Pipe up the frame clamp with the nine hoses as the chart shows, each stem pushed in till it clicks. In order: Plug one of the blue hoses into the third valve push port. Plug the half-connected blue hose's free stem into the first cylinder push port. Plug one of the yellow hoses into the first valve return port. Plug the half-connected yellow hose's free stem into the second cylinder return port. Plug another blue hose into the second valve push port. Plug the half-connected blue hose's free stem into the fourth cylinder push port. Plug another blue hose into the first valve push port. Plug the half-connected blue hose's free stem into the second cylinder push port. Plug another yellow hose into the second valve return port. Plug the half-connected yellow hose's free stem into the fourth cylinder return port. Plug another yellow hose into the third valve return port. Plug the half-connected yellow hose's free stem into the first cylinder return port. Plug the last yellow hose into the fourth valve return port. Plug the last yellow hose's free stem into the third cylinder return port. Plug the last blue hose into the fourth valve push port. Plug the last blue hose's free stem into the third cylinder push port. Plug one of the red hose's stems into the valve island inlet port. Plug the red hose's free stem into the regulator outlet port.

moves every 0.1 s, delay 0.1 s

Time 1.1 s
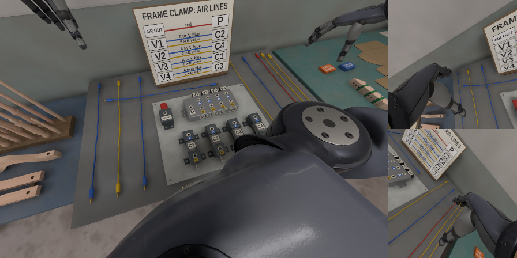C561 R617569370500600500443500582096t515488623i521606624m504606625r487607622l472604602e626542277 L423544345500600500557500418096t515512623i521394624m504394625r487393622l472396602e394524262 E465562

hold
Lm500502500
Li498500500m500519499r500511501l500502501
Li496500500m500544485r500542494l502524507
Li495500500m502555462r502563467l506554496
Lm502541456r503551448l507561468
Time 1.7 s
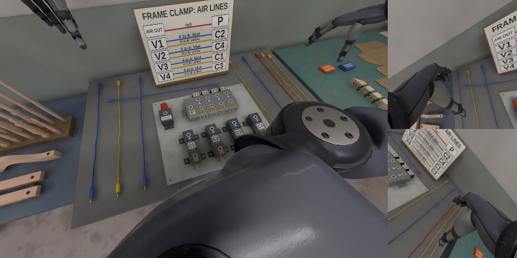C561 R617569370500600500443500582096t515488623i521606624m504606625r487607622l472604602e626542277 L423544345500600500557500418086t515512623i518395624m504428617r487423620l473411608e394524262 E465562

Li498500500m502518469l504537454
Ll502511463
Lm500501494l500500484
Lm500500495r500499495l501500495
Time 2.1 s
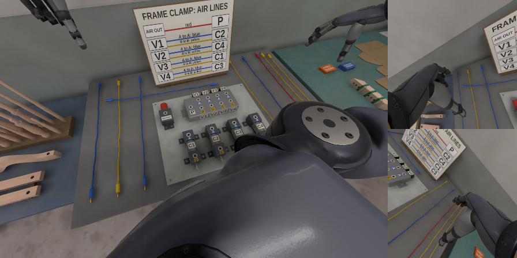C561 R617569370500600500443500582096t515488623i521606624m504606625r487607622l472604602e626542277 L423544345500600500557500418071t515512623i515395624m506457579r490461571l479461563e394524262 E465562

Rm500498500 Ll500500498
Ri498500500m500481499r500489501l500498501
Ri496500500m500456485r500458494l502476507
Ri495500500m502445462r502437467l506446496
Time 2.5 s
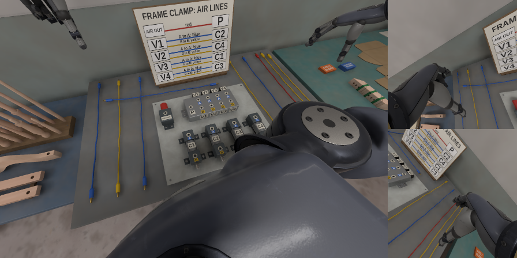C561 R617569370500600500443500582096t515488623i520606624m504594625r487599622l472602603e626542277 L423544345500600500557500418072t515512623i515394624m506456574r490460566l479461560e394524262 E465562

Rm502459456r503449447l507439468
Ri498500500m502482469r502477457l505461455
Rl501489465
Rm500499494r500500496l500501484
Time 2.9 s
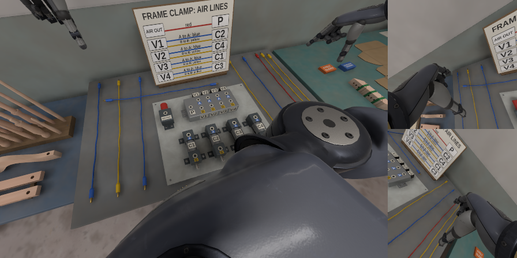C561 R617569370500600500443500582071t515488623i516604624m506544580r490540572l479537570e626542277 L423544345500600500557500418072t515512623i515394624m506457574r490460566l479461560e394524262 E465562

Rm500500495r500500498l500501494
R500497500r500501495l501500497 L500497500
R500490500r500501496e500491500 L500490500e500491500
R500482500r500500498e500482500 L500482500e500482500
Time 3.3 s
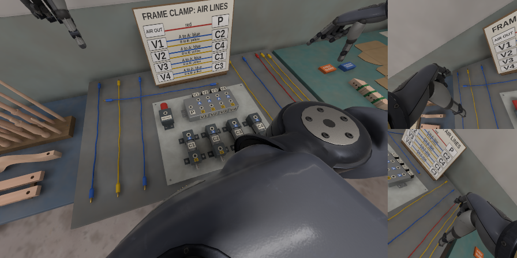C561 R617568370500600500443500582072t515488623i515605624m506544574r490540568l479539560e626542277 L423544345500600500557500418072t515512623i515394624m506457574r490460566l479461560e395524262 E465562

R500476499r500500499e500477500 L500477499e500477500
R500475499e500478500 L500476499e500477500
R499477500e500478500 L500477500e500478500
R499483501e500479499 L500483500e499481500
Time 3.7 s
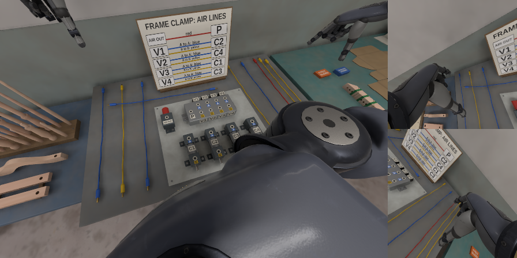C561 R617568370500600500443500582072t515488623i515605624m506544574r490540566l479539560e626543277 L423543345500600500557500418072t515512623i515394624m506457574r490460566l479461560e395525262 E465562

R500492500e500488499 L500492500e499489500
hold
hold
hold
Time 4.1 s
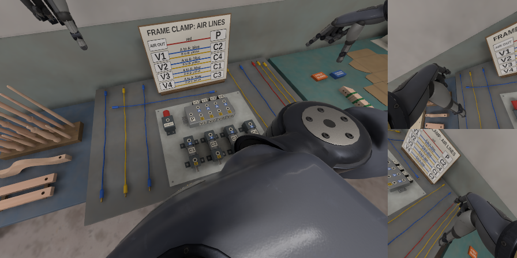C561 R617569370500600500443500582072t515488623i515605624m506544574r490540566l479539560e626542277 L423545345500600500557500418072t515512623i515394624m506457574r490460566l479461560e394524262 E465562

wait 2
B500500497
B500500490
B500500481
B500500473
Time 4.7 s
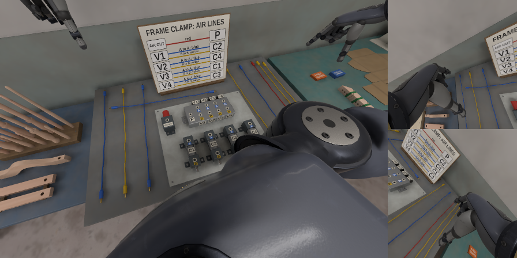C561 R617569370500600500443500582072t515488623i515605624m506544574r490540566l479539560e626542277 L423544345500600500557500418072t515512623i515394624m506457574r490460566l479461560e395524262 E465562

R502500499 B500500465
L501499500 B500500458
B500500451
B500500444
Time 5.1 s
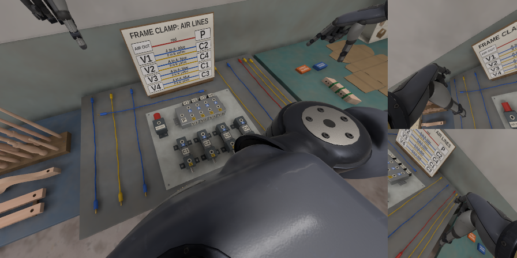C561 R617569370500600500443500582072t515488623i515605624m506544574r490540566l479539560e626542277 L423544345500600500557500418072t515512623i515394624m506457574r490460566l479461560e395524262 E465562

R501500499 L501500500 B500500438
B500500433
B500500428
B500500424
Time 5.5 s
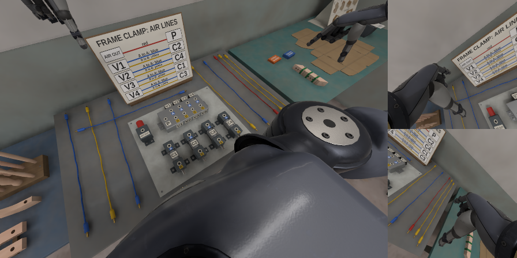C561 R617569370500600500443500582072t515488623i515605624m506544574r490540566l479539560e626542276 L424544345500600500557500418072t515512623i515394624m506457574r490460566l479461560e395524262 E465562

B500500421
R500499499 B500500419
B500500417
L501499500 B500500416
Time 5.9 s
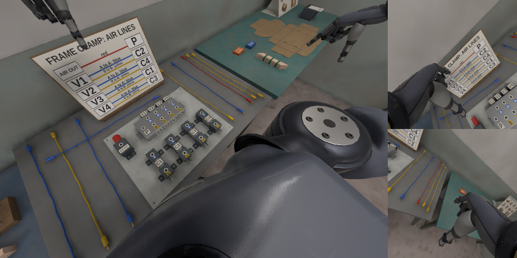C561 R617569369500600500443500582072t515488623i515605624m506544574r490540566l479539560e626542276 L424544345500600500557500418072t515512623i515394624m506457574r490460566l479461560e395524262 E465562

B500500416
B500500417
B500500419
L499500499 B500500422
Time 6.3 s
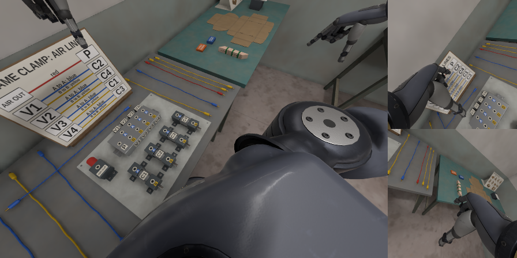C561 R617569369500600500443500582072t515488623i515605624m506544574r490540566l479539560e626542276 L424544346500600500557500418072t515512623i515394624m506457574r490460566l479461560e395524262 E465562

B500500425
B500500429
B500500434
B500500440
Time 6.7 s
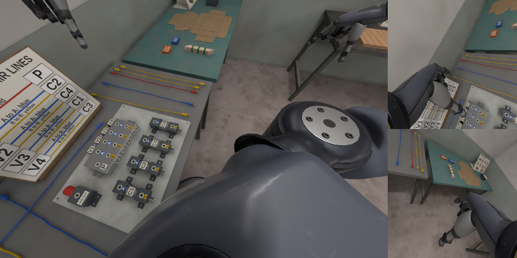C561 R617569369500600500443500582072t515488623i515605624m506544574r490540566l479539560e626542276 L424544346500600500557500418072t515512623i515394624m506457574r490460566l479461560e395524262 E465562

R499500500 B500500446
L499500499 B500500453
B500500460
R499499500 B500500468
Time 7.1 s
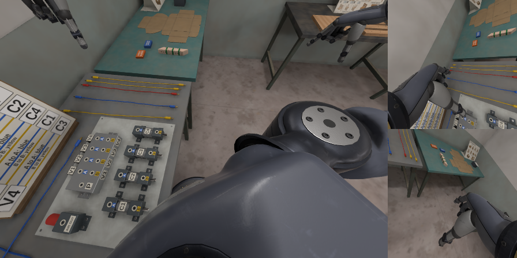C561 R617569369500600500443500582072t515488623i515605624m506544574r490540566l479539560e626542276 L424544345500600500557500418072t515512623i515394624m506457574r490460566l479461560e395524262 E465562

L498500499 B500500476
R499499501 B500500484
R498500501 L498500499 B500500492
B494500498
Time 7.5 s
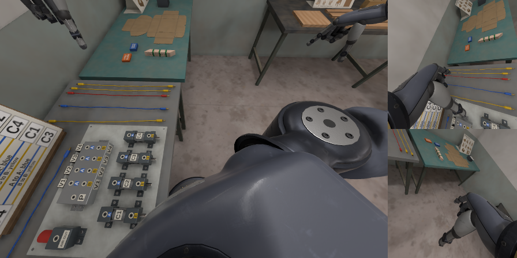C561 R617569370500600500443500582072t515488623i515605624m506544574r490540566l479539560e626542277 L423544345500600500557500418072t515512623i515394624m506457574r490460566l479461560e394524262 E465562

B480500501
B466500501
B459500500
B461500500
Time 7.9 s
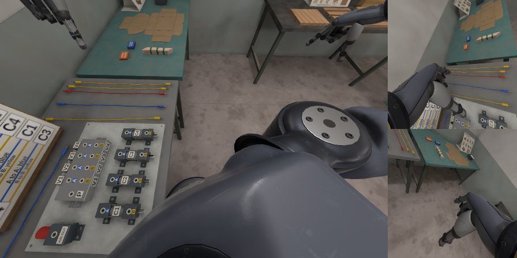C562 R617569370501600499443501582072t515488623i515606624m506544574r490540566l479539560e627542275 L423545345501600499557499418072t515512623i515394624m506457574r490460566l479461560e396524260 E465562

B472500500
B488500502
B499500510
B502500523
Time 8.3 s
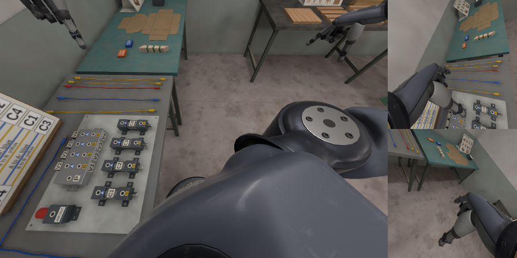C561 R617569370500600500443500582072t515488623i515605624m506544574r490540566l479539560e624542278 L423543345500600501557501418072t515512623i515394624m506457574r490460566l479461560e393524263 E465562

R497499501 B501500538
L500498496 B500500551
R499498498 L499498496 B500500561
L498500499 B500500569
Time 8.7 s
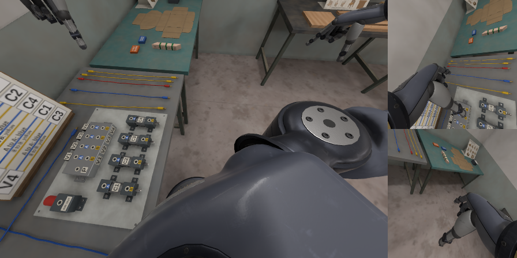C561 R616569370500600500443500582072t515488623i515605624m506544574r490540566l479539560e625542277 L423544345500600500557500418072t515512623i515394624m506457574r490460566l479461560e394524262 E465562

B500500573
B500500574
L500499498 B500500571
B500500566
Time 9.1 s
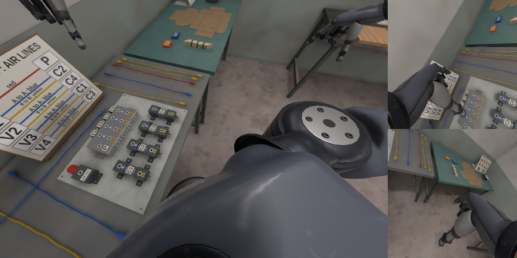C561 R616569370500600500443501582072t515488623i515606624m506544574r490540566l479539560e626542277 L423545345500600500557500418072t515512623i515394624m506457574r490460566l479461560e394524261 E465562

B500500558
B500500548
R501501500 L501500501 B500500535
R502500499 B500500520
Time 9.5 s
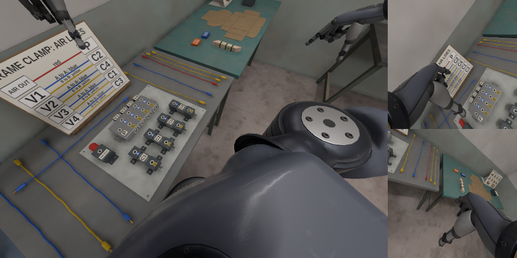C561 R616569370500600500443501582072t515488623i515606624m506544574r490540566l479539560e626542277 L423544345500600500557500418072t515512623i515394624m506457574r490460566l479461560e394524262 E465562

L502500500
R502500498
L502500501
hold
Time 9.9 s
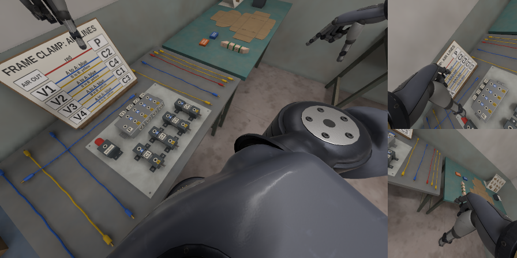C561 R617569370500600500443500582072t515488623i515606624m506544574r490540566l479539560e626542277 L423544345500600500557500418072t515512623i515394624m506457574r490460566l479461560e394524262 E465562

hold
hold
hold
hold
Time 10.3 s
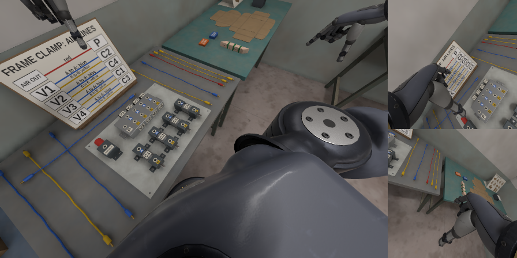C561 R617569370500600500443500582072t515488623i515606624m506544574r490540566l479539560e626542277 L423544345500600500557500418072t515512623i515394624m506457574r490460566l479461560e395524262 E465562

E505499
E525495
E557489
E592482
E618477
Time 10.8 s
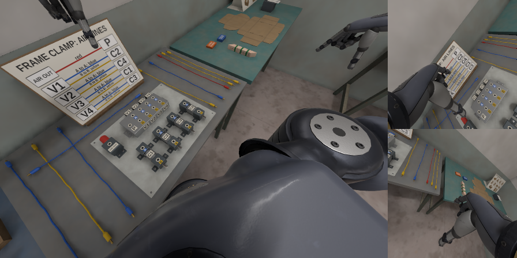C560 R628569359500600500450500587072t515488623i515606624m506544574r490540566l479539560e629542265 L434545351500600500550500413072t515512623i515394624m506457574r490460566l479461560e397525271 E471561

E629474
E624475
E603479
E569486
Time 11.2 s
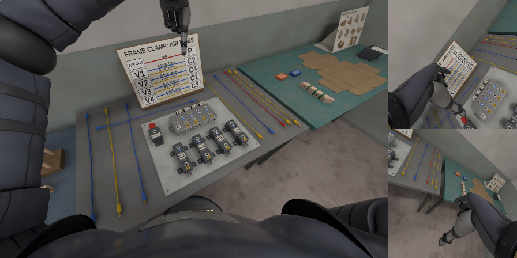C554 R673571278500600500500500600072t515488623i515606624m506544574r490540566l479539560e627544196 L500546368500600500500500400072t515512623i515394624m506457574r490460566l479461560e429526316 E500555

hold
hold
hold
hold
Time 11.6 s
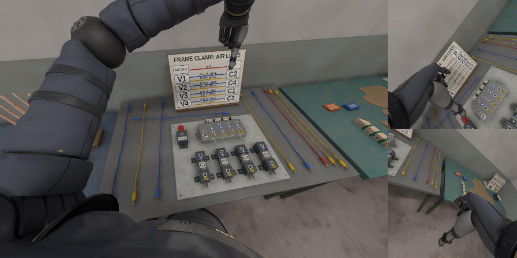C552 R678572235500600500523500597072t515488623i515606624m506544574r490540566l479539560e615545167 L531547363500600500477500403072t515512623i515394624m506457574r490460566l479461560e450527329 E514552

hold
hold
R490500509501496502500t500502500i500499500 L505500512499498497500t500498500i500501500
R479500519502493503500t500510501i500491501 L512501524499497494500t500490501i500509501
R470500528502492504500t500513501i500488501 L517507534499496493500t500487501i500512501
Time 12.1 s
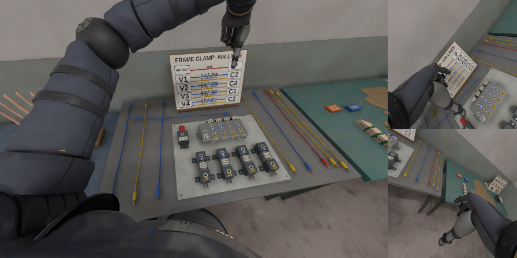C552 R675572237498600501520500598069t515489623i516604624m506544574r490540566l479539560e615545167 L534547367503600499478500402069t515511623i515396624m506457574r490460566l479461560e451528330 E514552

R465500533502492504500t500513499i500484495 L518514538499496493500t500487499i500516495
R462500536502491504500t500512493i500486489 L517525536499496493500t500488493i500514489
R461499536502491504500t500513485i500486483 L514535530500495492500t500487485i500514483
R461499535502492505500t501511485i501489488 L510544522500495492500t501489485i501511488e501525505
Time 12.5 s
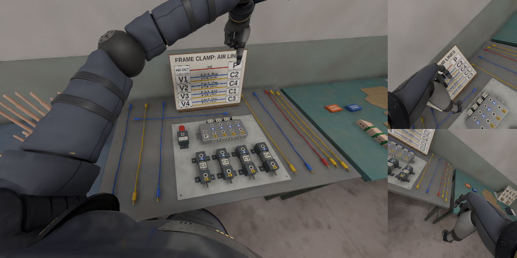C552 R660572251493600502507498600041t515507620i516583617m506544574r490540566l479539560e616546167 L541555381513599497484500401041t515493620i516417617m506457574r490460566l479461560e459533330 E514552

R461499535502492505500t501511489i501490494 L506548515499496493500t501489489i501510494
R461500535502491504500t501512495i501490499 L503549511499496493500t501488495i501510499
R461500535503491504500t501508498i501495500 L502550508499496492500t501492498i501505500
R461500536503492505500t500503500i500496500 L503551508500496492500t500497500i500504500
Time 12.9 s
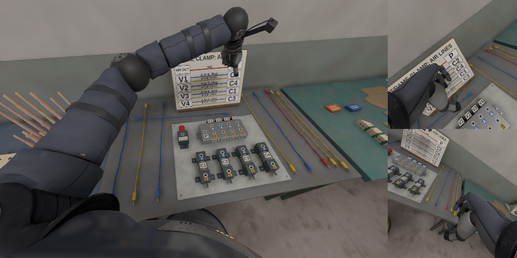C552 R643572266486599504495496600020t517522607i517570608m506544574r490540566l479539560e620546171 L544575388524597497491499400020t517478607i517430608m506457574r490460566l479461560e458545332 E514552

R461500536502492505500 L503551507499496493500e493530500
R462502535502492504500i500499500 L503550507499495493500e496527499
R462505535502492504500t500503500 L503550508499495492500t500497500e497528498
R463512534503491504500t500501499i500497499l500500499 L503551508499496492500t500499499i500503499r500500499
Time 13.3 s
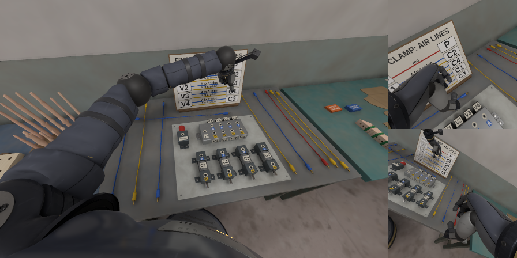C552 R626572281479598504483492598017t516523607i517568608m506543574r490540566l479539560e626547180 L546597391535594498497499400017t516477607i517432608m506457574r490460566l479461560e455558332 E514552

R464519533503491504500t501505498i501494498m500500498r500500498l500501498 L502551508499496493500t500495498i501507497m500500498r500500497l500500498
R468526530502492505500t500501499i500498499m501500500r500500499l500501500 L503550507499496493500t500500499i500501499m500500501r499500500l501500500
R473531525502492505500t501501500i500502500m500500501r500500501l500500501 L503549507499496493500t501499500i500497500m500500501r500500501
R479531519503492504500r500500501 L502549506499495493500i499496502l500500501e507525492
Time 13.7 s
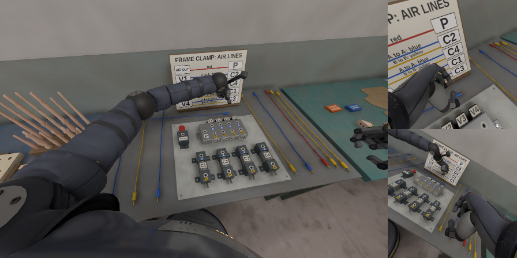C552 R611581295472596504471488595012t517527606i518565607m506543573r490540565l479539559e632547191 L548619394545590498503497400012t517474606i518436606m506457574r490460565l479461559e456571330 E514552

R485526514503493503500 L502547505499495493500
R493515507502496502500 L501540504500497494500
R498505502 L500532502500498496500
L500517500500498497500
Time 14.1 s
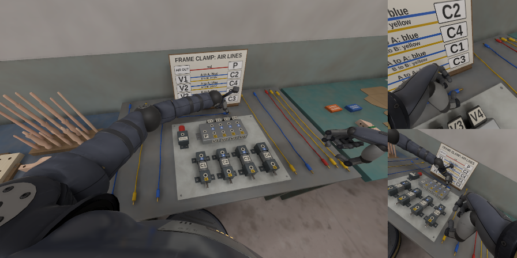C552 R605591300468595504464484592014t518527606i518567607m506543574r490540566l478539560e634549198 L549638397553585500508495400014t517473606i517432608m506457574r490460566l478461560e459582326 E514552

R500499499500500500500
hold
hold
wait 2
L500509500500500501500
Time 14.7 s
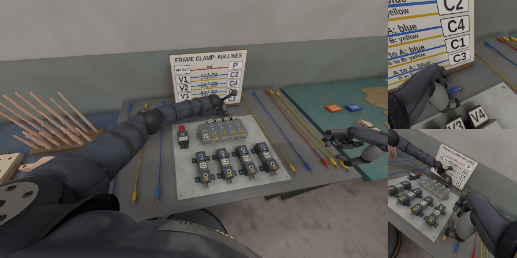C552 R605590300468595504464484592014t518527606i518567607m506543574r490540566l478539560e634549198 L549640397554584501509495401014t517473606i517432608m506457574r490460566l478461560e460584325 E514552

L500518500
L500519499500500501500
L500514499
L500509500
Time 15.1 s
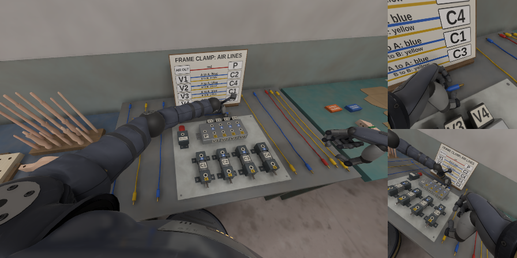C552 R605590300468595504464484592014t518527606i518567607m506543574r490540566l478539560e634549198 L549646397553585500509495401014t517473606i517432608m506457574r490460566l478461560e463586323 E514552

L500507500
hold
hold
Lt500495500i501505500
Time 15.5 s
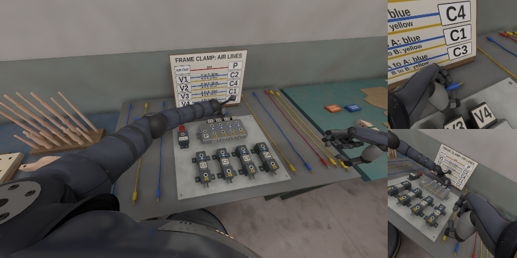C552 R605590300468595504464484592014t518527606i518567607m506543574r490540566l478539560e635549198 L549647397553585501509496400014t518473606i517433607m506457574r490460566l478461560e464587323 E514552

hold
hold
Lt499497500i500504500
Li500504501
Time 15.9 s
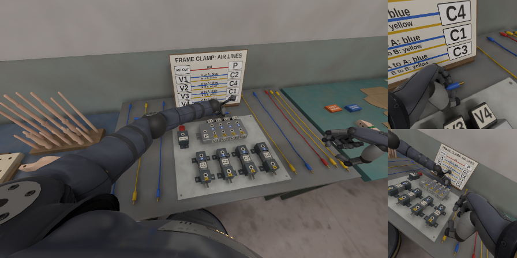C552 R605590300468595504464484592014t518527606i518567607m506543574r490540566l478539560e635549198 L549648397553585501509496401008t519470606i518437607m506457574r490460566l478461560e464587323 E514552

L500506499t499497500i500504501
Lt499497500i500504501
Lt499496500i500505500
Lt499499499i500502499
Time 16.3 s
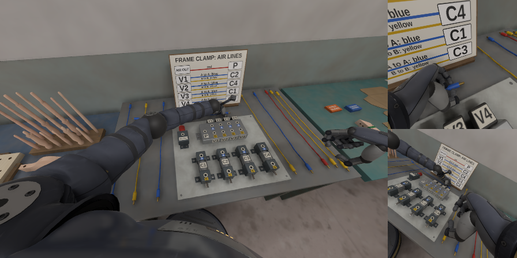C552 R605590300468595504464484592014t518527606i518567607m506543574r490540566l478539560e635549198 L549648397553585501509496401004t518468607i518441608m506457574r490460566l478461560e464587323 E514552

Lt500495497i501505497m500500498r500500498l501499498
Lt501491495i502509496m500500497r500500497
Li502509496m500500497l501500497
Lt500491496m500500497r500500497l500500497
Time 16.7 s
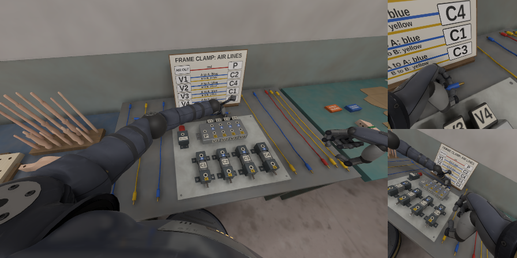C552 R605590300468595504464484592014t518527606i518567607m506543574r490540566l478539560e634549198 L549648397553585501509496400002t518467606i519443607m506457572r490459565l479460558e464587323 E514552

Li501509496m500500497r500500497
L500503498m500500497r500500497l500500498
L500499498t501491496m500500497r500500497l501499498
L500495499
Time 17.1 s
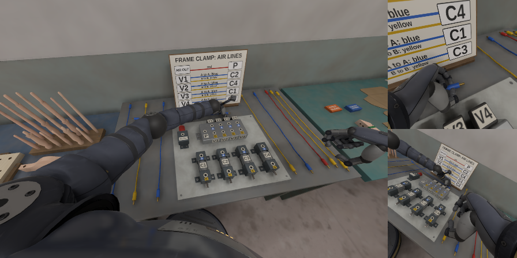C552 R605590300468595504464484592014t518527606i518567607m506543574r490540566l478539560e634549198 L549648397553585501509496400001t518466606i519443607m506457569r490460561l479460555e464587323 E514552

L500491500t501490495m500500497r500499497l500499498
L500487500t501493497i501507497m500500497l500500498e496492505
L500486499t500496498i500504498r500499497l500500498
L499489500m500499498l500499499
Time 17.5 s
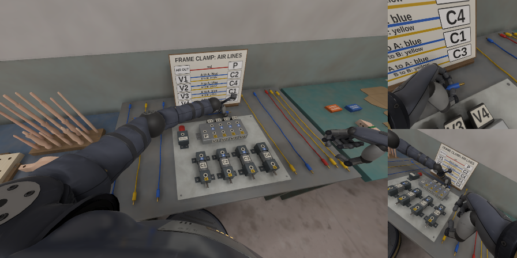C552 R605590300468595504464484592014t518527606i518567607m506543574r490540566l478539560e634549198 L549644397553585501509495401001t518466606i519443608m506457565r490459558l479459553e462586324 E514552

L500495500r499499499
Li501505497
hold
hold
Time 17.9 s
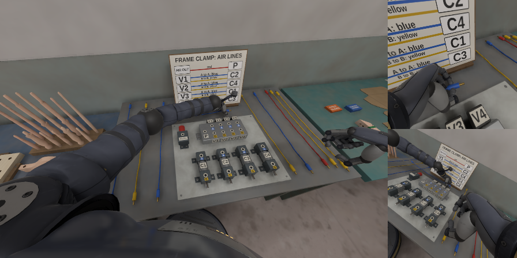C552 R605591300468595504464484592014t518527606i518567607m506543574r490540566l478539560e634549198 L549642397553585501509495401002t518466606i518442608m506456563r490458557l478458552e461584325 E514552

L500491499502502501500t501493497i502507497m500500501
L500483498504504503500t501491496i502509496
L500483497508507506500m500499500r500499499
L501487496510510507500i501509495
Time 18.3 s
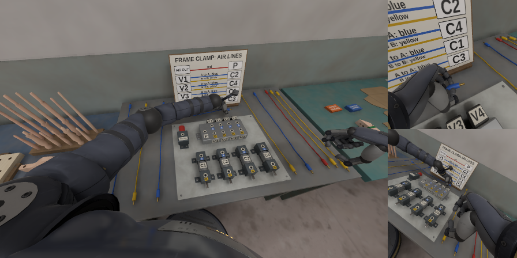C552 R605591300468595504464484592014t518527606i518567607m506543574r490540566l478539560e634549198 L549638396551586502506498400002t518466606i519443608m506456564r490458557l478458552e460583326 E514552

L501488496511512508500l500500499
L500487496512512508500
L501487495512512508500
L501487494512512507500
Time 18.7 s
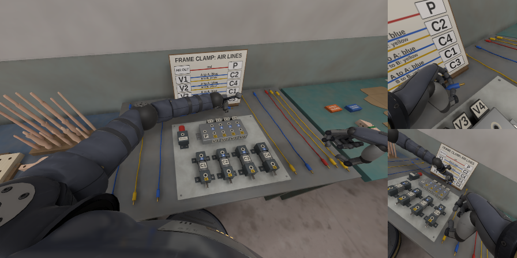C552 R605591300468595504464484592014t518527606i518567607m506543574r490540566l478539560e634549198 L549633395542590509490514402002t517466606i519443608m506455563r490457556l478458551e456580327 E514552

L500486494512512507500e491488506
L501486494511512508500e492487505
L501486494511512508500e493489504
L501487494511512508500e492490503
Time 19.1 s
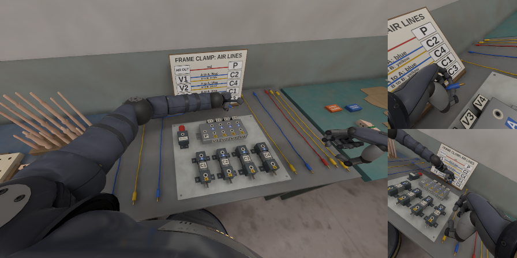C552 R605590300468595504464484592014t518527606i518567607m506543574r490540566l478539560e634549198 L549627393533592518470529409002t517466606i519443608m506455563r490457556l478458551e452576329 E514552

L500487493512512508500e491490503
L500486493512512508500e491489503
L500487493511512507500e492489503
L501487493511512507500e493488503
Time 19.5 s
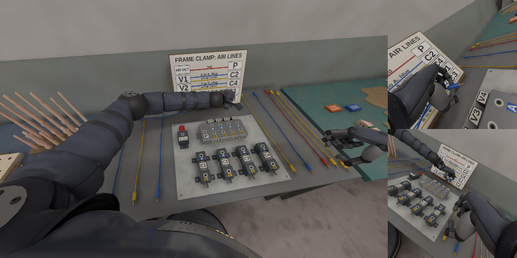C552 R605590300468595504464484592014t518527606i518567607m506543574r490540566l478539560e634549198 L549621390526592529450539422002t517466606i519443608m506455563r490457556l478458551e449571331 E514552

L500488493512512508500
L500487492512512508500
L500487491511511508500
L500488491511511508500
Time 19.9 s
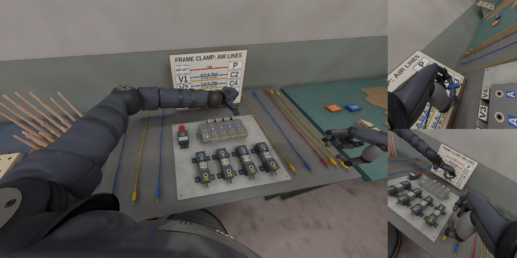C552 R605590300468595504464484592014t518527606i518567607m506543574r490540566l478539560e634549198 L549615388522589541433544440002t517466606i519443608m506455563r490457556l478458551e446566332 E514552

L500489490512512508500
L500491488512512508500
L500493487511512507500
L499495486511512508500
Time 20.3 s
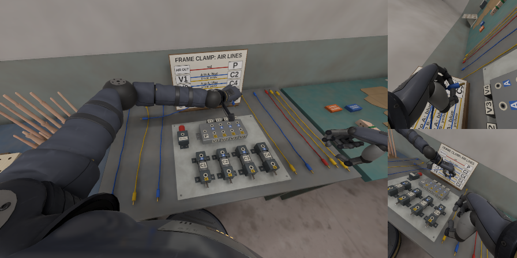C552 R605590300468595504464484592014t518527606i518567607m506543574r490540566l478539560e634549198 L549610384520583553419544461002t518466607i519443608m506455563r490457556l478458551e443561332 E514552

L499498485512512508500e496489501
L500501485512512508500e495493500
L500504485511512508500e496496500
L499506486511512508500e496497500
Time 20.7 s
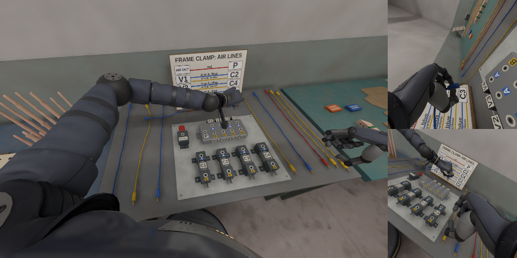C552 R605591300468595504464484592014t518527606i518567607m506543574r490540566l478539560e634549198 L549609378521575563409539484002t518466607i519443608m506455563r490457556l478458551e441558333 E514552

L499508487512512508500e497499500
L499509489512512507500e499500500
L499512491511512507500e500501500
L499512493511512508500e501502500
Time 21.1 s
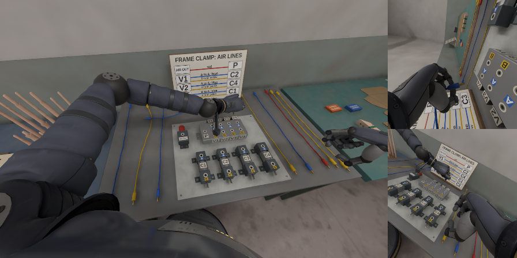C552 R605590300468595504464484592014t518527606i518567607m506543574r490540566l478539560e634549198 L549612373524566571404528506002t518466607i519443608m506455563r490457556l478458551e439557333 E514552

L499513494512511508500e501502500
L499512496512511508500e501502500
L499512497511512508500e501502500
L499512498510511507500e502502500
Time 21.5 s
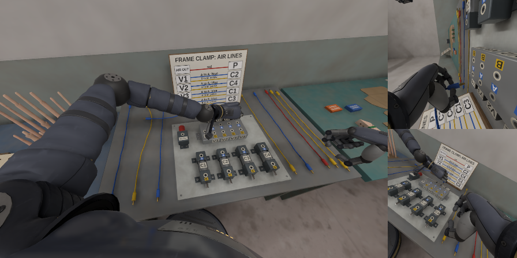C552 R605590300468595504464484592014t518527606i518567607m506543574r490540566l478539560e634549198 L549617370530556577405514527002t518466607i519443608m506455563r490457556l478458551e439558332 E514552

L500516498507507504500e501510499
L500519499e501517498
L500514500e499513498
Le499505499
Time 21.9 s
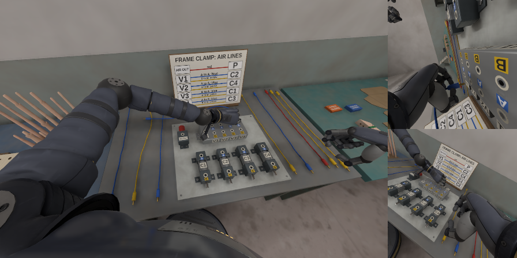C552 R605590300468595504464484592014t518527606i518567607m506543574r490540566l478539560e634549198 L549624370535550579407504538002t518466607i519443608m506455563r490457556l478458551e440562332 E514552

hold
hold
hold
hold
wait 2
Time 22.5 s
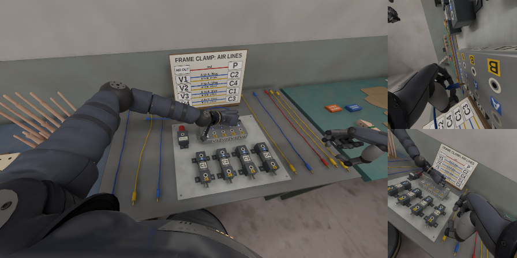C552 R605590300468595504464484592014t518527606i518567607m506543574r490540566l478539560e634549198 L549625370535550579407504538002t518466607i519443608m506455563r490457556l478458551e440564332 E514552

hold
R493500499500492500500 Lt502490495i501508496m500500499
R486500498500485500500
R483500498500483500500
R484499498500484500500
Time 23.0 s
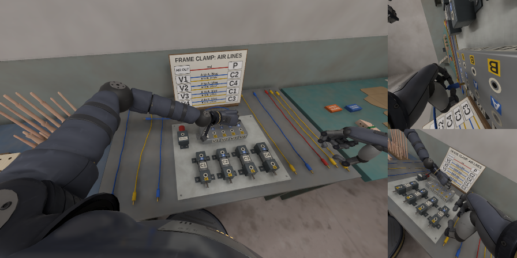C552 R601591299468595500451484586014t518527606i518567607m506543574r490540566l478539560e635549200 L549625370535550579407504538002t518466606i519443608m506455563r490457556l478458551e440564332 E514552

R491499498500489500500
R497500499
hold
hold
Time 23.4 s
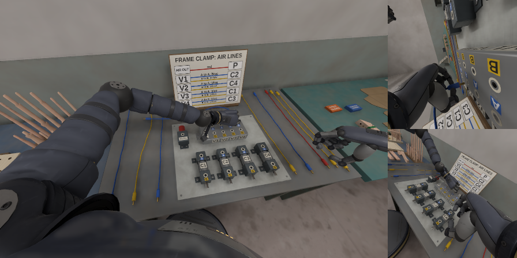C552 R598590298468595495441484579014t518527606i518567607m506543574r490540566l478539560e636550205 L549625370535550579407504538002t518466606i519443608m506455563r490457556l478458551e440564332 E514552

hold
hold
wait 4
L499501501498500500500
L499501501496500499500
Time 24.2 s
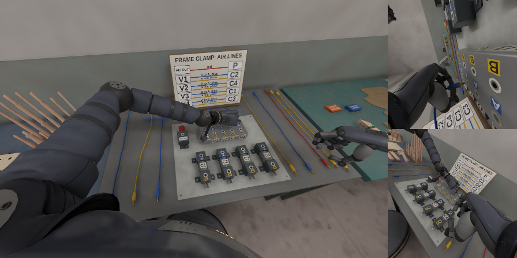C552 R598591298468595495441484579014t518527606i518567607m506543574r490540566l478539560e636550205 L549625370535550579407504538002t518466606i519443608m506455562r490457556l478458551e440564332 E514552

L499502501497500499500
L499504500
L500504500
L500504500
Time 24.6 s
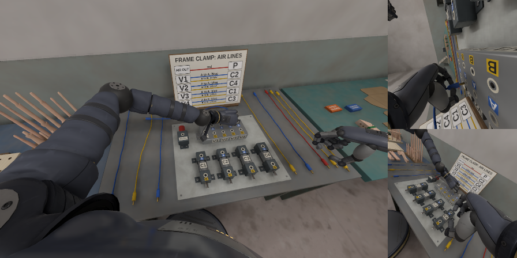C552 R598591298468595495441484579014t518527606i518567607m506543574r490540566l478539560e636550205 L548626370535553577407507537002t518466606i519443608m506455562r490457556l478458551e439565332 E514552

L500503500
L500502499
L499501497
L498501495
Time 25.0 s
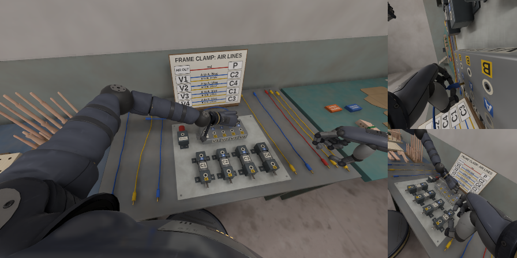C552 R598591298468595495441484579014t518527606i518567607m506543574r490540566l478539560e636550205 L548628370535553577407507537002t518466606i519443608m506455562r490457556l478458551e439566331 E514552

hold
hold
hold
hold
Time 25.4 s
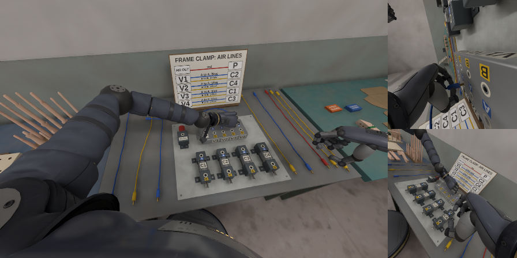C552 R598591298468595495441484579014t518527606i518567607m506543574r490540566l478539560e636550205 L548628369535552577408507537002t518466606i519443608m506455562r490457556l478458551e439566331 E514552

hold
hold
Lt501490495i501510494
L499502500t501488494i501511493
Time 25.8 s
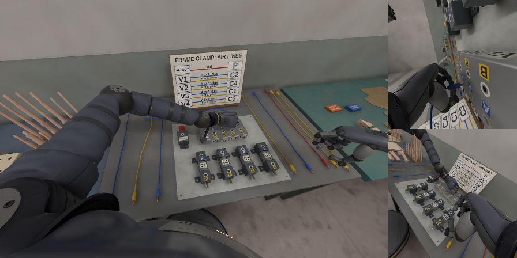C552 R598591298468595495441484579014t518527606i518567607m506543574r490540566l478539560e636550205 L548628369535553577408507537002t518466606i519443608m506455562r490457556l478458551e439567331 E514552

L499504500
L499505500499500500500
L499507500499500499500t502485493i503514492
L498509500t503483491i504516490
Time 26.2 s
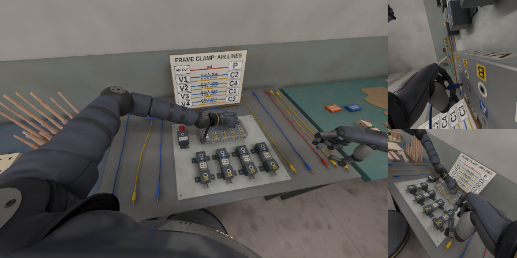C552 R598590298468595495441484579014t518527606i518567607m506543574r490540566l478539560e636550205 L548629369535553577408507537002t517466606i518443608m506455562r490457556l478458551e438568331 E514552

L497510501499500499500t503481489i504518488
L497511501499500498500t505479487i505520486
L497513501t504477485i505522484
L496513501499500499500t505476484i506523482
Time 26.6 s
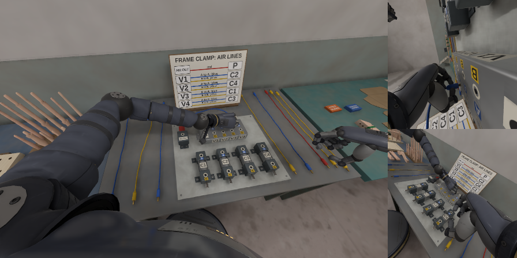C552 R598591298468595496441484579014t518527606i518567607m506543574r490540566l478539560e636550205 L548630369537552577408510537001t516465606i518443608m506455562r490457556l478458551e437572330 E514552

L496514500
L497514501498500500500
L497514501
L497514500
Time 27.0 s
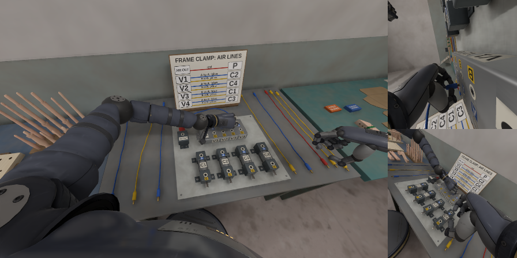C551 R598590299468595496441484579014t518527606i518567607m506543574r490540566l478539560e637550206 L548631370538552576408512537001t514464605i518442609m506455562r490457556l478458551e436575330 E514552

hold
hold
hold
L498506500500500501500
L499499500i506524482
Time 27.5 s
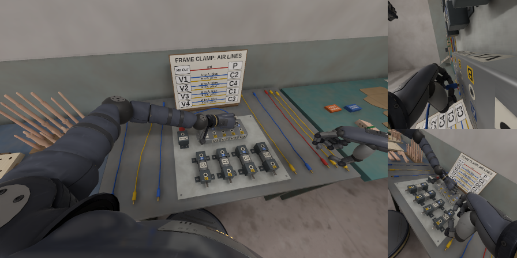C551 R598590299468595496441484579014t518527606i518567607m506543574r490540566l478539560e637550206 L548631370538552576408512537001t514464605i518442609m506455562r490457556l478458551e436575330 E514552

L499498500500500500500t505484491i504518488m500501503r500501502l500501501
Lt503496498i501504496m500502507r500501504l501502505
Lt501507501i499493499m500501507r501503507l500501506
Lt502508501i499491499r500502507l501501507
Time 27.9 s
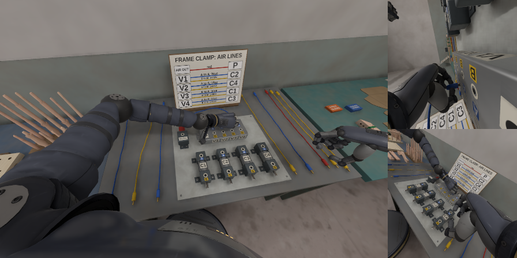C552 R598590298468595495441484579014t518527606i518567607m506543574r490540566l478539560e636550205 L548630369538552576408512537001t516465606i518441608m506456567r490458559l478460554e436574329 E514552

Lt501509501i499492499m500500502r500501505
Lt501504500i500496500m500500502r500499503l501501503
R500500500 Lt500501500i500500501m500500504r500500502
Lt500499500i500501501m500500504r500500501
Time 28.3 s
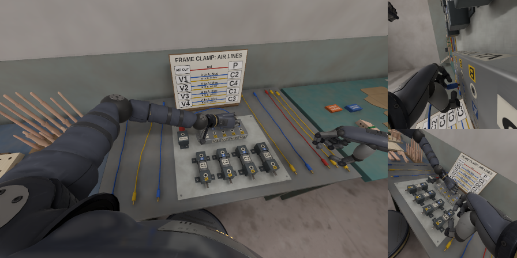C552 R598590298468595495441484579014t518527606i518567607m506543574r490540566l478539560e636550205 L548631369538552576408512537014t518473606i517433607m506456571r490460565l479461559e436574329 E514552

Li500501500
L500500500
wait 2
L503499502502501506500
L505497504504502511500
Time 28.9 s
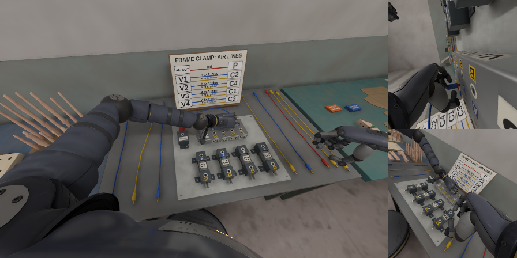C552 R598590298468595495441484579014t518527606i518567607m506543574r490540566l478539560e636550205 L548630369538552576408512537012t517472606i518434608m506457574r490460566l479461560e436574329 E514552

L503496504504501509500
hold
hold
L500500500
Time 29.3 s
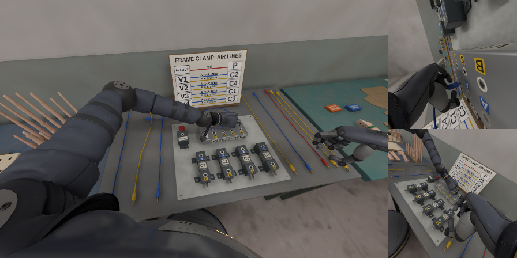C552 R598591298468595495441484579014t518527606i518567607m506543574r490540566l478539560e636550205 L548630370533553578408500539012t517472606i517434608m506457574r490460566l479461560e441564332 E514552

Lt500496500i500504500
Li500505500
Lt500496500
Li501505500
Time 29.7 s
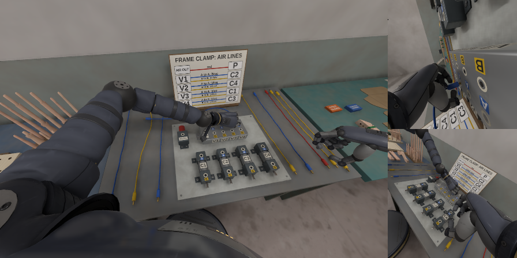C552 R598590298468595495441484579014t518527606i518567607m506543574r490540566l478539560e636550205 L549630370533553578408500539008t517470607i518437608m506457574r490460566l479461560e442564332 E514552

L499500500t500498500i501505500
Lt500498500i501505500
Li500500499
Lt501492496i502509495m500500499r500500499l500500499
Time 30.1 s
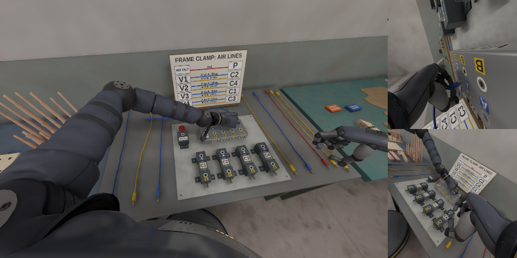C552 R598590298468595495441484579014t518527606i518567607m506543574r490540566l478539560e636550205 L549630370533553578408500539003t517467607i519441608m506457574r490460566l479461560e442564332 E514552

Lt502482490i503518489m500500497r500500497l500500497
Lt503477484i505523484l501500497
Lt503477485m500500497r500500497
Li504522484m500500497r500500497l501499497
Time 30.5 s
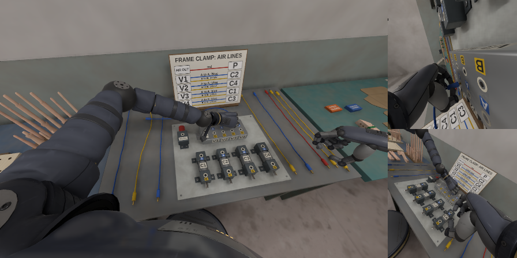C552 R598590298468595495441484579014t518527606i518567607m506543574r490540566l478539560e636550205 L549630370533553578408500539001t518465606i519443607m506456572r490460564l479461557e442564332 E514552

Li505522484m500500497
Li505523484m500500497r500500497l500500498
L500500499m500500497r500500497l500500498
hold
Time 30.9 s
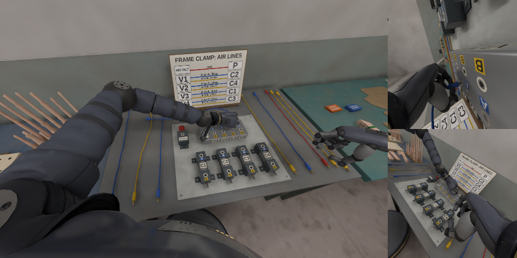C552 R598590298468595495441484579014t518527606i518567607m506543574r490540566l478539560e636550205 L549630370533553578408500539000t518464605i519442608m506456568r490460560l479460555e442564332 E514552

Lt503478485m500500497r500499498l500499498
hold
hold
Lm500499498r499499499l500499499
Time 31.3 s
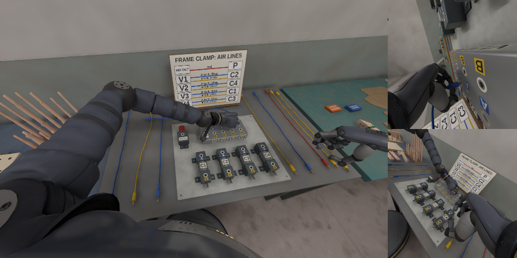C552 R598590298468595495441484579014t518527606i518567607m506543574r490540566l478539560e636550205 L549630370533553578408500539000t518464605i519442608m506456565r490459558l479460552e442564332 E514552

hold
L499502500499500499500
L498504500r500499499
L498506500499500499500
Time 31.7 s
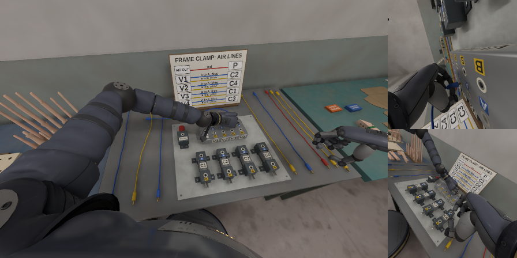C552 R598590298468595495441484579014t518527606i518567607m506543574r490540566l478539560e636550205 L548630370534553578408501539000t517464605i519442608m506455563r490459557l478459552e442564332 E514552

L498508500499500498500
L497510501
L497511501499500499500
L497512501499500499500
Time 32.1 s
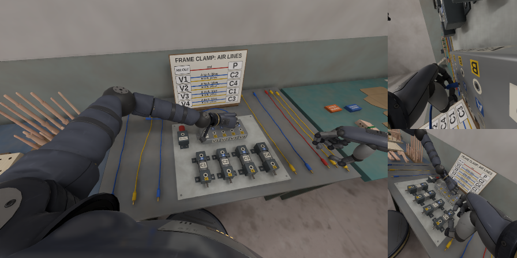C552 R598590299468595496441484579014t518527606i518567607m506543574r490540566l478539560e637550205 L549631371535552578408504539000t516464605i518442608m506455563r490458556l478459551e440568332 E514552

L497513501
L497514501
L497514502
hold
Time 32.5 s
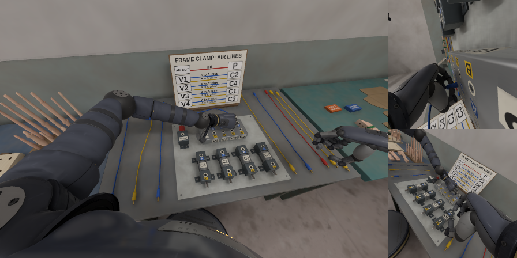C552 R598590299468595496441484579014t518527606i518567607m506543574r490540566l478539560e636550205 L548632371536552577408505539000t516464605i518442608m506455563r490458556l478459551e439571331 E514552

hold
hold
R507500504499508500500 L499503501
R514500505499515500500 L500497500500500500500
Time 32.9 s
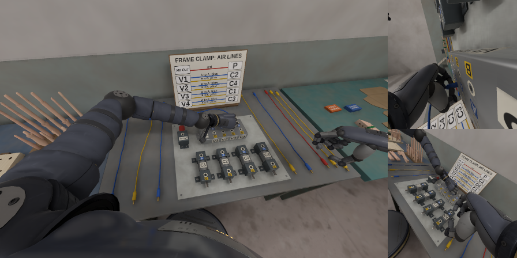C551 R598590299468595496442484580014t518527606i518567607m506543574r490540566l478539560e637550205 L548632371536552577408505539000t516464605i518442608m506455563r490458556l478459551e439571331 E514552

R516501504500517500500 L500496500
R515500503500516500500
R509499501500511500500 L500499500
L500500500t502483489i504518488r500499499
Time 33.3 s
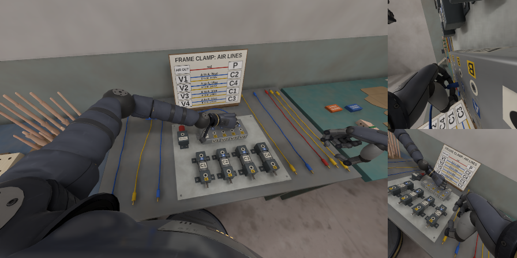C552 R605590300467595503462484591014t518527606i518567607m506543574r490540566l478539560e635549199 L548631370536552577408505539000t517464605i519442608m506455563r490458556l478459551e439570331 E514552

L500501500t501494497i501507497r500499500
Lt500501500i500499500r500501500
Lt500502500i500498500r500501500
Lt500503501i500497500
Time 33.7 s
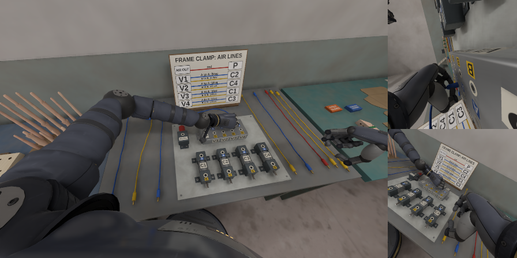C552 R605590300468595504464484592014t518527606i518567607m506543574r490540566l478539560e635549199 L549632370536552577408505539002t517465606i518441609m506455563r490458556l478459551e439570331 E514552

Lt500504500i500497499
Lt500509500i499491499m500501505r500501502l500501501
Lt500506500i499493499m500502507r500501506l500502505
Li499496500m500502508r500501505l500501504
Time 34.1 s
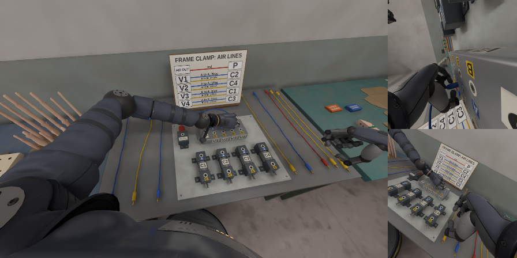C552 R605590300468595503464484592014t518527606i518567607m506543574r490540566l478539560e635548198 L549632370536552577408505539012t517472606i518434608m506456566r490459557l478459552e439570330 E514552

Lm500500506
L499498498m500499504r500500502l501500502
L494491491m500499503r500500502
L488482485500499500500r500500502l500500502
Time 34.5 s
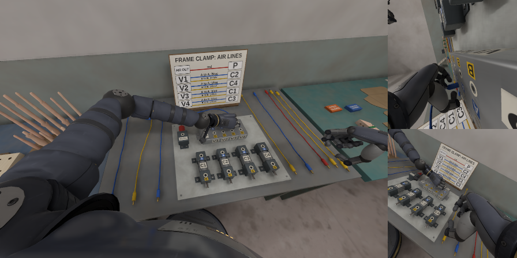C552 R605590300468595503464484592014t518527606i518567607m506543574r490540566l478539560e635548198 L548631369536552577408505539014t517474606i517432608m506457573r490460562l478460556e439570330 E514552

L482473486498493499500r500500502l500500502e485471503
L478468491496487498500r500500502e487465503
L474467498496484498500r500500502
L471470503495483498500l500500501
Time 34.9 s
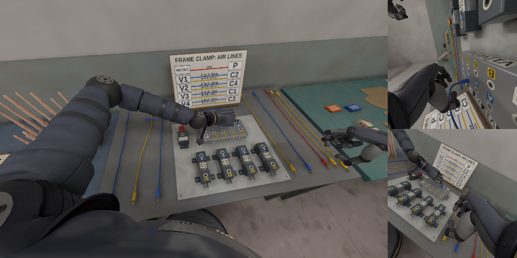C552 R605590300468595503464484592014t518527606i518567607m506543574r490540566l478539560e635548199 L540619364527554579404509527015t517474606i517432608m506456574r490460565l478460559e433559332 E514552

L466475507495483498500
L462482508495482498500
L459489508496482498500e476491493
L458494508496482498500l501501500e476494492
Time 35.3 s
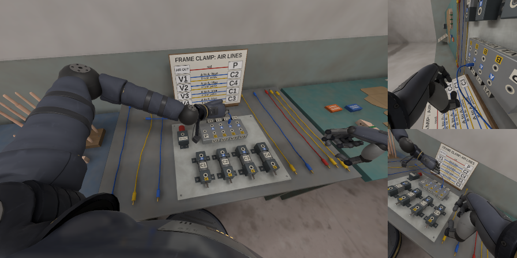C552 R605590300468595503464484592014t518527606i518567607m506543574r490540566l478539560e635548198 L524610367508559580401513501015t517474606i517432608m506456574r490460566l478460559e424550330 E514552

Re500501500 L458497509495483499500e477496492
L458499509495483499500e478498491
L458499509496482498500e479497491
L457501509495482498500
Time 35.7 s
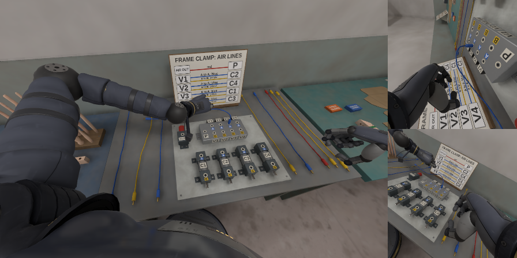C552 R605590300468595504464484592014t518527606i518567607m506543574r490540566l478539560e635549198 L505609370490565576404515475015t517474606i517432608m506456574r490460566l479461559e413548326 E514552

L458499510495482498500
L458499509496483498500
L457499509496483498500e481498488
L457499510495482498500e481497488
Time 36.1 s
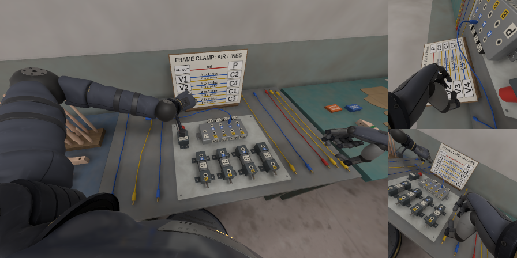C552 R605590300468595503464484592014t518527606i518567607m506543574r490540566l478539560e635549198 L485609374474570566415515450015t517474606i517432608m506456574r490460566l479461559e404548321 E514552

L457499510495482498500e483497488
L457500509496483498500e485498488
L457501510496483498500e485498488
L457502510495482498500e487500489
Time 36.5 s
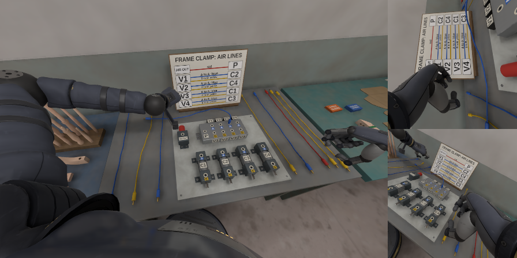C552 R605590300468595503464484592014t518527606i518567607m506543574r490540566l478539560e635549198 L466609377461576553431514429015t517474606i517432608m506456574r490460566l479461559e396547315 E514552

L458506510495482498500e488502490
L459510509495483499500e491502492
L461516509495483499500e494504495
L463523509496482498500e497506498
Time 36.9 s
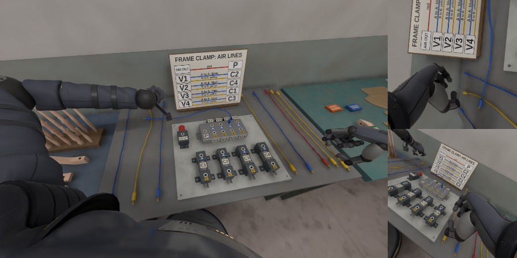C552 R605590300468595504464484592014t518527606i518567607m506543574r490540566l478539560e635549198 L448612381452580535453510413015t517474606i517432608m506456574r490460566l479461559e390547311 E514552

L468530508496482498500
L473534507495483498500
L477535507495483498500
L481535506496483498500
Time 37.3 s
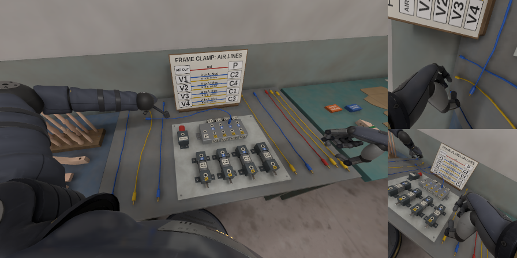C552 R605590300468595504464484592014t518527606i518567607m506543574r490540566l478539560e635549198 L434626383448584516477504403015t517474606i517432608m506456574r490460566l479461559e391552311 E514552

L487532504497486499500e514511511
L493527502498490499500
L497515501499495499500
hold
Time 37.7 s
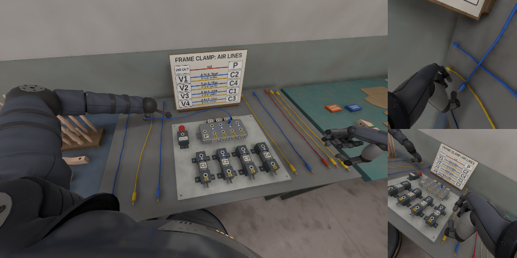C552 R605590300468595503464484592014t518527606i518567607m506543574r490540566l478539560e635549198 L429639384448585502496500400015t517474606i517432608m506456574r490460566l479461559e396557316 E514552

hold
hold
L500500500
hold
L500502500
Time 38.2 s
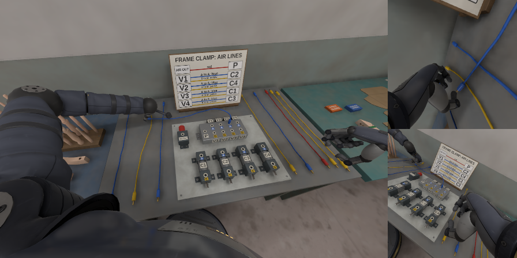C552 R605590300468595503464484592014t518527606i518567607m506543574r490540566l478539560e635549198 L429639384448585502496500400015t517474606i517432608m506456574r490460566l479461559e397557316 E514552

L500510500
L500518499500501500500
L499518499
L499514500
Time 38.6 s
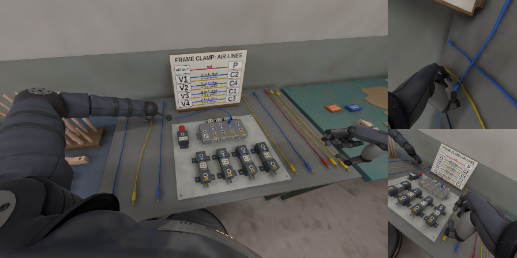C552 R605590300468595503464484592014t518527606i518567607m506543574r490540566l478539560e635549198 L429644384448585502496500400015t517474606i517432608m506456574r490460566l479461559e397559316 E514552

L500510500
L500506500
L501504499
hold
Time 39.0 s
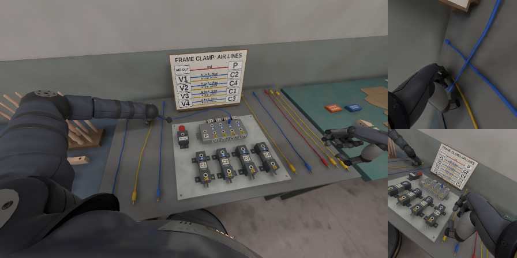C552 R605590300468595504464484592014t518527606i518567607m506543574r490540566l478539560e635549199 L429647385448585503496501400014t517474606i517433607m506456574r490460566l479461559e398561317 E514552

hold
Lt501496501i500503501
L500504499i501504501
Lt501496500
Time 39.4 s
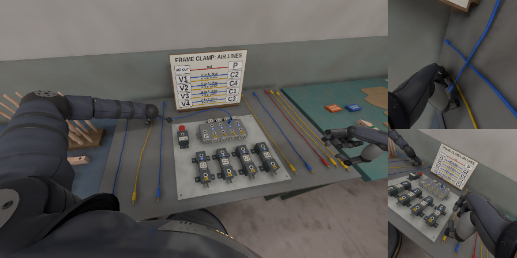C552 R605590300468595504464484592014t518527606i518567607m506543574r490540566l478539560e635549199 L429647385448586503496501400013t517472606i517433607m506456574r490460566l479461559e398562317 E514552

Lt501497500i501505500
Li500505500
Lt500498500
Lt500498500i500505500
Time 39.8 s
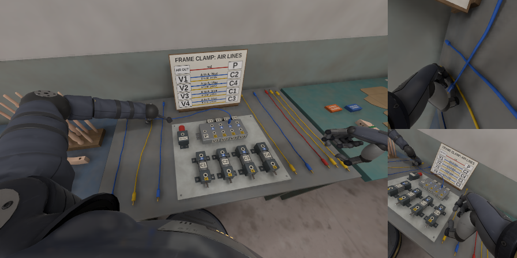C552 R605590300468595504464484592014t518527606i518567607m506543574r490540566l478539560e635549199 L429647385448586503496501400007t517469606i518437607m506456574r490460566l479461559e398562317 E514552

Lt500498500
Lt500498500i500505500
Lt501497500
Li501505500
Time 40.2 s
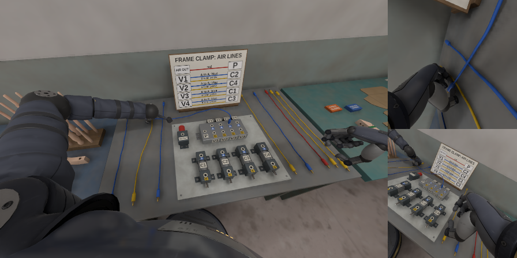C552 R605590300468595504464484592014t518527606i518567607m506543574r490540566l478539560e635549199 L429647385448586503496501400004t517466606i518439607m506456574r490460566l479461559e398562317 E514552

Lt501500500i500501500
Lt501497498i501505498m500500498r500500498l500499499
Lt501493496i501508496m500500497r500500497l500500497
Lt501492496i502509496m500500497l501500497
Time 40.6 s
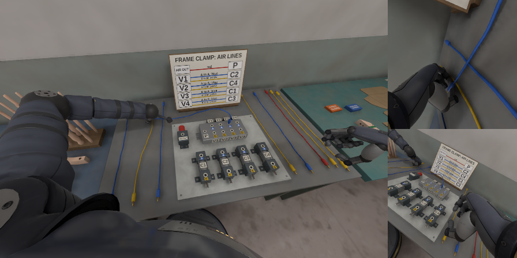C552 R605590300468595504464484592014t518527606i518567607m506543574r490540566l478539560e635549199 L429647385448586503496501400002t517465606i518440607m506456573r490460565l479461559e398562317 E514552

Lm500500497r500500497l501500497
L499503498m500500497r500500497
L499500498m500500497l500500498
L500496498m500500497r500500497l500500498
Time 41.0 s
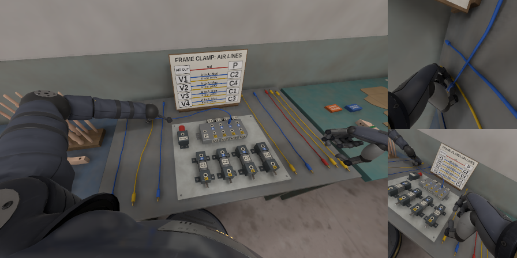C552 R605590300468595504464484592014t518527606i518567607m506543574r490540566l478539560e635549199 L429647385448586503496501400001t518464605i519440607m506456569r490460561l479461555e398562317 E514552

L500492499499500500500i501509496m500500497l500500498
L500489500t501494497m500500497r500499497l500499498e499493500
L500487500t500497499i500505498m500500497l500499498e497490499
L500487500i501504499
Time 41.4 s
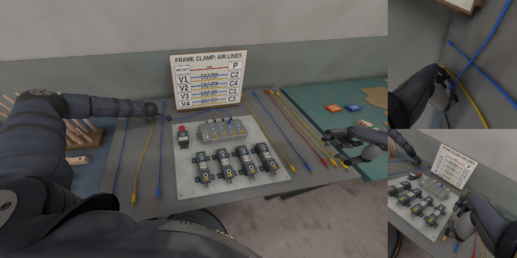C552 R605590300468595504464484592014t518527606i518567607m506543574r490540566l478539560e635549198 L429644384448586502496500400002t518465606i518441607m507456566r491459558l479460553e398560316 E514552

L499492500m500499498r499499499l500499499
Li501504498
Lr499498499l500499500
hold
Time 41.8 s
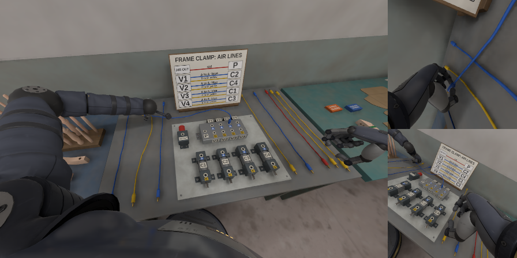C552 R605590300468595503464484592014t518527606i518567607m506543574r490540566l478539560e635549198 L429640384448586502496500400002t517465606i519441608m506455563r490458557l478459551e397558316 E514552

L501498499t501496498i501505497m500500501r500499500
L503487497499501497500t501493497i501507496
L505474495498502494500i501508496m500499500
L509465491496504489500t501492496m500500499r500500499
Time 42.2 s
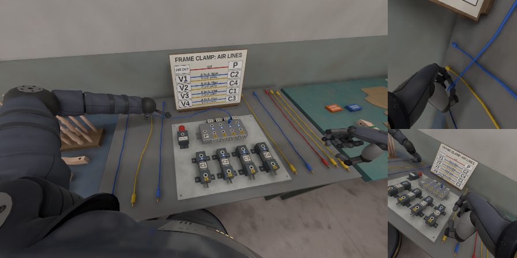C552 R605590300468595503464484592014t518527606i518567607m506543574r490540566l478539560e635549198 L430637383451587502495499400002t518465606i518441608m506455564r490457557l478459552e395557315 E514552

L514462487494505485500l500500499
Re500500499 L517461484494505484500t501491496i502509496e480483481
L519462482494505484500t501489495i502511494
L523467479493505483500t502487494i503512493r500499500
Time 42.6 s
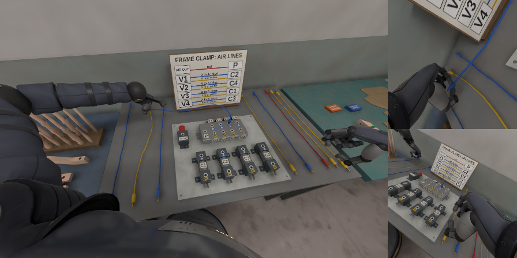C552 R605590300468595503464484592014t518527606i518567607m506543574r490540566l478539560e635549198 L437621377470595498487494401002t518465606i519441608m506455563r490458556l478458551e387550308 E514552

L527472476493506483500t502485492i503514491
L529479474493506483500t502484491i502515490
L531485473493505483500t503483490i501517489
L533492471493505484500i503517489
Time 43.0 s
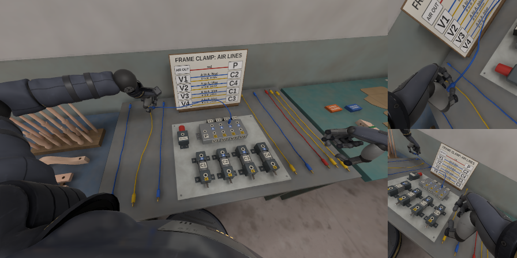C552 R605590300468595503464484592014t518527606i518567607m506543574r490540566l478539560e635549198 L450610367494599490476489403001t517464606i519441608m506455563r490457556l478459551e382548301 E514552

L534497470494505484500
L534499470494505483500e497500495
L533500471493506483500
L533501471493506483500
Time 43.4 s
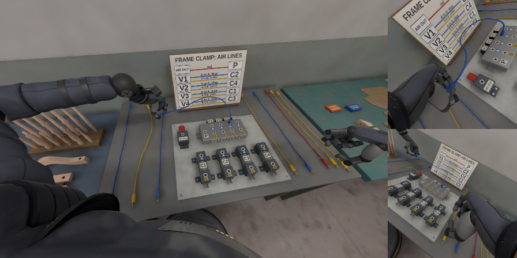C552 R605590300468595503464484592014t518527606i518567607m506543574r490540566l478539560e635549198 L465609354517597481466488407001t518464606i518441608m506455563r490457556l478459551e380549299 E514552

L534502470493505483500
L534501471494505483500
L534501471494505483500
L534502470494505483500
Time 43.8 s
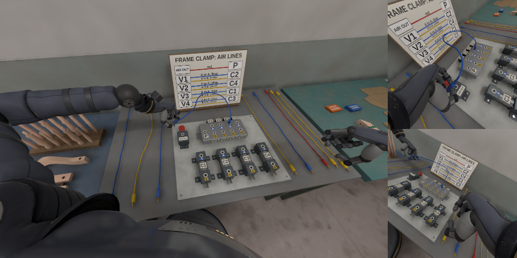C552 R605590300468595503464484592014t518527606i518567607m506543574r490540566l478539560e635549198 L481609341538588470455489411001t518464606i518441608m506455563r490457556l478459551e379551298 E514552

L534502470493506483500
L534503471494506484500
L535504471494505484500e511509513
L534509471494505483500
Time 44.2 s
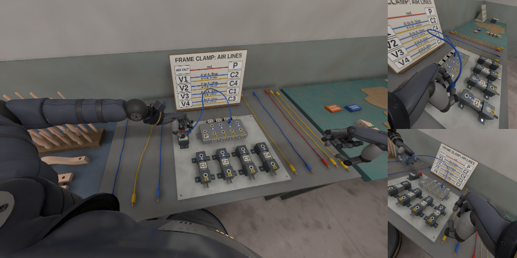C552 R605590300468595503464484592014t518527606i518567607m506543574r490540566l478539560e635549198 L497609328555573459446493416001t518464606i518441608m506455563r490457556l478459551e382555301 E514552

L531514473494505484500
L521520481495504487500
L511523491496502490500t501485492i503515491e509523504
L505525496497501492500t501487493i503514492e502536492
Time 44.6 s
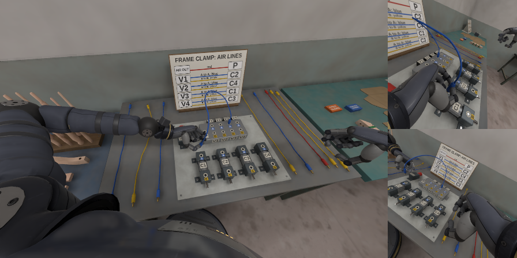C552 R605590300468595503464484592014t518527606i518567607m506543574r490540566l478539560e635549198 L508615318565557450440499420001t518464606i518441608m506455563r490457556l478459551e388562307 E514552

L502525498498502494500t501492496i502510495m500499499r500500499l500499500e500545484
L500522499499502496500t501494497i501508495e500540483
L499513500500502497500e500523489
L500504500500501499500t501493497e500508496
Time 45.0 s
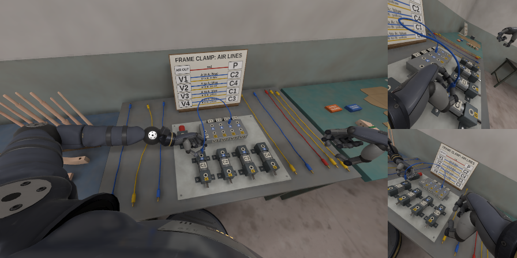C552 R605590300468595503464484592014t518527606i518567607m506543574r490540566l478539560e635549198 L510625317568550447438501422002t518465606i518441608m506454562r490457555l478458550e388578302 E514552

Le500501499
hold
hold
hold
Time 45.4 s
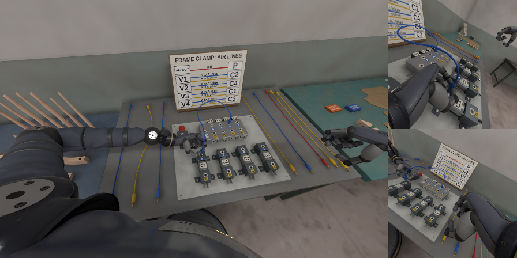C552 R605590300468595504464484592014t518527606i518567607m506543574r490540566l478539560e635549198 L510625317568550446437502422002t518465606i518442608m506454562r490457555l478458550e388580301 E514552

hold
L500500500
hold
hold
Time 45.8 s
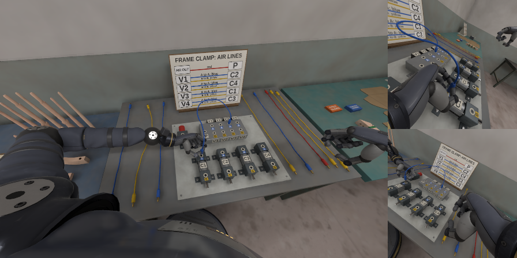C552 R605590300468595503464484592014t518527606i518567607m506543574r490540566l478539560e635549198 L510625317568550446437502422002t518465606i518442607m506454562r490457555l478458550e388580301 E514552

hold
hold
hold
hold
L501501499501500498500
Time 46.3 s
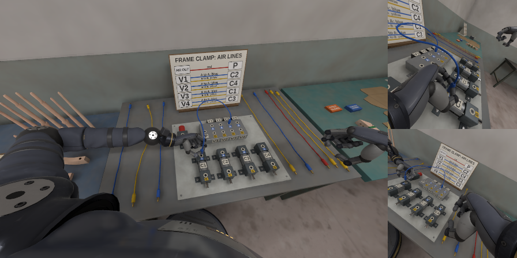C552 R605590300468595503464484592014t518527606i518567607m506543574r490540566l478539560e635549198 L510625317568550446437502422002t518465606i518442607m506454562r490457555l478458550e388580301 E514552

L501503499503500497500
L501505499
L501504499
L500504499
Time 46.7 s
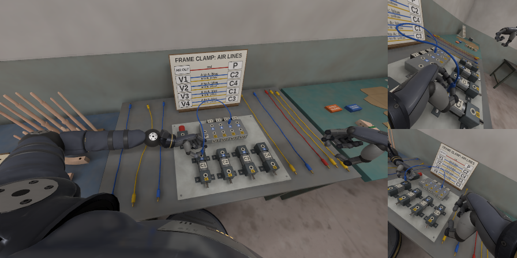C552 R605590300468595503464484592014t518527606i518567607m506543574r490540566l478539560e635549198 L510626317570549448437505422002t518465606i518442607m506454562r490457555l478458550e389583299 E514552

L500504500
L500503501
L499503501
L498502501
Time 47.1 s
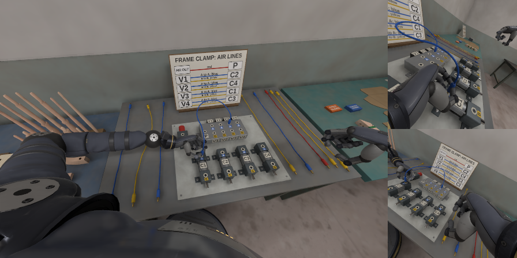C552 R605590300468595503464484592014t518527606i518567607m506543574r490540566l478539560e635549198 L510628317570549448438505422002t518465606i518442607m506454562r490457555l478458550e389585299 E514552

L498501501
hold
R500500500
hold
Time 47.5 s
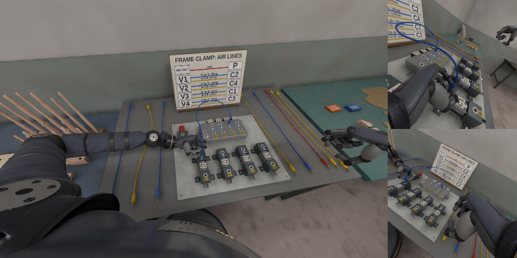C552 R605590300468595504464484592014t518527606i518567607m506543574r490540566l478539560e635549198 L510629317570549448437505422002t518465606i518441607m506454562r490457555l478458550e389585298 E514552

hold
L499501500t500488494i502511494m500501501r500500501l501501501
L499502500t501484491i503515491
L499504500t501482489i504517489
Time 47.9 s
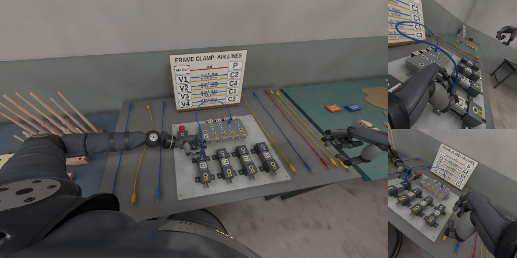C552 R605591300468595503464484592014t518527606i518567607m506543574r490540566l478539560e635549198 L510629317570549448437505422002t518465606i518441608m506455562r490457556l478458551e389585298 E514552

L499506500t502480487i504519487
L499508500501500499500t502478485i504521485
L498509500t502477485i505522484
L498508499501500499500r500500499
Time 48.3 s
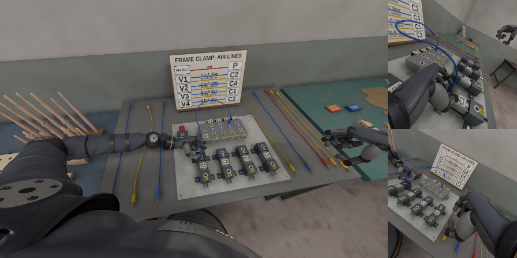C552 R605591300468595504464484592014t518527606i518567607m506543574r490540566l478539560e635549199 L509630317570549448437507422001t519464605i519441607m506455563r490457556l478459551e389587297 E514552

L498509499501500499500
L498511499501500499500
L497512499
L497513499
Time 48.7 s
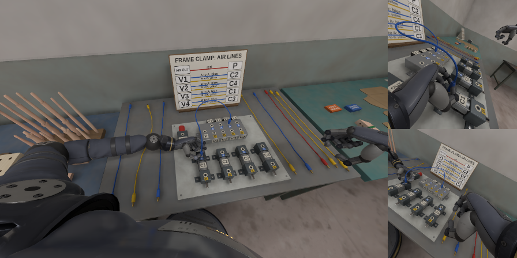C552 R605591300468595504464484592014t518527606i518567607m506543574r490540566l478539560e634549199 L509632317571549449438510423000t520463605i519441608m506455563r490457556l478459551e389591295 E514552

L498510499500499500500
L497510499
hold
hold
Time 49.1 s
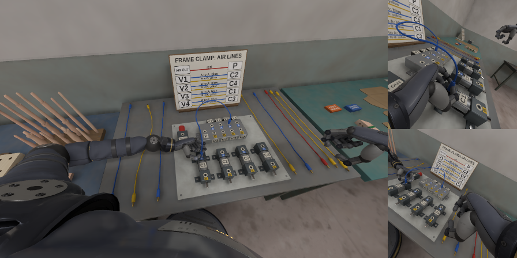C552 R605591300468595504464484592014t518527606i518567607m506543574r490540566l478539560e634549199 L509633317572549450438511422000t521463605i519441608m506455563r490457556l478459551e389592294 E514552

L498503500
L500497500500500500500
L500496500
hold
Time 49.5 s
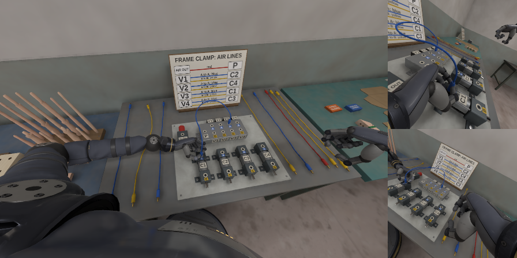C552 R605591300468595503464484592014t518527606i518567607m506543574r490540566l478539560e634549198 L510632316571549450438511422000t519463605i518441608m506455563r490457556l478459551e389591294 E514552

L500499500
L500500500t501483489i504518488
L500501500t500494497i501507497
Lt500501500i500499500
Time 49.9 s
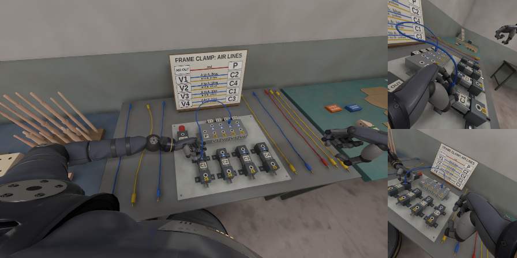C552 R605590300468595504464484592014t518527606i518567607m506543574r490540566l478539560e635549198 L510632317572548450438511422000t519463605i518441608m506455563r490457556l478459551e389592294 E514552

Lt500502500i500498500
L500501499t500503500i500497500
Lt500504502i500497500
Lt499509501i499493500m500501505r500502504l500501502
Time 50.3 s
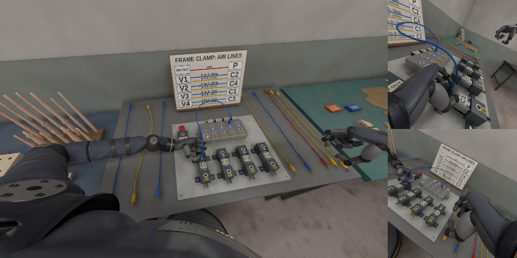C552 R605590300468595503464484592014t518527606i518567607m506543574r490540566l478539560e635549198 L510632317572549450438511422004t519466605i518438608m506455563r490457556l478459551e389592293 E514552

Lt498507500m500502507r500501504l501502505
Lt498504500i499497500m500502507r500502507l500501504
Lt499501500i500500499m500500506
L498498501m500499504r500500503l500500502
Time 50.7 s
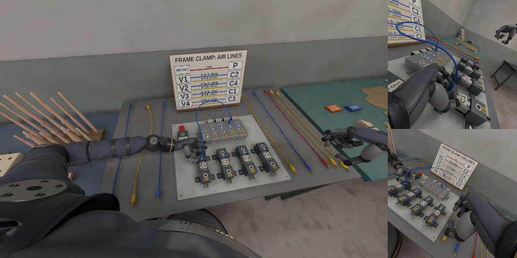C552 R605590300468595503464484592014t518527606i518567607m506543574r490540566l478539560e635549198 L510632317572549450438511422013t518473606i517432608m506458570r490459562l478460556e389592293 E514552

L490491505m500499503r500500502
L480482508r500500502
L474470503502504502500l500500502e480471496
L471461495505509504500r500500502e478461497
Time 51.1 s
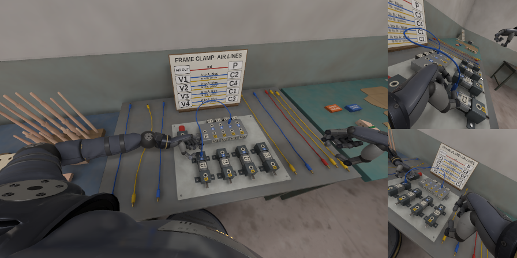C552 R605591300468595503464484592014t518527606i518567607m506543574r490540566l478539560e635549198 L504627318571549450438511423014t518473606i517433607m506456574r490459565l478460557e386589292 E514552

L469461486506511505500
L466466478506510505500l501500501
L462476472506511505500
L459485470506511506500l501501501
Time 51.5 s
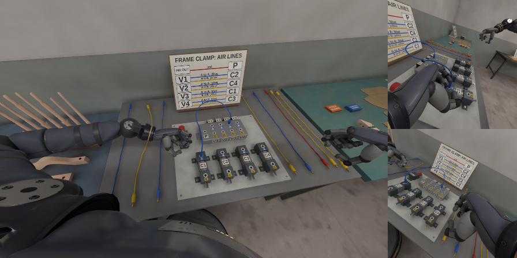C552 R605591300468595503464484592014t518527606i518567607m506543574r490540566l478539560e635549198 L489612311559559445426513434014t518473606i517433607m506456574r490459566l479460559e376572287 E514552

L457492469505511506500
L456497469505511505500
L456501469505511505500
L457505469505511505500
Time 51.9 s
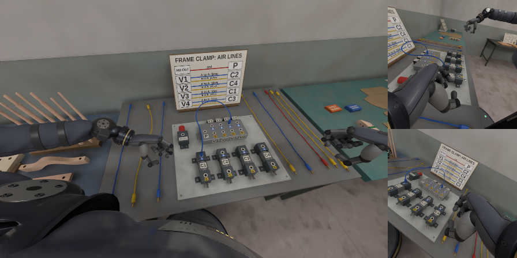C552 R605591300468595503464484592014t518527606i518567607m506543574r490540566l478539560e635549198 L470609298545569443416511447014t518473606i517433607m506456574r490459566l479461560e368554274 E514552

L458511470505511505500
L460519471506512505500e499476480
L464529474506511506500
L468536478506511506500
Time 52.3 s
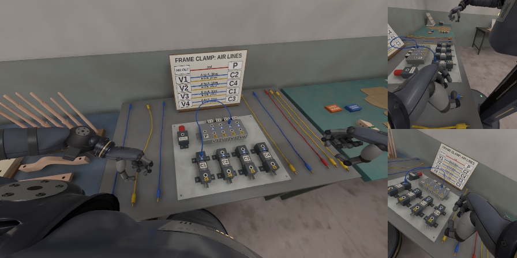C552 R605591300468595503464484592014t518527606i518567607m506543574r490540566l478539560e635549199 L452615285530577443408508462014t518473606i517433607m506456574r490459566l479461560e366538264 E514552

L473542481505511506500
L479544484505511506500
L486540489505509505500
L492532494504507504500
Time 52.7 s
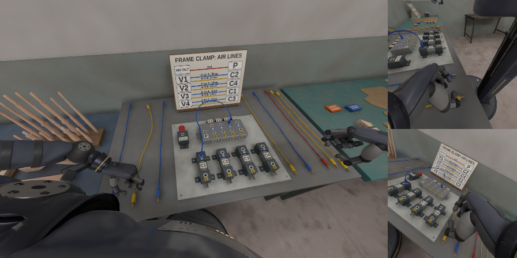C552 R605590300468595503464484592014t518527606i518567607m506543574r490540566l478539560e635549198 L441633277515583446403502477014t518473606i517433607m506456574r490459566l479461560e366539265 E514552

L496519497
hold
hold
hold
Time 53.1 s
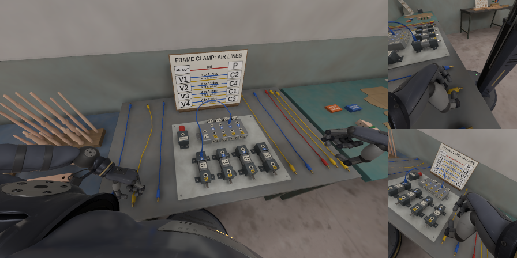C552 R605590300468595503464484592014t518527606i518567607m506543574r490540566l478539560e635549198 L440640276510584447402500481014t518473606i517433607m506456574r490459566l479461560e366545268 E514552

L498509501501501500500
L496519501
L497520501501501500500
L499514501
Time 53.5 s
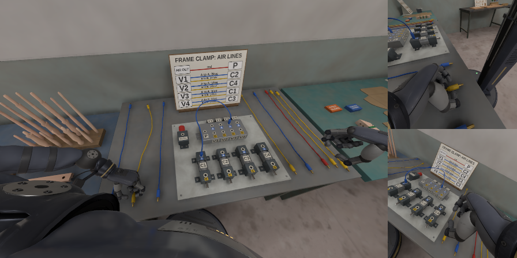C552 R605590300468595503464484592014t518527606i518567607m506543574r490540566l478539560e635549198 L439645276510585448402500482014t518473606i517433607m506456574r490459566l479461560e366547269 E514552

L500509500
L500506500
L500505500
Lt499496501i500504501
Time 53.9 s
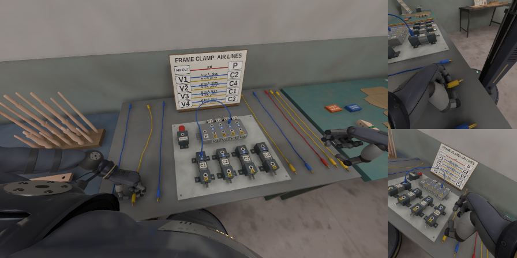C552 R605591300468595504464484592014t518527606i518567607m506543574r490540566l478539560e634549199 L438648277509585449401501483014t519473606i518433607m506456574r490460566l479461560e366550271 E514552

hold
hold
L499505499t498497501i500504501
Li500504501
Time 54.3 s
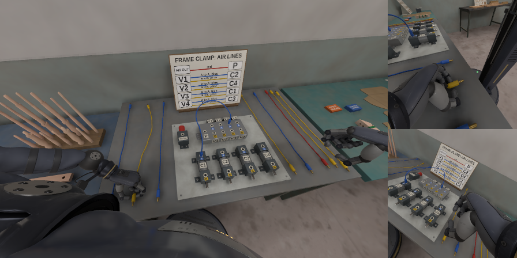C552 R605591300468595504464484592014t518527606i518567607m506543574r490540566l478539560e634549199 L439648277510585449401501483010t519471606i518436607m507456574r490460566l479461560e366550271 E514552

Lt498500501i500504501
Lt498503500i500504501
Li500504501
Li500504500
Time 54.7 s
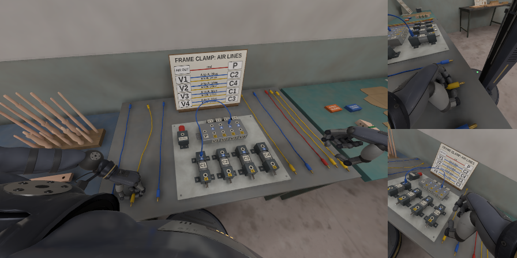C552 R605591300468595504464484592014t518527606i518567607m506543574r490540566l478539560e634549199 L439648277510585449402501483008t519471606i518439607m507456574r490460566l479461560e366550271 E514552

Li500504501
Li500504501
Li500499501
Lt499497500i500502499m500500499r500500499l500499499
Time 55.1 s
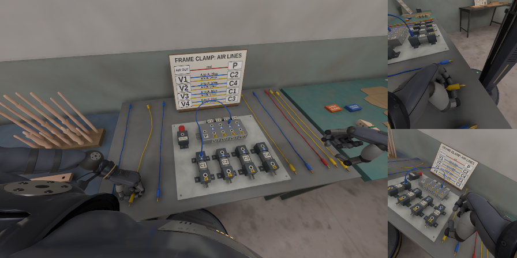C552 R605591300468595504464484592014t518527606i518567607m506543574r490540566l478539560e634549199 L439648277510585449402501483007t519472605i519443607m507456574r490460566l479461560e366550271 E514552

Lt499493498i501505497m500500497r500500497l500500497
Lt499491498i501507497
Lt499492497i501508497m500500497r500500497l501500497
Lt499492497m500500497r500500497l501499497
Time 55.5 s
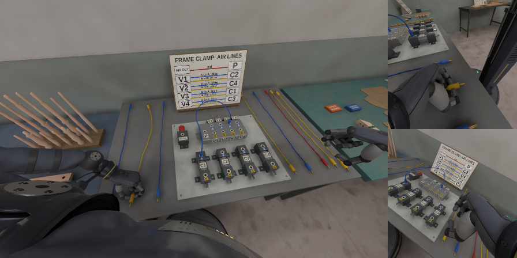C552 R605591300468595504464484592014t518527606i518567607m506543574r490540566l478539560e634549199 L439648277510586449401501483003t519468605i519444606m507456571r490459564l479461557e366550271 E514552

Lm500500497r500500497
L499502500i501509497m500500497r500500497l500500498
L499499500t499493497m500500497r500500497l500500498
L499494499
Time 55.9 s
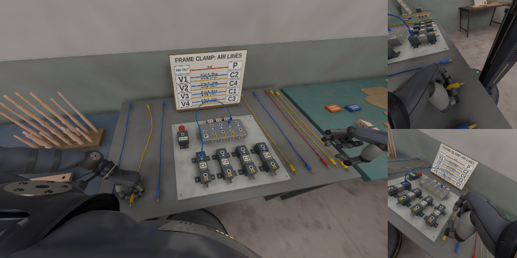C552 R605590300468595504464484592014t518527606i518567607m506543574r490540566l478539560e635549199 L439648277509585449401501483002t519466606i519443607m507456567r490459560l479460554e366550270 E514552

L500490499m500500497r500499497l500499498
L500488500t499496497i501507496m500500497
L500487500t499498498i501505498m500499498
L500489500m500499499r499499499l500499499
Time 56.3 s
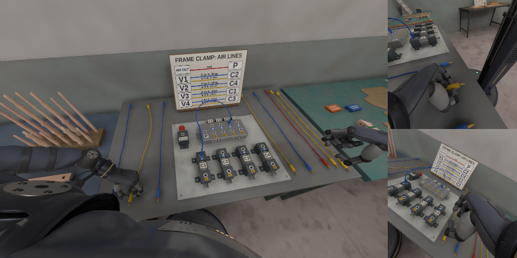C552 R605590300468595503464484592014t518527606i518567607m506543574r490540566l478539560e635549198 L439644276509585449401501483002t519467606i518443608m507456564r490459557l479459552e366547269 E514552

hold
Lr499499499
L500500500
hold
L502493501501500500500t500496498i502508496l500500501
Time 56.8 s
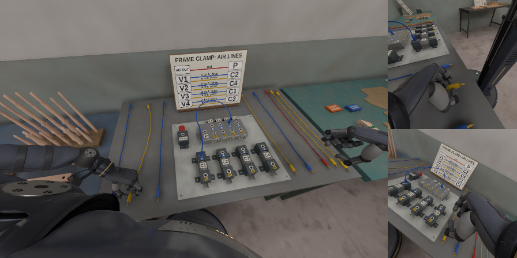C552 R605590300468595503464484592014t518527606i518567607m506543574r490540566l478539560e635549198 L439642276509585448402501483003t519467606i518443608m507455563r490458556l478459551e366545268 E514552

L505480503504501499500t500494497i502510495
L510468507509502498500r500499500l500499500
L516460511513503497500t500492496i501511495l500500499
L519457515513504495500
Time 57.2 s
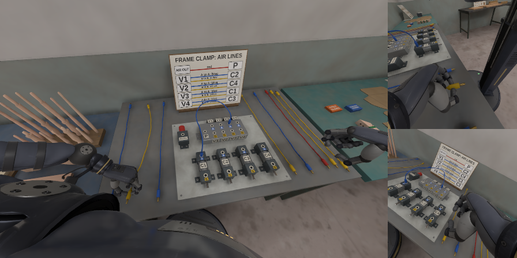C552 R605590300468595503464484592014t518527606i518567607m506543574r490540566l478539560e635549198 L441634278510588454401503484002t519467607i519443608m507455563r490458556l478458552e366539265 E514552

L521457517510506492500t500490494i502512493
L521457519507507489500t501488493i503514491
L521457520506508489500t501486492i502515490
L523459520507509490500t502484491i498515490
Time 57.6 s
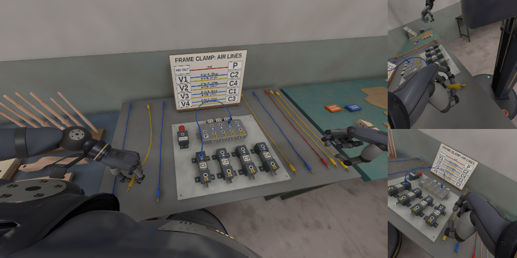C552 R605590300468595503464484592014t518527606i518567607m506543574r490540566l478539560e635549199 L449615286516593468401515494002t518467607i524445608m507455563r490457556l478458551e366534260 E514552

L526461521509508492500t502483490i502517489
L530465524511507495500t502482489
L533471526514506497500
L535478528516504497500
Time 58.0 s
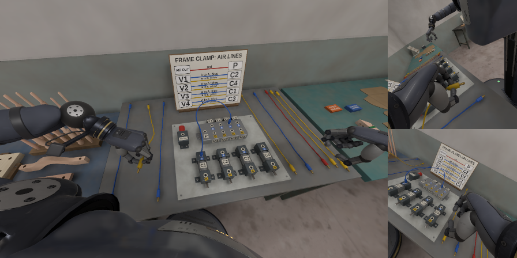C552 R605590300468595504464484592014t518527606i518567607m506543574r490540566l478539560e635549199 L461599296523595479404525509002t518467607i519444608m507455563r490457556l478458551e366541265 E514552

L537485530517502497500
L537491530518501497500
L536496529519500496500
L535499527519499496500
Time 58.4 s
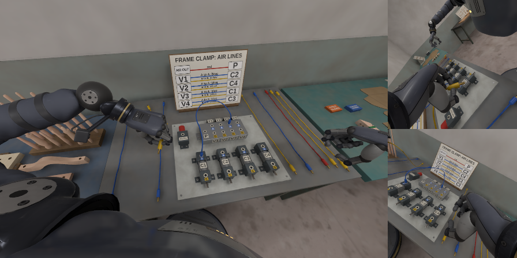C552 R605590300468595503464484592014t518527606i518567607m506543574r490540566l478539560e635549198 L476592309525597501405525520001t519466607i519444608m507455563r490457556l478458551e371558282 E514552

L534500526519498496500
L533501526520498496500e521519527
L532502526520498496500e522516525
L532503525519498496500
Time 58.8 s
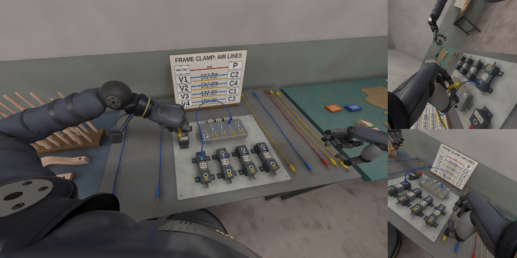C552 R605590300468595503464484592014t518527606i518567607m506543574r490540566l478539560e635549198 L491591322530591529406524524001t519466607i519444608m507455563r490457556l478458551e380569296 E514552

L533504525519498496500
L534508527518499496500
L535512529518501496500
L535520529517503497500
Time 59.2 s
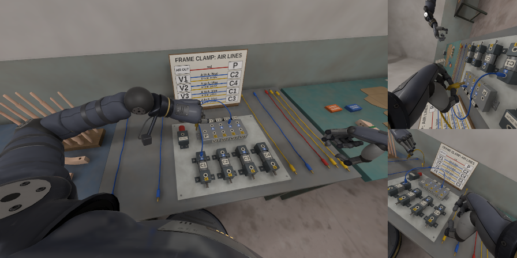C552 R605590300468595504464484592014t518527606i518567607m506543574r490540566l478539560e635549198 L506592334534578552407522528001t519466607i519444608m507455563r490457556l478458551e391577306 E514552

L533528528517504497500
L528537524517504496500
L523544520517504496500
L518547516516504497500
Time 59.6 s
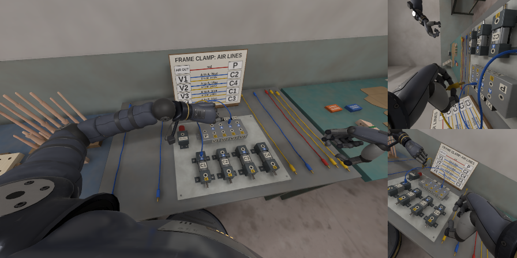C552 R605590300468595503464484592014t518527606i518567607m506543574r490540566l478539560e634549198 L520601347541561568409518538001t519466607i519444608m507455563r490457556l478458551e403589309 E514552

L514546512516504497500
L509541507513503498500
L504533503
L501521501t501484490i503516490m500499499r500500499
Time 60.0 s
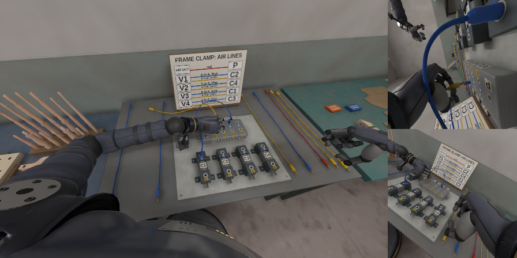C552 R605590300468595503464484592014t518527606i518567607m506543574r490540566l478539560e635549198 L527619353547543577412513546001t519466607i519444608m507455563r490457556l478458551e408599306 E514552

L499510500t501488493i503512493l501499500
Lt500492496i501509496
hold
Lt500492495
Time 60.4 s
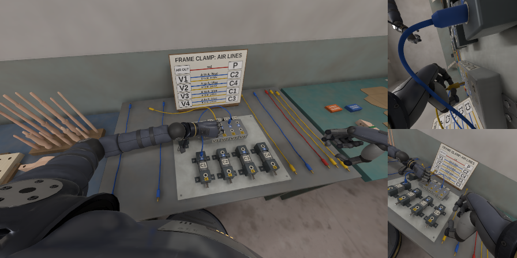C552 R605590300468595503464484592014t518527606i518567607m506543574r490540566l478539560e635549198 L527625353547542577412513546002t519467607i518444608m507454562r490457556l478458550e409601304 E514552

hold
hold
hold
hold
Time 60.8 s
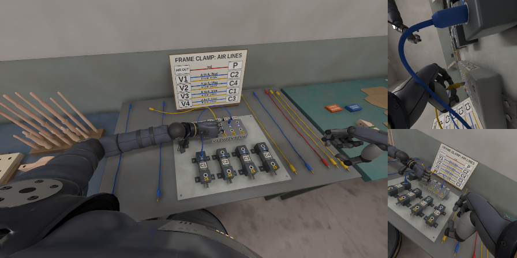C552 R605590300468595503464484592014t518527606i518567607m506543574r490540566l478539560e635549198 L527625353547543577412512546002t519467607i518444609m507454562r490457556l478458550e408601304 E514552

hold
hold
L501500501499500502500
L502501502498500506500
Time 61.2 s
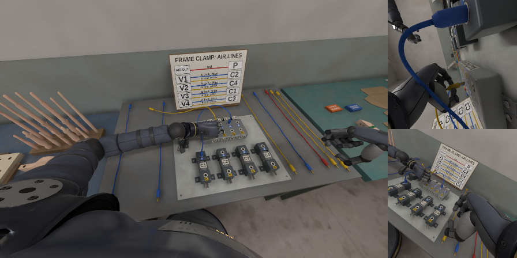C552 R605590300468595503464484592014t518527606i518567607m506543574r490540566l478539560e635549198 L527625353547543577412512546002t519467607i518444609m507454562r490457556l478458550e408601304 E514552

L502501502497500507500
L502501502497500507500
L501502501
L500504500
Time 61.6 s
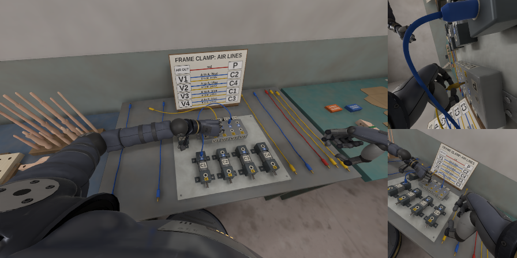C552 R605590300468595503464484592014t518527606i518567607m506543574r490540566l478539560e635549198 L528625354542550576411505546002t519467607i518444609m507454562r490457556l478458550e410598308 E514552

L500504500
L500503500
L500503500
L500503499
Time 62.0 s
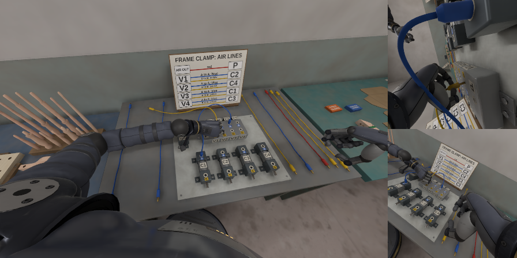C552 R605590300468595503464484592014t518527606i518567607m506543574r490540566l478539560e635549198 L528627354542550575411505546002t519467607i518444609m507454562r490457556l478458550e411598309 E514552

L499502498
L498500497
L497500496
L498500496
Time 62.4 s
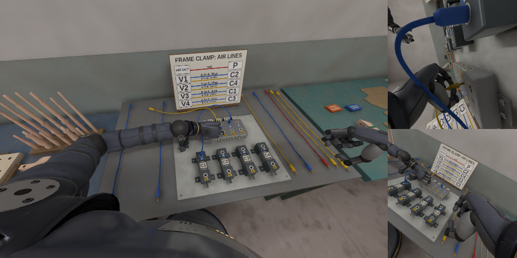C552 R605590300468595503464484592014t518527606i518567607m506543574r490540566l478539560e635549198 L528628353542550575411505546002t519467607i518444609m507454562r490457556l478458550e411598308 E514552

hold
Lt500492496i502510494l500501500
hold
hold
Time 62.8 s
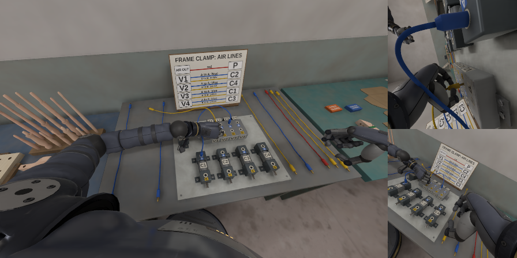C552 R605590300468595503464484592014t518527606i518567607m506543574r490540566l478539560e635549198 L527628353542550575411505546002t518467607i518444609m507454562r490457556l478458550e410599307 E514552

hold
hold
L500501499t501490494i503512492
L499502499t501489494i503513492
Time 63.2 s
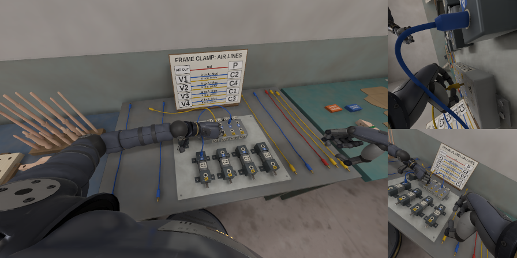C552 R605590300468595503464484592014t518527606i518567607m506543574r490540566l478539560e635549198 L527628353542550575411505546002t518467607i518444609m507454562r490457555l478458550e410599307 E514552

L499504500t501488493i503514491
L499506500t502485492i504516489
L499507500499500499500t502483490i504518487
L499509500t503481488i505520485
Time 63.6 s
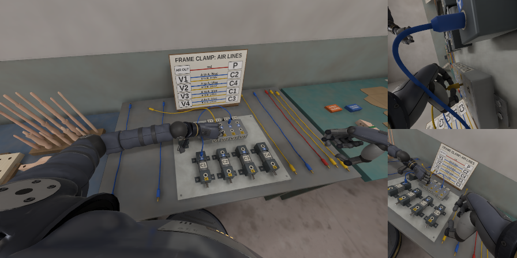C552 R605590300468595504464484592014t518527606i518567607m506543574r490540566l478539560e635549199 L527628353543550576412506546002t518466607i518444609m507454562r490457555l478458550e410599307 E514552

L498510501499500499500t503478486i505522483
L498509501498500499500t504476484i506523481
L498511501498500499500
L497513501499499499500t504477485
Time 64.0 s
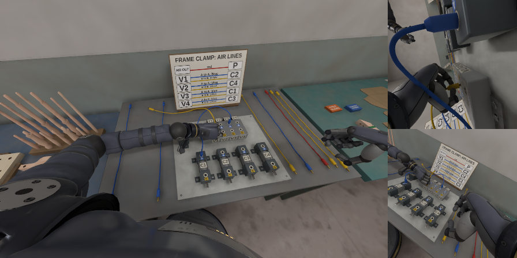C552 R605590300468595504464484592014t518527606i518567607m506543574r490540566l478539560e635549199 L527630353544550575412509546002t517466606i518444609m507454562r490457555l478458550e410599307 E514552

L497514501i506524481
L498515500
L498515501498500501500
L498512501
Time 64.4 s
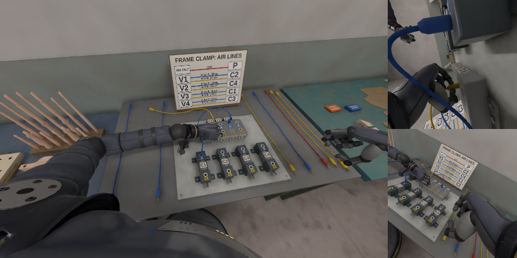C551 R605590300468595504464484592014t518527606i518567607m506543574r490540566l478539560e635549199 L527631353545549575412510546002t516466606i518444609m507454562r490457555l478458550e409600307 E514552

hold
hold
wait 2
L498503500500500500500
L499496500
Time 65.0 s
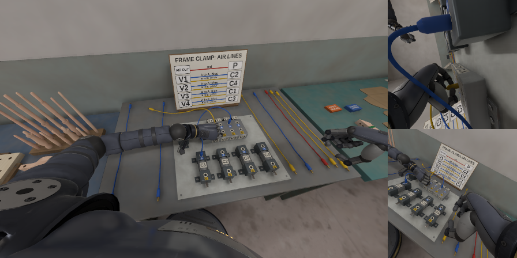C552 R605590300468595504464484592014t518527606i518567607m506543574r490540566l478539560e635549199 L527631353545549574412511546002t516466606i518444609m507454562r490457555l478458550e409599307 E514552

L500495500
L500496500501500499500t503477483
L500498499
L500500499t501481488i504519487
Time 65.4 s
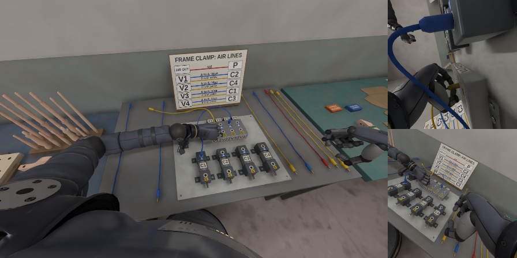C552 R605590300468595503464484592014t518527606i518567607m506543574r490540566l478539560e635549198 L527631353545549575412510546002t518466607i518444609m507454562r490457555l478458550e409599306 E514552

Lt500493497i501507497
Lt500501500i500499500
Lt501502500i500498500
Lt501504500i500497499
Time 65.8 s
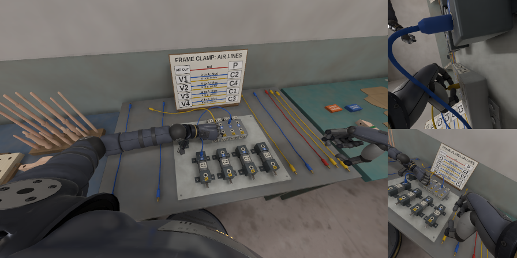C552 R605590300468595504464484592014t518527606i518567607m506543574r490540566l478539560e635549198 L527631353545549575412511546004t518467607i518442610m507454562r490457555l478458550e409600306 E514552

Lt501505501i500497499
Lt499510501i498489499m500501505r500502504l501502502
Lt499505500i499491499m500501506r500501503l501502505
Lt499501498i499494499m500502508r500502507
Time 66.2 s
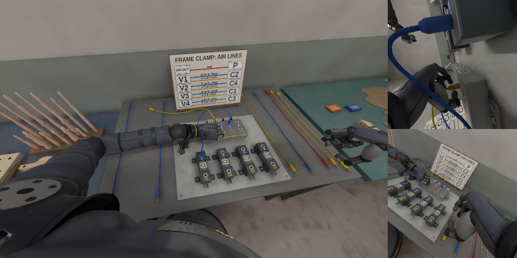C552 R605590300468595503464484592014t518527606i518567607m506543574r490540566l478539560e635549198 L527631353545549575412511546015t518475608i517435608m507455565r490458557l478460552e409600306 E514552

Li500499500m500501507r500501504l501501506
L498499499
L492492492i500501500m499500503r500500502l500500503
L486483487499499500500r500500502
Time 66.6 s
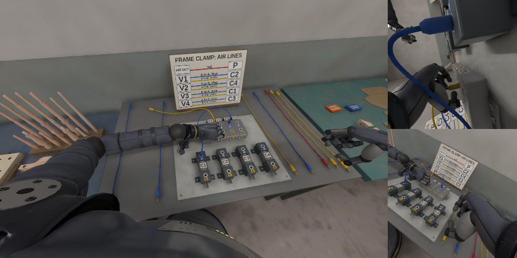C552 R605590300468595503464484592014t518527606i518567607m506543574r490540566l478539560e635549198 L527630352545549575412511546015t518474606i517432608m507457573r490460562l479461558e409599306 E514552

L480472491498493500500r500500502l500500501
L477465499496487499500r500500502
L474464509494484499500r500500502
L470469518494483499500
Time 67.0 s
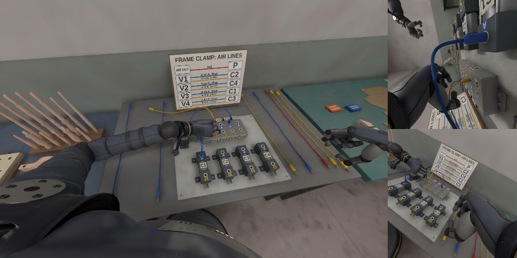C552 R605590300468595503464484592014t518527606i518567607m506543574r490540566l478539560e635549199 L518618350536552577407514534014t518474606i517432608m506457574r490460565l478461559e403600300 E514552

L466477523494483499500
L463485525494483499500
L461492526494483499500
L460496526494483499500
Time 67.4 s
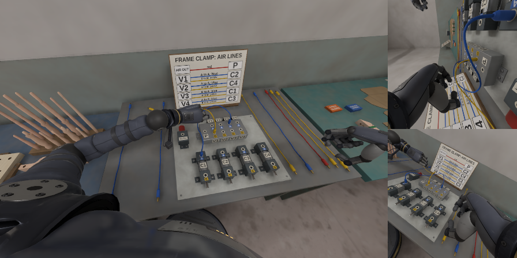C552 R605590300468595503464484592014t518527606i518567607m506543574r490540566l478539560e635549198 L502609359517559579402517509014t518474606i517432608m506457574r490460566l478461559e398598297 E514552

L461498527494482499500
L461499527494482500500
L461500527494483500500
L460499528494483499500
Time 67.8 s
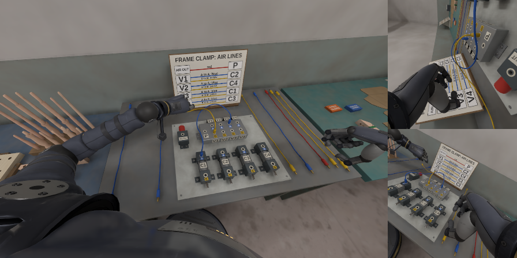C552 R605590300468595503464484592014t518527606i518567607m506543574r490540566l478539560e635549198 L484609371498566575403518482014t518474606i517432608m506457574r490460566l478461559e393596295 E514552

L460499527494483499500
L460499527494483499500
L460500528494483499500
L460500528494483500500
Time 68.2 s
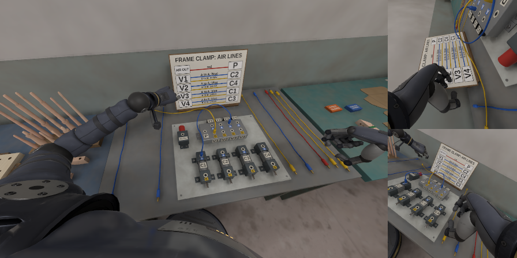C552 R605590300468595504464484592014t518527606i518567607m506543574r490540566l478539560e635549198 L466609382482573566412517457014t518474606i517432608m506457574r490460566l478461559e390593294 E514552

L461503527494483500500
L461507527494483499500
L463514526494483499500
L465521525494482500500
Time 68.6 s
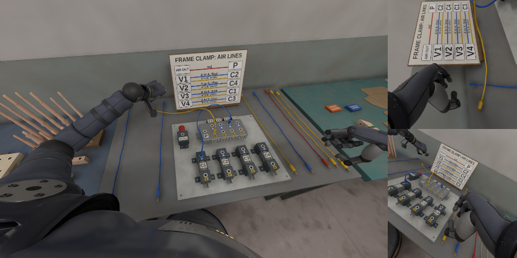C552 R605590300468595504464484592014t518527606i518567607m506543574r490540566l478539560e635549198 L448611394468579552426513434014t518474606i517432608m506457574r490460566l478461559e391591296 E514552

L469529523494483500500
L474535520494483499500
L478538517494483499500
L482539514495484500500
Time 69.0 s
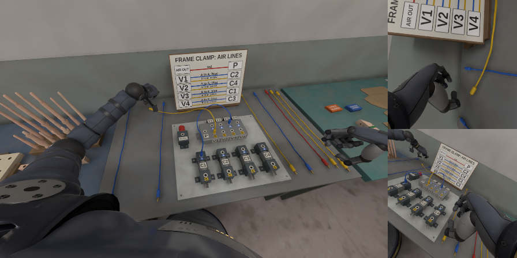C552 R605590300468595504464484592014t518527606i518567607m506543574r490540566l478539560e635549198 L434625402458584534445506416014t518474606i517432608m506457574r490460566l478461559e397595300 E514552

L488535510496487500500
L494529505497490500500
L498517502
hold
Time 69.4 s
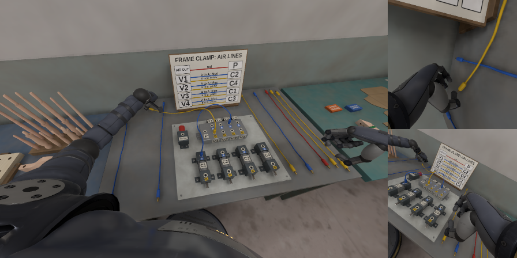C552 R605590300468595503464484592014t518527606i518567607m506543574r490540566l478539560e635549198 L429639405453586520461501408014t518474606i517432608m506457574r490460566l478461559e404599302 E514552

L500500500500500500500
hold
L501500500
hold
L500502500
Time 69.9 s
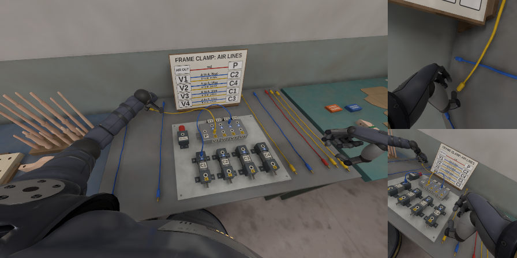C552 R605590300468595503464484592014t518527606i518567607m506543574r490540566l478539560e635549198 L430639405453586520461501408014t518474606i517432608m506457574r490460566l478461559e405600303 E514552

L500510500500499501500
L500518499
L500518499
L500514500
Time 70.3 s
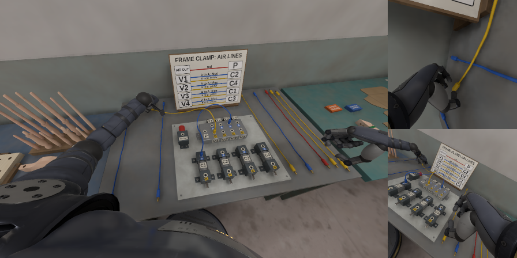C552 R605590300468595503464484592014t518527606i518567607m506543574r490540566l478539560e635549198 L430644405452586520462500407014t518474606i517432608m506457574r490460566l478461559e407601302 E514552

L500510500
L500507500
hold
Lt500500501
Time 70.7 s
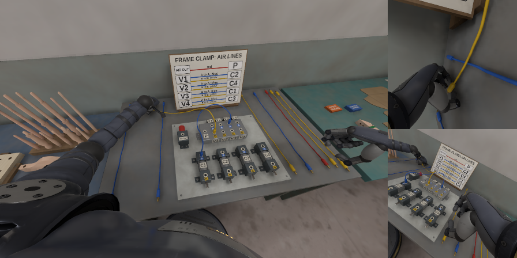C552 R605590300468595504464484592014t518527606i518567607m506543574r490540566l478539560e635549199 L430647406452586521462501407014t517474606i517433607m506457574r490460566l478461559e407603302 E514552

Lt500496501i500504501
hold
Lt500496500i500505500
Lt501497500i501505500
Li501505500
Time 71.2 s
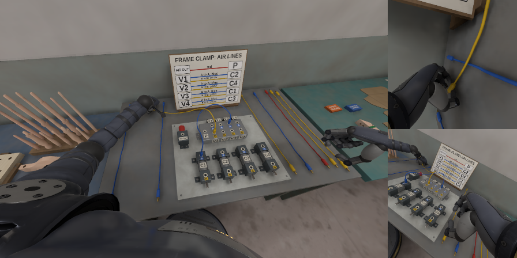C552 R605590300468595504464484592014t518527606i518567607m506543574r490540566l478539560e634549199 L430647406453586521462501407010t517470606i517435608m506457574r490460566l478461559e407603302 E514552

Lt500498500i500505500
Lt500498500i500505500
Lt500497500i500505500
hold
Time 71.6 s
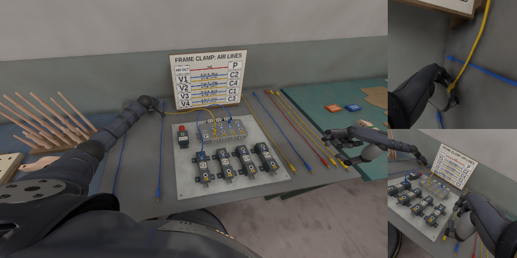C552 R605590300468595504464484592014t518527606i518567607m506543574r490540566l478539560e635549199 L430647406453586521462501407005t517468606i518439607m506457574r490460566l478461559e407603302 E514552

Lt500501500i500501500
L499505499t501498498i501503498m500500499r500500499
Lt501494497i501506497m501500497r500500497l501499497
Lt501492496i501508496
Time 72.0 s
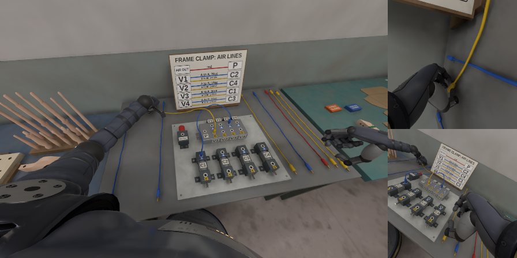C552 R605590300468595504464484592014t518527606i518567607m506543574r490540566l478539560e635549199 L430647406453586521462501407003t517467606i518440607m506457573r490460566l478461559e408603302 E514552

Lt501493497m500500497r500500497
Lt501493497i501508497m500500497r500500497l501500498
L500500498m500500497l500500498
L500496499t501493497m500500497r500500497l500500498
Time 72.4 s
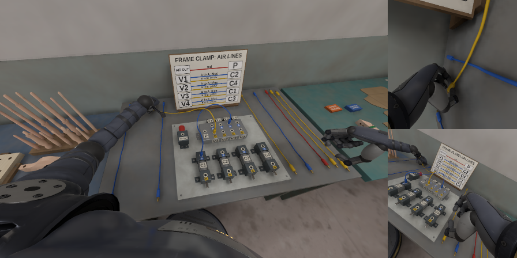C552 R605590300468595504464484592014t518527606i518567607m506543574r490540566l478539560e635549199 L430647406453586521462501407002t517466605i518441606m506457569r490460562l479460556e408603302 E514552

L499492500t501492497i502509497m500500497l500500498
L499488500t501495498i501506498m500500497r500499497l500499498
L500486499t501497499i501504499m500500497l500499498
L500486500m500499498r500499498
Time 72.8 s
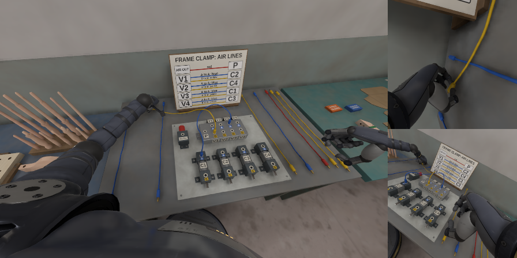C552 R605590300468595503464484592014t518527606i518567607m506543574r490540566l478539560e635549198 L430644405452586520462501407002t517466606i519442608m507457566r490459559l479460553e407602302 E514552

L500491500r500499499l500499499
Li500504498
L500500500499500500500
hold
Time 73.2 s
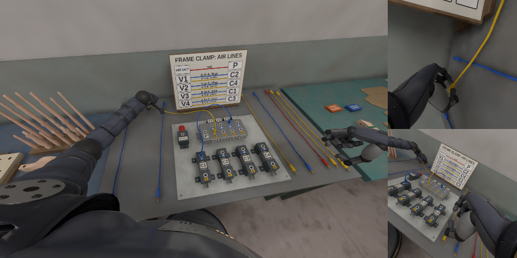C552 R605590300468595503464484592014t518527606i518567607m506543574r490540566l478539560e635549198 L430640405452586520462501408002t518466606i519442608m507456564r490458557l478459552e406601303 E514552

hold
L503487497500499498500t500496498i501505497
L506472494500498495500t500493497i501507496r499499499
L510462489500498492500t500491496i502508495
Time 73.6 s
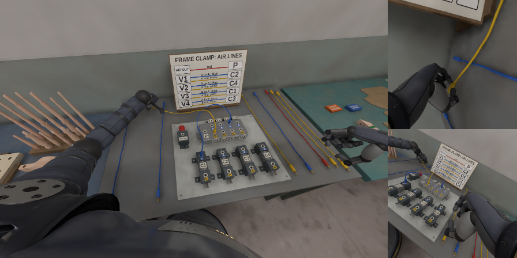C552 R605590300468595503464484592014t518527606i518567607m506543574r490540566l478539560e635549198 L430639405453586519462500407002t518466606i518442608m507456564r490458557l478459552e406600303 E514552

L515459483499497490500m500499499
L518457481499496489500l500500499
L520456480499496488500t501490495i502510494
L520457479499497488500t502488494i502512493
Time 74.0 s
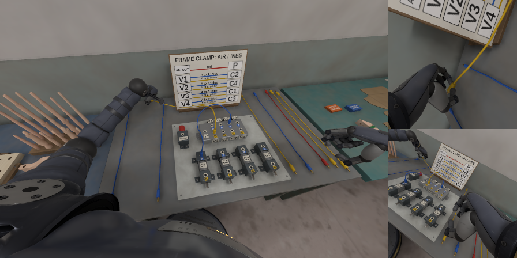C552 R605590300468595503464484592014t518527606i518567607m506543574r490540566l478539560e635549198 L437622399465592517467505406002t517466606i519442608m507455563r489457556l478458551e403598303 E514552

L521457479498497488500t502486493i502514492
L522459477498496488500t502485492i501515490
L525463475499496489500t502484491i501516489
L529469472499496489500
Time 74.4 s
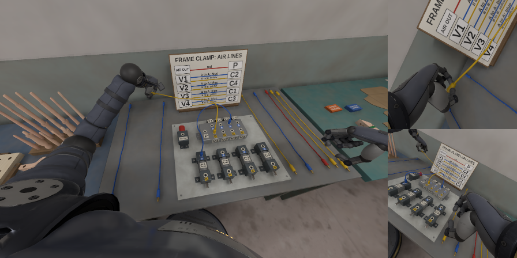C552 R605590300468595503464484592014t518527606i518567607m506543574r490540566l478539560e635549198 L446604389481597515473509404002t517465606i518442608m507455563r489457556l478458551e403596304 E514552

L532475469498496488500
L533483467498497488500
L534489466499497488500
L536495464499496488500
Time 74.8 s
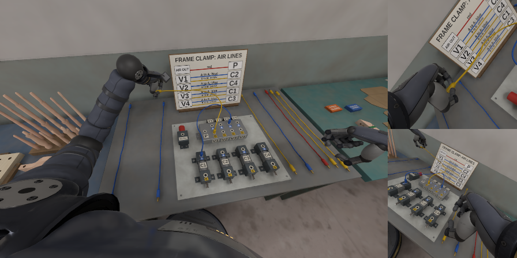C552 R605590300468595503464484592014t518527606i518567607m506543574r490540566l478539560e635549198 L460593376497599513480512403002t517465606i519442608m507455563r489457556l478458551e408598306 E514552

L536498464499496488500
L536500464498497488500
L536500464498497489500t502485492i503515490r500499499
L536501464499497489500t502487493i503513491
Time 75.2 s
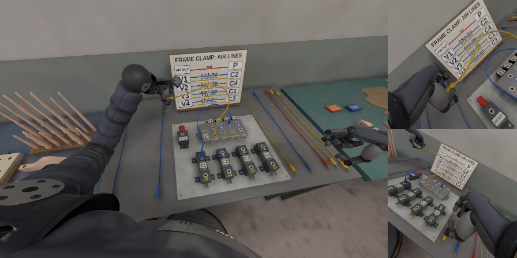C552 R605590300468595503464484592014t518527606i518567607m506543574r490540566l478539560e635549198 L476591361514598513488515402002t517465606i519442608m507455563r489457556l478458551e416605305 E514552

L536501464499496489500t502492496i502509494m500500499l500499499
L536501464496497490500t501492496l500499500e530512499
L537500465493497491500t501494497i502508495e532506503
L538499465491497493500t500491496i501509494e517487518
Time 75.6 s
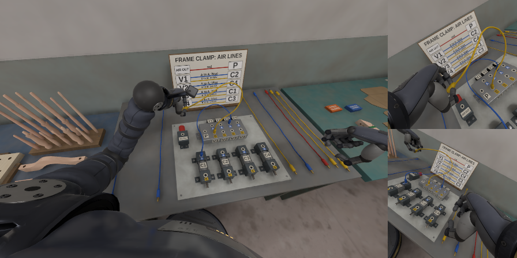C552 R605590300468595503464484592014t518527606i518567607m506543574r490540566l478539560e635549199 L493591345529595511496513401002t518465606i519442607m507455562r490457555l478458550e428611304 E514552

L538499465491497495500t501489495i501511494m500500501e499465535
L536501465493495496500t501487494i502512493l501501500e496449543
L535503465495494495500t502486492i503514491e506443541
L535506464498492495500t502484491i503516489e519442538
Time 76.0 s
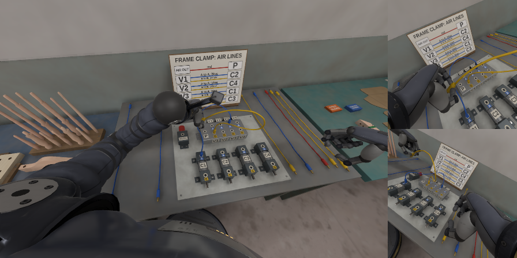C552 R605591300468595503464484592014t518527606i518567607m506543574r490540566l478539560e635549198 L510592329537593503502503400002t518466606i518442608m507455562r490456555l478458550e432599316 E514552

L535510464501491494500t502483491i504516489e533444531
L532517467505491491500t502482491i503517489e538458520
L528523470506492487500e539473510
L523527474506496485500t502484492i503516490e531495501
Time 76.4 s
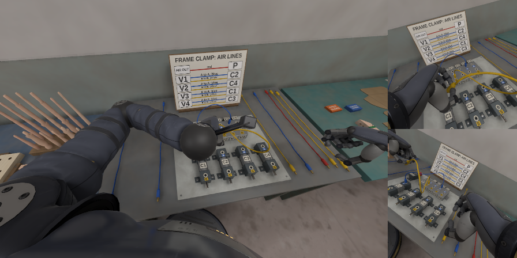C552 R605591300468595503464484592014t518527606i518567607m506543574r490540566l478539560e634549198 L525596315545588511515505401002t518465606i518442608m507455563r490456556l478458550e444578329 E514552

L518530479505499483500t502483491i504517489e517517493
L514532483503502482500t502484491i503516489e498536486
L512533486502503483500t502487493i503514491e485546481
L510536488501501485500t502489495i503512493e483550475
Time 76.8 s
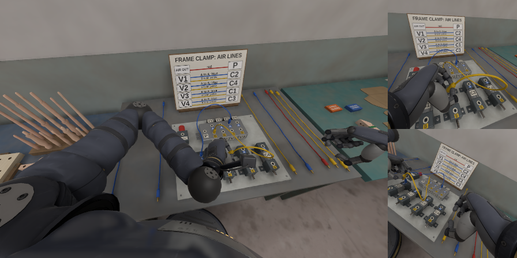C552 R605590300468595503464484592014t518527606i518567607m506543574r490540566l478539560e634549198 L534608306565574519520508402001t517465606i518442608m507455563r490456556l478458550e452583327 E514552

L509537489500499488500t502487493i503514491e484549471
L506532493t502485492i502516490e485539473
L502524497500499498500t503484491i498516488e487525480
L500513499i501516489e492512489
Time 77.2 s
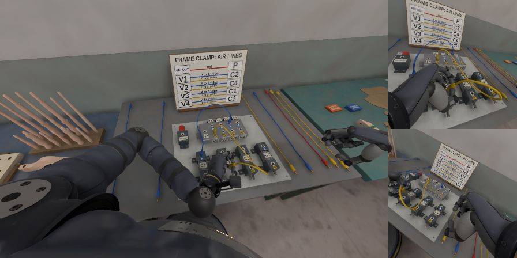C552 R605590300468595503464484592014t518527606i518567607m506543574r490540566l478539560e635549198 L539622301576562520521506402001t516465606i521442608m507455563r490456556l478458550e446602316 E514552

Lt503489495i501512492m500500499l500499500e496505496
Lt503493497i501509494
hold
hold
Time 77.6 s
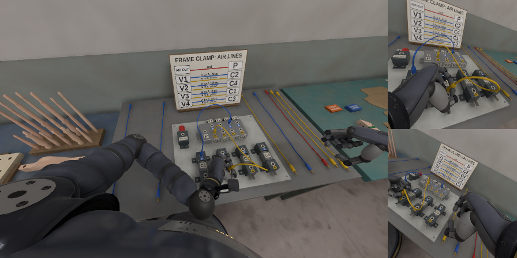C552 R605591300468595503464484592014t518527606i518567607m506543574r490540566l478539560e635549198 L539626301576561520521505402002t517465606i520442608m507455562r490456555l478458550e444606313 E514552

Ll501501500
hold
hold
L502502501497500499500
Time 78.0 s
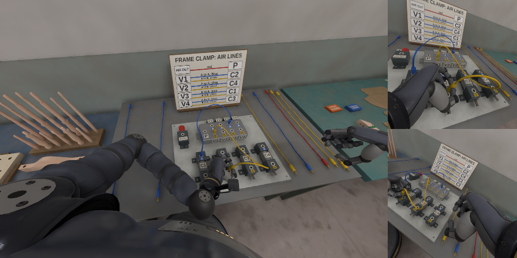C552 R605590300468595503464484592014t518527606i518567607m506543574r490540566l478539560e635549198 L539626301576562520521505402002t518466606i520443608m507455562r490456555l478458550e444606313 E514552

L504503502494500498500e494505495
L503503501495500499500e493508492
L500504500e494509492
L500504500e494509492
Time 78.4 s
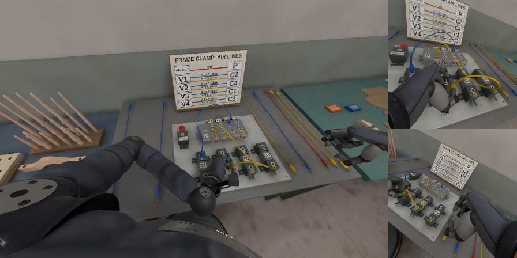C552 R605591300468595503464484592014t518527606i518567607m506543574r490540566l478539560e635549198 L540627301577561517522499402002t518466606i520443608m507455562r490456556l478458550e442607311 E514552

L500504500e495508492
L500503500e495506493
L499502500e495506493
L498501500
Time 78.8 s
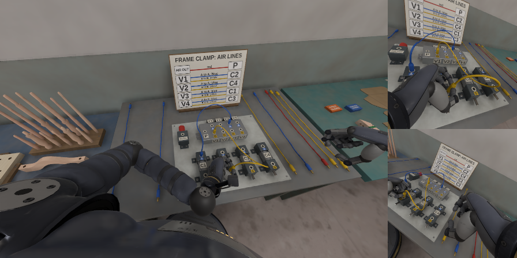C552 R605590300468595504464484592014t518527606i518567607m506543574r490540566l478539560e635549198 L540629301577562516521499402002t518466606i520443608m507455562r490456556l478458550e440611307 E514552

L496501499
L496500498
L495500498
L495500499
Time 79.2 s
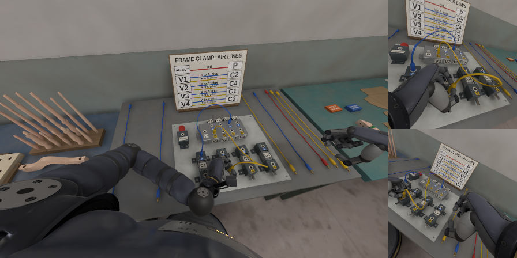C552 R605591300468595503464484592014t518527606i518567607m506543574r490540566l478539560e635549198 L539629301577561517522499402002t519466607i520442608m507455562r490456556l478458550e438612306 E514552

L495500499t501490496m500500501
Lt501488494i501511493
Lt501486493i502513492
Lt501487494i502512493
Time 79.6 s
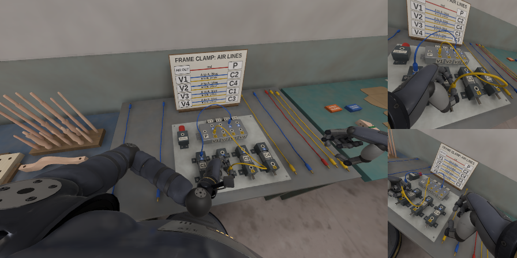C552 R605591300468595503464484592014t518527606i518567607m506543574r490540566l478539560e635549198 L537629301577561517521499402003t519466607i519442608m507455563r490456556l478458550e437612306 E514552

Lt501486493i503513492
Lt501485492i503515491
Lt500487493i499513491
Lt500491496i501509495m500500499
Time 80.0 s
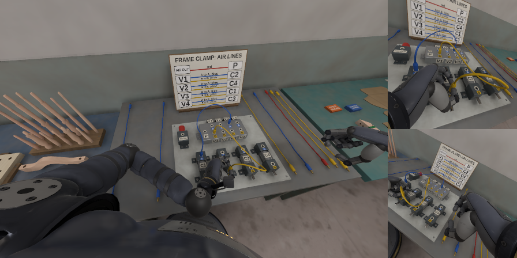C552 R605591300468595504464484592014t518527606i518567607m506543574r490540566l478539560e635549199 L537629301577561517522499402003t519466607i519442608m507455563r490456556l478458550e437612306 E514552

Lt500489495i502511494
Lt500487493i503512492
Lt500485492i503514491
Lt500488493i502513492
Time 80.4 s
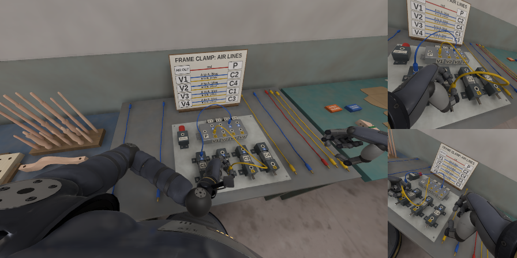C552 R605591300468595503464484592014t518527606i518567607m506543574r490540566l478539560e635549198 L537629301577561517521499402003t519466607i519442608m507455562r490456556l478458550e437612306 E514552

Lt500491495i499510494
hold
Lm500500501
hold
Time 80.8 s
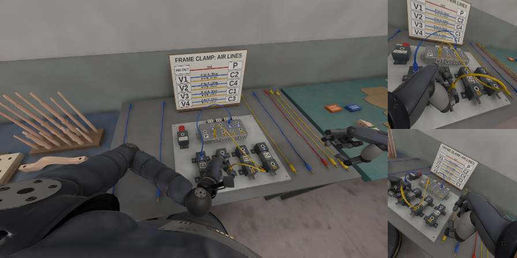C552 R605591300468595503464484592014t518527606i518567607m506543574r490540566l478539560e635549198 L537629301577562517521499402003t519466607i519442608m507455562r490456556l478458550e437612306 E514552

Lt500491496i501509495
Li501509494
Li501509495
hold
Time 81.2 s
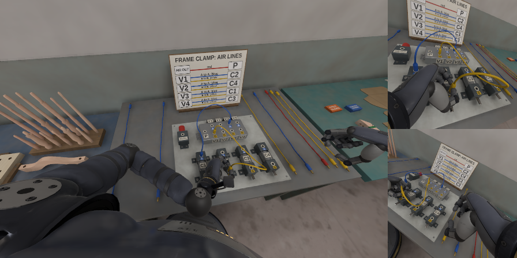C552 R605591300468595503464484592014t518527606i518567607m506543574r490540566l478539560e635549198 L537629301577561517522499402003t519466607i518442608m507455563r490456556l478458550e437612306 E514552

hold
hold
Lt500490495i502510494
hold
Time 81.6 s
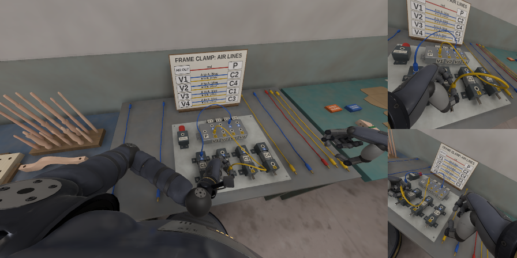C552 R605591300468595503464484592014t518527606i518567607m506543574r490540566l478539560e635549198 L537629301577562517521499402003t519466607i518442608m507455563r490456556l478458550e437612306 E514552

Lt500491496i502509495
hold
hold
hold
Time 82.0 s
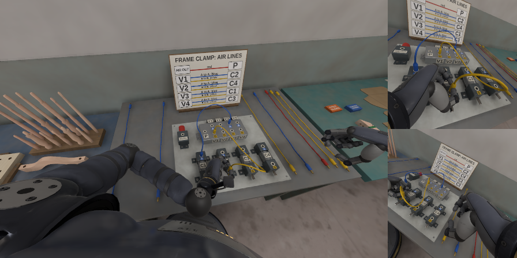C552 R605591300468595503464484592014t518527606i518567607m506543574r490540566l478539560e635549198 L537629301577562517521499402003t519466607i519442608m507455563r490456556l478458550e437612306 E514552

L500501500t500490495i502511494
L500502500t500488494i502512493
L500503499
L500505500t501486493i502513491
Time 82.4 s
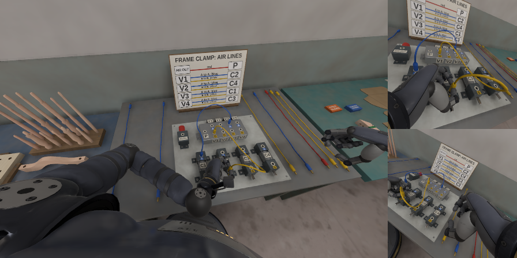C552 R605590300468595503464484592014t518527606i518567607m506543574r490540566l478539560e635549198 L537629301577561517521499402003t519466607i519442608m507455563r490456556l478458550e437612306 E514552

L500506499t501484491i503515490
L500507499t501481489i504517488
Lt501479487i504519486
Lt502477486i505521485
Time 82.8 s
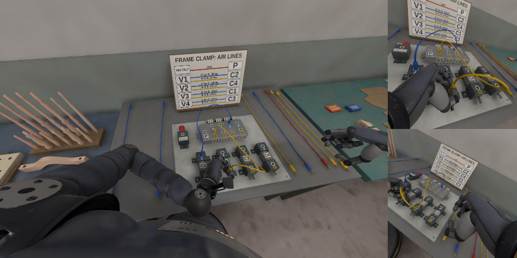C552 R605591300468595503464484592014t518527606i518567607m506543574r490540566l478539560e635549198 L538630301577561517522500402003t519466607i518442608m507455563r490456556l478458550e437612305 E514552

Lt502475483i505523482
L500502499501500500500
hold
hold
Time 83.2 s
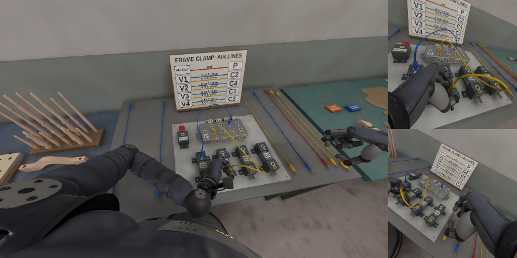C552 R605591300468595503464484592014t518527606i518567607m506543574r490540566l478539560e635549198 L537631301577561517522500402003t519466607i519442608m507455563r490456556l478458550e436612305 E514552

hold
L500500500
L500499500t501480488i504518488
Lt500493497i501507497
L500499500t500501500i500499500
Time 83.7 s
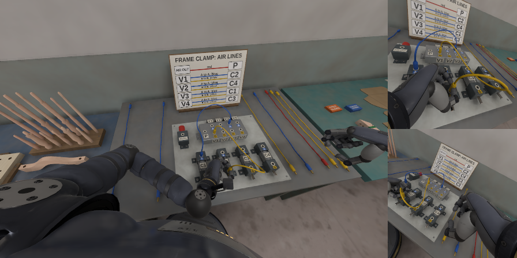C552 R605591300468595503464484592014t518527606i518567607m506543574r490540566l478539560e635549198 L537631301577561517522501402003t519466607i519442608m507455563r490456556l478458550e436612305 E514552

Lt500502500i500498500
Lt500504500i500496499
Lt500505500i500496500
Lt499505501i499494500m500501505r500502504l501502502
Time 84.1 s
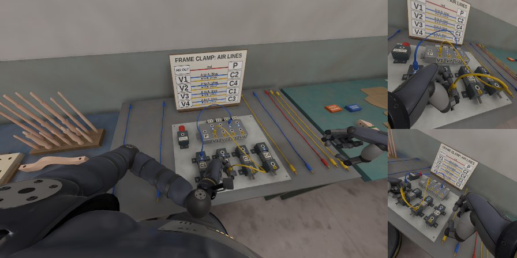C552 R605590300468595503464484592014t518527606i518567607m506543574r490540566l478539560e635549198 L537630301577561517522500402006t519468607i518440608m507455563r490456556l478458550e436612305 E514552

Lt499502499m500502507r500501503l500502505
Lm500502507r500502506l500501504
Lm500500506r500501503l500501506
Lm500500504
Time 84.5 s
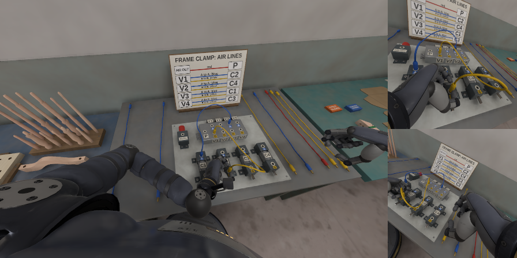C552 R605590300468595503464484592014t518527606i518567607m506543574r490540566l478539560e635549198 L537630301577561517522500402012t518472607i517434608m507457569r490458559l478460554e436612305 E514552

Lm500500503r500500502l501500504
Ll501500502
Lr500500502
Lr500500502
Lr500500502
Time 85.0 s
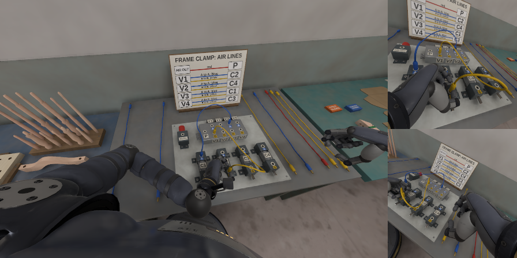C552 R605590300468595503464484592014t518527606i518567607m506543574r490540566l478539560e635549198 L537630301577561517522500402012t518472606i517434608m507457574r490459564l479461559e436612305 E514552

hold
Lr500501501
L502497500500499500500r500501501
L504495499500498500500
hold
L501499500
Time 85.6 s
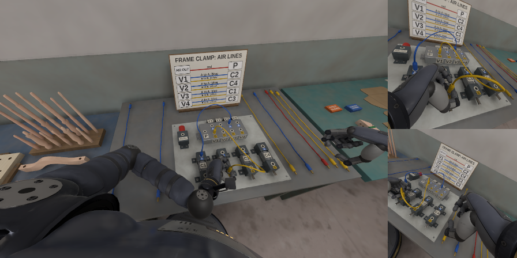C552 R605590300468595503464484592014t518527606i518567607m506543574r490540566l478539560e635549198 L538629301577561519523500403012t518472606i517434608m507457574r490460566l479461559e438613305 E514552

hold
Lt500495500i501505500
hold
Li501505500
Li500505500
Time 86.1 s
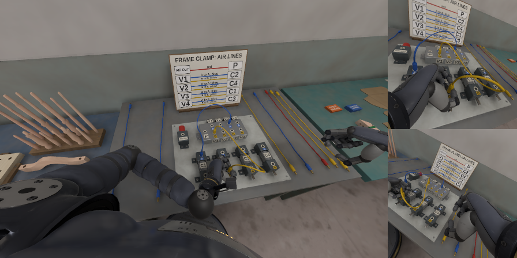C552 R605590300468595503464484592014t518527606i518567607m506543574r490540566l478539560e635549198 L538629301577561519523500403007t518469606i518437608m507457574r490460566l479461559e439613305 E514552

Lt500499500i500505500
Lt500498500i500503500
Lt500497498i501504497
Lt502488493i503512492m500500498r500499498l500499498
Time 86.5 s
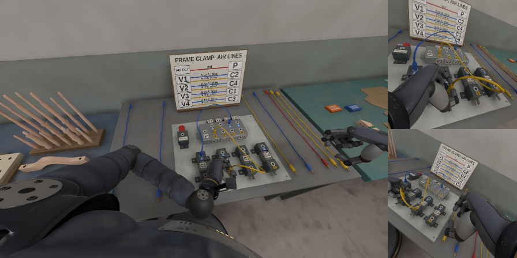C552 R605590300468595503464484592014t518527606i518567607m506543574r490540566l478539560e635549198 L538629301577561519523500403003t518467607i518441609m507457574r490460566l479461559e439613305 E514552

Lt503480487i505520485m500500497r500500497l501500497
Lt503479486i504520485m500500497r500500497l501500497
Lt503477487i503521485m500500497r500500497l501499497
Li504522485m500500497r500500497l501500498
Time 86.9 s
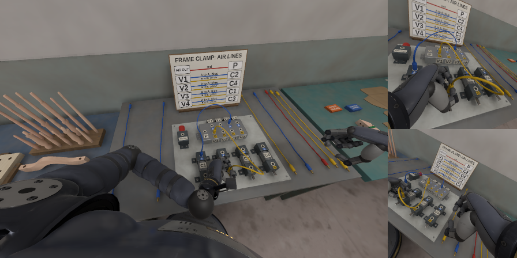C552 R605591300468595503464484592014t518527606i518567607m506543574r490540566l478539560e635549198 L539629301577561519523500403000t517465605i519443607m507457571r490460563l479461557e439613305 E514552

Lm500500497r500500497l500500498
Li505522484m500500497r500500497l500500498
hold
Lm500500497r500499497l500499498
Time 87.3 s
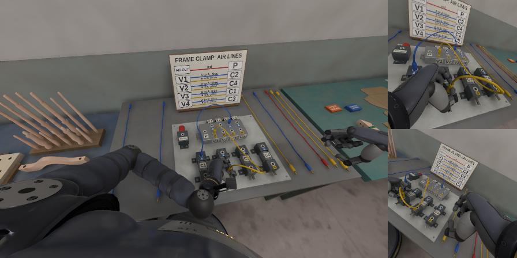C552 R605591300468595503464484592014t518527606i518567607m506543574r490540566l478539560e635549198 L539629301577561519523501403000t517464605i519443608m507457567r490460560l479460554e439613305 E514552

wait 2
Lm500499498r500499499l500499499
hold
L500502499
L500504498501500501500i505522483m500499499r499499499
L499506498e502500501
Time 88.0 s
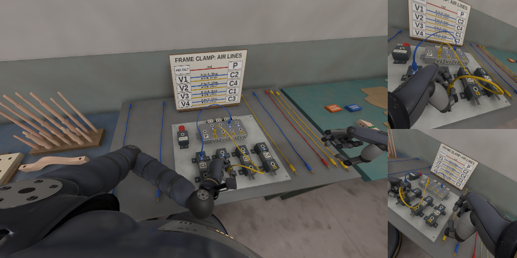C552 R605591300468595503464484592014t518527606i518567607m506543574r490540566l478539560e635549198 L539629301577561519523501403000t517464605i519443608m507456563r490458557l478459551e439613305 E514552

L499508498501500501500
L499510498501500501500
L499511498501500501500
L499512498501500501500
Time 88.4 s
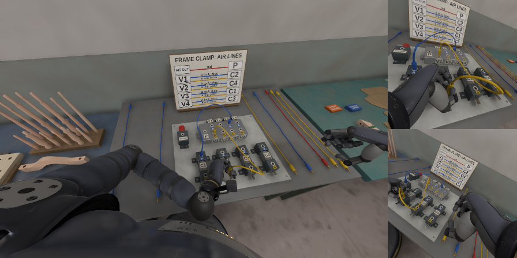C552 R605590300468595503464484592014t518527606i518567607m506543574r490540566l478539560e635549199 L539630301577560521523503403000t518464604i519443607m507455562r490458556l478459551e439613305 E514552

L498513497
L498513498
L498514498
Lt501481490i505522484r500499500
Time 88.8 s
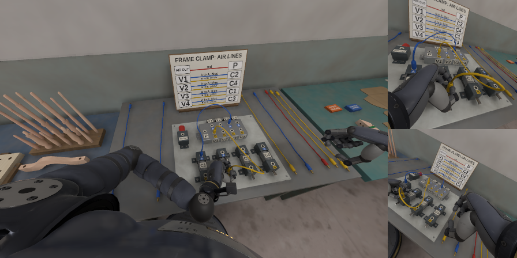C552 R605590300468595504464484592014t518527606i518567607m506543574r490540566l478539560e635549199 L539631301577560522523505403000t520462602i519443607m507455562r490458556l478459551e439613305 E514552

hold
Lt500483490i504520485
Lt500482488i504519486
Li504520486
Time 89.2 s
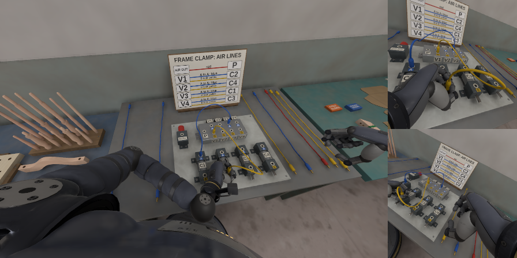C552 R605591300467594503464484592014t518527606i518567607m506543574r490540566l478539560e634549198 L540633300576561521523505403000t521458603i520448606m507455562r490457556l478459551e439614304 E514552

Lt501481486i505521484
L493504498t501480486
L496501499500500500500i505521483
L499498499
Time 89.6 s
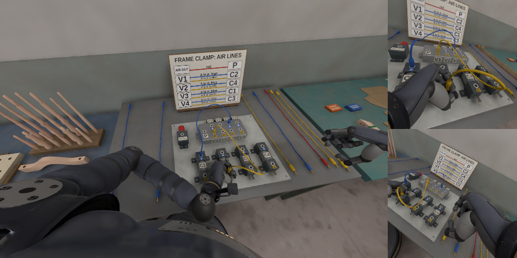C552 R605591300467594503464484592014t518527606i518567607m506543574r490540566l478539560e634549198 L540633300576561521523505403000t521458604i519449607m507455562r490457556l478459551e439614304 E514552

L499498500t500487491i503514489m500500502r500501502l500501501
L499498500t498501498i500498497m500501507r501504504l501502503
Lt497513502i498486500m500500507r500502508l501502507
Lt497513503i498485501m500501509r500501507
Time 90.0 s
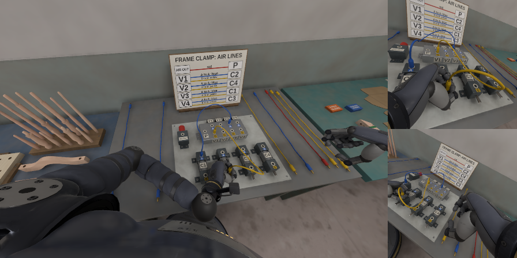C552 R605590300468595503464484592014t518527606i518567607m506543574r490540566l478539560e634549198 L541632300576561521523505403000t520458605i519449607m507456565r490459558l478460553e441614304 E514552

Lt498512503i498487500m499501509
Lt499505500m499501505r500500502l500500502
Lt500502499i500499500m500500502r500500502
Lm500499501r500500501
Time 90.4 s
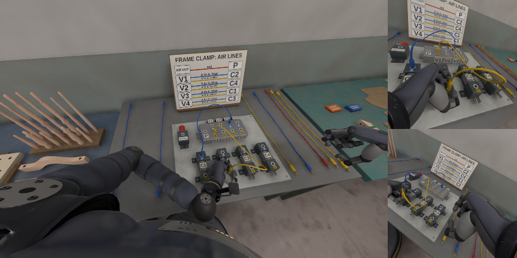C552 R605590300468595504464484592014t518527606i518567607m506543574r490540566l478539560e635549198 L540632300576561521523505403012t517472607i517433608m506457574r490460565l479461559e441614304 E514552

hold
Li500501500
hold
Lm500500502
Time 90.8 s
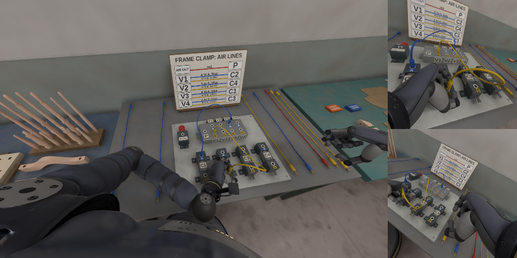C552 R605590300468595504464484592014t518527606i518567607m506543574r490540566l478539560e635549198 L540632300576561521523505403012t517472606i517433608m506456574r490460566l479461559e441614304 E514552

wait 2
L500497500
L499494501499500500500m500499501e500496504
L499492502498500499500
L498492502498500499500
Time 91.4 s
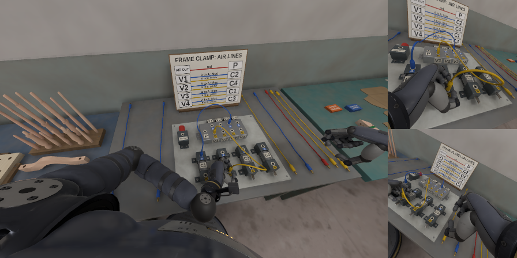C552 R605590300468595504464484592014t518527606i518567607m506543574r490540566l478539560e635549198 L540631300576561521523504403012t517472606i517434608m506457575r490460566l479461559e441613305 E514552

L497492501498500500500m500500499
L498492501498500500500
L499495501
hold
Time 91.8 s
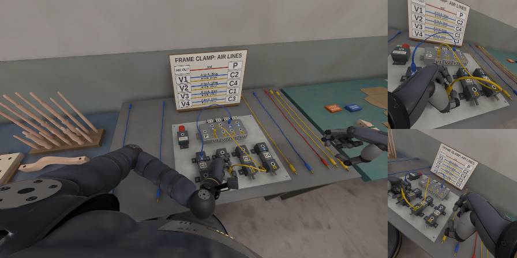C552 R605590300468595503464484592014t518527606i518567607m506543574r490540566l478539560e635549198 L539627301577561519523501403012t517472606i517434608m506456575r490460566l479461559e440612305 E514552

hold
Lt500496500i500504500
Lt500495500i500505500
Li501505500
Li501505500
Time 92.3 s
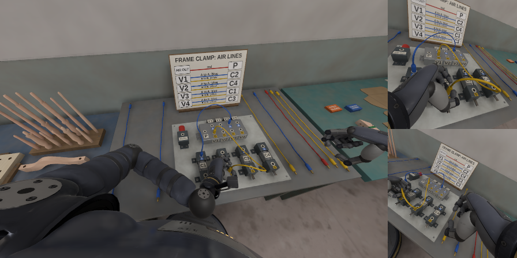C552 R605590300468595503464484592014t518527606i518567607m506543574r490540566l478539560e635549198 L539627301577561519523501403008t517469606i518437608m506456574r490460566l479461559e440612306 E514552

Li501505500
Lt500499500i500505500
Lt500498500i500505500
Lt500497500i500505499
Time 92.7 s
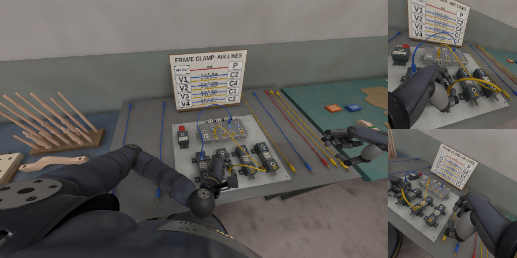C552 R605590300468595503464484592014t518527606i518567607m506543574r490540566l478539560e635549198 L539627301577561519523501403002t517467606i519442608m506456574r490460566l479461559e440612306 E514552

Lt500496500i501506499
Lt501497498i501504497
Lt501491494i502509493m500500497r500500497l500500498
Lt502484490i503514489l501500497
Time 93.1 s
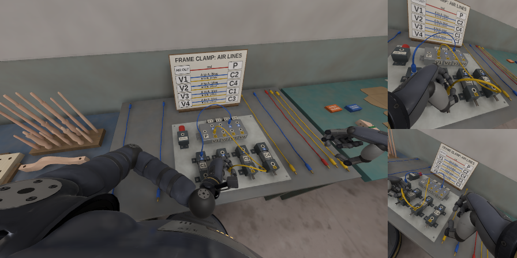C552 R605590300468595503464484592014t518527606i518567607m506543574r490540566l478539560e635549198 L539627301577561519523501403000t517465607i519446608m506456574r490460566l479461559e440612306 E514552

Lt502483490i503516490m500500497r500500497
Lt501488494i502511494m500500497r500500497l501499497
Lt502486492i503513492m500500497r500500497
L498501499t502482489i503516489m500500497r500500497l500500498
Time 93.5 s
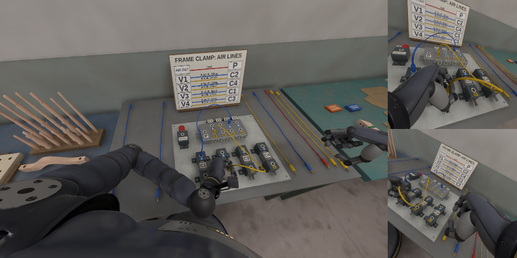C552 R605591300468595504464484592014t518527606i518567607m506543574r490540566l478539560e634549199 L539627301577561519523501403000t518461604i520451605m506456570r490460562l479461556e440612306 E514552

L497501499t503480487i504518487m500500497r500500497l500500498
Lt503478485i505519485m500500497l500500498
Lt503477484i505520484m500500497r500499497l500499498
Lt503476483i505520483m500500497l500499498
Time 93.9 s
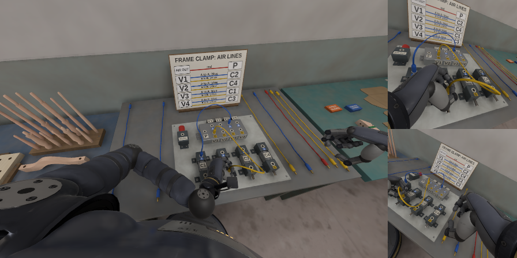C552 R605591300468595503464484592014t518527606i518567607m506543574r490540566l478539560e634549198 L539627301577561519523501403000t518460605i520452606m506456566r490460559l479460553e439612306 E514552

Li505520482m500499498
Lt503476482i505521481m500499498r500499499l500499499
L498501500
hold
L499501500t502483489i503513488m500500502r500500501l500501501
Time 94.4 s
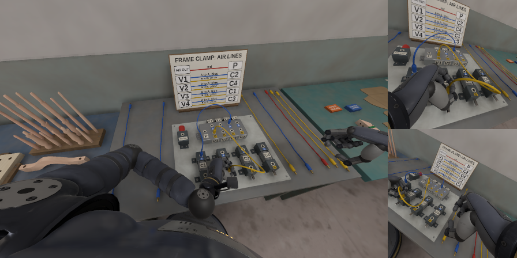C552 R605591300468595503464484592014t518527606i518567607m506543574r490540566l478539560e634549198 L539626301577561519523501403000t518459606i520452608m506455563r490458556l478458551e439612306 E514552

Lt500500496i500496496m500501504r500501506l501501503
Lt499511500i498484500m500501509l501502507
Lt499515501i497482501m500501506
Lt499512502i497483502r500500502l500501504
Lt500505501i499493501m500500502r500500502
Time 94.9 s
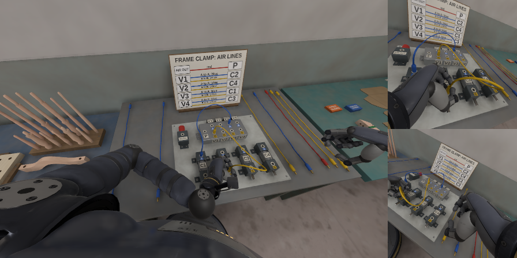C552 R605591300468595503464484592014t518527606i518567607m506543574r490540566l478539560e634549198 L539627301577561519523501403005t517467606i518439607m507457570r490459562l479461557e439613305 E514552

Li500499500m500500504l500500502
Li500503500r500500502
Lr500500502
hold
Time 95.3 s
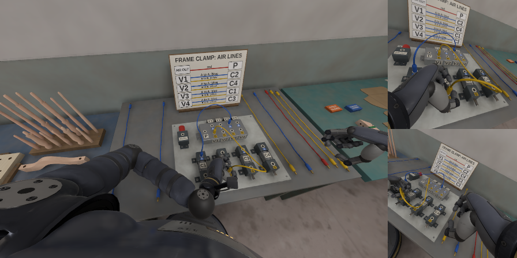C552 R605590300468595503464484592014t518527606i518567607m506543574r490540566l478539560e635549198 L539627301577561519523501403013t517472607i517433608m507457574r490459564l479461559e439612305 E514552

hold
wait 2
L499498500499500501500
L498497499499499501500
hold
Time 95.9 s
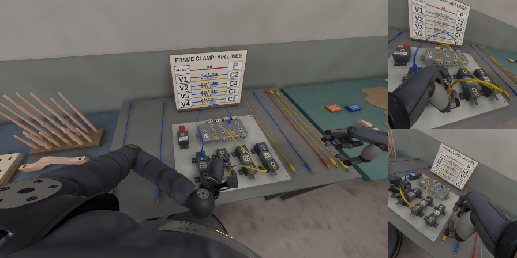C552 R605590300468595503464484592014t518527606i518567607m506543574r490540566l478539560e635549198 L538626301576562518523500403012t518473607i517434608m507457574r490459566l479461560e440612305 E514552

hold
hold
Lt500496499i501505500
hold
Lt500496500i501505500
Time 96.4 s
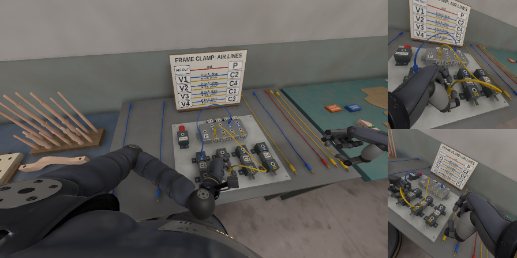C552 R605591300468595503464484592014t518527606i518567607m506543574r490540566l478539560e635549198 L538626300576562519524500403009t518471606i518436608m507457574r490459566l479461560e440613305 E514552

Li500505500
Lt500498500i500505500
Lt500498500i500505500
Lt500497500i501505500
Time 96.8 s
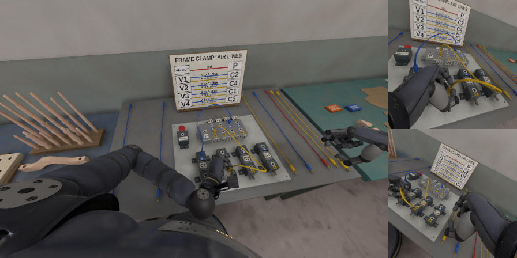C552 R605591300468595503464484592014t518527606i518567607m506543574r490540566l478539560e635549198 L538626300576562519524500403003t518467606i518442608m507457574r490459566l479461560e440613305 E514552

Lt500497500i501505500
Lt500496500i500501500
Li500499500
Lt500496499
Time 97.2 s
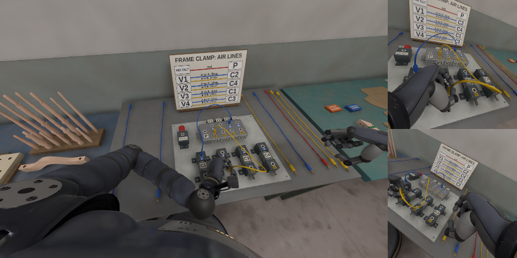C552 R605591300468595503464484592014t518527606i518567607m506543574r490540566l478539560e635549198 L538626300576562519524500403000t517464607i519445609m507457574r490459566l479461560e440613305 E514552

Lt501497498i501506497m500500499l500500499
Lt502488492i503516491m500500497r500500498l500500498
Lt503480485i505522483r500500497l501500497
Lt503477484i505523482m500500497
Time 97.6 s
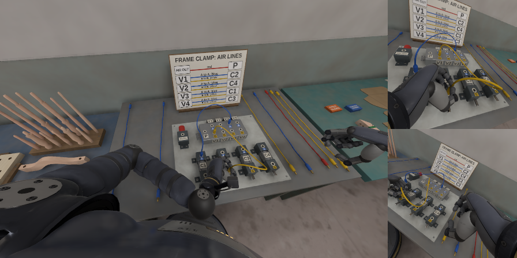C552 R605591300468595503464484592014t518527606i518567607m506543574r490540566l478539560e635549198 L538626300576562519524500403000t518463606i519447608m507457573r490459565l479461558e440613305 E514552

Lm500500497r500500497l501499497
Lt503479486i505520485m500500497r499500497
L499500501t502483489i504517488m500500497l500500498
Lt501487493i502514492m500500497r500500497l500500498
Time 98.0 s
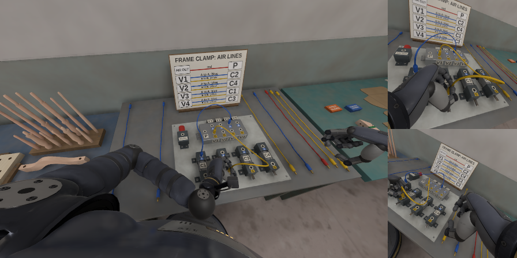C552 R605591300468595503464484592014t518527606i518567607m506543574r490540566l478539560e635549198 L538626300576562519524500403000t518462605i519448607m507457569r490460561l479460555e440613305 E514552

L500500501t501489494i502512493m500500497l500500498
Lt501487493i502513492m500500497r500499497l500499498
Lt501490495i502511494l500499498
Lt500493497i501508496m500499499r499498499l500499499
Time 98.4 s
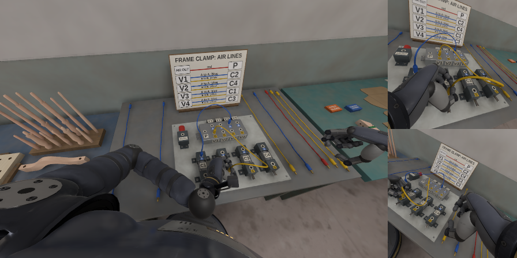C552 R605591300468595503464484592014t518527606i518567607m506543574r490540566l478539560e635549198 L538626301576562519524500403000t518463606i520448608m507456565r490459558l479459553e440613305 E514552

Lt500496498i501505497m500499501r500499501l500500501
Lt500496498i500505497m500500503r500500503l501501503
Lm500501504r500501504
Lm500501504l501501503
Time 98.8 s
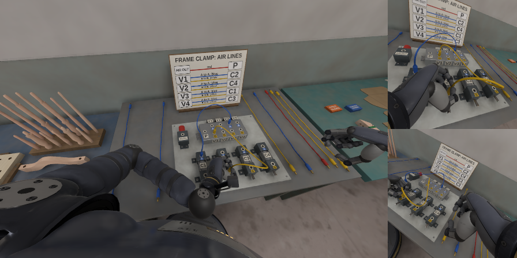C552 R605591300468595503464484592014t518527606i518567607m506543574r490540566l478539560e635549198 L538626301576562519524500403000t518464606i519447608m507456567r490459559l479460554e440613305 E514552

Lr500500502
Ll500500501
Lr500500501
hold
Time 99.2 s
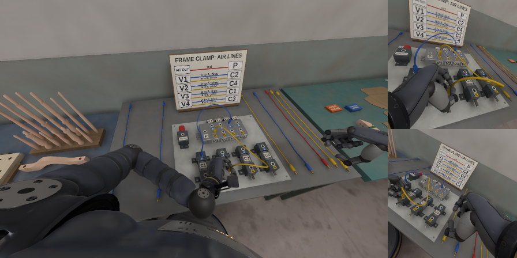C552 R605591300468595503464484592014t518527606i518567607m506543574r490540566l478539560e635549198 L538626301576562519524500403000t518464606i519447608m507457570r490459562l479460556e440613305 E514552

L499500500
L499500501
L499500502
L499502502e499497503
L500504501
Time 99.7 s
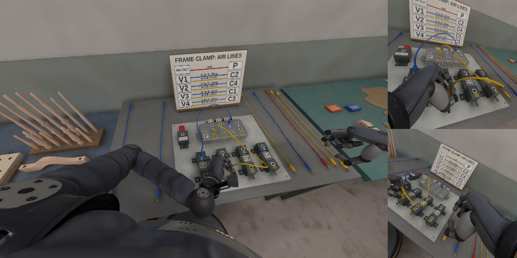C552 R605591300468595503464484592014t518527606i518567607m506543574r490540566l478539560e635549198 L538626301576562519524500403000t518464606i519447608m507457570r490459562l479460556e439612306 E514552

L500506500
L499508499501500501500m500500501
L499509499t500495498
L499511499t500494498i501506497
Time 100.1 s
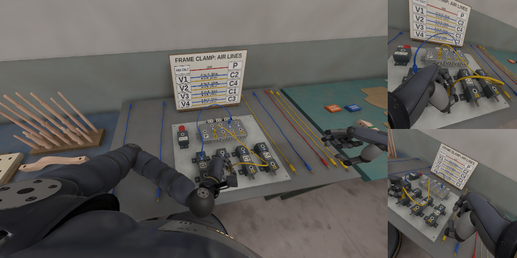C552 R605591300468595504464484592014t518527606i518567607m506543574r490540566l478539560e635549199 L538627301577561519524501403000t518464606i519448608m507457570r490459562l479460556e439612306 E514552

L499512499500500501500t500493498
L499513500
L498513500t500492498i502508497m499499499r500500499
hold
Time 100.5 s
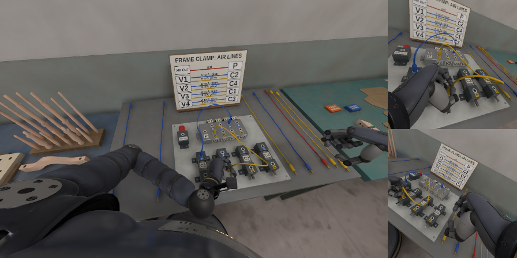C552 R605591300468595504464484592014t518527606i518567607m506543574r490540566l478539560e635549199 L539627302577560520524502403000t519464605i519448607m507457570r490459562l479460556e439613306 E514552

Lt499491497i500509496l500500499
L499507500t499491496m500500499
Lt499490496r500500499
Li497509495
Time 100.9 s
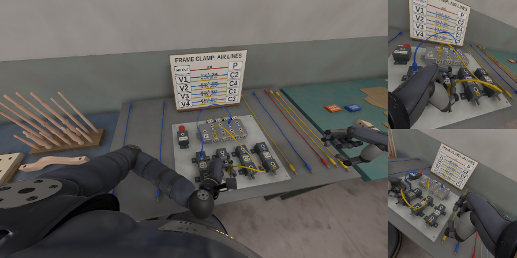C552 R605591300468595504464484592014t518527606i518567607m506543574r490540566l478539560e635549199 L539629301577561520524502403000t520463605i524448607m506456569r490459561l478460556e439613305 E514552

Lt500489495i498510495
Li499511494m500500499
Lt500488494i501512493l500499499
Li503513493r500499499
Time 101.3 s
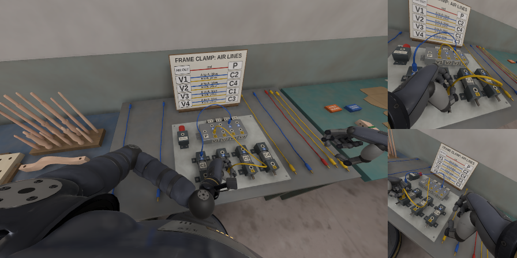C552 R605591300468595504464484592014t518527606i518567607m506543574r490540566l478539560e635549199 L539628301577561520524502403000t519463605i519448607m506456568r490459561l478460555e439613305 E514552

Lt501487494m500500499
Lt501486493i503514492
Lr500500499
Li503515491m500500499l501500499
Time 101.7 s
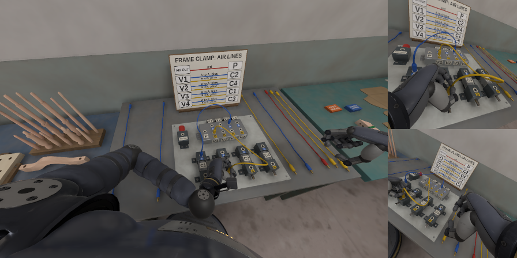C552 R605591300468595504464484592014t518527606i518567607m506543574r490540566l478539560e635549199 L539628301577561520524502403000t519463605i519448607m506456567r490458560l478459554e439613305 E514552

Lt501485492
Lt501484492i503515490
L498507499i503516490
L498502499t501483491i503516489m500500499r500500499
L499496500i503517489l500500499
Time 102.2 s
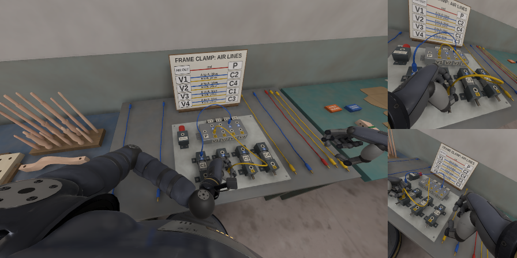C552 R605591300468595504464484592014t518527606i518567607m506543574r490540566l478539560e635549199 L539628301577561520524502403000t519463605i520448607m506456566r490458559l479459554e439613305 E514552

L499496500500500500500t502482490
hold
L500500500500500499500t502483490e501498502
L500502500
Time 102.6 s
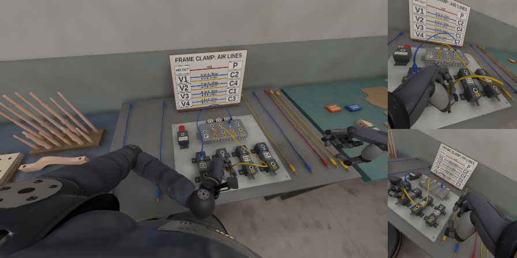C552 R605590300468595503464484592014t518527606i518567607m506543574r490540566l478539560e635549198 L539627301576562520524502403000t518463606i519448608m506456566r490459558l479459553e439613305 E514552

Lt501489494i502510493m500500502r500500501l500500501
Lt499500499i499496498m500502504r500500504l500501504
Lt499509500i498486500m500500507r500501504l500501503
Lt499510500i498484500
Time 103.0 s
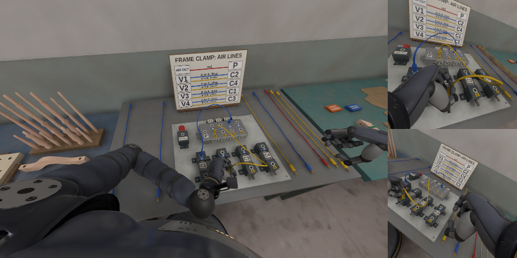C552 R605590300468595504464484592014t518527606i518567607m506543574r490540566l478539560e635549198 L539628301577561520524501403000t518463605i519447607m506457567r490459560l478460554e439612306 E514552

Lt499512502r500500502l500500502
Lt500505501i500496500m500500502r500500502
Lm500500502
L499498499i500501500r500500502l500500502
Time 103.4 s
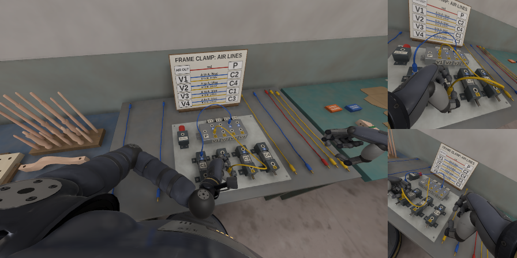C552 R605590300468595503464484592014t518527606i518567607m506543574r490540566l478539560e635549198 L539628301577561520524501403015t517474606i517431607m506456573r490459563l478460557e439612306 E514552

L494492498
L493492498r500500502l501500501
L496496499l501501501
hold
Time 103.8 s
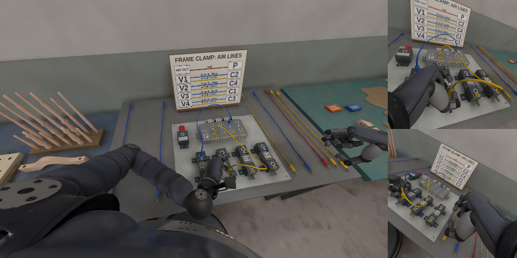C552 R605590300468595503464484592014t518527606i518567607m506543574r490540566l478539560e635549198 L537626301577561520524501403015t518474606i517432607m506456574r490459565l478460559e438612306 E514552

hold
hold
hold
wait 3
L497486504501501502500
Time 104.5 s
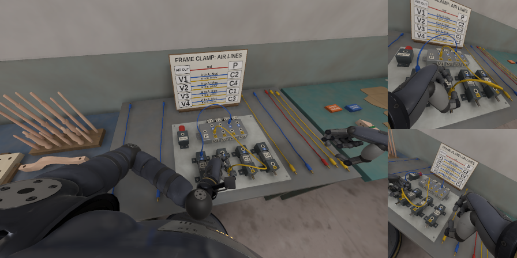C552 R605590300468595503464484592014t518527606i518567607m506543574r490540566l478539560e635549198 L537625301577561520524501403015t518474606i517432607m506456574r490459566l479461560e438612306 E514552

L494471508503503504500e501485515
L489461514506505507500e500475524
L486458518507505511500e500471526
L486463519505502515500e509474523
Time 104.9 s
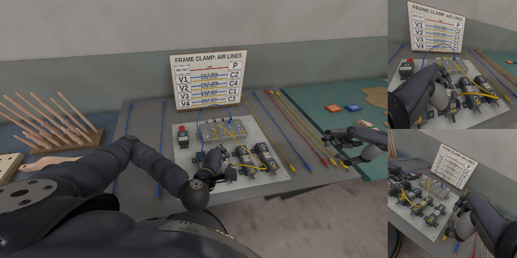C552 R605590300468595503464484592014t518527606i518567607m506543574r490540566l478539560e635549198 L533613305572566520518509402015t518474606i517432607m506456574r490459566l479461560e438606312 E514552

L490470515503499517500e520485513
L496478509502498513500e521524481
L498485506501499509500e520560445
L494491507501498508500e525568423
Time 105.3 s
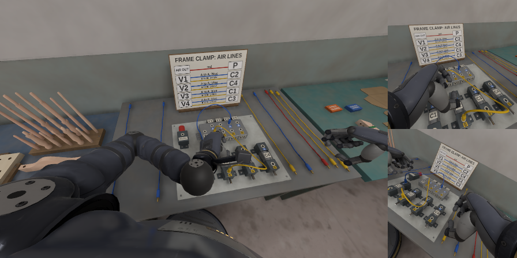C552 R605591300468595503464484592014t518527606i518567607m506543574r490540566l478539560e634549198 L529601310558579522516516403015t518474606i517432607m506456574r490459566l479461560e444603314 E514552

L491492509501497508500e530549429
L490491513501499509500e530527449
L486486521500505512500e531513466
L482484526499510511500e527505478
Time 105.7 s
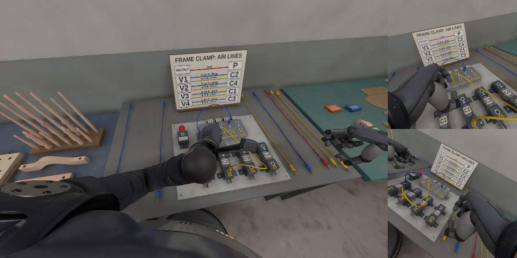C552 R605590300468595504464484592014t518527606i518567607m506543574r490540566l478539560e635549199 L525597316546586522513518402015t518474606i517432607m506456574r490459566l479461560e456624288 E514552

L481488525498514505500e505500498
L483493521498516500500e480497515
L484495519497517497500e465495522
L484496520497517495500e457493521
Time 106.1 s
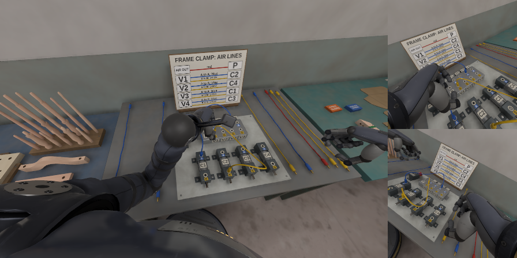C552 R605590300468595504464484592014t518527606i518567607m506543574r490540566l478539560e635549199 L517592325544589509490515402015t518474606i517432607m506456574r490459566l479461560e459625286 E514552

L483497521499516495500e451492518
L480498524504513497500e454493510
L474498530511509500500e458496500
L470499535515506502500
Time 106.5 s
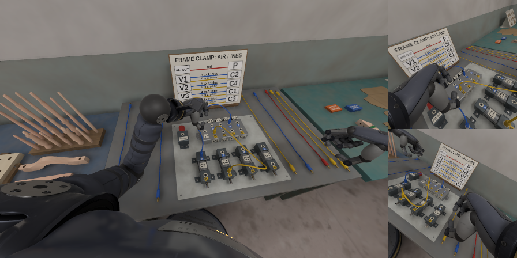C552 R605590300468595503464484592014t518527606i518567607m506543574r490540566l478539560e635549198 L509591335549587501470518406015t518474606i517432607m506456574r490459566l479461560e440621293 E514552

L468500539515506505500
L467500541513507508500
L467500542510509510500
L467500542508511510500
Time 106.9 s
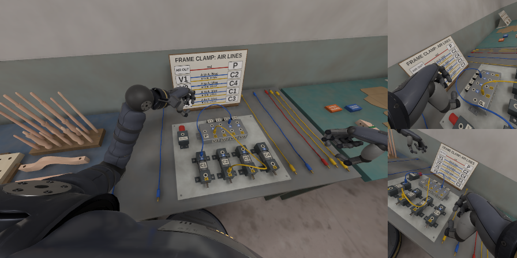C552 R605590300468595504464484592014t518527606i518567607m506543574r490540566l478539560e635549198 L495591352541590514458533415015t518474606i517432607m506456574r490459566l479461560e424618293 E514552

L467499541508511510500
L467499541508511511500
L467499541508511511500
L468501542508511511500e489481513
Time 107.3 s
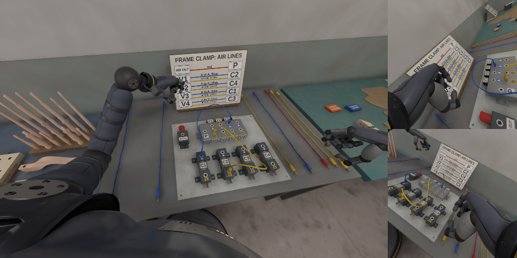C552 R605590300468595504464484592014t518527606i518567607m506543574r490540566l478539560e635549198 L480591370529594519439533428015t518474606i517432607m506456574r490459566l479461560e412608299 E514552

L468503542508511511500e493482513
L468506541508511511500e495483513
L468512539508511511500
L470520537508511511500
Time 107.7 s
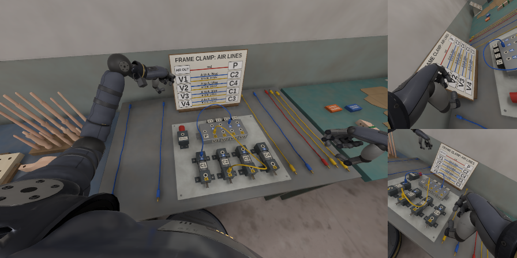C552 R605590300468595503464484592014t518527606i518567607m506543574r490540566l478539560e635549198 L465593388518595525423529443015t518474606i517432607m506456574r490459566l479461560e409600305 E514552

L473528534508511511500
L476535530509510511500
L479540527509511511500
L481543525508511511500
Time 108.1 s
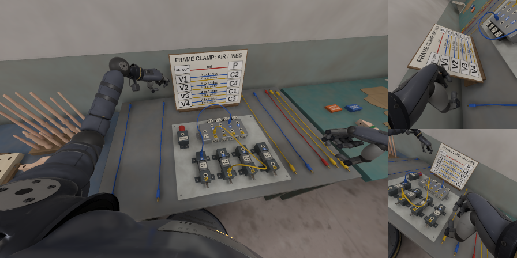C552 R605590300468595504464484592014t518527606i518567607m506543574r490540566l478539560e635549198 L454606402507594534411522460015t518474606i517432607m506456574r490459566l479461560e409596309 E514552

L482544523508511511500
L485546522508511511500
L488545522509511512500
L496543518508510511500
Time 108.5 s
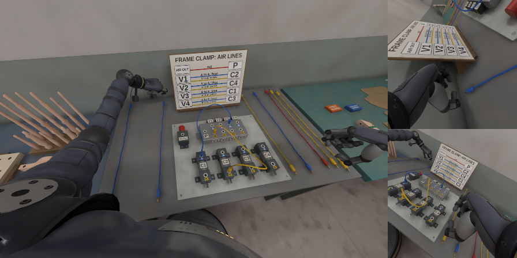C552 R605590300468595504464484592014t518527606i518567607m506543574r490540566l478539560e635549198 L446625413499590544403510477015t518474606i517432607m506456574r490459566l479461560e413595312 E514552

L505535513506508508500
L510525507504506506500
L507512503
hold
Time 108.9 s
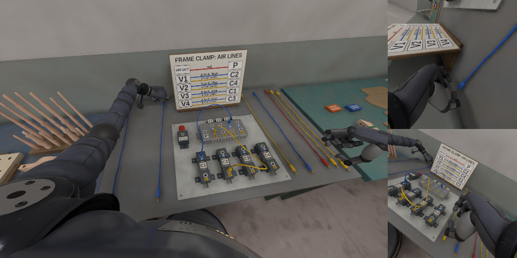C552 R605590300468595503464484592014t518527606i518567607m506543574r490540566l478539560e635549198 L447639418494586551401500488015t518474606i517432607m506456574r490459566l479461560e420594316 E514552

hold
hold
hold
L501510500
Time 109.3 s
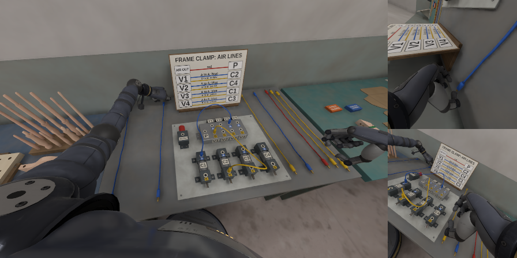C552 R605590300468595503464484592014t518527606i518567607m506543574r490540566l478539560e635549198 L448639418494586551401500488015t518474606i517432607m506456574r490459566l479461560e421595316 E514552

L502519500
L501519500
L500514500501500500500
L500510500
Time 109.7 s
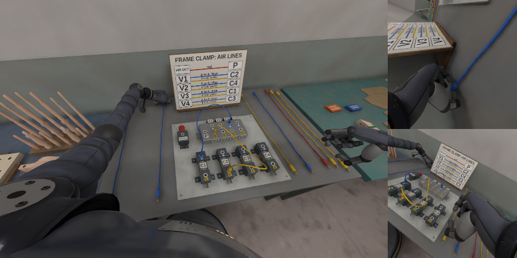C552 R605590300468595503464484592014t518527606i518567607m506543574r490540566l478539560e635549198 L448645418494586551401500488015t518474606i517432607m506456574r490459566l479461560e423595316 E514552

L500507499
L500504500
Li500500501
Lt500500501
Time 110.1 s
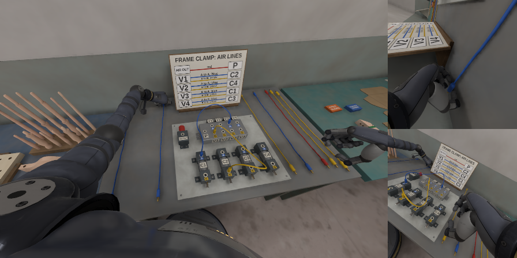C552 R605590300468595504464484592014t518527606i518567607m506543574r490540566l478539560e635549199 L448647419494585552401500488014t517474606i517433607m506456574r490459566l479461560e424596316 E514552

Lt500496501i500503501
Li500504501
Lt501496500
Lt501497500i501505500
Li501505500
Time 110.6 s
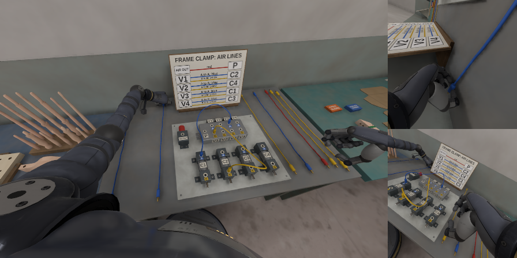C552 R605590300468595504464484592014t518527606i518567607m506543574r490540566l478539560e634549199 L448647419494585552401501488009t517470606i518435607m506456574r490459566l479461560e424596317 E514552

Lt500498500
Lt500498500i500504501
Lt500497500i500504501
Li500504501
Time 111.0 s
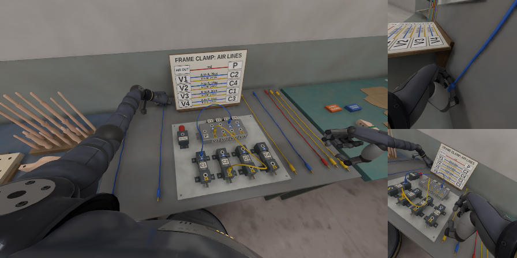C552 R605590300468595504464484592014t518527606i518567607m506543574r490540566l478539560e635549199 L448647419494585552401501488004t517468606i518440607m506456574r490459566l479461560e424596317 E514552

Lt501501500i500500501
Lt501498498i501503498m500500499r500500499l500499499
Lt501494497i501506497m500500497r500500497l500500497
Lt501492496i501508496l501500497
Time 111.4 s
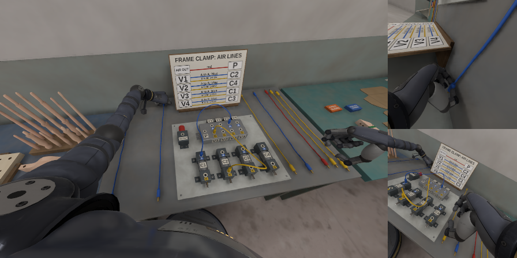C552 R605590300468595504464484592014t518527606i518567607m506543574r490540566l478539560e635549199 L448647419494585552401501488003t517467606i519441607m506456574r490459566l479461559e424596316 E514552

Lm500500497r500500497l501500497
L498503499t501492497i501508497m500500497r499500497l501499497
L498500499m500500497
L498496499i502509497m500500497r500500497l500500498
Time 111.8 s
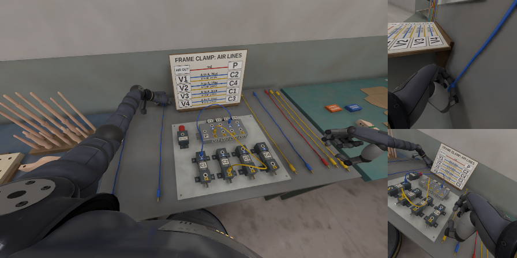C552 R605590300468595504464484592014t518527606i518567607m506543574r490540566l478539560e634549199 L448647419494585552401501488002t517466606i518441607m506456570r490459562l479460555e424596316 E514552

L499492500t501491496i502509496m500500497l500500498
L500488500t501494497i501506497m500500497r500499497l500500498
L500486500t500497499i500504498m500500497l500499498
L500487500m500500497r500499498
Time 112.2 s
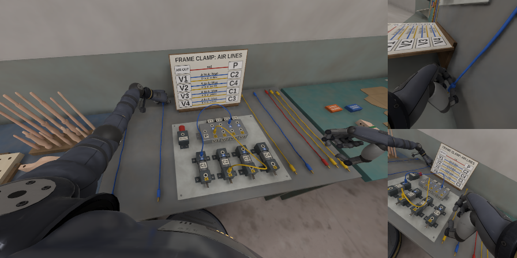C552 R605590300468595503464484592014t518527606i518567607m506543574r490540566l478539560e635549198 L448643418494585552401500488002t517466606i519442608m506456566r490459558l479460553e423596316 E514552

L500491500m500499498r500499498l500499499
Ll500499499
hold
hold
L494488495t501494497i501506497
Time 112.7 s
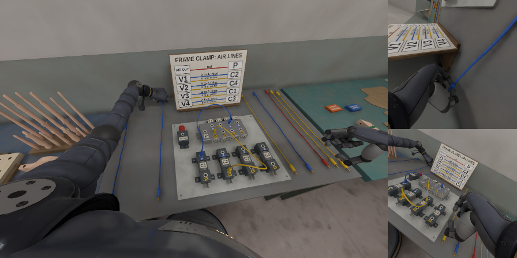C552 R605590300468595503464484592014t518527606i518567607m506543574r490540566l478539560e635549198 L448640418494585552401500488003t517466606i518442608m506455563r490458556l478459551e421595316 E514552

L491476489499500499500t501492496i502508496r499499500
L497466480495500495500t501491496i502509495
L509462474490500491500t501489495i502510494
L517460471487499488500t501491496i501509495m500500499r500499499
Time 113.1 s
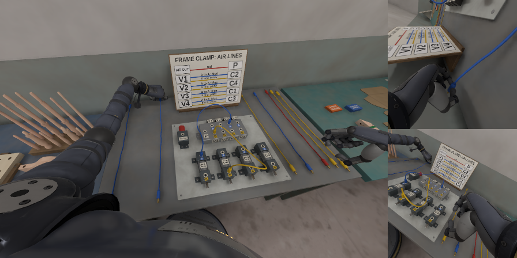C552 R605590300468595503464484592014t518527606i518567607m506543574r490540566l478539560e635549198 L447632413497587549401503488002t517466606i519442608m506455564r490457556l478459551e416596313 E514552

L523462470485499487500t501489495i501510494
L524463470485499488500t501487494i502512493
L526464470485499488500t502486492i503513491
L529468470484498489500t502484491i503515490
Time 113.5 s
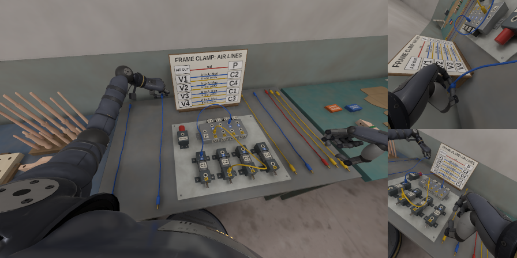C552 R605590300468595503464484592014t518527606i518567607m506543574r490540566l478539560e635549198 L456615400512594532403517485002t517466606i518442608m506455563r490457556l478459551e412596311 E514552

L534472470483498491500t502482490i504517489
L538478470483499492500t502484491i503515490
L541485471483499492500t502483490i503516489
L543492472482499492500
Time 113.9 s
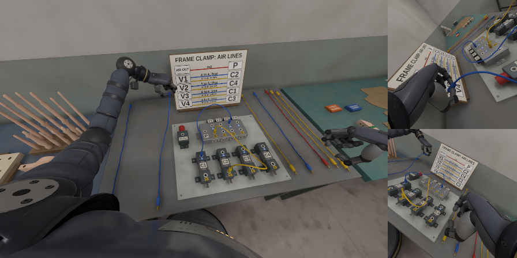C552 R605590300468595503464484592014t518527606i518567607m506543574r490540566l478539560e635549198 L470603386525596510406526477002t518466606i518442608m506455563r490457556l478459551e414596312 E514552

L545496474482499494500t502484491i503515490
L546499475482498495500t502485492i503514491
L546500475482498496500t501490495i502510494m500499499l500499499
L546501474482498496500t500493496i501508495
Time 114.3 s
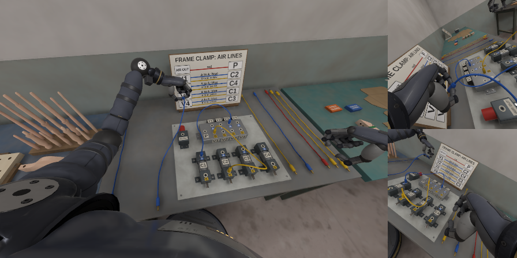C552 R605590300468595503464484592014t518527606i518567607m506543574r490540566l478539560e635549198 L490601374534593485410528468002t518466606i519442608m506455563r490457556l478459551e423600313 E514552

L547500474482498497500
L547501474482498498500
L547502476482498498500
L548507479482497499500
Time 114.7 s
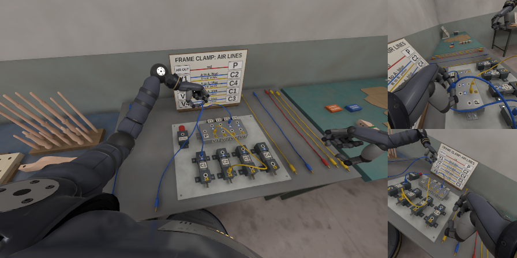C552 R605590300468595503464484592014t518527606i518567607m506543574r490540566l478539560e635549198 L510601362538584462412521458003t517466606i518442608m506454562r490457556l478458550e434603313 E514552

L547513485481497501500
L541524498481498501500e526495505
L533534512483497501500t501491496i502509495m500501501l500501501e522489509
L521541519487497501500
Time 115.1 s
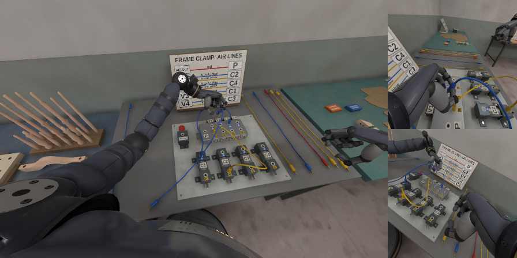C552 R605590300468595504464484592014t518527606i518567607m506543574r490540566l478539560e634549199 L530606356540570441413508451003t517466606i518442608m506454562r490457556l478458550e446604314 E514552

L512541518491498500500t501490495i502510494
L505535511t501488494i502512492l501500500
L501526505t502485492i503514492
L499514501t502483491i503516491
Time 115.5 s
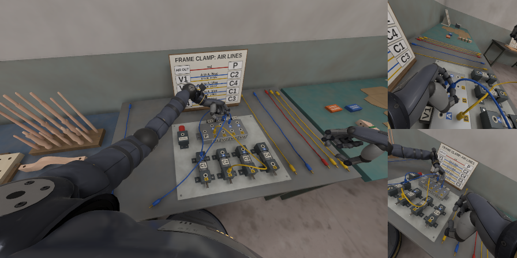C552 R605590300468595503464484592014t518527606i518567607m506543574r490540566l478539560e635549198 L537623362541561432414500448002t517466606i518442608m506455563r490457556l478458551e455601316 E514552

L499505500t503481489i504517489
L500501500t503483490i504516490
Lt502487494i502512493m500499499
Lt501491496i502509495
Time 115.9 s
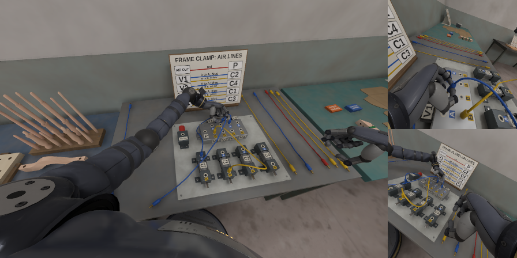C552 R605590300468595503464484592014t518527606i518567607m506543574r490540566l478539560e635549198 L537626362542561433415501448002t517466606i518442608m506455563r490457556l478458551e456601316 E514552

hold
hold
Lm500500501
hold
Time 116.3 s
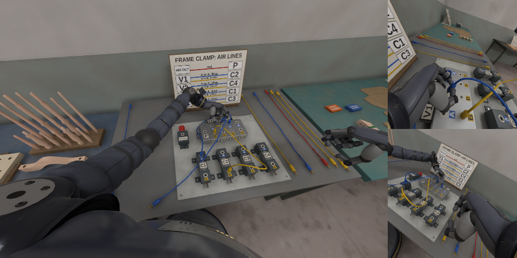C552 R605590300468595503464484592014t518527606i518567607m506543574r490540566l478539560e635549198 L537626362542562433415501448002t517466606i519442608m506454562r490457556l478458551e456601315 E514552

hold
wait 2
L501502500
L502504500
L501505499
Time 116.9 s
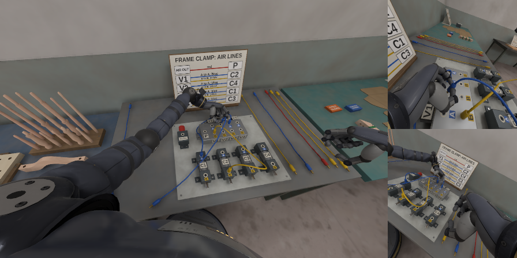C552 R605590300468595503464484592014t518527606i518567607m506543574r490540566l478539560e635549198 L537627362542561433415501448002t517466606i519442608m506454563r490457556l478458551e456601316 E514552

L500505499
L500505500
L501504500
L501503500
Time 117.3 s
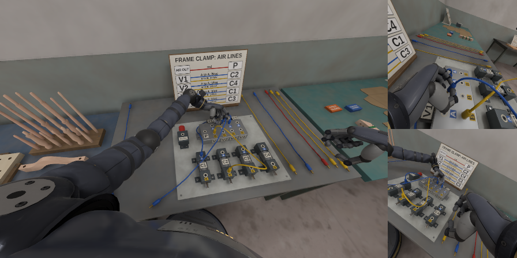C552 R605590300468595503464484592014t518527606i518567607m506543574r490540566l478539560e635549198 L538629362542561433415501448002t517466606i519442608m506454563r490457556l478458551e456602315 E514552

L500503500
L498502501
L497500503
L497500505
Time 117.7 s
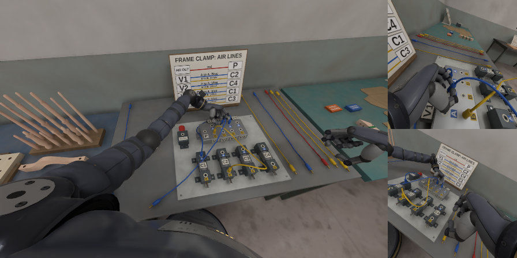C552 R605590300468595504464484592014t518527606i518567607m506543574r490540566l478539560e635549199 L537630363542561433415501448002t517466606i519442608m506454563r490457556l478458551e457601315 E514552

L497500506t502489495i502511494
Lt502487493i502513492
Lt502485492i502514491
L499501501t501483490i501516490
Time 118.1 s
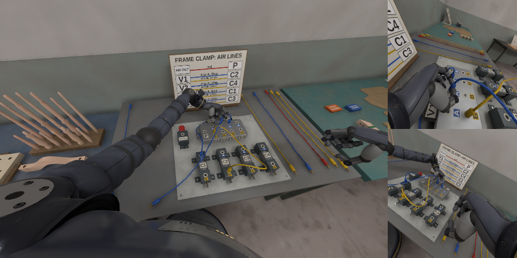C552 R605590300468595504464484592014t518527606i518567607m506543574r490540566l478539560e635549199 L536629364541561433415501448002t518466607i521443608m506454563r490457556l478458551e457600317 E514552

Lt502481489i502517489
Lt502480488i504518488
hold
hold
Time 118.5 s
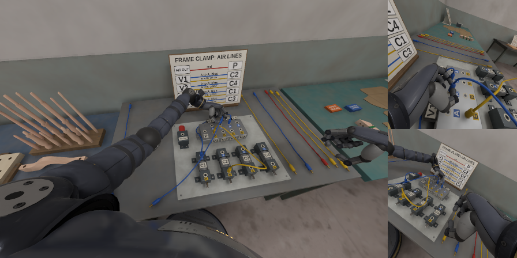C552 R605590300468595504464484592014t518527606i518567607m506543574r490540566l478539560e635549199 L536629365542561433415501448003t518466607i519442609m506454563r490457556l478458551e457600317 E514552

hold
L499503501
L499504501
L498505501
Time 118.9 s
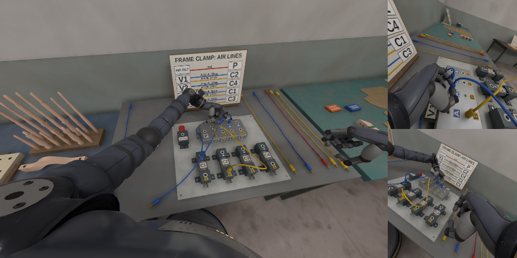C552 R605590300468595504464484592014t518527606i518567607m506543574r490540566l478539560e635549199 L537629365542561433415501448003t518466607i518442608m506454563r490457556l478458551e457600317 E514552

hold
hold
hold
hold
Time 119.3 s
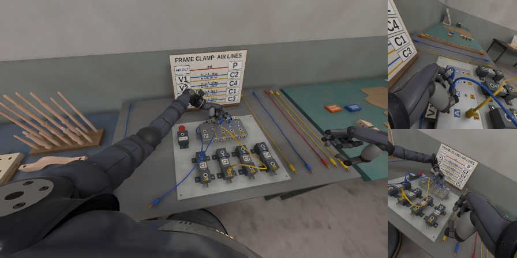C552 R605590300468595504464484592014t518527606i518567607m506543574r490540566l478539560e635549199 L537630365542561433415501448003t518466607i518442608m506454563r490457556l478458551e457600317 E514552

hold
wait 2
L498501500t502478486i505520486
Lt502475483i505523483
L498503500t503475483
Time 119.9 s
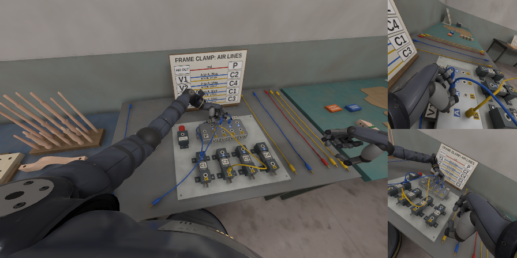C552 R605590300468595504464484592014t518527606i518567607m506543574r490540566l478539560e635549199 L536630364542561433415501448002t518466607i518442608m506454563r490457556l478458551e457600317 E514552

L498505500
L498506500i505523482
L498507500500500500500
hold
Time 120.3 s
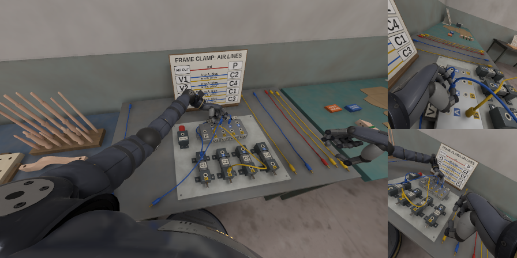C552 R605590300468595504464484592014t518527606i518567607m506543574r490540566l478539560e635549199 L536631365542562433415502448002t518465607i519442608m506454563r490457556l478458551e457600317 E514552

hold
hold
L498503500
hold
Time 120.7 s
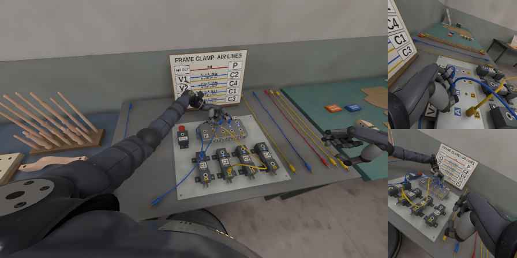C552 R605590300468595504464484592014t518527606i518567607m506543574r490540566l478539560e635549199 L536631364542561433415502448002t518465607i519442608m506454563r490457556l478458551e457600316 E514552

L498505500500500500500
L498506500
hold
hold
L499502500
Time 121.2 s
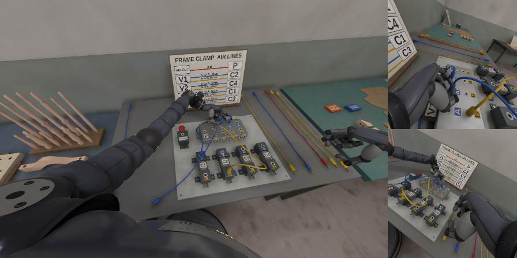C552 R605590300468595504464484592014t518527606i518567607m506543574r490540566l478539560e635549199 L536632365542561434415503448002t518465607i519442608m506454563r490457556l478458551e457601316 E514552

L499499500
L499498500t501481489i503517488m500501503r500501502l500501501
Lt500494496i500503496m500501506r500502505l501502505
Lt500505500i499493499m500501509r500504507l500501506
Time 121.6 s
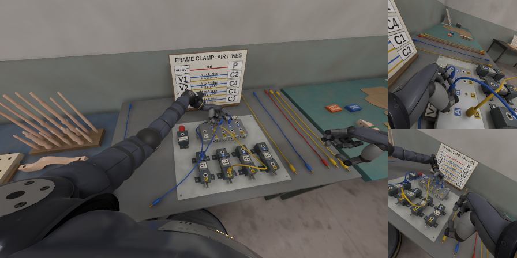C552 R605590300468595503464484592014t518527606i518567607m506543574r490540566l478539560e634549198 L536631364542561433415502448002t518465607i519442609m506455564r490457557l478459551e457601316 E514552

Lt500508500i499492499m500500506r500502507l501501507
Lt500509501i499492500m500499503
Lt500504500i499494500m500500502r500499503l501501503
Lm500501503r500500502
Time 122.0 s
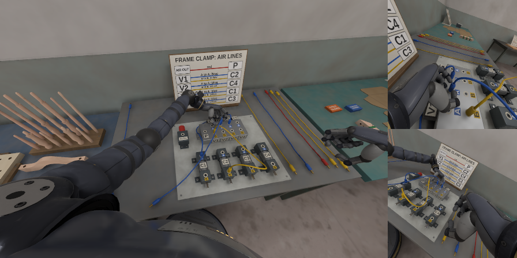C552 R605590300468595504464484592014t518527606i518567607m506543574r490540566l478539560e635549198 L536631364542561433415502448014t518473607i518434608m506455571r490460565l479461559e457601316 E514552

hold
Lt500499500
hold
Li500501500
hold
Li500502501
hold
Li500501500
L501498499i500501500
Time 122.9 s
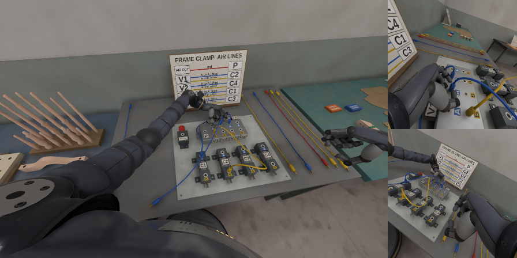C552 R605590300468595503464484592014t518527606i518567607m506543574r490540566l478539560e635549198 L536631364542562433415502448012t518472607i517433608m506456574r490460566l479461560e457601316 E514552

L502496497499500501500
hold
hold
hold
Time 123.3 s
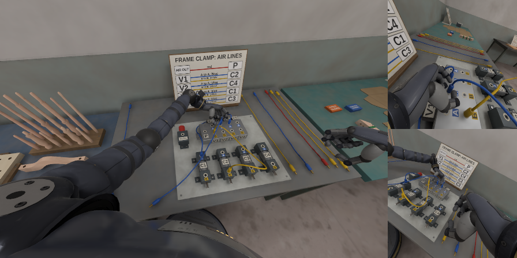C552 R605590300468595503464484592014t518527606i518567607m506543574r490540566l478539560e635549198 L537630363542561433415501448012t518472607i517434608m506456574r490460566l479461560e457601316 E514552

Lt500495500i501506500
hold
Li501506500
Li501506500
Lt500499500i501506500
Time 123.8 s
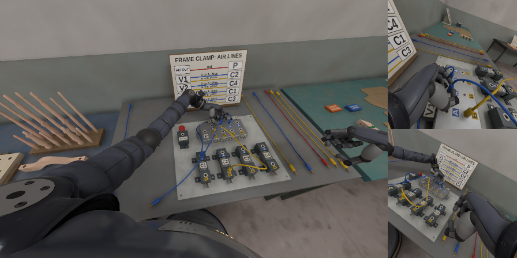C552 R605590300468595503464484592014t518527606i518567607m506543574r490540566l478539560e635549198 L537630363542561433415501448004t518467607i518440608m506456574r490460566l479461560e457601316 E514552

Lt500499498i500505497
Lt501487493i502514491m500500497r500499498l500500498
Lt503478486i505521484r500500497
Lt503476485i504522483m500500497r500500497l501500497
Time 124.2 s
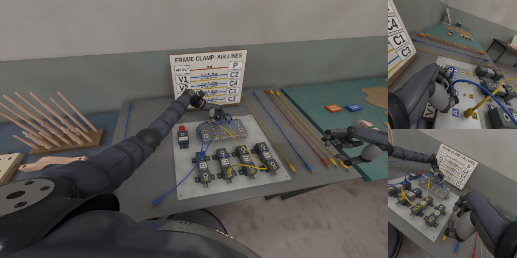C552 R605590300468595503464484592014t518527606i518567607m506543574r490540566l478539560e635549198 L537630363541561433415501448001t518467606i521444607m506456573r490460565l479461559e457601316 E514552

Li503522484m500500497r500500497
Lm500500497r500500497l501499497
Lt504477486m500500497r500500497
L500500501i505523483m500500497r500500497l500500498
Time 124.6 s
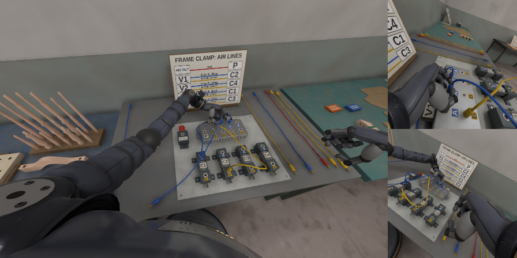C552 R605590300468595504464484592014t518527606i518567607m506543574r490540566l478539560e635549199 L537630363542561433415501448000t517465605i519444608m506456569r490460561l479460556e457601316 E514552

Lt504477485i505524482m500500497r500499497l500500498
L500500501
Lm500500497r500499498l500499498
hold
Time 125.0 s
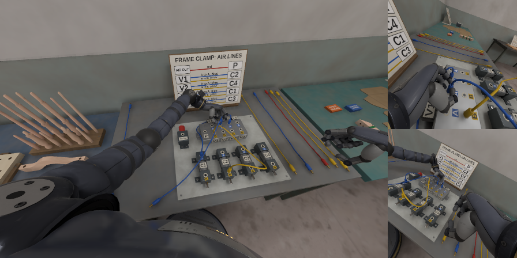C552 R605590300468595504464484592014t518527606i518567607m506543574r490540566l478539560e635549199 L537630363542561433415501448000t517465605i519444608m507456566r490459558l479460553e457601316 E514552

hold
Lm500499499r499499499l500499499
L500501500
L499503500501500499500
L499505500r500499499
L499507500501500499500
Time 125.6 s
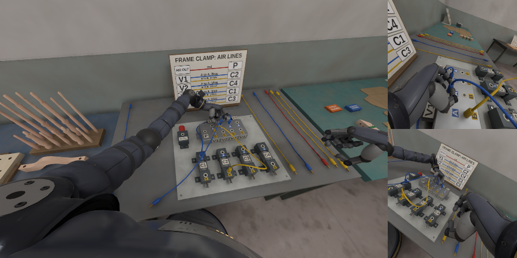C552 R605590300468595504464484592014t518527606i518567607m506543574r490540566l478539560e635549199 L537630363542561433415502448000t517465605i519444608m507455563r490458557l478459552e457601316 E514552

L498509500
L498511500500500499500
L498512500
L498514499500500500500
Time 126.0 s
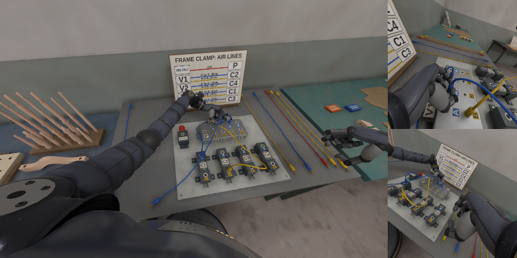C552 R605590300468595504464484592014t518527606i518567607m506543574r490540566l478539560e635549199 L537631364543561434415505448000t518464605i519444608m507455563r490458556l478459551e457602316 E514552

L497514499
L497515500
hold
L497511500
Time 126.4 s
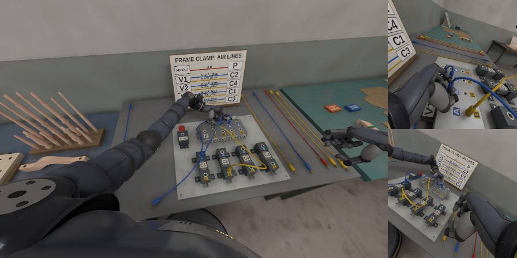C551 R605590300468595504464484592014t518527606i518567607m506543574r490540566l478539560e635549199 L537632364544562435415506448000t519464604i519444608m507455563r490457556l478459551e457602315 E514552

hold
hold
R485501500499499500500 L499504500499500500500
R470501497498498501500 L500497500500500500500
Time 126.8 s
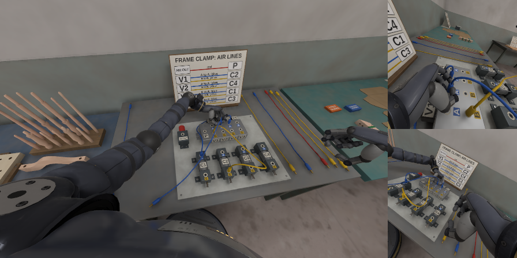C551 R605590300468595504464484592014t518527606i518567607m506543574r490540566l478539560e635549199 L537632364544562435415506448000t519464604i519444608m507455563r490457556l478459551e457602315 E514552

R457500495497497502500 L500496500
R450500492497497502500
R446500490498497501500 L500499500
R445500490497497502500 L500501500t503478486i505524482
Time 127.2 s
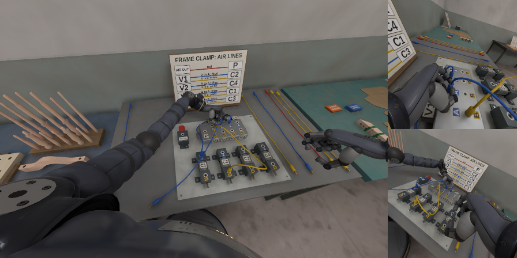C552 R585591297466594498460487591014t518527606i518567607m506543574r490540566l478539560e635549200 L537632363544562435415506448000t517464605i519444608m507455563r490457556l478459551e456603314 E514552

R445500492495494504500 Lt502484492i503517488m500500502r500500502l500500501
R446501493492491506500 L499500502t501498499i500501496m500501507r500501503l501502503
R447502493490489506500 L493492508t501509502i499489499m500500508r500502508l501502505
R446501493488488506500 L486481513t501510503i498488499r500501505l500501504
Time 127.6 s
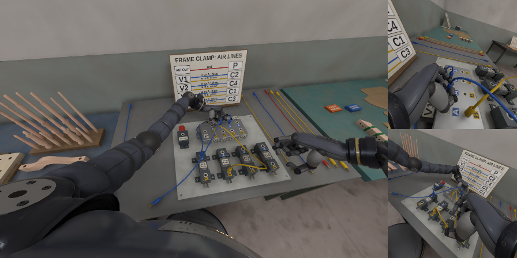C552 R562591292461591486452493587014t518527606i518567607m506543574r490540566l478539560e638551210 L537632363544562435415506448000t517464604i519442608m507456568r490458559l479460553e457603314 E514552

R445500493488488504500e502509561 L478468512503500501500t500511502i498490499m500500505l500500502
R444500493489489501500e496506567 L474463505506500502500t500504501i499496500r500500502l500500502
R444500492490491499500 L471459499507500502500e468499502
R444501491491493497500 L471458495507500502500r500500502
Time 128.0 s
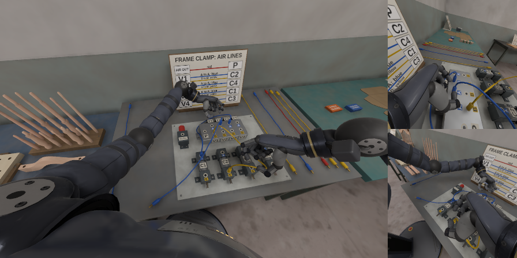C552 R538590288462585464438505578014t518527606i518567607m506543574r490540566l478539560e638555236 L527618367543567439415508448016t517475607i517431607m507456574r490459564l478461557e450601316 E514552

R444501491493495496500 L470458493507500503500r500500502l500500502
R444500491495496495500 L469460492507500503500i500501501
R445501491498498494500 L465463491507501503500
R445504490501500495500 L461468490507501502500i500501500
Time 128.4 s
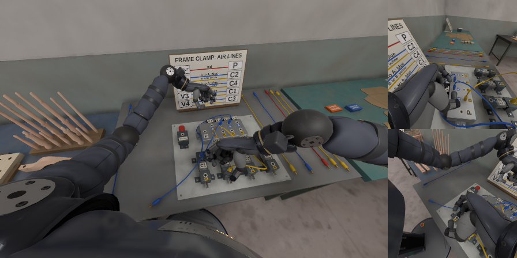C552 R514591283471583453432517572014t518527606i518567607m506543574r490540566l478539560e626555267 L514601364540575447415510449015t517474607i517432608m507456574r490459566l478461559e436599317 E514552

R446511490502502497500 L457475489507500502500l501500500
R449518490503503499500 L454482488507500503500
R455527491505503502500 L452489487508500503500
R460534492506504505500 L451495487508500503500
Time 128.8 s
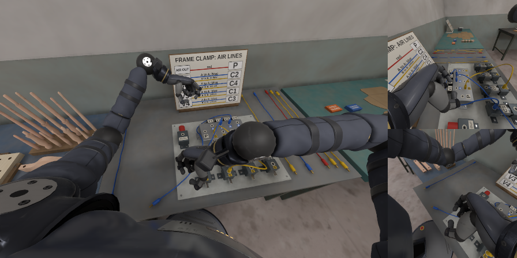C552 R492597279474586457435517574014t518527606i518567607m506543574r490540566l478539560e605555291 L495591360537582457414512450014t517474607i517433608m507456574r490459566l479461559e422597314 E514552

R465540492507506507500 L451498487507501503500
R469544492508506508500e471555501 L451499488507501503500
R470546493507505507500e473555494 L451499488507500503500
R471547494505503505500e475552490 L451499488507500503500
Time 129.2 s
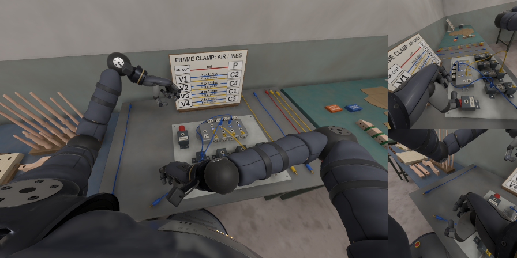C552 R477614276463587467439503579014t518527606i518567607m506543574r490540566l478539560e589573297 L473590354533588467414514451014t517474607i517433608m507456574r490459566l479461559e406597306 E514552

R472548494501501503500e478544488 L452500488507500503500
R475547495499499502500e481535488 L454500488507500503500
R483542498499498501500 L461500489507500503500
R491535499499499501500 L470500491507501503500
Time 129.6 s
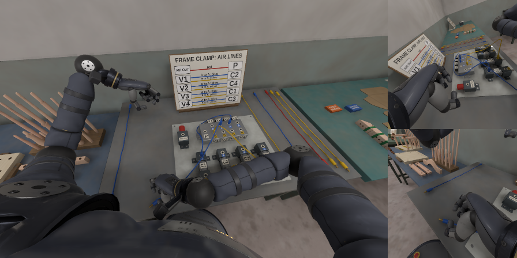C552 R465634274459585468439500579014t518527606i518567607m506543574r490540566l478539560e579591293 L453590350530593477414516452014t517474607i517433608m507456574r490459566l479461559e392595294 E514552

R498521500 L484500495504501502500
R501508500499500500500 L495500499501500501500
hold
hold
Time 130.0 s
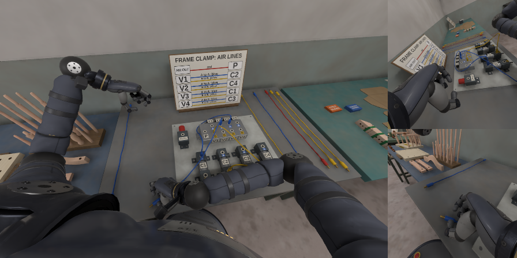C552 R463641274458585467438500579014t518527606i518567607m506543574r490540566l478539560e577597290 L447591348528594482413517454014t517474607i517433608m507456574r490459566l479461559e387594288 E514552

hold
hold
R500508498
R499516498501500501500
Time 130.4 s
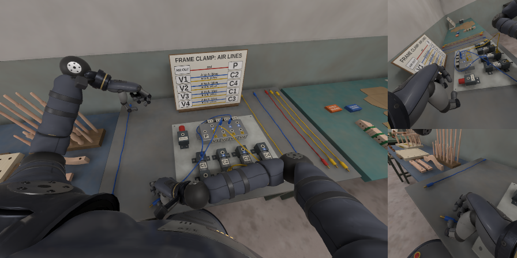C552 R463641274458585467438500579014t518527606i518567607m506543574r490540566l478539560e577597290 L447591348528594482413517453014t517474607i517433608m507456574r490459566l479461559e387594288 E514552

R499517498
R500514499e500506496
R501510500
R500506501
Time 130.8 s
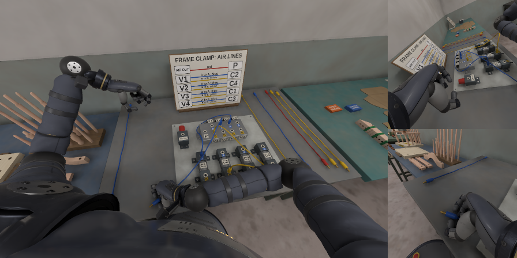C552 R463648273458585468438499579014t518527606i518567607m506543574r490540566l478539560e578601287 L447590348528594482413517453014t517474607i517433608m507456574r490459566l479461559e387594288 E514552

R500505500
R500505500t499504501i500497501
Ri500496501
Rt499504501
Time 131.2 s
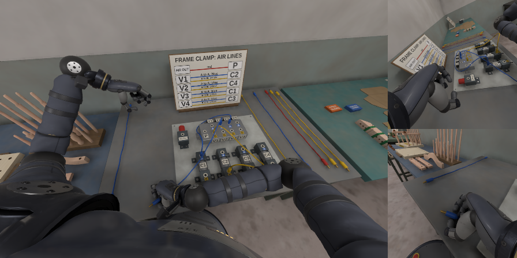C552 R463648273457585468438499579012t519528606i518566607m506543574r490540566l478539560e577601287 L447590348527594482413516453014t517474607i517433608m507456574r490459566l479461559e387594288 E514552

Ri500496500
Rt498503500i500495500
hold
Rt498503501i500496501
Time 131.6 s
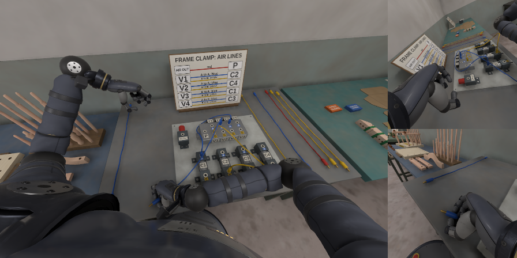C552 R463648273457585468438499579007t519531606i518562607m506543574r490540566l478539560e577601287 L447590348528594482413516453014t517474607i517433608m507456574r490459566l479461559e387594288 E514552

Ri500496501
R501505500499501499500t499503501i501496501
Rt499503500i500498500
Rt499501499i500498499l501500499
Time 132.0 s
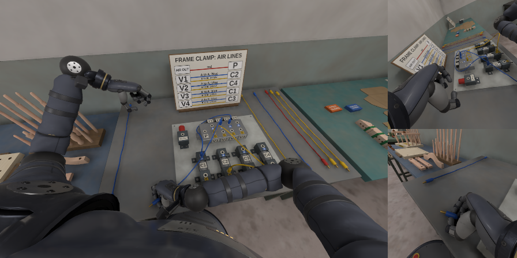C552 R463648273457585468439499579003t519533607i519559608m506543574r490540566l478539560e577601287 L447590348528594482413516453014t517474607i517433608m507456574r490459566l479461559e387594288 E514552

Rt499505497i501494497m500500497r500500498l501500498
Rt500509496i502491496r500500497l501500497
Rm500500497r500500497
Rm500500497r500500497l501500497
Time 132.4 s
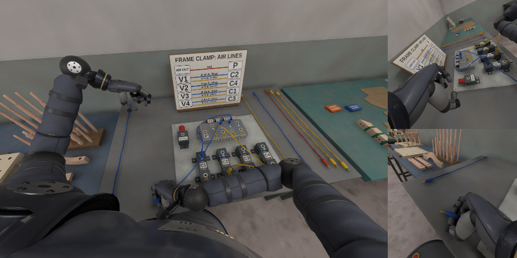C552 R463648273458585468439499579002t519534605i519557607m506543572r490540564l479539558e577601287 L447590348528594482413516453014t517474607i517433608m507456574r490459566l479461559e387594288 E514552

Ri500492496m500500497r500500497
Rm500500497r500500497l500500498
R501501500m500500497r500500497l500500498
R501497500
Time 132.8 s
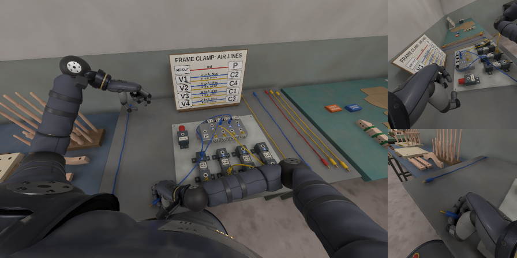C552 R463648273458585468439499579001t519534605i519557607m506543568r490540561l479539555e577601287 L447590348528594482413516453014t517474607i517433608m507456574r490459566l479461559e387594288 E514552

R501492500t500509496m500500497r500501497l500501498
R500488500t500507497i502493497m500500497l500501498
R500487500t500504498i501495498r500501498
R500487499t500503499i501496499m500501498r500501499l500501499
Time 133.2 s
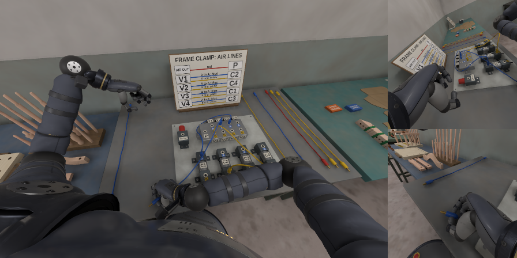C552 R463644273458585468439500579001t518534606i519558608m506543564r490541558l478540552e577600287 L447590348528594482413516453014t517474607i517433608m507456574r490459566l479461559e387594288 E514552

R500492499i500496498
Rm500501500r500502499l500501499
R500499500l500501500
hold
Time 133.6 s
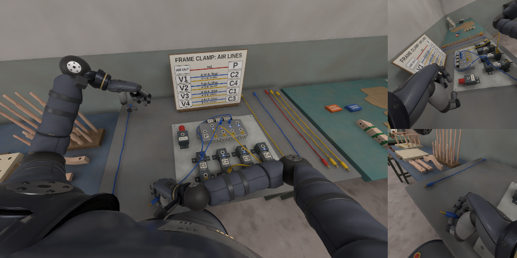C552 R463642273458585468439500579003t518534606i518558608m506545563r490542557l478541551e577599288 L447590348528594482413516453014t517474607i517433608m507456574r490459566l479461559e387594288 E514552

R501498500501499500500t500505497i501495497e500495503
R504486501503498499500t500508496i501492496e500487509
R508473504506497498500i502492496e502478514
R514463507509496496500i502491496e505468518
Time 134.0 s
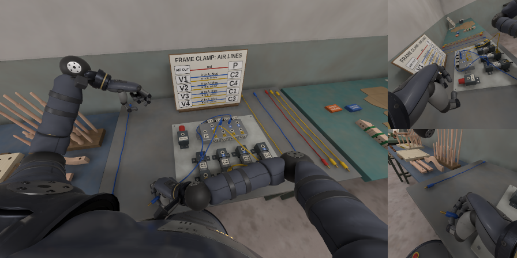C552 R464637273459586469437498578002t518534606i518558608m506545563r490543556l478542552e578596290 L447590348528594482413517453014t517474607i517433608m507456574r490459566l479461559e387594288 E514552

R520457509512494495500t501509496i502491495m500500499l500500499e509458519
R524455510514493494500e513452517
R526455512514493493500t501511495i501489494e515445515
R527456513510491491500t502513494i502488493e516436511
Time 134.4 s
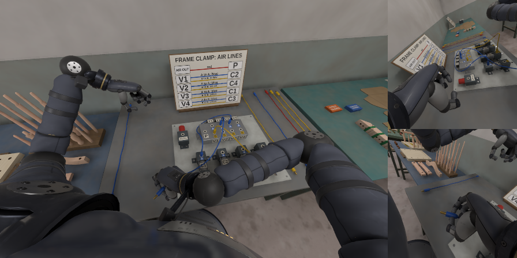C552 R473620278468593483430489571002t518534606i519557608m506545563r490543556l478542551e581580298 L447591348528594482413516453014t517474607i517433608m507456574r490459566l479461559e387594288 E514552

R527456514506488489500t502515493i503486492e520428505
R529458515505487490500t502516491i503485490e525427495 Le500500500
R532462516506487491500t502518490i504483489
R537468518507488493500
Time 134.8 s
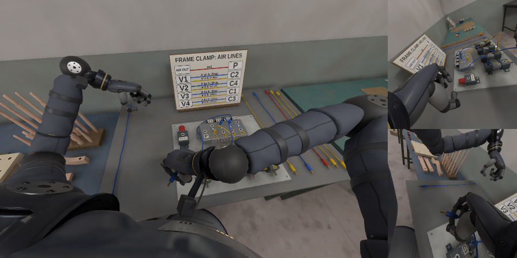C552 R486602285484598490418492557001t518535606i519557608m506545563r490543556l478542551e590551299 L447591348528594482413517453014t517474607i517433608m507456574r490459566l479461559e387594288 E514552

R541474520508489496500
R544483522509489498500
R547490522510489500500t502516492i503485491r499500499
R548496523513490501500t502514493i503486492
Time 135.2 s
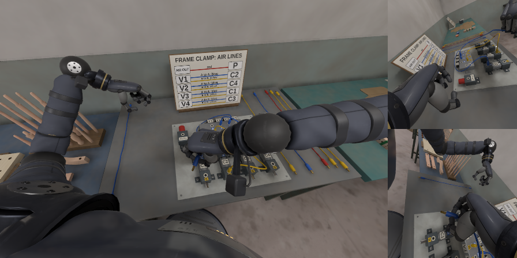C552 R504592294490600501409491541001t518535606i518557607m506545563r490543556l478542551e608535286 L447591348528594482413517453014t517474607i517433608m507456574r490459566l479461559e387594288 E514552

R548499522515490502500t501509496i502490495m500501499
R547501520517492501500t501507497i501492496
R545500520518494501500t501508496
R542501518518495500500m500500501
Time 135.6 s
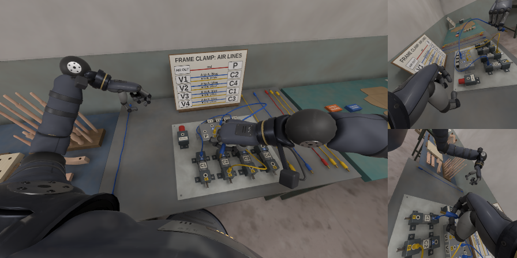C552 R524591304486596523406480526002t518534606i518557608m506546562r489543556l478542551e627539265 L447591348528594482413517453014t517474607i517433608m507456574r490459566l479461559e387594288 E514552

R540501518519497498500e517509457
R538502518519499497500
R537502517519500496500t501509496i502491495
R537502516518500495500t501508496i502492495
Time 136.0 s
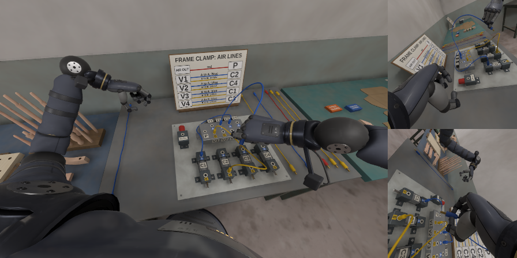C552 R541591313486587548404476517002t518534606i518557608m506545563r489543556l478542551e636544245 L447590348528594482413517453014t517474607i517433608m507456574r490459566l479461559e387594288 E514552

R538503517518500494500
R540507519516499493500
R542511520514497493500
R541518520513495493500e501515483 Le500500500
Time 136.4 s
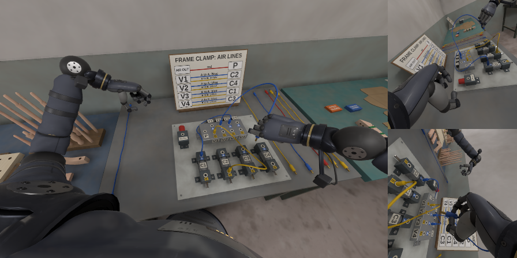C552 R558593322493573568402481510002t518534606i519557608m506546563r489543556l478542551e638548232 L447590348528594482413517453014t517474607i517433608m507456574r490459566l479461559e387594288 E514552

R539525519513494493500e500521487
R533531515512494493500e499523492
R527535512512494494500
R522538510512493494500
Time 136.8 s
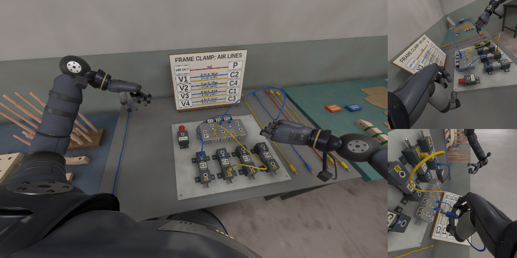C552 R574604330493561579401489499002t518534606i519557608m506546563r489543556l478542551e638557227 L447590348528594482413516453014t517474607i517433608m507456574r490459566l479461559e387594288 E514552

R518541508513492494500
R514539506513493496500
R508532503509496499500
R503522501
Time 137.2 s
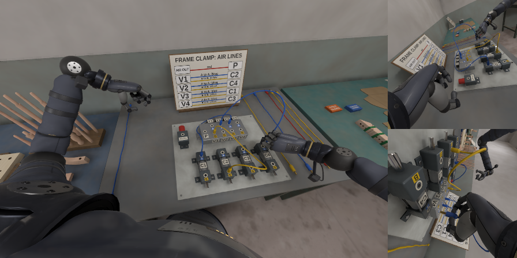C552 R581620333487546588401495488002t518534606i519557608m506546563r489543556l478542551e637568226 L447591348528594482413516453014t517474607i517433608m507456574r490459566l479461559e387594288 E514552

R500511500
hold
hold
hold
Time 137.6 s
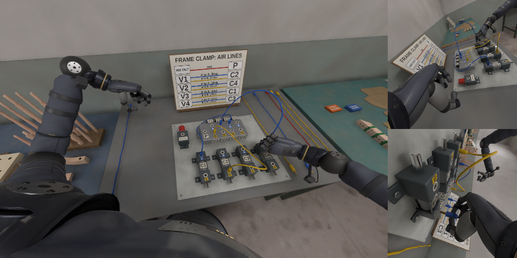C552 R581624334487545588401495488002t518534606i519557608m506546563r489543556l478542551e636572227 L447591348528594482413516453014t517474607i517433608m507456574r490459566l479461559e387594288 E514552

hold
hold
hold
hold
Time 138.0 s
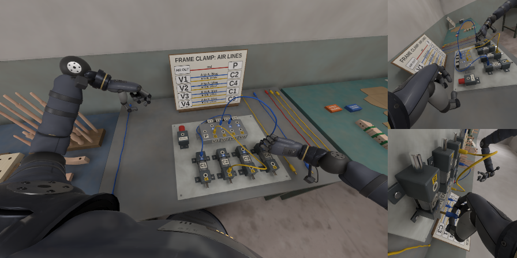C552 R581624334487545588401496488002t518534606i519557608m506546563r489543556l478542551e636572227 L447591348528594482413516453014t517474607i517433608m507456574r490459566l479461559e387594288 E514552

hold
hold
hold
hold
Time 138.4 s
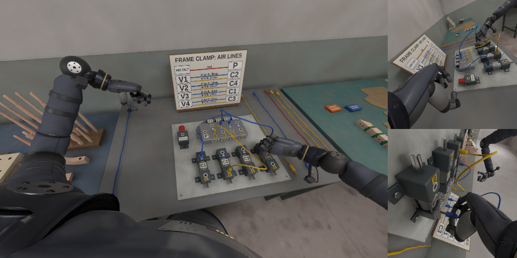C552 R581624334487545588401496488002t518534606i519557608m506546563r489543556l478542551e636572227 L447590348528594482413516453014t517474607i517433608m507456574r490459566l479461559e387594288 E514552

hold
hold
hold
hold
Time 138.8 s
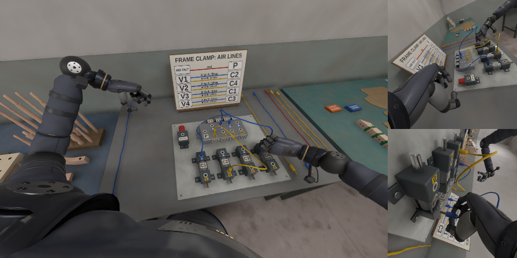C552 R581624334487545588401496488002t518534606i519557608m506546563r489543556l478542551e636572227 L447591348528594482413516453014t517474607i517433608m507456574r490459566l479461559e387594288 E514552

hold
hold
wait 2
R499501501498500502500
R499502501497500504500e498507501
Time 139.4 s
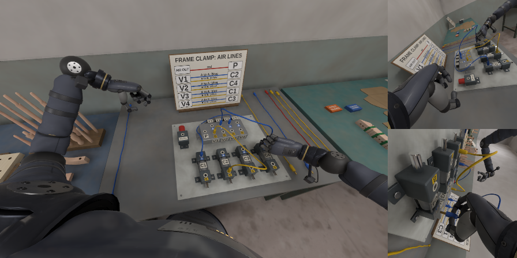C552 R581624334487545588401495488002t518534606i519557608m506546563r489543556l478542551e636572227 L447591348528594482413516453014t517474607i517433608m507456574r490459566l479461559e387594288 E514552

R500503501498500503500
R501505500
R500504500
R499503500e498507499
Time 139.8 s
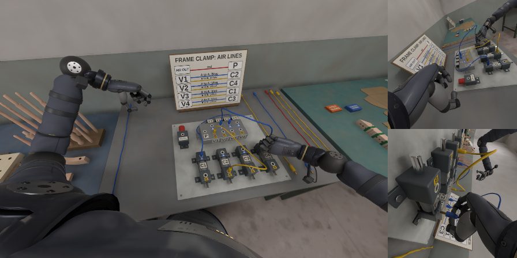C552 R581626334485547587401491488002t518534606i519557608m506546563r489543556l478542551e635574227 L447590348528594482413516453014t517474607i517433608m507456574r490459566l479461559e387594288 E514552

R500503500e498507498
R500503500e498506499
R500501499e499503498
R500501498e499503497
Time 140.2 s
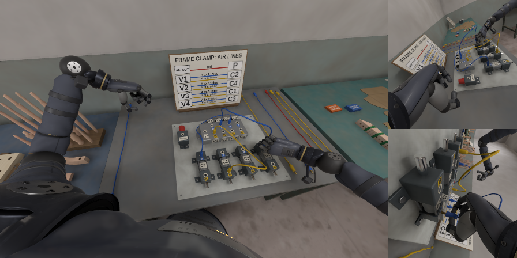C552 R581627334485547587401491488002t518534606i519557608m506546563r489543556l478542551e635577227 L447590348528594482413516453014t517474607i517433608m507456574r490459566l479461559e387594288 E514552

hold
R500500499
hold
hold
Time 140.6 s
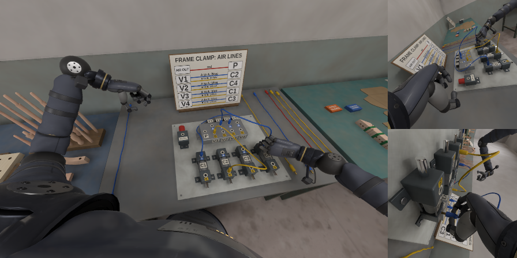C552 R581627333485547587401492488002t518534606i519557608m506546563r489543556l478542551e634578226 L447590348528594482413516453014t517474607i517433608m507456574r490459566l479461559e387594288 E514552

R500501499t501511495i502489494
R501502499
R501504499500500501500t501512494e498506498
R503507500t501514493i498486492e497509498
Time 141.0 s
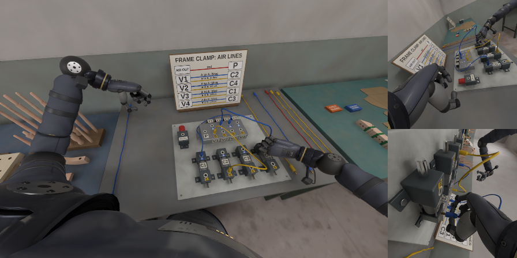C552 R581627333485547587401491488002t518534606i524557608m506546563r489543556l478542551e635578226 L447590348528594482413517453014t517474607i517433608m507456574r490459566l479461559e387594288 E514552

R504508500499500501500t502517491i497484490e497509498
R504509501499500501500t504519489i499482488e496510499
R503509501500500502500t505521488i503480486
R503508501500500502500t506523486i504478484
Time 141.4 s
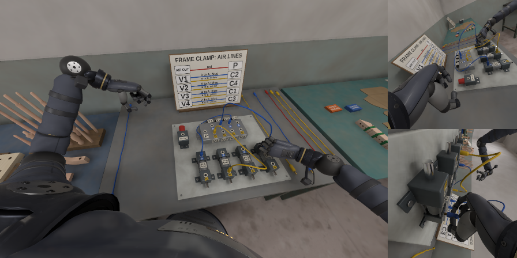C552 R581630333484547587401489487001t515535606i520557608m506546563r489543556l478542550e633581225 L447590348528594482413517453014t517474607i517433608m507456574r490459566l479461559e387594288 E514552

R503509500t506523485i505477483
R502510500499500501500e495511498
R502512501
R503513500
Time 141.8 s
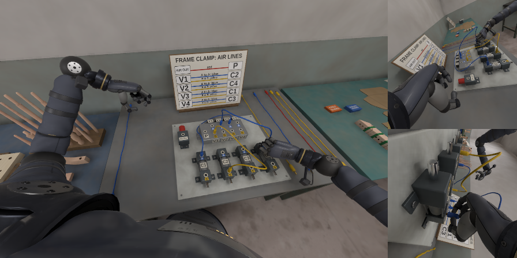C552 R582631334482547587402486487000t514536605i518558608m506546563r489543556l478542550e632584225 L447591348528594482413517454014t517474607i517433608m507456574r490459566l479461559e387594288 E514552

R503512500500500500500
hold
hold
hold
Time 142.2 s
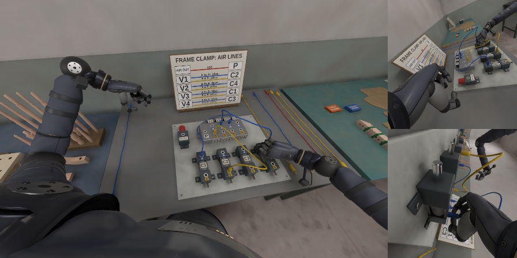C552 R582632334482546587402486487000t514536605i518558608m506546563r489543556l478542550e632586225 L447591348528594482413517454014t517474607i517433608m507456574r490459566l479461559e388594288 E514552

hold
hold
hold
hold
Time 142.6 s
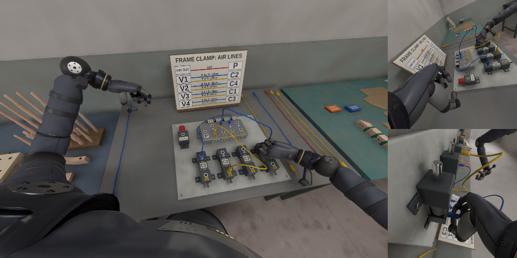C552 R582632334482546587402486487000t514536605i518558608m506546563r489543556l478542550e632586225 L447591348528594482413517454014t517474607i517433608m507456574r490459566l479461559e387594288 E514552

R502507500 L500500503501500501500
R501502500e498505498 L493500512504500503500
R500496500e498505496 L484499523507499506500
R500496500 L475499532509499507500
R500497500501499501500 L469499537510499507500
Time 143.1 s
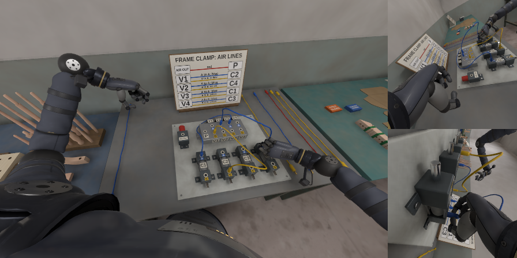C552 R581631333482547586402486487001t515536606i518557608m506546563r489543556l478542550e631587223 L443590353523596487413515454014t517474607i517433608m507456574r490459566l479461559e387592290 E514552

R500499500 L467499539510499508500
R500500500501500500500 L466500540510499508500
Rt504517491i503484489m500499502r500499502l501500501 L466501541510499507500
R500499498t503502497i501498497m500498507r500498506l501499503e498503497 L467504541510499507500
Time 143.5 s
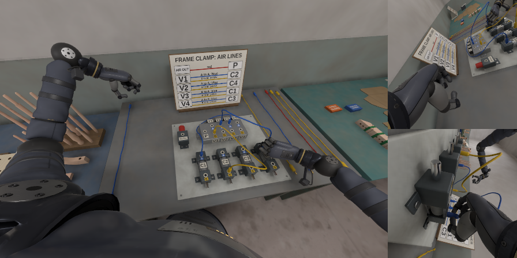C552 R581631333482546587402486487001t515536606i518557608m506546563r489543556l478542550e630588223 L428590370513599501412512455014t517474607i517433608m507456574r490459566l479461559e387586296 E514552

R503492489t502492502i499509500m500500508r500498509l501498508e500499487 L468510540510499508500
R505484480499501501500t501491500i498511499m500499508l501498505e503491479 L469518539510499508500
R506479480494504503500t500490501i498510500m500500505r500500504l500499502e506483479 L471526535510499508500
R505479486490507506500t500496500i499504500m500499503r500500502l500500502e507480485 L474533531511499508500
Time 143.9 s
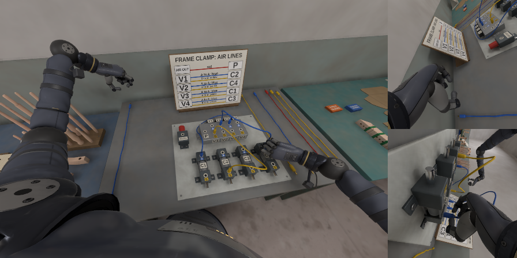C552 R583628329482546587402486488009t517530607i518564607m506544571r490540564l479540557e631586218 L414595388502599515411508455014t517474607i517433608m507456574r490459566l479461559e390582302 E514552

R505479490488509508500e508477490 L477541529511499508500
R504478492487510509500i500499500e509472492 L479546527510499508500
R504477493486510509500l501500501 L481547524510499508500
R505477493486510508500 L482546522510499508500
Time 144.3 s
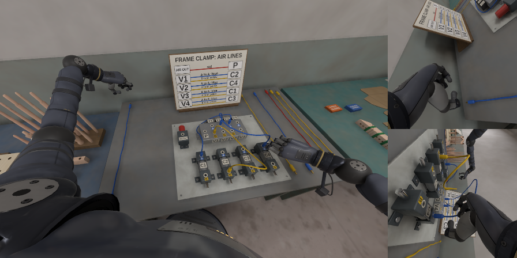C552 R585619324487559580403475503015t517526607i517569607m506543574r490540566l478540559e634576213 L403611401491595528411505455014t517474607i517433608m507456574r490459566l479461559e394584304 E514552

R505477493487510508500 L483547521510499508500
R505477494487510509500 L485547520510499507500
R505477494487510509500 L490543514509499506500
R507477494487509508500 L494535508507499505500
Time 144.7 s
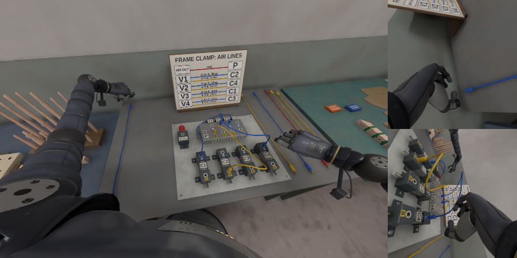C552 R587609321490573568409466524015t517526607i517568607m506543574r490540566l479539559e637562211 L395630410480589541411501454014t517474607i517433608m507456574r490459566l479461559e399589306 E514552

R507478493486509508500 L497520503504499503500
R508479492486510509500
R509480490487510509500
R510482489487510508500 L500500500
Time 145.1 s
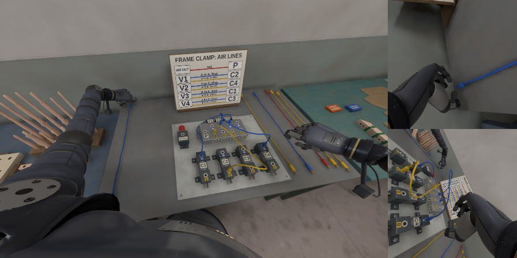C552 R590600317489584553419462544015t517526607i517568607m506543574r490540566l479539559e637551209 L393639413476585546411500454014t517474607i517433608m507456574r490459566l479461559e402592306 E514552

R512484489487510508500e496475491
R513486487486510508500e495477490
R514488486486510508500e494475490 L501500500
R514491485486510509500e494479491
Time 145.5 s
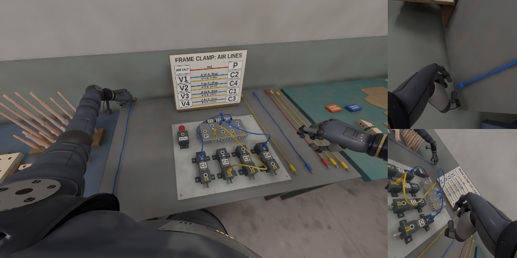C552 R595593311486592537431464563015t517526607i517568607m506543574r490540566l479539559e636539205 L393639413476585546411500454014t517474607i517433608m507456574r490459566l479461559e402592307 E514552

R514494486487510509500e494484491
R513496486487510508500e495491491
R513498487486510508500e497496493
R512499489486509508500e498494497
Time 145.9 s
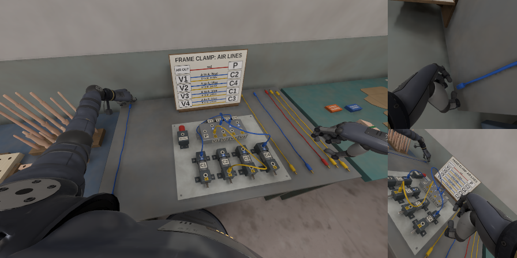C552 R601591305478595521446470579015t517526607i517568607m506543574r490540566l479539559e633532201 L393639413476585546411500454014t517474607i517433608m507456574r490459566l479461559e402592307 E514552

R510500490486509508500e498493500
R508501492487509507500
R505501496492506504500
R502500499
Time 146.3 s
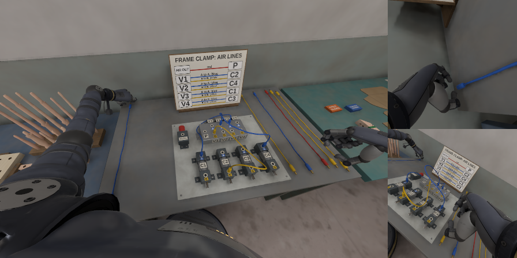C552 R605591300469595505461482590015t517526607i517568607m506543574r490540566l479539559e632530200 L393640413476585546411500454014t517474607i517433608m507456574r490459566l479461559e402592307 E514552

hold
hold
L499510499
L499519499
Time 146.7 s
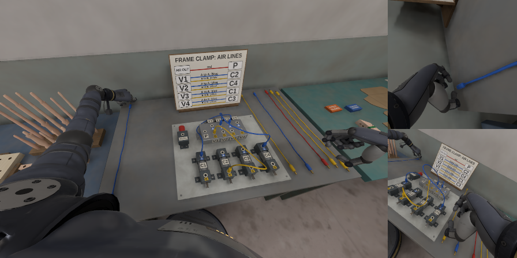C552 R605591300468595504463484592015t517526607i517568607m506543574r490540566l479539559e632529200 L393640413476585546411500453014t517474607i517433608m507456574r490459566l479461559e402592307 E514552

L500519499
L500514500
L500510500
L500506500
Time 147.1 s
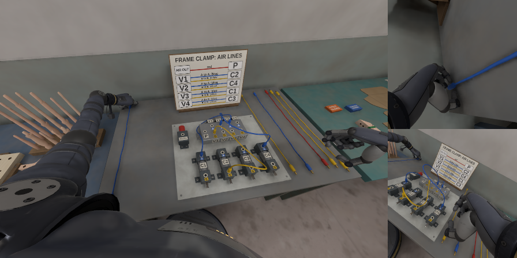C552 R605591300468595504463484592015t517526607i517568607m506543574r490540566l479539559e632529200 L393647413476585546411500453014t517474606i517433607m507456574r490459566l479461559e404593308 E514552

hold
hold
Lt500496500i500503501
Li500504501
hold
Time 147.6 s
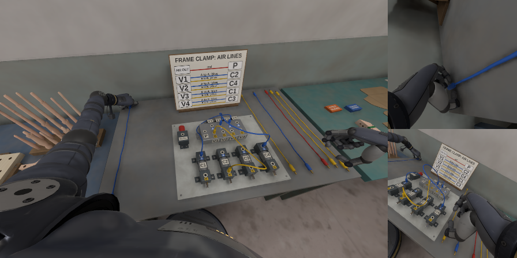C552 R605591300468595504463484592015t517526607i517568607m506543574r490540566l479539559e632529201 L392647413476585547412501453014t517473606i517433607m507456574r490459566l479461559e404593308 E514552

Lt501497500i501505500
hold
Li500505500
Lt500498501i500504501
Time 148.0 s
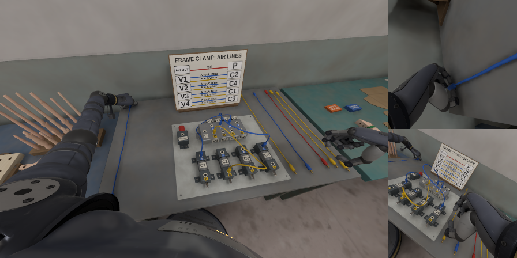C552 R605591300468595504463484592015t517526607i517568607m506543574r490540566l479539559e632529201 L393647413476585547411501453007t517469606i518437607m507456574r490459566l479461559e404593308 E514552

Li500504501
L499506499t500497501i500504501
Lt501500499i501501499
Lt501496497i501505497m500500498r500500498l500500498
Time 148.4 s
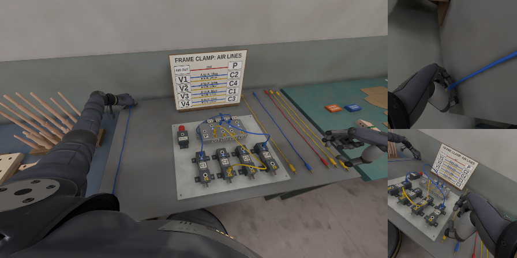C552 R605591300468595504463484591015t517526607i517568607m506543574r490540566l479539559e632529201 L393647413476585547411501453004t517467607i518440608m507456574r490459566l479461559e404593309 E514552

Lt502493496i502508496m500500497r500500497
Lm500500497l501500497
Lt501493497i501508497m500500497r500500497
L499505498m500500497r500500497l501500498
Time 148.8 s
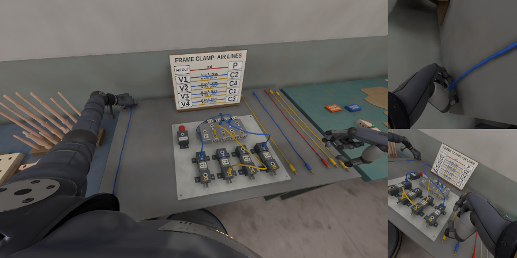C552 R605591300468595504463484592015t517526607i517568607m506543574r490540566l479539559e632529201 L393647413476585547412501453002t518466605i519441606m507456571r490459564l479461557e404593309 E514552

L499502499i501509497m500500497l500500498
L499498499m500500497r500500497l500500498
L499493499t500493497m500500497l500500498
L499489499t500494498i501507496m500500497r500499497l500499498
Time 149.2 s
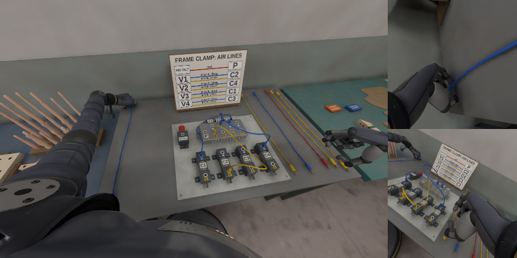C552 R605591300468595504463484592015t517526607i517568607m506543574r490540566l479539559e632529200 L393647413476585546412500453002t518466605i518441608m507456568r490460560l479460555e404593308 E514552

L500486500t500497499i501505497m500500497r500499497l500499498
L500487500t500498499i501504498
L500492500m500499498r499499499l500499499
L500497500m500499499
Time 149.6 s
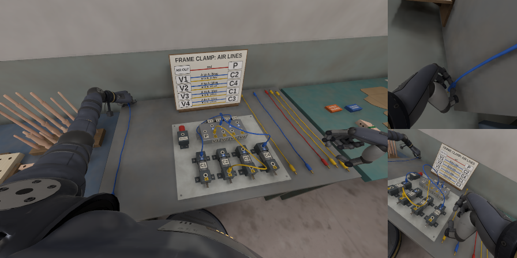C552 R605591300468595504463484592015t517526607i517568607m506543574r490540566l479539559e632529201 L393642413476585546411500453002t518466606i518441608m507456564r490459557l479459552e402592307 E514552

Lr500499499
hold
L501498499499500500500t500497499i501505497m500500501r500499500
L504487499497500498500t500494498i501507496
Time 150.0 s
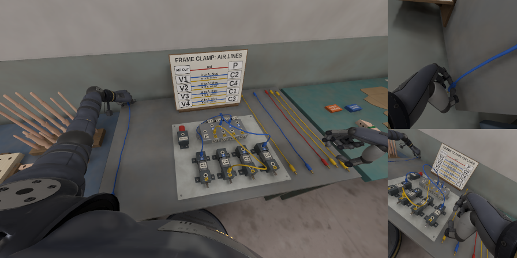C552 R605591300468595504463484592015t517526607i517568607m506543574r490540566l479539559e632529200 L393641412476585546411500454003t518466606i519441608m507455563r490458556l478459552e402592306 E514552

L508473498495499496500t500493497i501508495
L514462495492498494500t500492497i501509495m500500499r500499499
L521458492489498492500i502509495
L526457491488498491500t501491497i502510495
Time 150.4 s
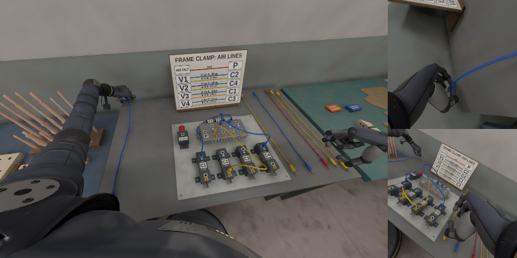C552 R605591300468595504463484592015t517526607i517568607m506543574r490540566l479539559e632529200 L396631411480590539412501452002t518466606i518441608m507455564r490457557l478459552e400589307 E514552

L530459490488498491500t501489495i502512493
L535465488488498491500t501488494i502513492l500500499
L540472485487498491500t501486493i503515491
L544482484487498491500t502484492i503516489
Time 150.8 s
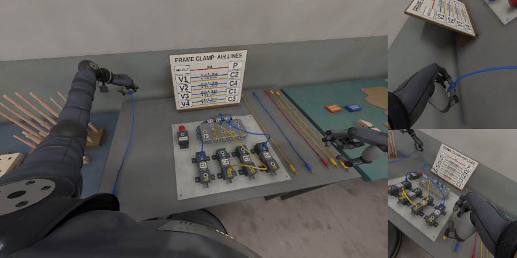C552 R605591300468595504463484592015t517526607i517568607m506543574r490540566l479539559e632529200 L410614406491597523414504449002t518465606i519442608m507455563r490457556l478459551e400585310 E514552

L546488483488497491500t503484492i499517488
L548495483488497491500t504486493i501516489e508507502
L548498482487498490500t504484492i503517488
L548500482487498490500t504483491i504517487
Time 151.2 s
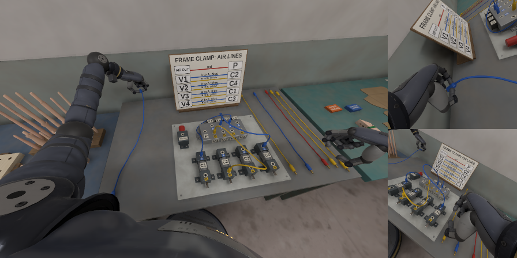C552 R605591300468595504463484592015t517526607i517568607m506543574r490540566l479539559e632529200 L430609398504600505417506445001t516465606i519442608m507455563r490457556l478459551e403587311 E514552

L548500482488498491500t503487494i503514490l500499500
L548500483488498491500t502492496i501510493m500499499r500500499
L547500483488498491500t502493497i502509494
L547501482488498490500
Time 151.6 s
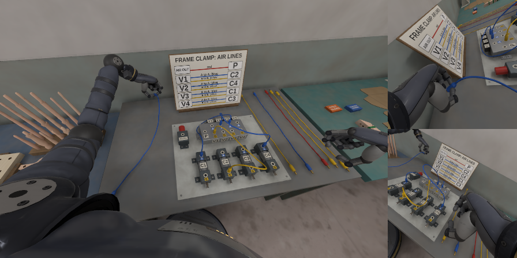C552 R605591300468595504463484592015t517526607i517568607m506543574r490540566l479539559e632529200 L451608390517598487419507441001t517465606i518442608m507455563r490457556l478458551e410591312 E514552

L548501482488498490500t501493497
L548501482487498491500
L548501482487498491500
L548501482488498491500
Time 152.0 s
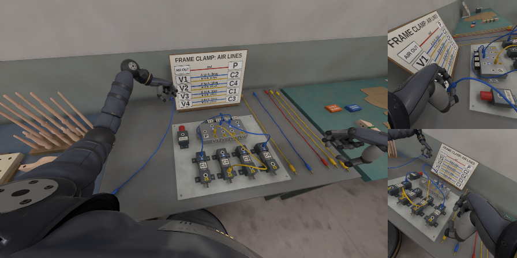C552 R605591300468595504463484592015t517526607i517568607m506543574r490540566l479539559e632529200 L473609382531590471422506437002t518466606i518442608m507454562r490457555l478458550e418597313 E514552

L548501482488497491500
L547500482488497491500
L547501482488498491500
L548503482488498491500
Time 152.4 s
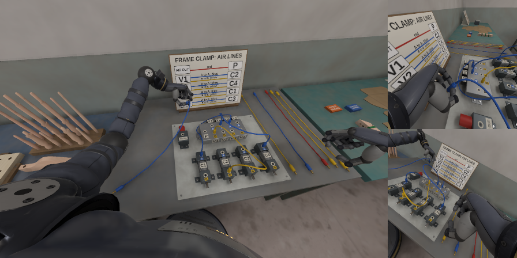C552 R605591300468595504463484592015t517526607i517568607m506543574r490540566l479539559e632529200 L494608374544579457426505433002t518466606i518442608m507454562r490457555l478458550e428603312 E514552

L548504482488497491500
L547510482488497491500
L543517484488498491500
L531528488488498491500e517515487
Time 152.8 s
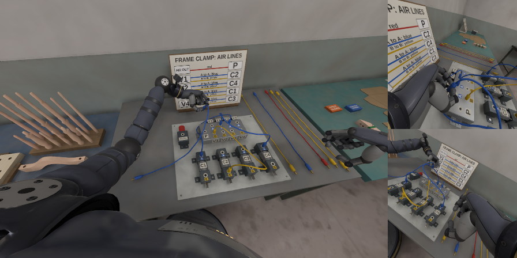C552 R605591300468595504463484592015t517526607i517568607m506543574r490540566l479539559e632529200 L515610366555563445428502430002t518466606i518442608m507454562r490457555l478458550e439609309 E514552

L518535493489498491500e505511488
L507534497t501492497i502510493m500501501e500507492
L502525499498499498500t501490496i502511492r500500501
L500513500t501488495i503513491
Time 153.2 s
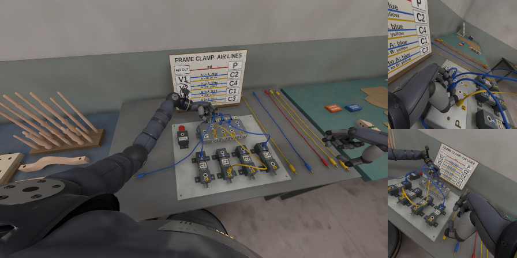C552 R605591300468595504463484592015t517526607i517568607m506543574r490540566l479539559e632529200 L525623362563548438430500429002t518466606i518442608m507454562r490457555l478458550e443614304 E514552

L500504500t501493498i502509494
Lr499500500
hold
hold
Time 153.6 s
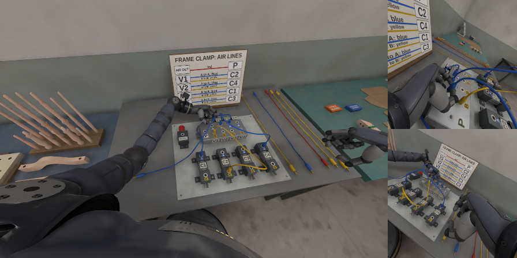C552 R605591300468595504463484592015t517526607i517568607m506543574r490540566l479539559e632529200 L525626362563547439430500428002t518466606i518442608m507455563r490457556l478458551e444614304 E514552

hold
L502502498
L503504497501500501500
L503505498
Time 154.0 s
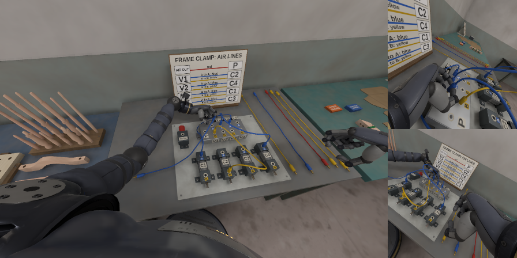C552 R605590300468595504463484592015t517526607i517568607m506543574r490540566l479539559e632529200 L525626362563547439430500428002t518466607i518443608m507455563r489457556l478458551e444614303 E514552

L501505499e496499501
L500505500
L499503500
L500502500
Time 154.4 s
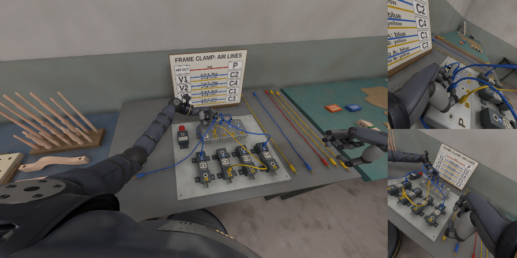C552 R605591300468595504463484592015t517526607i517568607m506543574r490540566l479539559e632529200 L526629361563548439430500428002t518466607i518443608m507455563r489457556l478458551e443614303 E514552

L500502500
L499502501
L498501502
L497501503t500491497
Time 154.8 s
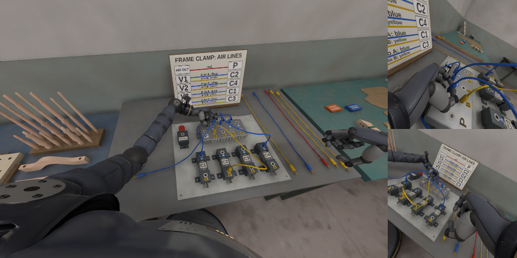C552 R605591300468595504463484592015t517526607i517568607m506543574r490540566l479539559e632529201 L526629362563548439430500428002t518466607i518443608m507455563r489457556l478458551e443614304 E514552

L496501503t500492497
Lt500491496
Lt501489495i503511492
Lt501487494i503513491
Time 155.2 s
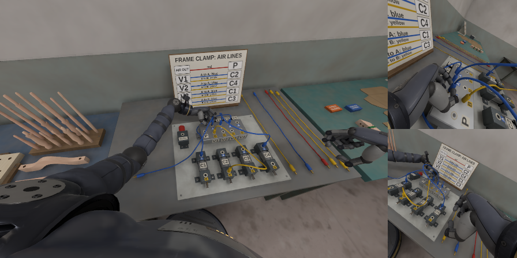C552 R605591300468595504463484592015t517526607i517568607m506543574r490540566l479539559e632529200 L525630362563548439430500428003t518466607i518442608m507455563r489457556l478458551e443614304 E514552

Lt501488495i501512492
Lt501488494i499512492
Lt501489495i501511493
Lt502487494i503513492
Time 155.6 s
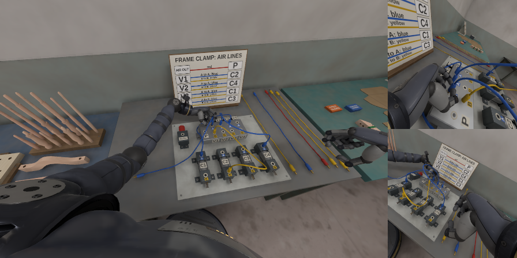C552 R605591300468595504463484592015t517526607i517568607m506543574r490540566l479539559e632529200 L525629362563548439430500428003t517466607i518442607m507455563r489457556l478458551e443614304 E514552

Lt502485492i503514490
Lt502481489i504518487
Lt503476485i505521483
L500502500t503478486i504521484
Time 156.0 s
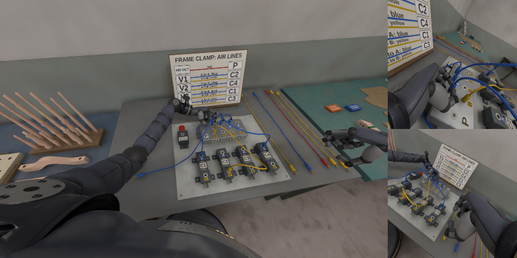C552 R605591300468595504463484592015t517526607i517568607m506543574r490540566l479539559e632529200 L525630362563548439430500428002t518466607i519442607m507455563r489457556l478458551e443614304 E514552

L500504500t503476485
L499506500t503475484i505523483
L499508500501500499500
L498509499
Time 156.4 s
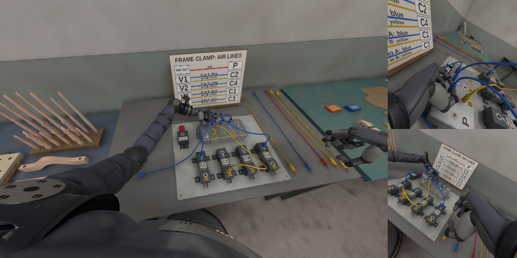C552 R605591300468595504463484592015t517526607i517568607m506543574r490540566l479539559e632529201 L525630363563548439430501428002t518466607i519442607m507455563r489457556l478458551e443614304 E514552

L498510498501500499500
R500500501500500501500 L499511498
L498513498500500499500
L498515498
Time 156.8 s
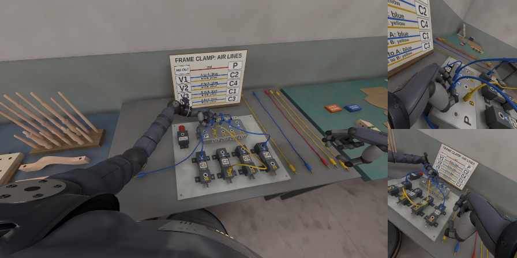C551 R605590300467594504463484591015t517526607i517568607m506543574r490540566l479539559e632529201 L525631363564549441431504428002t518466607i519442608m507455563r489457556l478458550e443615303 E514552

L498516498t502476482i505523483
L498517498498501500500
L499516498
hold
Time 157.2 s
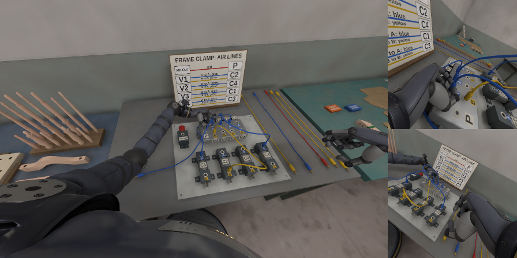C551 R605590300467594504463483591015t517526607i517568607m506543574r490540566l479539559e632530201 L525633363565549442431507428001t521464606i519441608m507455563r489457556l478458550e443616303 E514552

hold
L499515498
L499516498
hold
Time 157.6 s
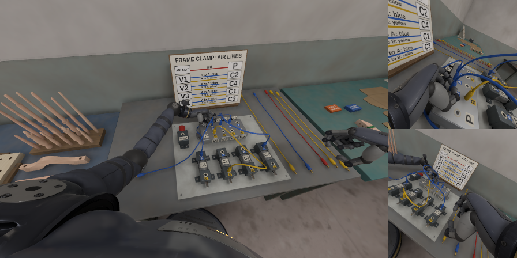C551 R605590300467594504463483591015t517526607i517568607m506543574r490540566l479539559e632530201 L525633363566549443431507428001t522464606i519441608m507455563r489457556l478458550e443616303 E514552

L499517498
hold
hold
L499508499499501501500
L499500500500500500500t499482489i503519488
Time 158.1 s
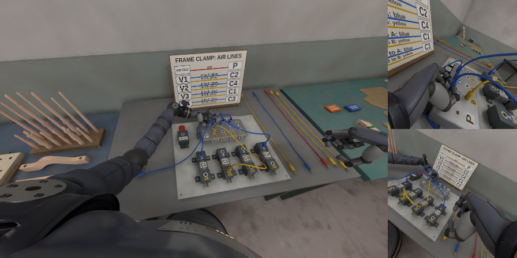C551 R605590300467594504463483591015t517526607i517568607m506543574r490540566l479539559e632530202 L525633364566549443431508428001t522464606i519441608m507455563r489457556l478458550e443616303 E514552

L499498500t500494497i501507497
Lt500501500i500499500l500500499
Lt500502500i499498500l500500499
Lt501504501i500497500
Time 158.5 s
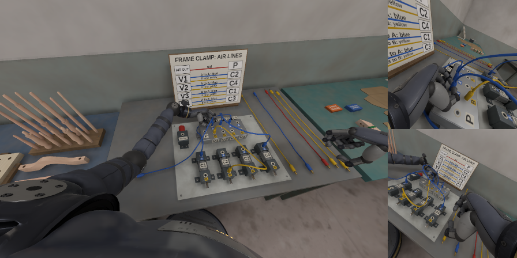C552 R605590300467594504463484592015t517526607i517568607m506543574r490540566l479539559e632529200 L524632362566549443432508427002t522464607i519441609m507455563r489457556l477458550e442616301 E514552

Lt501504500i500496499
Lt498506501i499494499m500501505r500502504l501501503
Lt496505500i499496499m500501506r500501504l501502506
Lt496503499m500500506r500501504l502503505
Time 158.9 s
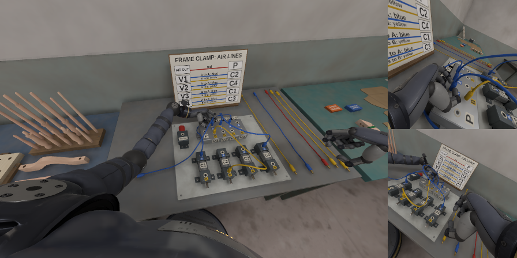C552 R605590300467594504463484592015t517526607i517568607m506543574r490540566l479539559e632529200 L524632362566549443432508428009t522469607i518435608m507456564r489457557l477458550e443616301 E514552

L501500500m500500506r501503504l501501506
Lm500500505r501502504l501500505
Lt499500500l501500505
Lm499500502r500500502l501500505
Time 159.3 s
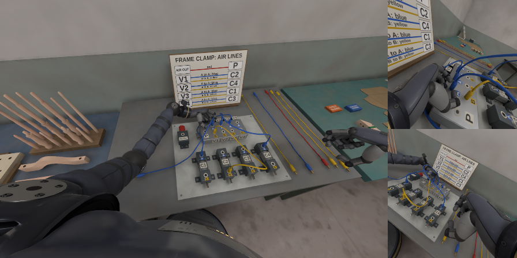C552 R605590300467594504463484591015t517526607i517568607m506543574r490540566l479539559e632529201 L524632363566549443432508427012t518472606i518434608m507456572r490460563l479461556e443616301 E514552

Lr500500502l500500505
Lm500500501l500499504
Lr500499501l500498504
Lr500499501
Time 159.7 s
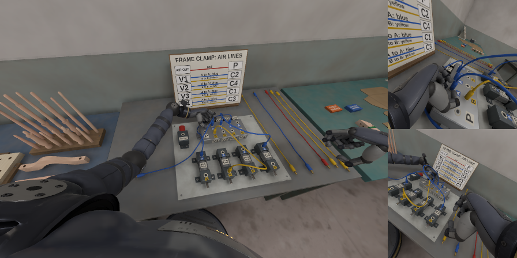C552 R605590300467594504463484591015t517526607i517568607m506543574r490540566l479539559e633529200 L524632363566549444432508427012t517472606i518433608m506456574r490460565l479462561e442616301 E514552

hold
L504498497498502501500
L506496497496502502500l501499501
L508494496496503502500
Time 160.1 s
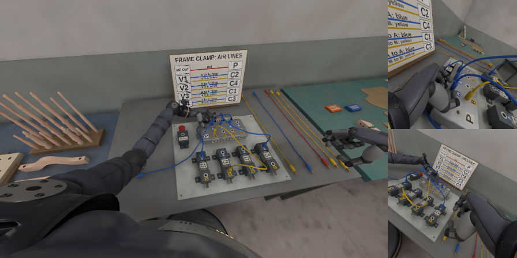C552 R605590300467594504463484592015t517526607i517568607m506543574r490540566l479539559e633529200 L524632363565549443432505427012t517472606i518433608m506456574r490459566l478461563e443616301 E514552

L509493495496503502500l501500499
Ll501499499
Lt500496500i500504500l502500497
Lt500495500i500505500l502500497
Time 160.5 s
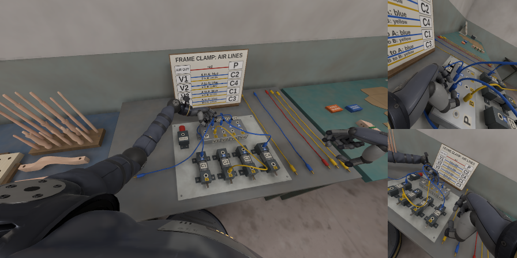C552 R605590299467594504463484592015t517526607i517568607m506543574r490540566l479539559e633529200 L525631362563548440431500427012t517472606i518434608m506456574r490459566l477460562e443614303 E514552

Li500505500
Li501505500
Li501505500
Lt500499500i501505500
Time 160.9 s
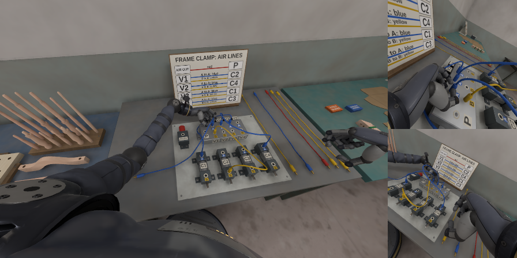C552 R605590299467594504463484592015t517526607i517568607m506543574r490540566l479539559e633529200 L525631363563549440431500427004t517467606i518440608m507456574r490459566l477461561e443614303 E514552

Lt500498500i500505500
Lt500497500i500505500
Lt501496498i501504497
Lt502487492i503513491m500500497r500500497l502500497
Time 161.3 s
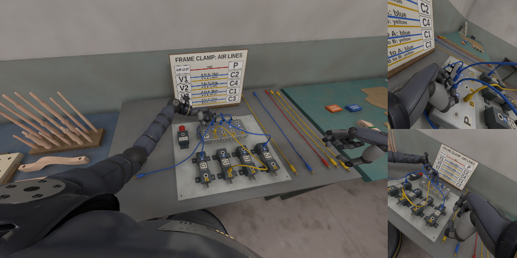C552 R605590299467594504463484592015t517526607i517568607m506543574r490540566l479539559e633529200 L525631363563549440431500428002t517467607i518443609m507456574r490459566l477461560e443614303 E514552

Lt503478486i505520484
R501500498 Lt503476484i505522483m500500497r500500497
Lt503475483i506523482m500500497r500500497l502500497
Lm500500497
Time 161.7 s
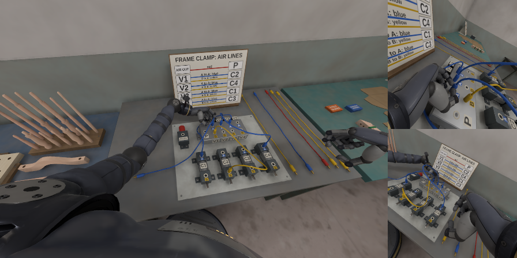C552 R605590299467594504463484592015t517526607i517568607m506543574r490540566l479539559e633529200 L525630363563549440431500428002t518466607i518443609m507456571r490459563l477461559e443614303 E514552

Lm500500497r500500497
Lm500500497r500500497l501499498
hold
Lm500500497r500499497l501499498
hold
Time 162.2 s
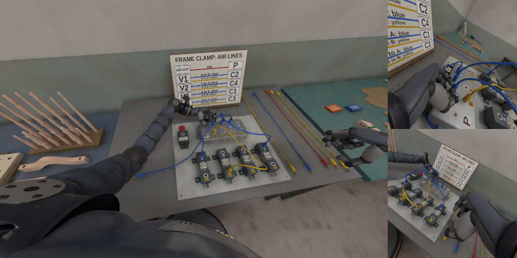C552 R605590299467594504463484592015t517526607i517568607m506543574r490540566l479539559e633529200 L525630362563549439431500428001t517466607i518443609m507456567r490459559l478460555e443614303 E514552

Lm500500497l500499498
Lm500499498r499499498l500499498
hold
hold
L505499495500501499500
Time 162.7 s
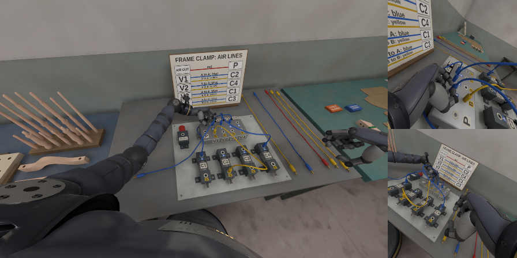C552 R605590299467594504463484592015t517526607i517568607m506543574r490540566l479539559e633529200 L525630362563548439430500428002t517466607i518443609m507455563r490458556l478459552e444614303 E514552

L505500495
L505501495501501499500
L504503495
L504506494501501499500
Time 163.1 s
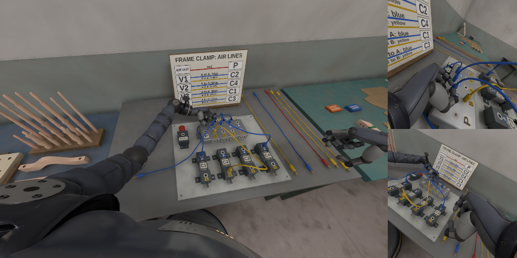C552 R605590299467594504463484592015t517526607i517568607m506543574r490540566l479539559e633529200 L525630363563548439430502429002t518466607i518443609m507455563r490458556l478459552e444614304 E514552

L504508494501500499500
L503511494501500499500
L503513494
L503514493500501500500
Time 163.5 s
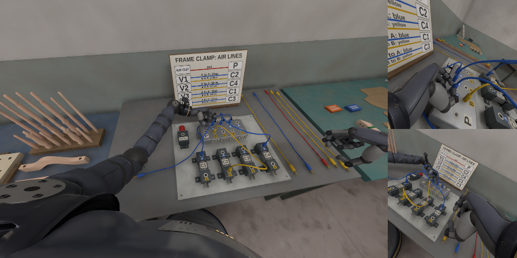C552 R605590300467594504463484591015t517526607i517568607m506543574r490540566l479539559e633530201 L525631363565548441431506428002t519466607i518443608m507455563r490458556l478459552e444615303 E514552

L504515493
L504516493
hold
hold
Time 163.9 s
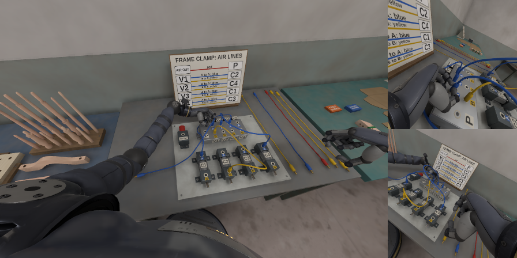C552 R605590300467594504463483591015t517526607i517568607m506543574r490540566l479539559e633530201 L525631363565548442431507428002t520466607i518443608m507455563r490458556l479459551e444615303 E514552

hold
L504506496499502500500
L503500498500502500500t500480488i504519488r500499500l500499500
L504498499t500493497i501507497r500499500l500499500
Lt500501500i500499500r500501500l500501500
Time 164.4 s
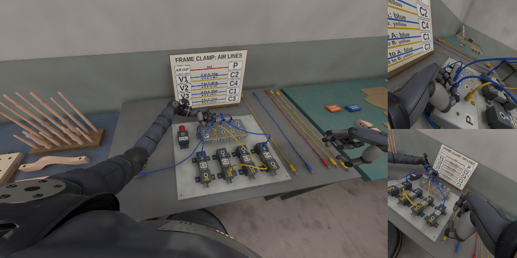C552 R605590300467594504463484592015t517526607i517568607m506543574r490540566l479539559e633529200 L525631363565548441431506428002t520466607i518443609m507455563r490458556l478459551e444615303 E514552

Lt500503500i500498499r500501500l500501500
Lt501504500i500496499
Lt501505501i499495500
L501501499t499506500i499492500m500501505r500501502l501500503
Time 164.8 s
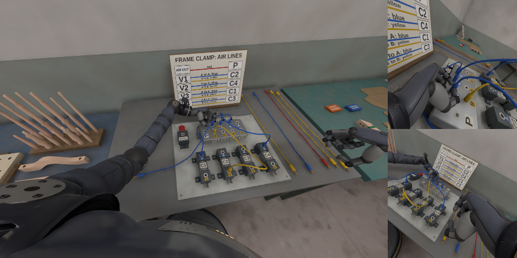C552 R605590300467594504463484591015t517526607i517568607m506543574r490540566l479539559e632529200 L525631363565548441430506429005t520469607i518442608m507455563r490458556l478459551e444615303 E514552

Lt498503500m500502507r500501506l501501504
Lt497500499m500502508r500501505l501501509
Lm499500506l500501508
Lr500500505l500500507
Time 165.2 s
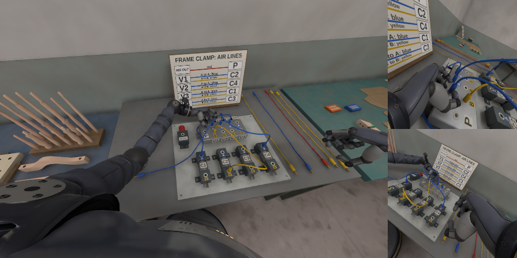C552 R605590300467594504463484591015t517526607i517568607m506543574r490540566l479539559e632529201 L525630363565549441430507429012t519473607i517434608m507457570r490459560l479461554e444615303 E514552

Lm500499502l500499506
Lr500500502l500499505
Lm500500501r500500501
Ll499500503
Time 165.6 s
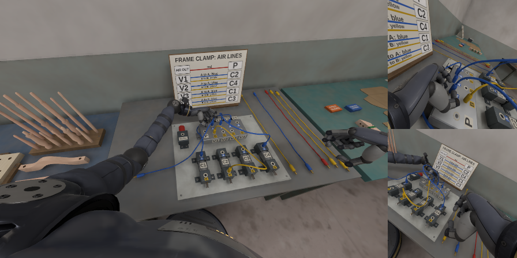C552 R605590300467594504463484591015t517526607i517568607m506543574r490540566l479539559e632529200 L525630363564549441430507429012t518472606i517434608m506456574r490459565l479461563e444615303 E514552

Ll499500501
hold
Ll500501500
L501498497498499501500l500501499
L502495496496499502500
L502492495495499502500l500500499
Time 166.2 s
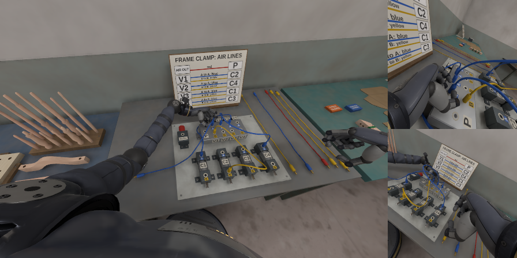C552 R605590299467594504463484592015t517526607i517568607m506543574r490540566l479539559e632529200 L525630362564549441430505428012t518472606i517434608m506457574r490460566l479462563e443615303 E514552

L501491496496500502500l501500498
L500494498498500501500
hold
Ll500500499
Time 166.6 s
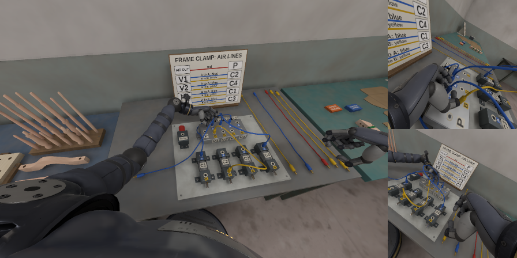C552 R605590300467594504463484592015t517526607i517568607m506543574r490540566l479539559e632529200 L526627361564547439431500428012t518472606i517434608m506457574r490460566l479462561e443615303 E514552

Lt500496500i500505500l500499498
Lt500495500
Li501506500
Li501506499
Lt500499500i501506499
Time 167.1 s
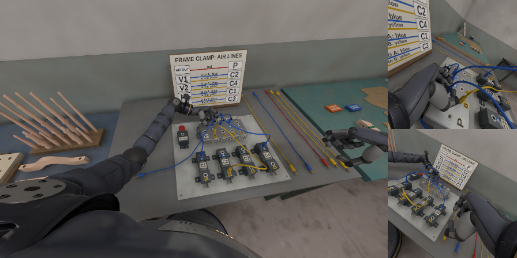C552 R605590300467594504463484592015t517526607i517568607m506543574r490540566l479539559e632529200 L526627361564547439431500428005t518468606i518439608m506457574r490460566l479461559e443615303 E514552

Lt500499500i501505500
Lt500498500i500505500
Lt500497500i500505500
Lt500496500i500501500
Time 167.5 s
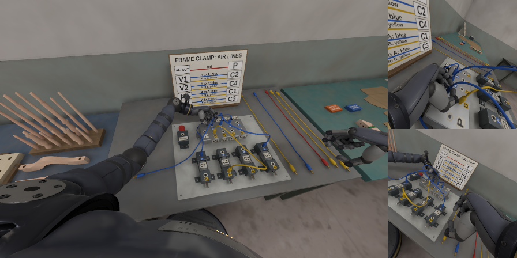C552 R605590300467594504463484592015t517526607i517568607m506543574r490540566l479539559e632529200 L526627361564547439431500428000t517466606i519445608m506457574r490460566l479461559e443615303 E514552

Lt501496498i501504497
L500500499t502487492i503513491m500500497r500500498l500500498
Lt503479485i505521484r500500497
Lt503478485i505521484m500500497r500500497l501500497
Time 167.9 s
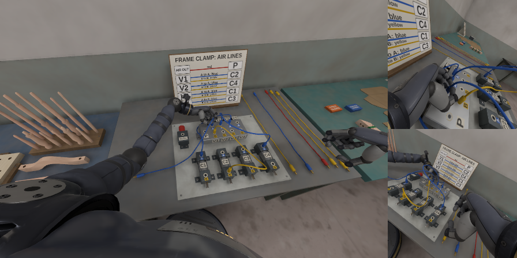C552 R605590300467594504463484592015t517526607i517568607m506543574r490540566l479539559e632529200 L526627361564547439431500428000t518463605i519447607m506457572r490460565l479461558e443615303 E514552

Lt502482489i504518488m500500497r500500497
Lt501486492i503514492m500500497r500500497l501499498
L499500501t501490495i502510495m500500497r500500497l500500498
L498500502m500500497r500500497l500500498
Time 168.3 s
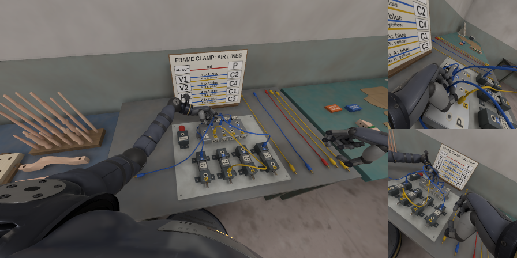C552 R605590300467594504463484592015t517526607i517568607m506543574r490540566l479539559e632529200 L526627361564547439431500428000t518463605i519448607m506457568r490460561l479460556e443615303 E514552

L498500502m500500497l500500498
Lm500500497r500499497l500499498
Lm500500497l500499498
Lm500499498l500499498
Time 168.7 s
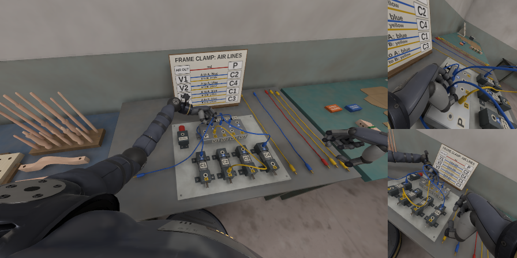C552 R605590300467594504463484592015t517526607i517568607m506543574r490540566l479539559e632529200 L525627361564547439431500428000t518463605i519448607m506457565r490459558l479460553e443615303 E514552

Lr499499499
L501500501m500499499l500499499
Lr499498499
L501502501
L500505500
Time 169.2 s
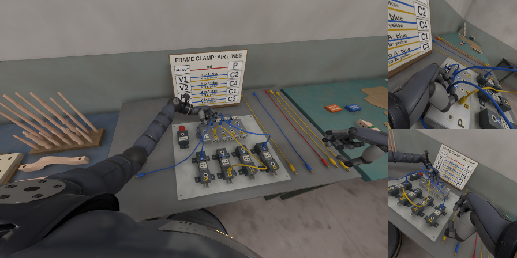C552 R605590300467594504463484592015t517526607i517568607m506543574r490540566l479539559e632529200 L526627362564547439431500428000t518463605i519448607m506455563r490458556l478458551e443614304 E514552

L500507500t501488494i503512493
L499509500500500500500t501486493i503514492
L499510500501500499500t501483491i503516490
L499512499t502481489i504517488
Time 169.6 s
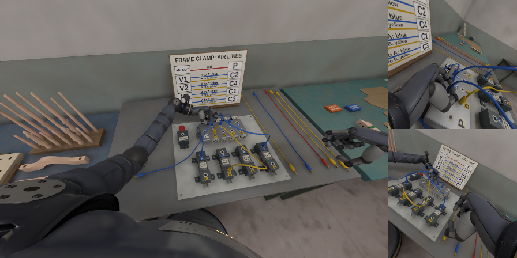C552 R605590300467594504463483591015t517526607i517568607m506543574r490540566l479539559e632529201 L526628362564547439431501428000t519463605i519448607m506455563r490457556l478458551e443615304 E514552

L499513499t502479487i504519486
L499514500t502477486i504521485
L498514500
Li504520486
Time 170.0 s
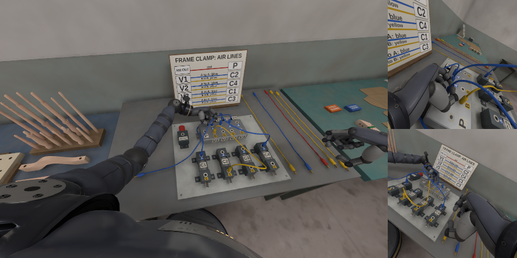C551 R605590300467594504463483591015t517526607i517568607m506543574r490540566l479539559e632530201 L526629362564547440431503428000t519463604i520448606m506455563r490457556l478458551e444615304 E514552

L498510500t502478486
hold
R499499500 L498509500
R498495489 L499504500499500500500
R494490477e487487476 L500499500
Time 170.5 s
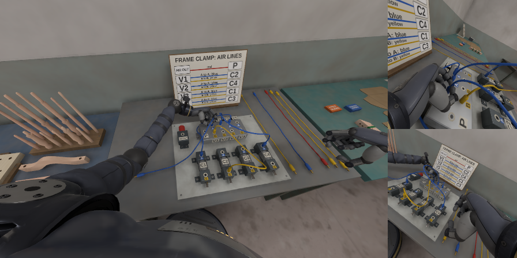C552 R605590299467594504463483591015t517526607i517568607m506543574r490540566l479539559e632529201 L526629362564547440431503428000t519462604i520448606m506455563r490457556l478458551e444615303 E514552

R483486470499500501500e484492468 L500498499
R471486468498500501500e484498468 L500499499
R461489475497500501500 L500501500500500499500t502481489i504518488
R455493484497500502500 L500503500t501483491i503516490m500499499r500499499l500500499
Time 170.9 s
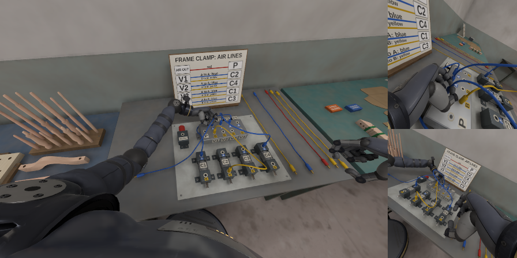C552 R596584286467594503464485592015t517526607i517568607m506543574r490540566l479539559e626526188 L526629361564547439431502428000t518462605i519448606m506455563r490457556l478458551e443615303 E514552

R451498493495496505500 Lt501489495i502509494m500500502r500500501l500501501
R450500499492492508500 L498502501t499501499i499496499m500501507r501503504l501501503
R450501503490490510500e522515535 L492495506t499510501i498486501m500501507r500502506l501503506
R451501504489489509500 L484488511i498485501m500501509r500502508l501501505
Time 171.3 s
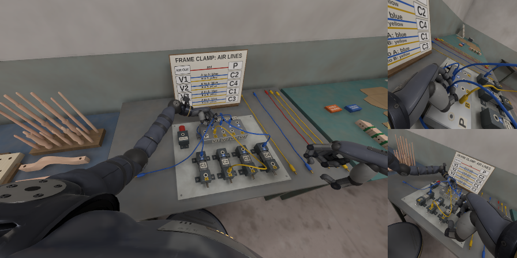C552 R575583282459591491458490590015t517526607i517568607m506543574r490540566l479539559e626524190 L526629361565546439430503428000t518463605i519445606m506456567r490459558l478459553e444615303 E514552

R460501503491491506500e524541538 L482483509502500501500t499510502i498487501l500501503
R470500501493494504500e519557532 L485482504503501502500i499496500m500500504r500500504l500500502
R476499500494495502500 L486481501504501502500t500502500r500500502l500500502
R478500501494496501500 L487481500504502502500
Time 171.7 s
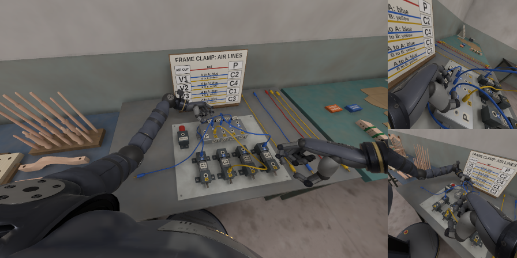C552 R559583282454585474447498585015t517526607i517568607m506543574r490540566l479539559e636541205 L519622364563550441430504428015t517474607i517431608m506457574r490460565l478461557e440613305 E514552

R472501503493496500500e497578555 L484479500505502503500i500501500l501500502
R461500504491495498500 L480471499507502504500
R453500503490495495500 L475466497509503504500
R448500502491496492500 L472462494510504504500
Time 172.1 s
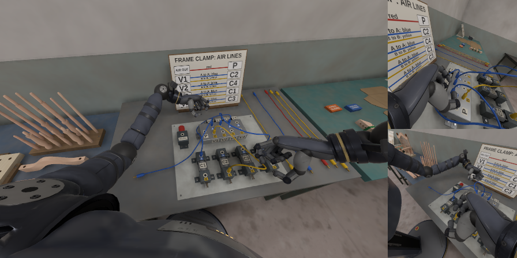C552 R545584283458582461442508581015t517526607i517568607m506543574r490540566l479539559e635574229 L511611364559558444428507431015t517474606i517432608m506456574r490460566l479461560e433611306 E514552

R446500501492498490500 L469462492510504505500
R445499500495500488500 L465466490510503506500
R445499500498503488500 L461471489510503505500
R445499499502506490500 L457478488510504505500
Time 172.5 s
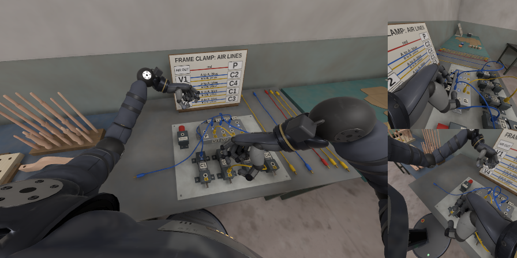C552 R523584283472583452443525578015t517526607i517568607m506543574r490540566l479539559e621580267 L497597361551571452424511436015t517474606i517432608m506456574r490460566l479461560e423605308 E514552

R446499499505507492500 L454484488510504506500
R447500499507508495500 L453491487510504506500
R448502499509509499500 L453496487510504505500
R449506500510508503500e454479528 L453498487510504505500
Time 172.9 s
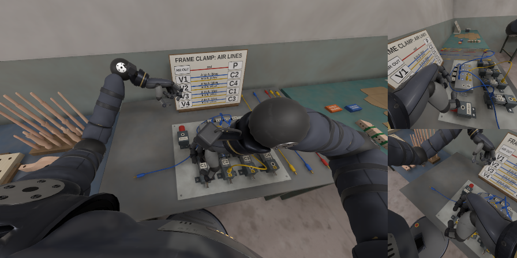C552 R500584283476589462455525586015t517526607i517568607m506543574r490540566l479539559e597572293 L477591356543582461420514442015t517474606i517432608m506456574r490460566l479461560e409601304 E514552

R452511501511508506500e460486520 L453499486510504506500
R455517504511507509500 L455499487510504506500
R458523506510506511500 L458499488510504506500
R462530509508505512500 L464499490510504506500
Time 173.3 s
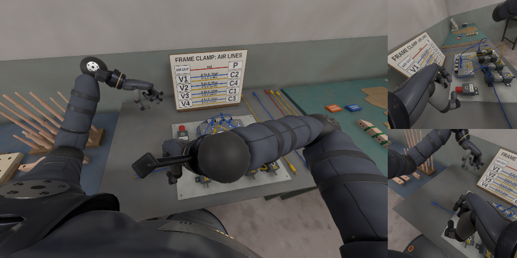C552 R479590285465591479463507593015t517526607i517568607m506543574r490540566l479539559e578567302 L456591350534590473416516448015t517474606i517432608m506456574r490460566l479461560e396598295 E514552

R465535511506504510500 L474500492509503505500
R468538513503502507500e484536490 L487500496505502503500
R470541514500501504500
R471542515498501502500e485533487 L500500500
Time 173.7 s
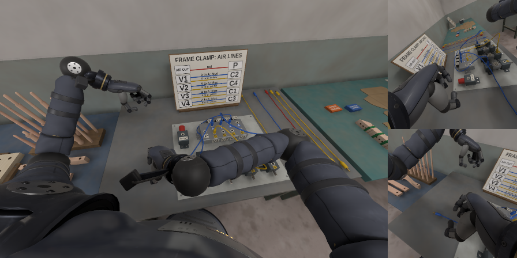C552 R463604290454588487467497594015t517526607i517568607m506543574r490540566l479539559e569580301 L447591348528594482413516453015t517474606i517432608m506456574r490460566l479461560e389596289 E514552

R471542515497501502500e484543479
R471542514e483548473
R473542514498500502500e483541474
R475542513498500502500e483533476
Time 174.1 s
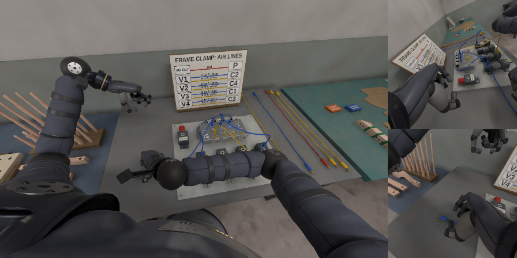C552 R450622295452586484467499594015t517526607i517568607m506543574r490540566l479539559e561597293 L447591348528594481413516453015t517474606i517432608m506456574r490460566l479461560e389596288 E514552

R478542512498501502500e484532474
R485538508e489526477
R492530505e494520480
R498517502e498512487
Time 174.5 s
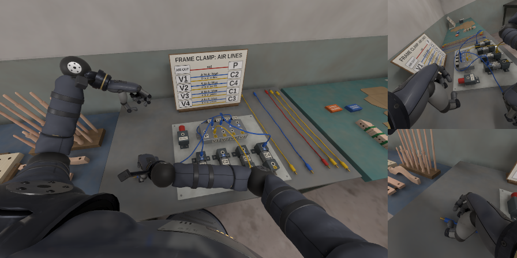C552 R441638299450585483467500595015t517526607i517568607m506543574r490540566l479539559e554609283 L447591348528594481413516453015t517474606i517432608m506456574r490460566l479461560e389596289 E514552

hold
hold
hold
R501508498500500501500
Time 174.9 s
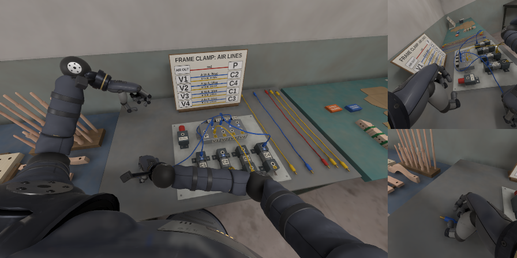C552 R441641300450585483468500595015t517526607i517568607m506543574r490540566l479539559e553612280 L447591348528594481413516453015t517474606i517432608m506456574r490460566l479461560e389596289 E514552

R501516497
R501517497
R500513499e500509489
R500510500e499510488
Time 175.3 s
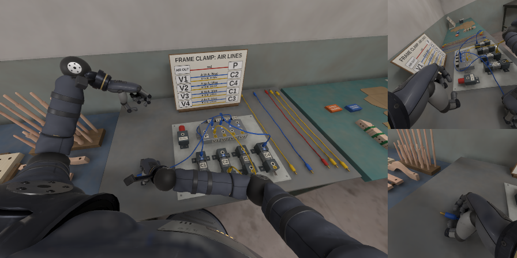C552 R441646299449585483468500595015t517526607i517568607m506543574r490540566l479539559e554614278 L447591348528594481413516453015t517474606i517432608m506456574r490460566l479461560e389596289 E514552

R500507500e499508490
R501506500500500500500e500505494
Rt499504501i500496501
hold
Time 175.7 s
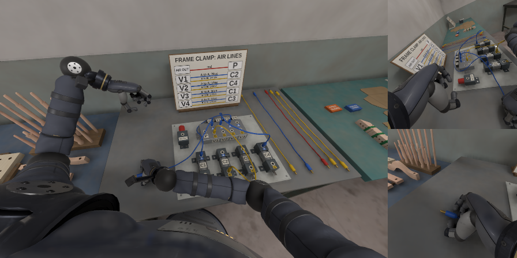C552 R441648299449584483467499595015t518526606i517568607m506543574r490540566l479539559e554617274 L447591348528594481413516453015t517474606i517432608m506456574r490460566l479461560e389596289 E514552

Rt499504501i500496501
Rt499503500i500495500
Ri501495500
Rt499502500i501495500
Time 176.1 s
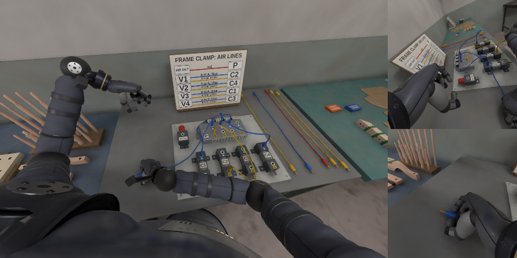C552 R441648299449584483467499595009t519530606i518563608m506543574r490540566l479539559e554617274 L447591348528594481413516453015t517474606i517432608m506456574r490460566l479461560e389596289 E514552

Rt499503500i501495500
Ri500496500
Rt499503500i500496500
Rt499499500i499500500
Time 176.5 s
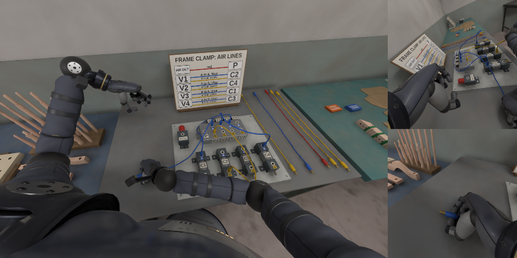C552 R441648299449584483467499595004t519532606i519559607m506543574r490540566l479539559e554617274 L447591348528594481413516453015t517474606i517432608m506456574r490460566l479461560e389596289 E514552

Rt499503499i500496499m500500499r500500499
Rt499507497i501493497m500500497r500500497l500500497
Rt500510496i502491496
Rm500500497r500500497
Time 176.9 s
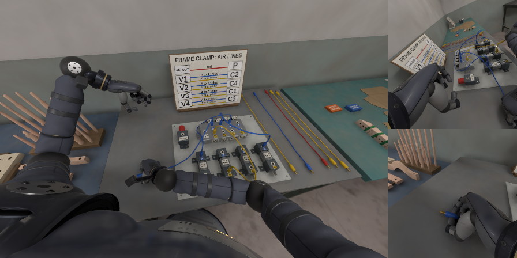C552 R441648299449584483467499595002t519533605i519557607m506543572r490540564l479539558e554617274 L447591348528594481413516453015t517474606i517432608m506456574r490460566l479461560e389596289 E514552

R501504500m500500497r500500497l501501498
R501501500i501491496m500500497l501501498
R501497500t500508497m500500497r500500497l501501498
R500492500m500500497r500501497l500500498
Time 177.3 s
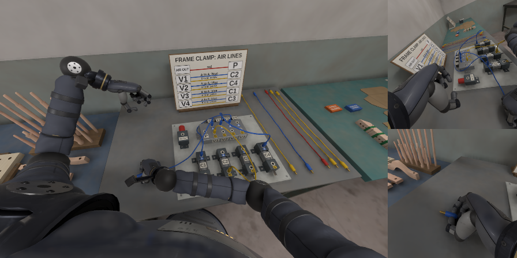C552 R441648299449584483467500595001t519534606i519557607m506543568r490540561l479540555e554617274 L447591348528594481413516453015t517474606i517432608m506456574r490460566l479461560e389596289 E514552

R500488500t500507497i501492496m500500497l500500498
R500486499t500504498i501495498m500500497r500501497l500500498
R500487499t500503498i501496498m500501498l500501498
R500492500r500501498
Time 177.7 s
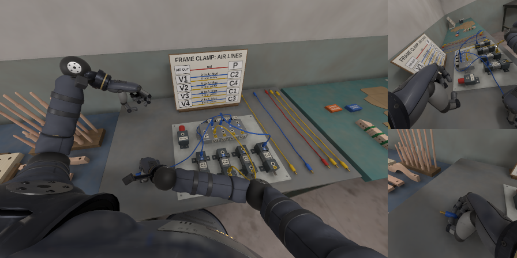C552 R441643299449584483468500595001t518534606i518558608m506543564r490541558l478541552e554616275 L447591348528594481413516453015t517474606i517432608m506456574r490460566l479461560e389596289 E514552

Rt500503499m500501499r500501499
hold
hold
R503487501502499497500t500506497i501493496
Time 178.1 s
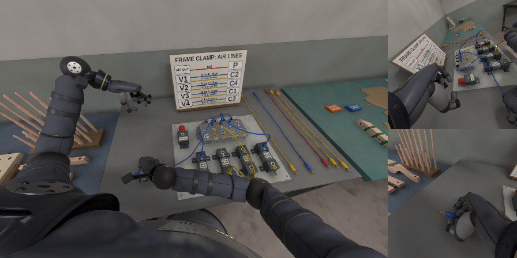C552 R441642299449584483468500595003t518534606i519558608m506545563r490542556l478541551e553616275 L447591348528594481413516453015t517474606i517432608m506456574r490460566l479461560e389596289 E514552

R508473502504499494500t500508496i501491495e498486516
R514463503506498490500t501509496i502490495r500501500e498479523
R519459504508497486500e497474526
R523457505509497484500t501511495i502489494r500501499e497468529
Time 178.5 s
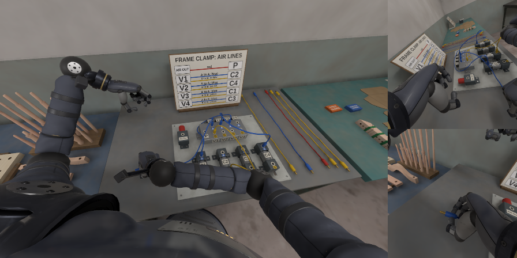C552 R446630300459590488465497594002t518534606i519557608m506545563r490543557l478542551e553611281 L447591348528594481413516453015t517474606i517432608m506456574r490460566l479461560e389596289 E514552

R524457506509497484500t501513494i502488493e499456535
R525458506509497484500t501514492i502486491e501445538
R526459506510497484500t501516491i503485490e503434537
R528460506510497484500t502517490i503484489e506425533
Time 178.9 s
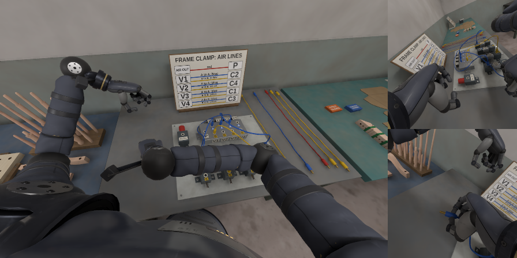C552 R457612303481598500460492591001t518534606i520557608m506545563r490543556l478542551e553593295 L447591348528594481413516453015t517474606i517432608m506456574r490460566l479461560e389596288 E514552

R530461507509497484500e508420525
R534466508509497484500e513419516
R538472509509497484500e518431508
R542479510509497484500e523452501
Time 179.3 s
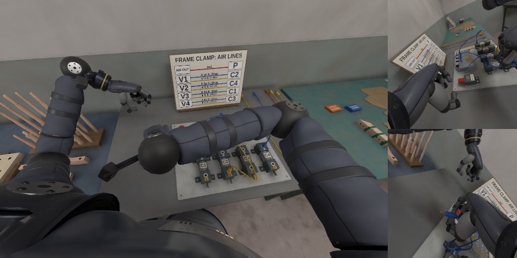C552 R472597307503599515454488588001t518535606i519557607m506545563r490543556l478542551e557560306 L447591348528594481413516453015t517474606i517432608m506456574r490460566l479461560e389596289 E514552

R545485511509497484500
R547493511509497484500t502515491i502485491m500501499
R547498511509497484500t502511494i502489494l500501499
R546501512510498484500t501507497i500493497
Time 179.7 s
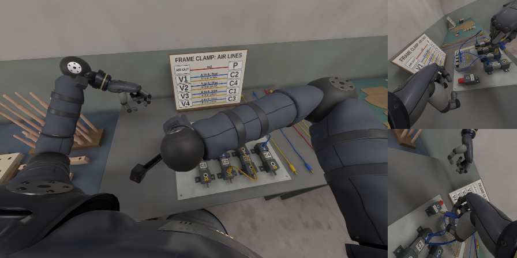C552 R492591312524593529447488584001t518534606i520557607m506545563r490543556l478542551e568545306 L447591348528594481413516453015t517474606i517432608m506456574r490460566l479461560e389596289 E514552

R546504512510498484500i498492496
R546508511509497484500t502508496e527487491
R545513511509497484500e524489491
R542521510509497484500e518498493
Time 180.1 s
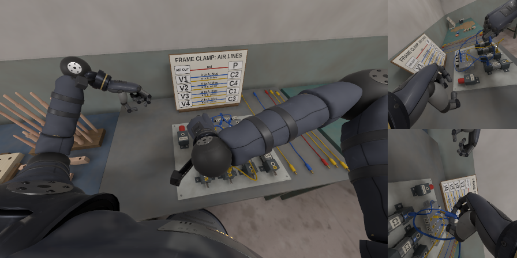C552 R512594318543579543441489580002t519534606i518557608m506545562r490543556l478542550e580539302 L447591348528594481413516453015t517474606i517432608m506456574r490460566l479461560e389596289 E514552

R538529509509497485500e514511496
R532537508510497485500
R527542506510497484500e497527504
R520542504509497485500e496539504
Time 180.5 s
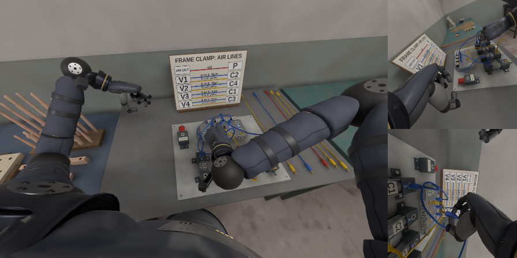C552 R528607323557560556435492575002t519534606i518557608m506545562r490543556l478542550e586542301 L447591348528594481413516453015t517474606i517432608m506456574r490460566l479461560e389596288 E514552

R514540503508498487500l500499501e499545501
R509533502505499492500e502541497
R504524500e505533494
R501513500501500499500e505519496
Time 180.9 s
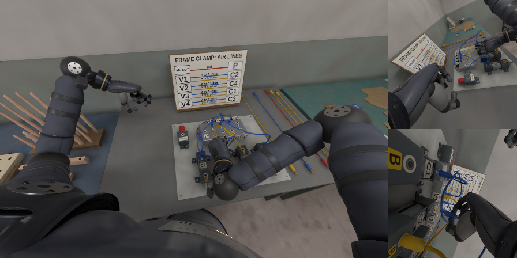C552 R534622324564545562432495573002t519534606i518557608m506545562r490543556l478542551e586559301 L447591348528594481413516453015t517474606i517432608m506456574r490460566l479461560e389596288 E514552

R500504500
hold
hold
hold
hold
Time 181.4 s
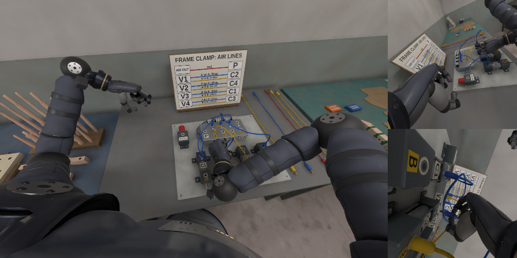C552 R534624324564544563432495573002t519534606i518557608m506545562r490543556l478542551e587564300 L447591348528594481413516453015t517474606i517432608m506456574r490460566l479461560e389596289 E514552

hold
R500500500
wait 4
R501501501497500501500
R502502502494500502500
R502501502494500502500
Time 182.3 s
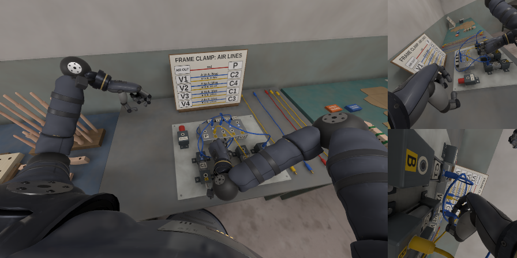C552 R534624324563547561432496573002t519534606i518557608m506545562r490543556l478542551e587563300 L447591348528594481413516453015t517474606i517432608m506456574r490460566l479461560e389596289 E514552

R502502502494500502500
R501503502
R501504501
R500504500
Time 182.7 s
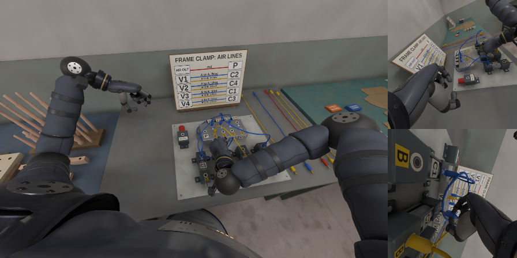C552 R535625325562552558432500573002t519534606i518557608m506545562r490543556l478542551e591562298 L447591348528594481413516453015t517474606i517432608m506456574r490460566l479461560e389596289 E514552

R500504500
R500503500
R500503499
R498502498
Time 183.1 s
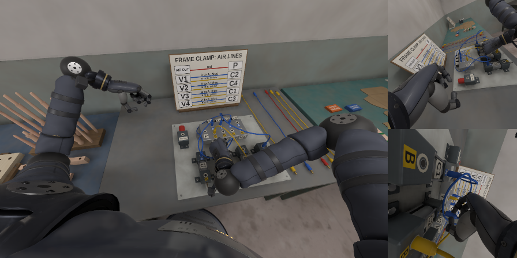C552 R535627325562552558432500573002t519534606i518557608m506545562r490543556l478542551e591563298 L447591348528594481413516453015t517474606i517432608m506456574r490460566l479461560e389596289 E514552

R497501497
R497500497
hold
hold
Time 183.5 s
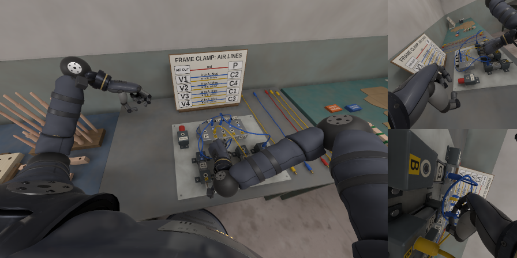C552 R534627324562552558432500573002t519534606i518557608m506545562r490543556l478542551e590564299 L447591348528594481413516453015t517474606i517432608m506456574r490460566l479461560e389596289 E514552

hold
R500501500t500510495i502490494
R500502500i502489494
R500504499t501511495
R500506499t502513493i503487492
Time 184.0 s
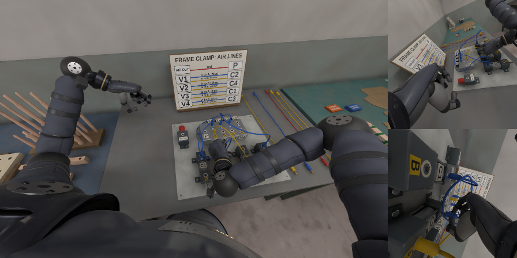C552 R534627324562552558432500573002t518534606i518557608m506545562r490543556l478542551e589564299 L447591348528594481413516453015t517474606i517432608m506456574r490460566l479461560e389596289 E514552

R501507499t502516491i503485490
R502508499501500501500t503518490i504483489e499503500
R502507499t503520488i504481487
R502509498501500501500t504522486i505479484
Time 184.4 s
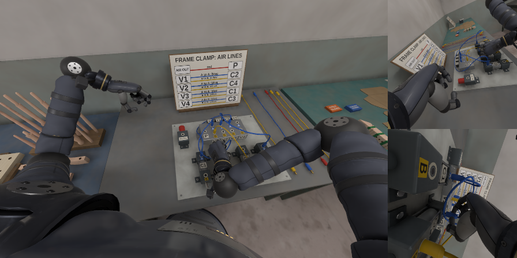C552 R534629324562552559432498573002t517535606i519557608m506545562r490543556l478542551e589566299 L447591348528594481413516453015t517474606i517432608m506456574r490460566l479461560e389596289 E514552

R502510498501500501500t504523486i505478484
R503511498501499501500e505512495
R503513498t505522486e506516493
R503513498499500500500e506514494
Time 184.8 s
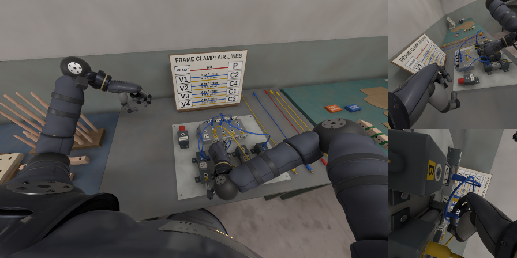C552 R534630324560552561432494573001t515535605i518557608m506545562r490543556l478542551e590568298 L447591348528594481413516453015t517474606i517432608m506456574r490460566l479461560e389596289 E514552

Re502510496
hold
hold
hold
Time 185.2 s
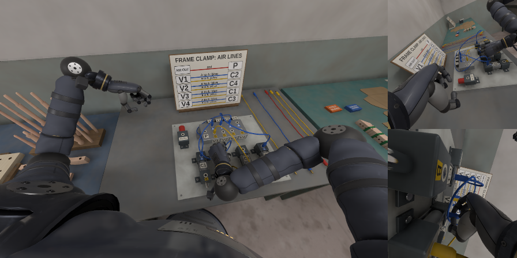C552 R534632324560552561432494573001t514536605i518558608m506545562r490543556l478542551e592571296 L447591348528594481413516453015t517474606i517432608m506456574r490460566l479461560e389596289 E514552

R501502499e504507496 L508489497504500501500
R500496500500500500500e509510493 L517478492507501503500
R500496500 L526471486509501504500
L533470481509501504500
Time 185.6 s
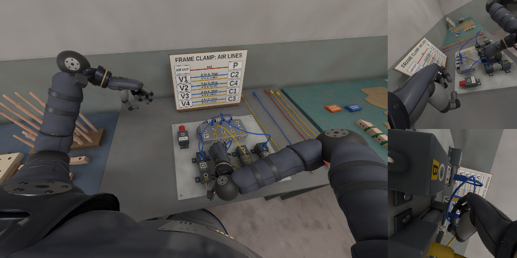C552 R534631324560553560432494573001t516535606i519557608m506545562r490543556l478542551e593573294 L451585346525596487412517455015t517474606i517432608m506456574r490460566l479461560e389595290 E514552

R499499499 L537476477509502504500
R499501499t503518490i504482488 L539484477509502504500
Rt501506497i501493497 L537492479508501503500
R499500498t500499500i500501500 L530497483508501502500
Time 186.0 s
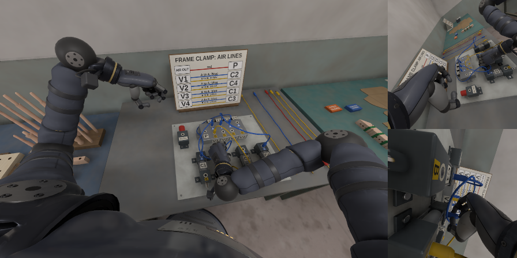C552 R534631324560552561432493573001t516535606i518557608m506545562r490543556l478542551e593574294 L467576337518598500410516459015t517474606i517432608m506456574r490460566l479461560e391590297 E514552

R495492494t501498500i500502500 L517499490505501501500
R492483489499500501500t501496500i500502499
R495472487497499504500t500495500i500503499
R500465490494500507500t500493500i499508499m500499505r500498504l501498502e516481497 L499501500500500500500
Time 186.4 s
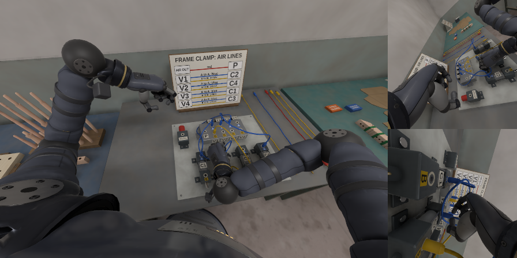C552 R532626320559554560432494573006t516532606i518560608m506545562r490543556l478542551e593574295 L473576334516599506410517461015t517474606i517432608m506456574r490460566l479461560e394590301 E514552

R506463494490504507500i499507500m500499506l501497503e516477496 L501500500
R508465497488508505500t501497501m500500506r500498507l500500504e513479498
R508467499486508504500m500500506r500500504l501500503e513482496 L500500500
R508469500485506505500m500499505r500500502e515480493
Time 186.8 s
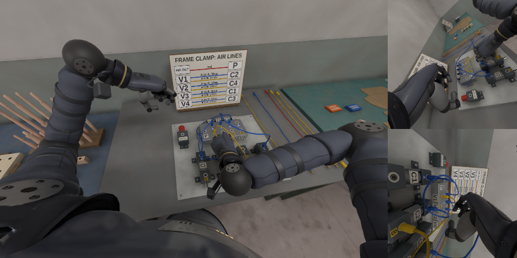C552 R534611318557567547437499578015t516526606i517567608m506545569r490541561l478540555e599565294 L473576334516599506410517461015t517474606i517432608m506456574r490460566l479461560e394590301 E514552

R508472500485503507500m500499504r500500502l500500502
R510473499485500509500l500500502
R511472499487498511500m500500501r500500502
R512471499489496513500m500500501r500500502l500500502
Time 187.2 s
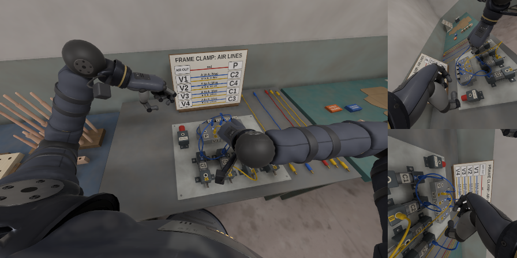C552 R538600317550582529439510579014t517526607i517567608m506544573r490541564l478540557e608557289 L473576334516599506410517461015t517474606i517432608m506456574r490460566l479461560e394590301 E514552

R515470498491495515500
R518468497494496516500r500499501
R524468495497497517500
R529470494498498517500l501499501
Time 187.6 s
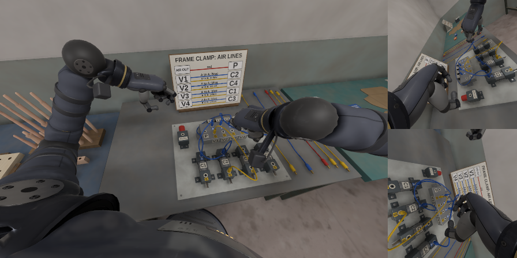C552 R544587316529593522433504574014t517526607i517567608m506544574r490540566l478540559e622552274 L473576334516599506410517461015t517474606i517432608m506456574r490460566l479461560e394590301 E514552

R534475493501499515500
R537480493502501514500
R538488492499502513500
R538494493496501513500
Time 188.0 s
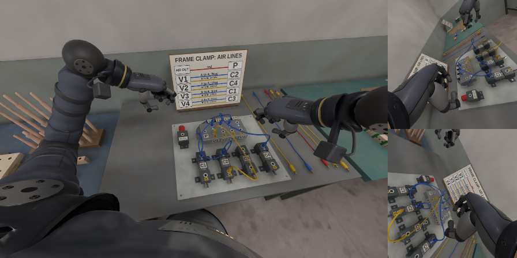C552 R558576313508597523433488573014t517526607i517567608m506544574r490540566l479539560e635552247 L473576334516599506410517461015t517474606i517432608m506456574r490460566l479461560e394590301 E514552

R533498495494500513500
R527499497492500512500
R515499499494499508500
R505500500
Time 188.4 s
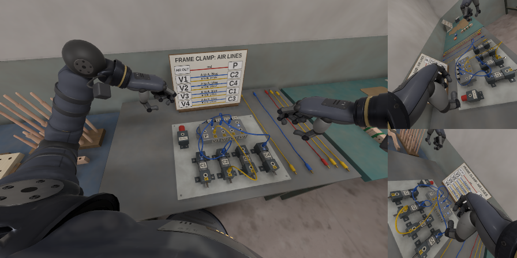C552 R570575311490599514436483575014t517526607i517567608m506544574r490540566l479539560e639553228 L473576334516599506410517461015t517474606i517432608m506456574r490460566l479461560e394590301 E514552

hold
hold
hold
hold
B500500501
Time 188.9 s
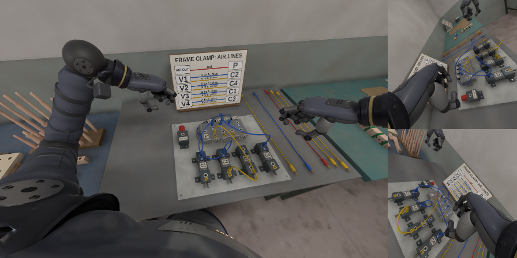C552 R570575311489599512436483575014t517526607i517567608m506544574r490540566l479539560e639553227 L473576334516599506410517461015t517474606i517432608m506456574r490460566l479461560e394590301 E514552

B500500505
B500500511
B500500517
B500500523
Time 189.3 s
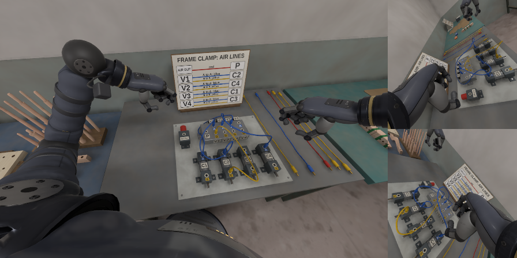C552 R570576311489599512436483575014t517526607i517567608m506544574r490540566l479539560e639553226 L473576334516599506410517461015t517474606i517432608m506456574r490460566l479461560e394590302 E514552

L499500500 B500500529
B500500534
R499500500 B500500539
B500500544
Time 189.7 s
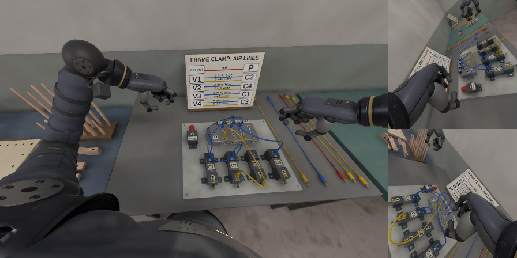C552 R570576311489599512436483575014t517526607i517567608m506544574r490540566l479539560e639553224 L473576334516599506410517461015t517474606i517432608m506456574r490460566l479461560e395590302 E514552

B500500549
B500500553
L499500499 B500500557
R499500501 B500500562
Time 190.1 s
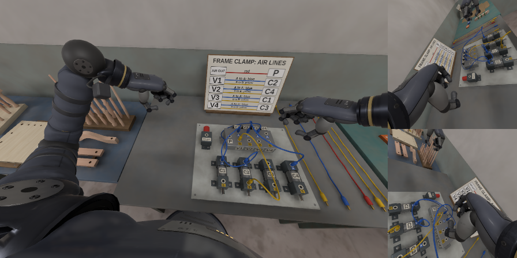C552 R570576311489599512436483575014t517526607i517567608m506544574r490540566l479539560e639553224 L473576334516599506410517461015t517474606i517432608m506456574r490460566l479461560e395590303 E514552

B500500566
B500500570
B500500573
B500500576
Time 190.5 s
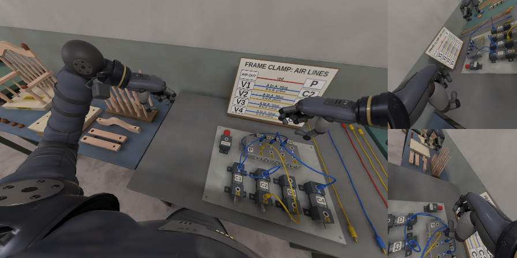C552 R570576311489599512436483575014t517526607i517567608m506544574r490540566l479539560e639553223 L473576334516599506410517461015t517474606i517432608m506456574r490460566l479461560e396590303 E514552

B500500578
L499500500 B500500581
B500500583
B500500584
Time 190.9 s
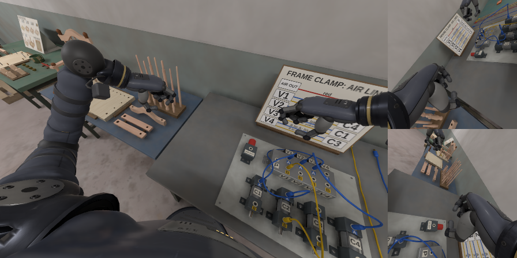C552 R570576311489599512436483575014t517526607i517567608m506544574r490540566l479539560e639553223 L473576334516599506410517461015t517474606i517432608m506456574r490460566l479461560e396590304 E514552

B500500585
B500500587
B500500587
B500500587
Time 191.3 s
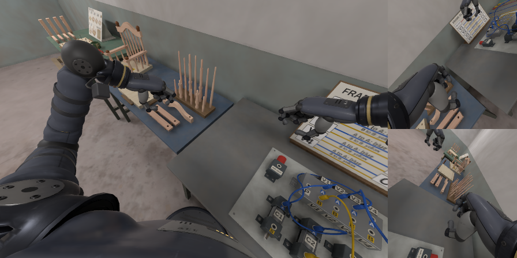C552 R570576311489599512436483575014t517526607i517567608m506544574r490540566l479539560e639553222 L473576334516599506410517461015t517474606i517432608m506456574r490460566l479461560e396590304 E514552

B500500587
B500500587
B500500585
B500500583
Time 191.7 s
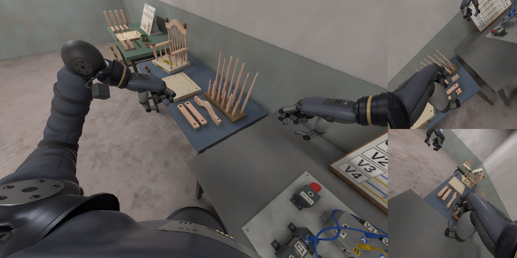C552 R570576311489599512436483575014t517526607i517567608m506544574r490540566l479539560e639553223 L473576334516599506410517461015t517474606i517432608m506456574r490460566l479461560e396590304 E514552

B500500581
B500500580
B500500577
B500500574
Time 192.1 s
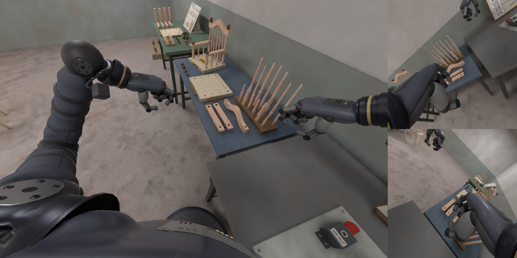C552 R570576311489599512436483575014t517526607i517567608m506544574r490540566l479539560e639553223 L473576334516599506410517461015t517474606i517432608m506456574r490460566l479461560e396590303 E514552

B500500570
B500500567
B500500563
B500500559
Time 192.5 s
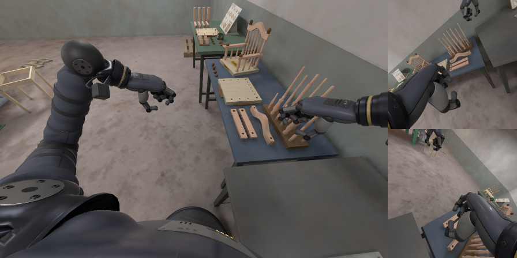C552 R570576311489599512436483575014t517526607i517567608m506544574r490540566l479539560e639553224 L473576334516599506410517461015t517474606i517432608m506456574r490460566l479461560e395590303 E514552

B500500554
L501500500 B500500549
R501500499 B500500544
B500500540
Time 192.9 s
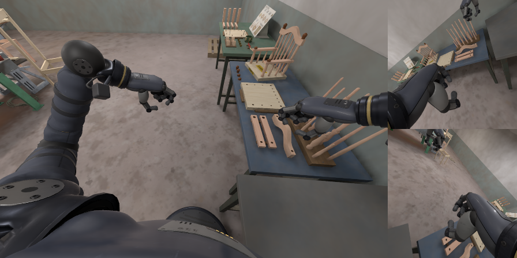C552 R570576311489599512436483575014t517526607i517567608m506544574r490540566l479539560e639553225 L473576334516599506410517461015t517474606i517432608m506456574r490460566l479461560e395590302 E514552

B500500535
B500500529
B500500523
L501499500 B500500518
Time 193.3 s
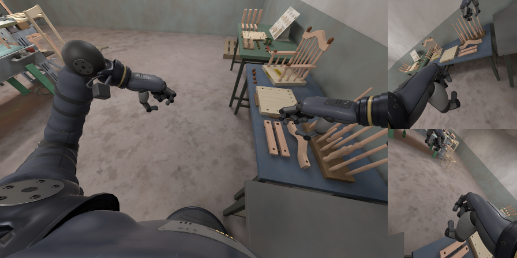C552 R570576311489599512436483575014t517526607i517567608m506544574r490540566l479539560e639553226 L473576334516599506410517461015t517474606i517432608m506456574r490460566l479461560e395590301 E514552

R501500499 B500500512
L501500500 B500500506
B498500502
B492500500
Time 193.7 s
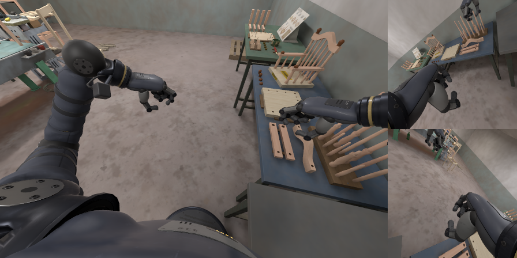C552 R570576311489599512436483575014t517526607i517567608m506544574r490540566l479539560e639553226 L473576334516599506410517461015t517474606i517432608m506456574r490460566l479461560e394590301 E514552

R500499499 B483500500
B474500499
B466500499
B458500499
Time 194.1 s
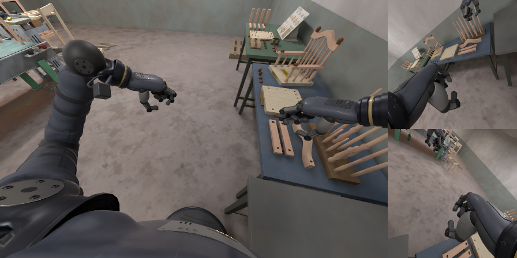C552 R570576310489599512436484575014t517526607i517567608m506544574r490540566l479539560e639553228 L473576334516599506410517461015t517474606i517432608m506456574r490460566l479461560e394590302 E514552

B451500500
B445500499
B440500499
B435500499
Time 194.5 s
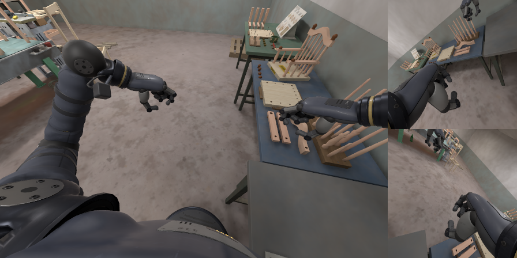C552 R570576310489599512436483575014t517526607i517567608m506544574r490540566l479539560e639553229 L473576334516599506410517461015t517474606i517432608m506456574r490460566l479461560e395590303 E514552

B432500499
B430500499
B429500499
B429500499
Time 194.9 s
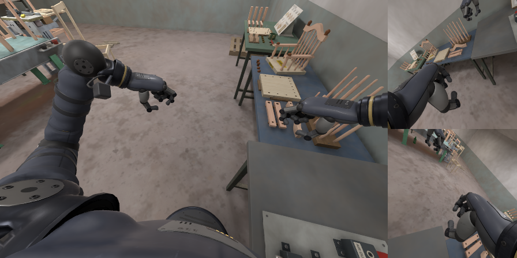C552 R570575311489599512436483575014t517526607i517567608m506544574r490540566l479539560e640553230 L473576334516599506410517461015t517474606i517432608m506456574r490460566l479461560e395590304 E514552

B431500499
B434500500
B438500500
B442500499
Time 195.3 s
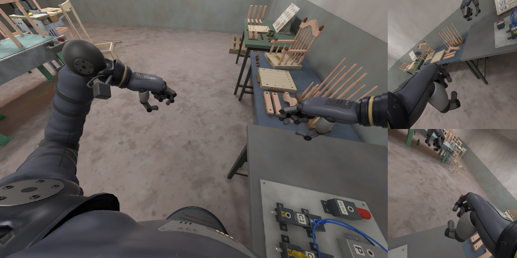C552 R570575311489599513436483575014t517526607i517567608m506544574r490540566l479539560e640553230 L473576334516599506410517461015t517474606i517432608m506456574r490460566l479461560e395590304 E514552

B448500499
B455500499
B463500500
B470500500
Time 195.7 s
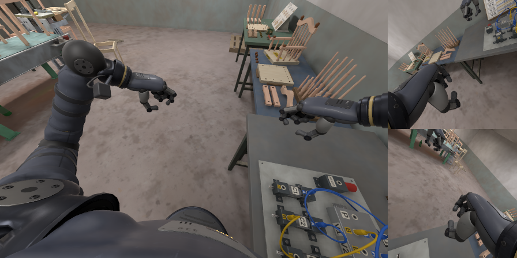C551 R570575311489599513436483575014t517526607i517567608m506544574r490540566l479539560e639553229 L473576334516599506410517461015t517474606i517432608m506456574r490460566l479461560e394590303 E514552

B479500500
B488500500
B496500499
B500500494
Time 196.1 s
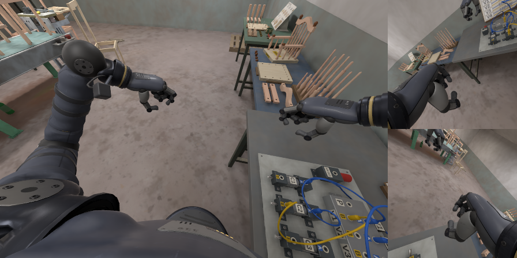C551 R571575311489599513436483575014t517526607i517567608m506544574r490540566l479539560e639553227 L473576334516599506410517461015t517474606i517432608m506456574r490460566l479461560e394590302 E514552

B501500485
B500500476
L501499498 B500500467
R501500498 B500500459
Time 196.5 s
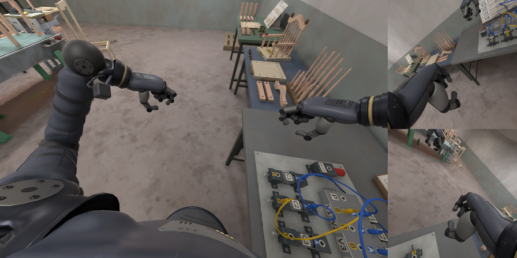C552 R570576311489599512436484575014t517526607i517567608m506544574r490540566l479539560e639553228 L473576334516599506410517461015t517474606i517432608m506456574r490460566l479461560e393590299 E514552

R501500499500501500500 L501500500 B500500452
B500500445
L501500500 B500500439
R501500499 B500500433
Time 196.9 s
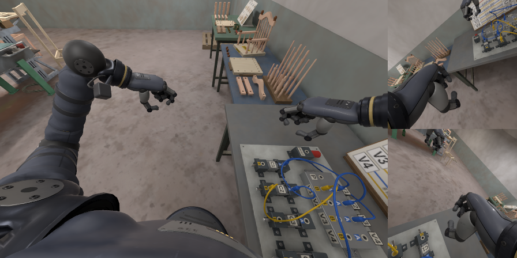C552 R571575310489599512436484575014t517526607i517567608m506544574r490540566l479539560e639553229 L473576334516599506410517461015t517474606i517432608m506456574r490460566l479461560e392590298 E514552

B500500428
B500500424
B500500421
B500500419
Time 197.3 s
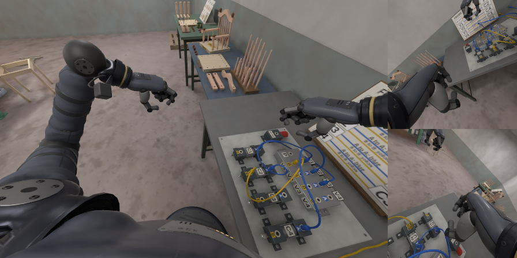C552 R571576310489599512436483575014t517526607i517567608m506544574r490540566l479539560e638553230 L474576334516599506410517461015t517474606i517432608m506456574r490460566l479461560e392590298 E514552

B500500417
B500500417
B500500417
B500500419
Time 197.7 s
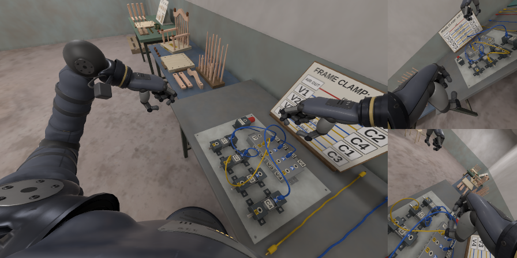C552 R571576310489599512436483575014t517526607i517567608m506544574r490540566l479539560e638553230 L473576334516599506410517461015t517474606i517432608m506456574r490460566l479461560e392590298 E514552

B500500422
B500500425
B500500429
B500500434
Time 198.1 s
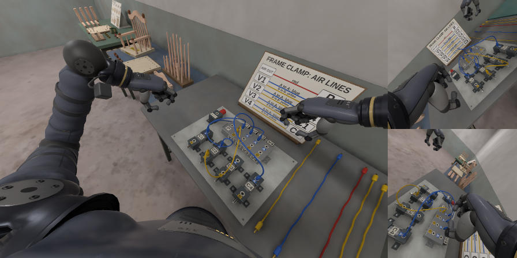C552 R571576310489599512436483575014t517526607i517567608m506544574r490540566l479539560e638553230 L473576334516599506410517461015t517474606i517432608m506456574r490460566l479461560e392590298 E514552

B500500441
B500500447
B500500454
B500500462
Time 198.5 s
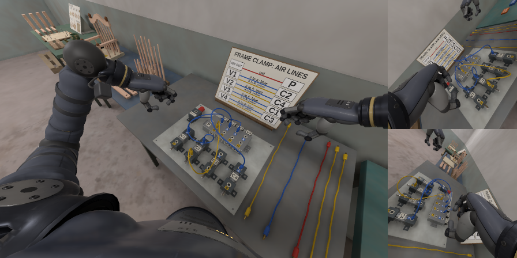C552 R571576310489599513436483575014t517526607i517567608m506544574r490540566l479539560e639553228 L473576334516599506410517461015t517474606i517432608m506456574r490460566l479461560e393590299 E514552

R499500501 B500500471
L499500500 B500500479
B500500487
R499499500 L498500500
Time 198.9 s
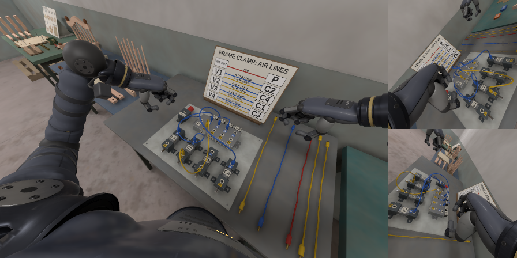C552 R571576311489599513436483575014t517526607i517567608m506544574r490540566l479539560e639553227 L473576334516599506410517461015t517474606i517432608m506456574r490460566l479461560e394590300 E514552

hold
R499500500
hold
hold
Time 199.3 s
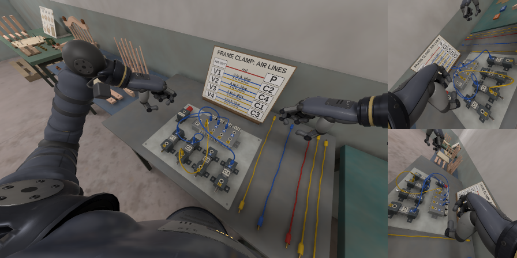C552 R571575311489599513436483575014t517526607i517567608m506544574r490540566l479539560e639553226 L473576334516599506410517461015t517474606i517432608m506456574r490460566l479461560e394590301 E514552

hold
E487500
E461500
E430500
E411500
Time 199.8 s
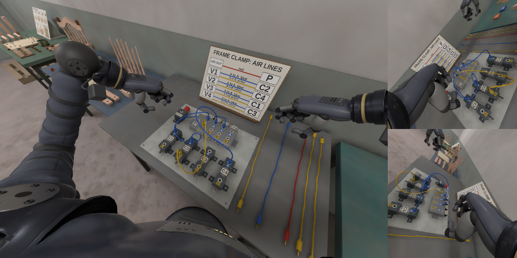C552 R566576314489599512432483572014t517526607i517567608m506544574r490540566l479539560e639553234 L468576332516599507412517456015t517474606i517432608m506456574r490460566l479461560e391590295 E511552

E412500
E436500
hold
hold
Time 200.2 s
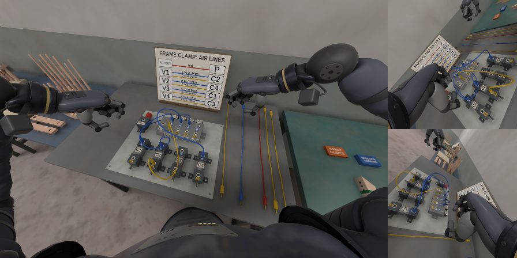C552 R534576332485599507412483544014t517526607i517567608m506544574r490540566l479539560e630553282 L435576315512599512432517428015t517474606i517432608m506456574r490460566l479461560e376590253 E491552

hold
hold
hold
hold
R504500514502500499500 L488500494498496497500
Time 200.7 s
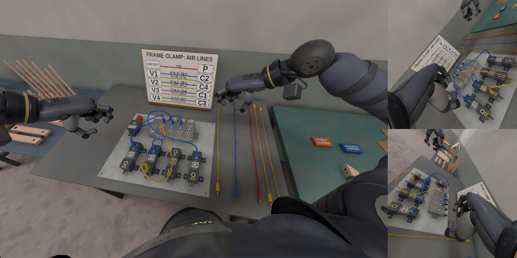C552 R529576334485599506410483539014t517526607i517567608m506544574r490540566l479539560e627553288 L431576312512599512436517425015t517474606i517432608m506456574r490460566l479461560e375590247 E488552

R509500528505499497500 L475501488496492493500
R512499539506499497500 L465506484495490492500
R514499546506499497500 L461511482495490492500e501512460
R515500551506500497500 L462519482495491492500e509520463
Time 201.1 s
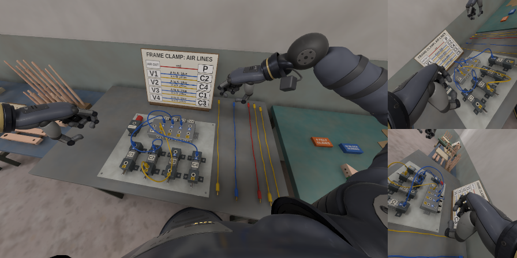C552 R533575347488598513409484537014t517526607i517567608m506544574r490540566l479539560e626554291 L420577306520598509447518417015t517474606i517432608m506456574r490460566l479461560e373591236 E488552

R516501552506500496500 L466526484494491493500e514524466
R517501552506499496500 L473528488494491493500
R516502551506499497500 L480524491495491493500
R516509550506500497500 L489515495496494496500
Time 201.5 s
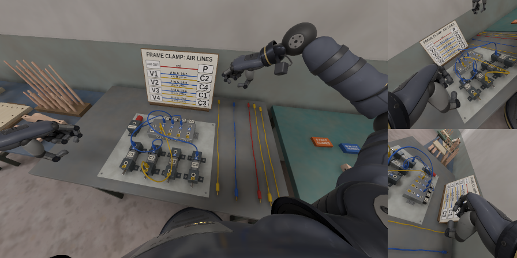C552 R540576369492598520407486535014t517526607i517567608m506544574r490540566l479539560e620555299 L407588300531595505461518410015t517474606i517432608m506456574r490460566l479461560e378601221 E488552

R515516549506500496500
R514525545506499496500e486507515
R513533541506499497500e488507512
R511539535507500497500e489512510
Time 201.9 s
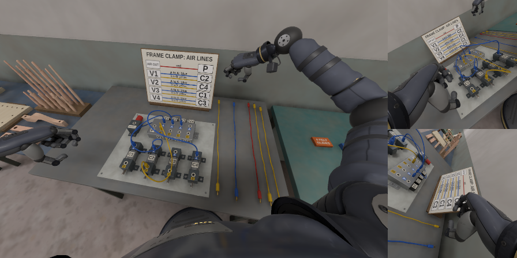C552 R546584390497596528406487532014t517526607i517567608m506544574r490540566l479539560e614558306 L406590299532594504465516408015t517474606i517432608m506456574r490460566l479461560e380603218 E488552

R509543531507500497500
R509546528507500496500
R509547528506500496500
R508547528506499497500
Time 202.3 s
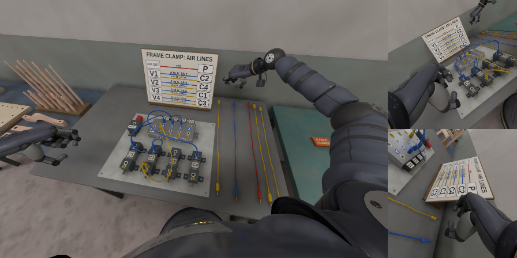C552 R550603404501593536406489531014t517526607i517567608m506544574r490540566l479539560e608565311 L406590299532595504465516408015t517474606i517432608m506456574r490460566l479461560e380603218 E488552

R507546527506499497500
R505546527506499497500
R501547527507500497500
R490545525507500497500e467518514
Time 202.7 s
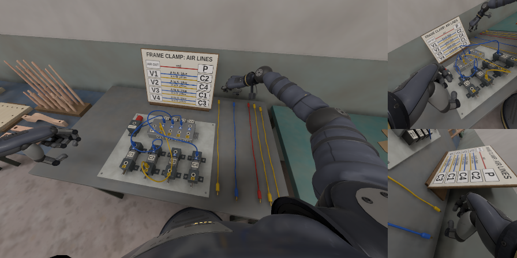C552 R553623416504590544405491529014t517526607i517567608m506544574r490540566l479539560e599574315 L406590299532595504465516408015t517474606i517432608m506456574r490460566l479461560e380603218 E488552

R480540522506499496500
R473529516505499497500
R472519508504500498500
R482508503
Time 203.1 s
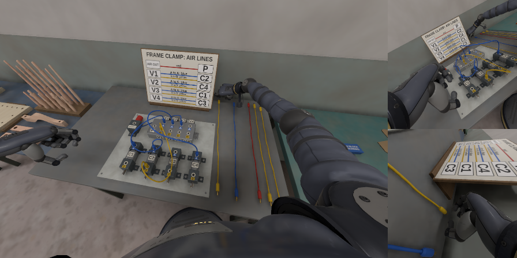C552 R545638424507586550404493527014t517526607i517567608m506544574r490540566l479539560e584581321 L406590299532595504465516408015t517474606i517432608m506456574r490460566l479461560e381603218 E488552

R494502501
hold
hold
hold
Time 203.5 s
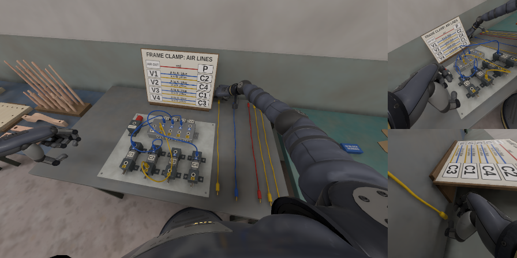C552 R542640425508585551404493527014t517526607i517567608m506544574r490540566l479539560e580582322 L406590299532595504465516408015t517474606i517432608m506456574r490460566l479461560e380603218 E488552

hold
R500509499
R499518499501499499500
R499520499
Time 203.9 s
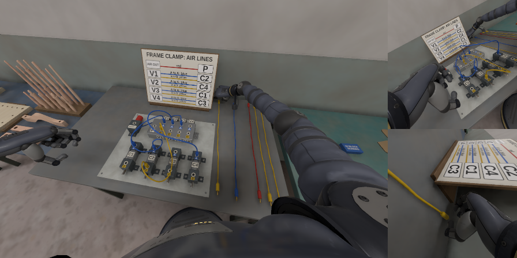C552 R542642425508585551404493527014t517526607i517567608m506544574r490540566l479539560e580583322 L406590299532595504465516408015t517474606i517432608m506456574r490460566l479461560e380603219 E488552

R499515500500500500500
R500510500
R500506500
R501505499
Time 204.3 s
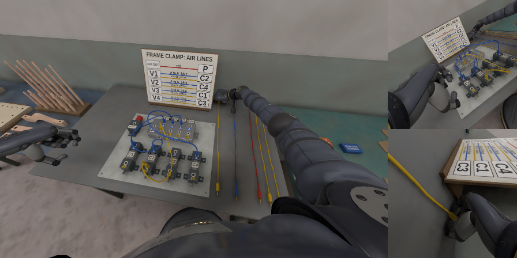C552 R541647425508585552404493527014t516526606i517567608m506544574r490540566l479539560e576585322 L406590299532595504465516408015t517474606i517432608m506456574r490460566l479461560e380603219 E488552

hold
R500504500t502499501
Rt502503501i500496500
Rt502504501i500495500
Ri501495500
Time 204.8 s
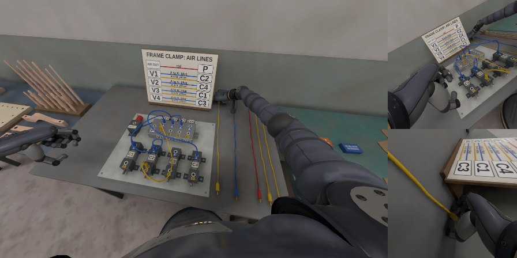C552 R542648425509585552404493527013t516527606i517567608m506544574r490540566l479539560e575586322 L406590299532595504465516408015t517474606i517432608m506456574r490460566l479461560e380603219 E488552

Ri501495500
Rt502503501i501495500
Ri501495500
Rt501503500i500495500
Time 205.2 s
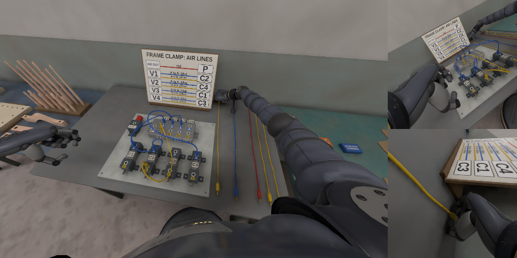C552 R541648425509585552404493527007t516530606i518561608m506544574r490540566l479539560e575586322 L406590299532595504465516408015t517474606i517432608m506456574r490460566l479461560e380603219 E488552

Rt501503500i500495500
Rt502500499i500499499
Rt502503498i501496498m500500498r500501498l500500498
Rt502507497i501493496m500500497r500500497
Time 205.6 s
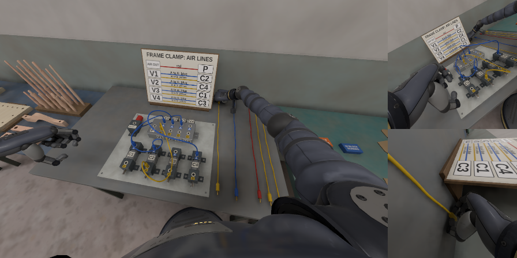C552 R541647425508585552404493527004t516532606i518558608m506544574r490540566l479539560e575586322 L406590299532595504465516408015t517474606i517432608m506456574r490460566l479461560e380603219 E488552

Rt502508497i502492496m500500497l501500497
Rt501508497i502490495m500500497r500500497
Rm500500497r500500497l501501497
Rm500500497r500500497
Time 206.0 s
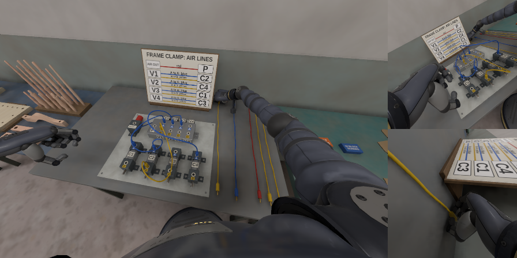C552 R541648425508585552404493527002t517534605i519558607m506544571r490540563l479539557e575586322 L406590299532595504465516408015t517474606i517432608m506456574r490460566l479461560e380603219 E488552

R501500499
R501496499i502490495m500500497r500500497l500500498
R500492500
R500488500t500504498i501492496m500500497r500501497l500500498
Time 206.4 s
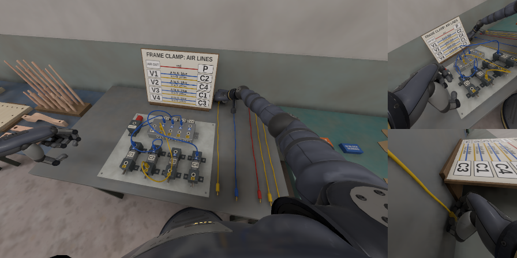C552 R541647424508585552404493527002t517534606i519558608m506544567r491540560l479540554e576585321 L406590299532595504465516408015t517474606i517432608m506456574r490460566l479461560e380603218 E488552

R500486500t500502499i500495497m500500497l500501498
R500486500m500501498r499501499l500501499
R500492500r499502499
R500498500l500501500
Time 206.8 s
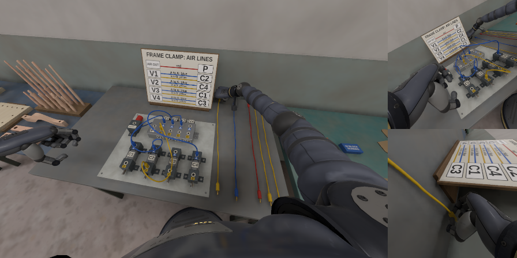C552 R541642425509585552404493527002t517534606i518558608m506544564r490541557l479541552e580583321 L406590299532595504465516408015t517474606i517432608m506456574r490460566l479461560e380603218 E488552

hold
hold
R512494497t500503499i502493497
R523488493500501501500t500506497i502491495
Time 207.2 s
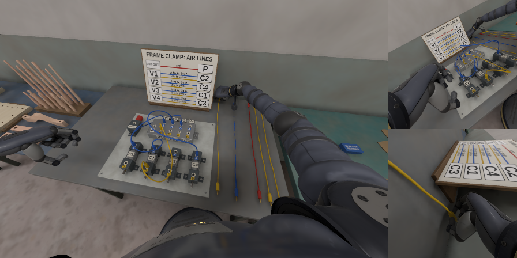C552 R542641424508585552404493527003t517534606i518558608m506545564r490542556l478542552e580583321 L406590299532595504465516408015t517474606i517432608m506456574r490460566l479461560e380603218 E488552

R525480488499504505500t500507497i502490494e536491487
R516475484499508509500t500506497
R506472481499511511500t500507497i501490494m500500499
R497473479498511512500t500506497i501491494r500501499l500500499
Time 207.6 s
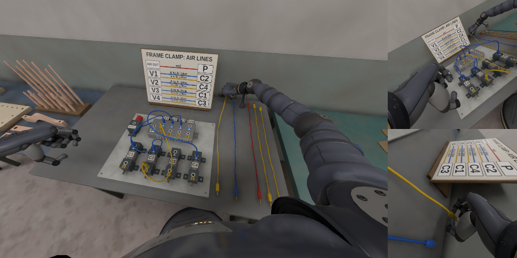C552 R550632419505586551407485535002t517534606i519558608m506545564r490542556l478542552e593580316 L406590299532595504464516408015t517474606i517432608m506456574r490460566l479461560e380603218 E488552

R491471479498511514500t501508496i502489493
R487472480497511514500i502490494
R486473480497511514500i502489493
R485474480498511514500t501510495i502487492
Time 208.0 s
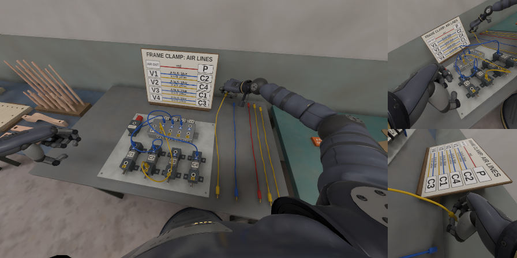C552 R546620410497588548419470550002t517534606i518558608m506545563r490543556l478542551e606575309 L406590299532595504464516408015t517474606i517432608m506456574r490460566l479461560e380603218 E488552

R484474480498512513500t501512494i503486491
R484474480497512513500t501514493i503484490
R484474480497512513500t502515492i502483488
R484475480498513513500t503516491i503482487
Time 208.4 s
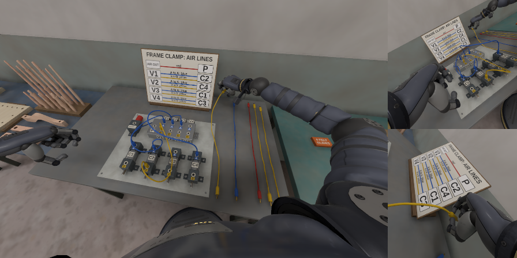C552 R539608401488588546436458564002t516534606i519557608m506545563r490543556l478542551e612573304 L406590299532595504464516408015t517474606i517432608m506456574r490460566l479461560e380603218 E488552

R484474481498513513500
R484474481498513513500t503516491
R483476480498513513500
R481478479499513513500
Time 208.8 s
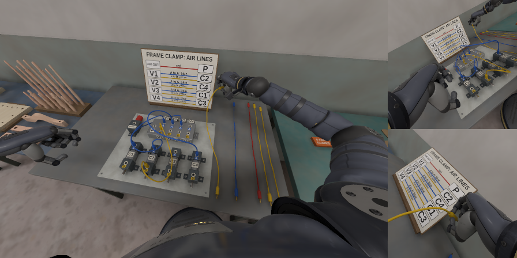C552 R532597393480586547458449575002t516534606i519557608m506545563r490543556l478542551e613577301 L406590299532595504464516408015t517474606i517432608m506456574r490460566l479461560e380603218 E488552

R480479479499513513500
R478481478498512513500e488514505
R477485477498512513500e484516507
R475488477498512513500e478519509
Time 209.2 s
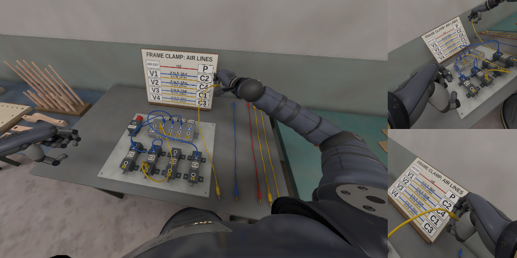C552 R523588383473582549483445582002t516534606i519557608m506545563r490543556l478542551e609584302 L406590299532595504464516408015t517474606i517432608m506456574r490460566l479461560e380603218 E488552

R473491477498512513500e472523511
R472494478498512513500e467524511
R471497478498512513500e463525510
R471499477498512513500e459524509
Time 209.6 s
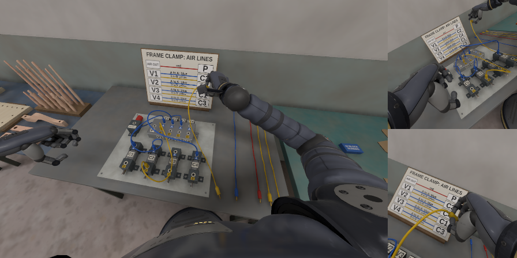C552 R511584374466578553510447584002t516534606i519557608m506545563r490543556l478542551e598593305 L406590299532595504464516408015t517474606i517432608m506456574r490460566l479461560e380603218 E488552

R471500477498512512500
R470501478498512512500
R469503478498512513500
R469506479499512513500
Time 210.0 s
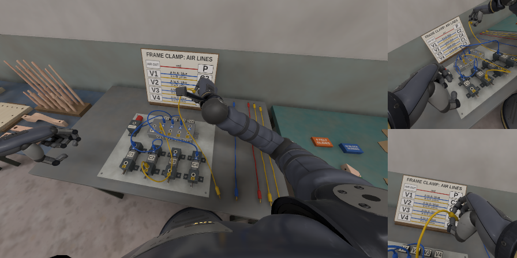C552 R499584364461572557535454582002t516534606i519557608m506545563r490543556l478542551e580603308 L406590299532595504464516408015t517474606i517432608m506456574r490460566l479461560e380603218 E488552

R470510481499512512500t503514493i504483488e455516496
R471513483498512512500t502509496i503487491m500501499l500501500e458514493
R472518487498512513500t501505498i502490493e461515488
R473523490498512513500e465515484
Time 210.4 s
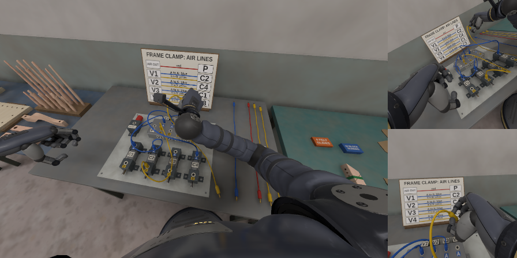C552 R486589356459566563557465574002t516534606i518557608m506545562r490543556l478542551e560611306 L406590299532595504464516408015t517474606i517432608m506456574r490460566l479461560e380603218 E488552

R476527494498512513500
R479530497498512513500m500500501
R482532499498512513500
R484533501499512513500e481510481
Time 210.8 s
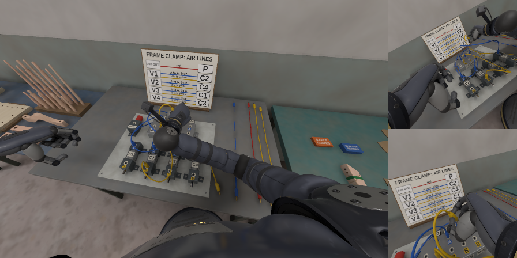C552 R476601354459560569575480563002t516534606i518557608m506546562r490543556l478542551e547618298 L406590299532595504465516408015t517474606i517432608m506456574r490460566l479461560e380603218 E488552

R485534502499511512500e483508483
R487535502498511511500e486504490
R489535502498508509500e491500497
R491533502499505506500t502507497i503489492l501499500e497499501
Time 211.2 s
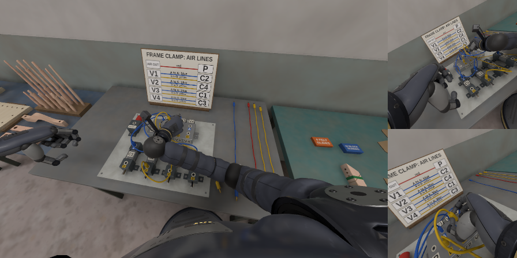C552 R470615355461554574587495549002t516534606i518557608m506546563r490543556l478542551e539621291 L406590299532595504465516408015t517474606i517432608m506456574r490460566l479461560e380603218 E488552

R494529501499503503500t502509496i503487491e500500499
R497522501t503514493i501486491
R500512500t503513494i498487493
Rt502508496i500491495m500500499
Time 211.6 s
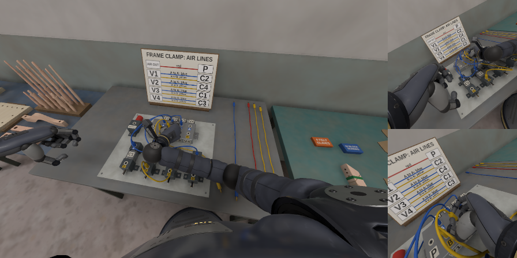C552 R467627356462553575589499546002t516534606i520557608m506546563r490543556l478542551e538621290 L406590299532595504465516408015t517474606i517432608m506456574r490460566l479461560e380603218 E488552

R500500500i501490495
Rt502509496
Rm500500501
hold
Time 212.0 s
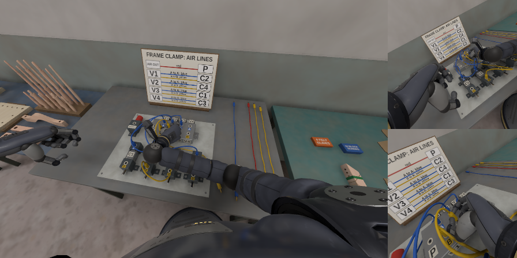C552 R467627356461553575589499546002t517534606i519557609m506546562r490543556l478542551e538621290 L406590299532595504465516408015t517474606i517432608m506456574r490460566l479461560e380603218 E488552

hold
hold
R501501501499500504500
R502502502498500506500
R502504502498500504500
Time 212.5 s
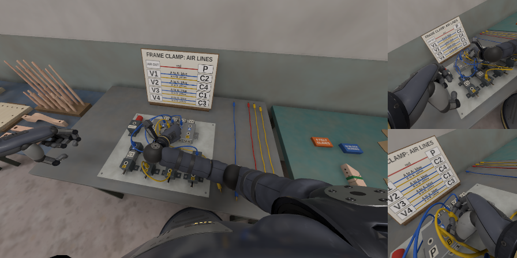C552 R467627356460553575589501546002t517534606i519557609m506546563r490543556l478542551e538622290 L406590299532595504465516408015t517474606i517432608m506456574r490460566l479461560e381603218 E488552

R500505501
R500504500
R500503499
R500503500
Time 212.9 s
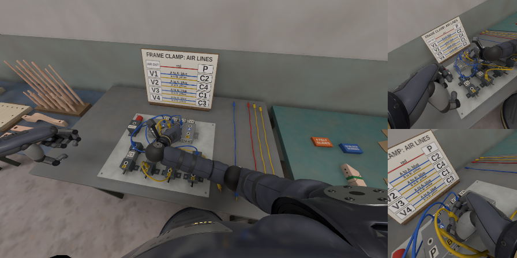C552 R467629356458553574589505546002t517534606i519557609m506546563r490543556l478542551e539622289 L406590299532595504465516408015t517474606i517432608m506456574r490460566l479461560e380603218 E488552

R501503500
R502502498
R502501496
R502500496
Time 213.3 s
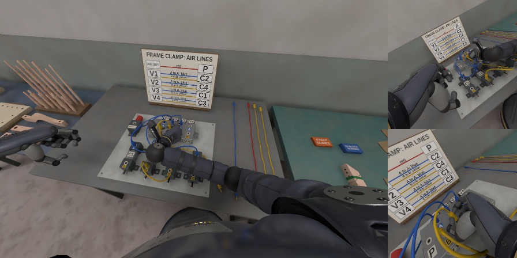C552 R468630356458553574589505546002t517534606i519557609m506546563r490543556l478542551e539623288 L406590299532595504465516408015t517474606i517432608m506456574r490460566l479461560e380603218 E488552

R501500498
hold
hold
hold
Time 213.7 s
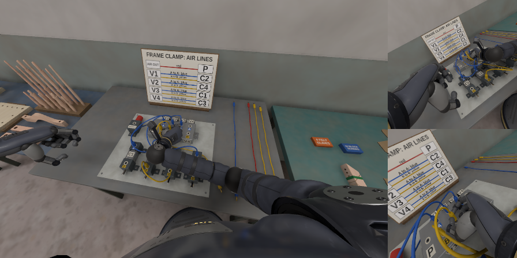C552 R468630355458553574589505546003t517534606i519557609m506546563r490543556l478542551e540623288 L406590299532595504465516408015t517474606i517432608m506456574r490460566l479461560e380603218 E488552

R500501499t502511495i502488493
R499502499t501512494i502487492
R499504499
R500506500t502515492i501485490
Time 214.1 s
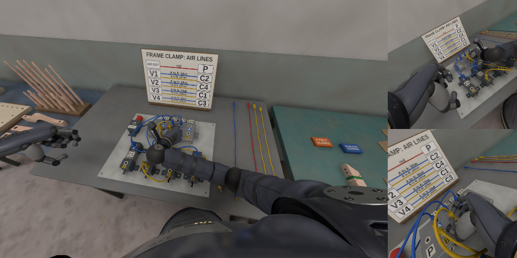C552 R468630355458553574589505546002t517534606i521557609m506546563r490543556l478542551e540623288 L406590299532595504465516408015t517474606i517432608m506456574r490460566l479461560e380603218 E488552

R500508500501500499500t503517490i502482488
R499510500t503520489i503480486
R498512500501500499500t504522487i505478484
R498514500t504524485i506476481
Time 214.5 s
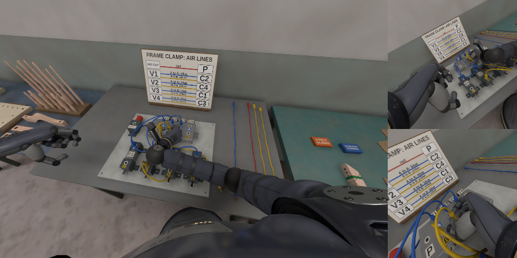C552 R468631355459553575589503546002t517534606i518557610m506546563r490543556l479541550e539623288 L406590299532595504464516408015t517474606i517432608m506456574r490460566l479461560e380603219 E488552

R498516500501500499500t504525484i506475480
R497518500501500499500e502501499
R497520500
R497521500
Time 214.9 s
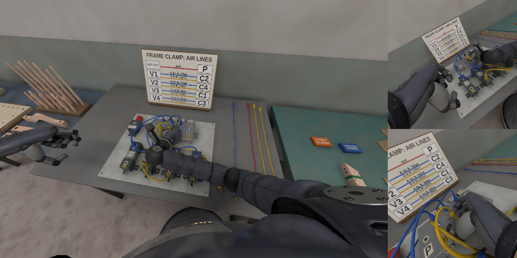C551 R467631355461553575589500546002t517535606i519558610m506546563r490543556l479541549e538623289 L406590299532595504464516408015t517474606i517432608m506456574r490460566l479461560e380603219 E488552

hold
hold
hold
hold
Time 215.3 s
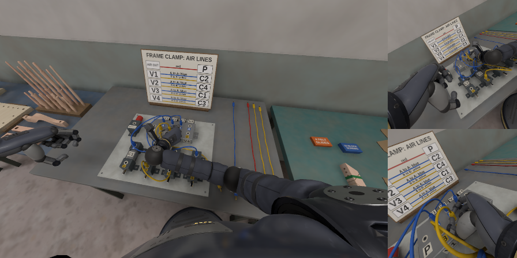C551 R467632356461554574588499547002t517535606i519558610m506546563r490543556l480541549e538622290 L406590299532595504464516408015t517474606i517432608m506456574r490460566l479461560e380603219 E488552

R499509500501500502500
R500500500501500501500l499500501
R501498500t503518489i504481485m500499502r499499502l499500504
R501498499t502505497i501496494m500499506r500498506l500498507
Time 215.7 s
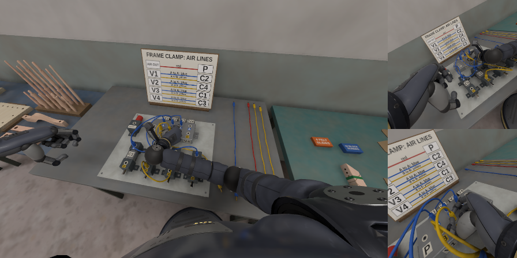C552 R468631355462557573588499547002t517535607i518558610m506546563r490543556l479541549e539622289 L406590299532595504465516408015t517474606i517432608m506456574r490460566l479461560e380603218 E488552

Rt501494499i499507497m500497509r500499506 L502499499
R502500499t501492500i499509498m500499508r500498507
Rt501491501i499508499m500500502r500499505l499499504
Rt500496501i499504500m500500502r500499503l499499504
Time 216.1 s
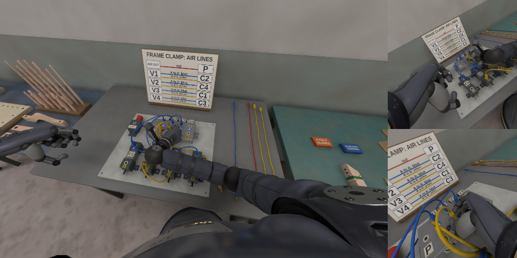C552 R468631354461555574589500547007t517531606i518563607m506543571r490541562l479539555e539622289 L406590299532595504464516408015t517474606i517432608m506456574r490460566l479461560e380603219 E488552

Ri500500501m500500502r500500502l499500504
Rt500501500i500499501l499501504
Ri500499500l499501504
Rl499501504
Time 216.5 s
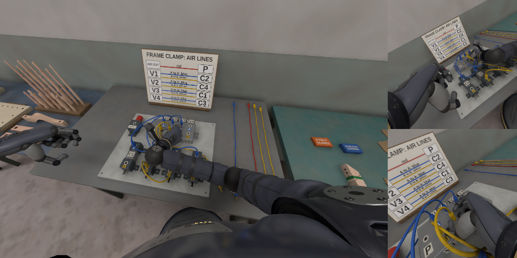C552 R468631354461554574589500546013t517527607i517567608m506543574r490540566l479538559e539623288 L406590299532595504465516408015t517474606i517432608m506456574r490460566l479461560e380603219 E488552

hold
R500502501 L500500500
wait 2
R500501504l499501500
R499499506502500501500
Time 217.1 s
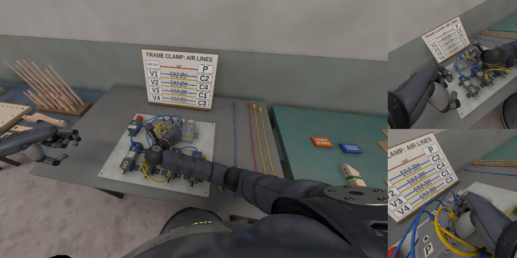C552 R468631354461554574589500546012t518528607i517566608m506543574r490540567l478539562e539623288 L406590299532595504465516408015t517474606i517432608m506456574r490460566l479461560e380603219 E488552

Rl500501499
hold
Rl501500498
Rt500505500i501495500l501499498
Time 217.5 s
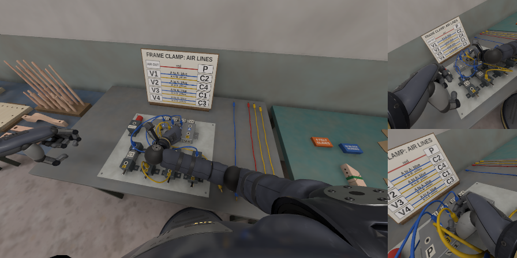C552 R468630356461553575589499546012t518528607i517566608m506543574r490540566l478540561e539622289 L406590299532595504465516408015t517474606i517432608m506456574r490460566l479461560e380603218 E488552

hold
Ri501495500
Ri500495500
Rt500501500i500495500
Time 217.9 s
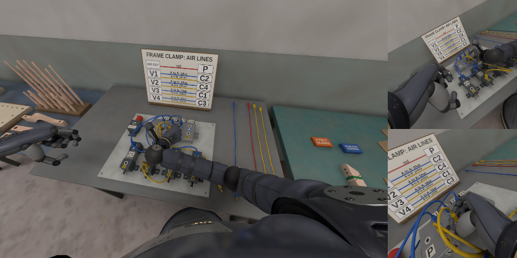C552 R468630356461553575588499547005t518532607i518561608m506543574r490540566l479539560e539622289 L406590299532595504465516408015t517474606i517432608m506456574r490460566l479461560e380603218 E488552

Rt500502500i500495500
Rt500502498i501496498r500500499
Rt502514492i503487492m500500498r500500497l500500498
Rt503523486i505479485m500500497
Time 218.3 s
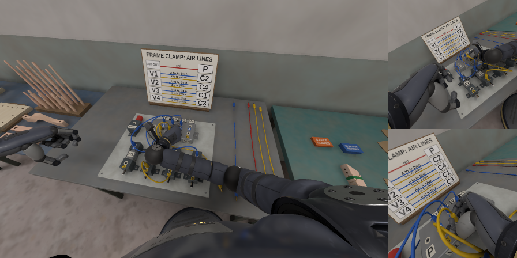C552 R468630356461553575588499547003t517533606i518558608m507543574r490540566l479539560e539622289 L406590299532595504465516408015t517474606i517432608m506456574r490460566l479461560e380603218 E488552

Rt503524485i505478484m500500497r500500497l500500497
Rm500500497r500500497
Rm500500497r500500497l500500498
Rm500500497r500500497l500501498
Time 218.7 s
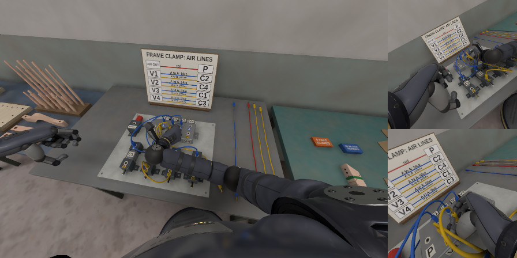C552 R468630356461553575588499547000t517536604i519556607m507543570r490540562l479539556e539622289 L406590299532595504465516408015t517474606i517432608m506456574r490460566l479461560e380603218 E488552

R501500501m500500497r500500497l500501498 L500500500
hold
Rt503521488i504479486m500500497r500501497l500501498
Rt503517491i504482489m500500497l500501498
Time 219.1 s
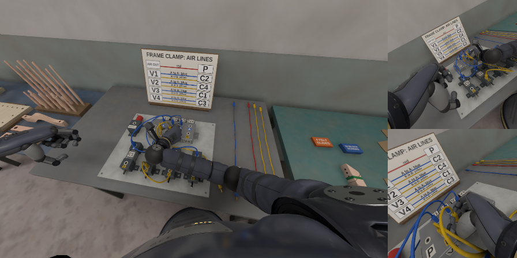C552 R468630356461553575588500547000t517536605i519557607m507543567r491540559l479541554e539622289 L406590299532595504465516408015t517474606i517432608m506456574r490460566l479461560e381603218 E488552

Rt502516492m500500497l500501498
Rt502514492i503484490m500501498r499501498l500501498
Rt502513494i503486492m500501500r499501500l500500499
Rt501505499i501495496m500500504r500500503l500500501
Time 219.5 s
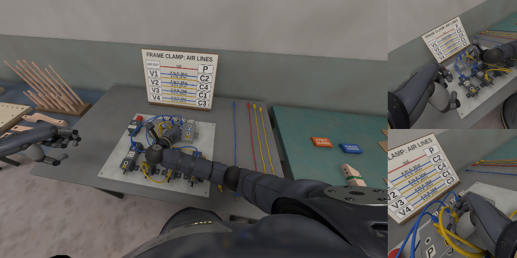C552 R468630356461553575589500546000t517536605i519557608m507544563r490541556l478542551e539622289 L406590299532595504465516408015t517474606i517432608m506456574r490460566l479461560e380603218 E488552

Rt500496502i499505499m500499509r500499508l501499504
Rt500493501i499509500m500500509l500498505
Rt500492501i499509500m500498504
Rm500500502r500500502l500499503
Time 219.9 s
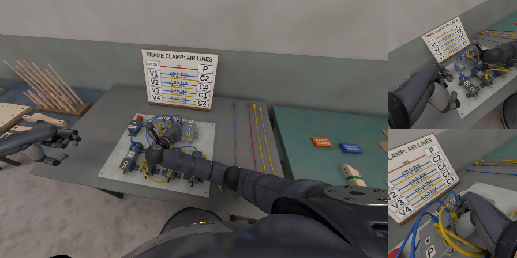C552 R468630356461553575589500546008t518531606i518563608m507543572r490540564l479540555e539622289 L406590299532595504465516408015t517474606i517432608m506456574r490460566l479461560e381603218 E488552

Rt500498500i500501500m499500502r500500502l500499504
hold
Rm500501501l500500505
hold
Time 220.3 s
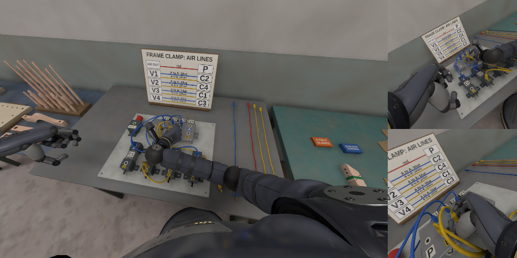C552 R468630356461553575589499546013t518527607i517566608m506543574r490540566l479539559e539622289 L406590299532595504465516408015t517474606i517432608m506456574r490460566l479461560e381603218 E488552

R500501499
R501501498
R501501497
hold
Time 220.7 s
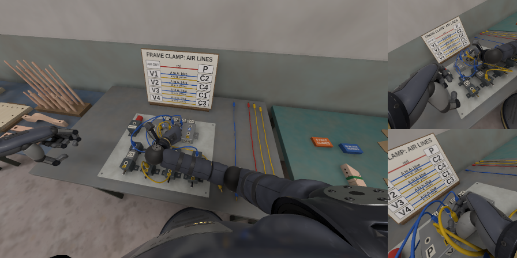C552 R468630355461553575589499546013t518527607i518566608m506544574r490540566l479539562e539622289 L406590299532595504465516408015t517474606i517432608m506456574r490460566l479461560e381603218 E488552

hold
Rt500504500i500496500l500500499
R500501500t500505500i500495500l500500498
Ri501495500
Ri501495500
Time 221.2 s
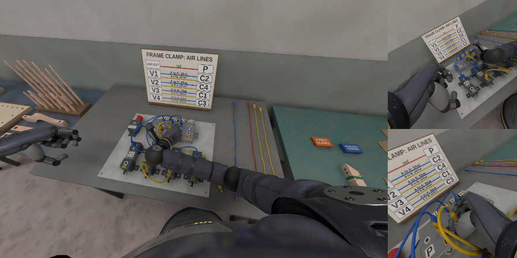C552 R468630355461553575589499546008t518530607i518563608m506544574r490540566l479539561e539622289 L406590299532595504465516408015t517474606i517432608m506456574r490460566l479461560e380603218 E488552

Rt500502500i501495500
Rt500502500i500495500
Rt500499499i500499499
Rt501509495i502490494m500500499r500500499l500500498
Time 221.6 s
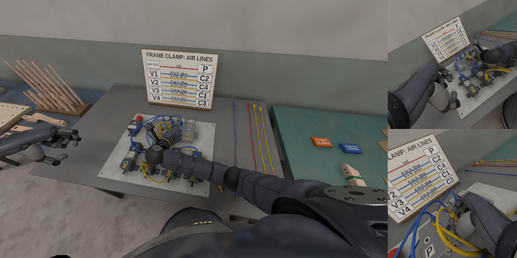C552 R468630355461553575589499546004t518532607i518558609m506544574r490540566l479539560e539622289 L406590299532595504465516408015t517474606i517432608m506456574r490460566l479461560e380603218 E488552

Rt502519489i504482488m500500497r500500497l500500497
Rt503525485i505478484
Rm500500497r500500497l501500497
Ri505477483m500500497r500500497
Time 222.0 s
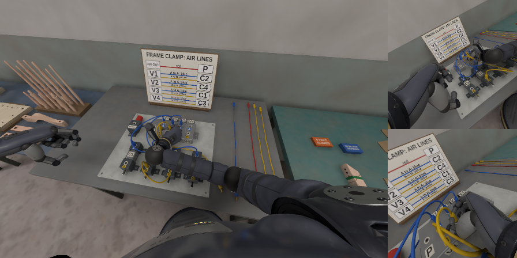C552 R468630355461553575589499546002t517534606i519558608m507544572r490540563l479539558e539622289 L406590299532595504465516408015t517474606i517432608m506456574r490460566l479461560e380603218 E488552

Rm500500497l501501498
R500501500t503524484i505476482m500500497r500500497l500500498
R500501501
Rm500500497r500501497l500500498
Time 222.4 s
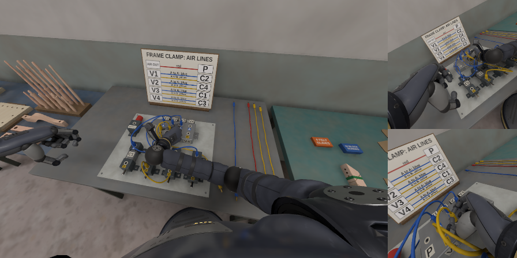C552 R468630355461553575589499546001t517535606i519558609m507544568r490540560l479540555e539622289 L406590299532595504465516408015t517474606i517432608m506456574r490460566l479461560e380603218 E488552

hold
Ri505475481m500500497l500501498
hold
Rm500501498r499501499
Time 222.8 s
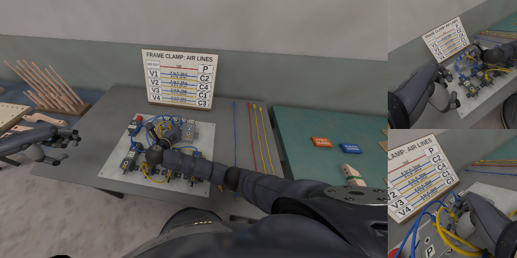C552 R468630355461553575589500546001t517535607i519558609m507544564r490541558l479540552e539622289 L406590299532595504465516408015t517474606i517432608m506456574r490460566l479461560e380603218 E488552

hold
R500501500t503525483r500501499l500501499
R500504499
R499507499501500499500
R499508500r499501499
R498510500500500498500
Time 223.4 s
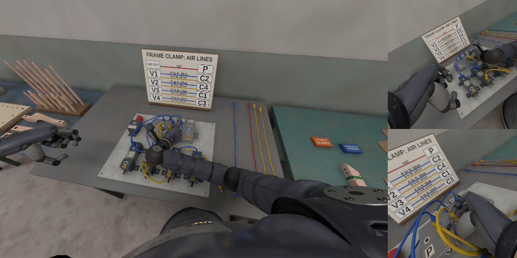C552 R468631355461553576589499546002t517535607i519558609m507545563r490542556l479542551e539623288 L406590299532595504465516408015t517474606i517432608m506456574r490460566l479461560e380603219 E488552

R498512500e500500501
R498514500501500499500
R498516500
R498517500501500500500
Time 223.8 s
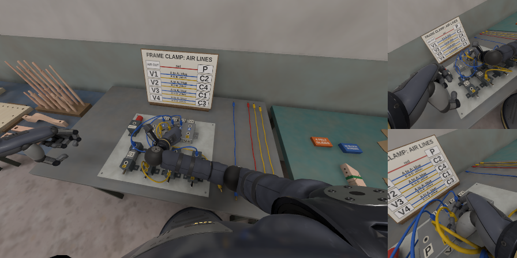C551 R467631356462553576588496547001t518535606i519558609m507545563r490542556l479542550e538622290 L406590299532595504464516408015t517474606i517432608m506456574r490460566l479461560e380603219 E488552

R498518500
R498519500
R498519500500501501500
hold
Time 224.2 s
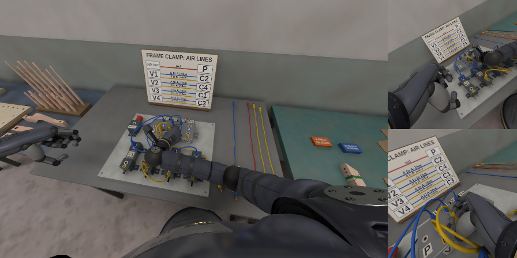C551 R467631356463553576588494547001t518535606i519558609m507545563r490542556l479542550e538622290 L406590299532595504464516408015t517474606i517432608m506456574r490460566l479461560e380603219 E488552

hold
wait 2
R498520500
R498522500
R498524500
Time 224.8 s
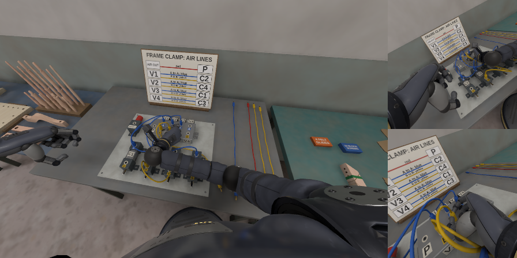C551 R467632356463554576588494547001t519536606i519558609m507545563r490542556l479542550e538622290 L406590299532595504464516408015t517474606i517432608m506456574r490460566l479461560e380603219 E488552

R498525500
R499502503500500500500
hold
hold
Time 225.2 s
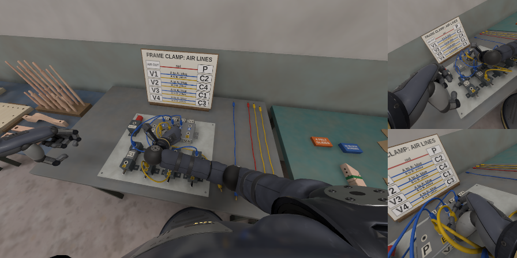C552 R467631356464557574588494548001t518536606i519558609m507545563r490542556l478542550e538622290 L406590299532595504465516408015t517474606i517432608m506456574r490460566l479461560e380603219 E488552

R500503499
hold
hold
hold
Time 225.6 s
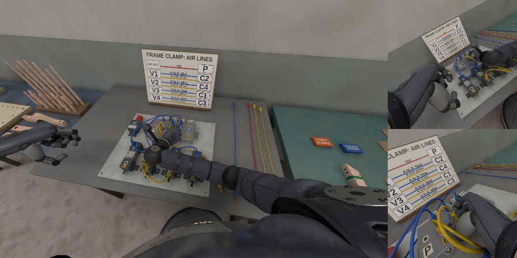C552 R467631356464555575588494547000t518536606i519558609m507545563r490542556l479542550e538622290 L406590299532595504465516408015t517474606i517432608m506456574r490460566l479461560e380603219 E488552

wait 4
R500503500
R500502500t503523485i505475482
Rt502517490i504482488m500500502r500500502l500499501
Rt501504498i501496495m500500506r500498506l500499503
Rt500494501i499507498m500497509l500498507
R500502500t499491502i499509499m500499508r500499508
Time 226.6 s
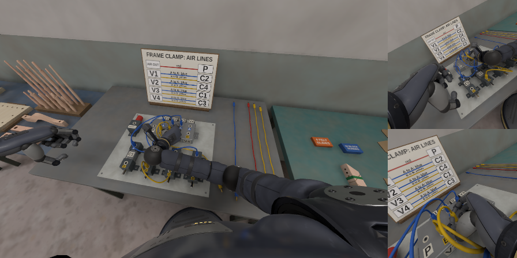C552 R467631356464555575588494547001t518535606i518558609m507545565r490542558l479541551e538622289 L406590299532595504465516408015t517474606i517432608m506456574r490460566l479461560e380603219 E488552

Rt500491502i499508500m500500506l500499505
Rt499496500i499504501r500499503l500499504
Rt500500499i500500501r500500501l499500505
Ri500499500
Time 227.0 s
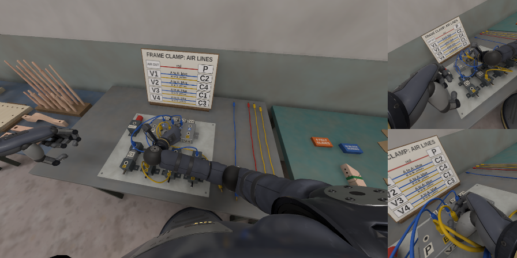C552 R467631356464555575588494547014t517527607i517567608m507544574r490540566l480539557e538622289 L406590299532595504465516408015t517474606i517432608m506456574r490460566l479461560e381603219 E488552

Rl499501504
Rl499501503
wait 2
R501499501500500502500l499500501
R502496502500500504500
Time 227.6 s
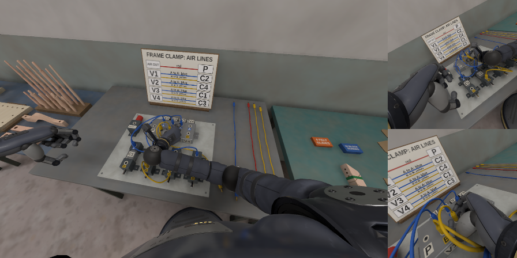C552 R467631356464555575588494547012t517528606i517566608m507544574r490540566l479539562e538622289 L406590299532595504465516408015t517474606i517432608m506456574r490460566l479461560e381603219 E488552

R502493502500500505500l499500500
R501493501500500505500l500500499
R500495500l501500498
hold
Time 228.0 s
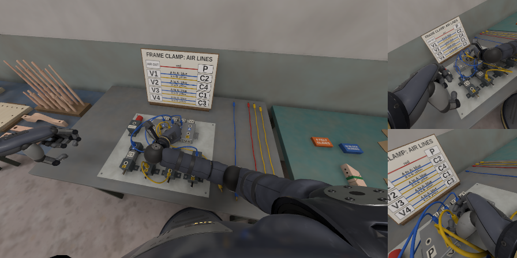C552 R468629356461553575589500546012t517528606i517566608m507544574r490540566l478539562e538622289 L406590299532595504465516408015t517474606i517432608m506456574r490460566l479461560e380603218 E488552

hold
Rt500504500i500496500l501500499
Rt500505500i501495500
Ri501495500
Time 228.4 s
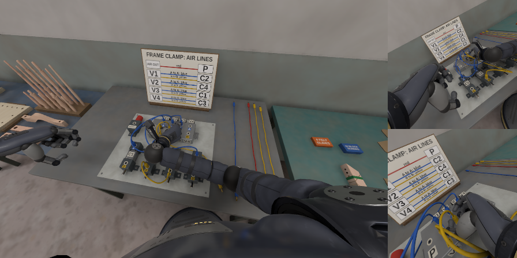C552 R468628356461553575589500546011t517529606i517566608m507544574r490540566l479539560e538622289 L406590299532595504465516408015t517474606i517432608m506456574r490460566l479461560e380603218 E488552

Ri501495500
Ri500495500
Rt500501500i500495500
Rt500502500i500495500
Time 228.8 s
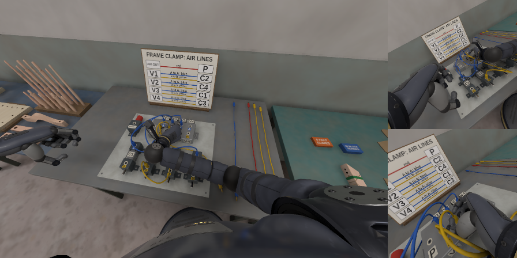C552 R468628356461553575589500546003t517533606i518559608m507544574r490540566l479539560e538622289 L406590299532595504465516408015t517474606i517432608m506456574r490460566l479461560e380603218 E488552

Rt500503500i501495500
Rt500504500i500499500
Rt501506497i502493496m500500498r500500499l500500499
Rt502514492i503487491m500500497r500500497l500500497
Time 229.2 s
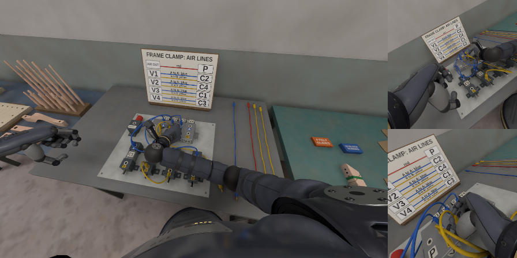C552 R468628356461553575589500546000t517535607i519555609m507544574r490540566l479539560e538622289 L406590299532595504465516408015t517474606i517432608m506456574r490460566l479461560e380603218 E488552

Rt503518488i504482487m500500497
Rt502518489i503483488m500500497r500500497l501500497
Rt502515491i503485490m500500497r500500497l501501497
Rt501511495i502489494m500500497
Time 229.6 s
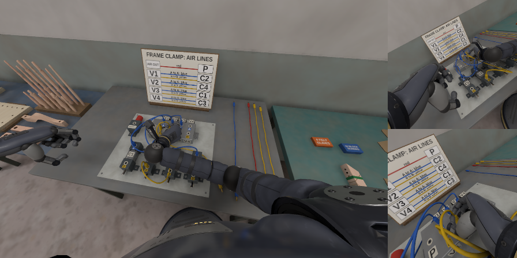C552 R468628356461553575589500546000t518537605i519553607m507544571r490540563l479539557e538622289 L406590299532595504465516408015t517474606i517432608m506456574r490460566l479461560e380603218 E488552

Rt501509495i502490495m500500497r500500497l500500498
R501500500t501510495m500500497r500501497l500500498
Ri502489494m500500497l500500498
Rm500500497r500501498l500501498
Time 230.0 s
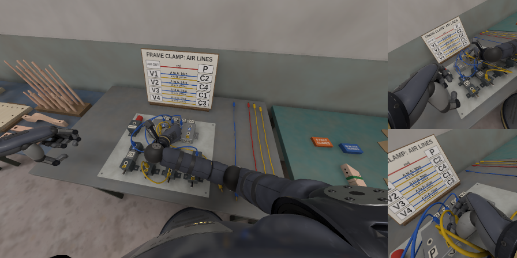C552 R468628356461553575589500546000t517537605i519553607m507544567r490540559l479540554e538622289 L406590299532595504465516408015t517474606i517432608m506456574r490460566l479461560e380603218 E488552

Rm500500497r500501498l500501498
Rm500501498
Rm500501498r500501499l500501499
Rt502512494i502488493r499501499
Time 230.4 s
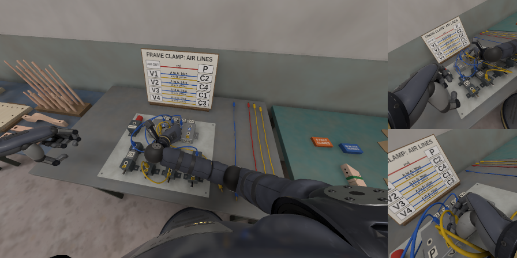C552 R468628356461553575589500546000t517537606i519553607m507545563r490542556l478541551e538622289 L406590299532595504465516408015t517474606i517432608m506456574r490460566l479461560e380603218 E488552

R500501500t502515492i503486491
R500502500t502517490i503484489
R499504500501500499500t503519488i504482487r500501500
R499506500t503521486i504480485
R500508500t504523485i505479484
R500510500
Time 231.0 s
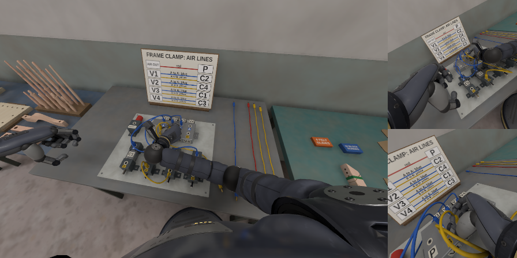C552 R467628356461552576589499546000t518537605i519552607m507545562r490543556l478541551e538622289 L406590299532595504465516408015t517474606i517432608m506456574r490460566l479461560e380603219 E488552

R500512500499500499500
R501513500
R501515500
hold
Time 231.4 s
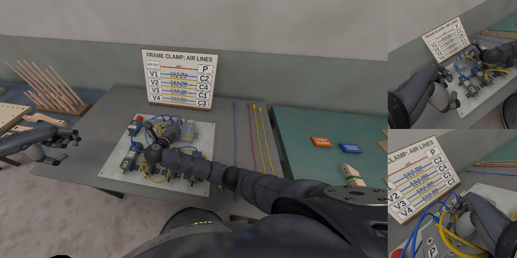C551 R467629357461552576588499547000t518538604i520552606m507545562r490543556l478541551e538622289 L406590299532595504465516408015t517474606i517432608m506456574r490460566l479461560e380603219 E488552

hold
hold
R501514499
R502513499500501499500t502519489i504481486
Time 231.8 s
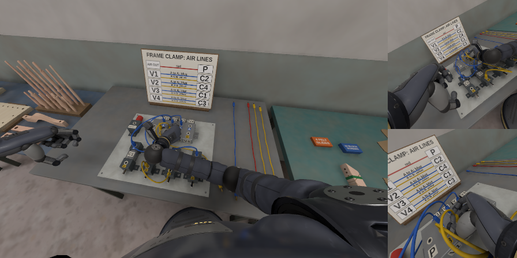C551 R467629357461552576588499547000t519540602i520551606m507545562r490543556l478541551e538622289 L406590299532595504465516408015t517474606i517432608m506456574r490460566l479461560e380603219 E488552

R503510497t502522486i504481484
Rt503523485i505480483
Rt503523484i505480482
Ri505479481
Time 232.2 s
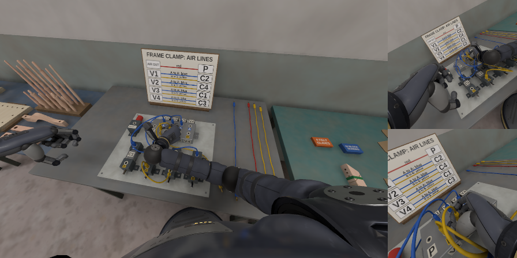C552 R466631357462553576589498547000t519541605i520549607m507545562r490543556l478541551e537622289 L406590299532595504465516408015t517474606i517432608m506456574r490460566l479461560e381603219 E488552

Rt503523483
Rt503521485i505481483m500500501
R504506497t501510494i502493492m500499505r500499502l500499501
R506501493t499493500i499510499m499499509r500498507l500498505e507501500
R511493483t499486501i498518500m499499510r500498508l500498508
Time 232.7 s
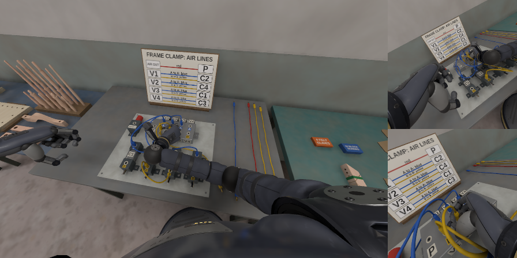C552 R467631357462553576588498547000t519541605i519550608m507544564r490543556l479541551e538622289 L406590299532595504465516408015t517474606i517432608m506456574r490460566l479461560e381603218 E488552

R514488478500498498500t498487501i498518500l500499508
R511487482498492495500t498489501i498512498r500499503l500500504
R505491495497488491500t499496500i499503499m500500501r500500502
R501496502496486489500i500499500r500500502
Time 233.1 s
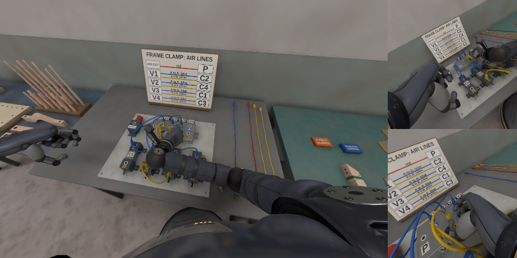C552 R470627351460556572586495551014t517528606i517569608m506543574r490541565l478539559e542623289 L406590299532595504464516408015t517474606i517432608m506456574r490460566l479461560e380603219 E488552

R500497503495485489500r500500501
R501497501495485489500e516493514
R502496500495485489500i500499500
R501496500495485489500
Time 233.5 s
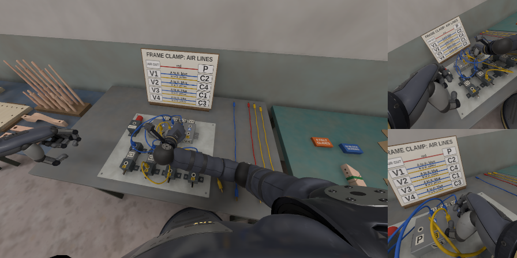C552 R471626350456568559571486569015t517526606i517568608m506543574r490541566l478539559e549621293 L406590299532595504465516408015t517474606i517432608m506456574r490460566l479461560e381603218 E488552

R500496501495485489500
R500496501495486489500
R501496501495486489500e510488515
R501496501495485489500
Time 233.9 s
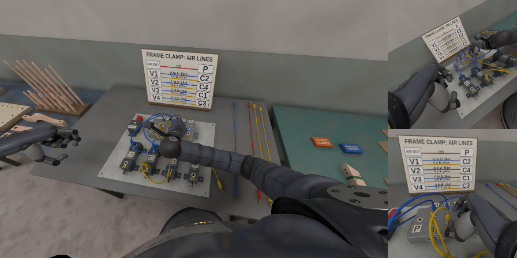C552 R471625350457579544552481584015t517526606i517568608m506543574r490540566l478539559e554618299 L406590299532595504465516408015t517474606i517432608m506456574r490460566l479461560e381603218 E488552

R501497501494485489500
R500497501494485489500
R499496502495486489500
R499496501495486488500
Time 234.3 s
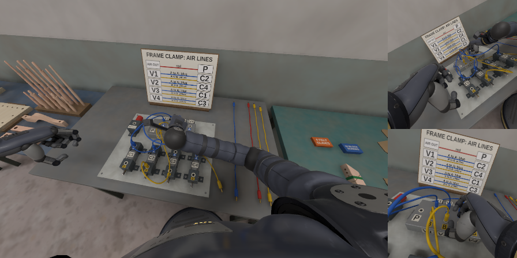C552 R471624350463589528528482594015t517526606i517568608m506543574r490540566l478539559e558613305 L406590299532595504465516408015t517474606i517432608m506456574r490460566l479461560e380603218 E488552

R500496501495485488500
R500496501495485489500e504484515
R499496502495486489500
R499497502495486489500
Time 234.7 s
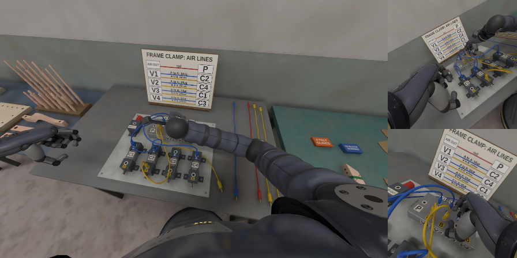C552 R471622350474596515504486599015t517526606i517568608m506543574r490540566l478539559e559607311 L406590299532595504465516408015t517474606i517432608m506456574r490460566l479461560e381603218 E488552

R499497501495485490500
R500497500497483493500
R500496500499482495500
R500496501500481495500
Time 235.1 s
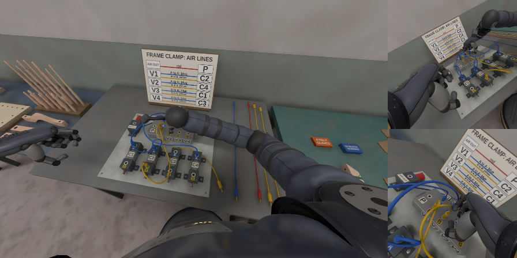C552 R471621350487599504480493598015t517526606i517568608m506543574r490540566l478539559e560601315 L406590299532595504465516408015t517474606i517432608m506456574r490460566l479461560e381603218 E488552

R500497501500481496500
R500497500500482496500
R500497500500482496500
R500497500500481496500e508487507
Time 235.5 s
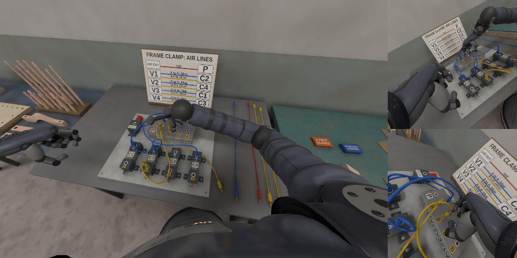C552 R471620350493600502453495588015t517526606i517568608m506543574r490540566l478539559e563597318 L406590299532595504465516408015t517474606i517432608m506456574r490460566l479461560e381603218 E488552

R500497500500481496500
R500497500500482496500
R500498500499482496500
R500497500499482495500
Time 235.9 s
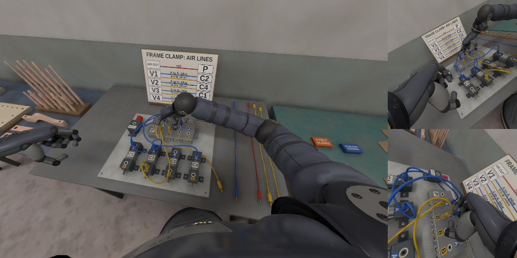C552 R471619350499600501431499572015t517526606i517568608m506543574r490540566l478539559e566592320 L406590299532595504465516408015t517474606i517432608m506456574r490460566l479461560e380603218 E488552

R500497500500481496500
R500497500500481496500
R500497500500482496500
R500497499500482496500
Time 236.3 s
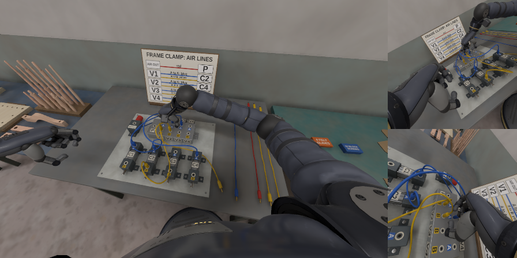C552 R472618350506600501413504550015t517526606i517568608m506543574r490540566l478539559e566588323 L406590299532595504465516408015t517474606i517432608m506456574r490460566l479461560e380603218 E488552

R500497500501482497500
R501497500502482499500
R502498499504482501500
R504499499505483504500
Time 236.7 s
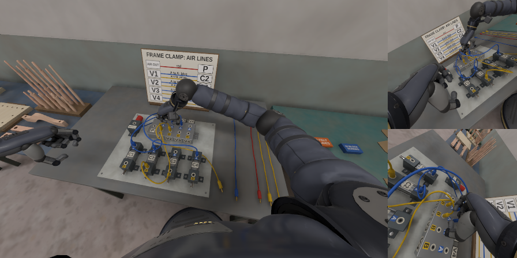C552 R472616350509599505403508525015t517526606i517568608m506543574r490540566l478539559e566585324 L406590299532595504465516408015t517474606i517432608m506456574r490460566l479461560e381603218 E488552

R504501498506483506500
R504502499506483506500
R503502499506483505500
R503503500506483505500
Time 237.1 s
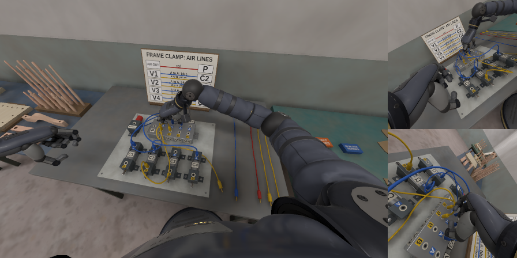C552 R473616350499599515400499499015t517526606i517568608m506543574r490540566l478539559e571586323 L406590299532595504465516408015t517474606i517432608m506456574r490460566l479461560e380603218 E488552

R502503500507482506500
R501503500507482506500
R501503500506483506500
R501503500506483506500
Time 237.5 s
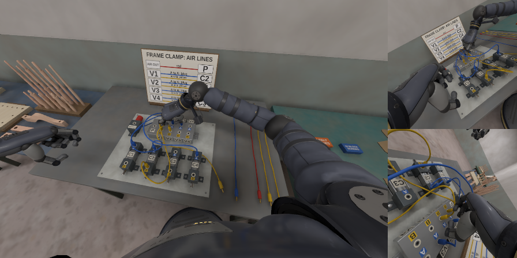C552 R473618350486596523404493473015t517526606i517568608m506543574r490540566l478539559e574588321 L406590299532595504465516408015t517474606i517432608m506456574r490460566l479461560e380603218 E488552

R501503500507484506500i500499500
R501503500508485506500
R501503500511488506500
R501503499514491508500
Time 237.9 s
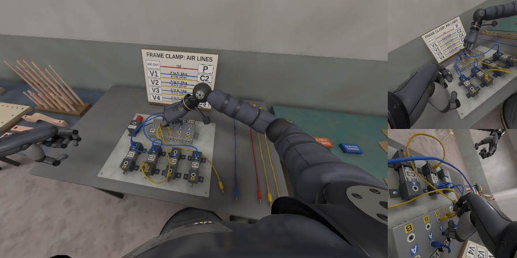C552 R473619350472592527414488450014t517526606i517567608m506543574r490540566l478539559e576590319 L406590299532595504465516408015t517474606i517432608m506456574r490460566l479461560e381603218 E488552

R501503498515493509500
R501503499515494509500e515508489
R501504499515494509500
R501505500516494509500
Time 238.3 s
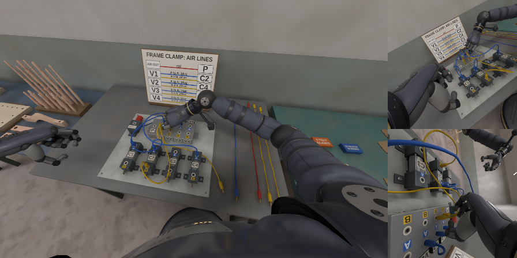C552 R472619350457580542422490438014t517526606i517567608m506543574r490540566l478539559e581594315 L406590299532595504465516408015t517474606i517432608m506456574r490460566l479461560e380603218 E488552

R501504500516493509500
R501504499516493509500
R500506500515494509500
R499509502513495508500
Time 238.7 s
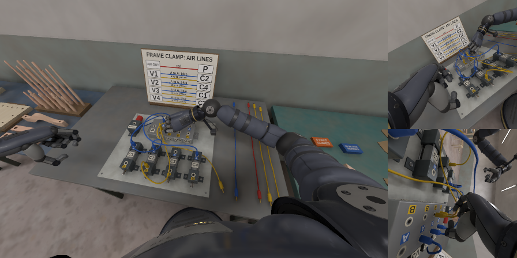C552 R472621351442562554430496429014t517526606i517567608m506543574r490540566l478539559e586599309 L406590299532595504465516408015t517474606i517432608m506456574r490460566l479461560e380603218 E488552

R497514504510496506500
R494518506
R493517506
hold
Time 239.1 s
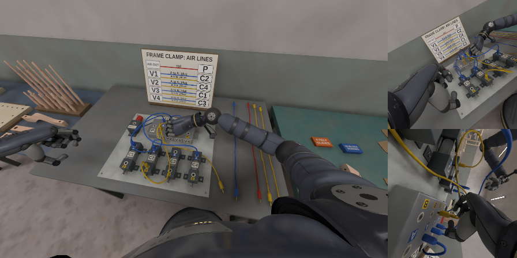C552 R471626353434548558434500425014t517526606i517567608m506543574r490540566l478539559e585604305 L406590299532595504465516408015t517474606i517432608m506456574r490460566l479461560e380603218 E488552

R499502500
hold
hold
hold
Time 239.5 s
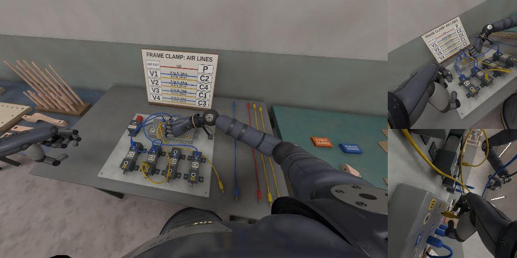C552 R470628353434548558434500425014t517526606i517567608m506543574r490540566l478539559e583605305 L406590299532595504465516408015t517474606i517432608m506456574r490460566l479461560e380603218 E488552

R496502502t500502500i500499500
R493504504i500497499
R491504505i500499500
R492504505t501503499i501497499r500500499
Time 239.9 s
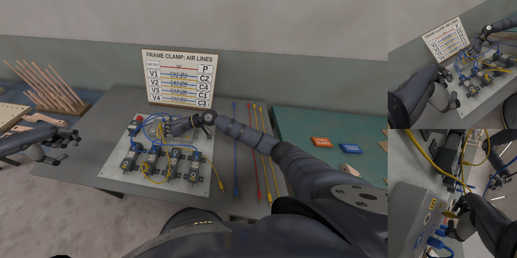C552 R468629354434548558434500425013t517527606i517566608m506543574r490540566l478539559e582606305 L406590299532595504465516408015t517474606i517432608m506456574r490460566l479461560e380603218 E488552

R495503503t501500500i500500501r500499500
hold
Rt500499501r500500501
Rt499503501i500496500
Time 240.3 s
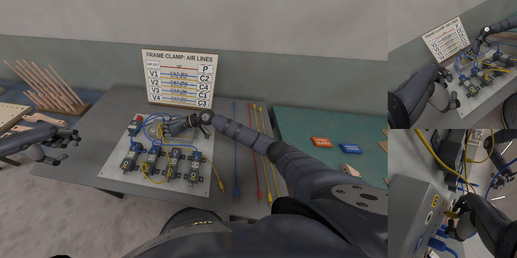C552 R466630355434548558434500425011t518528606i518565608m506543574r490540566l478539559e579606306 L406590299532595504465516408015t517474606i517432608m506456574r490460566l479461560e381603218 E488552

Rt500505500i501494499
hold
Rt500503500i500495500
Ri500495500
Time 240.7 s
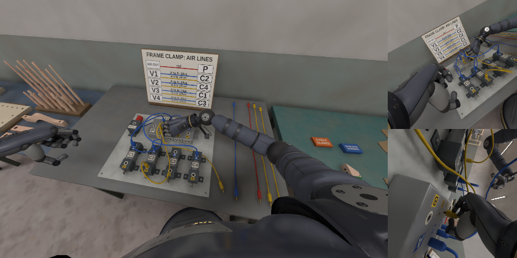C552 R466630355434548558434500425005t518532606i518561608m506543574r490540566l478539559e579606306 L406590299532595504465516408015t517474606i517432608m506456574r490460566l479461560e381603218 E488552

Rt500502500i499500500
Rt501507496i502491495m500500499r500500498l501500499
Rt502516490i504483489m500500497r500500497l501500497
Rt503523484i505477483
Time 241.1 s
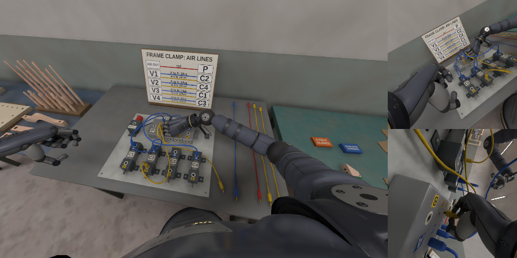C552 R466630355434548558434500425002t517534606i518559608m506543574r490540566l479539559e579606306 L406590299532595504465516408015t517474606i517432608m506456574r490460566l479461560e380603218 E488552

Rt503523485i505478484m500500497r500500497l500500497
Ri505478485m500500497r500500497
Rm500500497r500500497l500500498
R501499501m500500497r500500497l501501498
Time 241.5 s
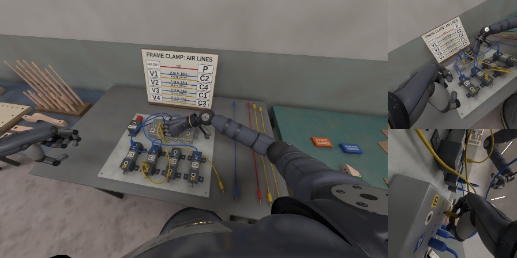C552 R466630355434548558434500425000t518535605i519557607m506543570r490540562l479539556e579606306 L406590299532595504465516408015t517474606i517432608m506456574r490460566l479461560e381603218 E488552

hold
Rt503523485i505477484m500500497r500501497l500501498
hold
hold
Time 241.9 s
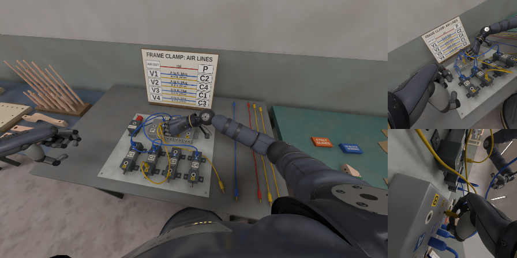C552 R466630356434548558434500425000t518536606i519557608m506543566r490540559l479540553e579606306 L406590299532595504465516408015t517474606i517432608m506456574r490460566l479461560e381603218 E488552

Rm500501498r499501498l500501498
R500500500
hold
R501500500m500501499r500502499
R501502500499500501500
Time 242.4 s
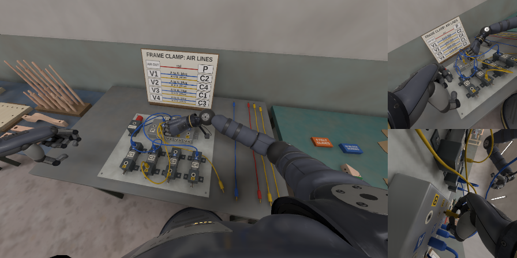C552 R466630356434548558434500425000t518536606i519558608m506544563r490541556l478542551e579606306 L406590299532595504465516408015t517474606i517432608m506456574r490460566l479461560e381603218 E488552

R502504501
R502507501499500501500
R502509502498500501500
R502510502
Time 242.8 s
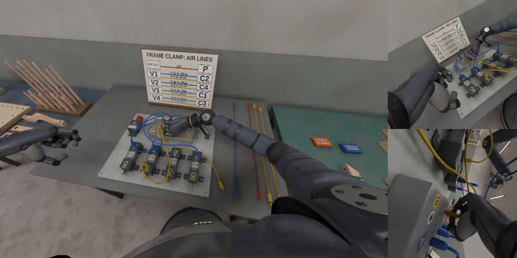C552 R466630356434548558434498425000t517536606i518558608m506545563r490543556l478542551e579607306 L406590299532595504465516408015t517474606i517432608m506456574r490460566l479461560e381603219 E488552

R502512502498500500500
R502513502
R503514502499500500500
R503515502
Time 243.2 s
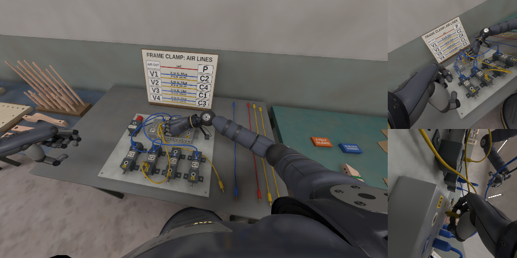C551 R466631357433548557434495425000t516536605i518558608m506545563r490543556l478542551e578608305 L406590299532595504465516408015t517474606i517432608m506456574r490460566l479461560e380603219 E488552

R502516503
hold
hold
hold
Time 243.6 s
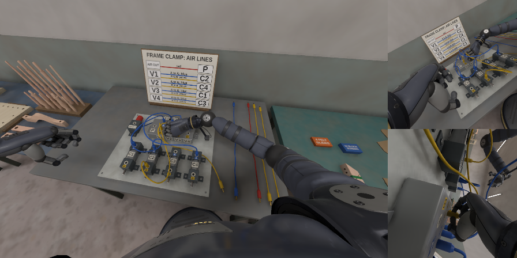C551 R466633357432547556434494425000t516537605i518558608m506545563r490543556l478542551e578609305 L406590299532595504465516408015t517474606i517432608m506456574r490460566l479461560e380603219 E488552

R501503502
R500497501500500500500
R500496501
hold
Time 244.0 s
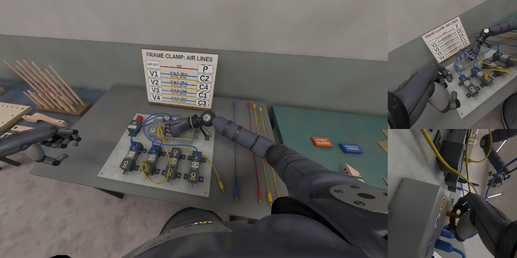C552 R466632356433548556434494425000t517536605i519558608m506545563r490543556l478542551e578608304 L406590299532595504465516408015t517474606i517432608m506456574r490460566l479461560e381603218 E488552

R501499500
R500501501t503517489i504481488
R500501501t501506497i501493497
Rt500499500i500500501
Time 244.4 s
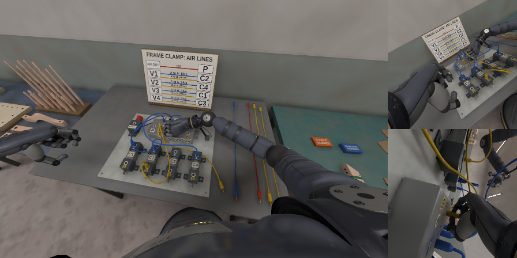C552 R466632356432547556434494425001t517536605i518558608m506545563r490543556l478542551e578609304 L406590299532595504465516408015t517474606i517432608m506456574r490460566l479461560e380603219 E488552

Rt500498500i500502500
Rt500497500i500503499
Rt500496500i500503499
Rt500491502i499508499m500499505r500498504l500499504
Rt500494501i499508499m500498507r500499504l500499503
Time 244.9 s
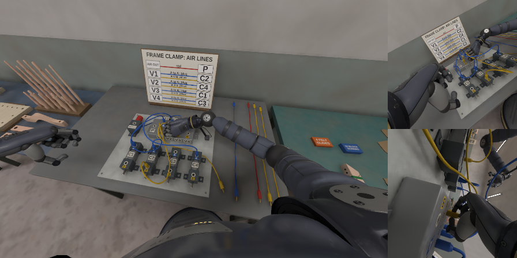C552 R466632356432547557434494425006t517532606i518562608m506545563r490543556l478542551e578609304 L406590299532595504465516408015t517474606i517432608m506456574r490460566l479461560e381603218 E488552

Ri499505500m500498507r500498507l501498506
Ri500501500m500500506r500500504l500499503
R502499498m500500505r500500503l500500503
R509493492i500499500r500500502l500500502e514495499
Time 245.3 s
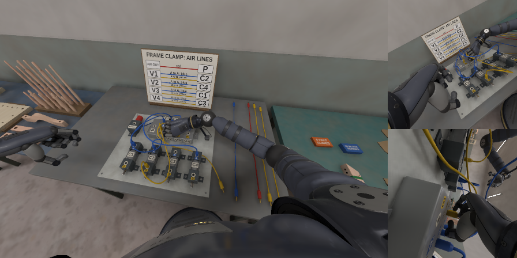C552 R466632356432547556434494425015t517526607i517569607m506543571r490541562l479540556e578609304 L406590299532595504465516408015t517474606i517432608m506456574r490460566l479461560e380603218 E488552

R516484485499500500500r500500502e524490498
R520474481494502497500r500500502
R520468480489504493500r500500502l501500501
R519464480486505491500r500499501
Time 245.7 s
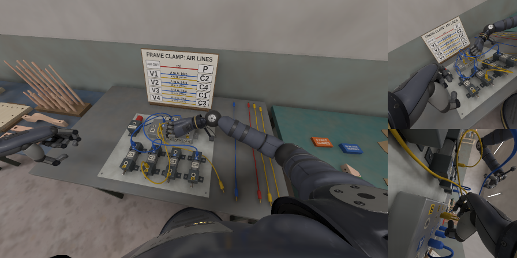C552 R472626351434551556433493427014t517526607i517568607m506543574r490541565l478540558e587604304 L406590299532595504464516408015t517474606i517432608m506456574r490460566l479461560e380603218 E488552

R518463480485505490500r500499501
R519465478484505490500
R522469476484505491500
R525475473485505491500
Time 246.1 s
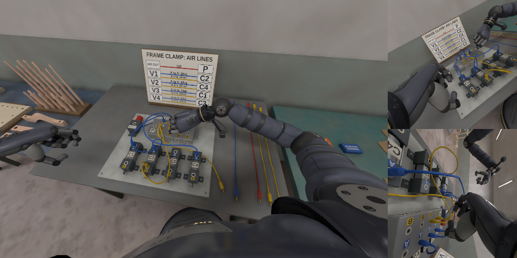C552 R481611341447570547426488434014t517526607i517568607m506543574r490540566l479540559e595592308 L406590299532595504465516408015t517474606i517432608m506456574r490460566l479461560e381603218 E488552

R527481470485505491500
R528488468484505490500
R529494468484505490500
R529498468485505491500
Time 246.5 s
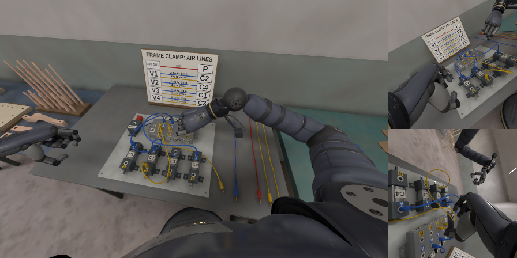C552 R493603328461586534419485443014t517526607i517568607m506543574r490540566l479540559e603584307 L406590299532595504465516408015t517474606i517432608m506456574r490460566l479461560e380603218 E488552

R529501468485505491500
R529505469485505490500
R528510470484505490500
R526517471484505491500
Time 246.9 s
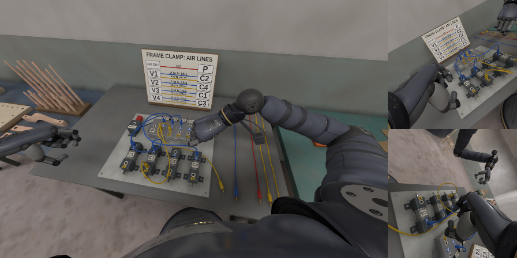C552 R506604314476596516413486453014t517526607i517568607m506543574r490540566l479540559e612578302 L406590299532595504465516408015t517474606i517432608m506456574r490460566l479461560e380603218 E488552

R525523473485504491500
R523528476485504490500
R520532479485505490500
R517536481485505491500
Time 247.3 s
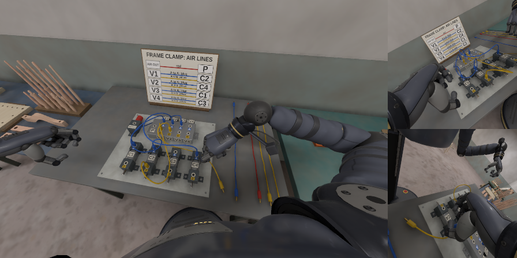C552 R518613302490599495408489462014t517526607i517568607m506543574r490540566l479540559e619576294 L406590299532595504465516408015t517474606i517432608m506456574r490460566l479461560e380603218 E488552

R516538483485505491500
R514538485485505490500
R512537487486505490500e498509498
R509534491488504492500e496509500
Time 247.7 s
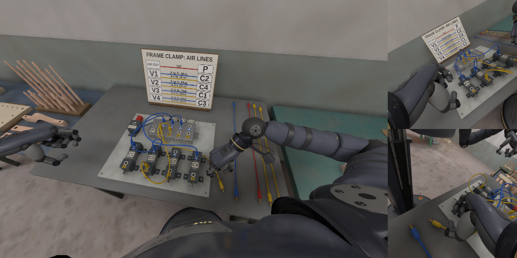C552 R526629293503596473404495471014t517526607i517568607m506543574r490540566l479540559e621579290 L406590299532595504465516408015t517474606i517432608m506456574r490460566l479461560e380603218 E488552

R505528496492503495500
R502516498496501497500
hold
hold
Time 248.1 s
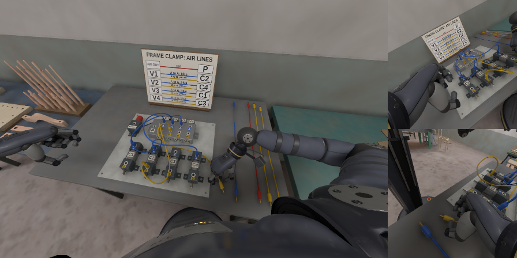C552 R529641290510591460403500476014t517526607i517568607m506543574r490540566l479540559e619583290 L406590299532595504465516408015t517474606i517432608m506456574r490460566l479461560e380603218 E488552

hold
hold
R500509500
R501518499501501500500
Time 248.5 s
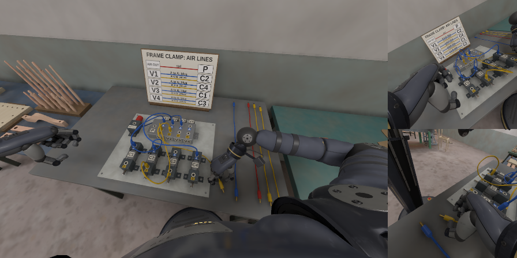C552 R529641290510591461403500476014t517526607i517568607m506543574r490540566l479540559e619583290 L406590299532595504465516408015t517474606i517432608m506456574r490460566l479461560e381603218 E488552

R501518499
R500514499
R499510500
R500507500
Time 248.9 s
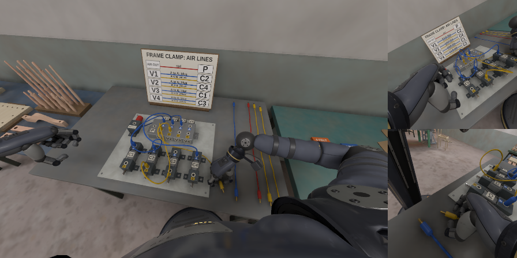C552 R529648290510592461403500476014t517526607i517568607m506543574r490540566l479540559e618585289 L406590299532595504465516408015t517474606i517432608m506456574r490460566l479461560e380603218 E488552

hold
Rt499505501i500496501
hold
hold
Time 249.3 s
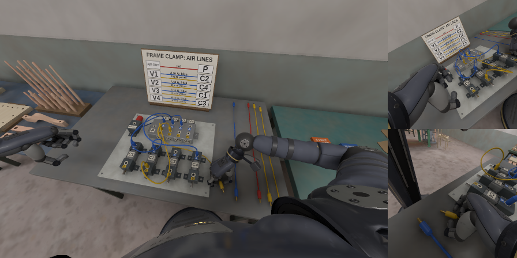C552 R529648290510592462403500476014t518526606i517567607m506543574r490540566l479540559e618586289 L406590299532595504465516408015t517474606i517432608m506456574r490460566l479461560e381603218 E488552

Rt499503500i500495500
hold
Rt499502500i501495500
R501504500t499503501i501496501
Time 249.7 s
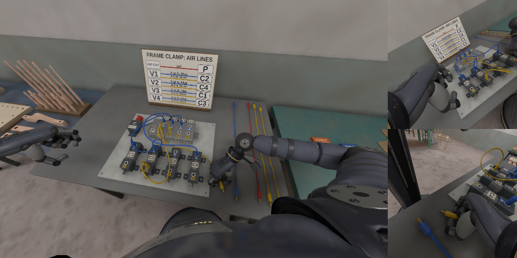C552 R529648290510592462403500476007t519530606i518562607m506543574r490540566l479540559e618586289 L406590299532595504465516408015t517474606i517432608m506456574r490460566l479461560e381603218 E488552

Ri500496501
Rt499503501i500496501
Ri500498500
Rt499502499i500498499r500500499
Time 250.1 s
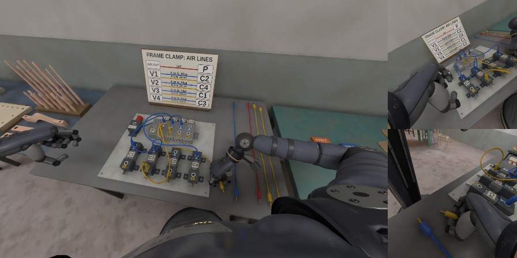C552 R529648290510592462403500476004t519532607i518558608m506543574r490540566l479540559e618586289 L406590299532595504465516408015t517474606i517432608m506456574r490460566l479461560e381603219 E488552

Rt499506497i501495497m500500497r500500497l500500498
Rt499508496i501492496
Rm500500497r500500497l500500497
Rt500508497m500500497r500500497
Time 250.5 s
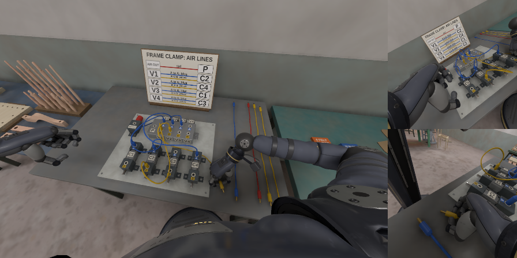C552 R529649290510592462403500476001t519534605i519558606m506543571r490540563l479540557e618586289 L406590299532595504465516408015t517474606i517432608m506456574r490460566l479461560e381603218 E488552

Ri501492497m500500497r500500497l501501498
R501501500m500500497r500500497l501501498
R501498500
R501494500m500500497r500501497l500500498
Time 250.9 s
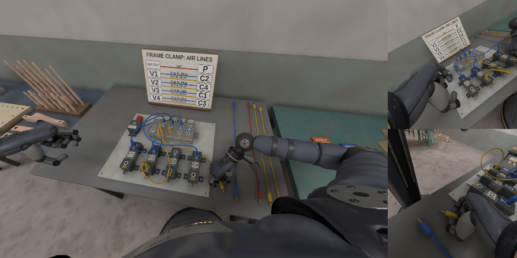C552 R529648290510592462403500476001t519534606i519558607m506543568r490540560l479541554e618586289 L406590299532595504465516408015t517474606i517432608m506456574r490460566l479461560e381603218 E488552

R500489500t500506497i501493497m500500497l500500498
R500487500t500503498i501495498m500500497r500501498l500500498
R500486500t500502499i501496498m500501498l500501498
R500489500i501496498r499501499
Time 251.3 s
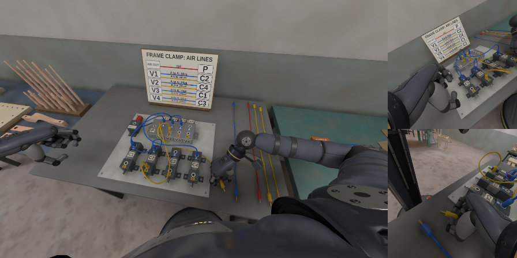C552 R529644290510592462403500476001t518534606i518558608m506543564r490541557l479541552e619584289 L406590299532595504465516408015t517474606i517432608m506456574r490460566l479461560e380603218 E488552

Rm500501499
Rr499502499
hold
hold
R499490500502499502500t500505498i501494497m500500501l500500501
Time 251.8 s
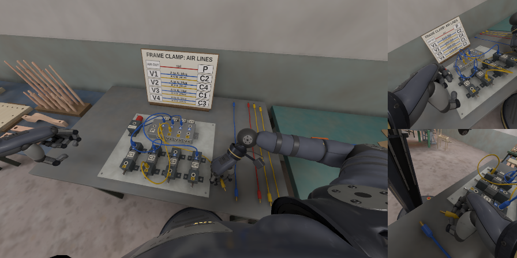C552 R529642290510592461403500476002t518534606i519558608m506544563r490543556l478542551e619583289 L406590299532595504465516408015t517474606i517432608m506456574r490460566l479461560e380603218 E488552

R497481500505498504500t500507497i501492496
R496479500510497506500m500501500
R495481499513496508500t501508497i502491496l500500499
R495481499514495509500
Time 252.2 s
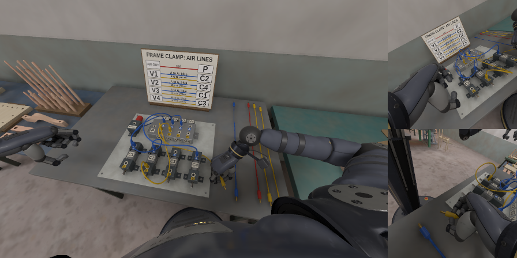C552 R527636290506595469404497474002t518534606i518557607m506545564r489543556l478542552e621580289 L406590299532595504465516408015t517474606i517432608m506456574r490460566l479461560e381603218 E488552

R494480499514494509500
R493480501510493510500
R493480502506492511500
R492480502505491512500
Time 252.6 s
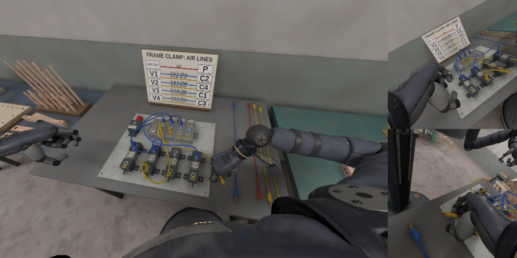C552 R524627291494599487407490464003t518534607i520557608m506545563r489543556l478542551e624576286 L406590299532595504465516408015t517474606i517432608m506456574r490460566l479461560e380603218 E488552

R492481502506490513500
R492481503507491513500
R491482502507491513500t501510495i500491495m500500499
R489483502508492514500t501509496
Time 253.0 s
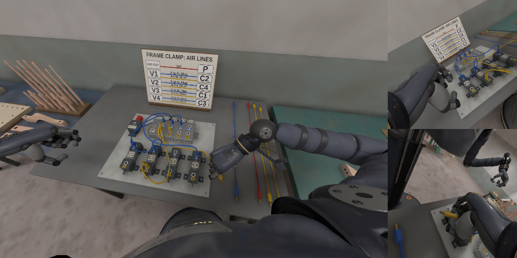C552 R520619292477597494416477450003t518534607i520557608m506545563r489543556l478542551e625574286 L406590299532595504465516408015t517474606i517432608m506456574r490460566l479461560e381603218 E488552

R487485503509492514500i501492496
R487488504510493513500t501510495i502491495
R486490504511494513500t501509496i501492496
R485493503511495514500e498504501
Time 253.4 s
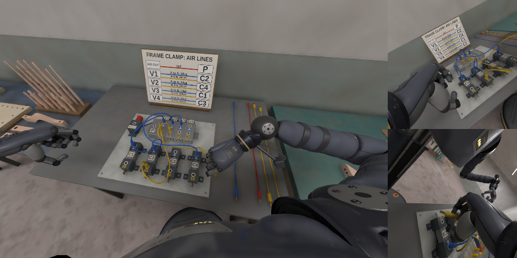C552 R514612294458591503429469437002t518534607i519557608m506545562r489543556l478542551e625575286 L406590299532595504465516408015t517474606i517432608m506456574r490460566l479461560e381603218 E488552

R484496503512496514500
R484500504513497513500
R484502503513498513500 L500500500
R484505503513499513500
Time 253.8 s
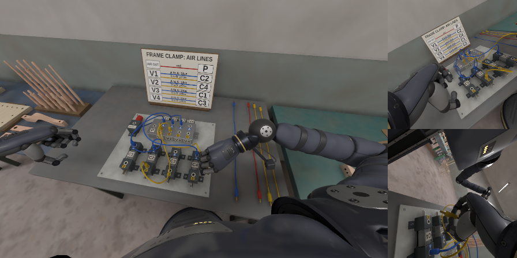C552 R507609296440579515439468427003t518534607i518557608m506545562r489543556l478542551e624577286 L406590299532595504465516408015t517474606i517432608m506456574r490460566l479461560e380603218 E488552

R485507503514500512500
R488509502515502510500
R491512500515504509500
R493513499516506508500
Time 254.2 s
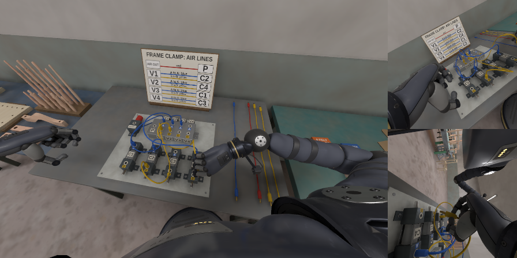C552 R500612297428562530444473421002t518534607i518557608m506545562r489543556l478542551e623583283 L406590299532595504465516408015t517474606i517432608m506456574r490460566l479461560e380603218 E488552

R495514499516506506500
R497515499516507503500
R497515499515507501500
R498517498510506499500i502491495
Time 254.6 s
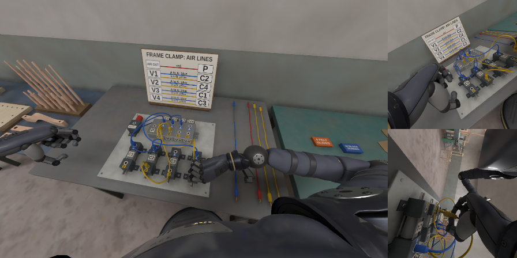C552 R498617298426546550439487422002t518534607i518557608m506545562r489543556l478542551e623586278 L406590299532595504465516408015t517474606i517432608m506456574r490460566l479461560e380603218 E488552

R499519499504504498500i502492495
R500513500501503498500
hold
hold
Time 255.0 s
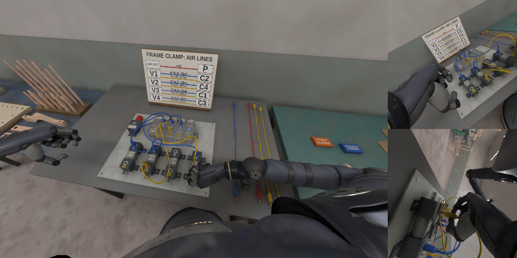C552 R497624298431542558434495425002t518534607i519557608m506545562r489543556l478542551e622590275 L406590299532595504465516408015t517474606i517432608m506456574r490460566l479461560e380603218 E488552

hold
hold
hold
hold
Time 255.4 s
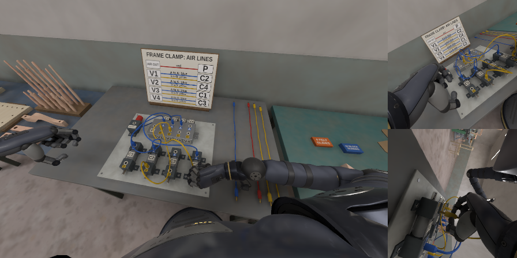C552 R497624298431542559434495425002t518534607i519557608m506545562r489543556l478542551e622591274 L406590299532595504465516408015t517474606i517432608m506456574r490460566l479461560e380603218 E488552

hold
hold
hold
hold
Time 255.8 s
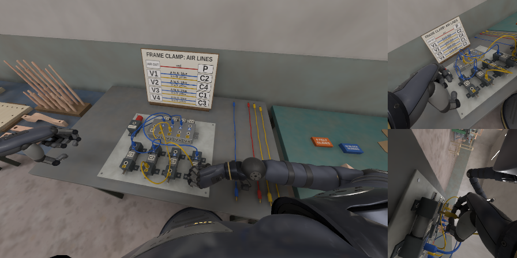C552 R497624298431542559434495425002t518534607i519557607m506545562r489543556l478542551e622591274 L406590299532595504465516408015t517474606i517432608m506456574r490460566l479461560e380603218 E488552

hold
hold
hold
hold
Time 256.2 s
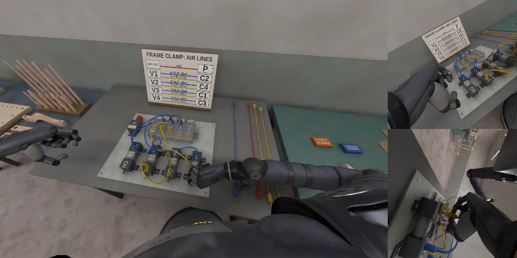C552 R497624298431542559434495425002t518534607i519557607m506545562r489543556l478542551e622591274 L406590299532595504465516408015t517474606i517432608m506456574r490460566l479461560e380603218 E488552

hold
hold
R498500500498499498500
R497501501495499495500
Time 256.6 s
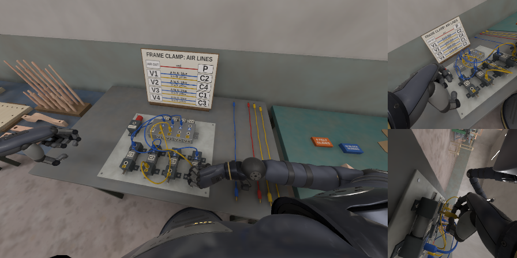C552 R497624298431542559434495425002t518534607i519557607m506545562r489543556l478542551e622591274 L406590299532595504465516408015t517474606i517432608m506456574r490460566l479461560e380603218 E488552

R497501502494500494500
R498501502495501495500t502509496i501492496
R498502501497500497500
R499504500
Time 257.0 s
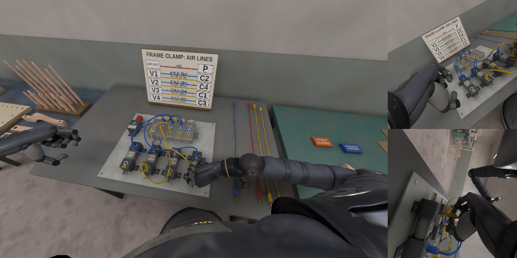C552 R496625298434551555433495426002t519534607i519557607m506545562r489543556l478542551e620594275 L406590299532595504465516408015t517474606i517432608m506456574r490460566l479461560e380603218 E488552

R500504500
R501504500
R500503500
R500503500
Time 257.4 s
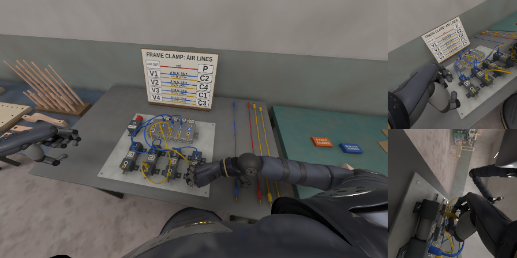C552 R496626298435553554434495425003t519533607i519557608m506545562r489543556l478542551e619595276 L406590299532595504465516408015t517474606i517432608m506456574r490460566l479461560e380603218 E488552

R501502498
R503501497
R503501497t502511495i501491495
R503501497t502513494i501489494
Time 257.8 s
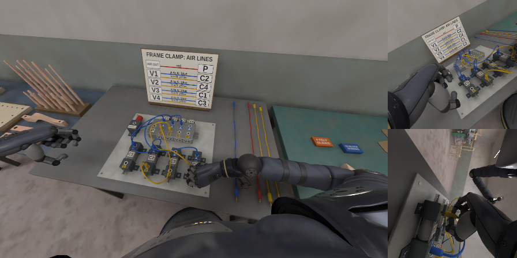C552 R496627298435553554434495425003t519534607i519557608m506545562r489543556l478542551e620594275 L406590299532595504465516408015t517474606i517432608m506456574r490460566l479461560e380603218 E488552

Rt502514492i502487492
R501500499t503516491i503486491
Rt503518490i503485490
Rt503518489i503483489
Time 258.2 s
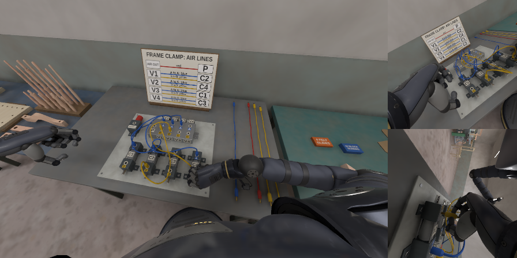C552 R497627297435553554434495425002t519534606i519557608m506545562r489543556l478542551e621593275 L406590299532595504465516408015t517474606i517432608m506456574r490460566l479461560e380603218 E488552

Rt504521487i504481487
R501501500t504524485i505479485
R501502499t504525484i505478484
R501504499
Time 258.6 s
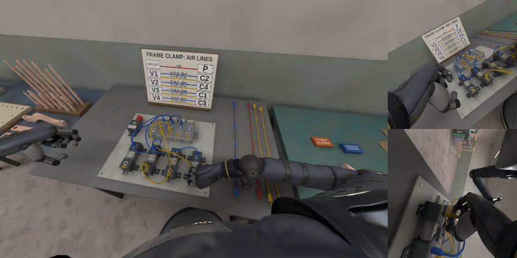C552 R497627297435552554434495425002t519534606i519557608m506545562r489543556l478542551e621593275 L406590299532595504465516408015t517474606i517432608m506456574r490460566l479461560e380603218 E488552

R501506500499500500500
R501508500498500500500
R501508501498501501500
R502508501
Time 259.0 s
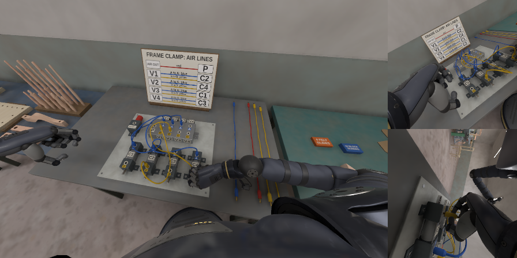C552 R498629297434553554434494425002t519535607i518557608m506545562r489543556l478542551e621593275 L406590299532595504465516408015t517474606i517432608m506456574r490460566l479461560e380603218 E488552

R502510501498500501500
R502511501
R502512501498500500500
R502514501t504524484
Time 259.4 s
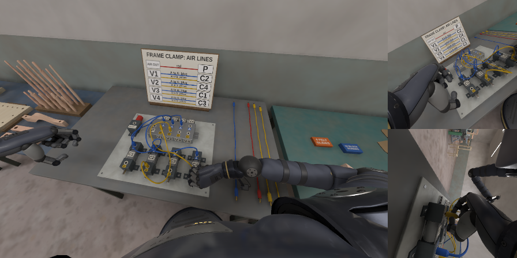C552 R498630298433552553433490426001t517535606i518557608m506545562r489543556l478542551e621592276 L406590299532595504465516408015t517474606i517432608m506456574r490460566l479461560e380603219 E488552

R502512502499500500500
hold
hold
hold
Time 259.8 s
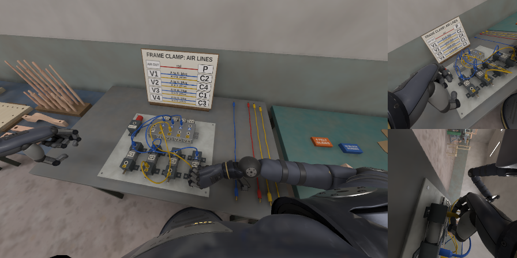C551 R498631298433552553433489426001t515536605i518558609m506545562r489543556l478542551e621592277 L406590299532595504465516408015t517474606i517432608m506456574r490460566l479461560e381603219 E488552

R501502500
R500496500500499500500
R500496500
R500497500501500501500
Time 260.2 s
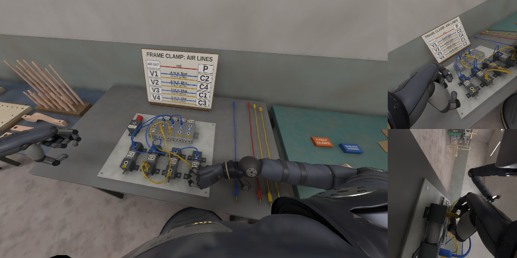C552 R498631298433553552434489426001t516536606i518558609m506545562r489543556l478542551e621592276 L406590299532595504465516408015t517474606i517432608m506456574r490460566l479461560e381603218 E488552

R500499500
R500501500t503518488i504481487
Rt501507497i501493497
Rt500499500i500501500
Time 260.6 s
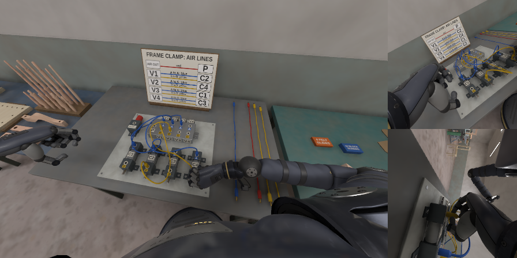C552 R498631298433552553434489426001t516536606i518558609m506545562r489543556l478542551e621592276 L406590299532595504464516408015t517474606i517432608m506456574r490460566l479461560e380603219 E488552

Rt500498500i500502500
Rt501497500i500503500
Rt501496501i500503500
Rt501491501i499509499m500499505r500498503l501499504
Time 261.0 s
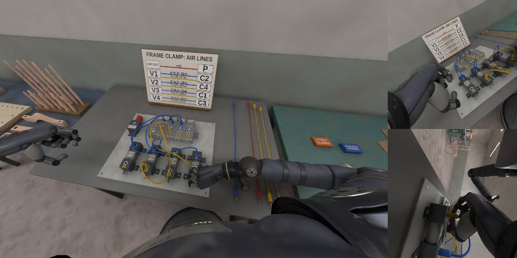C552 R498631298433552553434489426005t516533606i518561609m506545562r489543556l478542551e621592276 L406590299532595504465516408015t517474606i517432608m506456574r490460566l479461560e380603218 E488552

Rt500494500i499507499m500498507r500499503l501499503
Rt500497499m500499508r500498506l501498506
Ri500500499m500500506r500499503l500500503
R501499499m500500505l500500503
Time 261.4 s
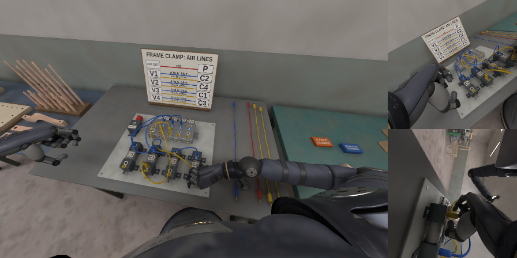C552 R498631298433552553434489426015t517526607i517568608m506543569r490542560l478540554e621592276 L406590299532595504465516408015t517474606i517432608m506456574r490460566l479461560e380603218 E488552

R509492493r500500502l500500502
R517485488499500500500
R519482488494498500500
R516481491488497501500r500500502l501500501e512474496
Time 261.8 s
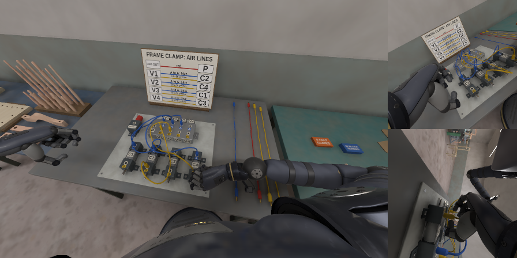C552 R501628295433552552434489426014t517526606i517568607m506543574r490541563l478540558e625586275 L406590299532595504465516408015t517474606i517432608m506456574r490460566l479461560e380603218 E488552

R515481494485495502500
R515480495483494503500
R516480495482494502500r500499501l500499501
R517481495482495501500
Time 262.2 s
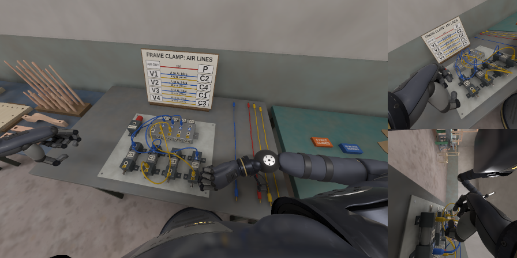C552 R508620291429560536439472426014t517526606i517568607m506543574r490541565l479540559e630576273 L406590299532595504465516408015t517474606i517432608m506456574r490460566l479461560e381603218 E488552

R519482494482496500500
R522484493482497497500
R525488491483499494500
R527492490483501493500
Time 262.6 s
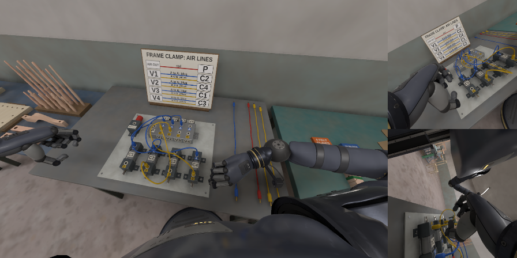C552 R517612288428568514443454432014t517526606i517568607m506543574r490540566l478539560e633564272 L406590299532595504465516408015t517474606i517432608m506456574r490460566l479461560e381603218 E488552

R527495489483502492500
R528496490484502490500
R529497489485503490500e498459492
R530499488486505491500e498465485
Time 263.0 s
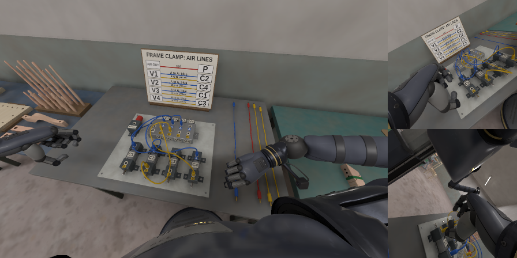C552 R529610283437578498435446446014t517526606i517568607m506543574r490540566l478539560e634544271 L406590299532595504465516408015t517474606i517432608m506456574r490460566l479461560e381603218 E488552

R530500487486508491500e499471477
R531501487487509490500e499476472
R531502487488509490500e497476474
R531505488488509489500e494474481
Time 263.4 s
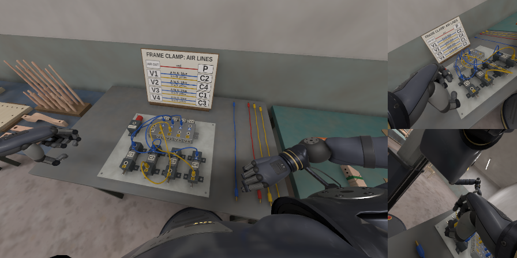C552 R543609277448584487423447464014t517526606i517568607m506543574r490540566l478539560e633530262 L406590299532595504464516408015t517474606i517432608m506456574r490460566l479461560e380603218 E488552

R529508488489509488500e494478484
R527510488490508487500e495485484
R525513489490508486500e497491485
R523516490491508485500e498496488
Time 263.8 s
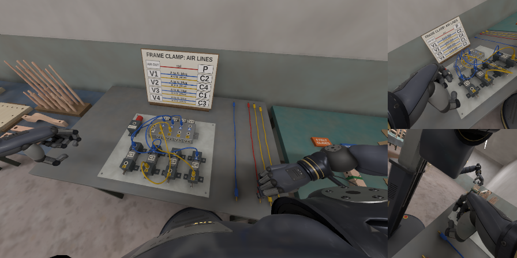C552 R556613272461590479411457484014t517526606i517568607m506543574r490540566l478539560e631521253 L406590299532595504464516408015t517474606i517432608m506456574r490460566l479461560e381603218 E488552

R521519492492507485500e500499493
R519522493492507485500e500500503
R517525494491507485500e500503513
R516528494489507486500
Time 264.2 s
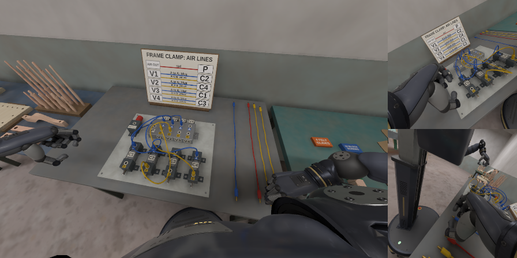C552 R566621268478593471403477499014t517526606i517568607m506543574r490540566l478539560e631520251 L406590299532595504465516408015t517474606i517432608m506456574r490460566l479461560e380603218 E488552

R515529496488507489500
R514528497487507492500
R510527498488506494500
R506525498490504496500
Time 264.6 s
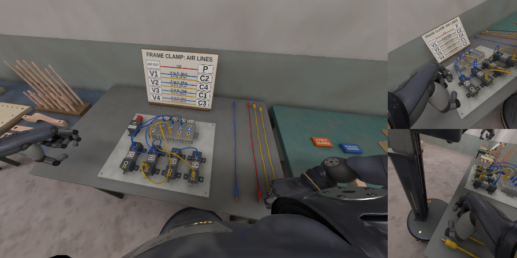C552 R573633265490589456401494512014t517526606i517568607m506543574r490540566l478539560e632526259 L406590299532595504465516408015t517474606i517432608m506456574r490460566l479461560e381603218 E488552

R503517499494502497500
R501507500
hold
hold
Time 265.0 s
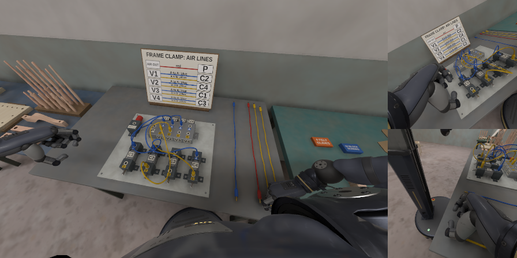C552 R575641264492585448401500516014t517526606i517568607m506543574r490540566l478539560e634534263 L406590299532595504465516408015t517474606i517432608m506456574r490460566l479461560e380603218 E488552

R501501509500500500500
R503502518
R504503521
R504503521
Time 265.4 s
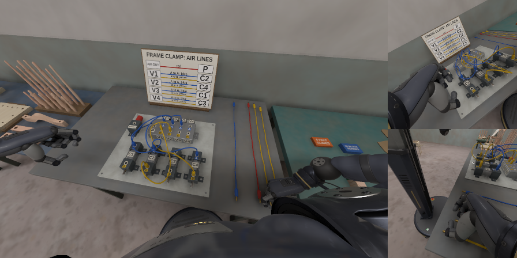C552 R575641268492585448401500516014t517526606i517568607m506543574r490540566l478539560e634535264 L406590299532595504465516408015t517474606i517432608m506456574r490460566l479461560e380603218 E488552

R504503521
R504504519
R503507511
R501510504
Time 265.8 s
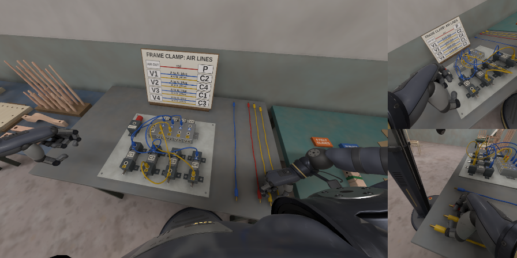C552 R577643277492585448401500516014t517526606i517568607m506543574r490540566l478539560e634540266 L406590299532595504465516408015t517474606i517432608m506456574r490460566l479461560e380603218 E488552

R500512500
R500512500
R500511500i499501501
R499512499t501504500i499499502
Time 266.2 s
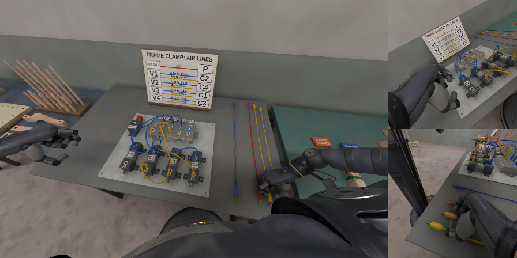C552 R577646278491585448401499516013t517526606i519565606m506543574r490540566l478539560e635544267 L406590299532595504465516408015t517474606i517432608m506456574r490460566l479461560e381603219 E488552

Rt501505500i499499503
R499510499i499500503
Rt499504501i499502501
hold
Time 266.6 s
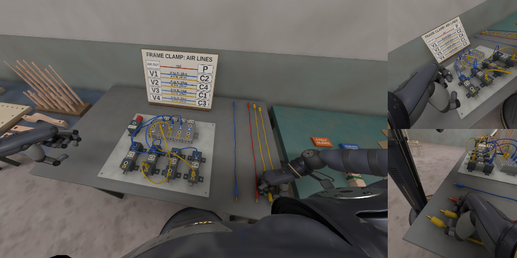C552 R577648278491585448401499516008t519529606i518562607m506543574r490540566l478539560e635545267 L406590299532595504465516408015t517474606i517432608m506456574r490460566l479461560e381603218 E488552

Rt498504500
Rt498504500
hold
Rt498504501
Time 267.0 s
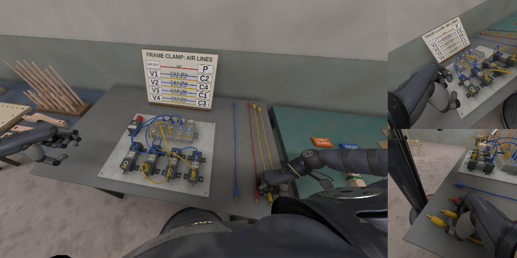C552 R577648278492585448401500516006t519532606i518562606m506543574r490540566l478539560e635545267 L406590299532595504465516408015t517474606i517432608m506456574r490460566l479461560e381603218 E488552

hold
hold
R499504499t498500500i500500501
Rt499503498i501496499m500500498r500501498l501501498
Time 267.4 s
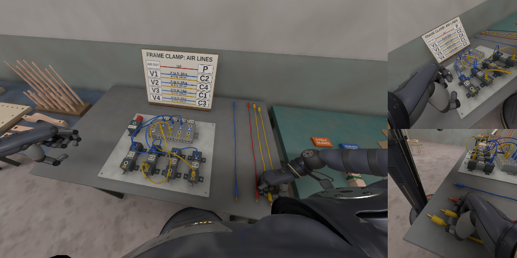C552 R577648278492585448401500516004t519534606i518563606m506543574r490540566l478539560e635545267 L406590299532595504465516408015t517474606i517432608m506456574r490460566l479461560e381603218 E488552

Rt499507496i501493498m500500497r500500497
Rt499508496i501493497m500500497l501501497
Rt500508497i501494498m500500497r500500497
R501503499i501494498m500500497l501500498
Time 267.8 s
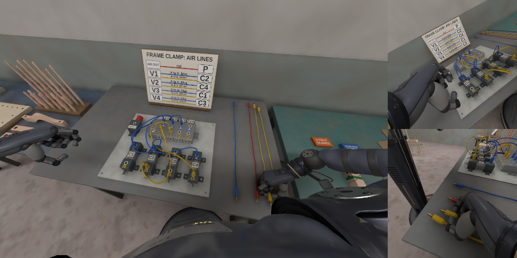C552 R577648278492585448401500516001t519535605i518560606m506544571r490540563l479540557e635545267 L406590299532595504465516408015t517474606i517432608m506456574r490460566l479461560e381603218 E488552

R501499499m500500497r500500497l500500498
R501495499m500500497r500500497l500500498
R500492499t499508497i501493498m500500497l500500498
R500489499t499505498i500495498m500500497r500501497l500501498
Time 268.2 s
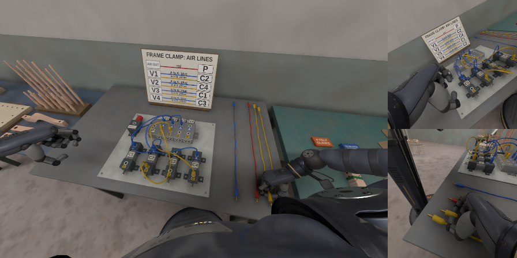C552 R577647278492585448401500516001t519536605i518560606m507544568r490540560l479540555e635544267 L406590299532595504465516408015t517474606i517432608m506456574r490460566l479461560e380603218 E488552

R500487500t499502499i500497499m500500497l500501498
R500487500m500501498l500501498
R500492500t500503499r500501499
R500497500r500502499
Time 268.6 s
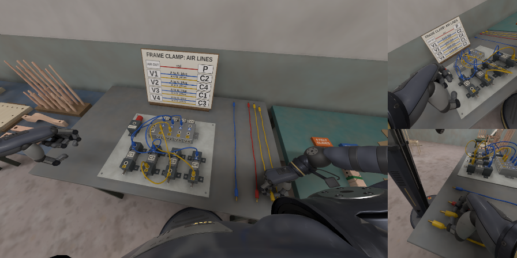C552 R577642278492585448401500516002t518535605i518560607m507544564r490541557l478541552e634540266 L406590299532595504465516408015t517474606i517432608m506456574r490460566l479461560e380603218 E488552

hold
hold
hold
hold
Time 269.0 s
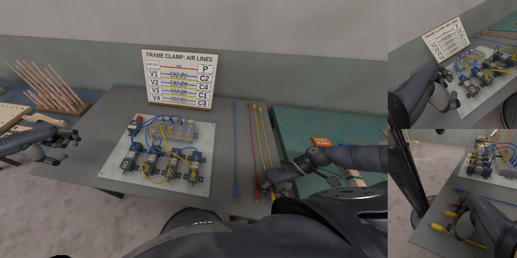C552 R577642278492585448401500516002t517535606i518560607m507545564r490543557l478541552e634540265 L406590299532595504465516408015t517474606i517432608m506456574r490460566l479461560e380603218 E488552

hold
hold
hold
hold
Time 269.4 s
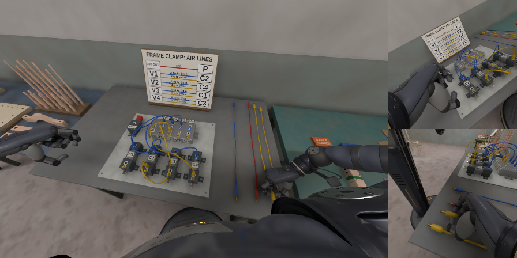C552 R577642278492585448401500516002t517535606i518560607m507545564r490543557l478541552e634540265 L406590299532595504465516408015t517474606i517432608m506456574r490460566l479461560e380603218 E488552

R497488502503499501500t501506497i501495498
R493474505506498502500t501508496i501493497
R488465508509497502500
R483461510512496503500m500500499l500501499
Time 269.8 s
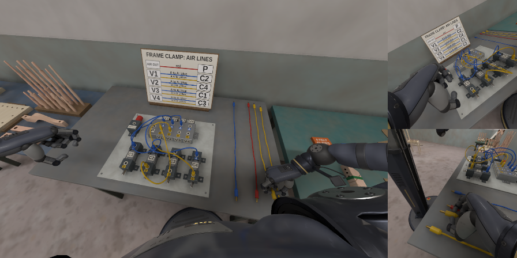C552 R575636279491587451401498515001t518536605i518560607m507545564r490543557l478541552e634535263 L406590299532595504465516408015t517474606i517432608m506456574r490460566l479461560e380603218 E488552

R480459513514495504500
R479459515514495504500t501508496i501492496
R479460515513495505500t501510495i502490495r500500499e495483485
R479460515512495505500t501512494i502489494
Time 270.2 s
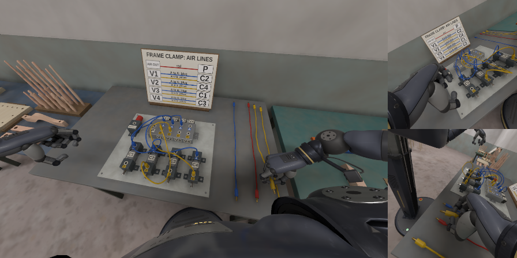C552 R567619285490594469401491507001t518536605i518560607m507545563r490543556l478542551e632525256 L406590299532595504464516408015t517474606i517432608m506456574r490460566l479461560e381603218 E488552

R477461517511494506500t502514493i503487493
R475464519511493507500t502515492i503486492
R473468521511493507500t502517490i502484490
R470473523511494506500
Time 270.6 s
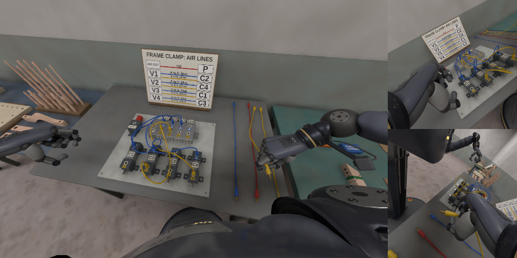C552 R557603293484598485402483495000t518537606i521559607m507545563r490543556l478542551e632523252 L406590299532595504465516408015t517474606i517432608m506456574r490460566l479461560e381603219 E488552

R467479525512494505500
R465485527513495505500
R463491528514496504500
R462495528516496503500
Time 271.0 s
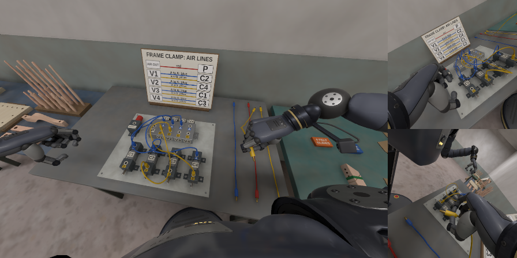C552 R543593304477597500404478482000t517537606i520559607m507545563r490543556l478542551e634535261 L406590299532595504465516408015t517474606i517432608m506456574r490460566l479461560e380603218 E488552

R462498528517497504500
R462500528518499504500
R462500528518499504500
R462500527517498503500
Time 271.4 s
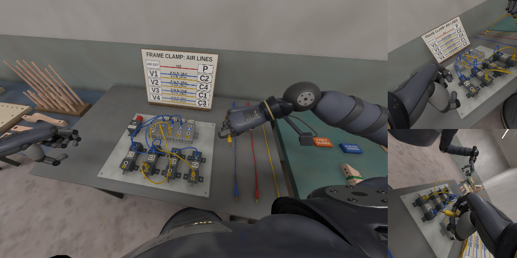C552 R526592317472593522406478473000t517537606i520559607m507545563r490543556l478542551e630562279 L406590299532595504465516408015t517474606i517432608m506456574r490460566l479461560e380603218 E488552

R462501527517497503500
R462503528516497503500
R463505528515496504500
R463507528515495504500
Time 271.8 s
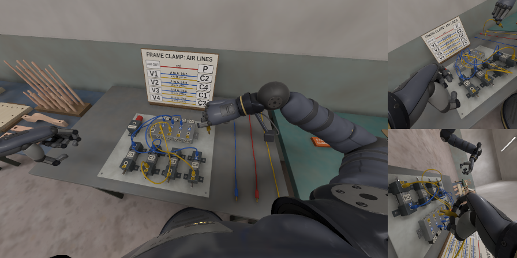C552 R509592330466584542408481465000t517537606i520559607m507545563r490543556l478542551e617580295 L406590299532595504465516408015t517474606i517432608m506456574r490460566l479461560e380603218 E488552

R464512528515495503500
R466518526515495503500t504517490i502484491
R469526524515495504500
R472533522516495504500
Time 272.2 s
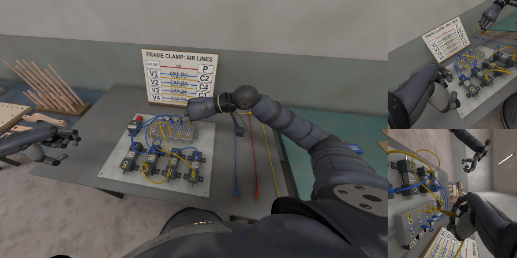C552 R493596342458571556412484455000t518537606i519559607m507545563r490543556l478542551e603591303 L406590299532595504465516408015t517474606i517432608m506456574r490460566l479461560e380603218 E488552

R477539518516495503500
R481543515515495503500
R486543511514496503500
R490539508513496503500
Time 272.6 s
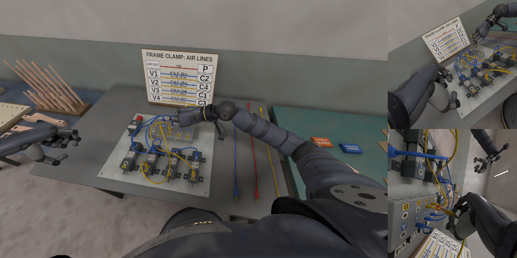C552 R482610351450555567417490446000t520537605i518559607m507545563r490543556l478542551e595600302 L406590299532595504465516408015t517474606i517432608m506456574r490460566l479461560e380603218 E488552

R495532504508497502500
R498524502t500513493i503487493m500501499r500501500
R500513500t499508496i502491496r500501499
Rt499507496i501492496
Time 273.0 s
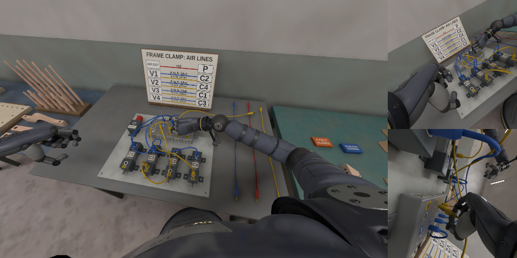C552 R479624354445545571419494441000t520537605i519560608m507545563r490543556l478542551e593605299 L406590299532595504465516408015t517474606i517432608m506456574r490460566l479461560e380603218 E488552

Rt499507496
R500500500
hold
hold
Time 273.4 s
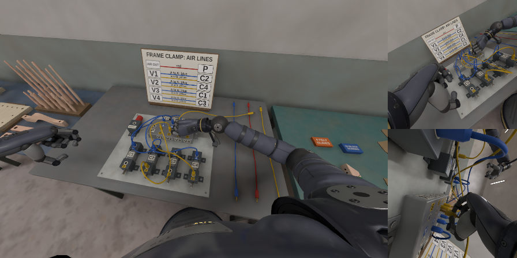C552 R479625354445545571419494441001t518537606i519560608m507545562r490544555l478542551e593605298 L406590299532595504465516408015t517474606i517432608m506456574r490460566l479461560e380603218 E488552

R499500501499500497500
R499500503498500495500
R499500504498500495500
R499501503498500495500
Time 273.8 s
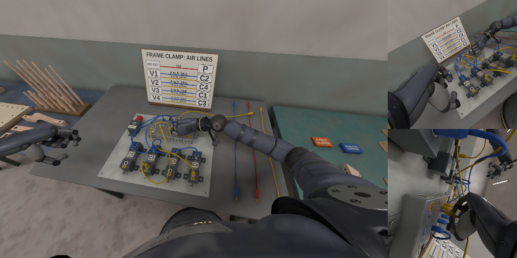C552 R478625354447548570419496441001t518537606i519560608m507545562r490544555l478542551e592605300 L406590299532595504465516408015t517474606i517432608m506456574r490460566l479461560e380603218 E488552

R499502502498500497500
R499503501
R500504500
R500504500
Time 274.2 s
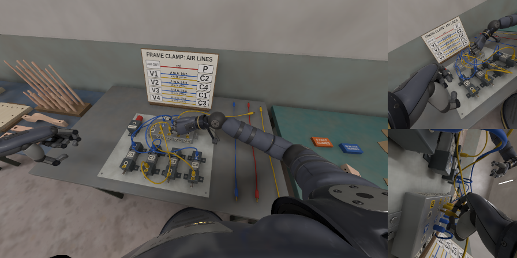C552 R478626355449552569419499441001t518537606i519560608m507545562r490544555l478542551e591604302 L406590299532595504465516408015t517474606i517432608m506456574r490460566l479461560e380603218 E488552

R500504500
R500503499
R501501498
R502500497
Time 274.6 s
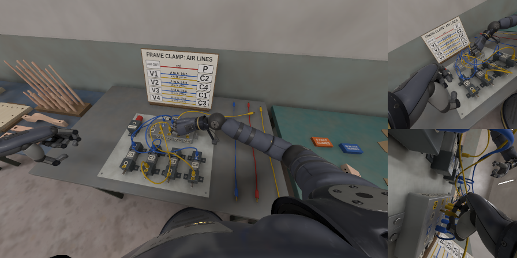C552 R478628355449552569419498441001t518537606i519560608m507545562r490544555l478542551e590605301 L406590299532595504465516408015t517474606i517432608m506456574r490460566l479461560e380603218 E488552

R503500497
R503500497
hold
hold
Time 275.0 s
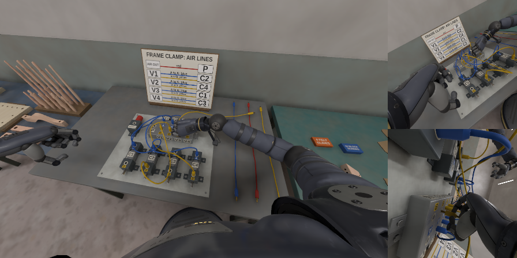C552 R479628354449552569419498441001t518537606i519560608m507545562r490544555l478542551e592604300 L406590299532595504465516408015t517474606i517432608m506456574r490460566l479461560e380603218 E488552

hold
hold
hold
R500501499t501510495i502490494m500500501r500500501
R501502499i502489493
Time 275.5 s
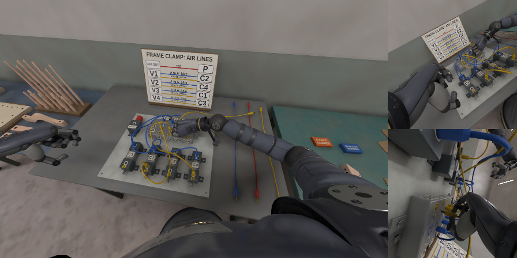C552 R479628354449552569419498441001t518537606i519560608m507545562r490544555l478542551e592604300 L406590299532595504465516408015t517474606i517432608m506456574r490460566l479461560e380603218 E488552

R501504499
R501506500
R501507501499500500500t502513493i503487492
R502508501498500501500t502515492i503485491
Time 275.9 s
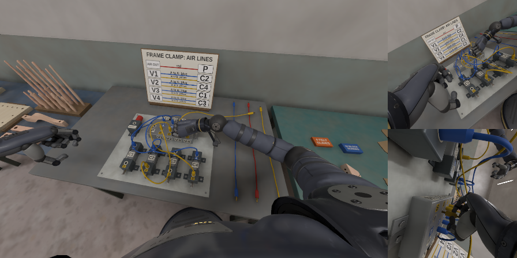C552 R479629354449551569419498442001t518537606i518560608m506546563r490543556l478542551e592605300 L406590299532595504465516408015t517474606i517432608m506456574r490460566l479461560e380603218 E488552

R503510501t503517490i501482488
R504509502499500501500t504519488i498479485
R503509502499500501500t506521487i503477484
R502510501499500501500t507522486i505477483
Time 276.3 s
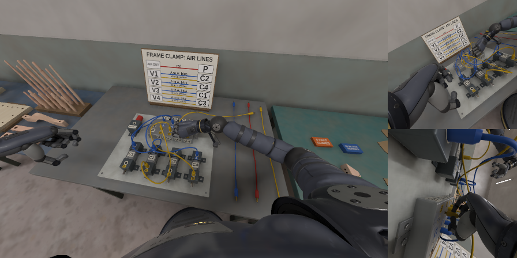C552 R480631354448552568419495442000t515538605i519560608m506546563r490543556l478542551e592605299 L406590299532595504465516408015t517474606i517432608m506456574r490460566l479461560e380603219 E488552

R502511501
R502512501
R502512501499500499500
R502511501
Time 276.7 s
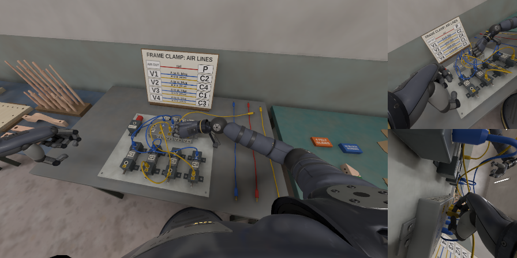C551 R480632355447551568419494442000t515538605i518561608m506546563r490543556l478542551e592606299 L406590299532595504465516408015t517474606i517432608m506456574r490460566l479461560e381603219 E488552

Rt505522485i505477484
hold
R502509501
R501504500500500499500
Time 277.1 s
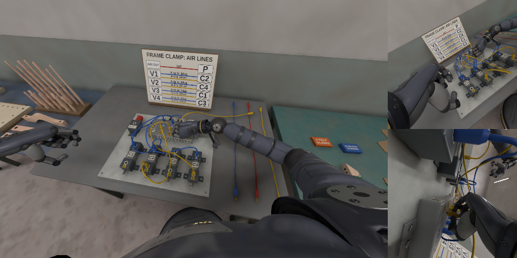C551 R480632355447551568419493442000t515538605i518561608m506546563r490543556l478542551e592606299 L406590299532595504465516408015t517474606i517432608m506456574r490460566l479461560e381603219 E488552

R500499500500500500500t505516490i504482489
R500498500t501506497i501493497
Rt500499500i500501500
R500499500501500500500t499498500i500502500
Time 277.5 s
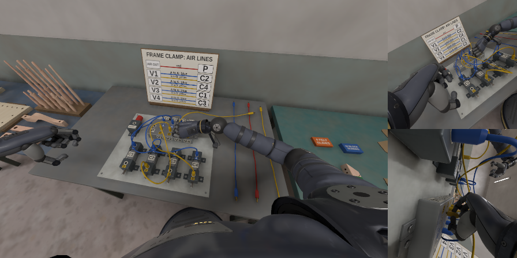C552 R480631354447552567419493442000t515538605i518561608m506546563r490543556l478542551e592606298 L406590299532595504465516408015t517474606i517432608m506456574r490460566l479461560e380603218 E488552

R500499501t500496501i500503500
Rt499496501i499504500
Rt501493500i499504499m500499505r500498503l501498503
Rt502494500m500498507r500499503l500499503
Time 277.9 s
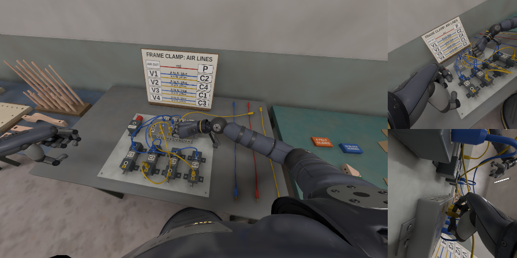C552 R480631354447551568419494442005t515534606i518564608m506546563r490543556l478542551e592606299 L406590299532595504465516408015t517474606i517432608m506456574r490460566l479461560e380603218 E488552

Ri500501500m500498507r500499505l501498506
Ri500499500m500500506r500499503l500499503
Rm500500504r500497504l500500502
Rt501499500m500500503r500498504l500500502
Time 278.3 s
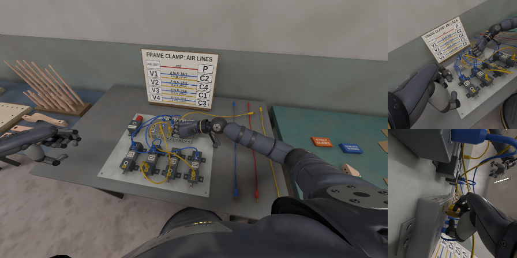C552 R480631354447551568419494442011t516529606i517567608m506543571r490542561l478540556e592606299 L406590299532595504465516408015t517474606i517432608m506456574r490460566l479461560e380603218 E488552

Rr500499504
Rm500500502r500500502
Rr500501501l501500501
Rl501500501
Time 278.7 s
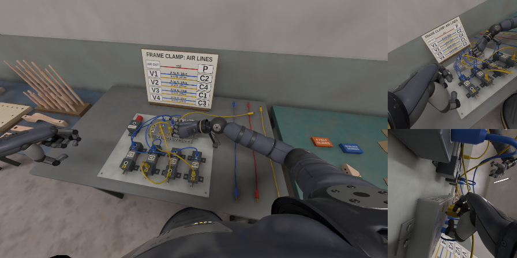C552 R480631354447551568419493442012t517528606i517566608m507543574r490540565l478540558e592606299 L406590299532595504465516408015t517474606i517432608m506456574r490460566l479461560e380603218 E488552

Rm499501501
R499500500500500499500l500499501
R497499500501500496500
R495498501503500494500
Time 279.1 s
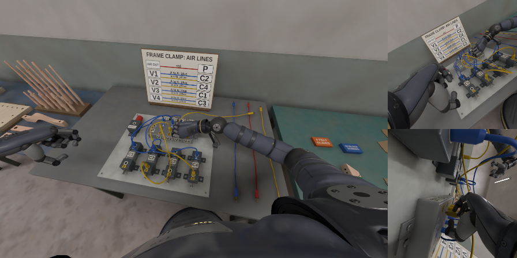C552 R479631354448551568419495442012t517528606i517566608m506544574r490540566l479539559e592606299 L406590299532595504465516408015t517474606i517432608m506456574r490460566l479461560e380603218 E488552

Rm500500501
hold
hold
Rt500504500i500495500m500500501
hold
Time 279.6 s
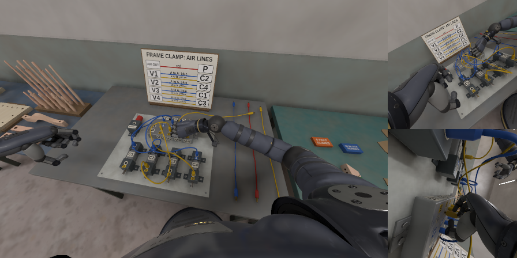C552 R478630354450552569419500442012t517528606i517566608m506543574r490540566l479539559e591605300 L406590299532595504465516408015t517474606i517432608m506456574r490460566l479461560e380603218 E488552

hold
Rt500503500i501495500
Ri501495500
Ri501495500
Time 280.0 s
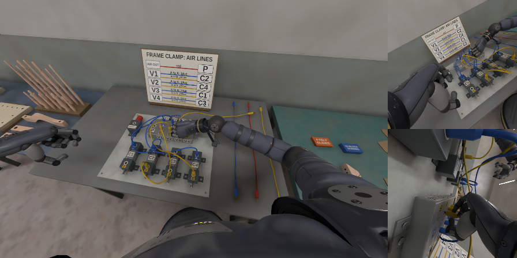C552 R478630354450552569419500442005t517532606i518561608m506543574r490540566l479539559e591605300 L406590299532595504465516408015t517474606i517432608m506456574r490460566l479461560e380603218 E488552

Rt500502500i500501499
Rt501503498i501494497m500501500
Rt502513493i503485491m500500497r500500498l500501498
Rt503521487i505478485r500500497l501500497
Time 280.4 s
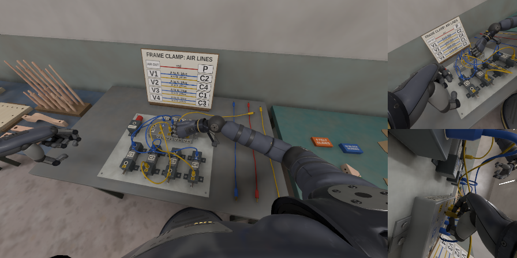C552 R478630354450552569419500442002t518534606i519559608m506544573r490540566l479539559e591605300 L406590299532595504465516408015t517474606i517432608m506456574r490460566l479461560e380603218 E488552

Rt503523486i505478484m500500497l501501497
R500500500i505478485m500500497r500500497l501501498
Rm500500497r500500497l501500498
Rm500500497l500500498
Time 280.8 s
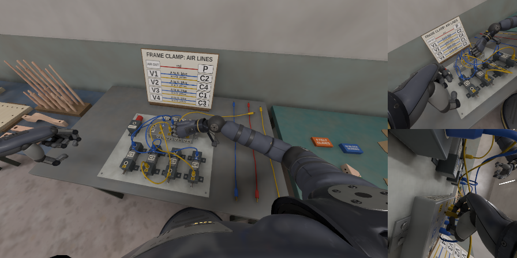C552 R478630354450552569419500442000t518535605i519557607m506544569r490540562l479540556e591605300 L406590299532595504465516408015t517474606i517432608m506456574r490460566l479461560e380603218 E488552

R501500499m500500497r500500497l500500498
hold
Rt503523486i505477484m500500497r500501497l500501498
hold
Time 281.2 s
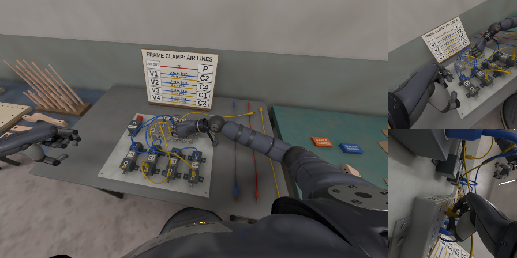C552 R478630354450552569419500442000t518536605i519557607m506544566r491540559l479540554e591605300 L406590299532595504465516408015t517474606i517432608m506456574r490460566l479461560e381603218 E488552

hold
Rm500501498r499501499l500501499
hold
R501502500
R501504501499500501500r500501499l500500499
R502506501
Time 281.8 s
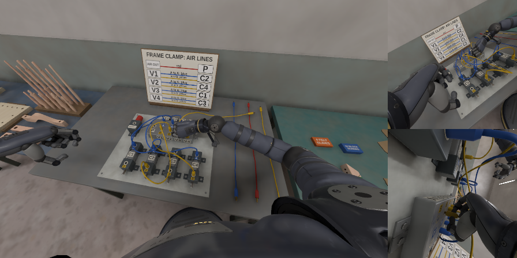C552 R478630354450552569419499442000t518536605i519557608m506545563r490542557l478542552e591605300 L406590299532595504465516408015t517474606i517432608m506456574r490460566l479461560e381603218 E488552

R502508501499500501500
R502510502499500501500
R503512502499500501500
R503513501498500500500
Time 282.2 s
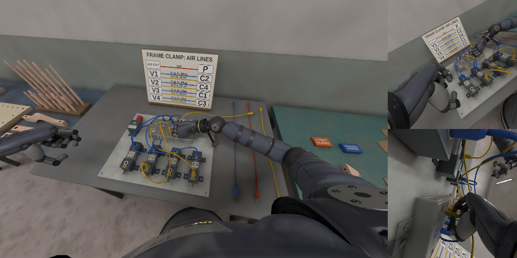C552 R479631355448551569419496442000t516536605i518558608m506545563r490543556l478542551e591606300 L406590299532595504465516408015t517474606i517432608m506456574r490460566l479461560e381603219 E488552

R503514501498500500500
R503515502
R503513502
hold
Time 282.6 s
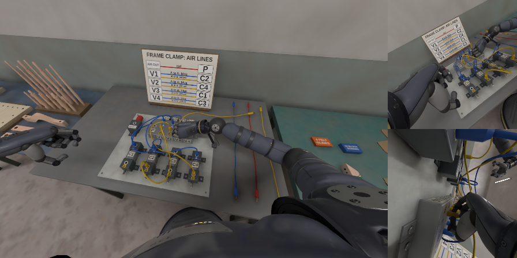C551 R479633355448551568419494442000t516537604i518558608m506545563r490543556l478542551e591606300 L406590299532595504465516408015t517474606i517432608m506456574r490460566l479461560e381603219 E488552

hold
hold
R501504501500500499500
R500497500500500500500
R500497500
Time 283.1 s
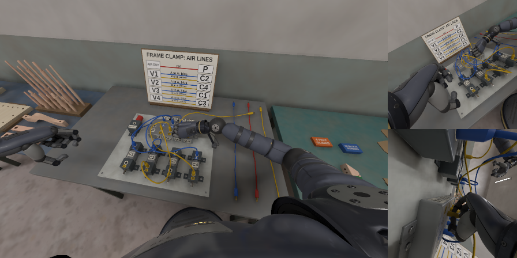C551 R479633355448552568419494442000t516537604i518558608m506545563r490543556l478542551e591606300 L406590299532595504465516408015t517474606i517432608m506456574r490460566l479461560e381603219 E488552

hold
R500499500
R500501500t504522486
Rt503515491i504483488m500500502r500500502l500499501
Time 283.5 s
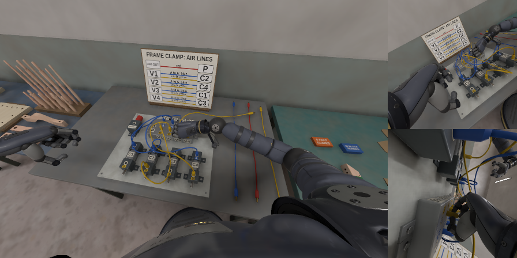C552 R479632354448552568419494442000t517536605i519558608m506545563r490543556l478542551e591606299 L406590299532595504465516408015t517474606i517432608m506456574r490460566l479461560e380603218 E488552

Rt502502498i501498496m500498507r500499504l501498506
Rt501492501i499508499m500500508r500498508l501498505
Rt501491502i499510500m500499508
Rt500489503i498510501m500500503r500499505l500500502
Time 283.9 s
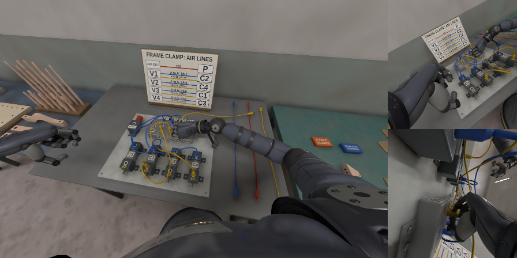C552 R479632354448551568419494442002t517535604i518560607m506543569r490541560l479539555e591606299 L406590299532595504465516408015t517474606i517432608m506456574r490460566l479461560e380603218 E488552

Rt500495501i499504500m500500503r500500503
Rt500499500m500500504r500500504l500500502
R500500500i500499500m500501504
R507493494i500499500m500501505l500500502
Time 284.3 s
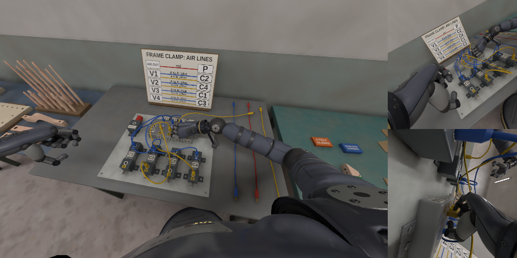C552 R479632354448551568419494442015t517525607i517569607m506543572r490540566l478539557e591606299 L406590299532595504465516408015t517474606i517432608m506456574r490460566l479461560e380603218 E488552

R513484488500501500500
R519475490498506500500m500500501r500500499
R521470495496511501500m500500498
R523469502496514502500
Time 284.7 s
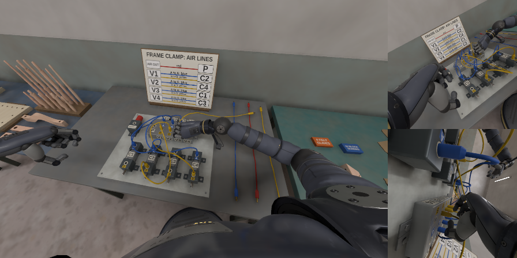C552 R484626351450552569417493445015t517526606i517568608m506544576r490540568l478539559e597604297 L406590299532595504465516408015t517474606i517432608m506456574r490460566l479461560e381603218 E488552

R524471508496516501500r500500499l501500500
R527476512495517501500
R530481514495517501500
R534487515495517501500
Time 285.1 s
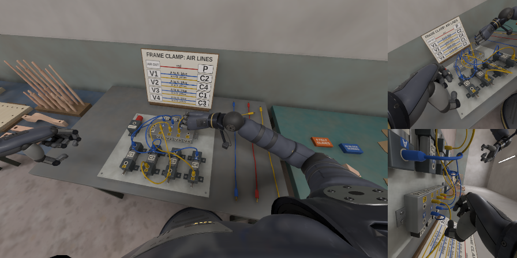C552 R495614354466556575407489466015t517526606i517568608m506544574r490540566l479539559e603603292 L406590299532595504465516408015t517474606i517432608m506456574r490460566l479461560e381603218 E488552

R535491516495517501500
R535495516495517501500
R536497517495517501500
R536499517495517501500
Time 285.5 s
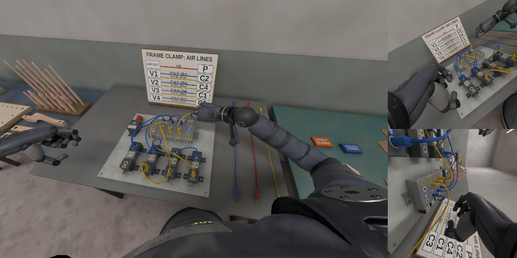C552 R511610361484562577401485491015t517526606i517568608m506544574r490540566l479539559e607602288 L406590299532595504465516408015t517474606i517432608m506456574r490460566l479461560e380603218 E488552

R537499517496517501500
R537499517496517501500e504502491
R536500517495517501500e502502493
R536500517495516501500e502501496
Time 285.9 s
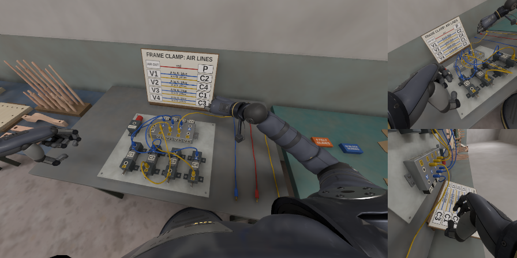C552 R527609368502567574403484517015t517526606i517568608m506544574r490540566l479539559e610601284 L406590299532595504465516408015t517474606i517432608m506456574r490460566l479461560e380603218 E488552

R536499517496516501500e502500497
R536500518495517501500
R536499518495517501500
R537499518495517501500
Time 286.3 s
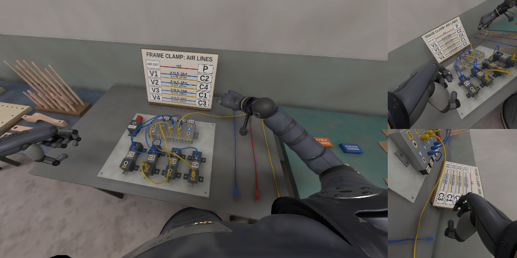C552 R543610376518572567410484541015t517526606i517568608m506544574r490540566l479539559e611601283 L406590299532595504465516408015t517474606i517432608m506456574r490460566l479461560e380603218 E488552

R537500518496517501500
R536502518496517501500
R536504517495516501500
R535508517495516501500
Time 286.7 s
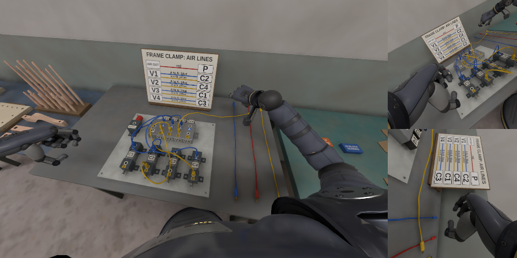C552 R560610383532577555424486563015t517526606i517568608m506544574r490540566l479539559e611600284 L406590299532595504465516408015t517474606i517432608m506456574r490460566l479461560e380603218 E488552

R534512517495517500500
R532518516495517500500
R529523515496516501500
R525528513496516501500
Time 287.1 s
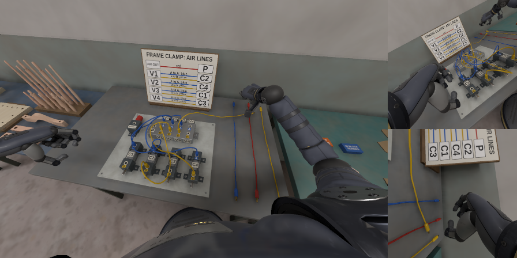C552 R575615390543581539442491581015t517526606i517568608m506544574r490540566l479539559e608601287 L406590299532595504465516408015t517474606i517432608m506456574r490460566l479461560e380603218 E488552

R522532512495517501500
R518533510495517501500
R515532509496515501500
R510529506497512500500
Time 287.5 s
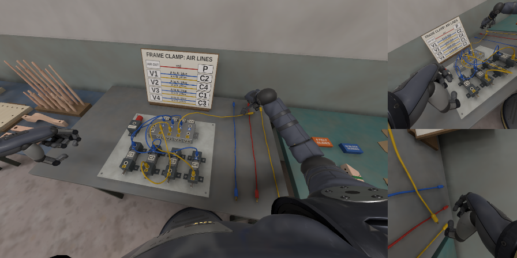C552 R585629395548585522464497593015t517526606i517568608m506544574r490540566l479539559e601605291 L406590299532595504465516408015t517474606i517432608m506456574r490460566l479461560e380603218 E488552

R506525504498510500500
R502515501499506500500
R500505500
hold
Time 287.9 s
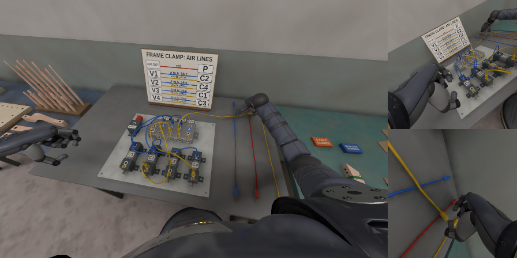C552 R588639396550586511478500598015t517526606i517568608m506544574r490540566l479539559e596608293 L406590299532595504465516408015t517474606i517432608m506456574r490460566l479461560e380603218 E488552

hold
R499509499
R499518498
R499519498
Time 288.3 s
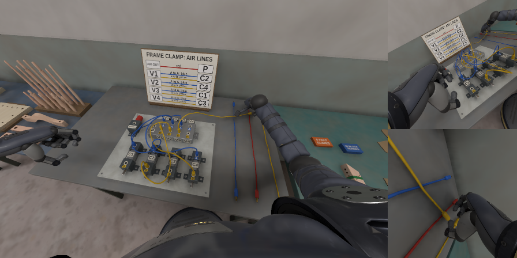C552 R588642396550586511478500598015t517526606i517568608m506544574r490540566l479539559e596608293 L406590299532595504465516408015t517474606i517432608m506456574r490460566l479461560e380603218 E488552

R499514499
R500510500
R500506500
R500503500
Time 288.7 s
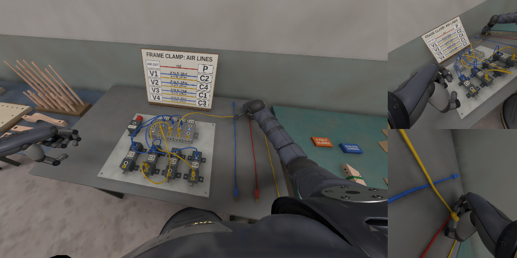C552 R588647396550586512478500598014t517526606i517567607m506544574r490540566l479539559e594610291 L406590299532595504465516408015t517474606i517432608m506456574r490460566l479461560e380603218 E488552

hold
R500503500499500500500i500500501
Rt500504500i500497501
Rt500505500i500496501
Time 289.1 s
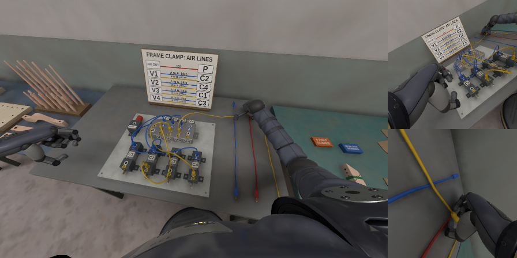C552 R588647396551586512478500598014t517526606i517567607m506544574r490540566l479539559e594610292 L406590299532595504465516408015t517474606i517432608m506456574r490460566l479461560e380603219 E488552

Ri500495500
hold
Rt500502500i500499500
hold
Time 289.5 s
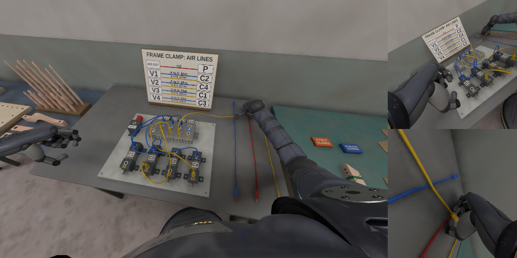C552 R588647396550586512478499598009t517531606i517565608m506544574r490540566l479539559e594610292 L406590299532595504465516408015t517474606i517432608m506456574r490460566l479461560e381603218 E488552

Rt500502500
Rt501503500
hold
hold
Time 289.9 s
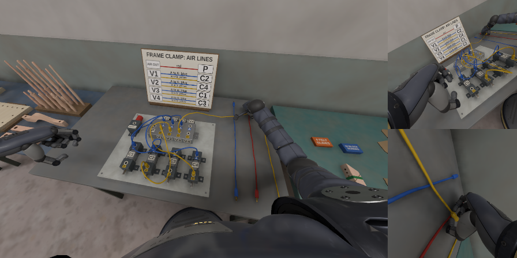C552 R588647396550586512478499598007t517533607i517566608m506544574r490540566l479539559e594610292 L406590299532595504465516408015t517474606i517432608m506456574r490460566l479461560e381603219 E488552

Rt500502500i500499500
hold
Rt500501500
Rt501501498i501496498m500500499r500500499
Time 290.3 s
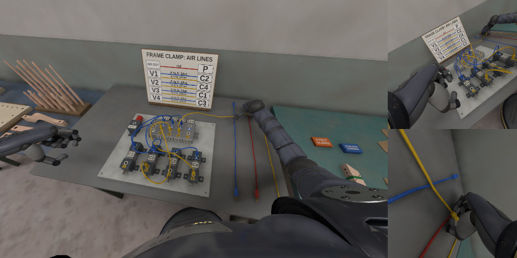C552 R588647396550586512478500598006t517534607i517566608m506544574r490540566l479539559e594610292 L406590299532595504465516408015t517474606i517432608m506456574r490460566l479461560e381603219 E488552

Rt501504497i501493497m500500497r500500497l500500498
Rt502507496i502490496
Rt501506497m500500497r500500497l501500497
Rt501505498m500500497r500500497
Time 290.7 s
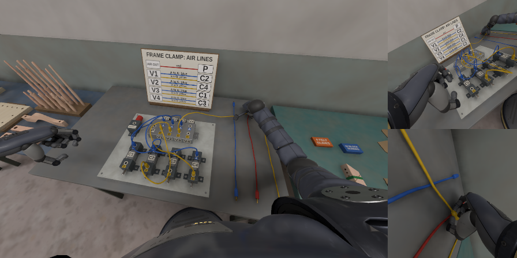C552 R588648396550586512478500598001t518537604i518561606m506543571r490540564l479539557e594610291 L406590299532595504465516408015t517474606i517432608m506456574r490460566l479461560e380603218 E488552

R500501498i501494498m500500497r500500497l501500498
R500498499t500505498m500500497r500500497l500500498
R500494499t500505498i501493498m500500497r500500497l500500498
R500490500t500506498m500500497l500500498
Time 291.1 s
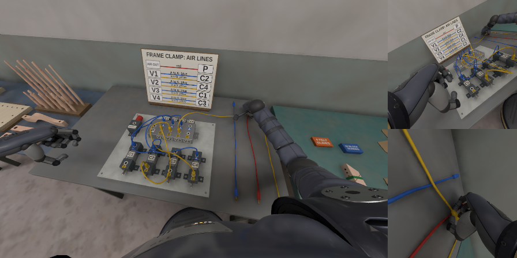C552 R588647395550586511478500598000t518537604i518561606m506544568r490540560l479540555e594610291 L406590299532595504465516408015t517474606i517432608m506456574r490460566l479461560e380603218 E488552

R500487500i501493498m500500497r500501497l500501498
R501486500m500500497l500501498
R501487500t501507497i501492497m500501498
R500492500r499501499l500501499
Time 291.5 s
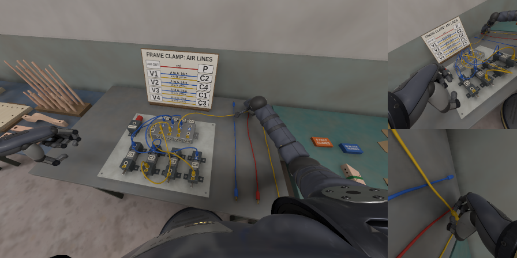C552 R588642396551586511478500598000t518537605i518560607m506544564r491541557l479541552e595609292 L406590299532595504465516408015t517474606i517432608m506456574r490460566l479461560e380603218 E488552

hold
hold
Rm500501499r500502499
hold
R499498500t501509496i502490495
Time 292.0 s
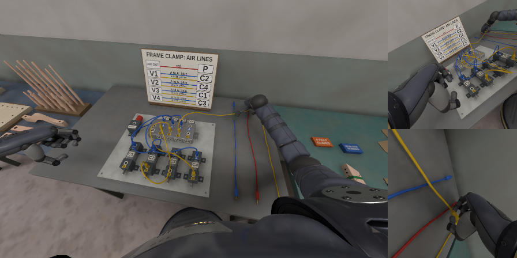C552 R588640395551586511478500598000t518537605i518560607m506545563r490542556l478541551e596608292 L406590299532595504465516408015t517474606i517432608m506456574r490460566l479461560e380603218 E488552

R496486498499499502500t502515492i503485492m500500501
R492472495498499504500t502516491i503485491
R486461492497498505500t502516491i503484491
R479456489496497507500
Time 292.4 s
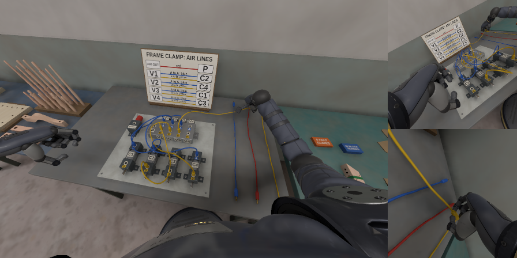C552 R586633394547588510477501597000t518539604i519559607m506545563r490543556l478541551e596607293 L406590299532595504465516408015t517474606i517432608m506456574r490460566l479461560e380603218 E488552

R475455486496497508500m500500499
R474454486496497509500t502512494i502489493
R474455486495497509500t502513493i502488493
R473456485495497509500
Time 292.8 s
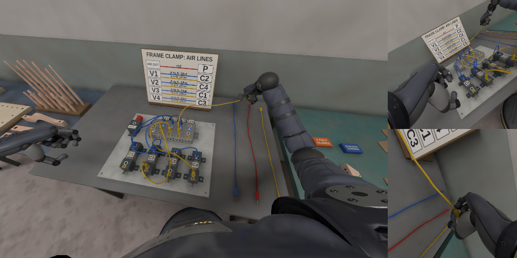C552 R575613388536593507472503596000t518543603i519554606m506546562r490543556l478541551e597603298 L406590299532595504464516408015t517474606i517432608m506456574r490460566l479461560e380603218 E488552

R469459483495497509500t502514492i503487492
R465463481495497508500t502515491i503486491
R461470479495497508500
R458477478495497509500e485494514
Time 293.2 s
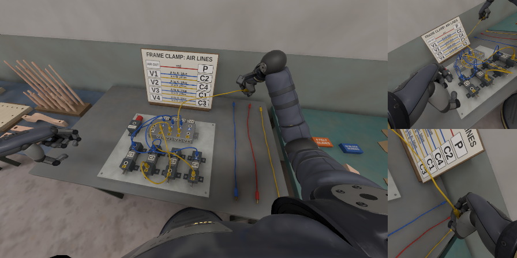C552 R561597380524597502467506594000t518543604i519553607m506546562r490543556l478541551e592599305 L406590299532595504465516408015t517474606i517432608m506456574r490460566l479461560e380603218 E488552

R455486477495496509500t502516490i503485490e495491510
R455493476496496509500e503488507
R454498475495497509500e505488506
R454499475495497509500t503516489e504487507
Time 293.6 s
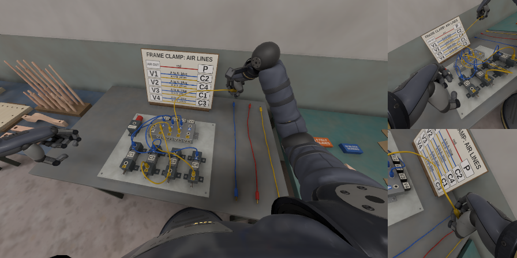C552 R541592370512599497461507592000t518544605i519553607m506546562r490543556l478541551e589596310 L406590299532595504464516408015t517474606i517432608m506456574r490460566l479461560e380603218 E488552

R453500475495497509500i503484489e503487507
R453500475495497509500e501486508
R453501475496497509500e494491509
R453501475496497509500e483502508
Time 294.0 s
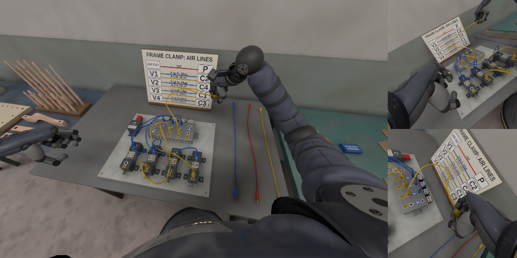C552 R521592358500600490456509589000t518544605i519553607m506546562r490543556l478541551e590590313 L406590299532595504464516408015t517474606i517432608m506456574r490460566l479461560e381603218 E488552

R452500475495497509500
R453500475495497509500
R453501475496496509500
R453501475496496509500
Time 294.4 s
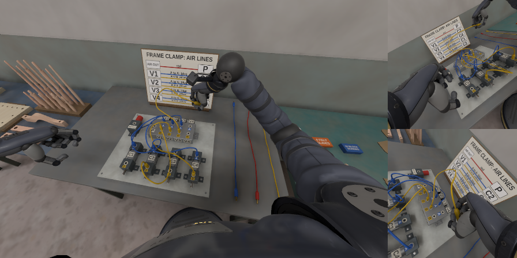C552 R500592347488598484451509587000t518544605i519553608m506546562r490543556l478541551e580592317 L406590299532595504465516408015t517474606i517432608m506456574r490460566l479461560e381603218 E488552

R454500475495497509500
R454500475495497509500
R453501475496497509500
R453501475496497508500
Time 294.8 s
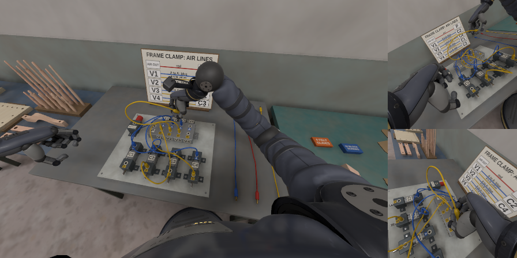C552 R479592336477594476445508583000t518544605i519553608m506546562r490543556l478541551e566597317 L406590299532595504464516408015t517474606i517432608m506456574r490460566l479461560e381603218 E488552

R453500475496497508500
R454500475496497509500t502513492i502487492l500501499e478499502
R454502475496497509500t502512493i502489493e487491507
R455504476496497509500t502513491i502487491e482495502
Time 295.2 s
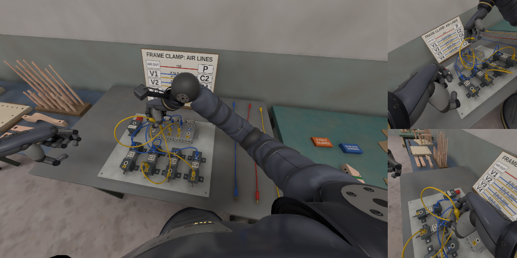C552 R459592325467589469441506580000t518544606i520553608m506546562r490543556l478542551e553599317 L406590299532595504465516408015t517474606i517432608m506456574r490460566l479461560e381603218 E488552

R455509476496497509500t503515490i503486490
R456515477496497509500t503517488i503484488
R459524479496497509500
R463532481496497509500
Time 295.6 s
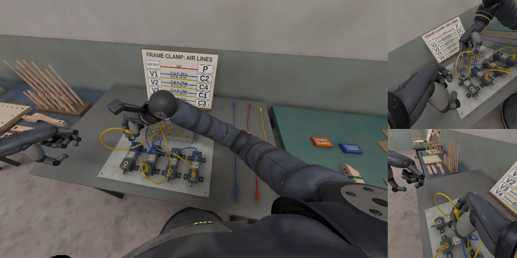C552 R439597314458582462436503577000t518544606i519553608m506546562r490543556l478542550e543601315 L406590299532595504465516408015t517474606i517432608m506456574r490460566l479461560e381603218 E488552

R469540484496497509500
R475545487496497509500
R480545490496497509500
R485543493496498508500
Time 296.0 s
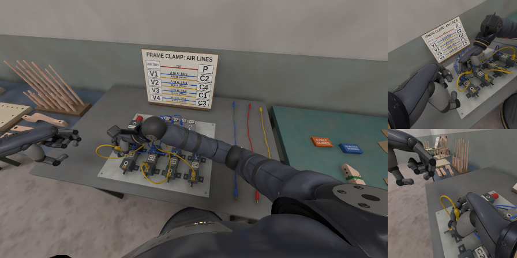C552 R425614307451574454432500573000t518544606i519553608m506546562r490543556l478542550e539611304 L406590299532595504465516408015t517474606i517432608m506456574r490460566l479461560e381603218 E488552

R492536496498499505500
R498526499
R501514501t503515490i503485490
Rt502512492i502488492
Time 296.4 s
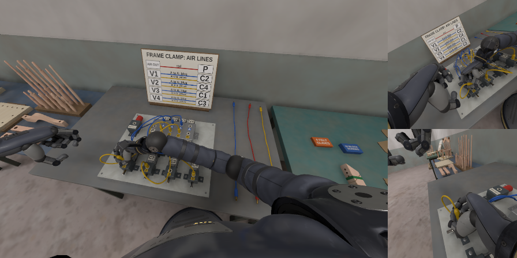C552 R422627305447570451431498572000t518544606i519553608m506546562r490543556l478542550e541617297 L406590299532595504465516408015t517474606i517432608m506456574r490460566l479461560e381603218 E488552

hold
hold
hold
R501486500e499495507
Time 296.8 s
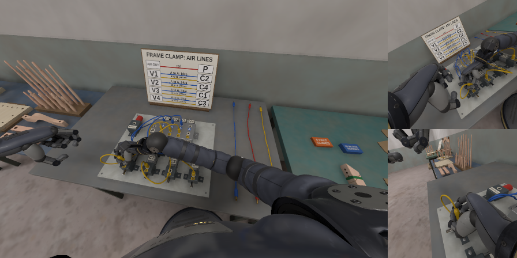C552 R422627305447570452431498572000t518544606i520553608m506545562r490543556l478542550e541618297 L406590299532595504465516408015t517474606i517432608m506456574r490460566l479461560e381603218 E488552

R503471500
R508459501501501499500
R514454501501503497500t502513492
R522453503502504496500t502514491i502487491
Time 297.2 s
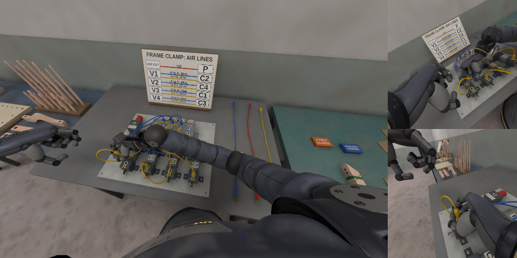C552 R425614305447571453432498573000t518544606i520553608m506545562r490543556l478542550e540615301 L406590299532595504465516408015t517474606i517432608m506456574r490460566l479461560e381603218 E488552

R528456504502504495500t502515489i502485489
R536463505502505495500t503517488i503484488
R542470507502505495500e525480523
R547479507502504495500e537477525
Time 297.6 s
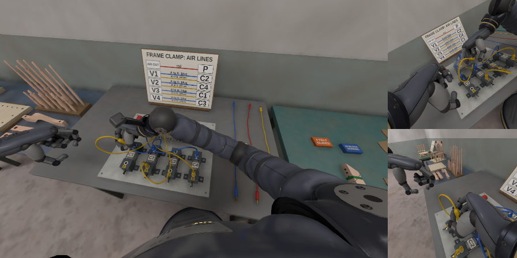C552 R438597307448575459438500578000t517544606i519553608m506545562r490543556l478542550e543609308 L406590299532594504465516408015t517474606i517432608m506456574r490460566l479461560e381603218 E488552

R551486508502504495500e540483516
R552493508501504495500e541492506
R552497508501504495500
R553500508502504495500
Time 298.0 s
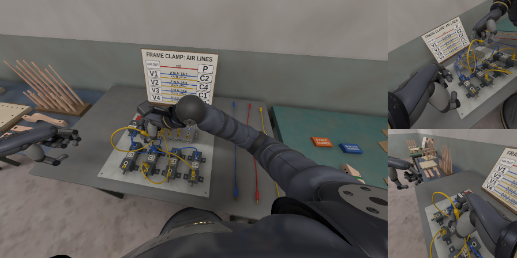C552 R459591311451580465443501582000t517544606i519553608m506545562r490543556l478542550e559602314 L406590299532594504465516408015t517474606i517432608m506456574r490460566l479461560e380603218 E488552

R553500508502504494500
R553500508500503494500
R552501508499502493500
R552501509497501493500
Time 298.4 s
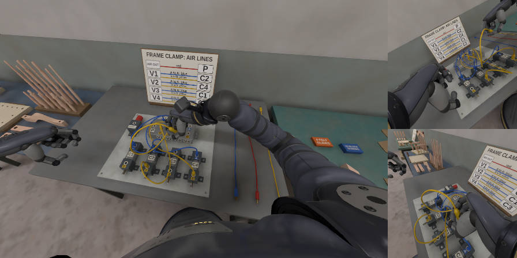C552 R482591315456584469449504586000t517544606i519553608m506545562r490543556l478542550e578599312 L406590299532594504465516408015t517474606i517432608m506456574r490460566l479461560e380603218 E488552

R552500509496500493500
R552500509496500494500
R552500509498501495500
R552504509499502496500t503515490i503485490e545485466
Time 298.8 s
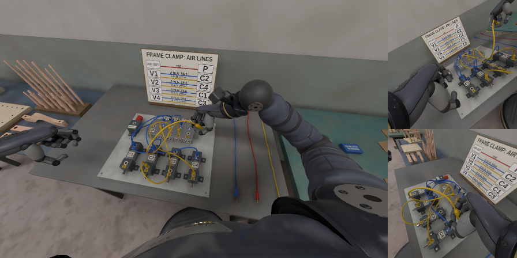C552 R504591319463587466450512586000t517544606i519553608m506545562r490543556l478542550e599593305 L406590299532594504465516408015t517474606i517432608m506456574r490460566l479461560e380603218 E488552

R551509508500503496500t502512492i502488492e543486460
R549516507501504497500t502510494i502490494
R545522507502504497500t502511493i502489493
R538526506503504497500t502513491i502487491
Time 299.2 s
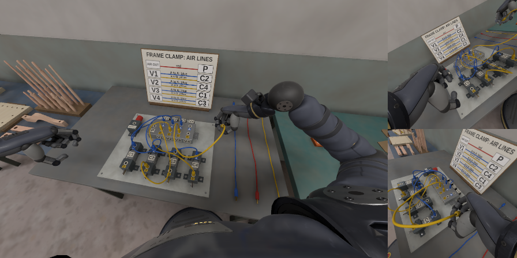C552 R526597323466589469455514588000t517544606i519553608m506545562r490543556l478542550e619585288 L406590299532594504465516408015t517474606i517432608m506456574r490460566l479461560e380603218 E488552

R530527504503504497500t503515490i503486490
R526529503504505497500t504517488i504484488e516485467
R524532503505505497500e505511466
R524535503505506497500e499524465
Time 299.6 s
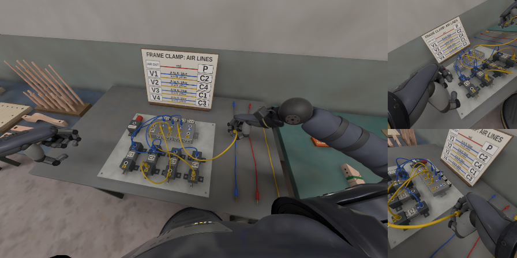C552 R539609325468591476462510592000t517544606i519553608m506545562r490543556l478542550e630575271 L406590299533594504465516408015t517474606i517432608m506456574r490460566l479461560e381603218 E488552

R526538502506508494500e497525463
R528542502508509492500e494523463
R526543502507509492500e493521466
R523544502505507493500
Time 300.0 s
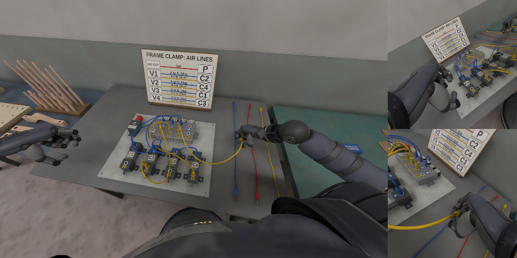C552 R551626327473596489473504596000t517544606i519553608m506545562r490543556l478542550e629585256 L406590299532595504465516408015t517474606i517432608m506456574r490460566l479461560e380603218 E488552

R516540502503505495500
R509535501503504497500
R504526500
R501518499
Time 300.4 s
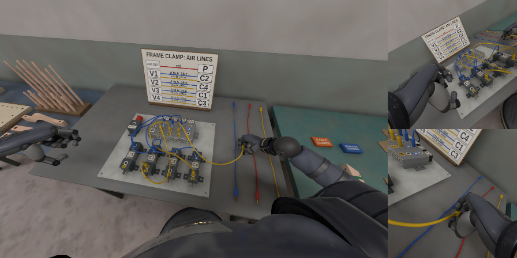C552 R557642328478597495480500598000t517544606i519553608m506545562r490543556l478542550e625592246 L406590299532595504465516408015t517474606i517432608m506456574r490460566l479461560e380603218 E488552

R500512500
R500510501
R500506500t503512491i503488491m500500502r500499502l500499501
Rt501498498i500501497m500499504r500498504l501499502
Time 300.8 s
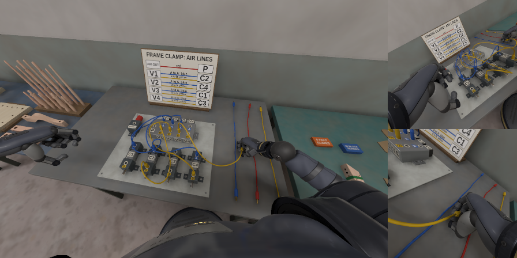C552 R557647328478598496480500598000t517544606i519553608m506546562r490543556l478542550e624595244 L406590299532595504465516408015t517474606i517432608m506456574r490460566l479461560e380603218 E488552

Rt500485501i498512499m500498507r500498508l501498507
Rt500484500i498514500m500498511r500499505l501498508
Rt499484501i498513501m500499511
Rr500500502l500499503
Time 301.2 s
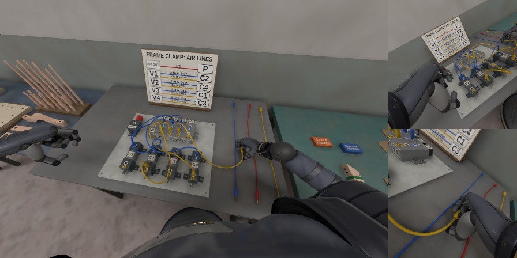C552 R557647328478598496480500598009t517530606i518565607m506543571r490541563l479540558e624596244 L406590299532595504465516408015t517474606i517432608m506456574r490460566l479461560e380603218 E488552

Ri500502500
Rt500498500m500501502r500500502
R500495500t500501499i500498499m500500501r500500502
R500489500t500505499i500496499m500500498r500500499l500500498
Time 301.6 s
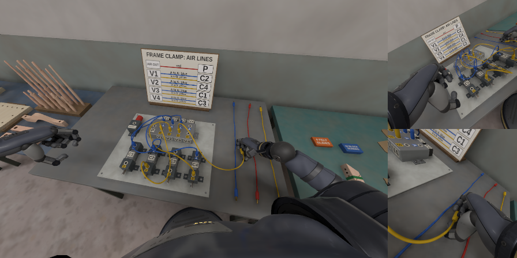C552 R557647328478598496480500598017t517524607i517568608m506544575r490541565l479539560e624596244 L406590299532595504465516408015t517474606i517432608m506456574r490460566l479461560e380603218 E488552

R500484500t500506498i500495498m500500497r500500497l501500497
R500481500t500501500i500501500m499500500r500500501l501500500
R500485500r500500502l500500502
Rt500498501m500500502l500500502
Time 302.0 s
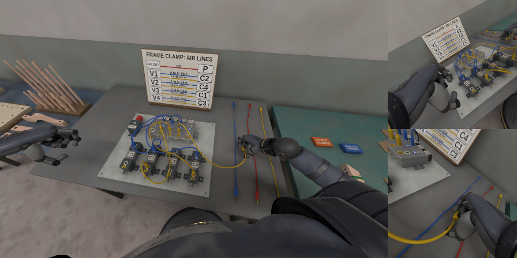C552 R557640328478598496480500598012t517527606i518566607m506543573r490541564l479539558e625593245 L406590299532595504465516408015t517474606i517432608m506456574r490460566l479461560e380603218 E488552

Ri500501501r500500501
hold
hold
hold
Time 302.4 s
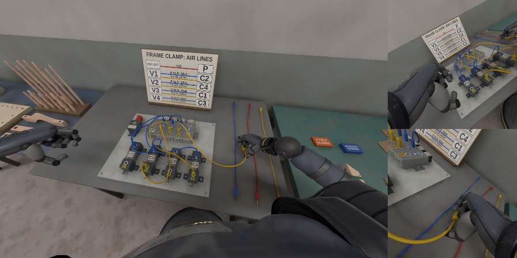C552 R557640328478598496480500598015t517526607i517568608m506543574r490541566l479539560e626592245 L406590299532595504465516408015t517474606i517432608m506456574r490460566l479461560e380603218 E488552

hold
hold
hold
R500508500
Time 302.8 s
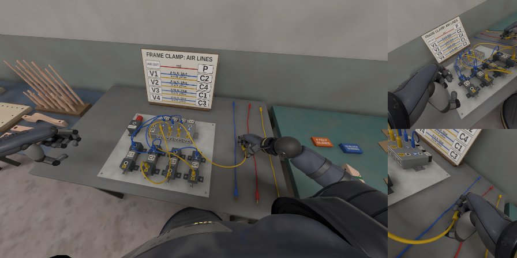C552 R557640328478598496480500598015t517526607i517568608m506543574r490541566l479539560e626592245 L406590299532595504465516408015t517474606i517432608m506456574r490460566l479461560e380603218 E488552

R500515500
R500515500
R500510500t499496500i499504500
R500503500t498488502i498512502
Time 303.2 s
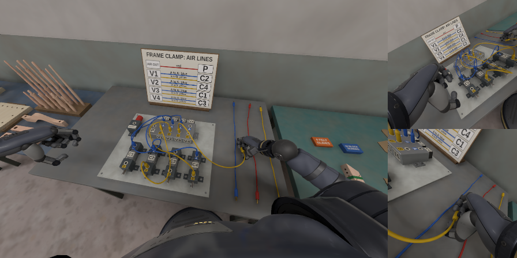C552 R557645328478598496480500598015t517526607i517568608m506543574r490541566l479539560e624594244 L406590299532595504465516408015t517474606i517432608m506456574r490460566l479461560e380603218 E488552

R500498500t497482511i498519514
R500495500t499481517i499517517
R500494500t501489514i500510512
R500495500t502495506i500504504
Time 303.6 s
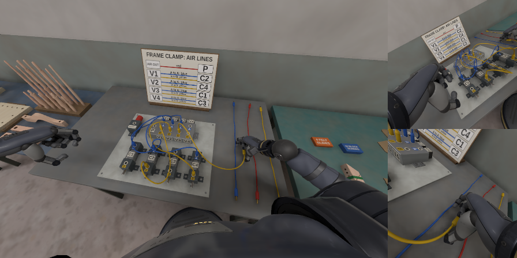C552 R557644328478598496480500598045t515506621i515588623m506544574r490541566l479539560e624594245 L406590299532595504465516408015t517474606i517432608m506456574r490460566l479461560e380603218 E488552

R500496500t500499501
R500497500t501499500
R500498500t499499500
R501499500t499500500
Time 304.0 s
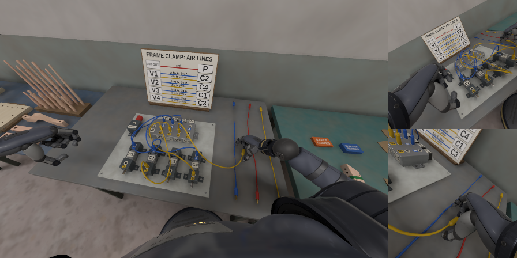C552 R557642328478598496480500598049t516503624i515590625m506544574r490541566l479539560e625594245 L406590299532595504465516408015t517474606i517432608m506456574r490460566l479461560e380603218 E488552

R502498499
R504493499
R506488499
R507483499
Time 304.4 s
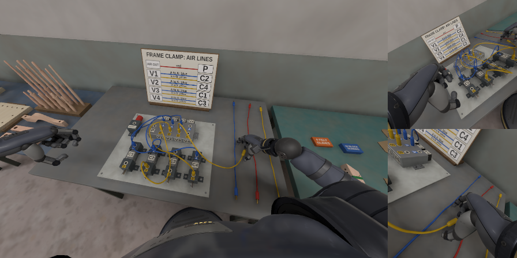C552 R558640328478598496480500598049t515503624i515590625m506544574r490541566l479539560e626592244 L406590299532595504465516408015t517474606i517432608m506456574r490460566l479461560e380603218 E488552

R508479498
R507474498
R506474499
R503484499
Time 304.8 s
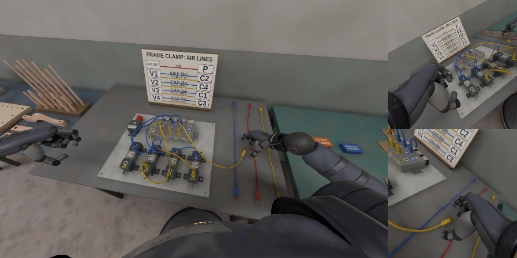C552 R561630327478598496480500598049t515503624i515590625m506544574r490541566l479539560e628587243 L406590299532595504465516408015t517474606i517432608m506456574r490460566l479461560e380603218 E488552

R501494500
hold
hold
hold
R499488501500497500500t501503497i500493490 L514500502503505502500
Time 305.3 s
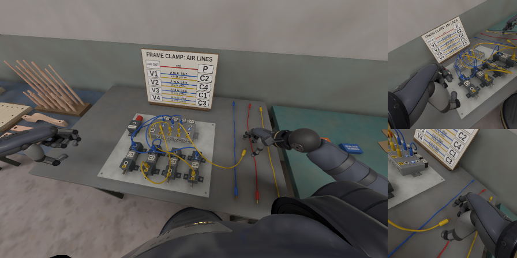C552 R562628327478598496480500598049t515503624i515590625m506544574r490541566l479539560e629586243 L406590299532595504465516408015t517474606i517432608m506456574r490460566l479461560e380603218 E488552

R499475504501494501500t501510489i501488482 L529500505506510503500
R498469507501489502500t501511483i501490484 L541500507507512504500
R497467508501484503500t500509486i501491492 L547500508507512504500
R496465510502481503500t500509492i501490498 L551499509508513503500e504505523
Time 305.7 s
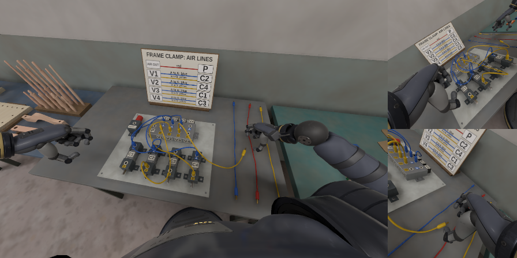C552 R561619329478597495471499596033t516513614i516578609m506544574r490541566l479539560e631582247 L416590301529595507453520414015t517474606i517432608m506456574r490460566l479461560e381604222 E488552

R496464511502481503500t501510497i501495499 L552499509508513503500e507506529
R495464513502481504500t501505499i501495500 L552500509507513503500e508506533
R494465515502481504500 L552500509506513502500e511505537
R492469519502481504500 L552499509506514502500e515506541
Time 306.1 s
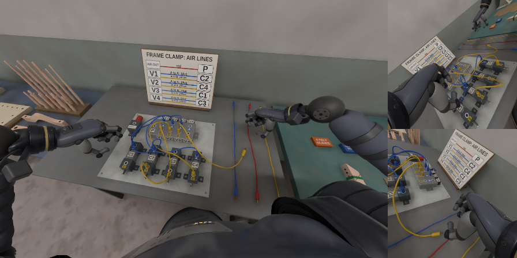C552 R559604333475596491446494584018t517523606i517570607m506544574r490541566l479539560e633574256 L438590305525596512436525427015t517474606i517432608m506456574r490460566l479461560e383606234 E488552

R489473523501481504500t500501500 L552499509506514503500e520506543
R488480526501482504500t500501500 L553500509507513503500e524506543
R489487527502482504500t500503500 L553500509508512503500e527505541
R491494525502482503500t500500499i500498499 L552500508509511503500e530504538
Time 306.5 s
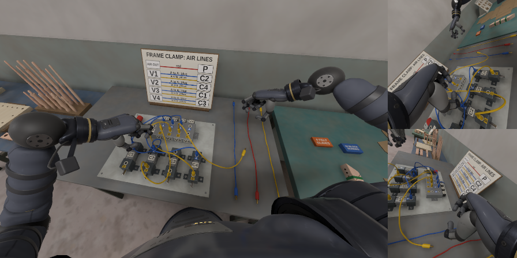C552 R555592342474595485425489565017t517524606i517568608m506544574r490541566l479539560e634553272 L461590309523596515422528444015t517474606i517432608m506456574r490460566l479461560e390608252 E488552

R492498521502483503500t500504499i501494498m500500497r500500498l500500498 L552499508510510504500e533503536
R494500512502489503500t500501500i500499500m500500499r500499500l500501500 L552499509509510504500e535501535
R498501504t500504499i500497499m500500499r500500499l500500499 L553500509508511503500e536499533
Rt500500501i499503501m500500502r500500501l500500501 L553500508508512503500e536497531
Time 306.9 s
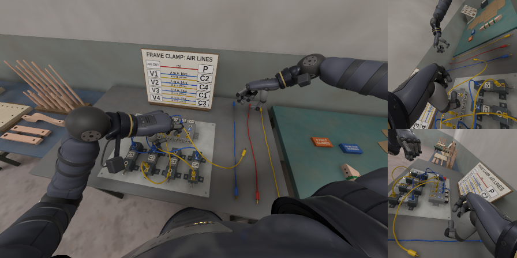C552 R552591351474595481412485546012t517527606i518564607m506544573r490540565l479539559e627535285 L483590313520595524412528461015t517474606i517432608m506456574r490460566l479461560e404609268 E488552

L553499508508513503500e534493530
L552499509507513503500e524481531
R499500500t500499500 L551501510507512503500e516471532
L551504510508512503500e522476528
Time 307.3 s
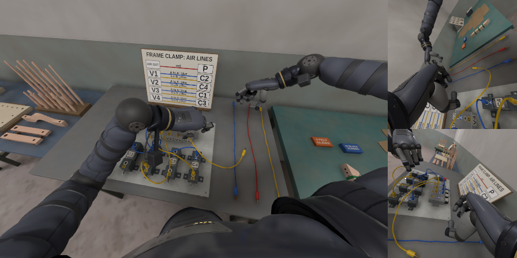C552 R551590351473595482412484546013t517527607i517567608m506543574r490540566l478539559e627535285 L506590317520593530405526482015t517474606i517432608m506456574r490460566l479461560e417604282 E488552

L551507509508512503500
L550513508507512503500
L547520508507512503500
L543528508507513503500e524494508
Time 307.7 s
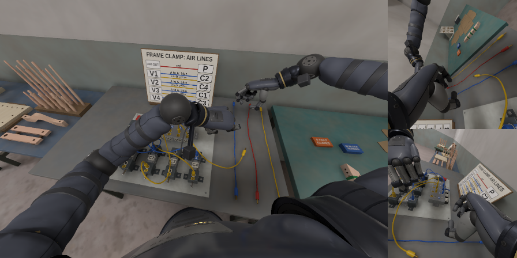C552 R551591351473595482412484546014t517527606i517567608m506543574r490540566l478539560e627535285 L527593321521591536402522502015t517474606i517432608m506456574r490460566l479461560e429597292 E488552

L539534507508513503500e514484512
L534539506508512503500e508477514
L531542506507512503500e510475514
L529544506507512503500e517488507
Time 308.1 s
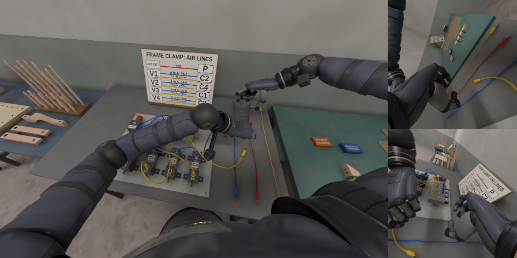C552 R551591351473595482412484546014t517527606i517567608m506543574r490540566l478539560e627535285 L545607324523588542404514522015t517474606i517432608m506456574r490460566l479461560e437590297 E488552

L528544506507512503500
L526545505507512503500
L523543504507512503500
L516538503506510503500
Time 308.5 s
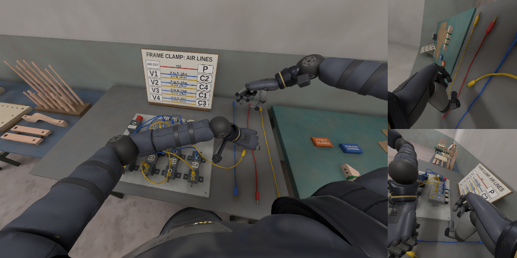C552 R551591351473595482412484546014t517527606i517567608m506543574r490540566l478539560e627535285 L557626327526585547409506540015t517474606i517432608m506456574r490460566l479461560e446589299 E488552

L510531502504507502500
L504518501502504500500
L500506500501501500500
L499500500
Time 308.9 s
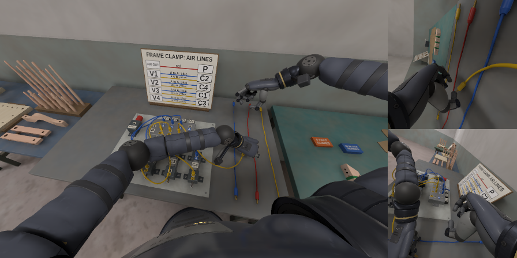C552 R551591351473595482412484546014t517527606i517567608m506543574r490540566l478539560e627535285 L562639328529582549414500550015t517474606i517432608m506456574r490460566l479461560e453592296 E488552

hold
hold
L499509500
L498518499500501499500
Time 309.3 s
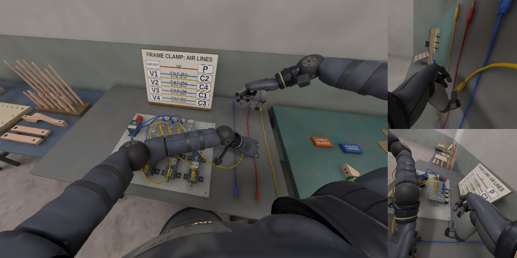C552 R551591351473595482412484546014t517527606i517567608m506543574r490540566l478539560e627535285 L562639328528582549414500550015t517474606i517432608m506456574r490460566l479461560e453592296 E488552

L498519499
L498515500
L499510500
L500507499
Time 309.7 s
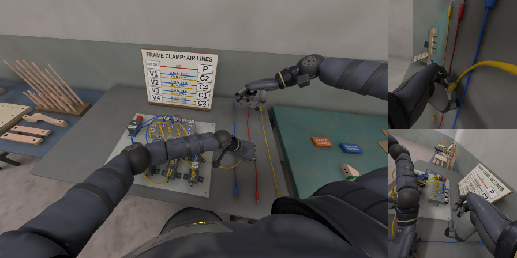C552 R551591351473595482412484546014t517527606i517567608m506543574r490540566l478539560e627535285 L561646328530582549414500551015t517474606i517432608m506456574r490460566l479461560e453595294 E488552

Lt500499500
hold
Lt501496501i501503501
Lt501495501i501504501
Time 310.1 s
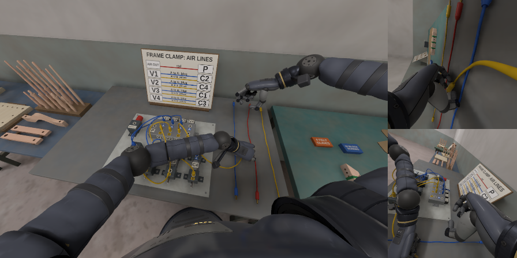C552 R551591351473595482412484546014t517527606i517567608m506543574r490540566l478539560e627535285 L562647328530582549414501551014t517474606i517433607m506456574r490460566l479461560e454596294 E488552

Lt501496500
Lt501497500i501505500
L498504501i500505500
Lt500498500i500505500
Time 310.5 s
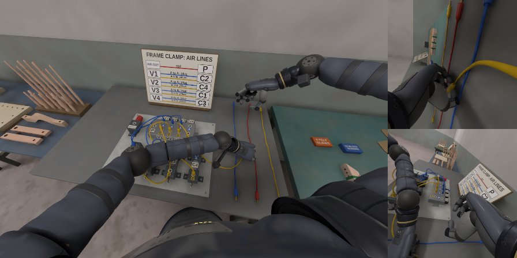C552 R551591351473595482412484546014t517527606i517567608m506543574r490540566l478539560e627535285 L562647328530582549414501551008t517469606i518437608m506456574r490460566l479461560e454596294 E488552

Lt500498500i500505500
Lt501497500
Lt501497500i501504500
Lt501500500i500501500
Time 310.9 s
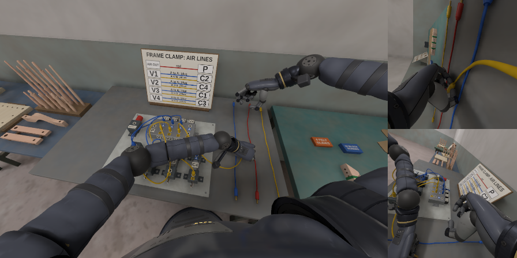C552 R551591351473595482412484546014t517527606i517567608m506543574r490540566l478539560e627535285 L562647328530582549414501551004t517467606i518440607m506456574r490460566l479461560e454596294 E488552

Lt501497498i501504498m500500498r500500498l500500498
Lt501494496i501507496m500500497r500500497
Lt501493496i501508496m500500497l501500497
Lt501492497i501508497m500500497r500500497
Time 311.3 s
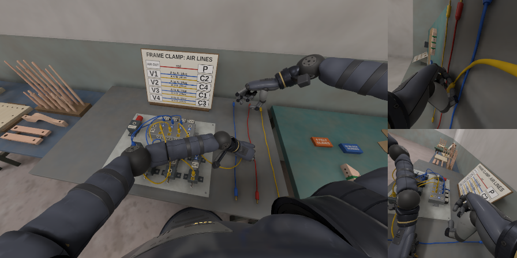C552 R551591351473595482412484546014t517527606i517567608m506543574r490540566l478539560e627535285 L562647328530582549414501551002t517466605i518441606m506456572r490460564l479461558e454596294 E488552

Lm500500497r500500497l501499498
L498499500m500500497l500500498
L498495501i501509497m500500497r500500497l500500498
L499491501
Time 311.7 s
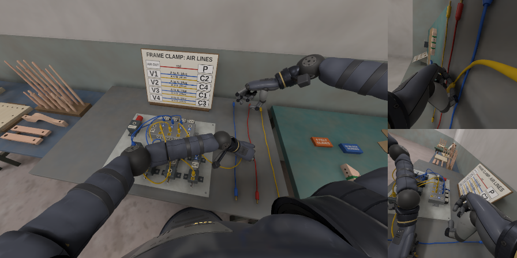C552 R551591351473595482412484546014t517527606i517567608m506543574r490540566l478539560e627535285 L561647328529582549414501551001t517465605i518441607m507456568r490460561l479460555e454596294 E488552

L500488500t501495498i501506497m500500497r500499497l500499498
L500487499t501497499i501504498m500500497l500499498
L500487500r500499498l500499498
L500491500m500499498r500499499
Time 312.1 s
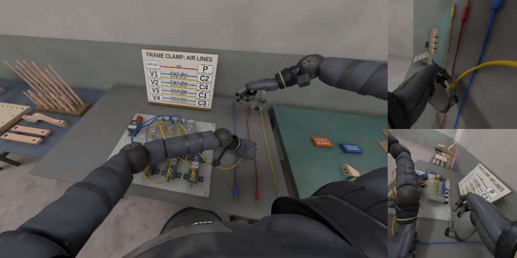C552 R551591351473595482412484546014t517527606i517567608m506543574r490540566l478539560e627535285 L561642328530582549414500551002t518466606i518442608m507456564r490459558l479459553e453594295 E488552

Lm500499499l500499499
hold
Lr499499499
L499498500499500500500t500495498m500500501
L496487500497498499500t500493496i501507496
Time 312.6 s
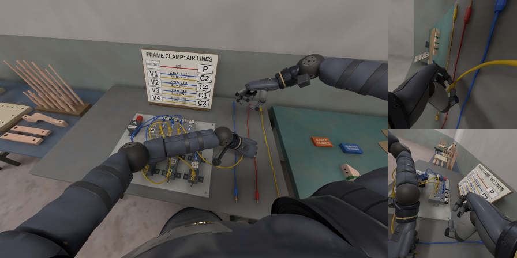C552 R551591351473595482412484546014t517527606i517567608m506543574r490540566l478539560e627535285 L561640328529582549414500551003t518466606i519442608m507455563r490458557l478458552e452593296 E488552

L491475499494496498500t500492496i501508496m500499500r500499500
L484465498490493496500t501491496m500500499r500499499e479489508
L478461499487491495500e471479512
L474459498486490494500i502509495
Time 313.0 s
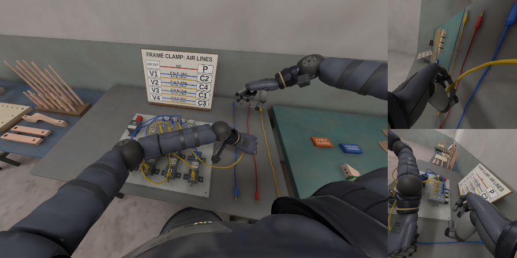C552 R551591351473595482412484546014t517527606i517567608m506543574r490540566l478539560e627535285 L558631327529585543411508545002t517466606i518442608m507455563r490457557l478458551e447590298 E488552

L473459498485489494500t501489495i502511494
L472460497485489494500t502487494i503513493e471498498
L472460497485490494500t502485492i503514491
L470462497485490494500t502484491i503516490
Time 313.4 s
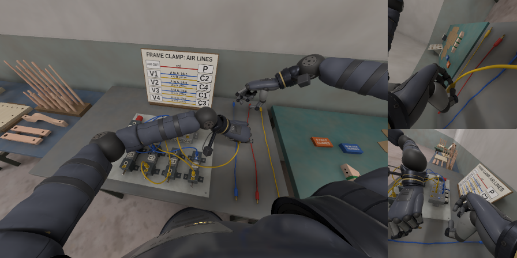C552 R551591351473595482412484546014t517527606i517567608m506543574r490540566l478539560e627535285 L546613326532590530407524527002t517466606i518442608m507455563r490457556l478458551e434585300 E488552

L468464498486490495500t503482490i504517489
L464469497486490495500
L460473496485490494500
L456480495485490494500
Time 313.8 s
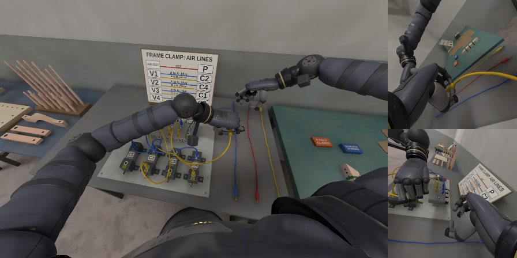C552 R551591351473595482412484546014t517527606i517567608m506543574r490540566l478539560e627535285 L533598324536592515407536507001t517465606i518442608m507455563r490457556l478458551e420584297 E488552

L453487494485490494500
L452493494485490494500
L452497495485490494500e458505469
L451500495485490494500e459503466
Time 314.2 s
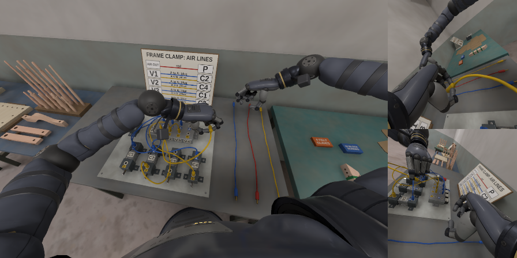C552 R551591351473595482412484546014t517527606i517567608m506543574r490540566l478539560e627535285 L513592321544590501411544484001t517465606i518442608m507455563r490457556l478458551e402586287 E488552

L451501494485490494500
L451501494485490494500
L451501494485490494500
L451502494486490495500
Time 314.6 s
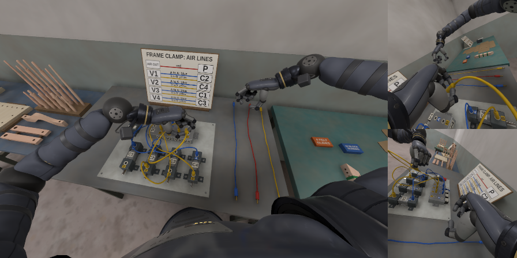C552 R551590351473595482412484546014t517527606i517567608m506543574r490540566l478539560e627535285 L492591318553584490420546461001t517465606i518442608m507455563r490457556l478458551e386587271 E488552

L451502494486490495500
L451501494485491494500
L451501494485491494500
L451503494485490494500e481485459
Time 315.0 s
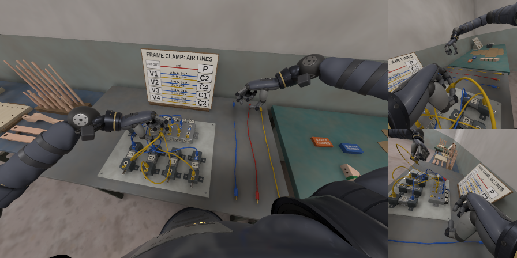C552 R551590351473595482412484546014t517527606i517567608m506543574r490540566l478539560e627535285 L471591315562576481432541440001t517465606i518442608m507455563r490457556l478458551e374585252 E488552

L452506493485490494500e483483460
L453511493485490494500e487484463
L455517494485490494500
L458525495486490494500
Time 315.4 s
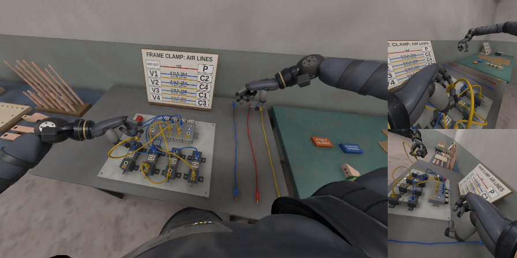C552 R551591351473595482412484546014t517527606i517567608m506543574r490540566l478539560e627535285 L451593311572565476446532422001t517465606i518442608m507455563r490457556l478458551e367579235 E488552

L462532495486490495500
L468537495485490495500t502487493i503514491m500500499l500500499
L473540495485490494500t501491496i502510494m500499499r500499499
L478541496486491494500t501493497i502509495
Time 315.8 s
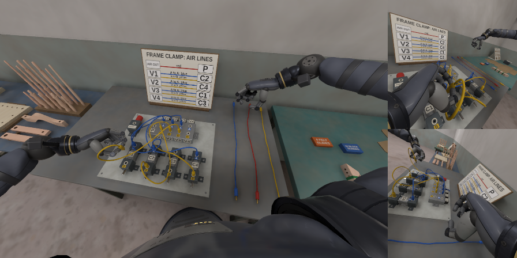C552 R551591351473595482412484546014t517527606i517567608m506543574r490540566l478539560e627535285 L434606309581553476461518409001t517465606i518442608m507455563r490457556l478458551e366576224 E488552

L484538497487492495500
L491532498492495497500t502491496
L496524499e503507502
L500514500
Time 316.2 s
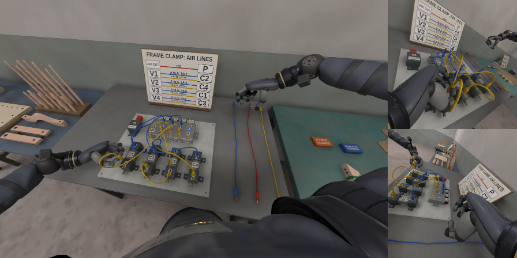C552 R551591351473595482412484546014t517527606i517567608m506543574r490540566l478539560e627535285 L427621308588542477473504404002t517466606i519442608m507454562r490456555l478458550e367580221 E488552

L500504501500500501500
hold
hold
hold
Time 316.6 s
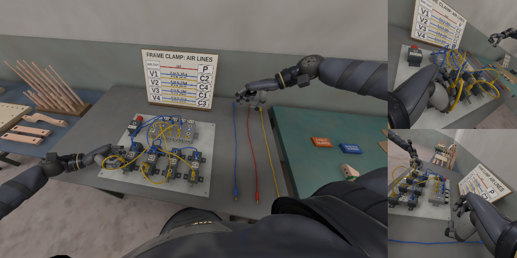C552 R551591351473595482412484546014t517527606i517567608m506543574r490540566l478539560e627535285 L427625308588542477473504404002t517466606i519442608m507454562r490456555l478458550e367581222 E488552

L500501500499500501500
L501502501497500501500
L501503501
L501504501
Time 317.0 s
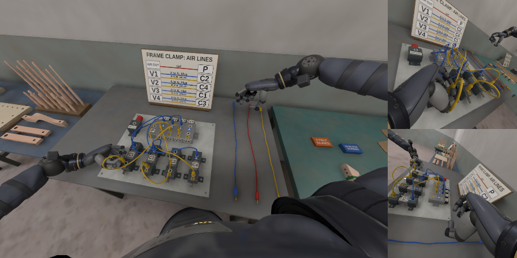C552 R551591351473595482412484546014t517527606i517567608m506543574r490540566l478539560e627535285 L427626308587542476473501404002t517466606i519442608m507454562r490456555l478458550e367581223 E488552

L500504500
L500504500
L500503500
L500503500
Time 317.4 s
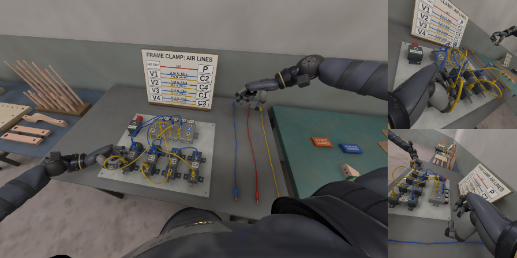C552 R551591351473595482412484546014t517527606i517567608m506543574r490540566l478539560e627535285 L427628308587542476473501404002t517466606i519442608m507454562r490456555l478458550e368582223 E488552

hold
L499501500
hold
hold
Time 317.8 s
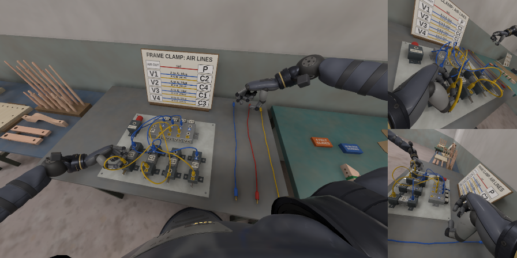C552 R551591351473595482412484546014t517527606i517567608m506543574r490540566l478539560e627535285 L427628308587542476473501404002t518466606i519442608m507454562r490456555l478458550e368583223 E488552

hold
L500501500t501489495i501511494m500501501
L500502500t501488494
L499504500t502487493i503513493
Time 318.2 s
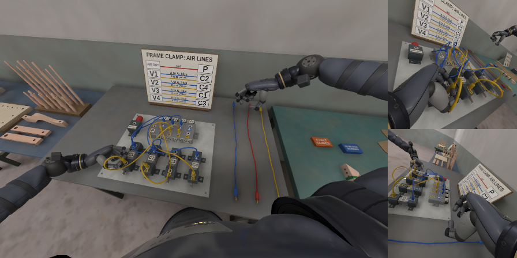C552 R551591351473595482412484546014t517527606i517567608m506543574r490540566l478539560e627535285 L427628308587542476473501404002t517466606i518442608m507455562r490456555l478458550e368583223 E488552

L499506499t502484492i503515491
L499508498501500500500t502482490i504517489
L499509498t502480488i504519487
L499508499502499500500t502478486i504521485
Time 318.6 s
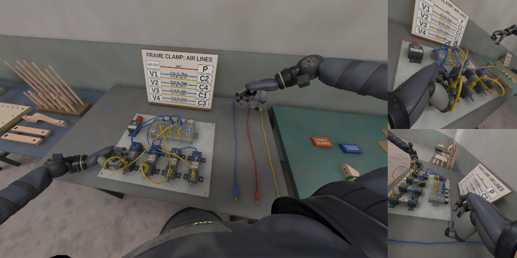C552 R551591351473595482412484546014t517527606i517567608m506543574r490540566l478539560e627535285 L427630308587542477473502404001t518465606i519442608m507455563r490456555l478458550e368584224 E488552

L499509498t503476484i505523483
L499511498501500500500
L498512498501500499500
L498513498
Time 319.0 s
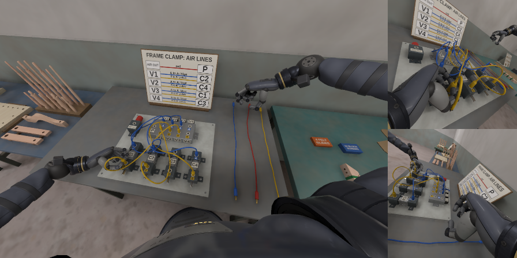C552 R551591351473595482412484546014t517527606i517567608m506543574r490540566l478539560e626535286 L427631308588543478474505404000t520464605i519442608m507455563r490456555l478458550e368585223 E488552

L498512498500500500500
hold
hold
hold
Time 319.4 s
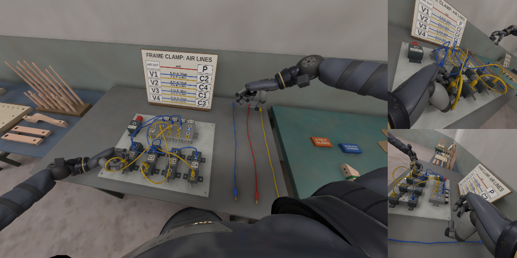C552 R551591351473595482413484546014t517527606i517567608m506543574r490540566l478539560e626535286 L427633308588543479474507404000t520464605i519442608m507455563r490456555l478458550e369586223 E488552

R500492489501502500500e510513483 L499502499
R505485478503504500500e518530468 L500496500500500500500
R520482486506508500500e518546464 L500495499
R535484502509511500500e513552469
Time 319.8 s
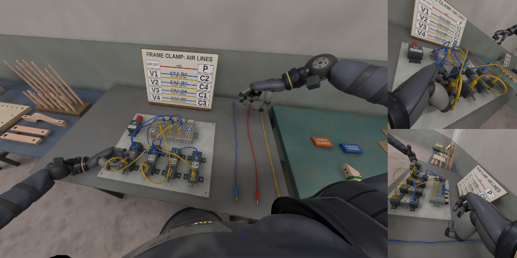C552 R554587345473595486415482549014t517527606i517567608m506543574r490540566l478539560e631541278 L428631308588543479473507404000t519464605i518442608m507455563r490456555l478458550e369585222 E488552

R541491519510513501500e505541480 L500499501
R539497528510513500500e501523490 L500500501
R524500521506508499500e500513496
R508500508502503500500e499510500 L499501500
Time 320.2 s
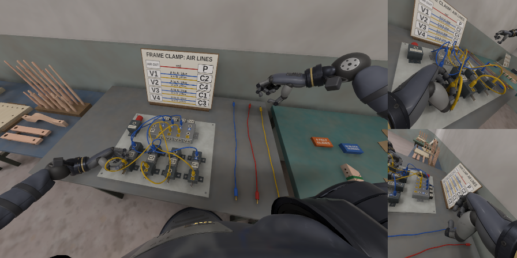C552 R569583355471596505425474561014t517527606i517567608m506543574r490540566l478539560e634558269 L428631308588542479473507404000t518464605i518442608m507455563r490456555l478458550e369586223 E488552

Re499510500
Re498512502 Lt502478486i505523484
R500500500500500499500e497515503 Lt502481488i505521486
Re496517504 Lt501484491i504517489m500499499
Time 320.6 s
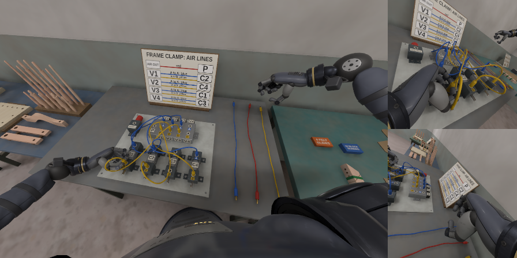C552 R570583355471595506426473561014t517527606i517567608m506543574r490540566l478539560e633563269 L427631308588542479473507404000t519464605i518442608m507455563r490456555l478458550e369586223 E488552

Re495519504
R510504511504503499500e494523503 Lt501487493i503514491m500500501r500501501l500500501
R525508526508508498500e495519501 L500500500t499497498i501504496m500502506r500503503l501501503
R532514535511509495500 L493494501t499507501i500493499m500501507r500502506l501503506
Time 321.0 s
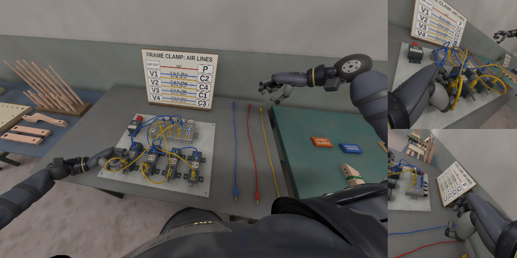C552 R573584359472595511427472563014t517527606i517567608m506543574r490540566l478539560e631571271 L428632308588542479473507404001t519464605i518442608m507455563r490457556l478458551e369586223 E488552

R532520536511506492500 L483485503t499509502i499491500m500502508l501502507
R528526535510501490500 L479474503503499505500t499510503i499491500m500500507r500501504
R524531534509496487500 L483467500506500511500t499505500i499495500r500500502l500500504
R522536532508493486500 L489462498507500515500i500499500r500500502l500500502
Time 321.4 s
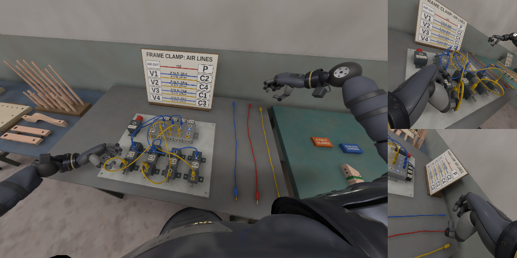C552 R586594375484595526427471562014t517527606i517567608m506543574r490540566l478539560e630574274 L421624309586548481474508404014t517474608i517432608m507457573r490459562l478461558e368581222 E488552

R520539531507491486500 L492460497507500517500t500500499r500500502
R519541531507491485500 L494460495508500517500i500501500r500500502
R519540531507491485500 L495460494508500517500r500500502l501500500
R519540530507491486500 L494461493508500517500
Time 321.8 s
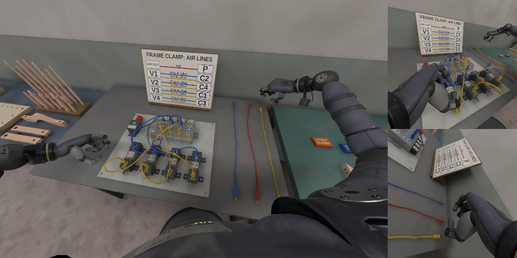C552 R595610389500594535415482549014t517527606i517567608m506543574r490540566l478539560e623581284 L417608307571569487471512405015t517474607i517432608m507456574r490459565l478461560e363563216 E488552

R519541529507492486500 L492462491508500517500
R518542528507492486500 L488466489507500516500
R517542526507492486500 L485472486507500516500e509458478
R513539520505494490500 L484482486508500516500e512462478
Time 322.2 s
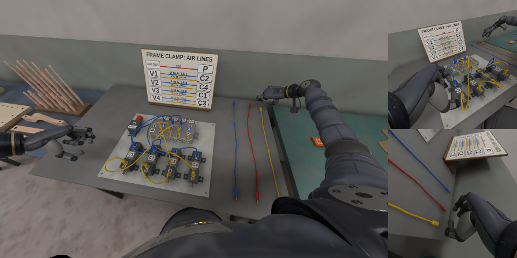C552 R604628402513588545407495536014t517527606i517567608m506543574r490540566l478539560e613587295 L412593303551586496468514406015t517474607i517432608m507456574r490459565l479461560e364543208 E488552

R509533513503498495500 L485491485508501517500e513467479
R505522506501500498500 L490497489505501512500
R502509502
L499501499
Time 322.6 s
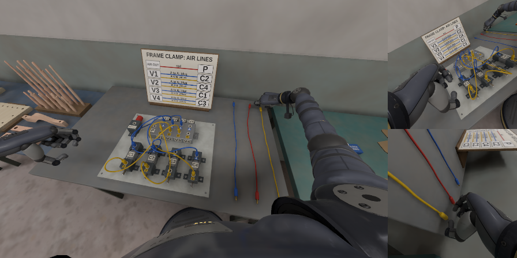C552 R607640407517586548406500533014t517527606i517567608m506543574r490540566l478539560e604589303 L406590299532595504465516408015t517474607i517432608m507456574r490459565l479461560e369529200 E488552

hold
hold
L500500500
hold
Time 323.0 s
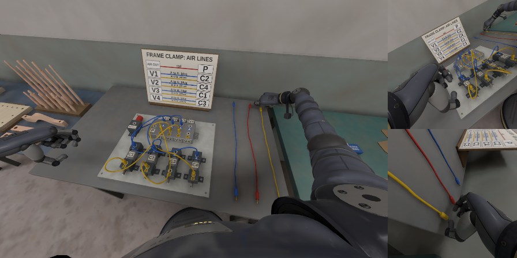C552 R607640407517586548406501533014t517527606i517567608m506543574r490540566l478539560e604589303 L406590299532594504464516408015t517474607i517432608m507456574r490459565l479461560e369529199 E488552

hold
R501509500
R502518500
R502519500
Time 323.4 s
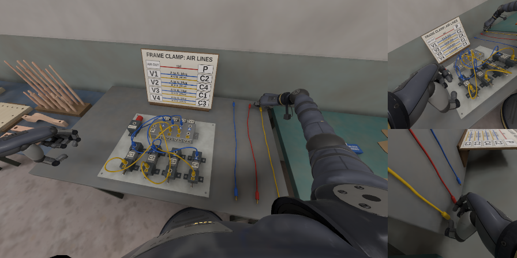C552 R607643407517586548406501533014t517527606i517567608m506543574r490540566l478539560e604590303 L406590299533594504464516408015t517474607i517432608m507456574r490459565l479461560e369529200 E488552

R501514500
R500510500
R500506500
R500505500500500500500
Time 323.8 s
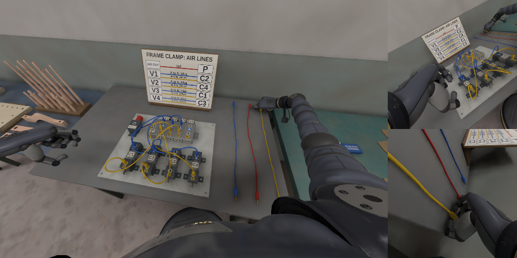C552 R608648407517586549406500533014t517527606i517567607m506543574r490540566l478539560e601591305 L406590299533594504464516408015t517474607i517432608m507456574r490459565l479461560e369529200 E488552

Ri500501501
hold
Rt501504501i500497501
Ri501496501
hold
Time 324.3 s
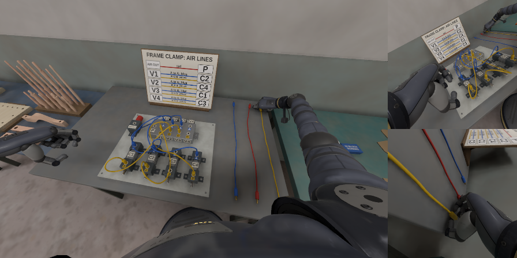C552 R608648407517585549406500533013t517527606i517567607m506543574r490540566l478539560e601591306 L406590299533594504464516408015t517474607i517432608m507456574r490459565l479461560e369529200 E488552

R501506499t501503500i501495500
hold
Rt500502500i500496501
Rt500502500i500496501
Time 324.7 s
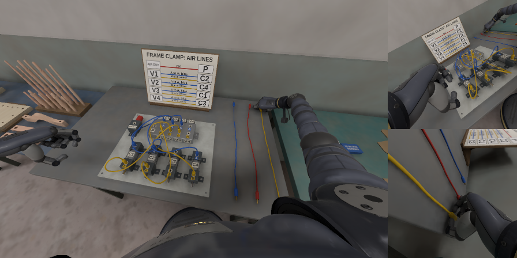C552 R608648407517585549406499533007t517531606i518562607m506543574r490540566l478539560e601591306 L406590299533594504464516408015t517474607i517432608m507456574r490459565l479461560e369529200 E488552

Rt500502500i500496501
Rt501503500i501496501
Rt501499500i500500501
Rt501502498i501497498m500500499r500500499l501500499
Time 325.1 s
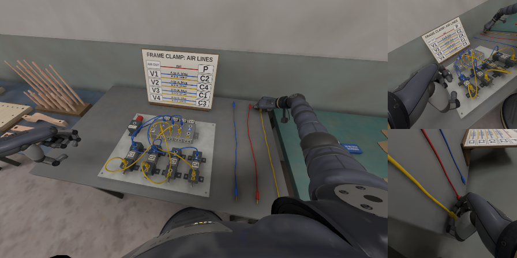C552 R608648407517585549406499533004t517533606i518560607m506543574r490540566l478539560e601591306 L406590299533594504464516408015t517474607i517432608m507456574r490459565l479461560e369529200 E488552

Rt501506497i501494497m500500497r500500497l501500497
Rt501508496i501492496
Rm500500497r500500497l501500497
R502504499i502492497m500500497r500500497l501500498
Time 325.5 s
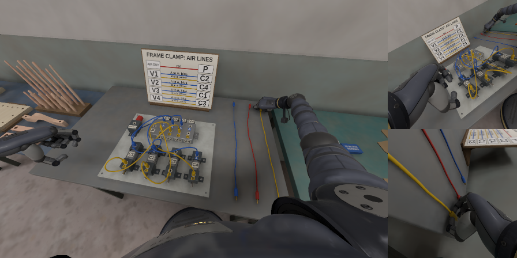C552 R608648407517585549406499533002t518534605i518559606m506544572r490540563l479539557e601591306 L406590299533594504464516408015t517474607i517432608m507456574r490459565l479461560e369529200 E488552

R502501499m500500497l500500498
R502497499m500500497r500500497l500500498
R501493499t501507497i501491496m500500497l500500498
R500489499t500506498i500492497m500500497r500500497l500501498
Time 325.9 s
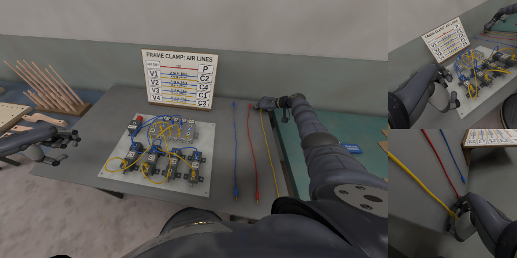C552 R608647407517586549406500533002t518535605i520559607m506544568r491540560l479539555e601591305 L406590299533594504464516408015t517474607i517432608m507456574r490459565l479461560e369529199 E488552

R500487499t500503499i500495498m500500497l500501498
R500487500t500502499i500496498m500500497r499501498
R500491500m500501498l500501499
Rr499502499
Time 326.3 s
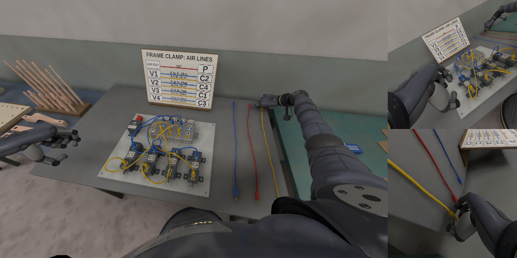C552 R608642407517586549406500533002t518534605i518559608m506544565r490540558l479540552e603590304 L406590299533594504464516408015t517474607i517432608m507456574r490459565l479461560e369529200 E488552

R500500500t500502500
hold
L500500500
hold
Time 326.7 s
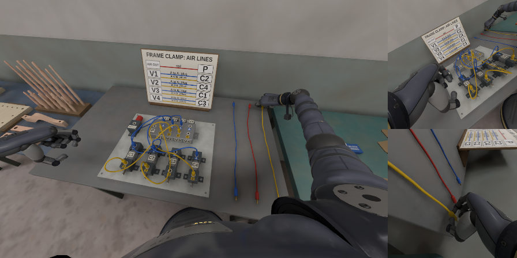C552 R608642407517586549406500533003t518534606i518559608m506545564r490542557l478541552e604590303 L406590299533594504464516408015t517474607i517432608m507456574r490459565l479461560e369529199 E488552

hold
hold
R497486499498501502500t500505498i501494498r500501500
R492472497496503505500t500508496i501492496
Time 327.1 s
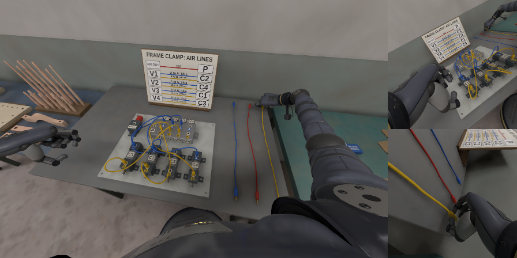C552 R608642407517586549406500533003t518534606i518559608m506545564r490542557l478541552e604590303 L406590299533594504464516408015t517474607i517432608m507456574r490459565l479461560e369529199 E488552

R486461493494506509500t501510496i502491495
R479458490491509512500t501509496r500501499l500501500
R475457488490509513500m500500499e514490492
R471460487490509513500l500501499
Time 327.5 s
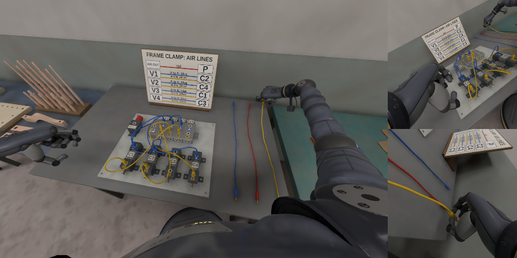C552 R602627404510591540409492541002t517534606i519558608m506545564r490543557l478541552e608587301 L406590299533594504464516408015t517474607i517432608m507456574r490459565l479461560e369529200 E488552

R466466484490509513500t501510496i502490494
R461473482490509514500t501512495i502488493
R457482480490509514500t501513493i502486491
R455490479490509514500t502515492i502485490
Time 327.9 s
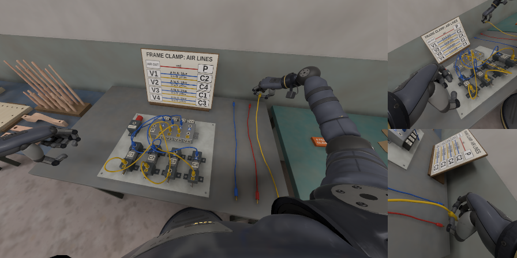C552 R587612397497597525418483555002t517535606i520558608m506545563r490543556l478542551e613584297 L406590299533594504464516408015t517474607i517432608m507456574r490459565l479461560e369529199 E488552

R455495479490510514500t502516491i502483488
R455498479490510514500t502517491
R454500479490509514500
R454501478490509513500
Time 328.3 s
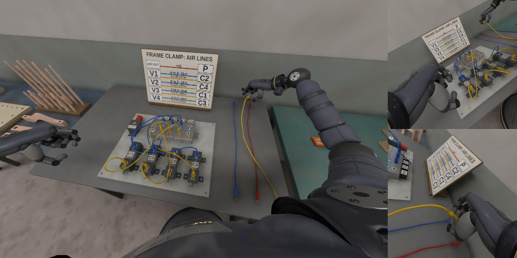C552 R567609387480597513431477569001t517535606i519558608m506545563r490543556l478542551e614588292 L406590299533594504464516408015t517474607i517432608m507456574r490459565l479461560e369529199 E488552

R454501478490509513500
R454501478490509514500
R454501478490509514500
R454501478490509513500
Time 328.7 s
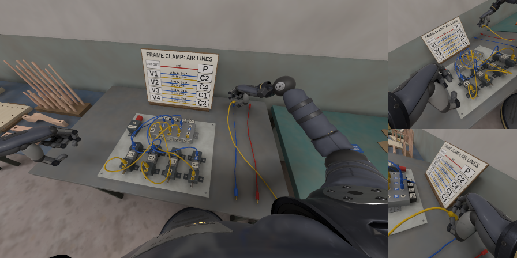C552 R546609377463593503446476581001t517536606i519558608m506545563r490543556l478542551e613593290 L406590299533594504464516408015t517474607i517432608m507456574r490459565l479461560e369529199 E488552

R453501478490509513500t503512494i502486490m500501500
R454500478490509514500t502507497i501490493m500501499r500500499
R454501477490509514500t502506498i501491494
R454502477490509513500
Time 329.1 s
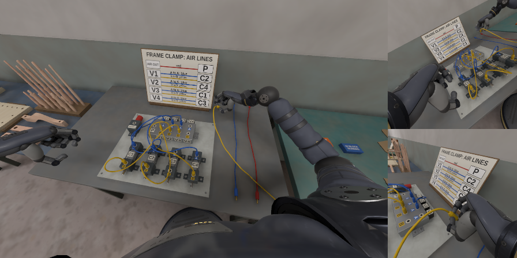C552 R525609367445583496462480590002t517535606i519558608m506545562r490543556l478542551e609600288 L406590299533594504464516408015t517474607i517432608m507456574r490459565l479461560e369529199 E488552

R454503478490509513500
R454504478490509513500
R454510477490509513500
R458516479490510513500
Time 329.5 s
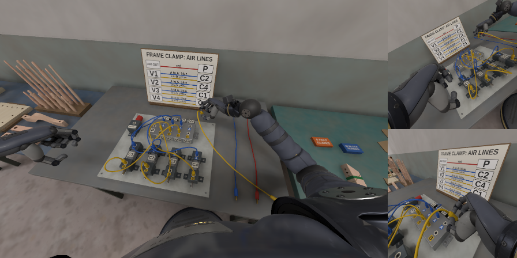C552 R505610357429570493478488597002t517534606i518558608m506546562r490543555l478542550e598611285 L406590299533594504464516408015t517474607i517432608m507456574r490459565l479461560e369529199 E488552

R470527484490509513500
R482535490491508512500
R492534496495505507500
R498526499t502508496i502490494m500500501
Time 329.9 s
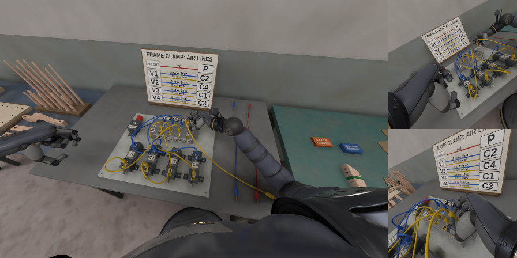C552 R491620350417555494492500600002t517534606i518558608m506546562r490543555l478542550e586624274 L406590299533594504464516408015t517474607i517432608m507456574r490459565l479461560e369529199 E488552

R500514500500501500500t501510495i502489493
Rt501509496
Rt501507498i502491495
hold
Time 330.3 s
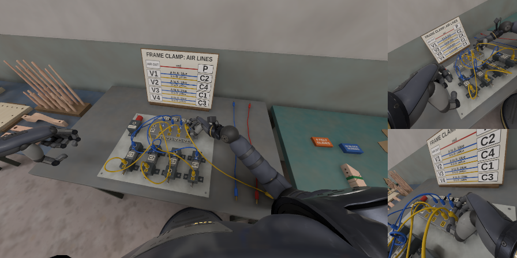C552 R490627349415553495494501600002t517535606i518558608m506546563r490543555l478542550e584625270 L406590299533594504464516408015t517474607i517432608m507456574r490459565l479461560e369529199 E488552

hold
Rt501507497
hold
hold
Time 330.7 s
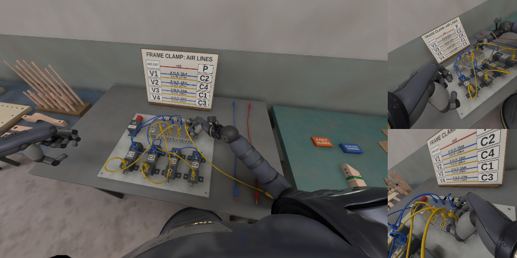C552 R490627349415553495494501600003t517534606i519558608m506546563r490543555l478542550e584625270 L406590299533594504464516408015t517474607i517432608m507456574r490459565l479461560e369529199 E488552

R498502501
R497504501499500500500
R498505501
R499504500
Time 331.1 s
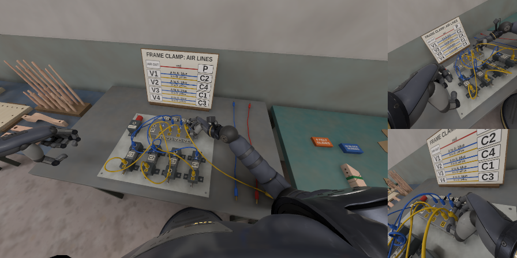C552 R489628350415553495494501600003t517534606i519558608m506546563r490543555l478542550e584625271 L406590299533594504464516408015t517474607i517432608m507456574r490459565l479461560e369529199 E488552

R500504500
R500504500
R500503500
R501503500
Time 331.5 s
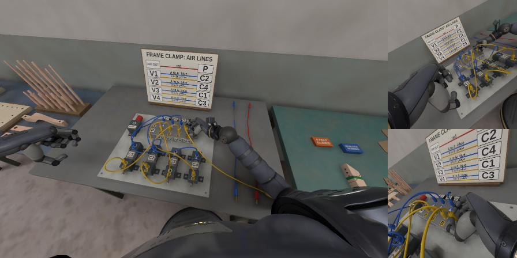C552 R489629350415553494494502600003t517534606i519558608m506546563r490543555l478542550e583626270 L406590299533594504464516408015t517474607i517432608m507456574r490459565l479461560e369529199 E488552

R502502500
R504500500
R505500500
R504500500
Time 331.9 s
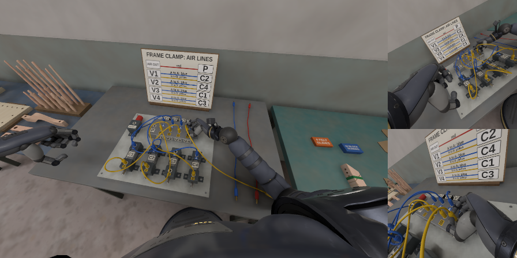C552 R490630350415553494494502600003t518534606i519558608m506546563r490543555l478542550e584625270 L406590299533594504464516408015t517474607i517432608m507456574r490459565l479461560e369529199 E488552

R503500500
Ri501491494
Rt501510496i502489493
Rt501512495i502488492
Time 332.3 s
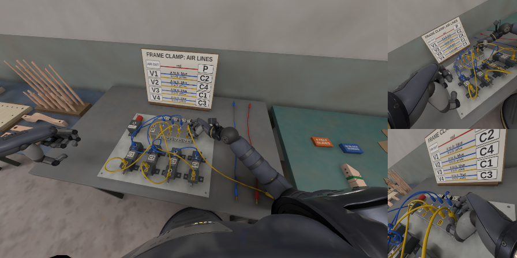C552 R491630350415553495494501600003t518534606i519558608m506546563r490543555l478542550e585625270 L406590299533594504464516408015t517474607i517432608m507456574r490459565l479461560e369529199 E488552

Rt502514493i503486490
Rt500508496i501490493m500500499
Rt501509496
Rt501513494i503486491m500499500
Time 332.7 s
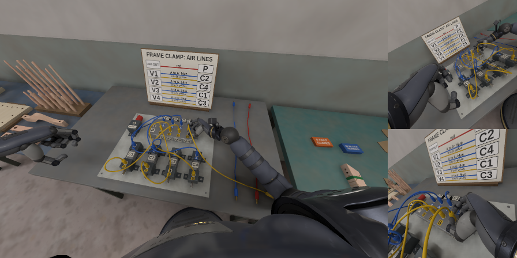C552 R491630350415553495494501600003t518534607i518558608m506546562r490543555l478542550e585625270 L406590299533594504464516408015t517474607i517432608m507456574r490459565l479461560e369529199 E488552

R500501500t502519489i504482486r500500501
R500502500t503522487i505479484m500500501
R500504500t503524485i505478482
R501506499
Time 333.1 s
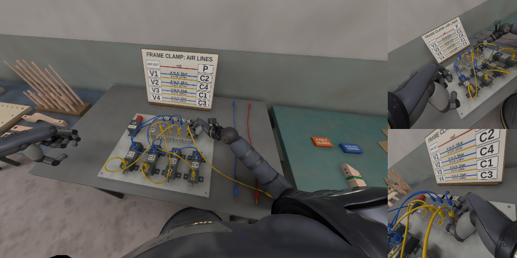C552 R491630350415553495494501600002t519535606i519558608m506545563r490543556l478542551e585625270 L406590299533594504464516408015t517474607i517432608m507456574r490459565l479461560e369529199 E488552

R502507499500500499500
R502507498501500499500t502522486i505477482
hold
hold
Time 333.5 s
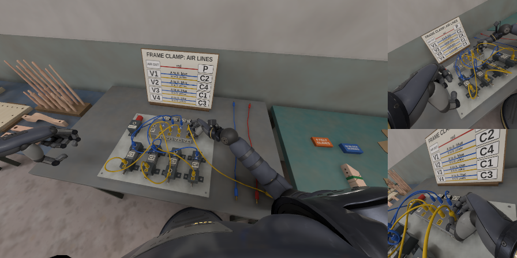C552 R491632350415553496494500600002t519535606i519558608m506545563r490543556l478542551e585625269 L406590299533594504464516408015t517474607i517432608m507456574r490459565l479461560e369529200 E488552

R501503499
hold
hold
R501500499
R500499500t501517490i504482487
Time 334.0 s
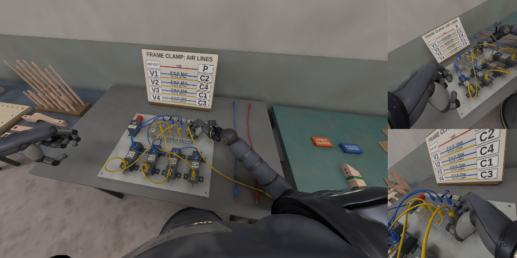C552 R491632350415553496494500600002t519535606i519558608m506545563r490543556l478542551e585625269 L406590299533594504464516408015t517474607i517432608m507456574r490459565l479461560e369529199 E488552

R500498500t500506497i501493496
Rt500499500i500501500
Rt500498500i500502500
Rt500497500i500503500
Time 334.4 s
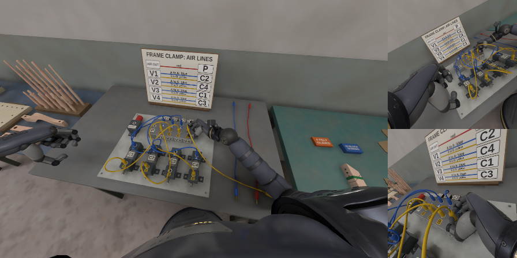C552 R490632350416554495494500600003t518534607i518559608m506545563r490543556l478542551e585625269 L406590299533594504464516408015t517474607i517432608m507456574r490459565l479461560e369529199 E488552

Rt501496500i500504500
Rt500494500i500506500m500499505r500498503l500498503
Rt499496500m500499506r500497504l501497504
Ri499502500m500500506r500498506l500499504
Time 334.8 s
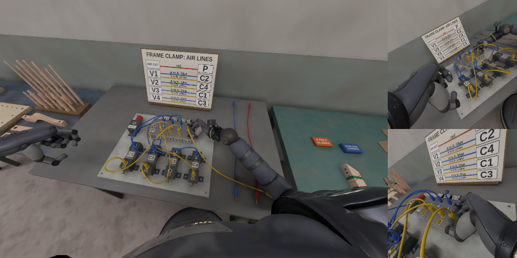C552 R491631350416553495494500600010t519529607i518564608m506545564r490542557l478542551e585625269 L406590299533594504464516408015t517474607i517432608m507456574r490459565l479461560e369529199 E488552

Rt499500500m500500506l500499502
Rm500499505l500500502
Rr500500502
Rm500500502r500500502l501500502
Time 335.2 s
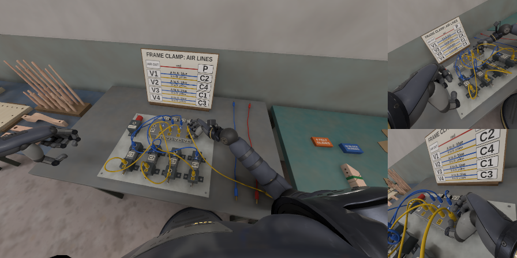C552 R491631350416553495494500600012t517527607i517566608m506544572r490540562l478540555e585625269 L406590299533594504464516408015t517474607i517432608m507456574r490459565l479461560e369529199 E488552

Rr500500502
Rr500500502l500500502
Rr500500502l500500502
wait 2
R499497499500500501500
R498495498
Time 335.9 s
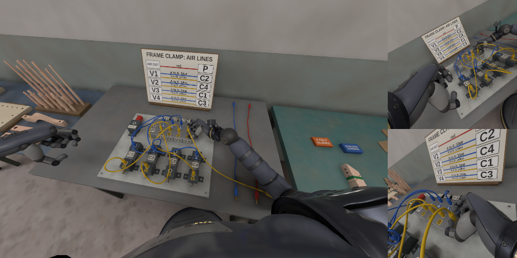C552 R491631350416553495494500600012t517528607i517566608m506544574r490540566l478540559e585625269 L406590299533594504464516408015t517474607i517432608m507456574r490459565l479461560e369529199 E488552

hold
R500499499500499500500
R500500500
Rt500505500i501495500
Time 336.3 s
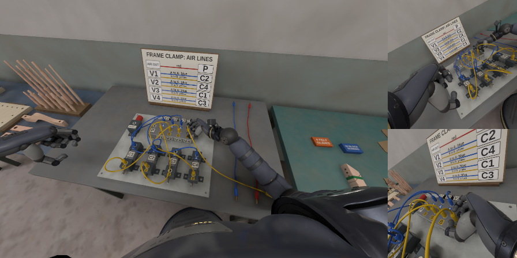C552 R490630349415553495494500600012t517528607i517566608m506544574r490540566l478540559e585625269 L406590299533594504464516408015t517474607i517432608m507456574r490459565l479461560e369529199 E488552

hold
Ri501494500
Rt500502500i500494500
Ri500495500
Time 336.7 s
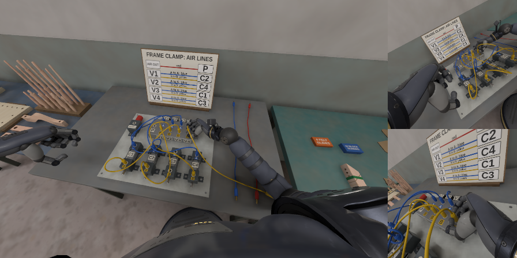C552 R490630349415553494494500600005t517532607i518560608m506544574r490540566l478540559e585625270 L406590299533594504464516408015t517474607i517432608m507456574r490459565l479461560e369529199 E488552

Rt500500499i500499499
Rt501507496i502492495m500500499r500500498
Rt502517490i504484488m500500497r500500497l501500498
Rt503522486i505479484
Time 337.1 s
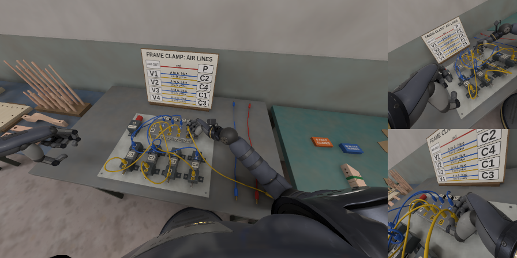C552 R490630349415553494494500600002t517533606i519557607m507544574r490540565l478540559e585625270 L406590299533594504464516408015t517474607i517432608m507456574r490459565l479461560e369529199 E488552

Rt503521487i504480485m500500497r500500497l501500497
Rt503521488i505478485m500500497r500500497
Rm500500497l500500498
Rm500500497r500500497l500500498
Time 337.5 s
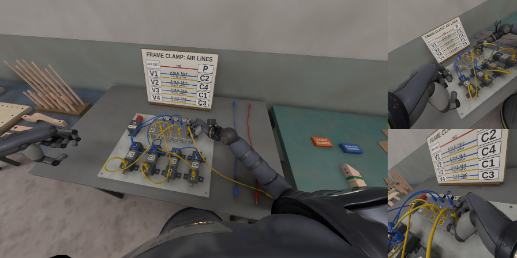C552 R490630349415553494494500600000t517536604i519557607m507544569r490540562l479540556e585625270 L406590299533594504464516408015t517474607i517432608m507456574r490459565l479461560e369529199 E488552

Rm500500497l500500498
R500499501
Ri505478484m500500497r500501497l500501498
hold
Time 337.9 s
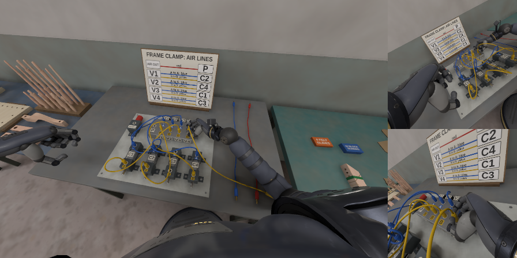C552 R490630350415553494494500600000t517536605i519556608m507544566r490540559l479540554e585625270 L406590299533594504464516408015t517474607i517432608m507456574r490459565l479461560e369529199 E488552

hold
Rm500501498r499501499l500501499
hold
R501499500
Rt504521487r500502499
hold
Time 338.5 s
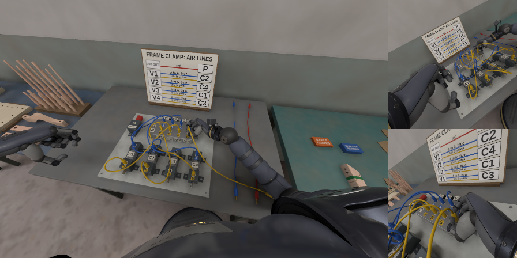C552 R490630350415553494494500600000t517536605i519556608m507545563r490542557l478542552e585625270 L406590299533594504464516408015t517474607i517432608m507456574r490459565l479461560e369529199 E488552

hold
Rt502511495i503487493r500499500
Rt499500500i500499500
Rt500499500i500501500
Rt500497501i500502499
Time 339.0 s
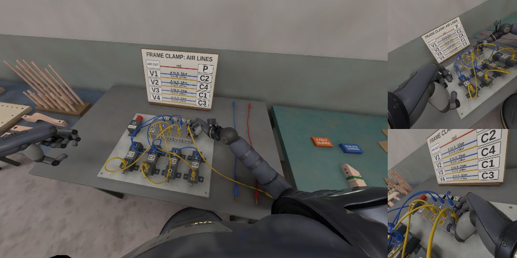C552 R490630350415553495494500600001t517535606i518557609m507545563r490542556l478542551e585625270 L406590299533594504464516408015t517474607i517432608m507456574r490459565l479461560e369529199 E488552

Rt500496500i500502498
Rt500492500i499507499m500499503r500499502l500499501
Rt500493500i499508499m500499507r500497503l500499504
Rt500497500i499505500m500498507r500499506l500499503
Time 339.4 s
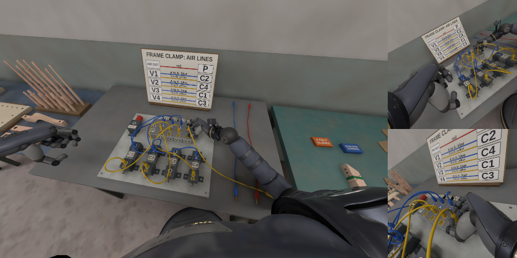C552 R490630350415553495494500600008t517530606i518561608m507545563r490542557l478541552e585625270 L406590299533594504464516408015t517474607i517432608m507456574r490459565l479461560e369529199 E488552

Rt501501500i500501500m500499507l501498503
Rm500500505r500500503l501499504
Rr500500502l501499504
Rr500500502
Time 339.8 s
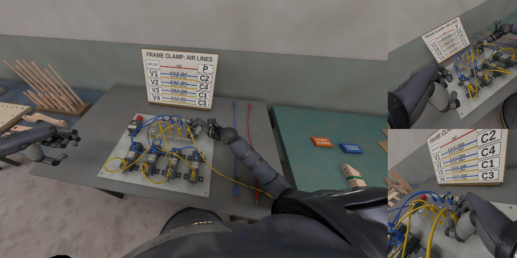C552 R490630350415553495494500600012t518527606i517566608m507543572r490540562l479539556e585625270 L406590299533594504464516408015t517474607i517432608m507456574r490459565l479461560e369529199 E488552

R501500500r500500502l500500502
R502500500r500500502
R502500499r500500502
hold
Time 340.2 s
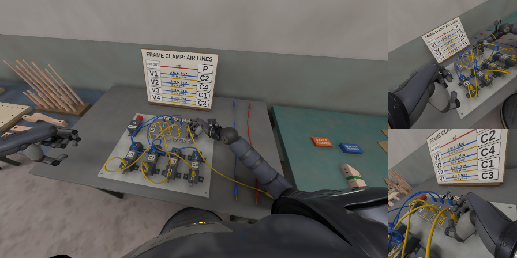C552 R490630350415553494494500600012t518528606i517566608m507544574r490540565l479539559e585625270 L406590299533594504464516408015t517474607i517432608m507456574r490459565l479461560e369529199 E488552

hold
Rt500504500i501496500
Ri501495500
Ri500495500
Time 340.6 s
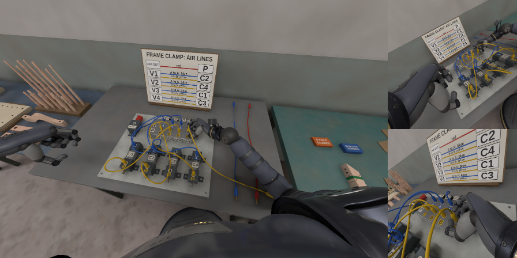C552 R491630349415553495494500600009t518530606i518564608m507544574r490540566l478539560e585625270 L406590299533594504464516408015t517474607i517432608m507456574r490459565l479461560e369529199 E488552

Rt500502500i500495500
Ri500495500
Rt500502500i501495500
Rt500502499i501496498
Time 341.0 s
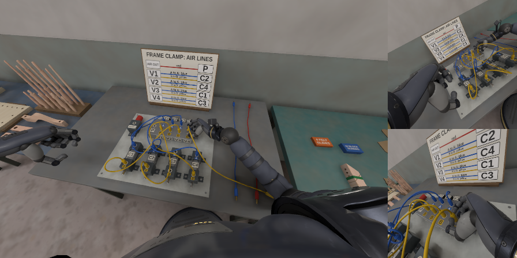C552 R491630349415553495494500600004t518532606i518559608m507544574r490540566l478539560e585625270 L406590299533594504464516408015t517474607i517432608m507456574r490459565l479461560e369529199 E488552

Rt501512494i502489493m500500498r500500498l501500498
Rt502520488i504482486m500500497r500500497
Rt503522486i505480484m500500497l501500497
Rt503522486i505477483m500500497r500500497
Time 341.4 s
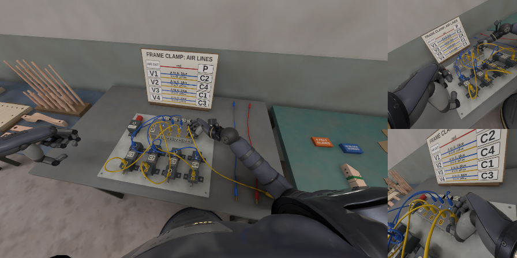C552 R491630349415553495494500600002t518534605i518558608m507544571r490540564l479539558e585625269 L406590299533594504464516408015t517474607i517432608m507456574r490459565l479461560e369529199 E488552

R501499500t502520489i504480487m500500497r500500497l501500497
Rt502515492i503484490m500500497r500500497
Rt501510495i502487492m500500497r500500497l500500498
Ri502488492m500500497r500500497l500500498
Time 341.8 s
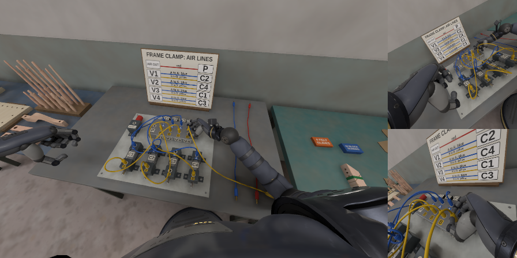C552 R491630349415553494494500600001t518535606i519558609m507544568r490540561l480539555e585625270 L406590299533594504464516408015t517474607i517432608m507456574r490459565l479461560e369529199 E488552

Rm500500497l500500498
R500499501t501511495i500487492m500500497r500501498l500501498
Rt502514493i500485490m500501498
Rt502515492i502484489m500501498l500501499
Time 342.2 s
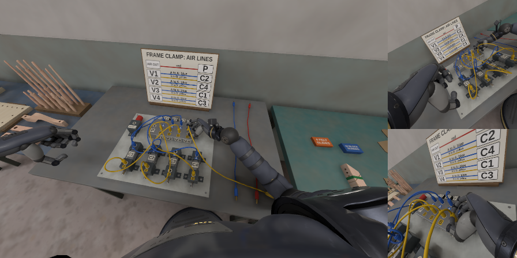C552 R491630350415553495494500600001t517534606i518557609m507544564r490540558l479540552e585625270 L406590299533594504464516408015t517474607i517432608m507456574r490459565l479461560e369529199 E488552

Rt503516491r499501499l500501499
hold
Rr500501499l500501499
Rt502517491i504482488r500502499
Rt503519489i505481486
R500502499501500500500t503520488i505480484
R500504499502500500500t503519489i505481486
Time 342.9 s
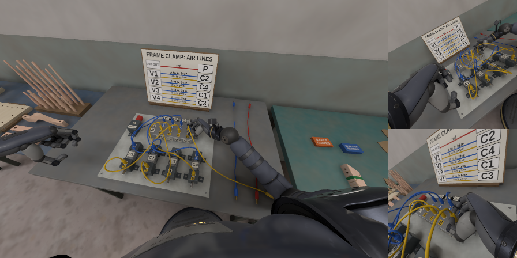C552 R491630350415553495494500600002t518534606i518557609m507545563r490543556l478542551e585625270 L406590299533594504464516408015t517474607i517432608m507456574r490459565l479461560e369529199 E488552

R501506498t502514492i503485489r500501499
R501508498501500500500t502517491i504483488
R501510498501500500500t502519490i504481486
R501511498501500499500t502521488i504479484
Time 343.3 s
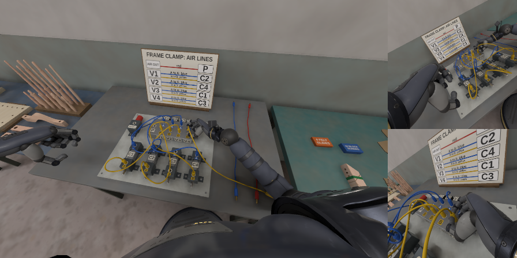C552 R490630350415552496494497600001t519535605i519557608m507545563r490543555l478542551e586625269 L406590299533594504464516408015t517474607i517432608m507456574r490459565l479461560e369529200 E488552

R501512498t502522487i505477482
R501514498500500499500
R501515498t502522486i505477483
R502515498
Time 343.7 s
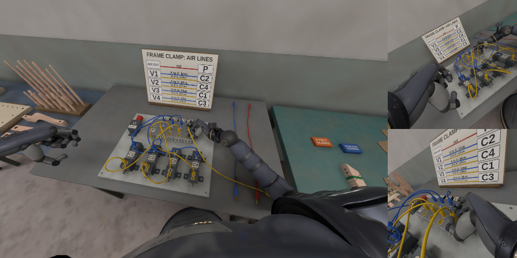C552 R490631350415552498494493600001t520535605i519557608m507545563r490544555l478542551e586625268 L406590299533594504464516408015t517474607i517432608m507456574r490459565l479461560e369529200 E488552

hold
hold
R501504499499500500500
R501499500500500501500t501517491i504482488
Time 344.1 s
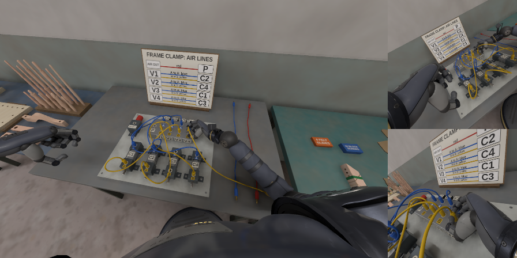C552 R490632350415552498494493600000t520536605i519558608m507545563r490543555l478542551e586625268 L406590299533594504464516408015t517474607i517432608m507456574r490459565l479461560e369529200 E488552

R500498501t500506497i501493496
R500498500t500499500i501500500
R500499500500500500500t500498500i500502500
R500499500t501497501i500503500
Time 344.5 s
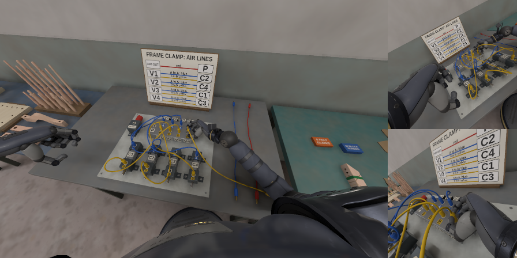C552 R490632350414552498494493600002t519535605i518559609m507545563r490544555l478542551e585625267 L406590299533594504464516408015t517474607i517432608m507456574r490459565l479461560e369529199 E488552

Rt501496500i500503499
Rt499492501i499507499m500499505r500498504l500499504
Rt498495500i499505499m500499506r500496505l500499503
Rt498498500m499501507r500499505l501498506
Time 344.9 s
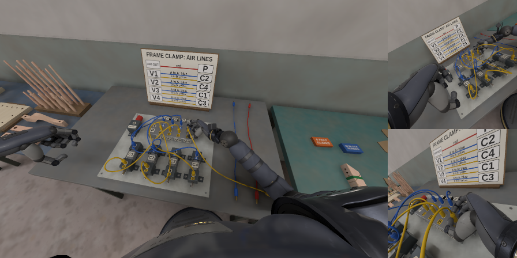C552 R490632350415552498494493600009t520530606i518563608m507544563r490543556l478541551e586625268 L406590299533594504464516408015t517474607i517432608m507456574r490459565l479461560e369529199 E488552

Rm499500506r500499503l500499503
Rt499501500m500500505
Rm500499504r500500502l500500502
Rm500500502r500500502
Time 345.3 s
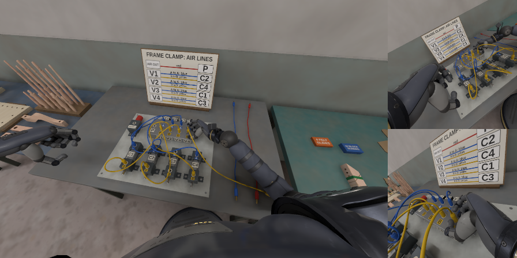C552 R490632350415552498494493600013t518528606i517566608m506544572r490541561l478539556e586625268 L406590299533594504464516408015t517474607i517432608m507456574r490459565l479461560e369529199 E488552

Rr500500502
Rr500500502l501500502
Rr500500502
Rr500500502
R502498500t500498500i500501500
R512490499
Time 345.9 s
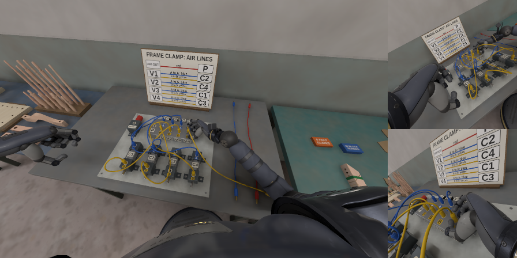C552 R490631350415552498493493600012t517528606i517566608m506544574r490541565l479539559e586625268 L406590299533594504464516408015t517474607i517432608m507456574r490459565l479461560e369529199 E488552

R522482497500498500500
R524477495502492499500
R521476494504485499500
R518474492504482499500
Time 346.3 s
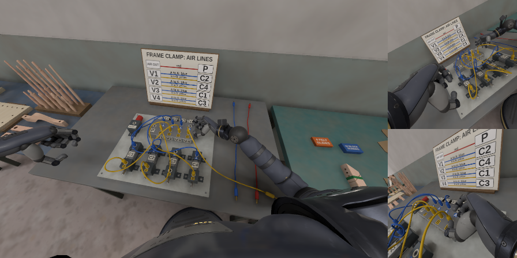C552 R498624348415553493486491599015t518526606i517567608m506544574r490541566l479539560e595620270 L406590299533594504464516408015t517474607i517432608m507456574r490459565l479461560e369529200 E488552

R517474490504481498500
R518477486504480498500
R521481483504481498500
R522486481504481498500
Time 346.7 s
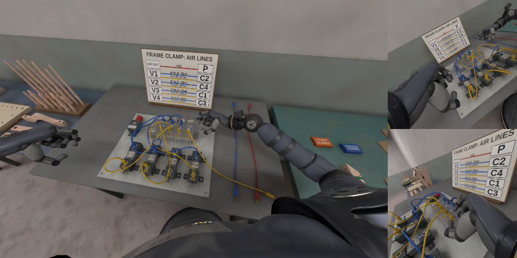C552 R507614342422556473459486590015t518526606i517567608m506544574r490541566l479539560e611604279 L406590299533594504464516408015t517474607i517432608m507456574r490459565l479461560e369529199 E488552

R523490480504480499500
R524493480505480499500
R524495480505481499500
R524498479504481498500
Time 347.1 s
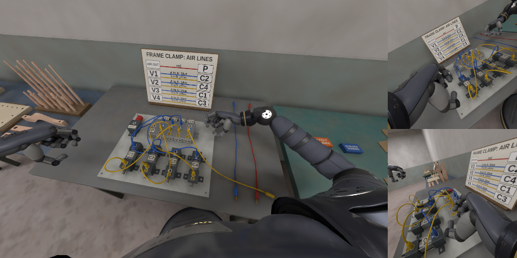C552 R517609333433561457435481574015t518526606i517567608m506544574r490541566l479539560e617597278 L406590299533594504464516408015t517474607i517432608m507456574r490459565l479461560e369529199 E488552

R524500478504480498500
R524500479504480498500
R524500479504481498500
R524501478504481498500
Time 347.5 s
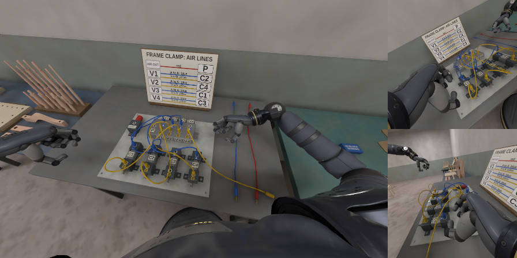C552 R528609324449565444417479552015t518526606i517567608m506544574r490541566l479539560e619594276 L406590299533594504464516408015t517474607i517432608m507456574r490459565l479461560e369529199 E488552

R524501478504480498500
R524500478504480498500
R524500478504481497500
R523501477504481497500
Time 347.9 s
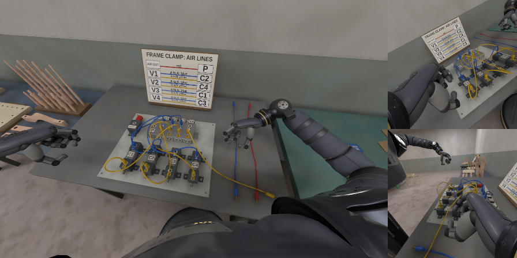C552 R539609314467570437406478525015t518526606i517567608m506544574r490541566l479539560e621591276 L406590299533594504464516408015t517474607i517432608m507456574r490459565l479461560e369529199 E488552

R523501477504481498500
R523500478504481498500
R523501478504481498500
R524503477504481498500
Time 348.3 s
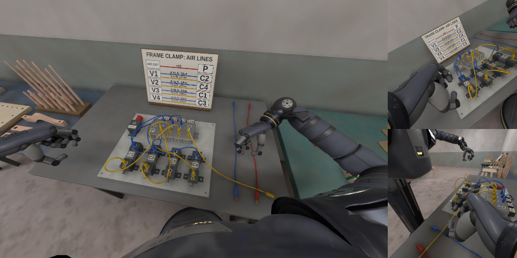C552 R550609304487575436402481497015t518526606i517567608m506544574r490541566l479539560e624587275 L406590299533594504464516408015t517474607i517432608m507456574r490459565l479461560e369529199 E488552

R523505477504481497500
R523508478504481497500
R522511478504481498500e507483498
R520515479504481498500e508479500
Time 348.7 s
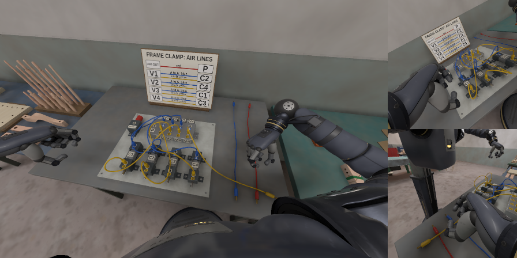C552 R561612295507580440406485468015t518526606i517567608m506544574r490541566l479539560e627582274 L406590299533594504464516408015t517474607i517432608m507456574r490459565l479461560e369529199 E488552

R519518480504481498500
R517521483504481498500e501496500
R515524484504481498500e500498501
R513527485505481498500e499502501
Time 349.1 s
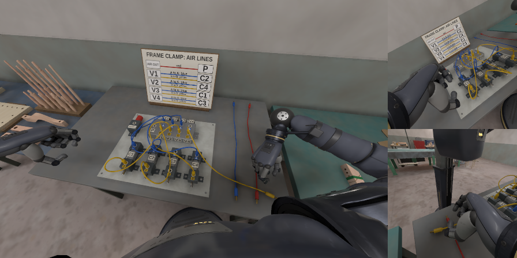C552 R569621287526582450419490442015t518526606i517567608m506544574r490541566l479539560e629576273 L406590299533594504464516408015t517474607i517432608m507456574r490459565l479461560e369530199 E488552

R512528487505482498500e498504502
R510527488504482498500e497506503
R509525490504482498500e496509502
R506525493504484498500e495511503
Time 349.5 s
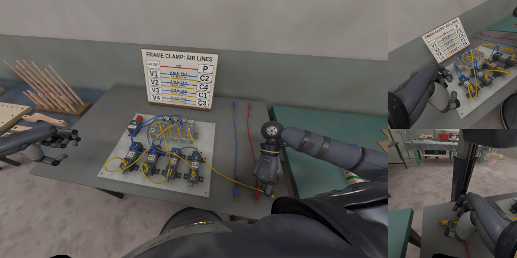C552 R575633282540584464438496422015t518526606i517567608m506544574r490541566l479539560e629578274 L406590299533594504464516408015t517474607i517432608m507456574r490459565l479461560e369529199 E488552

R503523495503489499500e495509504
R501513498502494500500e497504503
R500504499
hold
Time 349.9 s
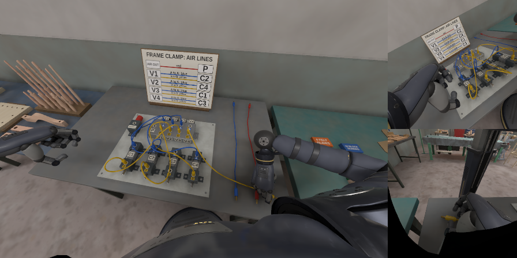C552 R577640280546585473450500414015t518526606i517567608m506544574r490541566l479539560e627581275 L406590299533594504464516408015t517474607i517432608m507456574r490459565l479461560e369529199 E488552

R500500500
hold
hold
R500504498500495501500
R500508496501491502500
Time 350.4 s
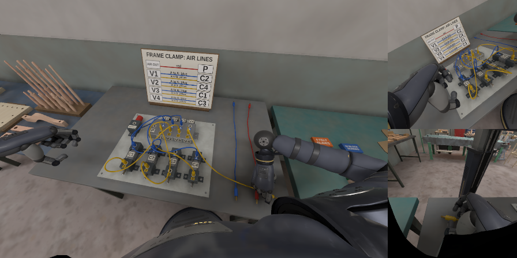C552 R577640280546585474450500413015t518526606i517567608m506544574r490541566l479539560e627581275 L406590299533594504464516408015t517474607i517432608m507456574r490459565l479461560e369529199 E488552

R500510497
R500511499
R500512500500499500500
R500512500
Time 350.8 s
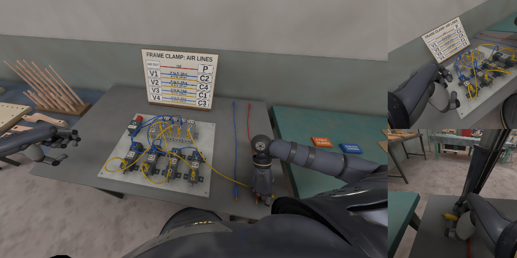C552 R577645280546586478457500410015t518526606i517567608m506544574r490540566l479539560e626584275 L406590299533594504464516408015t517474607i517432608m507456574r490459565l479461560e369529200 E488552

R500513500r500500501
R501514500t500504500i500496500
R502514501t500505500i500495500
Ri501495500
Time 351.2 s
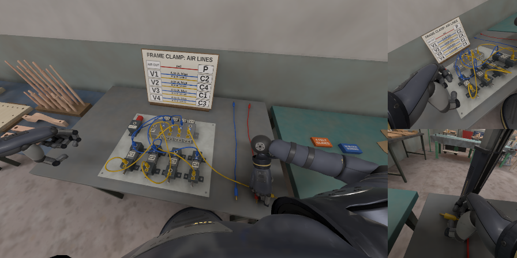C551 R576646280542588478458498409012t518528606i517566608m506544574r489539564l479539559e626584275 L406590299533594504464516408015t517474607i517432608m507456574r490459565l479461560e369530200 E488552

Ri501495500
R504513500t500502500i501495500
Ri500495500
Rt500503500i500495500
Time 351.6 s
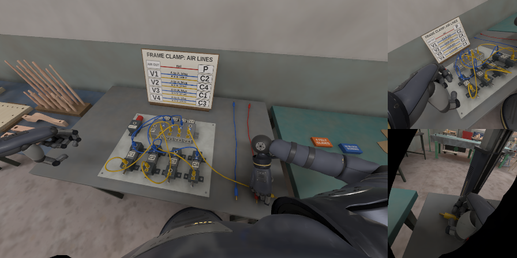C552 R576646280541588478458497409005t518532606i519560608m506544574r489539564l479539559e626584275 L406590299533594504464516408015t517474607i517432608m507456574r490459565l479461560e369530200 E488552

Rt500503500i500495500
Ri500497500
Rt501502498i501497497r501502501
Rt501506496i502493495m500500497r501502499l500500497
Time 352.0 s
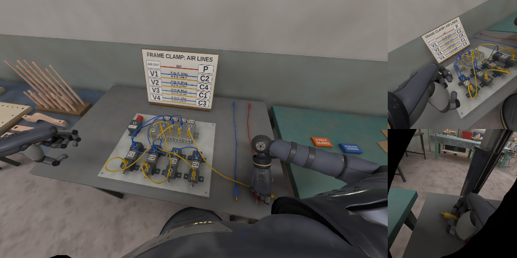C552 R576646280541589478458497409003t517533607i518557609m506544574r489539564l479539559e626584275 L406590299533594504464516408015t517474607i517432608m507456574r490459565l479461560e369530200 E488552

Rt501509495i502491494r501501497l501500497
Rm500500497
Rt500510495i501489494m500500497r501500497l501501498
R505512502m500500497r501501497l501501498
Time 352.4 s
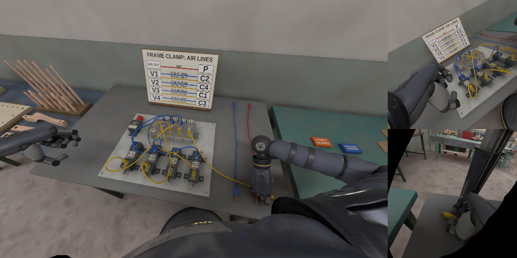C551 R576646280541588478458497409002t518533607i519557608m506544571r490539561l479539557e626584275 L406590299533594504464516408015t517474607i517432608m507456574r490459565l479461560e369530200 E488552

R505509502m500500497l500501498
R505504503
R504500503m500500497r500501498l500500498
R502495502
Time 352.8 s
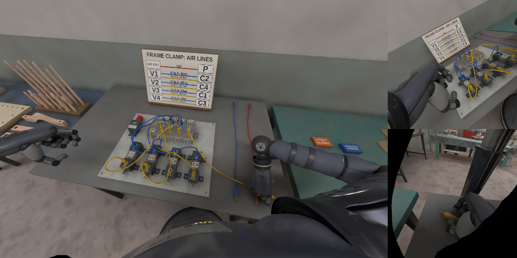C552 R576646280543588479458498409002t518533607i518557609m506544567r490540559l478540554e626584275 L406590299533594504464516408015t517474607i517432608m507456574r490459565l479461560e369529200 E488552

R501490501
R500487500t501507496i502492496m500500497r500501499l500501498e502491505
Rt500504497i501494497m500501498
R500497500r500501499
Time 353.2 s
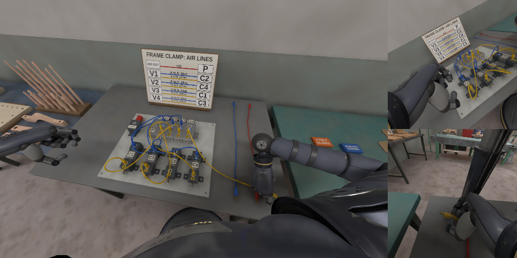C552 R577641280546586479458500409002t518533607i518557609m506544564r490541557l478541552e626582276 L406590299533594504464516408015t517474607i517432608m507456574r490459565l479461560e369529200 E488552

Rr500502499
hold
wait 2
R500501500
R500502500
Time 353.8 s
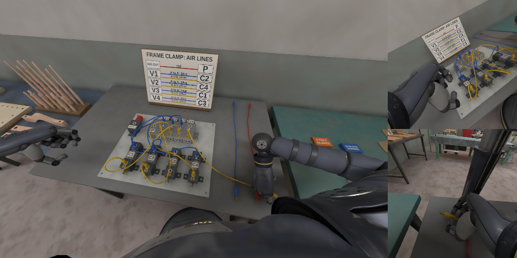C552 R577641280546586478457500410003t518533607i518557609m506545563r490543556l478541551e626582276 L406590299533594504464516408015t517474607i517432608m507456574r490459565l479461560e369529199 E488552

hold
hold
hold
hold
R496486501501500504500t500507496i502492495r500500501
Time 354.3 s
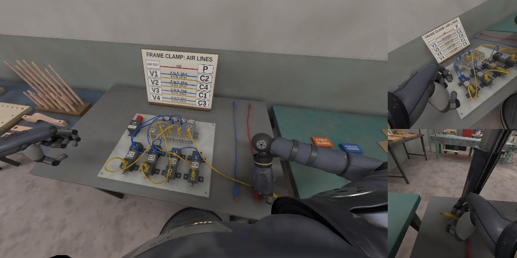C552 R577642280546586478457500410003t518533607i518557609m506545563r490543556l478541551e626582276 L406590299533594504464516408015t517474607i517432608m507456574r490459565l479461560e369529199 E488552

R491471502501500508500t500508495i502490494
R485461503501500512500t500510495r499500500
R479457504502499516500t501512494i502488493
R475455506502499518500t501514492i503486491
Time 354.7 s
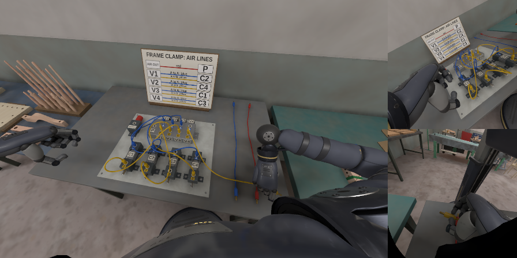C552 R571629281534592480458496409003t518533607i518557609m506545563r490543557l478541551e628576276 L406590299533594504464516408015t517474607i517432608m507456574r490459565l479461560e369529199 E488552

R473455506501499518500t501515491i503485490
R472456506501499519500t502517490i504483489m500500499
R472457507502500519500t502519488i504482487
R469459507502500518500
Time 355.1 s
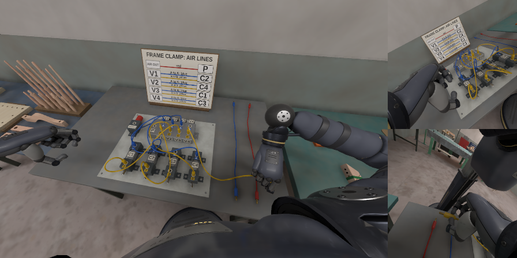C552 R559610283508598483462487408003t518533607i519557609m506545563r489543557l478541551e629571279 L406590299533594504464516408015t517474607i517432608m507456574r490459565l479461560e369529199 E488552

R465463508503499518500r500500499
R460469509504499518500
R455476510504500519500
R452485510504500519500
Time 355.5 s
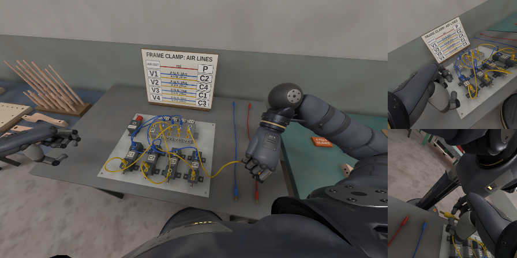C552 R542595287482598489467483407003t519533608i518557608m506545562r489543556l478541551e623577286 L406590299532594504464516408015t517474607i517432608m507456574r490459565l479461560e369529199 E488552

R450492511504500518500
R450497511505500518500
R449500511506500518500
R449501511507501518500
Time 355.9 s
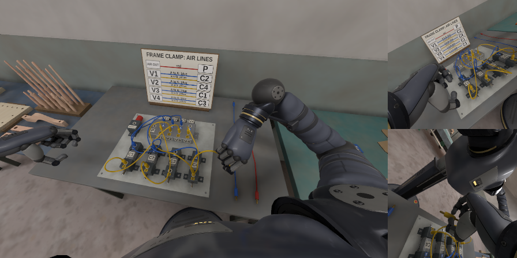C552 R520592291457590495472481406003t519533608i518556608m506545562r490543556l478541551e609590297 L406590299532595504464516408015t517474607i517432608m507456574r490459565l479461560e369529199 E488552

R449503510507502517500
R450507510508502517500
R451512510508502517500
R453520510509502517500i504483489
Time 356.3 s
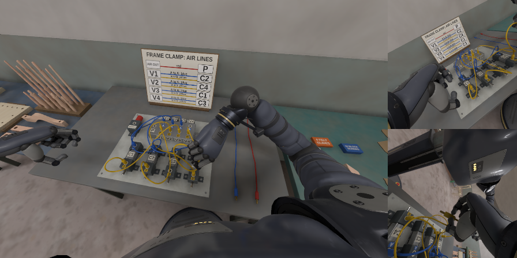C552 R497593296436577504475484405003t519533608i519556608m506545562r490543556l478541551e595600302 L406590299532595504464516408015t517474607i517432608m507456574r490459565l479461560e369529199 E488552

R457528509510502516500
R463537507511503515500
R470544506512504514500
R477547504512504514500
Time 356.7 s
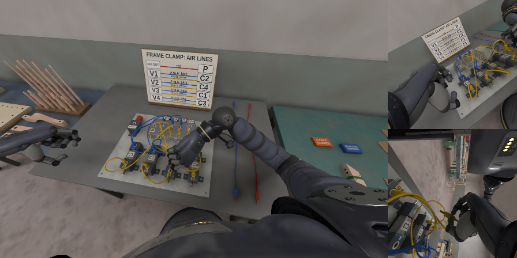C552 R478605300421559516474492404003t519533608i519556608m506545562r490543556l478541551e585612296 L406590299533594504464516408015t517474607i517432608m507456574r490459565l479461560e369529199 E488552

R484545502512504513500
R491538501508503508500t501521487i504482489
R497528500
R499515500t501520488i504483490
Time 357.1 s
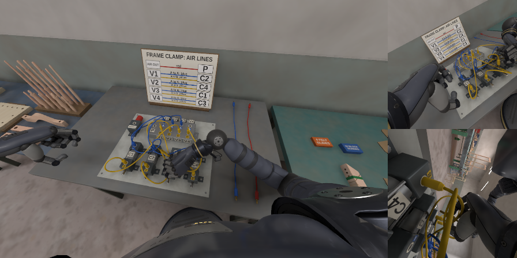C552 R472621302414543527471500404003t519532608i519556608m506545562r490543556l478541551e586620282 L406590299533594504464516408015t517474607i517432608m507456574r490459565l479461560e369529200 E488552

Rt500516491i502487493m500501500r500501499l500501499
R501501500t500512493i502490495
hold
Rl501500500
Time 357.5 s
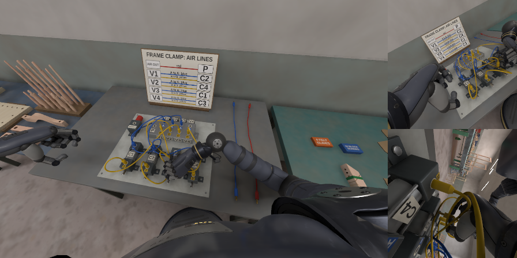C552 R472624301414544527470500404003t518532608i520555609m506546562r490543555l478542550e586621280 L406590299533594504464516408015t517474607i517432608m507456574r490459565l479461560e369529199 E488552

R500500500
hold
hold
hold
R500501500
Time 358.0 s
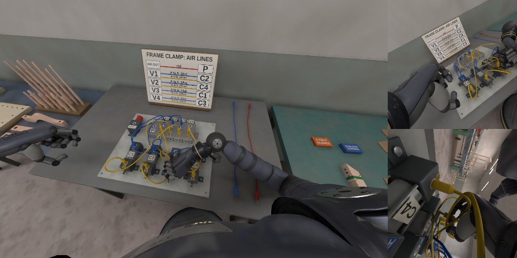C552 R472624301414544527470500404003t518532608i519556609m506546562r490544555l478542550e586621280 L406590299533594504464516408015t517474607i517432608m507456574r490459565l479461560e369529199 E488552

R499502499
R499503498
R501503498
R506502499
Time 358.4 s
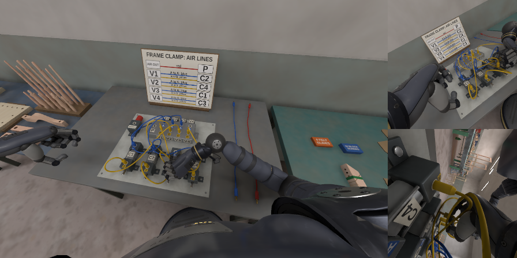C552 R471625301414544527470500404003t518532608i519556609m506546562r490544555l478542550e586621280 L406590299533594504464516408015t517474607i517432608m507456574r490459565l479461560e369529199 E488552

R510500498
R512500498
R512500498
R512500498
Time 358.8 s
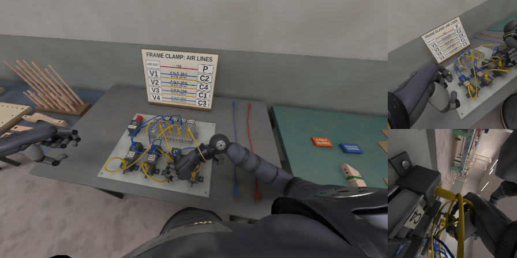C552 R475625300414544527470500404003t518532608i519556609m506546562r490544555l478542550e589620278 L406590299533594504464516408015t517474607i517432608m507456574r490459565l479461560e369529199 E488552

R511500498t501513492i502489493
R508501499t501515491i502487492l500500501
R503500500t502517490i503485490
R495499500t502519489i504484489
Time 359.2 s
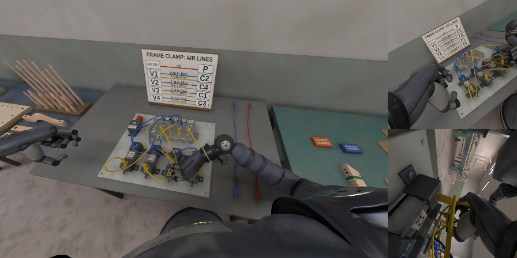C552 R479625300414544527470500404003t518532608i519556609m506546562r490544555l478542551e593619277 L406590299533594504464516408015t517474607i517432608m507456574r490459565l479461560e369529199 E488552

R489498500t502521487i503482487
R486498501t502520488i504483489
R487498501t501515491i503487492l501500499
R492498501t501512493i502490494
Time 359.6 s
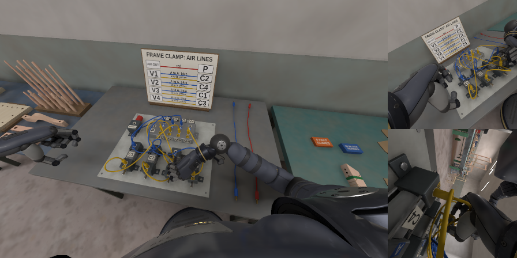C552 R475625300414544527471500404003t518532608i519556609m506546562r490544555l478542551e590620278 L406590299533594504464516408015t517474607i517432608m507456574r490459565l479461560e369529199 E488552

hold
hold
Rl500500501
hold
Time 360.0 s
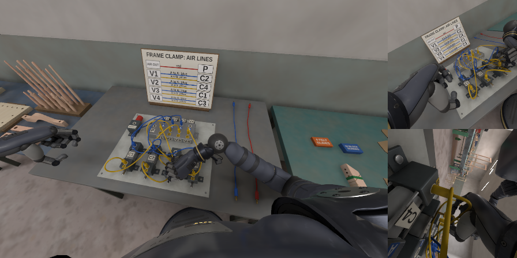C552 R473624300414544527470500404003t518533607i521556609m506546562r490543555l478542550e588621279 L406590299533594504464516408015t517474607i517432608m507456574r490459565l479461560e369529199 E488552

hold
R501501499499499504500
R502501499498499507500
R503501499497500508500
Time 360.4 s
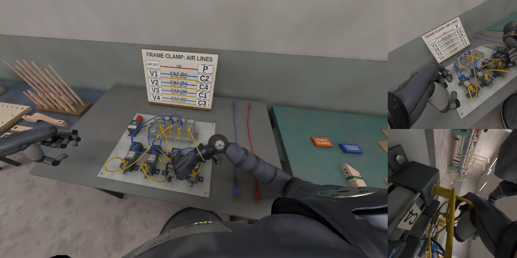C552 R473624300412541525471498404003t518533607i521556610m506546562r490544555l478542551e588621278 L406590299533594504464516408015t517474607i517432608m507456574r490459565l479461560e369529199 E488552

R502501499497500508500
Rt501512494i499489493
Rt501514492i500487491
Rt502516491i501485490
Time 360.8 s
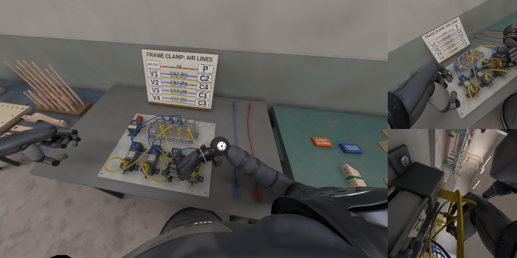C552 R474624300409535524472493404003t517533608i519556610m506546562r490544555l478542551e589622274 L406590299533594504464516408015t517474607i517432608m507456574r490459565l479461560e369529200 E488552

R501501500t502518489i504483488
Rt502520488i504482487
Rt503521486i504480485
hold
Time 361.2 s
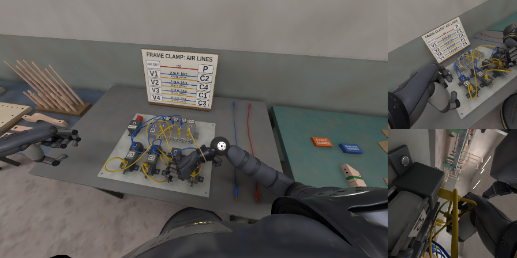C552 R474624300409535524472493404003t517533608i519556610m506546562r490544555l478542551e589622274 L406590299533594504464516408015t517474607i517432608m507456574r490459565l479461560e369529200 E488552

hold
R497501502
R494502504
R495502504
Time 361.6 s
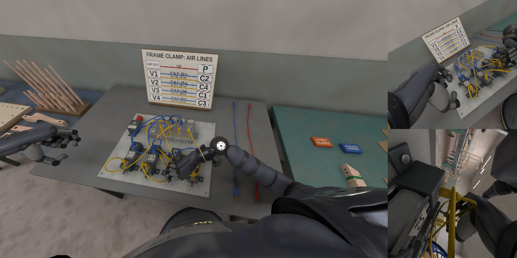C552 R473624300409535524472493404003t517533608i519556610m506546562r490544555l478542551e589622275 L406590299533594504464516408015t517474607i517432608m507456574r490459565l479461560e369529200 E488552

R498503502500501501500t502520488i504482487
Rt502515491i503486490
Rt501512494i502489493l500500499
Rt501514492i503487492l501500500
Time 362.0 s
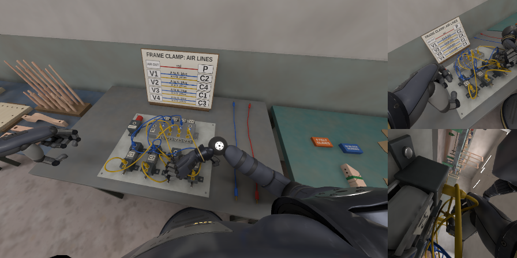C552 R472625301410535525471492405003t518533608i518556609m506546562r490544555l478542551e587623275 L406590299533594504464516408015t517474607i517432608m507456574r490459565l479461560e369529200 E488552

Rt501516491i503486491
Rt502518489i504484489
Rt502519488i504482488
Rt503522486i505480486
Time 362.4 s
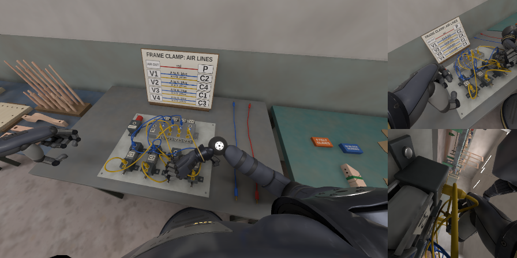C552 R472625301410535525471493405003t518533608i518556609m506546562r490544555l478542551e587623275 L406590299533594504464516408015t517474607i517432608m507456574r490459565l479461560e369529199 E488552

R501500501
R501500502t502522486
R500502502
R500503501
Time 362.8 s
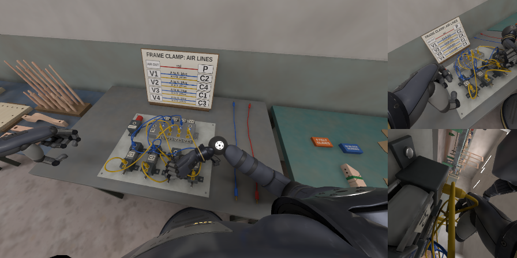C552 R472625301410535525471493405003t518533608i518556610m506546562r490544555l478542551e587622275 L406590299533594504464516408015t517474607i517432608m507456574r490459565l479461560e369529199 E488552

R500503500
R500503499
R502502499
R504501499
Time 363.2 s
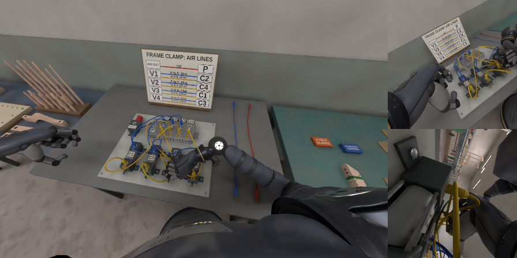C552 R472626301410535525471493405002t518534608i518555609m506546562r490544555l478542551e587623275 L406590299533594504464516408015t517474607i517432608m507456574r490459565l479461560e369529200 E488552

R504501499t502516491i503486491
R504501498
R504501498t502516490i503486490
Rt502517489
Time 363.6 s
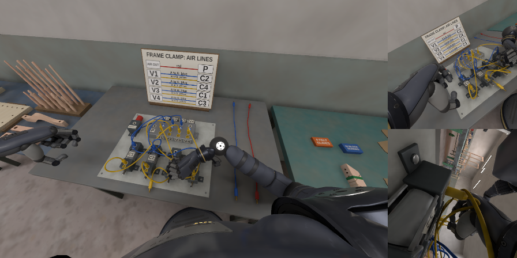C552 R474627301410535525471493405000t518540606i520549607m506546562r490544555l478542551e588622274 L406590299533594504464516408015t517474607i517432608m507456574r490459565l479461560e369529199 E488552

hold
R500500500500500500500
hold
hold
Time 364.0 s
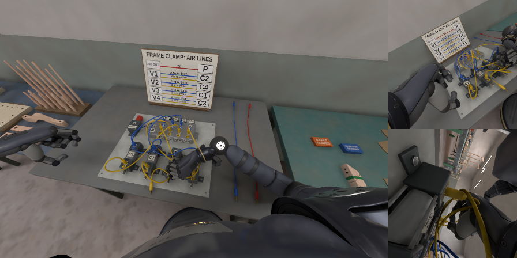C552 R474626301410537524471493405000t518540606i520549607m506546562r490544555l478542551e589622275 L406590299533594504464516408015t517474607i517432608m507456574r490459565l479461560e369529199 E488552

Rt502516488i503487489
Rt502515488
Rt502514489i503488490
Rt501509492i502492493m500501498r500501498l500501498
Rt501505496i502497497
Rt500499499i501502500m500501498r500501498
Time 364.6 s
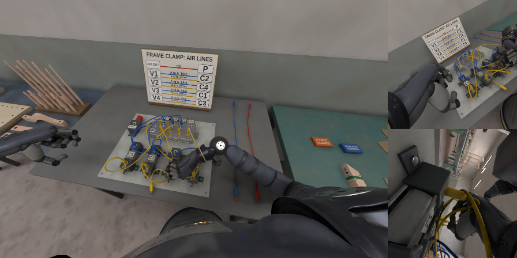C552 R474626301410536525471493405000t518540605i520549606m506546561r490544554l478543550e589622275 L406590299533594504464516408015t517474607i517432608m507456574r490459565l479461560e369529199 E488552

Rt499497500i499504501m500499501r500500501l500499501
Rm500498504r500499503l501498503
R501494499500500501500t499497500i499503501
R501484499500500499500t500494502i499508502m500498506r500499503l501499502
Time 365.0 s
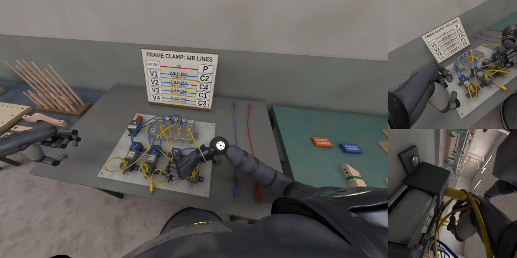C552 R474626301410536524471493405000t517537604i520553607m506545563r490543556l478542551e589622275 L406590299533594504464516408015t517474607i517432608m507456574r490459565l479461560e369529199 E488552

R501480500500498495500t500489502i498514502m500499509r500499505l500499504
R500483499500496489500t500488503i498514501m500499509r500498508l501498507
R500488499500495485500t500493501m500500506
R500490499500494483500i499503499r500499504
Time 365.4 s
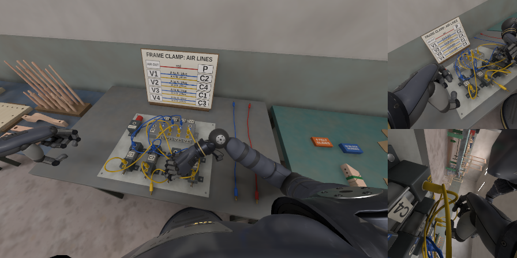C552 R474620301414547521474496403015t517526607i518568608m506543573r490541563l479539557e588619282 L406590299533594504464516408015t517474607i517432608m507456574r490459565l479461560e369529199 E488552

R500491499500494483500t500500499r500500502l500500502
R500491499500494483500r500499501
R501492498499494482500t500501499i500499500
R501493497499495482500t500501500
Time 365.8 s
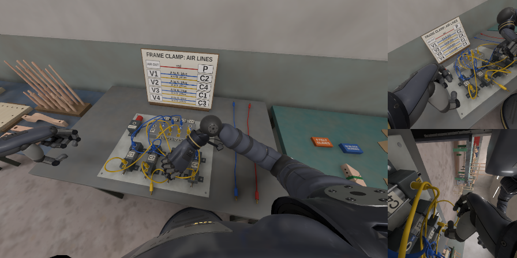C552 R475617300427567514483502402016t517525606i517569608m506543574r490540566l479539560e581614296 L406590299532594504464516408015t517474607i517432608m507456574r490459565l479461560e369529199 E488552

R502495496500495482500t500501500i500499500
R502496496500494483500
R503498495500495485500
R505500492500496487500
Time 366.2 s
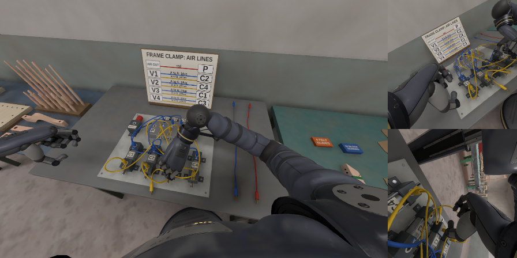C552 R476615298446584509491505401015t517526606i517568608m506543574r490540566l479539560e571607308 L406590299533594504464516408015t517474607i517432608m507456574r490459565l479461560e369529199 E488552

R506501492500497491500
hold
hold
hold
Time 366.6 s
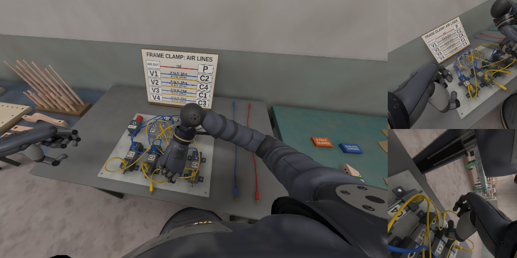C552 R479616296455589508495506400015t517526606i517568608m506543574r490540566l479539560e567604312 L406590299533594504464516408015t517474607i517432608m507456574r490459565l479461560e369529199 E488552

R501506498499504501500
R503513496497508501500
R505515495497510500500
R505515495497510500500
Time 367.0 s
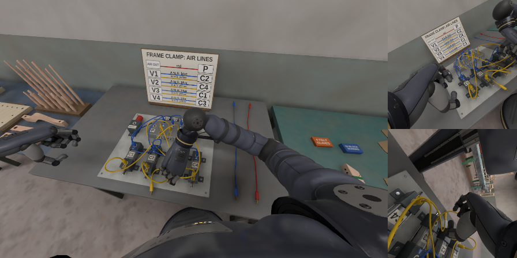C552 R479619295455589509488503401015t517526606i517568608m506543574r490540566l479539560e570606309 L406590299533594504464516408015t517474607i517432608m507456574r490459565l479461560e369529199 E488552

R504515495498510501500
R503515496498509501500
R502516497498505501500
R501517499499502500500
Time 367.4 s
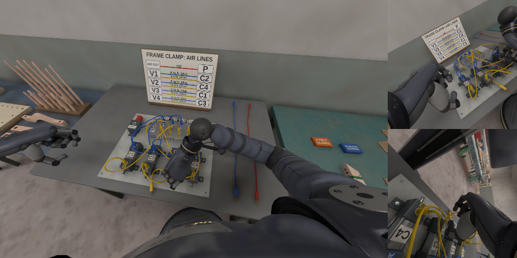C552 R481626293456589512474500403015t517526606i517568608m506543574r490540566l479539560e576610303 L406590299533594504464516408015t517474607i517432608m507456574r490459565l479461560e369529199 E488552

R500516500
R500513500
R500509500
R500505500
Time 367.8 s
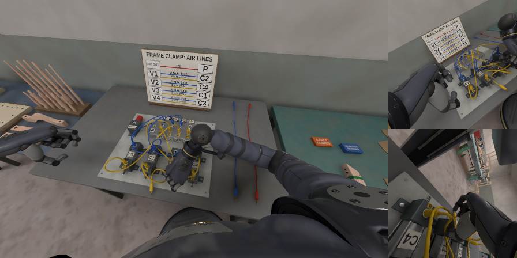C552 R481632293456589512474499404015t517526606i517568608m506543574r490540566l479539560e578612300 L406590299533594504464516408015t517474607i517432608m507456574r490459565l479461560e369529199 E488552

hold
hold
Rt500504500i500496500
Ri500495500
Rt500504500
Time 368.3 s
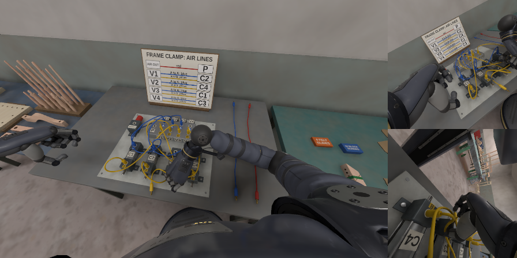C552 R481633293456589512473500404014t517527606i517567608m506543574r490540566l479539560e578612300 L406590299533594504464516408015t517474607i517432608m507456574r490459565l479461560e369529199 E488552

Ri500495500
Rt500502500i500495500
Rt500502500i500495500
Rt500503500i500495500
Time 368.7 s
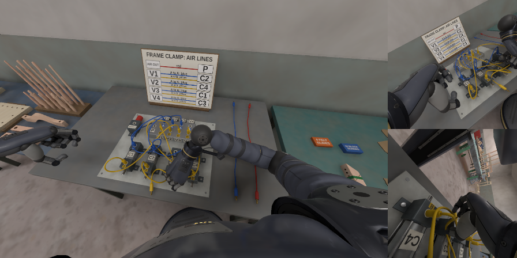C552 R481633293456589512474500404007t517531606i518561608m506543574r490540566l479539560e578612300 L406590299533594504464516408015t517474607i517432608m507456574r490459565l479461560e369529199 E488552

Rt500503500i500495500
Rt501504500i501495500
Ri501495500
Rt500504500i501495499
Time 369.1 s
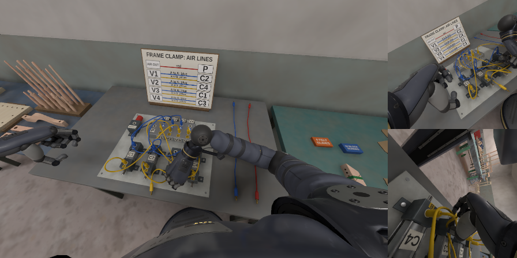C552 R481633293456589512474500404000t517534607i519555608m506543574r490540566l479539560e578612300 L406590299533594504464516408015t517474607i517432608m507456574r490459565l479461560e369529199 E488552

Ri501495499
Rt500504499i501495498
Rt500504499
Rt500504498l500500499
Rt501507496i501492495m500500497r500500498l500500497
Rt501510494i502489493r500500497l501500497
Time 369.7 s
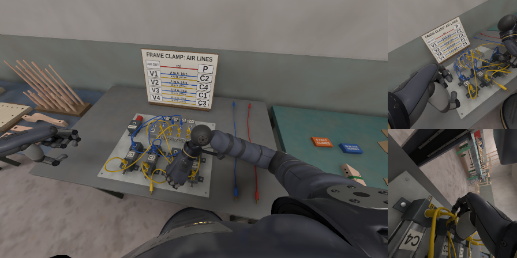C552 R481633293456589512474500404000t518536607i520552609m506543574r490540566l479539560e578612300 L406590299533594504464516408015t517474607i517432608m507456574r490459565l479461560e369529199 E488552

Rm500500497r500500497
Ri501490493m500500497r500500497l501501498
R500497500m500500497r500500497l501501498
R500492500m500500497r500500497l500500498
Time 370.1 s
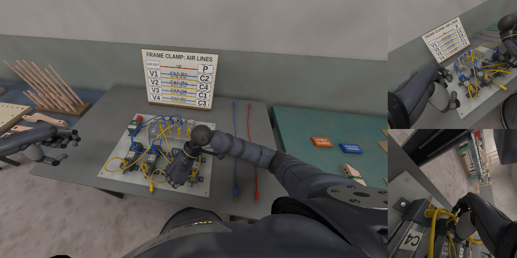C552 R481633293456589512474500404000t518536607i519551608m506543570r490540563l479539556e578612300 L406590299533594504464516408015t517474607i517432608m507456574r490459565l479461560e369529199 E488552

R500488500i502490494m500500497r500500497l500500498
R500488500m500500497l500500498
R501492500m500500497r500501497l500501498
Rm500500497l500501498
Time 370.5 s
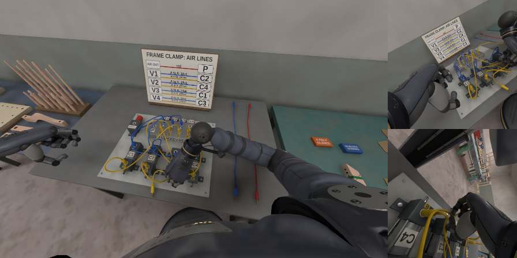C552 R481629293456589512473500404000t518536606i519551608m507544566r490540559l479540553e578611301 L406590299533594504464516408015t517474607i517432608m507456574r490459565l479461560e369529199 E488552

Rm500501498
Rr500501499l500501499
Rm500501499
Rr499502499
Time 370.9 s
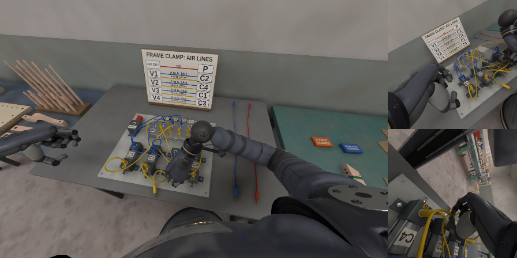C552 R481628293456589512474500404000t518536606i520551608m507544563r490541557l478541551e578611302 L406590299533594504464516408015t517474607i517432608m507456574r490459565l479461560e369529199 E488552

hold
hold
R503492502500500499500
R507484505499499497500
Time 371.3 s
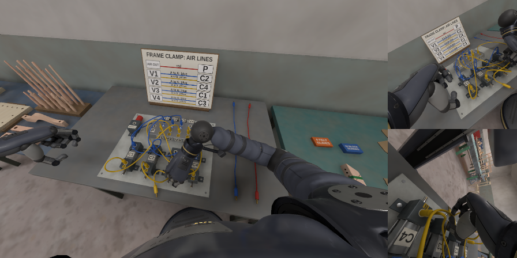C552 R481628293456589512474500404000t518536606i520551608m507545563r490542556l478542551e578611302 L406590299533594504464516408015t517474607i517432608m507456574r490459565l479461560e369529199 E488552

R508477507499499495500
R507474508498499493500
R506470508498499492500
R506467508498499492500
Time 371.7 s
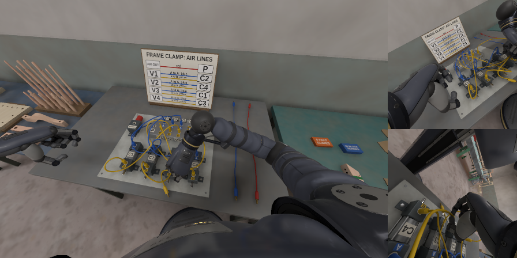C552 R484619295462592510475500403000t518536606i520551608m507545563r490542556l478542551e575606307 L406590299533594504464516408015t517474607i517432608m507456574r490459565l479461560e369529199 E488552

R506465508498499492500
R506465508498499491500
R505464508498499491500e487468524
R505464507498499491500e491463524
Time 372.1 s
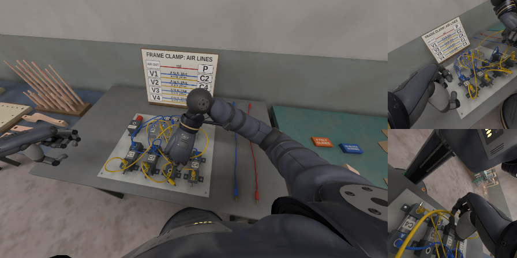C552 R487605299473596507476500403000t518536606i520551608m507545563r490542556l478542551e569597317 L406590299533594504464516408015t517474607i517432608m507456574r490459565l479461560e369529199 E488552

R505464507498499491500e494457523
R505465507498499491500e494459519
R505466507498500492500e496460515
R504469506498499493500e496462512
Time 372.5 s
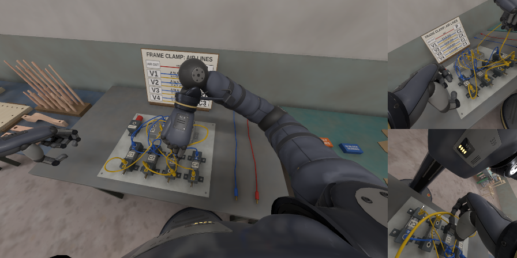C552 R490589302486599504478501403000t518536606i520551608m507545563r490542556l478542551e566579326 L406590299533594504464516408015t517474607i517432608m507456574r490459565l479461560e369529199 E488552

R503472505498499494500e497466509
R503476504498499494500e497468507
R502481503499500495500e497475505
R502486503499500497500
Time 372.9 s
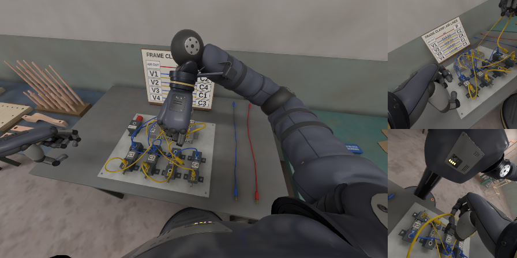C552 R492577304496600501479500402000t518536606i520551608m507545563r490542556l478542551e564564331 L406590299533594504464516408015t517474607i517432608m507456574r490459565l479461560e369529199 E488552

R501491502499500498500
R501496501
hold
hold
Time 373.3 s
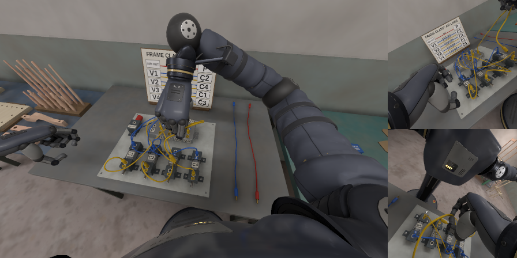C552 R492572305499600500479500402000t518536606i520551608m507545563r490542556l478542551e563560331 L406589299533594504464516408015t517474607i517432608m507456574r490459565l479461560e369529199 E488552

hold
hold
hold
hold
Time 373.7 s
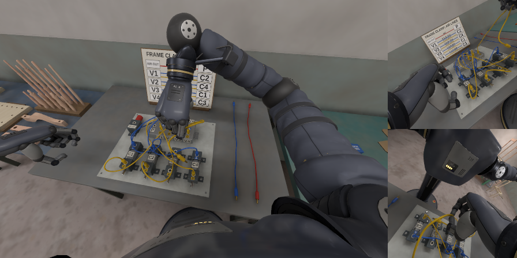C552 R492572305499600500479500402000t518536606i520551608m507545563r490542556l478542551e563560331 L406589299533594504464516408015t517474607i517432608m507456574r490459565l479461560e369529199 E488552

hold
hold
hold
hold
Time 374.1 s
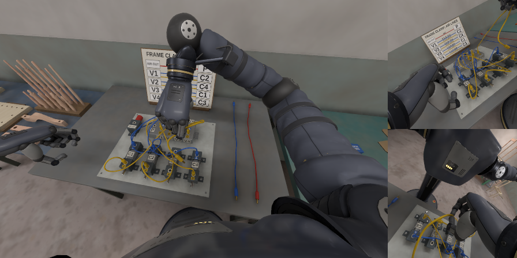C552 R492572305499600500479500402000t518536606i520551608m507545563r490542556l478542551e563560331 L406589299533594504464516408015t517474607i517432608m507456574r490459565l479461560e369529199 E488552

hold
hold
hold
hold
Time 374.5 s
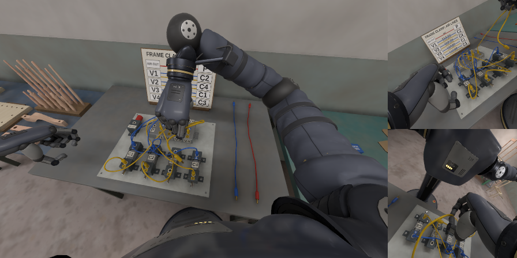C552 R492572305499600500479500402000t518536606i520551608m507545563r490542556l478542551e563560331 L406589299533594504464516408015t517474607i517432608m507456574r490459565l479461560e369529199 E488552

hold
hold
hold
R502500500501500505500 L505500500505506501500
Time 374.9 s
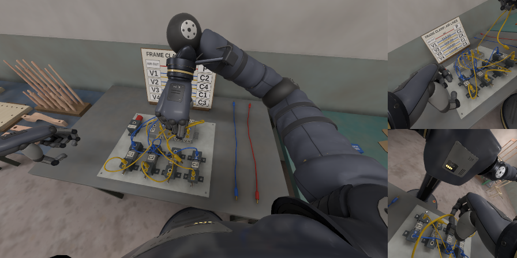C552 R492572305499600500479500402000t518536606i520551608m507545563r490542556l478542551e563560331 L406589299533594504464516408015t517474607i517432608m507456574r490459565l479461560e369529199 E488552

R505501501503499511500 L509500499511511502500
R507502501503499513500 L512499499513513503500
R508502501503499514500 L514499500513514503500
R509502502503499514500 L515500500513514503500
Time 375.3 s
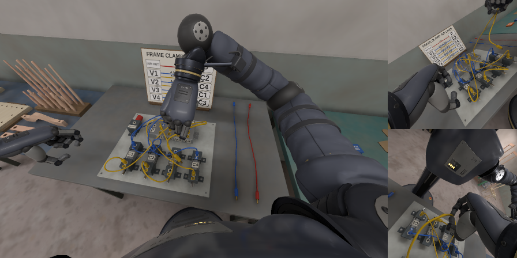C552 R493573305487599503480500402000t518536606i520551608m507545563r490542556l478542551e569563330 L409589299531594512452526416015t517474607i517432608m507456574r490459565l479461560e369533198 E488552

R509503503502499513500 L516501500513514503500
R509503503502499513500 L517501500513513503500
R510503503502500513500 L519500500513513503500
R510504503503500513500 L520500500513514503500
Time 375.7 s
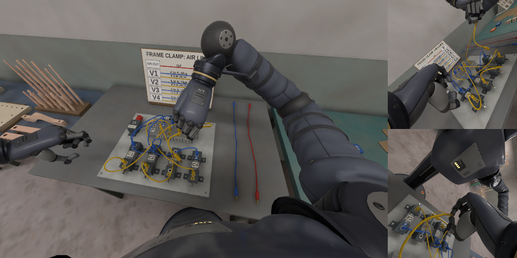C552 R496574306467594506481500402000t518536606i520551608m507545563r490542556l478542551e579569326 L416589299530592524435538434015t517474607i517432608m507456574r490459565l479461560e367538199 E488552

R510504503503499513500 L520500501513514503500
R510504503503499513500 L519500501513514502500
R509504503502499513500 L519501500513513502500
R508504502502499513500 L520501500513513503500
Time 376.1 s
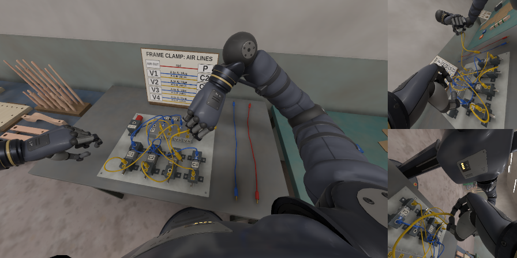C552 R500575308449585509482500402000t518536606i519551608m507545563r490542556l478542551e589576320 L424589300532588535422545457015t517474607i517432608m507456574r490459565l479461560e366543201 E488552

R507503501503499514500e523512480 L521500501512514503500
R507503501503499514500 L520501501512514503500
R506503502502499513500 L519501501513513503500
R505503501502499513500 L519501501513513503500
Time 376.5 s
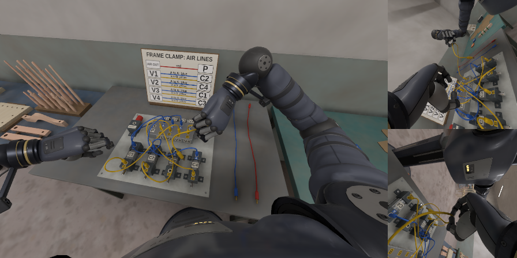C552 R502576309432573512483500401000t518536606i519551608m507545563r490542556l478542551e599582312 L433590301536582544414547483015t517474607i517432608m507456574r490459565l479461560e364548207 E488552

R503503501503500512500 L519500501513514503500
R502502501502500508500 L519500501513514503500
L519501501513513502500
L519501501512513502500
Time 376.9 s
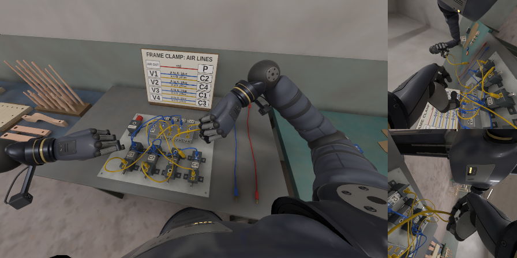C552 R504577309421560513484501401000t518536606i519551608m507545563r490542556l478542551e604587305 L442590302542574552411544510015t517474607i517432608m507456574r490459565l479461560e362553213 E488552

L519501501512514503500
L519501501513514503500
L519502501513514503500
L519502502513513503500
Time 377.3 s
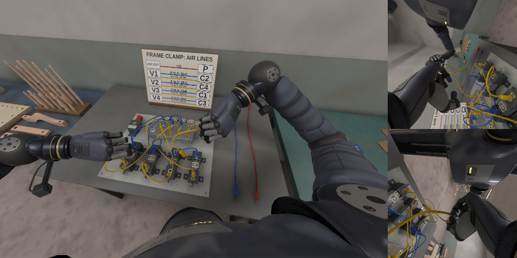C552 R504577309421560513484501401000t518536606i519551608m507545563r490542556l478542551e604587305 L450590302550566556414536536015t517474607i517432608m507456574r490459565l479461560e362559222 E488552

L518502502513513503500
L516503501513513503500
L515503501513514503500
L514503501512514503500
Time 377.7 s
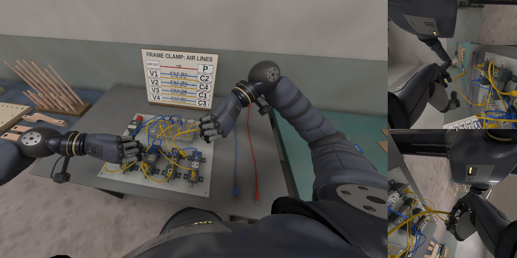C552 R504577309421560513484501401000t518536606i519551608m507545563r490542556l478542551e604587305 L458591303559557557422522558015t517474607i517432608m507456574r490459565l479461560e363566231 E488552

L512504502512513503500
L509506501513513503500
L506507500512513503500
L503504500507508502500
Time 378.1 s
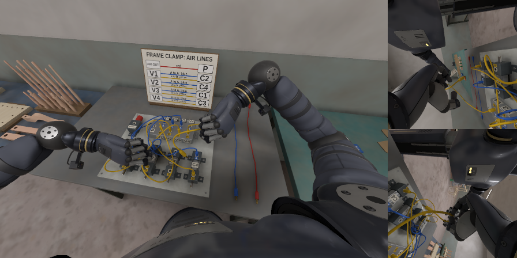C552 R504577309421560513484500401000t518536606i519551608m507545563r490542556l478542551e604587305 L464592304568549554435506576015t517474607i517432608m507456574r490459565l479461560e365571239 E488552

L501501500
hold
L500500500500500500500
hold
hold
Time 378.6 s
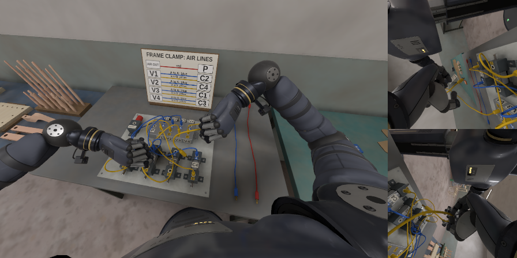C552 R504577309421560513484501401000t518536606i519551608m507545563r490542556l478542551e604587305 L465593304571547553440500580015t517474607i517432608m507456574r490459565l479461560e366573241 E488552

L505502499498495495500
L510504498495491490500e499503490
L514505497494489488500
L517506497495489487500
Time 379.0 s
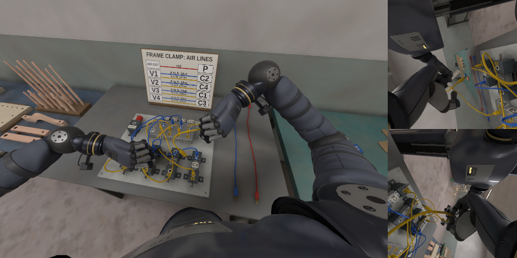C552 R504577309421560513484500401000t518536606i519551608m507545563r490542556l478542551e604587305 L468594303570543556434509575015t517474607i517432608m507456574r490459565l479461560e366574239 E488552

L520508497495489487500
L522508497495489488500
L523508497495489488500e510527493
L522508497494489488500e513533489
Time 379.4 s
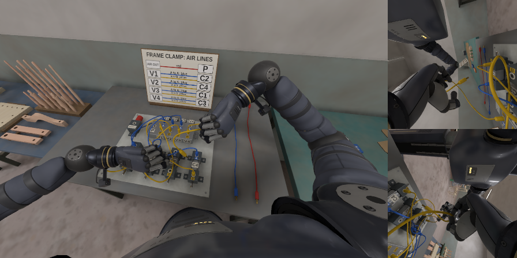C552 R504577309421560513484500401000t518536606i519551608m507545563r490542556l478542551e604587305 L476597303568535565426528562015t517474607i517432608m507456574r490459565l479461560e368580236 E488552

L519506497494489488500e515534486
L517505497495489487500e517534483
L514505497495489487500e520534479
L511504498495490489500e521532476
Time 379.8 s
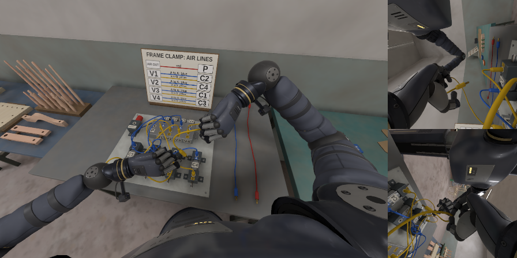C552 R504577309421560513484500401000t518536606i519551608m507545563r490542556l478542551e604587305 L484600302562528573425547546015t517474607i517432608m507456574r490459565l479461560e374594230 E488552

L506502499497493493500e514519484
Le505507494
hold
hold
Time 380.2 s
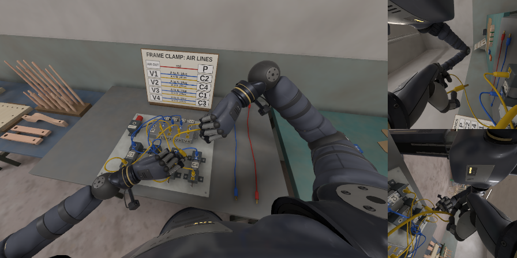C552 R504577309421560513484500401000t518536606i519551608m507545563r490542556l478542551e604587305 L486601302558526577425555538015t517474607i517432608m507456574r490459565l479461560e380603224 E488552

hold
hold
L503502504500500501500
L506504509e504505511
L507504511500500501500e507508511
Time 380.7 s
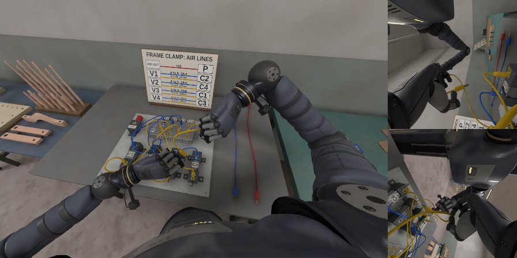C552 R504577309421560513484501401000t518536606i519551608m507545563r490542556l478542551e604587305 L487601303558526577425554538015t517474607i517432608m507456574r490459565l479461560e380603225 E488552

L507504510e507507510
L506503507e506505509
L504502505
L503501503
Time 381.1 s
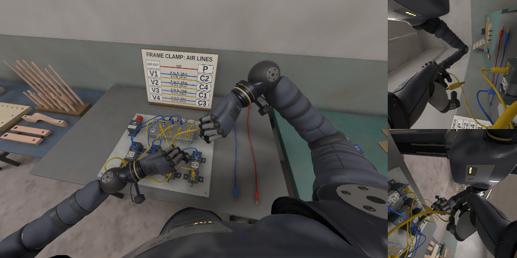C552 R504577309421560513484500401000t518536606i519551608m507545563r490542556l478542551e604587305 L490603307558527577425554538015t517474607i517432608m507456574r490459565l479461560e383606229 E488552

hold
L500500501
Lt500496500i500504500
Lt500495500i500505500
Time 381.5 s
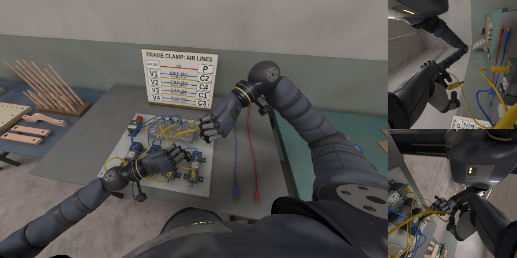C552 R504577309421560513484500401000t518536606i519551608m507545563r490542556l478542551e604587305 L490603308558527577425554538015t517474607i517432608m507456574r490459565l479461560e383607231 E488552

Li501505500
Li501505500
Lt501498500i501505500
Li500505500
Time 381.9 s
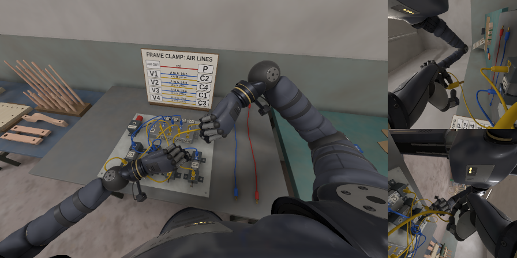C552 R504577309421560513484500401000t518536606i519551608m507545563r490542556l478542551e604587305 L490603308558527577425554538007t517469607i518438608m507456574r490459565l479461560e383607231 E488552

Lt500497500i500505500
Lt500500499i500501500
Lt500497498i501503498m500500499l500500499
Lt501494496i502506496m500500497r500500497l500500497
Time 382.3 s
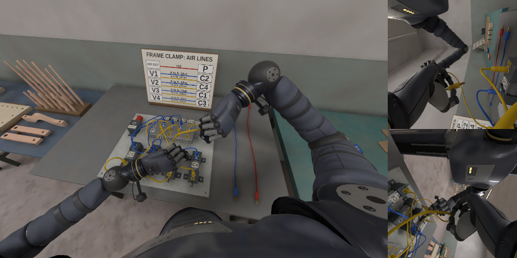C552 R504577309421560513484500401000t518536606i519551608m507545563r490542556l478542551e604587305 L490603308558527577425554538004t518468607i518442609m507456574r490459565l479461560e383607231 E488552

Lt501491496i502508495
Lm500500497r500500497
Lt501492497i501509496m500500497r500500497l501499498
Lm500500497l501499498
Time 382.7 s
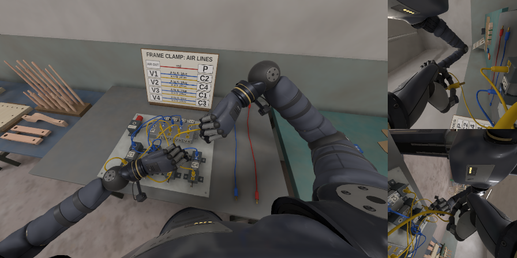C552 R504577309421560513484500401000t518536606i519551608m507545563r490542556l478542551e604587305 L490603308558527577425554538002t518466606i520443607m507456571r490459563l479461557e383607231 E488552

Lm500500497r500500497l501499498
Lt501491496m500500497r500500497l500500498
hold
Lm500500497r500499497l500500498
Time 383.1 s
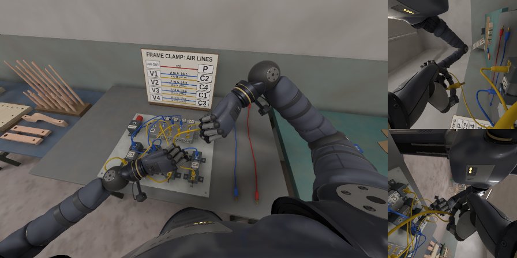C552 R504577309421560513484500401000t518536606i519551608m507545563r490542556l478542551e604587305 L490603308558527577425554538002t518466606i520443608m507456567r490459559l479460554e383607231 E488552

hold
Rr500501500 Lt501490495i501511494m500499498l500499498
Rt500504498i501498497m500500502r500500502l500500501 Lt502486492i502514491m500499498r499499499
Rt499493501i498512499m500499506r500499503l501498505 Lt502485492l500499499
Rt498486501i497522500m500497509r500498507 Lt502484492i503515491r500498499
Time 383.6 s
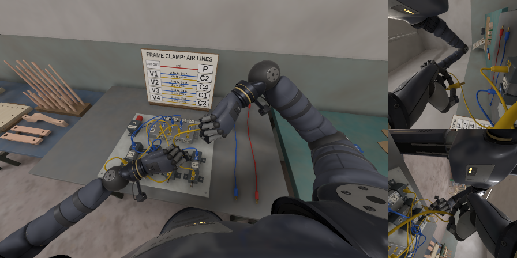C552 R504577309421560513484500401000t518537606i520552608m507545564r490542557l478542552e604587305 L490603308558527577425554538002t518466606i519444608m507455563r490458556l478459551e383607231 E488552

Rt498483501i496522500m500499508r500499504l501498506 Li503515491
Ri498513500m500500506
Rr500500502
Rl500500502
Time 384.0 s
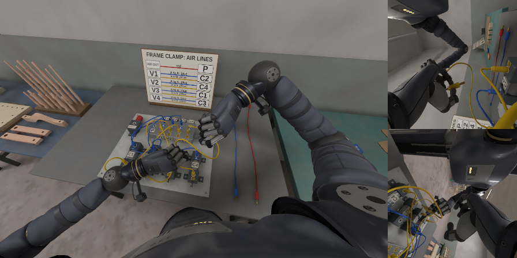C552 R504577309421560513484500401024t516520607i516575608m507543574r490541562l479539558e604587305 L490603308558527577425554538002t518466607i519444608m507455563r490457556l478458551e383607231 E488552

Ri500499500r500500502
Rr500500502
hold
hold
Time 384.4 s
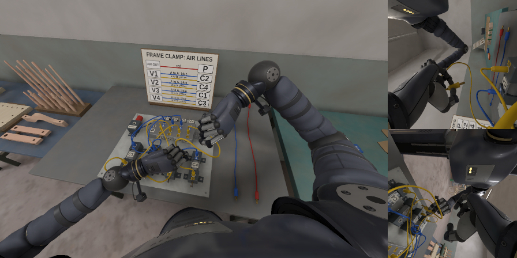C552 R504577309421560513484500401024t516519607i516574607m507543574r490541565l479539560e604587305 L490603308558527577425554538002t518466607i519444608m507455563r490457556l478458551e383607231 E488552

Rr500499501
hold
R502499499
R511492498
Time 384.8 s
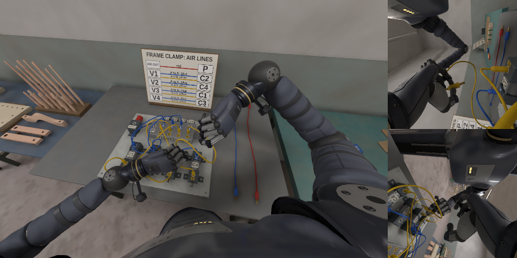C552 R504577309421560513484500401024t516519607i516574607m507543574r490540566l479539560e604587305 L490603308558527577425554538002t518466607i519444608m507455563r490457556l478458551e383607231 E488552

R522485498
R529484501497503499500
R530488505494507498500
R525494509491510497500
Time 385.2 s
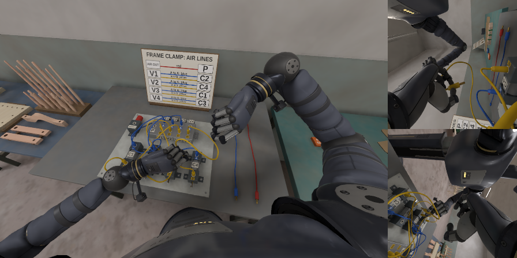C552 R513571310422561514481498402024t516519607i516574607m507543574r490540566l479539560e610583301 L490603308558527577425554538002t518466607i519444608m507455563r490457556l478458551e383607231 E488552

R519499510489512496500e520486482
R516501511488514496500
R515503512488514496500t501504499i501496500
R514504513488514496500i501495500
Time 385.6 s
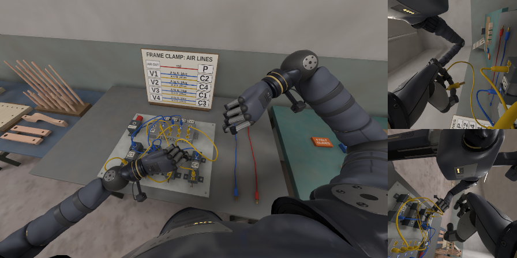C552 R522571314429568518462484409024t516519607i516574607m507543574r490540566l479539560e620577293 L490603308558527577425554538002t518466607i519444608m507455563r490457556l478458551e383607231 E488552

R513505514488514496500i501495500
R512506515488514496500t500502500i500497500
R511507515489514495500t500503500i500498500
R511508514489514495500
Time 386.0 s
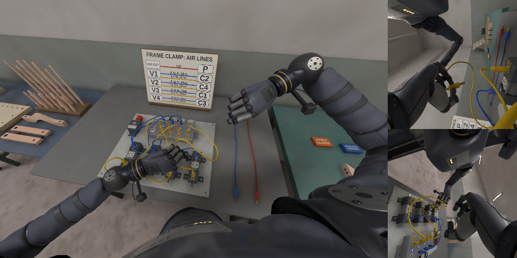C552 R528574321437576518443472423017t517524606i517568607m507543574r490540566l479539560e624573287 L490603308558527577425554538002t518466607i519444608m507455563r490457556l478458551e383607231 E488552

R511507515488514496500t500501500i500498500l500500499
R511507515488514496500t500504499i501494498m500500497r500501498l500500498
R511507515488514496500t501500500i500499500m499500500r500501500l501500500 L499500499500500501500
R511508515488514496500i500502501l500500501 L492500497502501507500
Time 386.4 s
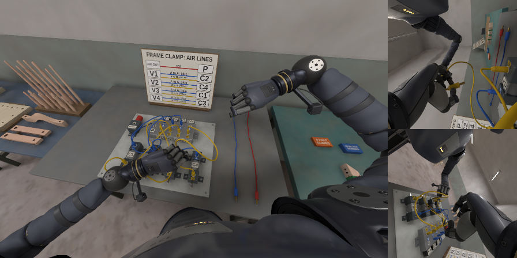C552 R533577327446583517427464442012t517527606i518564607m507543573r490540565l478539559e627569284 L490603308558527577425554538002t518466607i519444608m507455563r490457556l478458551e383607231 E488552

R511508515488514496500t500499501m500500502r500500501 L485501494504503513500
R510508515489514495500 L479505492505504515500
R510507515489514495500 L477512492505504516500
R511507515489514496500 L480520492505503516500e483472498
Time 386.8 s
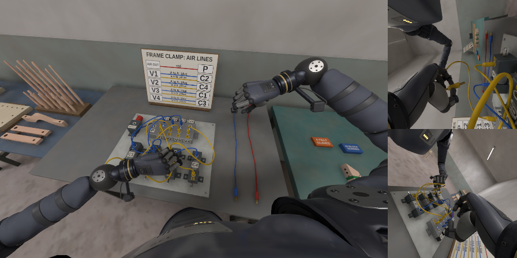C552 R538581334455589512414461466014t517526607i518567608m506543575r490541566l478539560e629566282 L483605305555533576418537544002t518466607i519444608m507455563r490457556l478458551e375596232 E488552

R512507515488514496500e502493499 L485526494505503516500e488478501
R512508516488514496500 L490528496504503516500
R511508516489514496500 L494527498504503515500
R511508515489514496500 L496525499502502509500
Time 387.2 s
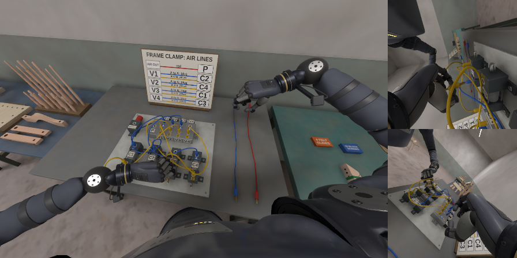C552 R543585340462592504408463492014t517526607i518568608m506543575r490541566l478539560e629564282 L477616302550540577414513549002t518466607i519444608m507455563r490457556l478458551e370587232 E488552

R510507515488514495500 L498521499i503516490
R510506514488514495500 L499512499
R509506513488514496500 L500504500
R508506512489514496500 Lt501483491
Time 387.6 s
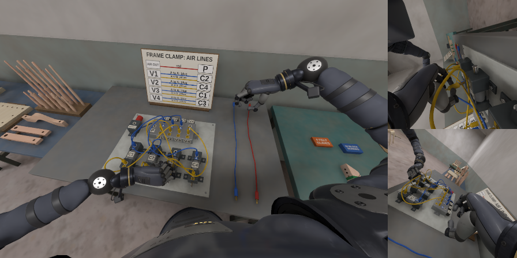C552 R548588346469595494406470517014t517526607i518568608m506543575r490541566l478539560e628565283 L477623302549542576414508551002t518466607i518444608m507455563r490457556l478458551e371588232 E488552

R507505511489514496500
R506505509488514496500
R505504508489513496500
R503502505493508497500
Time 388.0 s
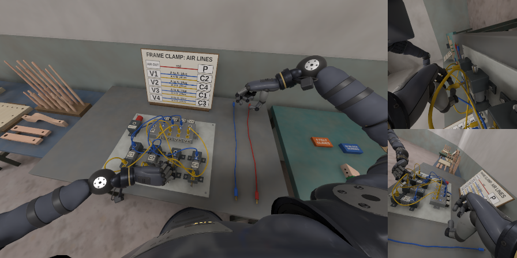C552 R551590350472595484411481541014t517526607i518568608m506543575r490541566l478539560e628565285 L477624302549542576414508551001t517466607i518444608m507455563r490457556l478458551e371588232 E488552

hold
hold
hold
L501502501499500502500
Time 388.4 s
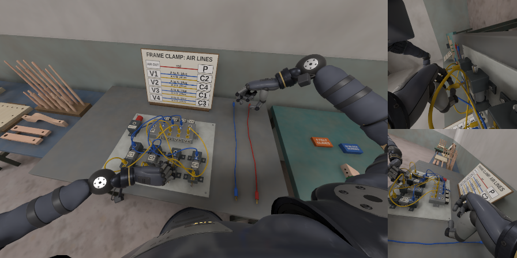C552 R551590351473594481413484546014t517526607i518568608m506543575r490541566l478539560e627565286 L477623302549542576414508551001t517466607i518444608m507455563r490457556l478458551e371588232 E488552

L501503502498500503500
L500502502
L500501500500500501500
L500500499500500501500
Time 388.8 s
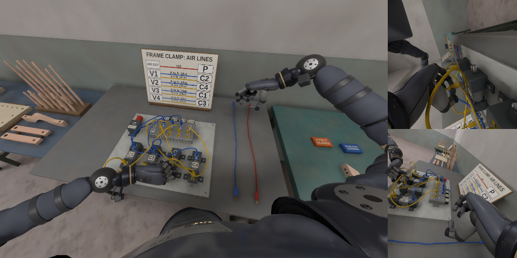C552 R551590351473594481413484546014t517526607i518568608m506543575r490541566l478539560e627565285 L477625303548545576414507550001t517466607i518444608m507455563r490457556l478458551e371588234 E488552

hold
hold
L500500501498500501500t503482490i504517489
L500501501495500502500t503481489i504518488
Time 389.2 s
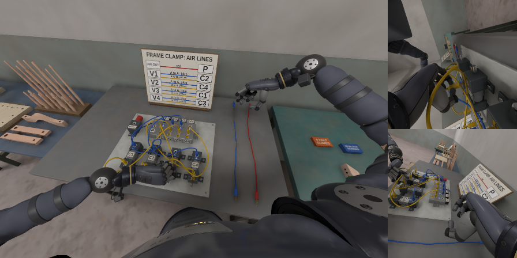C552 R551590351473594481413484546014t517526607i518568608m506543575r490541566l478539560e627565286 L477625303547545575414506550001t517465607i518444609m507455563r490457556l478458551e371587235 E488552

L500501501494500502500i504519487
L500501501495500502500e499494510
L500501501497500502500
R500500500 L500501501
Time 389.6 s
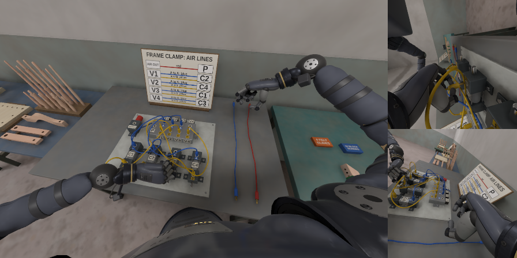C552 R551590351473594481413484546014t517526607i518568608m506543575r490541566l478539560e627565286 L477625303546552572414507550001t518465607i519444609m507455563r490457556l478458551e370586238 E488552

L500503500
L500504499
L500503500
L500502500
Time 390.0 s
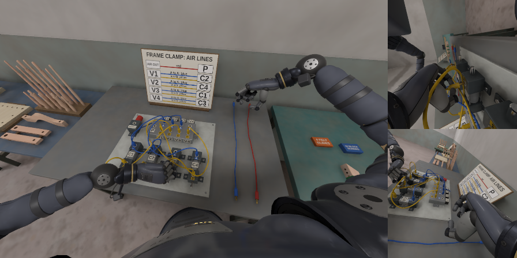C552 R551590351473594481413484546014t517526607i518568608m506543575r490541566l478539560e627565286 L477627303546553572414507550001t518466607i519444609m507455563r490457556l478458551e370585239 E488552

L499501498
L498500496
L498500495
L498500496
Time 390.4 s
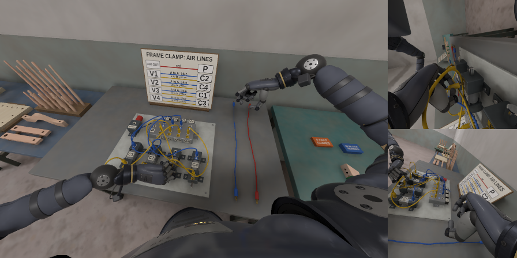C552 R551590351473594481413484546014t517526607i518568608m506543575r490541566l478539560e627565285 L476627302546553572414507550001t517466607i519444609m507455563r490457556l478458551e370585238 E488552

L498500497
hold
hold
L500502499t504478485i505522484
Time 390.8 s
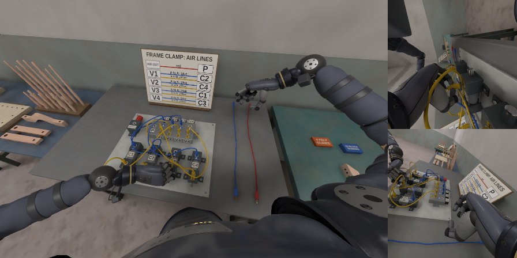C552 R551590351473594481413484546014t517526607i518568608m506543575r490541566l478539560e627565286 L476627302546553572414507550001t517466607i519443609m507455563r490457556l478458551e370585237 E488552

L500503498t504475483i505524481
L499504498
L499506499t504474482
L499507500499500499500
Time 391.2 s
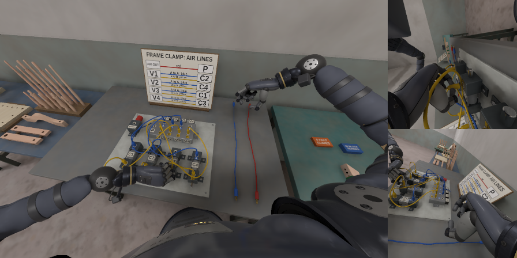C552 R551590351473594481413484546014t517526607i518568608m506543575r490541566l478539560e627565286 L476628301546553572414507550001t516465607i519443609m507455563r490457556l478458551e370585237 E488552

R500500500 L498508500499500498500
L498507500499500498500
L498509500498500499500
L498510501498500499500i506525480
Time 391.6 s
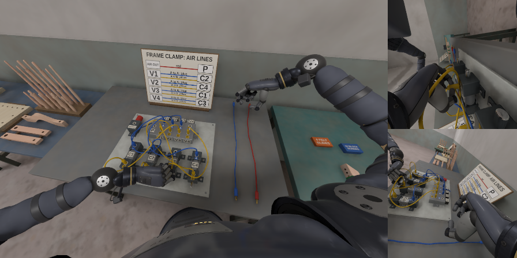C552 R551590351473594481413484546014t517526607i518568608m506543575r490541566l478539560e627565286 L476629302547552571414510550001t515465607i518443610m507455563r490457556l478458551e370587236 E488552

L497511501498500499500
L497512501499500499500
L498513501
hold
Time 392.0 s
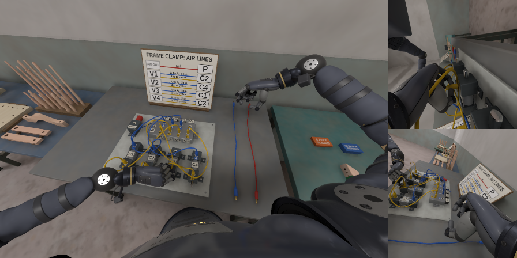C552 R551590351473594481413484546014t517526607i518568608m506543575r490541566l478539560e627565286 L475631302549552571414512550000t512464606i518442610m507455563r490457556l478458551e371588235 E488552

hold
hold
hold
L499501500
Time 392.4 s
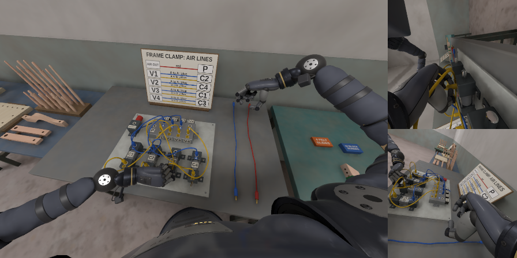C552 R551590351473594481413484546014t517526607i518568608m506543575r490541566l478539560e627565286 L475632302548552570414512550000t512464606i518442610m507455563r490457556l478458551e371589235 E488552

L500497500
L500496500
hold
L500499500
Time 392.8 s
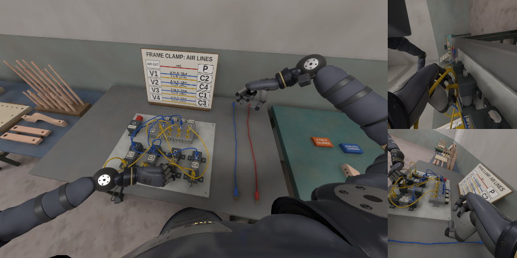C552 R551590351473594481413484546014t517526607i518568608m506543575r490541566l478539560e627565285 L476631302548553570414512550000t514464606i518443610m507455563r490457556l478458551e371588235 E488552

L500501500
Lt506482489i504519486m500501503r499501502l500501501
Lt505496497i501503494m500501506r500503506l501501503
Lt503508501i499491498m500502508r500503509l501502507
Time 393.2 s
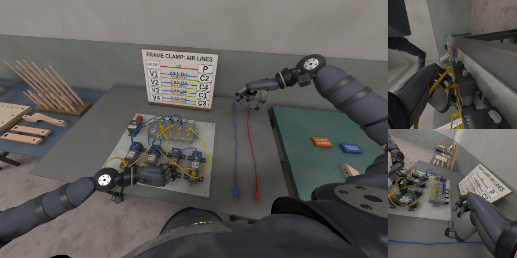C552 R551590351473594481413484546014t517526607i518568608m506543575r490541566l478539560e627565286 L476631302548552570414512550000t514464606i518443610m507456564r490457557l478459552e371589235 E488552

Lt503510501i498489498m500501508l500501505
Lt502511503i498489500m500500503r500500504
Lt501505500i499496500m499499503r500500502l500500502
L500500500t500500499
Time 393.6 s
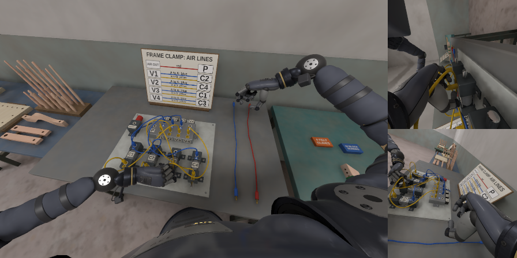C552 R551590351473594481413484546014t517526607i518568608m506543575r490541566l478539560e627565286 L476631302548552570414512550016t517475608i517431607m507457572r490460565l478460557e371589235 E488552

Lm500500502
Li500501500l501500501
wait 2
R503500513505499497500 L493492493
R506499528510497494500 L486484487499500499500
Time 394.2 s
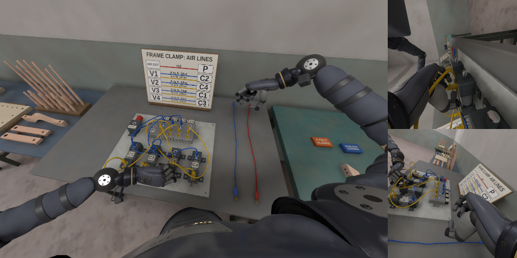C552 R551590351473594481413484546014t517526607i518568608m506543575r490541566l478539560e627565286 L475631302548552570414512550014t517474606i517432607m506457574r490460566l479461559e371589235 E488552

R507499539512496493500 L484480488496496498500
R509500546512497493500 L485479492492492497500
R510501550512497493500 L485477495489490496500
R511503550512496493500e477503529 L485477497488489495500
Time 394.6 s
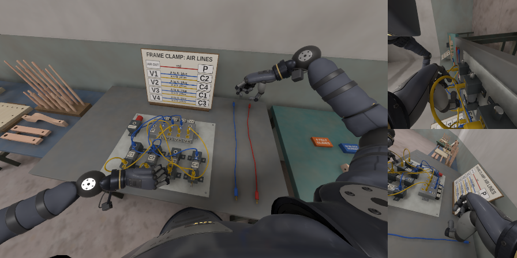C552 R555590367482598496409485539014t517526607i518568608m506543575r490541566l478539560e620570295 L469624297545555570412517544014t517474606i517432607m506457574r490460566l479461559e367580228 E488552

R510509549512496493500e477501526 L484477498488491494500t501500500
R510517547512497493500 L483477500487493493500
R509527544512497493500 L484477501486494492500
R509534540512497493500 L485477502486494492500
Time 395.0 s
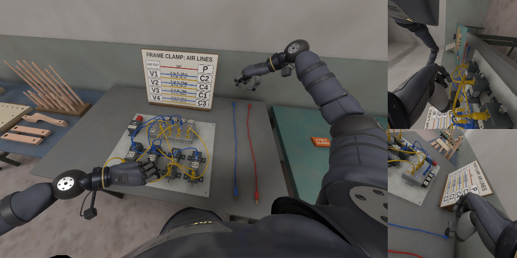C552 R559595389491599511406488532014t517526607i518568608m506543575r490541566l478539560e610572307 L462614296542564564409531527014t517473606i517432607m506457574r490460566l479461559e364570222 E488552

R508540535513497493500 L485477502486494493500
R507544530513497493500 L484478502486493495500
R506546527513497493500 L483479502486492496500
R506547526513497493500 L482480502486491496500
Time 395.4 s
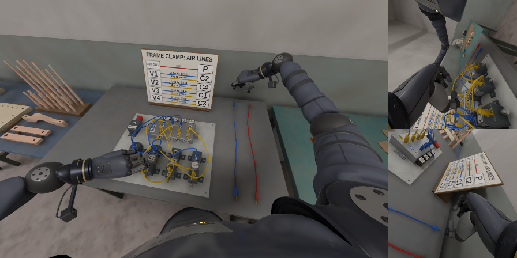C552 R563611405500596528404492525014t517526607i518568608m506543575r490541566l478539560e601577312 L455605296543573554411545510014t518474606i517432607m506457574r490460566l479461559e363562217 E488552

R506547525513497493500 L480481503487490497500
R505546523512497493500 L479483503487489498500
R504541516510497494500 L478485502487488499500
R503534509508498496500 L477487502487487499500
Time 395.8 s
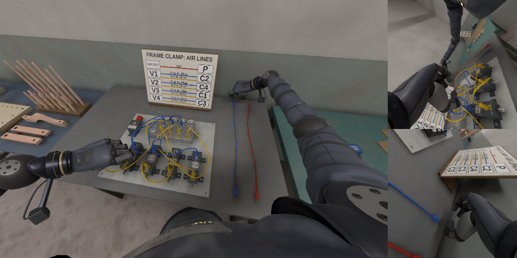C552 R565631416507589545402498519014t517526607i518568608m506543575r490541566l478539560e592583315 L447597297539581544414549488014t518474606i517432607m506457574r490460566l479461559e363552212 E488552

R502520504505499498500 L477489502488486499500
R501507501 L477491501489486499500
L476493501490485500500e506483484
L475495502490484500500
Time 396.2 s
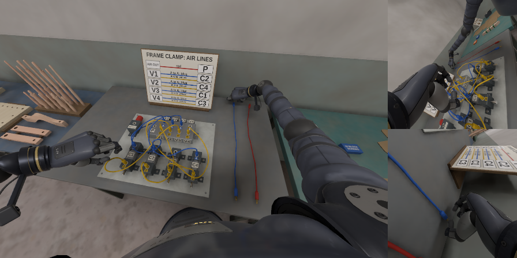C552 R566640419509585551401500517014t517526607i518568608m506543575r490541566l478539560e588587316 L436592297533588536420546462014t518474606i517432607m506457574r490460566l479461559e364543205 E488552

L475496502490485500500
L475498502490486499500
L474499503490487498500
L473500503489487497500
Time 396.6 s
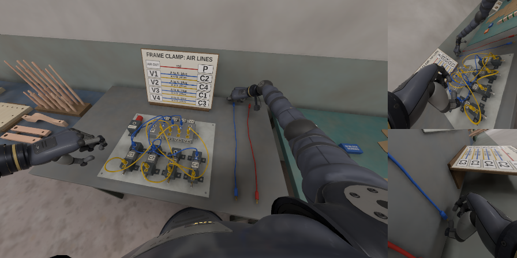C552 R566640419509585551401500517014t517526607i518568608m506543575r490541566l478539560e589587316 L425590298526592528431539438014t518474606i517432607m506457574r490460566l479461559e367536200 E488552

L473500502488488496500
L475500502488489496500
L477500503488489496500
L479500502488488496500
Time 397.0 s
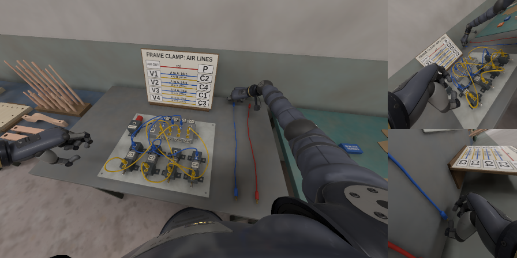C552 R566640419509585551401500517014t517526607i518568608m506543575r490541566l478539560e589587316 L414590298528595517446530421014t518474606i517432607m506457574r490460566l479461559e369532198 E488552

L482500502488488496500
L486500502489489496500e501490505
L492500501493493497500e501492505
hold
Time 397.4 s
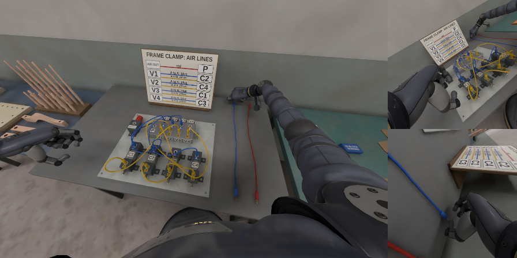C552 R566640419509585551401500517014t517526607i518568608m506543575r490541566l478539560e589587316 L406590299532595505462518409014t518474606i517432607m506457574r490460566l479461559e369529200 E488552

hold
hold
R500510500
R499519500 L500500500
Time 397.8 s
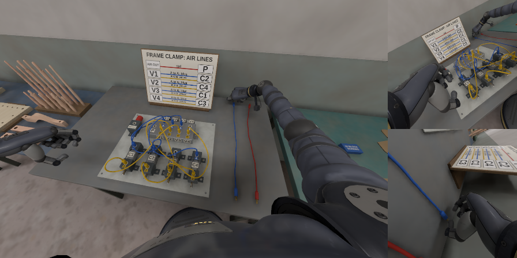C552 R566640419509585551401500517014t517526607i518568608m506543575r490541566l478539560e589587316 L406590299533594504465516408014t518474606i517432607m506457574r490460566l479461559e369528200 E488552

R499520499
R500515500
R501510500
R500506500
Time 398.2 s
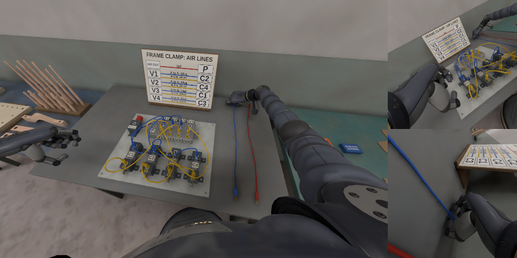C552 R566647419509585551401500517014t517526607i518568608m506543575r490541566l478539560e585589316 L406591299533594504465516408014t518474606i517432607m506457574r490460566l479461559e369528200 E488552

hold
hold
Rt501504500i500496500
Rt501505500
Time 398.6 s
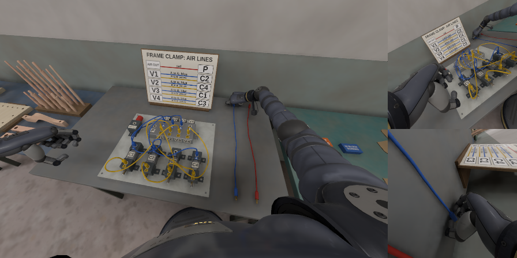C552 R566648419509585552401500517014t517527606i517567607m506543575r490541566l478539560e584589317 L406591299533594504465517408014t518474606i517432607m506457574r490460566l479461559e369528201 E488552

Ri501496500
Ri501496501
Ri500496501
Rt500502500i500496501
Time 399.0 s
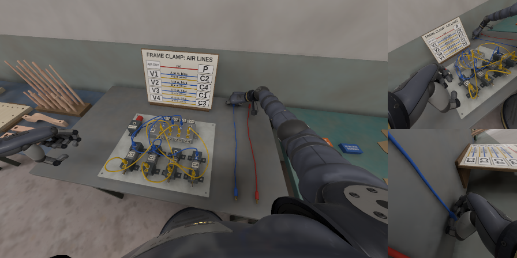C552 R565648419509585552401499517007t517531606i518563607m506543575r490541566l478539560e584589317 L406591299533594504465517408014t518474606i517432607m506457574r490460566l479461559e369528201 E488552

Rt500502500i500495500
Rt500503500
Rt500503500i500495500
Rt500499500i500499500
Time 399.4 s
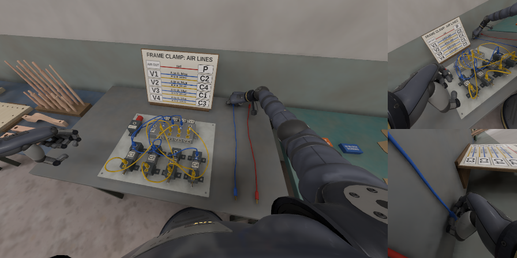C552 R565648419508585552401499517003t517533606i518560607m506543575r490541566l478539560e584589317 L406591299533594504465517408014t518474606i517432607m506457574r490460566l479461559e369528201 E488552

Rt501503498i501496498m500500498r500500498l501500498
Rt501506496i501493496m500500497r500500497
Rt501508496m500500497l501501497
R502504499t501508497i501492497m500500497r500500497
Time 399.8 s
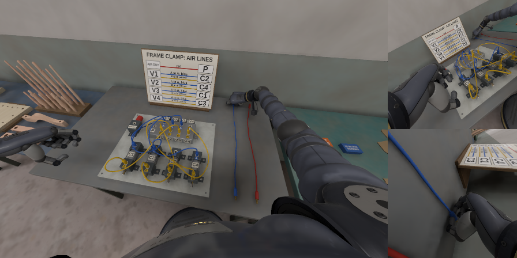C552 R565648419509585552401500517002t517534605i518559606m506543572r490541564l479539558e584589317 L406591299533594504465517408014t518474606i517432607m506457574r490460566l479461559e369528200 E488552

Rm500500497r500500497l501500497
R502500499m500500497r500500497l500500498
R502496499m500500497r500500497l500500498
R501492500i502491496m500500497r500500497l500500498
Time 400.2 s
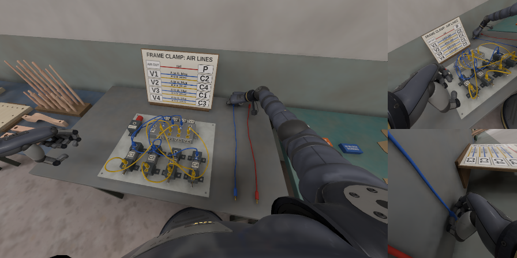C552 R566648419509585551401500517002t517534606i518559607m507543569r490540561l479540555e584589317 L406591299533594504465517408014t518474606i517432607m506457574r490460566l479461559e369528200 E488552

R500489500t501505498i501494498m500500497l500501498e509495498
R500486499t501503499i501496499m500500497r500501497l500501498
R500486499l500501498
R500492500m500501498
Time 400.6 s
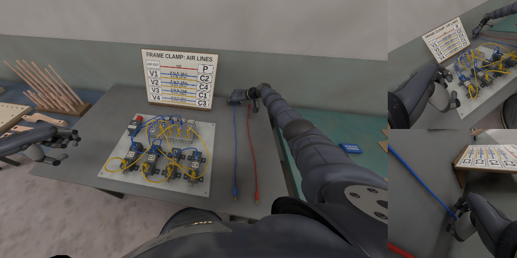C552 R566643419509585551401500517002t518534606i519559608m507543565r490541557l478541552e588587316 L406590299533594504465517408014t518474606i517432607m506457574r490460566l479461559e369528200 E488552

Ri500496498r499502499l500501499
R500500500
hold
hold
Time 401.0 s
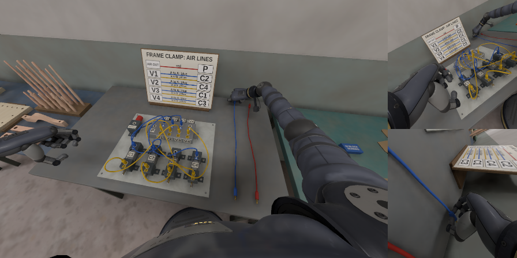C552 R566641419509585551401500517002t518534606i518559608m507544563r490543556l478542551e589587316 L406590299533594504465517408014t518474606i517432607m506457574r490460566l479461559e369528200 E488552

R498487499497501501500t500504498i501495497
R495475497494502503500t500507497i501493496
R490467493490503506500t501509496i502491495
R486466489486504508500t500508496i501492496
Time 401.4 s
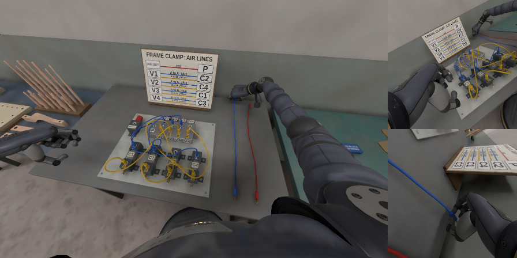C552 R564635417507589546402498519002t518534606i518558608m507544563r490543556l478542551e590585316 L406590299533594504465516408014t518474606i517432607m506457574r490460566l479461559e369528200 E488552

R483463488485504508500t501509496i502491495m500501499
R482464487485505508500
R479468485484505509500t501508496
R476472483484504509500
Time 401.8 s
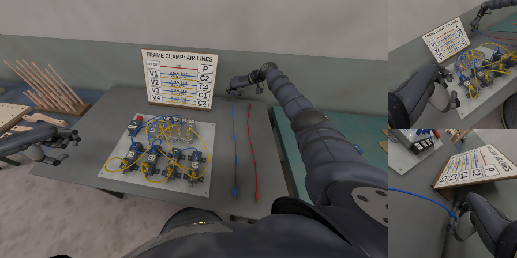C552 R556620411498597525404491527002t518534606i519558608m507545563r490543556l478542551e591579318 L406590299533594504465517408014t518474606i517432607m506457574r490460566l479461559e369528200 E488552

R473476481484504509500
R471482478484505508500
R469488477484505508500e501501499
R468493476485504509500t500509496e501504498
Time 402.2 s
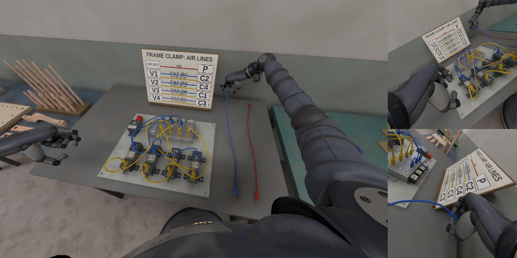C552 R544610402487599502408487536003t518534606i519558608m507545563r490543556l478542551e591577319 L406590299533594504465516408014t518474606i517432607m506457574r490460566l479461559e369528200 E488552

R468497476485504509500t501511495i502489494
R467500475484505509500t500508496i501491495
R467500476484505509500
R467501476485504509500t501508496
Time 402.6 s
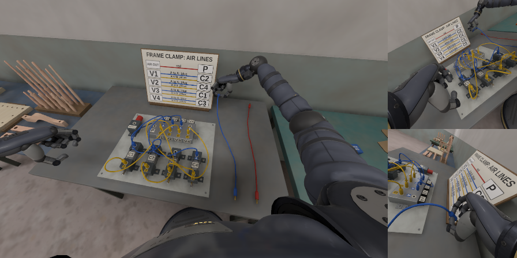C552 R529609390474595481412485546002t517534606i519558608m507545563r490543556l478542551e590580318 L406590299533594504465516408014t518474606i517432607m506457574r490460566l479461559e369528200 E488552

R467501475485504509500
R468502475484505509500
R468502475484505509500
R468502475485504509500e498513494
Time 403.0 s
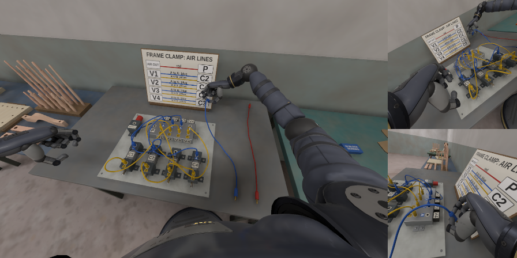C552 R515609379461584463418486555003t518534606i518558608m507545563r490543556l478542551e589586316 L406590299533594504465517408014t518474606i517432607m506457574r490460566l479461559e369528200 E488552

R467504475485504508500
R468507476484505508500
R470513476484505509500
R474519479485505509500
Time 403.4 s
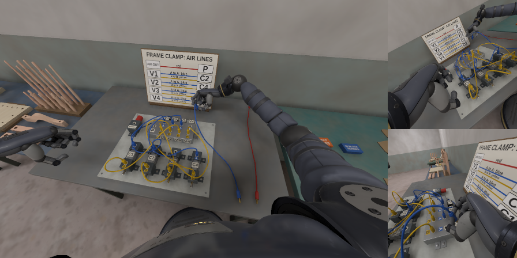C552 R501611367448568448423490563003t518534606i518558608m507545563r490543556l478542551e588592313 L406590299533594504465517408014t518474606i517432607m506457574r490460566l479461559e369528200 E488552

R481527485485505509500
R490532492486504508500
R496530497492502505500
R499523499
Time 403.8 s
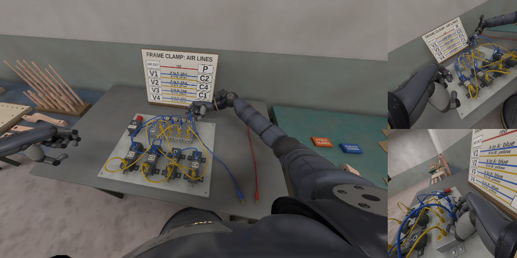C552 R493622361438549439428495570003t518534606i518558608m507545563r490543556l478542551e583602308 L406590299533594504465517408014t518474606i517432607m506457574r490460566l479461559e369528200 E488552

R500513500
hold
hold
hold
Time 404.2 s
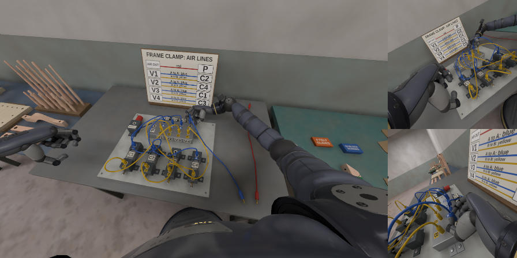C552 R493627361437549439428495570003t518534606i518558608m507545563r490543556l478542551e581604307 L406590299533594504465517408014t518474606i517432607m506457574r490460566l479461559e369528200 E488552

hold
hold
hold
hold
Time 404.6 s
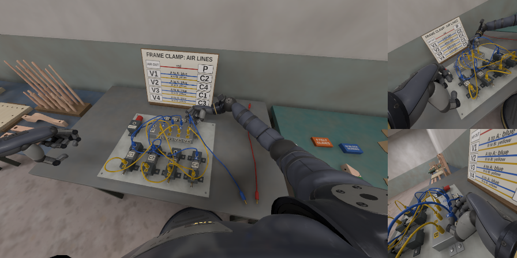C552 R493627361437549439429495570003t518534606i518558608m507545563r490543556l478542551e581604307 L406590299533594504465517408014t518474606i517432607m506457574r490460566l479461559e369528200 E488552

hold
hold
hold
hold
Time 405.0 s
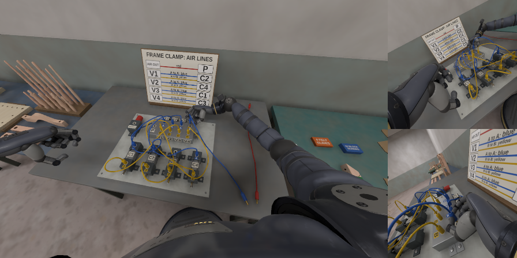C552 R493627361437549439429495570003t518534606i518558608m507545563r490543556l478542551e581604307 L406590299533594504465517408014t518474606i517432607m506457574r490460566l479461559e369528200 E488552

hold
hold
hold
hold
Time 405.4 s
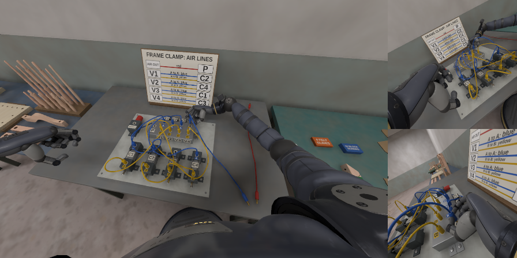C552 R493627361437549439429495570003t518534606i518558608m507545563r490543556l478542551e581604307 L406590299533594504465517408014t518474606i517432607m506457574r490460566l479461559e369528200 E488552

hold
hold
hold
R499502498499500499500
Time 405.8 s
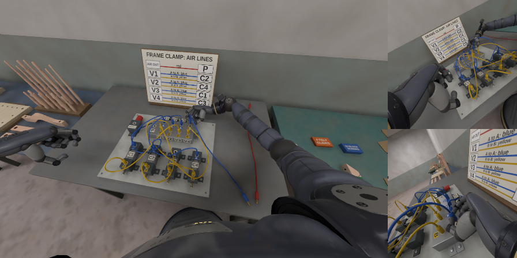C552 R493627361437549439429495570003t518534606i518558608m507545563r490543556l478542551e581604307 L406590299533594504465517408014t518474606i517432607m506457574r490460566l479461559e369528200 E488552

R498503497
R499504498499500499500
R500504500
R500504500
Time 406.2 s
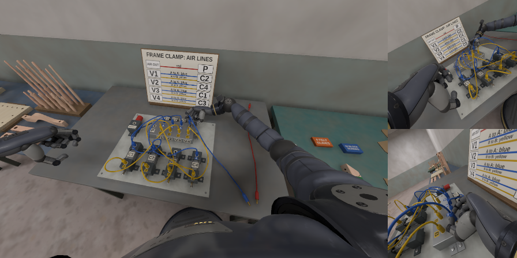C552 R493628361438549438428497570003t518534606i518558608m507545563r490543556l478542551e581605307 L406590299533594504465517408014t518474606i517432607m506457574r490460566l479461559e369528200 E488552

R500504500
R500504500
hold
R501501500
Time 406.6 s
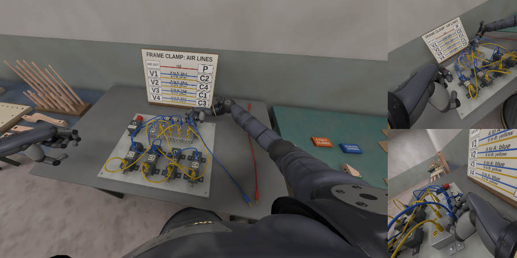C552 R492630361438549438428497570003t518534606i518558608m507545563r490543556l478542551e581605306 L406590299533594504465517408014t518474606i517432607m506457574r490460566l479461559e369528200 E488552

R501501501
hold
hold
hold
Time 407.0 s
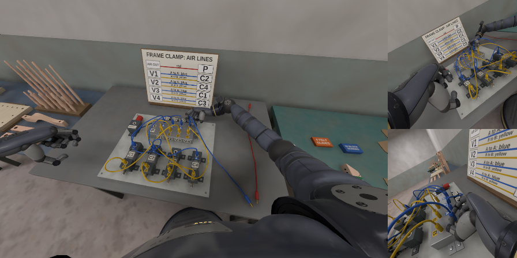C552 R493630361438549438428497570003t518534606i518558608m507545563r490543556l478542551e580605307 L406590299533594504465517408014t518474606i517432607m506457574r490460566l479461559e369528200 E488552

hold
R501500500
R502500500
hold
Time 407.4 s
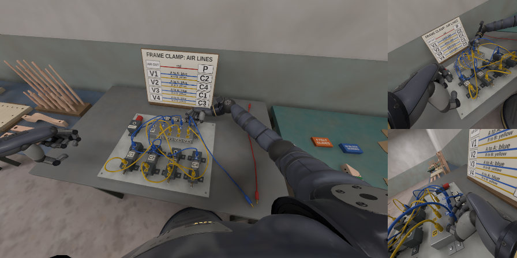C552 R493630361438549439428497570003t518534606i518558608m507545563r490543556l478542551e580605306 L406590299533594504465517408014t518474606i517432607m506457574r490460566l479461559e369528200 E488552

hold
hold
hold
Rt500510496i502489494
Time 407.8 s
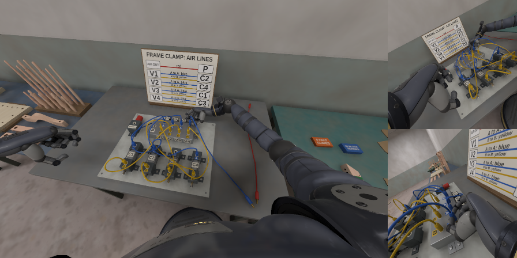C552 R493630361438549438428497570003t518534606i518558608m507545563r490543556l478542551e581605306 L406590299533594504465517408014t518474606i517432607m506457574r490460566l479461559e369528200 E488552

R500501500t501515492i503485490
R500502500t502519489i504481487
R500504500t502522487i505479485
R500505500t502520489i504481487
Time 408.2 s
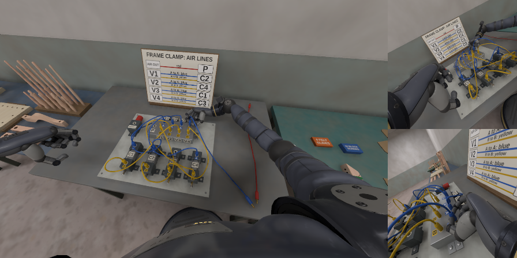C552 R493630361438549439428497570002t518534606i519558608m507545563r490543556l478542551e580605307 L406590299533594504465517408014t518474606i517432607m506457574r490460566l479461559e369528200 E488552

R501507500501500501500t502522487i504479485
R502509499t502524485i505478483
R502510499501500501500
R501511498
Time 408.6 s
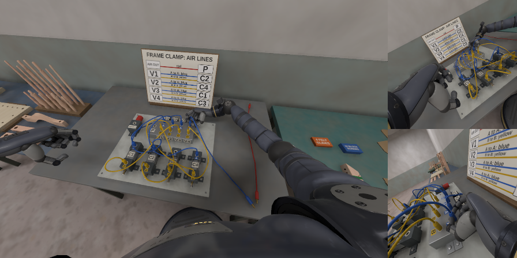C552 R493632361437549440429495570002t518535607i519558608m507545563r490543556l478542551e580606306 L406590299533594504465517408014t518474606i517432607m506457574r490460566l479461559e369528201 E488552

R501512498499500501500i505477482
R501515498499500501500
R502517498499500501500t503524483i505478483
R502518498
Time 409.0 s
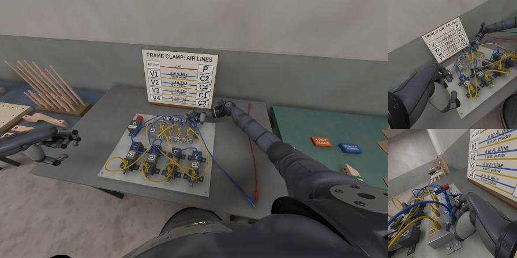C551 R493632362436550442429491570002t519535607i519558608m507545563r490543556l479542550e580607306 L406590299533594505465517408014t518474606i517432607m506457574r490460566l479461559e369528201 E488552

R501518498
hold
hold
hold
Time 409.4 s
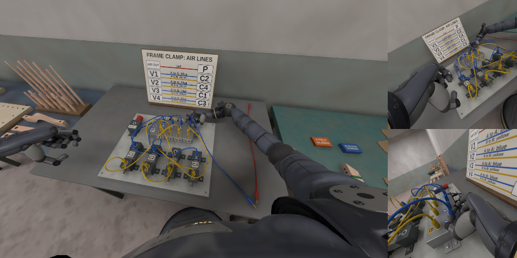C551 R493633362435550442430491571001t523537605i518560608m507545563r489543556l478541550e580608305 L406590299533594505465517408014t518474606i517432607m506457574r490460566l479461559e369528201 E488552

hold
hold
R501506499499499500500e502498501
R501499500500500500500t499516490i504481488l500500501
R501498500t499506497i501493497
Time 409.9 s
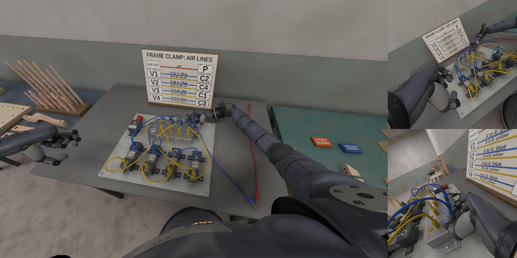C551 R493633362435550443430490571000t523537605i518560608m507545563r489543556l478541550e581607305 L406590299533594505465517408014t518474606i517432607m506457574r490460566l479461559e369528201 E488552

Rt500499500i500501500l500500499
Rt500498500i500502500
Rt501496501i500503499
Rt501495501i500504499
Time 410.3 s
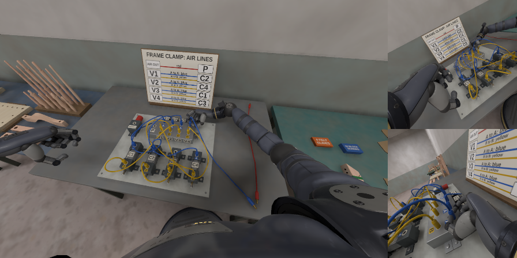C552 R494633361435550443430491571003t523536606i518562609m507545563r489543556l478541550e582607304 L406590299533594504465517408014t518474606i517432607m506457574r490460566l479461559e369528200 E488552

Rt498494500i500505499m500499505r500498503l501499503
Rt496495500i500503500m500498507r500499503l501498506
Rt495497500m500499508r501498506
Rm500500506l501499504
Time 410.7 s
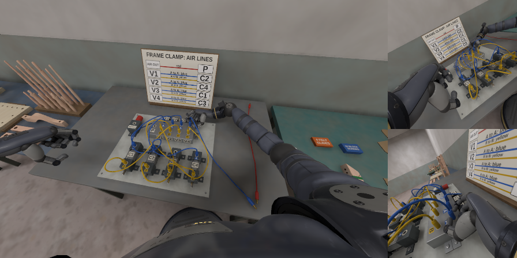C552 R494633361435549442430491571011t521530606i518567608m507544567r489542558l478540552e582607304 L406590299533594504465517408014t518474606i517432607m506457574r490460566l479461559e369528200 E488552

R499500500500500500500t498499500m500500505l501500507
Rr500500502
R498500500r500500502l500501506
Rr500500502l500501504
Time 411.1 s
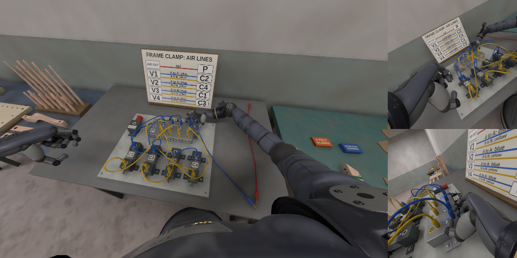C552 R494633361435550443431491572012t518528606i518567608m507543574r490541563l479538558e582607304 L406590299533594504465517408014t518474606i517432607m506457574r490460566l479461559e369528200 E488552

Rr500500502
Rl500502502
Rr500500501
Rl501501501
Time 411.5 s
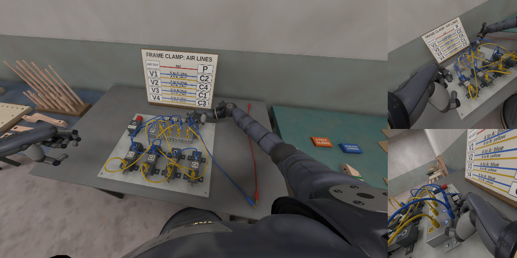C552 R494633361434550443431491572012t518528606i518567608m507543574r490541565l479539561e582607304 L406590299533594504465516408014t518474606i517432607m506457574r490460566l479461559e369528200 E488552

R495497498498498499500r499499501l501501501
R493495498495498497500
R491494497494498497500l501501500
R491493496495498497500
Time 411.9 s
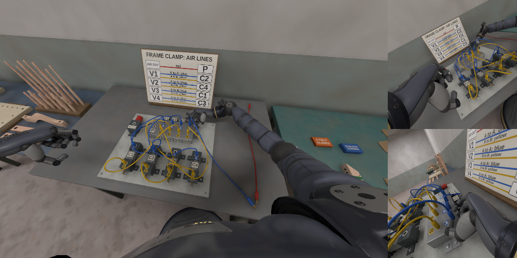C552 R494632361436550442431495572012t518528606i518567608m507543574r490540566l478540562e582606305 L405590299533594504465516408014t518474606i517432607m506457574r490460566l479461559e369528200 E488552

R491494495r501501500
R492496495499497500500t500504500i500496500l501499498
Rt500505500i500495500
Ri500495500l500499498
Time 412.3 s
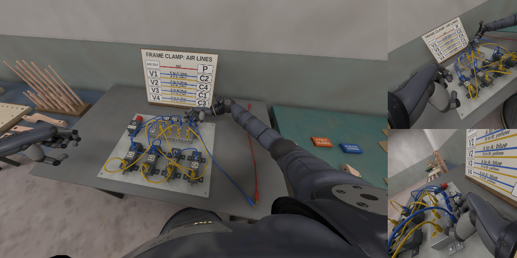C552 R492630361438549439430500571011t518529606i518566608m507543574r490540566l479540562e581604307 L406590299533594504465516408014t518474606i517432607m506457574r490460566l479461559e369528200 E488552

Ri501495500
Rt500497500i501495500
Ri501495500
Ri500495500
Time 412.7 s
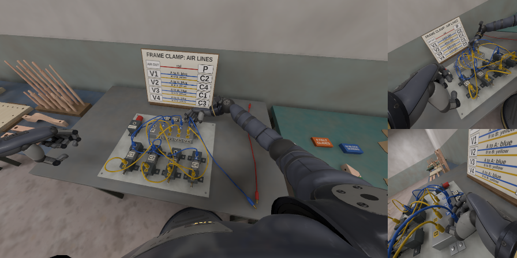C552 R492630360439549438429500570005t518532607i519559608m507543574r491541566l479539560e581604307 L406590299533594504465516408014t518474606i517432607m506457574r490460566l479461559e369528200 E488552

Ri500495500
Ri500495499
Rt500508497i501494496m500500499r499500498l500500499
Rt501514494i503489492m500500497r499500497l500500497
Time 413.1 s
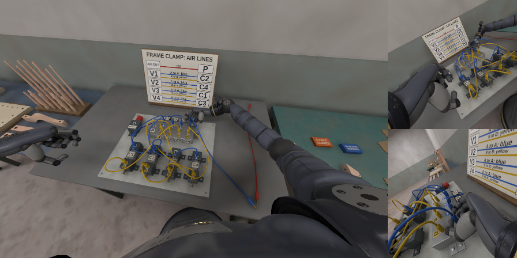C552 R492630360439549438429500570005t518529606i519554609m507543574r491541566l479539560e581604307 L406590299533594504465517408014t518474606i517432607m506457574r490460566l479461559e369528200 E488552

Rt502518492i504486489
Rm500500497r500500497l501500497
Rt502516492i504483489m500500497r500500497
Rm500500497l501501498
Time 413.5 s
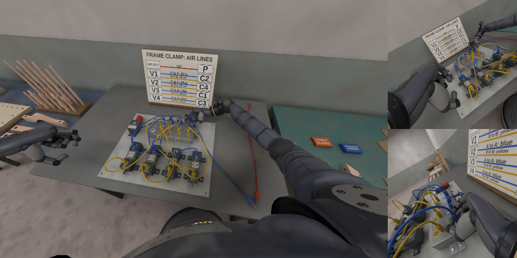C552 R492630360439549438429500570000t518534605i519554607m507544571r490540563l479539557e581604307 L406590299533594504465517408014t518474606i517432607m506457574r490460566l479461559e369528200 E488552

Rt501516492i504482489m500500497r500500497l500501498
Rt501516490i503486489m500500497l500500498
R503500503t501518488i504485487m500500497r500501497l500500498
Rt501520486i504484485m500500497r500501497l500501498
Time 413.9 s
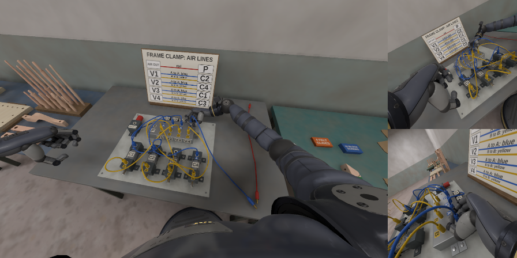C552 R491630360439549437429500570000t519537605i520547606m507544567r490540560l479540554e581604307 L406590299533594504465517408014t518474606i517432607m506457574r490460566l479461559e369528201 E488552

Rl500501498
Rt502524484i505480483m500501498r500501498
Rl500501499
Ri505480482r500501499
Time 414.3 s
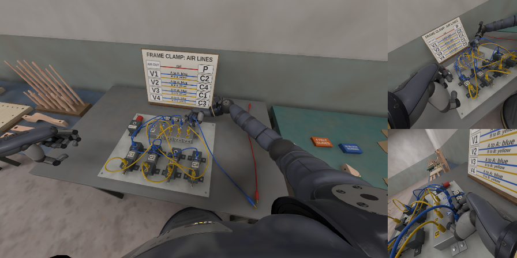C552 R491630360439549437429500570000t519538605i520548606m507544564r490541557l478541552e581604307 L406590299533594504465517408014t518474606i517432607m506457574r490460566l479461559e369528201 E488552

R502499503t502524483r500501499
hold
R502499503t501517490i503487488m500500502r500500501l500499501
Rt499503497i500504497m500499504r500498506l501498503
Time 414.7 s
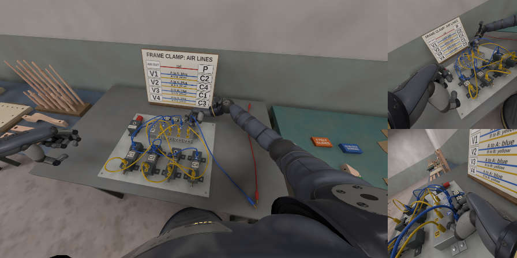C552 R491630360439549437429500570000t519539606i520548607m507545563r490542556l478542551e581604307 L406590299533594504465517408014t518474606i517432607m506457574r490460566l479461559e369528200 E488552

Rt499491500i498517500m499499509l501498507
Rt499489501i498517501m499499506l500499504
Rt499488502i498514502r500500502
Rt499493501i499505501m500500503r500500502l500500502
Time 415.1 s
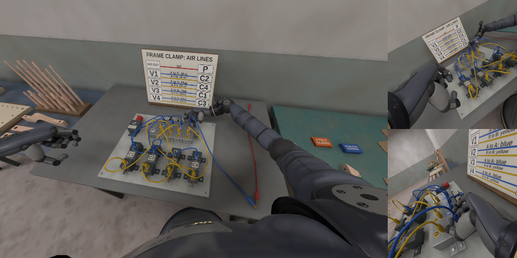C552 R492630360439549438429500570008t518530606i518564607m506544570r490540562l478540556e581604307 L406590299533594504465517408014t518474606i517432607m506457574r490460566l479461559e369528200 E488552

Rt499498500m500500504
Rt500501499r500500502
Rr500500502l501500501
Rr500500502
Rl500500501
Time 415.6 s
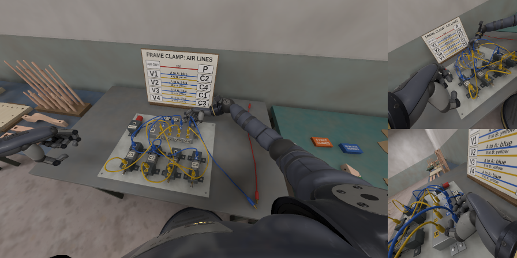C552 R492630360439548438429500570013t517527606i517567608m506543574r490540565l479539559e581604307 L406590299533594504465517408014t518474606i517432607m506457574r490460566l479461559e369528200 E488552

hold
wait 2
R502497501
R503494501500501500500
R503492501
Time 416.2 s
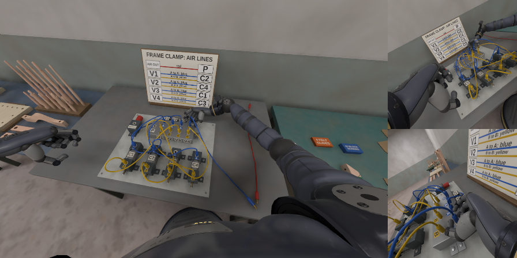C552 R492629360439548438429500570012t518528606i517567608m506543574r490540566l478539559e581604307 L406590299533594504465517408014t518474606i517432607m506457574r490460566l479461559e369528200 E488552

R503494501
R502496501
hold
hold
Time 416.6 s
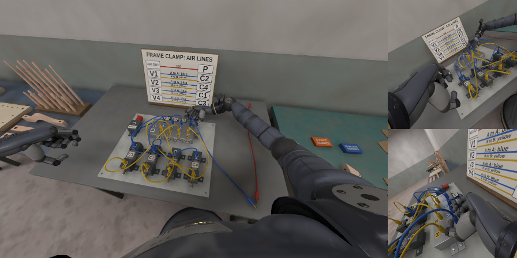C552 R493627361438548438429500571012t518528606i517567608m506543574r490540566l478539559e582603307 L406590299533594504465517408014t518474606i517432607m506457574r490460566l479461559e369528200 E488552

Rt500504500i501496500
Rt500505500i501495500
Ri501495500
Ri500495500
Ri500495500
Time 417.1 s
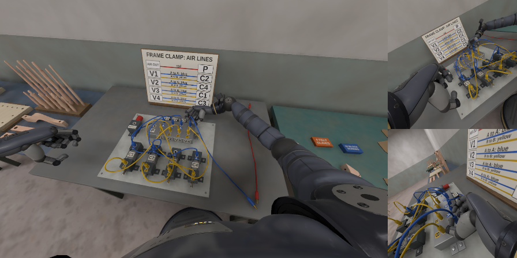C552 R493627361438548438429500571006t518532606i518562608m506543574r490540566l478539559e582603307 L406590299533594504465517408014t518474606i517432607m506457574r490460566l479461559e369528200 E488552

Rt500501500i500495500
Rt500502500i501495500
Rt500503500i501495500
Rt500504500i501495499
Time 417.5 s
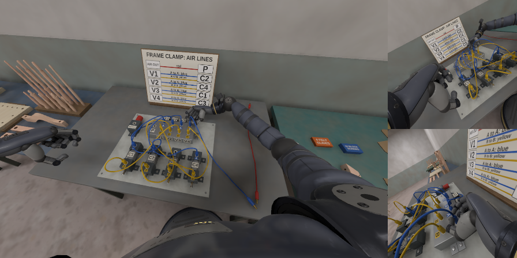C552 R493627361438548438429500571001t518534606i519556608m506543574r490540566l478539559e582603307 L406590299533594504465517408014t518474606i517432607m506457574r490460566l479461559e369528200 E488552

Ri500495499
Rt500503500i500495499
Rt500502498i500496497
Rt501510494i502490493m500500497r500500498l501500498
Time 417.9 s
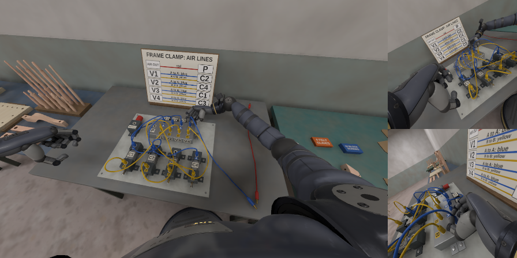C552 R493627361438548438429500571000t518536607i519553609m506543574r490540566l478539559e582603307 L406590299533594504465517408014t518474606i517432607m506457574r490460566l479461559e369528200 E488552

Rt501512493i503487492r500500497
Ri502489493m500500497l501500497
Rt500507497i501492496m500500497r500500497
Rt500504498i501495497m500500497r500500497l500500498
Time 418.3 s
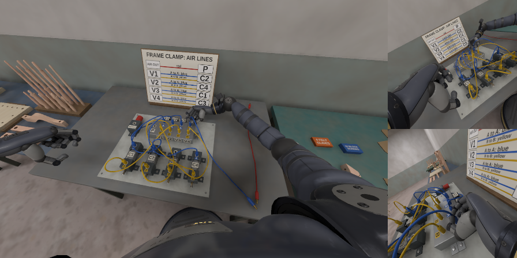C552 R493627361438548438429500571000t518537606i519552608m506543571r490540563l479540557e582603307 L406590299533594504465517408014t518474606i517432607m506457574r490460566l479461559e369528200 E488552

R500500499t500503499i501496498m500500497r500501498l500501498
R499500498m500500499
Rt500504498
Rm500500501r499500501l500500501
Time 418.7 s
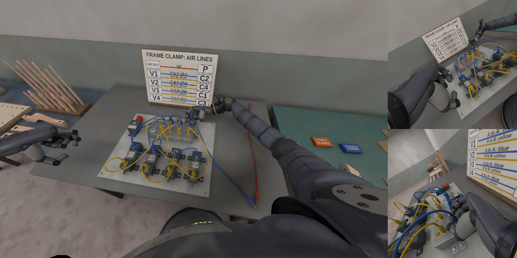C552 R492627360438548438429500571000t518536606i520552608m506544568r491541561l479540555e582603307 L406590299533594504465517408014t518474606i517432607m506457574r490460566l479461559e369528200 E488552

hold
hold
Rm500500501
hold
R500499500
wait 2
R500499501
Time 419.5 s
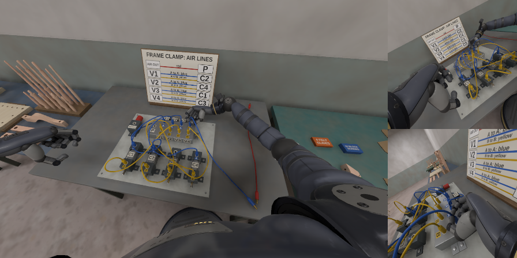C552 R492627360438548438429500571000t518536606i520552608m506543570r490541562l478540556e583603307 L406590299533594504465517408014t518474606i517432607m506457574r490460566l479461559e369528200 E488552

R499500501
R499502501501500501500
R500504500
R501506499
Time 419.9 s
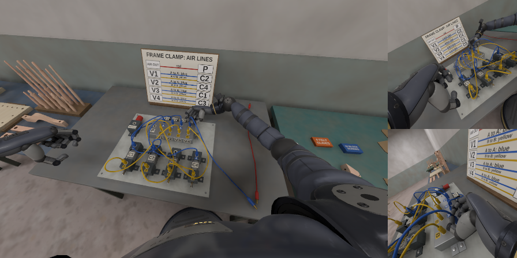C552 R492627361438548438429499571000t518536606i520552608m506543570r490541562l478540556e582603307 L406590299533594504465517408014t518474606i517432607m506457574r490460566l479461559e369528200 E488552

R501508499
R501509500501500500500
R501511500i500496498r500500501
R501512499500500500500m500500501l501499501
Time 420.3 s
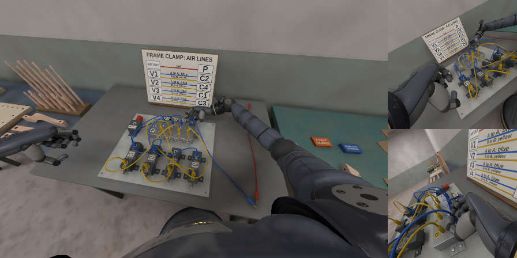C552 R492628361437549439429498571000t519536605i520552607m506543570r490541562l478540556e582604307 L406590299533594504465517408014t518474606i517432607m506457574r490460566l479461559e369528201 E488552

R501513499
R501513499t499505499i500495498
Rt499506499
Rt500506498i501494497m500500499
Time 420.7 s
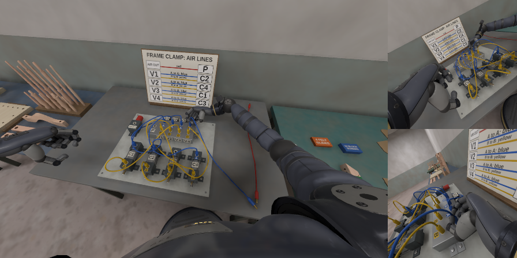C551 R492628362437549440430496571000t519536605i520552607m506543570r490541562l479540557e581605307 L406590299533594505465517408014t518474606i517432607m506457574r490460566l479461559e369528201 E488552

hold
Rt500508497i501493496r500500499l500500499
Rt499505499i499495498
Rt499504499i499496498
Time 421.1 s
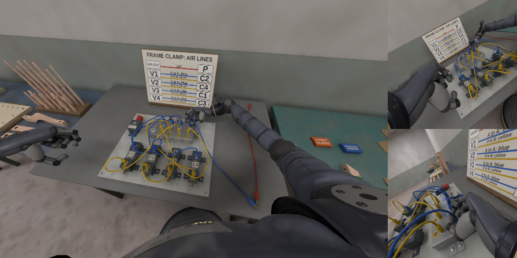C552 R492629361437549440430497571000t519537605i521552607m506543570r490541562l479540557e581605307 L406590299533594504465517408014t518474606i517432607m506457574r490460566l479461559e369528201 E488552

Ri501495498m500500501
Rt500505499r500500501
R502508500t500506498i501494497 L502500501499501500500
R501502500500500500500 L513500499498502500500
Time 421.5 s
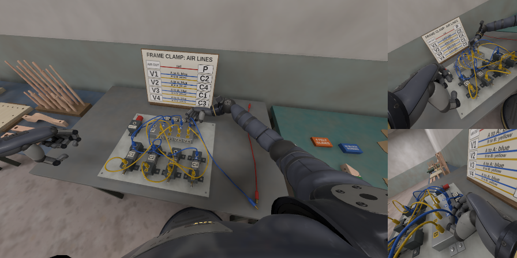C552 R492629361437549440429497571000t519537605i520552607m506543570r490540562l479540556e581605307 L406590299533594504465517408014t518474606i517432607m506457574r490460566l479461559e369528201 E488552

R500496500 L526501497498504500500
R500495500t500505499i501495498m500500499r500501499 L537500494498505499500
Rt500504499r500501500 L544500491498505498500e499494511
R499498499m500501500l500500501 L547500489497506497500
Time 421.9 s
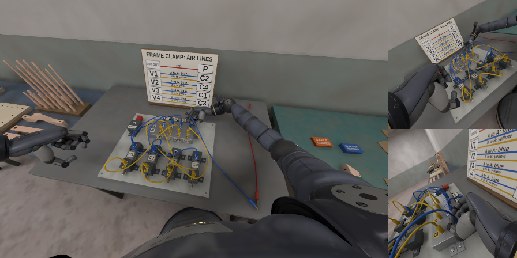C552 R492628360437549440430497571000t518537606i519552608m506543570r490540562l479540556e582604306 L415590297533594500460514409014t518474606i517432607m506457574r490460566l479461559e369527202 E488552

R499500499t500505498m500500501 L544500490496507497500
R500501500t500506497i501494496m500500499r500500499l501500500 L528500495498504497500e493515511
Rt500505498i501495497m500500499 L510500498499501498500e494520501
Le495521496
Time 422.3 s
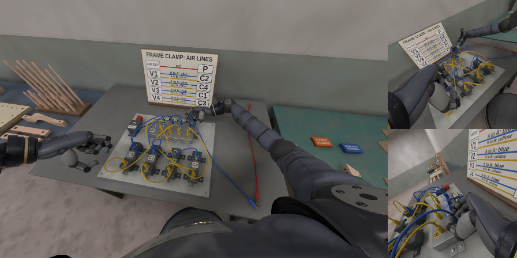C552 R492628361437549440430497571000t518537607i519552609m506544570r490541562l478540557e581605306 L432590293537593493453512412014t518474606i517432607m506457574r490460566l479461559e366529208 E488552

L499500500e496520498
Rt500504498 L502500500500501500500e496522500
Rt500501499i500500498m500500501r500500501l500500501 L517500497496505498500e492550514
Rt500495501i499509499m500499503r500500502l500500502 L532501494493509496500e492582529
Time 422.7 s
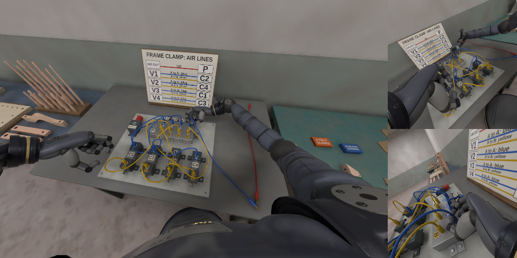C552 R492628361437549440430497571000t518537607i519552609m506544569r490541562l479540556e582605306 L433590293537593493453512413014t518474606i517432607m506457574r490460566l479461559e365538208 E488552

R505494504t499490500i498515499m500500505l500499502 L541501494491511496500e499591546
R514486510t500490501i498514500m500499503r500500502l500500502 L546501494490512497500e510577560
R523476510504499498500t500494500i499508500m500500502r500500502l500500502 L550500493490512499500e517558567
R528466505508497496500 L551500491490511501500
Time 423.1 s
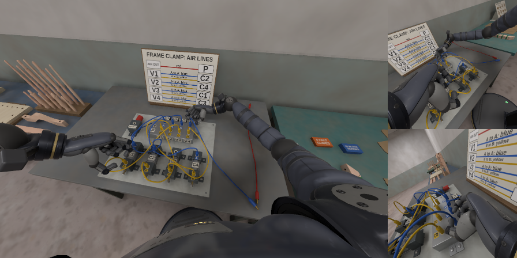C552 R495626363437549440430497571011t517528607i518565608m506543573r490541564l479539558e583603307 L450591290540588475441505420014t518474606i517432607m506457574r490460566l479461559e365572226 E488552

R529459499511496494500m500501501r500499501 L551499490491510502500
R528456495513496493500r500499501e530475500 L550499490493508503500
R528458492513496493500e530474498 L550500490495507504500
R530459490513496493500 L550500490497506504500
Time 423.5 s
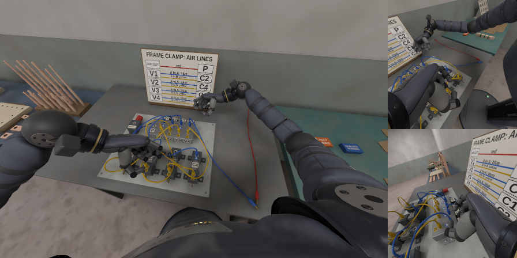C552 R507610363444563446426492567014t518526607i517568608m506544574r490540566l479539559e594594308 L471590286533585458430493429014t518474606i517432607m506457574r490460566l479461559e376586255 E488552

R534464488513495494500 L550499490499504504500
R539469487513495494500 L550499489500502504500
R542477486513496493500 L549499489502500503500
R545483485513496493500 L549499489504499502500
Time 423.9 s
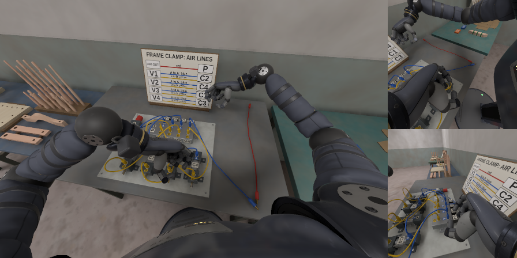C552 R522595359454578457421487560015t518526607i518568608m506544574r490540566l479539560e606584304 L492590281524585454426486435014t518474606i517432607m506457574r490460566l479461559e394588279 E488552

R546490485513495493500 L548500489505499499500
R545495485513495493500 L548502489506498497500
R539499486513496493500 L547506488506497495500
R532499488512496493500e523477473 L545509488506497494500
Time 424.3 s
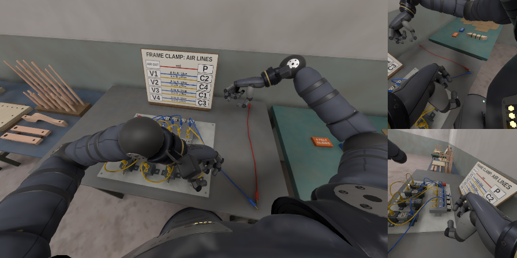C552 R542590354465589471416484552015t518526607i518568608m506544574r490540566l479539560e619576293 L513591277525588460427490433014t518474606i517432607m506457574r490460566l479461559e414587293 E488552

R520499493508496495500 L543516489505498494500
R507500497504498498500 L541522491504499494500
R500501500 L537529493502501495500
L534534493499503497500e519518491
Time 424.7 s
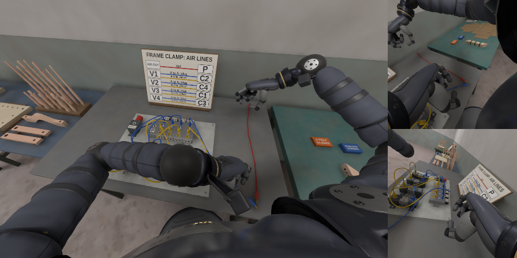C552 R551590351473595482413483545015t518526607i518568608m506544574r490540566l479539560e626570286 L533597273533589467428500430014t518474606i517432607m506457574r490460566l479461559e431593295 E488552

L531538494498504499500e513508496
L529540495498505499500e512512493
L527541495498505498500e512521486
L526542495497504498500e513523483
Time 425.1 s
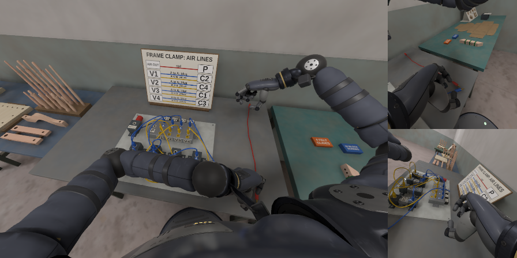C552 R551590351473595482413483546015t518526607i518568608m506544574r490540566l479539560e626570286 L547613270532587463424501435014t518474606i517432607m506457574r490460566l479461559e439599292 E488552

L524542496498504499500e513527476
L522542496498504499500e514535466
L517538496498504499500e510530469
L510533498498503499500e505521477
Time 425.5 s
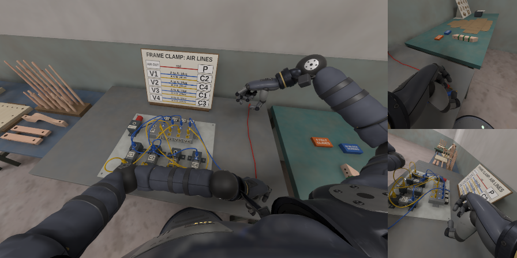C552 R551590351473595482413483546015t518526607i518568608m506544574r490540566l479539560e626570286 L558630268531585458420500440014t518474606i517432607m506457574r490460566l479461559e445611282 E488552

L504522500e501513484
L501510501
hold
hold
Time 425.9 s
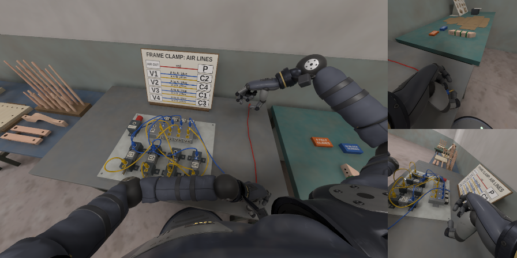C552 R551590351473595482413483546015t518526607i518568608m506544574r490540566l479539560e626570286 L561640267530584456418499443014t518474606i517432607m506457574r490460566l479461559e447616276 E488552

L499510501
L499518501501499499500
L499519501
L499514501e498508489
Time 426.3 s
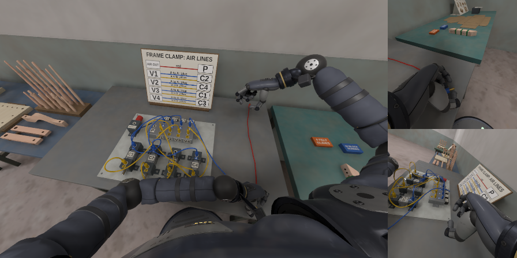C552 R551590351473594482413483546015t518526607i518568608m506544574r490540566l479539560e626570286 L561644268531584456419500442014t518474606i517432607m506457574r490460566l479461559e446618274 E488552

L496508505e497508489
L491507510e494504495
L489507515m500499501e491499502
L490507515e491497504
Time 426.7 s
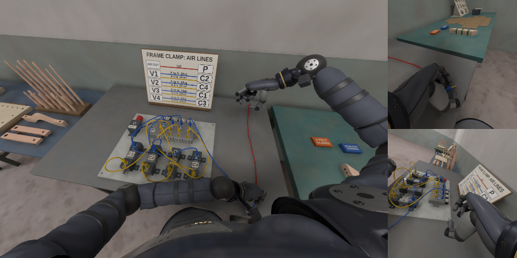C552 R551590351473595482413483546015t518526607i518568608m506544574r490540566l479539560e626570286 L560646270532585458419502442014t518474606i517432607m506457573r490460566l479461559e445620271 E488552

L493508510e495498503
L496509505498500502500t500496500i500503501e498500501
Lt500495500i500503502
L498509502
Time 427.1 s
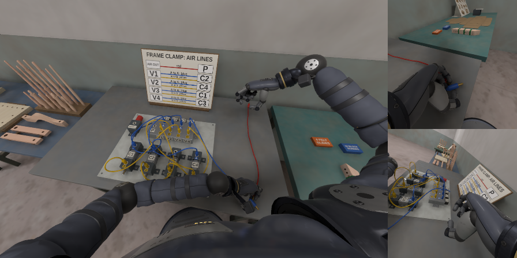C552 R551590351473595482413483546015t518526607i518568608m506544574r490540566l479539560e626570286 L558646273533584458418503442012t518473606i518434606m506457574r490460566l479461559e442619272 E488552

Lt500497500i500504501
Li499504501
L497509501t500498500i499504501
Lt500498500i500505500
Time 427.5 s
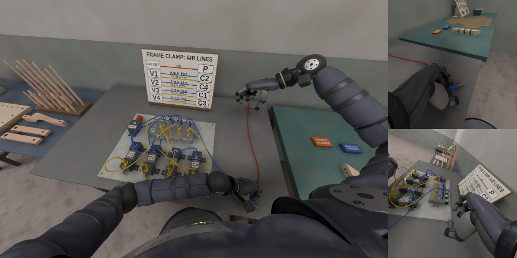C552 R551590351473595482413483546015t518526607i518568608m506544574r490540566l479539560e626570286 L558646274533584458418503442006t518468607i519438608m506457574r490460566l479461559e443619272 E488552

Lt500497500i500505500
Lt500497500i500506500
Lt500502500i500506500
Li500506499
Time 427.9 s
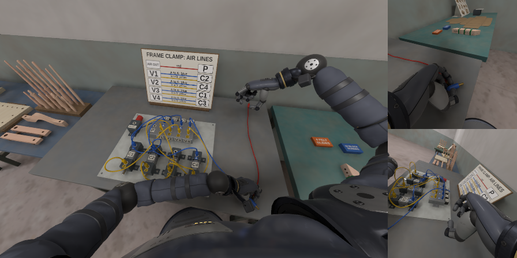C552 R551590351473595482413483546015t518526607i518568608m506544574r490540566l479539560e626570286 L558646274533584458418503442003t518466607i519440609m506457574r490460566l479461559e443619272 E488552

Li500507498
Li500507499
hold
Lt500497499i500503498
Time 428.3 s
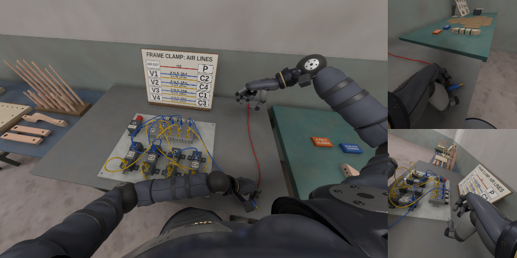C552 R551590351473595482413483546015t518526607i518568608m506544574r490540566l479539560e626570286 L558646274533584458418503442003t518468607i519443609m506457574r490460566l479461559e443619272 E488552

Lt500493497i501506495m500500498r500499498l500500498
Lt501490495i502509493m500500497r500500497
Lt501490495l500500497
Lm500500497r500500497
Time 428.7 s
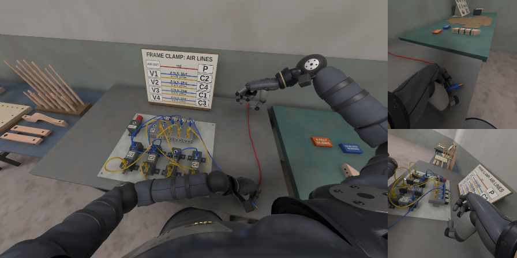C552 R551590351473595482413483546015t518526607i518568608m506544574r490540566l479539560e626570286 L558647274533584458418503442002t518467607i519444608m506456573r490459564l479461558e443619272 E488552

Lm500500497r500500497l501499498
Lm500500497r500500497l501499498
L498504499
L498500499m500500497r500500497l500500498
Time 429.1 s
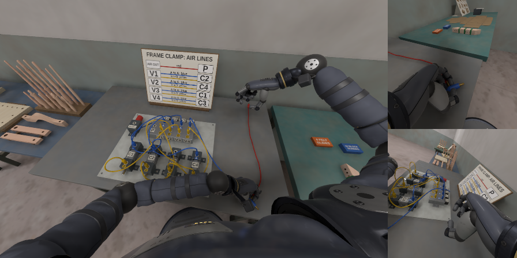C552 R551590351473595482413483546015t518526607i518568608m506544574r490540566l479539560e626570286 L558647274533584457419502442002t519467607i520443608m506456569r490460561l479460555e443619272 E488552

L498495500
L499490500m500500497r500499497l500500498
L500487500t501494496i500507496m500500497l500499498
L500487500t501496498i500505498
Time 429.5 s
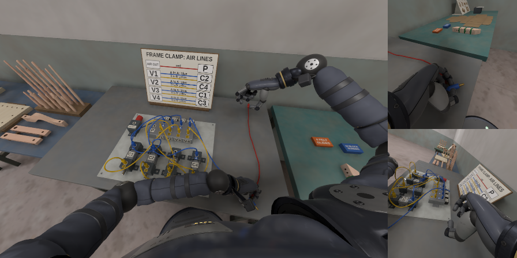C552 R551590351473594482413483546015t518526607i518568608m506544574r490540566l479539560e626570286 L557645273531584457419500442002t518467607i520443608m506456566r490460558l479460553e443618273 E488552

L500491500m500499498r499499499
Lr499498500
hold
hold
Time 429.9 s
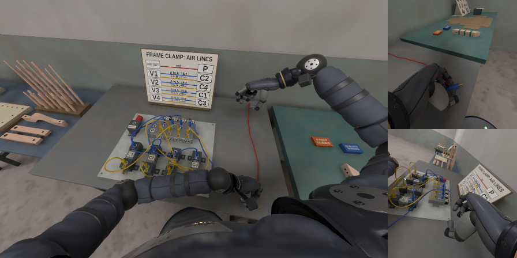C552 R551590351473595482413483546015t518526607i518568608m506544574r490540566l479539560e626570286 L557641273531584456419500442002t518467607i519443609m506455563r490458556l479459551e443618274 E488552

hold
hold
hold
hold
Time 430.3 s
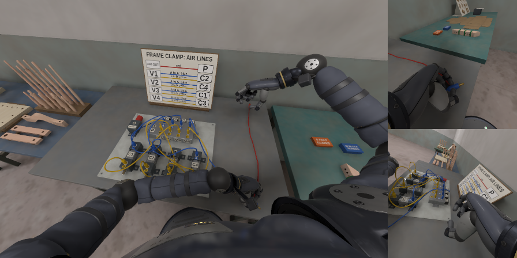C552 R551590351473595482413483546015t518526607i518568608m506544574r490540566l479539560e626570286 L557641273531584456419500442002t518467607i519443609m506455563r490457557l478459551e443618274 E488552

L500509500
L500518500
L500517499
L500511500t500497498i500504498
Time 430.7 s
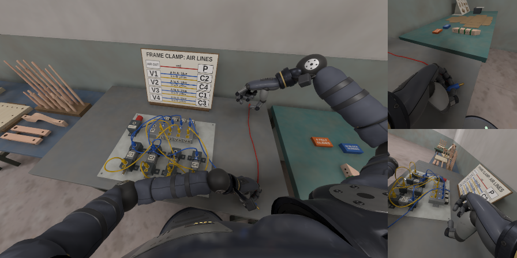C552 R551590351473595482413483546015t518526607i518568608m506544574r490540566l479539560e626570286 L557645273531584456418500442002t518467607i519443609m506455563r490457557l478459551e443619273 E488552

Lt500499499i500501499
Lt500501500i500499501
L498510500t500502500i500497501
Lt500504501i499495501
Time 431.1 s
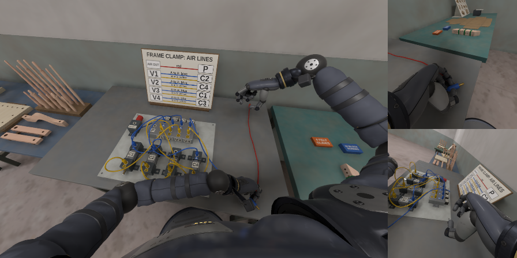C552 R551590351473595482413483546015t518526607i518568608m506544574r490540566l479539560e626570286 L558645274533584457418503442003t518467607i519444608m506455563r490457557l478459551e443619273 E488552

Lt500504500i499494501
Lt499507499i498486501m500501505r500500503l500501502
L499509500t499503499i497485502m500502507r500502506l500502505
Li497485502m500502507r500501504l500501504
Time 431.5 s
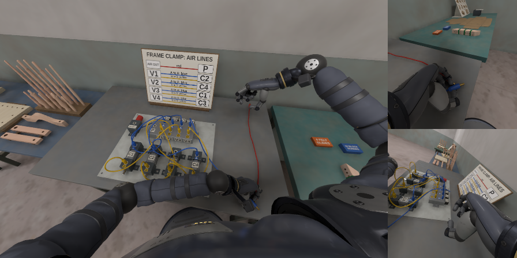C552 R551590351473595482413483546015t518526607i518568608m506544574r490540566l479539560e626570286 L558645274533584457418503442009t518473607i520441606m506456564r490457557l478459552e443619272 E488552

Li497488503m500500506r500499503
Li496489504r500500502l500500502
L500503502i495489505m500499503r500500502
L500498502
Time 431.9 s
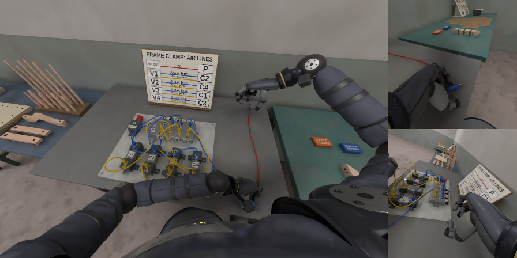C552 R551590351473595482413483546015t518526607i518568608m506544574r490540566l479539560e626570286 L558646273533584457418503442013t517474607i519434604m506457573r490458563l478460556e443619272 E488552

L500491502499500502500i496491505r500500502l501500502
L500485501
L500487500i500504500r500501501
Li501508498r500501501
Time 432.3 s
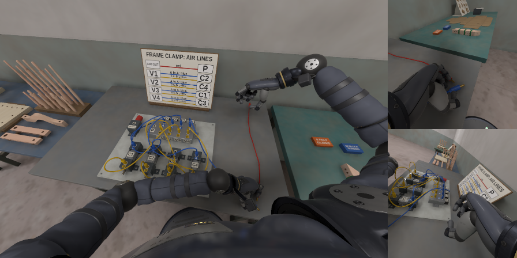C552 R551590351473594482413483546015t518526607i518568608m506544574r490540566l479539560e626570286 L557642273531584457418501442019t517474607i516423610m506456574r490458565l479461559e443618273 E488552

Li501508497
Lr500501501
hold
Li500501500
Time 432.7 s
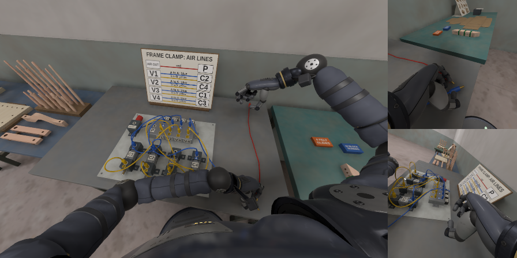C552 R551590351473595482413483546015t518526607i518568608m506544574r490540566l479539560e626570286 L557641273531584456418500442015t517474607i517432608m506456574r490459566l479460559e443618274 E488552

L500500499
L503501495500498500500
L507503490500496500500
L508504488500495500500
L507504488500496500500
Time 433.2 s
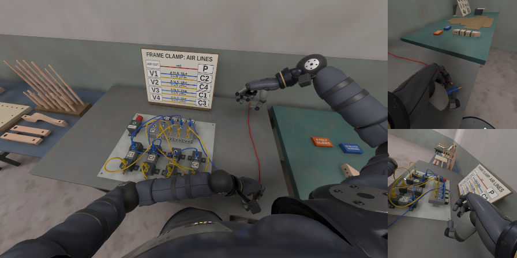C552 R551590351473595482413483546015t518526607i518568608m506544574r490540566l479539560e626570286 L559641271532584457420500440014t517474607i517432608m506456574r490460566l479460559e445619272 E488552

L504507493500497500500
L501510498
L500513500
R500500500 L499513501
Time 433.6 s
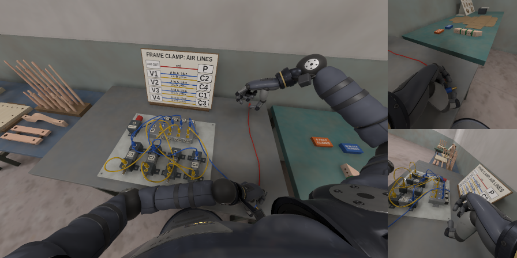C552 R551590351473595482413483546015t518526607i518568608m506544574r490540566l479539560e626570286 L561644269534584459423500436014t517474607i517432608m506456574r490460566l479460559e446622268 E488552

L496508504e495498503
L493507507
L492506509
L492505510
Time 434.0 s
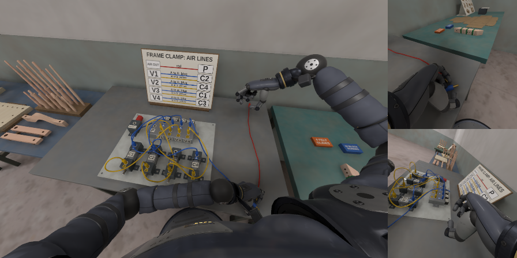C552 R551590351473595482413483546015t518526607i518568608m506544574r490540566l479539560e626570286 L560646270535584460423502437014t517474607i517433608m506457573r490460566l479460559e445622269 E488552

L494507508m500500502
L496508504t501496500i500504500m500500501
L497508502t501495500
Li500504501
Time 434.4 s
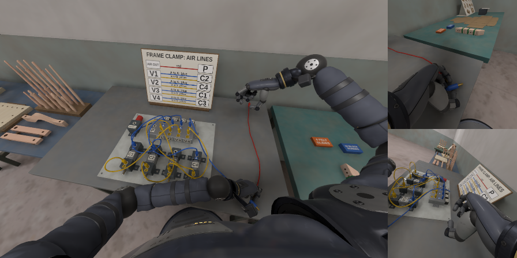C552 R551590351473595482413483546015t518526607i518568608m506544574r490540566l479539560e626570286 L558647273536584460423502437013t517473607i518434607m506457574r490460566l479460559e443621270 E488552

Lt500497500i500504501
Li500504501
Lt500498500i500505500
Lt500498500i500505500
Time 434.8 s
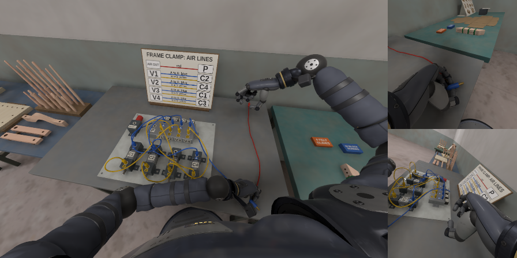C552 R551590351473595482413483546015t518526607i518568608m506544574r490540566l479539560e626570286 L558647273536584460423503437005t518468607i519440608m506457574r490460566l479460559e442621269 E488552

Lt500497500i499503500
Lt500499499i499502499m500499500
Lt500494497i500506497m500499498r500500497l500500499
Lt501491495i501509495m500500497l500500497
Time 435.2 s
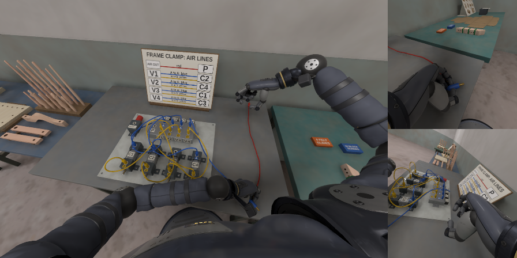C552 R551590351473595482413483546015t518526607i518568608m506544574r490540566l479539560e626570286 L558647273536584460423502436002t518467607i519442608m506457574r490460566l479460559e442621269 E488552

Lt501490495i501509495m500500497r500500497
Li502510495m500500497r500500497l501499498
Lm500500497r500500497l501499498
Lm500500497r500500497l501499498
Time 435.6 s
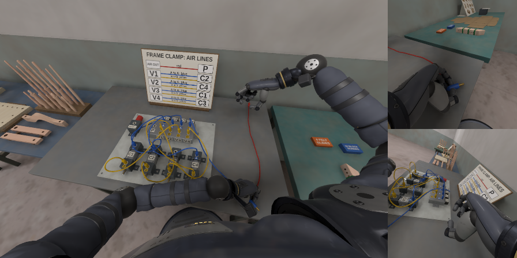C552 R551590351473595482413483546015t518526607i518568608m506544574r490540566l479539560e626570286 L558647273536584460423503436002t517466606i519443608m507456571r490460563l479460556e442621269 E488552

L499502500m500500497r500500497l500500498
L499498500
L500493500m500500497r500499497l500500498
L500489500t501492496i500509495m500500497l500499498
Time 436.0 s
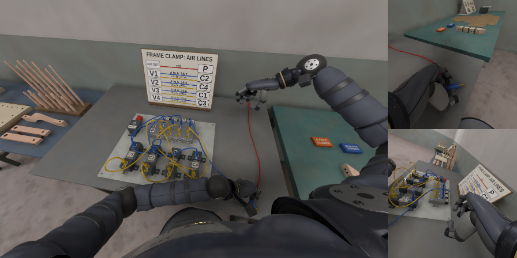C552 R551590351473595482413483546015t518526607i518568608m506544574r490540566l479539560e626570286 L557647273535585459423501436001t518466606i520443608m507456567r490460559l479460554e442621269 E488552

L500486500t501495497i500506496m500500497l500499498
L500487500t500496498i500505497m500499498r500499499
L500492500r500498499
Lt500496498
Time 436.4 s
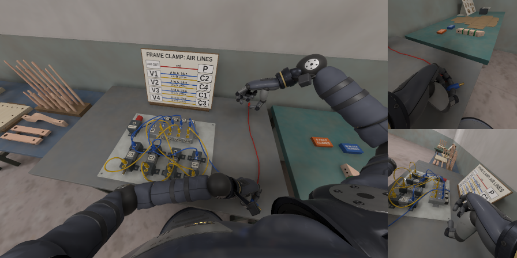C552 R551590351473595482413483546015t518526607i518568608m506544574r490540566l479539560e626570286 L558642273534584459423500436002t518466606i518443608m507456564r490459557l478459552e443620271 E488552

hold
hold
hold
L497487502502500502500t501494497i502507496
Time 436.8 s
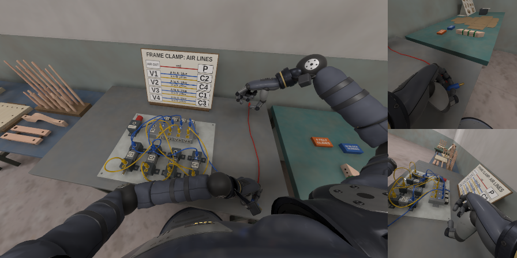C552 R551590351473595482413483546015t518526607i518568608m506544574r490540566l479539560e626570286 L558641273534584459423500436002t518466606i518443608m507455563r490457556l478459551e443620271 E488552

L493473504505500505500t501492496i502509495
L488463507510500508500t501491495i502510494
L483460510513500510500t501489494i502512493e505470535
L480458512514500511500t501487493i502513491e504456545
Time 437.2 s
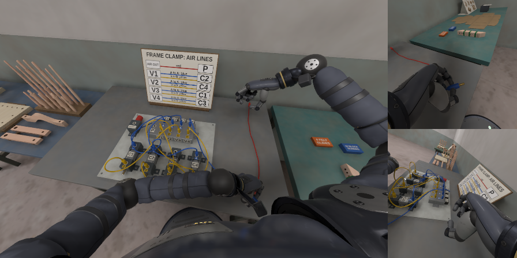C552 R551590351473595482413483546015t518526607i518568608m506544574r490540566l479539560e626570286 L554632274529589466423500436002t518466606i519443608m507455563r490457556l478459551e445616276 E488552

L478458514514500512500t502485492i503515490e504446548
L478458514513500512500t502483491i504516489e504439545
L478458514513500512500t502482489i504518487e503429542
L476459514514500512500m500500499e501420536
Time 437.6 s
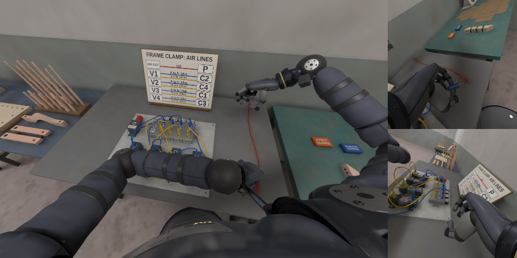C552 R551590351473595482413483546015t518526607i518568608m506544574r490540566l479539560e626570286 L545614281513598485423501436002t518466606i518443608m507455563r490457556l478459551e446595295 E488552

L474462515514500512500e497418527
L471467518514499512500e492433516
L467472521514499512500
L464479523514500512500
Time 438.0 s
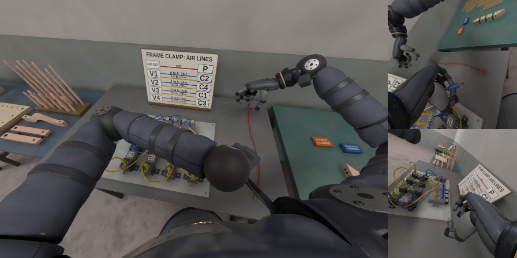C552 R551590351473594482413483546015t518526607i518568608m506544574r490540566l479539560e626570286 L533598288496600506424501435002t518466606i518443608m507455562r490457556l478459551e444563307 E488552

L462486524514500512500
L461492525514500511500t502484491i504516489r499499499
L460498525514500511500t501488494i503512492m500499500l500499499
L460501526514499512500t500491496i502510494
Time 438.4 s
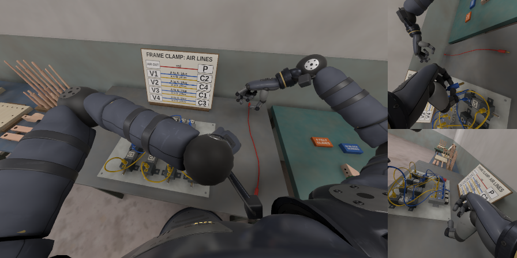C552 R551590351473594482413483546015t518526607i518568608m506544574r490540566l479539560e626570286 L516591299479594526424501435002t518466606i518443608m507455562r490457556l478459551e435551307 E488552

L460504526514499512500t500492496i502509494
L461509525514500512500
L462515524514500512500
L464523522514499511500e483498494
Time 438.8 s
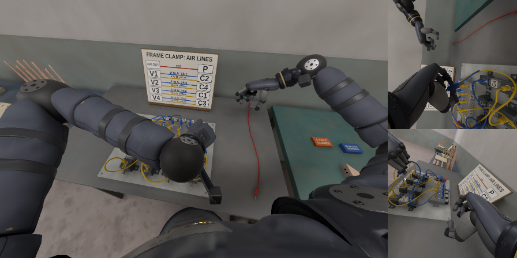C552 R551590351473594482413483546015t518526607i518568608m506544574r490540566l479539560e626570286 L498593311464582545424501435002t518466606i518443608m507454562r490457555l478458550e422546305 E488552

L468530520514499511500e489503497
L473537517514500511500e498511500
Re501497499 L478542514514500512500e506521503
L483543510513499511500t501491496i502510494e508534503
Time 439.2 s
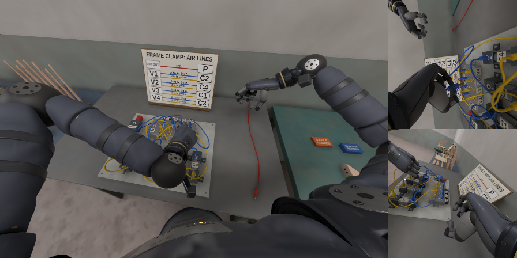C552 R551590351473595482413483546015t518526607i518568608m506544574r490540566l479539560e626570286 L484605321451564559424502435002t518466606i518443608m507454562r490457555l478458550e417548303 E488552

L488540507512499510500e506544500
L493532504508500506500t501492496i502509494e499542495
L497523501t501491496i502510494e494532493
L499512500t501492496i502509494e495517495
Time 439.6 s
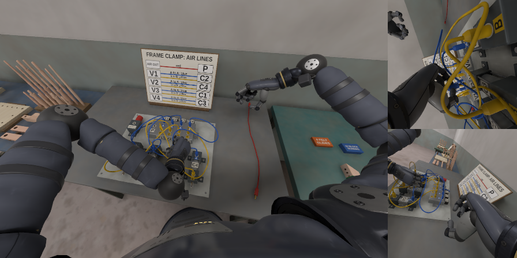C552 R551590351473595482413483546015t518526607i518568608m506544574r490540566l479539560e626569285 L478621324443546568424502435002t518466606i518443608m507454562r490457555l478458550e419564303 E488552

L500504500t501491495i502509495
hold
hold
L500500500
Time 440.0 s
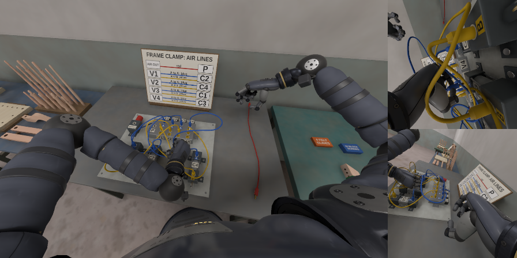C552 R551590351473595482413483546015t518526607i518568608m506544574r490540566l479539560e626569286 L477624324443546568424503435002t518466606i519443608m507454562r490457555l478458550e418568301 E488552

hold
hold
hold
hold
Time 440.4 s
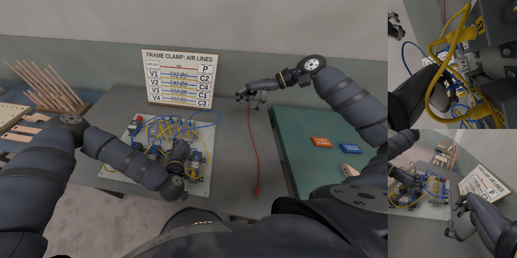C552 R551590351473595482413483546015t518526607i518568608m506544574r490540566l479539560e626569286 L477624325443546568424503435002t518466606i519443608m507454562r490457555l478458550e418568301 E488552

hold
hold
hold
hold
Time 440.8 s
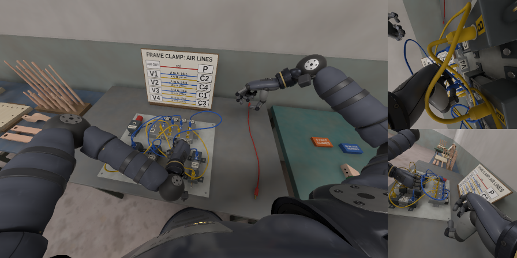C552 R551590351473595482413483546015t518526607i518568608m506544574r490540566l479539560e626569286 L477624325443546568424503435002t518466606i519443608m507454562r490457555l478458550e418568301 E488552

hold
R502505511500499500500
R504510524500498500500
R505516534499495500500
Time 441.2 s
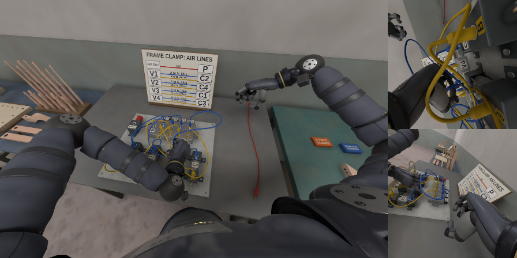C552 R552592354473594482412483545015t518526607i518568608m506544574r490540566l479539560e625570287 L477624325443546568424503435002t518466606i519443608m507454562r490457555l478458550e418568302 E488552

R506521539500493499500
R504527539500493499500
R503531535500493499500
R502537530501493500500
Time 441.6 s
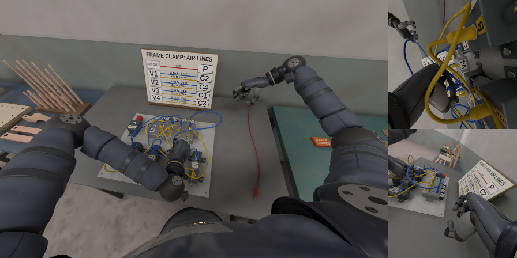C552 R554602370475594478408484536015t518526607i518568608m506544574r490540566l479539560e614578300 L477624324443546568424502435002t518466606i519443608m507454562r490457555l478458550e418568301 E488552

R500541525501493500500
R498543519501493499500
R497539514501493499500
R498533509500494499500
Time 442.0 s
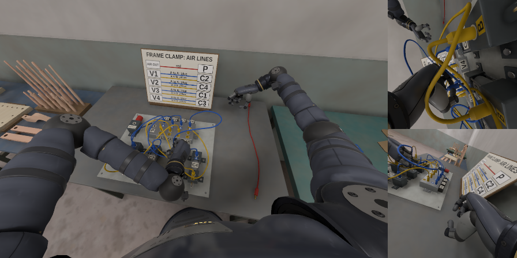C552 R554619380477594476405483526015t518526607i518568608m506544574r490540566l479539560e600583310 L477624324443546568424502435002t518466606i519443608m507454562r490457555l478458550e418568301 E488552

R498524506
R499514503501499500500
hold
hold
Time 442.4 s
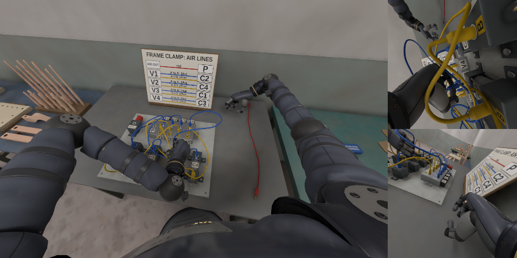C552 R553628382478594475404483522015t518526607i518568608m506544574r490540566l479539560e593585314 L477624324443546568424502435002t518466606i519443608m507454562r490457555l478458550e418568301 E488552

hold
hold
L498501501497500497500e488506494
L497503502494500494500e479511489
L497505501495500496500
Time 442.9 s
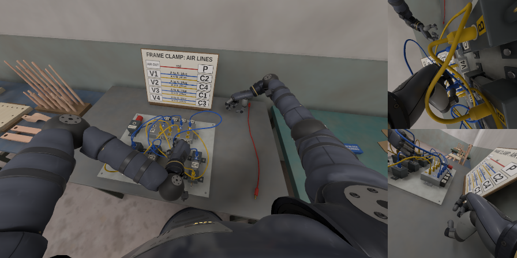C552 R553628382478595476404483522015t518526607i518568608m506544574r490540566l479539560e593585314 L477624325444548568424503435002t518466606i519443608m507454562r490457555l478458550e416569301 E488552

L498505500
L500504500
L501503500
L500503500
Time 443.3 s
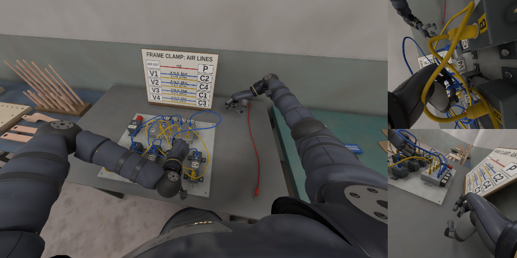C552 R553628382478595476404483522015t518526607i518568608m506544574r490540566l479539560e593585314 L477626325446553565424503435002t518466606i519443608m507454562r490457555l478458550e412571298 E488552

L500503499
L501502498
L502501498
L502500498
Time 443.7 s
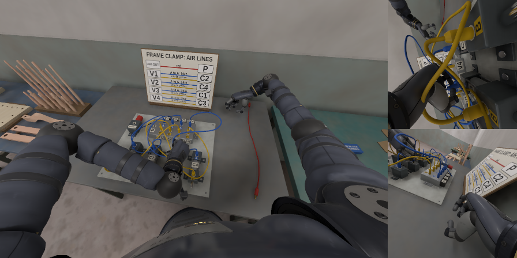C552 R553628382478595476404483522015t518526607i518568608m506544574r490540566l479539560e593585314 L477627325446553565424503435002t518466606i519443608m507454562r490457555l478458550e413572298 E488552

hold
L500500499t501491496
hold
hold
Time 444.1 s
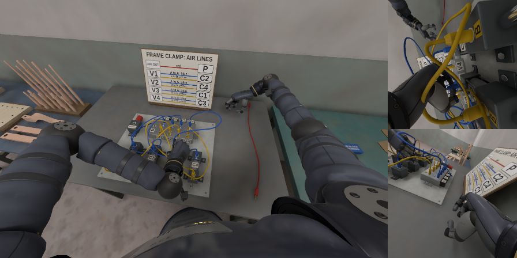C552 R553628382478595476404483522015t518526607i518568608m506544574r490540566l479539560e593585314 L477627324446553565424503435002t518466606i519443609m507454562r490457555l478458550e413572298 E488552

Lt501489494i502511493
Lt501485492i502515491l501501501
L500501499t502483491i502516490
L500503499t502481489i501518488
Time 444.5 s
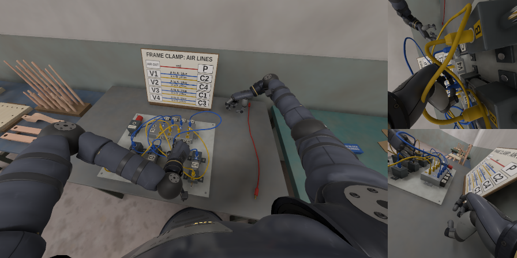C552 R553628382478595476404483522015t518526607i518568608m506544574r490540566l479539560e593585314 L477627324446553566424503435002t518466607i521443609m507454562r490457556l478458551e413572298 E488552

L499505499t503479487i503521485
L499506499500500499500t504477485i505523483
L499507499t504475483i505524481
L498508499501500499500t505475483
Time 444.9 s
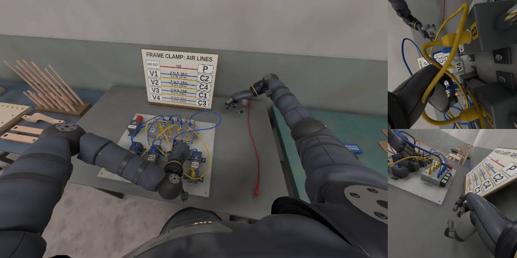C552 R553628382478595476404483522015t518526607i518568608m506544574r490540566l479539560e593585314 L477628324446553566424504435002t516465606i518443609m507454562r490457556l478458551e413573298 E488552

L498508499
L498509498501500499500
L498510499501500499500
L497512499500500499500
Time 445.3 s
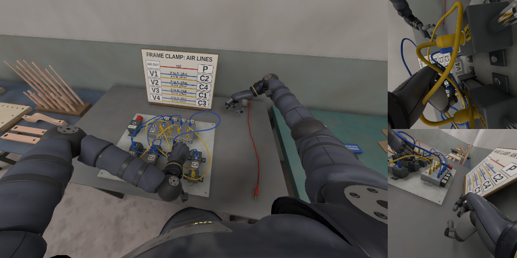C552 R553628382478595476404483522015t518526607i518568608m506544574r490540566l479539560e593585314 L477630324447552567424506435001t515465606i518442609m507454562r490457556l478458551e413575298 E488552

L497513498500500499500
L497512499
L498509498
hold
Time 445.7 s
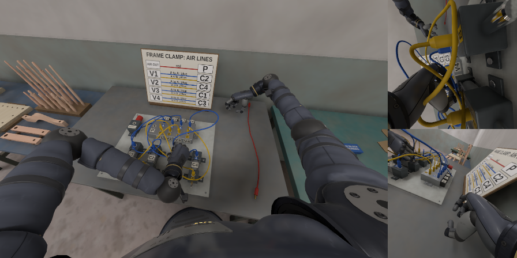C552 R553628382478595476404483522015t518526607i518568608m506544574r490540566l479539560e593585314 L477631324448552567425509435001t514464606i518442609m507454562r490457556l478458551e412577297 E488552

hold
hold
hold
hold
R498487500 L499502499
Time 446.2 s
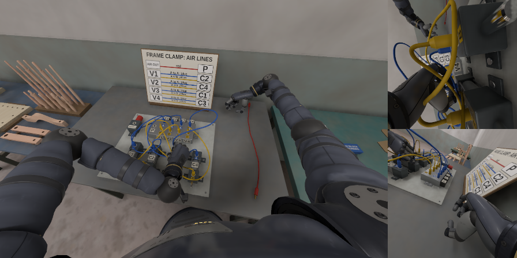C552 R553628382478595476404483522015t518526607i518568608m506544574r490540566l479539560e593585314 L477631324448552567425509435001t514464606i518442610m507454562r490457556l478458551e412577297 E488552

R496473498500499500500 L499497500500500500500
R494462495500498500500 L500496500i506526480
R492455492500498500500e510486500
R490451490500498500500e510483501 L500499499
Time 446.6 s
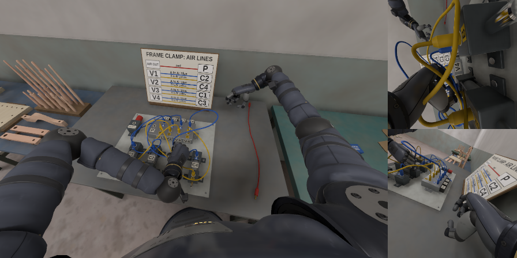C552 R551615380479595475403484520015t518526607i518568608m506544574r490540566l479539560e595583313 L477631324448553567425509434001t516465607i518443610m507454562r490457556l478458551e412576296 E488552

R489452489499498500500 L500500499t505475483
R486454486499497500500 L500501499t504482490i504518486m500501503r500501502l500500501
R483456483 L501499498t502496496i501503494m500501506r500502505l501502503
R477464478500498500500 L505491493t501507500i499491498m500502508r501504507l501502507
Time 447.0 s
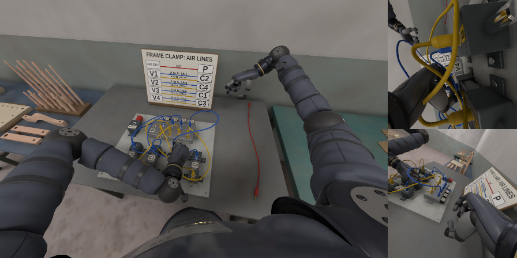C552 R546595375480595474403484517015t518526607i518568608m506544574r490540566l479539560e599577314 L477631324448552567425509434001t516465607i518443610m507455564r490457557l478459552e412577297 E488552

R473474475500497500500 L509480488t502509500i499489498m500500506r500502507e503506499
R474485474499497500500 L509470488496502499500t501511501i499489499m500500503e496499499
R478494478499498500500 L505467492491504498500t500505501i499493500m500500504r500499503l500500502e489485500
R487500488 L501466497488505498500t500501500i500499500r500500502e483475500
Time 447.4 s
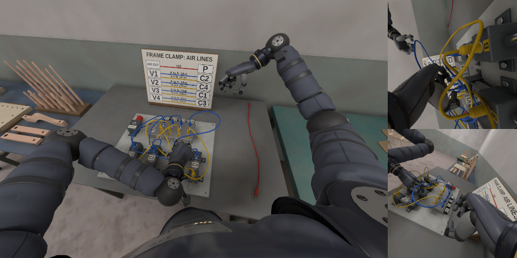C552 R535585365482595474402485513015t518526607i518568608m506544574r490540566l479539560e600576314 L480622320450556566424507436016t518475607i517431607m507456571r490460564l479460558e412577297 E488552

L500466500486505497500i500502501e480472498
L500466501484505497500e479470497
L500466501483506497500e480468495
L500467501484507496500
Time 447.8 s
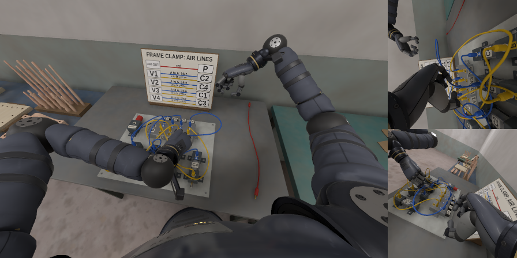C552 R534585363482595473402485513015t518526607i518568608m506544574r490540566l479539560e600576313 L481607319457571556419497441015t518474606i517432608m507456574r490460566l479461559e405565296 E488552

L502468500485507495500
L507470498486507495500
L512472497486507495500
L519478495485507495500
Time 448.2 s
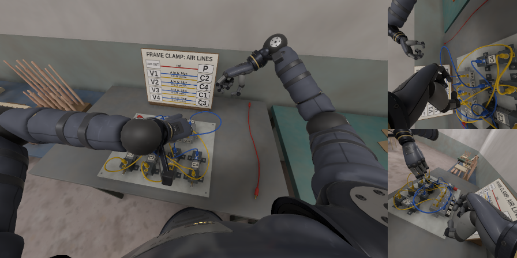C552 R534585363482595473402485513015t518526607i518568608m506544574r490540566l479539560e600576313 L484594318468584543413491452015t518474606i517432608m507456574r490460566l479461559e398554293 E488552

R500500500 L524484493485507495500
L527491492485507496500
L529496492484507496500
L530499492484507496500
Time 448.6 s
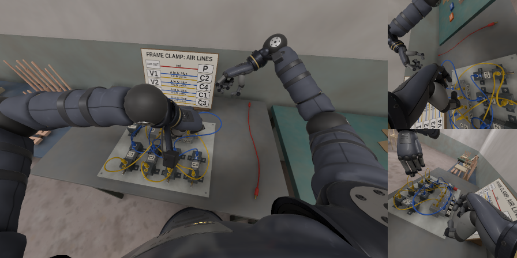C552 R533585363482595473402485513015t518526607i518568608m506544574r490540566l479539560e600576313 L494588315477594526408488464015t518474606i517432608m507456574r490460566l479461559e402550296 E488552

L530501492485507496500
L530502491485507496500
L530502491484507495500e523504509
L530502492484507495500e522502508
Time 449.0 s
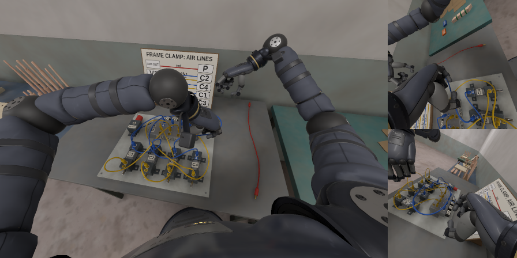C552 R533585363482595473402485513015t518526607i518568608m506544574r490540566l479539560e600576313 L508589310485599505404486477015t518474606i517432608m507456574r490460566l479461559e412554301 E488552

L530502492485507496500
L530503491485507496500
L530503491485507496500
L530503492485507496500
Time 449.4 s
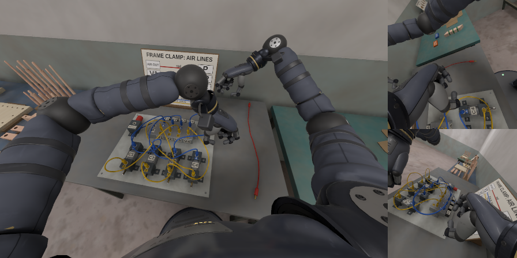C552 R533586363482595473402485513015t518526607i518568608m506544574r490540566l479539560e600577313 L521590306490598483401489490015t518474606i517432608m507456574r490460566l479461559e423557305 E488552

L529502492485507495500e529510504
L527502492484507495500e525504503
L524502494485506496500e524503502
L521503495485506496500e523504501
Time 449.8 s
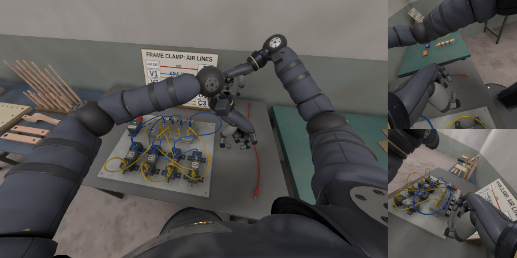C552 R533586363482595473402485513015t518526607i518568608m506544574r490540566l479539560e600577313 L534591302494592462400494503015t518474606i517432608m507456574r490460566l479461559e435561307 E488552

L517503496486506496500e520504500
L509501498491504497500e512503500
hold
hold
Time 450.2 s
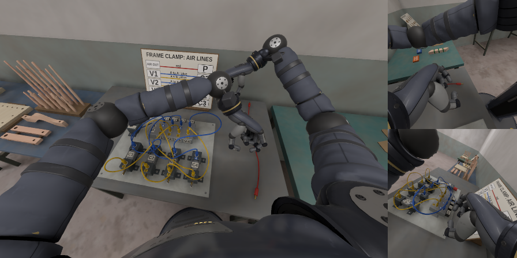C552 R533586363482595473402485513015t518526607i518568608m506544574r490540566l479539560e600576313 L539591300494585447401500511015t518474606i517432608m507456574r490460566l479461559e443563307 E488552

hold
hold
hold
B500500496
B500500484
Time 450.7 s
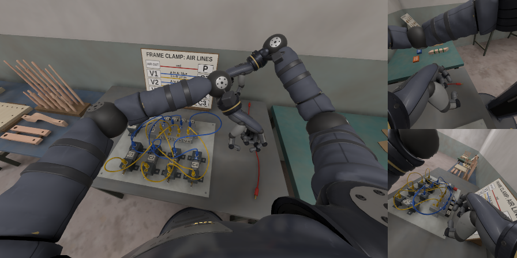C552 R533585363481595473402485513015t518526607i518568608m506544574r490540566l479539560e600576313 L539591300495585448401500511015t518474606i517432608m507456574r490460566l479461559e443563307 E488552

B500500466
R503500499 L502500499 B500500451
B500500440
L503501499 B500500434
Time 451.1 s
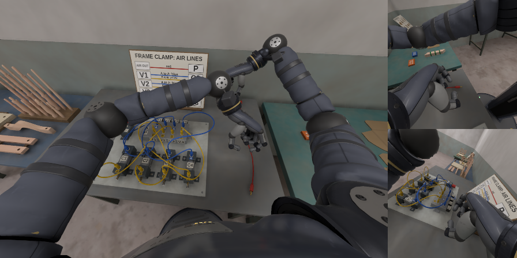C552 R534585363482595473402485513015t518526607i518568608m506544574r490540566l479539560e601576313 L540591300495585448401500511015t518474606i517432608m507456574r490460566l479461559e444563307 E488552

L501500499 B500500434
B500500439
B500500449
B500500464
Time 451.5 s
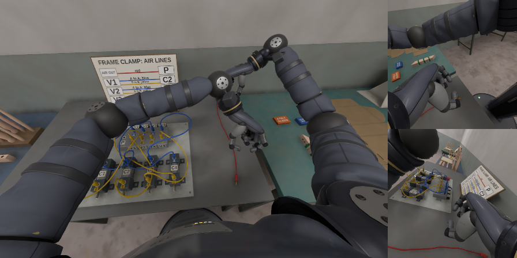C552 R534585363481595473402484513015t518526607i518568608m506544574r490540566l479539560e600577313 L540591300494585448401500511015t518474606i517432608m507456574r490460566l479461559e444563307 E488552

L498500500 B500500481
hold
R497499500 L497500501
hold
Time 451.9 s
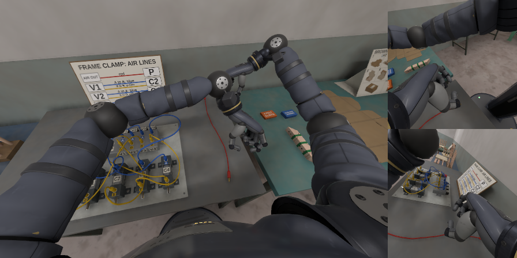C552 R534585363481595473402484513015t518526607i518568608m506544574r490540566l479539560e600577313 L539591300494585448401500511015t518474606i517432608m507456574r490460566l479461559e443563307 E488552

R500500500
hold
hold
hold
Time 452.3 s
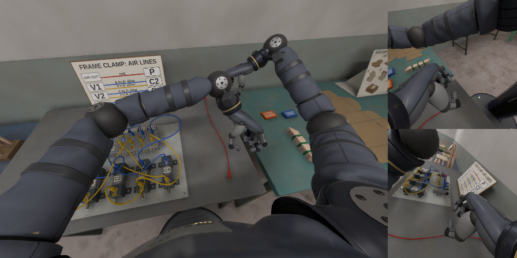C552 R534585363481595473402484513015t518526607i518568608m506544574r490540566l479539560e600576313 L539591300495585448401500511015t518474606i517432608m507456574r490460566l479461559e443563307 E488552

L499514500e498500500
L499529500e499504500
L500541500e500514498
L500548500e502524496
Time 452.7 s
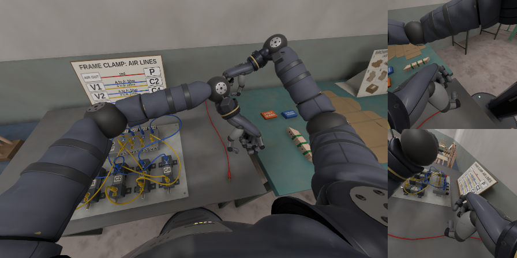C552 R534585363482595473402485513015t518526607i518568608m506544574r490540566l479539560e600577313 L539597300494585448401500511015t518474606i517432608m507456574r490460566l479461559e443563307 E488552

L499552500e502532493
L499553500500500500500
L500552500
L500551500500500500500
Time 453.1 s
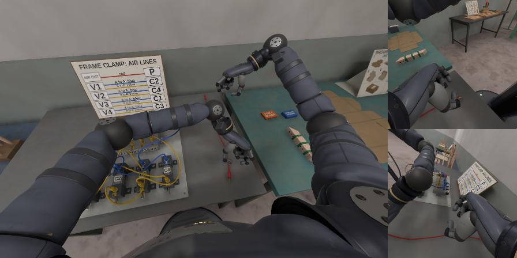C552 R534585363482595473402485513015t518526607i518568608m506544574r490540566l479539560e600576313 L539619300494585447401500511015t518474606i517432608m507456574r490460566l479461559e444576304 E488552

L500544500
L500534500
L500518500
L500506500
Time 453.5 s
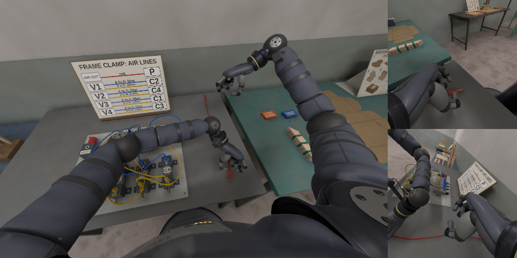C552 R534585363482595473402485513015t518526607i518568608m506544574r490540566l479539560e600576313 L539638300494584447401500511015t518474606i517432608m507456574r490460566l479461559e447586300 E488552

hold
hold
L499510500
L499519500500501500500e505514492
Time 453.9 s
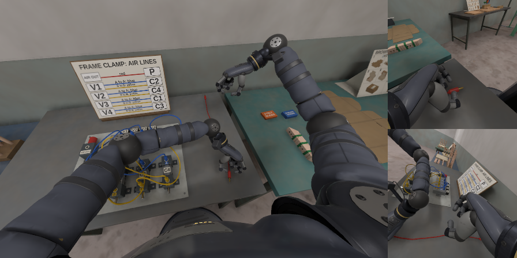C552 R534585363482595473402485513015t518526607i518568608m506544574r490540566l479539560e600576313 L539640301494585447401500511015t518474606i517432608m507456574r490460566l479461559e447587299 E488552

L499519500
L500514500
L500510500
L500507500
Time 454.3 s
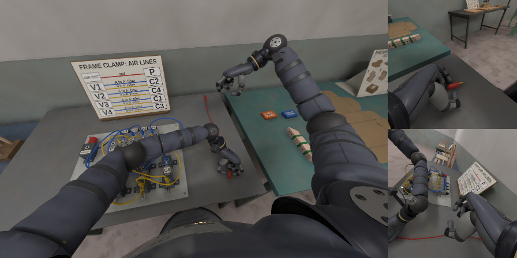C552 R534585363482595473402485513015t518526607i518568608m506544574r490540566l479539560e600577313 L539647301494584447401500512015t518474606i517433608m507456574r490460566l479461559e449592297 E488552

Lt499499500
L499505500t499496500i500504500
hold
Lt499495501i500504501
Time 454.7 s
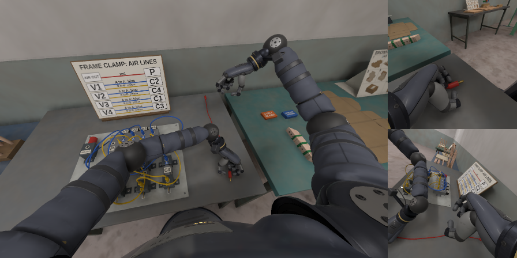C552 R534585363482595473402485513015t518526607i518568608m506544574r490540566l479539560e600577313 L540648301494585447401501512013t518473606i518434607m507456574r490460566l479461559e450593297 E488552

Li500504501
Li500504501
Lt499497500i501505500
Lt499497500i501505500
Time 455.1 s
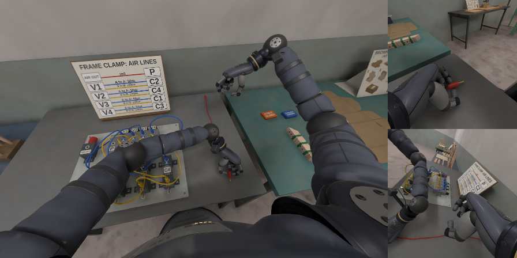C552 R534585363482595473402485513015t518526607i518568608m506544574r490540566l479539560e600577313 L540648301494585447401501512007t519470606i518438607m507456574r490460566l479461559e450593297 E488552

Lt499497500
Lt498497500i499499500
Lt499499500i500501500
Lt499495498i501505498m500500498r500499498l500500498
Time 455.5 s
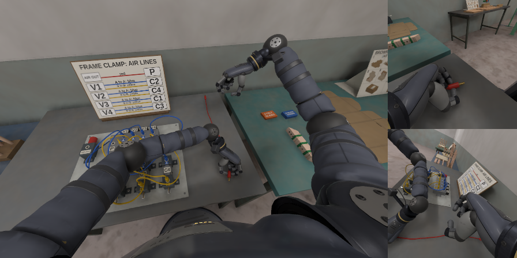C552 R534585363482595473402485513015t518526607i518568608m506544574r490540566l479539560e600577313 L539648301494585447401501512004t519468606i518441607m507456574r490460566l479461559e450593297 E488552

Lt499492497i501509497m500500497r500500497
Lt499491496i501509496m500500497r500500497l501500497
Lm500500497r500500497
L498502500m500500497r500500497l501499498
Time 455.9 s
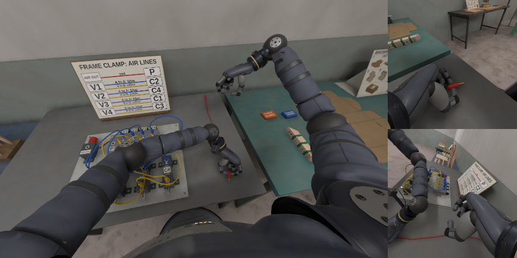C552 R534585363482595473402485513015t518526607i518568608m506544574r490540566l479539560e600577313 L540648301494585447401501512002t519466605i519443606m507456571r490460563l479461557e450593297 E488552

L498498500m500500497r500500497l500500498
L498494500i502509497m500500497r500500497l500500498
L499490500t500493497i501508497m500500497l500500498
L500487500t500496498i501505498m500500497r500499497l500499498
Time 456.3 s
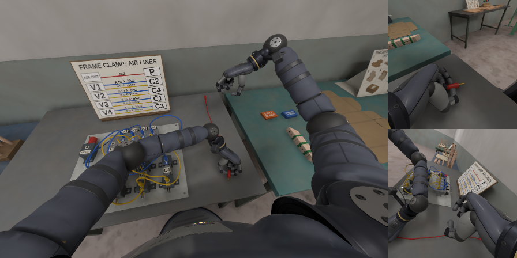C552 R534585363481595473402485513015t518526607i518568608m506544574r490540566l479539560e600576313 L539646300494585447401500512001t518466606i519443608m507456567r490460560l479460554e449592296 E488552

L500486500t500497499m500500497l500499498
L500489500m500499498
L500495500i501505498r500499499l500499499
Lr500498499
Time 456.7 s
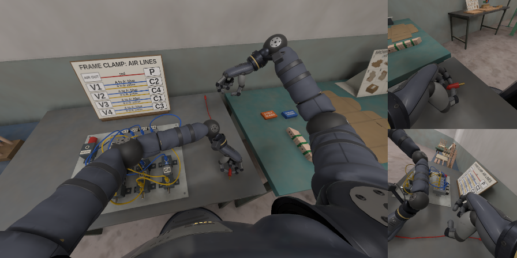C552 R534585363481595473402485513015t518526607i518568608m506544574r490540566l479539560e600576313 L539641301494585447401500512002t518466606i519442608m507456564r490459557l478459552e448590298 E488552

hold
hold
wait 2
L498485500t501494497i501507497
L494470501501500499500t501493496i501507496m500500499
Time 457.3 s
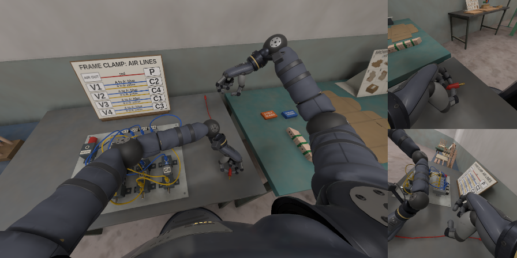C552 R534585363482595473402485513015t518526607i518568608m506544574r490540566l479539560e600576313 L539641301494585447401500512003t518467607i519442608m507455564r490457556l478458551e448590298 E488552

L488459503506500498500t500492496i501508496e476477511
L483455503510500497500e469473511
L480453503512501496500t500492496e467471509
L478454503513501496500t501490496i502510495
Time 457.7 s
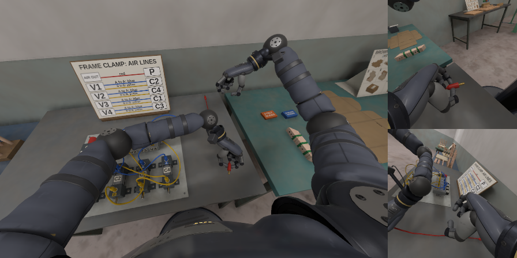C552 R534585363481595473402484513015t518526607i518568608m506544574r490540566l479539560e600576313 L535626302496589454401502512002t518466606i518443608m507455563r490457556l478458551e439581302 E488552

L477454504513501496500t501489495i502511494
L477455504512501496500t502487494i503513493
L477455504512501496500t502486492i503514492
L477456504513501496500t502484491i503515491e471473497
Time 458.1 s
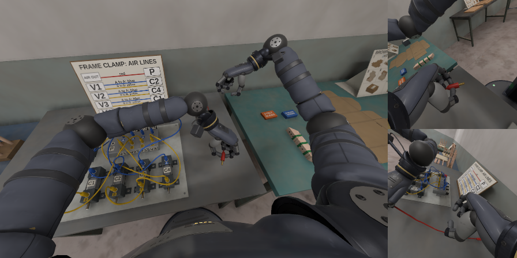C552 R534585363481595473402484513015t518526607i518568608m506544574r490540566l479539560e600577313 L525606304501596473401505514002t518466606i518443608m507455563r490457556l478458551e425570303 E488552

L474457504513501496500r499499499l500500499e472474495
L470460505512501496500e468478491
L464467507512501496500e466482487
L460473509512501496500
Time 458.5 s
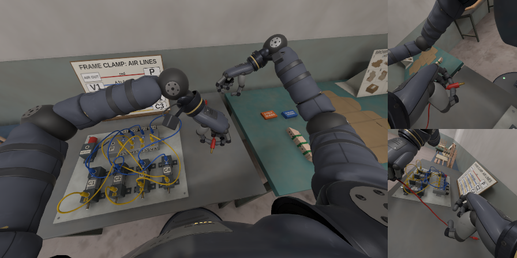C552 R534585363481595473402484513015t518526607i518568608m506544574r490540566l479539560e600577313 L514588307507599492402508516001t518466606i519443608m507455563r490457556l478458551e412559301 E488552

L455481510513501496500
L453489510513501497500
L451496510512501497500
L451499511512501496500
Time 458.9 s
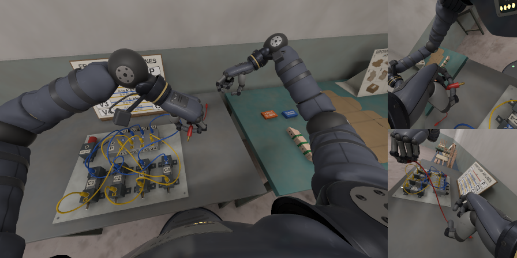C552 R534585363481595473402484513015t518526607i518568608m506544574r490540566l479539560e600576313 L495578311513598512402511519001t518466606i519443608m507455563r489457556l478458551e394556291 E488552

L451501511513501496500e461509459
L451501511513501496500
L451501511513501496500t501489494i501511493
L451502511512501497500t501493497i501507496
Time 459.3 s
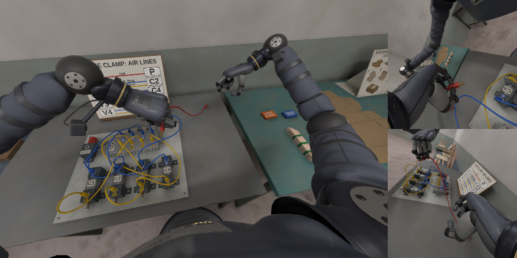C552 R534585363481595473402484513015t518526607i518568608m506544574r490540566l479539560e600576313 L474579317520593530403513523001t518466606i519443608m507455563r489457556l478458551e378561273 E488552

L451501512513501497500
L451501512513500496500
L451502512513500496500e484501458
L451502511513501496500
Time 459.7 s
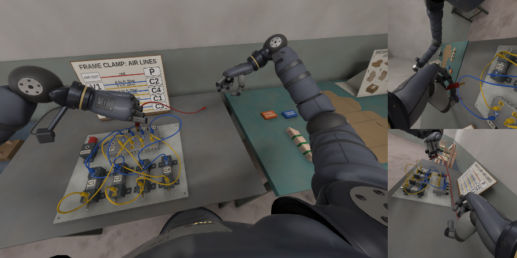C552 R534585363481595473402484513015t518526607i518568608m506544574r490540566l479539560e600576313 L453579322525585547404514526002t518466606i519443608m507455563r489457556l478458551e368565254 E488552

L452502512513501496500
L452505512513501497500t501492496i501508496
L453511512513501497500
L454517511513501496500
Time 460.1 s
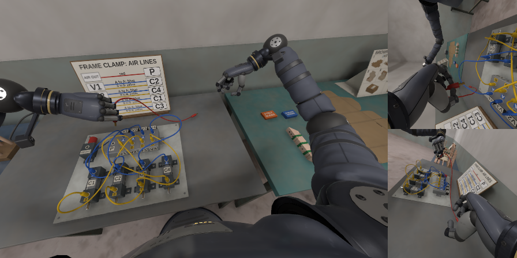C552 R534585363481595473402484513015t518526607i518568608m506544574r490540566l479539560e600576313 L432579328530572562406514530002t518466606i519443608m507455563r489457556l478458551e364565239 E488552

L458525510513501496500
L463533509513501496500e500507484
L469539508514500497500i500508496e501509488
L474544506513500497500e504519493
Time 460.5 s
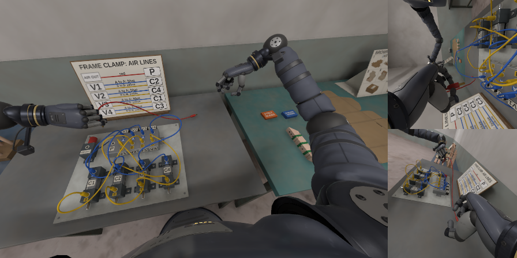C552 R534585363481595473402485513015t518526607i518568608m506544574r490540566l479539560e600576313 L414589332535557574407514534002t518466606i520443608m507455563r489457556l478458551e364568230 E488552

L479546505511501497500t501490495i501510494e509532498
L483547505508501498500t501492496i502508495e513539502
L487547504t501490496i502510495e516540503
L492544502t501492497i502508496e518539504
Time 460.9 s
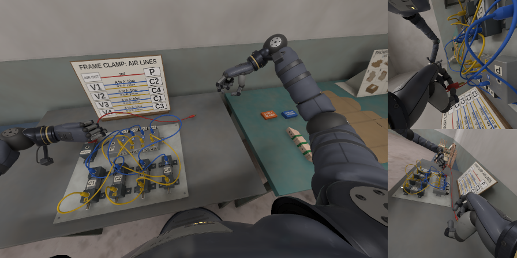C552 R534585363481595473402485513015t518526607i518568608m506544574r490540566l479539560e600576313 L404608335538543582408512537002t518466606i518443608m507455563r489457556l478458551e367580229 E488552

L496535501t501490496i502510495e517532503
L499525500t500488494i502512493e514523502
L500513500t501487493i502513492
L500505500t501489494i501512493
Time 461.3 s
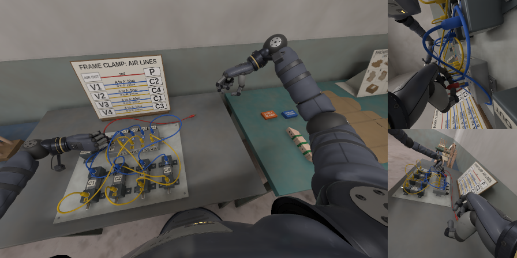C552 R534585363482595473402485513015t518526607i518568608m506544574r490540566l479539560e600577313 L402624335538542582408512537002t518466606i520443608m507455563r489457556l478458551e374594231 E488552

Lt501487494i502513493
Lt501491496i502509495
Lt500493497i500508496
Lt501491496i499509495
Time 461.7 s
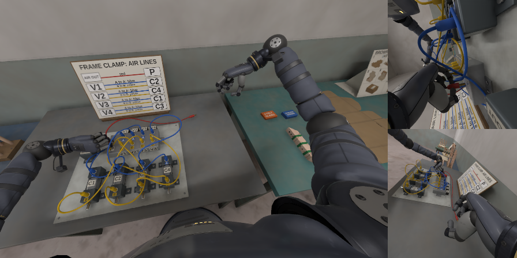C552 R534586363482595473402485513015t518526607i518568608m506544574r490540566l479539560e600577313 L402625335538542582408512537002t517466606i522443608m507455563r489457556l478458551e375595231 E488552

Lt501492496i501508496
L501500500
hold
hold
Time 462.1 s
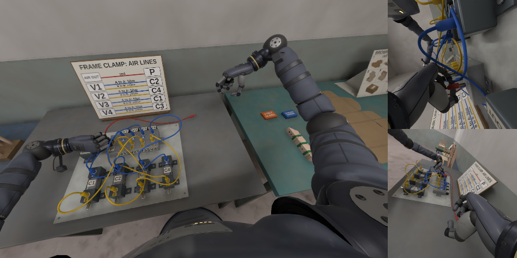C552 R534586363482595473402485513015t518526607i518568608m506544574r490540566l479539560e600577313 L402625335538542582408512537002t517466606i520443608m507455563r489457556l478458551e375595231 E488552

L500500502497499501500t501491496i501509495
L501501504494499501500
L501501505493500502500
L501501505493500502500
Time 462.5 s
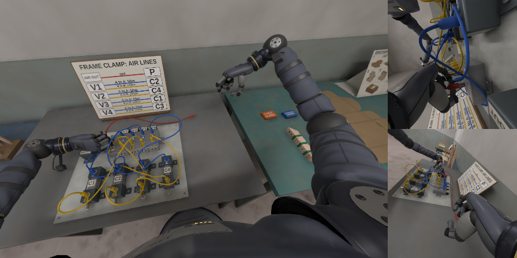C552 R534585363482595473402485513015t518526607i518568608m506544574r490540566l479539560e600577313 L402625336537546581407512535002t517466606i520443608m507455563r489457556l478458551e374595232 E488552

L501502503495500501500
L501504501
L501504500
L500504500
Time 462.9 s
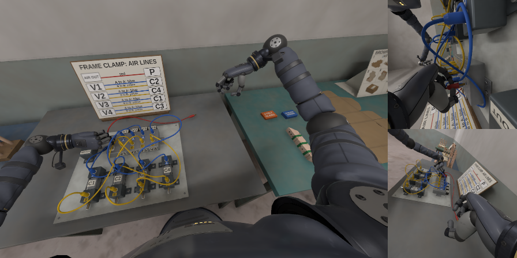C552 R534586363482595473402485513015t518526607i518568608m506544574r490540566l479539560e600577313 L403627337537552577407514535002t517466606i520443608m507455563r489457556l478458551e374594235 E488552

L500503500
L500503500
L500502498
L499501497
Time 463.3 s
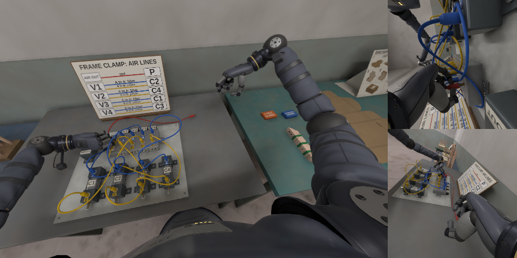C552 R534586363482595473402485513015t518526607i518568608m506544574r490540566l479539560e600577313 L402628337537552577407514535002t517466606i520443608m507455563r489457556l478458551e375595235 E488552

L498501496t502489495i501511494
L498501496t501491496i500509495
Lt502489495i501511494
L499500498t502487493i501513493
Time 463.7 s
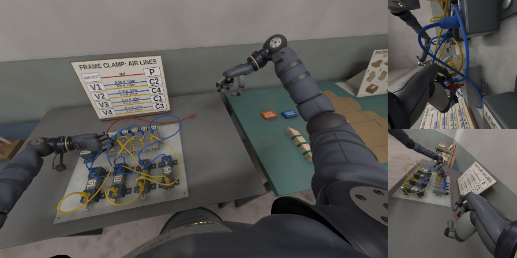C552 R534586363481595473402485513015t518526607i518568608m506544574r490540566l479539560e600577313 L402628336536552577407514535002t517466607i520444608m507455563r489457556l478458551e374594234 E488552

Lt503485491i503514491
Lt502483490i500516490
Lt503481489i501517488
Lt503485492i503513492
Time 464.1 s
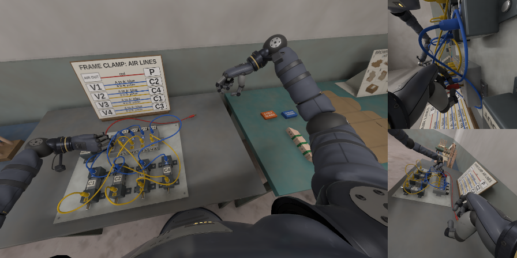C552 R534586363481595473402485513015t518526607i518568608m506544574r490540566l479539560e600577313 L402628336536552577407513535002t516466607i518444608m507455563r489457556l478458551e374594233 E488552

Lt503490495i502509495m500499499
Lt503489494i502510494
L500501500t503487493i503512493
L500502500
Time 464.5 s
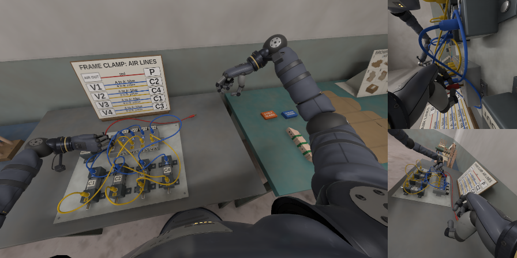C552 R534586363482595473402485513015t518526607i518568608m506544574r490540566l479539560e600577313 L402628336536552577407514535002t516466607i519444608m507454562r489457556l478458551e374594233 E488552

L500504500
L500506500500500499500t503484491i503514491m500501501
L499507500t503482490i503516490
L499509500499500499500t504480488i504518488
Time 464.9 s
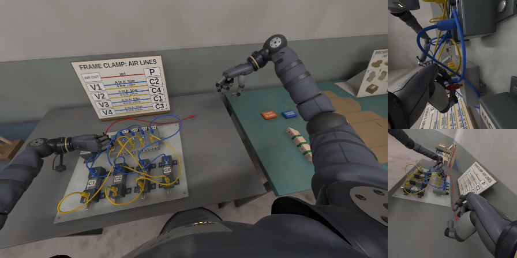C552 R534585363481595473402484513015t518526607i518568608m506544574r490540566l479539560e600577313 L402629336537552577407514535002t516466607i518444608m507455562r489457556l478458551e375595234 E488552

L498510500499500498500t504478486i504520486
L498509501499500498500t505475484i505522483
L498511500499500498500t505475483i505523482
L497513500
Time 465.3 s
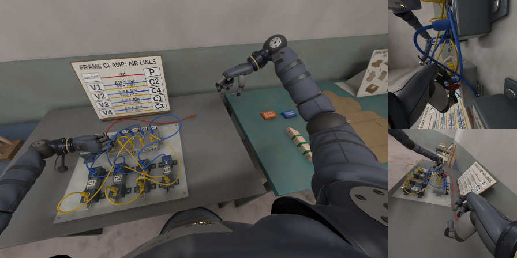C552 R533586363481595473402484513015t518526607i518568608m506544574r490540566l479539560e600577313 L401631336538551577408517535001t515465606i518443608m507455563r489457556l478458551e375596235 E488552

L497514500498500499500
L497514500
L497514500
hold
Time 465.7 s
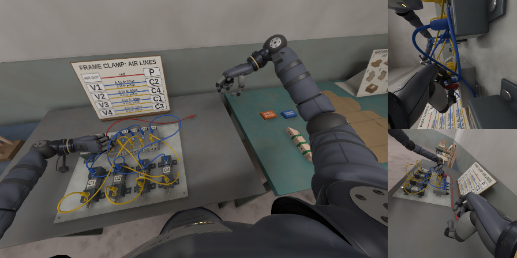C552 R533586363481595473402484513015t518526607i518568608m506544574r490540566l479539560e600577314 L401632337540551576408519535000t513464606i518443608m507455563r489457556l478458551e376597236 E488552

hold
hold
L499507499500500502500
L500503498500500503500
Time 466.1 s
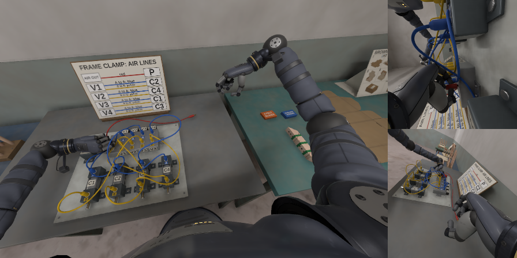C552 R533586363481595473402484513015t518526607i518568608m506544574r490540566l479539560e600577314 L401632337539551576408519535000t513464605i518443608m507455563r489457556l478458551e376597237 E488552

L500500498500500503500
L500498499
L500500499
L499503499500500499500
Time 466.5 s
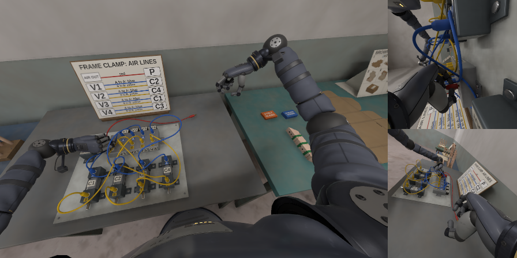C552 R534585363482595473402485513015t518526607i518568608m506544574r490540566l479539560e600577313 L402631336538552576408516535000t514465606i519443608m507455563r489457556l478458551e376596234 E488552

L498506499
L498508499499500499500
L498511500499500499500e501501503
L498513500499500499500
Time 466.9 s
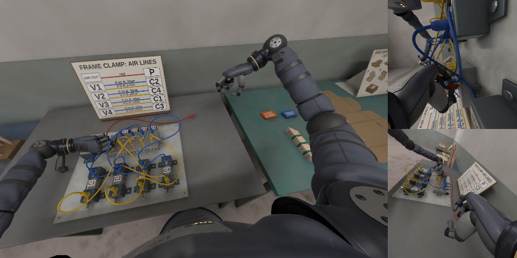C552 R533585363481595473402484513015t518526607i518568608m506544574r490540566l479539560e600577314 L401631336539551577408517535000t513464606i519443608m507455563r489457556l478458551e376597235 E488552

hold
L498512499499500500500
hold
L498511499
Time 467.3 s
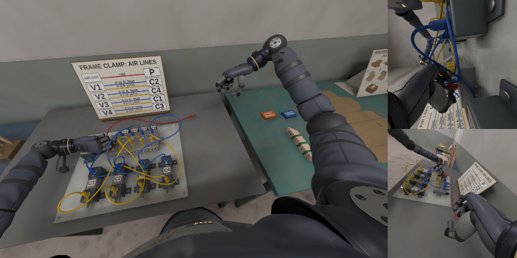C552 R533586363481595473402484513015t518526607i518568608m506544574r490540566l479539560e600577314 L401632336539551576408519535000t513464606i519443608m507455563r489457556l478458551e375597236 E488552

hold
hold
hold
L499502500500500500500
L500496500
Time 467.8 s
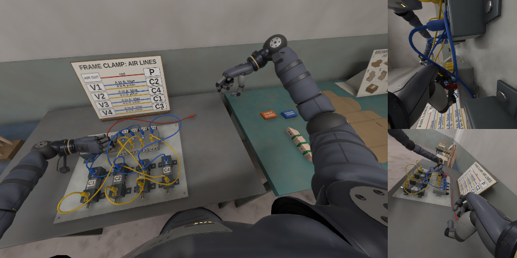C552 R533585363481595473402484513015t518526607i518568608m506544574r490540566l479539560e600577313 L401633336539551576408519535000t513464606i519443608m507455563r489457556l478458551e376597236 E488552

L500496500
hold
L500499500
L500500500i505524482
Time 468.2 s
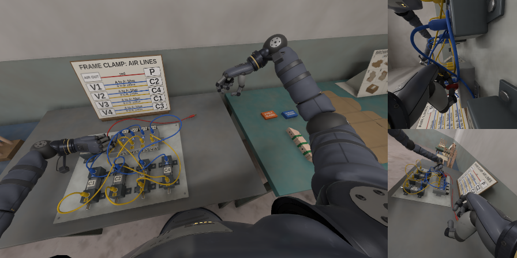C552 R534585363482595473402485513015t518526607i518568608m506544574r490540566l479539560e600577313 L402632336539551576408519535000t515465606i519443608m507455563r489457556l478458551e376597235 E488552

Lt505482490i503517488m500500502r500501502l501500501
L500501500t503496497i500502496m500502507r501502506l501501503
Lt503507500i499491499m499501507r501504507l501502507
Lt502509501i498489500m499500506r500502507l500502505
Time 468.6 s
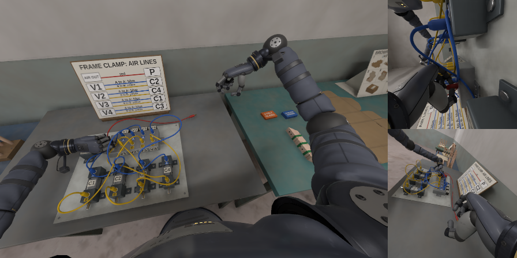C552 R534585363482595473402485513015t518526607i518568608m506544574r490540566l479539560e600577313 L402632336539551577408519535001t515465606i519442607m507457567r490458559l478459553e376597235 E488552

L500500499500500500500t502511502i498489500m500500505
Lt501505500i499492500r500499503l500500502
Lt500501499m500500503r500500502
L500499499i499496501l501500502
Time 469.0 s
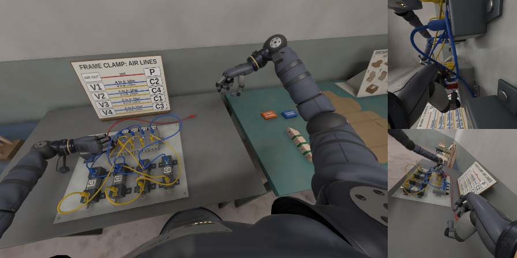C552 R534585363482595473402485513015t518526607i518568608m506544574r490540566l479539560e601577313 L402632336539551577408519535016t518475607i517431607m506457573r490460565l478461558e376597235 E488552

L497491492i499498501
L493480485
L492467484500499500500i500500501l500500501
L494458488499498499500i500501500e485476483
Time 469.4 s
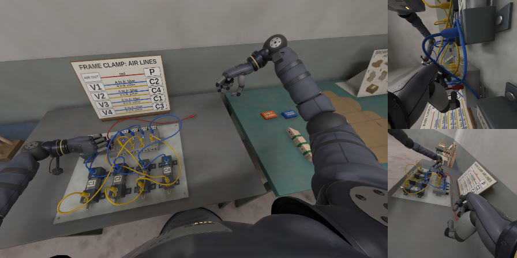C552 R534586363482595473402485513015t518526607i518568608m506544574r490540566l479539560e600577313 L400626332539551577408519534016t517474606i517429608m506457574r490460566l479461559e374594231 E488552

L497456493495495495500i500503500e486475486
L499457498492491492500
L501458500491489491500i500502500
L504458502491489491500
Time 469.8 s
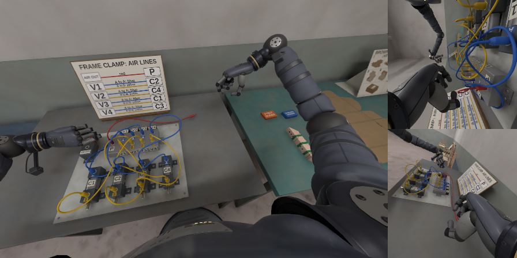C552 R534585363482595473402485513015t518526607i518568608m506544574r490540566l479539560e600576313 L398607329535555576407528523015t517474606i517431608m506457574r490460566l478461560e369584225 E488552

L510461505491489491500
L516465510491488491500e494483499
L523473515490488491500e496489505
L528480519490488491500e499496511
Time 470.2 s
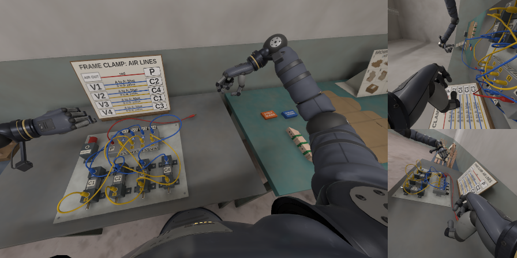C552 R534585363482595473402485513015t518526607i518568608m506544574r490540566l479539560e600576313 L403592333530561573409542502015t517474606i517432608m506457574r490460566l478461560e366576222 E488552

L532488522491488490500e501501516
L534494523491488490500
L535498523491489491500
L535499523491489491500
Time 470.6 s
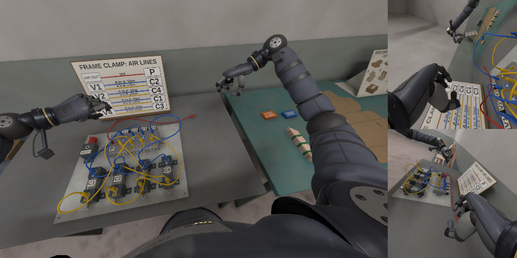C552 R534585363482595473402485513015t518526607i518568608m506544574r490540566l479539560e600577313 L417588342527568569418553480015t517474606i517432608m506457574r490460566l478461560e366576229 E488552

L535499523491489490500
L535499523491489490500
L534499523490490491500
L534500523490490492500
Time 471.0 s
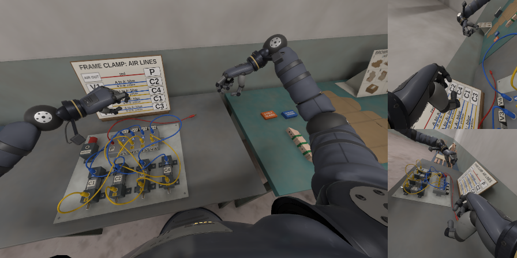C552 R534585363482595473402485513015t518526607i518568608m506544574r490540566l479539560e600577313 L432587352527573563431560459015t517474606i517432608m506457574r490460566l478461560e367576240 E488552

L534500523490489493500
L534500522491489493500
L533500523491487492500
L533499524490486492500
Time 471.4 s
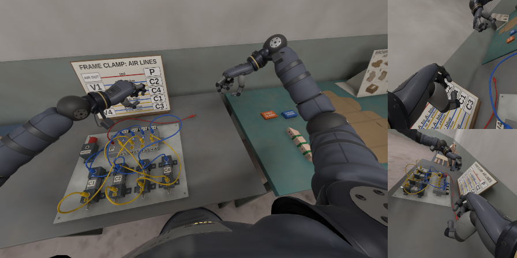C552 R534586363482595473402485513015t518526607i518568608m506544574r490540566l479539560e600577313 L446587361527579556446560441015t517474606i517432608m506457574r490460566l478461560e371576255 E488552

L533499524490486492500
L534499524490486492500
L534500524490486491500
L534500524491487491500
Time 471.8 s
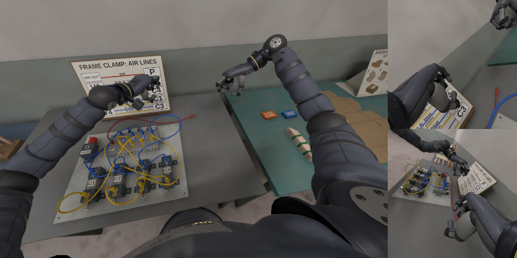C552 R534586363482595473402485513015t518526607i518568608m506544574r490540566l479539560e600577313 L461587371527583548467555423015t517474606i517432608m506457574r490460566l478461560e385586271 E488552

L534502524491487492500
L534503523490488492500
L533507521490488491500
L532513520490488491500
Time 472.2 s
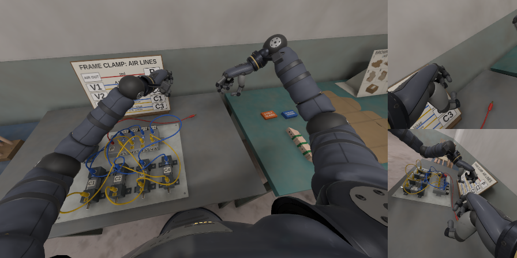C552 R534586363482595473402485513015t518526607i518568608m506544574r490540566l479539560e600577313 L475588381530586541489546412015t517474606i517432608m506457574r490460566l478461560e403590285 E488552

L529521517490488492500
L525527514490488492500
L519533510491488491500
L514536507491488491500e524513499
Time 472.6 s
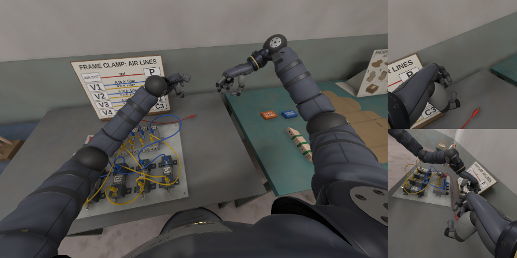C552 R534586363482595473402485513015t518526607i518568608m506544574r490540566l479539560e600577313 L487598388535587534510532406015t517474606i517432608m506457574r490460566l478461560e420593292 E488552

L511539504490488491500e521513497
L509540503490488491500e521513496
L508541502491488492500e521513495
L508540501491488492500e520511495
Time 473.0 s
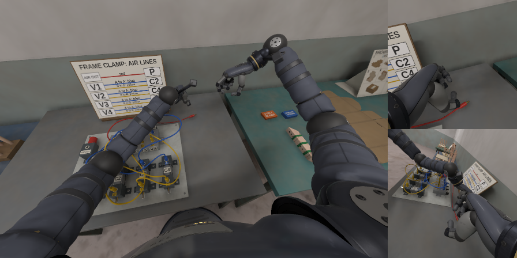C552 R534585363482595473402485513015t518526607i518568608m506544574r490540566l479539560e600577313 L492615390542586528531515406015t517474606i517432608m506457574r490460566l478461560e430599291 E488552

L508540501492489492500e514506498
L506540501493492494500e506500501
L504537501496495496500e499496503
L502532501e498497502
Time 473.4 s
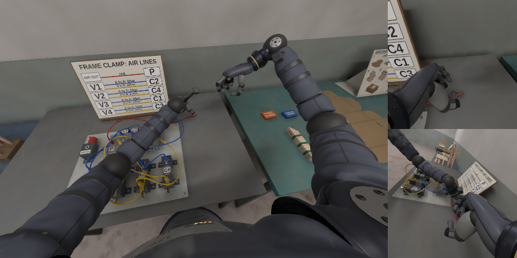C552 R534585363482595473402485513015t518526607i518568608m506544574r490540566l479539560e600577313 L495632390547585524544501410015t517474606i517432608m506457574r490460566l478461560e436601290 E488552

L500520500
L499507499
L500501499
hold
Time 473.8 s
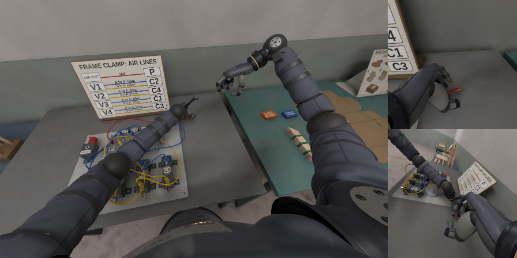C552 R534585363482595473402485513015t518526607i518568608m506544574r490540566l479539560e600577313 L495639390548584525545500411015t517474606i517432608m506457574r490460566l478461560e436601290 E488552

hold
hold
L500505500
L500510499499500500500
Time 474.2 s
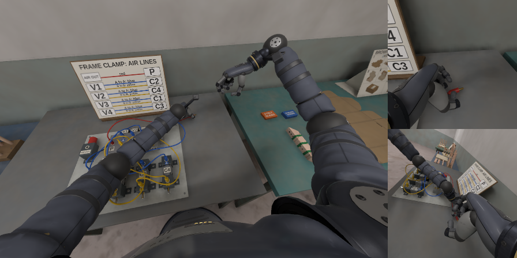C552 R534585363482595473402485513015t518526607i518568608m506544574r490540566l479539560e600577313 L496639390548584525545500411015t517474606i517432608m506457574r490460566l478461560e436601290 E488552

L501513499e502500500
L501512500e500498502
L500512500500500501500e500498502
L500512499e500498501
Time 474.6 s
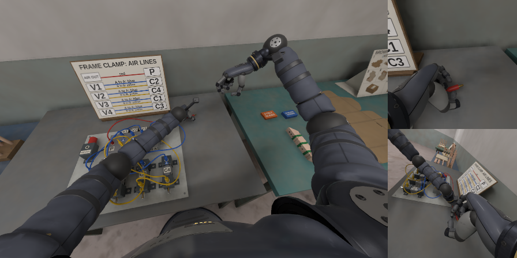C552 R534585363482595473402485513015t518526607i518568608m506544574r490540566l479539560e600576313 L496645390547585524545500411015t517474606i517432608m506457574r490460566l478461560e437601290 E488552

L500509499e499497502
L500506500e499497502
hold
L499504500t500499501
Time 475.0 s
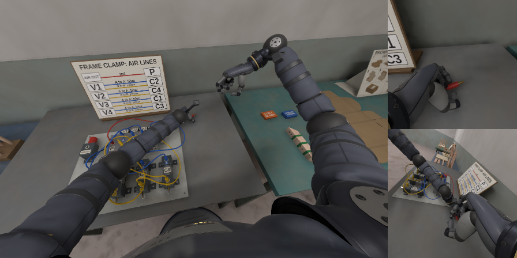C552 R534585363482595473402485513015t518526607i518568608m506544574r490540566l479539560e600577314 L496648390547585524545500411015t517474606i517432607m506457574r490460566l478461560e436600292 E488552

hold
Lt500496500i500505500
Lt500496500
Lt500496500
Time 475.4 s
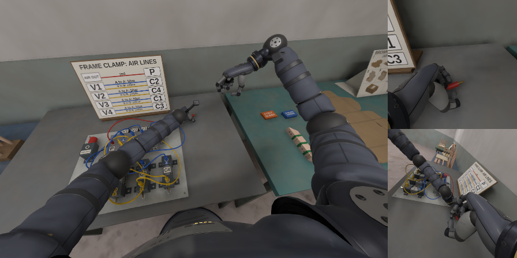C552 R534585363482595473402485513015t518526607i518568608m506544574r490540566l479539560e600577313 L496648390547585524545500411012t518473606i517434607m506457574r490460566l478461560e436600292 E488552

Li501505500
Lt499498500
Lt499498500i500504500
Lt499497500i500504500
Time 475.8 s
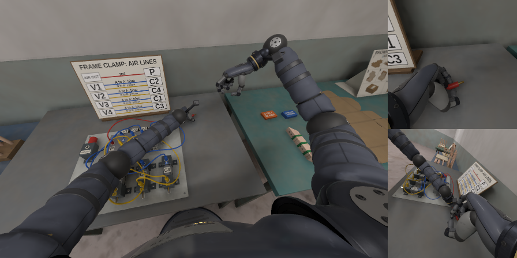C552 R534585363482595473402485513015t518526607i518568608m506544574r490540566l479539560e600577313 L496648390547585524545500411006t518469606i518439607m506457574r490460566l478461560e436600292 E488552

Lt500496501i500502501
Li500499500
Lt499499499i500502499
Lt500496498i501506498m500500498r500499498l501500498
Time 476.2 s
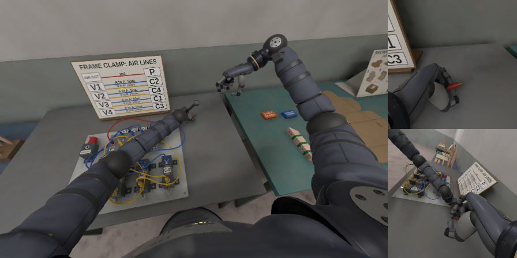C552 R534585363482595473402485513015t518526607i518568608m506544574r490540566l479539560e600577314 L496648390547585524545500411003t518467607i518440608m506457574r490460566l478461560e436600292 E488552

Lt500493496i501509496m500500497r500500497
Lt501492496i502509496m500500497r500500497l501500497
Lt500491496m500500497r500500497
L500501499m500500497r500500497l501500497
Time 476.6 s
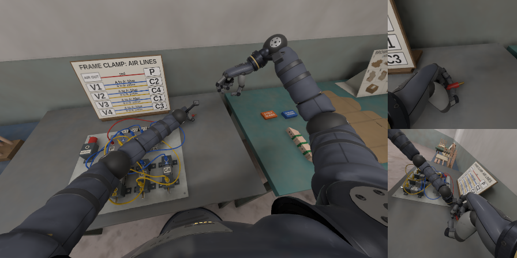C552 R534585363482595473402485513015t518526607i518568608m506544574r490540566l479539560e600577313 L496648390547585524545500411001t518466605i519442607m506457571r490460563l479461557e436600291 E488552

L500497499m500500497r500500497
L500493500i501509496m500500497r500500497l500500498
L499489500t500494498i500507498m500500497r500500497l500500498
L499487500t501497499i500504499m500500497l500500498
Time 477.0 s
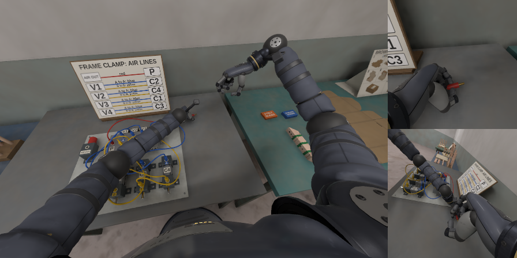C552 R534585363482595473402485513015t518526607i518568608m506544574r490540566l479539560e600576313 L496646390547585524545500411001t517466606i519442607m506456567r490460560l479461554e436600291 E488552

L500486500m500500497r500499498l500499498
L500489500m500499498
L500494500t500496498i501505497l500499499
Lr499498499l500499499
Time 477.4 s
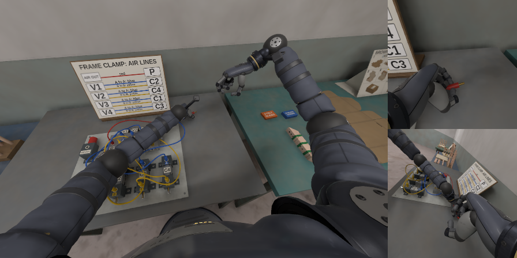C552 R534585363481595473402485513015t518526607i518568608m506544574r490540566l479539560e600576313 L496641390547585524545500411002t518466606i519442608m506456564r490459558l479460552e434599292 E488552

hold
hold
L500486499t501494498i501506497
L499472498500501500500t501493497i501507496m500499499
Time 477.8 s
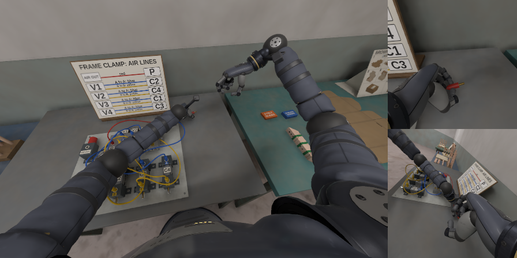C552 R534585363482595473402485513015t518526607i518568608m506544574r490540566l479539560e600576313 L496641390547585524545500411002t518466606i519442608m506456564r490458557l478459551e434598292 E488552

L496461496503504504500i501508496r500499499e484487506
L494458492506508509500i501507497e479485506
L493456489507510512500t501492496i502507496e476484504
L492456487507510512500t501491495i502509495e476482504
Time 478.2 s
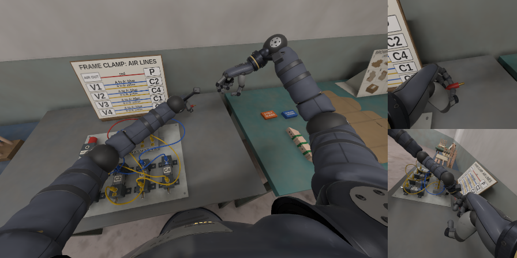C552 R534585363481595473402484513015t518526607i518568608m506544574r490540566l479539560e600576313 L494624387541587525538509408002t518466606i518442608m506455563r490457556l478459551e428594294 E488552

L490456486507510511500t501489495i502510494
L489457485507511511500t501488494i501512493
L488458484508511512500t501487493i502513492
L487459483508510512500t502485492i503514491
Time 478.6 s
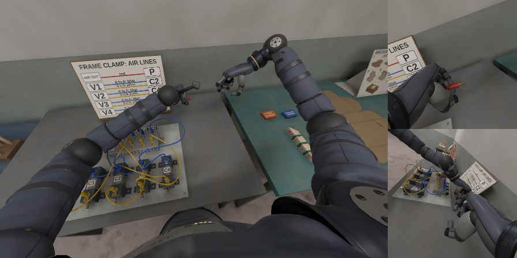C552 R534585363481595473402484513015t518526607i518568608m506544574r490540566l479539560e600576313 L489605381530591530520525405002t517465606i518443608m506455563r490457556l478459551e418586295 E488552

L484461481507510512500e473478497
L480465479507511512500i503514492e470477494
L475471477507511511500e466482488
L471477474507510511500e464485483
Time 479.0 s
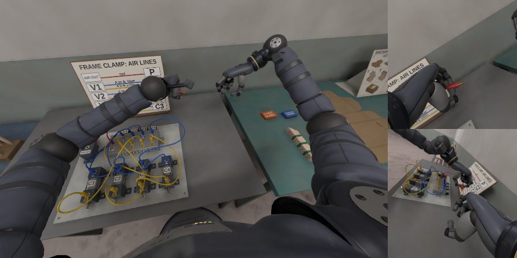C552 R533586363481595473402484513015t518526607i518568608m506544574r490540566l479539560e600577313 L481589373518591537500538407002t517465606i518443607m506455563r490457556l478459551e406578293 E488552

L468484473508510512500e461488477
L466491472507510512500e460490471
L464496472507511511500e460491465
L463498472507511511500
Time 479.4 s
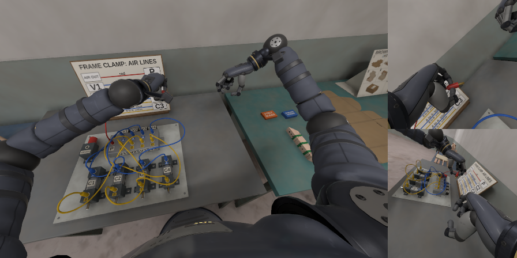C552 R534585363481595473402484513015t518526607i518568608m506544574r490540566l479539560e600577313 L467583361509589545479546414002t517465606i518443608m506455563r490457556l478459551e390572284 E488552

L463501471507510512500
L463501472507510512500t502487493i503512493l500499500
L463501472507510511500t502485492i503514492
L462501473507510511500
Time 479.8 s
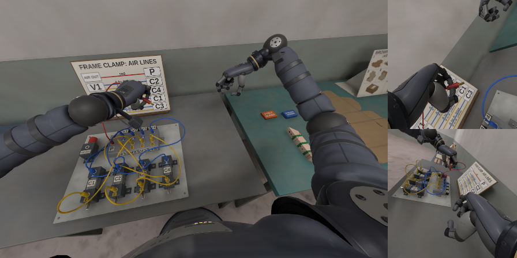C552 R534585363481595473402484513015t518526607i518568608m506544574r490540566l479539560e600577313 L451583349501584554458550424002t517465606i518443608m506455563r490457556l478458551e374569265 E488552

L461501474508511511500t502487493i503512493
L461502475508511512500t502485492i503514492
L459503478507510512500
L458503482507509512500t502487493i503512493
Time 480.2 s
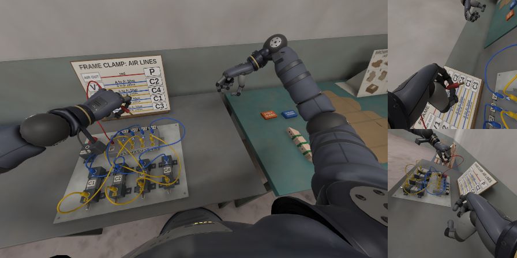C552 R534585363481595473402484513015t518526607i518568608m506544574r490540566l479539560e600577313 L434583339496577564438548438002t517465606i518443608m506455563r490457556l478458551e364562240 E488552

L456503486508508512500t502486492
L457505489507507512500t502487493
L463504493505506510500t501492496i502508496m500500499
L470503497504504509500t501494497i501506497
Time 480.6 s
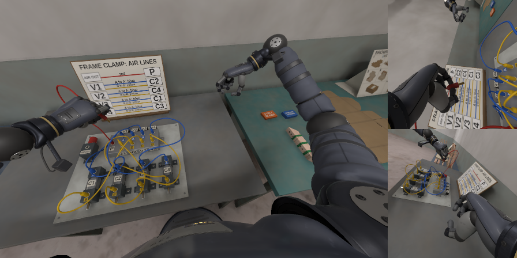C552 R534585363481595473402484513015t518526607i518568608m506544574r490540566l479539560e600577313 L415584333491568572424542451002t518465606i518443608m506455563r490457556l478458551e362554219 E488552

L474503499503504509500
L476504499502504508500
L478503500502505507500
L479503500501505506500
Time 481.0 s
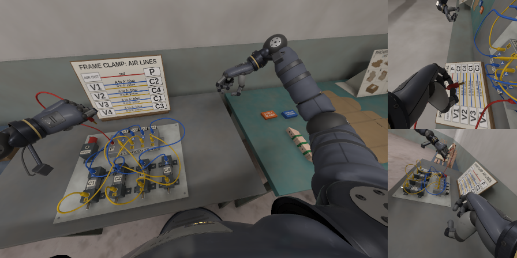C552 R534585363481595473402485513015t518526607i518568608m506544574r490540566l479539560e600576313 L404586332487564576417535457002t518466606i518442608m506455562r490457556l478458551e363552213 E488552

L479502500501505506500
R497500500 L478503499502506507500
R489502499 L473506499503509507500
R481503498 L469508500504511507500
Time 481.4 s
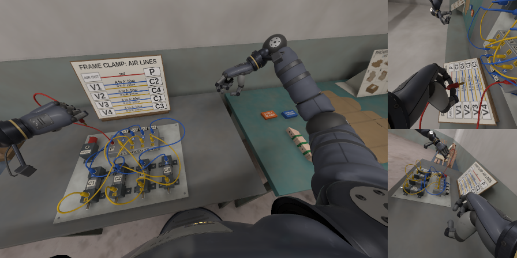C552 R532585363481595473402484513015t518526607i518568608m506544574r490540566l479539560e600577313 L394587332488561578410527465002t518466606i518442608m506455562r490457556l478458551e363551211 E488552

R471505497 L465512500504512509500
R462506497 L463519500504513512500
R458507496 L467528499505513512500
R458507497 L474535499505513511500
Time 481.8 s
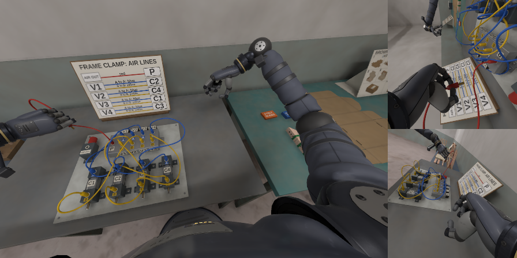C552 R519588361482595473402485513015t518526607i518568608m506544574r490540566l479539560e595579316 L379593332495555584403515484002t518466606i518442608m506455562r490457556l478458551e363552212 E488552

R468505497 L484529499504509508500
R484502498 L494518500503504504500
R494500499501500501500e498501500 L499510499m500500501e500509501
R497500499e499499501 L500507499501501500500e501512499
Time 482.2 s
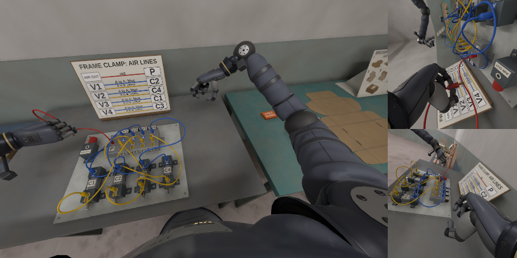C552 R508590360482595473402485513015t518526607i518568608m506544574r490540566l479539560e588581319 L374604332499550587400507495002t518466606i518442608m506455562r490457556l478458551e363555217 E488552

R496500499 L499509499501501500500e501511500
R495501500 L498510499502500500500e501509500
R494501500 L498509500502500500500e501510500
R495501499 L498509499502501500500e501509500
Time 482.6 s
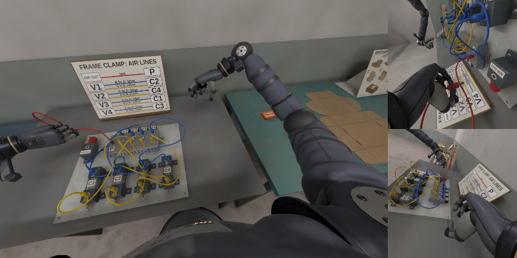C552 R506590360481595474402484513015t518526607i518568608m506544574r490540566l479539560e587581319 L374607332500548588400507496002t518466606i518442608m506455563r490457556l478458551e363559217 E488552

R496500499 L499508499502501500500e501509501
R496501500 L499508500502501500500e501509502
R495501500 L499509500502501500500e501508502
L498518500502500500500e502514502
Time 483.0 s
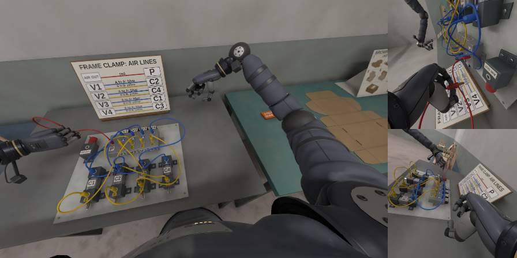C552 R504590360481595474402484513015t518526607i518568608m506544574r490540566l479539560e586581320 L373611332502545589400507498002t518466606i518442608m506455563r490457556l478458551e363563217 E488552

L499530499503499499500e505526501
L499533499e507529500
L499527499e507525501
L500515500
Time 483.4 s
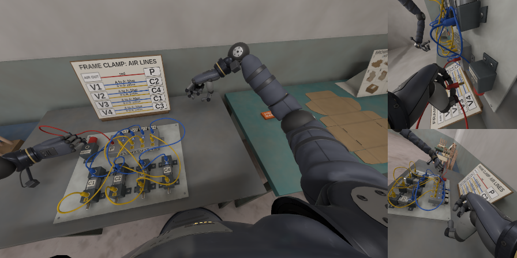C552 R503590360481595474402484513015t518526607i518568608m506544574r490540566l479539560e585581320 L372622331501542591400508498002t518466606i518442608m506455563r490457556l478458551e365572218 E488552

R500500500 L501506500
hold
hold
hold
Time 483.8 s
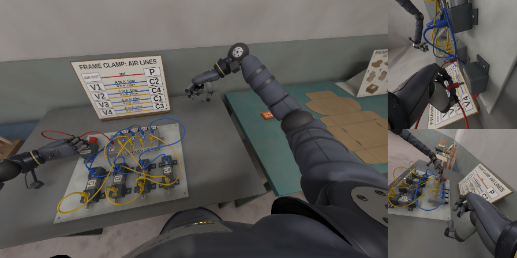C552 R503590360481595474402484513015t518526607i518568608m506544574r490540566l479539560e585581320 L372625331501542591400508498002t518466606i518442608m506455563r490457556l478458551e366576218 E488552

hold
hold
hold
hold
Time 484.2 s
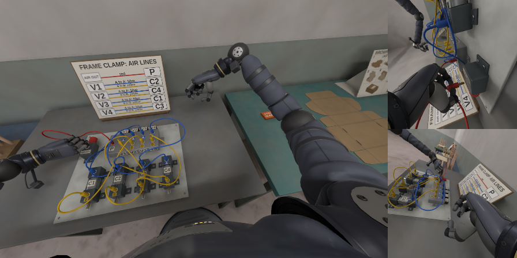C552 R503590360481595474402484513015t518526607i518568608m506544574r490540566l479539560e585581320 L372625331501542591400508498002t518466606i518442608m506455563r490457556l478458551e366576218 E488552

hold
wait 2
L500500500497500501500t500492496
L500501500495500503500i502508497
L500502500496500502500e500501500
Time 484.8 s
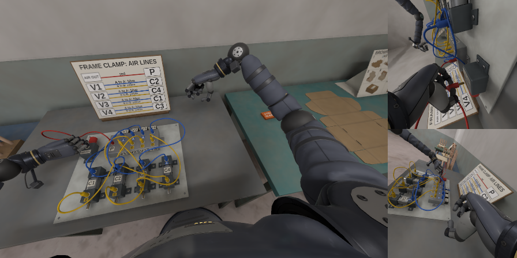C552 R503590360481595474402484513015t518526607i518568608m506544574r490540566l479539560e585581320 L372625331501544590400508498002t518466606i518442608m506455563r490457556l478458551e366576219 E488552

L500504500i501508496
L500505500
L500503500e503507499
L500503500e503507499
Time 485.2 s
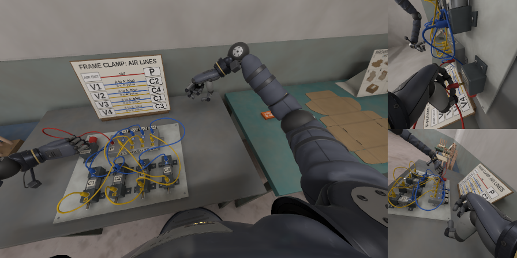C552 R503590360481595474402484513015t518526607i518568608m506544574r490540566l479539560e585581320 L372627331500547588400506497002t517466606i518442608m506455563r490457556l478458551e366577219 E488552

L500503500e503507499
L500502499e502505498
Le502504497
L500501499
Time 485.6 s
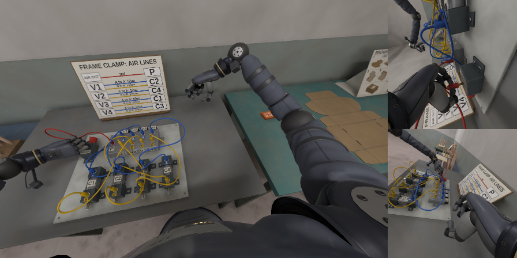C552 R503590360481595474402484513015t518526607i518568608m506544574r490540566l479539560e585581320 L372628331500547588400506497002t517466606i518442608m506455563r490457556l478458551e367580218 E488552

hold
hold
hold
hold
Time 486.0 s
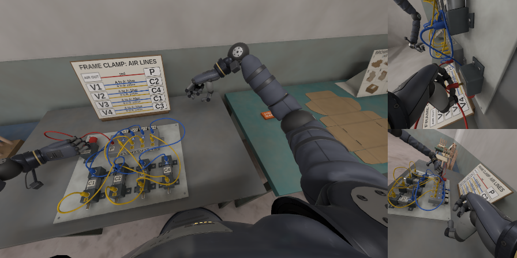C552 R503590360481595474402484513015t518526607i518568608m506544574r490540566l479539560e585581320 L372628331500547588400506497002t517465606i518443608m506455563r490457556l478458551e367580218 E488552

hold
hold
hold
hold
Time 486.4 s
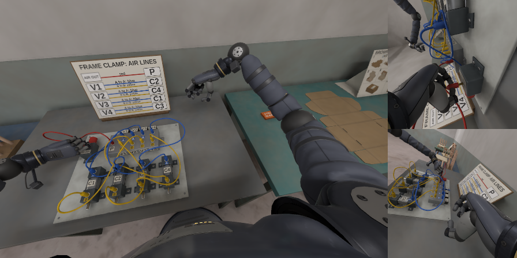C552 R503590360481595474402484513015t518526607i518568608m506544574r490540566l479539560e585581320 L372628331500547588400506497001t517465605i518443608m506455563r490457556l478458551e367580218 E488552

hold
hold
hold
hold
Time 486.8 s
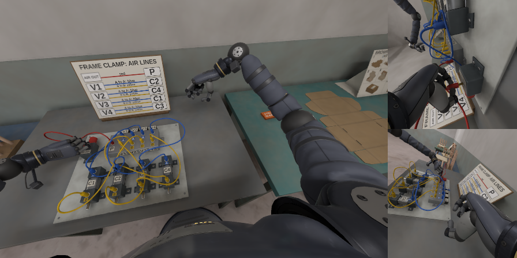C552 R503590360481595474402484513015t518526607i518568608m506544574r490540566l479539560e585581320 L372628331500547588400506497002t517465606i518442608m506455563r490457556l478458551e367580218 E488552

hold
hold
hold
Lt501491495i502509495
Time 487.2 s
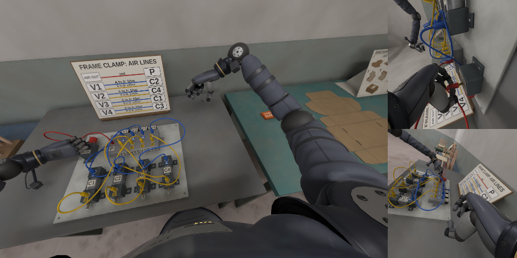C552 R503590360481595474402484513015t518526607i518568608m506544574r490540566l479539560e585581320 L372628331500547588400506497002t517465606i518442608m506455563r490457556l478458551e367580218 E488552

Lt501492496i502508496
Lt501491495i502509495
Lt501489494i501510494
L500502499i501511494e502505498
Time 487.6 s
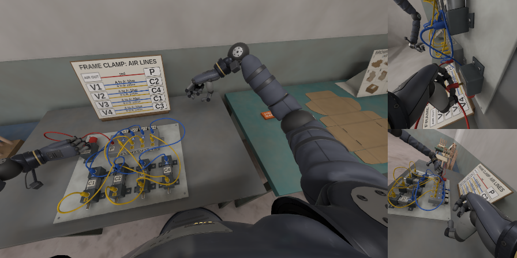C552 R503590360481595474402484513015t518526607i518568608m506544574r490540566l479539560e585581320 L372628331500547588400506497002t517465606i519442608m506455563r490457556l478458551e367580218 E488552

L500504499e503508499
L500506500e504509500
L499507500500500499500t502487493i503513493e504510501
L499509500t503484491i503515491e505511501
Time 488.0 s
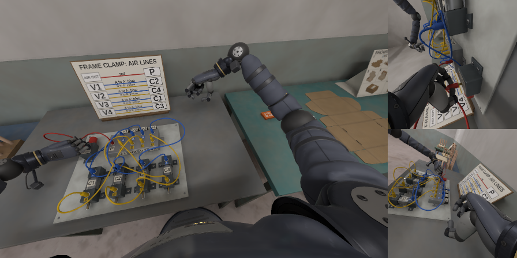C552 R503590360481595474402484513015t518526607i518568608m506544574r490540566l479539560e585581320 L372629331500547588400506497002t516465605i518442608m506455563r490457556l478458551e368583218 E488552

L498510500499500498500t504482489i504517489e505511501
L498509500500500498500t504480488i504519488e505511502
L498510500500500498500t504478486i505521486e506512502
L498512499499500498500i505522485e506512502
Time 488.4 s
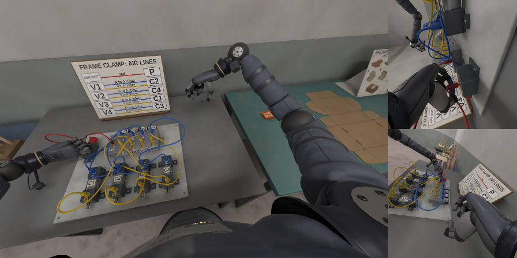C552 R503590360481595474402484513015t518526607i518568608m506544574r490540566l479539560e585581320 L371630331502546589400509497001t516465605i518442608m506455563r490457556l478458551e370587219 E488552

L498513499e506512502
L498514500t505478486
L498514500
hold
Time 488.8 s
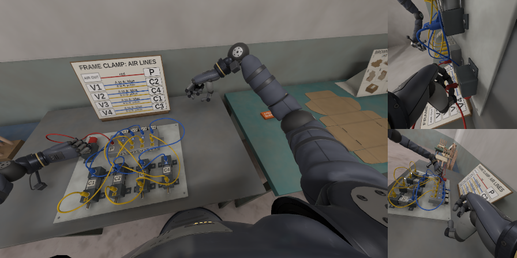C552 R503590360481595474402484513015t518526607i518568608m506544574r490540566l479539560e584581321 L371631332502546589401510497001t515464605i518442608m506455563r490457556l478458551e371590220 E488552

hold
hold
hold
L499502500500500500500e503505498
L500496500e503505496
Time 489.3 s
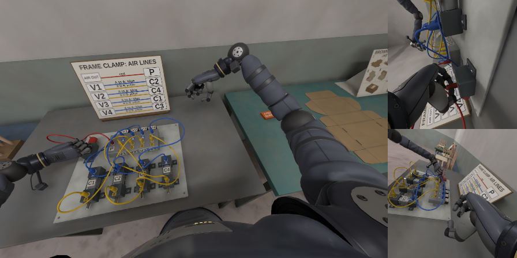C552 R503590360481595474402484513015t518526607i518568608m506544574r490540566l479539560e584581321 L371632331502547588401510497000t515464605i518442608m506455563r490457556l478458551e371591220 E488552

L500496500e502503497
Lt505479486i505521485e501502499
L500498500
L500500500t503482490i504517489e503505501
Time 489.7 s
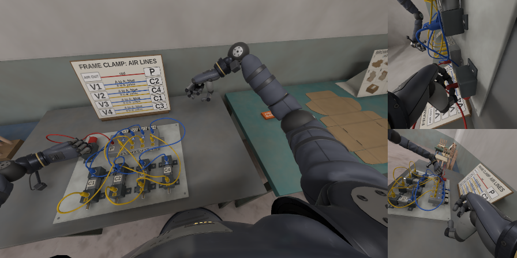C552 R503590360481595474402484513015t518526607i518568608m506544574r490540566l479539560e585581320 L372631331502547588401510497001t516464606i518443608m506455563r490457556l478458551e373592218 E488552

Lt501494497i501507497
Lt500501500i500499500
Lt500502500i500498500
Lt500503501i500497500
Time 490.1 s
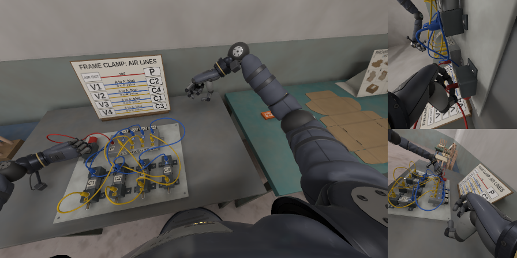C552 R503590360481595474402484513015t518526607i518568608m506544574r490540566l479539560e585581320 L372631331502546589401510497002t516465606i518442608m506455563r490457556l478458551e374593219 E488552

Lt500504500i500497500
L500501500t500509501i499492499m500501505r500502503l501502503
Lt501506501m500502507r500503504l500501503
Lt501503500m500502507r500502506l500501504
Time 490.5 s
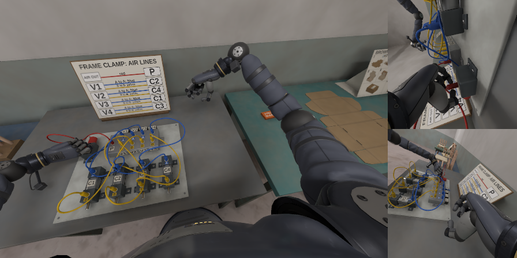C552 R503590360481595474402484513015t518526607i518568608m506544574r490540566l479539560e585581320 L372631331502546589401510497010t516471606i518437608m506455564r490457557l478458552e374593219 E488552

Li500499500m500500506l500501502
L500498498m500500504l501502504
L499492489m500500503r500500502e502500488
L497485478r500500502l501501503e504501478
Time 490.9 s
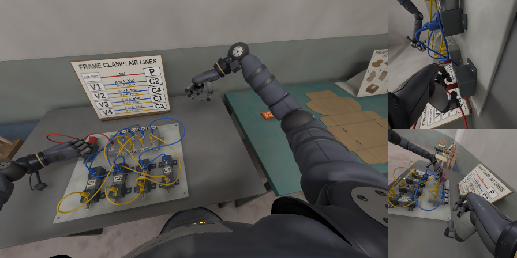C552 R503590360481595474402484513015t518526607i518568608m506544574r490540566l479539560e585581320 L372631331502547588401510497014t517474606i517432607m506456573r490460562l478460556e374593218 E488552

L492476472r500500502e502495473
L487467471r500500502l500500502e500491474
L483461474e498489479
L480460477r500500501e496485484
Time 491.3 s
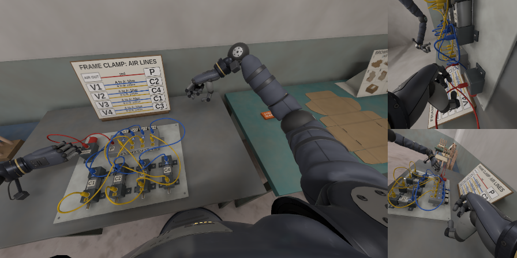C552 R503590360481595474402484513015t518526607i518568608m506544574r490540566l479539560e585581320 L368622320502546589401510497014t517474606i518432607m506457574r490460565l479461559e374592208 E488552

L478458480e494482488
L479460482e494482491
L482465485e495486494
L485472489e497490497
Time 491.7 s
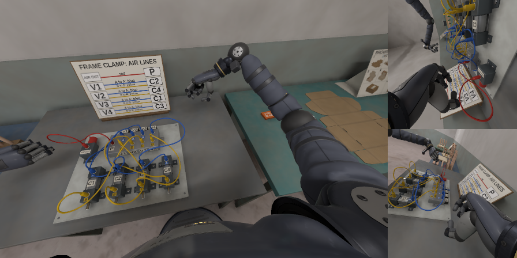C552 R503590360481595474402484513015t518526607i518568608m506544574r490540566l479539560e585581320 L360604311502547588401510497014t517474606i518432607m506457574r490460566l478461560e372585202 E488552

L491484494e498494499
hold
hold
hold
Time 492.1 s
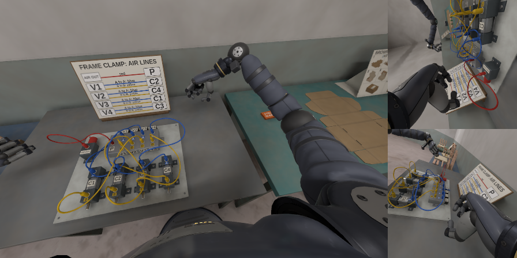C552 R503590360481595474402484513015t518526607i518568608m506544574r490540566l479539560e585581320 L356597307502547588401510497014t517474606i518432607m506457574r490460566l478461560e371582201 E488552

hold
hold
hold
hold
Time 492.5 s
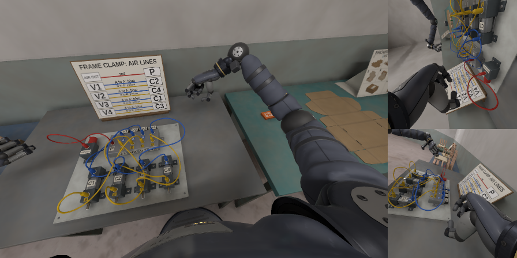C552 R503590360481595474402484513015t518526607i518568608m506544574r490540566l479539560e585581320 L356597307502547588401510497014t517474606i518432607m506457574r490460566l478461560e371582201 E488552

hold
hold
hold
hold
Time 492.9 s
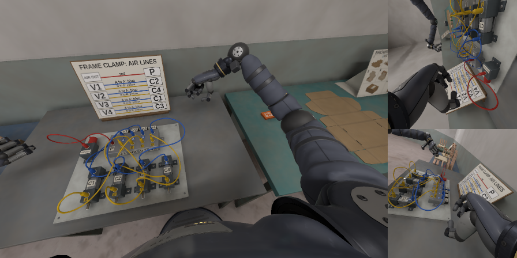C552 R503590360481595474402484513015t518526607i518568608m506544574r490540566l479539560e585581320 L356597307502547588401510497014t517474606i518432607m506457574r490460566l478461560e371582201 E488552

done
